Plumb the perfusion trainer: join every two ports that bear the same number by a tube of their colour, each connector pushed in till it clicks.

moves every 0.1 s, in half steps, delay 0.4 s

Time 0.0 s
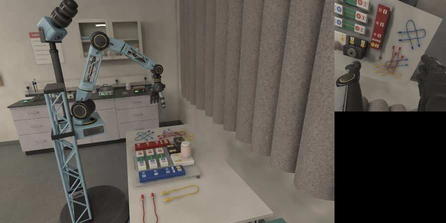C517 R481604646501600500455500589152t500408676i530590678m500590678r470590678e390478602

hold
Ri500503499r500503499
Ri500513494r500513494
Ri500520490r500520490
Ri500528483r500528483
Ri500522485r500522485
Ri500512491r500512491
Ri500506495r500506495
Ri500503497r500503497
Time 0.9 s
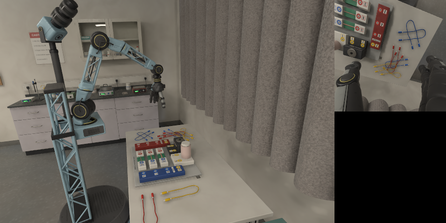C517 R481604646501600500455500589152t500408676i530605671m500590678r470605671e390478602

hold
R500498500t500504500i500502498m500497500r500502498
R500496500t500507500m500493500
R500494500t500510500m500490500
Rt500510500m500490500
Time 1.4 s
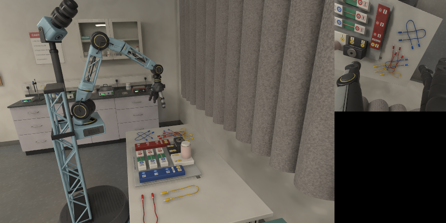C517 R481604646501600500455500589152t500407676i530623659m500590678r470623659e390478602

Rt500510499m500490499
Rt500508499m500490499
Rt500507499m500489499
Rt500506500m500489500
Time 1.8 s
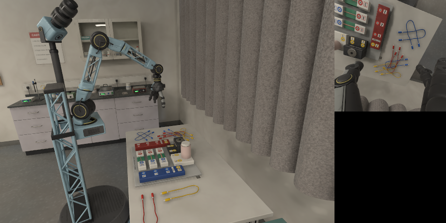C517 R481603646501600500455500589142t500416676i530622660m500581679r470622660e389478602

Rt500507500m500489500
R500502500t500508500m500489500
Rt500508500m500489500e504494501
Rt500509500m500489500
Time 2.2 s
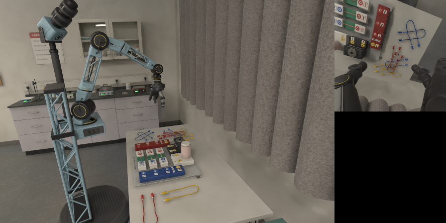C517 R481603646501600500455500589119t500426676i530622660m500568678r470622660e389478602

Rt500509500m500488498e506490500
Rt500509500m500488493e508488500
Rt500509500m500488488e508484500
Rt500509500m500489485e508486500
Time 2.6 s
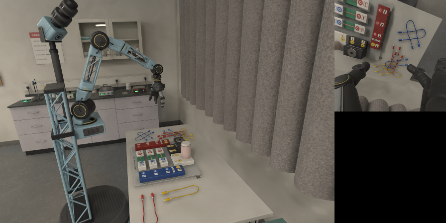C517 R481603646501600500455500589101t500433676i530622660m500556678r470622660e390478602

Rt500509500m500490489e510484499
Rt500510496m500491494e513480501
Rt500511490m500490498e513478501
Rt500511486m500494500e515478502
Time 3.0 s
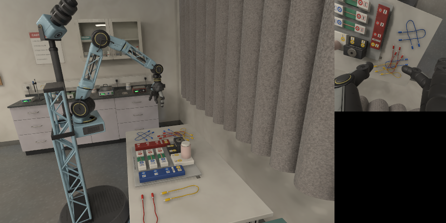C517 R481603646501600500455500589075t500442676i530622660m500540671r470622660e391475602

Rt500510485m500495500e515478502
Rt500510490m500497500e517476502
Rt500508495e519474501
Rt500507499e519474503
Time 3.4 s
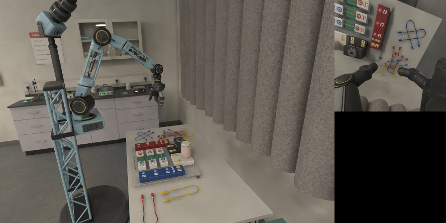C517 R481603646501600500455500589051t500454673i530622660m500528660r470622660e394472602

Rt500506500e521472503
Rt500506501e521472503
R500500498t500502500m500498499e523470502
Rt500503499i500500499m500495498r500500499e526472504
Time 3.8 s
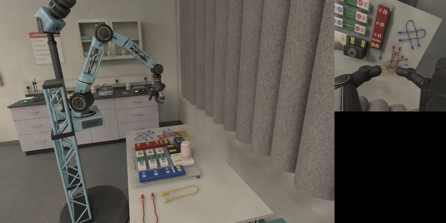C517 R481603646501600500455500589032t500468657i530622660m500523660r470622660e397467603

Rt500502500i500503497m500500501r500503497e526470504
Rt500501500i500503497m500499500r500503497e526470506
Rt500501501i500503497m500502501r500503497e526470506
Ri500503497r500503497e526472506
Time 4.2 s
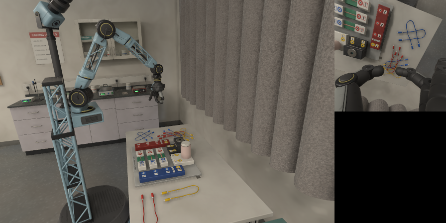C517 R481603646501600500455500589026t500473658i530622660m500522660r470622660e402461603

Rt500501500e526474506
Ri500503497m500501500r500503497e525474508
Ri500506494r500506494e525474508
Re527474508
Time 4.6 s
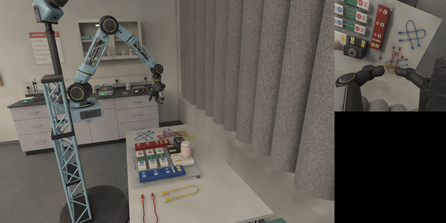C517 R481603646501600500455500589024t500474658i530619662m500521660r470619662e407455604

Ri500507494r500507494e527474508
Re527476510
Ri500503497r500503497e525476510
Ri500503497r500503497e525478510
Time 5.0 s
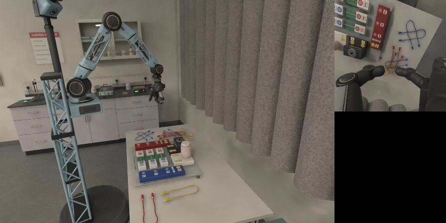C517 R481604646501600500455500589024t500475658i530618663m500522660r470618663e413450606

Ri500503497r500503497e525478510
Re525478510
Re525478510
Ri500505496r500505496e526480512
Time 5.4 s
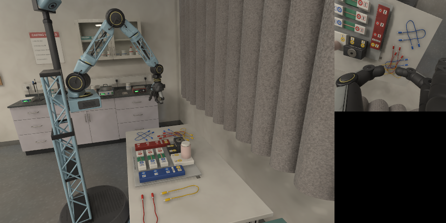C517 R481604646500600500455500589024t500475658i530621660m500522660r470621660e419445607

Re524480512
Ri500502498r500502498e524480512
R500498498e524480512
Re524480512
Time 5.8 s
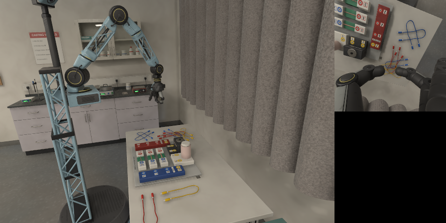C517 R481604646500600500455500589024t500475658i530622660m500522660r470622660e424440610

Re524482514
Re524482514
Re524484514
Re522484515
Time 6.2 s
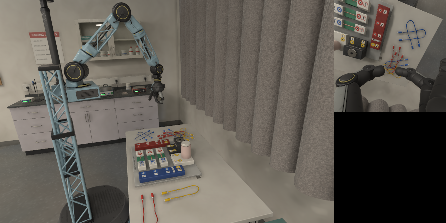C517 R481603646500600500455500589024t500475658i530625657m500522660r470625657e429436612

Re522486515
Re520484515
Re520486515
Re518488514
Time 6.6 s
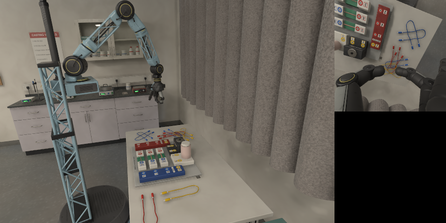C517 R481603646500600500455500589024t500475658i530625657m500522660r470625657e435433615

Re516490513
Re513490511
Re513490511
R500498500e511492510
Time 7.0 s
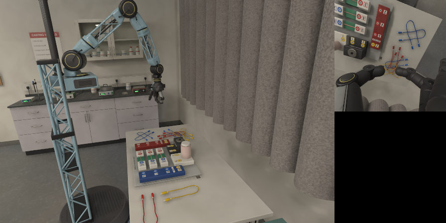C517 R481603646500600500455500589024t500475658i530625657m500522660r470625657e439430618

Re508492508
R500498498e508494506
Re508494506
hold
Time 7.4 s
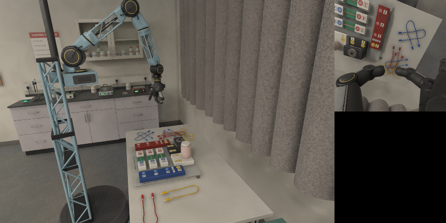C517 R481604646500600500455500589024t500475658i530625657m500522660r470625657e443428620

Re505496505
hold
Re503496503
R498500500
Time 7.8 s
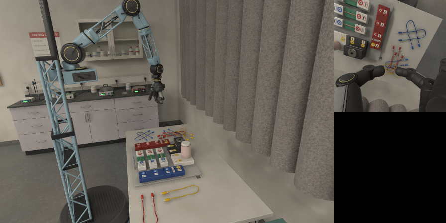C517 R481603646500600501455500589024t500475658i530625657m500522660r470625657e444427622

hold
hold
hold
hold
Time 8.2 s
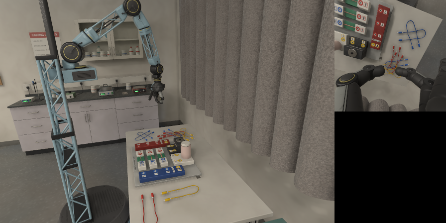C517 R481603646501600501455500589024t500475658i530625657m500522660r470625657e445427622

B499500496
B499500490
B498500482
B497500474
R501500498 B495500467
B494500461
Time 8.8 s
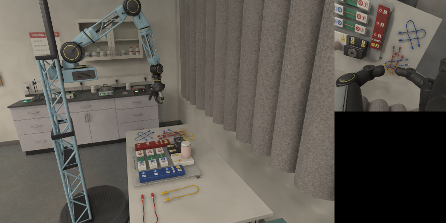C517 R481603646501600500455500589024t500475658i530625657m500522660r470625657e445426622

R499498498 B493500455
R499498498 B493500449
B492500443
B492501438
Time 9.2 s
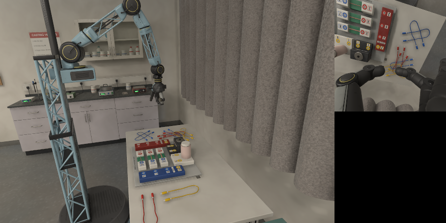C517 R483603635501600500461500592024t500475658i530625657m500522660r470625657e446426614

R499500498 B491501433
B490501429
B489501425
B489501422
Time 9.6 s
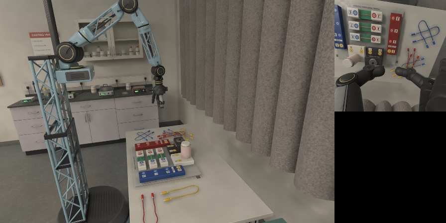C517 R485603615501600500473500596024t500475658i530625657m500522660r470625657e445426596

R499498498 B489501420
B489501419
B488501418
B488501417
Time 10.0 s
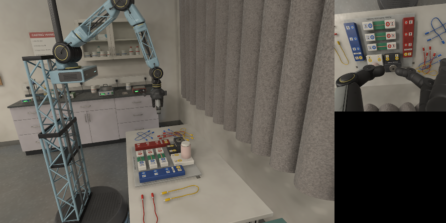C517 R483603582501600500492500600024t500475658i530625657m500522660r470625657e440426571

B488501417
B489501417
B489501419
R500500500 B489501421
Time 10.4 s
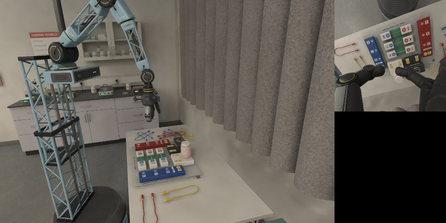C517 R472603546501600500515500599024t500475658i530625657m500522660r470625657e427426544

B489501424
B490501427
B491501431
B491501436
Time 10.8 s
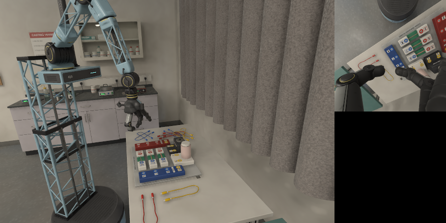C517 R450603507501600500541500591024t500475658i530625657m500522660r470625657e409426520

B492501441
B493501446
R502500502 B493501452
B494501458
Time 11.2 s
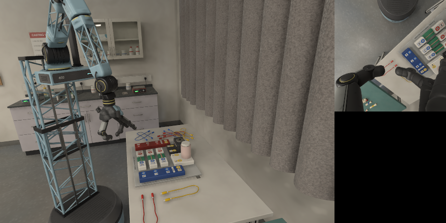C517 R425603482501600500560500580024t500475658i530625657m500522660r470625657e388426504

B495501465
B496501471
R502500500 B497501478
B498501485
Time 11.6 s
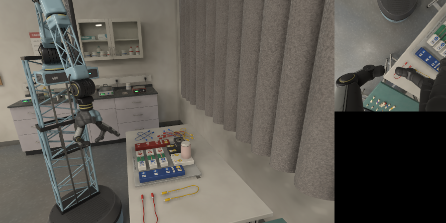C517 R403603468501600500572500570024t500475658i530625657m500522660r470625657e370426494

R504500502
R502500502 B503501502
B510501512
R502500500 B518501523
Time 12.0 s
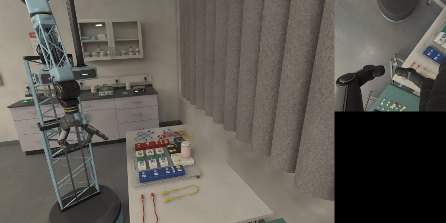C517 R391603461501600500577500563024t500475658i530625657m500522660r470625657e360426491

R504502500500500502500 B527501532
R504500500 B535502541
R504500500 B542502550
B547503559
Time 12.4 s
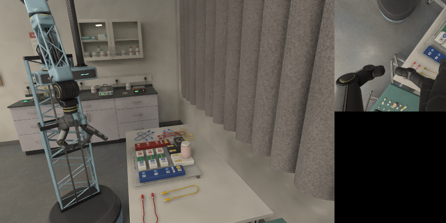C517 R392603461501600500577500564024t500475658i530625657m500522660r470625657e362426490

B552503566
R504500503 B556503571
B558504573
B558504575
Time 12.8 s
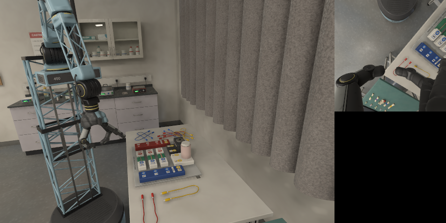C517 R419603463500600500568500573024t500475658i530625657m500522660r470625657e385426488

B556504574
B554503570
B550503565
B545503559
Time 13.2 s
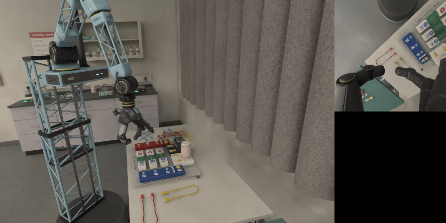C517 R455603471500600500554500584024t500475658i530625657m500522660r470625657e422426491

B539502552
B532502540
R497498498 B523501529
B515501518
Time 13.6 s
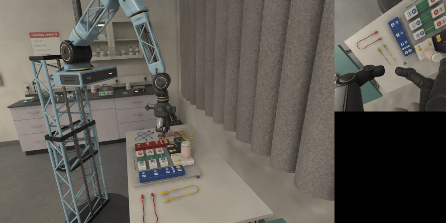C517 R499603492500600500533500594024t500475658i530625657m500522660r470625657e457426502

R495498496 B506500508
R495498496
hold
hold
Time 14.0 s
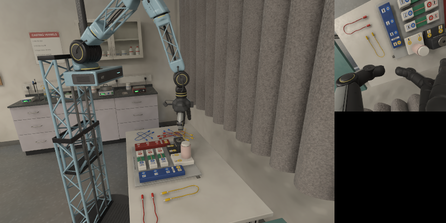C517 R520603508500600500520500598024t500475658i530625657m500522660r470625657e478426512

hold
hold
hold
hold
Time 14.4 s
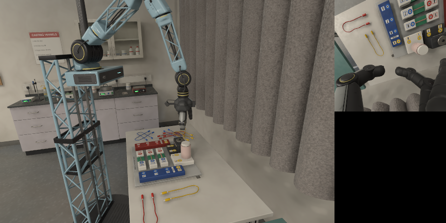C517 R521603508500600500520500598024t500475658i530625657m500522660r470625657e479426512

hold
R493518489500496500500
R486536476500492500500
R477556464502490501500
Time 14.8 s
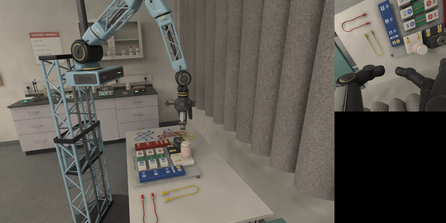C517 R522603509500600500519500598024t500475658i530625657m500522660r470625657e479426513

R475566458503486500500
R471576452501484498500
R469582448501484498500
R468584447503484500500
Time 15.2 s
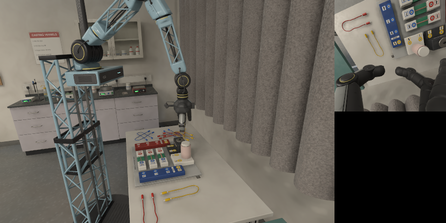C517 R520607507500600500516500599024t500475658i530625657m500522660r470625657e480429511

R467584444503482500500
R466584446501482498500
R466584449501482498500
R468584450500484500500
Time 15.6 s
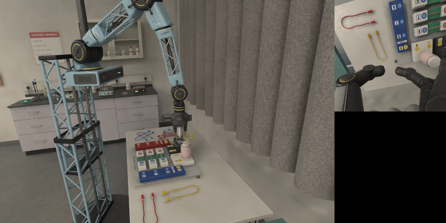C517 R515622498500600501506499600024t500475658i530625657m500522660r470625657e483442500

R468584447500484500500
R468584447501482498500
R468584447503482500500
R468584447502484501500
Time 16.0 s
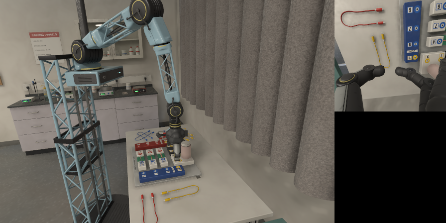C517 R508640487500600503493497600024t500475658i530625657m500522660r470625657e482458487

R468582450500484500500
R473574456501486498500
R478564463501488498500
R485550473500492500500
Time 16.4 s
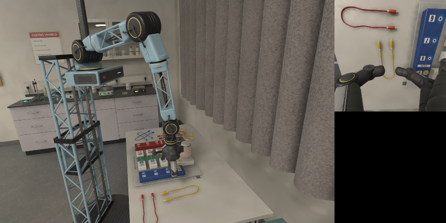C517 R502655477499600504482496598024t500475658i530625657m500522660r470625657e477475474

R491538485
R498520496498498499500
R498508499
hold
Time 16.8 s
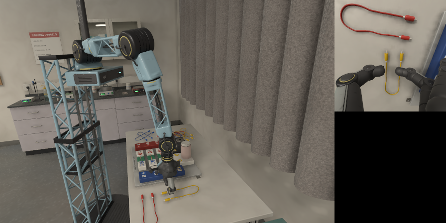C517 R496672467498600505471494596024t500475658i530625657m500522660r470625657e470492464

hold
R501518498500502500500t500502500m500498500
R501538498t500501499m500498499
R500546497500502500500t500503499i500496504m500495498r500496504
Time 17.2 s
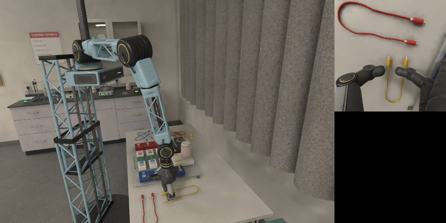C517 R494679464498600505468495595024t500475658i530625657m500522660r470625657e469497463

R501538498t500499500i500500499m500500501r500500499
R500528500t500502499i500499501m500497499r500499501
R502520501t500500501i500502498m500501501r500502498
R500510500t500501500i500501499m500498500r500501499
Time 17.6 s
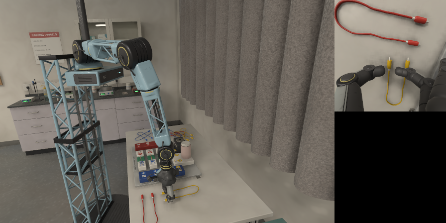C517 R494682464498600505469495595022t500476658i530625657m500521660r470625657e468501463

Ri500501499m500501501r500501499
R499502502t500500501
hold
Rt500501501m500498500
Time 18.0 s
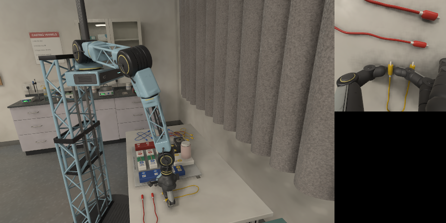C517 R494689463498600505469495595019t500477657i530624658m500519659r470624658e467508463

Rt500504501m500495500
R499500502t500504501
Rt500504501m500495500
Rt500504500m500495500
Rm500495500
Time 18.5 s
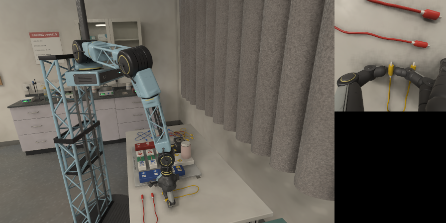C517 R494689463498600505469495595018t500478657i530625657m500519660r470625657e468508463

Rt500499500m500499499
Rt500501499i500497503m500497498r500497503
Rt500503498i500493506m500494496r500493506
Rt500502499i500493506m500496498r500493506
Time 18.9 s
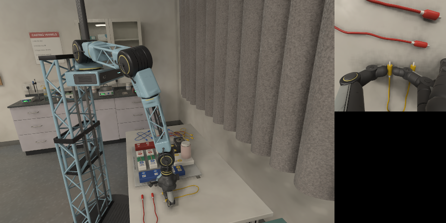C517 R494689463498600505469495595009t500482658i530625657m500514660r470625657e468508463

Rt500503499i500492506m500495498r500492506
Ri500492506r500492506
Ri500492505r500492505
Ri500493505r500493505
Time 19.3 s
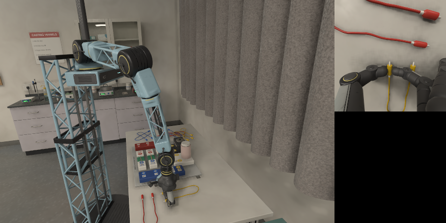C517 R494689463498600505469495595007t500482657i530623659m500513660r470623659e468508463

hold
hold
hold
R500496500
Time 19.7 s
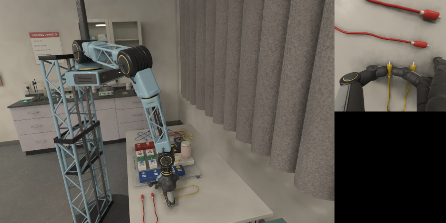C517 R494689463498600505469495595007t500482657i530613666m500512660r470613666e468508463

R500488500
R500476500
R502464501499500502500
R506446502498498509500
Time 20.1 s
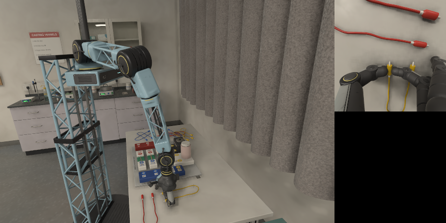C517 R494689463498600505469494595007t500482657i530610668m500512660r470610668e467508463

R509430505495496519500e537436531
R515412507491492528500e554424554
R520400513489490534500
R522394514488490539500
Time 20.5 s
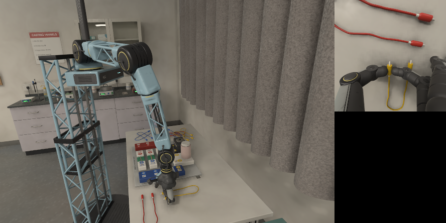C517 R494686464498600505469495595007t500482658i530609669m500512660r470609669e468503463

R522392514488492539500
R523394516487492536500
R527394518487492533500
R527394521488494531500
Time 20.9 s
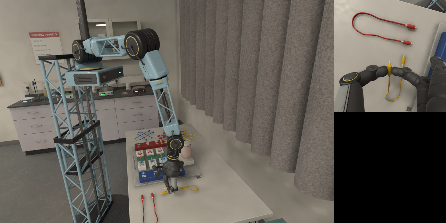C517 R496668465481598499466494594007t500482658i530609669m500512660r470609669e477489472

R528394519491494528500
R530396520490496525500
R530396520490496523500
R532396524490496523500
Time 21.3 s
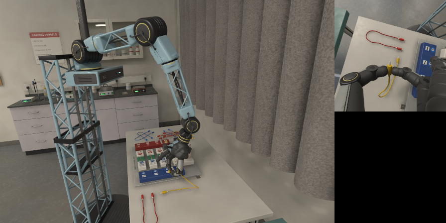C517 R501646468459591489462494592007t500482658i530609669m500512660r470609669e486476485

R532396524491498521500
R530396523491498521500
R531396522493498519500
R532398524493498519500
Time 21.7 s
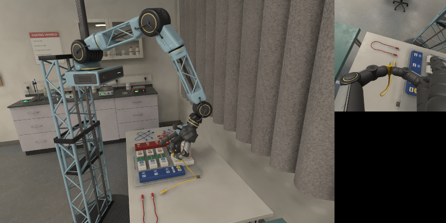C517 R506624472445581481459493591007t500482657i530609669m500512660r470609669e490466496

R532402524493498519500
R531416522491498518500
R528432519492498517500t500504499i500498501m500495498r500498501
R524456518495498514500
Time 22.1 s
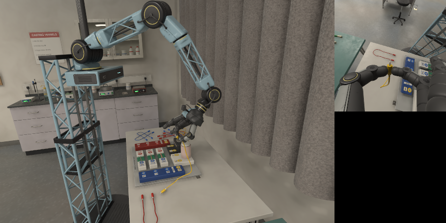C517 R512602477435572476458493591007t500483657i530609669m500512660r470609669e492457505

R522478517495498509500t500505498i500495503m500493497r500495503
R516512512i500494503m500492496r500494503
R508542506t500505497i500493504r500493504
R499570502502500497500i500494503r500494503
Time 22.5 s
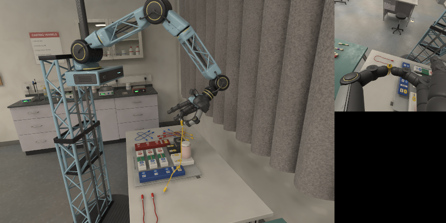C517 R518584481428563471457493590006t500483658i530608670m500512660r470608670e494453513

R490584503506500492500i500494503r500494503
R476590504507500488500
R462590506509500485500e494520468
R451586508512502481500i500498501r500498501e486506459
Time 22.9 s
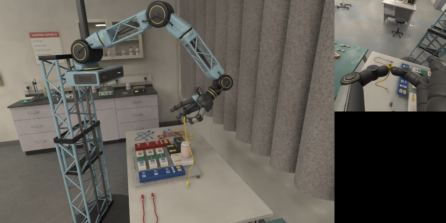C517 R522585484426560469457493590005t500483658i530602673m500512660r470602673e497458516

R443580509513502480500e482496458
R437572512513502480500
R433564514513502480500
R432560513513504480500
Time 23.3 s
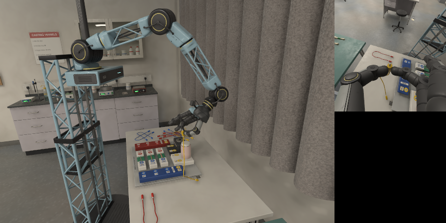C517 R517604485430566472457492590005t500483658i530597676m500512660r470597676e498465512

R430558512516504479500
R430558512516502479500
R430558512513502480500
R432558513513504480500
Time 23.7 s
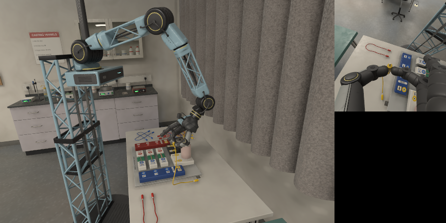C517 R505620488439577479457490590005t500483658i530595676m500512660r470595676e494464505

R431558515515504481500
R429558513515504481500
R427558512515504481500
R430558512513504480500
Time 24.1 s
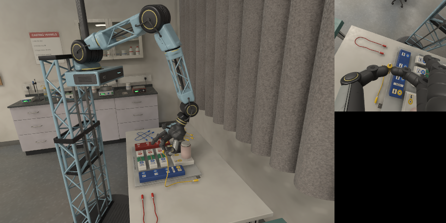C517 R493631490449585487457488589005t500483658i530595676m500512660r470595676e490463497

R432558513513504480500
R430560512513504480500
R430560512513504480500
R429558513515504481500
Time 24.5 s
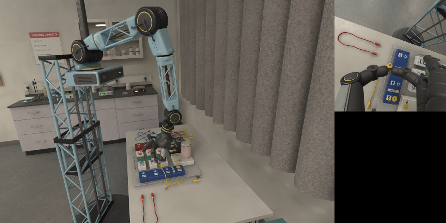C517 R479644493461592497457485589005t500483658i530595676m500512660r470595676e486467489

R430556512515504481500
R434556510512504481500
R443552512511502483500
R463546509506502489500
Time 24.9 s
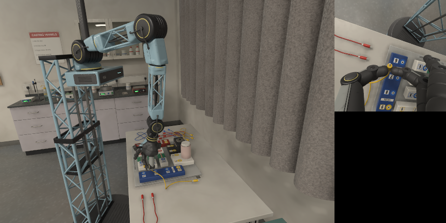C517 R463658496476597508458482589005t500483658i530595676m500512660r470595676e485476484

R480540503504502495500
R494524501501500498500
hold
R502500501
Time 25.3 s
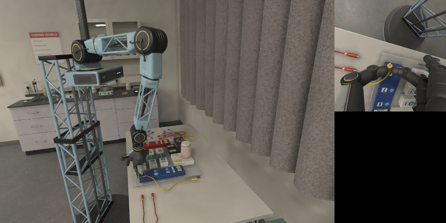C517 R450670499488598517458479588005t500483658i530595676m500512660r470595676e485490481

hold
R500502500
R503512500
R504524501499500502500
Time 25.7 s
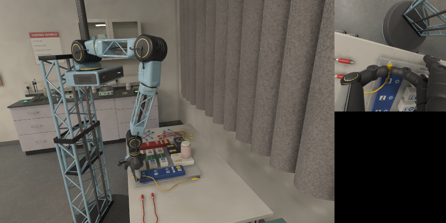C517 R447675500491598519457479588005t500483658i530595676m500512660r470595676e484496480

R504526501498500506500
R503522500497498508500
R500518500495496509500
R499516502494496511500
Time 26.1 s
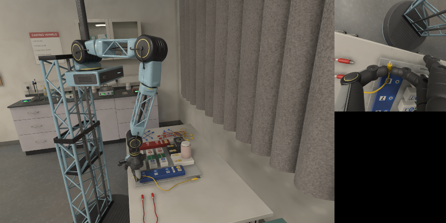C517 R447676500491598519457479588005t500483658i530595676m500512660r470595676e484497480

R503512500492498514500
R503506500492498517500
R502502501492496517500
R502502501492496517500
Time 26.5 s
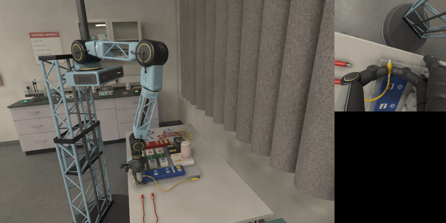C517 R448681500487598517458479588005t500483658i530595676m500512660r470595676e485502482

R503504502491496518500
R503504502491496518500
R503504502491494518500
R503504502492496517500
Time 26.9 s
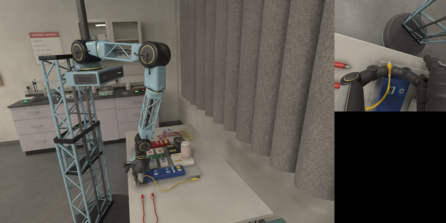C517 R448683500477596512458479588005t500483658i530595676m500512660r470595676e488503486

R502504501492496517500
R502504501492496517500
R503504502494496511500
R502504501
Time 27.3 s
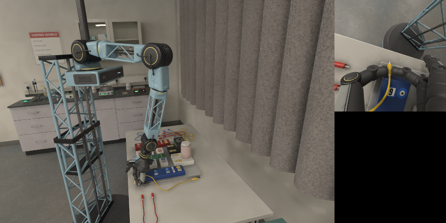C517 R448683500463593505458479588006t500484658i530595676m500512660r470595676e491504491

hold
hold
R502506501t500504499m500493497
R499510502t500501499m500497499
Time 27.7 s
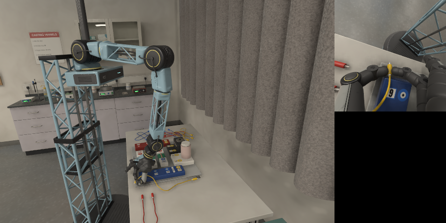C517 R448683500454589499458479588006t500484657i530595676m500512660r470595676e493507494

Rt500499500m500500501
Rm500501500
Rt500499500
R500500500t500499500m500500499
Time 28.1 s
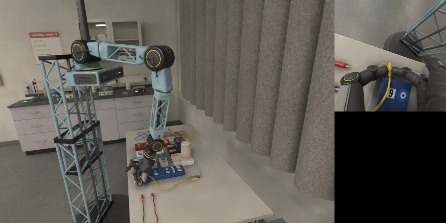C517 R448683500454589499457479588006t500484657i530595676m500512660r470595676e493507494

hold
hold
hold
R500506503m500499499
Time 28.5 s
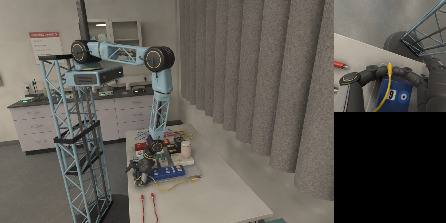C517 R448684500454589499457479588010t500482658i530595676m500515661r470595676e493508495

R502510504
R503508502
hold
R500502500
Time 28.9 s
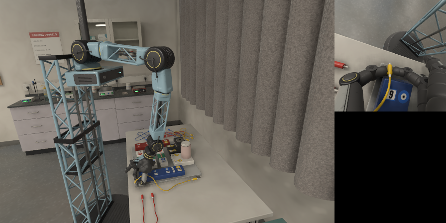C517 R448684500454589499457479588011t500481658i530595676m500515661r470595676e493508495

R498500499
R498498499
Rm500498499
R498500499
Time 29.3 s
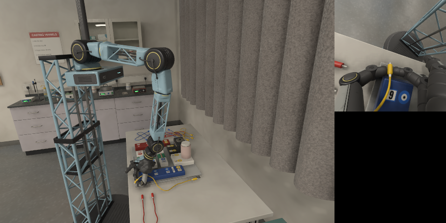C517 R448685500454589499457479588011t500481657i530595676m500515660r470596676e493509495

hold
hold
Rt500503499i500528481m500494497r500528482
Rt500510495i500523486m500484491r500523486
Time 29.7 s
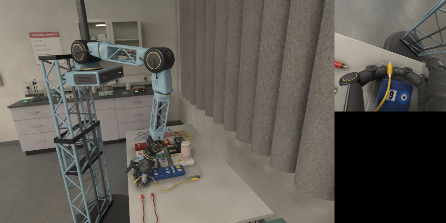C517 R448685500454589499457479588011t500481658i530595676m500515660r470596676e493509494

Rt500516491i500511493m500476484r500510493
Rt500518489i500493505m500474482r500496503
Rt500518489i500492505m500473481r500492505
Ri500492505m500472481r500492505
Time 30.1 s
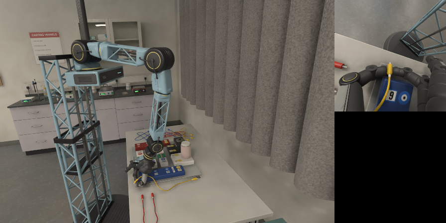C517 R448685500454589499457479588009t500481658i530608669m500514660r470610669e493509494

Rt500518489i500492505m500471480r500492505
Ri500492505m500470479r500492505
Rt500519488i500492504r500492505
Ri500493504m500469478
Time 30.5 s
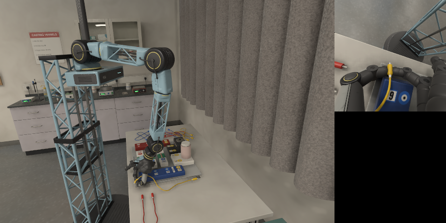C517 R448685500454589499457479588006t500484657i530609669m500513659r470610668e493509495

Rt500520488i500494503m500469477
Rt500520487m500468476
hold
Ri500509495m500467475r500508495
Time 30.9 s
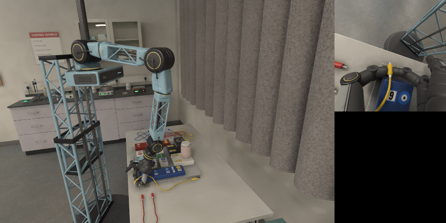C517 R448685500454589499457479588006t500484657i530599674m500513659r470600674e493509495

Rt500521487i500522487r500520487
Ri500522486r500522485
Ri500521485r500520485
Ri500514489
hold
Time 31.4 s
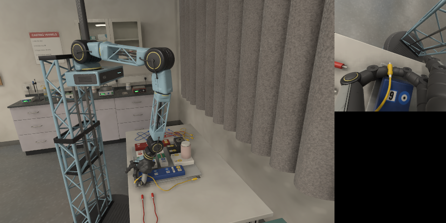C517 R448685500454589499457479588006t500484657i530596676m500513659r470600675e493509495

Rr500502498
hold
hold
hold
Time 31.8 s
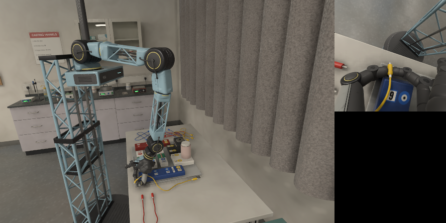C517 R448685500454589499457479588006t500484657i530621660m500513659r470623659e493509495

R496492499
R492482497
R492468497
R494458498
R500450500501502498500
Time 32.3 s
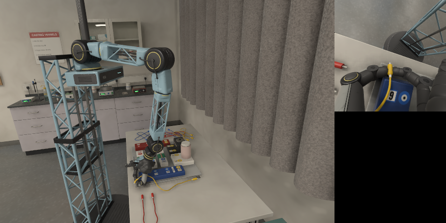C517 R447685500454589499457479588006t500484657i530627655m500513659r470624657e493509495

R504452505502502494500
R518466516504504488500
R533480533505504484500
R549490548506504479500
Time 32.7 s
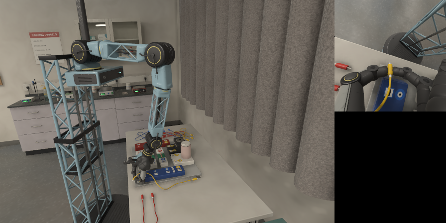C517 R446678499454589499457479588006t500484657i530627655m500513659r470624658e493503495

R562492558508506476500
R567494564508506473500
R568494565509506472500
R569496568509506472500e525490565
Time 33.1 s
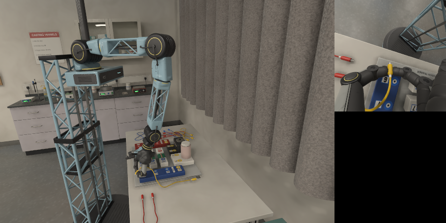C517 R451671504463593502458481589006t500484657i530627655m500513659r470624658e495494497

R570496567509506472500e522492563
R567496564509506472500e521498564
R567496564509504472500e517500559
R567496567508504471500e516502558
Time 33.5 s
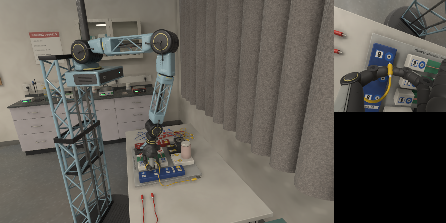C517 R465670518481598509458484589006t500484657i530627655m500513659r470624658e500490509

R567496567508504471500e514506557
R568496565509504472500e512508550
R568498565509504472500e510512546
R568498565508504471500
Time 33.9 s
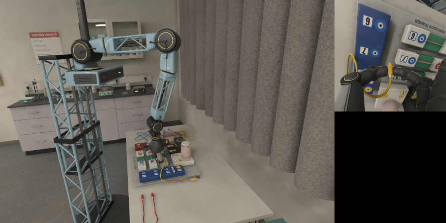C517 R480669531500599515459486590006t500484657i530627655m500513660r470624658e504488522

R567496567508504471500
R567496567508504471500
R563496562508504473500
R555500553508502476500e503526520
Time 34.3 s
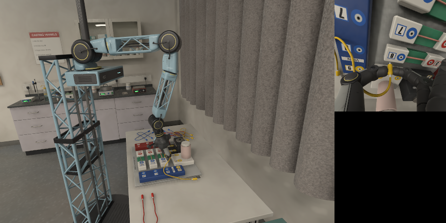C517 R495668545520596521459489591006t500484657i530627655m500513660r470624658e507489533

R542508540505502481500e501530511
R524522524503500487500
R510530513502500494500
R502522504
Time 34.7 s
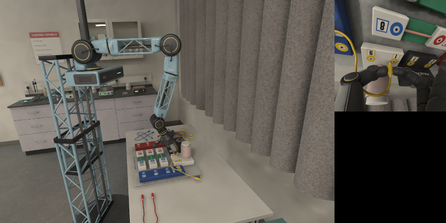C517 R509667559538589525460492591006t500484657i530627655m500513660r470624658e509493542

hold
hold
hold
R500500500496500505500
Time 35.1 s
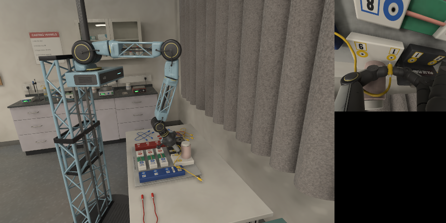C517 R514672564545585526460493591006t500484657i530627655m500513660r470624658e509499544

R499502502493500509500
R499502504490498513500
R496502505492498514500
R499500504493500512500
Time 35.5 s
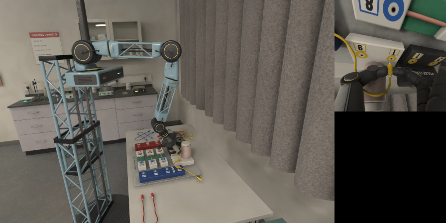C517 R514672564545585526460493591006t500484657i530627655m500513660r470624658e509500544

R498500503494500511500
R499498502495500506500
R500498500498500503500
R500500500
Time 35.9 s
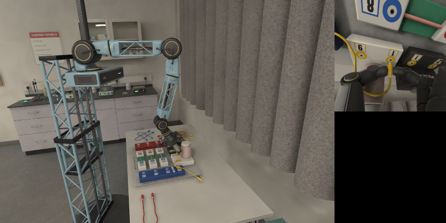C517 R513673564538590522459495591006t500484657i530627655m500513660r470624658e509497550

hold
hold
hold
R502504501498500503500
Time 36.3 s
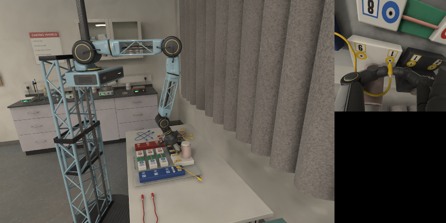C517 R513673564533592519460495591006t500484657i530627655m500513660r470624658e509495553

R503508502498500506500
R503510502498500506500
R500510500
R501512498
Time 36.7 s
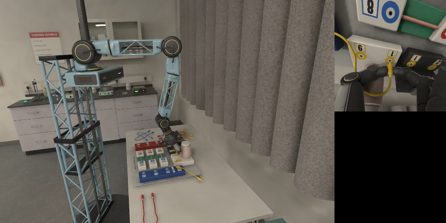C517 R513673565533592519460495591006t500484657i530627655m500513660r470624658e509495553

R500512500
hold
hold
R502506501
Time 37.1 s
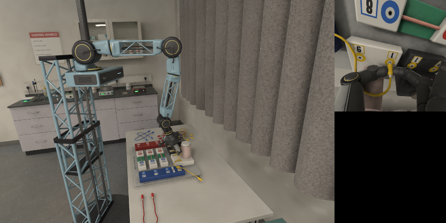C517 R513675565530594518460495592006t500484657i530627655m500513660r470624658e509496554

hold
hold
R502506501
R502510501
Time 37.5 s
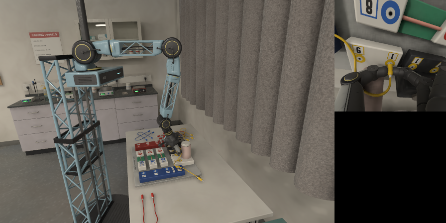C517 R513675565530594518460495592006t500484657i530627655m500513659r470624658e509496554

hold
R502512501
R502512501
R502514501
hold
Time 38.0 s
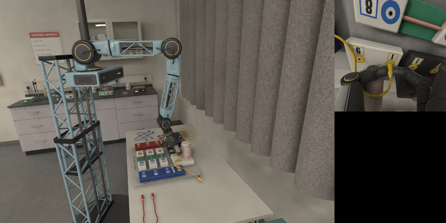C517 R513676565530594518460495592006t500484657i530627655m500513659r470624658e509497554

R502514501
R502516501
hold
R502516501
R502514501
hold
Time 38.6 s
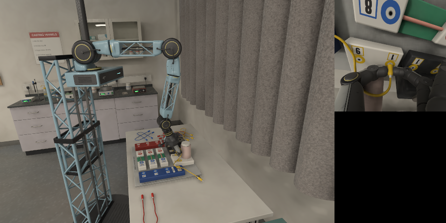C517 R513676565530594518460496592006t500484656i530627655m500514659r470624658e509497555

R502512501
hold
hold
hold
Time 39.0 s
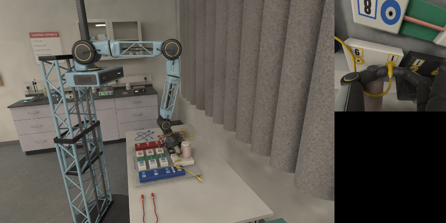C517 R513677565530594518460496592006t500484656i530627655m500514659r470624658e509498555

R502510501
R502506501
R502502501
R502498501
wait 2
Rt500502500i500498502m500485492r500501499
Rt500494501m500507500
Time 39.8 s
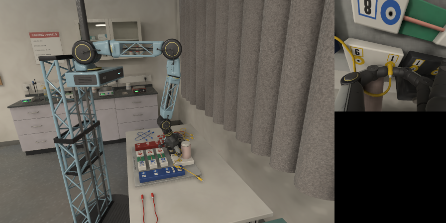C517 R513677565530594518460495592006t500484657i530627655m500513660r470624658e509498555

Rt500489501m500512500
Rt500489501m500514500
Rt500490501m500508501
R500500500m500501500
Rm500497500
hold
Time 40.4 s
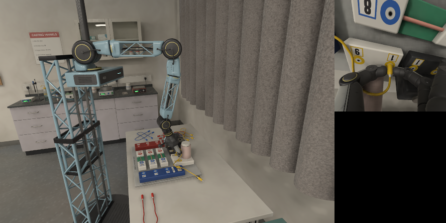C517 R513677565530594518460495592014t500480658i530625657m500518659r470624658e509498555

Rt500499500
Rt500501500
hold
R500498500t500502500
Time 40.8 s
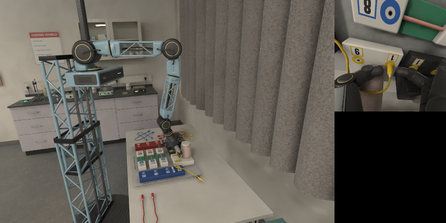C517 R513677565530594518460495592030t500472658i530625657m500524660r470623658e509498555

R495484496t500502500
R489466494t500503500
R485452491
R481444488t500502500e498446486
R481436483499496502500e496438479
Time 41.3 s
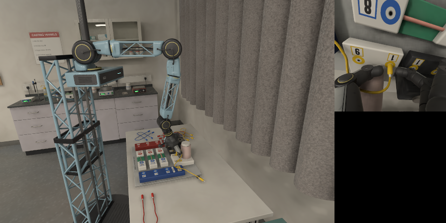C517 R513677565530594518460495592027t500472658i530625657m500522660r470623658e509498555

R483430477499490504500e492430474
R489442471498482509500e491432465
R501462466496474512500e490446454
R518488461492464517500
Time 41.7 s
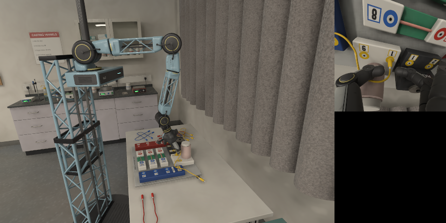C517 R511669563530594518460495592025t500474658i530625657m500522660r470623658e509489554

R526508457490454520500
R534516453487450520500
R535520451485448519500
R538520448483444519500
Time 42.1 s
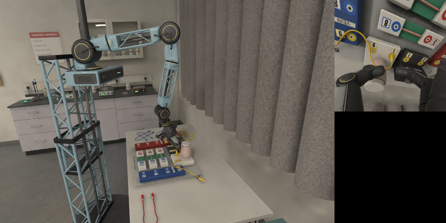C517 R508657559525595519452495587024t500475658i530625657m500522660r470623658e508476547

R541522443478440518500
R544522440477438517500e487548435
R541522443473438515500e504544495
R542524446471436511500
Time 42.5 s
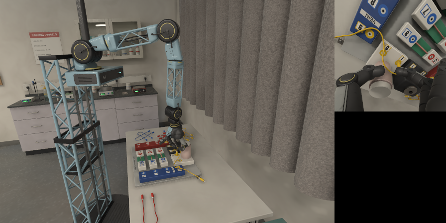C517 R513659548504599515424493564024t500475658i530625657m500522660r470623658e505475531

R542524446469434507500
R541524443469436504500
R540524442470436500500
R537524445470438497500
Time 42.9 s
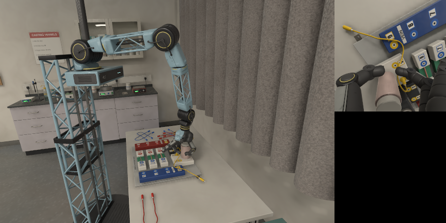C517 R522663535489599497404491526024t500475658i530625657m500522660r470623658e502484516

R535520451472442494500e519528626
R533518457475448490500e512532625
R527514462480456490500e506532616
R522510469483462492500e502532582
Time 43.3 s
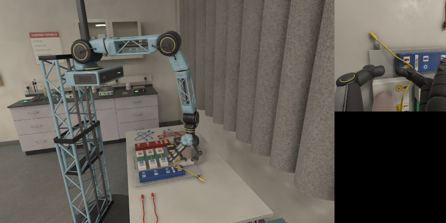C517 R531668522493596472402488482024t500475658i530625657m500522660r470623658e507491530

R519510472485466493500e500528530
R519512469486466492500e499526469
R520516465486462489500e496526421
R521518466487460487500e493532414
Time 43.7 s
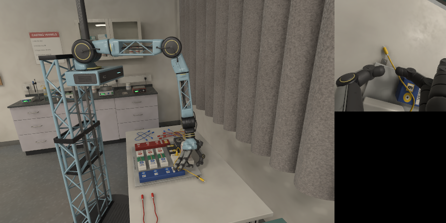C517 R538672513512590457415487449024t500475658i530625657m500522660r470623658e509497552

R518520473490466487500e492534438
R511522483493476489500e494536462
R505514491496486495500
hold
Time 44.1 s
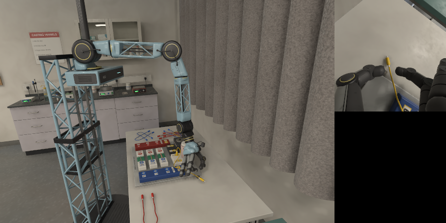C517 R542674507525585453427485433024t500475658i530625657m500522660r470623658e509502549

hold
hold
hold
hold
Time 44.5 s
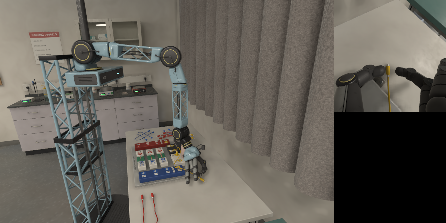C517 R547678502542579455443484420024t500475658i530625657m500522660r470623658e508508540

hold
R498500499
hold
hold
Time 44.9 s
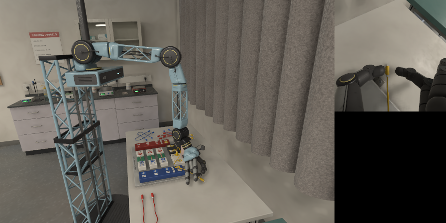C517 R546678501542579455443484419024t500475658i530625657m500522660r470623658e508508540

hold
R502518501t500503500m500498500
R505534504t500501499m500498499r500501499
R503542502500502500500t500501500m500499500
R504534501m500499500
R500528500t500502499i500498502m500496499r500500499
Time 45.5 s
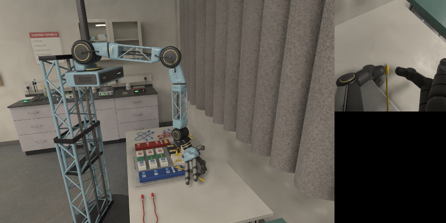C517 R546678501542579455443484419024t500475658i530625657m500522660r470623658e508508539

R500518500t500499500i500500499m500500501r500502498
R497510500t500502499i500499501m500497499r500502498
R500504500t500501501i500502498m500501501r500503497
Ri500504496r500505496
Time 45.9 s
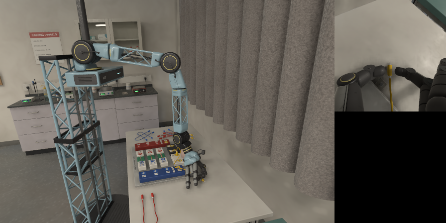C517 R547686502541579455442484420021t500476658i530625657m500521660r470622659e507516541

Ri500503497
R498502499i500502498m500499500
Rt500503501m500495500r500503497
Rt500504501
Rt500504501m500495500
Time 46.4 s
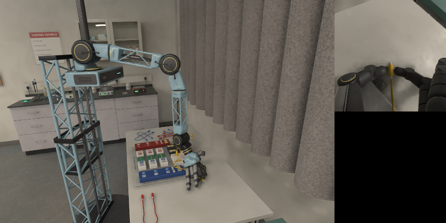C517 R547688502542579455442485420018t500478657i530623659m500519660r470620661e506519541

Rt500503501m500495500
Rt500503501m500499500
Rt500499500i500502498m500498499
Rt500501499i500499500m500495497r500501499
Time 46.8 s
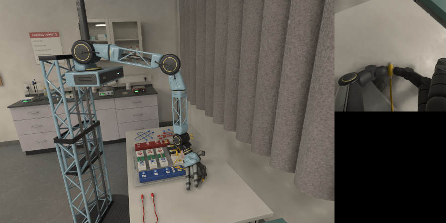C517 R547688502542579455442485420013t500480657i530622659m500516660r470622660e506518541

Rt500502498i500495504m500492495r500496503
Ri500493505m500493496r500493506
Rt500504499i500494504m500493497r500493505
Rt500504499i500496503r500495504
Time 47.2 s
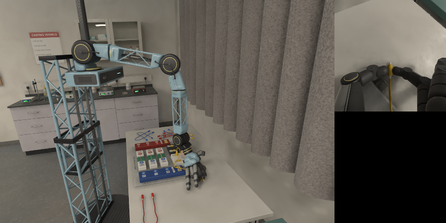C517 R547688502541579455442485420009t500483658i530622659m500515661r470621660e506518541

Ri500499500r500496503
Ri500501499m500493497r500493504
Rr500496503
hold
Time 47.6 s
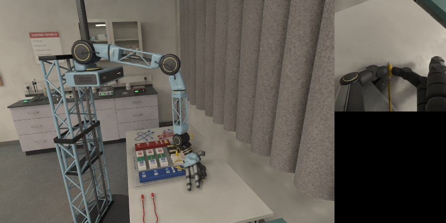C517 R547688502541579455442484420007t500483657i530610669m500513659r470614666e506519541

Ri500504497r500494504
Rr500497502
hold
hold
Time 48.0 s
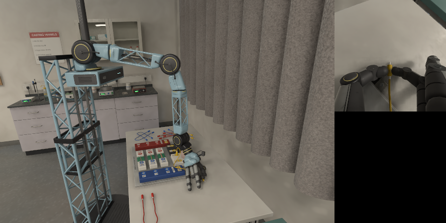C517 R547688502541579454442484420007t500483657i530604673m500513660r470611668e506519542

R500496500
R500488500
R501474498
R501462498500502500500t500503499m500495498r500498501e505462491
R497446500503514502500t500502500i500508495m500497499r500500499e508442503
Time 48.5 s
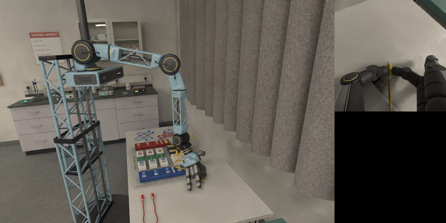C517 R547688502541579454442484420006t500483657i530602674m500513660r470611668e507519542

R496434499505526506500i500510493r500502499e510428523
R482440501505536509500t500502499i500510493m500496498r500500499e509430535
R466452501507544511500t500503498m500495497r500498501e505442519
R440468499511552511500i500505497m500494497r500501499e500452480
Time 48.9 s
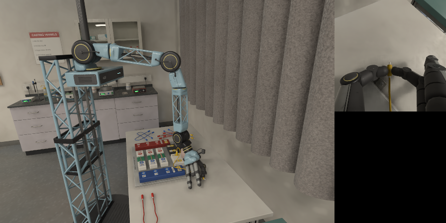C517 R547683502541579454442484420006t500483657i530602674m500512660r470608670e507514541

R417480496514558511500t500504498i500503498m500493496r500504497e497460458
R397490496516562512500r500506496e495470458
R390496498517564511500i500499500m500492496r500504497
R386500500517564508500t500505498i500498501r500504498
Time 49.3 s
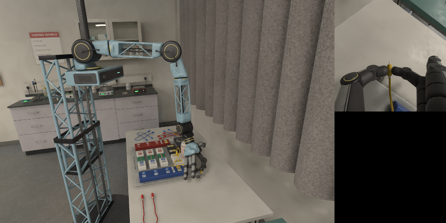C517 R543672502526583450426484435007t500483658i530607671m500513660r470605672e509500545

R386500498518564506500i500496502
R384502496519564505500i500494503
R384500496520564503500
R384500499520564500500i500494503r500498501
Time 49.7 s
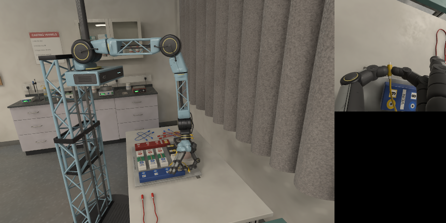C517 R523669501499589454406484469006t500483657i530609670m500512660r470605672e508493536

R386500498518564499500i500494503e456490387
R384502496520564497500e452490389
R384500496519564495500i500495502r500497502e453492403
R386500497516562492500e466494433
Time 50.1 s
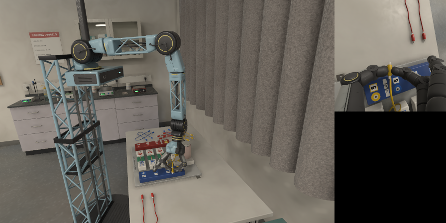C517 R500669501480594471402483511006t500483658i530603673m500512660r470608670e503489518

R384502499517562491500e483506469
R392500500516560489500e496518492
R403500501512554491500r500501499e494526488
R422508496507546491500e486530472
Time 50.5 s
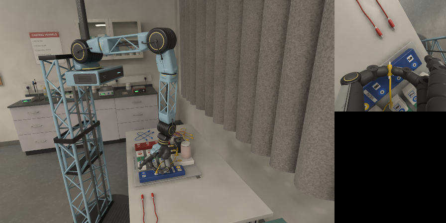C517 R476669501475597494416481551006t500483658i530597675m500512660r470605672e496487499

R444514494506536492500e478536460
R471524498505524494500r500498501e479532461
R489534501502512497500e486538476
R499530502501504498500t500504498m500493497r500496502e493530489
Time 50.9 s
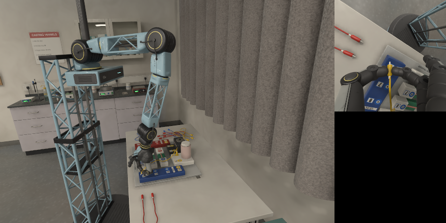C517 R455669502483598512442480579006t500483658i530595676m500512660r470603673e495489497

R500514500t500503499i500502499m500496498r500498501e498516499
R501504498500500500500t500502499i500506497r500501499e500504500
Ri500508496e502500501
Ri500508496r500504497
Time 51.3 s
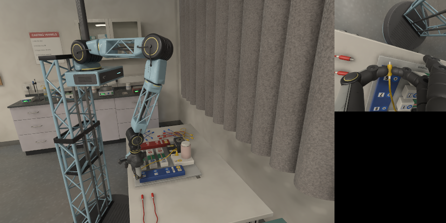C517 R448673501491598518457480588006t500483658i530595676m500512660r470603673e491497491

R500498500i500506497r500504497
hold
Ri500503498r500503499
hold
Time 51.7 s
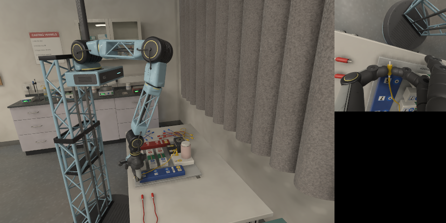C517 R448676501491598519457479588006t500483658i530599674m500512660r470602673e491499490

R500494500
R500486500
R500474500i500501500r500501499
R502466501
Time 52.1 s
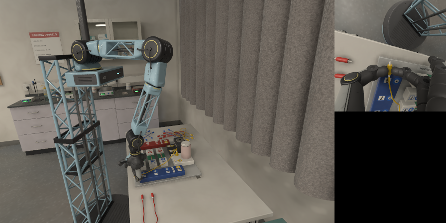C517 R448676501491598519457479588006t500483658i530606671m500512660r470607670e491499490

R508466499499496502500
R524470496498490503500
R545480494496480505500
R565490492494472508500
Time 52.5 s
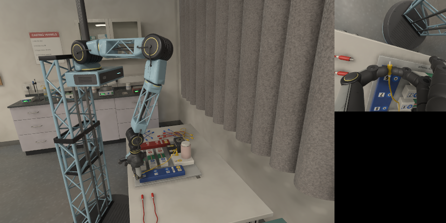C517 R448672501491598518457479588006t500483658i530607670m500512660r470607670e491496491

R583498491490464510500r500499501
R598498485487460507500t500503498i500498501m500495497r500497502e482480474
R606498484485456509500i500496502m500494497r500495503e487488480
R608500485485454509500t500504498i500494503r500495503e502502501
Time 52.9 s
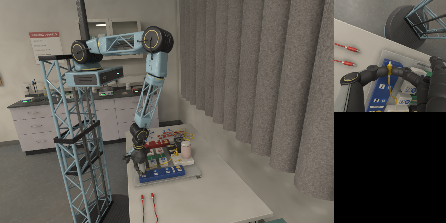C517 R454667500487598515449480584006t500483658i530607670m500512660r470608669e492488493

R608502488484454508500i500493504m500493496r500495503e520508530
R609502486482454504500t500505497i500493504r500495503
R609500486483454502500i500494503m500492496r500496502
R611500484482454501500
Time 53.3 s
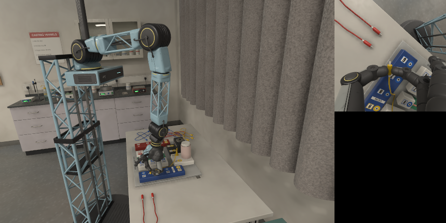C517 R474667496478598501427483567006t500484658i530605671m500512660r470605671e489484488

R609500483482454501500
R611502484481454498500i500498501r500498501
R605506485482456497500
R597514486484458495500e527528569
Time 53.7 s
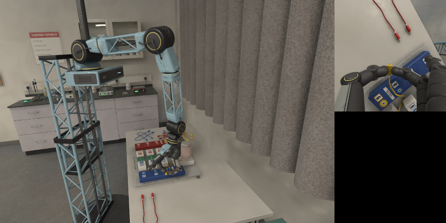C517 R497667493478596482410487541006t500484658i530597675m500512660r470600675e494486495

R578526487486466495500
R557540491491476495500
R532556494492486497500
R512568497
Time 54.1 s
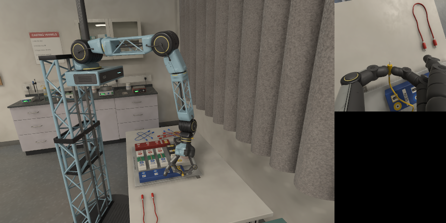C517 R519667489487593465401490512005t500484658i530595676m500512660r470598675e500490510

R500568500
R497556500t500503499m500495498r500499500
R497538500t500503500
R499526502t500500502i500530480m500500502r500528481
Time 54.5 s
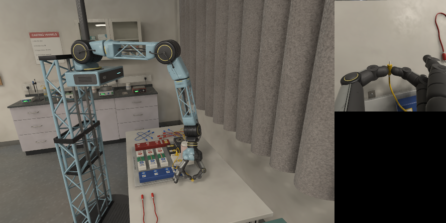C517 R530676487494590457400492497003t500484657i530595677m500510660r470598676e503500517

R497520500t500503502m500500502
hold
Rt500502503r500507494
Rt500498502i500502498
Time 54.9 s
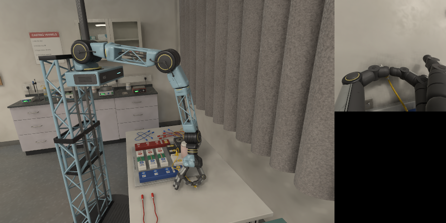C517 R530686487494590457400492497000t500487656i530595676m500507658r470600674e503512519

Rt500499501i500497503m500494498r500498502
R500500500500500500500t500500499i500494505m500492496r500493506
Rt500501500i500492506
R501502498i500492506r500492506
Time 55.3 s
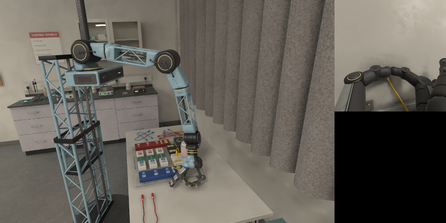C517 R531686487495590457400494497000t500491656i530624657m500509660r470624657e503513520

Rt500502499i500492506r500492506
Rt500501499i500492505m500495496r500492506
Rt500499500i500492505m500497498r500492505
Rt500498501i500492505m500500499r500492505
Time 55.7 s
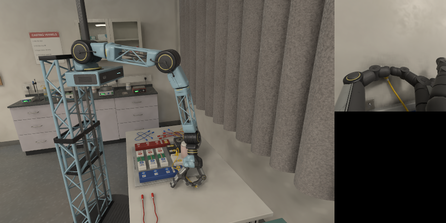C517 R531686487496590457400494497000t500489656i530617662m500507660r470619662e503512520

Rt500498501i500496503r500496502
Ri500499501r500497502
Ri500502499r500499501
Rt500495501i500507496m500504500r500503498
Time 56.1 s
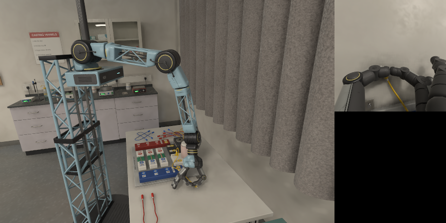C517 R531686487496590457400494497000t500488656i530609668m500507659r470611668e503513520

Rt500490502i500513491m500511501r500510493
Rt500487502i500515489m500515501r500510492
Rt500488502i500513490r500512490
Rt500489503r500508493
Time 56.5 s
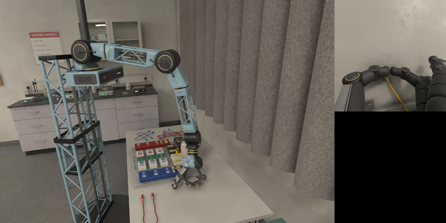C517 R531686487495590457400493497000t500487656i530606670m500508659r470609669e503513520

Rt500491503
hold
R497500500t500494504
R497490500m500499500
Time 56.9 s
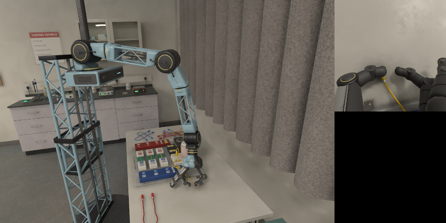C517 R531686487496590457400494497019t500479656i530621660m500521660r470619661e503512520

R498478499t500497503
R500468500t500501501
R500464500t500504499
R499470502
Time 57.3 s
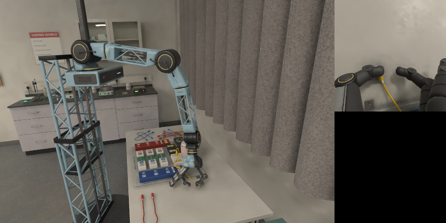C517 R531686487496590457400494497028t500473658i530625657m500524660r470624657e503512520

R500474500
Rt500502499
hold
R500500500
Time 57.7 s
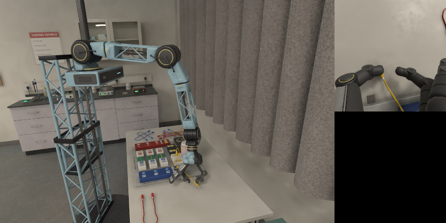C517 R531679487496590457400494497027t500473659i530625657m500523660r470624657e504506521

hold
hold
hold
hold
R502500501
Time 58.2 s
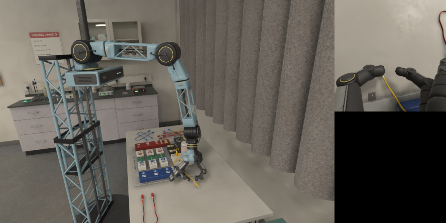C517 R531677487495590457400494497025t500475658i530625657m500523660r470624657e504503521

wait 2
R500498500500502500500
R500498500500514500500
R502500501503530500500
R502502501504546501500
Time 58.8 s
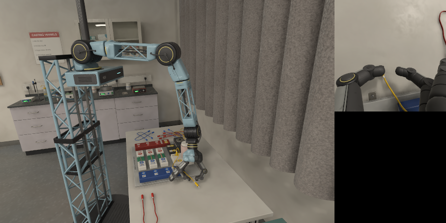C517 R531677487495590457400494497025t500475658i530625657m500523660r470624657e504503521

R502502501506558499500
R502502501504564498500e474526442
R503500502504568498500
R503500502505572496500
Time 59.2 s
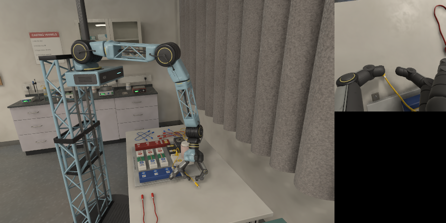C517 R531677488490591459401494512024t500475658i530625657m500523660r470624657e503504518

R502500501505572496500
R503500500504570495500
R503502502504570495500
R503502502504570495500
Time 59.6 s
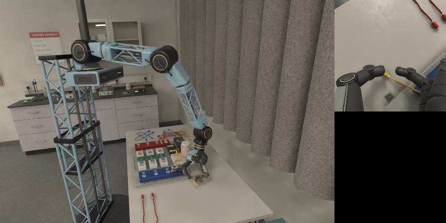C517 R531677488476592469413494550024t500475658i530625657m500523660r470624657e498509506

R503500500504570495500
R503500500502570494500
R502500501501570493500
R500500503499570494500
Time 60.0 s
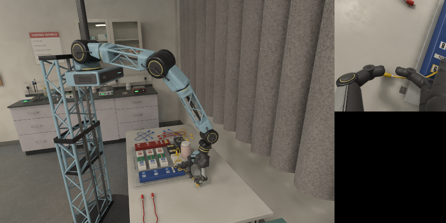C517 R532677489467593487450494586024t500475658i530625657m500523660r470624657e494514498

R502500501499570494500
R502500501499570494500
R502498501499570494500e475486460
R502498501499570494500
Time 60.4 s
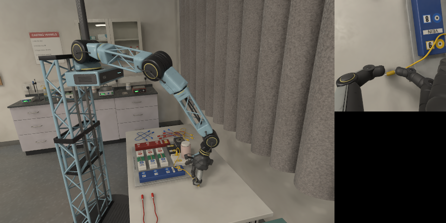C517 R532677489469595505498494600024t500475658i530625657m500523660r470624657e489516491

R503500500496570495500
R503500500495570496500
R502500504495570496500
R500500503495570496500
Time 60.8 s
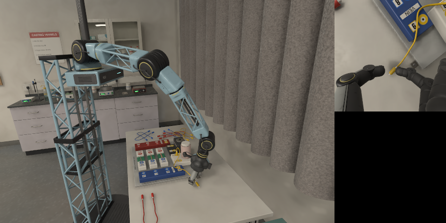C517 R533677490480596519553494585024t500475658i530625657m500523660r470624657e485514484

R500498500495570496500
R502500501495570496500
R502500501496570499500
R503500502494570501500
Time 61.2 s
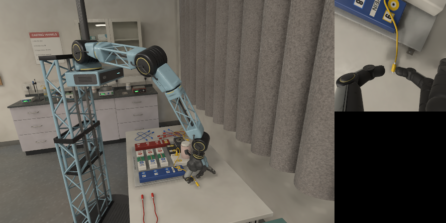C517 R534677490494597523588495548024t500475658i530625657m500523660r470624657e483509480

R502500501494570501500
R503498502494570501500
R503498500493570502500
R502500501493570502500
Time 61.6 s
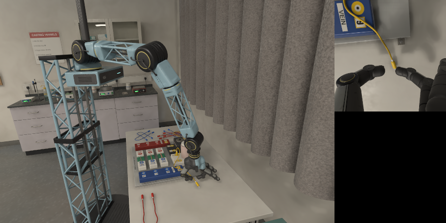C517 R535677490506598520600494498024t500475658i530625657m500523660r470624657e484504481

R502500504495570504500
R503498502495568504500
R503498500494568505500
R503500502495570506500
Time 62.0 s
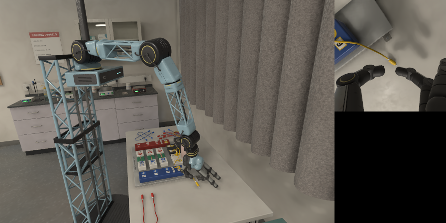C517 R535677490513598512589494455024t500475658i530625657m500523660r470624657e489500487

R505500504496570505500
R503500502496570505500
R502500501498570506500
R503500502498570506500
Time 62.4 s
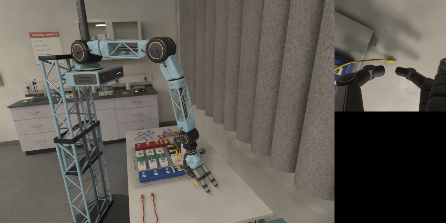C517 R536677490513599501551494414024t500475658i530625657m500523660r470624657e496497498

R505500504498570506500
R505498504501568506500
R504498501501568506500
R500500500501570506500
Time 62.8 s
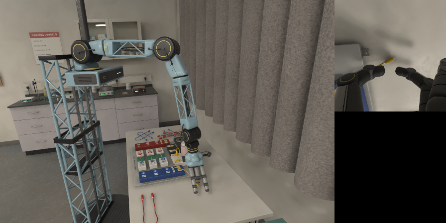C517 R536677491508600495501495400024t500475658i530625657m500523660r470624657e502498514

R503500502501568506500
R503500502502562504500
R502504501503554502500
R501512498502540501500
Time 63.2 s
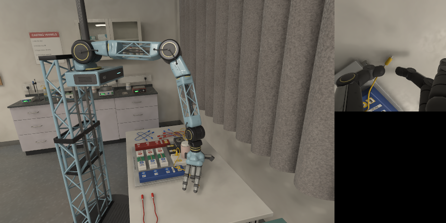C517 R536677491501600493453495412024t500475658i530625657m500523660r470624657e507502532

R500518500502524501500
R500512503502510501500
R500504500500504500500
hold
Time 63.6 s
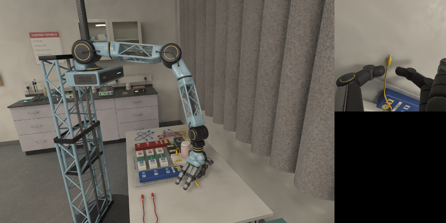C517 R537677492497600496423495437024t500475658i530625657m500523660r470624657e508508543

hold
R500510500500504500500t500501500m500498500
R503520500500510500500t500500499
R503530500500514500500t500502499i500498502m500495498r500497503
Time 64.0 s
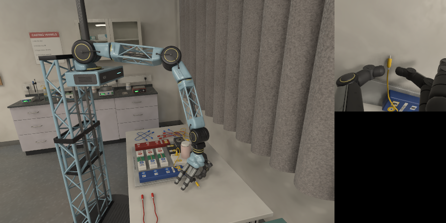C517 R537680492495600497416495446024t500475658i530625657m500523660r470624657e508511544

R503530500500514500500t500502500i500500499m500499500r500501500
R500528500t500502500i500499500m500497499r500499501
R500524500500504500500t500500501i500501499m500501501r500501499
R500520500t500501500m500499500
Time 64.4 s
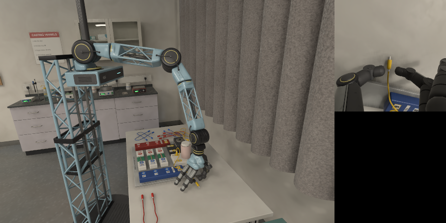C517 R537682492495600497413494450022t500476658i530625657m500521660r470624657e507514544

R500516500m500501501r500503497
Ri500504496
hold
Rt500499501r500504496
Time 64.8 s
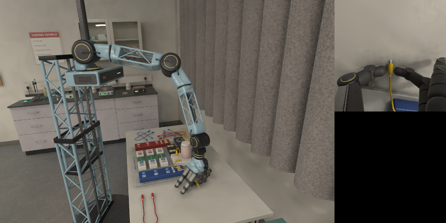C517 R537688492494600498411494455019t500477658i530621661m500519659r470622659e506520544

R498502499i500504496
Rt500501501i500503497m500498500r500503497
R498500499t500504501m500495500
R498498499
Rt500504501m500495500
Rt500504500m500495500
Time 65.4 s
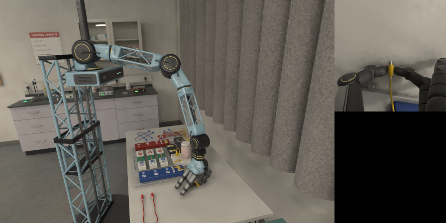C517 R538689492495600498411494455018t500478657i530621660m500520660r470622659e506522544

Rt500499500m500498499
Rt500501498i500502498m500496497r500501499
Rt500502497i500498502m500493495r500497502
Rt500504498i500494505r500493505
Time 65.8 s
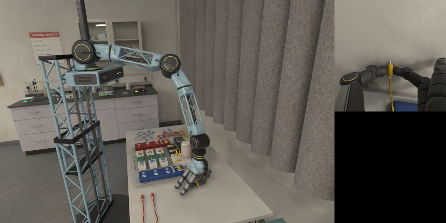C517 R538689492495600498411494455010t500482658i530621661m500515661r470621660e506522544

Rt500505498i500492506m500493497r500493505
Ri500492506r500496503
Ri500494504r500499501
R502494501i500495503
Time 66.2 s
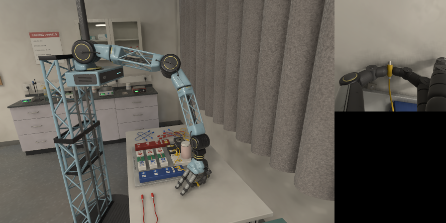C517 R538689492495600498411494455009t500482657i530619662m500514659r470619662e506522544

R500488503i500496503r500499500
R497476508i500495503
R495468514500496500500
R495458516500486500500i500499501r500495503e509454517
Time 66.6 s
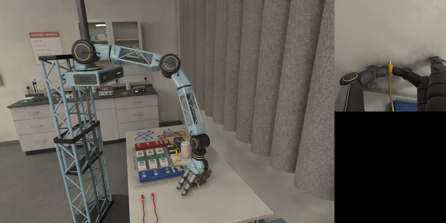C517 R538689492494600498411494455008t500482657i530610669m500514660r470609670e506522544

R495454514499474502500i500498501r500493504
R495454509499458502500
R495456504499446502500i500499500r500496502
R487460497499436502500i500499500r500497501
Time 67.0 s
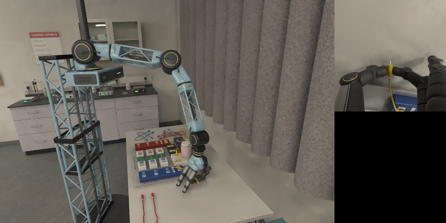C517 R537685493495600497411494454008t500482657i530605672m500514660r470607670e507517545

R480466497499432502500i500498501r500497501
R468474493499430504500i500496502r500497501
R458484493499428504500i500496502r500496502
R449494491499428502500
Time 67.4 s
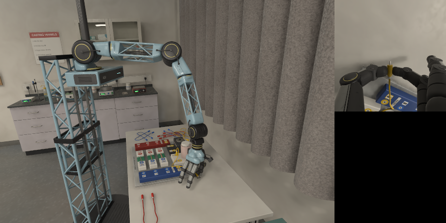C517 R536675495496600495427493432008t500482657i530603673m500514660r470601674e509505546

R445498490500430500500i500497501
R443500489499430502500
R443500492499428502500i500497501
R442500493500428500500
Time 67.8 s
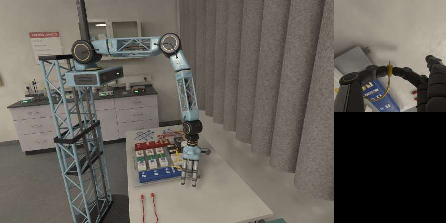C517 R529670494498600491476491403008t500482657i530599675m500514660r470596676e508494537

R443500492501430498500
R443500489500430497500
R443500492498428499500
R442500493498428499500
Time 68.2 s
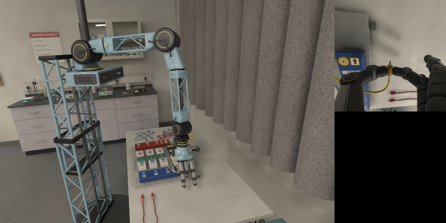C517 R517670492502599490528490404008t500482657i530596676m500514660r470595677e503488518

R442500490501430498500
R441500488501430498500
R443500489501430498500
R443500492501428498500
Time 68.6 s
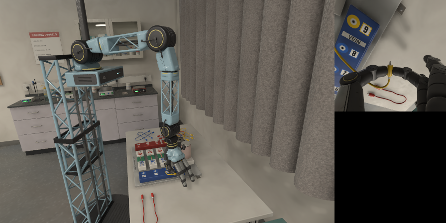C517 R506669490509599491572488431008t500482657i530596676m500514660r470595677e496485500

R442500490501428498500
R440500489500428497500
R439502491501428498500i500499500m500492496
R439500493501426498500
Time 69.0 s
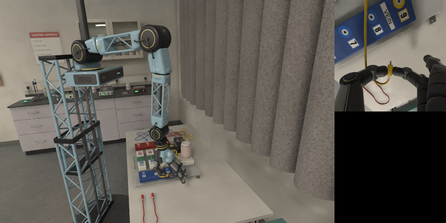C517 R495669489513599497596486475008t500482657i530596676m500514660r470595677e489485488

R444500504501428498500
R446500514501428498500
R447500517503428500500
R445500518503428500500
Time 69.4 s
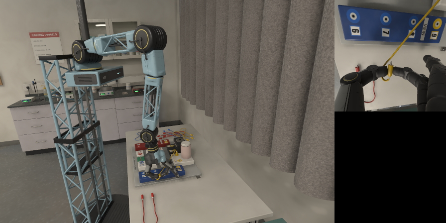C517 R483669488515599504595484526008t500483657i530595676m500514660r470595677e484486481

R447500517503430500500
R448500521503430500500
R447500520503428500500
R447500520503428500500
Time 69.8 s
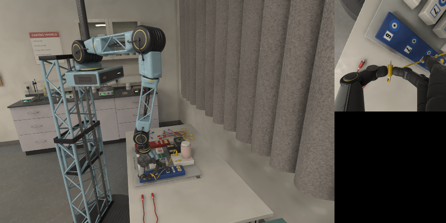C517 R472669491512598513569483570008t500483657i530594676m500514660r470595677e482487478

R448500518503430500500
R451502518502432501500
R455504519502434501500
R467510513502442501500
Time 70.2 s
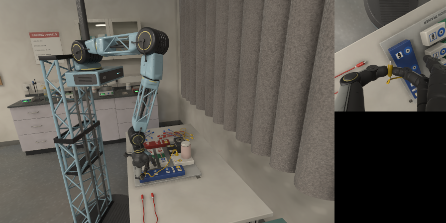C517 R460669496505598519524480595008t500483657i530594676m500514660r470595677e486489483

R479518507502452501500
R490530503500470503500
R494536501499484502500
R500524500
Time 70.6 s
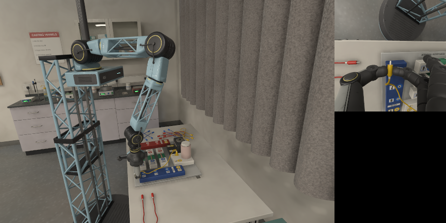C517 R450670500495598521476479595008t500483657i530594676m500514660r470595677e494494496

hold
hold
R500500500500500500500
hold
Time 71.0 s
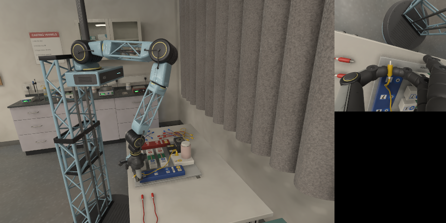C517 R448676500490598519458478588008t500483657i530594676m500514660r470595677e498502504

hold
R500512503
R502522504499500502500
R502524504498498503500
R503520502495498506500
R502518501497498508500
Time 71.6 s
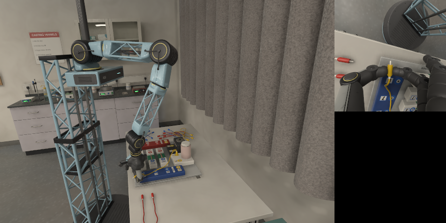C517 R448677500490598519458478588008t500483657i530594676m500514660r470595677e498503504

R500518500497498508500
R500516500495498509500
R500512503493498512500m500493497
R500506503493496515500t500502500i500501500m500496499r500501499e504500511
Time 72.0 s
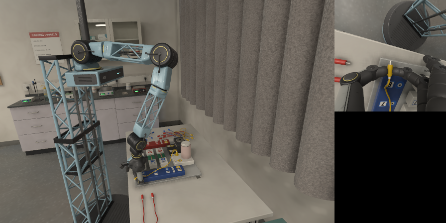C517 R449681501488598518458479588008t500483657i530594676m500514660r470595677e499507506

R502504501492496517500i500506498r500505497e508498519
R503504502492496517500i500506497m500495499r500506497e517508546
R504504501492496517500t500503499i500503499m500494498r500504498e525518575
R503504502492496517500i500499500m500493497r500499500
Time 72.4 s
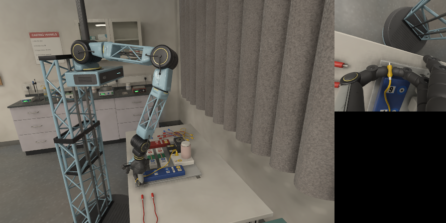C517 R448684501481597514458479588007t500483657i530594676m500513659r470595677e499508507

R504504501489496517500t500504498i500497502m500492496r500497502e532540638
R504504501491494518500i500496502r500497502
R504504501491494518500r500497501
R504504501491496518500i500497501
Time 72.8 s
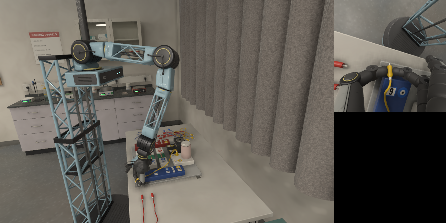C517 R448684501470595509458478588008t500483657i530600674m500514660r470600674e502509515

R507504501489496517500
R507504501493496512500
hold
hold
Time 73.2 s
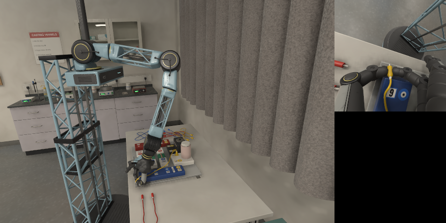C517 R448684500458591502458478588007t500483657i530597676m500514659r470596676e506518541

hold
Rt500509496i500506497m500483491r500505498
Rt500517490i500507497m500471481r500507497
Rt500522485i500504498m500464472r500504499
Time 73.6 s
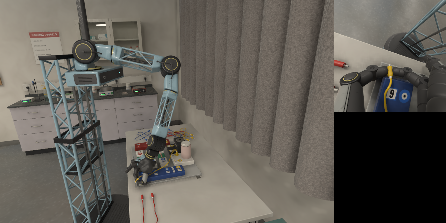C517 R448684500451587497458479588008t500483657i530594676m500514659r470595676e506525556

Rt500522485i500499501r500499501
Ri500496502r500496502
Rt500522485i500496502r500496502
Rm500464472r500497501
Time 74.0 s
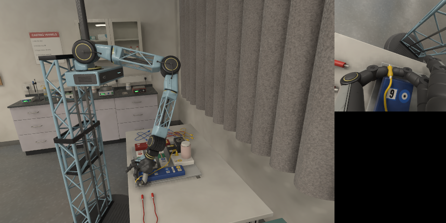C517 R448684500451587497458479588007t500484657i530599674m500513659r470599674e506525557

hold
hold
Ri500516491r500516491
Ri500522486r500523486
Ri500522486r500522486
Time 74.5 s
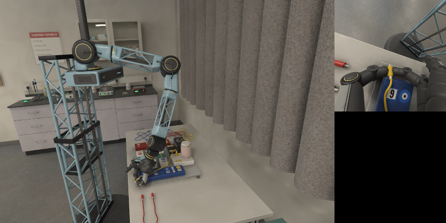C517 R448684500451587497457479588006t500484657i530596676m500513659r470596676e506525557

Ri500518487r500517487
Ri500511491r500511491
hold
hold
hold
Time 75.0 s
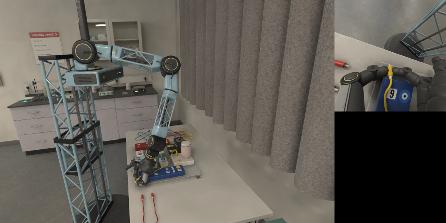C517 R448684500451587497457479588006t500484657i530615664m500513659r470615664e506525557

hold
R502496501
R498486499
R497470498
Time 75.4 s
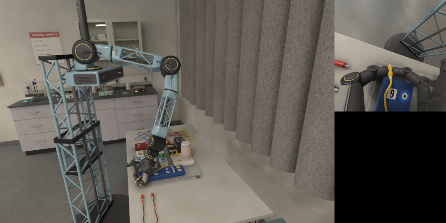C517 R448684500451587497457479588006t500484657i530626656m500513659r470626656e506525557

R495456496
R496452499501502498500
R502454504501502496500
R512468520502504491500
R526482538503504487500e506442466
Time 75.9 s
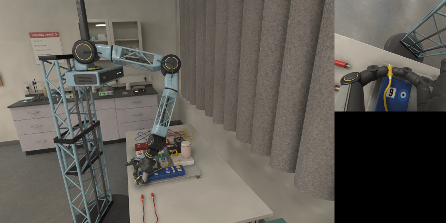C517 R447681500451587497457479588006t500484657i530626656m500513659r470626656e506522556

R540492556505506484500e504436452
R547494564505506481500
R542496557505506484500
R531496544504504485500
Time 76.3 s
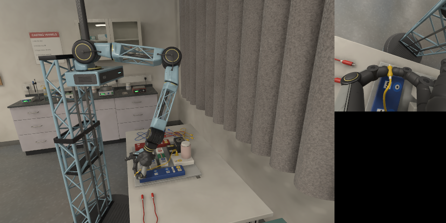C517 R448673501453588498458480588006t500484657i530626656m500513659r470626656e508511553

R526498538504504488500
R526498532503504490500e489472436
R526498535503504490500e497488490
R528498539504504488500e507498546
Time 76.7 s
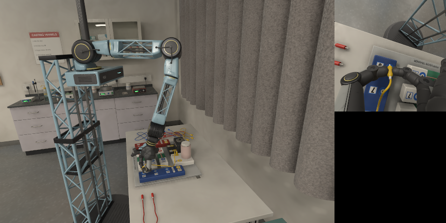C517 R457671513466594502459483590006t500484657i530626656m500513659r470626656e509498543

R529498540503502487500e512504580
R531500539503502487500e511502584
R539498548503504482500e508506605
R549496564504504478500e503506616
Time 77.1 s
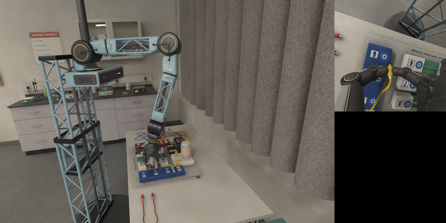C517 R463671521473596505460485590006t500484657i530626656m500513659r470626656e507493532

R556496574503504477500
R557496577503506477500
R557498574504506475500
R556496574505504474500
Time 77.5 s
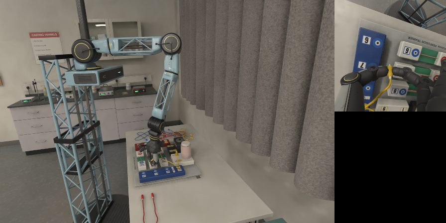C517 R470671530483598508461486591006t500484657i530626656m500513659r470626656e509493550

R557496577504504475500
R554496577504504475500
R555498576504504475500
R555498576504502475500
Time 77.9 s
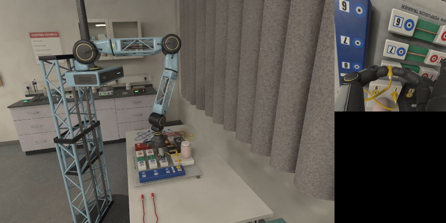C517 R482670545500599510463491592006t500484657i530626656m500513659r470626656e508493572

R555496576504502475500
R554496574502502474500
R547500564503502477500
R538506552503502482500
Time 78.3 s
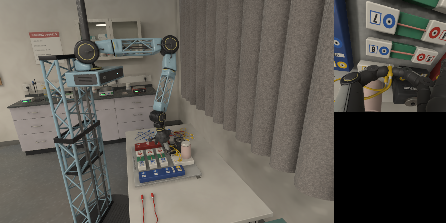C517 R494669561517598512464494593006t500484657i530626656m500513659r470626656e505494590

R522518530501502488500
R510530513
R502524504
hold
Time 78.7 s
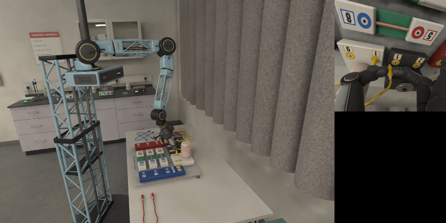C517 R506668576533593514465498594006t500484657i530626656m500513659r470626656e499496605

R500502500
hold
hold
R499500502499496504500
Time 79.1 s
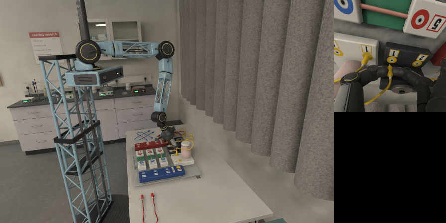C517 R509673580538591514466500594006t500484657i530626656m500513659r470626656e497501609

R499500502497492508500
R498500503496490512500
R498502503495490514500
R498502503495492514500
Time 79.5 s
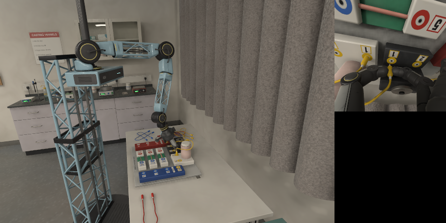C517 R509673581538591514466500594006t500484657i530626656m500513659r470626656e497502609

R498502503494492511500
R499500502497494508500
hold
hold
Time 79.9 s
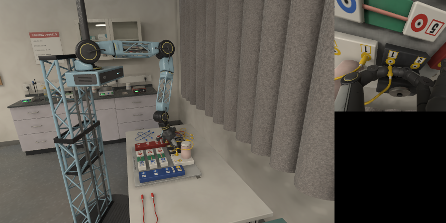C517 R508673581531594514460500592006t500484657i530626656m500513659r470626656e498499608

hold
R500506500
R500512500
R500512500
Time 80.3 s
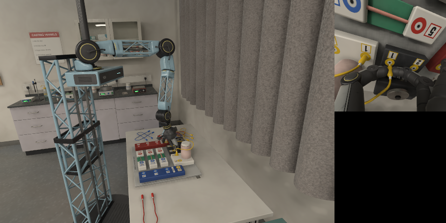C517 R508674582525596512456500590006t500484657i530626656m500513659r470626656e498497607

R500508500
R500508500
R500510500
R500508500
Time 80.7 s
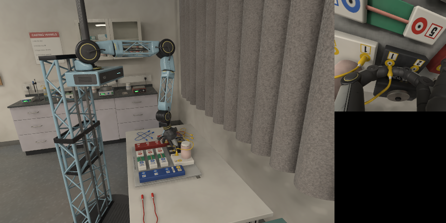C517 R508675582525596512456500590006t500484657i530626656m500513659r470626656e498498607

hold
hold
hold
R500508500
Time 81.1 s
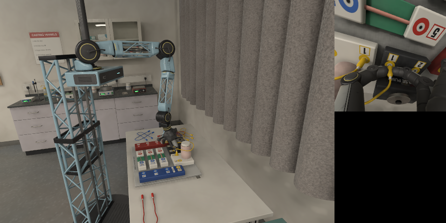C517 R508676581525596512456500590006t500484657i530626656m500513659r470626656e498499607

R500510500
R500512500
R500512500
R500512500
R500514500
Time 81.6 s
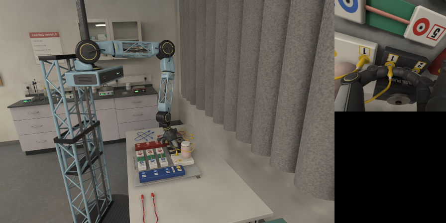C517 R508677581525596512456500590006t500484657i530626656m500513659r470626656e498500607

hold
R500514500
hold
R500512500
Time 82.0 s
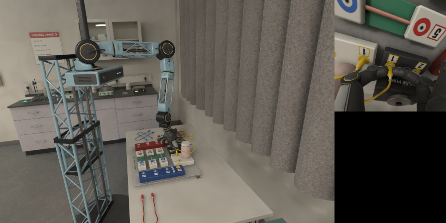C517 R508677581525596512456500590006t500484657i530626656m500513659r470626656e498500607

R500514500502500501500
hold
hold
R500514500
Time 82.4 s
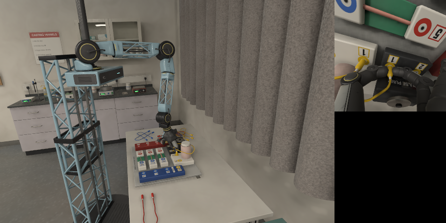C517 R508678581525596512456500590006t500484657i530626656m500513659r470626656e498501607

hold
R500516500
hold
hold
R502516501
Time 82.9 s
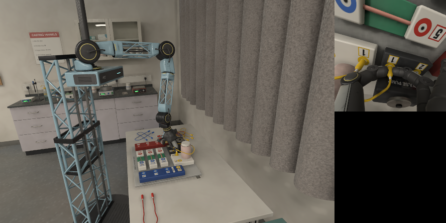C517 R508678581525596512456500590006t500484657i530626656m500513659r470626656e498501607

R502518501
hold
hold
R500512500
R500506500
R500502500
R500498500
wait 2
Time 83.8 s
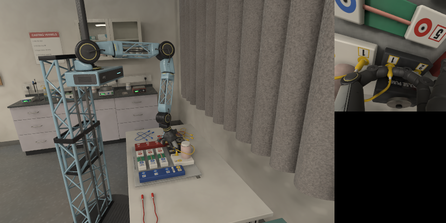C517 R508678581525596512457500590006t500484657i530626656m500513659r470626656e498501607

Rt500497501i500499501m500504500r500499501
Rt500493501m500509500
Rt500489502m500513500
Rt500489501m500512500
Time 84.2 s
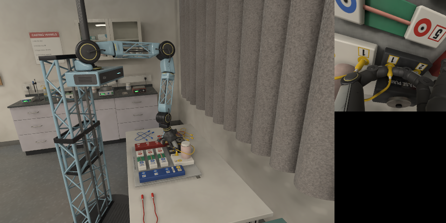C517 R508678581524596512456500590006t500484657i530626656m500513660r470626656e498501607

Rt500491500m500504500
Rt500493499m500499500
hold
Rt500497500
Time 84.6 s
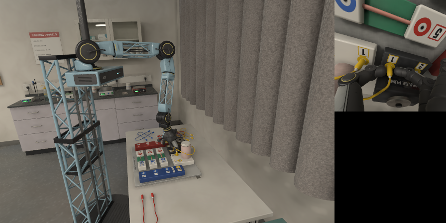C517 R508678582524596512456499590018t500479658i530625656m500520660r470625656e498501606

Rt500499501
Rt500500501
Rt500501501
R496490495t500501501
R492472494t500502501
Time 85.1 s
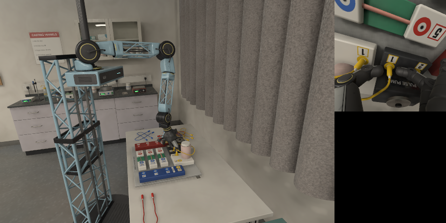C517 R508678582524596512456499590029t500471657i530625656m500523660r470625656e498501606

R491452493
R491434495t500502500
R494422498
R498412499
R498406499
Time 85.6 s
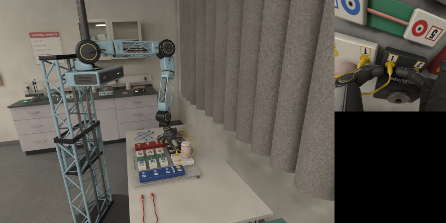C517 R507674581524596512456499590027t500473658i530625656m500523660r470625656e498499606

R498404499
R500408500
R500414500
R500426500
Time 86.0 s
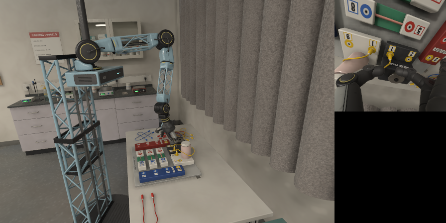C517 R506657580525596513456499590025t500474658i530625656m500523660r470625656e498483607

R500440500
R500462500
hold
R500498500
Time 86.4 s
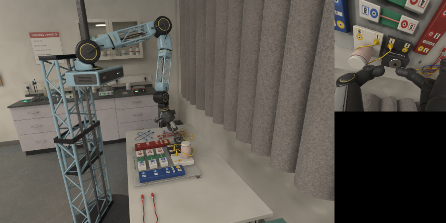C517 R506641580525596513456499590025t500475658i530625656m500523660r470625656e495463605

hold
hold
R500498500
Re499496492
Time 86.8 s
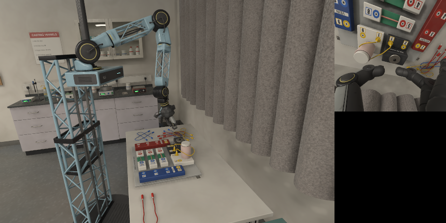C517 R506632580524596513456499590025t500475658i530625656m500523660r470625656e492454603

Re494496488
Re490496490
Re489496491
R498500499e491498493
Re494500495
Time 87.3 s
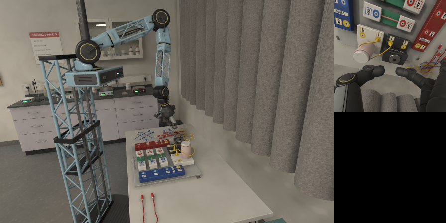C517 R506632580524596513456499590025t500475658i530625656m500523660r470625656e492454602

hold
hold
hold
hold
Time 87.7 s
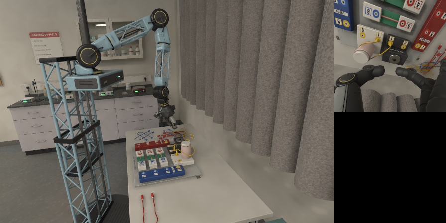C517 R506632580524596513456499590025t500475658i530625656m500523660r470625656e490453601

R511510519498490503500
R521520539494478505500
R533532559489466507500
R537538569487458507500
R543542579484452508500
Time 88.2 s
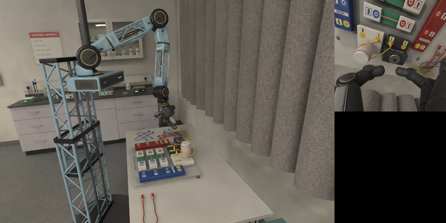C517 R506632580524596513456499590025t500475658i530625656m500523660r470625656e490453600

R546544584481450508500
R547546590481450505500
R548546588480450503500
R545546585482450501500
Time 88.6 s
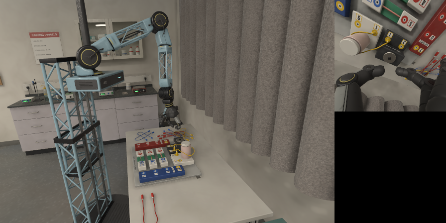C517 R510637589519598511441502581025t500475658i530625656m500523660r470625656e490457604

R547546587484450501500
R547546587489450501500
R545546585492450504500
R544546587496448505500
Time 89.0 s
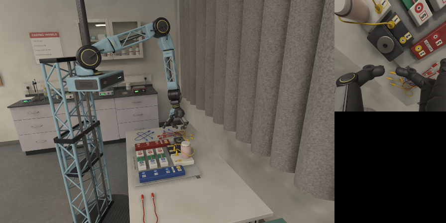C517 R521647609511599502413509549025t500475658i530625656m500523660r470625656e492465607

R544548587499448507500
R544548587501450508500
R545546585503450510500
R544544584503450510500
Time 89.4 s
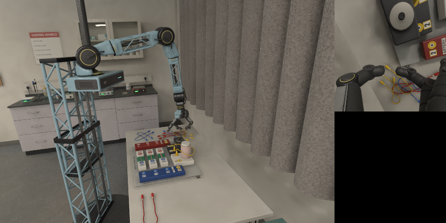C517 R531657626510599496402510514025t500475658i530625656m500523660r470625656e499479599

R542544583501450511500
R538544578500456510500
R535540570501460508500
R525536552501470506500
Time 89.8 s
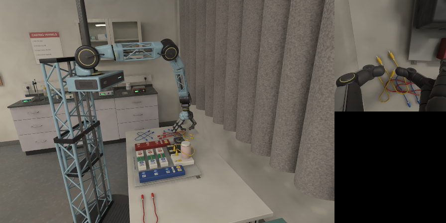C517 R539665642506600497402505482025t500475658i530625656m500523660r470625656e504502590

R516532532500482503500
R506522515500492500500
R504510505501496498500
hold
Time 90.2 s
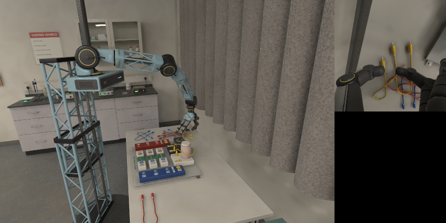C517 R549675660497600497415496447025t500475658i530625656m500523660r470625656e501527594

R497500500
hold
hold
R500514500t500500499
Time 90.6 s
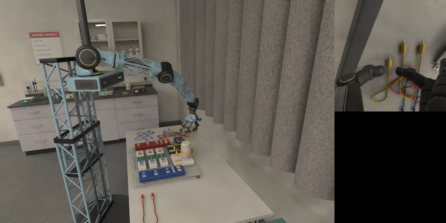C517 R551679664495600496420493440025t500475658i530625656m500523660r470625657e497537599

R501530498t500502499i500498502m500497499r500498502
R500540500t500502500i500500501m500498501r500500501
R502534501t500501500m500499500
R500528500t500503499i500497503m500496499r500497503
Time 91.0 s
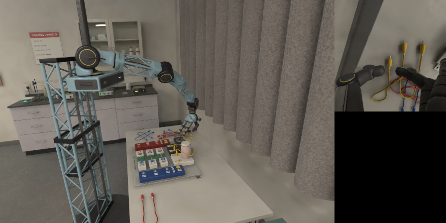C517 R551680664496600496421494440025t500475658i530625656m500523660r470625657e497536599

R500518500t500501500i500499500m500499500r500499500
R500510500t500501499m500497499
Rt500503499i500498501m500495498r500498501
Rt500505498i500496503m500491496r500492506
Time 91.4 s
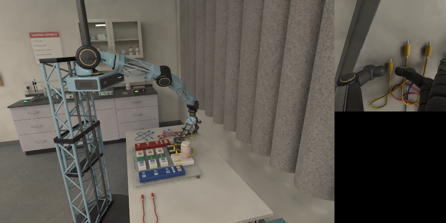C517 R551686664495600496421494440022t500476658i530625657m500521660r470625657e493544601

Rt500500501i500503497m500502501r500502499
Rt500498502i500506495
R500502500t500496503m500506503
R500504500i500506495
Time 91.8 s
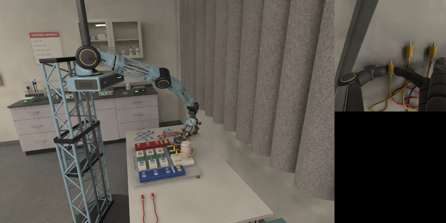C517 R551689664496600496420494440018t500478657i530620661m500519659r470623658e492547602

R500506500t500496503i500505496
Rt500495503i500505496
Rt500495504i500505496
Rt500494504i500504496
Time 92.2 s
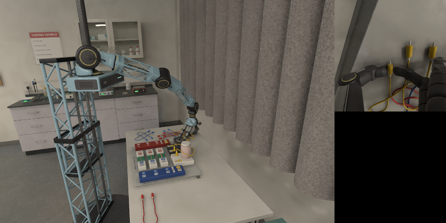C517 R551689664496600496420494440016t500480656i530617663m500519659r470624657e492547602

hold
Rt500500503m500498500
R500502500t500503502m500495500
hold
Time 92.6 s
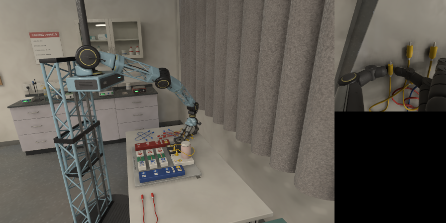C517 R551689664496600497420495440016t500480656i530622659m500520660r470625657e492547602

Rt500503501m500495500
Rt500503501m500495500
Rt500498501m500499500
Rt500500499i500503498m500497498r500499501
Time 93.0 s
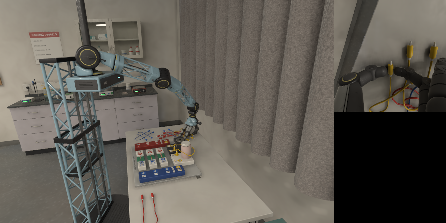C517 R551689664496600497420495440014t500481657i530621660m500518660r470625657e492547602

Rt500501498i500499501m500495496r500495504
Rt500503498i500494505m500493496r500491508
Rt500503499i500492506m500494497
Ri500491507r500492506
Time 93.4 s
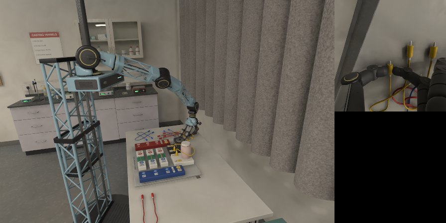C517 R551689664496600497420495440008t500483657i530621660m500514660r470625657e492547602

R498500499t500504499i500493505m500494497r500492506
R498494499i500492505r500492506
R498484499500502500500r500492505
R500470500t500502500i500494503m500496499r500497502
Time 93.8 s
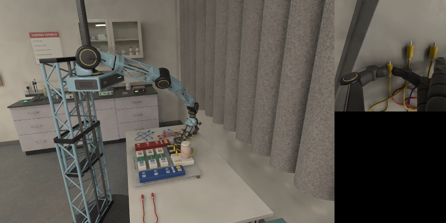C517 R551689664496600497420495440007t500483656i530617664m500513659r470617663e492547602

R497458500498508499500r500502499
R493450502494520498500i500498501r500502498
R489444504488536496500t500503499i500501499r500504497
R485440506484550495500i500502499r500505497
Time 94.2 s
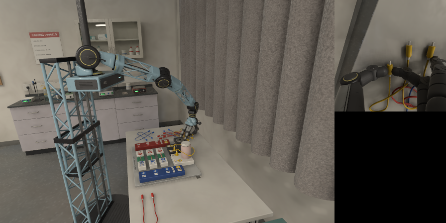C517 R551688664496600496420494440007t500483657i530607670m500513659r470609670e493545602

R481436508481560495500t500503499m500495498
R478432508478564496500t500504498i500499501r500504497
R478432508477566497500i500495503m500493497r500498501
R477432510477568500500t500505498i500494503r500494504e489478534
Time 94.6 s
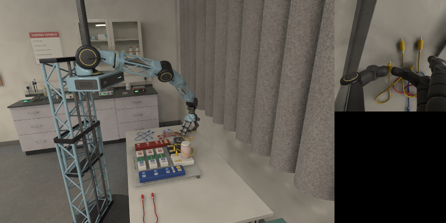C517 R550678665497600493412494452006t500483657i530604672m500512659r470607671e496533602

R477430510476568504500i500495503r500493505
R475424509475566509500i500495502m500492496r500493504
R468416508476564512500i500495502
R461408508473562515500r500498501
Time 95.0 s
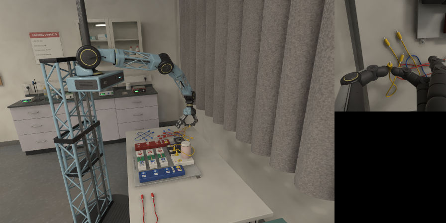C517 R546665666495598481400494496006t500483658i530605672m500512660r470612667e495521610

R458400505473558519500i500497501r500496502
R454398505474552523500
R450398502476546524500
R449398501478542526500r500497501
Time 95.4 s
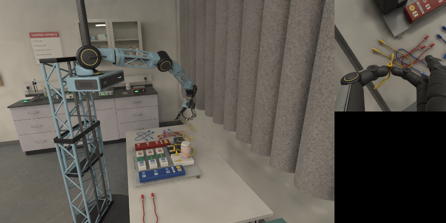C517 R540649668479594472410493543005t500484658i530597675m500512660r470604673e493518615

R449398501481538528500
R449398501484538531500r500497501
R445402496487538530500r500496501
R441404488488534529500e527448440
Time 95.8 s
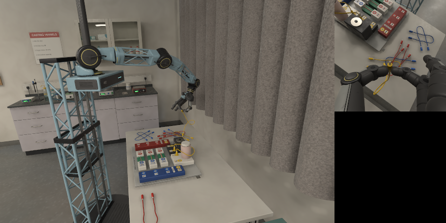C517 R530629669456584469434493575005t500483658i530595676m500512660r470600674e493512616

R434410477490528525500
R430418466494524521500
R426424458497520518500
R421434449499514514500
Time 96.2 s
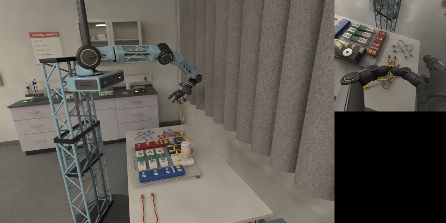C517 R519608669434570475458493590005t500483658i530595676m500512660r470596675e496504611

R419442445500508510500
R418450439499506507500
R430460446
R460478467
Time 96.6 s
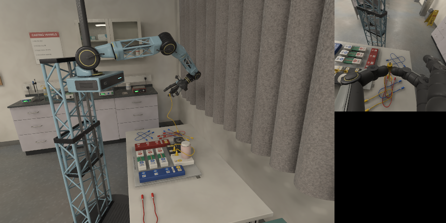C517 R506592664422561483474493596005t500483658i530595676m500512660r470594676e502487595

hold
R500500503
hold
hold
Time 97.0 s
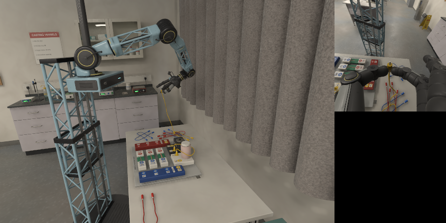C517 R489581653418556487480493598005t500483658i530595676m500512660r470594676e502470581

hold
R469484471
R440470441
R428462417e488428427
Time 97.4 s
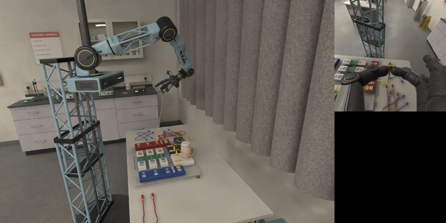C517 R486580650418556487480493598005t500483658i530595676m500512660r470594676e502468580

R437464408
R453470403
R465476398
R479480390
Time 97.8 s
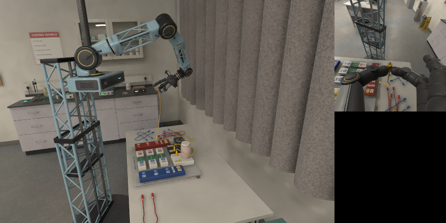C517 R480577645418555487480493598005t500483658i530595676m500512660r470594676e501462575

R490484386
R504492387
R516496388
R521498388
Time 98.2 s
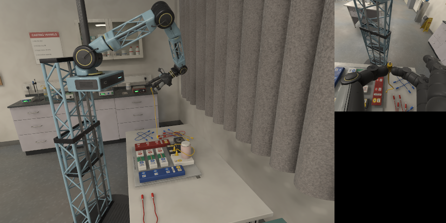C517 R470571628418556488480492598005t500483658i530595676m500512660r470594676e497449559

R521498388
R523500389
R523500392
R523500392
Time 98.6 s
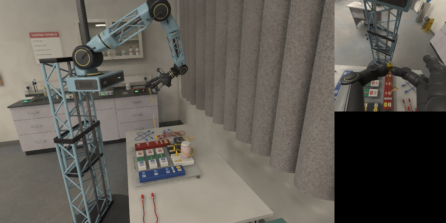C517 R470569602418556488480492598005t500483658i530595676m500512660r470594676e493442544

R523500389
R523500389
R523500389
R523498392
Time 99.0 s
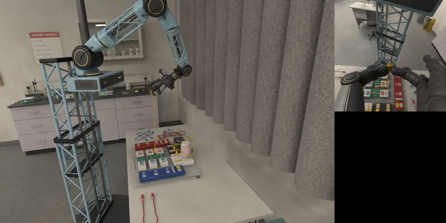C517 R474569579418556488481492598005t500483658i530595676m500512660r470594676e489439531

R523500392
R523500392e479502448
R524500390
R524500390500498500500
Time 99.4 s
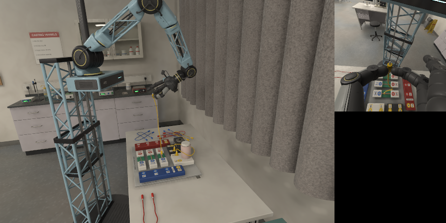C517 R478569559418556488481492598005t500483658i530595676m500512660r470594676e484437520

R525502393
R529504394500496500500
R534506394
R538510395501494498500
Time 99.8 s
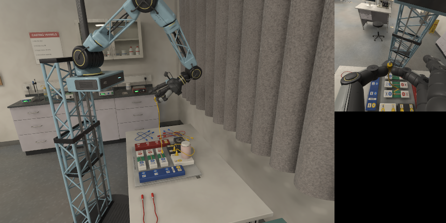C517 R484569533418556488481492598005t500483658i530595676m500512660r470594676e480438509

R541512398502490497500
R549516401504488495500
R553520405505486496500
R561526408506482495500
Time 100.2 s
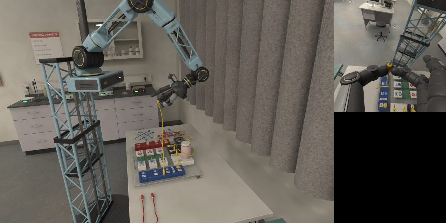C517 R489569511418555487479492597005t500483658i530595676m500512660r470594676e477440501

R566532415508480493500e511548476
R563546425509482492500
R554562433509484492500
R541578451510488490500
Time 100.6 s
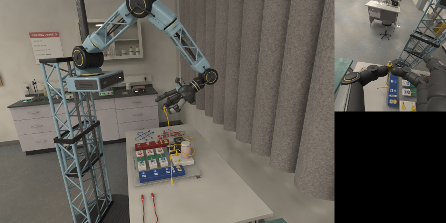C517 R499572490420557484473489596005t500483658i530595676m500512660r470594676e478447495

R525592471513494487500
R502600494513498483500
R484602508515500481500e483536459
R464596520516504479500
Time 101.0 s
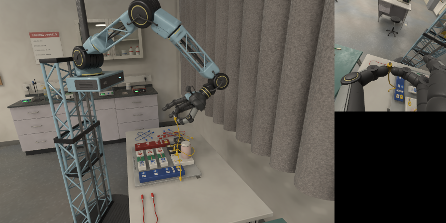C517 R511581473424562479462484591005t500483658i530595676m500512660r470594676e480458489

R452590523517506478500
R444580527517506475500
R440572529516506477500
R437566529514506478500
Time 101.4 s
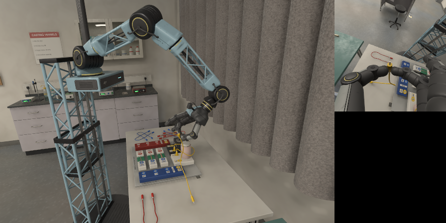C517 R513601470431571484458479588005t500483658i530595676m500512660r470594676e480469483

R434564530513506480500e451504449
R434562530513506480500
R434560530512506481500
R434560530509506482500
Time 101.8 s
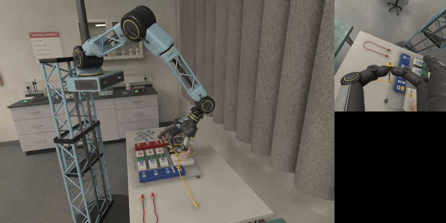C517 R502619475442581495458476588005t500483658i530595676m500512660r470594676e473470473

R433562531508506483500
R434560530506504482500
R432560529506504482500
R432560529506504482500
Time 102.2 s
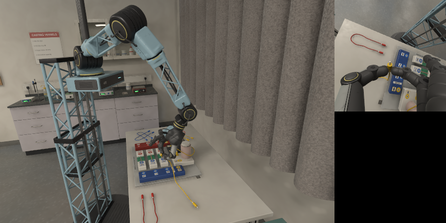C517 R489632481454589504458474587005t500483658i530595676m500512660r470594676e464472464

R432560529505504484500e496526489
R434560530505504484500e508526499
R438558528505504484500e526526515
R454544520503502487500e531520522
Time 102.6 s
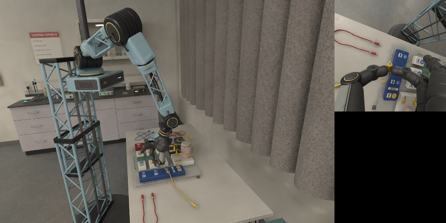C517 R475645488465593509458476587005t500483658i530595676m500512660r470594676e460475460

R472526514501502493500e528514522
R481516508501502496500e525506520
R482516507501500496500e532510527
R482516507502500494500e532510527
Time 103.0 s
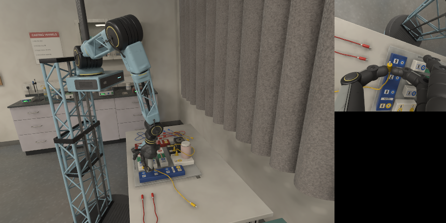C517 R464657494475596513458477588005t500483658i530595676m500512660r470594676e462480460

R480516510e508516503
R478516508502502497500e467522464
R473524509502502494500e429542432
R471528511505502491500e407552421
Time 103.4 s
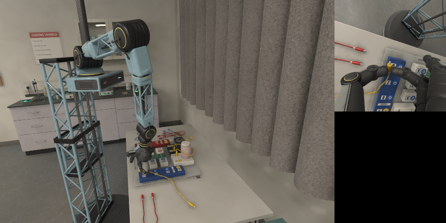C517 R457663497481597515458478588005t500483658i530595676m500512660r470594676e468482465

R471532515505502491500e403554423
R475532513503502492500e420552440
R483536509502500494500e441552459
R491532505501500496500e461542475
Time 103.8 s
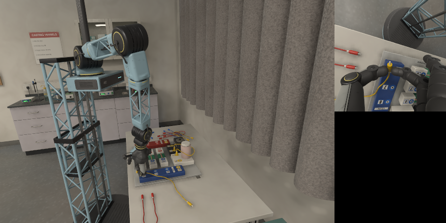C517 R452667499484597517458478588005t500483658i530595676m500512660r470594676e463488460

R496518502e484524488
hold
hold
hold
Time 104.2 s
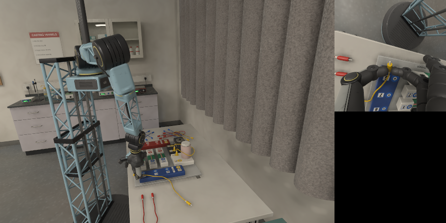C517 R448673501489598519458478588005t500483658i530595676m500512660r470594676e448499448

R505510494
R510518487499500502500
R509522489498498506500
R504518495495498509500
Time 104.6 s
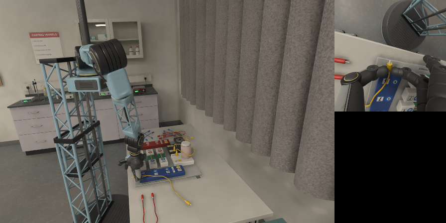C517 R447676501491598519457479588005t500483658i530595676m500512660r470594676e445501446

R500516500493498512500
R500514500493496512500
R500510500493496515500e600498583
R503504500491496515500e600494593
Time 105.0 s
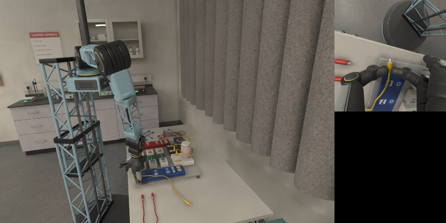C517 R448679500489598519457478588005t500483658i530595676m500512660r470594676e451503450

R507504498489496514500e558502555
R504504501491496515500e507516508
R500502500494496518500
R500502503494496518500
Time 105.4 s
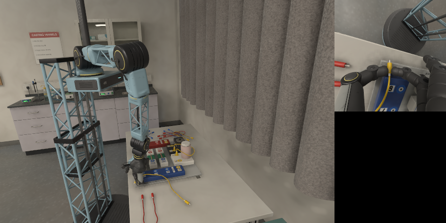C517 R448682500480597514458478588005t500483658i530595676m500512660r470594676e468503462

R504502505491496518500
R502504504491496518500
R502504501492496517500
R503504502493496515500
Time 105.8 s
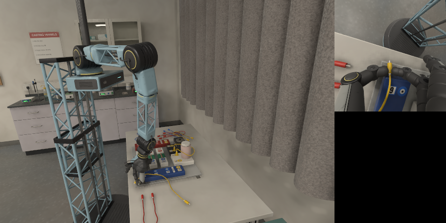C517 R448682499469595508458479588006t500484658i530595676m500513660r470594676e474504468

R503504502496498512500
hold
hold
R499508502t500504498m500494497
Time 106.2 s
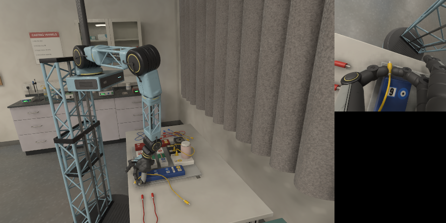C517 R448682499458591502458479588006t500484658i530595676m500512660r470594676e476508471

R497512500t500501499m500497499
R497512500t500499500m500499500
Rm500501500
R499502502t500499500
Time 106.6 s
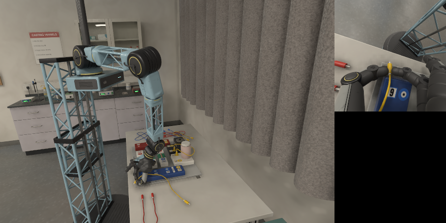C517 R448683499454589500458478588006t500484658i530595676m500513660r470594676e477509472

R497498500t500499500m500500499
Ri500504498m500500499r500504498
R498500499
hold
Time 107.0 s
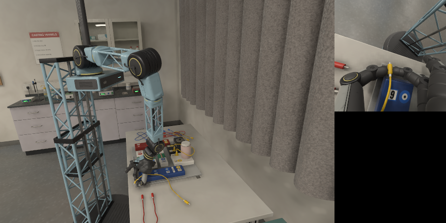C517 R448684499453589500458478588009t500482658i530595676m500515661r470594676e477511472

hold
Rt500501499i500527483m500498499r500527483
Rt500503499i500523486m500495498r500523486
Rt500505498i500510494m500492496r500510494
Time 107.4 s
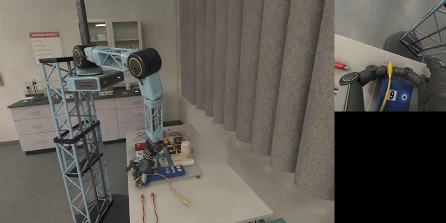C517 R447684499453589500458478588011t500481658i530597675m500516660r470597675e477511472

Rt500506498i500493505m500492496r500493505
Ri500492506r500492506
Ri500492505r500492505
R500498500i500492505r500492505
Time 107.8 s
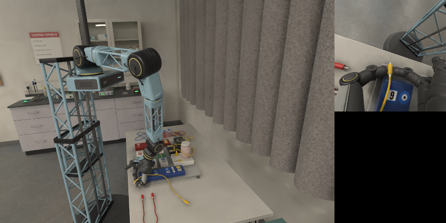C517 R447684499453588500458478588010t500482657i530617663m500515660r470617664e477511472

R497492498i500492505r500492505
R492484497t500503499i500492505m500495498r500492505
R492474497i500493504r500493504
R494462498502500501500
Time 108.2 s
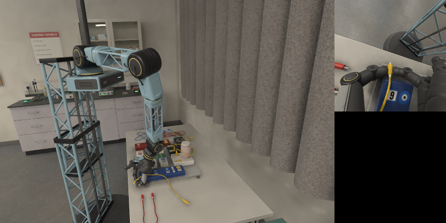C517 R447684499453588500458478588008t500483657i530611668m500514659r470610668e477511472

R497454498506498502500
R500454500509500502500
R514466511512500497500t500504498i500498500r500498500e464472465
R531482522515500491500m500493497e464482465
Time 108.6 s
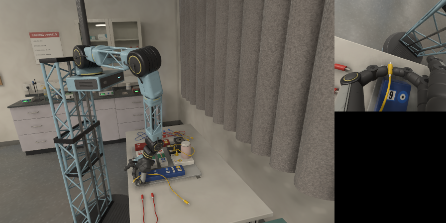C517 R446681499454589500458478588008t500483658i530601674m500514660r470601674e477508471

R550490534517500488500t500503498i500498501m500495497r500497501e468494470
R562494541518500483500i500498501e473500476
R569496548519500482500m500494497e474504478
R573492549517500481500m500495498e477502480
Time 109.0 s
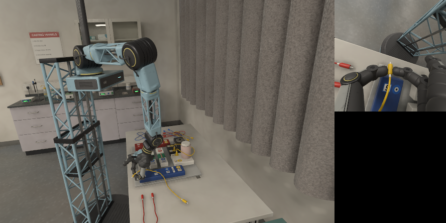C517 R447672499454589504457474587008t500483658i530598675m500514660r470598675e472500466

R574494548516500479500t500504498m500494497e482502484
R573498549516500477500t500505498m500493497e489508491
R573496549512502474500t500505497m500491496e498500499
R573494549510502475500t500506497m500490495
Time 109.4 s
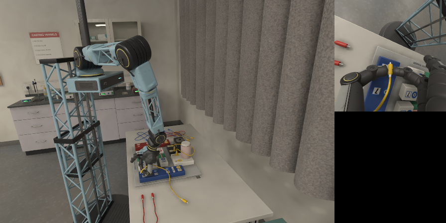C517 R459671507463592515454468583008t500483658i530596676m500514660r470595676e467499461

R576492549508500473500t500507496m500489494
R570500547506500472500m500489494
R557498537503500477500m500488494e556474556
R540496526501498483500e545478547
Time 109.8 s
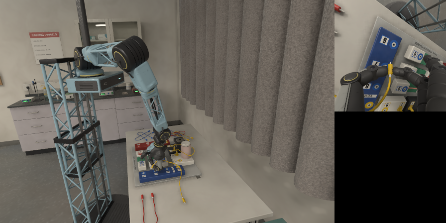C517 R475670518478594524449468580008t500483657i530595676m500514660r470595676e465500460

R528496519501498486500e518490519
R527498518501500486500t500505498i500499500m500492497r500499500e492512491
R528500519501500486500t500503499m500495498e464534462
R539498528502498481500e433560433
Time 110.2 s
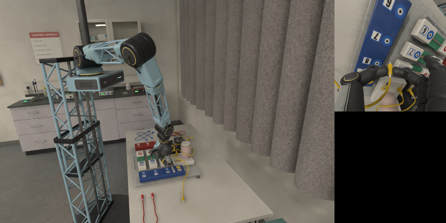C517 R490669527494596528444474578007t500484657i530595676m500514659r470595676e473496468

R553494533501498476500i500501500r500501500
R561496539501496473500t500504498m500493497
R565496543500496470500t500505497m500492496
R565498543502496468500t500506497m500491495e420604453
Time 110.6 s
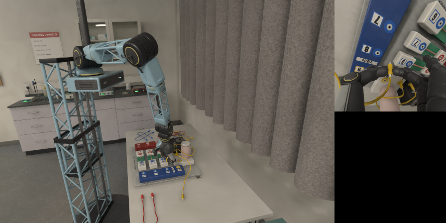C517 R496668532503596528441479578008t500483658i530594676m500514660r470594676e473498468

R554502534501496473500m500490495e424606464
R537512521500498480500t500507496m500489494
R521524512500498487500m500488494
R509528505t500508496i500499500
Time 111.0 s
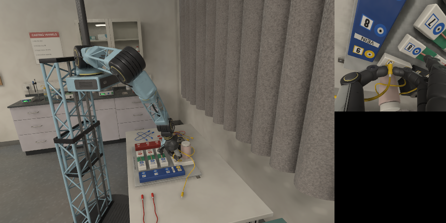C517 R508667539519594529436489576008t500483658i530595676m500514660r470595676e459513456

R500516503500500497500t500506497m500489495r500499500
Rm500491495
Rt500503499i500499500m500494498
R500500500i500501500
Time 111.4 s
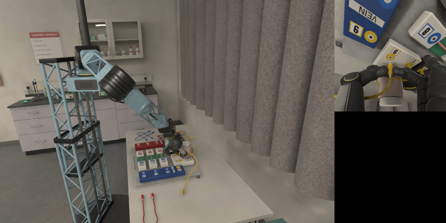C517 R517670544531590530433499574007t500484657i530595676m500514660r470595676e449530452

Rm500494497r500501500
hold
hold
hold
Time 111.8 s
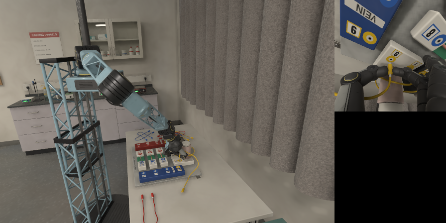C517 R517672544533590530433500574007t500484657i530594676m500514660r470594676e448533452

hold
hold
R499502502498500503500
R499504502497500508500t500507496i500504498m500490494r500504498
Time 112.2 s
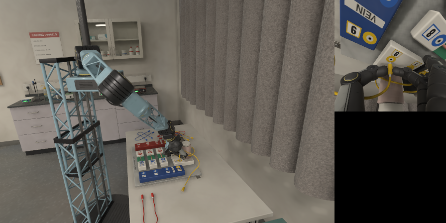C517 R517672544533590530433500574008t500483658i530595676m500514660r470595676e448533452

R500504500497500508500t500510494m500484490
R498506499497500508500t500512493i500502499m500482489r500502499
R498508499i500499500r500499500
R499510502i500497501r500498501
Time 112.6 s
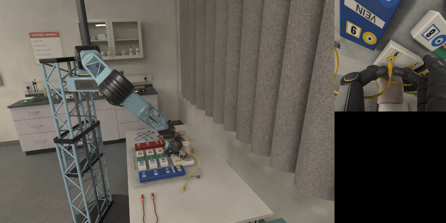C517 R517672544532590529433499574008t500483658i530595676m500514660r470595676e449532452

R499512502499500502500r500498501
R497510500r500498501
Rt500512494m500480489
R500506500t500514492m500477486
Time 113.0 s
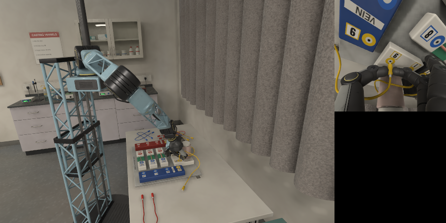C517 R517673544528592527433498575006t500484657i530598675m500514659r470597675e454529455

Rt500516491m500473483
Rt500518489m500470480
R500506500t500521486m500466475
R500508500t500522485m500464473
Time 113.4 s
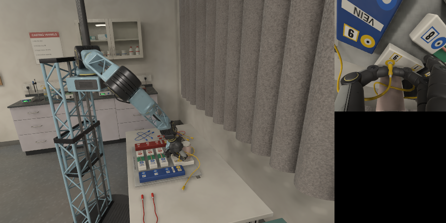C517 R517675544527592527433498575006t500484657i530595676m500514659r470595676e455530456

R500510500i500499501
R500512500
R500514500
R502514501
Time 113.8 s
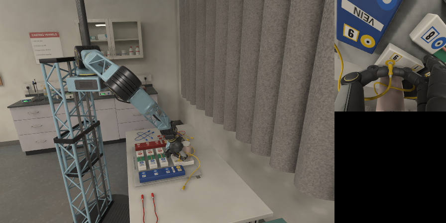C517 R517675544527592527433498575006t500485657i530595676m500514659r470595676e455530456

R500514500
R500516500
hold
R502518501
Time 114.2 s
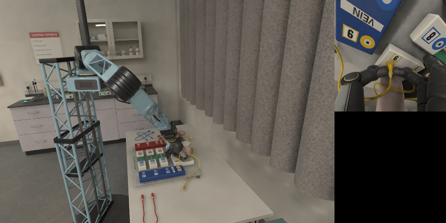C517 R517675544527592527433498575006t500485656i530595676m500514659r470595676e455530456

hold
R500518500
R500518500
hold
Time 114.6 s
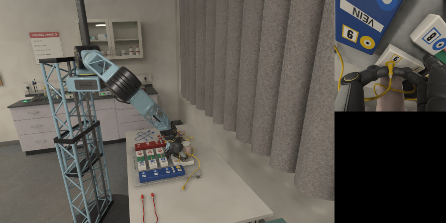C517 R517676544527592527433498575006t500485656i530595677m500514659r470595676e455530456

R500520500
hold
hold
hold
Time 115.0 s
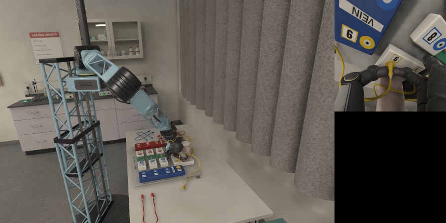C517 R517676544527592527433498574006t500485656i530595677m500514659r470595676e456531456

R500522500
hold
R500522500
hold
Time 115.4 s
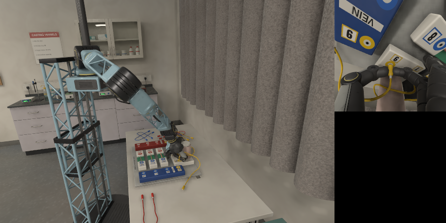C517 R517676544527592527433498574007t500485656i530595677m500515659r470595676e456531456

hold
R502512501
R500506500
R500502500
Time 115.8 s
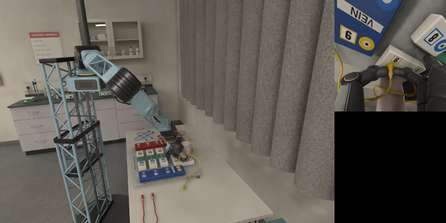C517 R517677544527592527433498574006t500485656i530595677m500514659r470595676e456531457

R500500500
hold
R502500501
hold
hold
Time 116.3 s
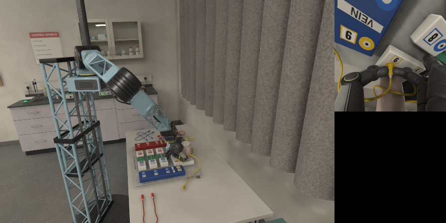C517 R517677544527592527433498575006t500485656i530595677m500514659r470595676e455531456

Rt500512493m500479488
Rt500500499m500499500
Rt500499500
Rt500499500m500501500
Rt500499500
Rt500499500
Rt500495500i500502499m500504500r500502499
Rt500491501i500516492m500508500r500515492
Rt500491501i500522487m500508500r500520489
Rt500496501m500504500r500520488
Ri500518486r500515489
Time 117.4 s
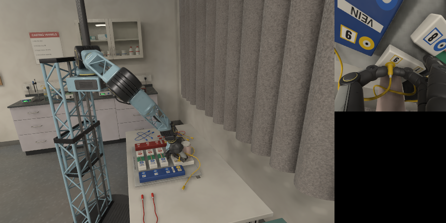C517 R517677544527592527433498575011t500482657i530595677m500516660r470595676e455531456

Ri500513490m500499500r500510492
Ri500508493r500507494
Ri500503497
hold
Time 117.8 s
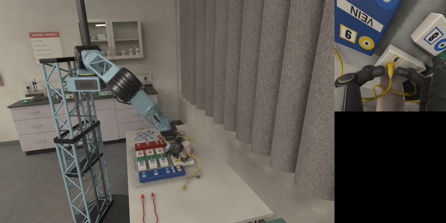C517 R517677544527592527433498575026t500475658i530614665m500523660r470616665e456531457

hold
R495482494498500499500i500501500
R489464489496500499500
R485450483492500501500
R482444484488500503500
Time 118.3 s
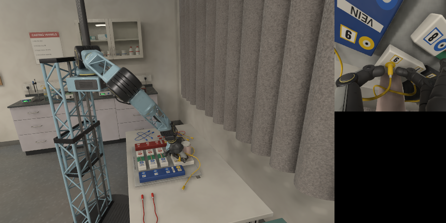C517 R517677544527592527433498575025t500475658i530624657m500523660r470624658e456531457

R482436474483498502500e506432492
R481432463479492504500e512418497
R485448448478486506500e532406514
R495470438478480508500e548402530
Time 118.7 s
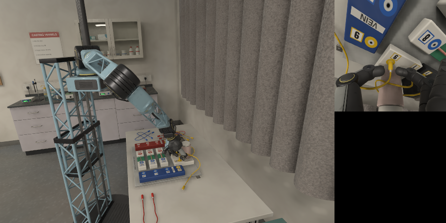C517 R515670542527593524433500575025t500475658i530625657m500523660r470624658e454526454

R506498424479472511500e563408549
R511518410479466514500e572422563
R516526401481462515500e576432574
R517528399485460516500e574440578
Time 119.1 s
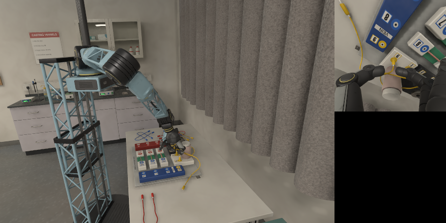C517 R511658535524596513430509571025t500475658i530625657m500523660r470624657e457510454

R515526413489464514500e566460574
R513520427491470511500e557470570
R512518436493474509500e546484558
R512518441495476509500e527502534
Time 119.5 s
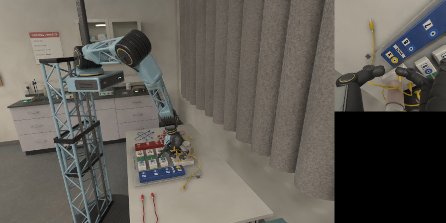C517 R512660517514599503415511551025t500475658i530625657m500523660r470624657e469493464

R509520446497478510500e494524488
R506524449497478510500e460550444
R504528452498480509500e449562432
R506538459501482508500e456568449
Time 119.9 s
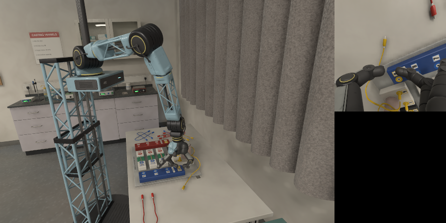C517 R515665501506600499404506529025t500475658i530625657m500523660r470624657e481487478

R505546474504488508500e468570463
R503548490505494506500e477566477
R502534494e489544489
R497522500
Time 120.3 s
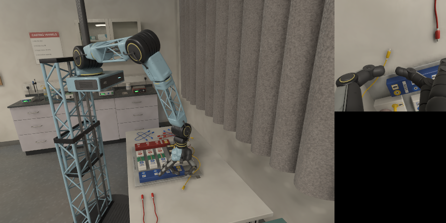C517 R516670489499600498401499514025t500475658i530625657m500523660r470624657e475495470

R500506503500500500500
hold
hold
R500506500499506502500t500503500m500497500
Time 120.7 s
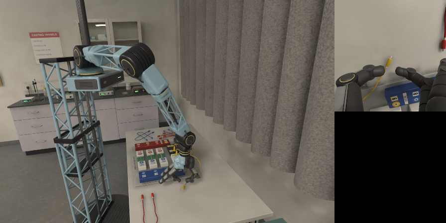C517 R517678486494600500400494508025t500475658i530625657m500523660r470624657e470508465

R503512500500512503500t500502499i500499501m500497499
R503516500501516506500t500501500i500499500m500499500
R501516498501516506500m500499500
R503516500499516504500t500502499i500498502m500495498r500497502
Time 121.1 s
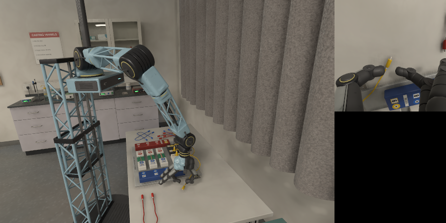C517 R517679486494600500400494508025t500475658i530625657m500523660r470624657e470509464

R502520501500514503500t500499500i500502499m500499500r500500499
R503522500500510503500t500501500r500501499
R501524498m500502501
R500522500
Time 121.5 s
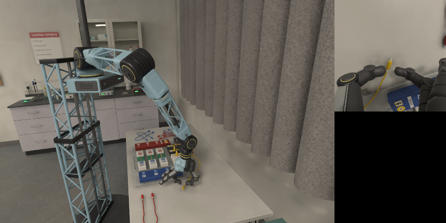C517 R517682486491600501402491518021t500477658i530623658m500520660r470624657e470513465

R499518502
hold
hold
Rt500500501
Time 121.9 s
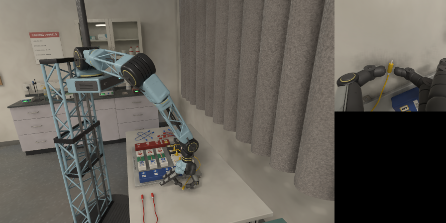C517 R518686486489599502404489525019t500477658i530624657m500519659r470624657e470518466

hold
hold
R498504499
R498506499
hold
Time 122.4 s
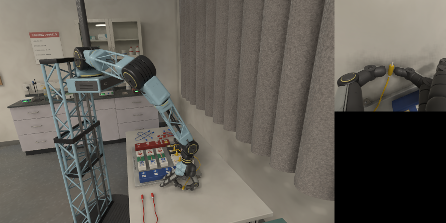C517 R518689486490599502404489525018t500478657i530624658m500519660r470625657e471520466

R497506500t500499502
Rt500498502
hold
Rt500498503
hold
Rt500501502m500498501
R497504500t500504501m500496500
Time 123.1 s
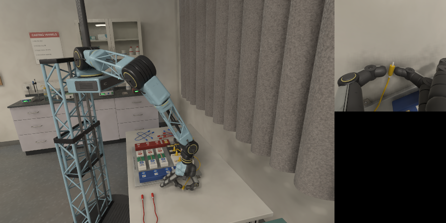C517 R518689486490599502404490525018t500479657i530624658m500519660r470625657e471520466

Rm500495500
Rt500504501m500495500
R497502500t500503501m500495500
Rt500503501m500501500
Rt500499499m500498498r500499501
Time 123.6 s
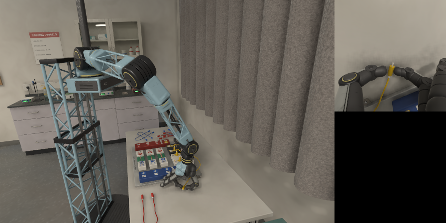C517 R518689486490599502404490525013t500481657i530624658m500517660r470625657e471520466

Rt500500499i500498502m500495497r500495505
Ri500495504r500493506
Rt500501499i500494505r500493506
Ri500495504r500494505
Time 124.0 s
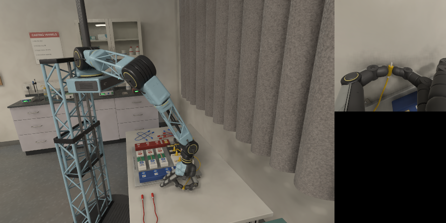C517 R518689486490599502404489525008t500484658i530624658m500515661r470625657e471520466

R500500500t500502500i500494504r500495504
R500494500i500494504r500497502
R500486500i500494504r500499500
R500474500500502500500i500494504m500496499r500499501
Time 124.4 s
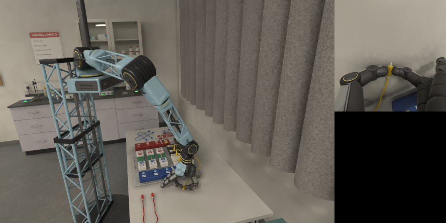C517 R518689486489599502404489525007t500483657i530619662m500513659r470619662e471520466

R500460500500504500500t500503499r500496502
R500444500502508501500
R494436501502512501500i500498501r500498501
R480440500500518503500i500498501m500495498r500496502
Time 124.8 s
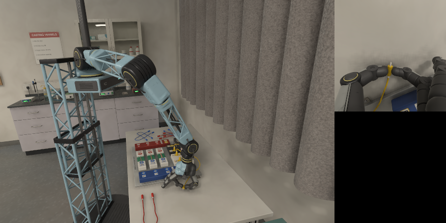C517 R518687486489599502404489525007t500483657i530612667m500513659r470614666e471519466

R459452501502524504500t500503498i500498501
R432466500502530504500t500504498i500496502m500494498r500494504e473452476
R410478501502532504500t500505498i500495503m500494497r500494504e468460473
R396490503502532504500i500493504m500493497r500493504e473462479
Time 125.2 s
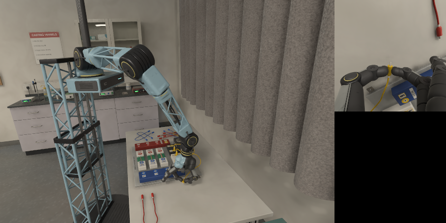C517 R517675486489599503406489532006t500483657i530608670m500512660r470610668e470509464

R391498507504530505500i500493504r500494503
R390498511504530505500i500494503r500495503
R391498517502532504500t500505497i500495502r500495502
R392500522502532504500e510474510
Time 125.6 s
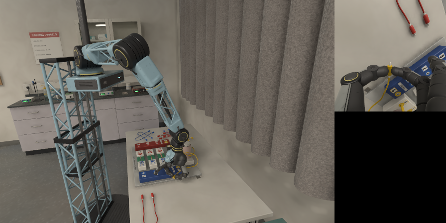C517 R502669486488599507415486551005t500484657i530603672m500512660r470604672e466498461

R404500527503528502500
R427500519503520502500
R449500516500514503500e534490534
R461500515500512503500e508500509
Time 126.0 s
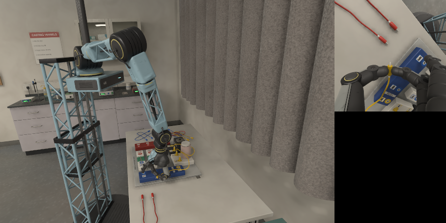C517 R479669489488599511429484568005t500484658i530596676m500512660r470597675e464491460

R461500518502510504500e461508462
R459500514502512501500e434516439
R449502516502516501500e427524438
R439504526502520501500e416528435
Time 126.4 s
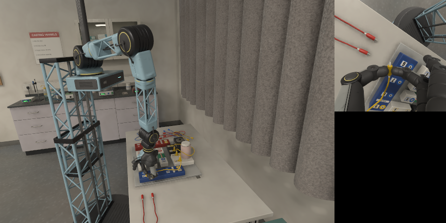C517 R465669493489598514439482577005t500484658i530595676m500512660r470595676e470487466

R445508526502520501500e416530438
R457514517503516500500e428538452
R475526509503510500500
R491536505502506501500
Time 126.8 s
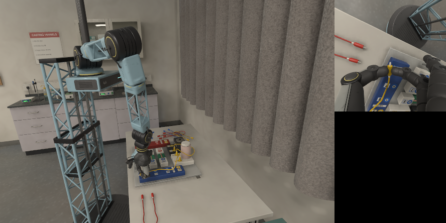C517 R456669497489598517448480583005t500484658i530595676m500512660r470595676e459490456

R499528502
hold
hold
hold
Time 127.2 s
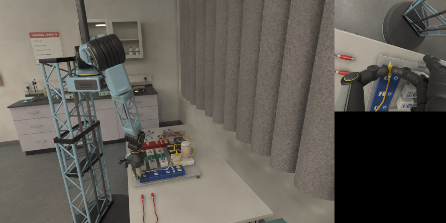C517 R448673500491598519457479588005t500484658i530595676m500512660r470595676e445497446

hold
R501512498
R500524497499500502500
R498526499496498505500
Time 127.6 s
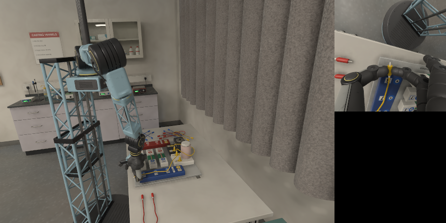C517 R448676500490598519458478588005t500484658i530595676m500512660r470595676e445501446

R501520498495498509500
R502518501494498511500
R502518501494498511500
R500512500495496514500
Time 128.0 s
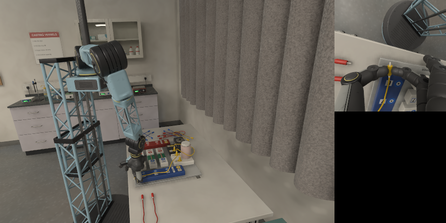C517 R448679500489598519458478588005t500484657i530595676m500512660r470595676e446503447

R501504498492496517500
R504502501489496517500t500504498r500499501
R503502502489496517500m500491496e581502578
R503502500491496518500e554506557
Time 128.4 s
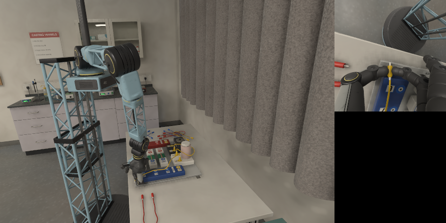C517 R448682500483597516458479588006t500484657i530595676m500513661r470595676e457505453

R504502501491496518500t500505498
R503502502492496517500
R503504502492496517500
R503504502493496519500
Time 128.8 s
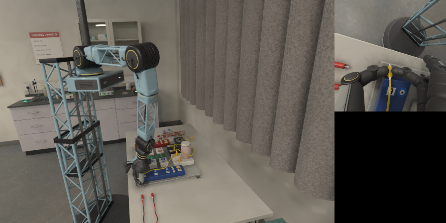C517 R448683499471595509458479588006t500484657i530595676m500513661r470595676e475504470

R502504504492496517500
R503504502494498511500
hold
hold
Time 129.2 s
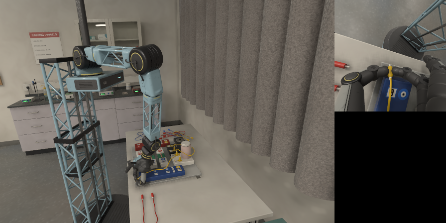C517 R448683499459591502458479588006t500484657i530595676m500513661r470594677e479507474

R505504504t500503498m500493496
R508506506t500501500m500497499
Rt500499500m500500501
Rm500501500
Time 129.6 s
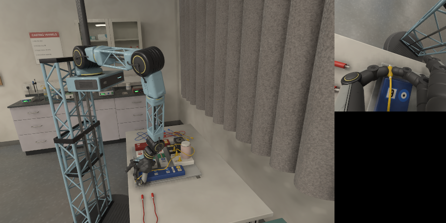C517 R448683499454589499458479588006t500484658i530595676m500513661r470594677e480509475

Rt500499500
R503500502t500499500m500500499
Rm500500499
hold
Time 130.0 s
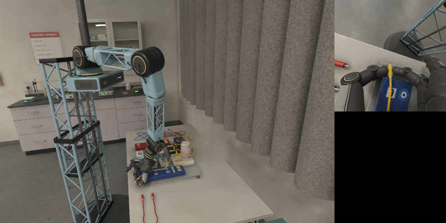C517 R448684500454589499458479588008t500483658i530595676m500515662r470594677e480510476

Rt500499499
R503500500
hold
hold
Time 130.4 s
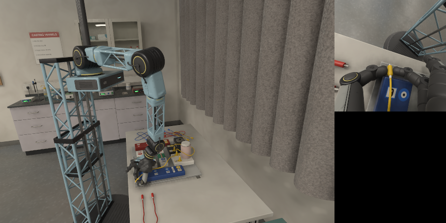C517 R448684500453588499458479588011t500482658i530595676m500516661r470594677e480510476

hold
Rt500501499
hold
R502500501
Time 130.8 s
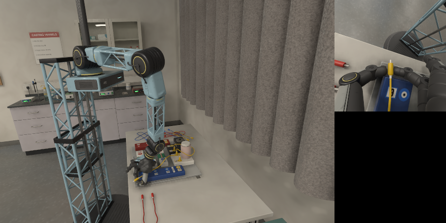C517 R449684500453588499458479588012t500481658i530595676m500516661r470594677e480510476

hold
Rt500502499
Rt500501500i500530481m500497499r500530480
Rt500500501m500494499
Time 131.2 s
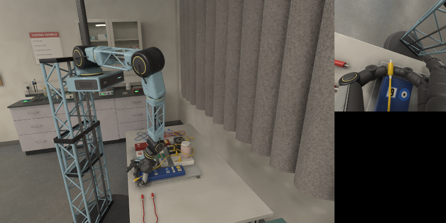C517 R449684500453588499458479588012t500481657i530595676m500516661r470594677e480510476

hold
Rm500495500
Rt500501500m500499500
Rt500508496i500499501m500490494r500498502
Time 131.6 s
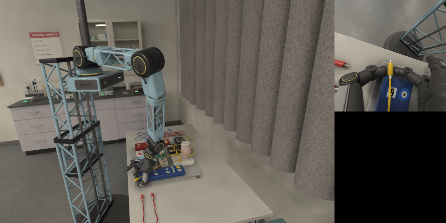C517 R449684500453588499458479588011t500481658i530611668m500515660r470609669e480510476

Rt500515491i500495504m500480486r500495504
Rt500520487i500491508m500473479r500492506
Rt500517489m500481486r500492506
Rt500519489i500492506m500479486r500492506
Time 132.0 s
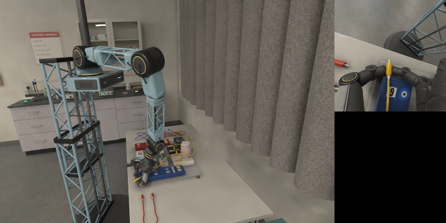C517 R449684500454589499458479588007t500480659i530624657m500510660r470624657e480510476

R501496506i500492506r500492505
R498490503t500519489i500492506m500478485r500492505
R494482501t500520488i500492505m500477483r500492505
R494470501503498500500t500520488i500497502r500494504
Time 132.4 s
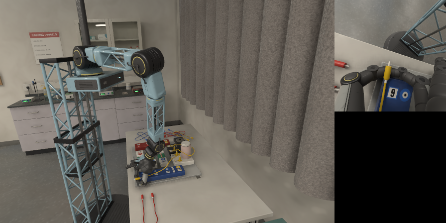C517 R449684499453588499458479589000t500484656i530616664m500502655r470616663e480510475

R496460499504500498500r500494504
R497454498508502496500t500517490i500497502m500480486r500493504
R503456500512504491500t500514492i500495503m500484490r500491504
R519470507517508485500t500511494m500488493r500491504
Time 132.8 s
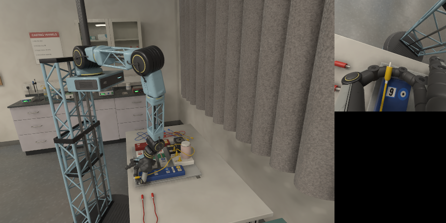C517 R448681499454589499458479588000t500486657i530606671m500503657r470606670e480508475

R538484517520510478500t500511494i500499501m500486490r500493503
R560492524522514472500t500513492m500483488
R575494530523516467500t500515490i500501499m500479485r500499501
R584494532521518463500t500517489i500503498m500477483r500501500
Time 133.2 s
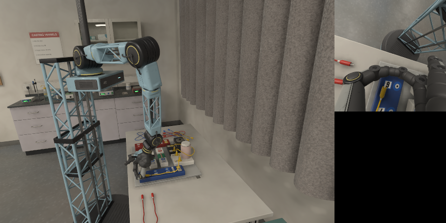C517 R448673500458591506458475588000t500488657i530604673m500503658r470598674e476499470

R584494532518518463500t500519487i500503498m500474480
R577494532513516467500t500517488i500497501m500477482r500497501
R566496529509512472500t500513491i500493504m500482486r500491503
R562498528506510476500t500509494i500492505m500487491
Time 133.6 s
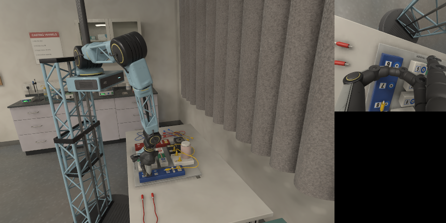C517 R460671504475595520461471587000t500488657i530603673m500504658r470593676e463495459

R560498524503510477500t500505496i500491504m500493495r500491503e581480575
R560496521502510478500t500501498i500493504m500498498r500492503
R561496519499510479500t500498500i500502499m500503501r500499501
R568496523496508476500t500498500i500507496r500512496e579494594
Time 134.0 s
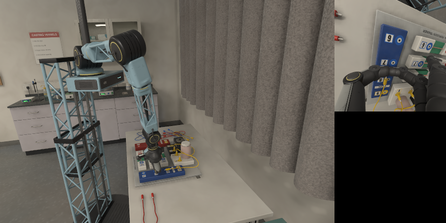C517 R478670511501595531464471589000t500488657i530601674m500504658r470589678e463493459

R578494530492508474500i500514491r500520492e580492602
R581494532490508474500t500503497i500514491m500495497r500521491e570502599
R576496529491508475500t500511493i500507495m500483489r500514493e560504592
R564502525490506480500t500517488i500499500m500475480r500504498e549512581
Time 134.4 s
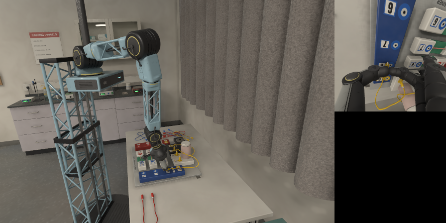C517 R489669515516593532466475591000t500486657i530596678m500506658r470582681e477491472

R550508521491506485500t500514490i500492505m500479484r500494503
R529520512493504492500t500510493i500492505m500485489r500491504
R512528504495500496500t500505496i500492505m500490493r500491504
R502522501t500501498i500491504m500496497r500491504
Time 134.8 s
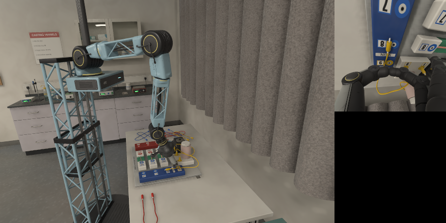C517 R507668522535590525468486594000t500487656i530608669m500505657r470605671e491490492

Rt500498500i500491504m500502500r500491504
Rt500496502i500495502m500506503r500492503
Ri500501499r500504498
R497498498498502503500t500497501i500506497r500510496
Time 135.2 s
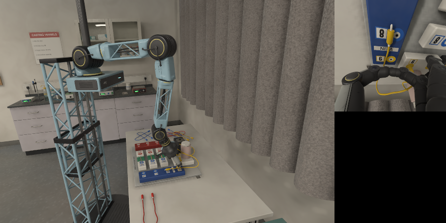C517 R513672524540589521469492595000t500487655i530599675m500505656r470596675e496495501

R485496493496502512500t500496501i500513493m500505501r500518492
R470492490493502522500t500491501i500519489m500511501r500520489
R457490484488504531500t500489501i500520487m500514501r500520487
R449488484486504537500t500492501i500518487r500516489
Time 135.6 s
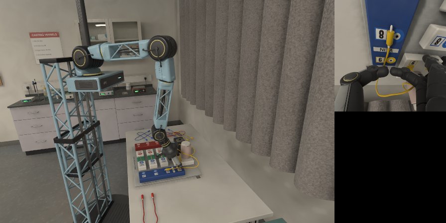C517 R513672524540589520469492595003t500484656i530594677m500510659r470591677e497496502

R451488485488504539500i500513490r500513490
R454488485489504537500t500499500m500502500
R464490485491504531500m500499500
R473494489492504524500t500501501m500499500
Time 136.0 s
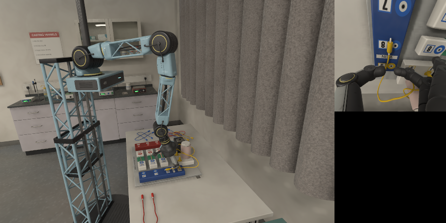C517 R506671522525596514472493596023t500475657i530615665m500521660r470615665e499491507

R485498496t500501501
R494498501498500506500
Rt500501500m500499500
Rt500501500
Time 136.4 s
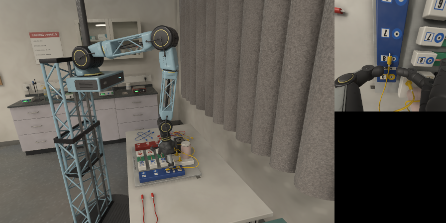C517 R497669518503600507476494597028t500473657i530625657m500524660r470624658e500485513

R500506500t500502500m500498500
R501522498t500500499m500499500
R500536497t500502499i500497502m500496499r500499500
R500540497t500501500i500499500m500498500r500501499
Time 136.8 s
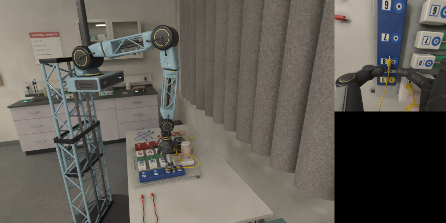C517 R495669518498600505477494597026t500474658i530625657m500523660r470624658e501484515

R500534497
R500526500t500503499i500499501m500496498r500502498
R500518500t500501500i500502499m500499500r500503497
Ri500501500m500498500
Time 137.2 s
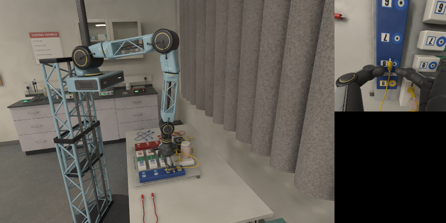C517 R495673518498600505477494597024t500475657i530624657m500522660r470623659e501488515

Rt500501500i500501499m500502501r500505496
Rt500501501
hold
R500502500r500501499
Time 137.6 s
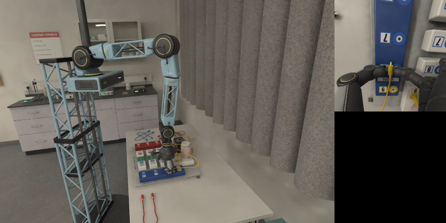C517 R495679518498600505477494597018t500477657i530624657m500519659r470620661e502494515

R500504500t500500501i500503497
R500506500i500503497
Ri500503497
Rt500499502i500503497
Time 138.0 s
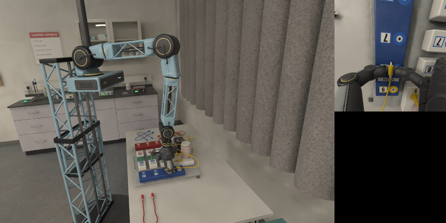C517 R495679518498600505477495597019t500478657i530621661m500520660r470624657e502494515

Ri500503497
Ri500503497
Rt500500501i500507493m500498500
Rt500504501m500495500
R499502502
Rm500495500
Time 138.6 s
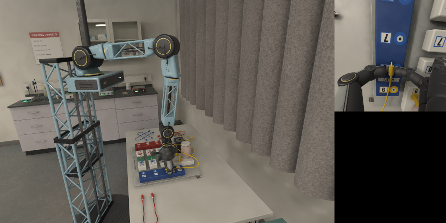C517 R495679517499600505477495597018t500479657i530617664m500520660r470625657e502494515

Rt500503501m500495500
Rt500503501m500495500
Rt500499500m500499499
Rt500500499i500503497m500496497r500497503
Rt500502498i500499501m500494496r500493506
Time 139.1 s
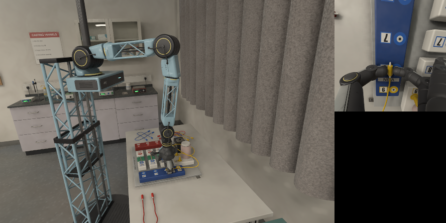C517 R495679517499600505477495597010t500482657i530619662m500516660r470625657e502494515

Rt500501499i500497502m500497498r500493506
R500502500t500502500m500496499r500493505
Rr500495504
R500496500i500502498r500495504
R500488500m500496498r500494504
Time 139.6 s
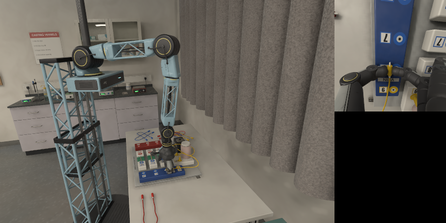C517 R495679518498600505477495597008t500483657i530617663m500513659r470622659e502494515

R498476499t500503499m500495498r500498501
R494468498503498500500
R478470493503496500500r500498501
R461478485504494501500
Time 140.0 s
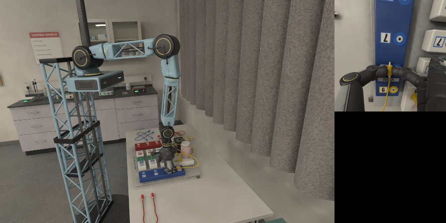C517 R495679518498600505477495597008t500483657i530610669m500513660r470615665e502494515

R439490481506492502500
R427498474508490503500
R418500469508490503500
R414500467508490503500e463510423
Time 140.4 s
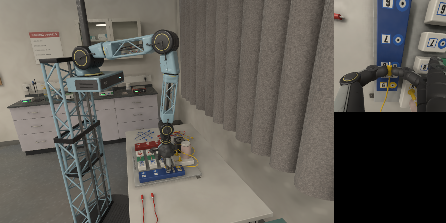C517 R494673517499600506476494597007t500483657i530609669m500513660r470612667e501489513

R412502467508490503500e460510421
R410502469509488505500e458516424
R413502468509488505500e457514429
R419502470508490503500e454512429
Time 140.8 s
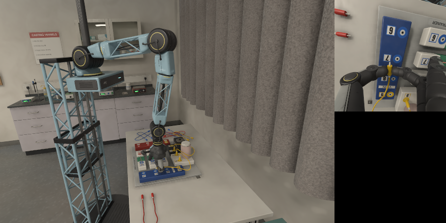C517 R479672512496599510470489595007t500483657i530609669m500513660r470609669e496488502

R428502475506492502500e458512440
R442506480506492502500e467514454
R464516487e481520473
R482524494
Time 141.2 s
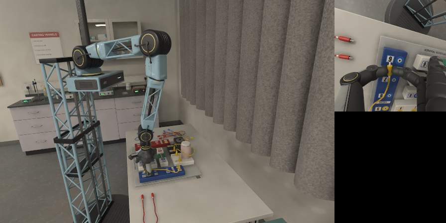C517 R461672505493598516462483591007t500483657i530609669m500513660r470609669e488491487

R495518496
hold
hold
hold
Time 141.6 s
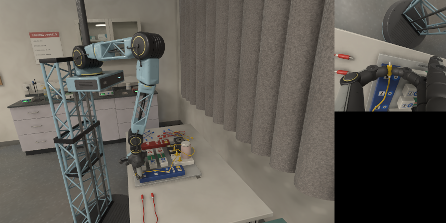C517 R449673501491598519458479588007t500483657i530609669m500513660r470609669e481494477

R501512498499500502500
R501524496
R500526497498498506500
R501520498497498508500
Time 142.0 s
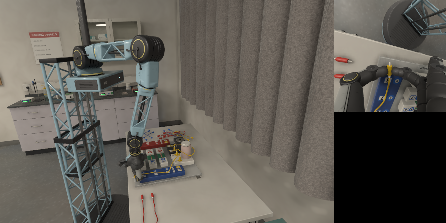C517 R448676501491598519458479588007t500483657i530609669m500513660r470609669e481496476

R502518501495498509500
R502516501494498511500t500503499r500498501
R503512500493496512500t500504499i500505497m500495498r500496502
R503506500493496515500t500504498i500503498m500494497r500494503
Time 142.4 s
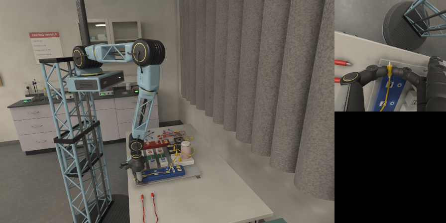C517 R448680500488598518458478588007t500483657i530609669m500513660r470609669e482500477

R502504501492496517500t500504498i500501499r500493504
R502504501491496518500t500505498i500498501m500492497r500493504
R503504502491496518500i500497502r500493504
R503504502491496518500i500494504r500494503
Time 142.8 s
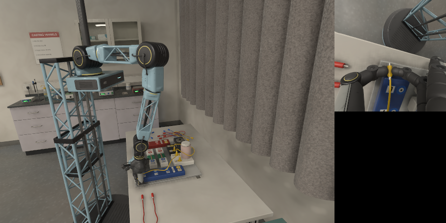C517 R448683500480597514458479588006t500484657i530611668m500513660r470606670e486503482

R503504502491496518500i500494504
R503504502491496518500
R505506504492496517500
R505506504492496517500
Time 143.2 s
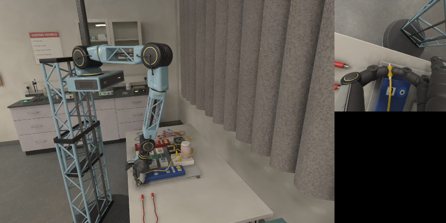C517 R448683500468594508458479588006t500484657i530610669m500513660r470598675e490504489

R504506501494496511500
hold
hold
R505506504t500503498m500494497
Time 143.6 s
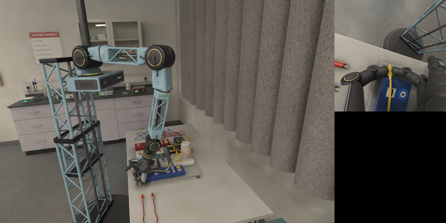C517 R448683500458591502458479588006t500484657i530604672m500513660r470596676e494506495

R508506506t500501499m500498499
Rt500499500m500500501
Rm500501500
R505504504t500499500
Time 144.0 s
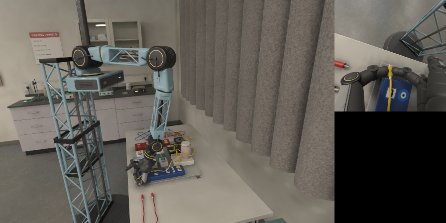C517 R448683500454589499458479588006t500484657i530604673m500513660r470596676e495508498

R505502504t500499500m500500499
hold
hold
hold
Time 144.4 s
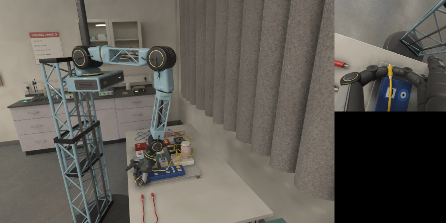C517 R448684500453588499458479588009t500483657i530604673m500515661r470596676e495508498

Rt500503499i500519486m500494497r500527483
Rt500508496i500513491m500487493r500521488
Rt500512494i500506495m500482489r500509495
Ri500497502m500483490r500493504
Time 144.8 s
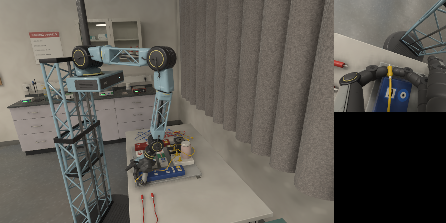C517 R448684500453588499458479588010t500482657i530604673m500515660r470596676e495508498

Ri500493505r500492505
Rt500511494i500492505r500492505
R503498502i500492505r500492505
R500490500i500493504r500492505
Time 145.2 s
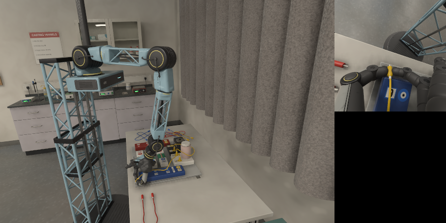C517 R448684500453588499458479588006t500484657i530615665m500513659r470613666e495508498

R497480500i500492504r500493504
R496466499
R496456499t500508496i500493503m500487494r500497501
R498452499t500505498i500493503m500493497r500498501
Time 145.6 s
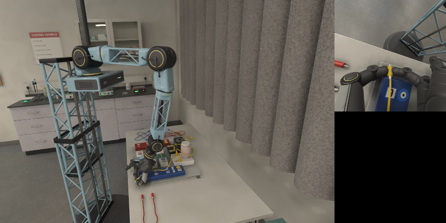C517 R448683500453589499458479588006t500484657i530606671m500513659r470603672e495508498

R508460503502502497500r500498501
R527474511503504490500r500498501
R549488518506508482500m500492496r500499500
R568494527507510475500
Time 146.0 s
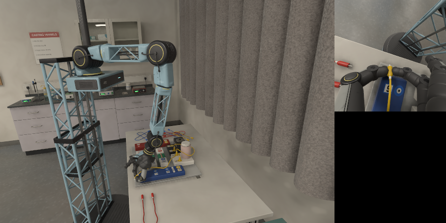C517 R447676500454589499458479588006t500484657i530598674m500513660r470597676e496502499

R579494528508510471500t500506497m500491496r500499500
R584494532509510469500t500507496m500489494
R586494533510512467500t500508495m500487493
R586494533509512466500t500509495m500486492
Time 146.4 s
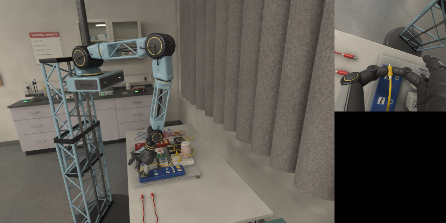C517 R455671503462592503459480589007t500484657i530594676m500514660r470595676e494493497

R585496533509510466500t500510494m500484491
R587496535507510465500t500511494m500483490e502494507
R587496532508510463500e504500508
R585494531507510465500e507502513
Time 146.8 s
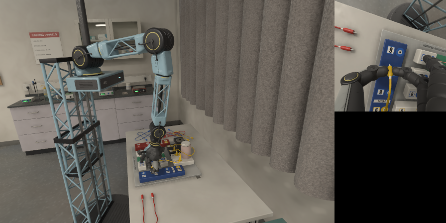C517 R470670509480598509462484591007t500484657i530594676m500514660r470594676e493488496

R584494532507508465500
R583496534506508466500
R574498529506508469500
R561502522505506474500
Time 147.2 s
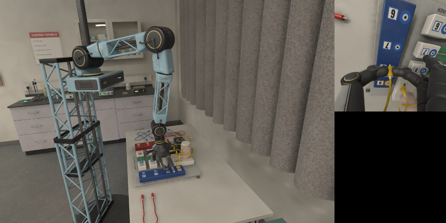C517 R491669516508598516465488593006t500484657i530594676m500513660r470594676e494486498

R543512516503504480500
R523526510
R509528505
Rt500508495m500487493r500499500
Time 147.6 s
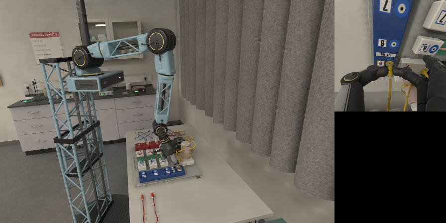C517 R508668523530594518469491595006t500484657i530594676m500513660r470594676e496488502

R498504499t500505497i500499501m500492496
Rm500493497
Rr500501500
Ri500501500
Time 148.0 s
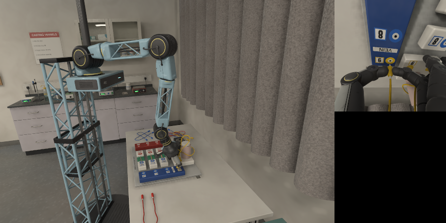C517 R513672525536591519469492595006t500484657i530594676m500513660r470594676e497494503

hold
hold
hold
hold
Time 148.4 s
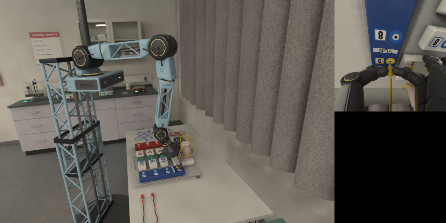C517 R512673525536591519469492595007t500484657i530593677m500514660r470594676e497495503

R502502501499500502500t500506497i500501499m500490495r500501499
R500502503498500506500t500510494i500502498m500484491r500503499
R500502503497500510500t500511494i500501499m500482490r500502499
R502502501497500510500m500482490r500501500
R500502500497498510500t500512493i500499501r500498501
R499504502497498510500
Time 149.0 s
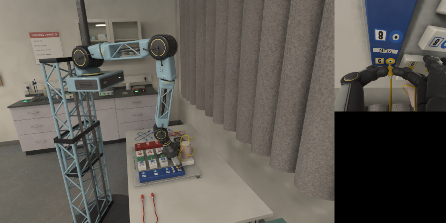C517 R512673525536591519469493595007t500484657i530595677m500514660r470594676e498495503

R500506503
R500510503499500504500
R500512500
R500512500
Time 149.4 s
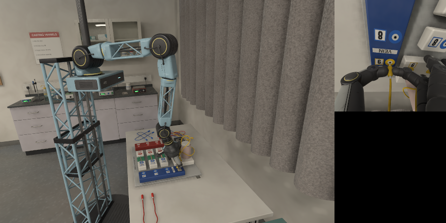C517 R512673525529594517469492595006t500484657i530596676m500513660r470596676e499493506

Rt500513493m500480489
Rt500515491m500476486
Rt500517489m500473482
R500504500t500519487m500470479
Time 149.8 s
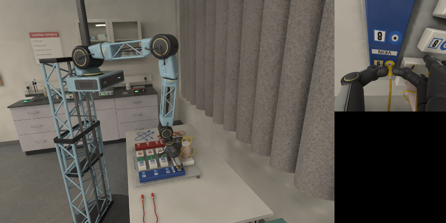C517 R512675525526595516469492595006t500484657i530595676m500513660r470595676e499494507

Rt500522484m500466474
R500506500t500523483m500464472
R500510500
Rt500523484
R500510503
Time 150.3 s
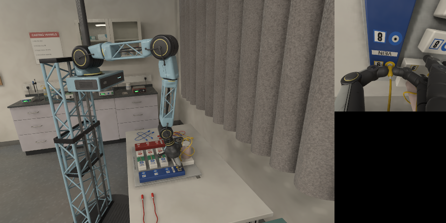C517 R512676525526595516469492595006t500484657i530595676m500514660r470595676e499495508

R500510503
R500512503
hold
R500514503
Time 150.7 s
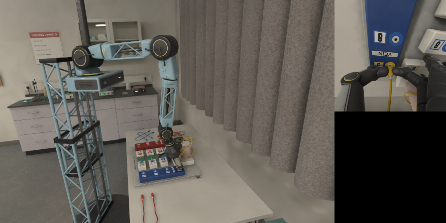C517 R512676525526595516469492595006t500485657i530595676m500514660r470595676e499495507

hold
R500514503
R502516501
hold
R500516503
hold
R500510503
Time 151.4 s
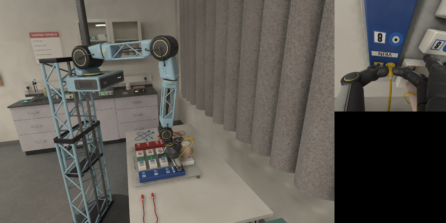C517 R512677525526595516469492595006t500485657i530595676m500514660r470595676e500496508

hold
hold
R502508501
R500506500
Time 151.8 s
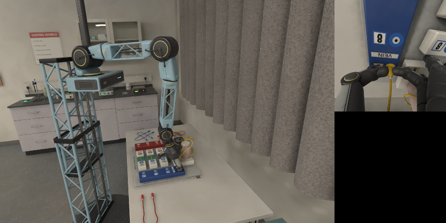C517 R512678525526595516469492595006t500485657i530595676m500514660r470595676e500496508

R500502500
R500498500e498500496
Re498498496
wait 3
Rt500518488m500471479
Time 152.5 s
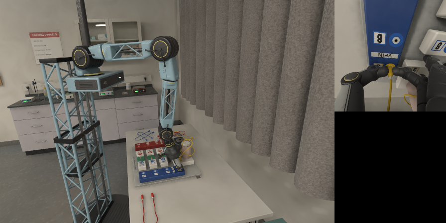C517 R512677525526595516469492595006t500485657i530595676m500514660r470595676e500496507

Rt500506496m500489494
Rt500499500m500499500
Rm500501500
Rt500499500
Rt500499500
Rt500497500m500502500
Rt500493500i500510495m500506500r500510495
Rt500491500i500517491m500509499r500517491
Rt500494500i500521487m500506499r500517490
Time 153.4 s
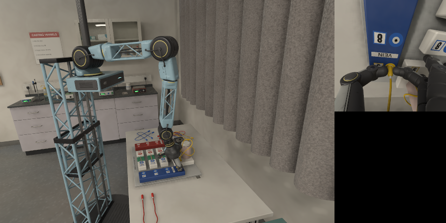C517 R512677525526595516469492595010t500483658i530595676m500516661r470595676e499496507

Ri500518487r500515490
Rr500512491
Rt500500501i500508493m500499500r500511491
Ri500505496
hold
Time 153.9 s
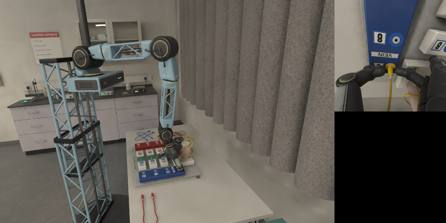C517 R512677525526595516469492595024t500475658i530610669m500523660r470610669e499496507

Rr500502498
hold
R500496500
R495482496
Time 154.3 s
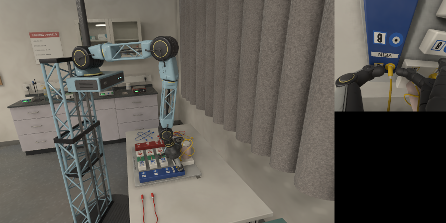C517 R512677525526595516469492595025t500475658i530623658m500523660r470622659e499496507

R489466494
R486450492
R485440491e487444487
R481426488e481428483
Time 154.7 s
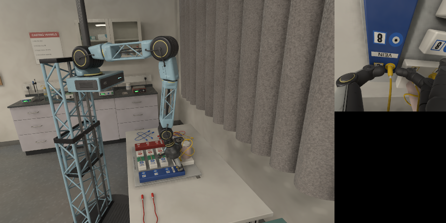C517 R512677525526595516469492595024t500475658i530624657m500522660r470624657e499496507

R479414488500498500500e477412484
R481408488499494502500e471408485
R486412495500490503500e467410484
R492428504500488503500e472426494
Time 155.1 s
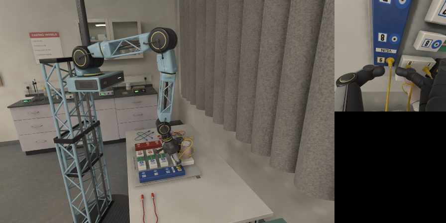C517 R510668523526595516469492595024t500475658i530624657m500522660r470624657e498487506

R491444518499486504500e482442507
R487460543499482504500
R480472565499478504500
R471484586498476506500
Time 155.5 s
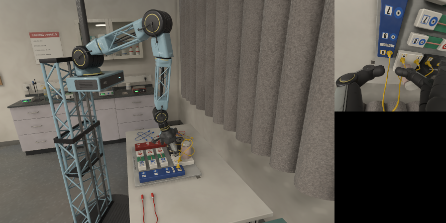C517 R506648521524595517465493593024t500475658i530624657m500522660r470624657e492468503

R470492598496476505500
R468498604496476505500
R468498604498478503500
R467498601498478503500
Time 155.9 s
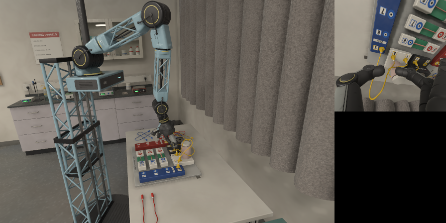C517 R502640531520596519453492588024t500475658i530624657m500522660r470624657e491458509

R466500603496476505500e515500618
R468500604496476505500
R466500603498476503500
R466500603496478502500
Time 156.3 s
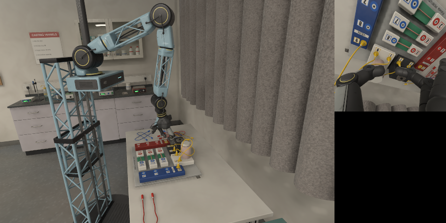C517 R495639553514597520439493579024t500475658i530624657m500522660r470624657e498457533

R466500603496478502500
R466500606495476504500
R468498604496476505500
R469498602496476502500e468496610
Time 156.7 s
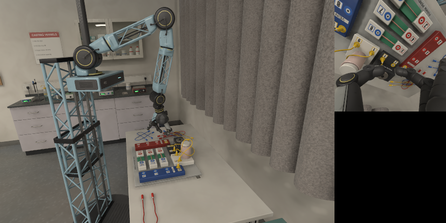C517 R488639574508598519426493567024t500475658i530624657m500522660r470624657e500457558

R467500601496478502500
R466500603496478502500
R466500603496476502500
R468498604496476502500
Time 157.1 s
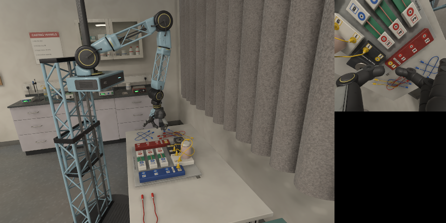C517 R481639596503599517416493554024t500475658i530624657m500522660r470624657e496457585

R468500604496476502500
R466500603496478502500
R466502603496478502500
R467506601494476501500
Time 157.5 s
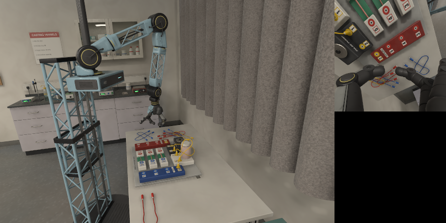C517 R475639615500599514409494542024t500475658i530624657m500522660r470624657e488456607

R469516595494474501500
R472534585494472501500
R477554568496472499500
R483572548496474499500
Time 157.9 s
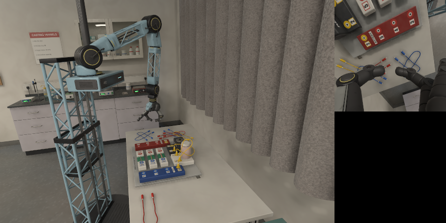C517 R467639639496599510403493524024t500475658i530624657m500522660r470624657e476455625

R490584530496476499500
R496590515497478500500
R500590503497480500500
R501586498497482498500
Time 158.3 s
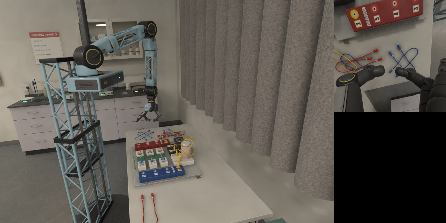C517 R462648656494600505400494505024t500475658i530624657m500522660r470624657e467462640

R498578499497482498500
R497564500498486499500
R501546498498490499500
R501524498
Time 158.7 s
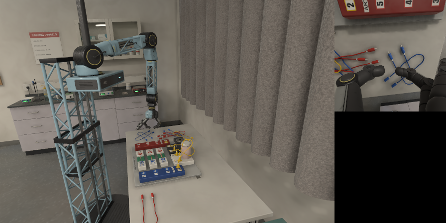C517 R461667658493600501401493489024t500475658i530624657m500522660r470624657e466480648

hold
hold
hold
R500502497500492500500t500502500m500499501
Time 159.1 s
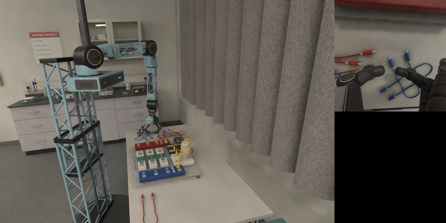C517 R461679658494600498402494480024t500475658i530624657m500522660r470624657e464494651

R498506499500486500500t500501499m500499500
R497508500500482500500t500503498i500497502m500496498r500497503
R497508500500480500500t500500499i500500499m500499500r500501500
R497508500500480500500t500502499i500499500m500497499r500499501
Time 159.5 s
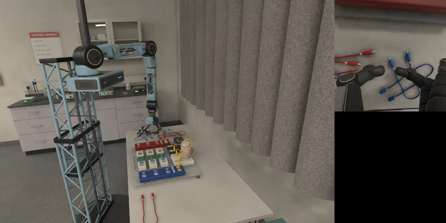C517 R461679658494600498402494480024t500475658i530624657m500522660r470624657e463495652

R498508499500480500500t500504499i500495504m500494498r500496503
R498508499500480500500t500499501i500502499m500500501r500501499
R498508499502480501500t500501500i500501500m500498500r500502498
R497508500502480501500t500499501i500504497m500503502r500503497
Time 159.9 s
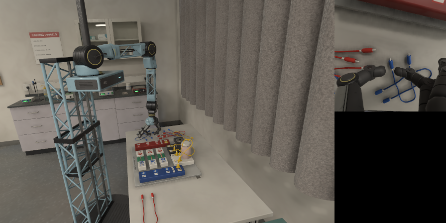C517 R460681658495600497406494466020t500477657i530622658m500520659r470624657e463496653

R498506499500482500500r500505496
R497506500500480500500
R497508500500480500500r500503497
R497508500500480500500m500501500r500505496
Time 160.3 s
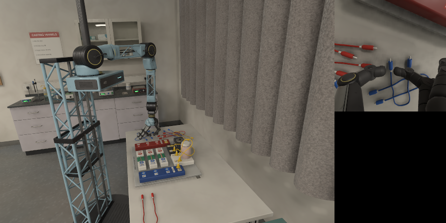C517 R460683658495600497412494453017t500478657i530623658m500518659r470620661e462498653

R498510499500482500500
R497516500500486500500r500505496
R498522499500490500500
R500522500501494498500
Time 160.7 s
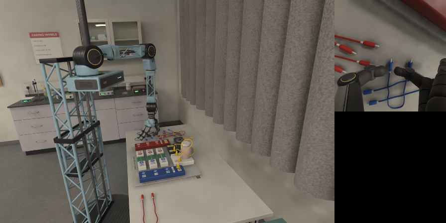C517 R460684659495600496419494442019t500478658i530625657m500519660r470621660e462500654

R500518500
R498512499
hold
R498506499499500502500
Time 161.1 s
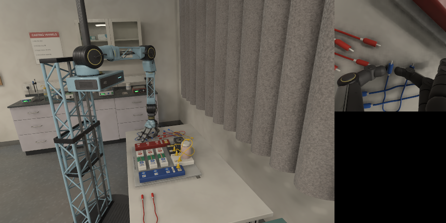C517 R459688658495600496426494434019t500478658i530625657m500520660r470624657e461503654

Rt500499502
hold
Rt500499503
R497504498t500502502m500497500
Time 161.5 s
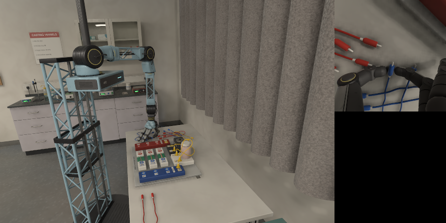C517 R459689659496600497426495433019t500478656i530625657m500520660r470625657e459505656

R497502498t500503502m500495500
Rt500503501
Rt500503501m500495500
Rt500503501m500495500
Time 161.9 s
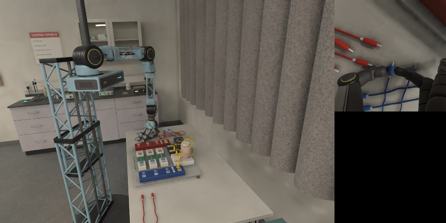C517 R460689659496600496426495433018t500479656i530625657m500520660r470625657e459505656

Rt500503501m500495500
Rt500499500m500498499r500499500
Rt500500499i500498502m500496497r500497503
Rt500502498i500493506m500493495r500493506
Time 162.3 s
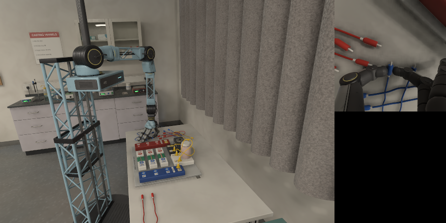C517 R459689659496600496426495433011t500481657i530625657m500515660r470625657e460505655

R500502497i500492507r500493506
Rt500502500i500492507m500496499r500492506
R500498497i500494505r500492506
R498492499i500497502r500492505
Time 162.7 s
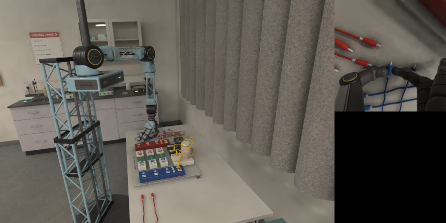C517 R459689659496600496426494433008t500482657i530624658m500513660r470623658e460505655

R500482500t500503499m500496498r500494504
R500470500500502500500
R498458499497510498500i500503498r500498501
R498450503494522495500t500504499i500504497m500496498r500498501
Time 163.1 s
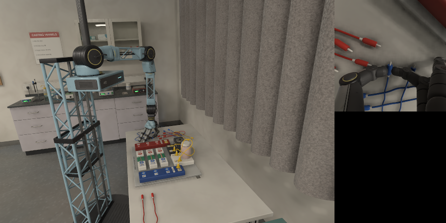C517 R459689658496600496426494433008t500482657i530615665m500512660r470614666e460505655

R492446507488536493500i500503498m500495498r500496503e462448523
R493444509482550491500t500505498i500499500r500494503e454452527
R489440507477560490500i500497502m500493497r500492504e463450519
R490436510476564492500i500495503r500494503e475450509
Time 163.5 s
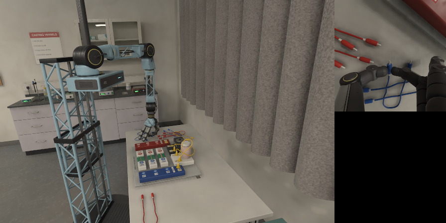C517 R459682658497600495423494437006t500482657i530612668m500511659r470608669e459499656

R491436508474564495500t500505497i500492505r500494503e486458502
R490436510473566499500
R490436510473566502500i500493504r500496502
R491432511474566505500
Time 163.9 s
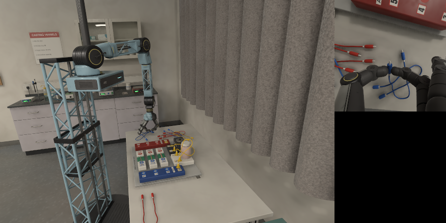C517 R457670660499599483405494470006t500483658i530611668m500512660r470601673e451489660

R490426510473564509500i500496502r500498501
R491416511473564512500i500496502e534470469
R491406511474562518500e535466464
R491396511474558520500i500497501e539464459
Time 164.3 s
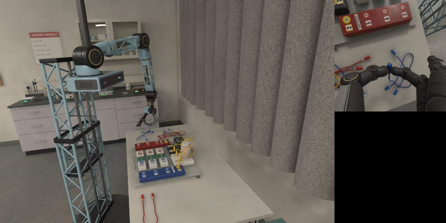C517 R455657661488594468402493518006t500483658i530603673m500512660r470596675e451480659

R491390511476554522500e541460453
R493388509479550524500i500497501e540458452
R491390508482548524500
R491390508483546525500
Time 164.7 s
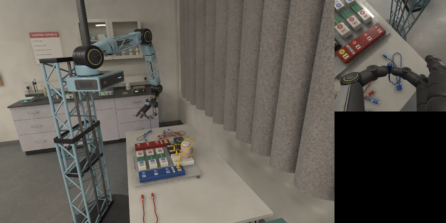C517 R453641663467587462417493555006t500483658i530599675m500512660r470595676e456473653

R493390499486542527500
R495390486489540527500
R497394468492534524500e528442431
R499402449495528519500e518434431
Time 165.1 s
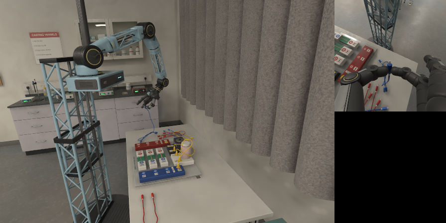C517 R450615666440573468447493585006t500483658i530596676m500512660r470595676e463463644

R498428450497518513500
R502464471
R502492491
hold
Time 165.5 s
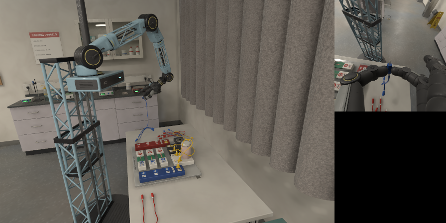C517 R448593662422560482472493596006t500483658i530596676m500512660r470595676e470452631

R498502499499500502500
R500496490
R502474461499502502500
R505450431500504503500
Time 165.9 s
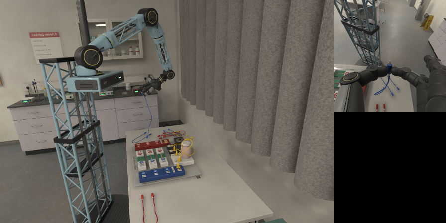C517 R448586657419557486478492597006t500483658i530596676m500512660r470595676e471444623

R508442405
R510446396e493440444
R510458396e491448450
R513466399e495458451
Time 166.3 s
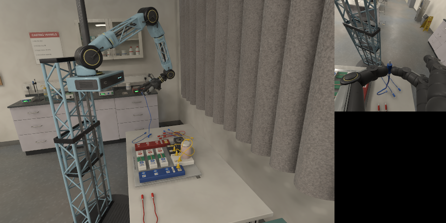C517 R448583653418556487479493598006t500483658i530596676m500512660r470595676e472443622

R516474394e500466447
R520478389e504472450
R519486388e506480449
R520490389e510484452
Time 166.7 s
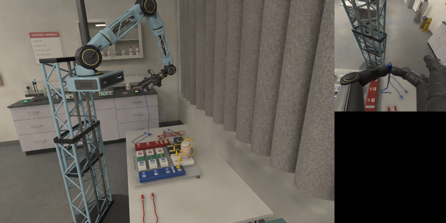C517 R450573632418556488481492598006t500483658i530596676m500512660r470595676e471430609

R522496390e511490453
R524498390e514494455
R524500390e514496455
R523500392e514498455
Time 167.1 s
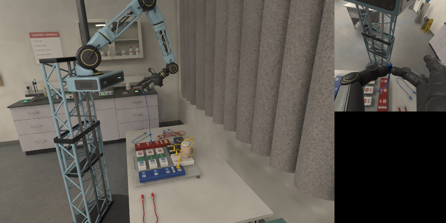C517 R454569609418556488481492598006t500483658i530596676m500512660r470595676e471424598

R523500392e514500455
R524500390e515502454
R523500389e515502454
R523500389e514504453
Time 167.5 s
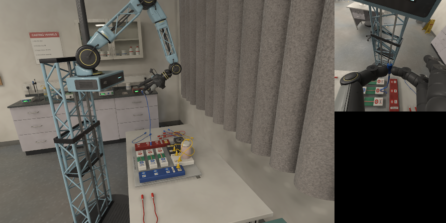C517 R458568589418555488481492598006t500483658i530596676m500512660r470595676e474422587

R523500392e513506454
R524500390e514508455
R524500390e515510454
R524500390e517512452
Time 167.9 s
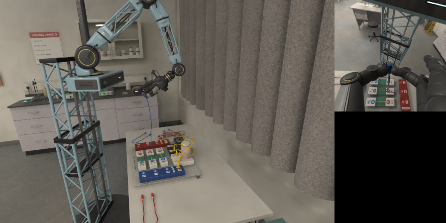C517 R463568563417555488481492598006t500483658i530596676m500512660r470595676e477422577

R523502392e514514453
R523502392e514516453
R526502391e515518454
R528502392e517520452
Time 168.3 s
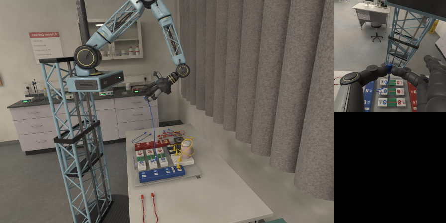C517 R467568543418555488481492598006t500483658i530596676m500512660r470595676e480424567

R530504392498496499500e517524455
R535508396498492499500e517528458
R541510398498490499500t500506497i500499501m500494498e521534460
R544514400500490500500e524540463
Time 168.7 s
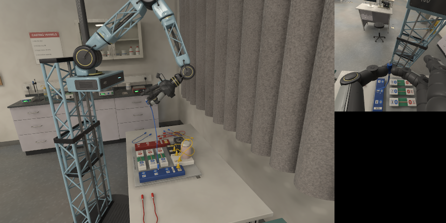C517 R472568521418555488481492598006t500483658i530596676m500512660r470595676e483427556

R553518402500486500500
R557524407498484499500
R562530414498482499500m500492496
R564538418500480497500
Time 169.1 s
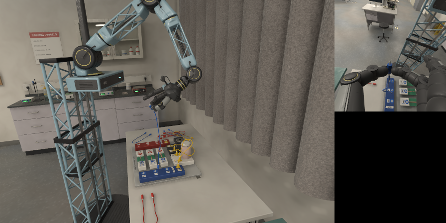C517 R479570499418555485477492597006t500483658i530596676m500512660r470595676e487433546

R559552427500480497500
R551568441499484494500
R534586463502490491500
R516598482504494488500e519556482
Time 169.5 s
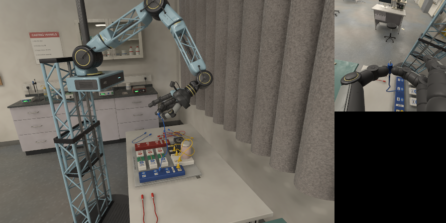C517 R492575477420555476467492594005t500484657i530595677m500512661r470595676e492443538

R493604502507496485500e514544485
R478602516509498482500e505524484
R465594526512500479500e497508478
R455586529514502478500e492498471
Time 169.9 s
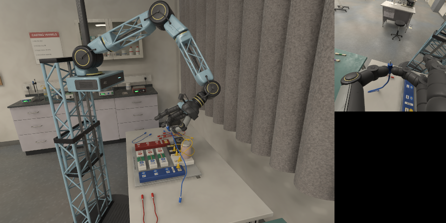C517 R501590465424558471459492591005t500484657i530595677m500512661r470595676e498456532

R450578532516502477500e489492469
R447574532516502477500e487488465
R446570534516502477500e485490461
R445566536516504477500e484494455
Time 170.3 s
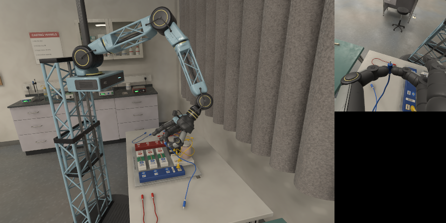C517 R496611469432569474457491590005t500484657i530595677m500512661r470595676e500464528

R443566534516504477500e482498448
R443566534517504478500e481504443
R443566534517504478500
R443566534516504477500
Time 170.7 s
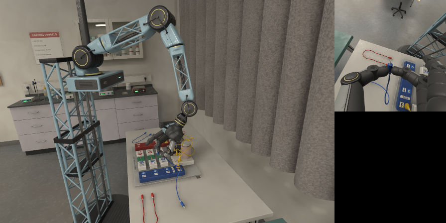C517 R486625475442579482457489590005t500484657i530595677m500512661r470595676e498463521

R442566536516504477500
R442566536517504478500
R443566534517504478500
R443568534517504478500
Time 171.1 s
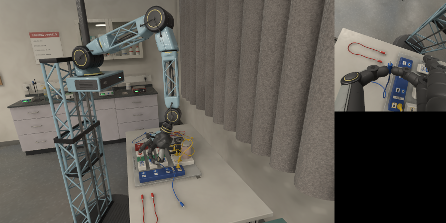C517 R474641483457590494457486589005t500484657i530595677m500512661r470595676e495465511

R442566536516504477500
R442566536516506477500
R446564534516506479500
R452560529513504483500
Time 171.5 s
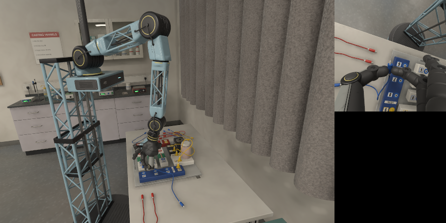C517 R462655491471596505457482589005t500484657i530595677m500512661r470595676e489472495

R467552520510502487500
R481542511505502494500
R495526504
R500510500501500498500
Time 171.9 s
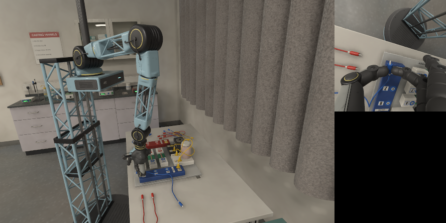C517 R452669499486598516458479588005t500484657i530595677m500512661r470595676e480486476

hold
hold
hold
hold
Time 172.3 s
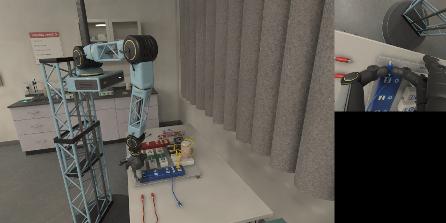C517 R448676501490598519458479588005t500484657i530595677m500512661r470595676e474496469

hold
R500510497499500502500
R499522494
R498526496498498506500
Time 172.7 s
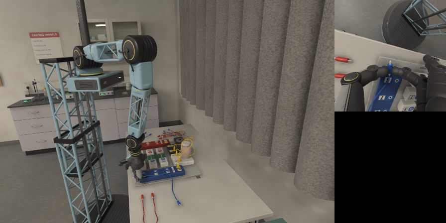C517 R448676501491598519457479588005t500484657i530595677m500512661r470595676e473496468

R500520497495498509500
R501516498493498512500
R503514500493498512500
R502510501492496514500
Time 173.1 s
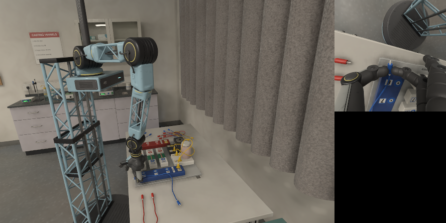C517 R448679500490598519458478588005t500484657i530595677m500512661r470595676e474498468

R502504501492496517500t500504498m500491495
R503502500492496517500
R504502501492496517500
R503502500491496515500
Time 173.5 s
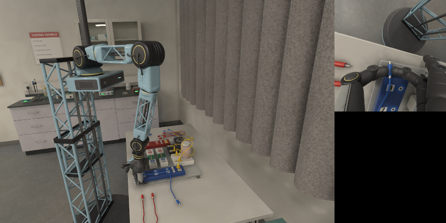C517 R448682500481597515458478588005t500484657i530595677m500513661r470595676e481502476

R503502500489496517500
R503502502491496518500
R503504502492496517500
R503504500492496517500e532520570
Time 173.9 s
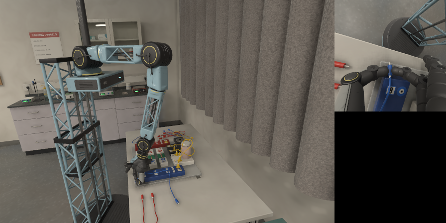C517 R448683500470595509458478588005t500484657i530595677m500513661r470595676e490503488

R504504501492496517500
R504502501494496511500
hold
hold
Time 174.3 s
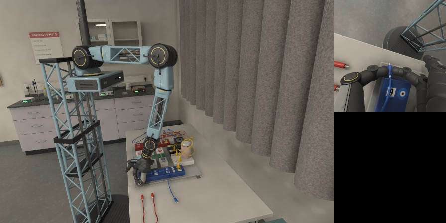C517 R448683500459591503458479588005t500484658i530595677m500513661r470595676e497506501

hold
R502506504t500503498m500493496
R502510504t500501499m500498499
R502510504t500499500m500501500
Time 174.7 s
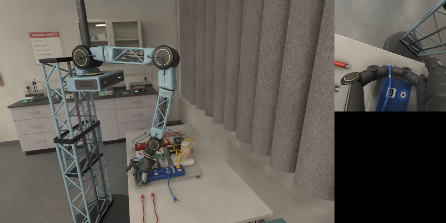C517 R448683500453588499458479588005t500484658i530595677m500513661r470595676e501508511

hold
Rt500499500
R500500500t500499500m500500499
Rt500498500
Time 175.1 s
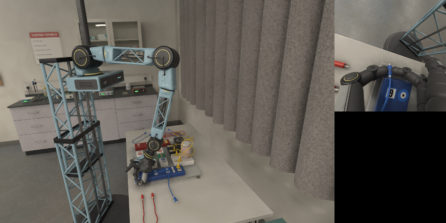C517 R448683500453588499458479588007t500483657i530595677m500514661r470595676e501509511

hold
hold
hold
hold
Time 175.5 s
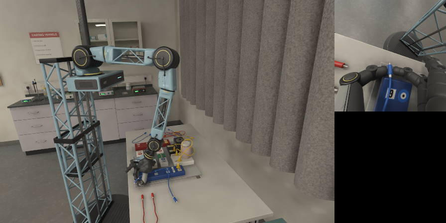C517 R448684500453588499458479588010t500482658i530595677m500515661r470595676e501510511

hold
R499504502
R498508503
Rm500500501
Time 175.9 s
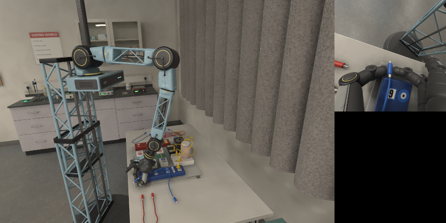C517 R448684500453588499458479588012t500480658i530595677m500515661r470595676e501509511

hold
R498498499t500501500
R497496498
hold
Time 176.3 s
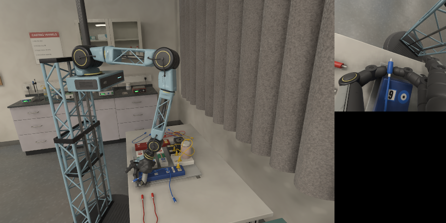C517 R448685500453588499458479588012t500480658i530595677m500515661r470595676e501510511

Ri500512493m500501499r500512494
Rt500501500i500520488r500517491
Ri500522486m500500499r500517490
Ri500518488r500516489
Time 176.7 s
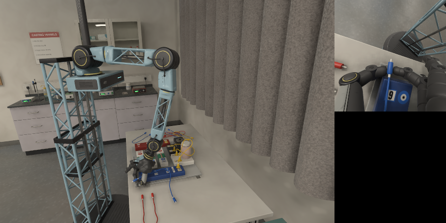C517 R447685500453588499458479588011t500481658i530595677m500515661r470595676e501510511

R497494498i500511491r500514490
R492490497i500507494r500510492
R492492497
Rr500502498
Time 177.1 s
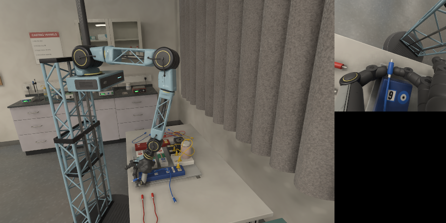C517 R447684500453588499458479588011t500482657i530615665m500516660r470611667e501510511

R498498499r500504496
hold
R498498499
Rr500505496
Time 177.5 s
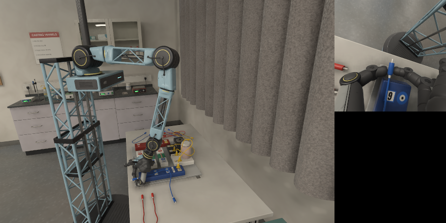C517 R446683500453588499457479588011t500482657i530624658m500516660r470621660e501509511

hold
Rr500503497
R500498500
R500494500r500499501
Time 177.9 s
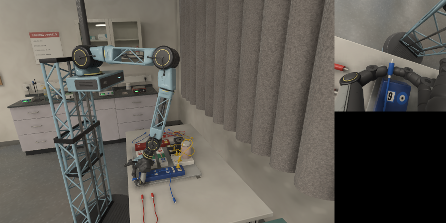C517 R446683499453588499458479588011t500482657i530624657m500516660r470621660e501509510

R500486500
R500476500
R500466500
R501454498500500497500
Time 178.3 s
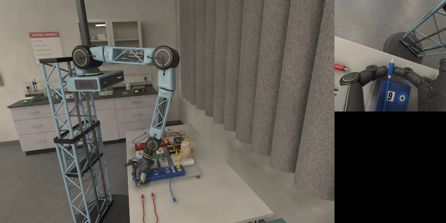C517 R446683499453588499458479588011t500482657i530624657m500516660r470625657e501509510

R502448497499502494500
R515454484499502494500
R529464469499500494500
R548478451499500492500
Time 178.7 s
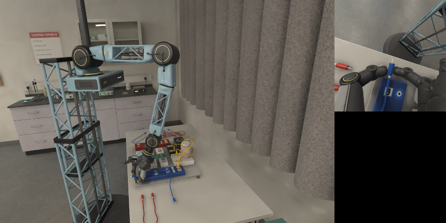C517 R446677499454589499457479588011t500482657i530624657m500516660r470624658e501504510

R561486438500502490500
R568492429500502490500
R574496424499500489500
R575502426499500489500
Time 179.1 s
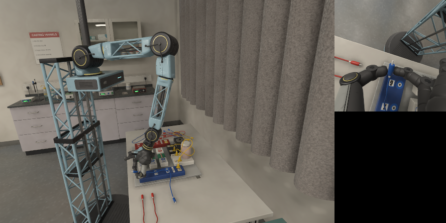C517 R450668495458591498457482588011t500482657i530624657m500516660r470624658e500493508

R573506428497500490500
R568512429499500489500e481512465
R562522437499500489500e481520465
R547534453499500489500e483532467
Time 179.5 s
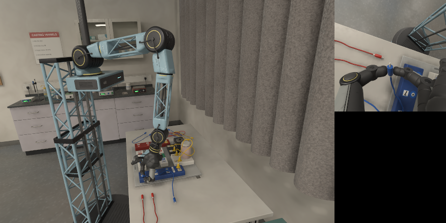C517 R463667482464593498456485589011t500482657i530624657m500516660r470624658e494488498

R532544469499500489500e490542477
R515558484499500492500e494550485
R504566495498500493500t500501501
R500560500499500494500
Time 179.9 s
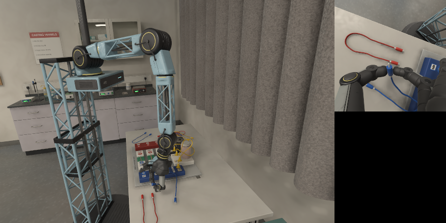C517 R479670466471596498456489589011t500482657i530624657m500516660r470624658e489490489

R500548500499500494500m500499499
R500534500
R499524504
R502510501
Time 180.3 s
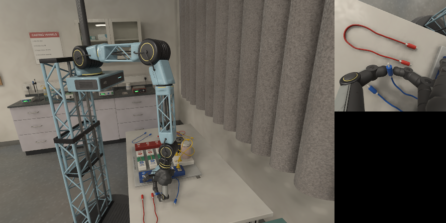C517 R482681463475597497455491589011t500482658i530624657m500516660r470624658e488500485

hold
hold
Rt500496500m500503500
Rt500491500m500508500r500501499
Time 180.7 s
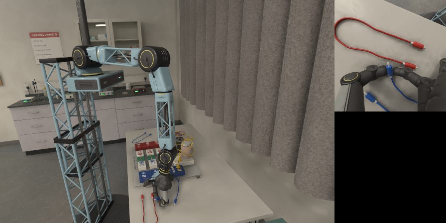C517 R482689463477597497455492589010t500482659i530624657m500516660r470624658e487508484

Rt500490500m500509500
Rt500491500m500505500
Rt500493500m500501500
hold
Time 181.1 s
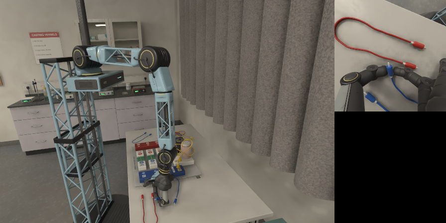C517 R482689463478597497455493589012t500482658i530624657m500517660r470624658e487508484

Rt500497501
hold
R500490500t500500502
R500474500
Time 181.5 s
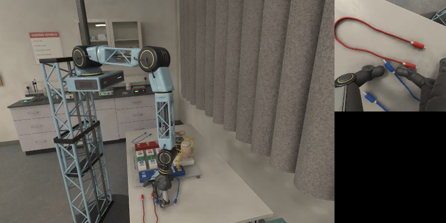C517 R482689463478597497455493589027t500473657i530624657m500523660r470625657e487508485

R501460498t500503501
R500456500t500503500
R499468502t500503499
R500484500
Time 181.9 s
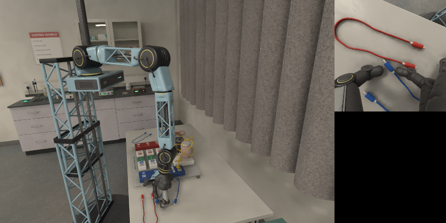C517 R482688463478597497455493589029t500471658i530624657m500523660r470625657e487507484

hold
Rt500501500
hold
R500498500501494498500
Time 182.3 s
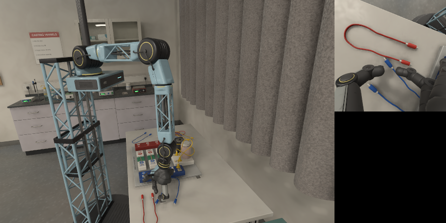C517 R482680463478597497455493589026t500474658i530624657m500523660r470625657e487499484

R500492500502482497500
R500488500503470492500
R498486499506462489500
R494488495510454487500
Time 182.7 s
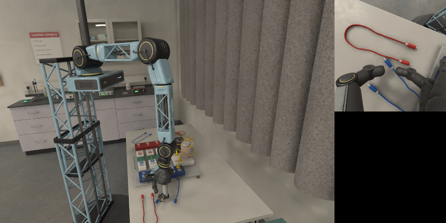C517 R482680463478597497455493589025t500475658i530624657m500523660r470625657e487499484

R489494491513448487500
R490502490511450489500
R494508495510456490500e450506441
R498510499509464492500e448510442
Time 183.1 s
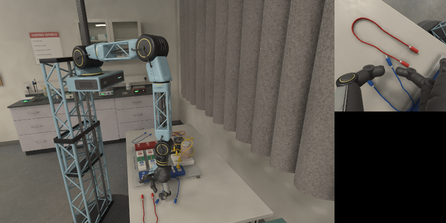C517 R482678463484599496435493576025t500475658i530624657m500523660r470625657e486496483

R498510499509470495500e450514446
R498510499505480496500e466508466
Re484502485
Re495500496
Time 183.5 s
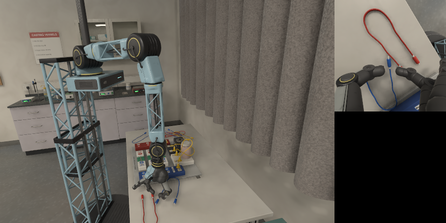C517 R481678462492600499414494550025t500475658i530624657m500523660r470625657e477494472

Re500496500
Re500498500
Re500498500
Re500500500
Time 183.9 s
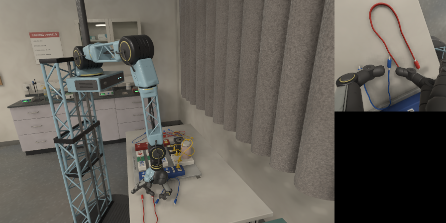C517 R480680461495600501408495539025t500475658i530624657m500523660r470625657e470496465

R502510501502500501500t500503500m500497500
R502530501505502506500t500501499i500499501m500497499r500499501
R500542500505502509500t500501500i500501500m500499500r500499500
R500540500m500499500
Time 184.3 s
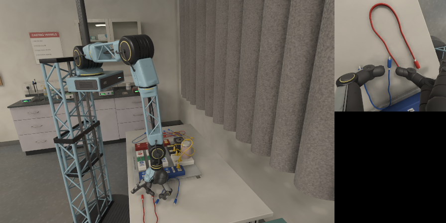C517 R480680461495600501408495539025t500475658i530624657m500523660r470625657e470496465

R500532503t500502499i500497502m500496498r500497502
R500524503t500499500i500499500m500500501r500502499
R498514499500500500500t500502499i500501499m500497499r500500501
R498508499t500503500i500500499m500494498r500495504
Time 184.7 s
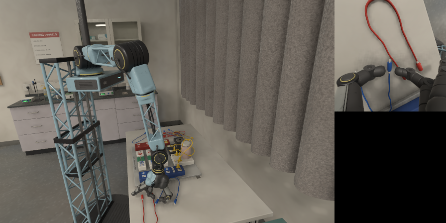C517 R480686461490599504409489539021t500476658i530625657m500521660r470623658e465502460

Rt500504499i500496503m500492496r500493506
Rt500504500i500493505m500493497r500492506
Rt500497503i500511491m500506503r500505495
Rt500496504m500509505r500507494
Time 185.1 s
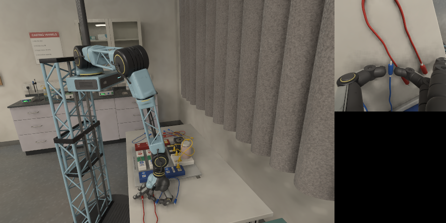C517 R481689462490599504409490539018t500478656i530620662m500519659r470624657e465507460

Rt500495505m500510505
Rt500500503i500505495m500499503
R497504500t500503502m500497501
R497504500t500504502i500501499m500496501
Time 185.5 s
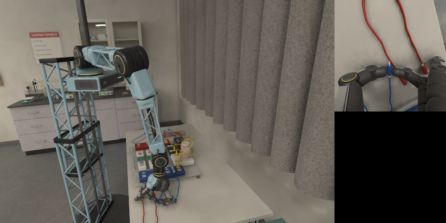C517 R481689461490599504409490539011t500481655i530616665m500515657r470619661e464507460

Rm500501500
Rt500503501
Rt500503501
hold
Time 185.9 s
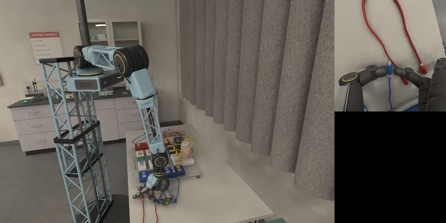C517 R481689462490599504409489539013t500481657i530621660m500518660r470625656e465507460

Rt500502501
Rt500499500i500502498m500498500r500499501
Rt500500499i500499500m500495498r500495505
Ri500497503r500493506
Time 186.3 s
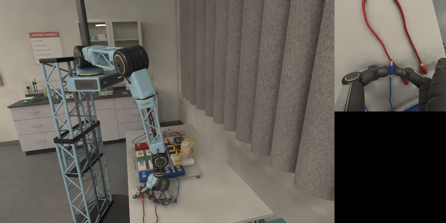C517 R481689461490599504409489539009t500486657i530622659m500518659r470625656e464507460

Ri500497503m500496499r500493506
Ri500498502r500494505
Rr500494504
Ri500498501
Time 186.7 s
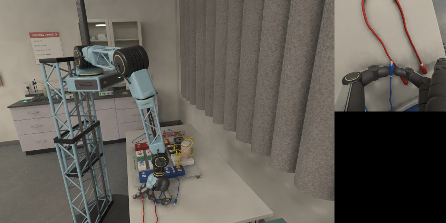C517 R481689462490599504409489539008t500486656i530620661m500517659r470623659e464507459

R500500500i500499501r500497502
R500496500i500498501r500495503
R500486500t500501500i500496502
R500472500i500498501m500497499
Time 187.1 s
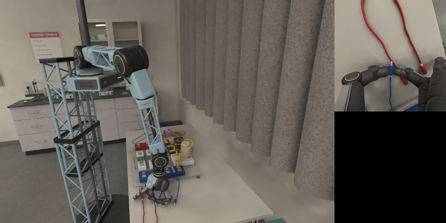C517 R481689462490599504409489539008t500486656i530617664m500517659r470616665e464507459

R498458499500502500500i500496503
R497452500500508503500t500502500i500496503r500499501
R488454503500514503500m500497499
R467468507502518501500i500498501
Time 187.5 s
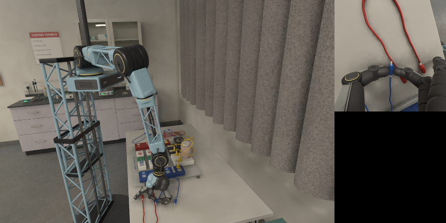C517 R481687462490599504409489539007t500486657i530612667m500516659r470609668e464506459

R447482512503524502500i500499500
R432492523504528505500t500502499i500499500m500497499
R428494538504532505500
R432494561504534505500
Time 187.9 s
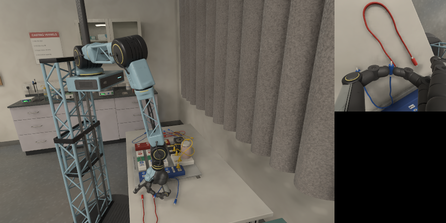C517 R479678462489599505412488546007t500486657i530609669m500516659r470608669e464497459

R440492578504536505500m500496499
R450490585504534505500
R455488584504534505500
R459488585505532504500t500503499
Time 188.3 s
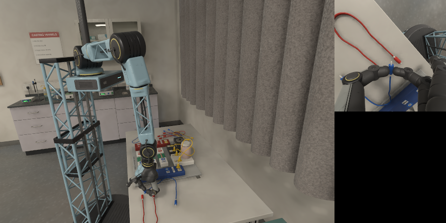C517 R465676468488599509424485563006t500486657i530607669m500516659r470608670e463493459

R463490580503530502500
R467494568503524502500
R475502552503518502500i500499501m500495498r500499501
R487516530504512501500t500504498i500497502m500494497r500496502
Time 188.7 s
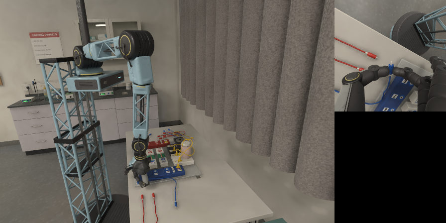C517 R455674486489598515442481580006t500486657i530607669m500515660r470608670e471491466

R492522514i500494504r500495503e495524491
R498514503t500505498i500492504m500493497r500495503e495516494
Ri500493504r500494503e500504500
Ri500494503e502498501
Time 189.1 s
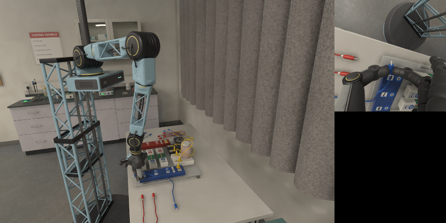C517 R449674499490598518456479588006t500486658i530607670m500515660r470608670e476493471

R500500500i500495502m500493496r500496502e498502499
Rr500495502e500502500
Re502500501
Re502498501
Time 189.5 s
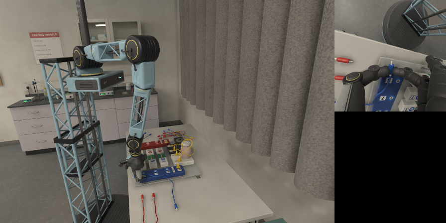C517 R448676500490598520457478588005t500487658i530599674m500515660r470601674e476496470

Re500500500
hold
R500508500499500502500
R499518502
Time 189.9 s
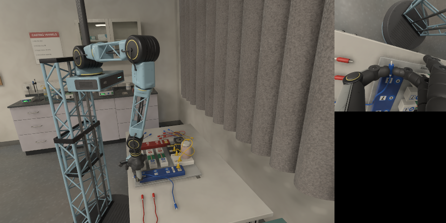C517 R448676500490598520457478588005t500487658i530595676m500515660r470595676e476496471

R499524502496498505500
R500520500494498508500
R502516501494498511500
R500514500493498512500
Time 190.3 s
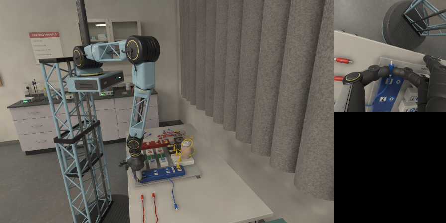C517 R448677500490598519457478588005t500487658i530595676m500515660r470595676e476497471

R501510498492496514500
R502506501492496517500
R503504502492496517500
R503502500492496517500
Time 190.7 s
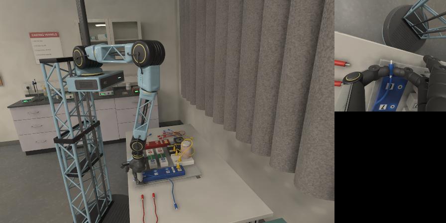C517 R448681500484597516458479588006t500487658i530595676m500516660r470595676e481501476

R501502498492496517500
R502502501492496517500
R502502501491496515500
R502502501491496515500
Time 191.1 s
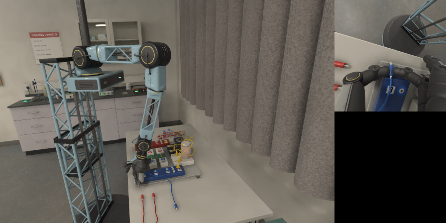C517 R448683500473596510458479588006t500487658i530595676m500516660r470595676e488503486

R502502501491496518500
R503504502492496517500
R504504501494496511500
hold
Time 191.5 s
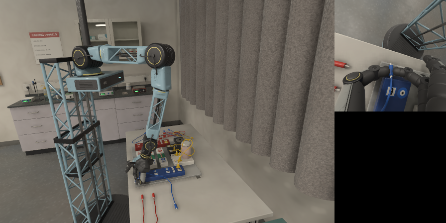C517 R448683500462593504458479588006t500487658i530595676m500516660r470595676e494505495

R502502501499500502500
hold
Rm500493497
R503506502t500502499m500497499
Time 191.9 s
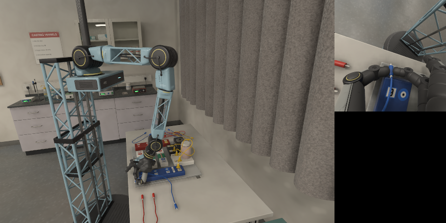C517 R448683500454589499457479588006t500487658i530595676m500516660r470595676e498507503

R505512504t500499500m500500501
R505512504m500501500
Rt500498500
R503502502t500499500
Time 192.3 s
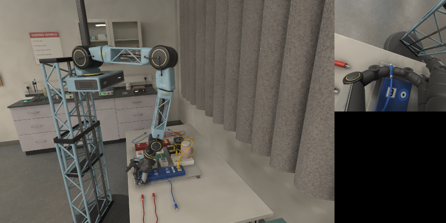C517 R448683500453589499458479588006t500487658i530595676m500516660r470595676e498507503

R502500501
hold
hold
Rt500504498i500528483m500491496r500528483
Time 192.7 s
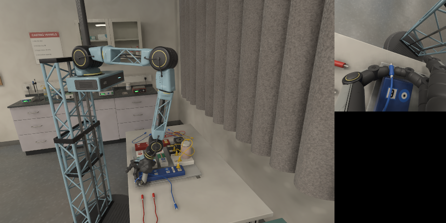C517 R448684500453588499458479588010t500486658i530595676m500519660r470595676e498509503

Rt500511493i500522487m500480489r500522487
Rt500518488i500509495m500471481r500509495
Ri500494504r500493504
Rt500518488i500492505m500472481
Ri500492505r500492505
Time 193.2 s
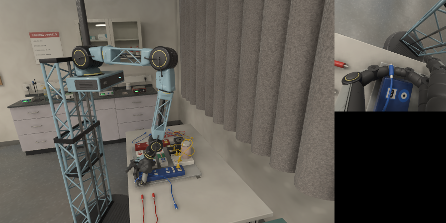C517 R448684500453588499458479588009t500485658i530601673m500518660r470601673e498509504

R502498501i500492505r500492505
R497490500i500492505r500492505
R494478498i500493504r500492504
R494464498498500499500m500473482
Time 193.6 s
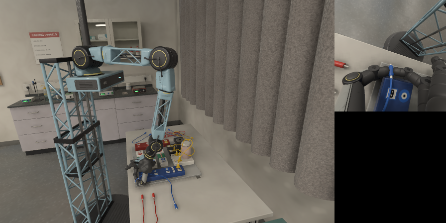C517 R448684500453588499458479588006t500487657i530609669m500516659r470608669e498509503

R496456499492500497500t500514491i500496502m500477486r500494503
R500452500488500493500t500511493i500494502m500482490r500492503
R509458505487496487500t500510494i500496502m500484492r500494502
R529472512490490477500t500512493i500497501m500481490r500498501
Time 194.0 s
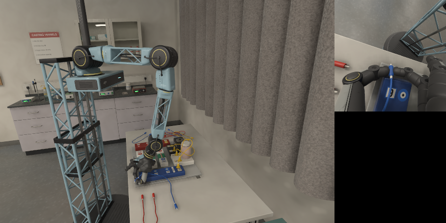C517 R448683500453589499458479588006t500487657i530601674m500516659r470601674e498507503

R551484522494484465500t500514491m500478487r500502499
R571490529500480457500t500515490m500476485r500503499e525494621
R581490535505474454500t500517488i500501499m500473482e514496587
R586492533515470454500t500518488m500472481e504494534
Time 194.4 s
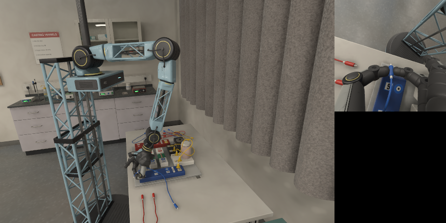C517 R448673500458591492456487589006t500487657i530594677m500516659r470591678e503498515

R587494535523470457500e496490482
R585494538531470463500e484484422
R583494536537470468500e475476385
R578494533540472475500e462480359
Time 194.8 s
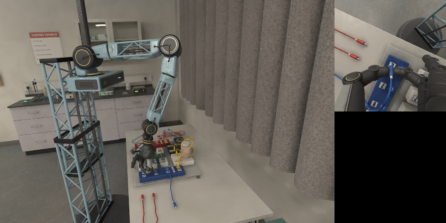C517 R462670506486598488443502582006t500487657i530593677m500516659r470593677e508495538

R571496529537476481500e453488355
R563498526535480487500e448494361
R551504519532484492500e453508385
R532518507522490497500e469522426
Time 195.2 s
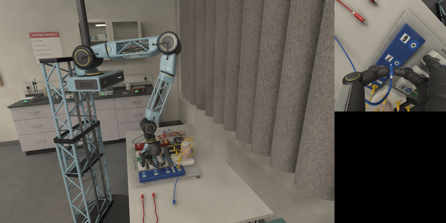C517 R478669513511599504430505571006t500487657i530594676m500516659r470594677e506492528

R514530501513496500500e481534455
R504524501t500516489m500473483
R500510500502500501500t500513491i500497502m500478487r500497501
Rt500510494i500494503m500483491r500494502
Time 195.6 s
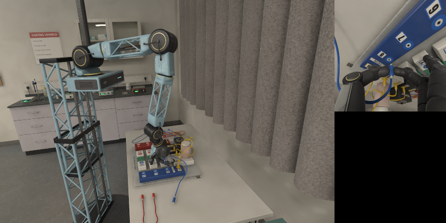C517 R493668520519592533419496558006t500487657i530594676m500516659r470594677e497490504

Rt500508495i500496502m500487493r500496501
Ri500499500r500501500
Ri500503499
Ri500503498r500504499
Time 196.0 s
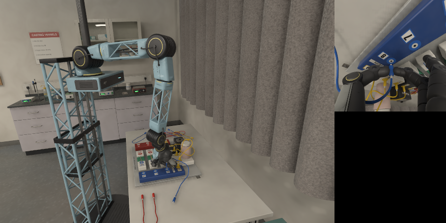C517 R495672520518591538418493556006t500487657i530594676m500516660r470593677e495495498

hold
hold
R500500500497500500500
R499502502493500499500t500510494i500502500m500484491r500501499
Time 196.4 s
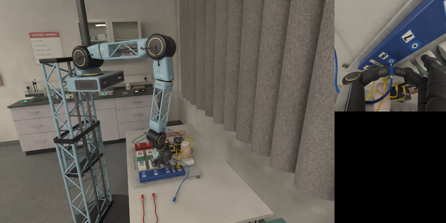C517 R495672520518591538418492556006t500487657i530591678m500516660r470592678e495495498

R498502503492498501500m500483491
R498504503490498503500
R499504502490500503500
R499506502492500501500
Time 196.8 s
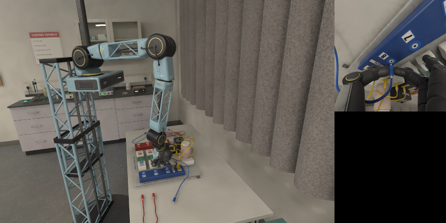C517 R495672520518591537418493556006t500487657i530593677m500516660r470594677e495495499

R499506502494500501500
R500510500
R498510499
R498510499
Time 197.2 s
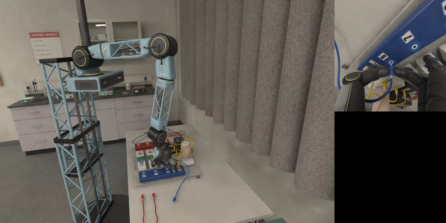C517 R495673521516593532417496556006t500487657i530595677m500516660r470594676e498494504

hold
Rt500513492m500479488
Rt500515490m500475485
Rt500517489m500472482
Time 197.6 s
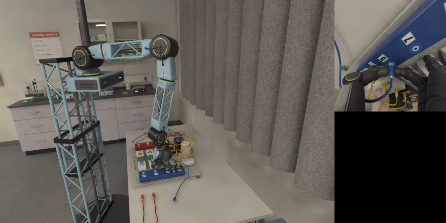C517 R495675521516594530417496556006t500487657i530595677m500516660r470594676e499496507

R500504500t500520486m500468477
R500506500t500522484m500465474
R499508502
R499510502
R500512500
R500512500
R500512500
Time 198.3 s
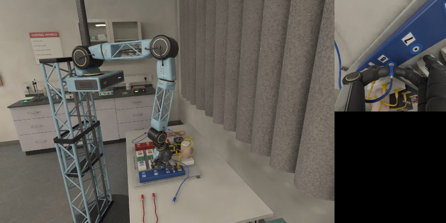C517 R495675521516594530417497556006t500487657i530595677m500517659r470594676e499496507

hold
R500512500
R500514500
hold
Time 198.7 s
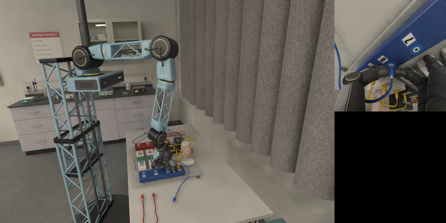C517 R495676521516594530417496556006t500487657i530595677m500517659r470594676e499497507

R500516500
hold
R500516500
hold
hold
R500518500
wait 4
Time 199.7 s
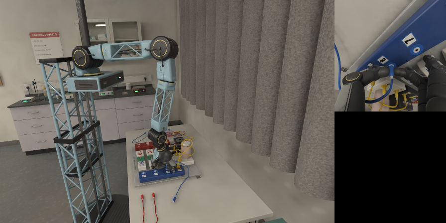C517 R495677521516594530417496556007t500487656i530595677m500517659r470594676e499497507

hold
R500506500
R500504500
hold
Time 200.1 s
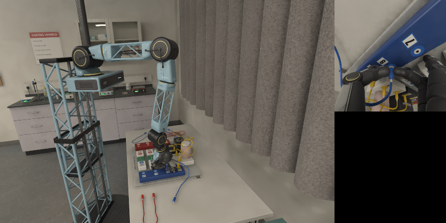C517 R494678521516594530417496556006t500487657i530595677m500516659r470594676e499499507

hold
Rt500517488m500472481
Rt500506497m500489495
Rt500499500m500499500
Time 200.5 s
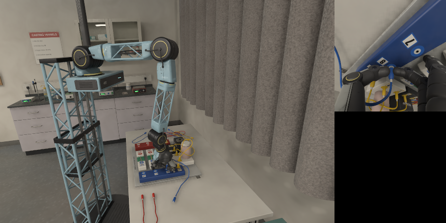C517 R494678521516594530417496556006t500487657i530595677m500516659r470594676e499498507

Rm500501500
Rt500499500
Rt500498500m500501500
Rt500496500m500503500
Rt500494500m500505500
Rt500496500
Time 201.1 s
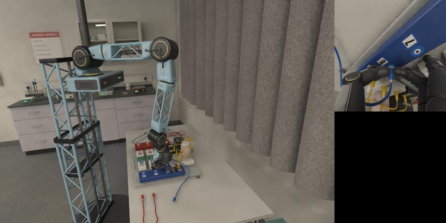C517 R494678521516594530417496556007t500486657i530595677m500517659r470594676e499499507

Rm500501500
Rm500498500
Rt500498500i500505497r500506497
Rt500497501i500517491r500518491
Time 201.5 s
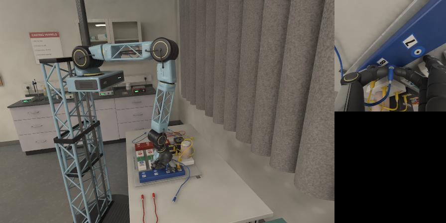C517 R494678521516594530417496556013t500483657i530595677m500520659r470594676e499499507

Ri500519489r500520489
Ri500518489m500500501r500518488
Rt500498501i500511492r500510492
R502496501t500498501
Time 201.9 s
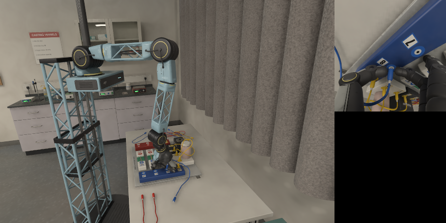C517 R495678521516594530417496556016t500481657i530595676m500520659r470595676e499499507

R505490504i500503498r500503498
R504486505i500505496r500503498
R504486505r500503497
Ri500504496r500503497
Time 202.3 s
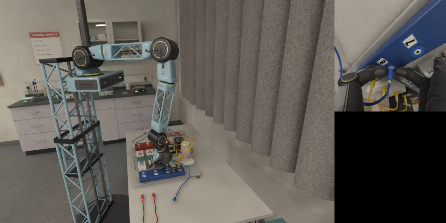C517 R494678521516594530417497556017t500479657i530618663m500520660r470617663e499499507

Ri500503497r500503497
R499500502
Ri500502498
Rr500501499
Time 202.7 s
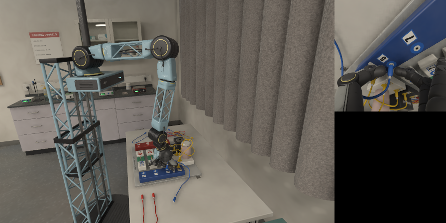C517 R495676521516594530417497556019t500478658i530621660m500520660r470621660e500496508

hold
Rt500504500m500496500
Rt500505500m500495500
Rt500505500m500495500
Rt500504500m500495500
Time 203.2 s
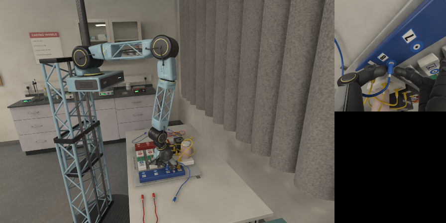C517 R495675522516594530417496556019t500478658i530624657m500520660r470624657e500496508

Rt500502498i500499501m500493496r500499501
Rt500511493i500495505m500479487r500497503
Rt500519486i500493506m500468475r500494505
Rt500522485i500493506m500465472r500492506
Rt500521486i500492506m500464471r500492506
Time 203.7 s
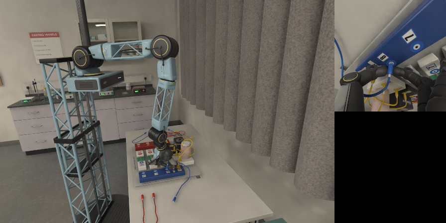C517 R495675522516594530417496556011t500482658i530624657m500515661r470624657e500496508

Rt500520487i500492506r500492506
Ri500492506r500492505
Ri500492505m500463471r500492505
Ri500492505r500492505
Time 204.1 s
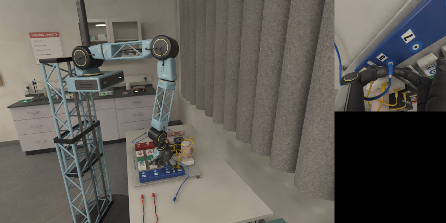C517 R495676522516594530417496556006t500485656i530618662m500514660r470619661e500496508

Ri500494504r500493504
Rt500520487i500493504r500493504
Ri500496502m500463470r500493504
hold
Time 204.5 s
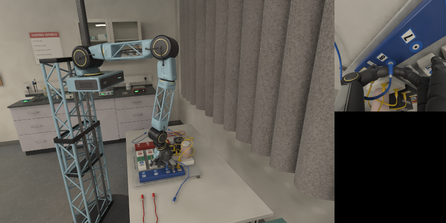C517 R495676522516594530417496556006t500485656i530611668m500514660r470610667e500496508

R502500497i500498501r500494503
R502504497
R501506498i500497501
R501508498
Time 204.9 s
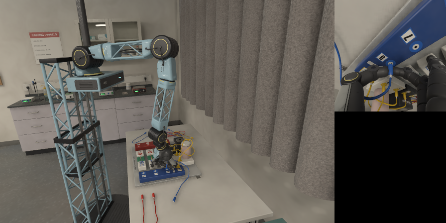C517 R495676522516594530417496556006t500485656i530601674m500514660r470601673e500496508

R500510497
R500512497t500519488i500497501r500499501
hold
R501512498
R501514498
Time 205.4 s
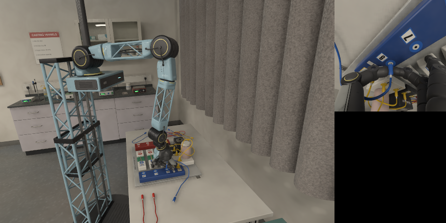C517 R495676522516594530417496556006t500485656i530598675m500515660r470596675e500496508

R500514497t500520487m500463472
R498516499
hold
R498516499
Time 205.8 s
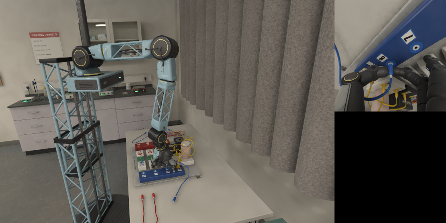C517 R495676522516594530417496556006t500485656i530595676m500515660r470595676e500497508

R498518499
hold
hold
hold
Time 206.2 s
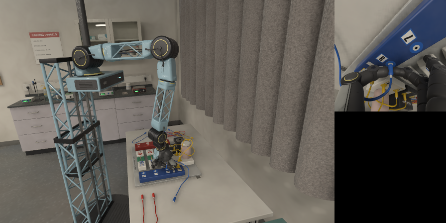C517 R495676522516594530417497556006t500485655i530595676m500515660r470595676e500497508

hold
hold
Rm500465474
hold
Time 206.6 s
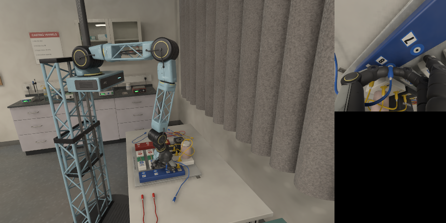C517 R494678522516594530417496556005t500485656i530595676m500514659r470595676e500499508

R500506500
hold
hold
hold
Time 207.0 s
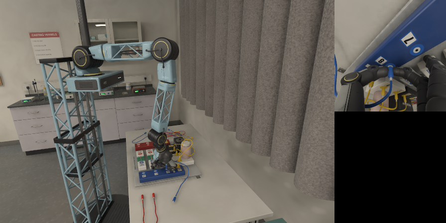C517 R494678522516594530417496556005t500485655i530595676m500514659r470595676e500499508

Rt500517490m500470481
Rt500507496m500487494
Rt500499500m500499500
Rm500499500
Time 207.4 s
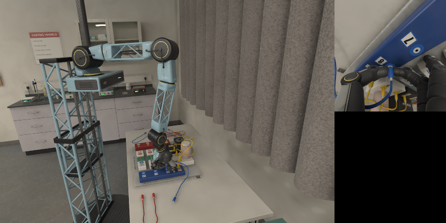C517 R494678522516594530417496556005t500485655i530595676m500514659r470595676e500499508

Rt500499500m500499500
Rt500499500m500499499
Rt500498500m500501499
Rt500496500m500503499
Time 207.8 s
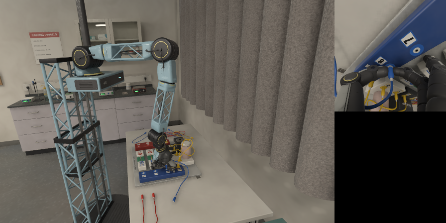C517 R494678522516594530417496556008t500484655i530595676m500515660r470595676e500499508

R500502500t500496500
Rm500502500
hold
Rm500500501
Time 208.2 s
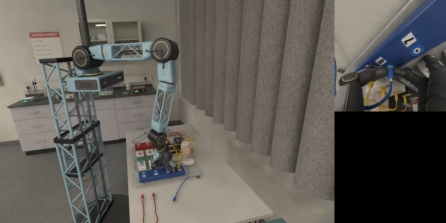C517 R494679522516594530417496556011t500482655i530595676m500516659r470595676e500499508

hold
Rm500499500
hold
Rt500501500r500499501
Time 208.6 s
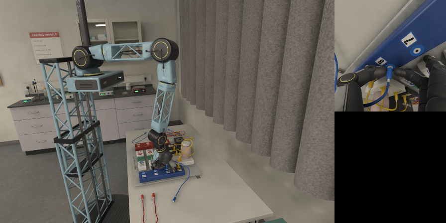C517 R494679522516594530417496556016t500479655i530595676m500518659r470595676e500499508

R501496498
R500490497
R501484496t500500501i500508496m500501501r500508496e496482492
R502484497t500500502i500516491m500502501r500515492
R501488498r500514492
Rt500499501i500516490r500514491
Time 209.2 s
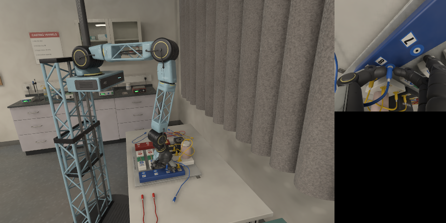C517 R494678522516594530417496556015t500479655i530595676m500518659r470595677e500499508

Rt500499501i500514491r500513491
Ri500511492r500513490
Rt500501501i500508493m500499501r500510491
Rt500505501m500496501
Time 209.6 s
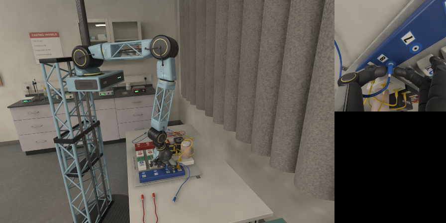C517 R494675521516594530417496556017t500479657i530609668m500519660r470608670e499496507

Rm500495500
Rt500505500m500495500
Rt500499500m500494500
Rt500506496i500498502m500487493r500504497
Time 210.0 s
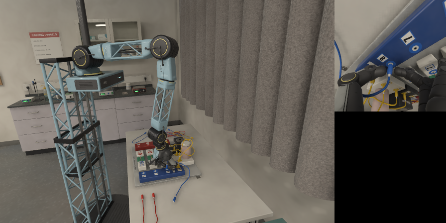C517 R494675521516594530417496556017t500479658i530622659m500519660r470620661e499496507

Rt500515490i500495505m500474482r500501499
Rt500524483i500493506m500466471r500496503
R501500498i500492506r500492506
Rt500523485i500492506m500464471r500492506
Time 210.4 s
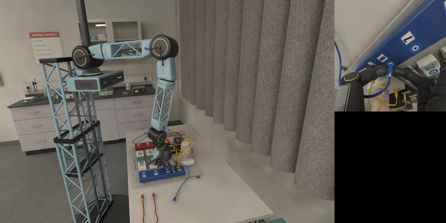C517 R494675521516594530417496556010t500482658i530624657m500514661r470619662e499496507

Ri500492506r500492506
Ri500492505r500492505
Ri500492505r500492505
Ri500492505r500493504
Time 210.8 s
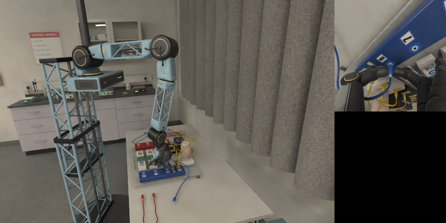C517 R494676521516594530417496556006t500485656i530616664m500514660r470615665e499496507

Ri500492505r500493504
Ri500492505r500494503
hold
Ri500497501r500496502
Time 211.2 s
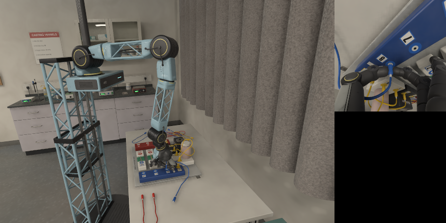C517 R494676521516594530417496556006t500485657i530607670m500514660r470606671e499496507

R501502498
R501506498t500521486m500463470r500497501
R501508498i500497501
R503510500
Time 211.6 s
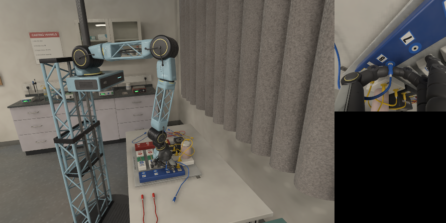C517 R494676521516594530417496556006t500485657i530598675m500514660r470598675e499496507

R502510501r500498501
R502512501
hold
R502512501
R502514501
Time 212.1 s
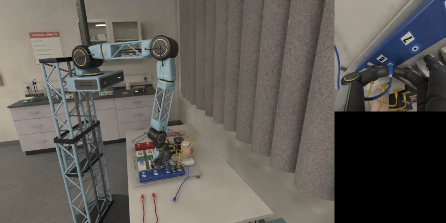C517 R494676521516594530417496556006t500485656i530595676m500514660r470596676e499497507

hold
R502514501t500522486m500463472
R502516501
hold
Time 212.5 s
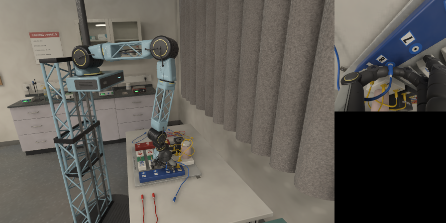C517 R494676521516594530417496556006t500485656i530595676m500514660r470594677e499497507

R502510501
hold
R502512501
hold
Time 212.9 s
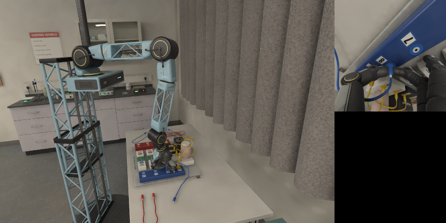C517 R494677522516594530417496556006t500485656i530595676m500514660r470594677e500498507

hold
R500510500
R500506500
R500504500
R500500500
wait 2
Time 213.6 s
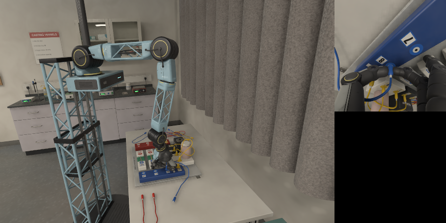C517 R494677522516594530417497556006t500485656i530595676m500514660r470594677e500498507

Rt500517489m500471479
Rt500506497m500488495
Rt500499500m500499500
Rm500500501
Rt500499500m500500499
Rt500499500m500500499
Rt500497500m500502499
Rt500493500i500510495m500507499r500510495
Rt500490501i500517491m500509500r500517491
Rt500494501i500517490m500506500r500517490
Ri500516489m500502500r500516489
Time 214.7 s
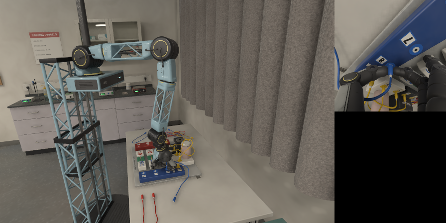C517 R494677522516594530417496556011t500482657i530595676m500516660r470594677e500498507

Rt500500501i500508494m500499500r500515489
Rt500501500i500508494r500512491
Ri500510492
Rr500502498
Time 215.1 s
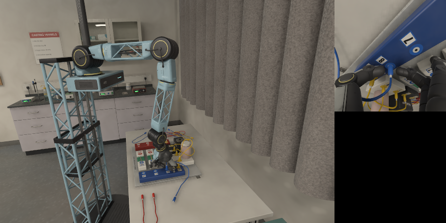C517 R494677521516594530417497556026t500475658i530609668m500524660r470610668e500498507

Rr500501499
hold
R500496497r500503497
R498482493499500502500
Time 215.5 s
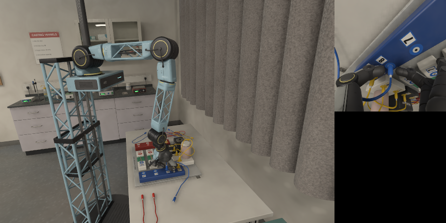C517 R494677522516594530417496556024t500475658i530621660m500523660r470624658e500498507

R494464488495500504500
R489448484491500505500
R489440481488500509500
R490436470483498512500
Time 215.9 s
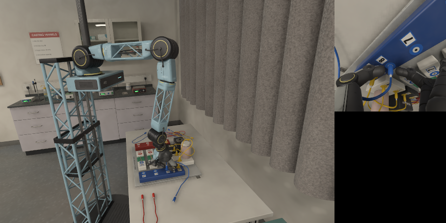C517 R494677521516594530417496556024t500475658i530624657m500523660r470623659e499498507

R493438457481496515500
R498456443481492515500
R506480434481492515500e484468478
R511502437484492511500e484492462
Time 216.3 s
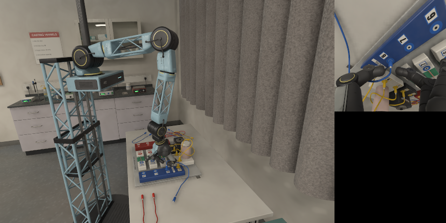C517 R492666517512597523417497556024t500475658i530625657m500523660r470623659e500487511

R512512451489494507500e485506458
R508516461491494505500e479510446
R512518461492494504500e487516462
R513520454492494504500e514526518
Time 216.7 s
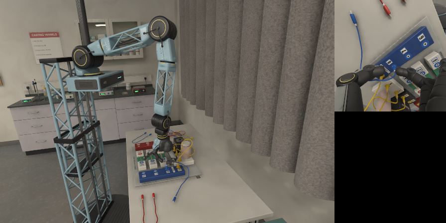C517 R492658505501599510415496552024t500475658i530625657m500523660r470623659e498475512

R521530438495490504500e540544572
R527538422495486504500
R527542407495486504500
R524544400496486502500
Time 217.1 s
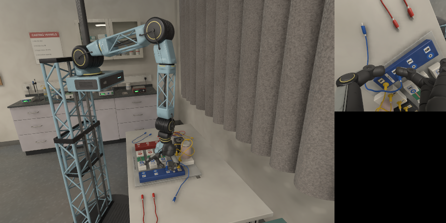C517 R494662496498600504413496549024t500475658i530625657m500523660r470623659e494477502

R523542412500486500500
R521538427501488498500
R515534448
R509530466501496498500
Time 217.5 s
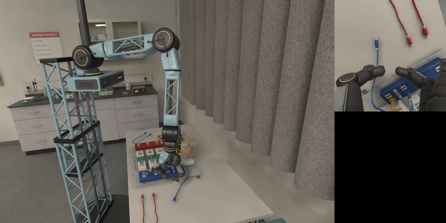C517 R499670479494600501409494541024t500475658i530625657m500523660r470623659e502489515

R505518486
R502508497
hold
hold
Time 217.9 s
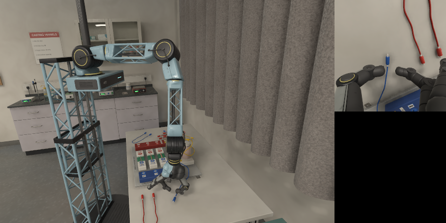C517 R502678465494600502406494534024t500475658i530625657m500523660r470623659e502502513

R500518500t500501500m500498500r500502498
R502538501498502499500m500498499
R502546501t500503499i500496503m500495498r500500499
R503538500t500502500i500501500m500499500r500503497
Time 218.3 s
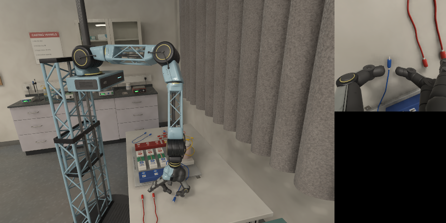C517 R503679464494600502406494533024t500475658i530625657m500523660r470623659e501506512

R500528500500500500500t500501499i500499501m500497499r500503497
R500520500t500500501i500502498m500501501r500505495
R500510500t500501500i500500501m500499500r500504496
Ri500501499m500501501r500505496
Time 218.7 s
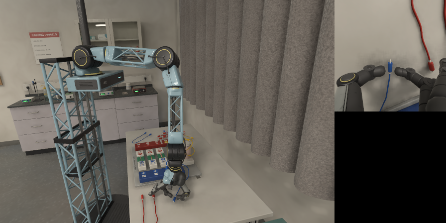C517 R503686464495600501406494534020t500477657i530623658m500520659r470620661e501511512

Rt500499502
hold
Rt500500502m500499500
R497502500t500503501m500495500
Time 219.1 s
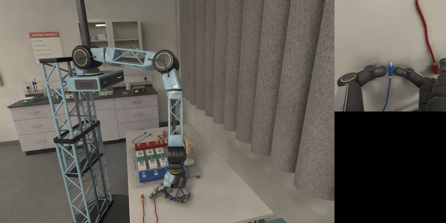C517 R503689464495600501406495534018t500478656i530624657m500519659r470620661e501515512

R497500500t500504501
Rm500495500
Rt500503501m500495500
Rt500503501m500495500
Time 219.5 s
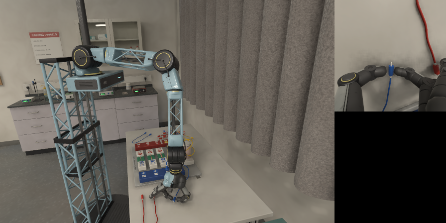C517 R503689464495600501406495534018t500479657i530624657m500520660r470623659e501515511

Rt500499500i500500501m500499499
Rt500501499i500496504m500496497r500499501
Rt500502498i500493506m500494496r500495504
Rt500501499i500493506m500497498r500493506
Rt500502499i500492506m500496498
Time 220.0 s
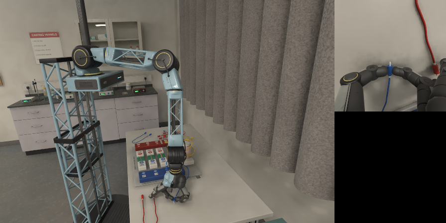C517 R503689464495600501406495534008t500483658i530624657m500514661r470623659e501515511

Ri500492506m500496499r500495504
R500494500r500498501
R500488500i500494504m500496498
R500474500m500495498r500499500
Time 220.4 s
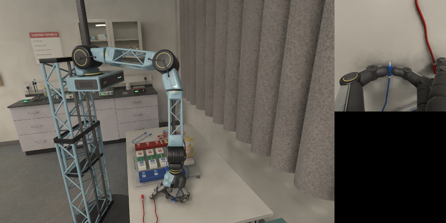C517 R503689464495600501406495534007t500483657i530620661m500513659r470620661e501515511

R499464502500502500500r500496503e503464500
R499454502502506501500t500503499i500498501r500494504e503456502
R493454502502510501500
R478462508500514503500
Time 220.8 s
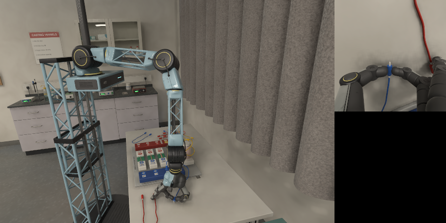C517 R503688464495600501406494534007t500482657i530611667m500513660r470614665e501514512

R454480520502520504500
R432490529504524505500
R416496534504528505500
R404498539505532506500
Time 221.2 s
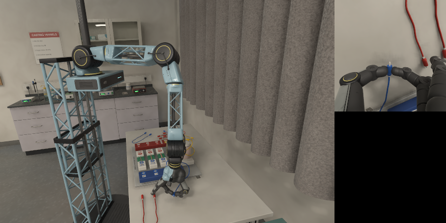C517 R503680465495600502408494538007t500482657i530608669m500512660r470609669e501505512

R399498543505534506500
R398498547505534506500e467482434
R402496548505532506500
R406494553506532505500
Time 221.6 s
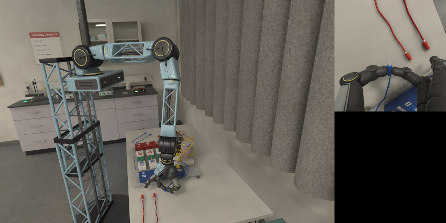C517 R490677470492600505415491552007t500482657i530608669m500512660r470608669e500500508

R413492559506532505500
R426488567506530505500
R439486569506528505500
R451488563505524504500
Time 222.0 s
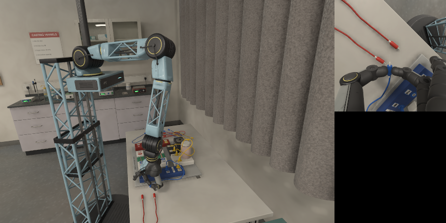C517 R472676478490599509429487569007t500482657i530608669m500512660r470608669e493496495

R461494551503520502500
R475508532503512502500
R488520516
R496518505
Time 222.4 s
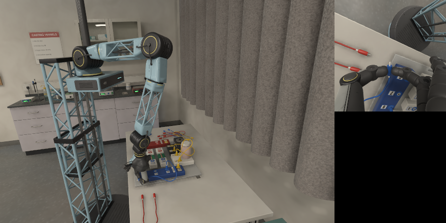C517 R454674493490598516448481584007t500482657i530608669m500512660r470608669e491495491

hold
hold
hold
hold
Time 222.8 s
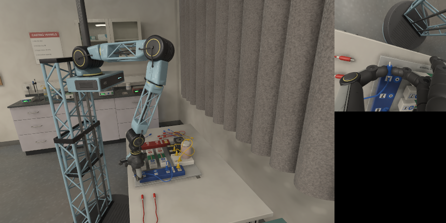C517 R448675500490598519457479588007t500482657i530608669m500512660r470608669e493498494

hold
R498512499
R500522497499500502500
R500526497498500506500
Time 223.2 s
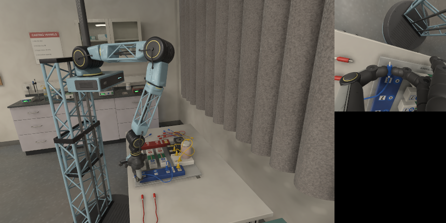C517 R448676500490598519457479588007t500482657i530608669m500512660r470608669e493499494

R501520498497498508500
R500518500495498509500
R500516503494498511500
R500512503492498514500t500503499i500499501m500495497r500498501
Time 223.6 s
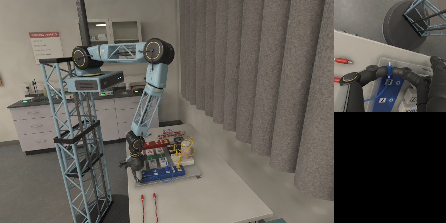C517 R448678500490598519457479588007t500482657i530608669m500512660r470608669e493502494

R500506503492496517500t500504499i500495503m500494497r500495503
R500504503492496517500t500503499i500493504m500496498r500493504
R503502500492496517500m500495498r500493504
R503504500492496517500i500494503m500494497r500494503
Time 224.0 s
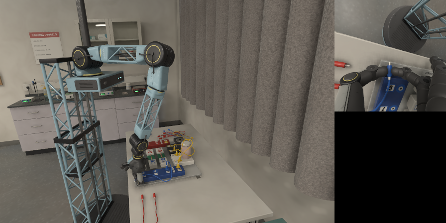C517 R448682500483597516458479588006t500483657i530608669m500512660r470608669e493504494

R503504500492496517500t500504499i500494503m500493497r500495503e464512449
R503504502492496517500t500504498m500492496r500495502
R503504502492496517500i500496502
R503504502492496517500r500497501
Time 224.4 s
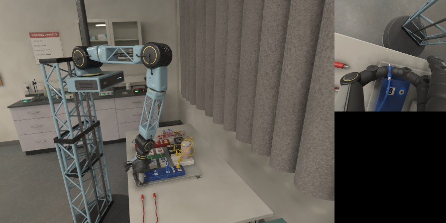C517 R448683500472595509458479588006t500483657i530602673m500512660r470602673e488504486

R503504502492496517500
R503504502
hold
R502504504499500502500
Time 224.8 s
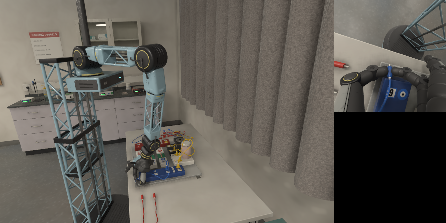C517 R448683500462592504458479588006t500483657i530597675m500512660r470597676e484506480

hold
hold
R505506504t500503499m500494498
R508508506t500501499m500498499
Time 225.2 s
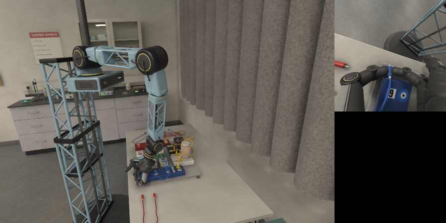C517 R448683500454589499458479588006t500483657i530595676m500512660r470595676e484508481

Rt500499500m500501500
hold
R505502504t500499500
R503500502
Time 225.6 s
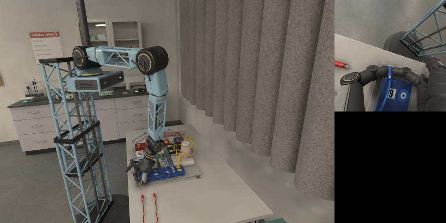C517 R448683500453588498458479588006t500483657i530595676m500512660r470595676e485508481

hold
hold
Rt500505499i500527483m500493497r500527483
Rt500509496i500521488m500487493r500521488
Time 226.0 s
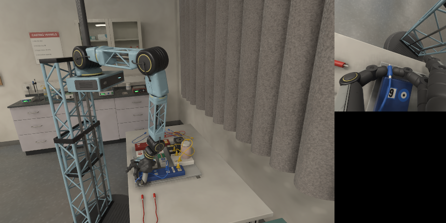C517 R448684500453588498458479588010t500482657i530595676m500515660r470595676e485509482

Rt500512494i500508495m500482489r500509495
Ri500495504r500492505
Rt500512494i500492505m500482490r500492505
Ri500492505r500492505
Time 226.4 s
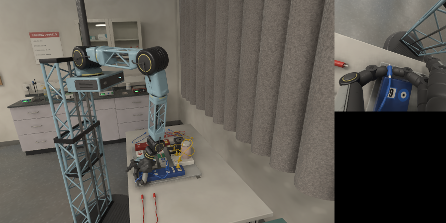C517 R448684500453588498458479588009t500482658i530601674m500514660r470600674e485509482

R500496503i500496502r500492505
R497490500i500495503r500492505
R494478498t500512493i500495503r500493503
R494464498e493466489
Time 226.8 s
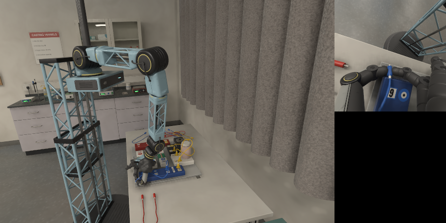C517 R448684500453588498458479588006t500483657i530610669m500513659r470607670e485509481

R496448499502500497500t500508495i500497502m500487492r500497501
R497436498503502492500t500505497i500498501m500492496r500497501
R501432506504504488500i500499500
R511440516505506484500i500500499
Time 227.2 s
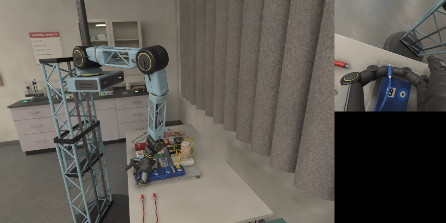C517 R448682500453588499458479588006t500483658i530603672m500513660r470600674e485507481

R517456523506506482500i500499500
R519476525504506485500i500497501e515464529
R519490525503504490500e522482537
R519494525503504490500i500496501e538488565
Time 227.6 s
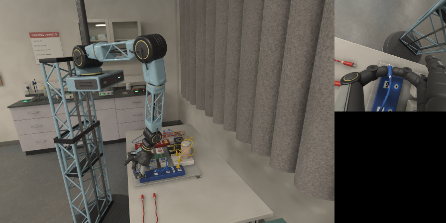C517 R447669500458591501458480588007t500483658i530599675m500513660r470595676e484493480

R518492526503504490500e552490593
R516492528503504490500t500506497m500490495r500501500e561492618
R526494532504502488500t500507496m500489494e557498625
R537496541502504484500t500508496m500487493e546502617
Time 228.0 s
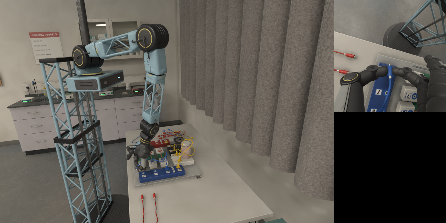C517 R451663504467594504459482589007t500483658i530597675m500513660r470594676e487484487

R540498549503504482500t500510495m500485492e533500594
R546500558504506478500t500511494m500483490e527504586
R555500570505506474500t500512493m500482489e525510598
R563500582506508469500
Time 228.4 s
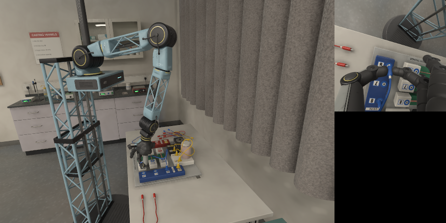C517 R455662510474596508460482590007t500483658i530594676m500513660r470595676e499483509

R567500587506508469500
R562500586506506469500
R560502582506506469500
R555506576506506472500
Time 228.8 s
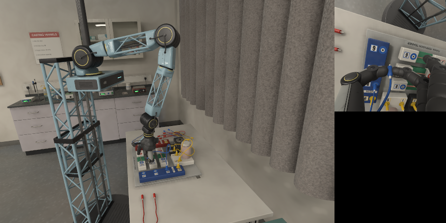C517 R466662523491599512462485591006t500484657i530594676m500513660r470595676e505483529

R547510564505506474500
R533518546504504478500
R516532525503502482500e505554514
R506542512503502487500
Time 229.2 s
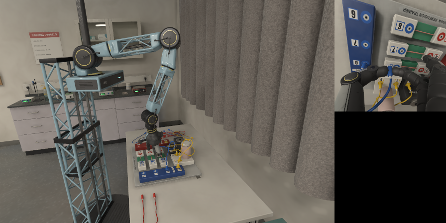C517 R480662541513598516464490593006t500484657i530594676m500513660r470595676e508486549

R500544503t500510494m500484491r500499500
R500534503i500500501
R499518502t500508495m500486492
Rt500505497i500499501m500492496r500499501
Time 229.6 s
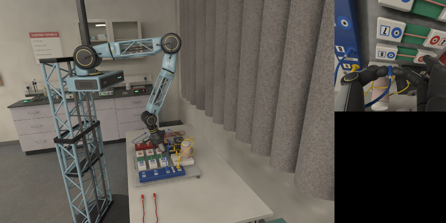C517 R488664551527595518466492594006t500484657i530594676m500513660r470595676e509493558

hold
hold
Rr500501500
Ri500501499m500491495r500501499
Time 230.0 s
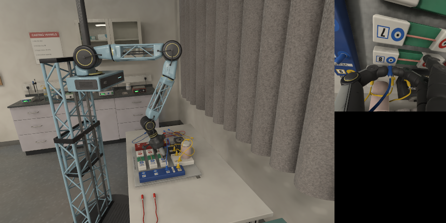C517 R488672552531593518466493594006t500484657i530595676m500513660r470594676e509502558

R500502500500500503500t500509495i500503498m500485492r500503498
R500504500501500506500t500511494i500503499m500482490r500502499
R499504502501500508500i500501500
R499504502501498508500t500512494m500482490r500499500
R499506502501498508500
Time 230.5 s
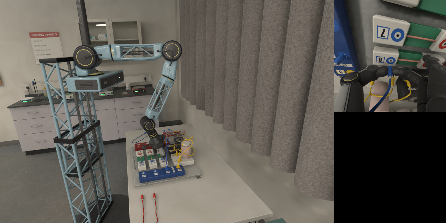C517 R488672552531593518466493594007t500483657i530593677m500514660r470594677e509502558

R497508500501500508500
R497508500501500506500
R497508500
R499510502
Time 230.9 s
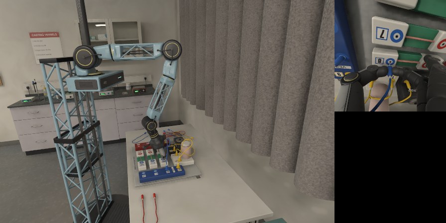C517 R488673552527594519466491594006t500484657i530596676m500513660r470596676e509500556

R500510500
R500508500t500512493i500499500m500481489
Rt500514492m500477486
Rt500516490m500474483
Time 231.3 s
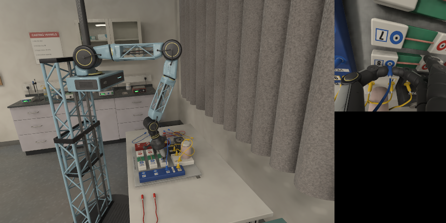C517 R487675552523595519466489593006t500484658i530596676m500513660r470594676e509501555

Rt500519488m500470480
Rt500522485m500466475
R502506501t500523484m500464472
R502508501
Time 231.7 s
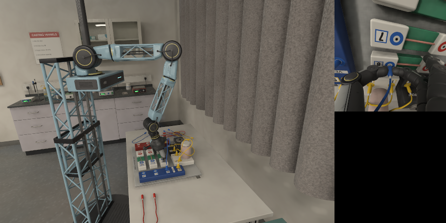C517 R487676552522595520466489593006t500484657i530594676m500513660r470594676e509502555

R502510501
R502510501
R502510501
R502512501
R502512501
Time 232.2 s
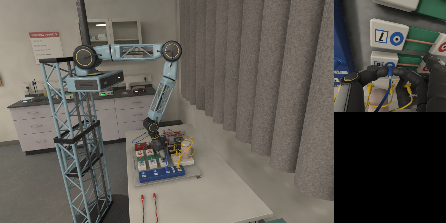C517 R487676552522596519466489593006t500484657i530594676m500513660r470594676e509502555

R502514501
hold
R502514501
R502516501
hold
R502516501
R502514501
hold
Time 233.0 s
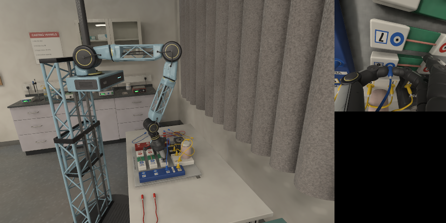C517 R487677552523595520466489593006t500484657i530594676m500514659r470594676e509503555

hold
hold
R502514501
R502518501
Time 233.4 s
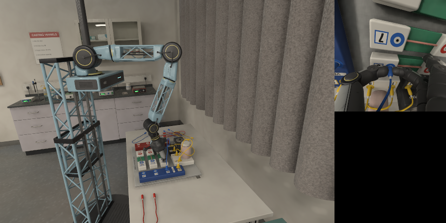C517 R487678552522595519466489593006t500484657i530594676m500514660r470594676e509504555

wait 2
R500510500
R500504500
R500500500
R501498498502500501500
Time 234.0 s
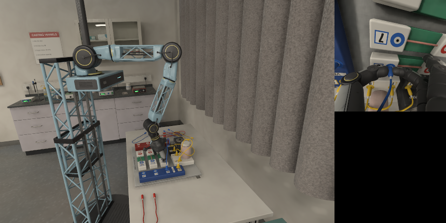C517 R487678552523595519466489593006t500485656i530594676m500514659r470594676e509504555

R501498498
hold
hold
Rt500512493m500479488
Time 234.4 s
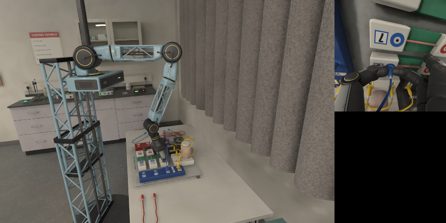C517 R487678552522596519466489593006t500484657i530594676m500514660r470594676e509504555

Rt500500499m500499500
Rt500499500m500500501
Rm500501500
R500500500t500499500
Ri500502499m500500499r500502499
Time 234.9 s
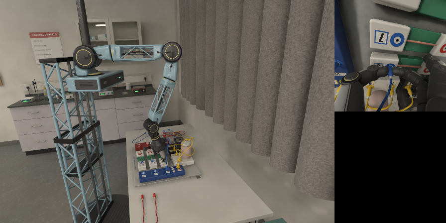C517 R487678552522596520466488593006t500484657i530594676m500514660r470594676e509503555

Rt500495499i500504498m500504499r500504498
Rt500490500i500515492m500508499r500516492
Rt500491500i500520488m500508499r500520489
Rt500496501i500515492m500504500r500516490
Ri500514490r500514490
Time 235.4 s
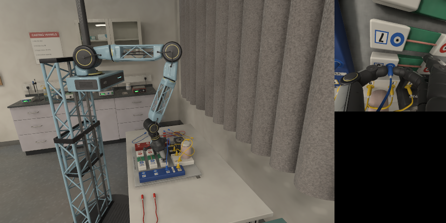C517 R487677552522595520466488593010t500483658i530595676m500516661r470595676e509503554

Ri500511492m500499500r500510492
Ri500506495r500508494
Ri500508493
Ri500505496r500502498
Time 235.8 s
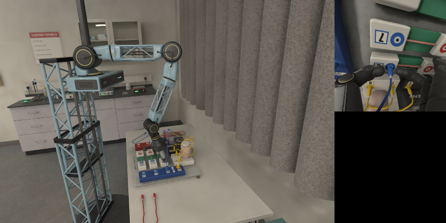C517 R487677552522595520466488593026t500474658i530615665m500523660r470614665e509503554

hold
hold
R495482496
R491464493r500503497
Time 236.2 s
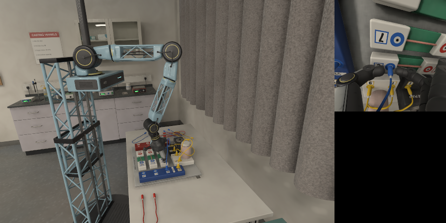C517 R487677552522596520466488593025t500475658i530623658m500523660r470624657e509503554

R489448489r500503497
R485440486
R484424485r500503497
R484410485499500502500r500503497e489412491
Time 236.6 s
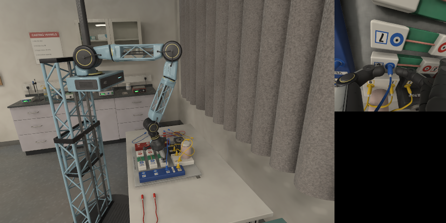C517 R487676552522596520466488593025t500475658i530624657m500523660r470620661e509502554

R484406488496500502500r500503497e485402496
R491412493496500502500r500507494e482404504
R499426504495496504500e480414520
R512442517494488505500r500508493
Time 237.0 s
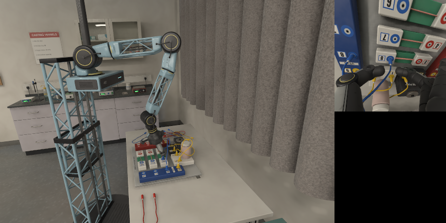C517 R483661549522596520466489593025t500475658i530625657m500523660r470618662e509490553

R528460542492476507500r500503497
R543474561489466507500
R554488577488458509500
R561494588487452510500
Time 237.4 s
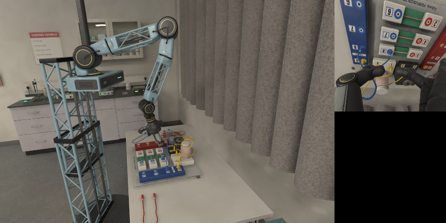C517 R482644548520597517464491593025t500475658i530625657m500523660r470623658e505471554

R564498590485450509500
R564500590485450506500
R562500593486450505500
R563500592488450503500
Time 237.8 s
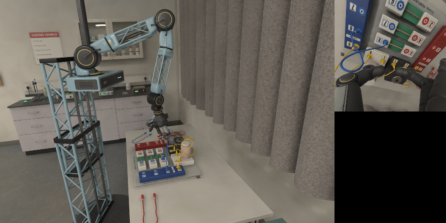C517 R491639561511598514442495581025t500475658i530625657m500523660r470625657e501459569

R563500589489450504500
R560500589489450504500
R563500589490450503500
R561500591493450502500e515530484
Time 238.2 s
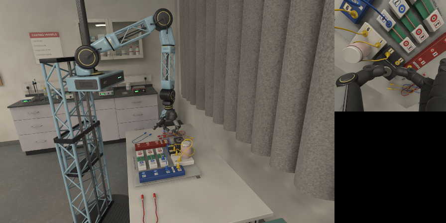C517 R504639580503600506417499555025t500475658i530625657m500523660r470625657e497455582

R561502591494450501500e517538485
R560502592496450502500e519546489
R561500591496452502500e519552492
R561500591498452503500e517556501
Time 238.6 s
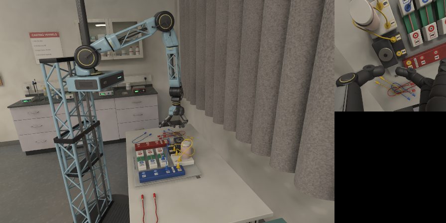C517 R517639599500600498402500521025t500475658i530625657m500523660r470625657e498457578

R561502591498450503500
R560502592496450505500
R560506589498452506500
R556512584498454506500
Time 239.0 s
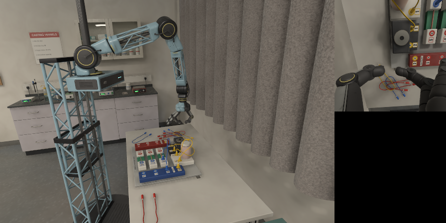C517 R530639617499600494401498485025t500475658i530625657m500523660r470625657e502467575

R549530571499460504500
R538550559499468504500
R527574541499478507500
R518588526501486506500
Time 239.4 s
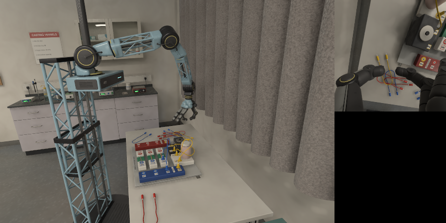C517 R543640636497600491413493452025t500475658i530625657m500523660r470625657e505481578

R507596511501494506500
R502594504502498504500
R499590502502500504500
R498582499500502503500
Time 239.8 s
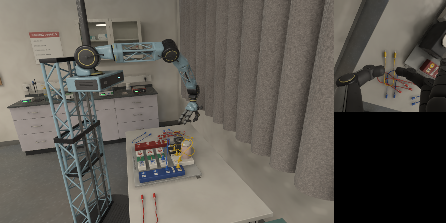C517 R550651647493599488425487435025t500475658i530625657m500523660r470625657e506501586

R498566499
R500548500500500500500
R500526500
R501510498501500498500
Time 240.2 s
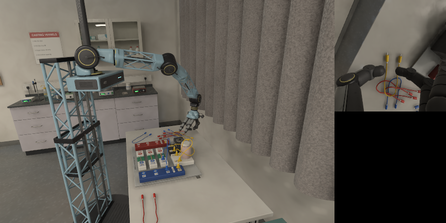C517 R551670648489599489427484434025t500475658i530625657m500523660r470625657e503522590

R501500498
hold
R498502499t500502500m500498500
R499518502502500497500t500501499
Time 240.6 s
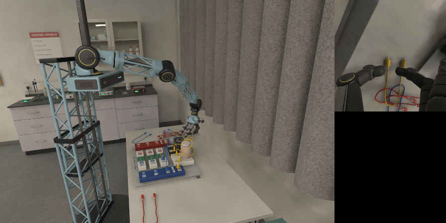C517 R551679648488599488427483434025t500475658i530625657m500523660r470625657e499534593

R499534502506500495500t500503498i500497503m500495498r500496503
R498538499506500495500t500499500i500500499m500500501r500500501
R501532498504500495500t500502500i500499501m500497499r500499501
R500526500t500500501i500502498m500501501r500502498
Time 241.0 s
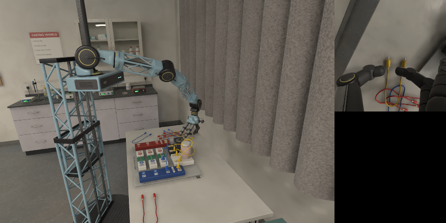C517 R551679648489599489427484434023t500476658i530625657m500522660r470625657e500533593

R497520500t500501500i500501499m500498500r500501499
Rt500501500m500501500
R500502500m500501500
hold
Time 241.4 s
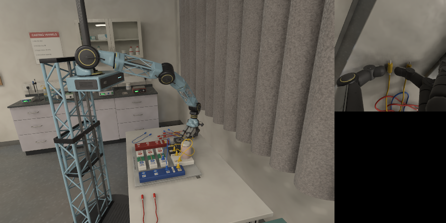C517 R551687648492599492426489433019t500477657i530624658m500519659r470623658e499538593

Rt500500501
Rt500501501m500499500
Rt500504501m500495500
R498500499
Rt500504500m500495500
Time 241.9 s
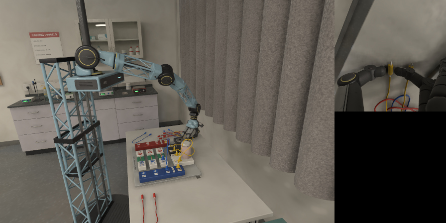C517 R551688648492599492426489433019t500478657i530624657m500520660r470624657e498540593

Rt500503500m500495500
R500500500t500503500m500495500
Rt500503500m500501500
Rt500500499m500499499
Rt500501498i500495504m500495497r500496504
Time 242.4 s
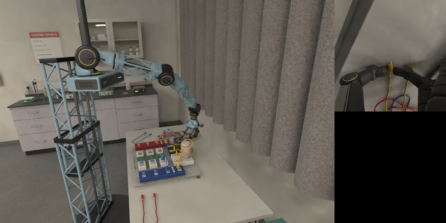C517 R551688648492599492426489433011t500482658i530624657m500516660r470624657e498540593

Ri500493506r500494505
Ri500493506r500492506
R500498500t500502499i500493505r500492506
R500494500i500492506m500496499r500493505
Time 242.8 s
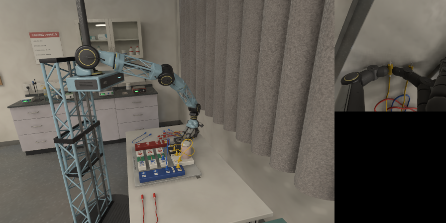C517 R551688648492599492426489433008t500484658i530624657m500515660r470624657e498540593

R500486500i500492505r500494504
R501476498t500503499i500494504r500494504
R500464500500502500500t500504499i500494504m500495498r500494504
R497458500497514498500i500494504m500494497r500494504e513452490
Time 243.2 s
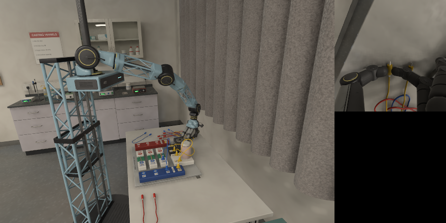C517 R551688648492599492426489433007t500483657i530617663m500512659r470616663e498540593

R494456505494528495500t500505498i500492504m500493497r500492504
R489454507491542493500i500492504r500492505
R487454510486552492500i500493504r500492504
R487452510483560492500i500495503m500492496r500494503
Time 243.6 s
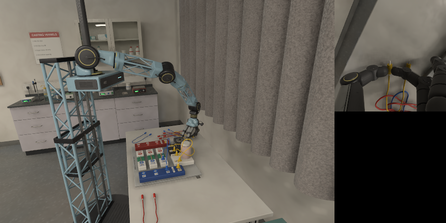C517 R551684648492599492426489434006t500483657i530608669m500512660r470609669e500535592

R486450512482562494500
R489448511480564497500i500497501r500497501
R486448512478566498500
R486450512479566501500
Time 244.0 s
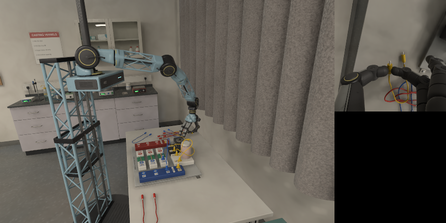C517 R549675649495599488410490457005t500484658i530599674m500512660r470600674e501523595

R486448512479566501500
R487446510479566504500
R483444512478564508500
R477436513479564514500
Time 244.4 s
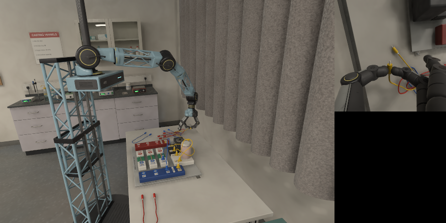C517 R546664651490597478401491504005t500483658i530595676m500512660r470595676e499516604

R470428512479562517500
R461414511480558520500
R455408509479554524500e507488485
R450404509481548528500
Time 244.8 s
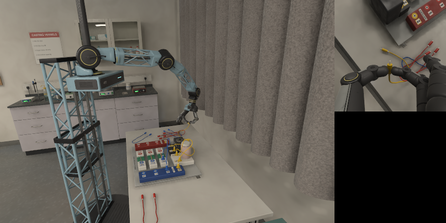C517 R543654653478594473411492545005t500483658i530595676m500512660r470595676e497515609

R448404508484544531500
R447402507487540530500
R444404504490536530500
R440408502494532528500
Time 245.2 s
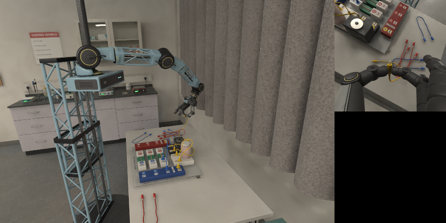C517 R536638656456586474439493579005t500483658i530595676m500512660r470595676e497513608

R432414500495528526500
R425420495497524523500
R419426493498520519500
R412432490499516514500
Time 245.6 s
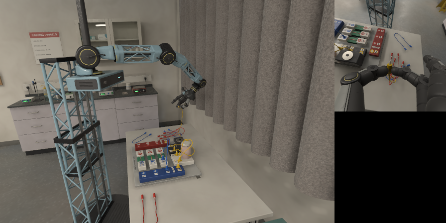C517 R523616658432571484471493596005t500483658i530595676m500512660r470595676e500504602

R409438487501510511500
R405444485502506507500
R402448483502504504500
R399452483
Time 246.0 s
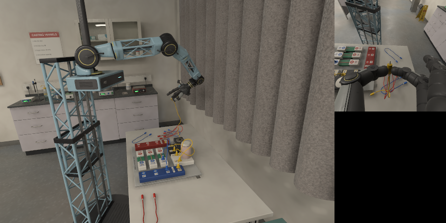C517 R508599658420560495489493599005t500483658i530595676m500512660r470595676e503489591

R399454483
R398460482
R398470479
R403486481501500498500
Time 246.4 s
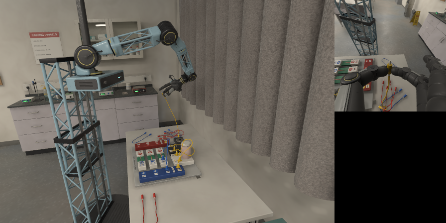C517 R488587656417556500495493600005t500483658i530595676m500512660r470595676e503472581

R415504485501500496500
R436530488501500496500
R456554491501500496500
R476578492502500491500
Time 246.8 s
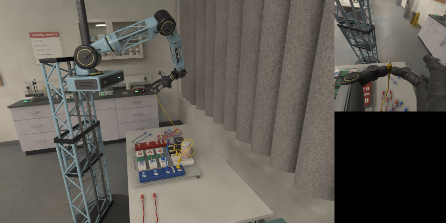C517 R470580653417556500496493600005t500483658i530595676m500512660r470595676e499458576

R488592493501500488500
R487598487502500484500
R483600479502502481500
R479594471503502477500
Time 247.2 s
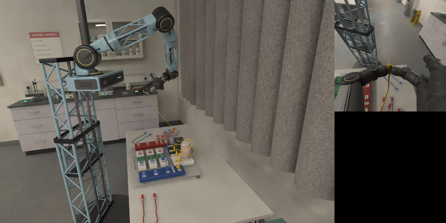C517 R453585650419558501496493600005t500483658i530595676m500512660r470595676e498456577

R476588466502502474500
R471582462503502470500
R468580460502502468500
R467576457502502468500
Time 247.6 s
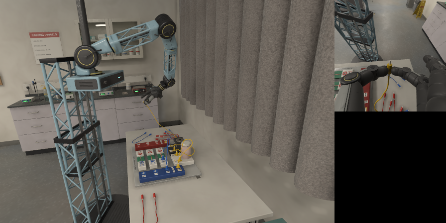C517 R451602649424565501495492600005t500483658i530595676m500512660r470595676e501465581

R467574457503502470500
R467574457503502470500
R466574456502502468500
R466574456502502468500
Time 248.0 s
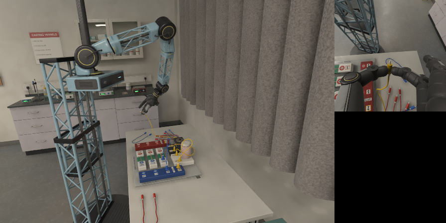C517 R445623641438579504496492600005t500483658i530595676m500512660r470595676e500467586

R466574456502502468500
R467574457502502468500
R467574457502502468500
R467574457502502468500e432586624
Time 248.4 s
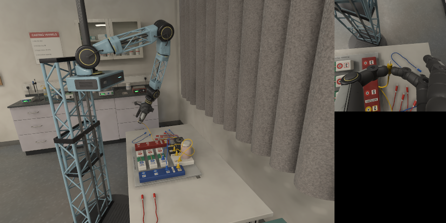C517 R439640632456589506496491599005t500483658i530595676m500512660r470595676e496469600

R466574456502502468500e430602613
R470572457500502470500
R474564462501502473500
R484540478501500483500
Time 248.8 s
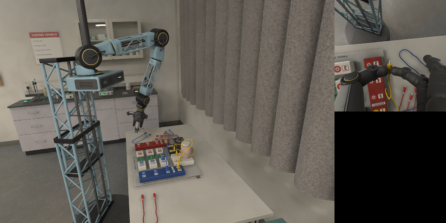C517 R433653624473596509496490599005t500483658i530595676m500512660r470595676e487480623

hold
R500502500
hold
hold
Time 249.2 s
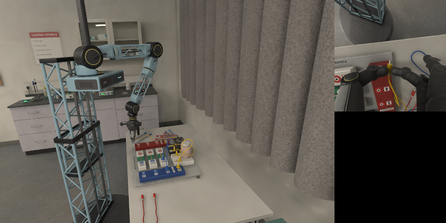C517 R426670615495599510496489599005t500483658i530595676m500512660r470595676e474501642

hold
R498516496501500498500
R496530495
R498526496500502497500
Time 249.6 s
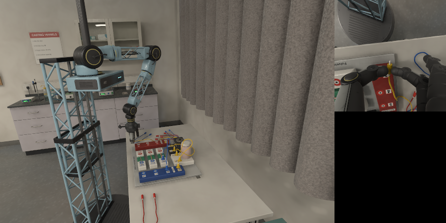C517 R425672614498599511495489599005t500483658i530595676m500512660r470595676e472504645

hold
hold
hold
R500488500
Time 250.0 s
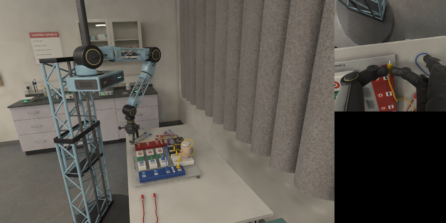C517 R425675613498599511495489599005t500483658i530595676m500512660r470595676e471508645

R500474503500498503500
R504456511499498512500
R508444522497498520500
R515440529496498528500e553404435
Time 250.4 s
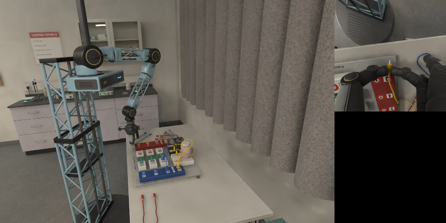C517 R425676613499599511495489599005t500483658i530595676m500512660r470595676e471509646

R516440532497498533500e568408409
R516440535496498535500
R520440533496498535500
R518440532496498535500
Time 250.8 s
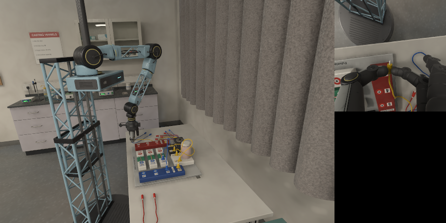C517 R425668616492599510495490599005t500483658i530595676m500512660r470595676e475498642

R520438533497498536500
R520428536497498536500
R525416537499498534500e545476373
R523410536500498533500
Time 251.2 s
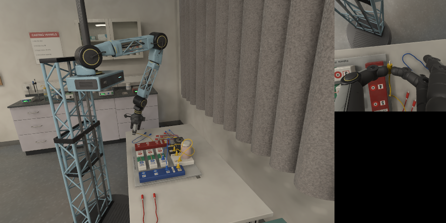C517 R428656622471595507495492600005t500483658i530595676m500512660r470595676e487481623

R521412534500498530500
R521412532500498530500
R521412532500500530500
R522412530499500527500
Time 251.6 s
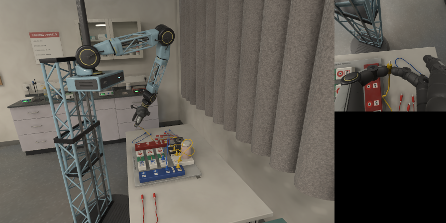C517 R432641629450586504495493600005t500483658i530595676m500512660r470595676e499474597

R522412530499498527500
R518412529499498527500
R518416526499500524500
R516420522499500517500
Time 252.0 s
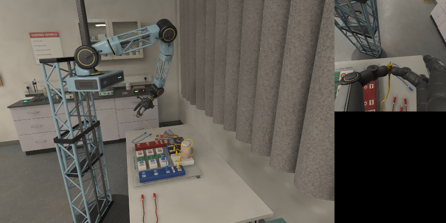C517 R436623636434575502495493600005t500483658i530595676m500512660r470595676e502470582

R512426517500500513500
R509432512
R508436509
R507436508
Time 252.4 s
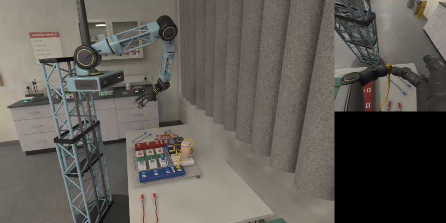C517 R440604641422563501495493600005t500483658i530595676m500512660r470595676e502467574

R505438506
R505438506
R505440506
R506446505
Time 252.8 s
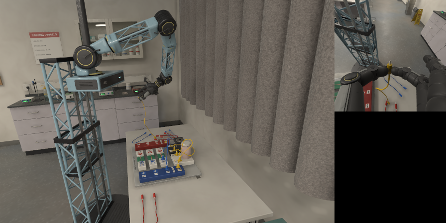C517 R442590644419559501496492600005t500483658i530595676m500512660r470595676e500459571

R505454504
R503472502
hold
hold
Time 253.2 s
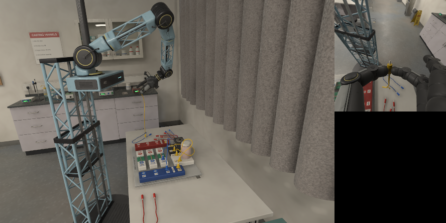C517 R444577645419559501496492600005t500483658i530595676m500512660r470595676e497450568

hold
hold
hold
hold
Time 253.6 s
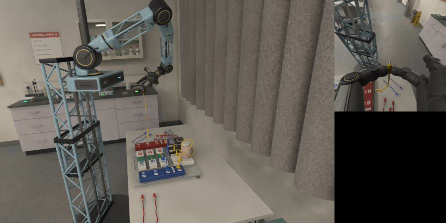C517 R444571646419559501496492600005t500483658i530595676m500512660r470595676e495445567

hold
hold
hold
hold
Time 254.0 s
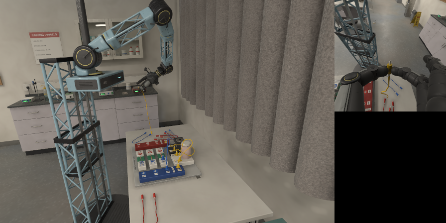C517 R444571646419559501496492600005t500483658i530595676m500512660r470595676e495446567

hold
hold
hold
hold
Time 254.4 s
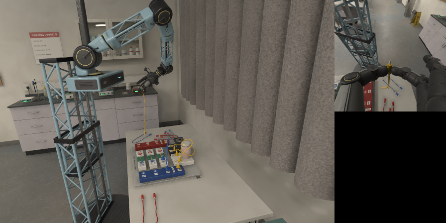C517 R444571646419559501496492600005t500483658i530595676m500512660r470595676e495446567

hold
hold
hold
hold
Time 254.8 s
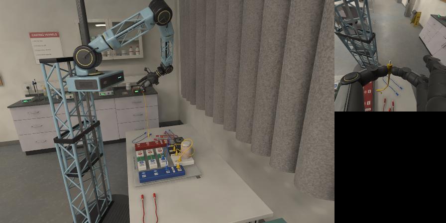C517 R444571646419559501496492600005t500483658i530595676m500512660r470595676e495446567

hold
hold
hold
hold
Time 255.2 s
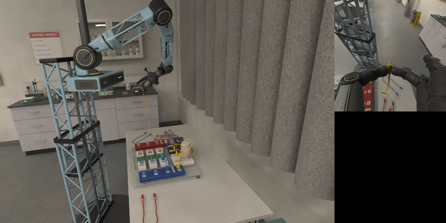C517 R444571646419559501496492600005t500483658i530595676m500512660r470595676e495446567

hold
hold
hold
hold
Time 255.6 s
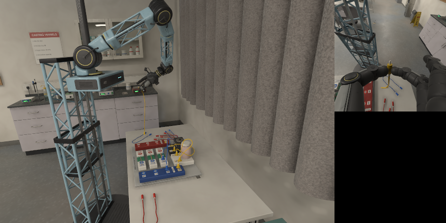C517 R444571646419559501496492600005t500483658i530595676m500512660r470595676e495446567

hold
hold
hold
hold
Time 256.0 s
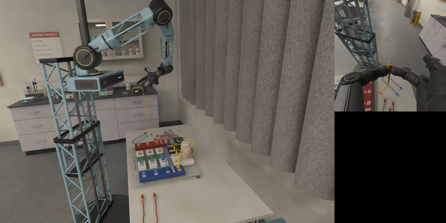C517 R444571646419559501496492600005t500483658i530595676m500512660r470595676e495446567

hold
hold
hold
hold
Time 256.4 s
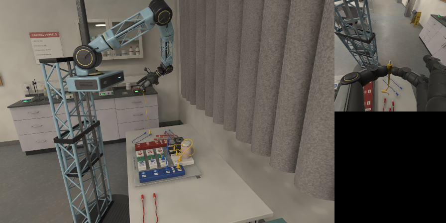C517 R444571646419559501496492600005t500483658i530595676m500512660r470595676e495446567

hold
hold
hold
hold
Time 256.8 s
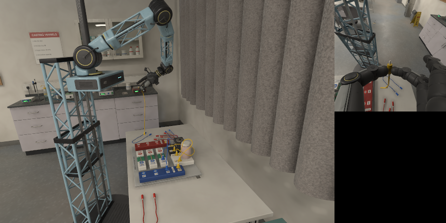C517 R444571646419559501496492600005t500483658i530595676m500512660r470595676e495446567

hold
hold
hold
hold
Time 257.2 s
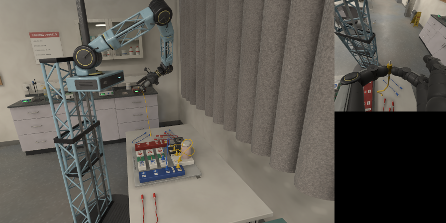C517 R444571646419559501496492600005t500483658i530595676m500512660r470595676e495446567

hold
hold
hold
hold
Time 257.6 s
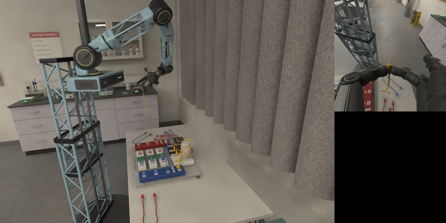C517 R444571646419559501496492600005t500483658i530595676m500512660r470595676e495446567

hold
hold
hold
hold
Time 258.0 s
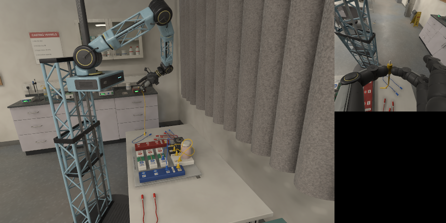C517 R444571646419559501496492600005t500483658i530595676m500512660r470595676e495446567

hold
hold
hold
hold
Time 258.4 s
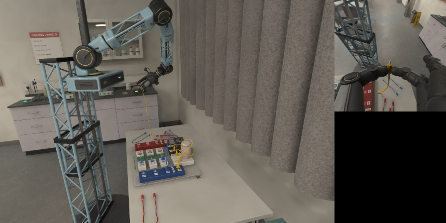C517 R444571646419559501496492600005t500483658i530595676m500512660r470595676e495446567

hold
hold
hold
hold
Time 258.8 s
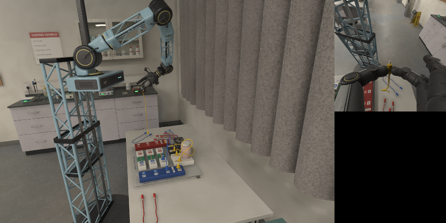C517 R444571646419559501496492600005t500483658i530595676m500512660r470595676e495446567

hold
hold
hold
hold
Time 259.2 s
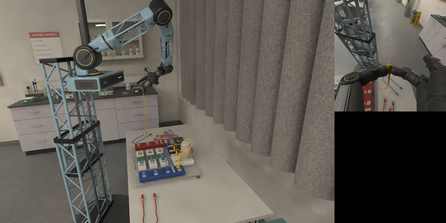C517 R444571646419559501496492600005t500483658i530595676m500512660r470595676e495446567

hold
hold
hold
hold
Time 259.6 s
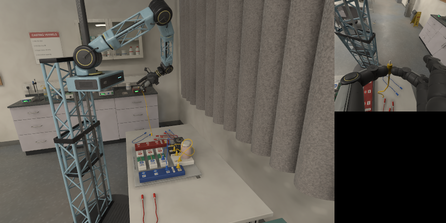C517 R444571646419559501496492600005t500483658i530595676m500512660r470595676e495446567

hold
hold
hold
hold
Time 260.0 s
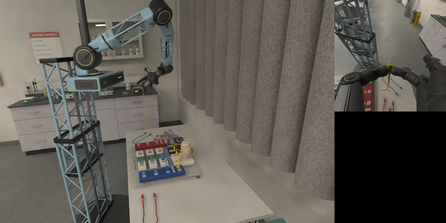C517 R444571646419559501496492600005t500483658i530595676m500512660r470595676e495446567

hold
hold
hold
hold
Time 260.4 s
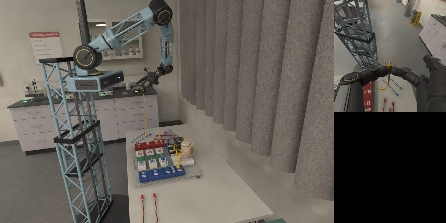C517 R444571646419559501496492600005t500483658i530595676m500512660r470595676e495446567

hold
hold
hold
hold
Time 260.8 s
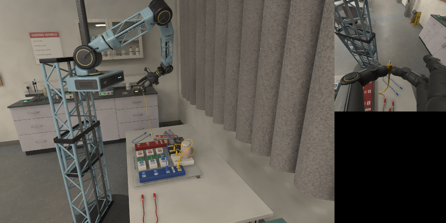C517 R444571646419559501496492600005t500483658i530595676m500512660r470595676e495446567

hold
hold
hold
hold
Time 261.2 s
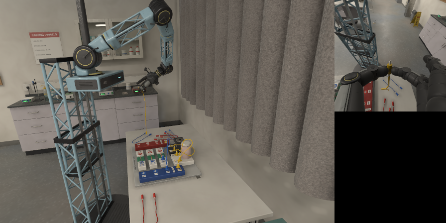C517 R444571646419559501496492600005t500483658i530595676m500512660r470595676e495446567

hold
hold
hold
hold
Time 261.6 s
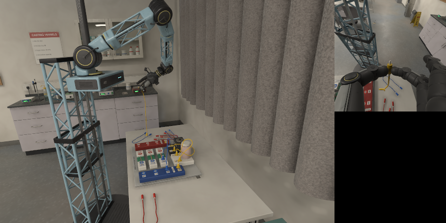C517 R444571646419559501496492600005t500483658i530595676m500512660r470595676e495446567

hold
hold
hold
hold
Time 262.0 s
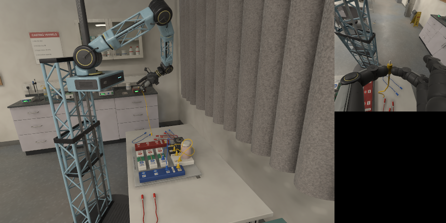C517 R444571646419559501496492600005t500483658i530595676m500512660r470595676e495446567

hold
hold
hold
hold
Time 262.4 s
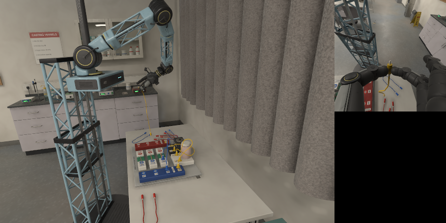C517 R444571646419559501496492600005t500483658i530595676m500512660r470595676e495446567

hold
hold
hold
hold
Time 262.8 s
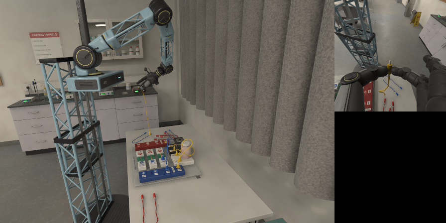C517 R444571646419559501496492600005t500483658i530595676m500512660r470595676e495446567

hold
hold
hold
hold
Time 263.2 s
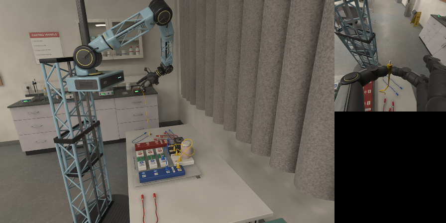C517 R444571646419559501496492600005t500483658i530595676m500512660r470595676e495446567

hold
hold
hold
hold
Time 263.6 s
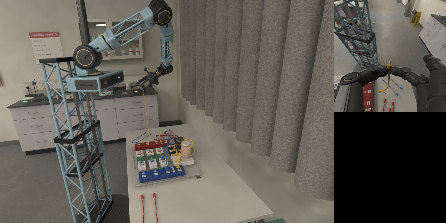C517 R444571646419559501496492600005t500483658i530595676m500512660r470595676e495446567

hold
hold
R490508497
R478518496
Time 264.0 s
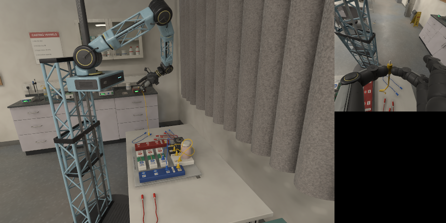C517 R444571646419559501496492600005t500483658i530595676m500512660r470595676e495446567

R469536494
R468554493500500497500
R467576490499500494500
R473590489501500493500
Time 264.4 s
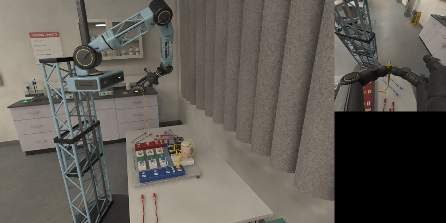C517 R444572646419559501496492600005t500483658i530595676m500512660r470595676e495446567

R480600490502500491500
R487604490501500488500
R488604486501502486500
R487598480502502481500
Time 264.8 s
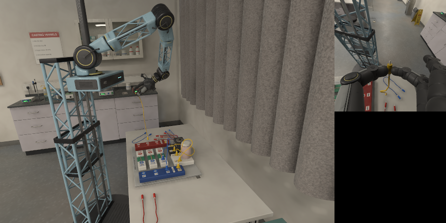C517 R436585644420560501495493600005t500483658i530595676m500512660r470595676e497452571

R486592472502502474500
R487586465503502470500
R487582462503502467500
R488580460501502466500
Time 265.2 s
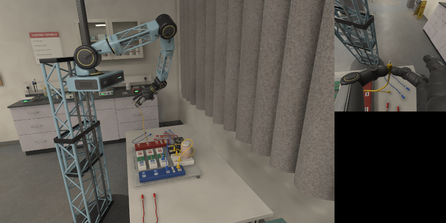C517 R434607642424566502496493600005t500483658i530595676m500512660r470595676e501465577

R487580462503502464500
R485582461503502464500
R485582461503502464500
R488580460501502466500
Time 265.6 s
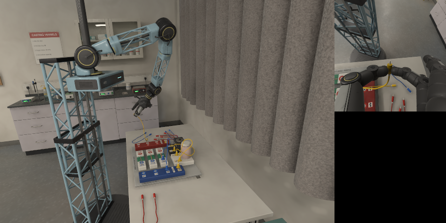C517 R431625635439579504496492600005t500483658i530595676m500512660r470595676e501468585

R488578463503502467500
R487578462503502467500e434564634
R488580460503502464500e428582632
R488582460503502464500e421602626
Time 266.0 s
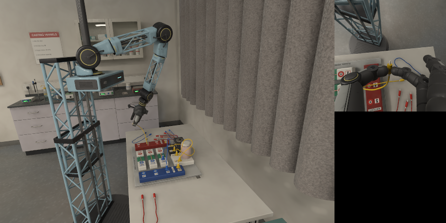C517 R429643627459591507496491599005t500483658i530595676m500512660r470595676e495471604

R488578463501502466500e419608612
R489574466500502470500
R491562475500502480500
R495548486501500488500
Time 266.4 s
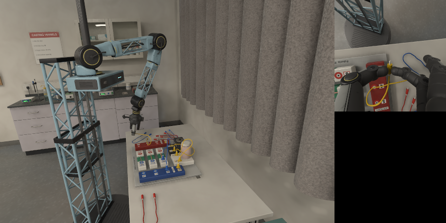C517 R426660619481598510495489599005t500483658i530595676m500512660r470595676e484484629

R498528496499500494500
hold
hold
hold
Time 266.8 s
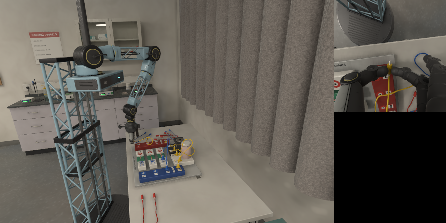C517 R425673614497599511495489599005t500483658i530595676m500512660r470595676e471505646

R496510499
R491522498500500503500
R493524499499500507500
R498518499500500510500
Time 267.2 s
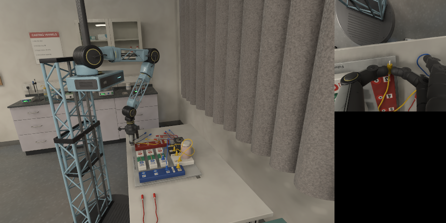C517 R425676613499599510495490599005t500483658i530595676m500512660r470595676e469509648

R498516499500498513500
R498514499501498516500
R500510500499498517500
R503504500498500519500
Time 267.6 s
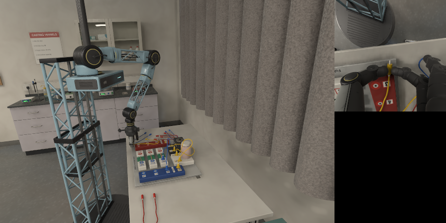C517 R424680613496599510495490599006t500483658i530595676m500512660r470595676e470512646

R503502500500498520500
R503502500500498520500
R502502501500498520500
R502502501500500520500
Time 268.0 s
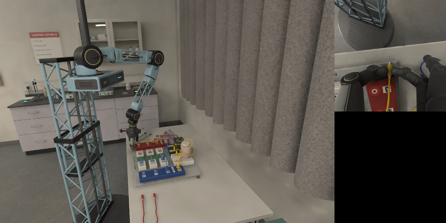C517 R423683613486598510495489599005t500483658i530595676m500512660r470595676e477513639

R503504500500498520500
R503504500500498520500
R503504500498498519500
R502504501499500517500
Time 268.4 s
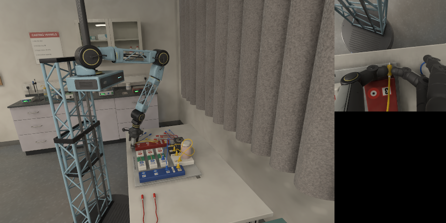C517 R423683613472596509495489599005t500483658i530595676m500512660r470595676e487512626

R502502501501500511500
R503502500
hold
Rt500504498m500491494
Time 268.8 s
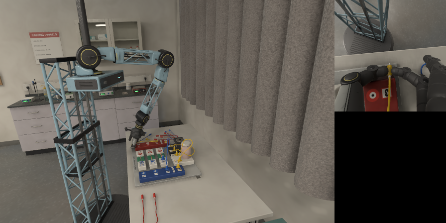C517 R423683613460591507495490599006t500483658i530595676m500512660r470595676e496513610

Rt500503499m500493496
R504508501t500501500m500498499
R506512502t500499500m500500501
Rm500501500
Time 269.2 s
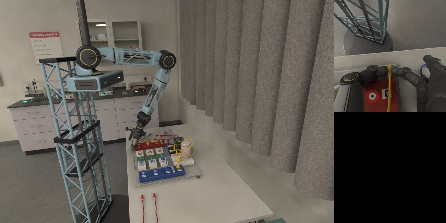C517 R423683613457590508495489599006t500483658i530595676m500512660r470595676e499515603

R502506501t500499500
Rm500500499
R499500502i500502499m500500499r500502499
Rt500499499
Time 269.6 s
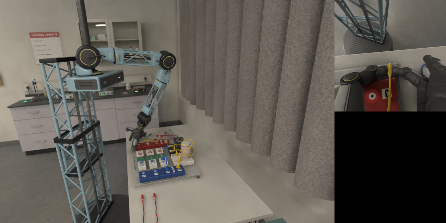C517 R424684613457590508495489599009t500482658i530595676m500514661r470595676e499516602

hold
hold
hold
Rt500507497i500525485m500489494r500525485
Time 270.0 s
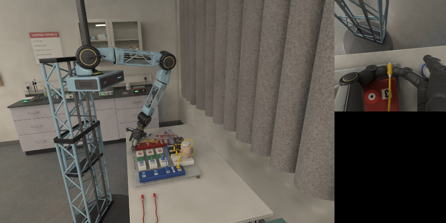C517 R424684613457590508496489599011t500481658i530595676m500515661r470595676e499516602

Rt500512494i500517491m500482489r500517491
Ri500504498m500483490r500504498
Rt500513493i500497502m500481488r500492505
Rt500515492i500498501m500477485r500492505
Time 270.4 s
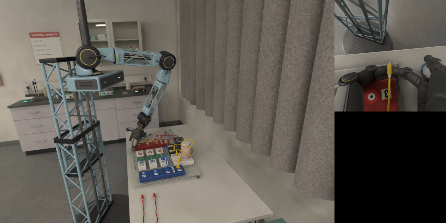C517 R424684613457590508495489599011t500480657i530597675m500515660r470597675e499516602

Rt500517490i500503498m500474482r500492505
Rt500519488m500471479r500492504
Rt500521487i500503498m500468476r500493504
Rt500521486m500466474r500495502
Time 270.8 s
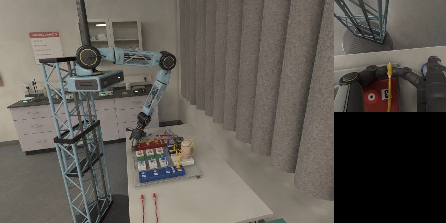C517 R424684613457590508496489599007t500483656i530606672m500513659r470607670e499516602

Rt500523485m500465473r500495502
hold
Ri500509494r500517491
Rt500522485r500523486
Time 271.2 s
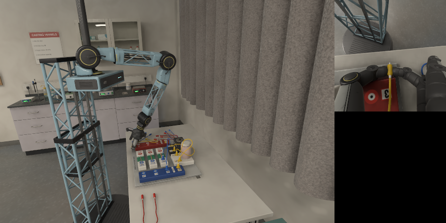C517 R424684613457590508496489599006t500484656i530606672m500513659r470599675e499516602

Ri500509493r500522485
Ri500510492r500517486
Ri500509493
hold
Ri500509492
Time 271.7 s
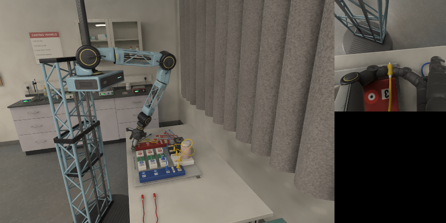C517 R424684613457590508496489599006t500484657i530610669m500513659r470609669e499516602

Ri500508493
hold
hold
R496492499
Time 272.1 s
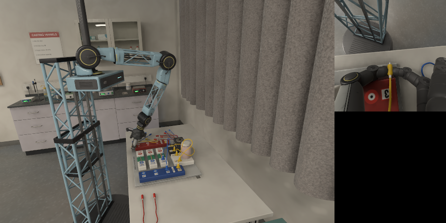C517 R424684613457590508496489599006t500484657i530620662m500513659r470626656e499516602

R491482498
R491468498
R493458499
R498454499
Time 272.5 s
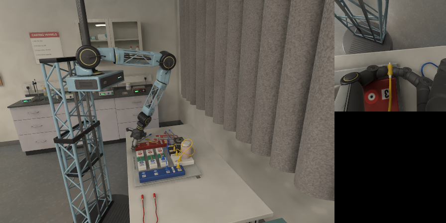C517 R424684613457590508496489599006t500484657i530625656m500513659r470626655e499516602

R506456499498500499500
R526468495499500492500
R547482491501500486500
R570492488502500478500
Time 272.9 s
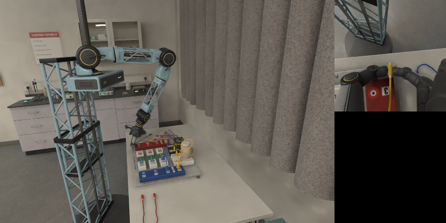C517 R422677613457590508495489599006t500484657i530626656m500513659r470626655e499511604

R585492485501500473500
R591492484500500470500
R593494484502500468500
R595496482502500468500
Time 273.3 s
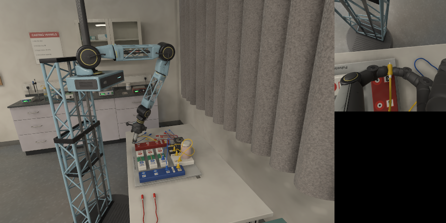C517 R429671612464593509495489599006t500484657i530626656m500513659r470626655e498501607

R596494483502500468500
R595494485502500468500
R595494485503500467500
R595496482503500467500
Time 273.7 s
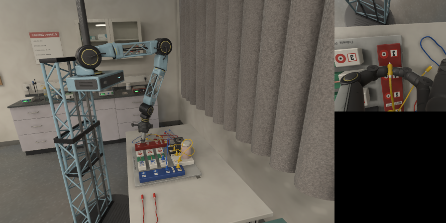C517 R448670609484598510493489599006t500484657i530626656m500513659r470626655e494493616

R595496482502500468500
R595494482502500468500
R595494482503500467500
R592496483503500467500
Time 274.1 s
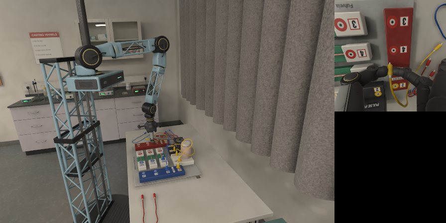C517 R468669606505599512491489599006t500484657i530626656m500513659r470626655e489490623

R588496485503500470500
R577500486502500474500
R560506488502500478500
R536520493501500486500
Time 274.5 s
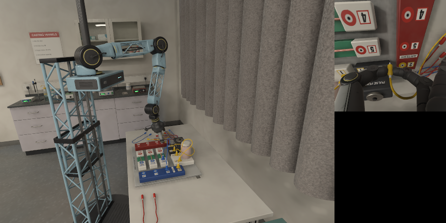C517 R488668602526596514489489599006t500484657i530626656m500513659r470626655e486492628

R517528498
R506522499
hold
hold
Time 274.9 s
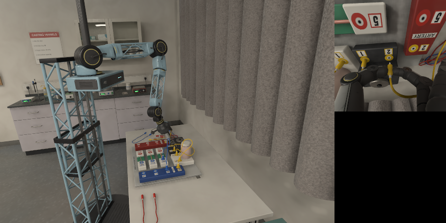C517 R502668600539591515487489599006t500484657i530626656m500513659r470626655e485497630

R498500499
hold
hold
hold
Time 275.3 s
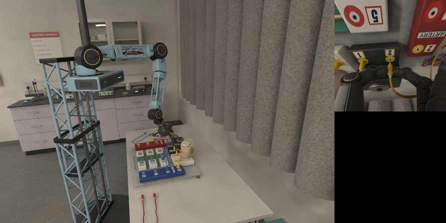C517 R504672600542589515487489599006t500484657i530626656m500513659r470626655e484502630

hold
hold
R502504501499498502500
R503508502496498505500
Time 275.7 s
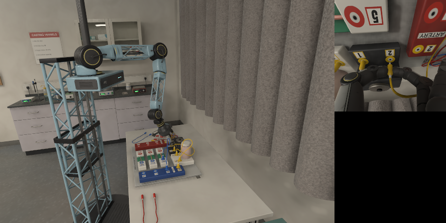C517 R504672600542589515487489599006t500484657i530626656m500513659r470626655e484502631

R505510504494500508500
R504510505494500508500
R502512504
R502512501
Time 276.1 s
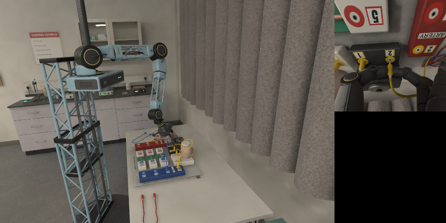C517 R504672600541590515486490599006t500484657i530626656m500513659r470626655e484502631

R500512500
R500510500
hold
hold
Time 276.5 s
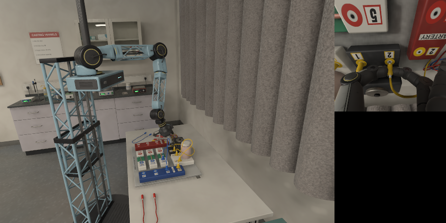C517 R505675600538592512486493599006t500484657i530626656m500513659r470626655e484502631

hold
R502510501
R503512500
R502514501
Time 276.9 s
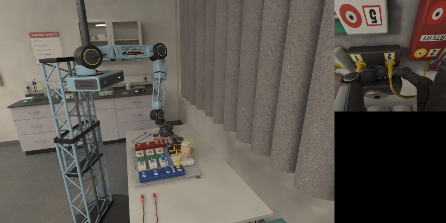C517 R505676600538592512486493599006t500484656i530626656m500513659r470626655e484503631

R502512501
R502512501
R502514501
hold
R502516501
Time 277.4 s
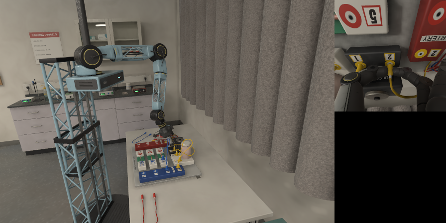C517 R505676600537592512486493599006t500484656i530626656m500513659r470626655e484504631

hold
R502516501
R502518501
hold
R502518501
hold
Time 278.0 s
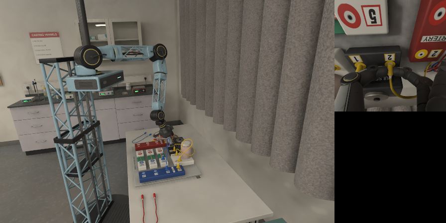C517 R505677600537592512486493599006t500484656i530626656m500514659r470626655e484504631

hold
R502514501
hold
hold
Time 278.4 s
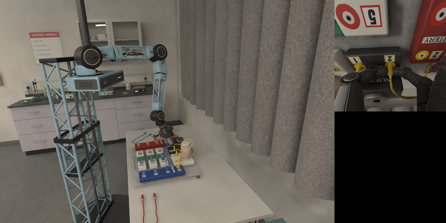C517 R505678600537592512486493599006t500484656i530626656m500513659r470626655e484505631

R500510500
R500506500
R500504500
R500500500
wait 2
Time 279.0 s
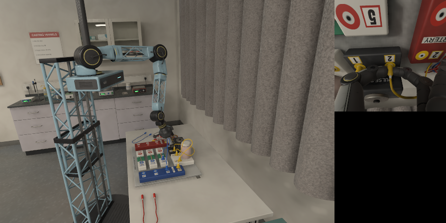C517 R505678600538592512486493599006t500484656i530626656m500513659r470626655e484505631

Rt500512493m500480488
Rt500499500m500499500
hold
Rt500499500m500501500
hold
Rt500499500
Rt500495500m500504500
Rt500491501i500499501m500508500r500499501
Rt500491501m500509500
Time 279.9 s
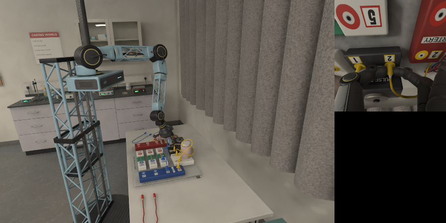C517 R505677600538592512486493599009t500482657i530626656m500515660r470626655e484505631

Rt500496501m500505500
Rm500501500
Rt500501500
hold
hold
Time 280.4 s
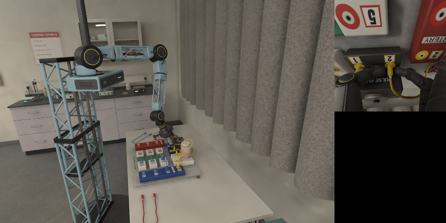C517 R505678600538592512486493599023t500475657i530626656m500522660r470625656e484505631

hold
R492482497
R485464493
R479448491
R475442493
R467434500500504503500
R459432507501508506500
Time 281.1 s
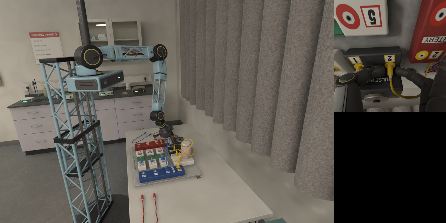C517 R505678600538592512486493599025t500475657i530625656m500523660r470625656e484504631

R454448523503512510500
R451472543503516512500
R448500564505524516500
R446518580507530518500
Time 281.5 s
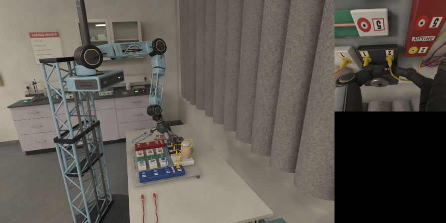C517 R499665599537592512487492599025t500475657i530625656m500523660r470625656e483493632

R444526586510532520500
R441528589511532521500
R443528590513532523500
R443530590514532521500
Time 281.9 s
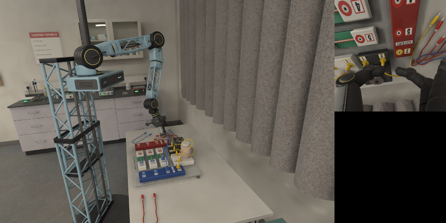C517 R489658607531595510500489599025t500475657i530625656m500523660r470625656e480482634

R447530585514530518500
R448534576513526515500
R459538559511520511500
R474542540509512507500
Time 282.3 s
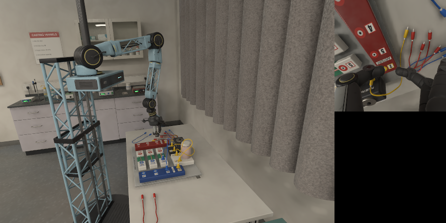C517 R477664626519597511525484596025t500475657i530625656m500523660r470625656e479483635

R487544517506506505500
R496542505
R500526500
hold
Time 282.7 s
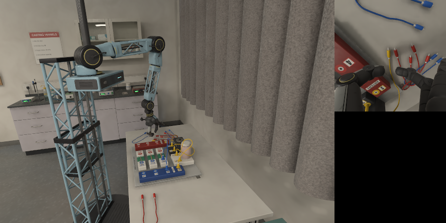C517 R466671642512598516545480587025t500475657i530625656m500523660r470625656e481490634

hold
hold
R498518499496500502500t500501500m500499500
R497536500492500504500t500500501r500499501
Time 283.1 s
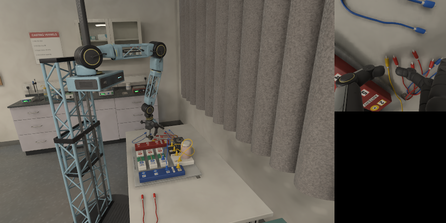C517 R465679644510598518548479585025t500475657i530625656m500523660r470625656e483498633

R496542502492500504500t500502499i500498502m500496498r500497503
R498536499t500502500i500499500m500498500r500500501
R500526497i500499501m500498499r500499501
R500518497t500500501i500501499m500500501r500501499
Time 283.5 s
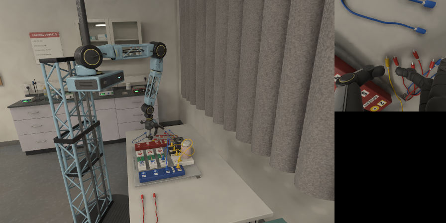C517 R465680644510598518548480586025t500475657i530625656m500523660r470625656e482499633

R499508502t500501500m500499500
Rt500502499i500499500m500497500r500500499
R499504502t500505497i500495504m500493498r500496503
Rt500501500i500504496m500503502r500505496
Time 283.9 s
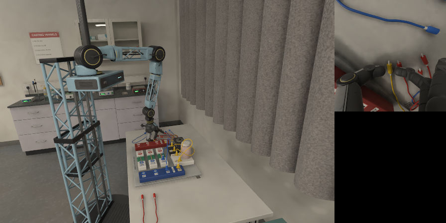C517 R464688644508599514548484586020t500477657i530622659m500520659r470624657e480506636

Rt500500501i500506494m500503503r500507494
R500500500t500503502m500500504r500508493
R500500500t500504501m500498503
Rt500505501m500498502
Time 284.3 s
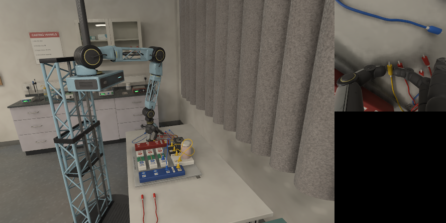C517 R464688644508599514548484586014t500478657i530618663m500516657r470618663e480507636

Rt500505500m500497501
Rt500501500m500500501
R500502500t500500499i500505496m500498500r500499501
Rt500502498i500502498m500496498r500494505
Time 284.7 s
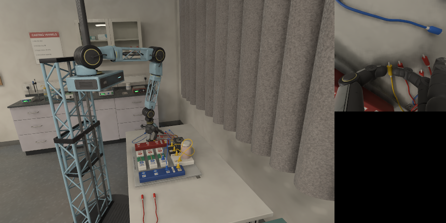C517 R464688644508599515548483586010t500481658i530619662m500514659r470624658e480507636

Rt500503497i500497503m500494496r500493506
Ri500493506m500494497r500492506
Rt500504498i500492506r500492506
Ri500493505m500494498r500492506
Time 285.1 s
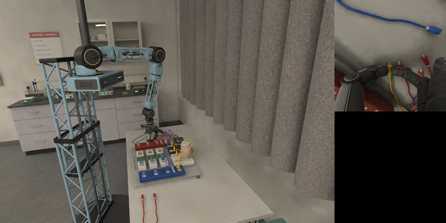C517 R464688644508599515548483586007t500483658i530620662m500513659r470624657e480507636

Ri500495503r500492505
Rr500492505
Ri500501499r500492505
Rr500492505
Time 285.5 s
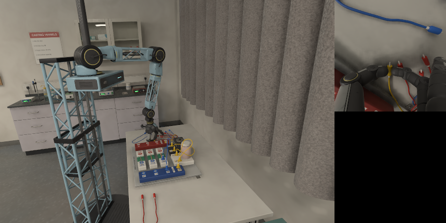C517 R464688644508599514548484586006t500483657i530613666m500512658r470616664e480507636

Rr500492505
hold
hold
Rt500505498m500493497r500495503
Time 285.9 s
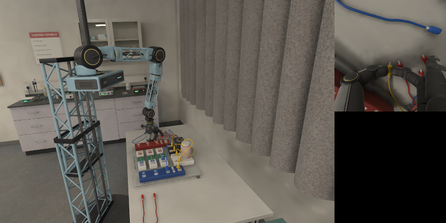C517 R464688644508599515548483586006t500484657i530604672m500512659r470606670e480507636

hold
hold
R498496499r500496502
R498490499
R498478499t500504498m500494497
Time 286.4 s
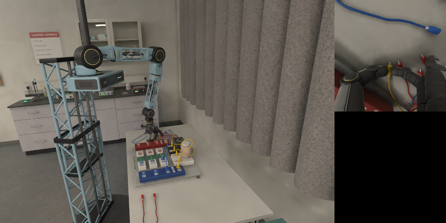C517 R464688644509598515548483586006t500484657i530603673m500512659r470604672e480507636

R498466499t500503498m500495497r500497502
R498458499499498502500t500502499i500507495m500497498r500499500
R495456496499494502500i500509494r500502499
R481466485499488502500i500510493r500504497
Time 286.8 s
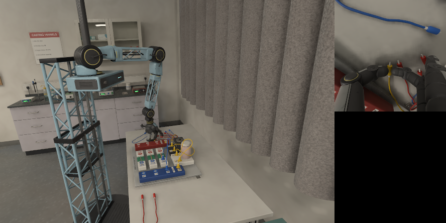C517 R464688644508599515548483586005t500484658i530603673m500512660r470603673e480506636

R464478472499482502500r500505497
R446486458497476500500i500507495m500496498
R435488450497474500500i500506496m500495498r500501499
R429490445497474500500t500503499i500504497m500495497r500498501e493510509
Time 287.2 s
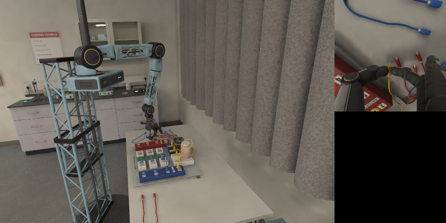C517 R463679644507599514546484587006t500484658i530604673m500513660r470600674e480498636

R428492442497474500500i500501499m500494497r500494503e489514514
R428492442496472502500t500504498i500498501m500493496r500493503
R427492444496472502500i500495503r500494503
R428492447497474500500i500494504r500496502
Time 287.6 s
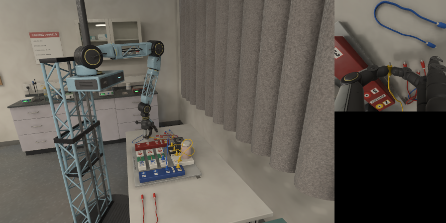C517 R455676638505599514534485593006t500484658i530609670m500512659r470605671e478496638

R432494447497476500500t500505498i500493504m500492496r500497502
R441496452497478500500t500504498m500493496
R453500463497482500500m500492496
R470512477499488502500i500497502m500493496
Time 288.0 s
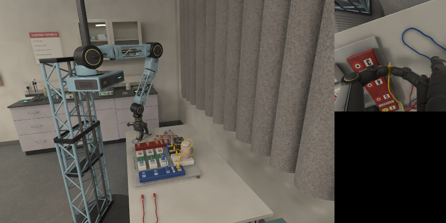C517 R438674625501599512513487598005t500484658i530609669m500512659r470598674e475499642

R484522488t500502499i500497501m500495498r500501499
R498518496i500500499m500496498r500505497
Ri500503498r500508496
Ri500505497r500509496
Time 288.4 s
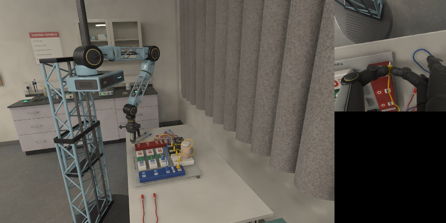C517 R426673615500599511498489599005t500484658i530602673m500512660r470595676e469505648

Ri500505497r500507497
R500502500
R496510499
R494520498499500502500i500502499r500501499
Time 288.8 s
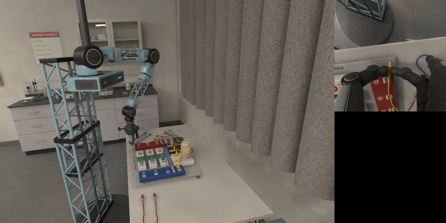C517 R424676614499599511495489599005t500484658i530600674m500512660r470598675e468509648

R496524499501500506500
R498520499500498510500
R500518497499498512500i500499501m500495497r500499500
R500516500500498513500r500499500
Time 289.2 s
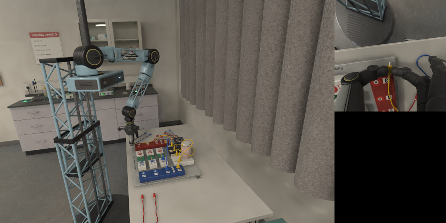C517 R423677614499599511495489599005t500484658i530606670m500512660r470606671e468510648

R499510502501500516500m500496498
R503504500499498517500
R503502500500498520500t500503499i500498501m500495498r500499501
R503502500500498520500i500497502m500494497r500497502
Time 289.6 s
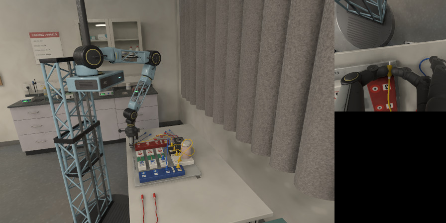C517 R423682613493599510495489599006t500484658i530607670m500512660r470606670e472513644

R503502500500498520500t500504498i500495503r500494504
R503504500500498520500i500495503m500493496r500493504
R503504500498500522500t500505498m500492496r500493503
R503504500498500522500i500497501
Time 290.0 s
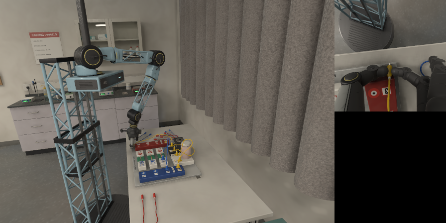C517 R422683613482598510495489599006t500483658i530606671m500512659r470606670e481513634

R503504500500498520500r500497501
R502504501499498517500i500497501
R504502501499500512500i500496502r500499501
R504502501501500506500
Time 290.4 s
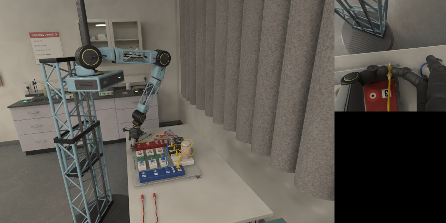C517 R422683613470595509495489599006t500483658i530601674m500512659r470600674e491513619

R502504501
hold
hold
R504504501t500504498m500493496
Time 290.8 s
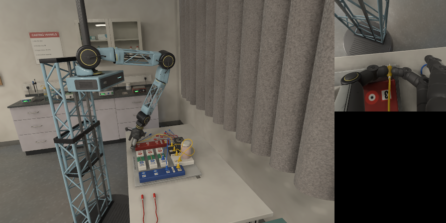C517 R423683613458591508495489599006t500483658i530598675m500512659r470596676e498515605

R506506502t500502499m500497498
Rt500499500m500500501
Rm500501500
Rt500499500
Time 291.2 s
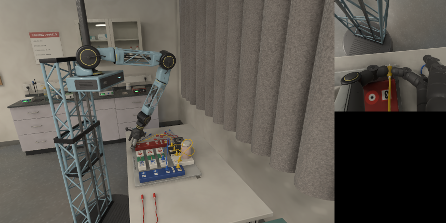C517 R423683613457590508495489599006t500484658i530595676m500512660r470595676e499515604

Rt500499500m500501499
hold
hold
Rm500499500
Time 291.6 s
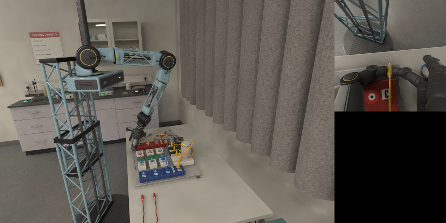C517 R423684613457590508495489599009t500482658i530595676m500514660r470595676e499516603

hold
Rt500504498i500529481m500496498r500529481
Rt500509495i500523486m500489494r500523486
Rt500510495i500509495m500487493r500509495
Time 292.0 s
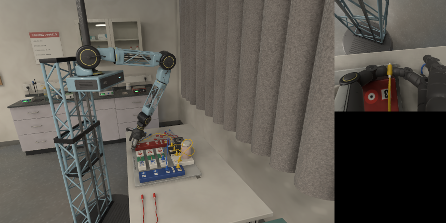C517 R424684613457590508495489599011t500481658i530595676m500515660r470595676e499516603

Ri500492505r500492505
Ri500492505m500487494r500492505
R496494499t500508496i500492505r500492505
R491484498i500492505r500492505
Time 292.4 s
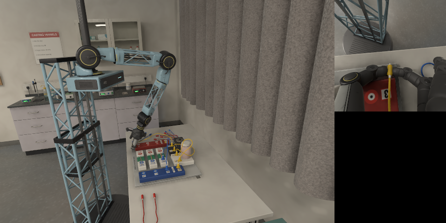C517 R423684613457590508495489599008t500483657i530616664m500514659r470616664e499516603

R491470498i500492505m500487493r500492505
R496460499i500493504r500492504
R498454499500500497500
R503456500499500494500
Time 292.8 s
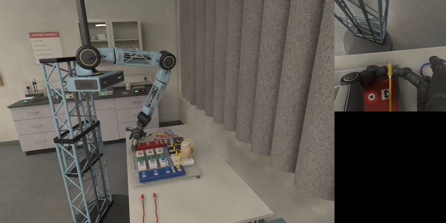C517 R423683613457590508495489599007t500483657i530606671m500514659r470606670e499516603

R522466502500498487500i500498501r500497501
R544480501497496480500
R568490504498494473500t500509495m500486492
R582492505499494469500t500511494m500483490
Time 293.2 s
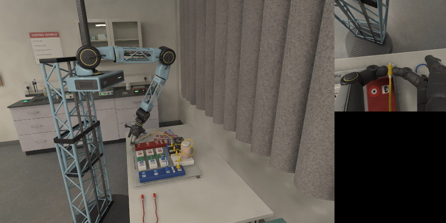C517 R422675613458591508495489599007t500483657i530598675m500514659r470597675e499509606

R590494504499494466500t500513493m500480488
R594494502499494466500t500515492m500477486
R595494505500494464500t500516490m500475483
R595494505501494463500t500517489m500472481
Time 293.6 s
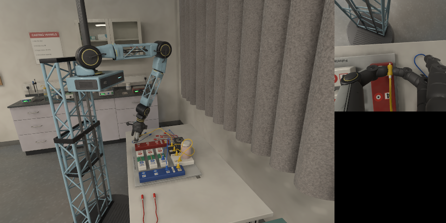C517 R433671614472596506491491599007t500483657i530597676m500514659r470595676e492498618

R595494505501492463500i500499500
R595492505501492463500
R596494503503492464500i500499500
R594494502503492464500
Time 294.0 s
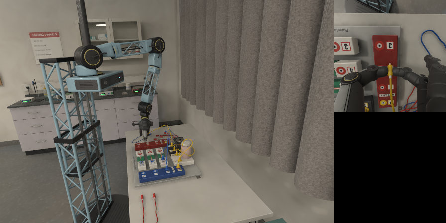C517 R452670614495600506485493599006t500484657i530597676m500514659r470595676e481491634

R592494503503492464500
R586496503504492465500
R574500502503494470500
R559506502503496477500
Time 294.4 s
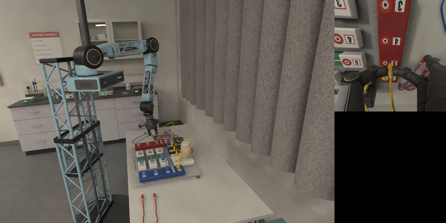C517 R469668615515599507480496598006t500484657i530596676m500514659r470595676e468491647

R534520501501496486500
R516530499501498493500
R502524497
Rt500514491i500497501m500476484r500498501
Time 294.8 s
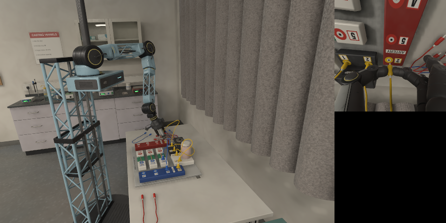C517 R487667616536593511474499597006t500484657i530595676m500514659r470595676e460497655

Rt500511494i500494502m500481488r500494503
Rt500508496i500494502m500486492
R500500500t500507497i500498501m500487493r500498501
Ri500502500r500502499
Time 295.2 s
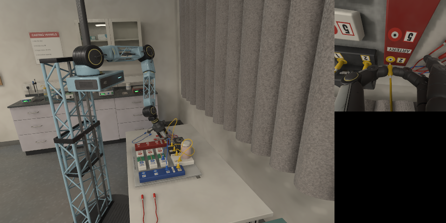C517 R492672616542590512473500596006t500484657i530595676m500514659r470595676e459504656

Rt500508496i500503499m500486492r500503498
R500502500t500510495i500503499m500483490r500503499
R502504501502500504500t500510494
R503506500501500508500r500502499
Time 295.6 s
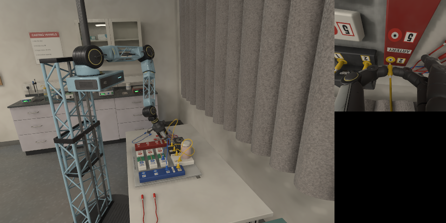C517 R492672616542590512473500596007t500484658i530590678m500514659r470590678e458505656

R504506498503500510500
R501506498503500510500
R500506500503500510500
R500508500
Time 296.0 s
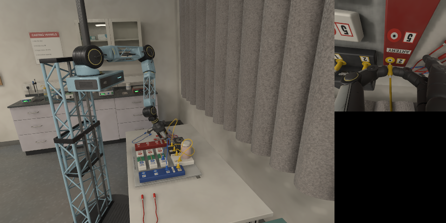C517 R492672617541590513473499596007t500484658i530594677m500514659r470594677e459505656

R500510500
R499512502
R500510500
R498508499m500482489
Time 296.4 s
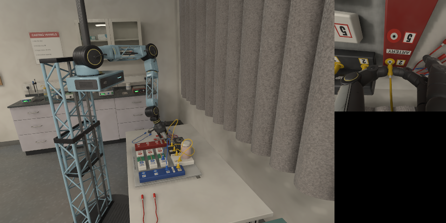C517 R493674617535593514473496596007t500484657i530594677m500514659r470594676e466503651

Rt500512493m500478486
Rt500515492m500475484
Rt500517490m500472480
Rt500520488m500468476
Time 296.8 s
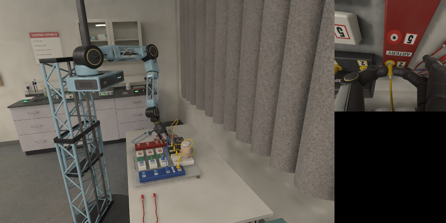C517 R493676617534593514473495596007t500484657i530594677m500514659r470594676e467504650

R500506500t500522486m500466473
R500508500
R500510500
R500512500
R500512500
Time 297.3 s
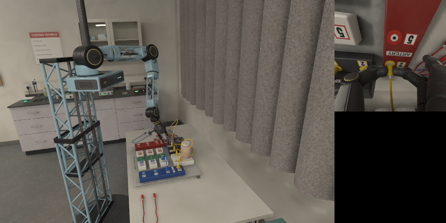C517 R493676617534593514473495596006t500484657i530594677m500514658r470594676e467504650

R500512500
R500512500
R502514501
Rt500522485m500466474
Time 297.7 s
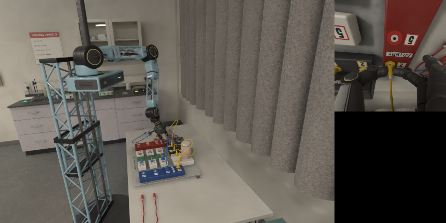C517 R493677617534593514473495596006t500484657i530594677m500514658r470594676e467505650

R500516500
R500516500
hold
R502512501
hold
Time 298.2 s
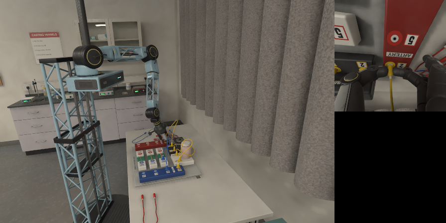C517 R493677617534593514473495596007t500484656i530594677m500514658r470594676e467505650

hold
hold
R502512501
hold
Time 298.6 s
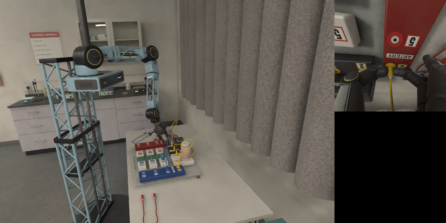C517 R493678617534593514473495596006t500484656i530594677m500514658r470594676e467506649

hold
R500508500
R500506500
R500502500
R500498500
hold
Rt500521486m500467476
Rt500518488i500496501m500471480r500496502
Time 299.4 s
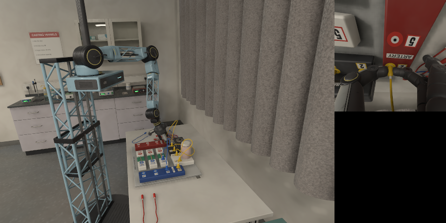C517 R493678617534593514473495596006t500484656i530594677m500514658r470594676e467506649

Rt500515491i500494502m500476484r500492503
Rt500510494i500496502m500483490r500494502
Rt500504498i500502500m500493497r500501499
Rt500499500i500504498m500499500r500506498
Rm500500501
Rt500499500i500502499m500500499
Rm500500499
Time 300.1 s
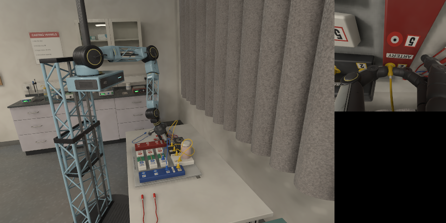C517 R493678617534593514473495596006t500484657i530589678m500514659r470588678e467506650

Rt500497499m500502499
Rt500493500i500510495m500507500r500510495
Rt500491501i500517491m500508501r500519490
Rt500495501i500517491m500506501r500523486
Ri500516489m500502501
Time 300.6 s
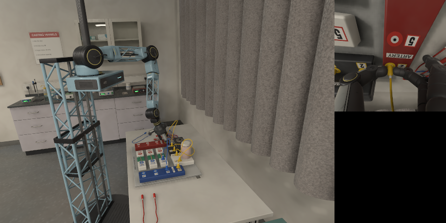C517 R493678617534593514473495596010t500482657i530594677m500516659r470594676e467506650

Ri500514490r500512491
Ri500512491r500508494
hold
Ri500503497r500502498
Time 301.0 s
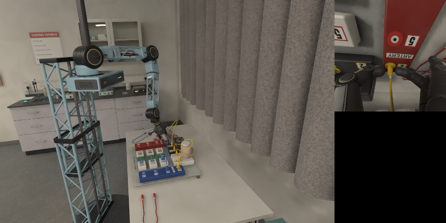C517 R493678617534593514473495596024t500475657i530609669m500523660r470611668e467506650

Ri500502498r500502498
Ri500503497
R498496499i500504496
R494482498499500502500
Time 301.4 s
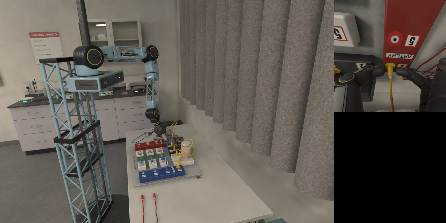C517 R493678617534593514473495596025t500475657i530623658m500523660r470623659e467506650

R488466496
R481450493496500502500i500504496
R476440489492500504500
R472430494491504505500
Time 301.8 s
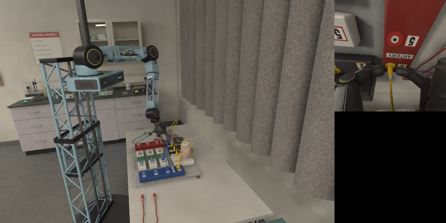C517 R493678616534593514473495596025t500475658i530622659m500523660r470622659e467506650

R468430498491512508500
R468444508490524510500
R471466521490534513500
R475492536491546515500
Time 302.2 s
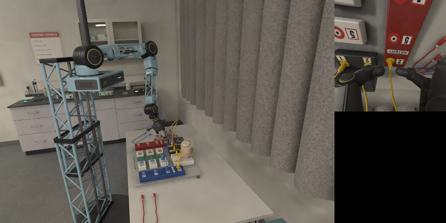C517 R489668615533594512473498596025t500475658i530622660m500523660r470622659e465496651

R477508546492556517500r500503497
R476518554495566516500
R472520559499570517500
R472520559503572515500r500504496
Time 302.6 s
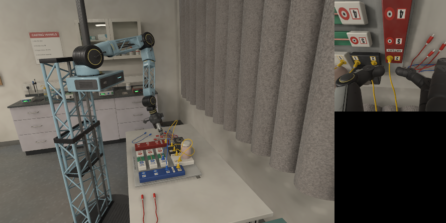C517 R483657616528596503484502599025t500475658i530622660m500523660r470622659e460481653

R473520558505572514500r500504496
R473522558505570509500
R473520558509570505500
R472520559510570500500
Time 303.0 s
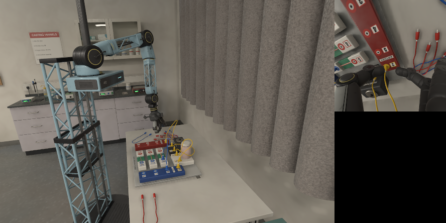C517 R477660627513598489531507595025t500475658i530622660m500523660r470622659e459477652

R474520556510570497500
R472520556506570495500
R473520558506570492500
R472520559506568489500
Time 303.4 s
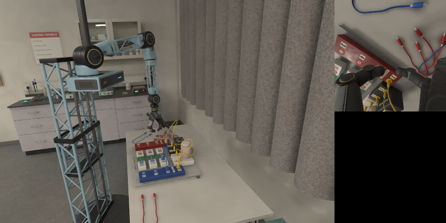C517 R471664639501599489574507567025t500475658i530622660m500523660r470622659e462480651

R474520556503568490500
R473518555500566490500
R474518556500564490500
R474516553500562490500
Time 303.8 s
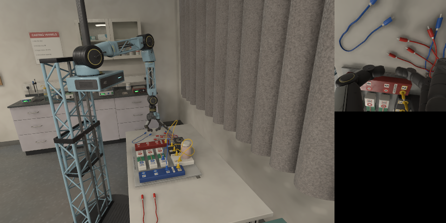C517 R465668651500600494598502522025t500475658i530622660m500523660r470622659e459484654

R478516548500558490500e393530554
R478516548502556491500e393532546
R480516545502554491500e393536541
R482518539502546494500
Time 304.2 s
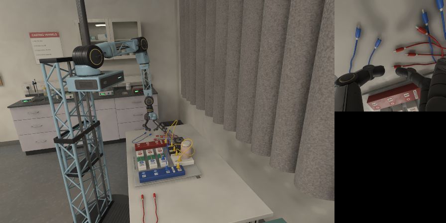C517 R460672663504600494596495473025t500475658i530622660m500523660r470622659e443488665

R487522530502532494500
R493520515502520497500
R498510506
hold
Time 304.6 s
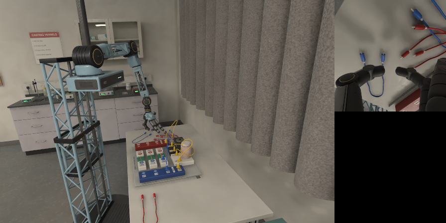C517 R456676673506599492577490436025t500475658i530622660m500523660r470622659e421495675

hold
R498520499500502500500t500501500i500503497m500499500r500503497
R497540498500504500500
R497546498500504500500t500503499i500501499m500496498r500501499
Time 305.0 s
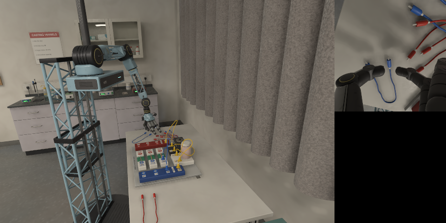C517 R454679677507599492564489424025t500475658i530622660m500523660r470622659e412501678

R498538499t500502500i500503497m500498500r500503497
R498528499500502500500i500503497m500497499r500503498
R500520497t500500501i500504496m500500501r500504496
Rt500500501m500499500r500503497
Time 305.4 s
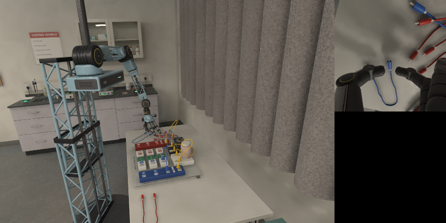C517 R453683677507599492563489423024t500475657i530621660m500522660r470622660e412505678

R501506498t500501500i500502498m500495498r500498502
Rt500503499i500498502m500491496r500492506
Rt500499502i500505496m500501501r500501499
R502504497t500498503i500505496
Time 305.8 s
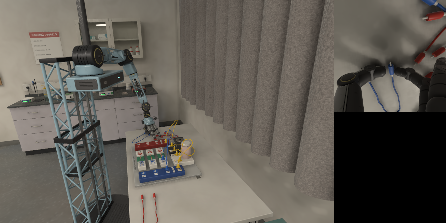C517 R453689677507599492562489423018t500478656i530620661m500520659r470622659e412511677

Rt500497504i500505495m500506503
Rt500498504i500503497m500500501
Rt500502503m500495500
R502502497t500503502
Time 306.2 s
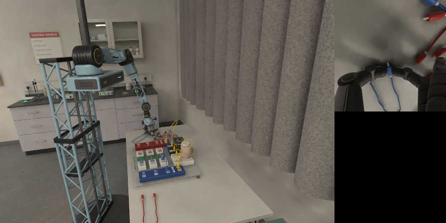C517 R453690677506599492562490422011t500480655i530619662m500514657r470620661e412511677

R502502497t500503502m500495500
Rt500500501m500498500
R501502496i500503497m500497498r500499501
Rt500500499i500499500m500494496r500494505
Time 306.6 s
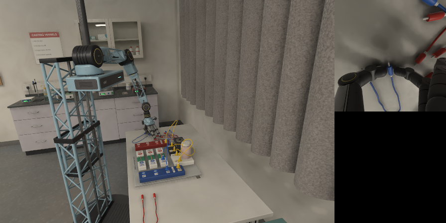C517 R453689677506599492562490422015t500480656i530621661m500519660r470624657e413511677

Rt500502499i500495504m500493496r500493506
Ri500493505r500492506
Rt500504499i500495504m500494498r500492506
Ri500496503r500492506
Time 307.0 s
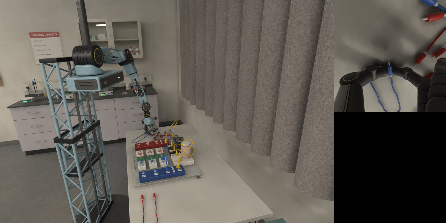C517 R453689677506599492562490422009t500483657i530621660m500515661r470624657e412510677

Ri500496503r500492505
Rt500504499m500494497r500492505
Rr500492505
Rt500504499i500497502m500493497r500492505
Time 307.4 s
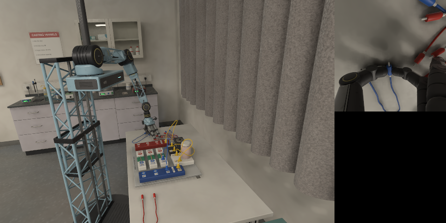C517 R453689677507599492562489422008t500482656i530613667m500513659r470617663e412511677

hold
hold
hold
Rt500505498i500499501r500492505
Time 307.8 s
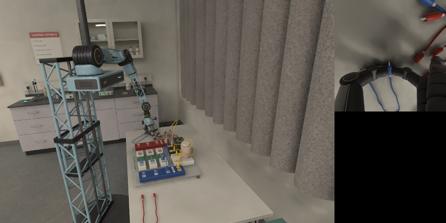C517 R453689677507599491562488422007t500483657i530611669m500513660r470614665e410511678

hold
R498498499
R498492499
R500480500i500501499r500492505
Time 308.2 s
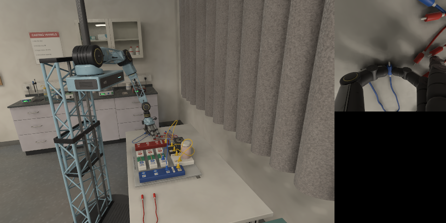C517 R453689677507599491562488423007t500483657i530608670m500513660r470613665e410511678

R500468500503498500500r500492505
R500460500503486500500m500493497r500493504
R495460496506474499500r500493504
R498466496507468501500i500505497r500493504
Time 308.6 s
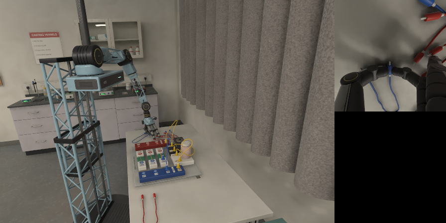C517 R453688677507599491562488423006t500484657i530606672m500513660r470610667e410510678

R499474494506466502500
R496480495505464504500t500505498r500496502
R491476495505458504500
R494466495507446508500
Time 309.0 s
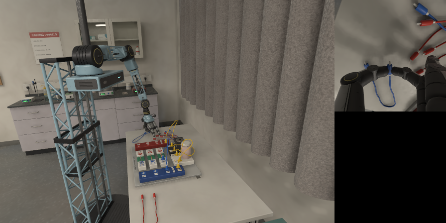C517 R453681677509599494569490429005t500484657i530603673m500512660r470601673e419500676

R495460494507436511500
R495458494506432515500
R492460494502432517500
R494458495498432519500
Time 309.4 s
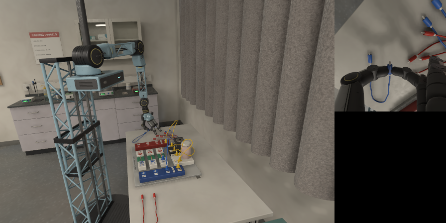C517 R452676676508600500586493450005t500484657i530608670m500513660r470596676e440492667

R492458494495432519500
R494458495494430518500
R493460492492430517500
R494458495490432513500e457472520
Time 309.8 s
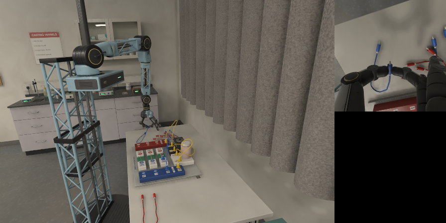C517 R451667675498600506600502495005t500484657i530608670m500513660r470595676e454484658

R494454495490432513500e454472520
R492450494490432513500
R493438492493434515500
R491422493498438516500
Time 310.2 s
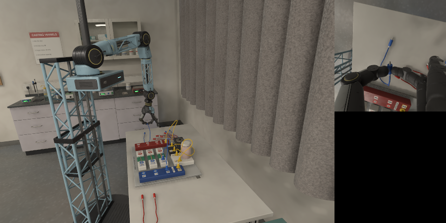C517 R449659674485599498589514544005t500484657i530608670m500513660r470595676e452476658

R489406491500444520500
R487396490500452523500
R487392490502460524500
R489390491504468528500
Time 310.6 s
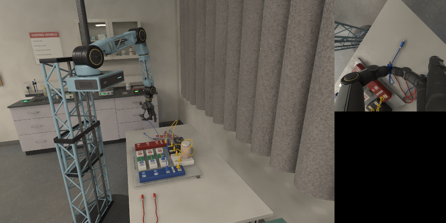C517 R447648672481597484556524579005t500484657i530608670m500513660r470595676e445469660

R489390489504472531500
R491390485504476531500e537440433
R493390479504478534500e537444430
R496392472504482534500
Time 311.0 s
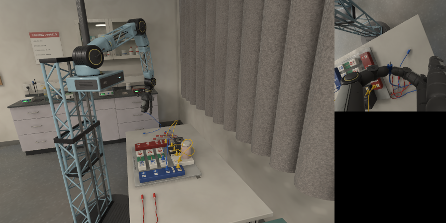C517 R445628670474594477520528594005t500484657i530608670m500513660r470595676e447453651

R503396460506486532500
R509402449506492532500
R511408440508496532500
R516414434510498530500
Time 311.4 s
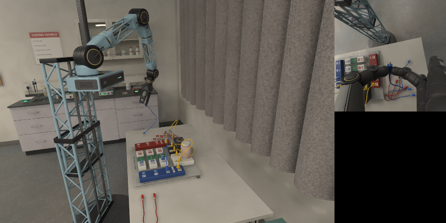C517 R443607668463589475498527596005t500484657i530608670m500513660r470595676e455440637

R515432441507500523500
R510464467
R501490493
hold
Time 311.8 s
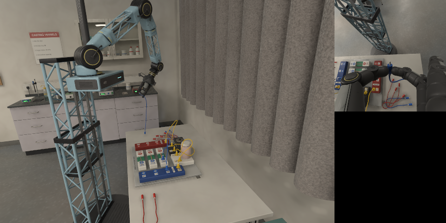C517 R443586659447581474483520596005t500484657i530608670m500513660r470595676e463429619

hold
R510472465504502511500e507486468
R521444430508502519500
R528436408511502521500
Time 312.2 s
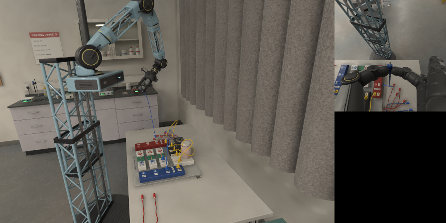C517 R446575649438575477480513597005t500484657i530608670m500513660r470595676e466425609

R526444404511502521500
R523454402508502522500
R524462400508500519500
R525472396507500518500
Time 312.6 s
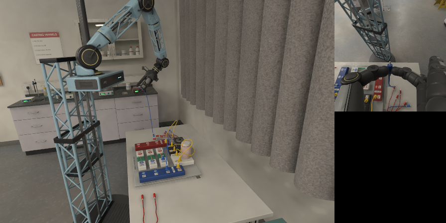C517 R447570643433571479480509597005t500484657i530608670m500513660r470595676e467422602

R525478393506500515500e513494437
R523488392506500512500e510496442
R523494392503498510500
R523498392501498506500
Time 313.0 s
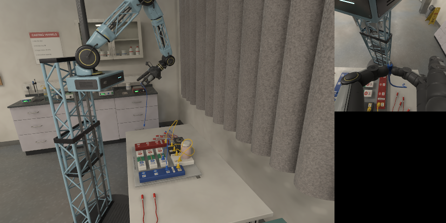C517 R452559623423563485480499598005t500484657i530608670m500513660r470595676e471417584

R523498389
R522500390
R522500390
R523500392
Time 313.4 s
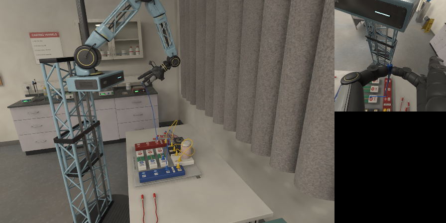C517 R457556601418556488481493598005t500484657i530608670m500513660r470595676e473416571

R524500390e499498459
R523500392e499500462
R523500392e501502460
R523502392e500504457
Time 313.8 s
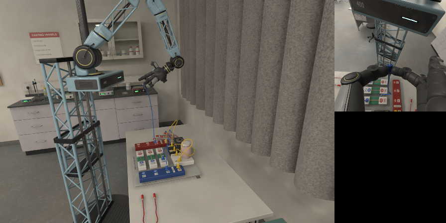C517 R462556578418556488480492598005t500484657i530608670m500513660r470595676e473415560

R524502390e501506456
R524502390e503508457
R524500390e503508457
R523502392e503512457
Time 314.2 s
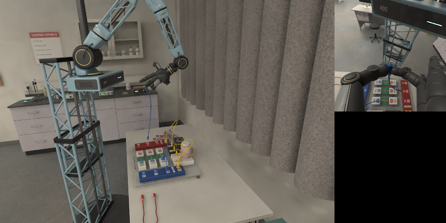C517 R466556555418555488481492598005t500484657i530608670m500513660r470595676e473415550

R526502391e505514458
R529504391498496499500
R532508393
R534514394500494500500
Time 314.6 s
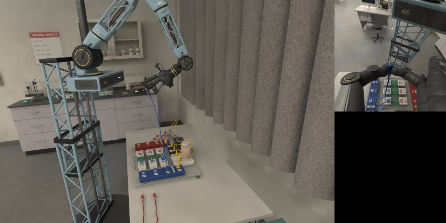C517 R471556532418555488481492598005t500484657i530608670m500513660r470595676e473416540

R538516395500490500500
R543522399498488499500
R547528403497486498500
R551536408498482499500
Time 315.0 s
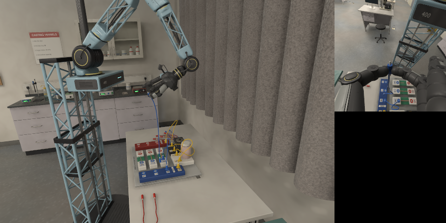C517 R477557510418555487480492598005t500484657i530608670m500513660r470595676e474420531

R556542412498480499500
R554556420500480497500
R548568428498482496500
R538586444499486494500
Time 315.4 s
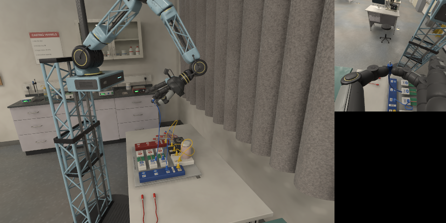C517 R485561489419555482473492596005t500484657i530608670m500513660r470595676e478428522

R529598459502490491500
R515608481503492490500
R502610497504496488500
R487608510507498485500
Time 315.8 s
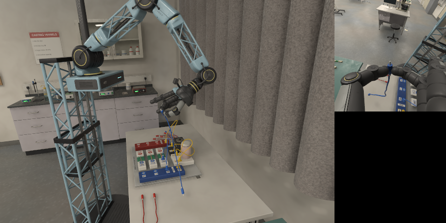C517 R494570473421556474463491593005t500484657i530608670m500513660r470595676e485440517

R478602516510500480500t500505497m500494498r500499500
R466594521513500477500
R456586527514502475500
R451578533515502474500
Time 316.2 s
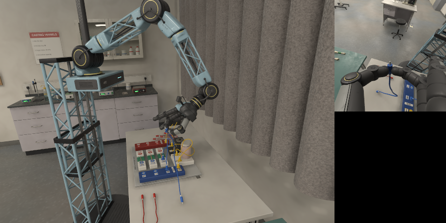C517 R498593466426560471458492590005t500484657i530608670m500513660r470595676e491455512

R449574534515502474500
R446570534518504473500
R443566534518504473500
R443564534518504473500
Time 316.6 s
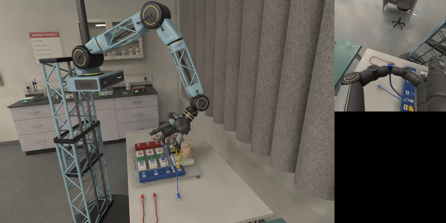C517 R492613470435572476457491590005t500484657i530608670m500513661r470594676e491460506

R445566536518504473500
R445566536518504473500
R443566534517504475500
R440566535517504475500
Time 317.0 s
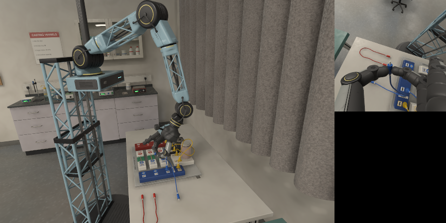C517 R481629477448585486457488590005t500484657i530608670m500513661r470594676e487459498

R442566536517506475500
R443566534518506473500
R444566533518504473500
R443566534517504475500
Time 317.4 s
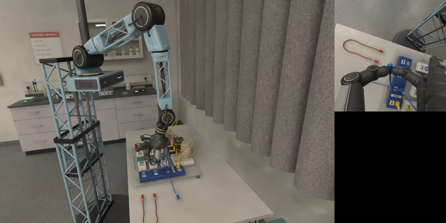C517 R470643485464593498457486589005t500484657i530608670m500513661r470594676e483463490

R443566534517506475500
R446564534516506477500e459580433
R451560528514504478500e451580432
R465554519511502486500e466572456
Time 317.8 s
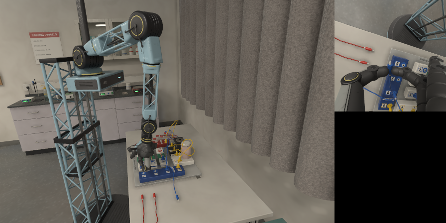C517 R459657493482598510457482589005t500484657i530608670m500513661r470594676e480474480

R483544509506502492500e481552475
R496524505e493530492
R499506502e497510498
Re497502498
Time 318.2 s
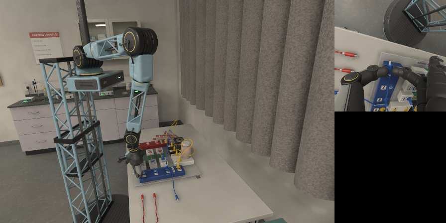C517 R449670500498598521457480588005t500484657i530608670m500513661r470594676e473491468

hold
R500500500
hold
hold
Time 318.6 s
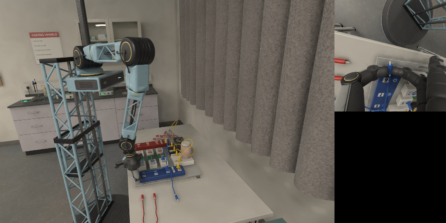C517 R446676501502597524458479588005t500484657i530608670m500513661r470594676e471498465

R508508493499500502500
R516518489498500503500
R513520493497498508500
R505514496495496514500
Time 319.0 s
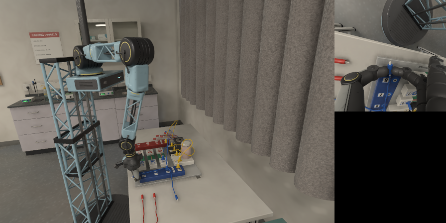C517 R446676501502597524458479588005t500484657i530608670m500513661r470594676e470498465

R500510500493496515500
R502510501491496515500
R500510500491496515500
R503510500492496517500
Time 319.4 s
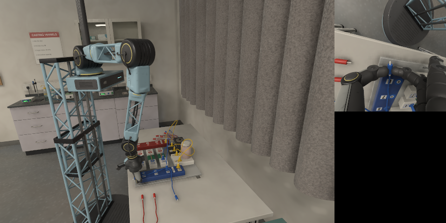C517 R448679500500597523458479588005t500484657i530608670m500513661r470594676e472500466

R502508501492496517500m500492496
R502504501492496517500
R502502501491496518500
R503502500491496518500
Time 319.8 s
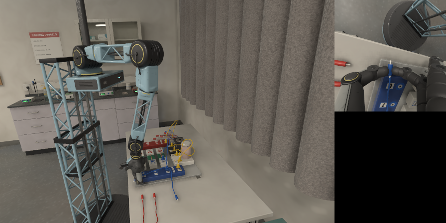C517 R448681500488598517457479588006t500485657i530608670m500513661r470594676e481501476

R503502500491496518500
R504502501491496518500
R503504502491496518500
R503504502491496518500
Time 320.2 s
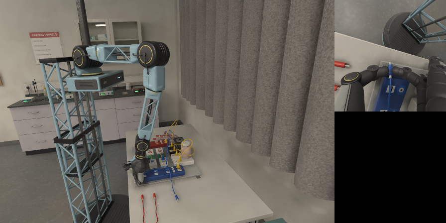C517 R448682500476596512458479588005t500485657i530608670m500513661r470594676e487502485

R502504501491496518500
R503504502491496515500
R504504501494496511500
hold
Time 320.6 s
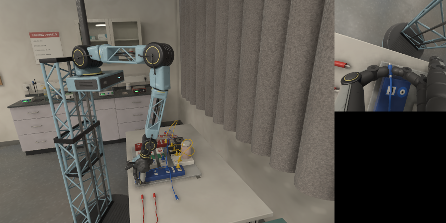C517 R448682500464593505458479588005t500485657i530608670m500513661r470594676e493504493

hold
R503510502t500503498m500494497
R505514506t500501499m500498499
Rt500499500m500500501
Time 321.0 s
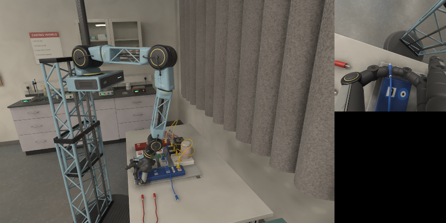C517 R448683500454589499458479588005t500485657i530608670m500513661r470594676e497507501

R505508504m500500501
R504504501t500499500m500500499
R502500501t500499500m500500499
Rt500499500i500501499m500500499r500502499
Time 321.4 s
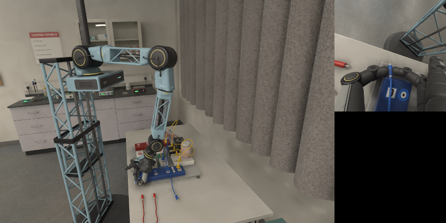C517 R448683500453588499458479588006t500484656i530608670m500514661r470594676e497508501

Rt500499500m500500499
Rt500499500
hold
hold
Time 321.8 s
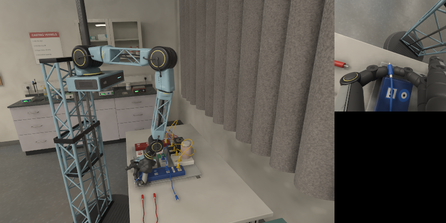C517 R448684500453588499458479588010t500483657i530608670m500516662r470594676e497508501

Rt500499500
hold
Rm500499499
Rm500499500
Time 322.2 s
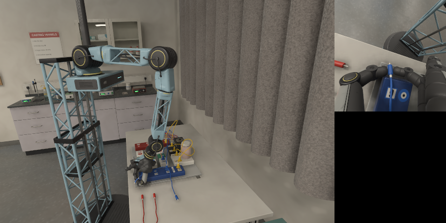C517 R448684500453588499458479588011t500482657i530605672m500517661r470596675e497508501

hold
hold
Rt500501500
hold
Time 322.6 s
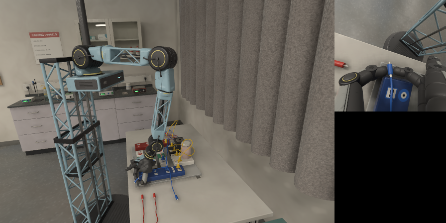C517 R448684500453588499458479588012t500481657i530605672m500516661r470596675e497508501

hold
Rt500501501i500515489m500498499r500524486
Rt500504501i500520484m500494499r500529482
Rm500494499
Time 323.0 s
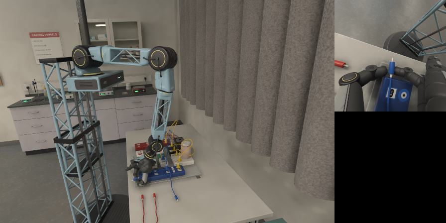C517 R448684500453588499458479588012t500481657i530605672m500516661r470596675e497508501

Rt500505500m500494499
Rt500505500m500495500
Rt500505499
Rt500505499
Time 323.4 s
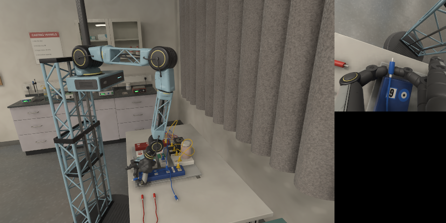C517 R448684500453588499458479588010t500482657i530610669m500515661r470608669e497508501

Rt500506499
Rt500506496i500504496m500491495r500499501
Rt500513491i500501499m500480486r500496504
Rt500519485i500497502m500471477r500492507
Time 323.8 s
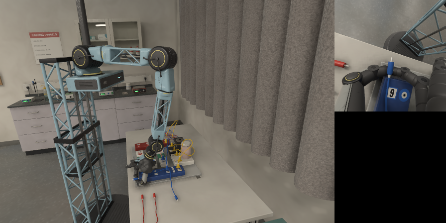C517 R448684500453588499458479588000t500485659i530619662m500508660r470624657e497508501

R502500501i500495504r500491507
Ri500495504m500473479r500492506
R500492500t500518487i500497502r500492506
R496484499i500498501r500492505
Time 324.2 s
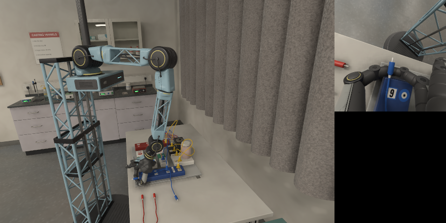C517 R448684500453588499458479588000t500488659i530618662m500506660r470624658e497508501

R494472498i500498501r500492505
R494462498t500517488i500496502m500474480r500494504
R497448498502498494500t500514491i500493504m500478485r500492505
R498440499505494484500t500511493i500492505m500483489r500492505
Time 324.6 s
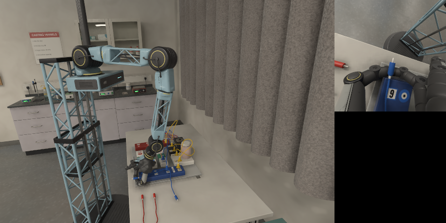C517 R448684500453588499458479588000t500489657i530610669m500505659r470613666e497508501

R508444503510488475500t500508495i500492505m500487492r500495503
R520460513514484465500t500509495i500495502m500486492r500499500
R539476525519482459500t500510494i500499500m500485491r500502499
R553488533523480457500m500484490r500501499e487474480
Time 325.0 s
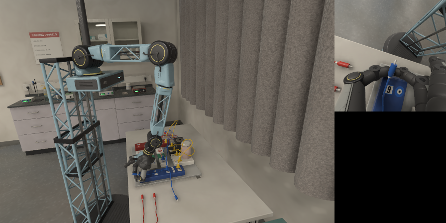C517 R447676500455589499457479588000t500489657i530605671m500505659r470605672e497500501

R562496538527478455500t500512492i500499500m500482487e476488453
R565500540530478455500t500514491m500478485r500500499e462498428
R565502543530478458500t500516489i500497501m500476482r500499500e448506407
R563502539531478460500t500518488i500497501m500473480r500497501e433514390
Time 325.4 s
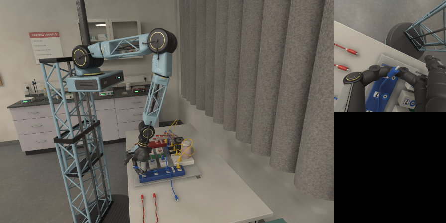C517 R452667502476597504444483581000t500488658i530598675m500505659r470600675e497488504

R556506533529480466500t500518487m500472479r500495502e429524392
R543510526525484474500e437534411
R529520518518490483500r500497501e457536439
R515530509510494490500t500518488e479540468
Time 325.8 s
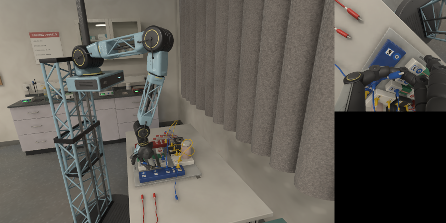C517 R464667510501598519429488569000t500488658i530597675m500505659r470600674e491487492

R505526504
hold
hold
hold
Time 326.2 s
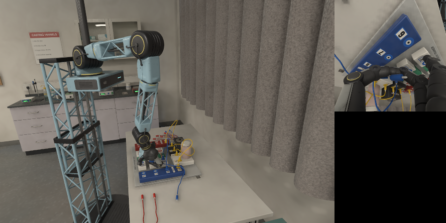C517 R475668517518591538418493557000t500489657i530594676m500505659r470595676e480492476

hold
R498502499496512505500
R495502496491522508500
R495500496487526510500
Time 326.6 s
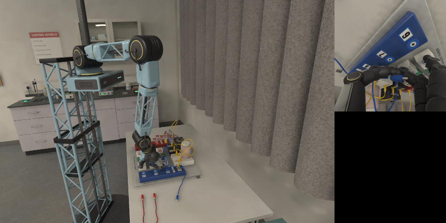C517 R476672517519590540417493556000t500489657i530594676m500505659r470594676e479496474

R495500496486526512500
R496500495487526513500
R495500496490526513500
R496500495490528513500
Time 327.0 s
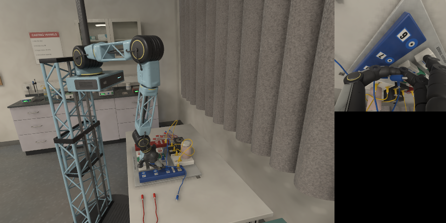C517 R476672517520591536422492562000t500489657i530594676m500505659r470594676e481496477

R496502495490528513500
R495500496491526515500t500517488m500474480
R495500496492526514500t500514490i500493503m500478484r500493503e518490532
R495502496493524512500i500492503m500477483r500492503
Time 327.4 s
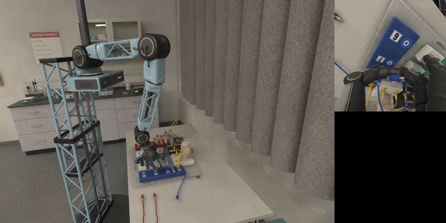C517 R475672516518595526434492575000t500489657i530594676m500505659r470594676e488494487

R495504496495520514500t500517487i500497501m500474479r500496502
R497506498496516512500i500502499r500502499
R497506498497514510500t500515490i500503499m500477483r500503499
R495506496498514509500t500512493i500498501m500481488r500498501
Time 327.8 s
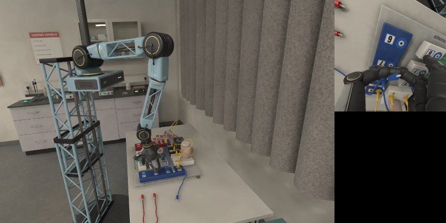C517 R474672515512598516453491588000t500489657i530593677m500505659r470593677e493493494

R498506496498514509500t500509495m500486492r500497501
R497506498498512509500t500508496i500499500m500487493r500499500
R497506498498512509500t500508495i500503499m500487492r500503499
R495506496498512509500i500505498r500505498
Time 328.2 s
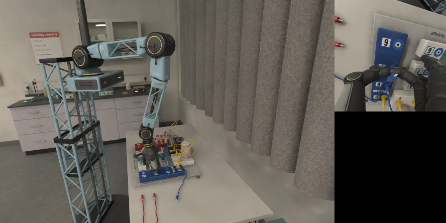C517 R473674514506599512466490593000t500489657i530591678m500505659r470591678e494493497

R495506496499512507500
R498504499499508504500i500503499r500503499
hold
hold
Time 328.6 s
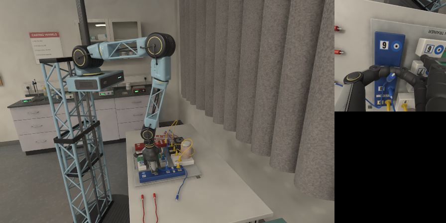C517 R472675513501599511475490596000t500488658i530589678m500506659r470589678e495493497

hold
Ri500501499m500487492r500501499
Rt500504497i500508496m500494495r500508496
Rt500494500i500519490m500507499r500519489
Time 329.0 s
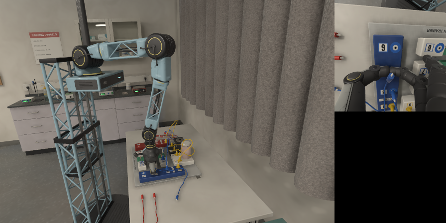C517 R471676513498599510482489598000t500488658i530594677m500506659r470594677e495494497

Rt500487501i500520488m500516500r500522487
Ri500516489m500516501
Rt500491500i500512490r500513490
Ri500511491r500509492
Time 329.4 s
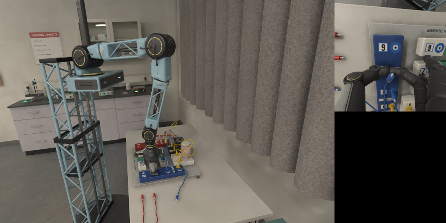C517 R471676513498599510481489598000t500488658i530595676m500506659r470594676e495494497

hold
Ri500504497
hold
Rr500501500
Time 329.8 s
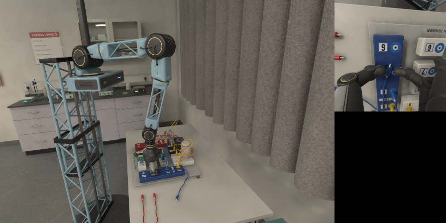C517 R471676513498599510481489598021t500477659i530617663m500521660r470618663e495494497

hold
hold
hold
hold
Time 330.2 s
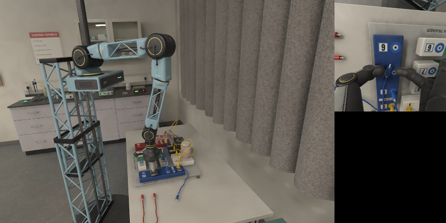C517 R471676513498599510481489598025t500475658i530625656m500523660r470624657e495494497

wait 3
R501498498
R506492499498500499500
R510482500496500499500
R512478501496500499500
R510478500496500499500
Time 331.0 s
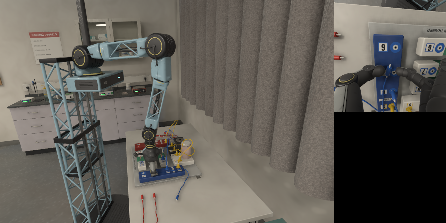C517 R471676513498599510481489598025t500475658i530625657m500523660r470625657e495494497

R506486499
hold
hold
hold
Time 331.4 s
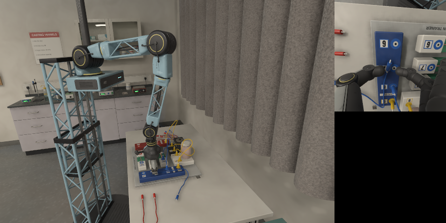C517 R473672513498600508481492598025t500475658i530625657m500523660r470625657e496491501

R498498499500512500500
R498498499500526500500
R497496498497538500500
R496494499497546500500
R497494500498550499500e483494467
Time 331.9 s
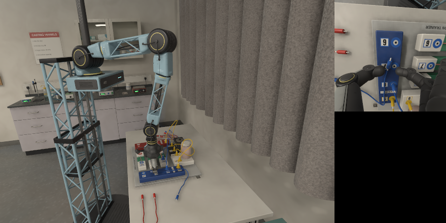C517 R474671513499600507481493598025t500475658i530625657m500523660r470625657e497489503

R496494499500550500500
R496494499500548500500
R497494500500542500500
R499496502500534500500
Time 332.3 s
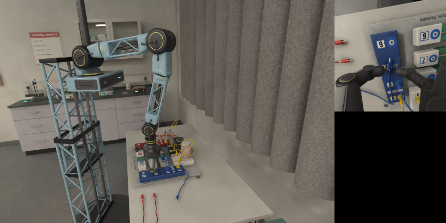C517 R474670512500600506506494600025t500475658i530625657m500523660r470625657e496488501

R498498499499526502500
R498498499
R500498500500504500500
hold
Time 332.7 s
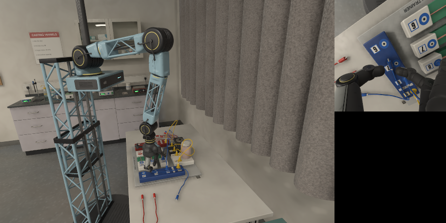C517 R473669512502600506537494593025t500475658i530625657m500523660r470625657e492487494

R500500500
R500502500500498500500t500502500m500498500
R502504501500492500500t500501500m500499500
R502504501500486500500t500503499i500497503m500496498r500498502
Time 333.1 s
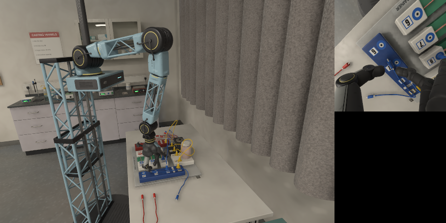C517 R473669512502600505550495586025t500475658i530625657m500523660r470625657e491487493

R500506500500482500500t500499500i500499500m500499500r500499500
R500508500500480500500t500502499i500499501m500497499r500499501
R501508498500480500500t500500501i500501499m500500501r500501499
R503506500500480500500t500501500m500499500
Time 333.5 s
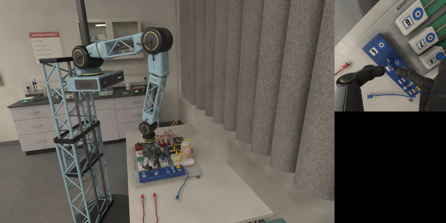C517 R473669512502600505550495587024t500475658i530625657m500522660r470625657e491487493

R502506501500480500500t500503499i500499500m500495498r500499500
R500508503500480500500t500501500i500503497m500500501r500503497
R500508500500480500500r500504496
R501506498500480500500i500503497r500503497
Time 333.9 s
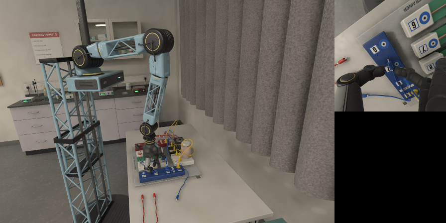C517 R473671512502600505536494593020t500477657i530622659m500520659r470622659e493489495

R501506498500480500500i500505496r500503497
R502508501500480500500m500501500
R502508501500480500500i500503497r500503497
R503510500500482500500i500504497
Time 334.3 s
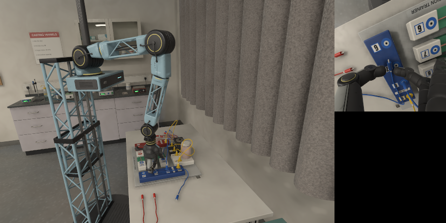C517 R473672512501600506522494597018t500478657i530621660m500519660r470621661e495490498

R500516500500486500500r500503497
R500524500i500503497r500507494
R500524500
R501518498
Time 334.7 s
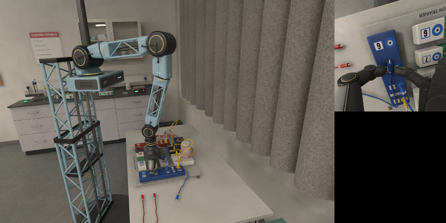C517 R474674512500600506508494600019t500478658i530622659m500520660r470619662e496491501

R498510499500498500500e500508497
Re498506496
R499502502500500500500
hold
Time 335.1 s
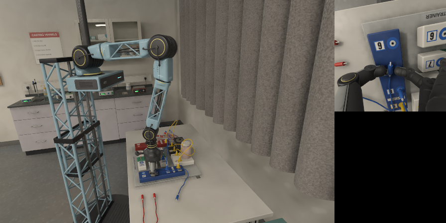C517 R474678512500600506502494600019t500478658i530624657m500520660r470621660e497496502

Rt500499502
R499504502
R499506502
hold
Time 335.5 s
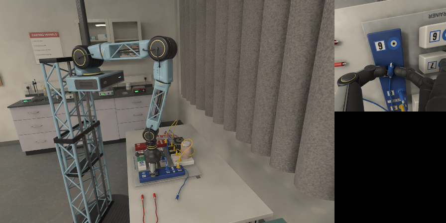C517 R474679512500600505501495600019t500478657i530625657m500520660r470624657e497497502

hold
R499504502t500502502m500496500
R499502502t500504501m500495500
Rm500495500
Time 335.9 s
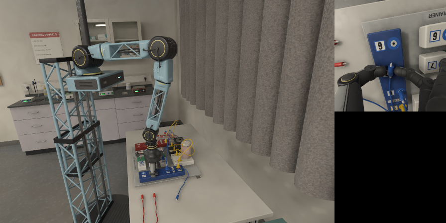C517 R474679512500600505501495600019t500478657i530625657m500520660r470624657e497497502

Rt500503501m500495500
R499502502t500503501m500495500
Rt500498500m500499499
Rt500500499i500497502m500497497r500499501
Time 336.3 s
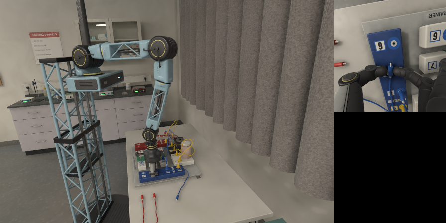C517 R474679512500600505501495600013t500481657i530625657m500517660r470624657e497497503

Rt500502498i500493506m500494496r500495505
Ri500493506m500493496r500490508
Rt500504499i500492506
R500500500i500492506r500492506
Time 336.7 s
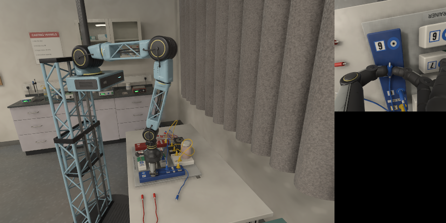C517 R474679512500600505501495600010t500482657i530624657m500515661r470624657e497497502

R500494500i500492506m500494498r500492505
R500488500t500504499i500492505r500492505
R500478500i500492505r500492505
R496470499500498500500t500505498i500492505m500493497r500492505
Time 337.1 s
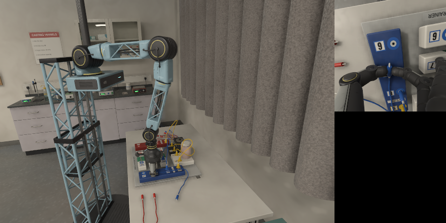C517 R474679512500600505501495600008t500482657i530616664m500513659r470615665e497497502

R485470493503492500500i500492505r500492505
R471476485506484499500i500492504r500493504
R451488475510476500500
R437498467512468501500
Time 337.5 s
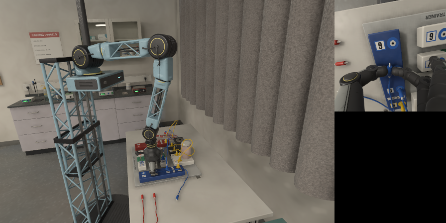C517 R474676512500600506501494600007t500483657i530606670m500513660r470606671e497494502

R427502464513462503500i500497501r500498501e443510408
R426502465515460504500e439510409
R433504469512466504500e441508419
R445506473509472505500e454512442
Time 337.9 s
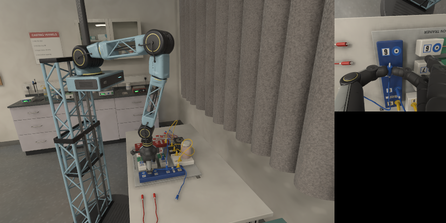C517 R466672509499599510488490599007t500483657i530597675m500513660r470599675e493490495

R467516484506484502500e473516464
R483524492503492502500
R497520498
hold
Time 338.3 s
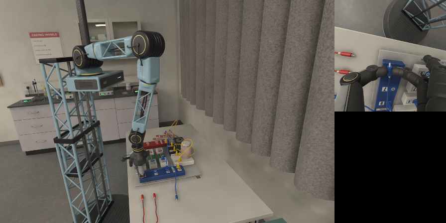C517 R452672502493598517463481591007t500483657i530595676m500513660r470597676e482492478

hold
hold
R498512499
R497524498499500502500
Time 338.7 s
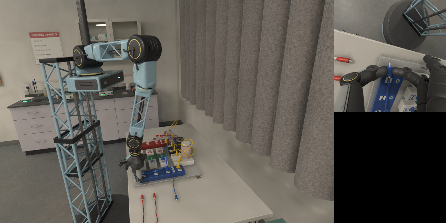C517 R449676500491598519457479588007t500483657i530595676m500513660r470597676e478496473

R497526498498498506500
R500520500497498508500
R500518500495498509500
R500518500494498508500
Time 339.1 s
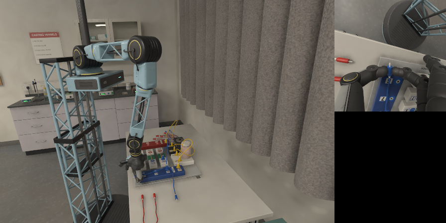C517 R448678500490598519458479588007t500483657i530595676m500513660r470597676e478497473

R502514501494498511500
R502508501493496515500t500503499m500495498r500499500
R503504500491496518500t500502499i500502499m500496499r500501499
R503504502491496518500t500503499i500503499m500495498r500501499
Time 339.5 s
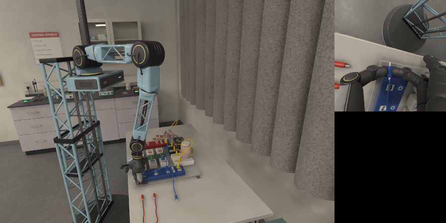C517 R448682500485597516458479588006t500483657i530595676m500513660r470597676e481502476

R503504502491496518500i500501500m500494498r500500499
R503504500491496518500t500504498m500493497r500498501
R503504500491496518500i500498501
R504504501491494518500
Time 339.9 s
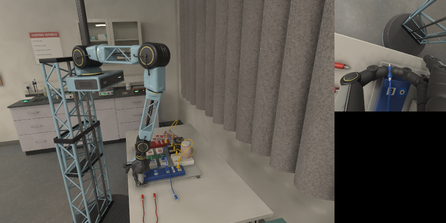C517 R448683500474596511458479588006t500484657i530596676m500513660r470597675e487504485

R504506501491494518500r500499501
R504506501491496515500i500499500r500499500
R504506501494498511500
hold
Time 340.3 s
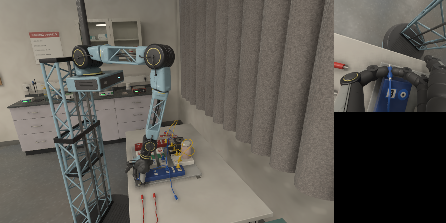C517 R448684500462592505458478588006t500484657i530596676m500513660r470596676e493506494

hold
R505504504t500503499m500494498
R505506506t500501500m500498500
R506506505t500499500m500501500
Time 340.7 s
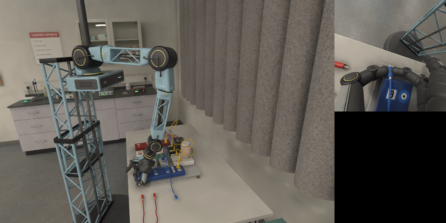C517 R448684500454589499458479588006t500484657i530595676m500513660r470595676e497508501

hold
R503502502t500499500
R500500500
hold
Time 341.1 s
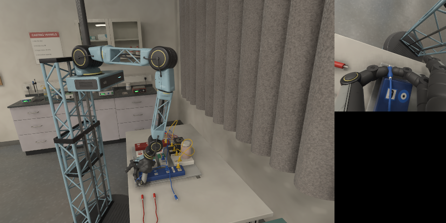C517 R448684500453589499458479588007t500483657i530595676m500514660r470595676e497508502

hold
R502500501t500502500i500529481m500496498r500530481
Rt500506498i500524485m500489495r500525485
Rt500510495i500512493m500483490r500512493
Rt500512494i500495504m500482489r500493504
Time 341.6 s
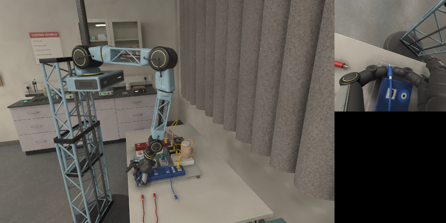C517 R448684500453589499458479588010t500482657i530595676m500515661r470595676e497509502

Ri500493505r500492506
Ri500492505r500492505
R500498500i500492505r500492505
R497492500i500492505r500492505
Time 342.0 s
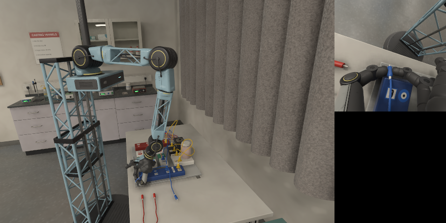C517 R448684500453589499458479588007t500483657i530617663m500513660r470618663e497509502

R494482498i500492504r500492505
R492468497t500508496i500491504m500487493r500492504
R492458497t500505498i500492504m500492497r500495502
R498452499502498494500r500497501
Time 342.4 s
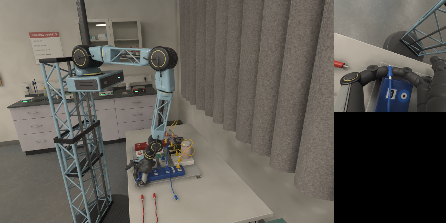C517 R448684500454589499458479588006t500484657i530607670m500513660r470607670e497508502

R503454502504494488500m500492496r500497501
R517466511507490478500t500505497
R531480519512486469500
R546490528518482461500
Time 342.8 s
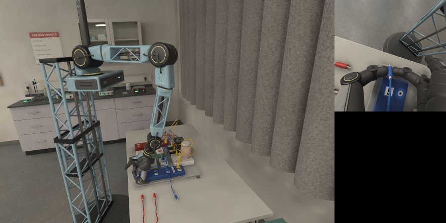C517 R447678499454589499458479588007t500484657i530597675m500513660r470597675e497503502

R557492534521478456500t500506496m500490494
R560492537526476454500t500508496m500488493e477482457
R562492538529476456500t500509495m500486492e460486424
R560492534530476458500t500510495m500484491
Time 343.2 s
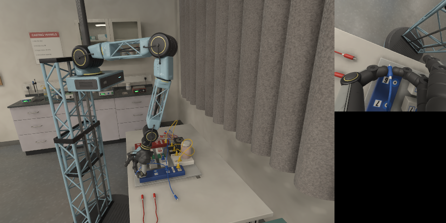C517 R450671502467595501449481584007t500483657i530594676m500514661r470595676e498493504

R557494534533476460500t500511494m500483490
R550498531530480468500m500482489
R538504522525484474500
R525518514515490484500
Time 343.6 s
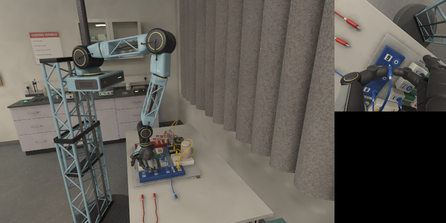C517 R463669510496599514431487571007t500484657i530594676m500513660r470595676e494489498

R512530507507496491500
R504524505t500510494m500484491
R500510500t500506497i500499500m500490495r500498501
Rt500505497m500492496r500499501
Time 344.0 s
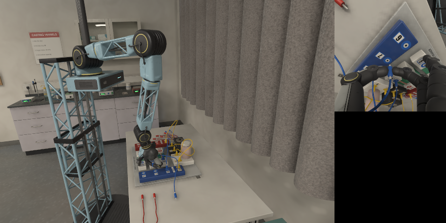C517 R474669516515593534419492558006t500484657i530594676m500513660r470595676e482491478

hold
Ri500501500
Rr500500499
hold
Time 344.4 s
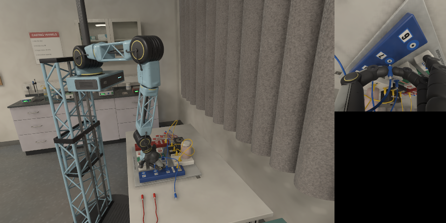C517 R476673517518591537417493556006t500484657i530594677m500514660r470594676e480496475

Rt500506497i500502499m500490495r500502499
R500502500498500503500t500510494i500503499m500484491r500504499
R500504500494500505500t500511494i500502499m500482490r500502499
R502504501491498505500t500512493i500499500
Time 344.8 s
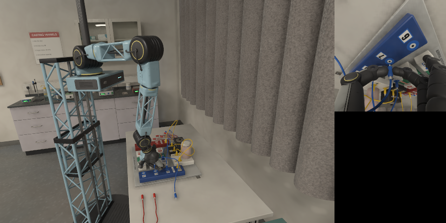C517 R476673517518591537418493556007t500484657i530594676m500514660r470594677e480496475

R500504503491498505500m500482490r500499500
R500504500491500505500r500499501
R498504499491500505500
R500506500
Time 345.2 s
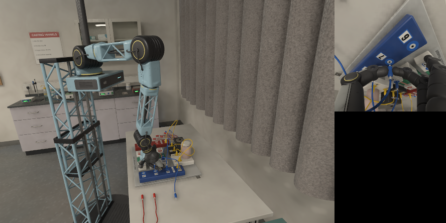C517 R476673517516592536418493556006t500484657i530597676m500514660r470596676e482496477

R500510503496500502500
R500514500499500502500
R500512500
hold
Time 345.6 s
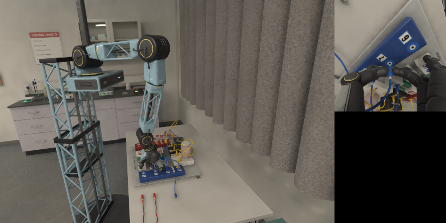C517 R476674517513594530418493556006t500484657i530595676m500514660r470596676e488496486

Rt500514492m500478487
Rt500516490m500475484
Rt500518488m500471481
R500506500t500521486m500467476
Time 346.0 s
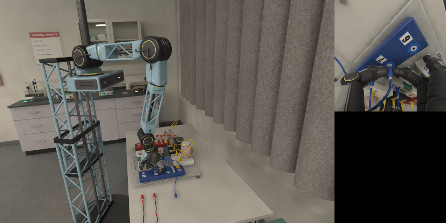C517 R476676517511595529418493556006t500484657i530595676m500514660r470595676e489497488

R500508500t500523483m500464472
R499510502t500523484e498510496
R499510502
R499510502
R499510502
R499512502
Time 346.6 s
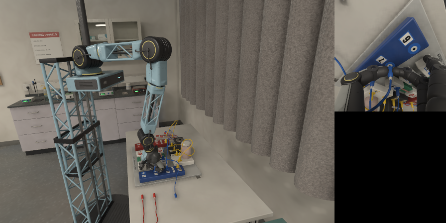C517 R476676517511595529418493556006t500485657i530595676m500514660r470595676e489497488

R499514502
hold
R499514502
hold
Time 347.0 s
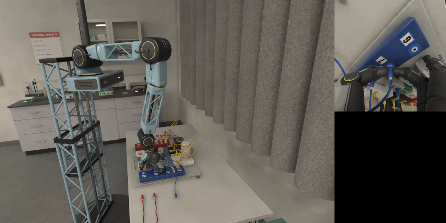C517 R476677517512595529418493556006t500485657i530595676m500514660r470595676e489498487

R499516502
hold
R499516502
R499512502
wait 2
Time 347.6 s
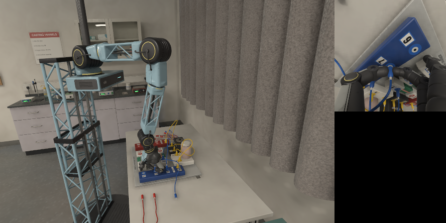C517 R476677517512595529418493556006t500485656i530595676m500514660r470595676e489498487

hold
R499510502
R500506500
R500502500
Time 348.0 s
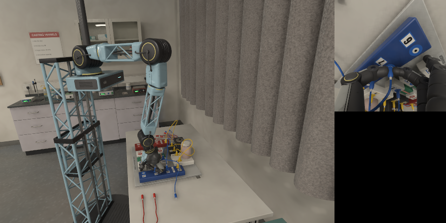C517 R476678517512595528418493556006t500485657i530595676m500514660r470595676e489499488

R500500500
hold
R500500500
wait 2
Rt500512493m500479488
Rt500499500m500499500
Rm500500501
Rt500499500m500501500
Rt500499500
Rm500500499
Rt500495500i500502499m500504500r500502499
Rt500491500i500514493m500508499r500516492
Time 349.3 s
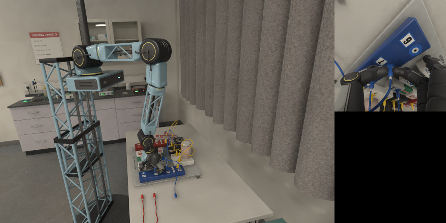C517 R476678517511595529418493556009t500483657i530595676m500515661r470595676e489499487

Ri500520489m500508499r500522487
Rt500494501i500517490m500504500r500520487
Ri500515489r500511491
Ri500512491r500508493
Ri500509493r500509492
Ri500505496r500508493
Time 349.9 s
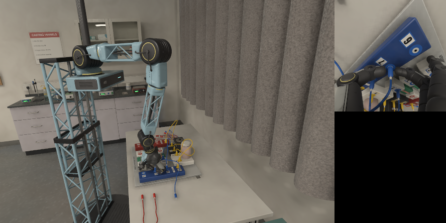C517 R476678517511595529418493556022t500477657i530606670m500522660r470609669e489499487

hold
Rr500507494
Rt500500502
R498490496499500502500
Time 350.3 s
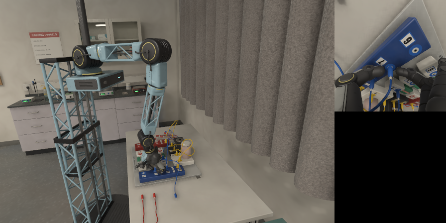C517 R476678517511595529418493556026t500474657i530623658m500523660r470616664e489499487

R496474492496500502500
R495456486494500505500t500501500r500502498
R495444484489498507500t500501499
R496434476485496509500r500502498e516424545
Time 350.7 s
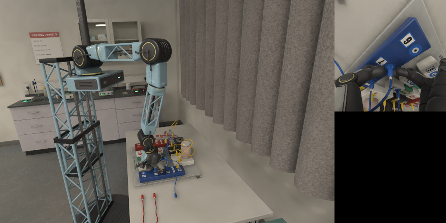C517 R476678517512595529418493556026t500474657i530624657m500523660r470621660e489499488

R499432469483494512500
R510442457480490513500
R525466448479486514500
R539496439480480512500
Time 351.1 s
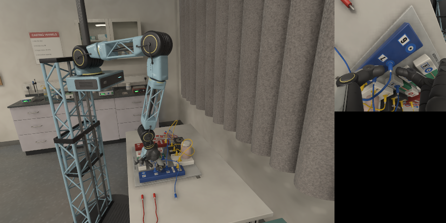C517 R475670514509597524418493556025t500475659i530624657m500523660r470623659e491490492

R554524430481476511500
R562540424485472506500
R564544423490472503500
R563544425494472501500
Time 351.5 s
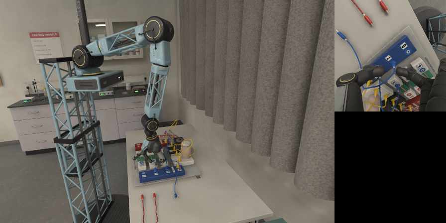C517 R476659506499599511414494551025t500475658i530624657m500523660r470622659e494476502

R559544427498474499500e446550400
R555542432501476498500
R552540439502478497500
R546536447502480497500
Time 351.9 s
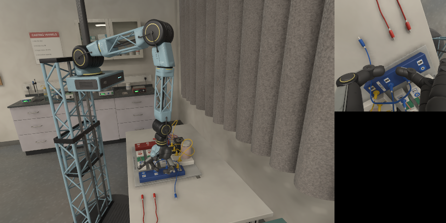C517 R488665491493600501406493535025t500475658i530624657m500523660r470622659e492481495

R532534462502486497500
R520528478502492497500
R509516492
hold
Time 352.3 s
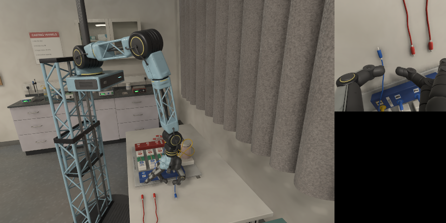C517 R500674476493600499402493517025t500475658i530624657m500523660r470622659e478492473

hold
R504518501m500499500r500502498
R507538501
R504544501t500502499i500498502m500496498r500501499
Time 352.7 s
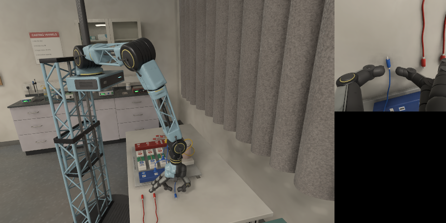C517 R505679470494600501401494510025t500475658i530624657m500523660r470622659e471501466

R502536501t500501500i500500499m500499500r500503497
R500526500m500498499r500503497
R500520500t500503499i500499501m500496499r500501499
R501510498t500499500i500503497m500500501r500503497
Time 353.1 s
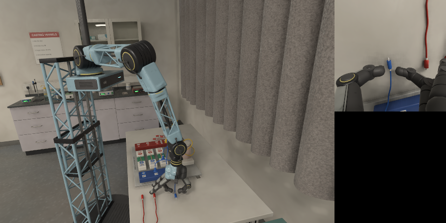C517 R505683470494600500401494510024t500475658i530624657m500522660r470622660e472505466

Rt500501500i500503497m500497499r500503497
Rt500503500i500499501m500494498r500499500
Rt500500502i500505496m500501501r500505496
Ri500505496r500503497
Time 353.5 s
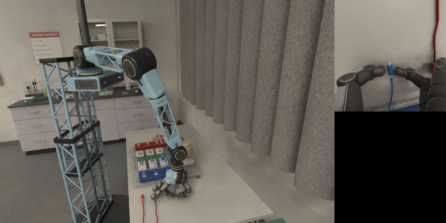C517 R506689470495600500401495510020t500477657i530620661m500520659r470621660e472511466

Rm500504502r500503497
Rt500500502m500499500r500505495
Rt500503501m500495500
R497502500t500504501
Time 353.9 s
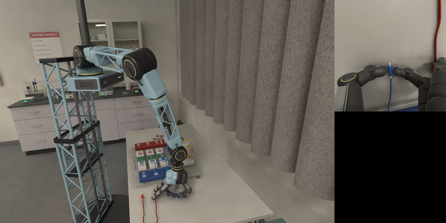C517 R506689470495600500401495510014t500479656i530620661m500516658r470618663e472511467

Rt500504501m500495500
Rt500503501m500495500
Rt500498501m500499500
Rt500500499i500498501m500497498r500505496
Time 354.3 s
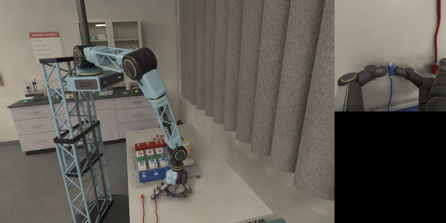C517 R506689470495600500401495510016t500479657i530624657m500519660r470617663e472511467

Rt500502498i500495504m500494496r500501499
R499502502t500503498i500493506m500493496r500496503
Ri500492506r500492506
Rt500504499i500492506m500494497r500493505
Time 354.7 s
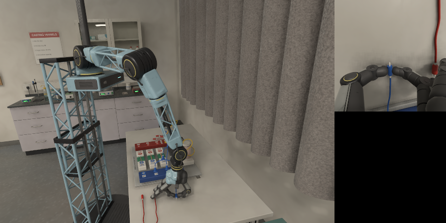C517 R506689470495600500401495510009t500482658i530625657m500514661r470619662e472511467

Ri500492506m500493497r500497502
Ri500492505r500498501
Ri500492505m500494497r500499501
Rt500503499i500492505m500496498r500502499
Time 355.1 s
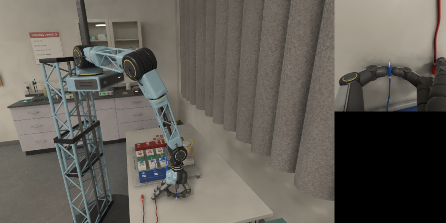C517 R506689470495600500401495510007t500482656i530618662m500512659r470613667e472511467

Ri500494504r500504497
Ri500496502r500504497
Ri500498501m500495498r500504497
Rr500501499
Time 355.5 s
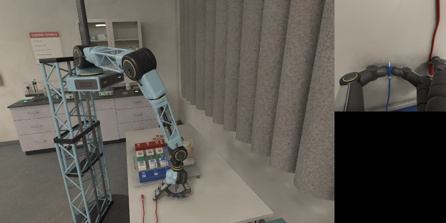C517 R506689470494600500401494510007t500482657i530611668m500512659r470609670e472511466

hold
hold
Rt500504499i500495503m500493497r500496503
Ri500493504r500494504
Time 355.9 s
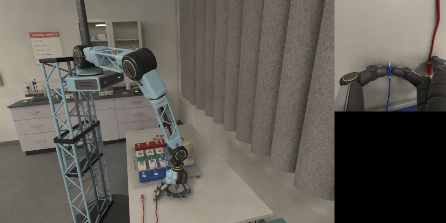C517 R506689470494600500401494510007t500482657i530608669m500513660r470613667e472511467

R500498500i500492505m500492496r500493504
R500492500t500503499m500494497r500496502
R502480501i500495503m500495498
R503466500i500499500r500498501
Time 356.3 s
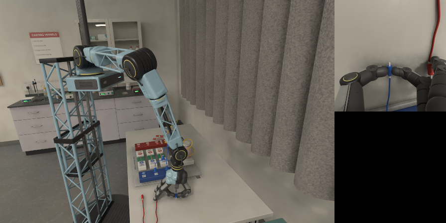C517 R506689470494600500401494510007t500483657i530609669m500513660r470612667e472511467

R501456498500504500500i500503498r500500499
R493452499502510501500
R480462497500516503500i500504498r500502499
R458476495500520503500
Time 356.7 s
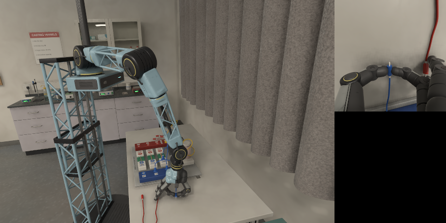C517 R505687470494600500401494510007t500483658i530603672m500512660r470606671e472509467

R433488491502526504500
R414494487502532504500
R400496486502536507500
R393498488502536507500
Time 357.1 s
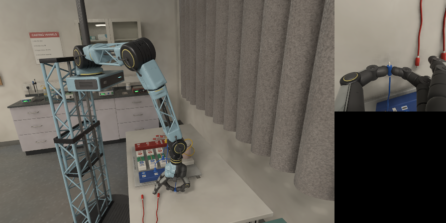C517 R504678470494600501402494517007t500483658i530606671m500512660r470606670e471500466

R393498498502538507500
R396496513504542505500
R407494535504542505500
R418492553505540506500
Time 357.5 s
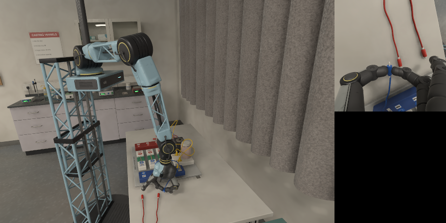C517 R488676468491600503408491538007t500483658i530607670m500512660r470607670e468495463

R435492571505538506500
R447490578504536505500
R458490584504532505500
R462490585505530504500
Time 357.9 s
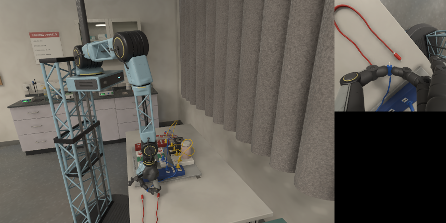C517 R466676470490599509423487562007t500483658i530607670m500512660r470607670e466492461

R467492573505526504500
R470494558503522502500
R481508538503514502500e505518504
R490522523502508501500e498530496
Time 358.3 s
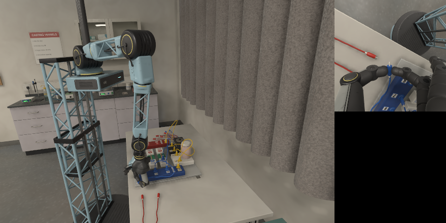C517 R456674484490599514440483578007t500483658i530607670m500512660r470607670e473491468

R497520508e495520491
R499508502e498506496
Re500502500
hold
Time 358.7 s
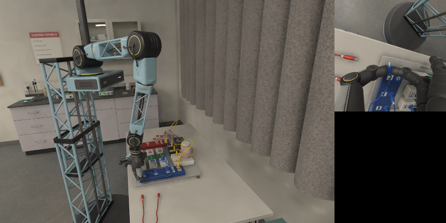C517 R449673499491598518456480588007t500483658i530607670m500512660r470607670e478493473

hold
R498512499
R500522497500500503500
R500526497498498506500
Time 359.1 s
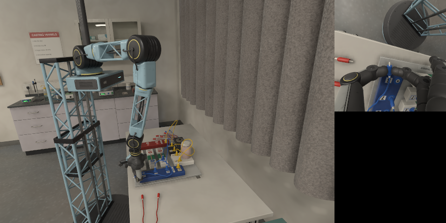C517 R448676500491598519458479588007t500483658i530607670m500512660r470607670e477496472

R502520497495498506500
R502518501495498509500
R502516501494498511500
R502512501493496512500t500504499i500498501m500494497r500498501
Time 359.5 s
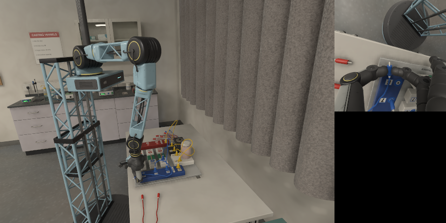C517 R448678500490598519458479588007t500483658i530607670m500512660r470607670e477498472

R502506501491496515500t500504498i500495503m500493496r500496502
R504504501492496517500i500493504r500494503
R503502500491496518500t500505498i500492504m500492496r500493504
R503504500491496518500i500493503r500493504
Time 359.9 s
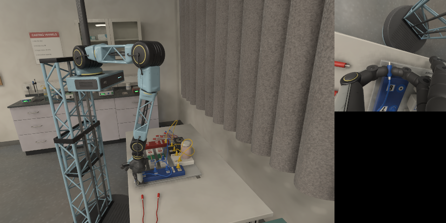C517 R448682500485597516458479588006t500483658i530607670m500512660r470607670e482502478

R503504502491496518500i500495502r500494503
R503504502492496517500i500497502
R503504502492496517500
R504504501491496518500
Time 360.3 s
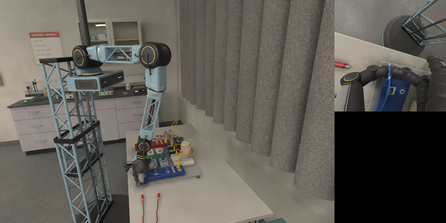C517 R448683499472596510458479588006t500483658i530601673m500512660r470601673e489504488

R504504501491496518500
hold
R503504502
hold
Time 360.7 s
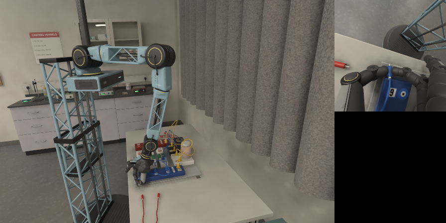C517 R448683499461592504458479588006t500484658i530596676m500512660r470596676e495506497

hold
R505506504t500502499m500495498
R506506505t500501500m500499500
Rt500499500m500501500
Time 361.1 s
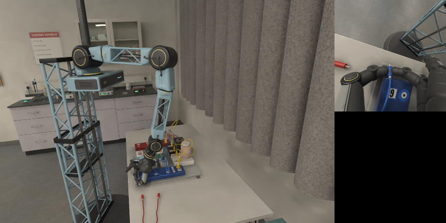C517 R448683499454589499458479588006t500484658i530596676m500513660r470596676e497508503

R506506505
R503504502t500498500m500500499
R500500500
hold
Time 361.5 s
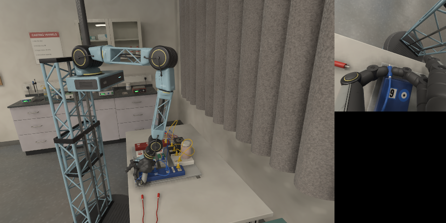C517 R448683500454589499458479588006t500484658i530596676m500513660r470596676e498508503

hold
hold
hold
hold
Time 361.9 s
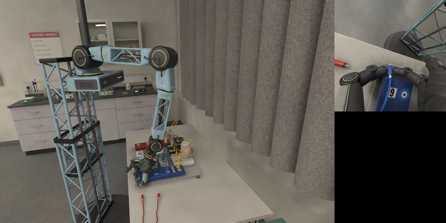C517 R448684500454589499458479588011t500481658i530596676m500515660r470596676e498508503

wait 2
Rt500501499
Rt500502499i500527483m500497499r500529481
Rt500505498i500524485m500493497r500524485
Rt500506497i500510494m500491495r500510494
Ri500498501r500492505
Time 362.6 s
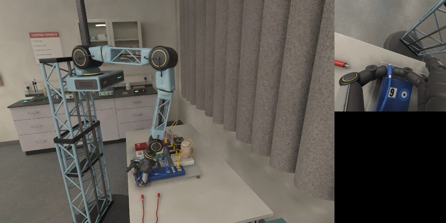C517 R448684500454589499458479588011t500481658i530596676m500515660r470596676e498508503

R500498500t500506498i500496503m500492496r500492505
R498492499i500499500r500492505
R494484498r500492505
R492470497i500501499r500492505
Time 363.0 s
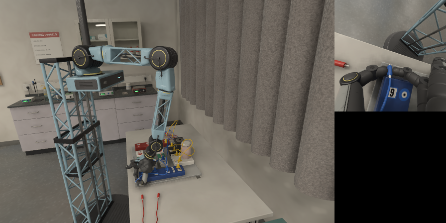C517 R448684500454589499458479588008t500482657i530612667m500513660r470615664e498508503

R494458498i500503498r500492504
R497452500500500497500r500492504
R499456507502502494500
R510468523504506485500
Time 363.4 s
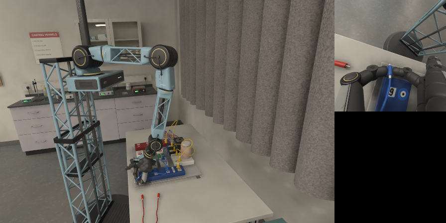C517 R448682500454589499458479588008t500483658i530605672m500514660r470606670e498507503

R518482542507508478500
R525490565509510469500t500505497i500503498m500491495
R534490580510512465500
R537492587509512462500t500507496m500489494
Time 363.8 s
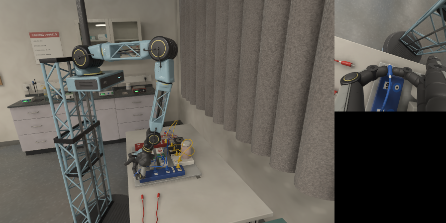C517 R448672500457590500458480588008t500483658i530605672m500514660r470596676e498497503

R538492588509510459500t500508496m500487493e512500530
R538492588510510457500t500509495m500485492e512510527
R537492587510510457500t500510495m500484491e512522524
R537494587509510459500t500511494m500482489r500499500e510536520
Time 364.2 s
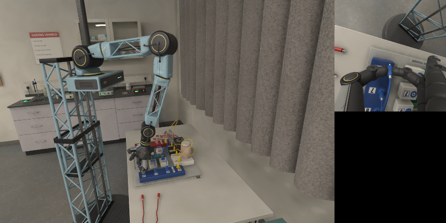C517 R454670514478597508461484590007t500483657i530605672m500514660r470595676e498491505

R535494583508508461500e509542517
R531498572509508466500e506550515
R523504556506506472500e507550511
R516518535503502482500
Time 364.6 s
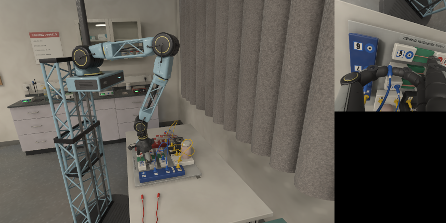C517 R463668533507599515464489592007t500484657i530605672m500513660r470595676e501493513

R507530518502500491500
R504524505t500509495m500484491
Rt500506497i500502498m500489495r500499501
R500502500t500504498m500492496
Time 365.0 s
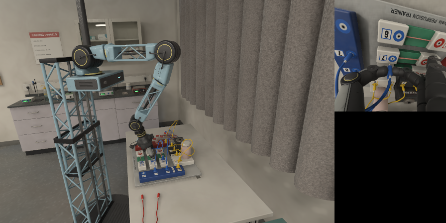C517 R469668546529594518466493594006t500484657i530605672m500513659r470594676e503501517

Ri500503498
hold
Rr500501500
R497502500t500507496i500506496m500488493r500503498
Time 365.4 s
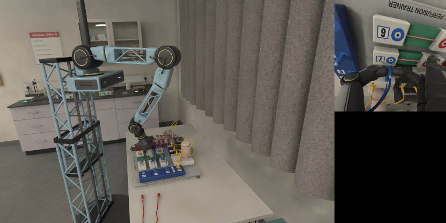C517 R470672547531593518466493594007t500483657i530604673m500514660r470594676e503507518

R496508502499500504500t500511494m500483490
R495512504498500506500i500504497r500501499
R498514503498500506500t500511494m500482490
R499514502t500511494r500499501
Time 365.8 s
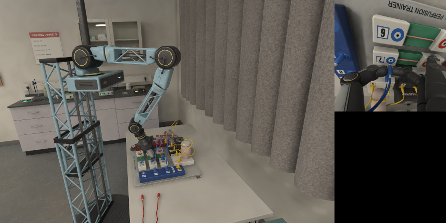C517 R470672548531593518466493594007t500483658i530604673m500514660r470594677e503507518

R500512500
R500510500
Rt500513493m500478487
Rt500516491m500475484
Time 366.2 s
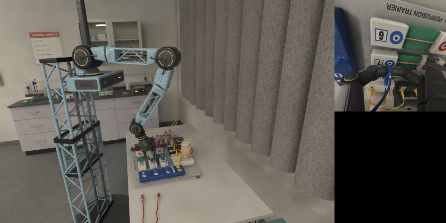C517 R469675548528594517467493594006t500484657i530603673m500513660r470596675e504508520

Rt500518490m500472481
Rt500520488m500469478
Rt500523485m500464472
R502508501
R502510501i500505497
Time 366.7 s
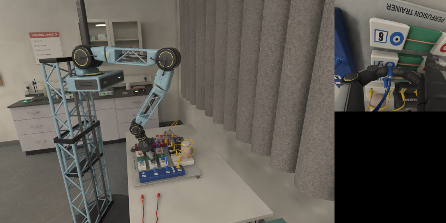C517 R469676548528594517467493594006t500484657i530603674m500513659r470595676e504510520

R502512501
R502512501e498510493
R502512501
R502514501
hold
R502514501
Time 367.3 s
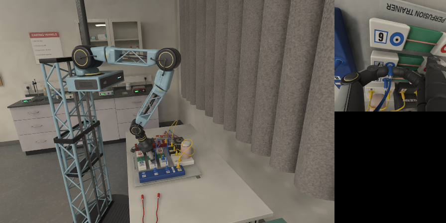C517 R469676548528594517467493594006t500484657i530605672m500514659r470595676e504510520

R502516501
R503518502
hold
R503518502
hold
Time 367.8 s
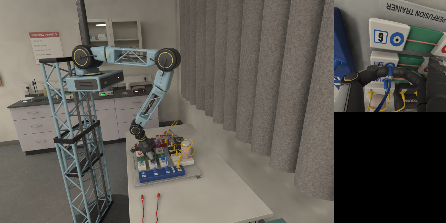C517 R469677548528594517467492594006t500484657i530607671m500514659r470595676e504510519

R502520501
hold
hold
hold
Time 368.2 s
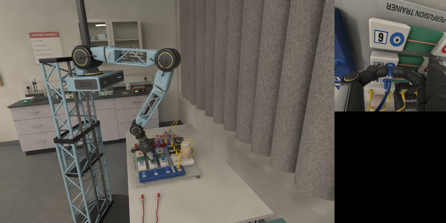C517 R469677548528595518467492594007t500484656i530607671m500514659r470595676e504510519

R502516501
R502518501
hold
hold
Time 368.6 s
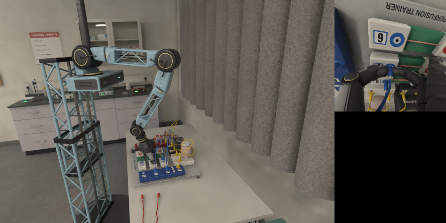C517 R469678548527595518467492594006t500484657i530608670m500514659r470595676e504511519

R500512500
R500506500
R498502499
R500498500
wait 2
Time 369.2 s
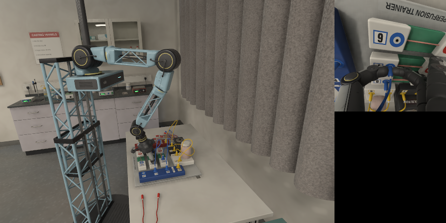C517 R469678548527595517467492594006t500484657i530608670m500514659r470595676e504511519

Rt500518489i500502499m500471480
Rt500506497i500501500m500489495
Rt500499500m500499500
Rm500501500
Rt500499500
Rt500499500i500503498
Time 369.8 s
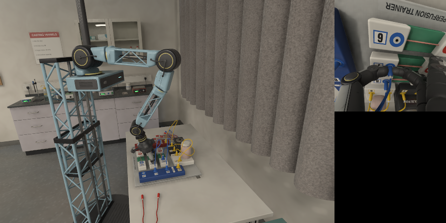C517 R469678548528595517467492594006t500484657i530608671m500514660r470595676e504511519

Rt500497500i500503498m500502500
Rt500493500i500506496m500506500r500510495
R498500499t500490500i500512491m500509499r500519490
Rt500494500i500513490m500506499r500519489
Rt500498500i500510492r500515490
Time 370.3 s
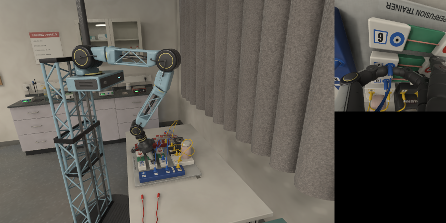C517 R469677548528594517467493594010t500482658i530608670m500516660r470595676e504511520

Ri500509492m500500501
Ri500505496r500506495
Rr500505496
Rm500499500r500505496
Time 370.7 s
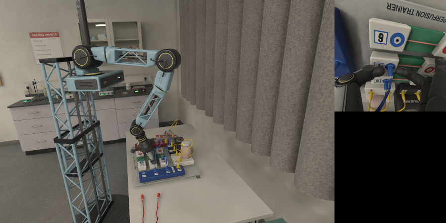C517 R469677548528595517467493594025t500475658i530617663m500523660r470612667e504511520

hold
Rr500505496
R500498500r500504496
R494484498
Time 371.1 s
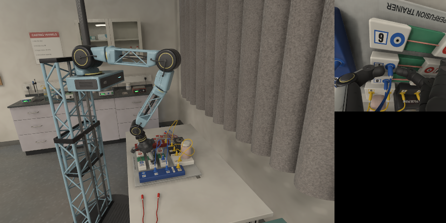C517 R469677548528594517466493594025t500475658i530625657m500523661r470619662e504511520

R489466494
R485450491e498456486
R484442488
R480428487500502500500
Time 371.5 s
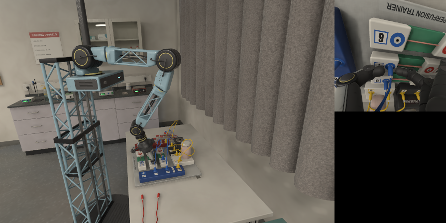C517 R469677548528594517466493594024t500475658i530625657m500523660r470623658e504511520

R480416487500504500500e492424484
R483408489499510502500e486414482
R485412491499516504500
R491424488499522504500
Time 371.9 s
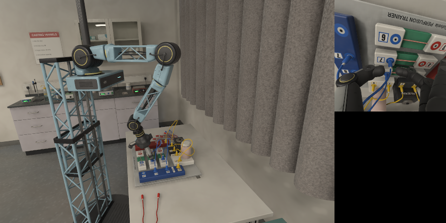C517 R466666546528595517467493594024t500475658i530625657m500523660r470625657e503503518

R497440480499526504500
R499458459498532506500
R497470435499538507500e462448441
R497484412499542507500e452456418
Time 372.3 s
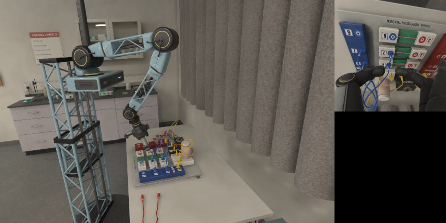C517 R462648543527595514475493596024t500475658i530625657m500523660r470625657e501486515

R496492398501542508500e445460412
R495498392501542508500e442464415
R495500395501542508500e438466419
R496500394501542508500e434464421
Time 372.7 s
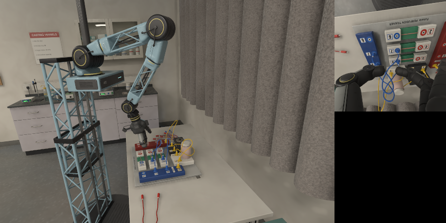C517 R462640533526596507499493600024t500475658i530625657m500523660r470625657e496473508

R496500394501542508500e434468429
R496498394502542507500
R495502395502542507500
R497508396504542508500
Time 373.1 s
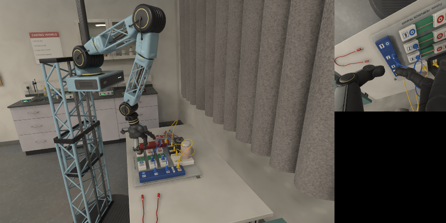C517 R461639511521598501530493595024t500475658i530625657m500523660r470625657e484465490

R497518402504544508500
R497536419505546506500
R497554439505546506500
R498572460505544506500
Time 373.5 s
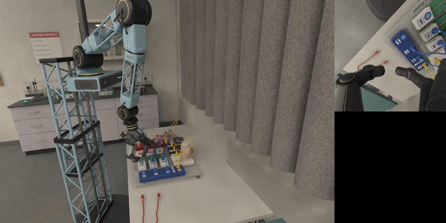C517 R460640488516599497557493582024t500475658i530625657m500523660r470625657e470459475

R500586480506542505500
R499592494505538504500e496592466
R498590499505536504500e495590471
R499584502504532501500e493588477
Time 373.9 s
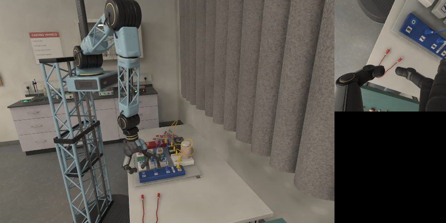C517 R459648472510599497581494558024t500475658i530625657m500523660r470625657e460463465

R502578501504530501500e492580481
R500562500504524501500
R500544500503518500500
R500524500
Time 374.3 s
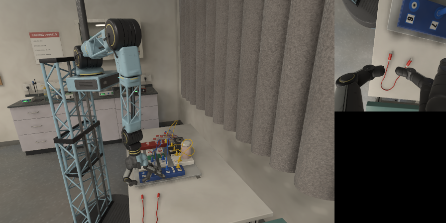C517 R459665471506600499593495536024t500475658i530625657m500523660r470625657e460481458

R499508502500504500500
hold
hold
R503518500500498500500t500502500m500498499
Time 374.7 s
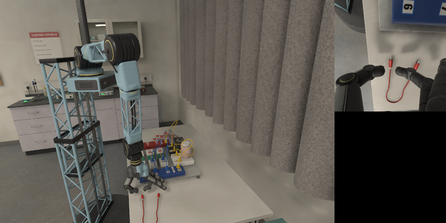C517 R459679471505600501598494518024t500475658i530625657m500523660r470625657e458495455

R505538496t500501500r500500501
R504544498t500503499i500498502m500495498r500496503
R502536497t500502500i500499500m500499500r500499500
R500528500t500502499i500499501m500497499r500499501
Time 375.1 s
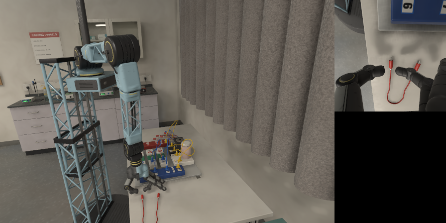C517 R459680471505600501598495517024t500475658i530625657m500523660r470625657e458496454

R500520500t500500501i500501499m500501501r500505496
Rt500500501i500504496r500504497
Ri500503497r500503497
hold
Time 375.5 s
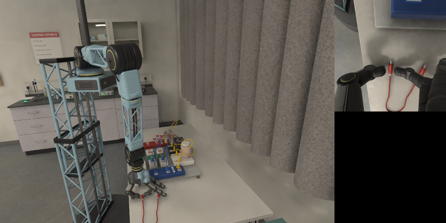C517 R459688470505600501598495517019t500477657i530623659m500519659r470619662e458504455

Ri500504497
Rt500500502i500503498m500499500
Rt500504501m500495500
R502502501
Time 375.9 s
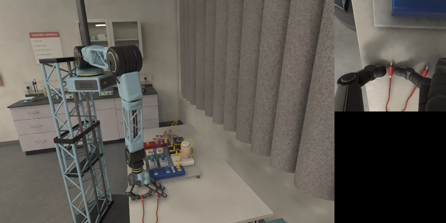C517 R459689470505600501598495518018t500478657i530622659m500520660r470623658e459506455

R502500501m500495500
Rt500503501m500495500
Rt500503501m500495500
Rt500499500m500499499
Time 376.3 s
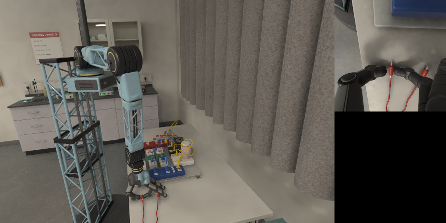C517 R459689470505600501598495518014t500480657i530625657m500518660r470624657e459506455

Rt500500499i500499501m500497497r500497503
Rt500502498i500495504m500494496r500493506
Ri500491508m500493496
Rt500502500i500492507m500496499r500492506
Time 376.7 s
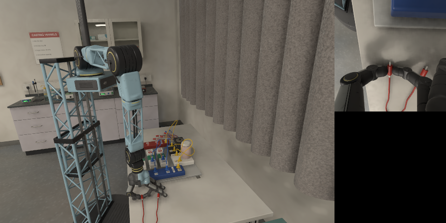C517 R459689470505600501598495518008t500483658i530624658m500514661r470624657e459505455

Ri500493505r500492506
R499496502i500498502r500492505
R499488502t500503499r500494504
R500476500
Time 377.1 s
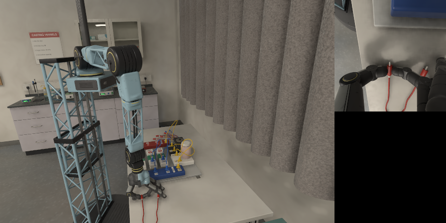C517 R460689470505600501598495517007t500482657i530618663m500513659r470618662e459506455

R503462500502496501500m500496498r500497502
R508448496509482502500
R514438495515466504500
R520432490522452507500
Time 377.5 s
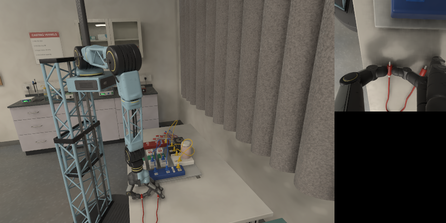C517 R459688471505600501598495517007t500482657i530611668m500513660r470610668e458505455

R526426490527442511500
R528422486529436515500
R528420486528434519500e517450521
R530416488526432522500e534456534
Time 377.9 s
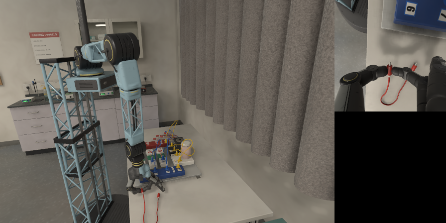C517 R461678470504600507596494529007t500483657i530612667m500513660r470608670e457494454

R533412490523434526500e544460544
R530404490521436529500e549466551
R530394488518440532500e555462560
R530390488514446534500e554460564
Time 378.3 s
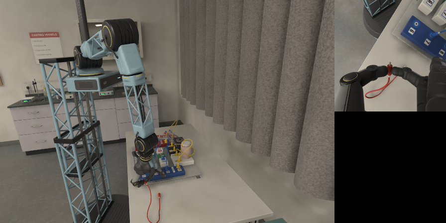C517 R466660468484596524571494571007t500483657i530612667m500513660r470608670e457482456

R530390490510452533500
R527390491507458531500
R526390490504462531500
R523390493501464531500
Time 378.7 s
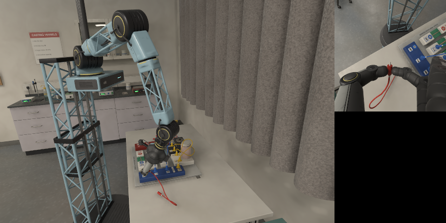C517 R471640466455586523534493594007t500483657i530612667m500513660r470608670e466473466

R521390499501466531500
R515388507499470527500
R506388515499472524500
R494390528497478520500
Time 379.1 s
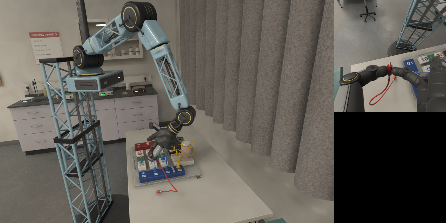C517 R476617463433574510507493599007t500483657i530612667m500513660r470608670e475464478

R485396539498484516500
R476400550499488512500
R472410552498492509500
R480444535t500503499i500503498m500496499
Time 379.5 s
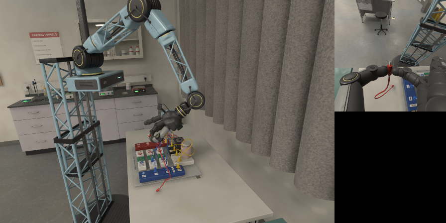C517 R478594465421562495487492599007t500483657i530612667m500513660r470608670e479453491

Ri500502499r500498501
Rt500504498i500500499m500494498r500496502
Rt500505498i500497502m500493497r500493504
R499498502i500497502r500492504
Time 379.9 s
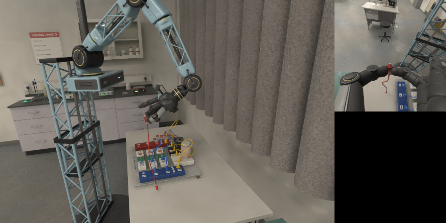C517 R473574474419556487480493598006t500483657i530612667m500512659r470608670e476437502

R491482515m500492496r500493504
R478454538t500505497i500501499r500494503
R467432563i500501499
R460428581
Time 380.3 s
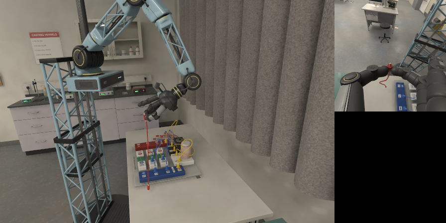C517 R473574475418556487480493598006t500483657i530609669m500512660r470604672e475435503

R463436587
R465448591
R467458596
R468468604
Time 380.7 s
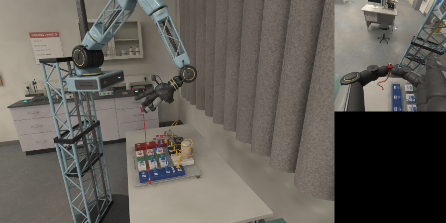C517 R468564484418556487480493598005t500484658i530604673m500512660r470596676e471427508

R470478608
R474486609
R476492610
R477498611
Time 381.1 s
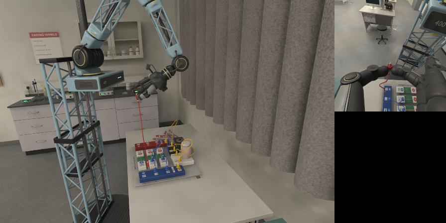C517 R461554503418556486479494598005t500484658i530603674m500512660r470596676e464414518

R476500613
R477500611
R477500611
R477502611
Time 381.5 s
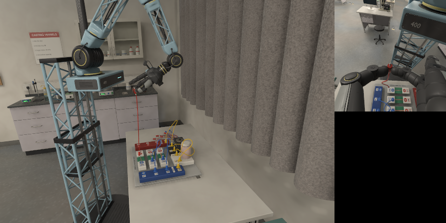C517 R455551526418556486479494598005t500484658i530603674m500512660r470596676e462409528

R477502611
R479500612
R477500611
R477500611
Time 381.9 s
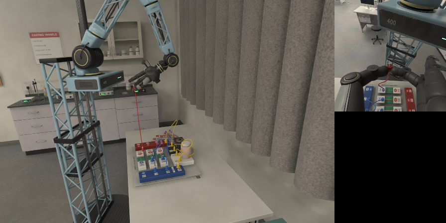C517 R451551546418556486479494598005t500484658i530603674m500512660r470596676e463407537

R477500611
R479502612
R477502611
R477502611
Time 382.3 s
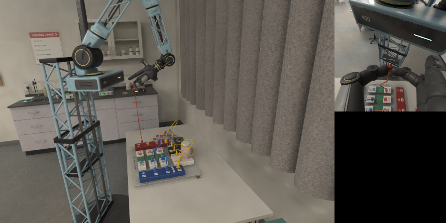C517 R446551572418556486479494598005t500484658i530603674m500512660r470596676e465408547

R479504612
R483508613e518524559
R486512613502504501500e521528562
R490516614502506501500
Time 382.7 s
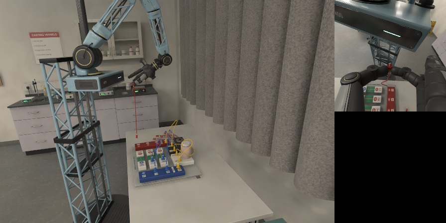C517 R441551595418556486479493598005t500484658i530603674m500512660r470596676e468410557

R494522612500508500500
R498528610501508498500
R504536609503510500500
R508542607503510500500
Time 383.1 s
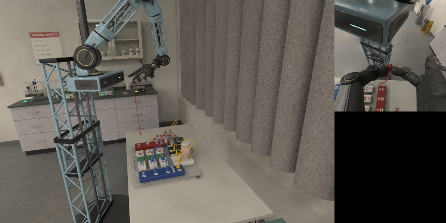C517 R437553618418555487480493598005t500484658i530603674m500512660r470596676e471414570

R512548603501512498500
R514556599501512498500
R513568591502512497500
R513580578501510496500e524570557
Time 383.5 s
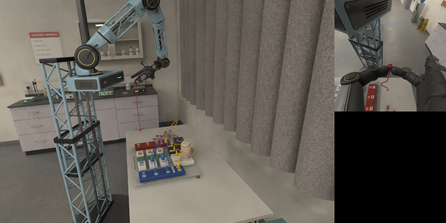C517 R437559640417555491485493599005t500484658i530603674m500512660r470596676e477424582

R511592561502510494500e521570554
R507604541502506491500e520572546
R503610520501504488500e520568536
R501612498501504486500e516558528
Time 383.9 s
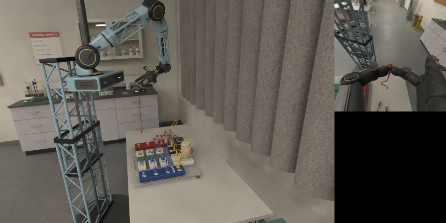C517 R440571660417556497492493599005t500484658i530603674m500512660r470596676e484437593

R496608482503504482500
R490602467504502478500
R485594458502502474500
R484586452502502471500
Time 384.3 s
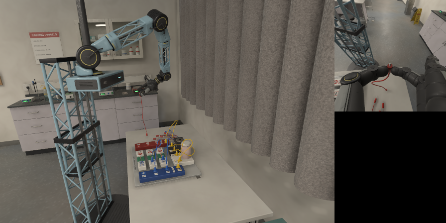C517 R441592667420560500495493600005t500484658i530603674m500512660r470596676e488452603

R483580447502502471500
R481576443504502472500
R481572440502502471500
R482570438502502471500
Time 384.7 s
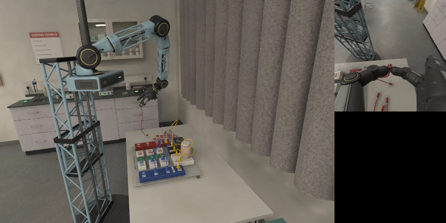C517 R439613661430571502495493600005t500484658i530603674m500512660r470596676e490461607

R481570440502502471500
R479570438502502471500
R479570438503502470500
R481570437503502470500
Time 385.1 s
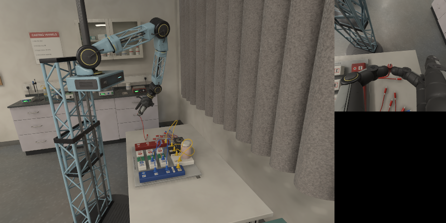C517 R436628650442582504496492600005t500484658i530603674m500512660r470596676e490463609

R478570437502502471500
R479570438500502470500e488570549
R481570440500502470500e486584547
R482572438500502470500e486592547
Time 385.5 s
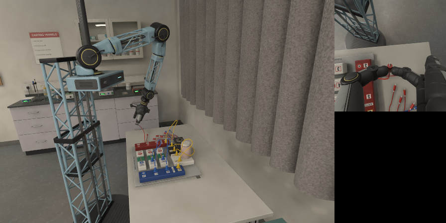C517 R433643638460591507496491599005t500484658i530603674m500512660r470596676e490470614

R481570440502502471500e484604543
R481568443502502474500e483606538
R484560455502502478500
R491552473501500486500
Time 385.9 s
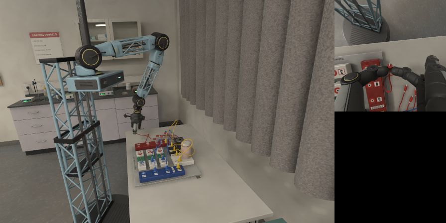C517 R428659624481598509496490599005t500484658i530603674m500512660r470596676e489484622

R496538489501500493500
R498520496
hold
hold
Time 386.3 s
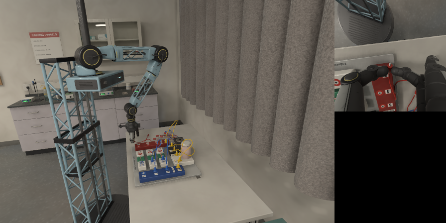C517 R425673614497599511495489599005t500484658i530603674m500512660r470596676e486505628

R494510501
R490520503499500502500
R492524501499500507500
R497520500500500510500
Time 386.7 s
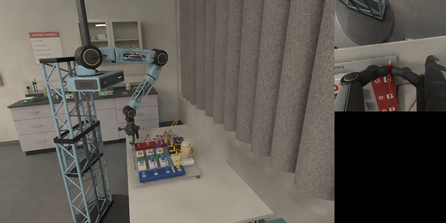C517 R425676613499599511495489599005t500484658i530603674m500512660r470596676e485512630

R501516498500498513500
R500512500499498514500
R500508500499498517500
R502506501500498520500
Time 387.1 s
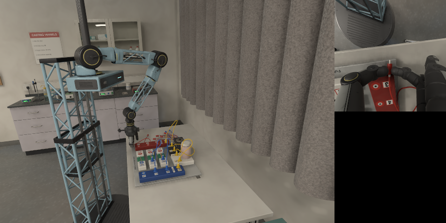C517 R423680613497599510495489599005t500484658i530603674m500512661r470596676e484515630

R504504501500498520500
R503502500498500519500
R503502502499500517500
R503502502500498520500
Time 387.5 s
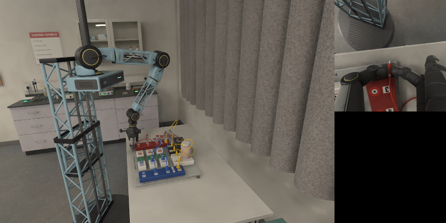C517 R423682613486599510495489599005t500484657i530603674m500512661r470596676e489515624

R504504501500498520500
R503504500500498520500
R504504501500498520500
R504504501501498518500
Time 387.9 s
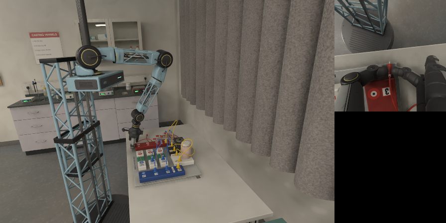C517 R423683613473596509495490599006t500484657i530603674m500512660r470596676e494514615

hold
R502504501499500504500
hold
hold
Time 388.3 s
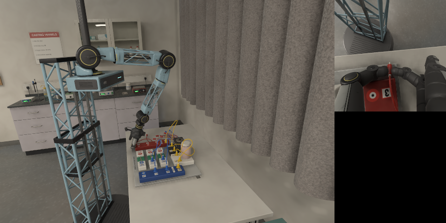C517 R423683613460591508495490599006t500484657i530603674m500512660r470596676e499515604

R500506500t500504498i500504498m500494498r500499500
R497508500t500501499i500502499m500498499
Rt500499500i500499500m500500501r500501500
R500506500i500498501m500501500r500501500
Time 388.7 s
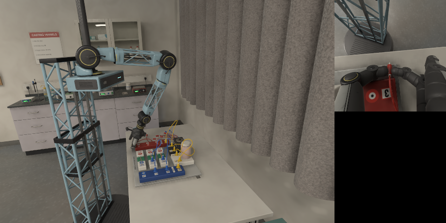C517 R423683613457590507495490599006t500483657i530603674m500512660r470596676e500515601

Rt500499500
Rt500499500m500501499
Rt500499500i500503498m500501499r500503498
hold
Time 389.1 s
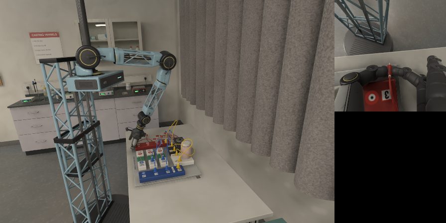C517 R423684613457590507495490599007t500483657i530603673m500513661r470596676e500516601

hold
hold
Rt500503499i500517487m500495497r500524484
Rt500505498i500509493m500491495r500516491
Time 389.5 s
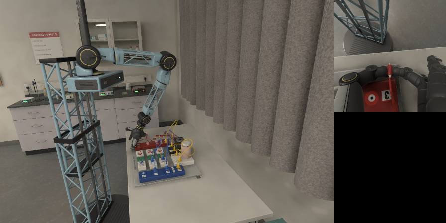C517 R423684613457590507495490599011t500481657i530604673m500515660r470597675e500517601

Ri500500499r500503498
Ri500492505m500493497r500492505
R497496500t500504499i500492505r500492505
R493488499i500492505r500492504
R491476498i500492505m500493497r500493504
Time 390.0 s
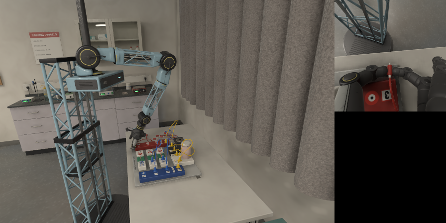C517 R423684613457590507495490599008t500482657i530615665m500514659r470614665e500517601

R493462499t500505498i500492504r500493504
R497454500501500498500i500492504m500492496r500495503
R502454501501498493500i500494503r500494503
R514462498500494487500
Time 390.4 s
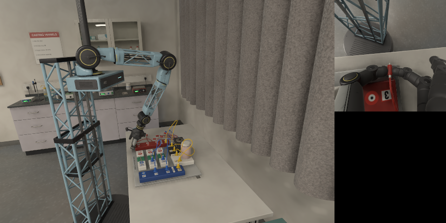C517 R422683613457590507495490599008t500483657i530606670m500514659r470605670e500516601

R538476499500488477500t500505498i500498501m500491496
R563486501502484468500m500492496r500498501
R578490500502480461500m500491496e447450595
R590492499503478457500t500506497m500489494e442462592
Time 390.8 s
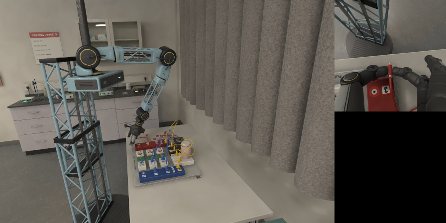C517 R422675613459591508495489599007t500483657i530597675m500514660r470598675e500508603

R595492498507478455500t500507496m500487493e439476589
R595492498510478455500t500509496m500485492e443486580
R597490499511476453500t500510495m500484491e453500565
R594492497513476454500t500511494m500483490
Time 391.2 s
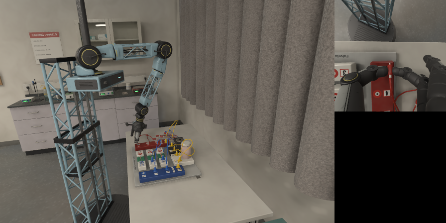C517 R433671613478597505482491598007t500483657i530595676m500514660r470595676e492497619

R592492498514478455500
R582496498513480460500
R566500500512482469500
R544512499510488477500
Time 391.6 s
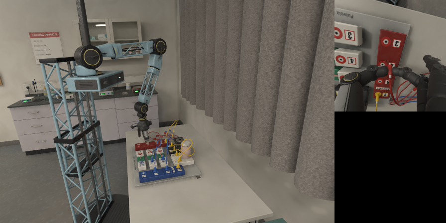C517 R454669613507599510464493593006t500484657i530595676m500513660r470594676e482493633

R524528498505494486500t500509495i500499501m500485491
R508530499t500510495m500483491
Rt500509495m500485492
Rt500506497i500498500m500490495r500499501
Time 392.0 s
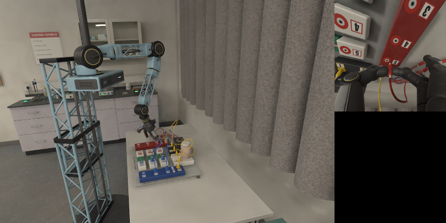C517 R471668613530593522450496586006t500484657i530595676m500513659r470594676e479499637

R500500497t500504498i500499500m500492497
Rm500492496
Ri500501500
Rr500501499
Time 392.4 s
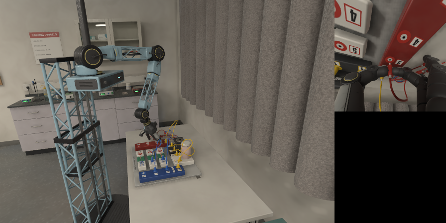C517 R474672613535590525447497585006t500484657i530594677m500513660r470594676e479506637

R498500499502500501500t500508496i500503499m500487493r500503498
R498502499501500506500t500510494m500483490
R500504500501500508500t500511494i500501499m500482489r500501499
R500506500501500508500t500513493m500480488
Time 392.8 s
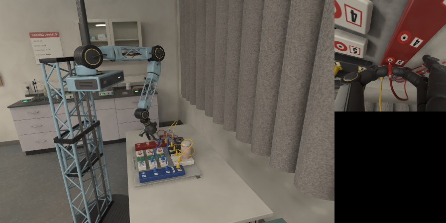C517 R474672613535590525447497585007t500483657i530594677m500514660r470593677e479506637

R498508499501500508500t500512494i500499500m500482490r500499501
R499510502
R499510502
R500510500
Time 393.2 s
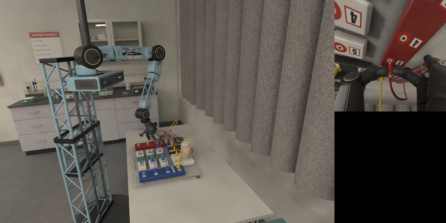C517 R474673613532591526447495585006t500484657i530596676m500513660r470596675e480505635

R500508500t500512493m500480488
R500508500t500515491m500476485
R499506502t500517490m500473482
Rt500519488m500470479
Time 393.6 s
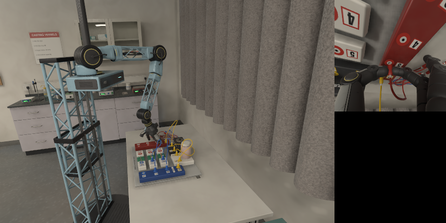C517 R474675613529592526448492585006t500484657i530595676m500513660r470595676e482505633

Rt500521486m500467475
R499506502t500523484m500464472
R499508502
R499512502
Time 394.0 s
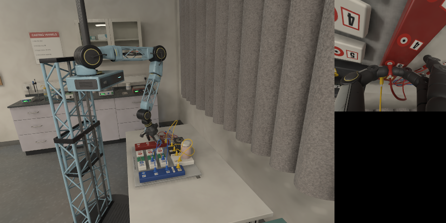C517 R474675613529592526448492585006t500484657i530595676m500513660r470595676e482506633

R500512503
R500512503
hold
R500512503
R500514503
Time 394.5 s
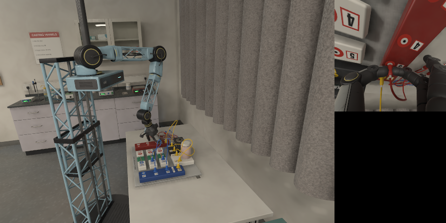C517 R474676612529592526448493585006t500484657i530595676m500514660r470595676e482507633

hold
R500516503
hold
R500516503
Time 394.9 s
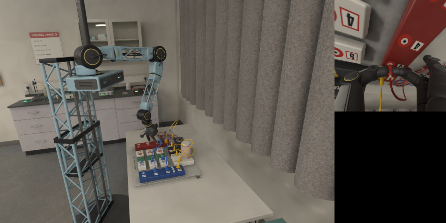C517 R474676612529592526448493585006t500485657i530595676m500514660r470595676e482507633

R500514503
R500512503
hold
hold
hold
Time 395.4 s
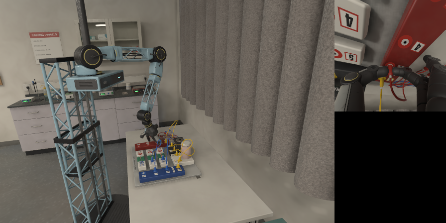C517 R474677612529592526448493585006t500485657i530595676m500514660r470595676e482508633

hold
R499508502
R500504500
R500500500
R500498500
R500498500
hold
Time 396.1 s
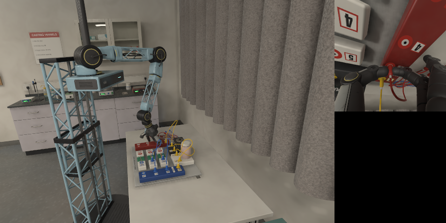C517 R474677612529592526448493585006t500485657i530595676m500514660r470595676e482508633

hold
Rt500512492m500479487
Rt500500499m500499500
Rt500499500m500500501
Rt500499500m500501500
Rt500499500
Rm500500499
Rt500495499i500502499m500504499r500502499
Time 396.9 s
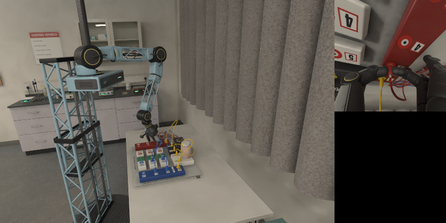C517 R474677612529592526448492585006t500484657i530595676m500513660r470595676e482508633

Rt500491500i500514492m500509499r500515492
Ri500520489m500509499r500519489
Rt500496501i500518489m500505500r500522486
Ri500513491m500501500r500516489
Ri500511492m500499500r500511492
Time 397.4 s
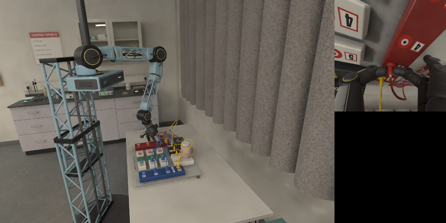C517 R474677612529592526448492585014t500480657i530596675m500517660r470596676e482508633

Ri500508493r500505495
Ri500505496r500503497
hold
Ri500502499
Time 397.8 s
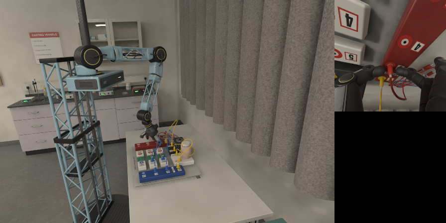C517 R474677612529592526448492585026t500475658i530617663m500524660r470621661e482508633

hold
R497490498
R491474493
R487458487i500501499
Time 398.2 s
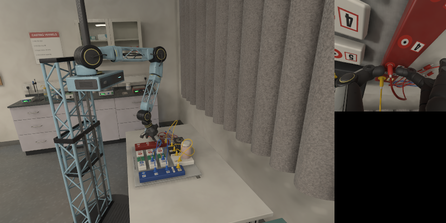C517 R474677612529592526448492585025t500475658i530624657m500523660r470624657e482508633

R484448485
R481440485
R476432489500504500500
R473440499498512503500
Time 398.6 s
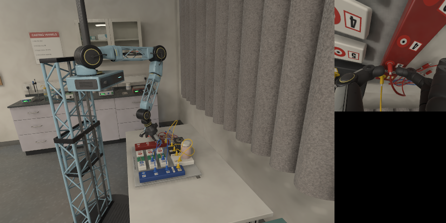C517 R473673611529592526448492585025t500475658i530624658m500523660r470624657e482506633

R474458518496520505500
R478482538495526506500
R480504558495534509500e473470525
R478522574496544512500e470482530
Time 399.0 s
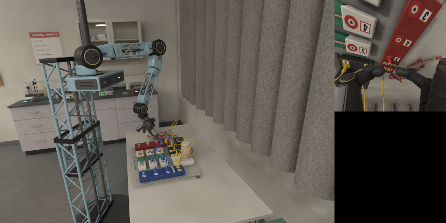C517 R469662609529592526449492585025t500475658i530623658m500523660r470624657e482496633

R477532588496552515500e465486536
R475534597497556518500e463488537
R473534600498556519500e462498536
R473534600501556518500e467502533
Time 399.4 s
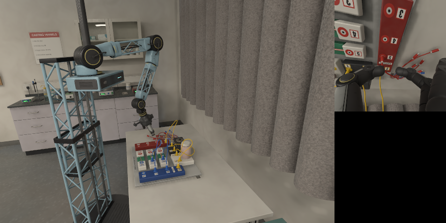C517 R464658618528595516469493595025t500475658i530623658m500523660r470625657e477487638

R473534600502556517500e470512530
R474534602504556518500e476516524
R474536599507556518500e476522524
R477534591508552516500e484528518
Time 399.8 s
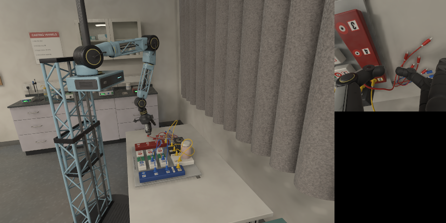C517 R458665637521598505510493599025t500475658i530623658m500523660r470625657e469485645

R479530580507546513500e491530511
R485528562508536509500e499530504
R491528538506524505500e502530501
R494522518503512502500e509526495
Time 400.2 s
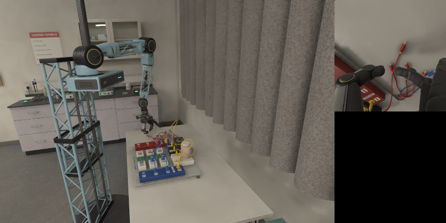C517 R453673658509600501550494587025t500475658i530623658m500523660r470625657e463489652

R499510507e511516493
Re512504491
hold
hold
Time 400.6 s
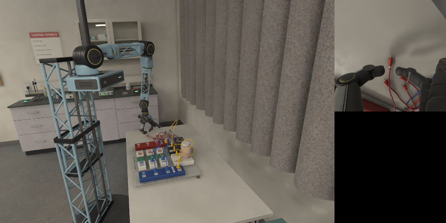C517 R450679670504600503569495572025t500475658i530623658m500523660r470625657e459495655

hold
R498518499t500503500m500497500
R496534499t500502499i500501499m500497499r500499501
R496540499t500501500m500499500r500501500
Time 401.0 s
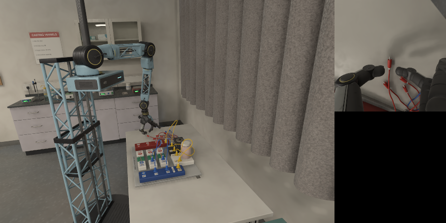C517 R450680670504600504569495572025t500475658i530623658m500523660r470625657e461497654

R499534502m500499500
R500526500t500502499i500500499m500496499r500497503
R500518497t500499500i500502498m500500501r500499501
R500510497t500502499i500502498m500497499r500499500
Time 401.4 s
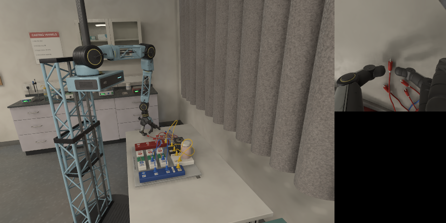C517 R449684670504600504569495572021t500476658i530623659m500521659r470624657e461500654

Rt500501501i500503497m500501501r500502498
Ri500505496
hold
hold
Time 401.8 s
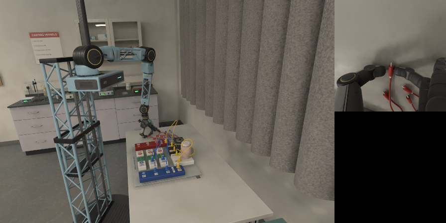C517 R449689670504600504569495572019t500477657i530620661m500519659r470623658e461506655

hold
Rt500501501i500502498m500498500
Rt500504501m500495500
R502500501
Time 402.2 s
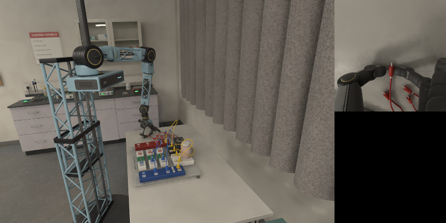C517 R449689670503600504569495572018t500478657i530622660m500519660r470625656e461506654

Rt500504501m500495500
Rt500503501m500495500
Rt500503500m500499500
R502502501t500499499m500498498r500498501
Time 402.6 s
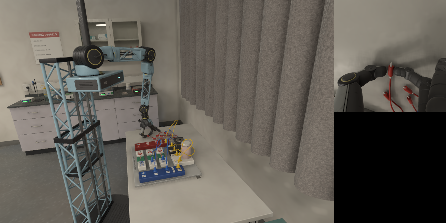C517 R449689670503600504569495572014t500480657i530622659m500517660r470625656e461506655

Rt500501499i500499500m500495497r500494505
Rt500502498i500495504m500492495r500493506
Ri500492506m500493497r500492506
Rt500502500i500495504m500496499r500492506
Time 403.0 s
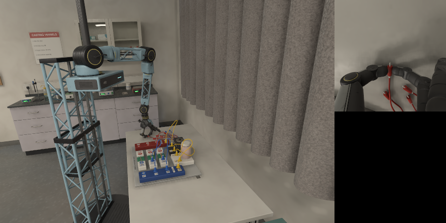C517 R449689670504600504569495572009t500483658i530622660m500514661r470625656e461506654

Ri500499501r500492506
Ri500501499r500493505
Rt500503499i500501499r500493505
hold
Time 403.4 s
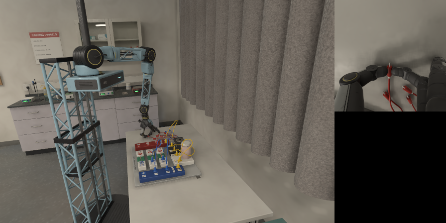C517 R449689670504600504569495572007t500482657i530614666m500513659r470618662e461506654

Ri500502498m500495498r500496502
hold
hold
R498496499
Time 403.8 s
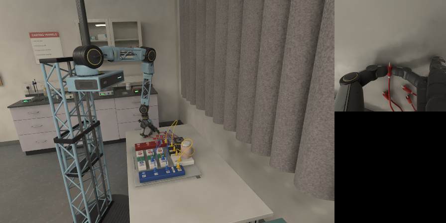C517 R449689670504600504569494572007t500482657i530612667m500513660r470611667e462506654

R500488497
R500476497
R500464497
R498456499500496500500
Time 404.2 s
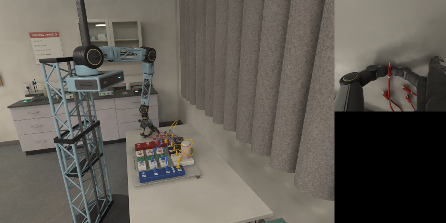C517 R449689670504600505569494572007t500482657i530611668m500513660r470609668e462506653

R498454493500490500500
R490466474500482500500
R480478454500478500500
R470486434500472500500
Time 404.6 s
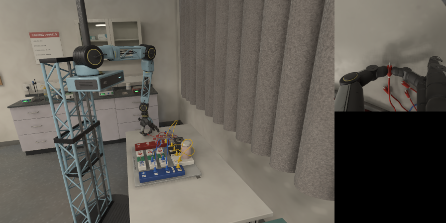C517 R449683670504600504569494572007t500482657i530609670m500513660r470608669e462502654

R464488422503468500500
R460492414503468500500
R460494414503468500500
R462494412500468500500
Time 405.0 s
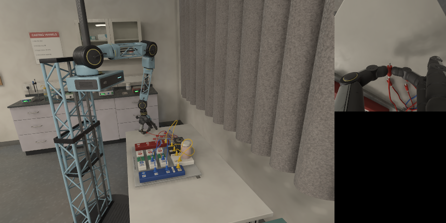C517 R446677664504600505559494581007t500482657i530609670m500513660r470607669e465495651

R460494414500468500500
R462494412502466501500e530520468
R462494412503468500500e530528468
R463494413503468500500e524528473
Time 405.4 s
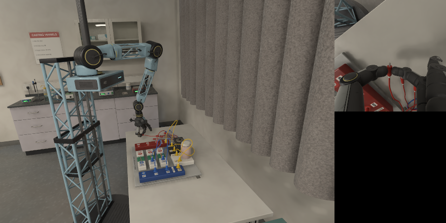C517 R438675646503600508538492592007t500482657i530609670m500513660r470607669e475497641

R464494419500470500500e512526484
R467496429500472500500
R474498442500478500500
R485512463500486500500
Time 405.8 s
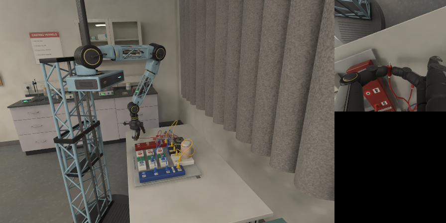C517 R430674628501599510515490598007t500482657i530609670m500513660r470607669e481502635

R492522481
R498520493
hold
hold
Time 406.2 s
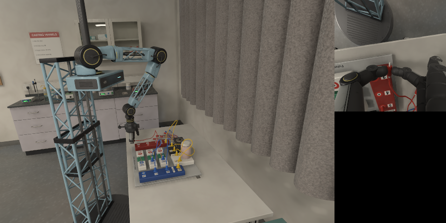C517 R424673615500599511497489599007t500482657i530609670m500513660r470607669e483508632

hold
hold
hold
R498512499
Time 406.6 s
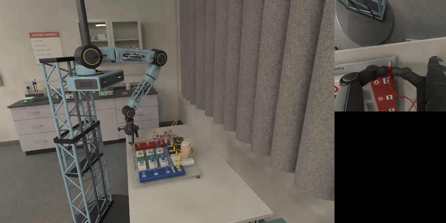C517 R424676613499599510495490599007t500482657i530609670m500513660r470607669e483512631

R498524499500500503500
R498526499499498507500
R501520498500498510500
R501518498500500510500
R501518498500500510500t500504499i500505496m500494497r500499501
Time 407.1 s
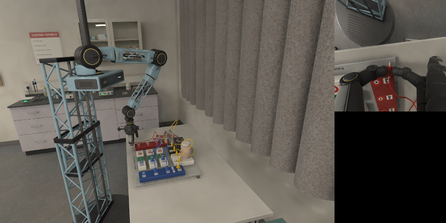C517 R424677613500599510496490599007t500482657i530609670m500513660r470607669e483513632

R502512501500498513500i500504498r500495503
R502508501499498517500t500503499i500503498m500496498r500494504
R502504501500498520500i500502498
R503504500500498520500t500504499i500498501m500495498r500495503
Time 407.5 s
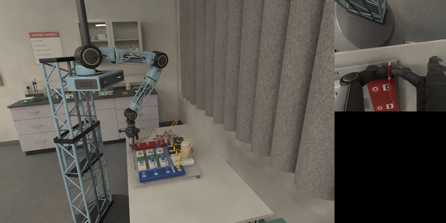C517 R423682613494599510495490599006t500483657i530609670m500512660r470607669e485516628

R503504500500498520500t500504498i500496503m500494497r500495503
R503504502498498522500t500505498i500493504m500493497r500495502
R503504502498498522500i500495503
R503506502501498521500i500498501r500497501
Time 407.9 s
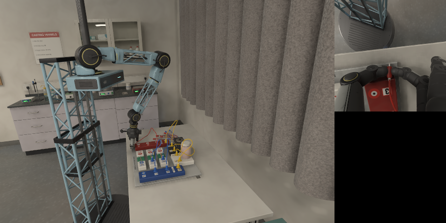C517 R423684613483598509495490599006t500483657i530611668m500512659r470602673e490515621

R504506501501500521500i500497502
R504506501500500520500
hold
Ri500499500
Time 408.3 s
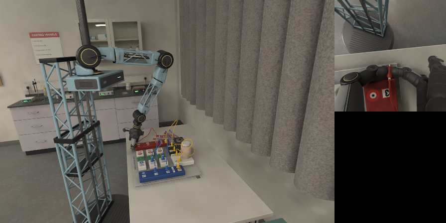C517 R423684613471595508495490599006t500483657i530605672m500512659r470597675e496515611

hold
hold
R506504502t500503499i500499500m500494498
Rt500501499i500499501m500498499
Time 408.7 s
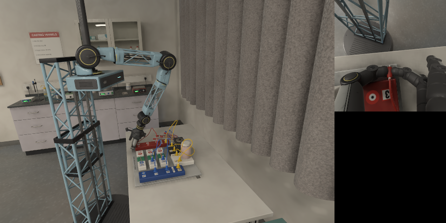C517 R423684613458590508495489599006t500483657i530602674m500512659r470595676e500516601

Rt500499500m500501500
hold
R506504502t500499500
hold
hold
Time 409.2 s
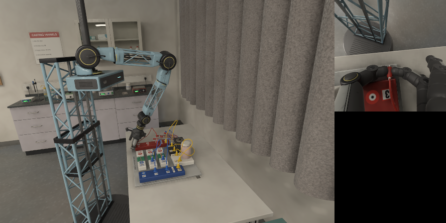C517 R423684613458590508496489599006t500483657i530601674m500512660r470595676e500516600

Ri500501500
Rt500501500
hold
R500500500500498503500t500502500i500522483m500497499r500529481
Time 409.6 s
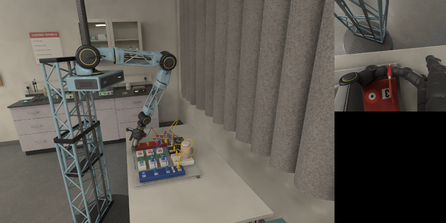C517 R424684613458590508496489599010t500481657i530601674m500514660r470595676e500517600

Rt500507497i500520486m500490495r500524486
Rt500511495i500512491m500484491r500512493
R500500500500500500500t500512494i500499500m500483490r500492505
Rt500512494i500492506m500483490r500492506
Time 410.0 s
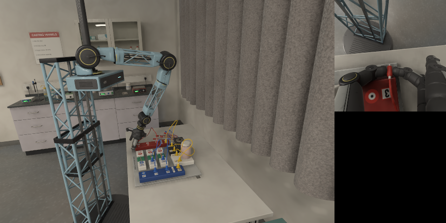C517 R424684613458590508496489599010t500481658i530602674m500514660r470596676e500517600

Ri500492506r500492505
Ri500492505m500482490r500492505
R497494500i500493505
R493484499i500494504r500492504
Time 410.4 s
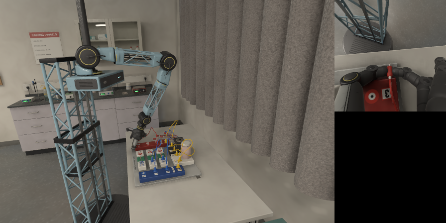C517 R424684613457590508496489599007t500483657i530615664m500513659r470611667e500517600

R493472499i500494503r500494503
R493462499i500499500r500495503
R496454499i500499500r500495502
R500454497501498498500i500497502
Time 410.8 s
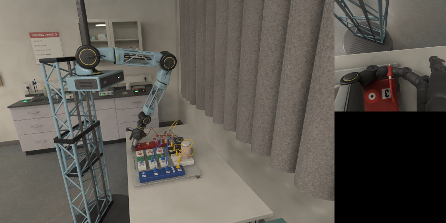C517 R424684613457590508496489599007t500483657i530607671m500513659r470603672e500517600

R516466489501494493500
R535480481499490484500
R553490470500484477500i500499500
R565492465502480471500
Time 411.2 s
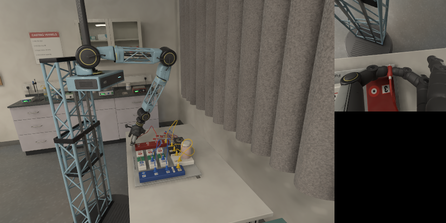C517 R423677613457590508495489599007t500483657i530603672m500513659r470598675e501510601

R573494458503478467500
R577494456504476465500i500498501e471474554
R577494456505474464500e476484544
R580494456507474465500e479494537
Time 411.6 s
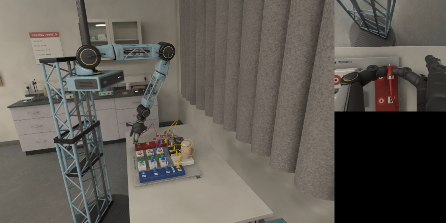C517 R431671608468595505485490598007t500483657i530599675m500513659r470595676e498501607

R578494454510474465500e486508525
R580496456513476464500e496516512
R578496454514476465500e505528494
R578496454514474465500e512534481
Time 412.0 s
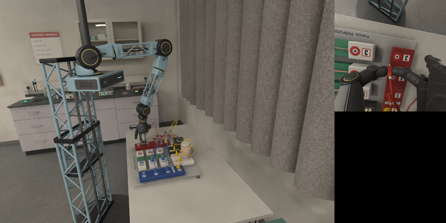C517 R447670600491599506467492594007t500483657i530598675m500513659r470595676e494495616

R575496455514474468500e519536472
R572498459515476471500e522538459
R559502467516482477500
R544508473512486481500
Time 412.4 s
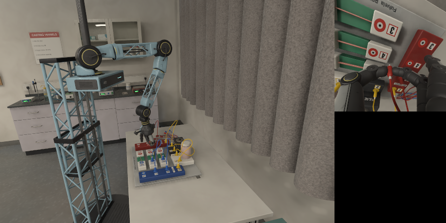C517 R464669591512598515449493586007t500483657i530597676m500513659r470595676e493497617

R525520484509492489500
R511530493
R503522500
hold
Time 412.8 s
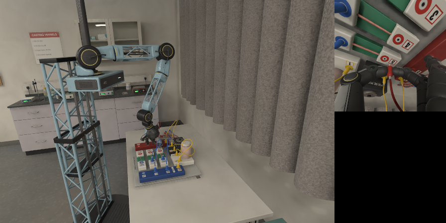C517 R478669584526592528436496576007t500483657i530597676m500513659r470595676e497504609

hold
hold
R500502500498500503500t500513492m500479487r500501500
R500504500496500505500t500520487i500501499m500469477r500502499
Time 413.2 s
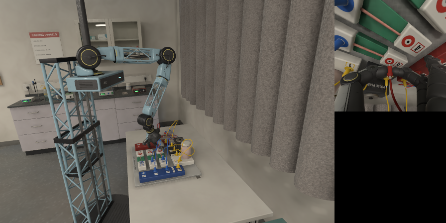C517 R480673582529591531434496575007t500483657i530597676m500513659r470595676e499510605

R502502501495498506500t500523484i500500499m500466473r500501500
R503502500494498508500i500499500m500465472
R503502500494500508500t500523484i500498501r500499501
R502504501495500509500
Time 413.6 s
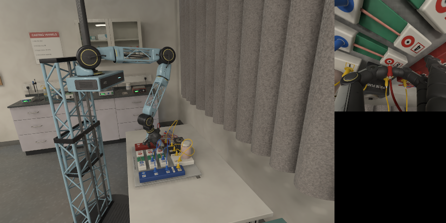C517 R480673582528591530434496575006t500483657i530597676m500513659r470596676e499510605

R502504501495500509500i500498501r500498500
R503506500495500506500
R500508500496500505500
R499510502
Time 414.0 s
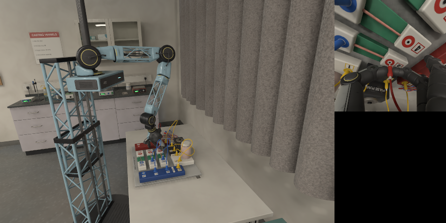C517 R480674582523594526433495574006t500484657i530596676m500513659r470596676e498507607

R500510500
R500510500
hold
R500506500
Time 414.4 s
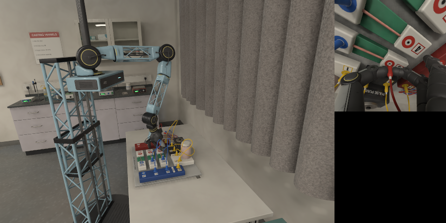C517 R481676582519595524433494574006t500484657i530595676m500513659r470594676e498506607

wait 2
R500508500
R500510500
R500512500
hold
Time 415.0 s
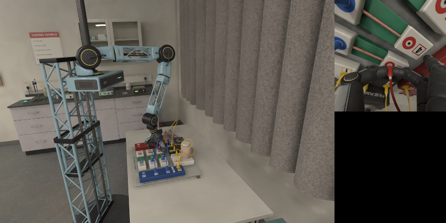C517 R481677582519595524434494574006t500484657i530595676m500513659r470594676e498507607

R500512500
R499512502
R499514502
hold
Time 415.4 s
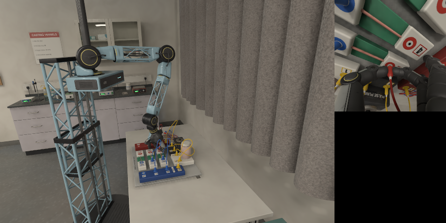C517 R481677582519595524433494574006t500484657i530595676m500513659r470594676e498507607

R499514502
R499516502
hold
R499512502
hold
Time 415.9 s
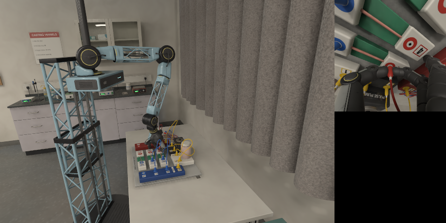C517 R481678582519595524434495575006t500484656i530595676m500514659r470594676e498508607

hold
R499512502
hold
hold
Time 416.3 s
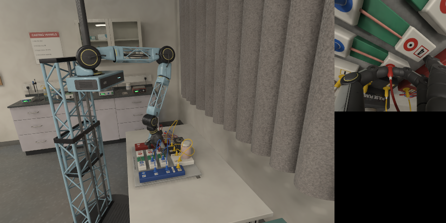C517 R481679582519595524434494575006t500484656i530595676m500514659r470594676e498509607

R500508500
R498506499
R498502499
R498498499
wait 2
Rt500512493m500479488
Rt500500499m500499500
Rt500499500
R501500498m500501500
Rt500500499
Rt500499500i500502499m500501500r500502499
Rt500495500i500504498m500504500r500504498
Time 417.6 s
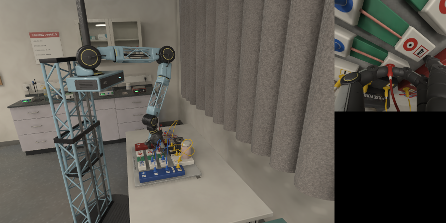C517 R481678582519595524433494574008t500483657i530595676m500514660r470594676e498509607

Rt500491500i500516491m500508499r500514493
Rt500493500i500520489m500508499r500522488
Rt500497501i500519488m500504500r500520488
Rt500499501i500514489r500515489
Ri500506495
Ri500510492m500499500
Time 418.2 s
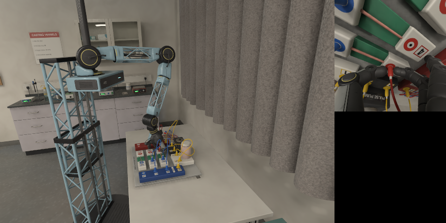C517 R481678582519595524433494574017t500479657i530600674m500519660r470599674e498509607

Rt500500501r500505496
Ri500505496
Rr500505496
Rr500503497
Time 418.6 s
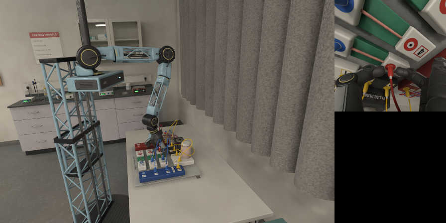C517 R481678582519595524433494574025t500475657i530617664m500523660r470618663e498509607

R497492498
R495474494i500502498r500502498
R491456488r500504496
R490446487r500504496
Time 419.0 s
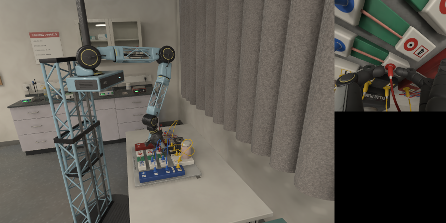C517 R481678582519595524433494574024t500475658i530625657m500523660r470623659e498508607

R487432485
R485416481
R486408482r500503497
R489408484
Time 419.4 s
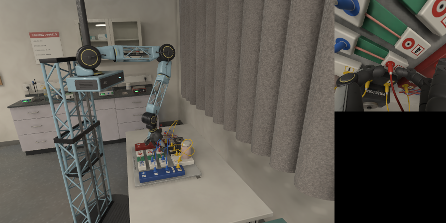C517 R480673581519595524433494574024t500475658i530623659m500523660r470622660e498504607

R492418497500502500500r500503497
R494432511499504502500
R494450534498512503500
R493464561496520505500r500503497
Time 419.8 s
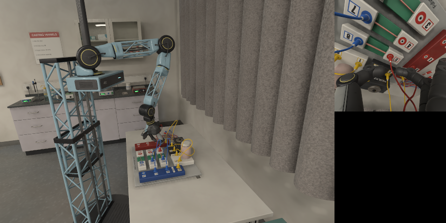C517 R477657577519595524433495574024t500475658i530623659m500523660r470622660e498490605

R489478583495526509500
R487488601494532511500
R487496609494534511500r500503497
R486500610494536511500
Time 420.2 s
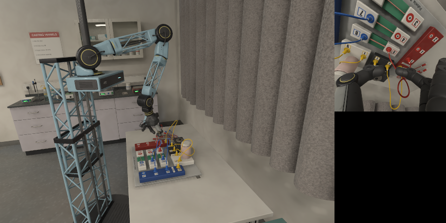C517 R476642579519596522436495577024t500475658i530623659m500523660r470621660e494474607

R484500609494536511500r500503497
R484500609496534512500r500503497
R486498610497534513500r500503497
R487500609497534513500r500503497
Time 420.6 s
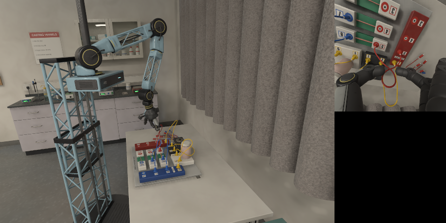C517 R474639596517597516452494588024t500475658i530623659m500523660r470620661e484463619

R487502609499534512500
R485508607500534513500
R487522596501532511500
R492542579501526508500
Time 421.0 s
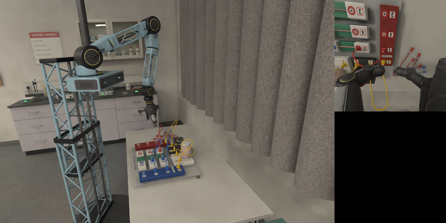C517 R470640621511599508480495598024t500475658i530623659m500523660r470617663e473457630

R493564558502518507500
R495580539501512506500
R497590520
R499594507502502501500
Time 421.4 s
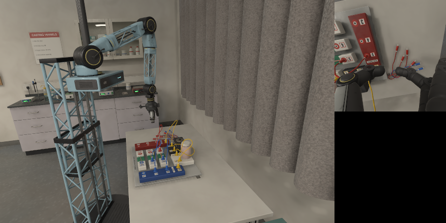C517 R467642643504600505505495600024t500475658i530623659m500523660r470616665e466457638

R497590500
R501584498
R500572497r500506495
R500558497501500498500
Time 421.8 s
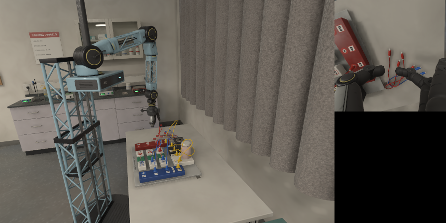C517 R466655652501600504515496599024t500475658i530623659m500523660r470616665e467473644

R500536497
R501516498r500505496
Rr500505496
R500498500r500505496
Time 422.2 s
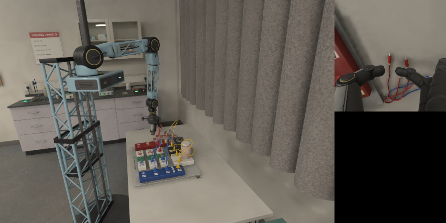C517 R466675653500600505515495599024t500475658i530623659m500523660r470616664e470490646

Rr500504496
hold
R498502499t500502499i500502498m500498500
R497518500t500501499r500503497
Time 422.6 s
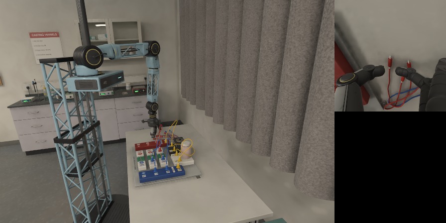C517 R466680653501600505516495599024t500475658i530623659m500523660r470621661e470495646

R496534499t500503498i500499500m500495498r500502498
R496542499t500499500i500502498m500500501r500504496
R499536502t500502500i500502498m500497499r500503497
R498528499t500500501i500505495m500501501r500505496
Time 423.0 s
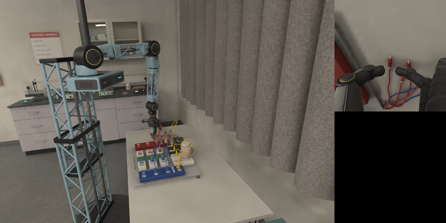C517 R466680653501600505516495599024t500475658i530623659m500522660r470621660e470495646

R500518500t500501500i500504496m500498499
R498510499i500503497m500501501
Rt500500501i500503497r500504496
Ri500503497
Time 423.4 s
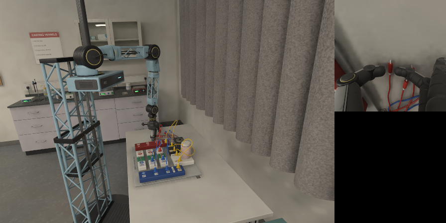C517 R465687653500600505516495599020t500476657i530620661m500520660r470620661e470503646

Rt500500502i500503497
Ri500507494m500499500r500503498
R499502502t500504501m500495500
hold
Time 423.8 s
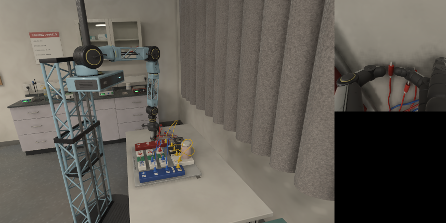C517 R465689652501600505516495599018t500478656i530619662m500519660r470623659e470505647

R499502502t500504501i500503497m500495500
Rt500503501m500495500
Rt500503501m500499500
Rt500499500m500498499
R500502500t500500499i500496504m500496497r500496504
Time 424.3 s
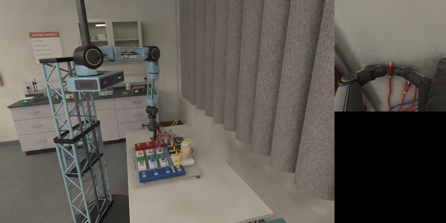C517 R465689653501600505516495599013t500480657i530624658m500516660r470624658e470505647

Rt500502499i500493506m500492496r500493506
Ri500493506m500493496r500493506
Rt500504499i500492506m500493497r500492506
R500500500i500492506r500492506
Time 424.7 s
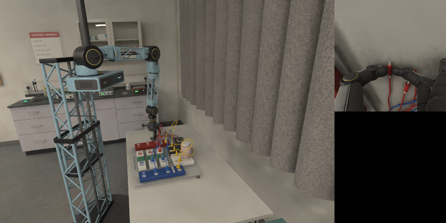C517 R465689653501600505516495599009t500482657i530625657m500514660r470625657e470505647

R500494500i500492506r500492506
R500488500i500492505m500494498r500492505
R498476499t500502500i500493504m500496499r500493505
R497462500500498503500t500502499i500497502r500496502
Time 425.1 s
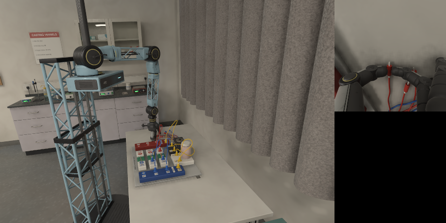C517 R465689653501600505516495599007t500482657i530617663m500512659r470617663e470505647

R498442503501496511500i500498501
R493428502503494520500t500504499i500499500m500495498r500501499
R491414505505490529500
R485408506505488536500i500502499r500501499
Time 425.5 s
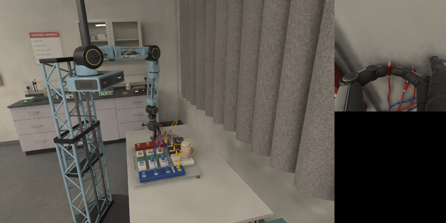C517 R465687653501600505516495599007t500482657i530607670m500512660r470608670e470502646

R487406507505488539500
R485406506505488539500e559456401
R484406508505488539500
R483404512503488538500
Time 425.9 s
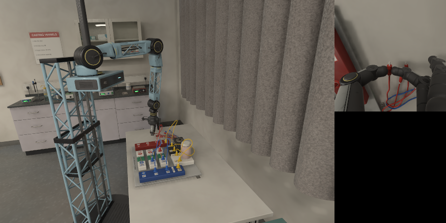C517 R463673653489599507512494599007t500483658i530605671m500512660r470607670e479490636

R480406512502490537500
R479406514500492536500
R476408512500494533500
R475408513501494531500
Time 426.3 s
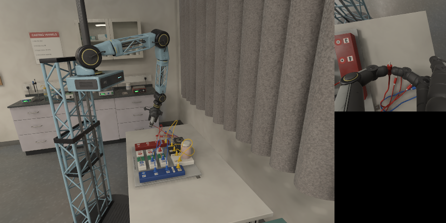C517 R460653655463593508504493600007t500483658i530608670m500512661r470607670e490478617

R475408513501494531500
R477408513498496532500e503480477
R476408514500496530500
R473410515499496527500t500504498i500498501m500494497r500499501
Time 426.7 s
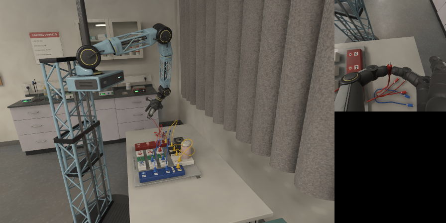C517 R455634657443582505500493600007t500483658i530608670m500512661r470607670e494472607

R475412513499496524500t500505497i500496502m500493496r500496502
R476416512500496520500i500495503m500492496r500494504
R476420512499496514500t500506497i500493503r500492504
R476422512500498510500i500493503r500493504
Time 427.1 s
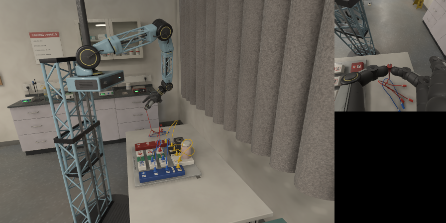C517 R450615660428569503497493600006t500483658i530608670m500512660r470607670e495466601

R477428510i500494503r500494503
R477430510
R477432510i500497502r500497501e477448497
R479432511e474450500
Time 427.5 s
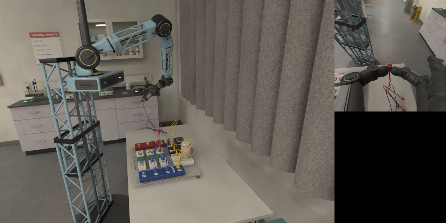C517 R444597662420559501496493600005t500483658i530602673m500512660r470602673e493460598

R479432511
R480434510499500502500
R482444507
R485456506
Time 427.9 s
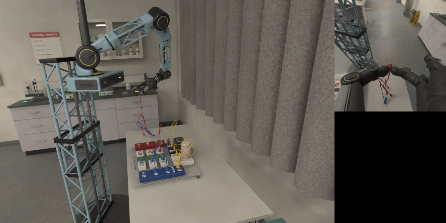C517 R440584664418558501496492600005t500484658i530597675m500512661r470596676e489449596

R492474504
hold
hold
hold
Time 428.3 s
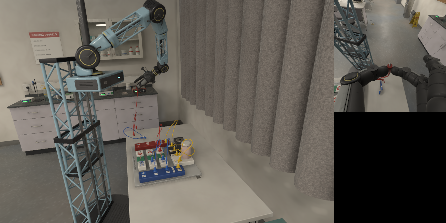C517 R435569666418558500495493600005t500484658i530595676m500512661r470595676e484439595

hold
hold
hold
hold
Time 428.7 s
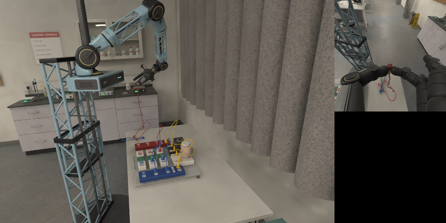C517 R434566667418557500495493600005t500484658i530595676m500512661r470595676e483437595

hold
hold
hold
hold
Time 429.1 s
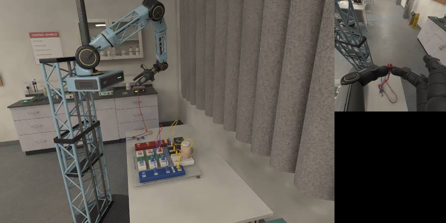C517 R434566667418557500495493600005t500484658i530595676m500512661r470595676e483437595

hold
hold
hold
hold
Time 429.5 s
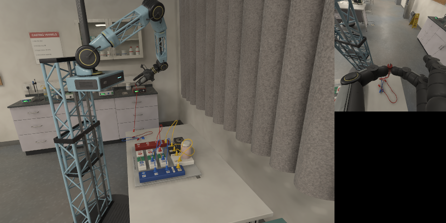C517 R434566667418557500495493600005t500484658i530595676m500512661r470595676e483437595

hold
hold
hold
hold
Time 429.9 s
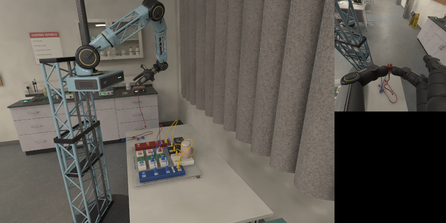C517 R434566667418557500495493600005t500484658i530595676m500512661r470595676e483437595

hold
hold
hold
hold
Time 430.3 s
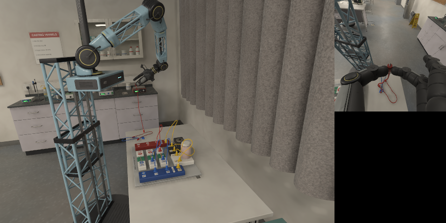C517 R434566667418557500495493600005t500484658i530595676m500512661r470595676e483437595

hold
hold
hold
hold
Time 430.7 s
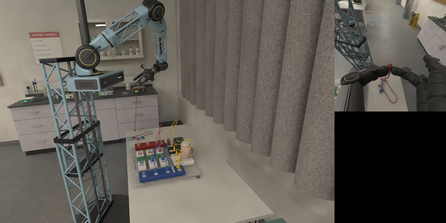C517 R434566667418557500495493600005t500484658i530595676m500512661r470595676e483437595

hold
hold
hold
hold
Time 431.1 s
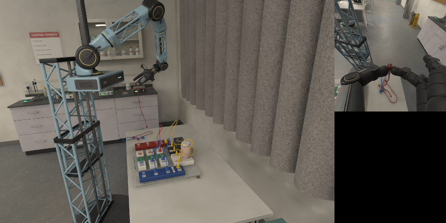C517 R434566667418557500495493600005t500484658i530595676m500512661r470595676e483437595

hold
hold
hold
hold
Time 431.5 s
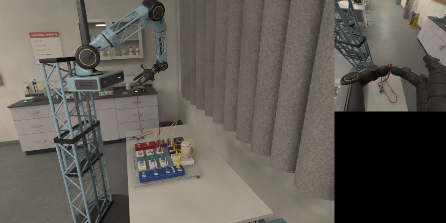C517 R434566667418557500495493600005t500484658i530595676m500512661r470595676e483437595

hold
hold
hold
hold
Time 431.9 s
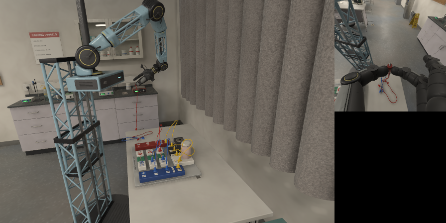C517 R434566667418557500495493600005t500484658i530595676m500512661r470595676e483437595

hold
hold
hold
hold
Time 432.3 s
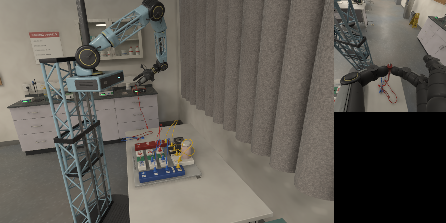C517 R434566667418557500495493600005t500484658i530595676m500512661r470595676e483437595

hold
hold
hold
hold
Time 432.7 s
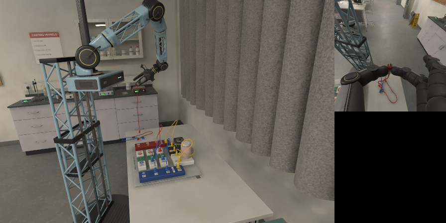C517 R434566667418557500495493600005t500484658i530595676m500512661r470595676e483437595

hold
hold
hold
hold
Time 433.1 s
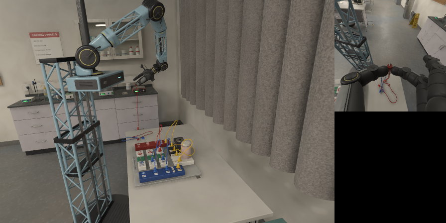C517 R434566667418557500495493600005t500484658i530595676m500512661r470595676e483437595

hold
hold
hold
hold
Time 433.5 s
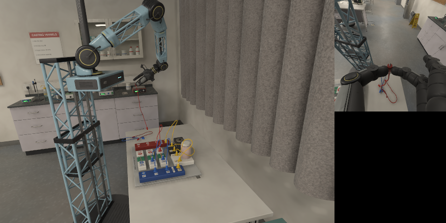C517 R434566667418557500495493600005t500484658i530595676m500512661r470595676e483437595

hold
hold
hold
hold
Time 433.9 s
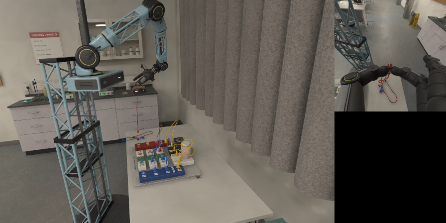C517 R434566667418557500495493600005t500484658i530595676m500512661r470595676e483437595

hold
hold
hold
hold
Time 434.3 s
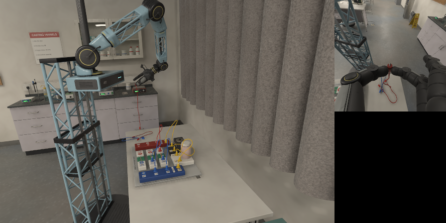C517 R434566667418557500495493600005t500484658i530595676m500512661r470595676e483437595

Rt500506496i500499500m500493497
hold
hold
hold
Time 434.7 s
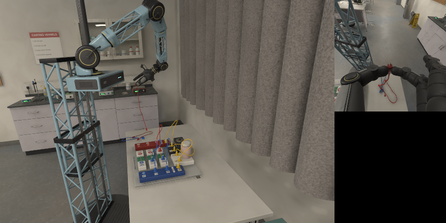C517 R434566667418557500495493600005t500484658i530595676m500512661r470595676e483437595

hold
hold
hold
hold
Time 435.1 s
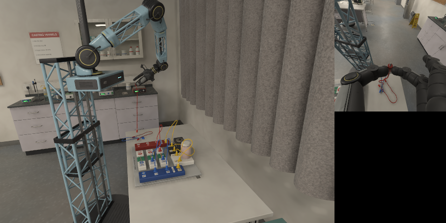C517 R434566667418557500495493600005t500484657i530594676m500512661r470595676e483437595

hold
hold
hold
Rt500505497m500491496
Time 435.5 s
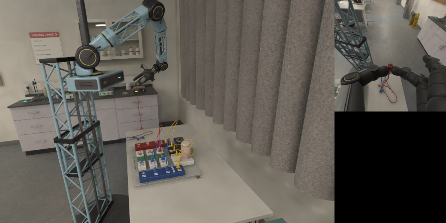C517 R434566667418557500495493600005t500484657i530594676m500512661r470595676e483437595

hold
hold
hold
hold
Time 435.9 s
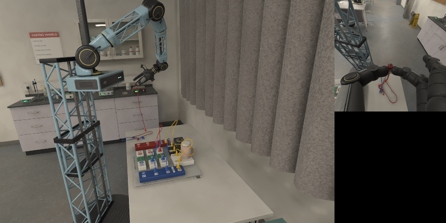C517 R434566667418557500495493600005t500484657i530594676m500512661r470595676e483437595

hold
hold
hold
hold
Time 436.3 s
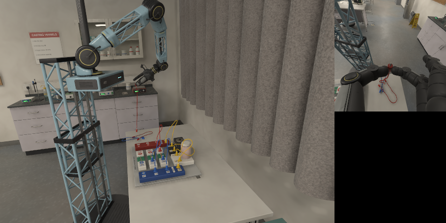C517 R434566667418557500495493600005t500484657i530594676m500512662r470595676e483437595

hold
hold
hold
R511500496
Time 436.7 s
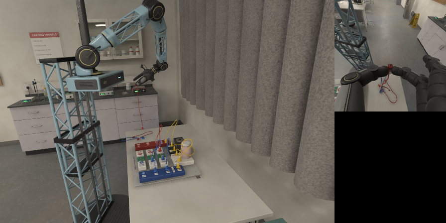C517 R434566667418557500495493600005t500484657i530594676m500512662r470595676e483437595

R526502492
R547506485
R562512482
R576526478
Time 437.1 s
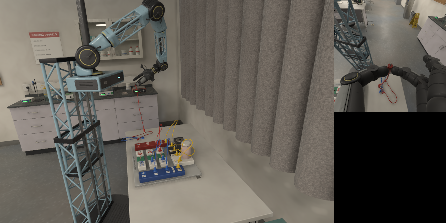C517 R434566667418557500495493600005t500484657i530594676m500512662r470595676e483437595

R580540476
R566560480500500497500
R548578484501500496500
R525596491501500493500e523558520
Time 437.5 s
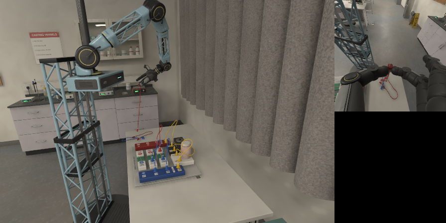C517 R443567665418557500495493600005t500484657i530594676m500512662r470595676e485439592

R511606493500500490500m500491494e518558526
R501608493501500488500e515556527
R495606486501502486500
R486598476502502481500
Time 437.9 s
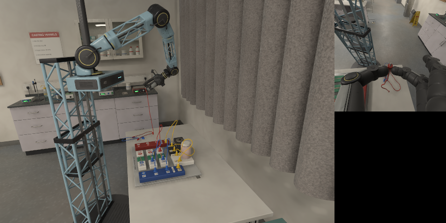C517 R457579660418558501496493600005t500484657i530594676m500512662r470595676e491449591

R474588465503502477500
R467578457502502474500
R462572451502502471500
R461568449502502471500
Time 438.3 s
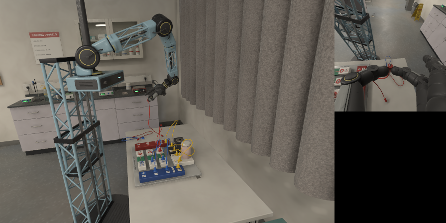C517 R458599659422562501495493600005t500484657i530594676m500512661r470595676e495462596

R461568449502502471500
R462568448502502471500
R462568448502502471500
R461568449502502471500
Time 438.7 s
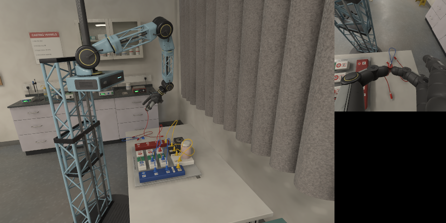C517 R452619650434575503496492600005t500484657i530594676m500512661r470595676e495464597

R461568449503502470500
R461568449503502470500
R461570449502502471500
R461570449502502471500
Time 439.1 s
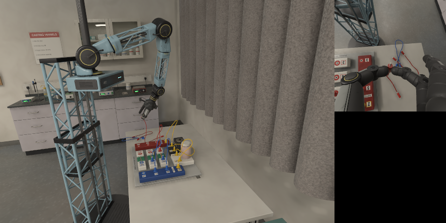C517 R444634640450586505496491600005t500484657i530594676m500512661r470595676e494465602

R461570449502500471500e472574579
R461570449500500470500e468590577
R461570449500502470500e468598574
R464568452501504473500e464608566
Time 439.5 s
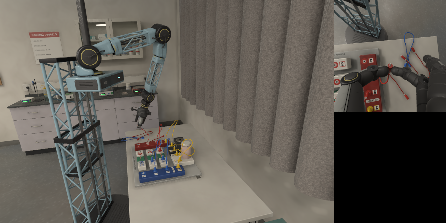C517 R437649630468594508496490599005t500484657i530594676m500512661r470595676e492474613

R466562456501502476500
R478554470501500483500
R488544486
R497528498
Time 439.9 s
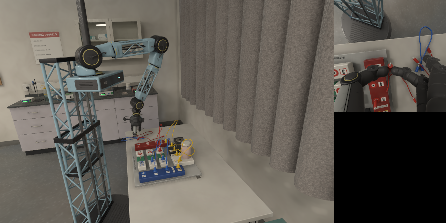C517 R429664620487599510495490599005t500484657i530594676m500512661r470595676e486492627

hold
hold
hold
R498510499
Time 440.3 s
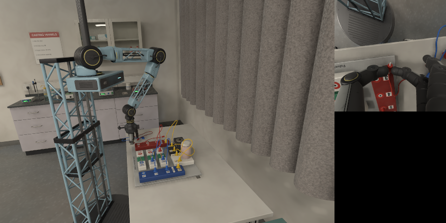C517 R424675613499599511495489599005t500484657i530594676m500512661r470595676e481509635

R497522498500500503500
R496524499501500506500
R498520499500500510500
R500514500499500514500
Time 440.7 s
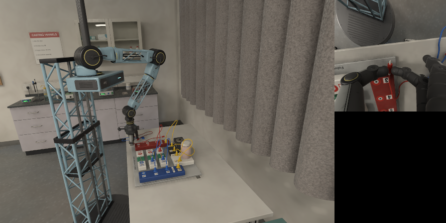C517 R424676613499599510495490599005t500484657i530594676m500512661r470595676e481511635

R502512501501498516500
R502508501499498517500
R503506500499498517500t500504498
R503504500499498517500
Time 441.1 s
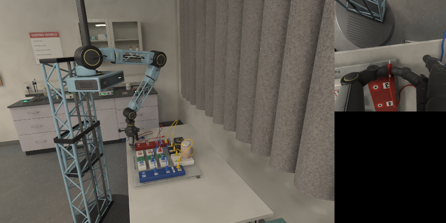C517 R423680613496599511495489599005t500484657i530594676m500512661r470595676e482514632

R503504500500498520500
R504504501500500520500
R504502501498500519500
R504504501498498519500
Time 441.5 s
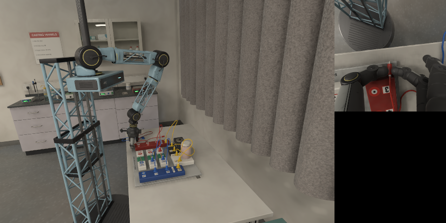C517 R423682613484598510495489599005t500484657i530594676m500512661r470595676e488514624

R502504501500498520500
R504504501501498518500
R504504501499498517500
R504504501500500513500
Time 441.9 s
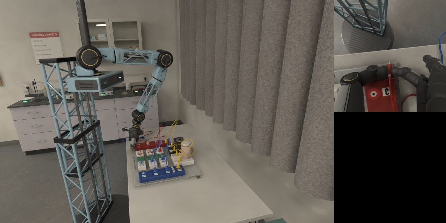C517 R423683613473596509495489599005t500483658i530594676m500512660r470595676e494513614

hold
hold
hold
R500506500t500503499m500495498
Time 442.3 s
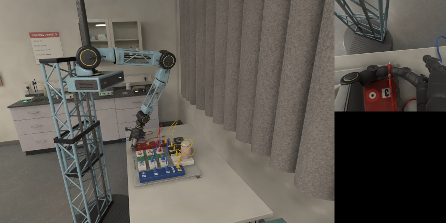C517 R423683613459591507495490599006t500483658i530594676m500512660r470595676e499515604

R499508502t500501500m500499500
R499508502t500499500m500501500
hold
Rt500499500m500501500
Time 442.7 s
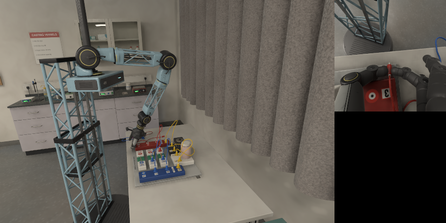C517 R423683613457590508495489599006t500483658i530594676m500512660r470595676e500516600

Rt500499500
Rt500499500
Rt500499500m500500499
Rt500499500
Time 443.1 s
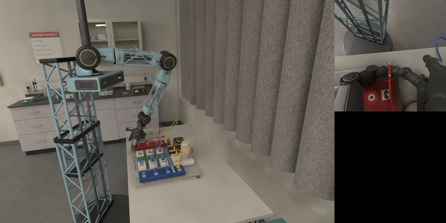C517 R423684613457590508495489599009t500482658i530594676m500514661r470595676e500516600

hold
hold
hold
Ri500531480m500498500r500530481
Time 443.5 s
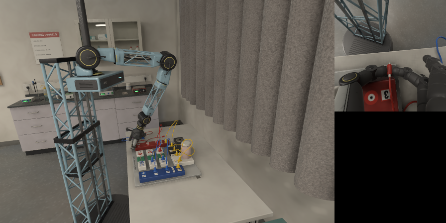C517 R423684613457590508496489599011t500481658i530594676m500515661r470595676e500517600

Rt500501500m500495500
Rm500498500
Rt500505498i500506496m500495497r500505496
Rt500509496i500493505m500490493r500495504
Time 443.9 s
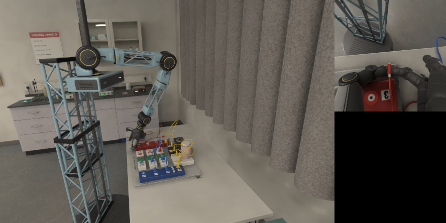C517 R423684613457590508496489599011t500480658i530594676m500515660r470595676e500517600

Rt500511494i500493506m500485490r500493506
Ri500492506r500492506
Rt500510495i500492506m500484491r500492506
R498498499i500492505r500492506
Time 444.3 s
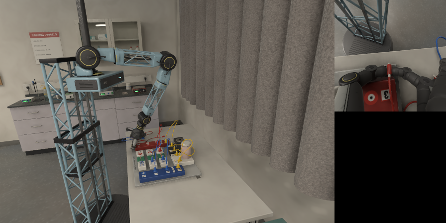C517 R423684613457590508496489599009t500481657i530623658m500513660r470623659e500517600

R496492499t500511495i500492505m500483491r500492505
R493482499i500492505m500483490r500492505
R493470499i500492505
R496458499500498497500i500492505r500493504
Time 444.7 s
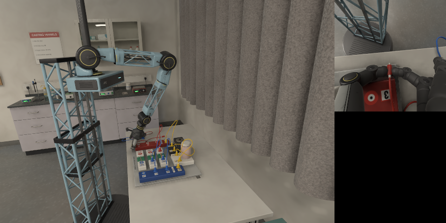C517 R423684613457590508496489599007t500483657i530613666m500512659r470613666e500517600

R498452499501496493500i500491504
R504456498500494487500
R521470496500488477500i500495502r500497501
R541482496501484466500
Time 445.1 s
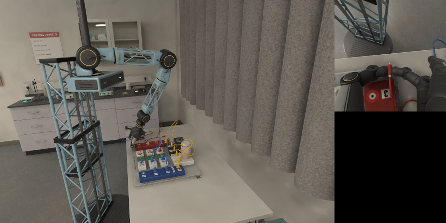C517 R422679613457590508496489599006t500483657i530603672m500513659r470605672e500514601

R558488494503478457500r500497501e431460616
R567488491505474448500r500496501e426472612
R575488488509474446500e422494604
R575490488512472446500e421514598
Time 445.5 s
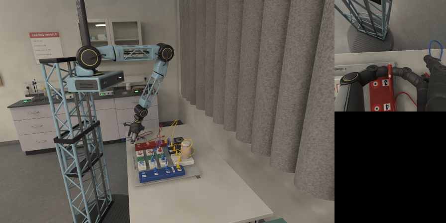C517 R425672613468595506488490599006t500483657i530595676m500513659r470599675e496503612

R573490491514472445500e434536578
R569492490515474448500e450556555
R561494489516478457500e465562536
R547502491513482467500e476562522
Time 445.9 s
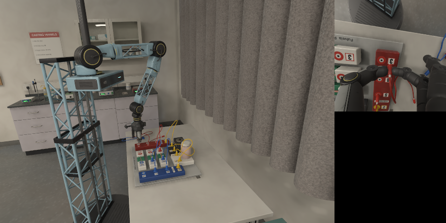C517 R439669611501600509469492595006t500483657i530595676m500513659r470594676e482497633

R528518496509488479500
R511532499504494488500
R503524500
hold
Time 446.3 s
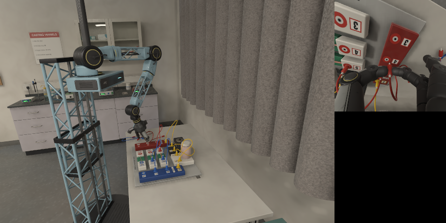C517 R452668610527594520452495588006t500483657i530595676m500513659r470594676e473505644

hold
R500500497
hold
hold
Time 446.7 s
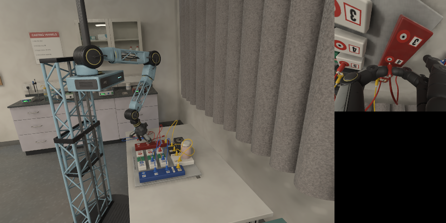C517 R456672609535590525447497585006t500483657i530595676m500513659r470594676e471514645

R500502500499500504500t500516490i500502499m500473482r500503499
R498504499498500506500t500522485m500466473r500502500
R501504498497500508500i500501500m500465472r500501500
R498506499495500509500t500524484r500499501
R500506500497500508500i500499501m500464471r500498501
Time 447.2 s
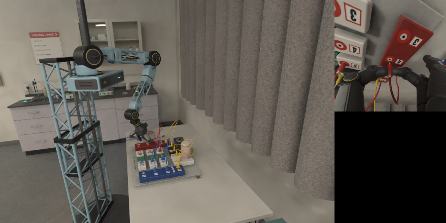C517 R456672609535590525447497585006t500483657i530595676m500513659r470594676e471515645

R501506498497500508500
R501508498
R500510500
R498510499
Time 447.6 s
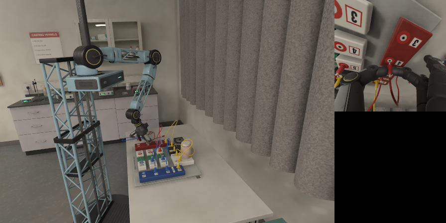C517 R456673609530593523447496585006t500484657i530596676m500513660r470596676e472512644

R500512500
hold
hold
hold
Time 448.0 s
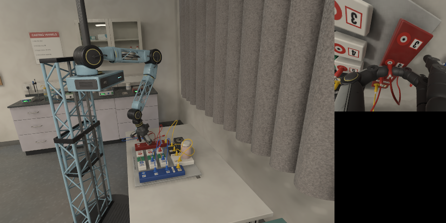C517 R456675609527594522447495585006t500484657i530595676m500513660r470595676e473512643

hold
R502508501
R502510501
R502512501
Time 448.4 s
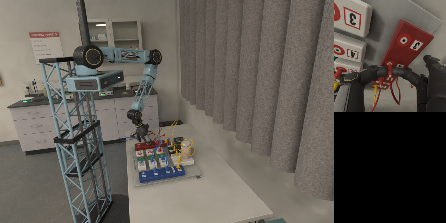C517 R455675609527594522447495585006t500484657i530595676m500513660r470595676e473512643

R502514501
R502514501
R502514501
hold
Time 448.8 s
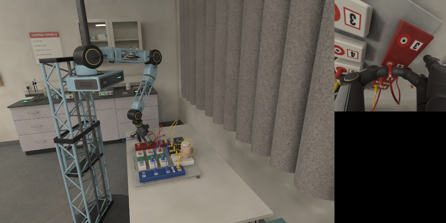C517 R455676609527594522447495585006t500484657i530595676m500513660r470595676e473513643

R502516501
hold
R502518501
hold
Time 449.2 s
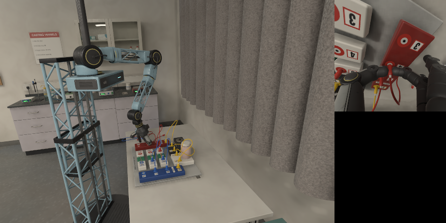C517 R455676609527594522447495585006t500484657i530595676m500513660r470595676e473513643

R502516501
R502512501
hold
R502514501
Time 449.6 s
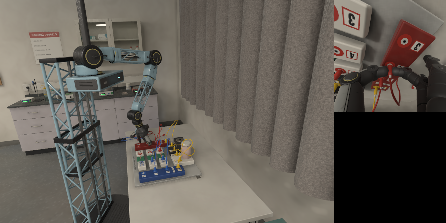C517 R455677609527594522447495585006t500484657i530595676m500513660r470595676e473513643

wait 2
R502510501
R500506500
R501502498
R501498498
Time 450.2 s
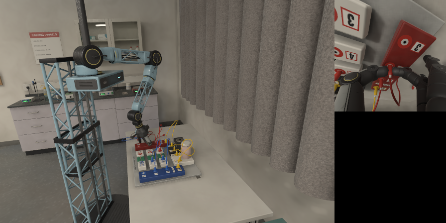C517 R455677609527594522447495585006t500484657i530595676m500513660r470595676e473514643

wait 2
Rt500518488i500499500m500470479
Rt500506496i500499500m500488494
Rt500499500i500501500m500499500
Ri500501500m500500501
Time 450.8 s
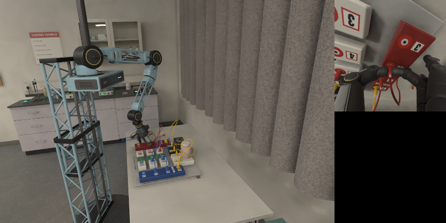C517 R455677609527594522447495585006t500484657i530595676m500513660r470595676e473514643

Rt500499500m500501500
Rt500499500
Rt500497499m500502499
Rt500493500i500509495m500506499r500510495
R500500500t500492500i500517490m500509499r500517491
Rt500495501i500517490r500520488
Ri500516489m500503500r500516489
Ri500514490r500512490
Ri500511492m500499500r500509492
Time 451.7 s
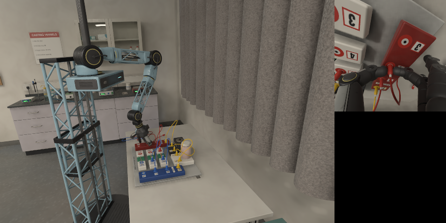C517 R456677609527594522447495585014t500480657i530597676m500517660r470597676e473514643

Rr500506495
Ri500502498m500499500r500504497
Ri500501499
Ri500502498
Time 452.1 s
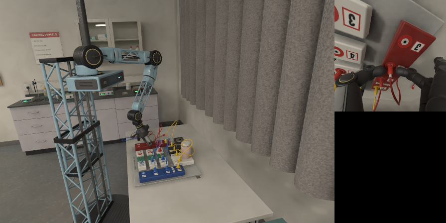C517 R456677609527594522447495585026t500475658i530618663m500524660r470618662e473514643

R498498499i500503497
R495482496i500503497
R491464493499500502500
R486450489498500503500i500504496
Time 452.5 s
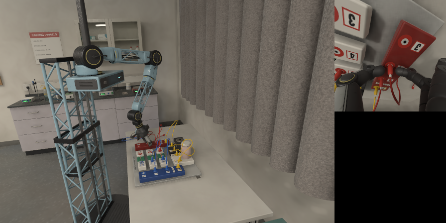C517 R455677609527594522447495585025t500475658i530622659m500523660r470625657e473514643

R481442485496500505500
R479426481496502505500
R479416481497504508500
R481420485495512509500
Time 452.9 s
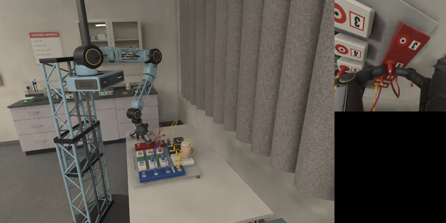C517 R454672608526594521447495585025t500475658i530622659m500523660r470625657e473511643

R488434493494518511500
R499454507495528514500
R513472525493538515500
R526486548495550516500
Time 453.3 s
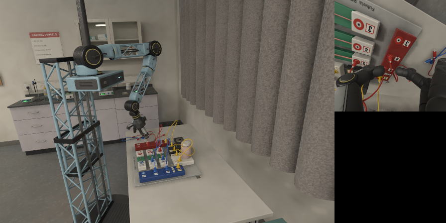C517 R450656604523596519449495586025t500475658i530622659m500523660r470625657e473497643

R534492567497560518500
R541496577498566519500
R545498583499568517500
R548500585503570515500
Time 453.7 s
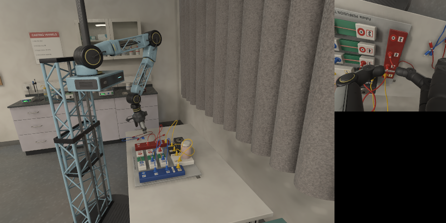C517 R451648606517598510470495595025t500475658i530622659m500523660r470625657e475479638

R545500588506570512500
R545500585505570509500
R546500584505570506500
R545500585505570506500
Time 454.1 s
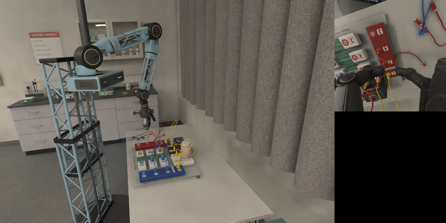C517 R458647620509600503512496599025t500475658i530622659m500523660r470625657e476466632

R546500584505568504500
R548500585504568501500
R545500583501568498500
R541502577501566498500
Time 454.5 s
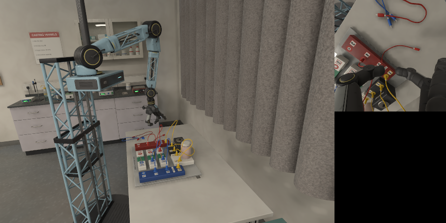C517 R469647640503600504565495576025t500475658i530622659m500523660r470625657e476463631

R538506572500562497500
R533516559500562497500e411538583
R525530550497562498500e416554576
R520548533497562498500e434570563
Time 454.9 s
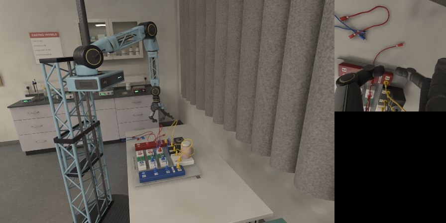C517 R477647655503600504591496541025t500475658i530622659m500523660r470625657e467463641

R514564518497562498500
R505574506498562499500
R502578501498560499500
R501578498500556497500
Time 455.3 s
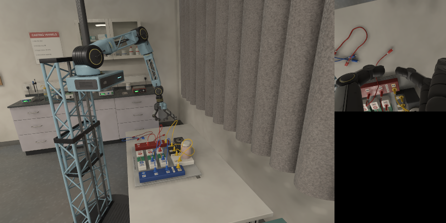C517 R484652669504600500599496491025t500475658i530622659m500523660r470625657e448471658

R498574499500554497500
R498560499501544498500
R500546500501534498500
R503528500502520497500
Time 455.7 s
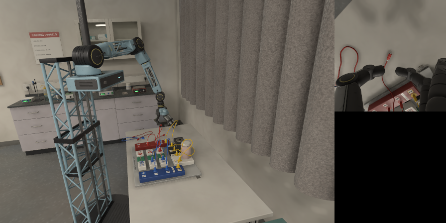C517 R486667671503600497586495449025t500475658i530622659m500523660r470625657e438489668

R498512499501508498500
hold
hold
R502516501t500501500i500503498e493520502
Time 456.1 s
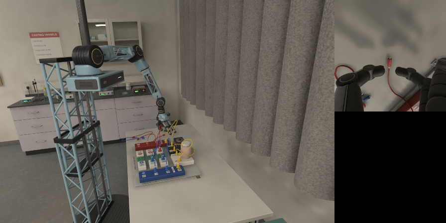C517 R486679671503600496567495426025t500475658i530622659m500523660r470625657e435504670

R502534501
R499542502t500502499i500501499m500497499r500498502
R499534502t500501500i500501499m500499501r500501500
R500526500m500499500r500500499
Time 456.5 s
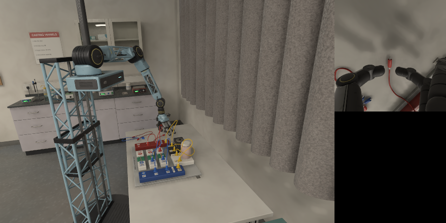C517 R485680671504600496566495425025t500475658i530622659m500523660r470625657e435505670

R498518499t500503499i500497503m500496499r500498502
R499510502t500499500i500501500m500499500r500500499
R500504500t500502499i500499501m500496499r500502498
Rt500504499i500496503m500494498r500498501
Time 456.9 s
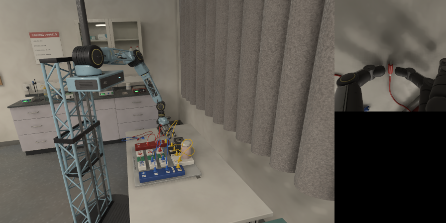C517 R486688671503600496566494425022t500476658i530624657m500521660r470625657e434513670

Rt500500502i500501499m500501501r500503497
Ri500504496m500503501r500503497
Ri500505496r500507493
Rt500500501i500504496m500498500
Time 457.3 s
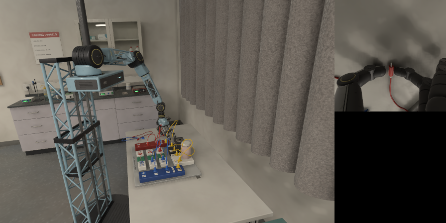C517 R485689672503600496566495425018t500478657i530623659m500518659r470621661e435515670

Rt500504501m500495500
hold
R500500497t500504501m500495501
Rt500503500m500495500
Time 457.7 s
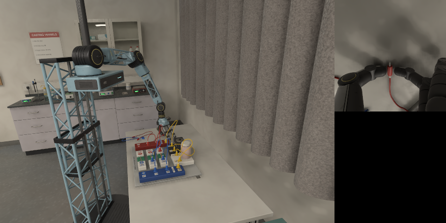C517 R486689671503600496566495425017t500479657i530622659m500520660r470618663e435515669

Rt500499500m500499499
Rt500500499i500498502m500497498r500505496
R501502498t500501499i500494505m500496497r500502499
Rt500503499i500493506m500495498r500499501
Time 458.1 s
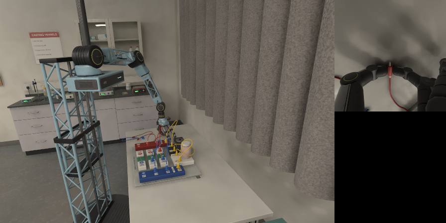C517 R485689672503600496566495425009t500483658i530624657m500515661r470619662e435515669

Ri500492506r500496503
Ri500492506r500496503
Ri500492506
Ri500494505r500496503
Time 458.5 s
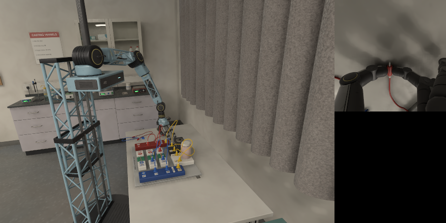C517 R486689671503600496566495425008t500482657i530621660m500513660r470621661e435515669

Ri500495503r500495503
hold
Rt500503499i500499501r500496502
Ri500498501r500496502
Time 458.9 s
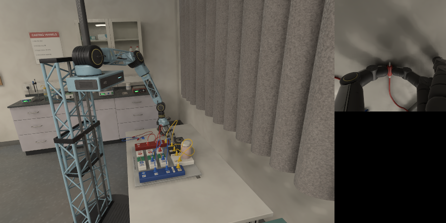C517 R486689671504600496566495425007t500483657i530612667m500513660r470616664e435515670

R498500499
R498494499
R500488500
R502476501
R500462500500496500500
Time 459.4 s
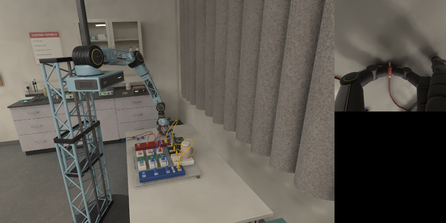C517 R486689671504600496566494425007t500483657i530611668m500513660r470611667e434515670

R500444500500484500500
R495436496500468500500
R488436486500452500500e525418487
R475448473497442500500e541424476
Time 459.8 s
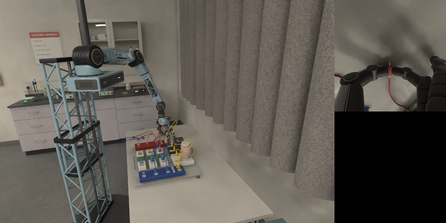C517 R486687671504600496566494425007t500483657i530608669m500513660r470608669e435513670

R463468463497442500500e567432459
R456484456499446502500e591448441
R452494450499448502500
R450496451500448500500
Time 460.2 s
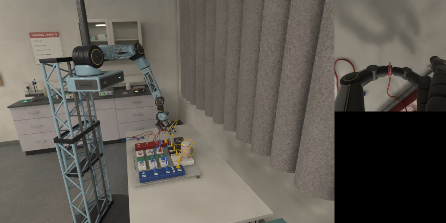C517 R485675670505600497580494440007t500483657i530608669m500513660r470608669e438498668

R445498450500448500500
R440498443500444500500
R433500436499438502500
R429500432500432500500
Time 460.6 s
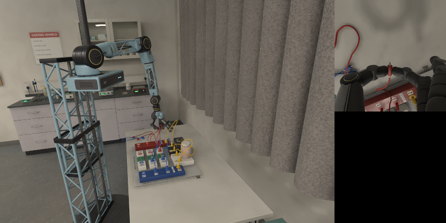C517 R476670662507600498597493477007t500483657i530608669m500513660r470608669e456487657

R427500431502430501500
R427500431502430501500
R428502429500432500500
R428502429500432500500m500495498
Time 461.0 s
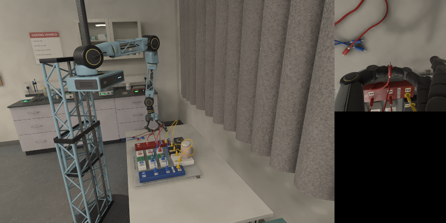C517 R466669653508600501599492512007t500483657i530608669m500513660r470608669e471486644

R428500429500432500500t500503499i500498501r500498501
R430500431500430500500i500495503m500494497r500496503
R427500431502430501500t500505498i500493504m500493496r500495503
R435500437502436501500i500493504m500492496r500494504
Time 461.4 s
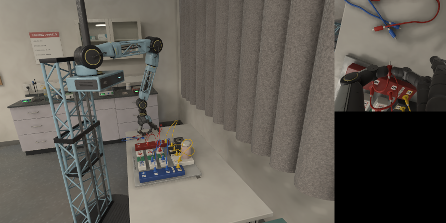C517 R449670637507600506576491564006t500483657i530608669m500513660r470608669e476490640

R443502443500444500500i500493504r500492504
R459508458500454500500i500494503r500493504
R472516474500464500500
R485526486500476500500
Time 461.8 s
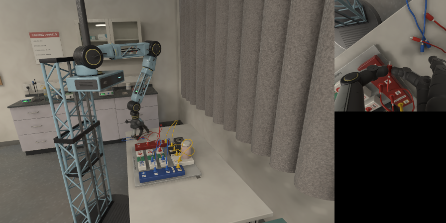C517 R434670623504599510536490593006t500483658i530604671m500512660r470605671e472496644

R496536492497488500500t500506497i500498501r500498501
R498528499499496502500
R500512500500498500500
R500502500
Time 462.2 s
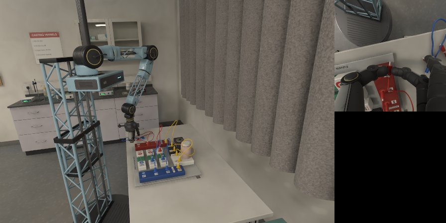C517 R425671614500599511504489599005t500483658i530597675m500512660r470598675e465504651

hold
hold
hold
R500510500
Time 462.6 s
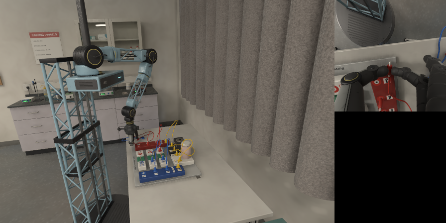C517 R423677613499599511495489599005t500484658i530595676m500512660r470596676e464510652

R500522500500500503500
R498524499499500507500
R501520498500500510500
R501518498500498513500
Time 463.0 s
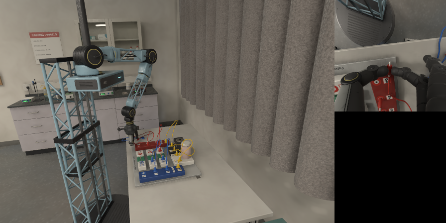C517 R424677613499599511495489599005t500484658i530595676m500512660r470596676e463510652

R503516500499498514500
R500510500499500517500
R502504501499500517500
R503502500500498520500
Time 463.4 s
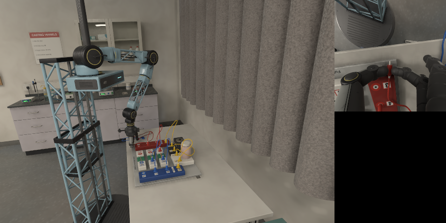C517 R423681613495599510495489599006t500484658i530595676m500512660r470596676e467513649

R503504500500498520500
R503504500500498520500
R501504498500498520500
R502504501500498520500
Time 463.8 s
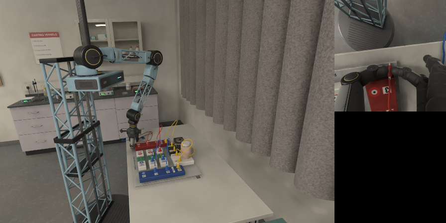C517 R423683613486599510496489599006t500484658i530595676m500512660r470595676e476513640

R503504500500500520500
R502506501500500520500
R503506500498498519500
R503504500500498513500
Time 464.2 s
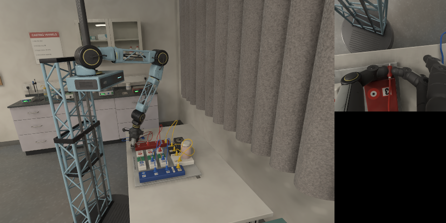C517 R423683613472595509495489599006t500484658i530595676m500513660r470595676e487512626

R502504501501500506500
hold
hold
hold
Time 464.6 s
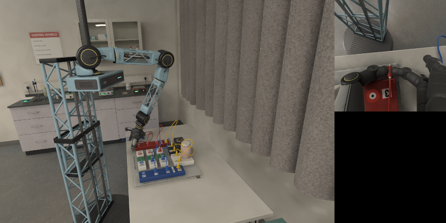C517 R423683613459591507495490599006t500484658i530595676m500513660r470595676e497514608

R504506501t500503499m500496499
R507508501t500499500m500499500
Rm500501500
R507506501t500499500
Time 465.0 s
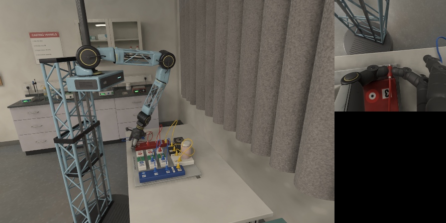C517 R423683613457590508495489599006t500484658i530595676m500513660r470595676e499515605

Rt500499500m500500499
hold
hold
hold
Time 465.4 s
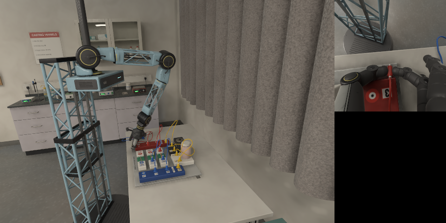C517 R424684613458590508495489599009t500483658i530595676m500515661r470595676e499515604

hold
Rm500498499
hold
Rt500502499i500529481m500497498r500529481
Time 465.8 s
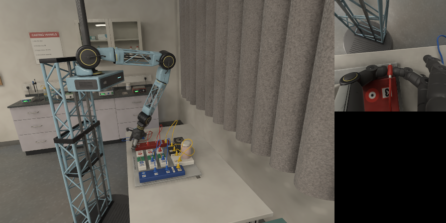C517 R424684613458590508495490599011t500482658i530595676m500516660r470595676e499515604

Rt500506497i500524485m500490495r500524485
Rt500511495i500512493m500484491r500511493
Rt500511494i500493505m500482490r500493505
Rt500511494i500492505r500492505
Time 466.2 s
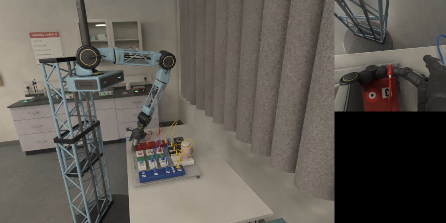C517 R424684613458590508496490599010t500482658i530596676m500515660r470596676e499515604

Ri500492505r500492505
R502500501i500492505r500492505
R497492500i500492505r500492505
R494484501i500492505r500492505
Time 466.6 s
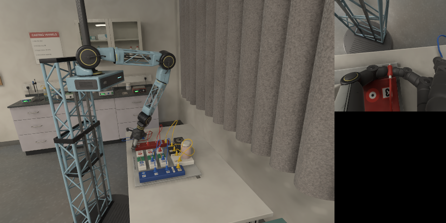C517 R424684613458590508496490599007t500484657i530612667m500513659r470612667e499515604

R493468499506500502500i500492504r500493503
R493458499512500501500
R498452496523498500500
R503458492530496498500i500498501r500498501
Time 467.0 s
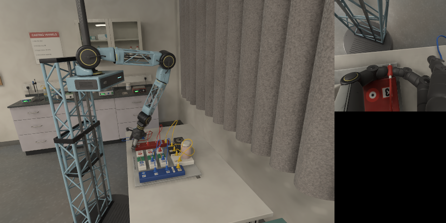C517 R424684613458590508496489599007t500484657i530604672m500514659r470604672e499515604

R520470480536492490500e529494401
R535482464539488482500e521500410
R552488449538486474500e517496422
R562492439533484467500e511494443
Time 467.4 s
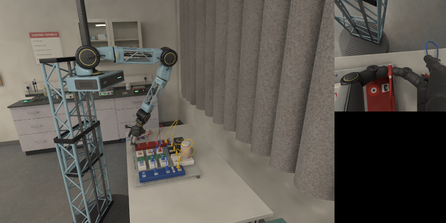C517 R423675613458589517495478597007t500484657i530596676m500514659r470596675e502510597

R569492434524484463500e506486476
R569492434513484460500e499486512
R570494435504482455500e492490547
R569494437496482449500e486500570
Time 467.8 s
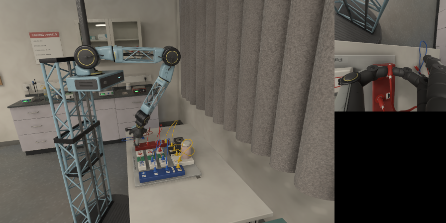C517 R432671605468587537481456588007t500484657i530595676m500514659r470595676e507508579

R569492437492480445500
R565494439488478443500
R556496447487480445500
R543504460487484452500
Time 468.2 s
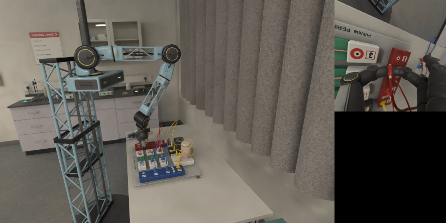C517 R447669592489590542457457580007t500484657i530595676m500514659r470595676e507506579

R526520477489490466500
R510530490490496480500
R502524497493500489500
R500510500
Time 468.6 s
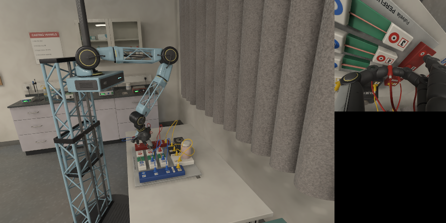C517 R459668580518591536434483574007t500484657i530595676m500514659r470595676e504510593

hold
hold
R500502500498500503500t500513493i500501499m500479487r500501500
R502504501495500506500t500520488i500502499m500469478r500502499
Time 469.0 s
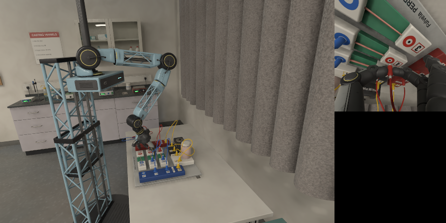C517 R462672578528590532431496572007t500484657i530595676m500514659r470595676e500519600

R503504502494500508500t500522486i500501499m500466474r500501500
R502504501494500508500t500523485m500465473r500499500
R502504501494500508500i500499500
R502506501494500508500
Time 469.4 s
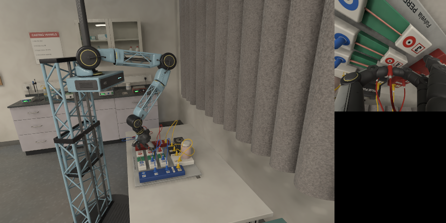C517 R462673578528591531431496572007t500484657i530595676m500514659r470595676e500519601

R502506501495500506500i500499501m500464472
R502506501495500506500
R502506501496500505500
R502510501
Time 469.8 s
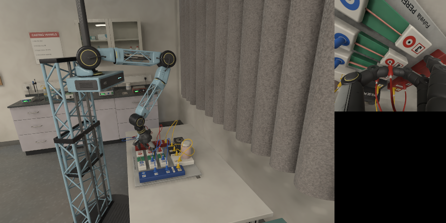C517 R462674578522594527431496572006t500485657i530595676m500514659r470595676e499516603

R500512500
R498510499
hold
hold
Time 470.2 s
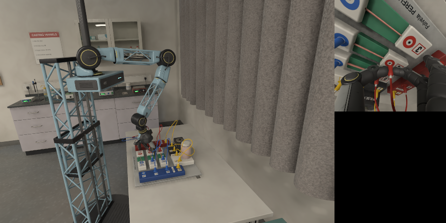C517 R463675579519595524431495572006t500485657i530595676m500514659r470595676e499514605

hold
R500504497
R500498497
hold
R500502497
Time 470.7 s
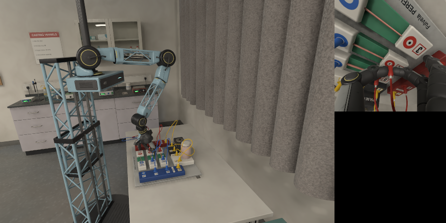C517 R463676579519595524431495572006t500485656i530595676m500514659r470595676e499514605

R500508497
R501510498
hold
hold
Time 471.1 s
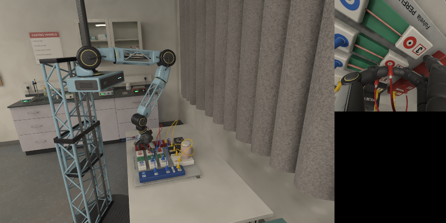C517 R463676578519595524431495572006t500485657i530595676m500514659r470595676e499514605

hold
R500508500
R500510500
R498512499
R498512499
R500512500
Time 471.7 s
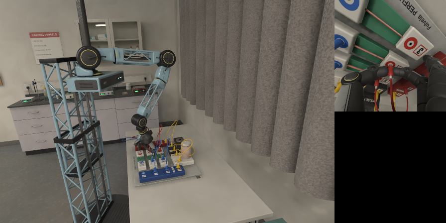C517 R463676578519595524431495572006t500485657i530595676m500514659r470595676e499515604

R500514500
hold
R500516500
hold
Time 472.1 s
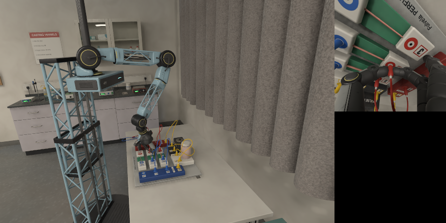C517 R463677578519595524431495572006t500485657i530595676m500514659r470595676e499516604

R500516500
R500516500
hold
R500510500
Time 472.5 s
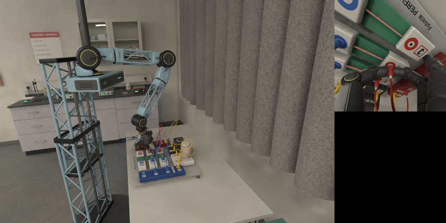C517 R463677578519595524431495572006t500485656i530595676m500515659r470595676e499516604

hold
R500512500
hold
hold
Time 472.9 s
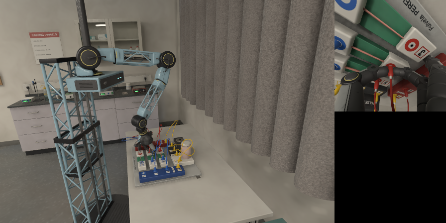C517 R463678578519595524431495572006t500485656i530595676m500514659r470595676e499517604

R500510500
R500506500
R500504500
R500500500
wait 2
Rt500517489m500471481
Rt500506497m500489495
Rt500499500m500499500
Rm500500501
Rt500499500m500501500
Rt500499500
Rt500497500m500502499
Rt500493500i500510495m500506499r500510495
Rt500491501i500518490m500508500r500519489
Rt500494500i500523486m500505500r500520488
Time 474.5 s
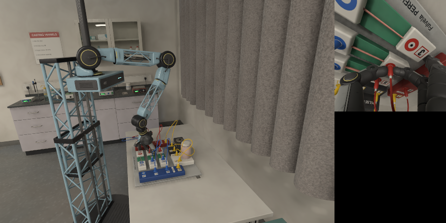C517 R463678578519595524431495572010t500483657i530595676m500516660r470595676e499517604

Rt500497501r500518488
Ri500512490r500512491
Ri500507494r500508494
Ri500505495r500505496
Rt500501500i500503497
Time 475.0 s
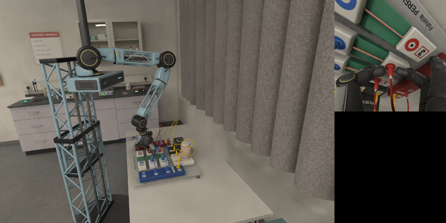C517 R463678578519595524431495572023t500476657i530607670m500522660r470607669e499517604

hold
hold
R496482495i500501500
R492464491
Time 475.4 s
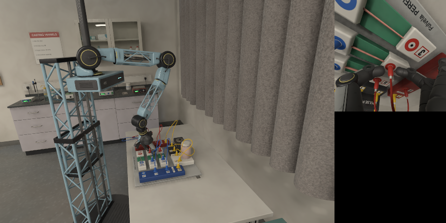C517 R463678578519595524431495572025t500475658i530623658m500523660r470624658e499517604

R490450487
R488442486
R486426482
R485414481
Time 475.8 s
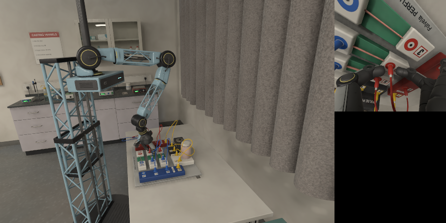C517 R462676578519595524431495572024t500476658i530625656m500523660r470625657e499516604

R486410482499498502500e504416488
R489414489
R494426501498498503500
R493442515498498503500
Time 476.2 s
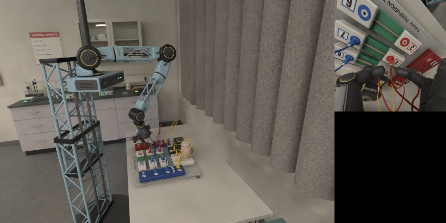C517 R460665575519595524431495572024t500476658i530625657m500523660r470625657e500506604

R487458540496496505500
R477470563496496505500
R471480584496496505500
R467488596494496505500
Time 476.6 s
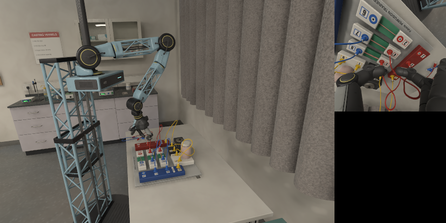C517 R458647572517596523430495572024t500476658i530625657m500523660r470625657e499489603

R466496600494496505500
R464498601496496505500
R464500601496496505500
R464500601496496505500
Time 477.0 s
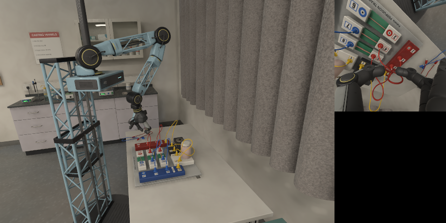C517 R453640587513597521428495570024t500476658i530625657m500523660r470625657e492478615

R463500603495496506500
R464500601495496506500
R466500600495496504500
R466500600495496504500
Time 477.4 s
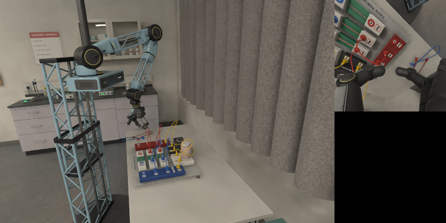C517 R445640608509598517427495568024t500476658i530625657m500523660r470625657e476470633

R464508601496496505500
R465518597495494506500
R472536582495494506500
R476554570494494505500
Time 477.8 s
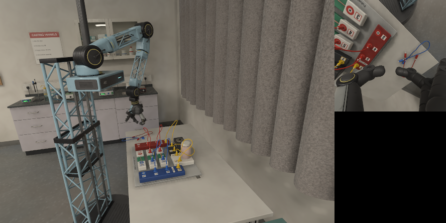C517 R438640629506599514425495566024t500476658i530625657m500523660r470625657e460463647

R482574549494496505500e488566531
R488584531495496506500e504580524
R497588513496496505500e515590517
R500588503498496503500e516592512
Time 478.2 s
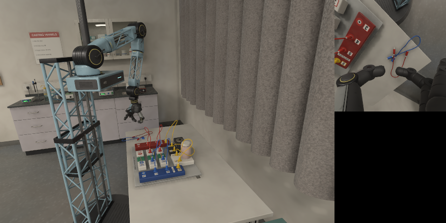C517 R431645648502599510423495563024t500476658i530625657m500523660r470625657e446462656

R500586497498496503500
R500580497498498503500
R501562498498498503500
R501544498
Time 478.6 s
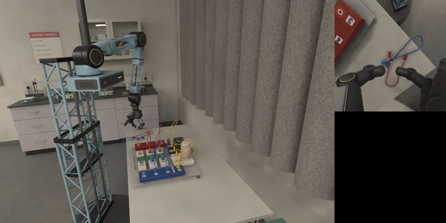C517 R429663654498600506421495561024t500476658i530625657m500523660r470625657e444477662

R500524500
hold
hold
hold
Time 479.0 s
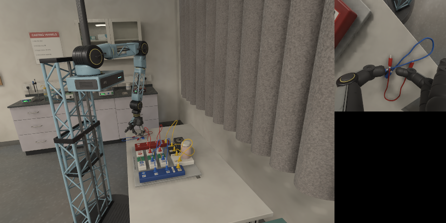C517 R429677653496600503420495560024t500476658i530625657m500523660r470625657e446494664

R498516499500504500500t500502500m500497500
R498534499500506500500t500501499m500498499r500499500
R497540500500506500500t500501500m500499500r500500499
R499534502500504500500r500500499
R500526500t500502499i500498501m500496499r500499501
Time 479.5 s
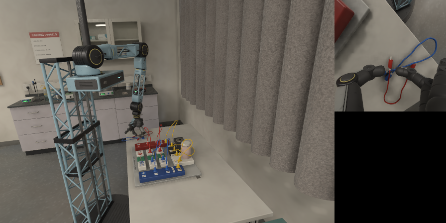C517 R429680653495600503420494560024t500476658i530625657m500523660r470625657e447497664

R500518497t500500501i500500499m500500501r500501500
R500510500t500501500i500500499m500499500
Rt500503499i500497503m500496498r500495504
Rt500505498i500495504m500492496r500492506
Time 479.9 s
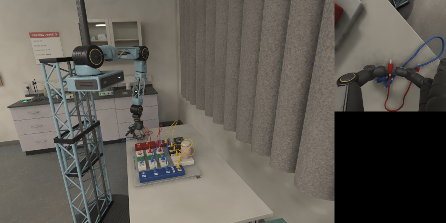C517 R428687654495600503422494563021t500477657i530625657m500521659r470624657e447504664

Rt500505498i500492506m500492496r500493506
Rt500498502i500503497m500504503r500505496
Rt500496503i500506495m500507505
Rt500495503m500508504
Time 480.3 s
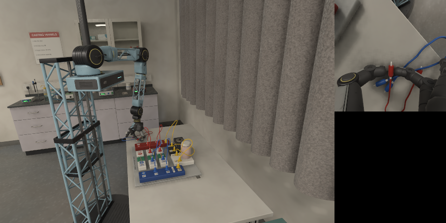C517 R429689654496600503423495563018t500478657i530623658m500519659r470624658e447506664

Rt500495503m500506502
Rt500501502m500498501
R501500498t500505501m500495500
hold
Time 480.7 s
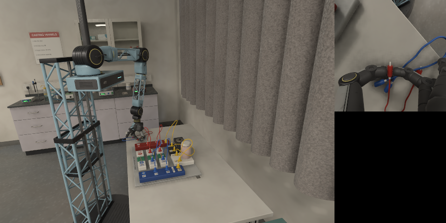C517 R428689654495600503423494563014t500480656i530622658m500518659r470623659e447506664

Rm500494499
Rt500503500m500494499
Rt500499500i500500501m500497499
Rt500501499i500497503m500495497r500498502
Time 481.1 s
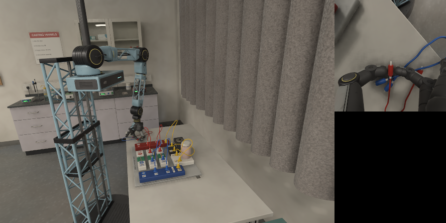C517 R428689654496600503423494563018t500480657i530625657m500520661r470624657e447506664

Rt500504498i500493506m500491495r500494505
Ri500493506r500492507
Ri500492506r500492506
Ri500492506r500492506
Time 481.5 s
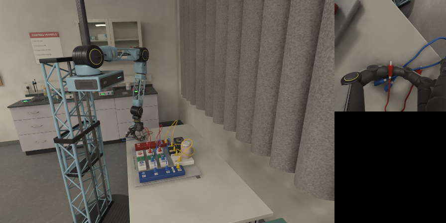C517 R429689654496600503423494563009t500483658i530625656m500516661r470624657e447506664

Ri500492506r500492506
Ri500492505r500492505
Ri500492505r500492505
Ri500492505
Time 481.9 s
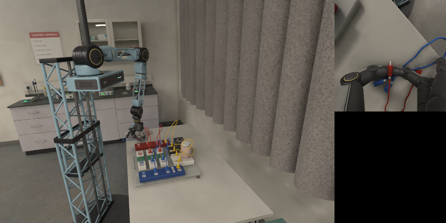C517 R429689654496600503423494563008t500483657i530618662m500514660r470617663e447506664

R501498498i500492505r500492505
R501492498
R500482500i500492505r500492505
R500472500498502499500i500492505
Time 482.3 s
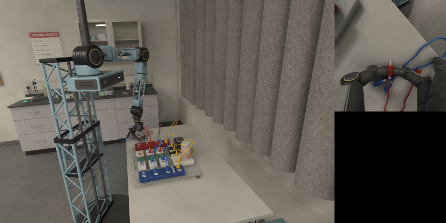C517 R428689654495600504422494563008t500483657i530613666m500514660r470611668e448506663

R500456503495508504500i500491504
R502438504488516509500
R508418509482528517500i500495502
R510404513476540527500
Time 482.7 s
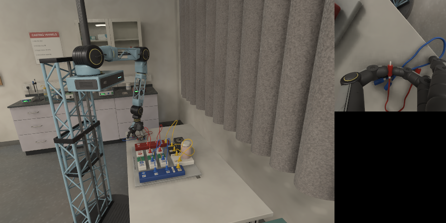C517 R429687654495600504423494563008t500483657i530605671m500514660r470604673e448504663

R513396515476548534500
R516392515477550540500e594426411
R516390515481546541500e589440407
R519390517484540541500e577446410
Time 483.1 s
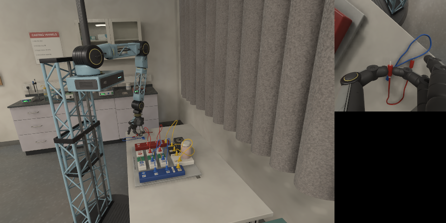C517 R429675654490599498430494572008t500483657i530596675m500514660r470601674e450492661

R524392518488532539500e562454419
R530394520492524537500e549460430
R534394519493518535500e539462437
R534396519493514535500e535470441
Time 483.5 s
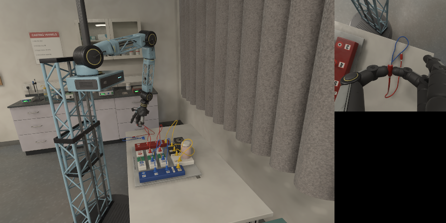C517 R431653657463593490460493591008t500483657i530595676m500514660r470601674e467475645

R534396519494514534500e531474443
R534396519494514534500
R532396517496514532500
R531394516498512529500
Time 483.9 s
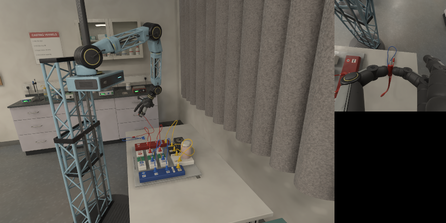C517 R436631661441580493479493597008t500483657i530595676m500514660r470601674e477465631

R527392514498510522500e508462461
R523392510498506516500e494448468
R516396505500502510500e486442472
R513404503e481440473
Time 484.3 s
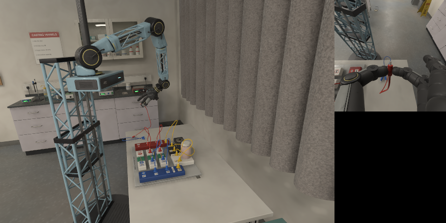C517 R443609665424565497490493599008t500483657i530595676m500514660r470601674e482459620

R510418500e479446478
R509436502
R507466501500500500500
R507500498500500497500
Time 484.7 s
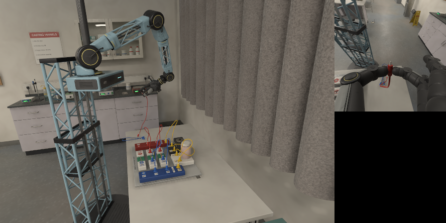C517 R447587667418557500495493600008t500483657i530595676m500514660r470601674e481448613

R505534496500500497500
R504558495501500496500
R501580496499502494500
R501594493501502493500
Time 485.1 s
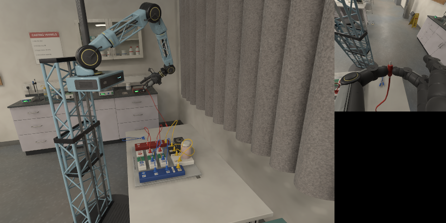C517 R449574667418557500495492600008t500483657i530595676m500514660r470601674e477439609

R497604490500500490500e518560526
R498606486501500488500e515558527
R492600478501502486500e510544520
R486592466502502481500
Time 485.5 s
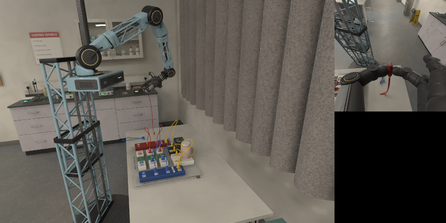C517 R450584666419559501495493600008t500483657i530595676m500514660r470601674e480445611

R479582456502502474500
R473574446502502471500
R470568444502502471500
R471566442502502471500
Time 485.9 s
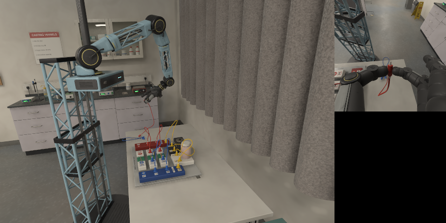C517 R449606664423564501496493600008t500483657i530595676m500514660r470601674e484458616

R471564442503502470500
R470566441503502470500
R468566443502502471500
R468566443502502471500
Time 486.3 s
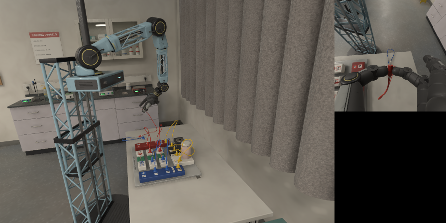C517 R444623654436576503496492600008t500483657i530595676m500514660r470601674e485460616

R470566444502502471500
R470566441502502471500
R470568441502502471500
R470568441502502471500e526590490
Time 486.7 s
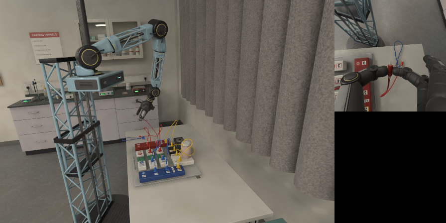C517 R439637642452588506496491600008t500483657i530595676m500514660r470601674e487465615

R471568442502502471500e521602493
R471568442502502471500e515610497
R470566444504502472500e510612500
R472562448502502474500e503614500
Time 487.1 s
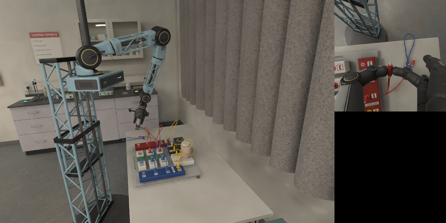C517 R433652630470595508496490599008t500483657i530595676m500514660r470601674e492478614

R479556458502502478500e497602500
R488550476
R495536491499500494500
R501516498
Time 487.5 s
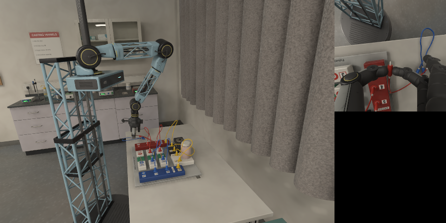C517 R427666619489599510496489599008t500483657i530595676m500514660r470601674e496500612

R500504500
hold
hold
R500512500
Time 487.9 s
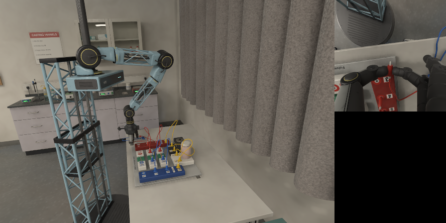C517 R424676613499599511495489599008t500483657i530595676m500514660r470601674e495516612

R500522500500500503500
R500524500499500507500
R501520498500498510500
R501520498500498510500
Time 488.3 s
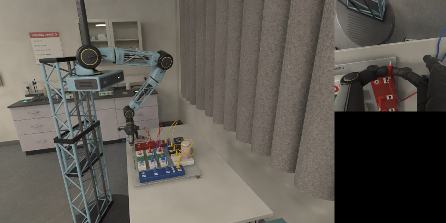C517 R424677613499599510495490599008t500483657i530595676m500514660r470601674e494516613

R500518500500500510500
R500512500499500514500
R502506501501498518500
R503504500500498520500
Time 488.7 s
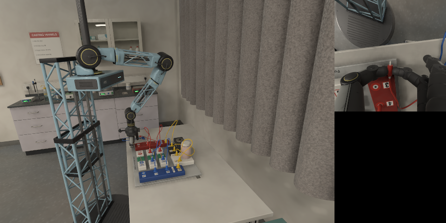C517 R424681613495599510495490599008t500483657i530595676m500514660r470601674e495519612

R503504500498498522500
R502504501498498522500
R502504501498498522500
R503504500500498520500
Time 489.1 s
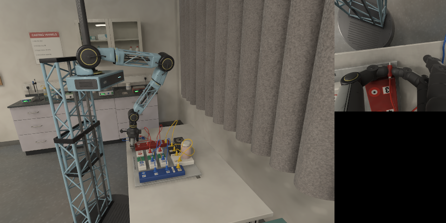C517 R424683613487599510495490599006t500484657i530595676m500513659r470601674e497519607

R504504501500498520500
R504504501498498522500
R503504502500498523500
R503506502500498523500
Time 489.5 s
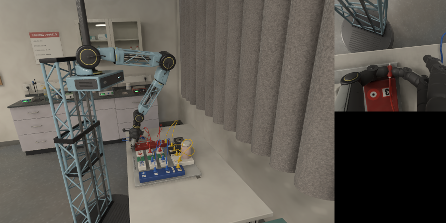C517 R424684613472595509495490599006t500484657i530595676m500513659r470601674e499517603

R504506501500500520500
R504504501499500512500
hold
hold
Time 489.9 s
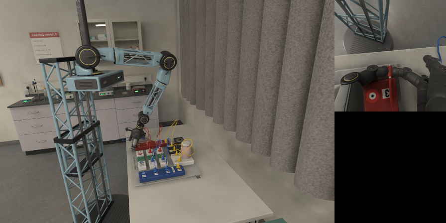C517 R424684613458590507495489599006t500484657i530595676m500513659r470601674e501517598

R504504501502500501500m500495499
R504502501t500501500m500498500
Rt500499500m500500499
Rm500500499
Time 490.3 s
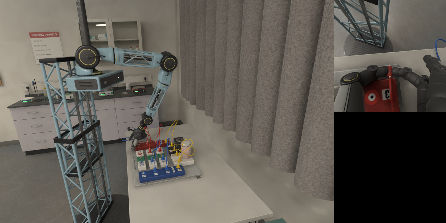C517 R423684613450586507496490599006t500484657i530595676m500513659r470601674e502518596

hold
Rm500499500
Rt500501500
Rm500498500
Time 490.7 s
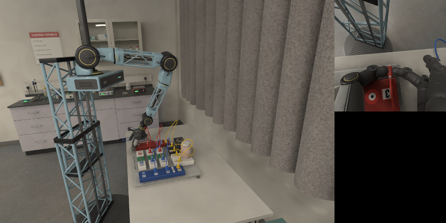C517 R424683613450586507496489599008t500483657i530595676m500514659r470601674e502518595

hold
hold
Rt500504499i500527483m500494498r500522485
Rt500508496i500521488m500488494r500515490
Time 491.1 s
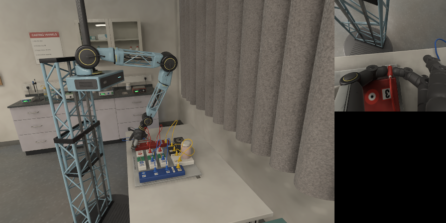C517 R424684613450586507496489599010t500482657i530595676m500515659r470601674e502518595

Rt500511494i500509495m500483490r500505496
Rt500511494i500492505r500495504
Rt500511494i500492505m500483491r500492505
Ri500492505r500492505
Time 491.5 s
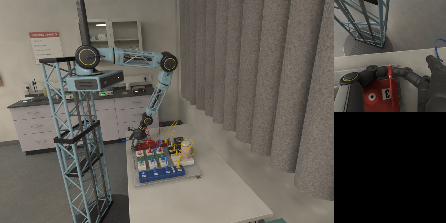C517 R424684613450586507496489599008t500483657i530608669m500514659r470611668e502518595

R502496501i500492505r500495503
R497490500i500492504r500494503
R494478501i500492504r500494503
R494464501t500510495i500494503m500485492
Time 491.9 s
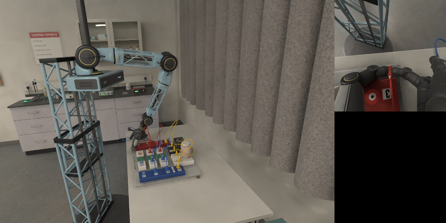C517 R424684613450586507496489599006t500484657i530607670m500513659r470610669e502518595

R494454501499496494500t500506497i500495502m500491495r500494503
R496454499500494487500t500505498m500493497r500494502
R501462496501488476500i500499500m500492496
R510474490503484467500m500492497r500497501
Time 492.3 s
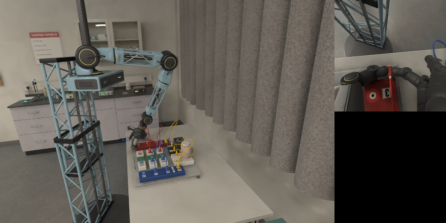C517 R423682613450586507496489599006t500484657i530598674m500513659r470602673e502516595

R518484486505480458500t500506497m500490495
R526490482508478451500t500507496i500501500m500489494e463486580
R527490481510476447500t500508495m500487492e462506572
R530490478512476449500t500510495m500485491r500501500e461524566
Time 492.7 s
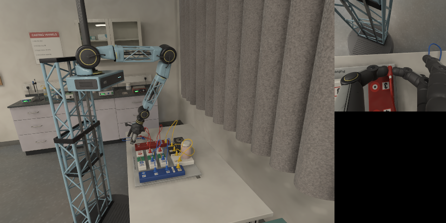C517 R423672612460592505488489599007t500484658i530594676m500514659r470594676e501506601

R530490478515476448500t500511494m500483490e464546556
R527492481516476449500e470564545
R525494481517478455500t500511494m500482490e473574535
R521500483517480462500e477580523
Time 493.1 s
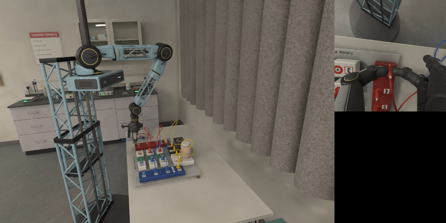C517 R428670609487599507473490596007t500484657i530595676m500514659r470594676e494502616

R515506487514486473500e480572513
R509524492508492483500e485562506
R504530498e489546501
R500520500t500510494i500499500m500484491r500499500
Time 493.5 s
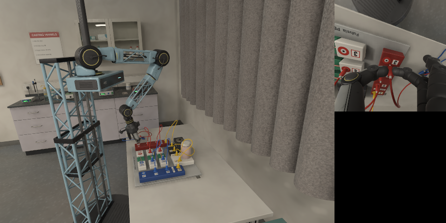C517 R435668605521596520453492588006t500484657i530595676m500514659r470595676e488512625

R500506500501500498500t500507497i500498501m500489495r500498501
Rt500505498m500492497
Ri500500501
Ri500501500m500492496r500501500
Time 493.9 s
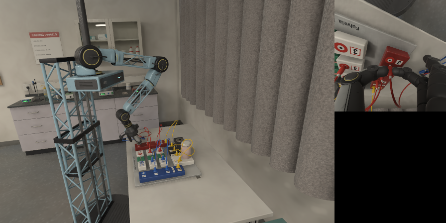C517 R437672604529592526448493585006t500484657i530595676m500514659r470595676e485524626

hold
hold
hold
R500502500498500503500
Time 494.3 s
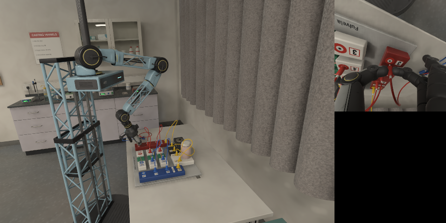C517 R437672605530592526448493585007t500484658i530594677m500514660r470593677e485525626

R500502500495500506500t500508495i500503498m500487492r500502499
R500502500497498508500t500511494i500502498m500482489
R498502499495498509500i500501499r500501499
R500504500495500509500t500511494r500499500
R500504500495500509500t500513493i500499501m500480488
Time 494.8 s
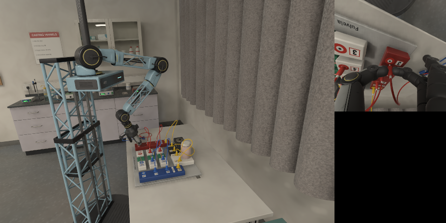C517 R437673604529592526448493585007t500484658i530594677m500514660r470595677e485524626

R500504500495500509500t500511494m500482490
R500504500497500508500
R500506500
R500510500499500502500
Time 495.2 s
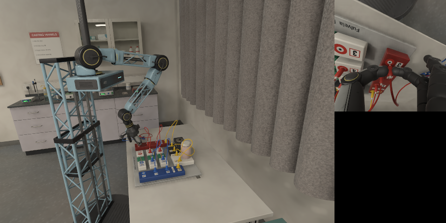C517 R437673605523594523447492585006t500484657i530596675m500514659r470596676e486520626

R500512500
R500510500
Rt500512493m500480488
R500506500t500515491m500477485
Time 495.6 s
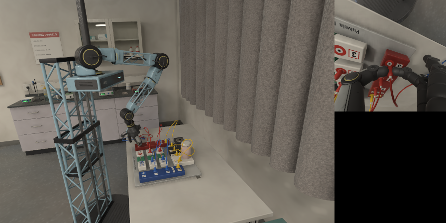C517 R437674605519596521448492585006t500484658i530595676m500514659r470595676e487518625

Rt500517489m500473482
Rt500519488m500470479
Rt500522485m500466474
R500506500t500523484m500465472
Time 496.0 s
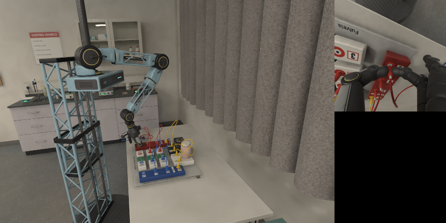C517 R437676604519596521448492585006t500484657i530595676m500514659r470595676e487519626

R500510500
hold
R499510502
R499512502
R499512502
R499512502
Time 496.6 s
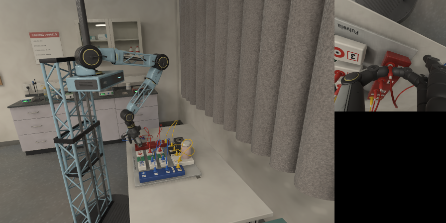C517 R437677604519596521448492585006t500485657i530595676m500514659r470595676e487519626

R499514502
hold
R499514502
R499516502
hold
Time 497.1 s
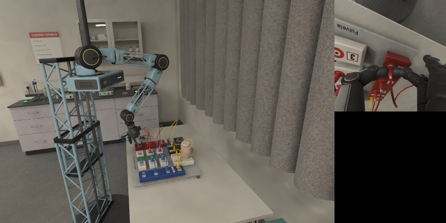C517 R437677604519596521448492585006t500485657i530595676m500514659r470595676e486520626

R499510502
R499512502
hold
hold
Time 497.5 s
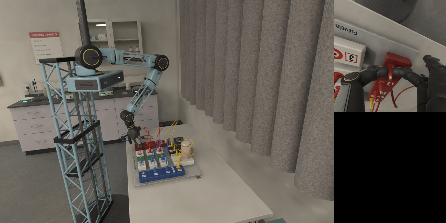C517 R437678604519596521448492585006t500485657i530595676m500514659r470595676e486521626

hold
R500508500
R498504499
R500500497
R500498497
hold
R498498499
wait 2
Rt500512493m500480488
Rt500500499m500499500
Rt500499500m500500501
Rm500501500
R501500498t500499500
Rm500500499
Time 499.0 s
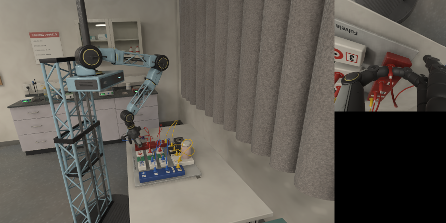C517 R437678604519596521448492585006t500485657i530595676m500514659r470595676e486521626

Rt500495499i500502499m500504499r500502499
Rt500491500i500515492m500508499r500515492
Rt500492500i500517491m500508499r500517491
Rt500495501i500516490m500504501r500516490
Ri500515489m500500501r500516489
Ri500513490r500513490
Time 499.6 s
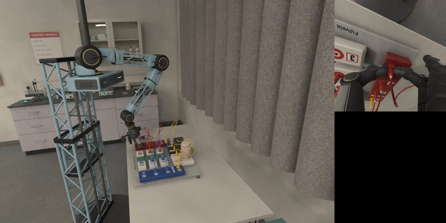C517 R437678604519596521448492585012t500482657i530595676m500517660r470595676e486521626

Ri500510492
Rr500503497
Ri500502498r500504496
Rt500501500
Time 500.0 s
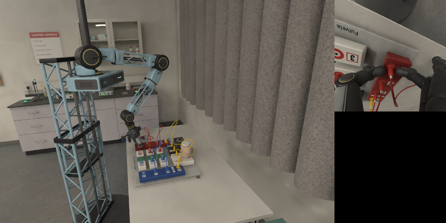C517 R437678604519596521448492585025t500475658i530612667m500524660r470612667e486521625

hold
R498490499r500503497
R495472494
R490454490e507468498
R487444487r500503497e511458496
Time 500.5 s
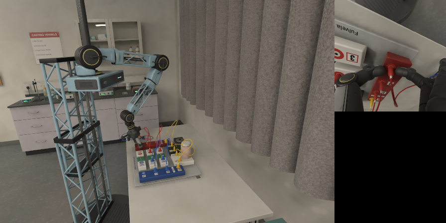C517 R437678604519596521448492585025t500475658i530624657m500523660r470621660e486521626

R487434490500502500500e510448497
R486426495499506502500r500503497e505440496
R485432509499514502500r500503497e501436506
R488450529498522503500r500506494
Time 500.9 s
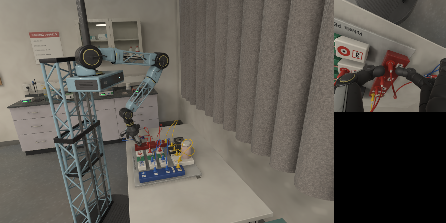C517 R436671603518596521448492585024t500475658i530624657m500523660r470620661e487517625

R491476551498532503500r500507494
R497496573496540505500
R499508590497550508500r500504497e489464514
R500512604498556509500r500503497e491468511
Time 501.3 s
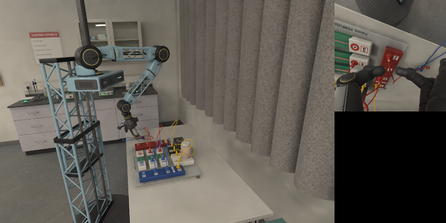C517 R433657603519596519454492588024t500475658i530625657m500523660r470618663e488505625

R498512610500560510500
R497514612500560510500
R496512613501562511500e486490515
R499512613503562510500e494498508
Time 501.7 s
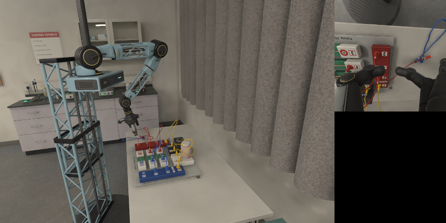C517 R432656619519598510484493598024t500475658i530625657m500523660r470623658e485496629

R501514610504562511500
R500518608504560511500
R498526597505560509500
R498538577507558508500
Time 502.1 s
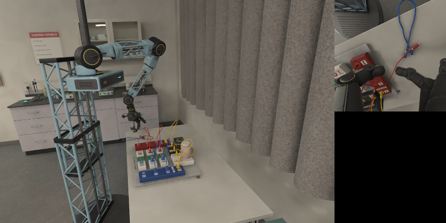C517 R432659642515599502529493596024t500475658i530625657m500523660r470625657e482492633

R499554550508554506500
R502566524506548505500e528590464
R499566507508540503500
R498556499506532502500
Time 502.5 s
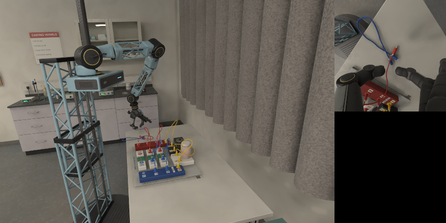C517 R432662661509600500563494577024t500475658i530625657m500523660r470625657e480496635

R500538497504520501500
R500518497
hold
hold
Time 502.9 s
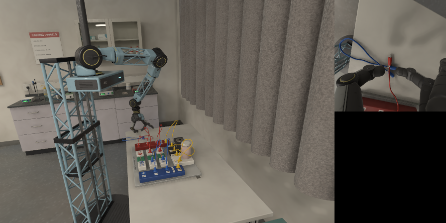C517 R432676669505600501588495547024t500475658i530625657m500523660r470625657e484512630

hold
R500512500500508500500m500499500
R501526498500516500500t500502499i500498502m500496499r500498502
R500534497500516500500t500501500i500501500m500499500r500500501
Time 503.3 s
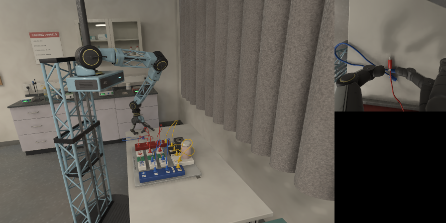C517 R432680668505600502591495542024t500475658i530625657m500523660r470625657e485518628

R501534498500512500500t500501499i500499500m500498499
R498530499t500504499i500498502m500495498r500497502
R500522500t500499500i500500499m500499500r500500499
R498512499t500502499i500502498m500497499r500500499
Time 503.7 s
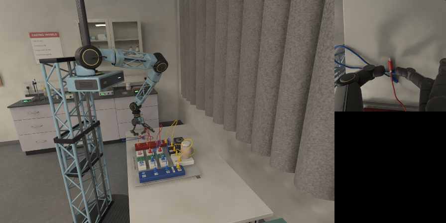C517 R432683668505600502593495535022t500476658i530624658m500521660r470624657e485521627

R500504497t500500501i500504496m500502501r500505496
Rt500500501i500503497m500502501
Rr500505496
Rr500504496
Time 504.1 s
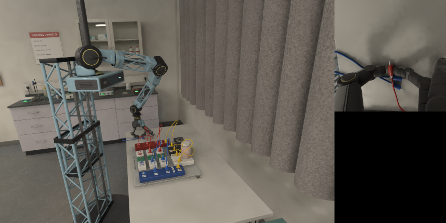C517 R432689668505600501595495532017t500477657i530621660m500518659r470619662e484527627

R500502500i500503497r500502498
R500504500
R500506500t500499501i500503497
Ri500506494
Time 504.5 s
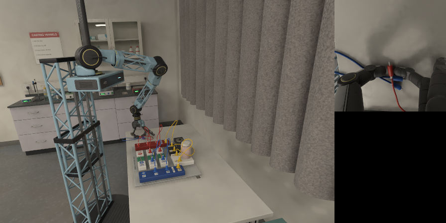C517 R432689668505600501595495532018t500478657i530619662m500520660r470623659e484527627

R502504501501500498500t500499502
hold
hold
Rt500498503
Rt500502501m500497500
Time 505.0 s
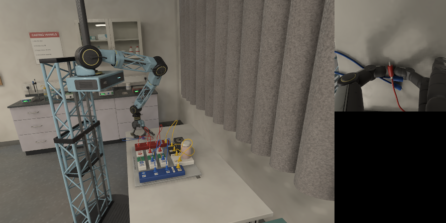C517 R432689668505600501595495532018t500478657i530618663m500520660r470624657e484528627

R502502501t500504501m500495500
hold
R503502500t500504501m500495500
Rt500503501m500495500
Rt500500499i500505495m500497499r500499501
Rt500502499i500503498m500494497r500495504
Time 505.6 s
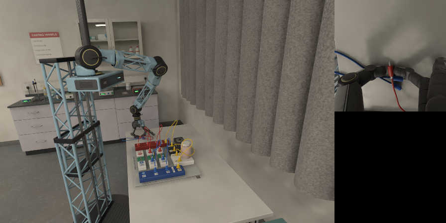C517 R432689668505600502595495532015t500480657i530619662m500518660r470624657e484528627

R500502500t500504498i500498502m500491495r500493506
Ri500494504r500492506
Ri500492506r500492506
Ri500492506r500492506
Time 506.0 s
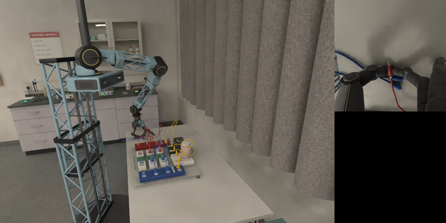C517 R432689668505600502595495532009t500482658i530619662m500515661r470624657e484528627

Rt500505498i500492505r500492505
R500496500r500492505
R500488500i500495503r500492505
R498476499i500492505r500492505e509484492
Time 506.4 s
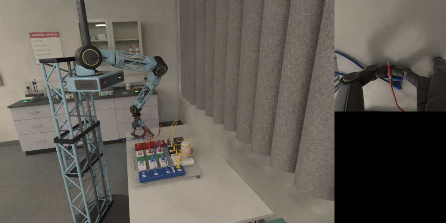C517 R432689668505600502595495532008t500482657i530614666m500513660r470616664e484528627

R500464500499498502500i500492504r500492505
R500456497500490500500i500494503r500492504
R499456492500482500500i500496502
R498466473500470500500i500495502
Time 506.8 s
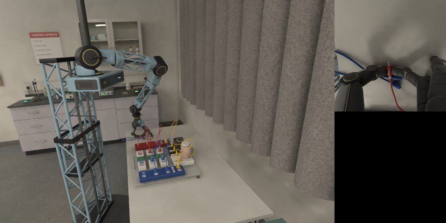C517 R432688668506600502595494532007t500482657i530608670m500513660r470607670e485527627

R495480451500460500500r500497501
R492492423501450498500
R491496404501442498500e516486479
R489498393501436498500
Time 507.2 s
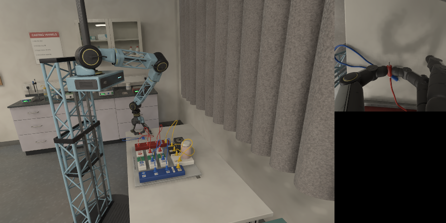C517 R432680667506600502592494538007t500482657i530600674m500513660r470597675e486519626

R489498390501434498500
R486494393501434498500
R486490398502438501500e510496480
R486486403502442501500e510496480
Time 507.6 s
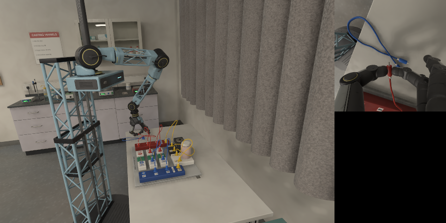C517 R431677656506600505577493563007t500482657i530596676m500513660r470595676e488514624

R485486408500444500500e507496488
R485488425500452500500e502496497
R487492442500464500500e500500500
R494508462500478500500
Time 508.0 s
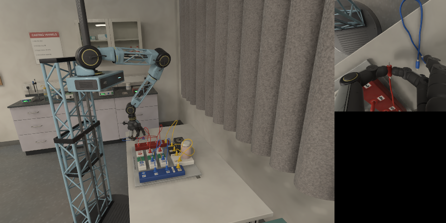C517 R428676634504600509539491591007t500482657i530595676m500513660r470594676e491512620

R496520482500490500500
R499520494
hold
hold
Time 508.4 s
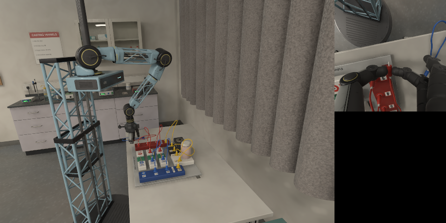C517 R424674615500599511500489599007t500482657i530595676m500513660r470594676e492512618

hold
R500500500500498500500
hold
R500504500
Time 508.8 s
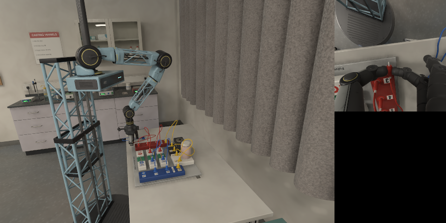C517 R424677613499599511496489599007t500482657i530595676m500513660r470594676e492515618

R500516497499500502500
R501524496499500504500
R501524498499500507500
R501520498500500510500
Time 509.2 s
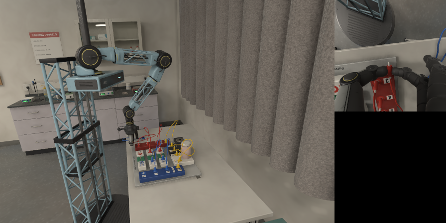C517 R424677613499599511495489599007t500482657i530595676m500513660r470594676e492515618

R500518500500500510500
R500516500500498513500
R503510500501498516500i500499501m500494498
R503506500499498517500t500503499i500499500m500495499
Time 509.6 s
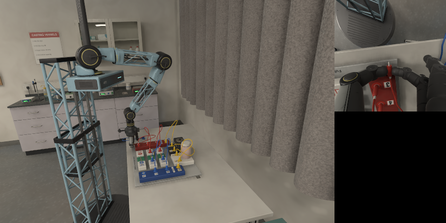C517 R424681613496599510495490599007t500482657i530595676m500513660r470594676e492518617

R503504500500498520500m500494498
R503504500498500522500t500504498m500493497
R503504500498500522500
R503504500498498522500
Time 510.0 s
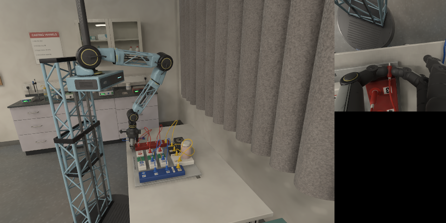C517 R424684613488599510495489599006t500483657i530595676m500512659r470594676e495518612

R503504500498498522500
R504506501500498523500
R504506501500498523500
R504506501500498520500
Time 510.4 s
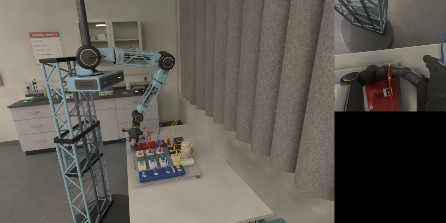C517 R424684613474596509495489599006t500483657i530594676m500512659r470594676e498516606

R503506502500498520500
R504506501499500517500
R504506501500500510500
hold
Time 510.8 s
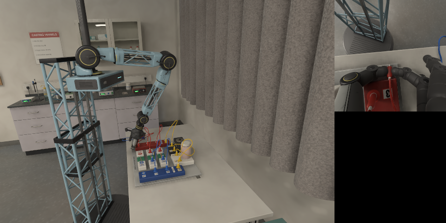C517 R423684612460591508495489599006t500483657i530594676m500512659r470594676e501517599

hold
hold
hold
R504504501t500502499m500495498
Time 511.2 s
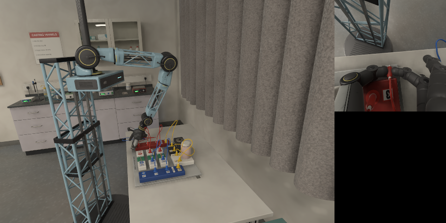C517 R423684612450586507495489599006t500483657i530594676m500513659r470594676e502518595

Rt500501500m500499500
Rt500499500m500501500
hold
R504502501
hold
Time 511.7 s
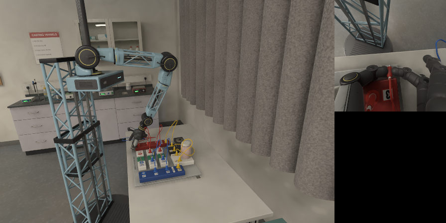C517 R423684612450586507495489599006t500483657i530594676m500513659r470594676e502518595

Ri500502499r500502499
hold
hold
Rm500498499
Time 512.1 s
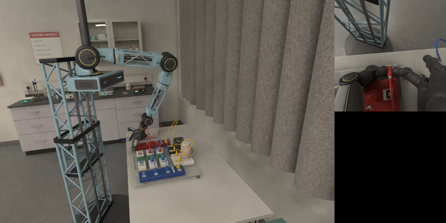C517 R424684612450586507495489599010t500482657i530594676m500515660r470594676e502518595

Rt500503500i500528483m500495498r500527483
Rt500507497i500522488m500489494r500522487
Rt500511495i500508495m500483490r500509495
Ri500496503m500483490r500492505
Rt500511495i500493505r500492505
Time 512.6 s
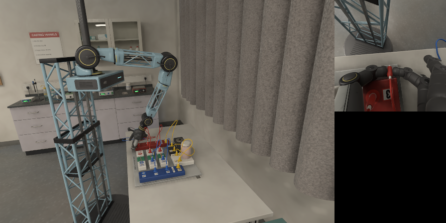C517 R424684612450586507495489599010t500482657i530597675m500515660r470597675e502518595

Ri500492505m500483491r500492505
R500498503i500493504r500492505
R496492502t500511494i500494503r500492505
R494482501i500494503m500483490r500492504
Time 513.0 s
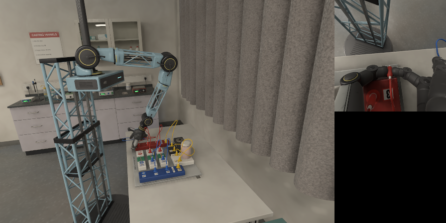C517 R424684612450586507495489599007t500483657i530612667m500513659r470610668e502518595

R493468499t500510495i500493504m500484491
R494452501501498498500t500507497i500492504m500489495r500495502
R496436499501494493500t500504498m500493497r500496502
R500422497499488484500
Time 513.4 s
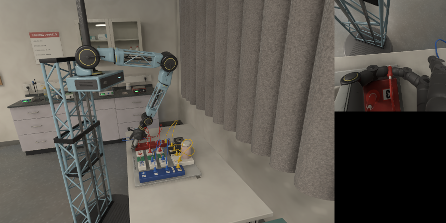C517 R423683612450586507495489599006t500484657i530605672m500513659r470602673e502518595

R504414488501480473500i500498501m500492496
R511416476504474465500t500506497m500490495e453392590
R520432455508470461500t500507496i500499500m500488493e458416571
R531452438508470461500t500508495m500486492e468450548
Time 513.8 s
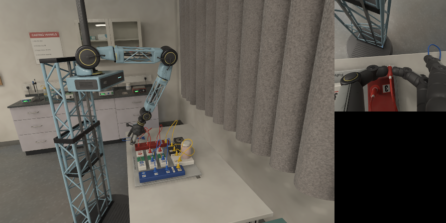C517 R422672612453588506492489599007t500483657i530596676m500513660r470595676e502509597

R541474418509470462500t500509495m500485491r500501499e486490522
R548490408512472461500t500510494m500483490e505524496
R549500401515472464500t500511494
R546506404516472467500m500483490
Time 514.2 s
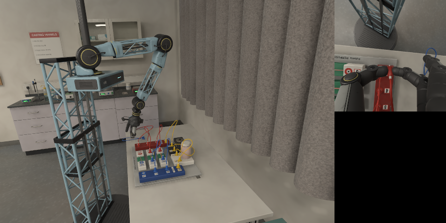C517 R426657606475597503472489595007t500483657i530594677m500513660r470594677e495488612

R543514412517472468500
R536524427517474468500
R525536448516478472500
R513550467516482477500
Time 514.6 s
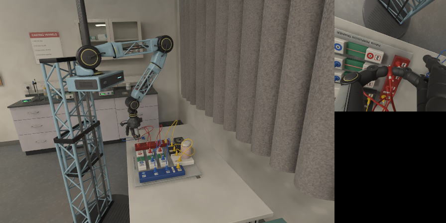C517 R436654588499599510451491587006t500484657i530594676m500513659r470595676e496489611

R504562485515484481500
R499566494512486484500
R498558499507492491500t500509494m500485491r500499501e493578479
R498540499t500511494m500483490
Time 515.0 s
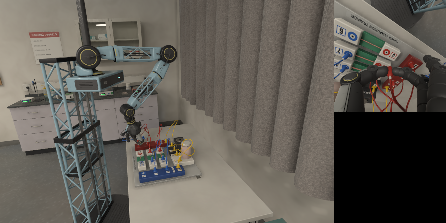C517 R442658576514596522436492577006t500484657i530594676m500513659r470595676e501507600

R498520499
Rt500510494m500484491
Rt500506496i500499501m500489494r500499500
Rt500504498m500493497
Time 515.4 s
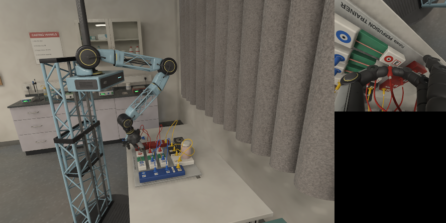C517 R443671574522592532429493570006t500484657i530594676m500513659r470595676e500527596

Ri500499500
R503502500495498504500r500501500
R503502500491498508500i500501499m500492496
R503502502490500510500t500505497
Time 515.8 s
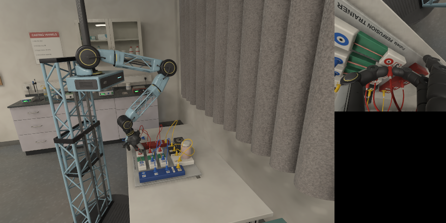C517 R443673574522592532429493570007t500483657i530594676m500513660r470593677e500529595

R502502501488500509500i500501500
R503500500489500507500
R501500498492500507500
hold
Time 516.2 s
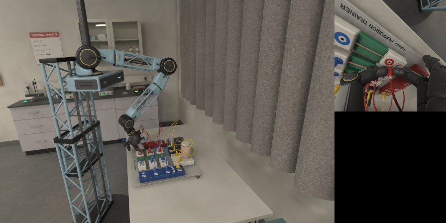C517 R444673574519594528428493569007t500483657i530594676m500514660r470594677e500527597

R501500498
hold
hold
hold
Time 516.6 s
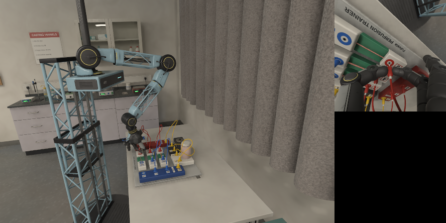C517 R444674574514596522429494570007t500483657i530595676m500514660r470594677e499522602

R500504500502500501500t500506497i500501499m500490495r500502499
R498508499505500504500t500510495i500503499m500485491r500503498
R498510499t500511494i500502499m500483490r500502499
R501510498t500512494i500501500m500482490r500499500
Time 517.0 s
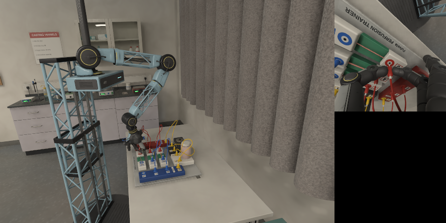C517 R444674574514597522429494570007t500483657i530594676m500514660r470594677e499521602

R499512502i500498501
R499510502502500501500
R500506500t500512493m500480488
R500506500t500515491m500476485
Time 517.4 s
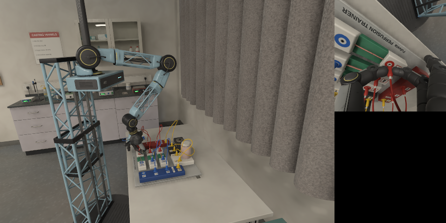C517 R444675574512596524429491570006t500484657i530597675m500513660r470596675e500522600

Rt500517489m500473482
Rt500519488m500470479
Rt500522485m500466474
R499506502t500523484m500464472
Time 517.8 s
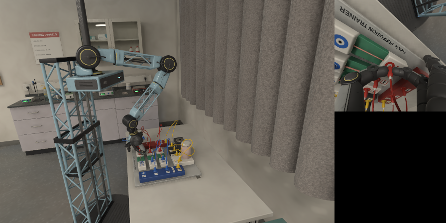C517 R444676574512596525429491570006t500484657i530595676m500513659r470594676e500523599

R499508502
R499510502
R499510502
R499510502
R499510502
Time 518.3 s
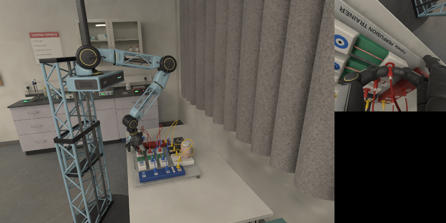C517 R444677574512596525429491570006t500484657i530595676m500513659r470594676e500524599

R500512503
R500512503
R500512503
R500514503
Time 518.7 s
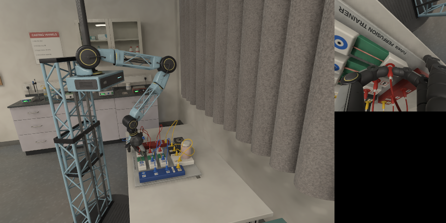C517 R444677574512596525429491570006t500484657i530595676m500514659r470594676e500524599

hold
R500516503
hold
R500516503
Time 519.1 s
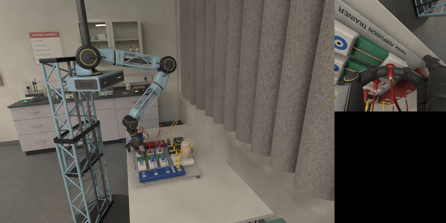C517 R444678574512596525429491570006t500484657i530595676m500514659r470594676e500525599

hold
hold
hold
R500508503
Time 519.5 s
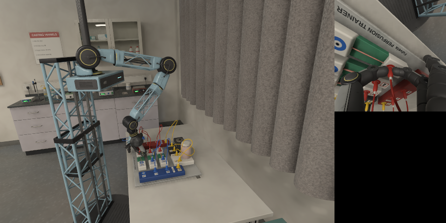C517 R444679574512596525429491570006t500484657i530595676m500514659r470594676e500525599

R500506500
R500502500
R500498500
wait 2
Rt500518488m500471480
Rt500506497m500489495
Rt500499500m500499500
Rm500501500
Rt500499500
Rt500499500
Rt500497500m500502500
Rt500493500i500510495m500506500r500510495
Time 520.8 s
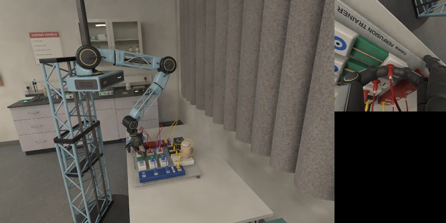C517 R444678574512596525429491570007t500484658i530595676m500514660r470594676e500525599

Rt500491500i500517491m500509500r500517491
Rt500495500i500517490m500507500r500517491
Rt500497500i500516489m500503500r500516489
Ri500513490r500514489
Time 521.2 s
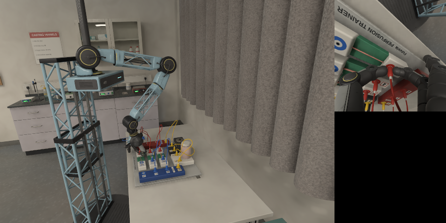C517 R444678574512596525429491570012t500481658i530595676m500516660r470595676e500525599

Ri500511491m500499500r500511491
Rt500500501
Rr500504497
hold
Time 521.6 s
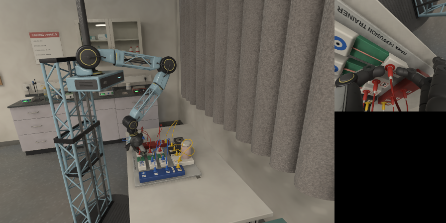C517 R444678574512596525429491570025t500475657i530616664m500523660r470615665e500525599

Rt500501500
R500498500
R498484496
R496466492499498502500
R493450487495498504500
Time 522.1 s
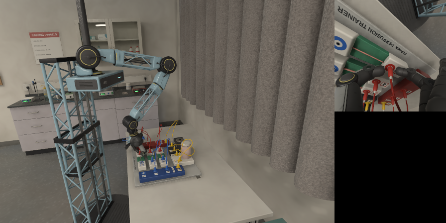C517 R444678574512596525429491570025t500475658i530624657m500523660r470625657e500525599

R492440484492500507500
R491424483491498508500e505416509
R490412480489494511500
R491404483487488513500
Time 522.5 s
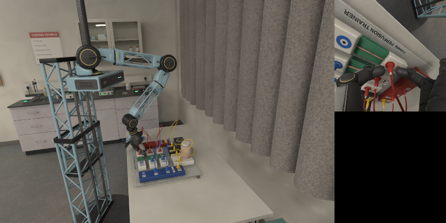C517 R443673572511596524428491569024t500475658i530624657m500523660r470625657e500522599

R496406489485484513500
R504420501482478514500
R514438511479474514500
R532458527478470516500
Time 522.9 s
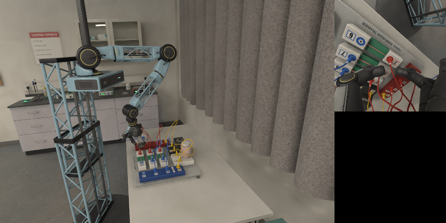C517 R441657568504598518427491568024t500475658i530624657m500523660r470625657e501506602

R549476545479468514500
R554490564479466511500
R546496578478464508500
R528500595479462507500
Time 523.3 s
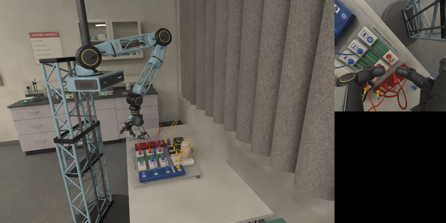C517 R442642569493600505418492556024t500475658i530624657m500523660r470625657e493481612

R509500606482460504500
R495500608486462502500
R484502609490462500500
R482502608494464501500
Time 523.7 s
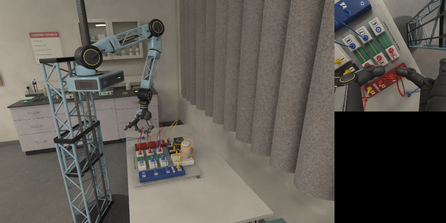C517 R452639582487598488407492535024t500475658i530624657m500523660r470625657e481464625

R482500608497464500500
R484500606500464500500
R481502607504464498500
R481502607507466501500
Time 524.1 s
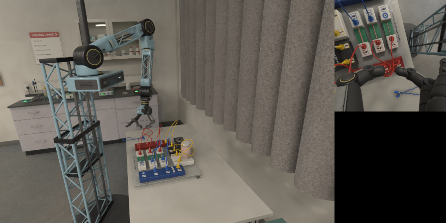C517 R450640604491596475401492508024t500475658i530624657m500523660r470625657e463460643

R480502604509466502500
R484506602513464503500
R483516598513462503500
R485536585514460505500
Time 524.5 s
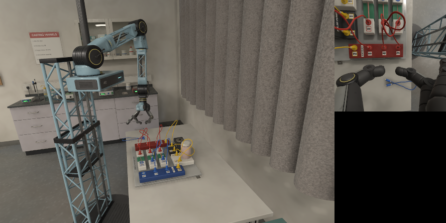C517 R448640624497596474401493486024t500475658i530624657m500523660r470625657e448458653

R489556567514460505500
R495574542512462507500
R496584525512464507500
R498590509512468507500
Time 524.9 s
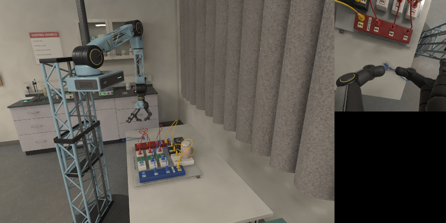C517 R443642648501598482410493457024t500475658i530624657m500523660r470625657e440458658

R500592500512470507500e484592531
R500586497508472506500e487590523
R505580496506474505500
R501564498505478504500
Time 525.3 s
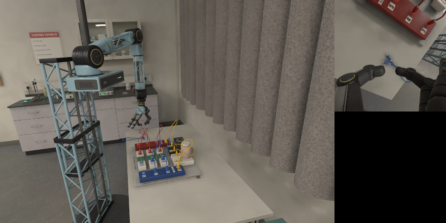C517 R442658657500599490426493433024t500475658i530624657m500523660r470625657e437471664

R501546498504484501500
R500524500
hold
R501500498500500500500
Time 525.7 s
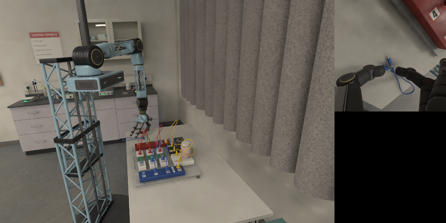C517 R442675656497600494441494420024t500475658i530624657m500523660r470625657e436489669

hold
hold
R497508500500508500500
R494516501500516500500
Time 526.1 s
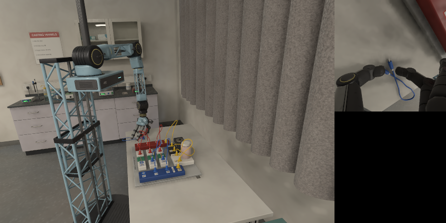C517 R442680657497600496445495417024t500475658i530624657m500523660r470625657e433496671

R494522501500520500500
R496522502500520500500
R496526502500518500500
R497530500500514500500
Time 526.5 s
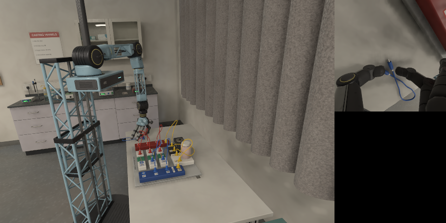C517 R442680657497600496444495418024t500475658i530624657m500523660r470625657e434497670

R498528499
R500522500
hold
Rt500499501
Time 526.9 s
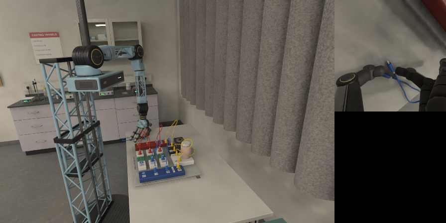C517 R441686657496600496432494427024t500475658i530624657m500523660r470625657e436501670

R498506496t500499502
hold
Rm500498500
R498502496t500503502m500495500
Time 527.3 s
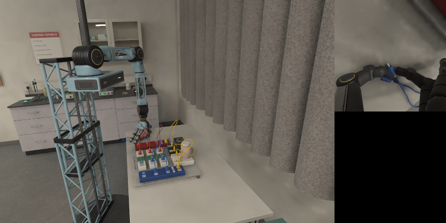C517 R441689657496600496430495429023t500476656i530624657m500523660r470625657e436505670

hold
R500502497t500504501m500495500
Rt500503501m500495500
Rt500503501m500495500
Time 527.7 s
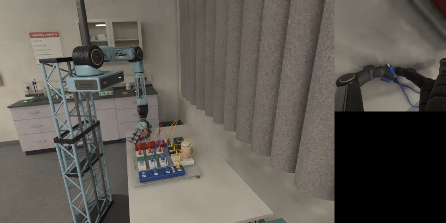C517 R441689657496600496430495429022t500476656i530624657m500522660r470625657e435505670

R497502498t500498500m500499499
Rt500500499i500498502m500498498r500497502
Rt500502499i500493506m500495497r500493506
Rt500503499i500493506m500494497r500493506
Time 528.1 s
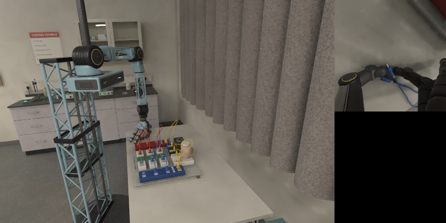C517 R441689657496600496430495429014t500479657i530624657m500516660r470625657e435505670

Ri500492506r500492506
Rt500503500i500492506m500496499r500492506
Ri500492506m500498500r500492506
Rt500502500i500495503r500495503
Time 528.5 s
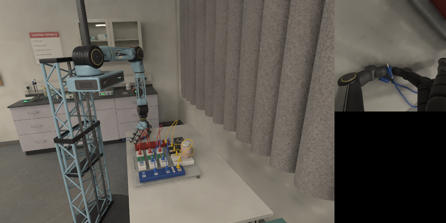C517 R441689657496600496430495429011t500480656i530621660m500513659r470621660e435505670

Rt500500499i500501499m500499500r500501499
Rt500499499i500504497m500500499r500503497
Rt500498500i500505497m500501499r500504497
Rr500503498
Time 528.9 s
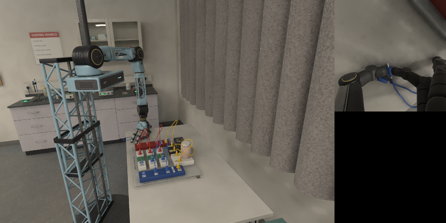C517 R441689657496600496430494428008t500481657i530612667m500512659r470612667e436505670

Rt500498500m500502500
hold
Rt500498500
Rt500498501
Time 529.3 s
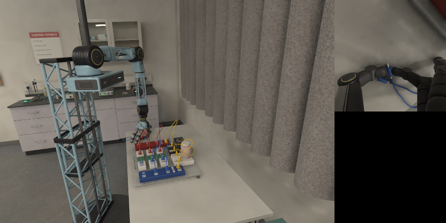C517 R441689657496600496430494428010t500480656i530616664m500513658r470614665e436505669

R499498502t500498501
R496498502t500498501
R496500502i500500499
R494502501t500501501i500504496m500503501r500504497
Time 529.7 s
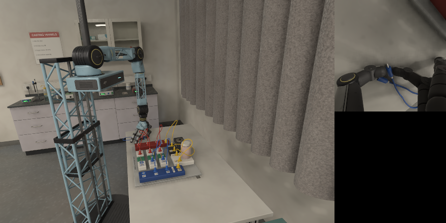C517 R441689657496600496430494428013t500478656i530616664m500515659r470616664e436505670

Ri500505496r500505497
hold
hold
Rt500502502i500504496m500499501r500504496
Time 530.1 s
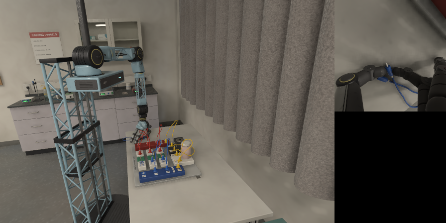C517 R440689657496600496430494429015t500477656i530615664m500515659r470616664e435505670

Rt500505501m500496501
hold
Rt500504501m500495500
Rt500499500i500500501m500498498
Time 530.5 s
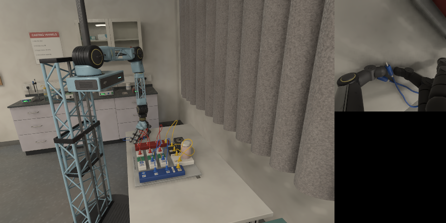C517 R440689658496600496430494429016t500478657i530621660m500517659r470621660e435505670

Rt500501499i500498502m500495496r500496504
Rt500502498i500493506m500492495r500493506
Ri500493506m500493497r500493506
Ri500492506m500497499r500492506
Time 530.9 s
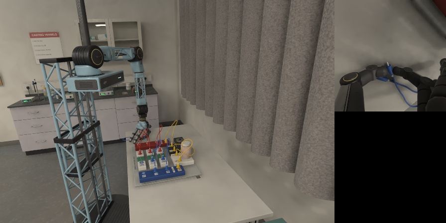C517 R440689658496600496430495428010t500482658i530624657m500515661r470624657e435505670

Rt500502500i500492506m500498500r500492506
Ri500492506r500492506
Ri500492505r500493505
hold
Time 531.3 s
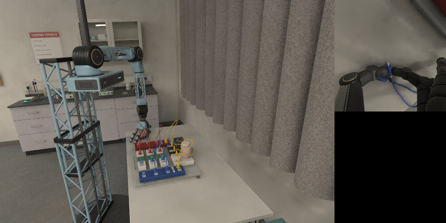C517 R440689657496600496430494428007t500482657i530619662m500512659r470618662e435505670

Rr500498501
hold
Rt500503499i500499501m500496499r500498501
hold
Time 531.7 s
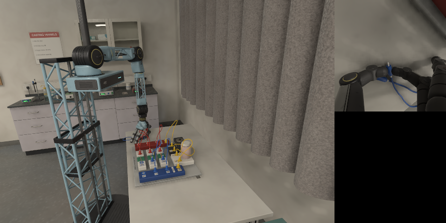C517 R440689657496600496430494428008t500482657i530610668m500513659r470611668e435505670

hold
R500504500r500498501
Re489506504
Re488504503
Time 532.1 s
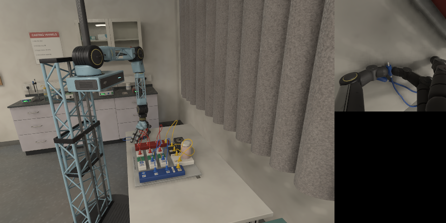C517 R440689657496600495430494428007t500482657i530609669m500513659r470610668e436505669

hold
Re490504503
R500502500e490502503
Re486500505
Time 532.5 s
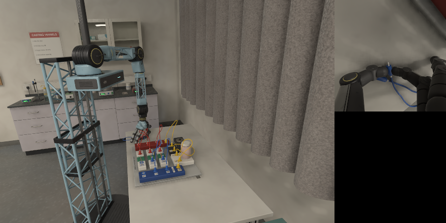C517 R440689657496600495430494428007t500482657i530609669m500513660r470609668e436505669

hold
hold
hold
R500496500
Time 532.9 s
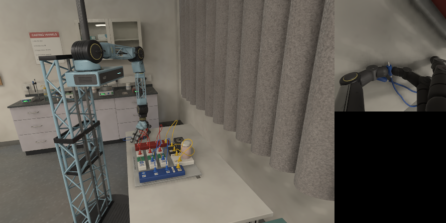C517 R440689657496600495430494428007t500483657i530609669m500513660r470609668e437505669

R500488500
R500476500501502498500
R500464500500504497500t500504499i500498501m500495498r500498502
R500454500496516495500i500495503m500494497r500495503
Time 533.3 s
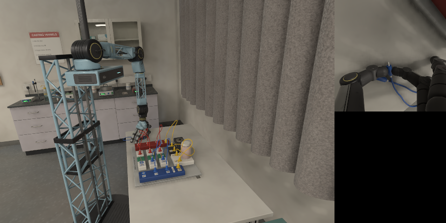C517 R440689657496600495430494428007t500483657i530609669m500513660r470609669e437505669

R500448503491530493500t500504499i500493504m500493497r500493504
R499446502486544492500t500505498i500492504m500492496
R499444504482554491500i500493503r500493503
R499442504477562490500i500494503r500494503
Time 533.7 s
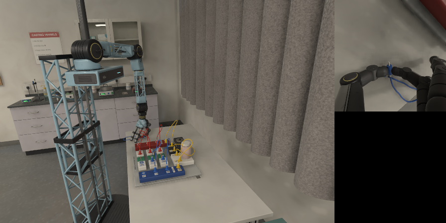C517 R440684658497600496429495430006t500483657i530607670m500513660r470608670e434501670

R498440506476566492500r500494503e540454478
R498440503475566496500e550458471
R498440506474566500500e557464466
R499438504475566503500e565470459
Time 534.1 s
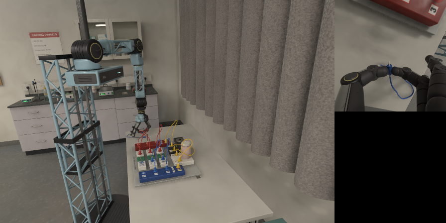C517 R440674658500599488412494453005t500484657i530599674m500512660r470601673e435490670

R501434506474566505500
R502424504473564509500
R502414507475564513500
R504402505475562516500
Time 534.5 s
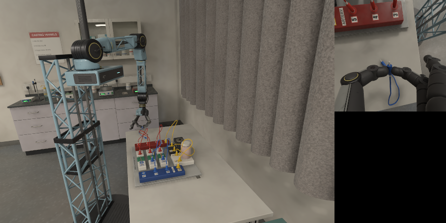C517 R439660659492595470400494506005t500484657i530596676m500512660r470595676e444480665

R504394505475558519500
R506388505477552520500e556454437
R506388505480546523500e549454440
R506388505482544524500e547454436
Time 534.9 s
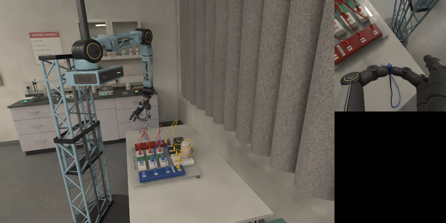C517 R439643659471588462414493551005t500484657i530596676m500512660r470595676e457473655

R506388505484542523500e545454431
R507388501486540525500e541454431
R510388497489538524500e537450430
R509390492491532521500e528446431
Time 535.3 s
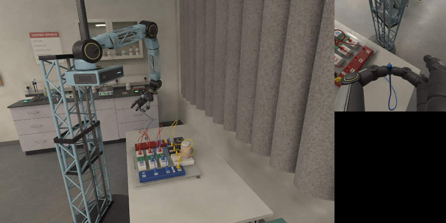C517 R439623660449578464436493576005t500484657i530596676m500512660r470595676e468462642

R508390486494526518500e517438432
R509390482496520515500e506432436
R511390476499516512500e498426438
R512392471498510509500
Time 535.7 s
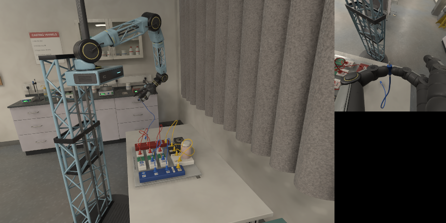C517 R440596661427564477464493593005t500484657i530596676m500512660r470595676e476451628

R512392469498506506500
R511392466
R511394463500502503500
R512396461e460424451
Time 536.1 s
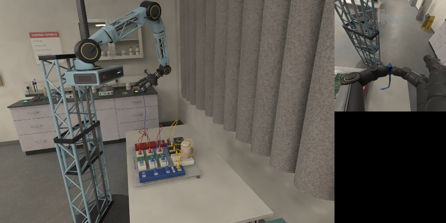C517 R442573657419558486478493597005t500484657i530596676m500512660r470595676e477436615

R513396460
R514398455
R516404447
R520412432
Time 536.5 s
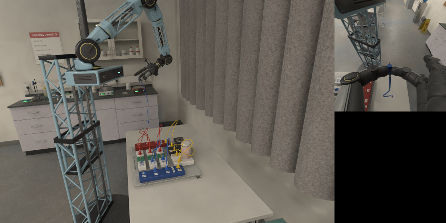C517 R444551650418556488481493598005t500484657i530596676m500512660r470595676e471419603

R518426428499496502500
R512456451
R505484481
hold
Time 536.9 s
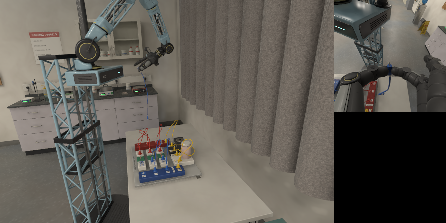C517 R447530641418556488481493598005t500484657i530596676m500512660r470595676e461403592

hold
hold
hold
hold
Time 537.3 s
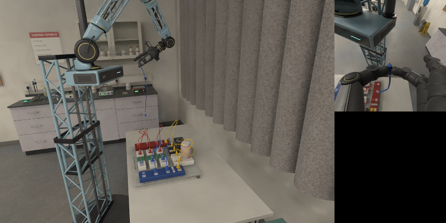C517 R449522632418556487480493598005t500484657i530596676m500512660r470595676e456396584

R501500498
R500500497
hold
hold
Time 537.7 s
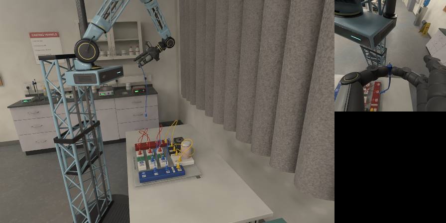C517 R449523632418556487479493598005t500484657i530596676m500512660r470595676e456397585

hold
hold
R509482459
R518466418e469470461
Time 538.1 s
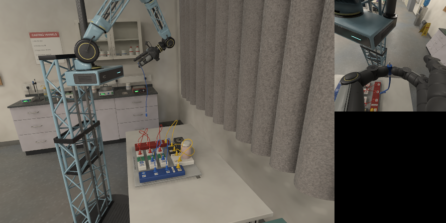C517 R449523632418556487479493598005t500484657i530596676m500512660r470595676e456397585

R522464393
R520476389502498501500
R523490392
R525498393499496502500
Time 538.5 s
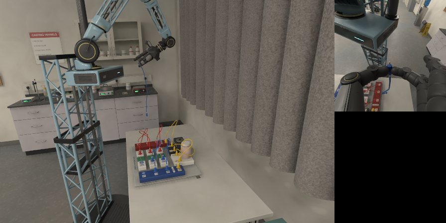C517 R450521627418556486479493598005t500484657i530596676m500512660r470595676e455396583

R524498390
R521500388
R523500389498496499500
R524500390
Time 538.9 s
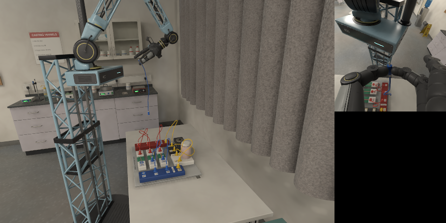C517 R455516605418556487479492597005t500484657i530596676m500512660r470595676e450390573

R523500392e499496472
R522500390
R523500389500496500500
R523500389
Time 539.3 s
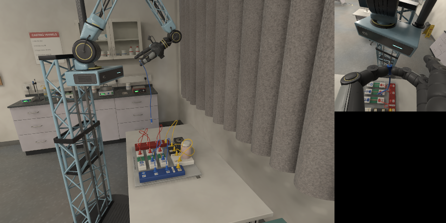C517 R459516582418556485477492597005t500484657i530596676m500512660r470595676e449388564

R523502389497496500500
R524502390497496500500
R524500390
R524500390498496499500
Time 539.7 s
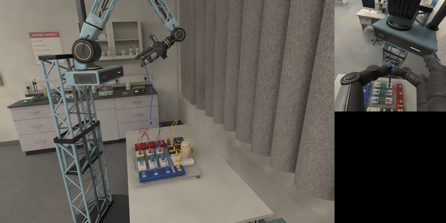C517 R464516559418556485476492597005t500484657i530596676m500512660r470595676e449388557

R523500389
R523502389500496500500
R524504390500496500500
R526506388498496499500
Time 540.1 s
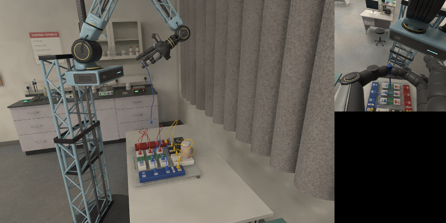C517 R469516536418555484475492597005t500484657i530596676m500512660r470595676e451389549

R523514389498494499500
R519524391
R517540397498494499500e536536467
R516552401498492499500
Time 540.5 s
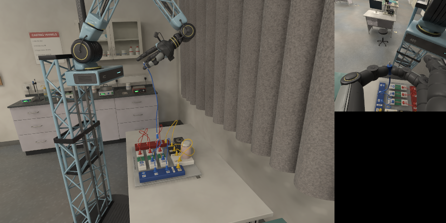C517 R474516513419556483474492596005t500484657i530596676m500512660r470595676e453392540

R511564410497490500500
R508574418498490499500
R506586426498490499500
R503592434498490499500
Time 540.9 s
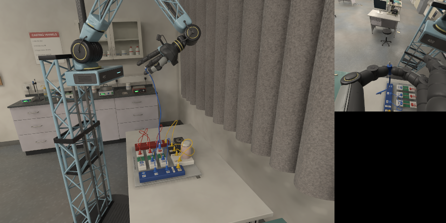C517 R477522491419556480471492595005t500484657i530596676m500512660r470595676e459397532

R503598444498490499500
R502602448500490497500
R498606453500490497500
R499606456501492496500
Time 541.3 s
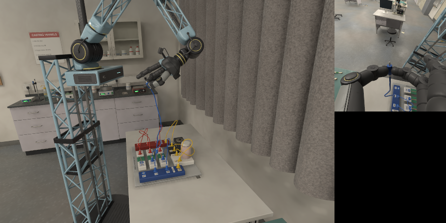C517 R479538475420555476466492594005t500484657i530596676m500512660r470595676e468408524

R500608464501494496500
R500608470502494494500
R500610477503494492500
R498610486503496492500i500499500m500493497
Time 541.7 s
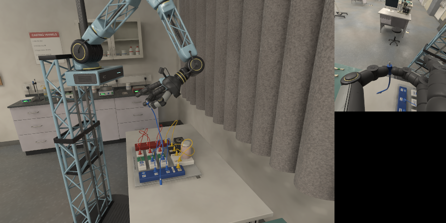C517 R479559464422555471461493592005t500484657i530596676m500512660r470595676e478421517

R497610498503498490500
R492608507505500486500
R487604517509500485500
R479600524512500481500
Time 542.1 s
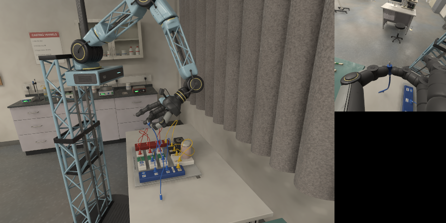C517 R479581458425558470458492590005t500484657i530596676m500512660r470595676e485437510

R476594532512500479500
R472586536513502477500
R465582541516502477500
R464576543517502475500
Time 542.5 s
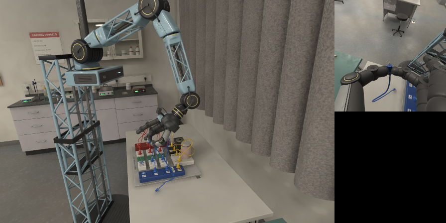C517 R477604460429565473457492590005t500484657i530595676m500512660r470595676e489451505

R463574545518504473500
R463574547520504475500
R462572546518504476500
R463572545517504475500
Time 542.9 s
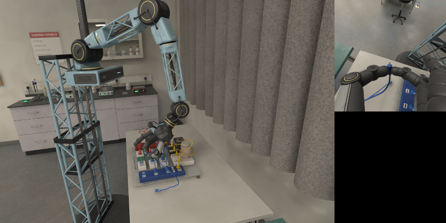C517 R471623468440578480457490590005t500484657i530595676m500512660r470595676e489457499

R462572546517504475500
R462572546517504475500
R462572546517504475500
R462572546517504475500
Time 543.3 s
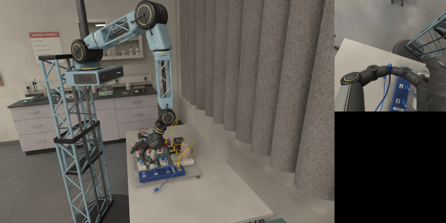C517 R464638478454588492457486589005t500484657i530595676m500512660r470595676e487461492

R462572546518506476500
R461572543518506476500
R463570542516506477500
R468566538513504480500
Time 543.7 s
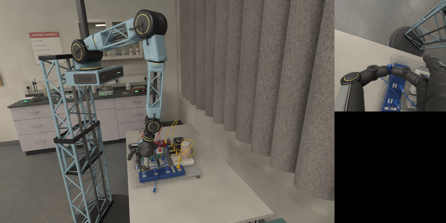C517 R457652487468595502457484589005t500484657i530595676m500512660r470595676e485471486

R479556527508502486500e482566474
R489544511506502492500e485550481
R496526502e493528492
Re498512499
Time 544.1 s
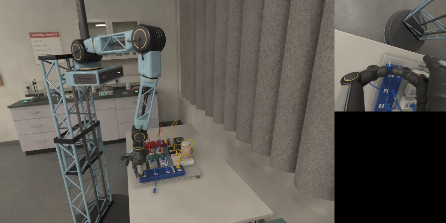C517 R450667496484598514458480588005t500484657i530595676m500512660r470595676e483486479

Re502498501
Re500498500
Re498500499
Re500500500
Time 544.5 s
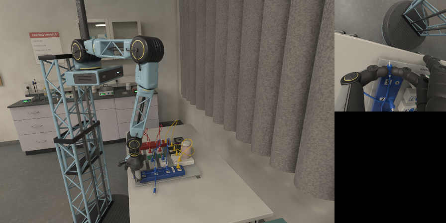C517 R447677500491598519458478588005t500484657i530595676m500512660r470595676e480497476

Re500500500
Re500500500
Re502496501
Re498502499
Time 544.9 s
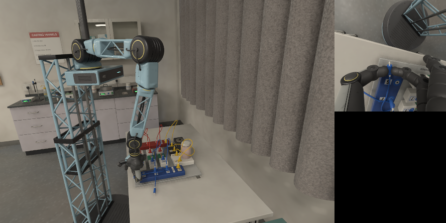C517 R447677500491598519458479588005t500484657i530595676m500512660r470595676e480497476

Re498502499
Re500500500
Re504500501
Re504498501
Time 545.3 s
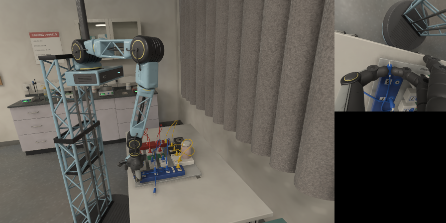C517 R447677500491598519458479588005t500484657i530595676m500512660r470595676e480497476

Re500500500
Re500500500
Re498502499
Re500500500
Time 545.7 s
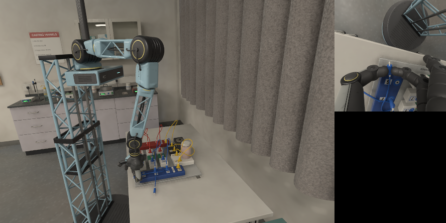C517 R447677500491598519458479588005t500484657i530595676m500512660r470595676e480497476

Re502498501
R501506498
R507516498499500502500
R507522498496498505500
R504520498495498506500
R500518500495498509500
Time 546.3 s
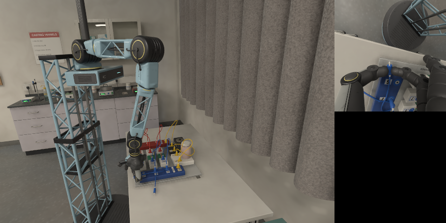C517 R447677500491598519458479588005t500484657i530595676m500512660r470595676e481497476

R500516500494498511500
R501514498493496512500
R503508500493496515500
R503504502492496517500m500494497r500499500
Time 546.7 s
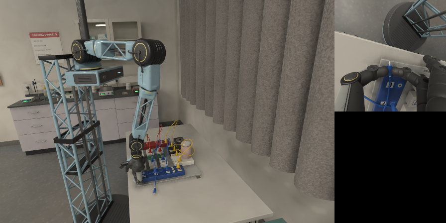C517 R448680500488598517458479588005t500484657i530595676m500512660r470595676e482500478

R502502501492496517500t500505497m500493497
R502502501491496518500
R503502502491496518500
R503502502492496517500
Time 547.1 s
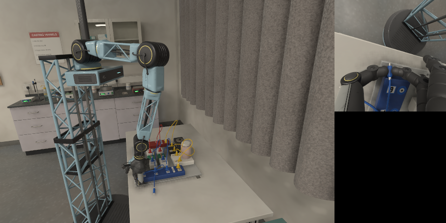C517 R448683499479597513457479588006t500484657i530595676m500512661r470595676e486503484

R503504502492496517500
R503504502492496517500
R503504502492496517500
R504504501493496512500
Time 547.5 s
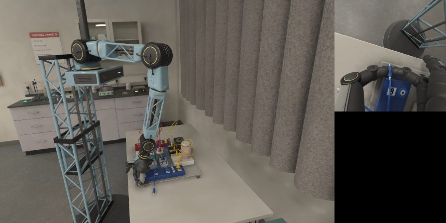C517 R448683499469595508458479588006t500484657i530595676m500513661r470594676e491504490

R503504502495498506500
hold
hold
R505506504t500503498m500494497
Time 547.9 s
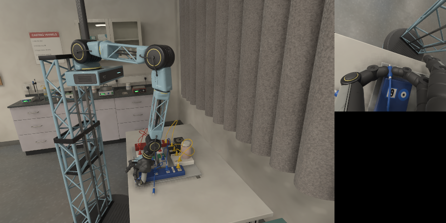C517 R448683499456590501458479588006t500484657i530595676m500513661r470594676e493506495

R508506506t500501499m500498499
Rt500499500m500500501
Rm500501500
Rt500499500
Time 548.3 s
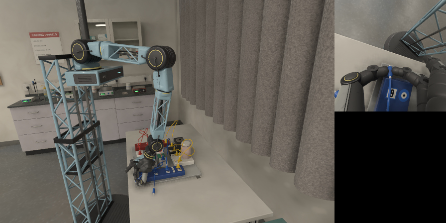C517 R448683499454589499458479588006t500484657i530595676m500513661r470594676e495507498

R502500501t500499500m500500499
Ri500502499m500500499r500502499
hold
hold
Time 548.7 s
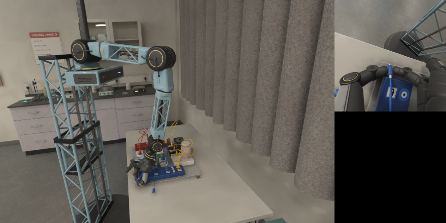C517 R449684500454589499458479588009t500482657i530595676m500515662r470594676e495508498

hold
Rt500504499i500526484m500492496r500527483
Rt500508496i500520489m500486492r500521488
Rt500512494i500507496m500481489r500508496
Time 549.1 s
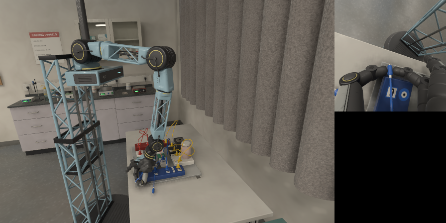C517 R449684500454589499458479588011t500481657i530596675m500516661r470595676e495508498

Ri500492505m500483490r500492505
Rt500512494i500492505m500483490r500492505
Ri500492505r500492505
R499496502i500492505r500492505
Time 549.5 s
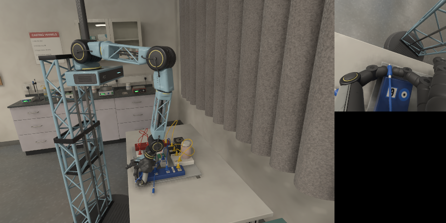C517 R449684500454589499458479588008t500482657i530615665m500513660r470615664e495508498

R496488499i500492505r500492505
R494478498i500494503r500492504
R495466496t500508496i500496502m500487494
R497454498502500494500t500505498i500497501m500493497r500495502
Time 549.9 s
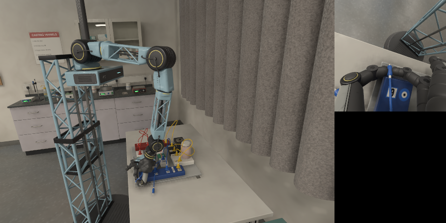C517 R449684500454589499458479588007t500483657i530605671m500513660r470605671e495508498

R497446498507502485500i500497501
R499450502509502472500m500492496
R501460508512502461500t500506497m500491495
R508472519516502457500m500489494e491466485
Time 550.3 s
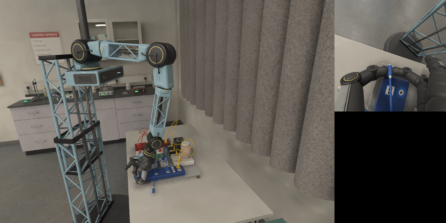C517 R448678499454589499457480588007t500483657i530598675m500513660r470597675e495504498

R516482528519502449500t500508496m500487493e468482443
R521492529520502445500t500509495m500486492e452504418
R524498534521500443500t500510494m500484491
R526504538520500448500t500511493m500482489
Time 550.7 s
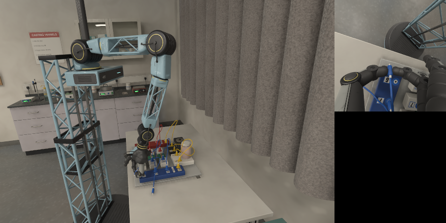C517 R448669501475597506454483587007t500483657i530595676m500514660r470594676e496491499

R523506536517500455500
R516514528514500465500t500511494
R511526519509500479500m500482490
R504532511506500489500
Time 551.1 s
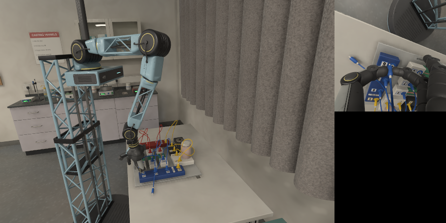C517 R454667508511598519449489586007t500484657i530595676m500514660r470594676e489491487

R501522506
hold
hold
hold
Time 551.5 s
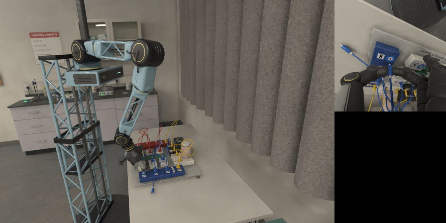C517 R458671513531591526448493585007t500484657i530595676m500514660r470594676e481501476

hold
hold
R502500501
hold
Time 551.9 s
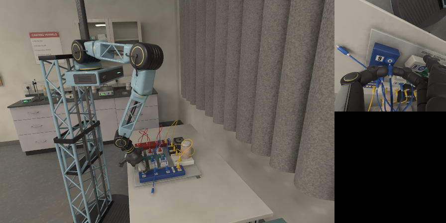C517 R457672513532591527448493585007t500484657i530595676m500514660r470594676e479504475

R500500503
hold
hold
R500502500498498503500
R500502500495498506500t500517489i500502499m500473482r500502499e512494514
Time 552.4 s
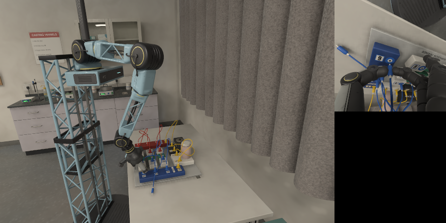C517 R458672513532591527448493585007t500484657i530595676m500514660r470594676e479504475

R502502501494500508500t500522484m500466474e515494519
R500502500494500508500t500523484i500501500m500465473r500501499e517492521
R500504500495500506500t500521486i500498501m500468477r500499500e522496527
R503504500497500508500i500498501m500468478e520494526
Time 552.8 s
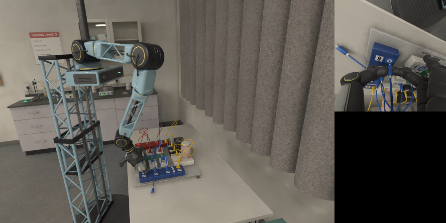C517 R458673513530592527447493585006t500484657i530595676m500513660r470594676e480504476

R502504501497500508500t500520486e520494526
R500504500495498506500e516498522
R498508499
R500510500499500502500
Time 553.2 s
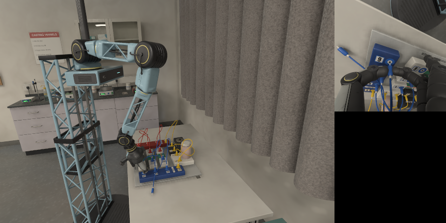C517 R457673513525594523448493585006t500484657i530595676m500513660r470595676e484503480

R500510500
R500508500
R500506500t500521485m500467476
Rt500523483m500464473
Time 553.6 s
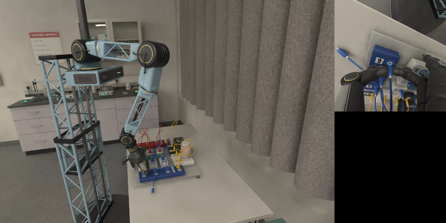C517 R458675513522595521447493585006t500484657i530595676m500513660r470595676e486503484

hold
hold
R500508500
R500510500
R500510500
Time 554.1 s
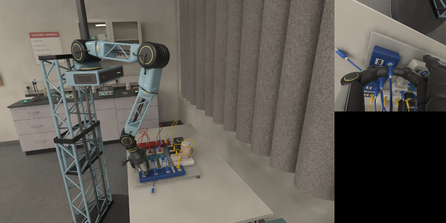C517 R458676513522595521447493585006t500485657i530595676m500514660r470594676e486504484

R500510500
hold
R500512500
hold
R500512500
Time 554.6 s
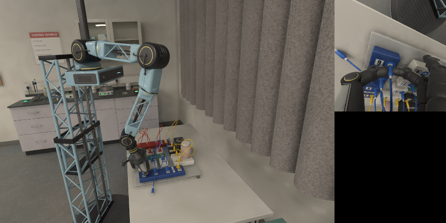C517 R458676513522595521447493585006t500485657i530595676m500514660r470594676e486504484

Rt500522485m500463471
R500514500
hold
R500510500
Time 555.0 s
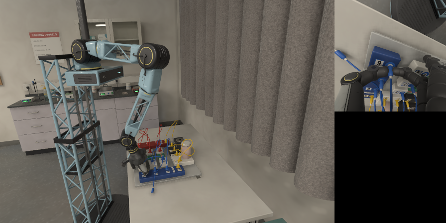C517 R458677513522595521447493585006t500485656i530595676m500514660r470594676e487505484

hold
R500510500
hold
hold
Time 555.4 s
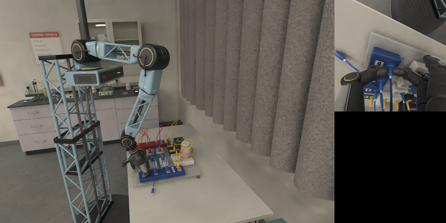C517 R458678513522595521447493585006t500485656i530595676m500514660r470594676e486506484

hold
R502514501
R502518501
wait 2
R500510500
R500504500
R501500498
R501498498
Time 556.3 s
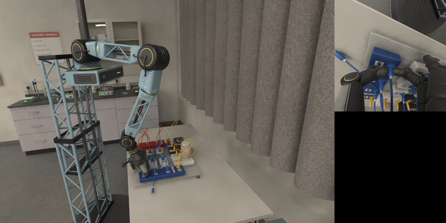C517 R458678513522595521447493585006t500485656i530595676m500514659r470594676e487506485

hold
R501498498
hold
hold
Rt500512493m500479488
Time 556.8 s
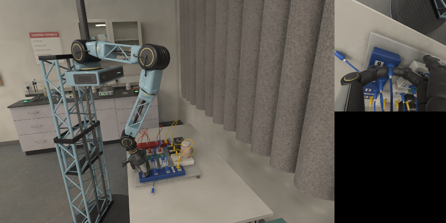C517 R458678513522595521447493585006t500485657i530595676m500514660r470594676e487506485

Rt500500499m500499500
Rt500499500
Rm500500499
Rt500499500m500499500
Rt500499500i500502499m500500499r500502499
Rt500495500i500504498m500504500r500504498
Rt500490500i500516491m500508499r500516491
Rt500493500i500517490m500508499r500520489
Ri500516490m500504500r500516490
Ri500514490r500515490
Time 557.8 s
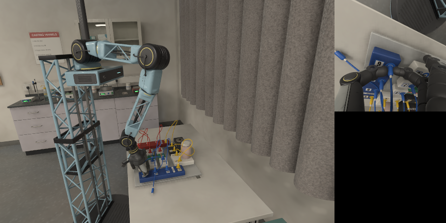C517 R458677513522595521447493585010t500483657i530595676m500516661r470595676e487505484

Rt500500501i500511492m500499501r500510492
Ri500509493m500499500r500508494
hold
Rr500504496
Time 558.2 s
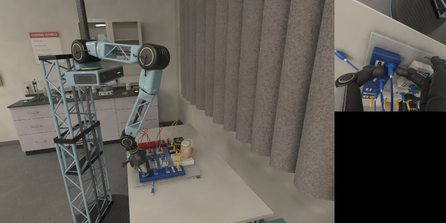C517 R458677513522595521447493585025t500475657i530612667m500524660r470613666e487505484

Rr500502498
hold
R498490499r500503497
R494474495
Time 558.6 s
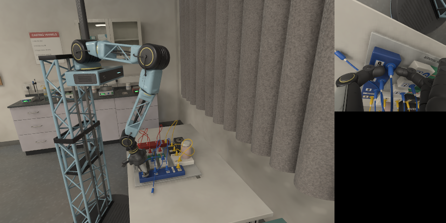C517 R458677513522595521447493585025t500475658i530624658m500523660r470623659e487505484

R490456490e493460487
R486444489e491446483
R488434483500498500500
R488428476499494502500
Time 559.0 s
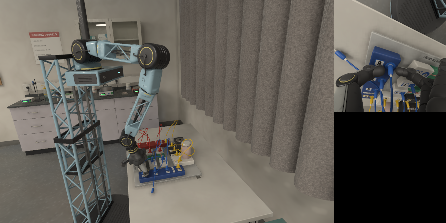C517 R458676513522595521447493585025t500475658i530624658m500523660r470622659e487505484

R499434466498486503500
R512456459496476505500
R529482449494466508500e498450506
R545504441493456509500e503466510
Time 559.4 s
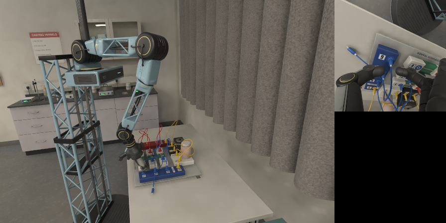C517 R455664510521595521447493584025t500475658i530624657m500523660r470622659e485494482

R557518433489446511500e509482517
R562528427486438512500
R561536428483436509500
R551546438482438507500
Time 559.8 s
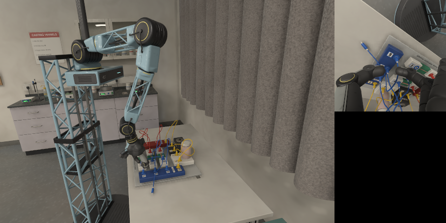C517 R457656502515597521434494575025t500475658i530624657m500523660r470622659e485480483

R535558461484442505500
R519568482485446503500
R506568495486456502500
R503556500488466499500
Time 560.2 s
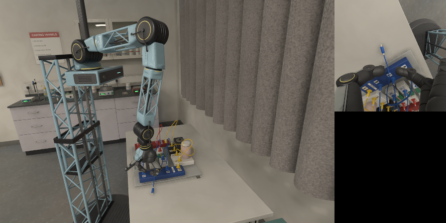C517 R470663486499599514407494537025t500475658i530624657m500523660r470622659e486479485

R500538500491478498500e535558585
Re517528546
hold
R500500500498500499500
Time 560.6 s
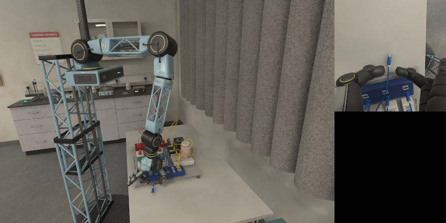C517 R473676482494600503400494503025t500475658i530624657m500523660r470622659e497494502

hold
hold
hold
R499516502500498500500r500502498
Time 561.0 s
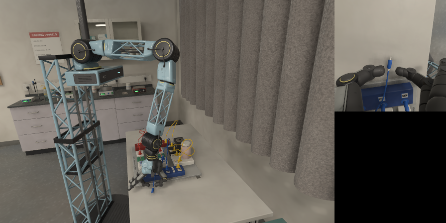C517 R473679481494600500400494496025t500475658i530624657m500523660r470622659e501501512

R501534506t500502499i500499501m500497499
R499540507500498500500t500501500i500500499m500498500
R499534504m500498499
R500526500t500503499i500498502m500495498r500501499e495524494
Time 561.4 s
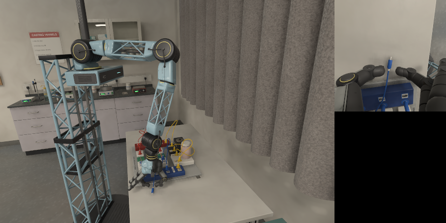C517 R473679482495600499400495496025t500475658i530624657m500523660r470622659e502502513

R500520500t500499500i500502499m500500501r500504497e495516491
Rt500502499i500499501m500497499r500503497e498508499
Rt500500501i500501499m500501501r500504496
Rt500501500r500502498
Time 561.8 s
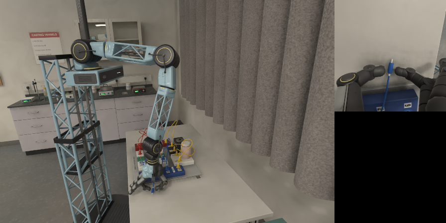C517 R473687483494600500400494494022t500476658i530623658m500521660r470621660e502509514

Ri500504496
Rt500502500i500503497m500499501
Rt500505500m500496500
Rt500505500m500495500
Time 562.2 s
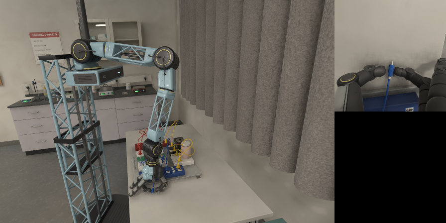C517 R473689483495600499400495494019t500477658i530622660m500519659r470624658e501511513

Rt500505500m500495500
Rt500504500m500495500
Rt500499500i500503497m500498499
Rt500500499i500501499m500496497r500496504
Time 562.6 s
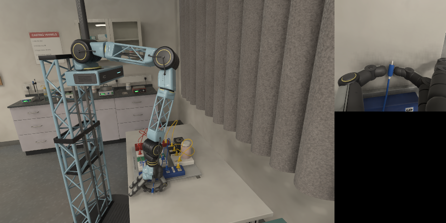C517 R473689483495600499400495494015t500480658i530622660m500517660r470625657e501511514

Rt500502497i500496503m500493495r500493506
Rt500504497i500493505r500493506
Rt500505498i500493506m500493497r500492506
Ri500496503r500492506
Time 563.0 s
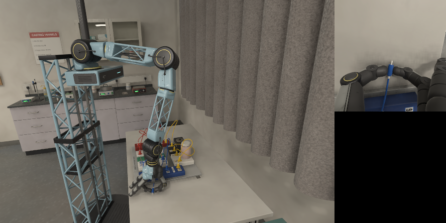C517 R473689483495600499400495494011t500481658i530621660m500515661r470625657e501511514

Ri500498501r500492506
Rr500492505
Ri500497502r500492505
Ri500495503r500492505
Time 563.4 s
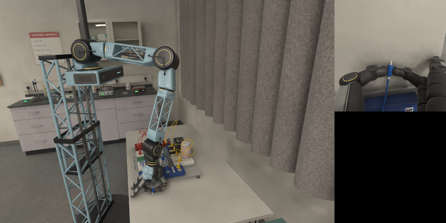C517 R473689483495600499400495494009t500482657i530611668m500514659r470616664e501511514

Ri500494503r500492505
R500502500
Ri500495503
R503496500i500493504
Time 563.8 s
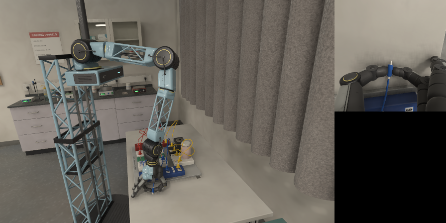C517 R473689483495600499400495494009t500482657i530609669m500514659r470608669e501511513

R503490500
R500478500i500496502
R500466500i500497501
R500456500500502500500
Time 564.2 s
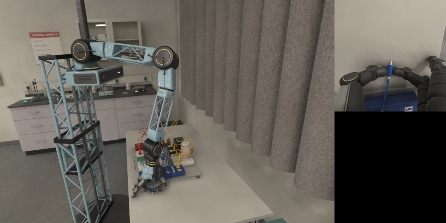C517 R473689483494600499400494494009t500482657i530605672m500514659r470605672e501510513

R494454501500506500500i500497501r500499500
R481464498500518503500i500497501
R467480497502532504500
R454490497502546507500r500497501e468474420
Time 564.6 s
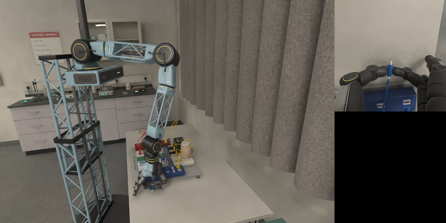C517 R473683483495600499400495494009t500482657i530598675m500514659r470601674e502507514

R445496503501556508500e458482407
R447496517502560507500r500496501e453480403
R452492529504562508500e452482412
R458490538505562506500
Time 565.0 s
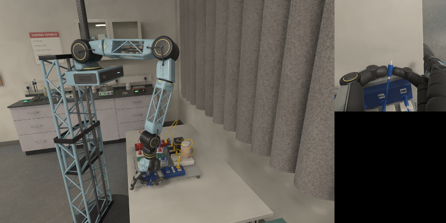C517 R470677483493600500400493507009t500482657i530595676m500514659r470599674e501499510

R463488545505560506500e455484430
R465490549505558506500e453492430
R466488544506554505500e455492437
R471490538508548503500e462498445
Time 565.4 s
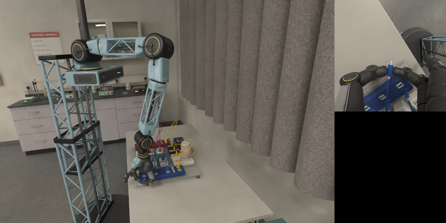C517 R458676486489599507415487552008t500482657i530595676m500514659r470595676e493495493

R477496533506538502500e466502456
R486510522503524502500e476514469
R493524512503512502500e483524479
R499518502
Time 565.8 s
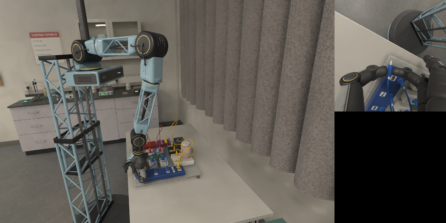C517 R451674496490598515444482581008t500482657i530595676m500514659r470595676e485493482

R497508500
hold
hold
hold
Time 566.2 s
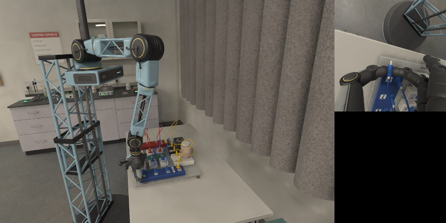C517 R449676500491598519457479588008t500482657i530595676m500514659r470595676e481495476

hold
R503512502
R504522505499500502500
R504524505498500503500
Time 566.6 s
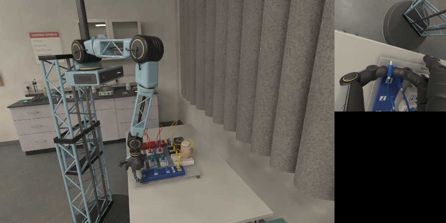C517 R448676500490598519457479588008t500482657i530595676m500514659r470595676e480496475

R503520502495500506500
R500518500497498508500
R500516500495498509500
R500514500494498511500
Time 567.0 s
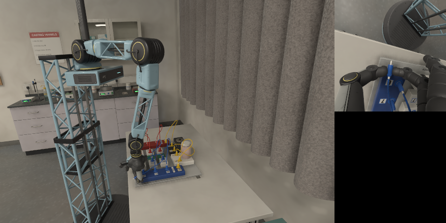C517 R449679500490598519457479588008t500482657i530595676m500514659r470595676e481499476

R502510501493496512500m500495498r500500501
R502506501493496515500
R500504500492496517500m500494497
R502504501492496517500m500493497r500499500
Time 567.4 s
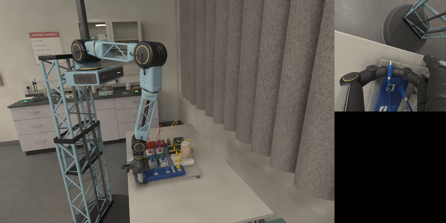C517 R449683500484597516458479588008t500482657i530595676m500514659r470595676e484502480

R502502501492496517500m500492497
R502502501491496518500
R502502501491496518500
R503502502491496518500
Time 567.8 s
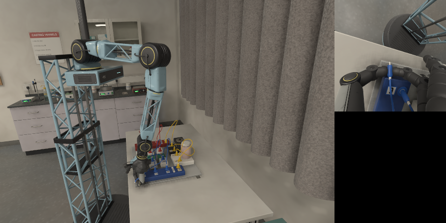C517 R449684500474596510457479588008t500483657i530595676m500514659r470595676e488504486

R503502502491496518500
R502504501491496518500
R503504502491496515500
R503504502494496511500
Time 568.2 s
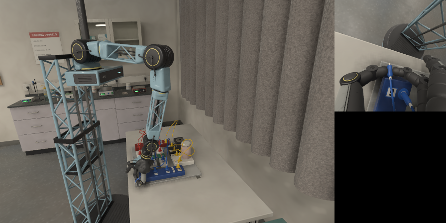C517 R448684500462592504458479588008t500483657i530595676m500514660r470595676e492506493

hold
R502504501498500503500
hold
Rt500506498i500501500m500490495r500501500
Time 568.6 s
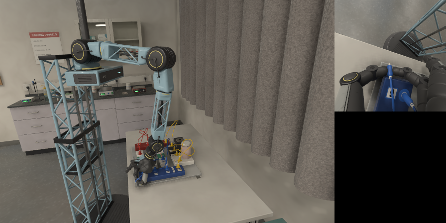C517 R448684500452588498458479588008t500482657i530595676m500514660r470595676e495508498

Rt500510495i500503499m500485491r500503499
Rt500512494i500501499m500482489r500501500
Ri500499500m500481489
R500502503r500498501
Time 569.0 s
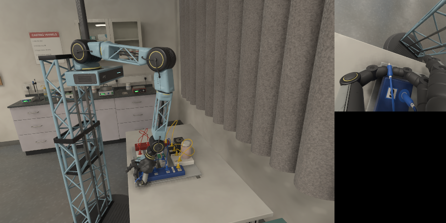C517 R448684500451587498458478588008t500482657i530595676m500514660r470595676e495509499

R499496502r500497501
R496488499i500499501
R494474498
R494460498498500499500
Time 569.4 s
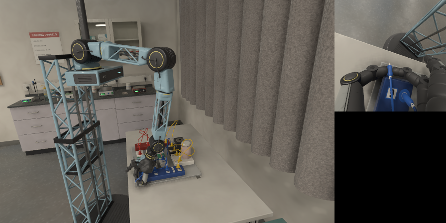C517 R448684500451587498458478588007t500483657i530596675m500513660r470597675e495509499

R497442498501500496500
R497426500504498488500
R499414507508498476500
R500412520512498469500
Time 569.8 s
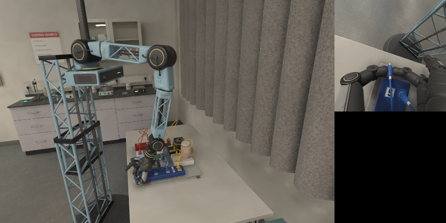C517 R447680500451587498458479588007t500483657i530595676m500513660r470594676e496506500

R501426544514498463500
R502446562515496461500e520454559
R505468585517496462500e525488565
R505484598517496462500e525518562
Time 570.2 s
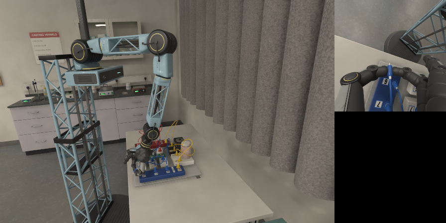C517 R447665501463593500454481587007t500483657i530595676m500513660r470594676e497490501

R506496603518496463500e524538557
R505504605517494465500e516554535
R505512598517494465500e511566516
R502520585519494466500
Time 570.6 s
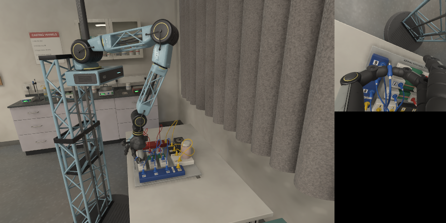C517 R449655515489599510447485584007t500483657i530595676m500513660r470594676e501479513

R502534562518494471500
R501546541515494474500
R500560520516496477500
R497566508513496480500
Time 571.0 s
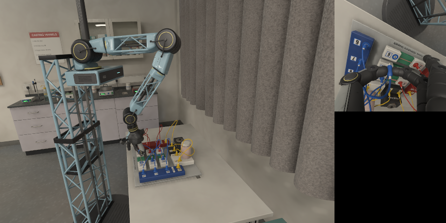C517 R451655536512597521441490580007t500483657i530595676m500513660r470594676e505489522

R497560500
R499548502504498495500
R500526503501500498500
R499510502
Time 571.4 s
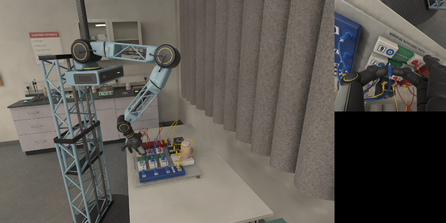C517 R452665544528591532437492577007t500483657i530595676m500513660r470594676e503507518

hold
hold
hold
R499506502496500502500t500517489i500502499m500473481r500502499
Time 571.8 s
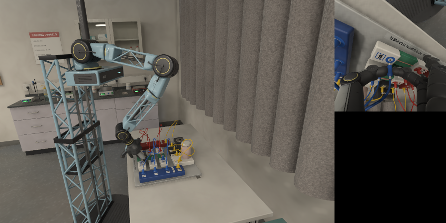C517 R452672544531589534436493577007t500483657i530595676m500513660r470594676e500519514

R498510503495500504500t500523485m500465473e505502514
R498512506495500504500t500523484i500501499m500465472r500501500e501506508
R499512502t500524484i500499500e501508506
R500512500m500464472r500499501
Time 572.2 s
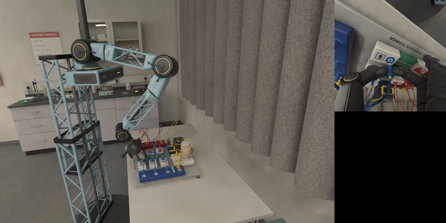C517 R452673544531589534436493577006t500483657i530595676m500513660r470594676e500519514

R500510500t500523484
R500508500
hold
R500504500
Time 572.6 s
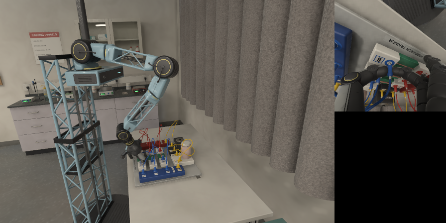C517 R451675545529590531436494577006t500484657i530595676m500513659r470596676e500520516

hold
hold
R500506500
R500508500
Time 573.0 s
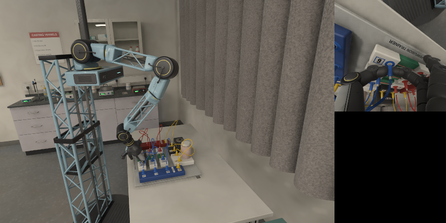C517 R451676545529590531436494577006t500484657i530595676m500513659r470595676e500521517

R500510500
R500510500
R500512500
hold
R500512503
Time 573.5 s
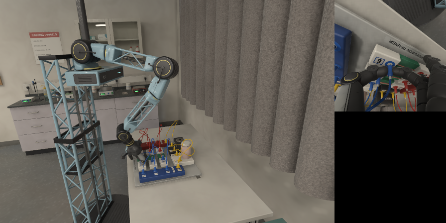C517 R451676545529590531436494577006t500484657i530595676m500513659r470595676e500522517

hold
R502512501
R502514501
hold
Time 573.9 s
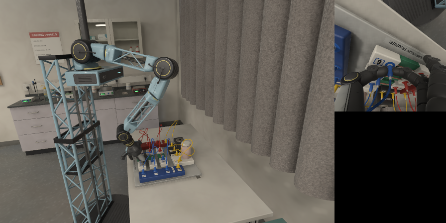C517 R451677545529590531436494577006t500484657i530595676m500513659r470595676e500522517

R500516503
hold
R502516501
hold
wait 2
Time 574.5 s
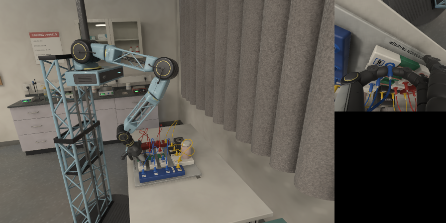C517 R451678545529590531436494577006t500484657i530595676m500513659r470595676e500522517

R500508500
R500506500
R500502500
R500500500
hold
R500500500
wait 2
Rt500512493m500479488
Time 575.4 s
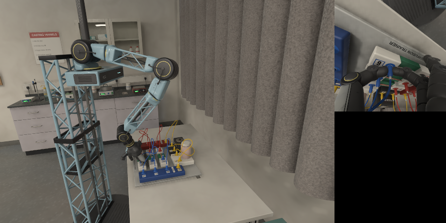C517 R451678545529590531436494577006t500484657i530595676m500513660r470595676e500523517

Rt500499500m500499500
hold
Rm500501500
Rt500500499
Rt500499500
Rt500495500i500502499m500504500r500502499
Rt500491500i500515492m500509499r500515492
Rt500491500i500517491m500509499r500520488
Rt500496500i500516490m500505500r500520487
Rt500499501i500515490m500501501r500515489
Ri500513490r500511492
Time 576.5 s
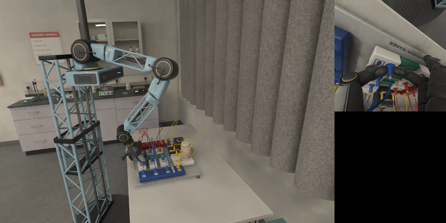C517 R451678545529590531436494577014t500480657i530596675m500517660r470596676e500523517

Rt500501501m500499500
Ri500504497r500504497
hold
Ri500504496
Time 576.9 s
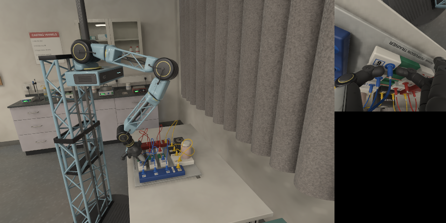C517 R451678545529590531436494577026t500474657i530615665m500524660r470617663e500523517

hold
R497492498t500496500m500504500
R493476492t500491501m500507500
R488460486t500492500m500507500
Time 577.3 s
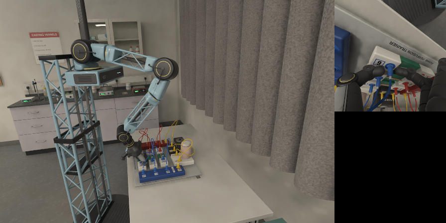C517 R451678545529590531436494577025t500475658i530623658m500523660r470624658e500523517

R483450482t500495500e499466482
R480440480e502456481
R479426478498498503500e504438485
R480414480492498507500
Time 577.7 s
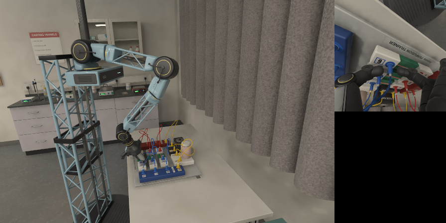C517 R450675544529590531436494577034t500470658i530624657m500527660r470623658e500521517

R484406485487500510500
R491410493481500515500
R499416502474498520500
R502428507474498520500
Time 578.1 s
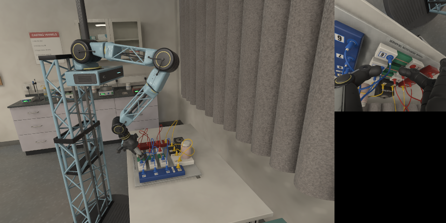C517 R446661539528591530436494577040t500467658i530625657m500530660r470623658e501512513

R503444510479500517500
R501464506486500512500
R500484500
hold
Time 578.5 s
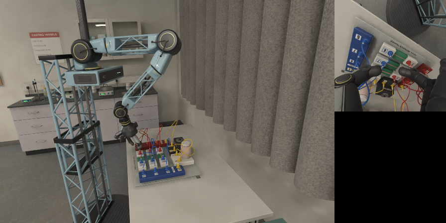C517 R444643538517597517436498577040t500467658i530625657m500530660r470623658e506490527

hold
hold
hold
hold
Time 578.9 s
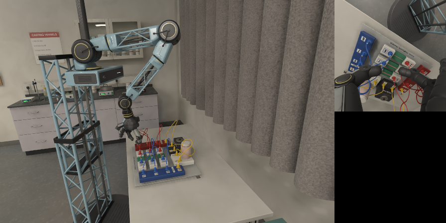C517 R444637539510599509436500577040t500467658i530625657m500530660r470623658e507477543

hold
hold
hold
hold
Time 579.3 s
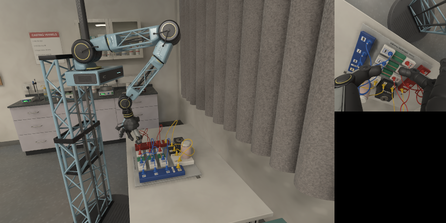C517 R444637538510599509436500577040t500467658i530625657m500530660r470623658e507477543

hold
hold
hold
hold
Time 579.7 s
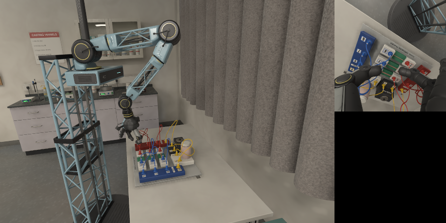C517 R444637538510599509436500577040t500467658i530625657m500530660r470623658e507477543

done
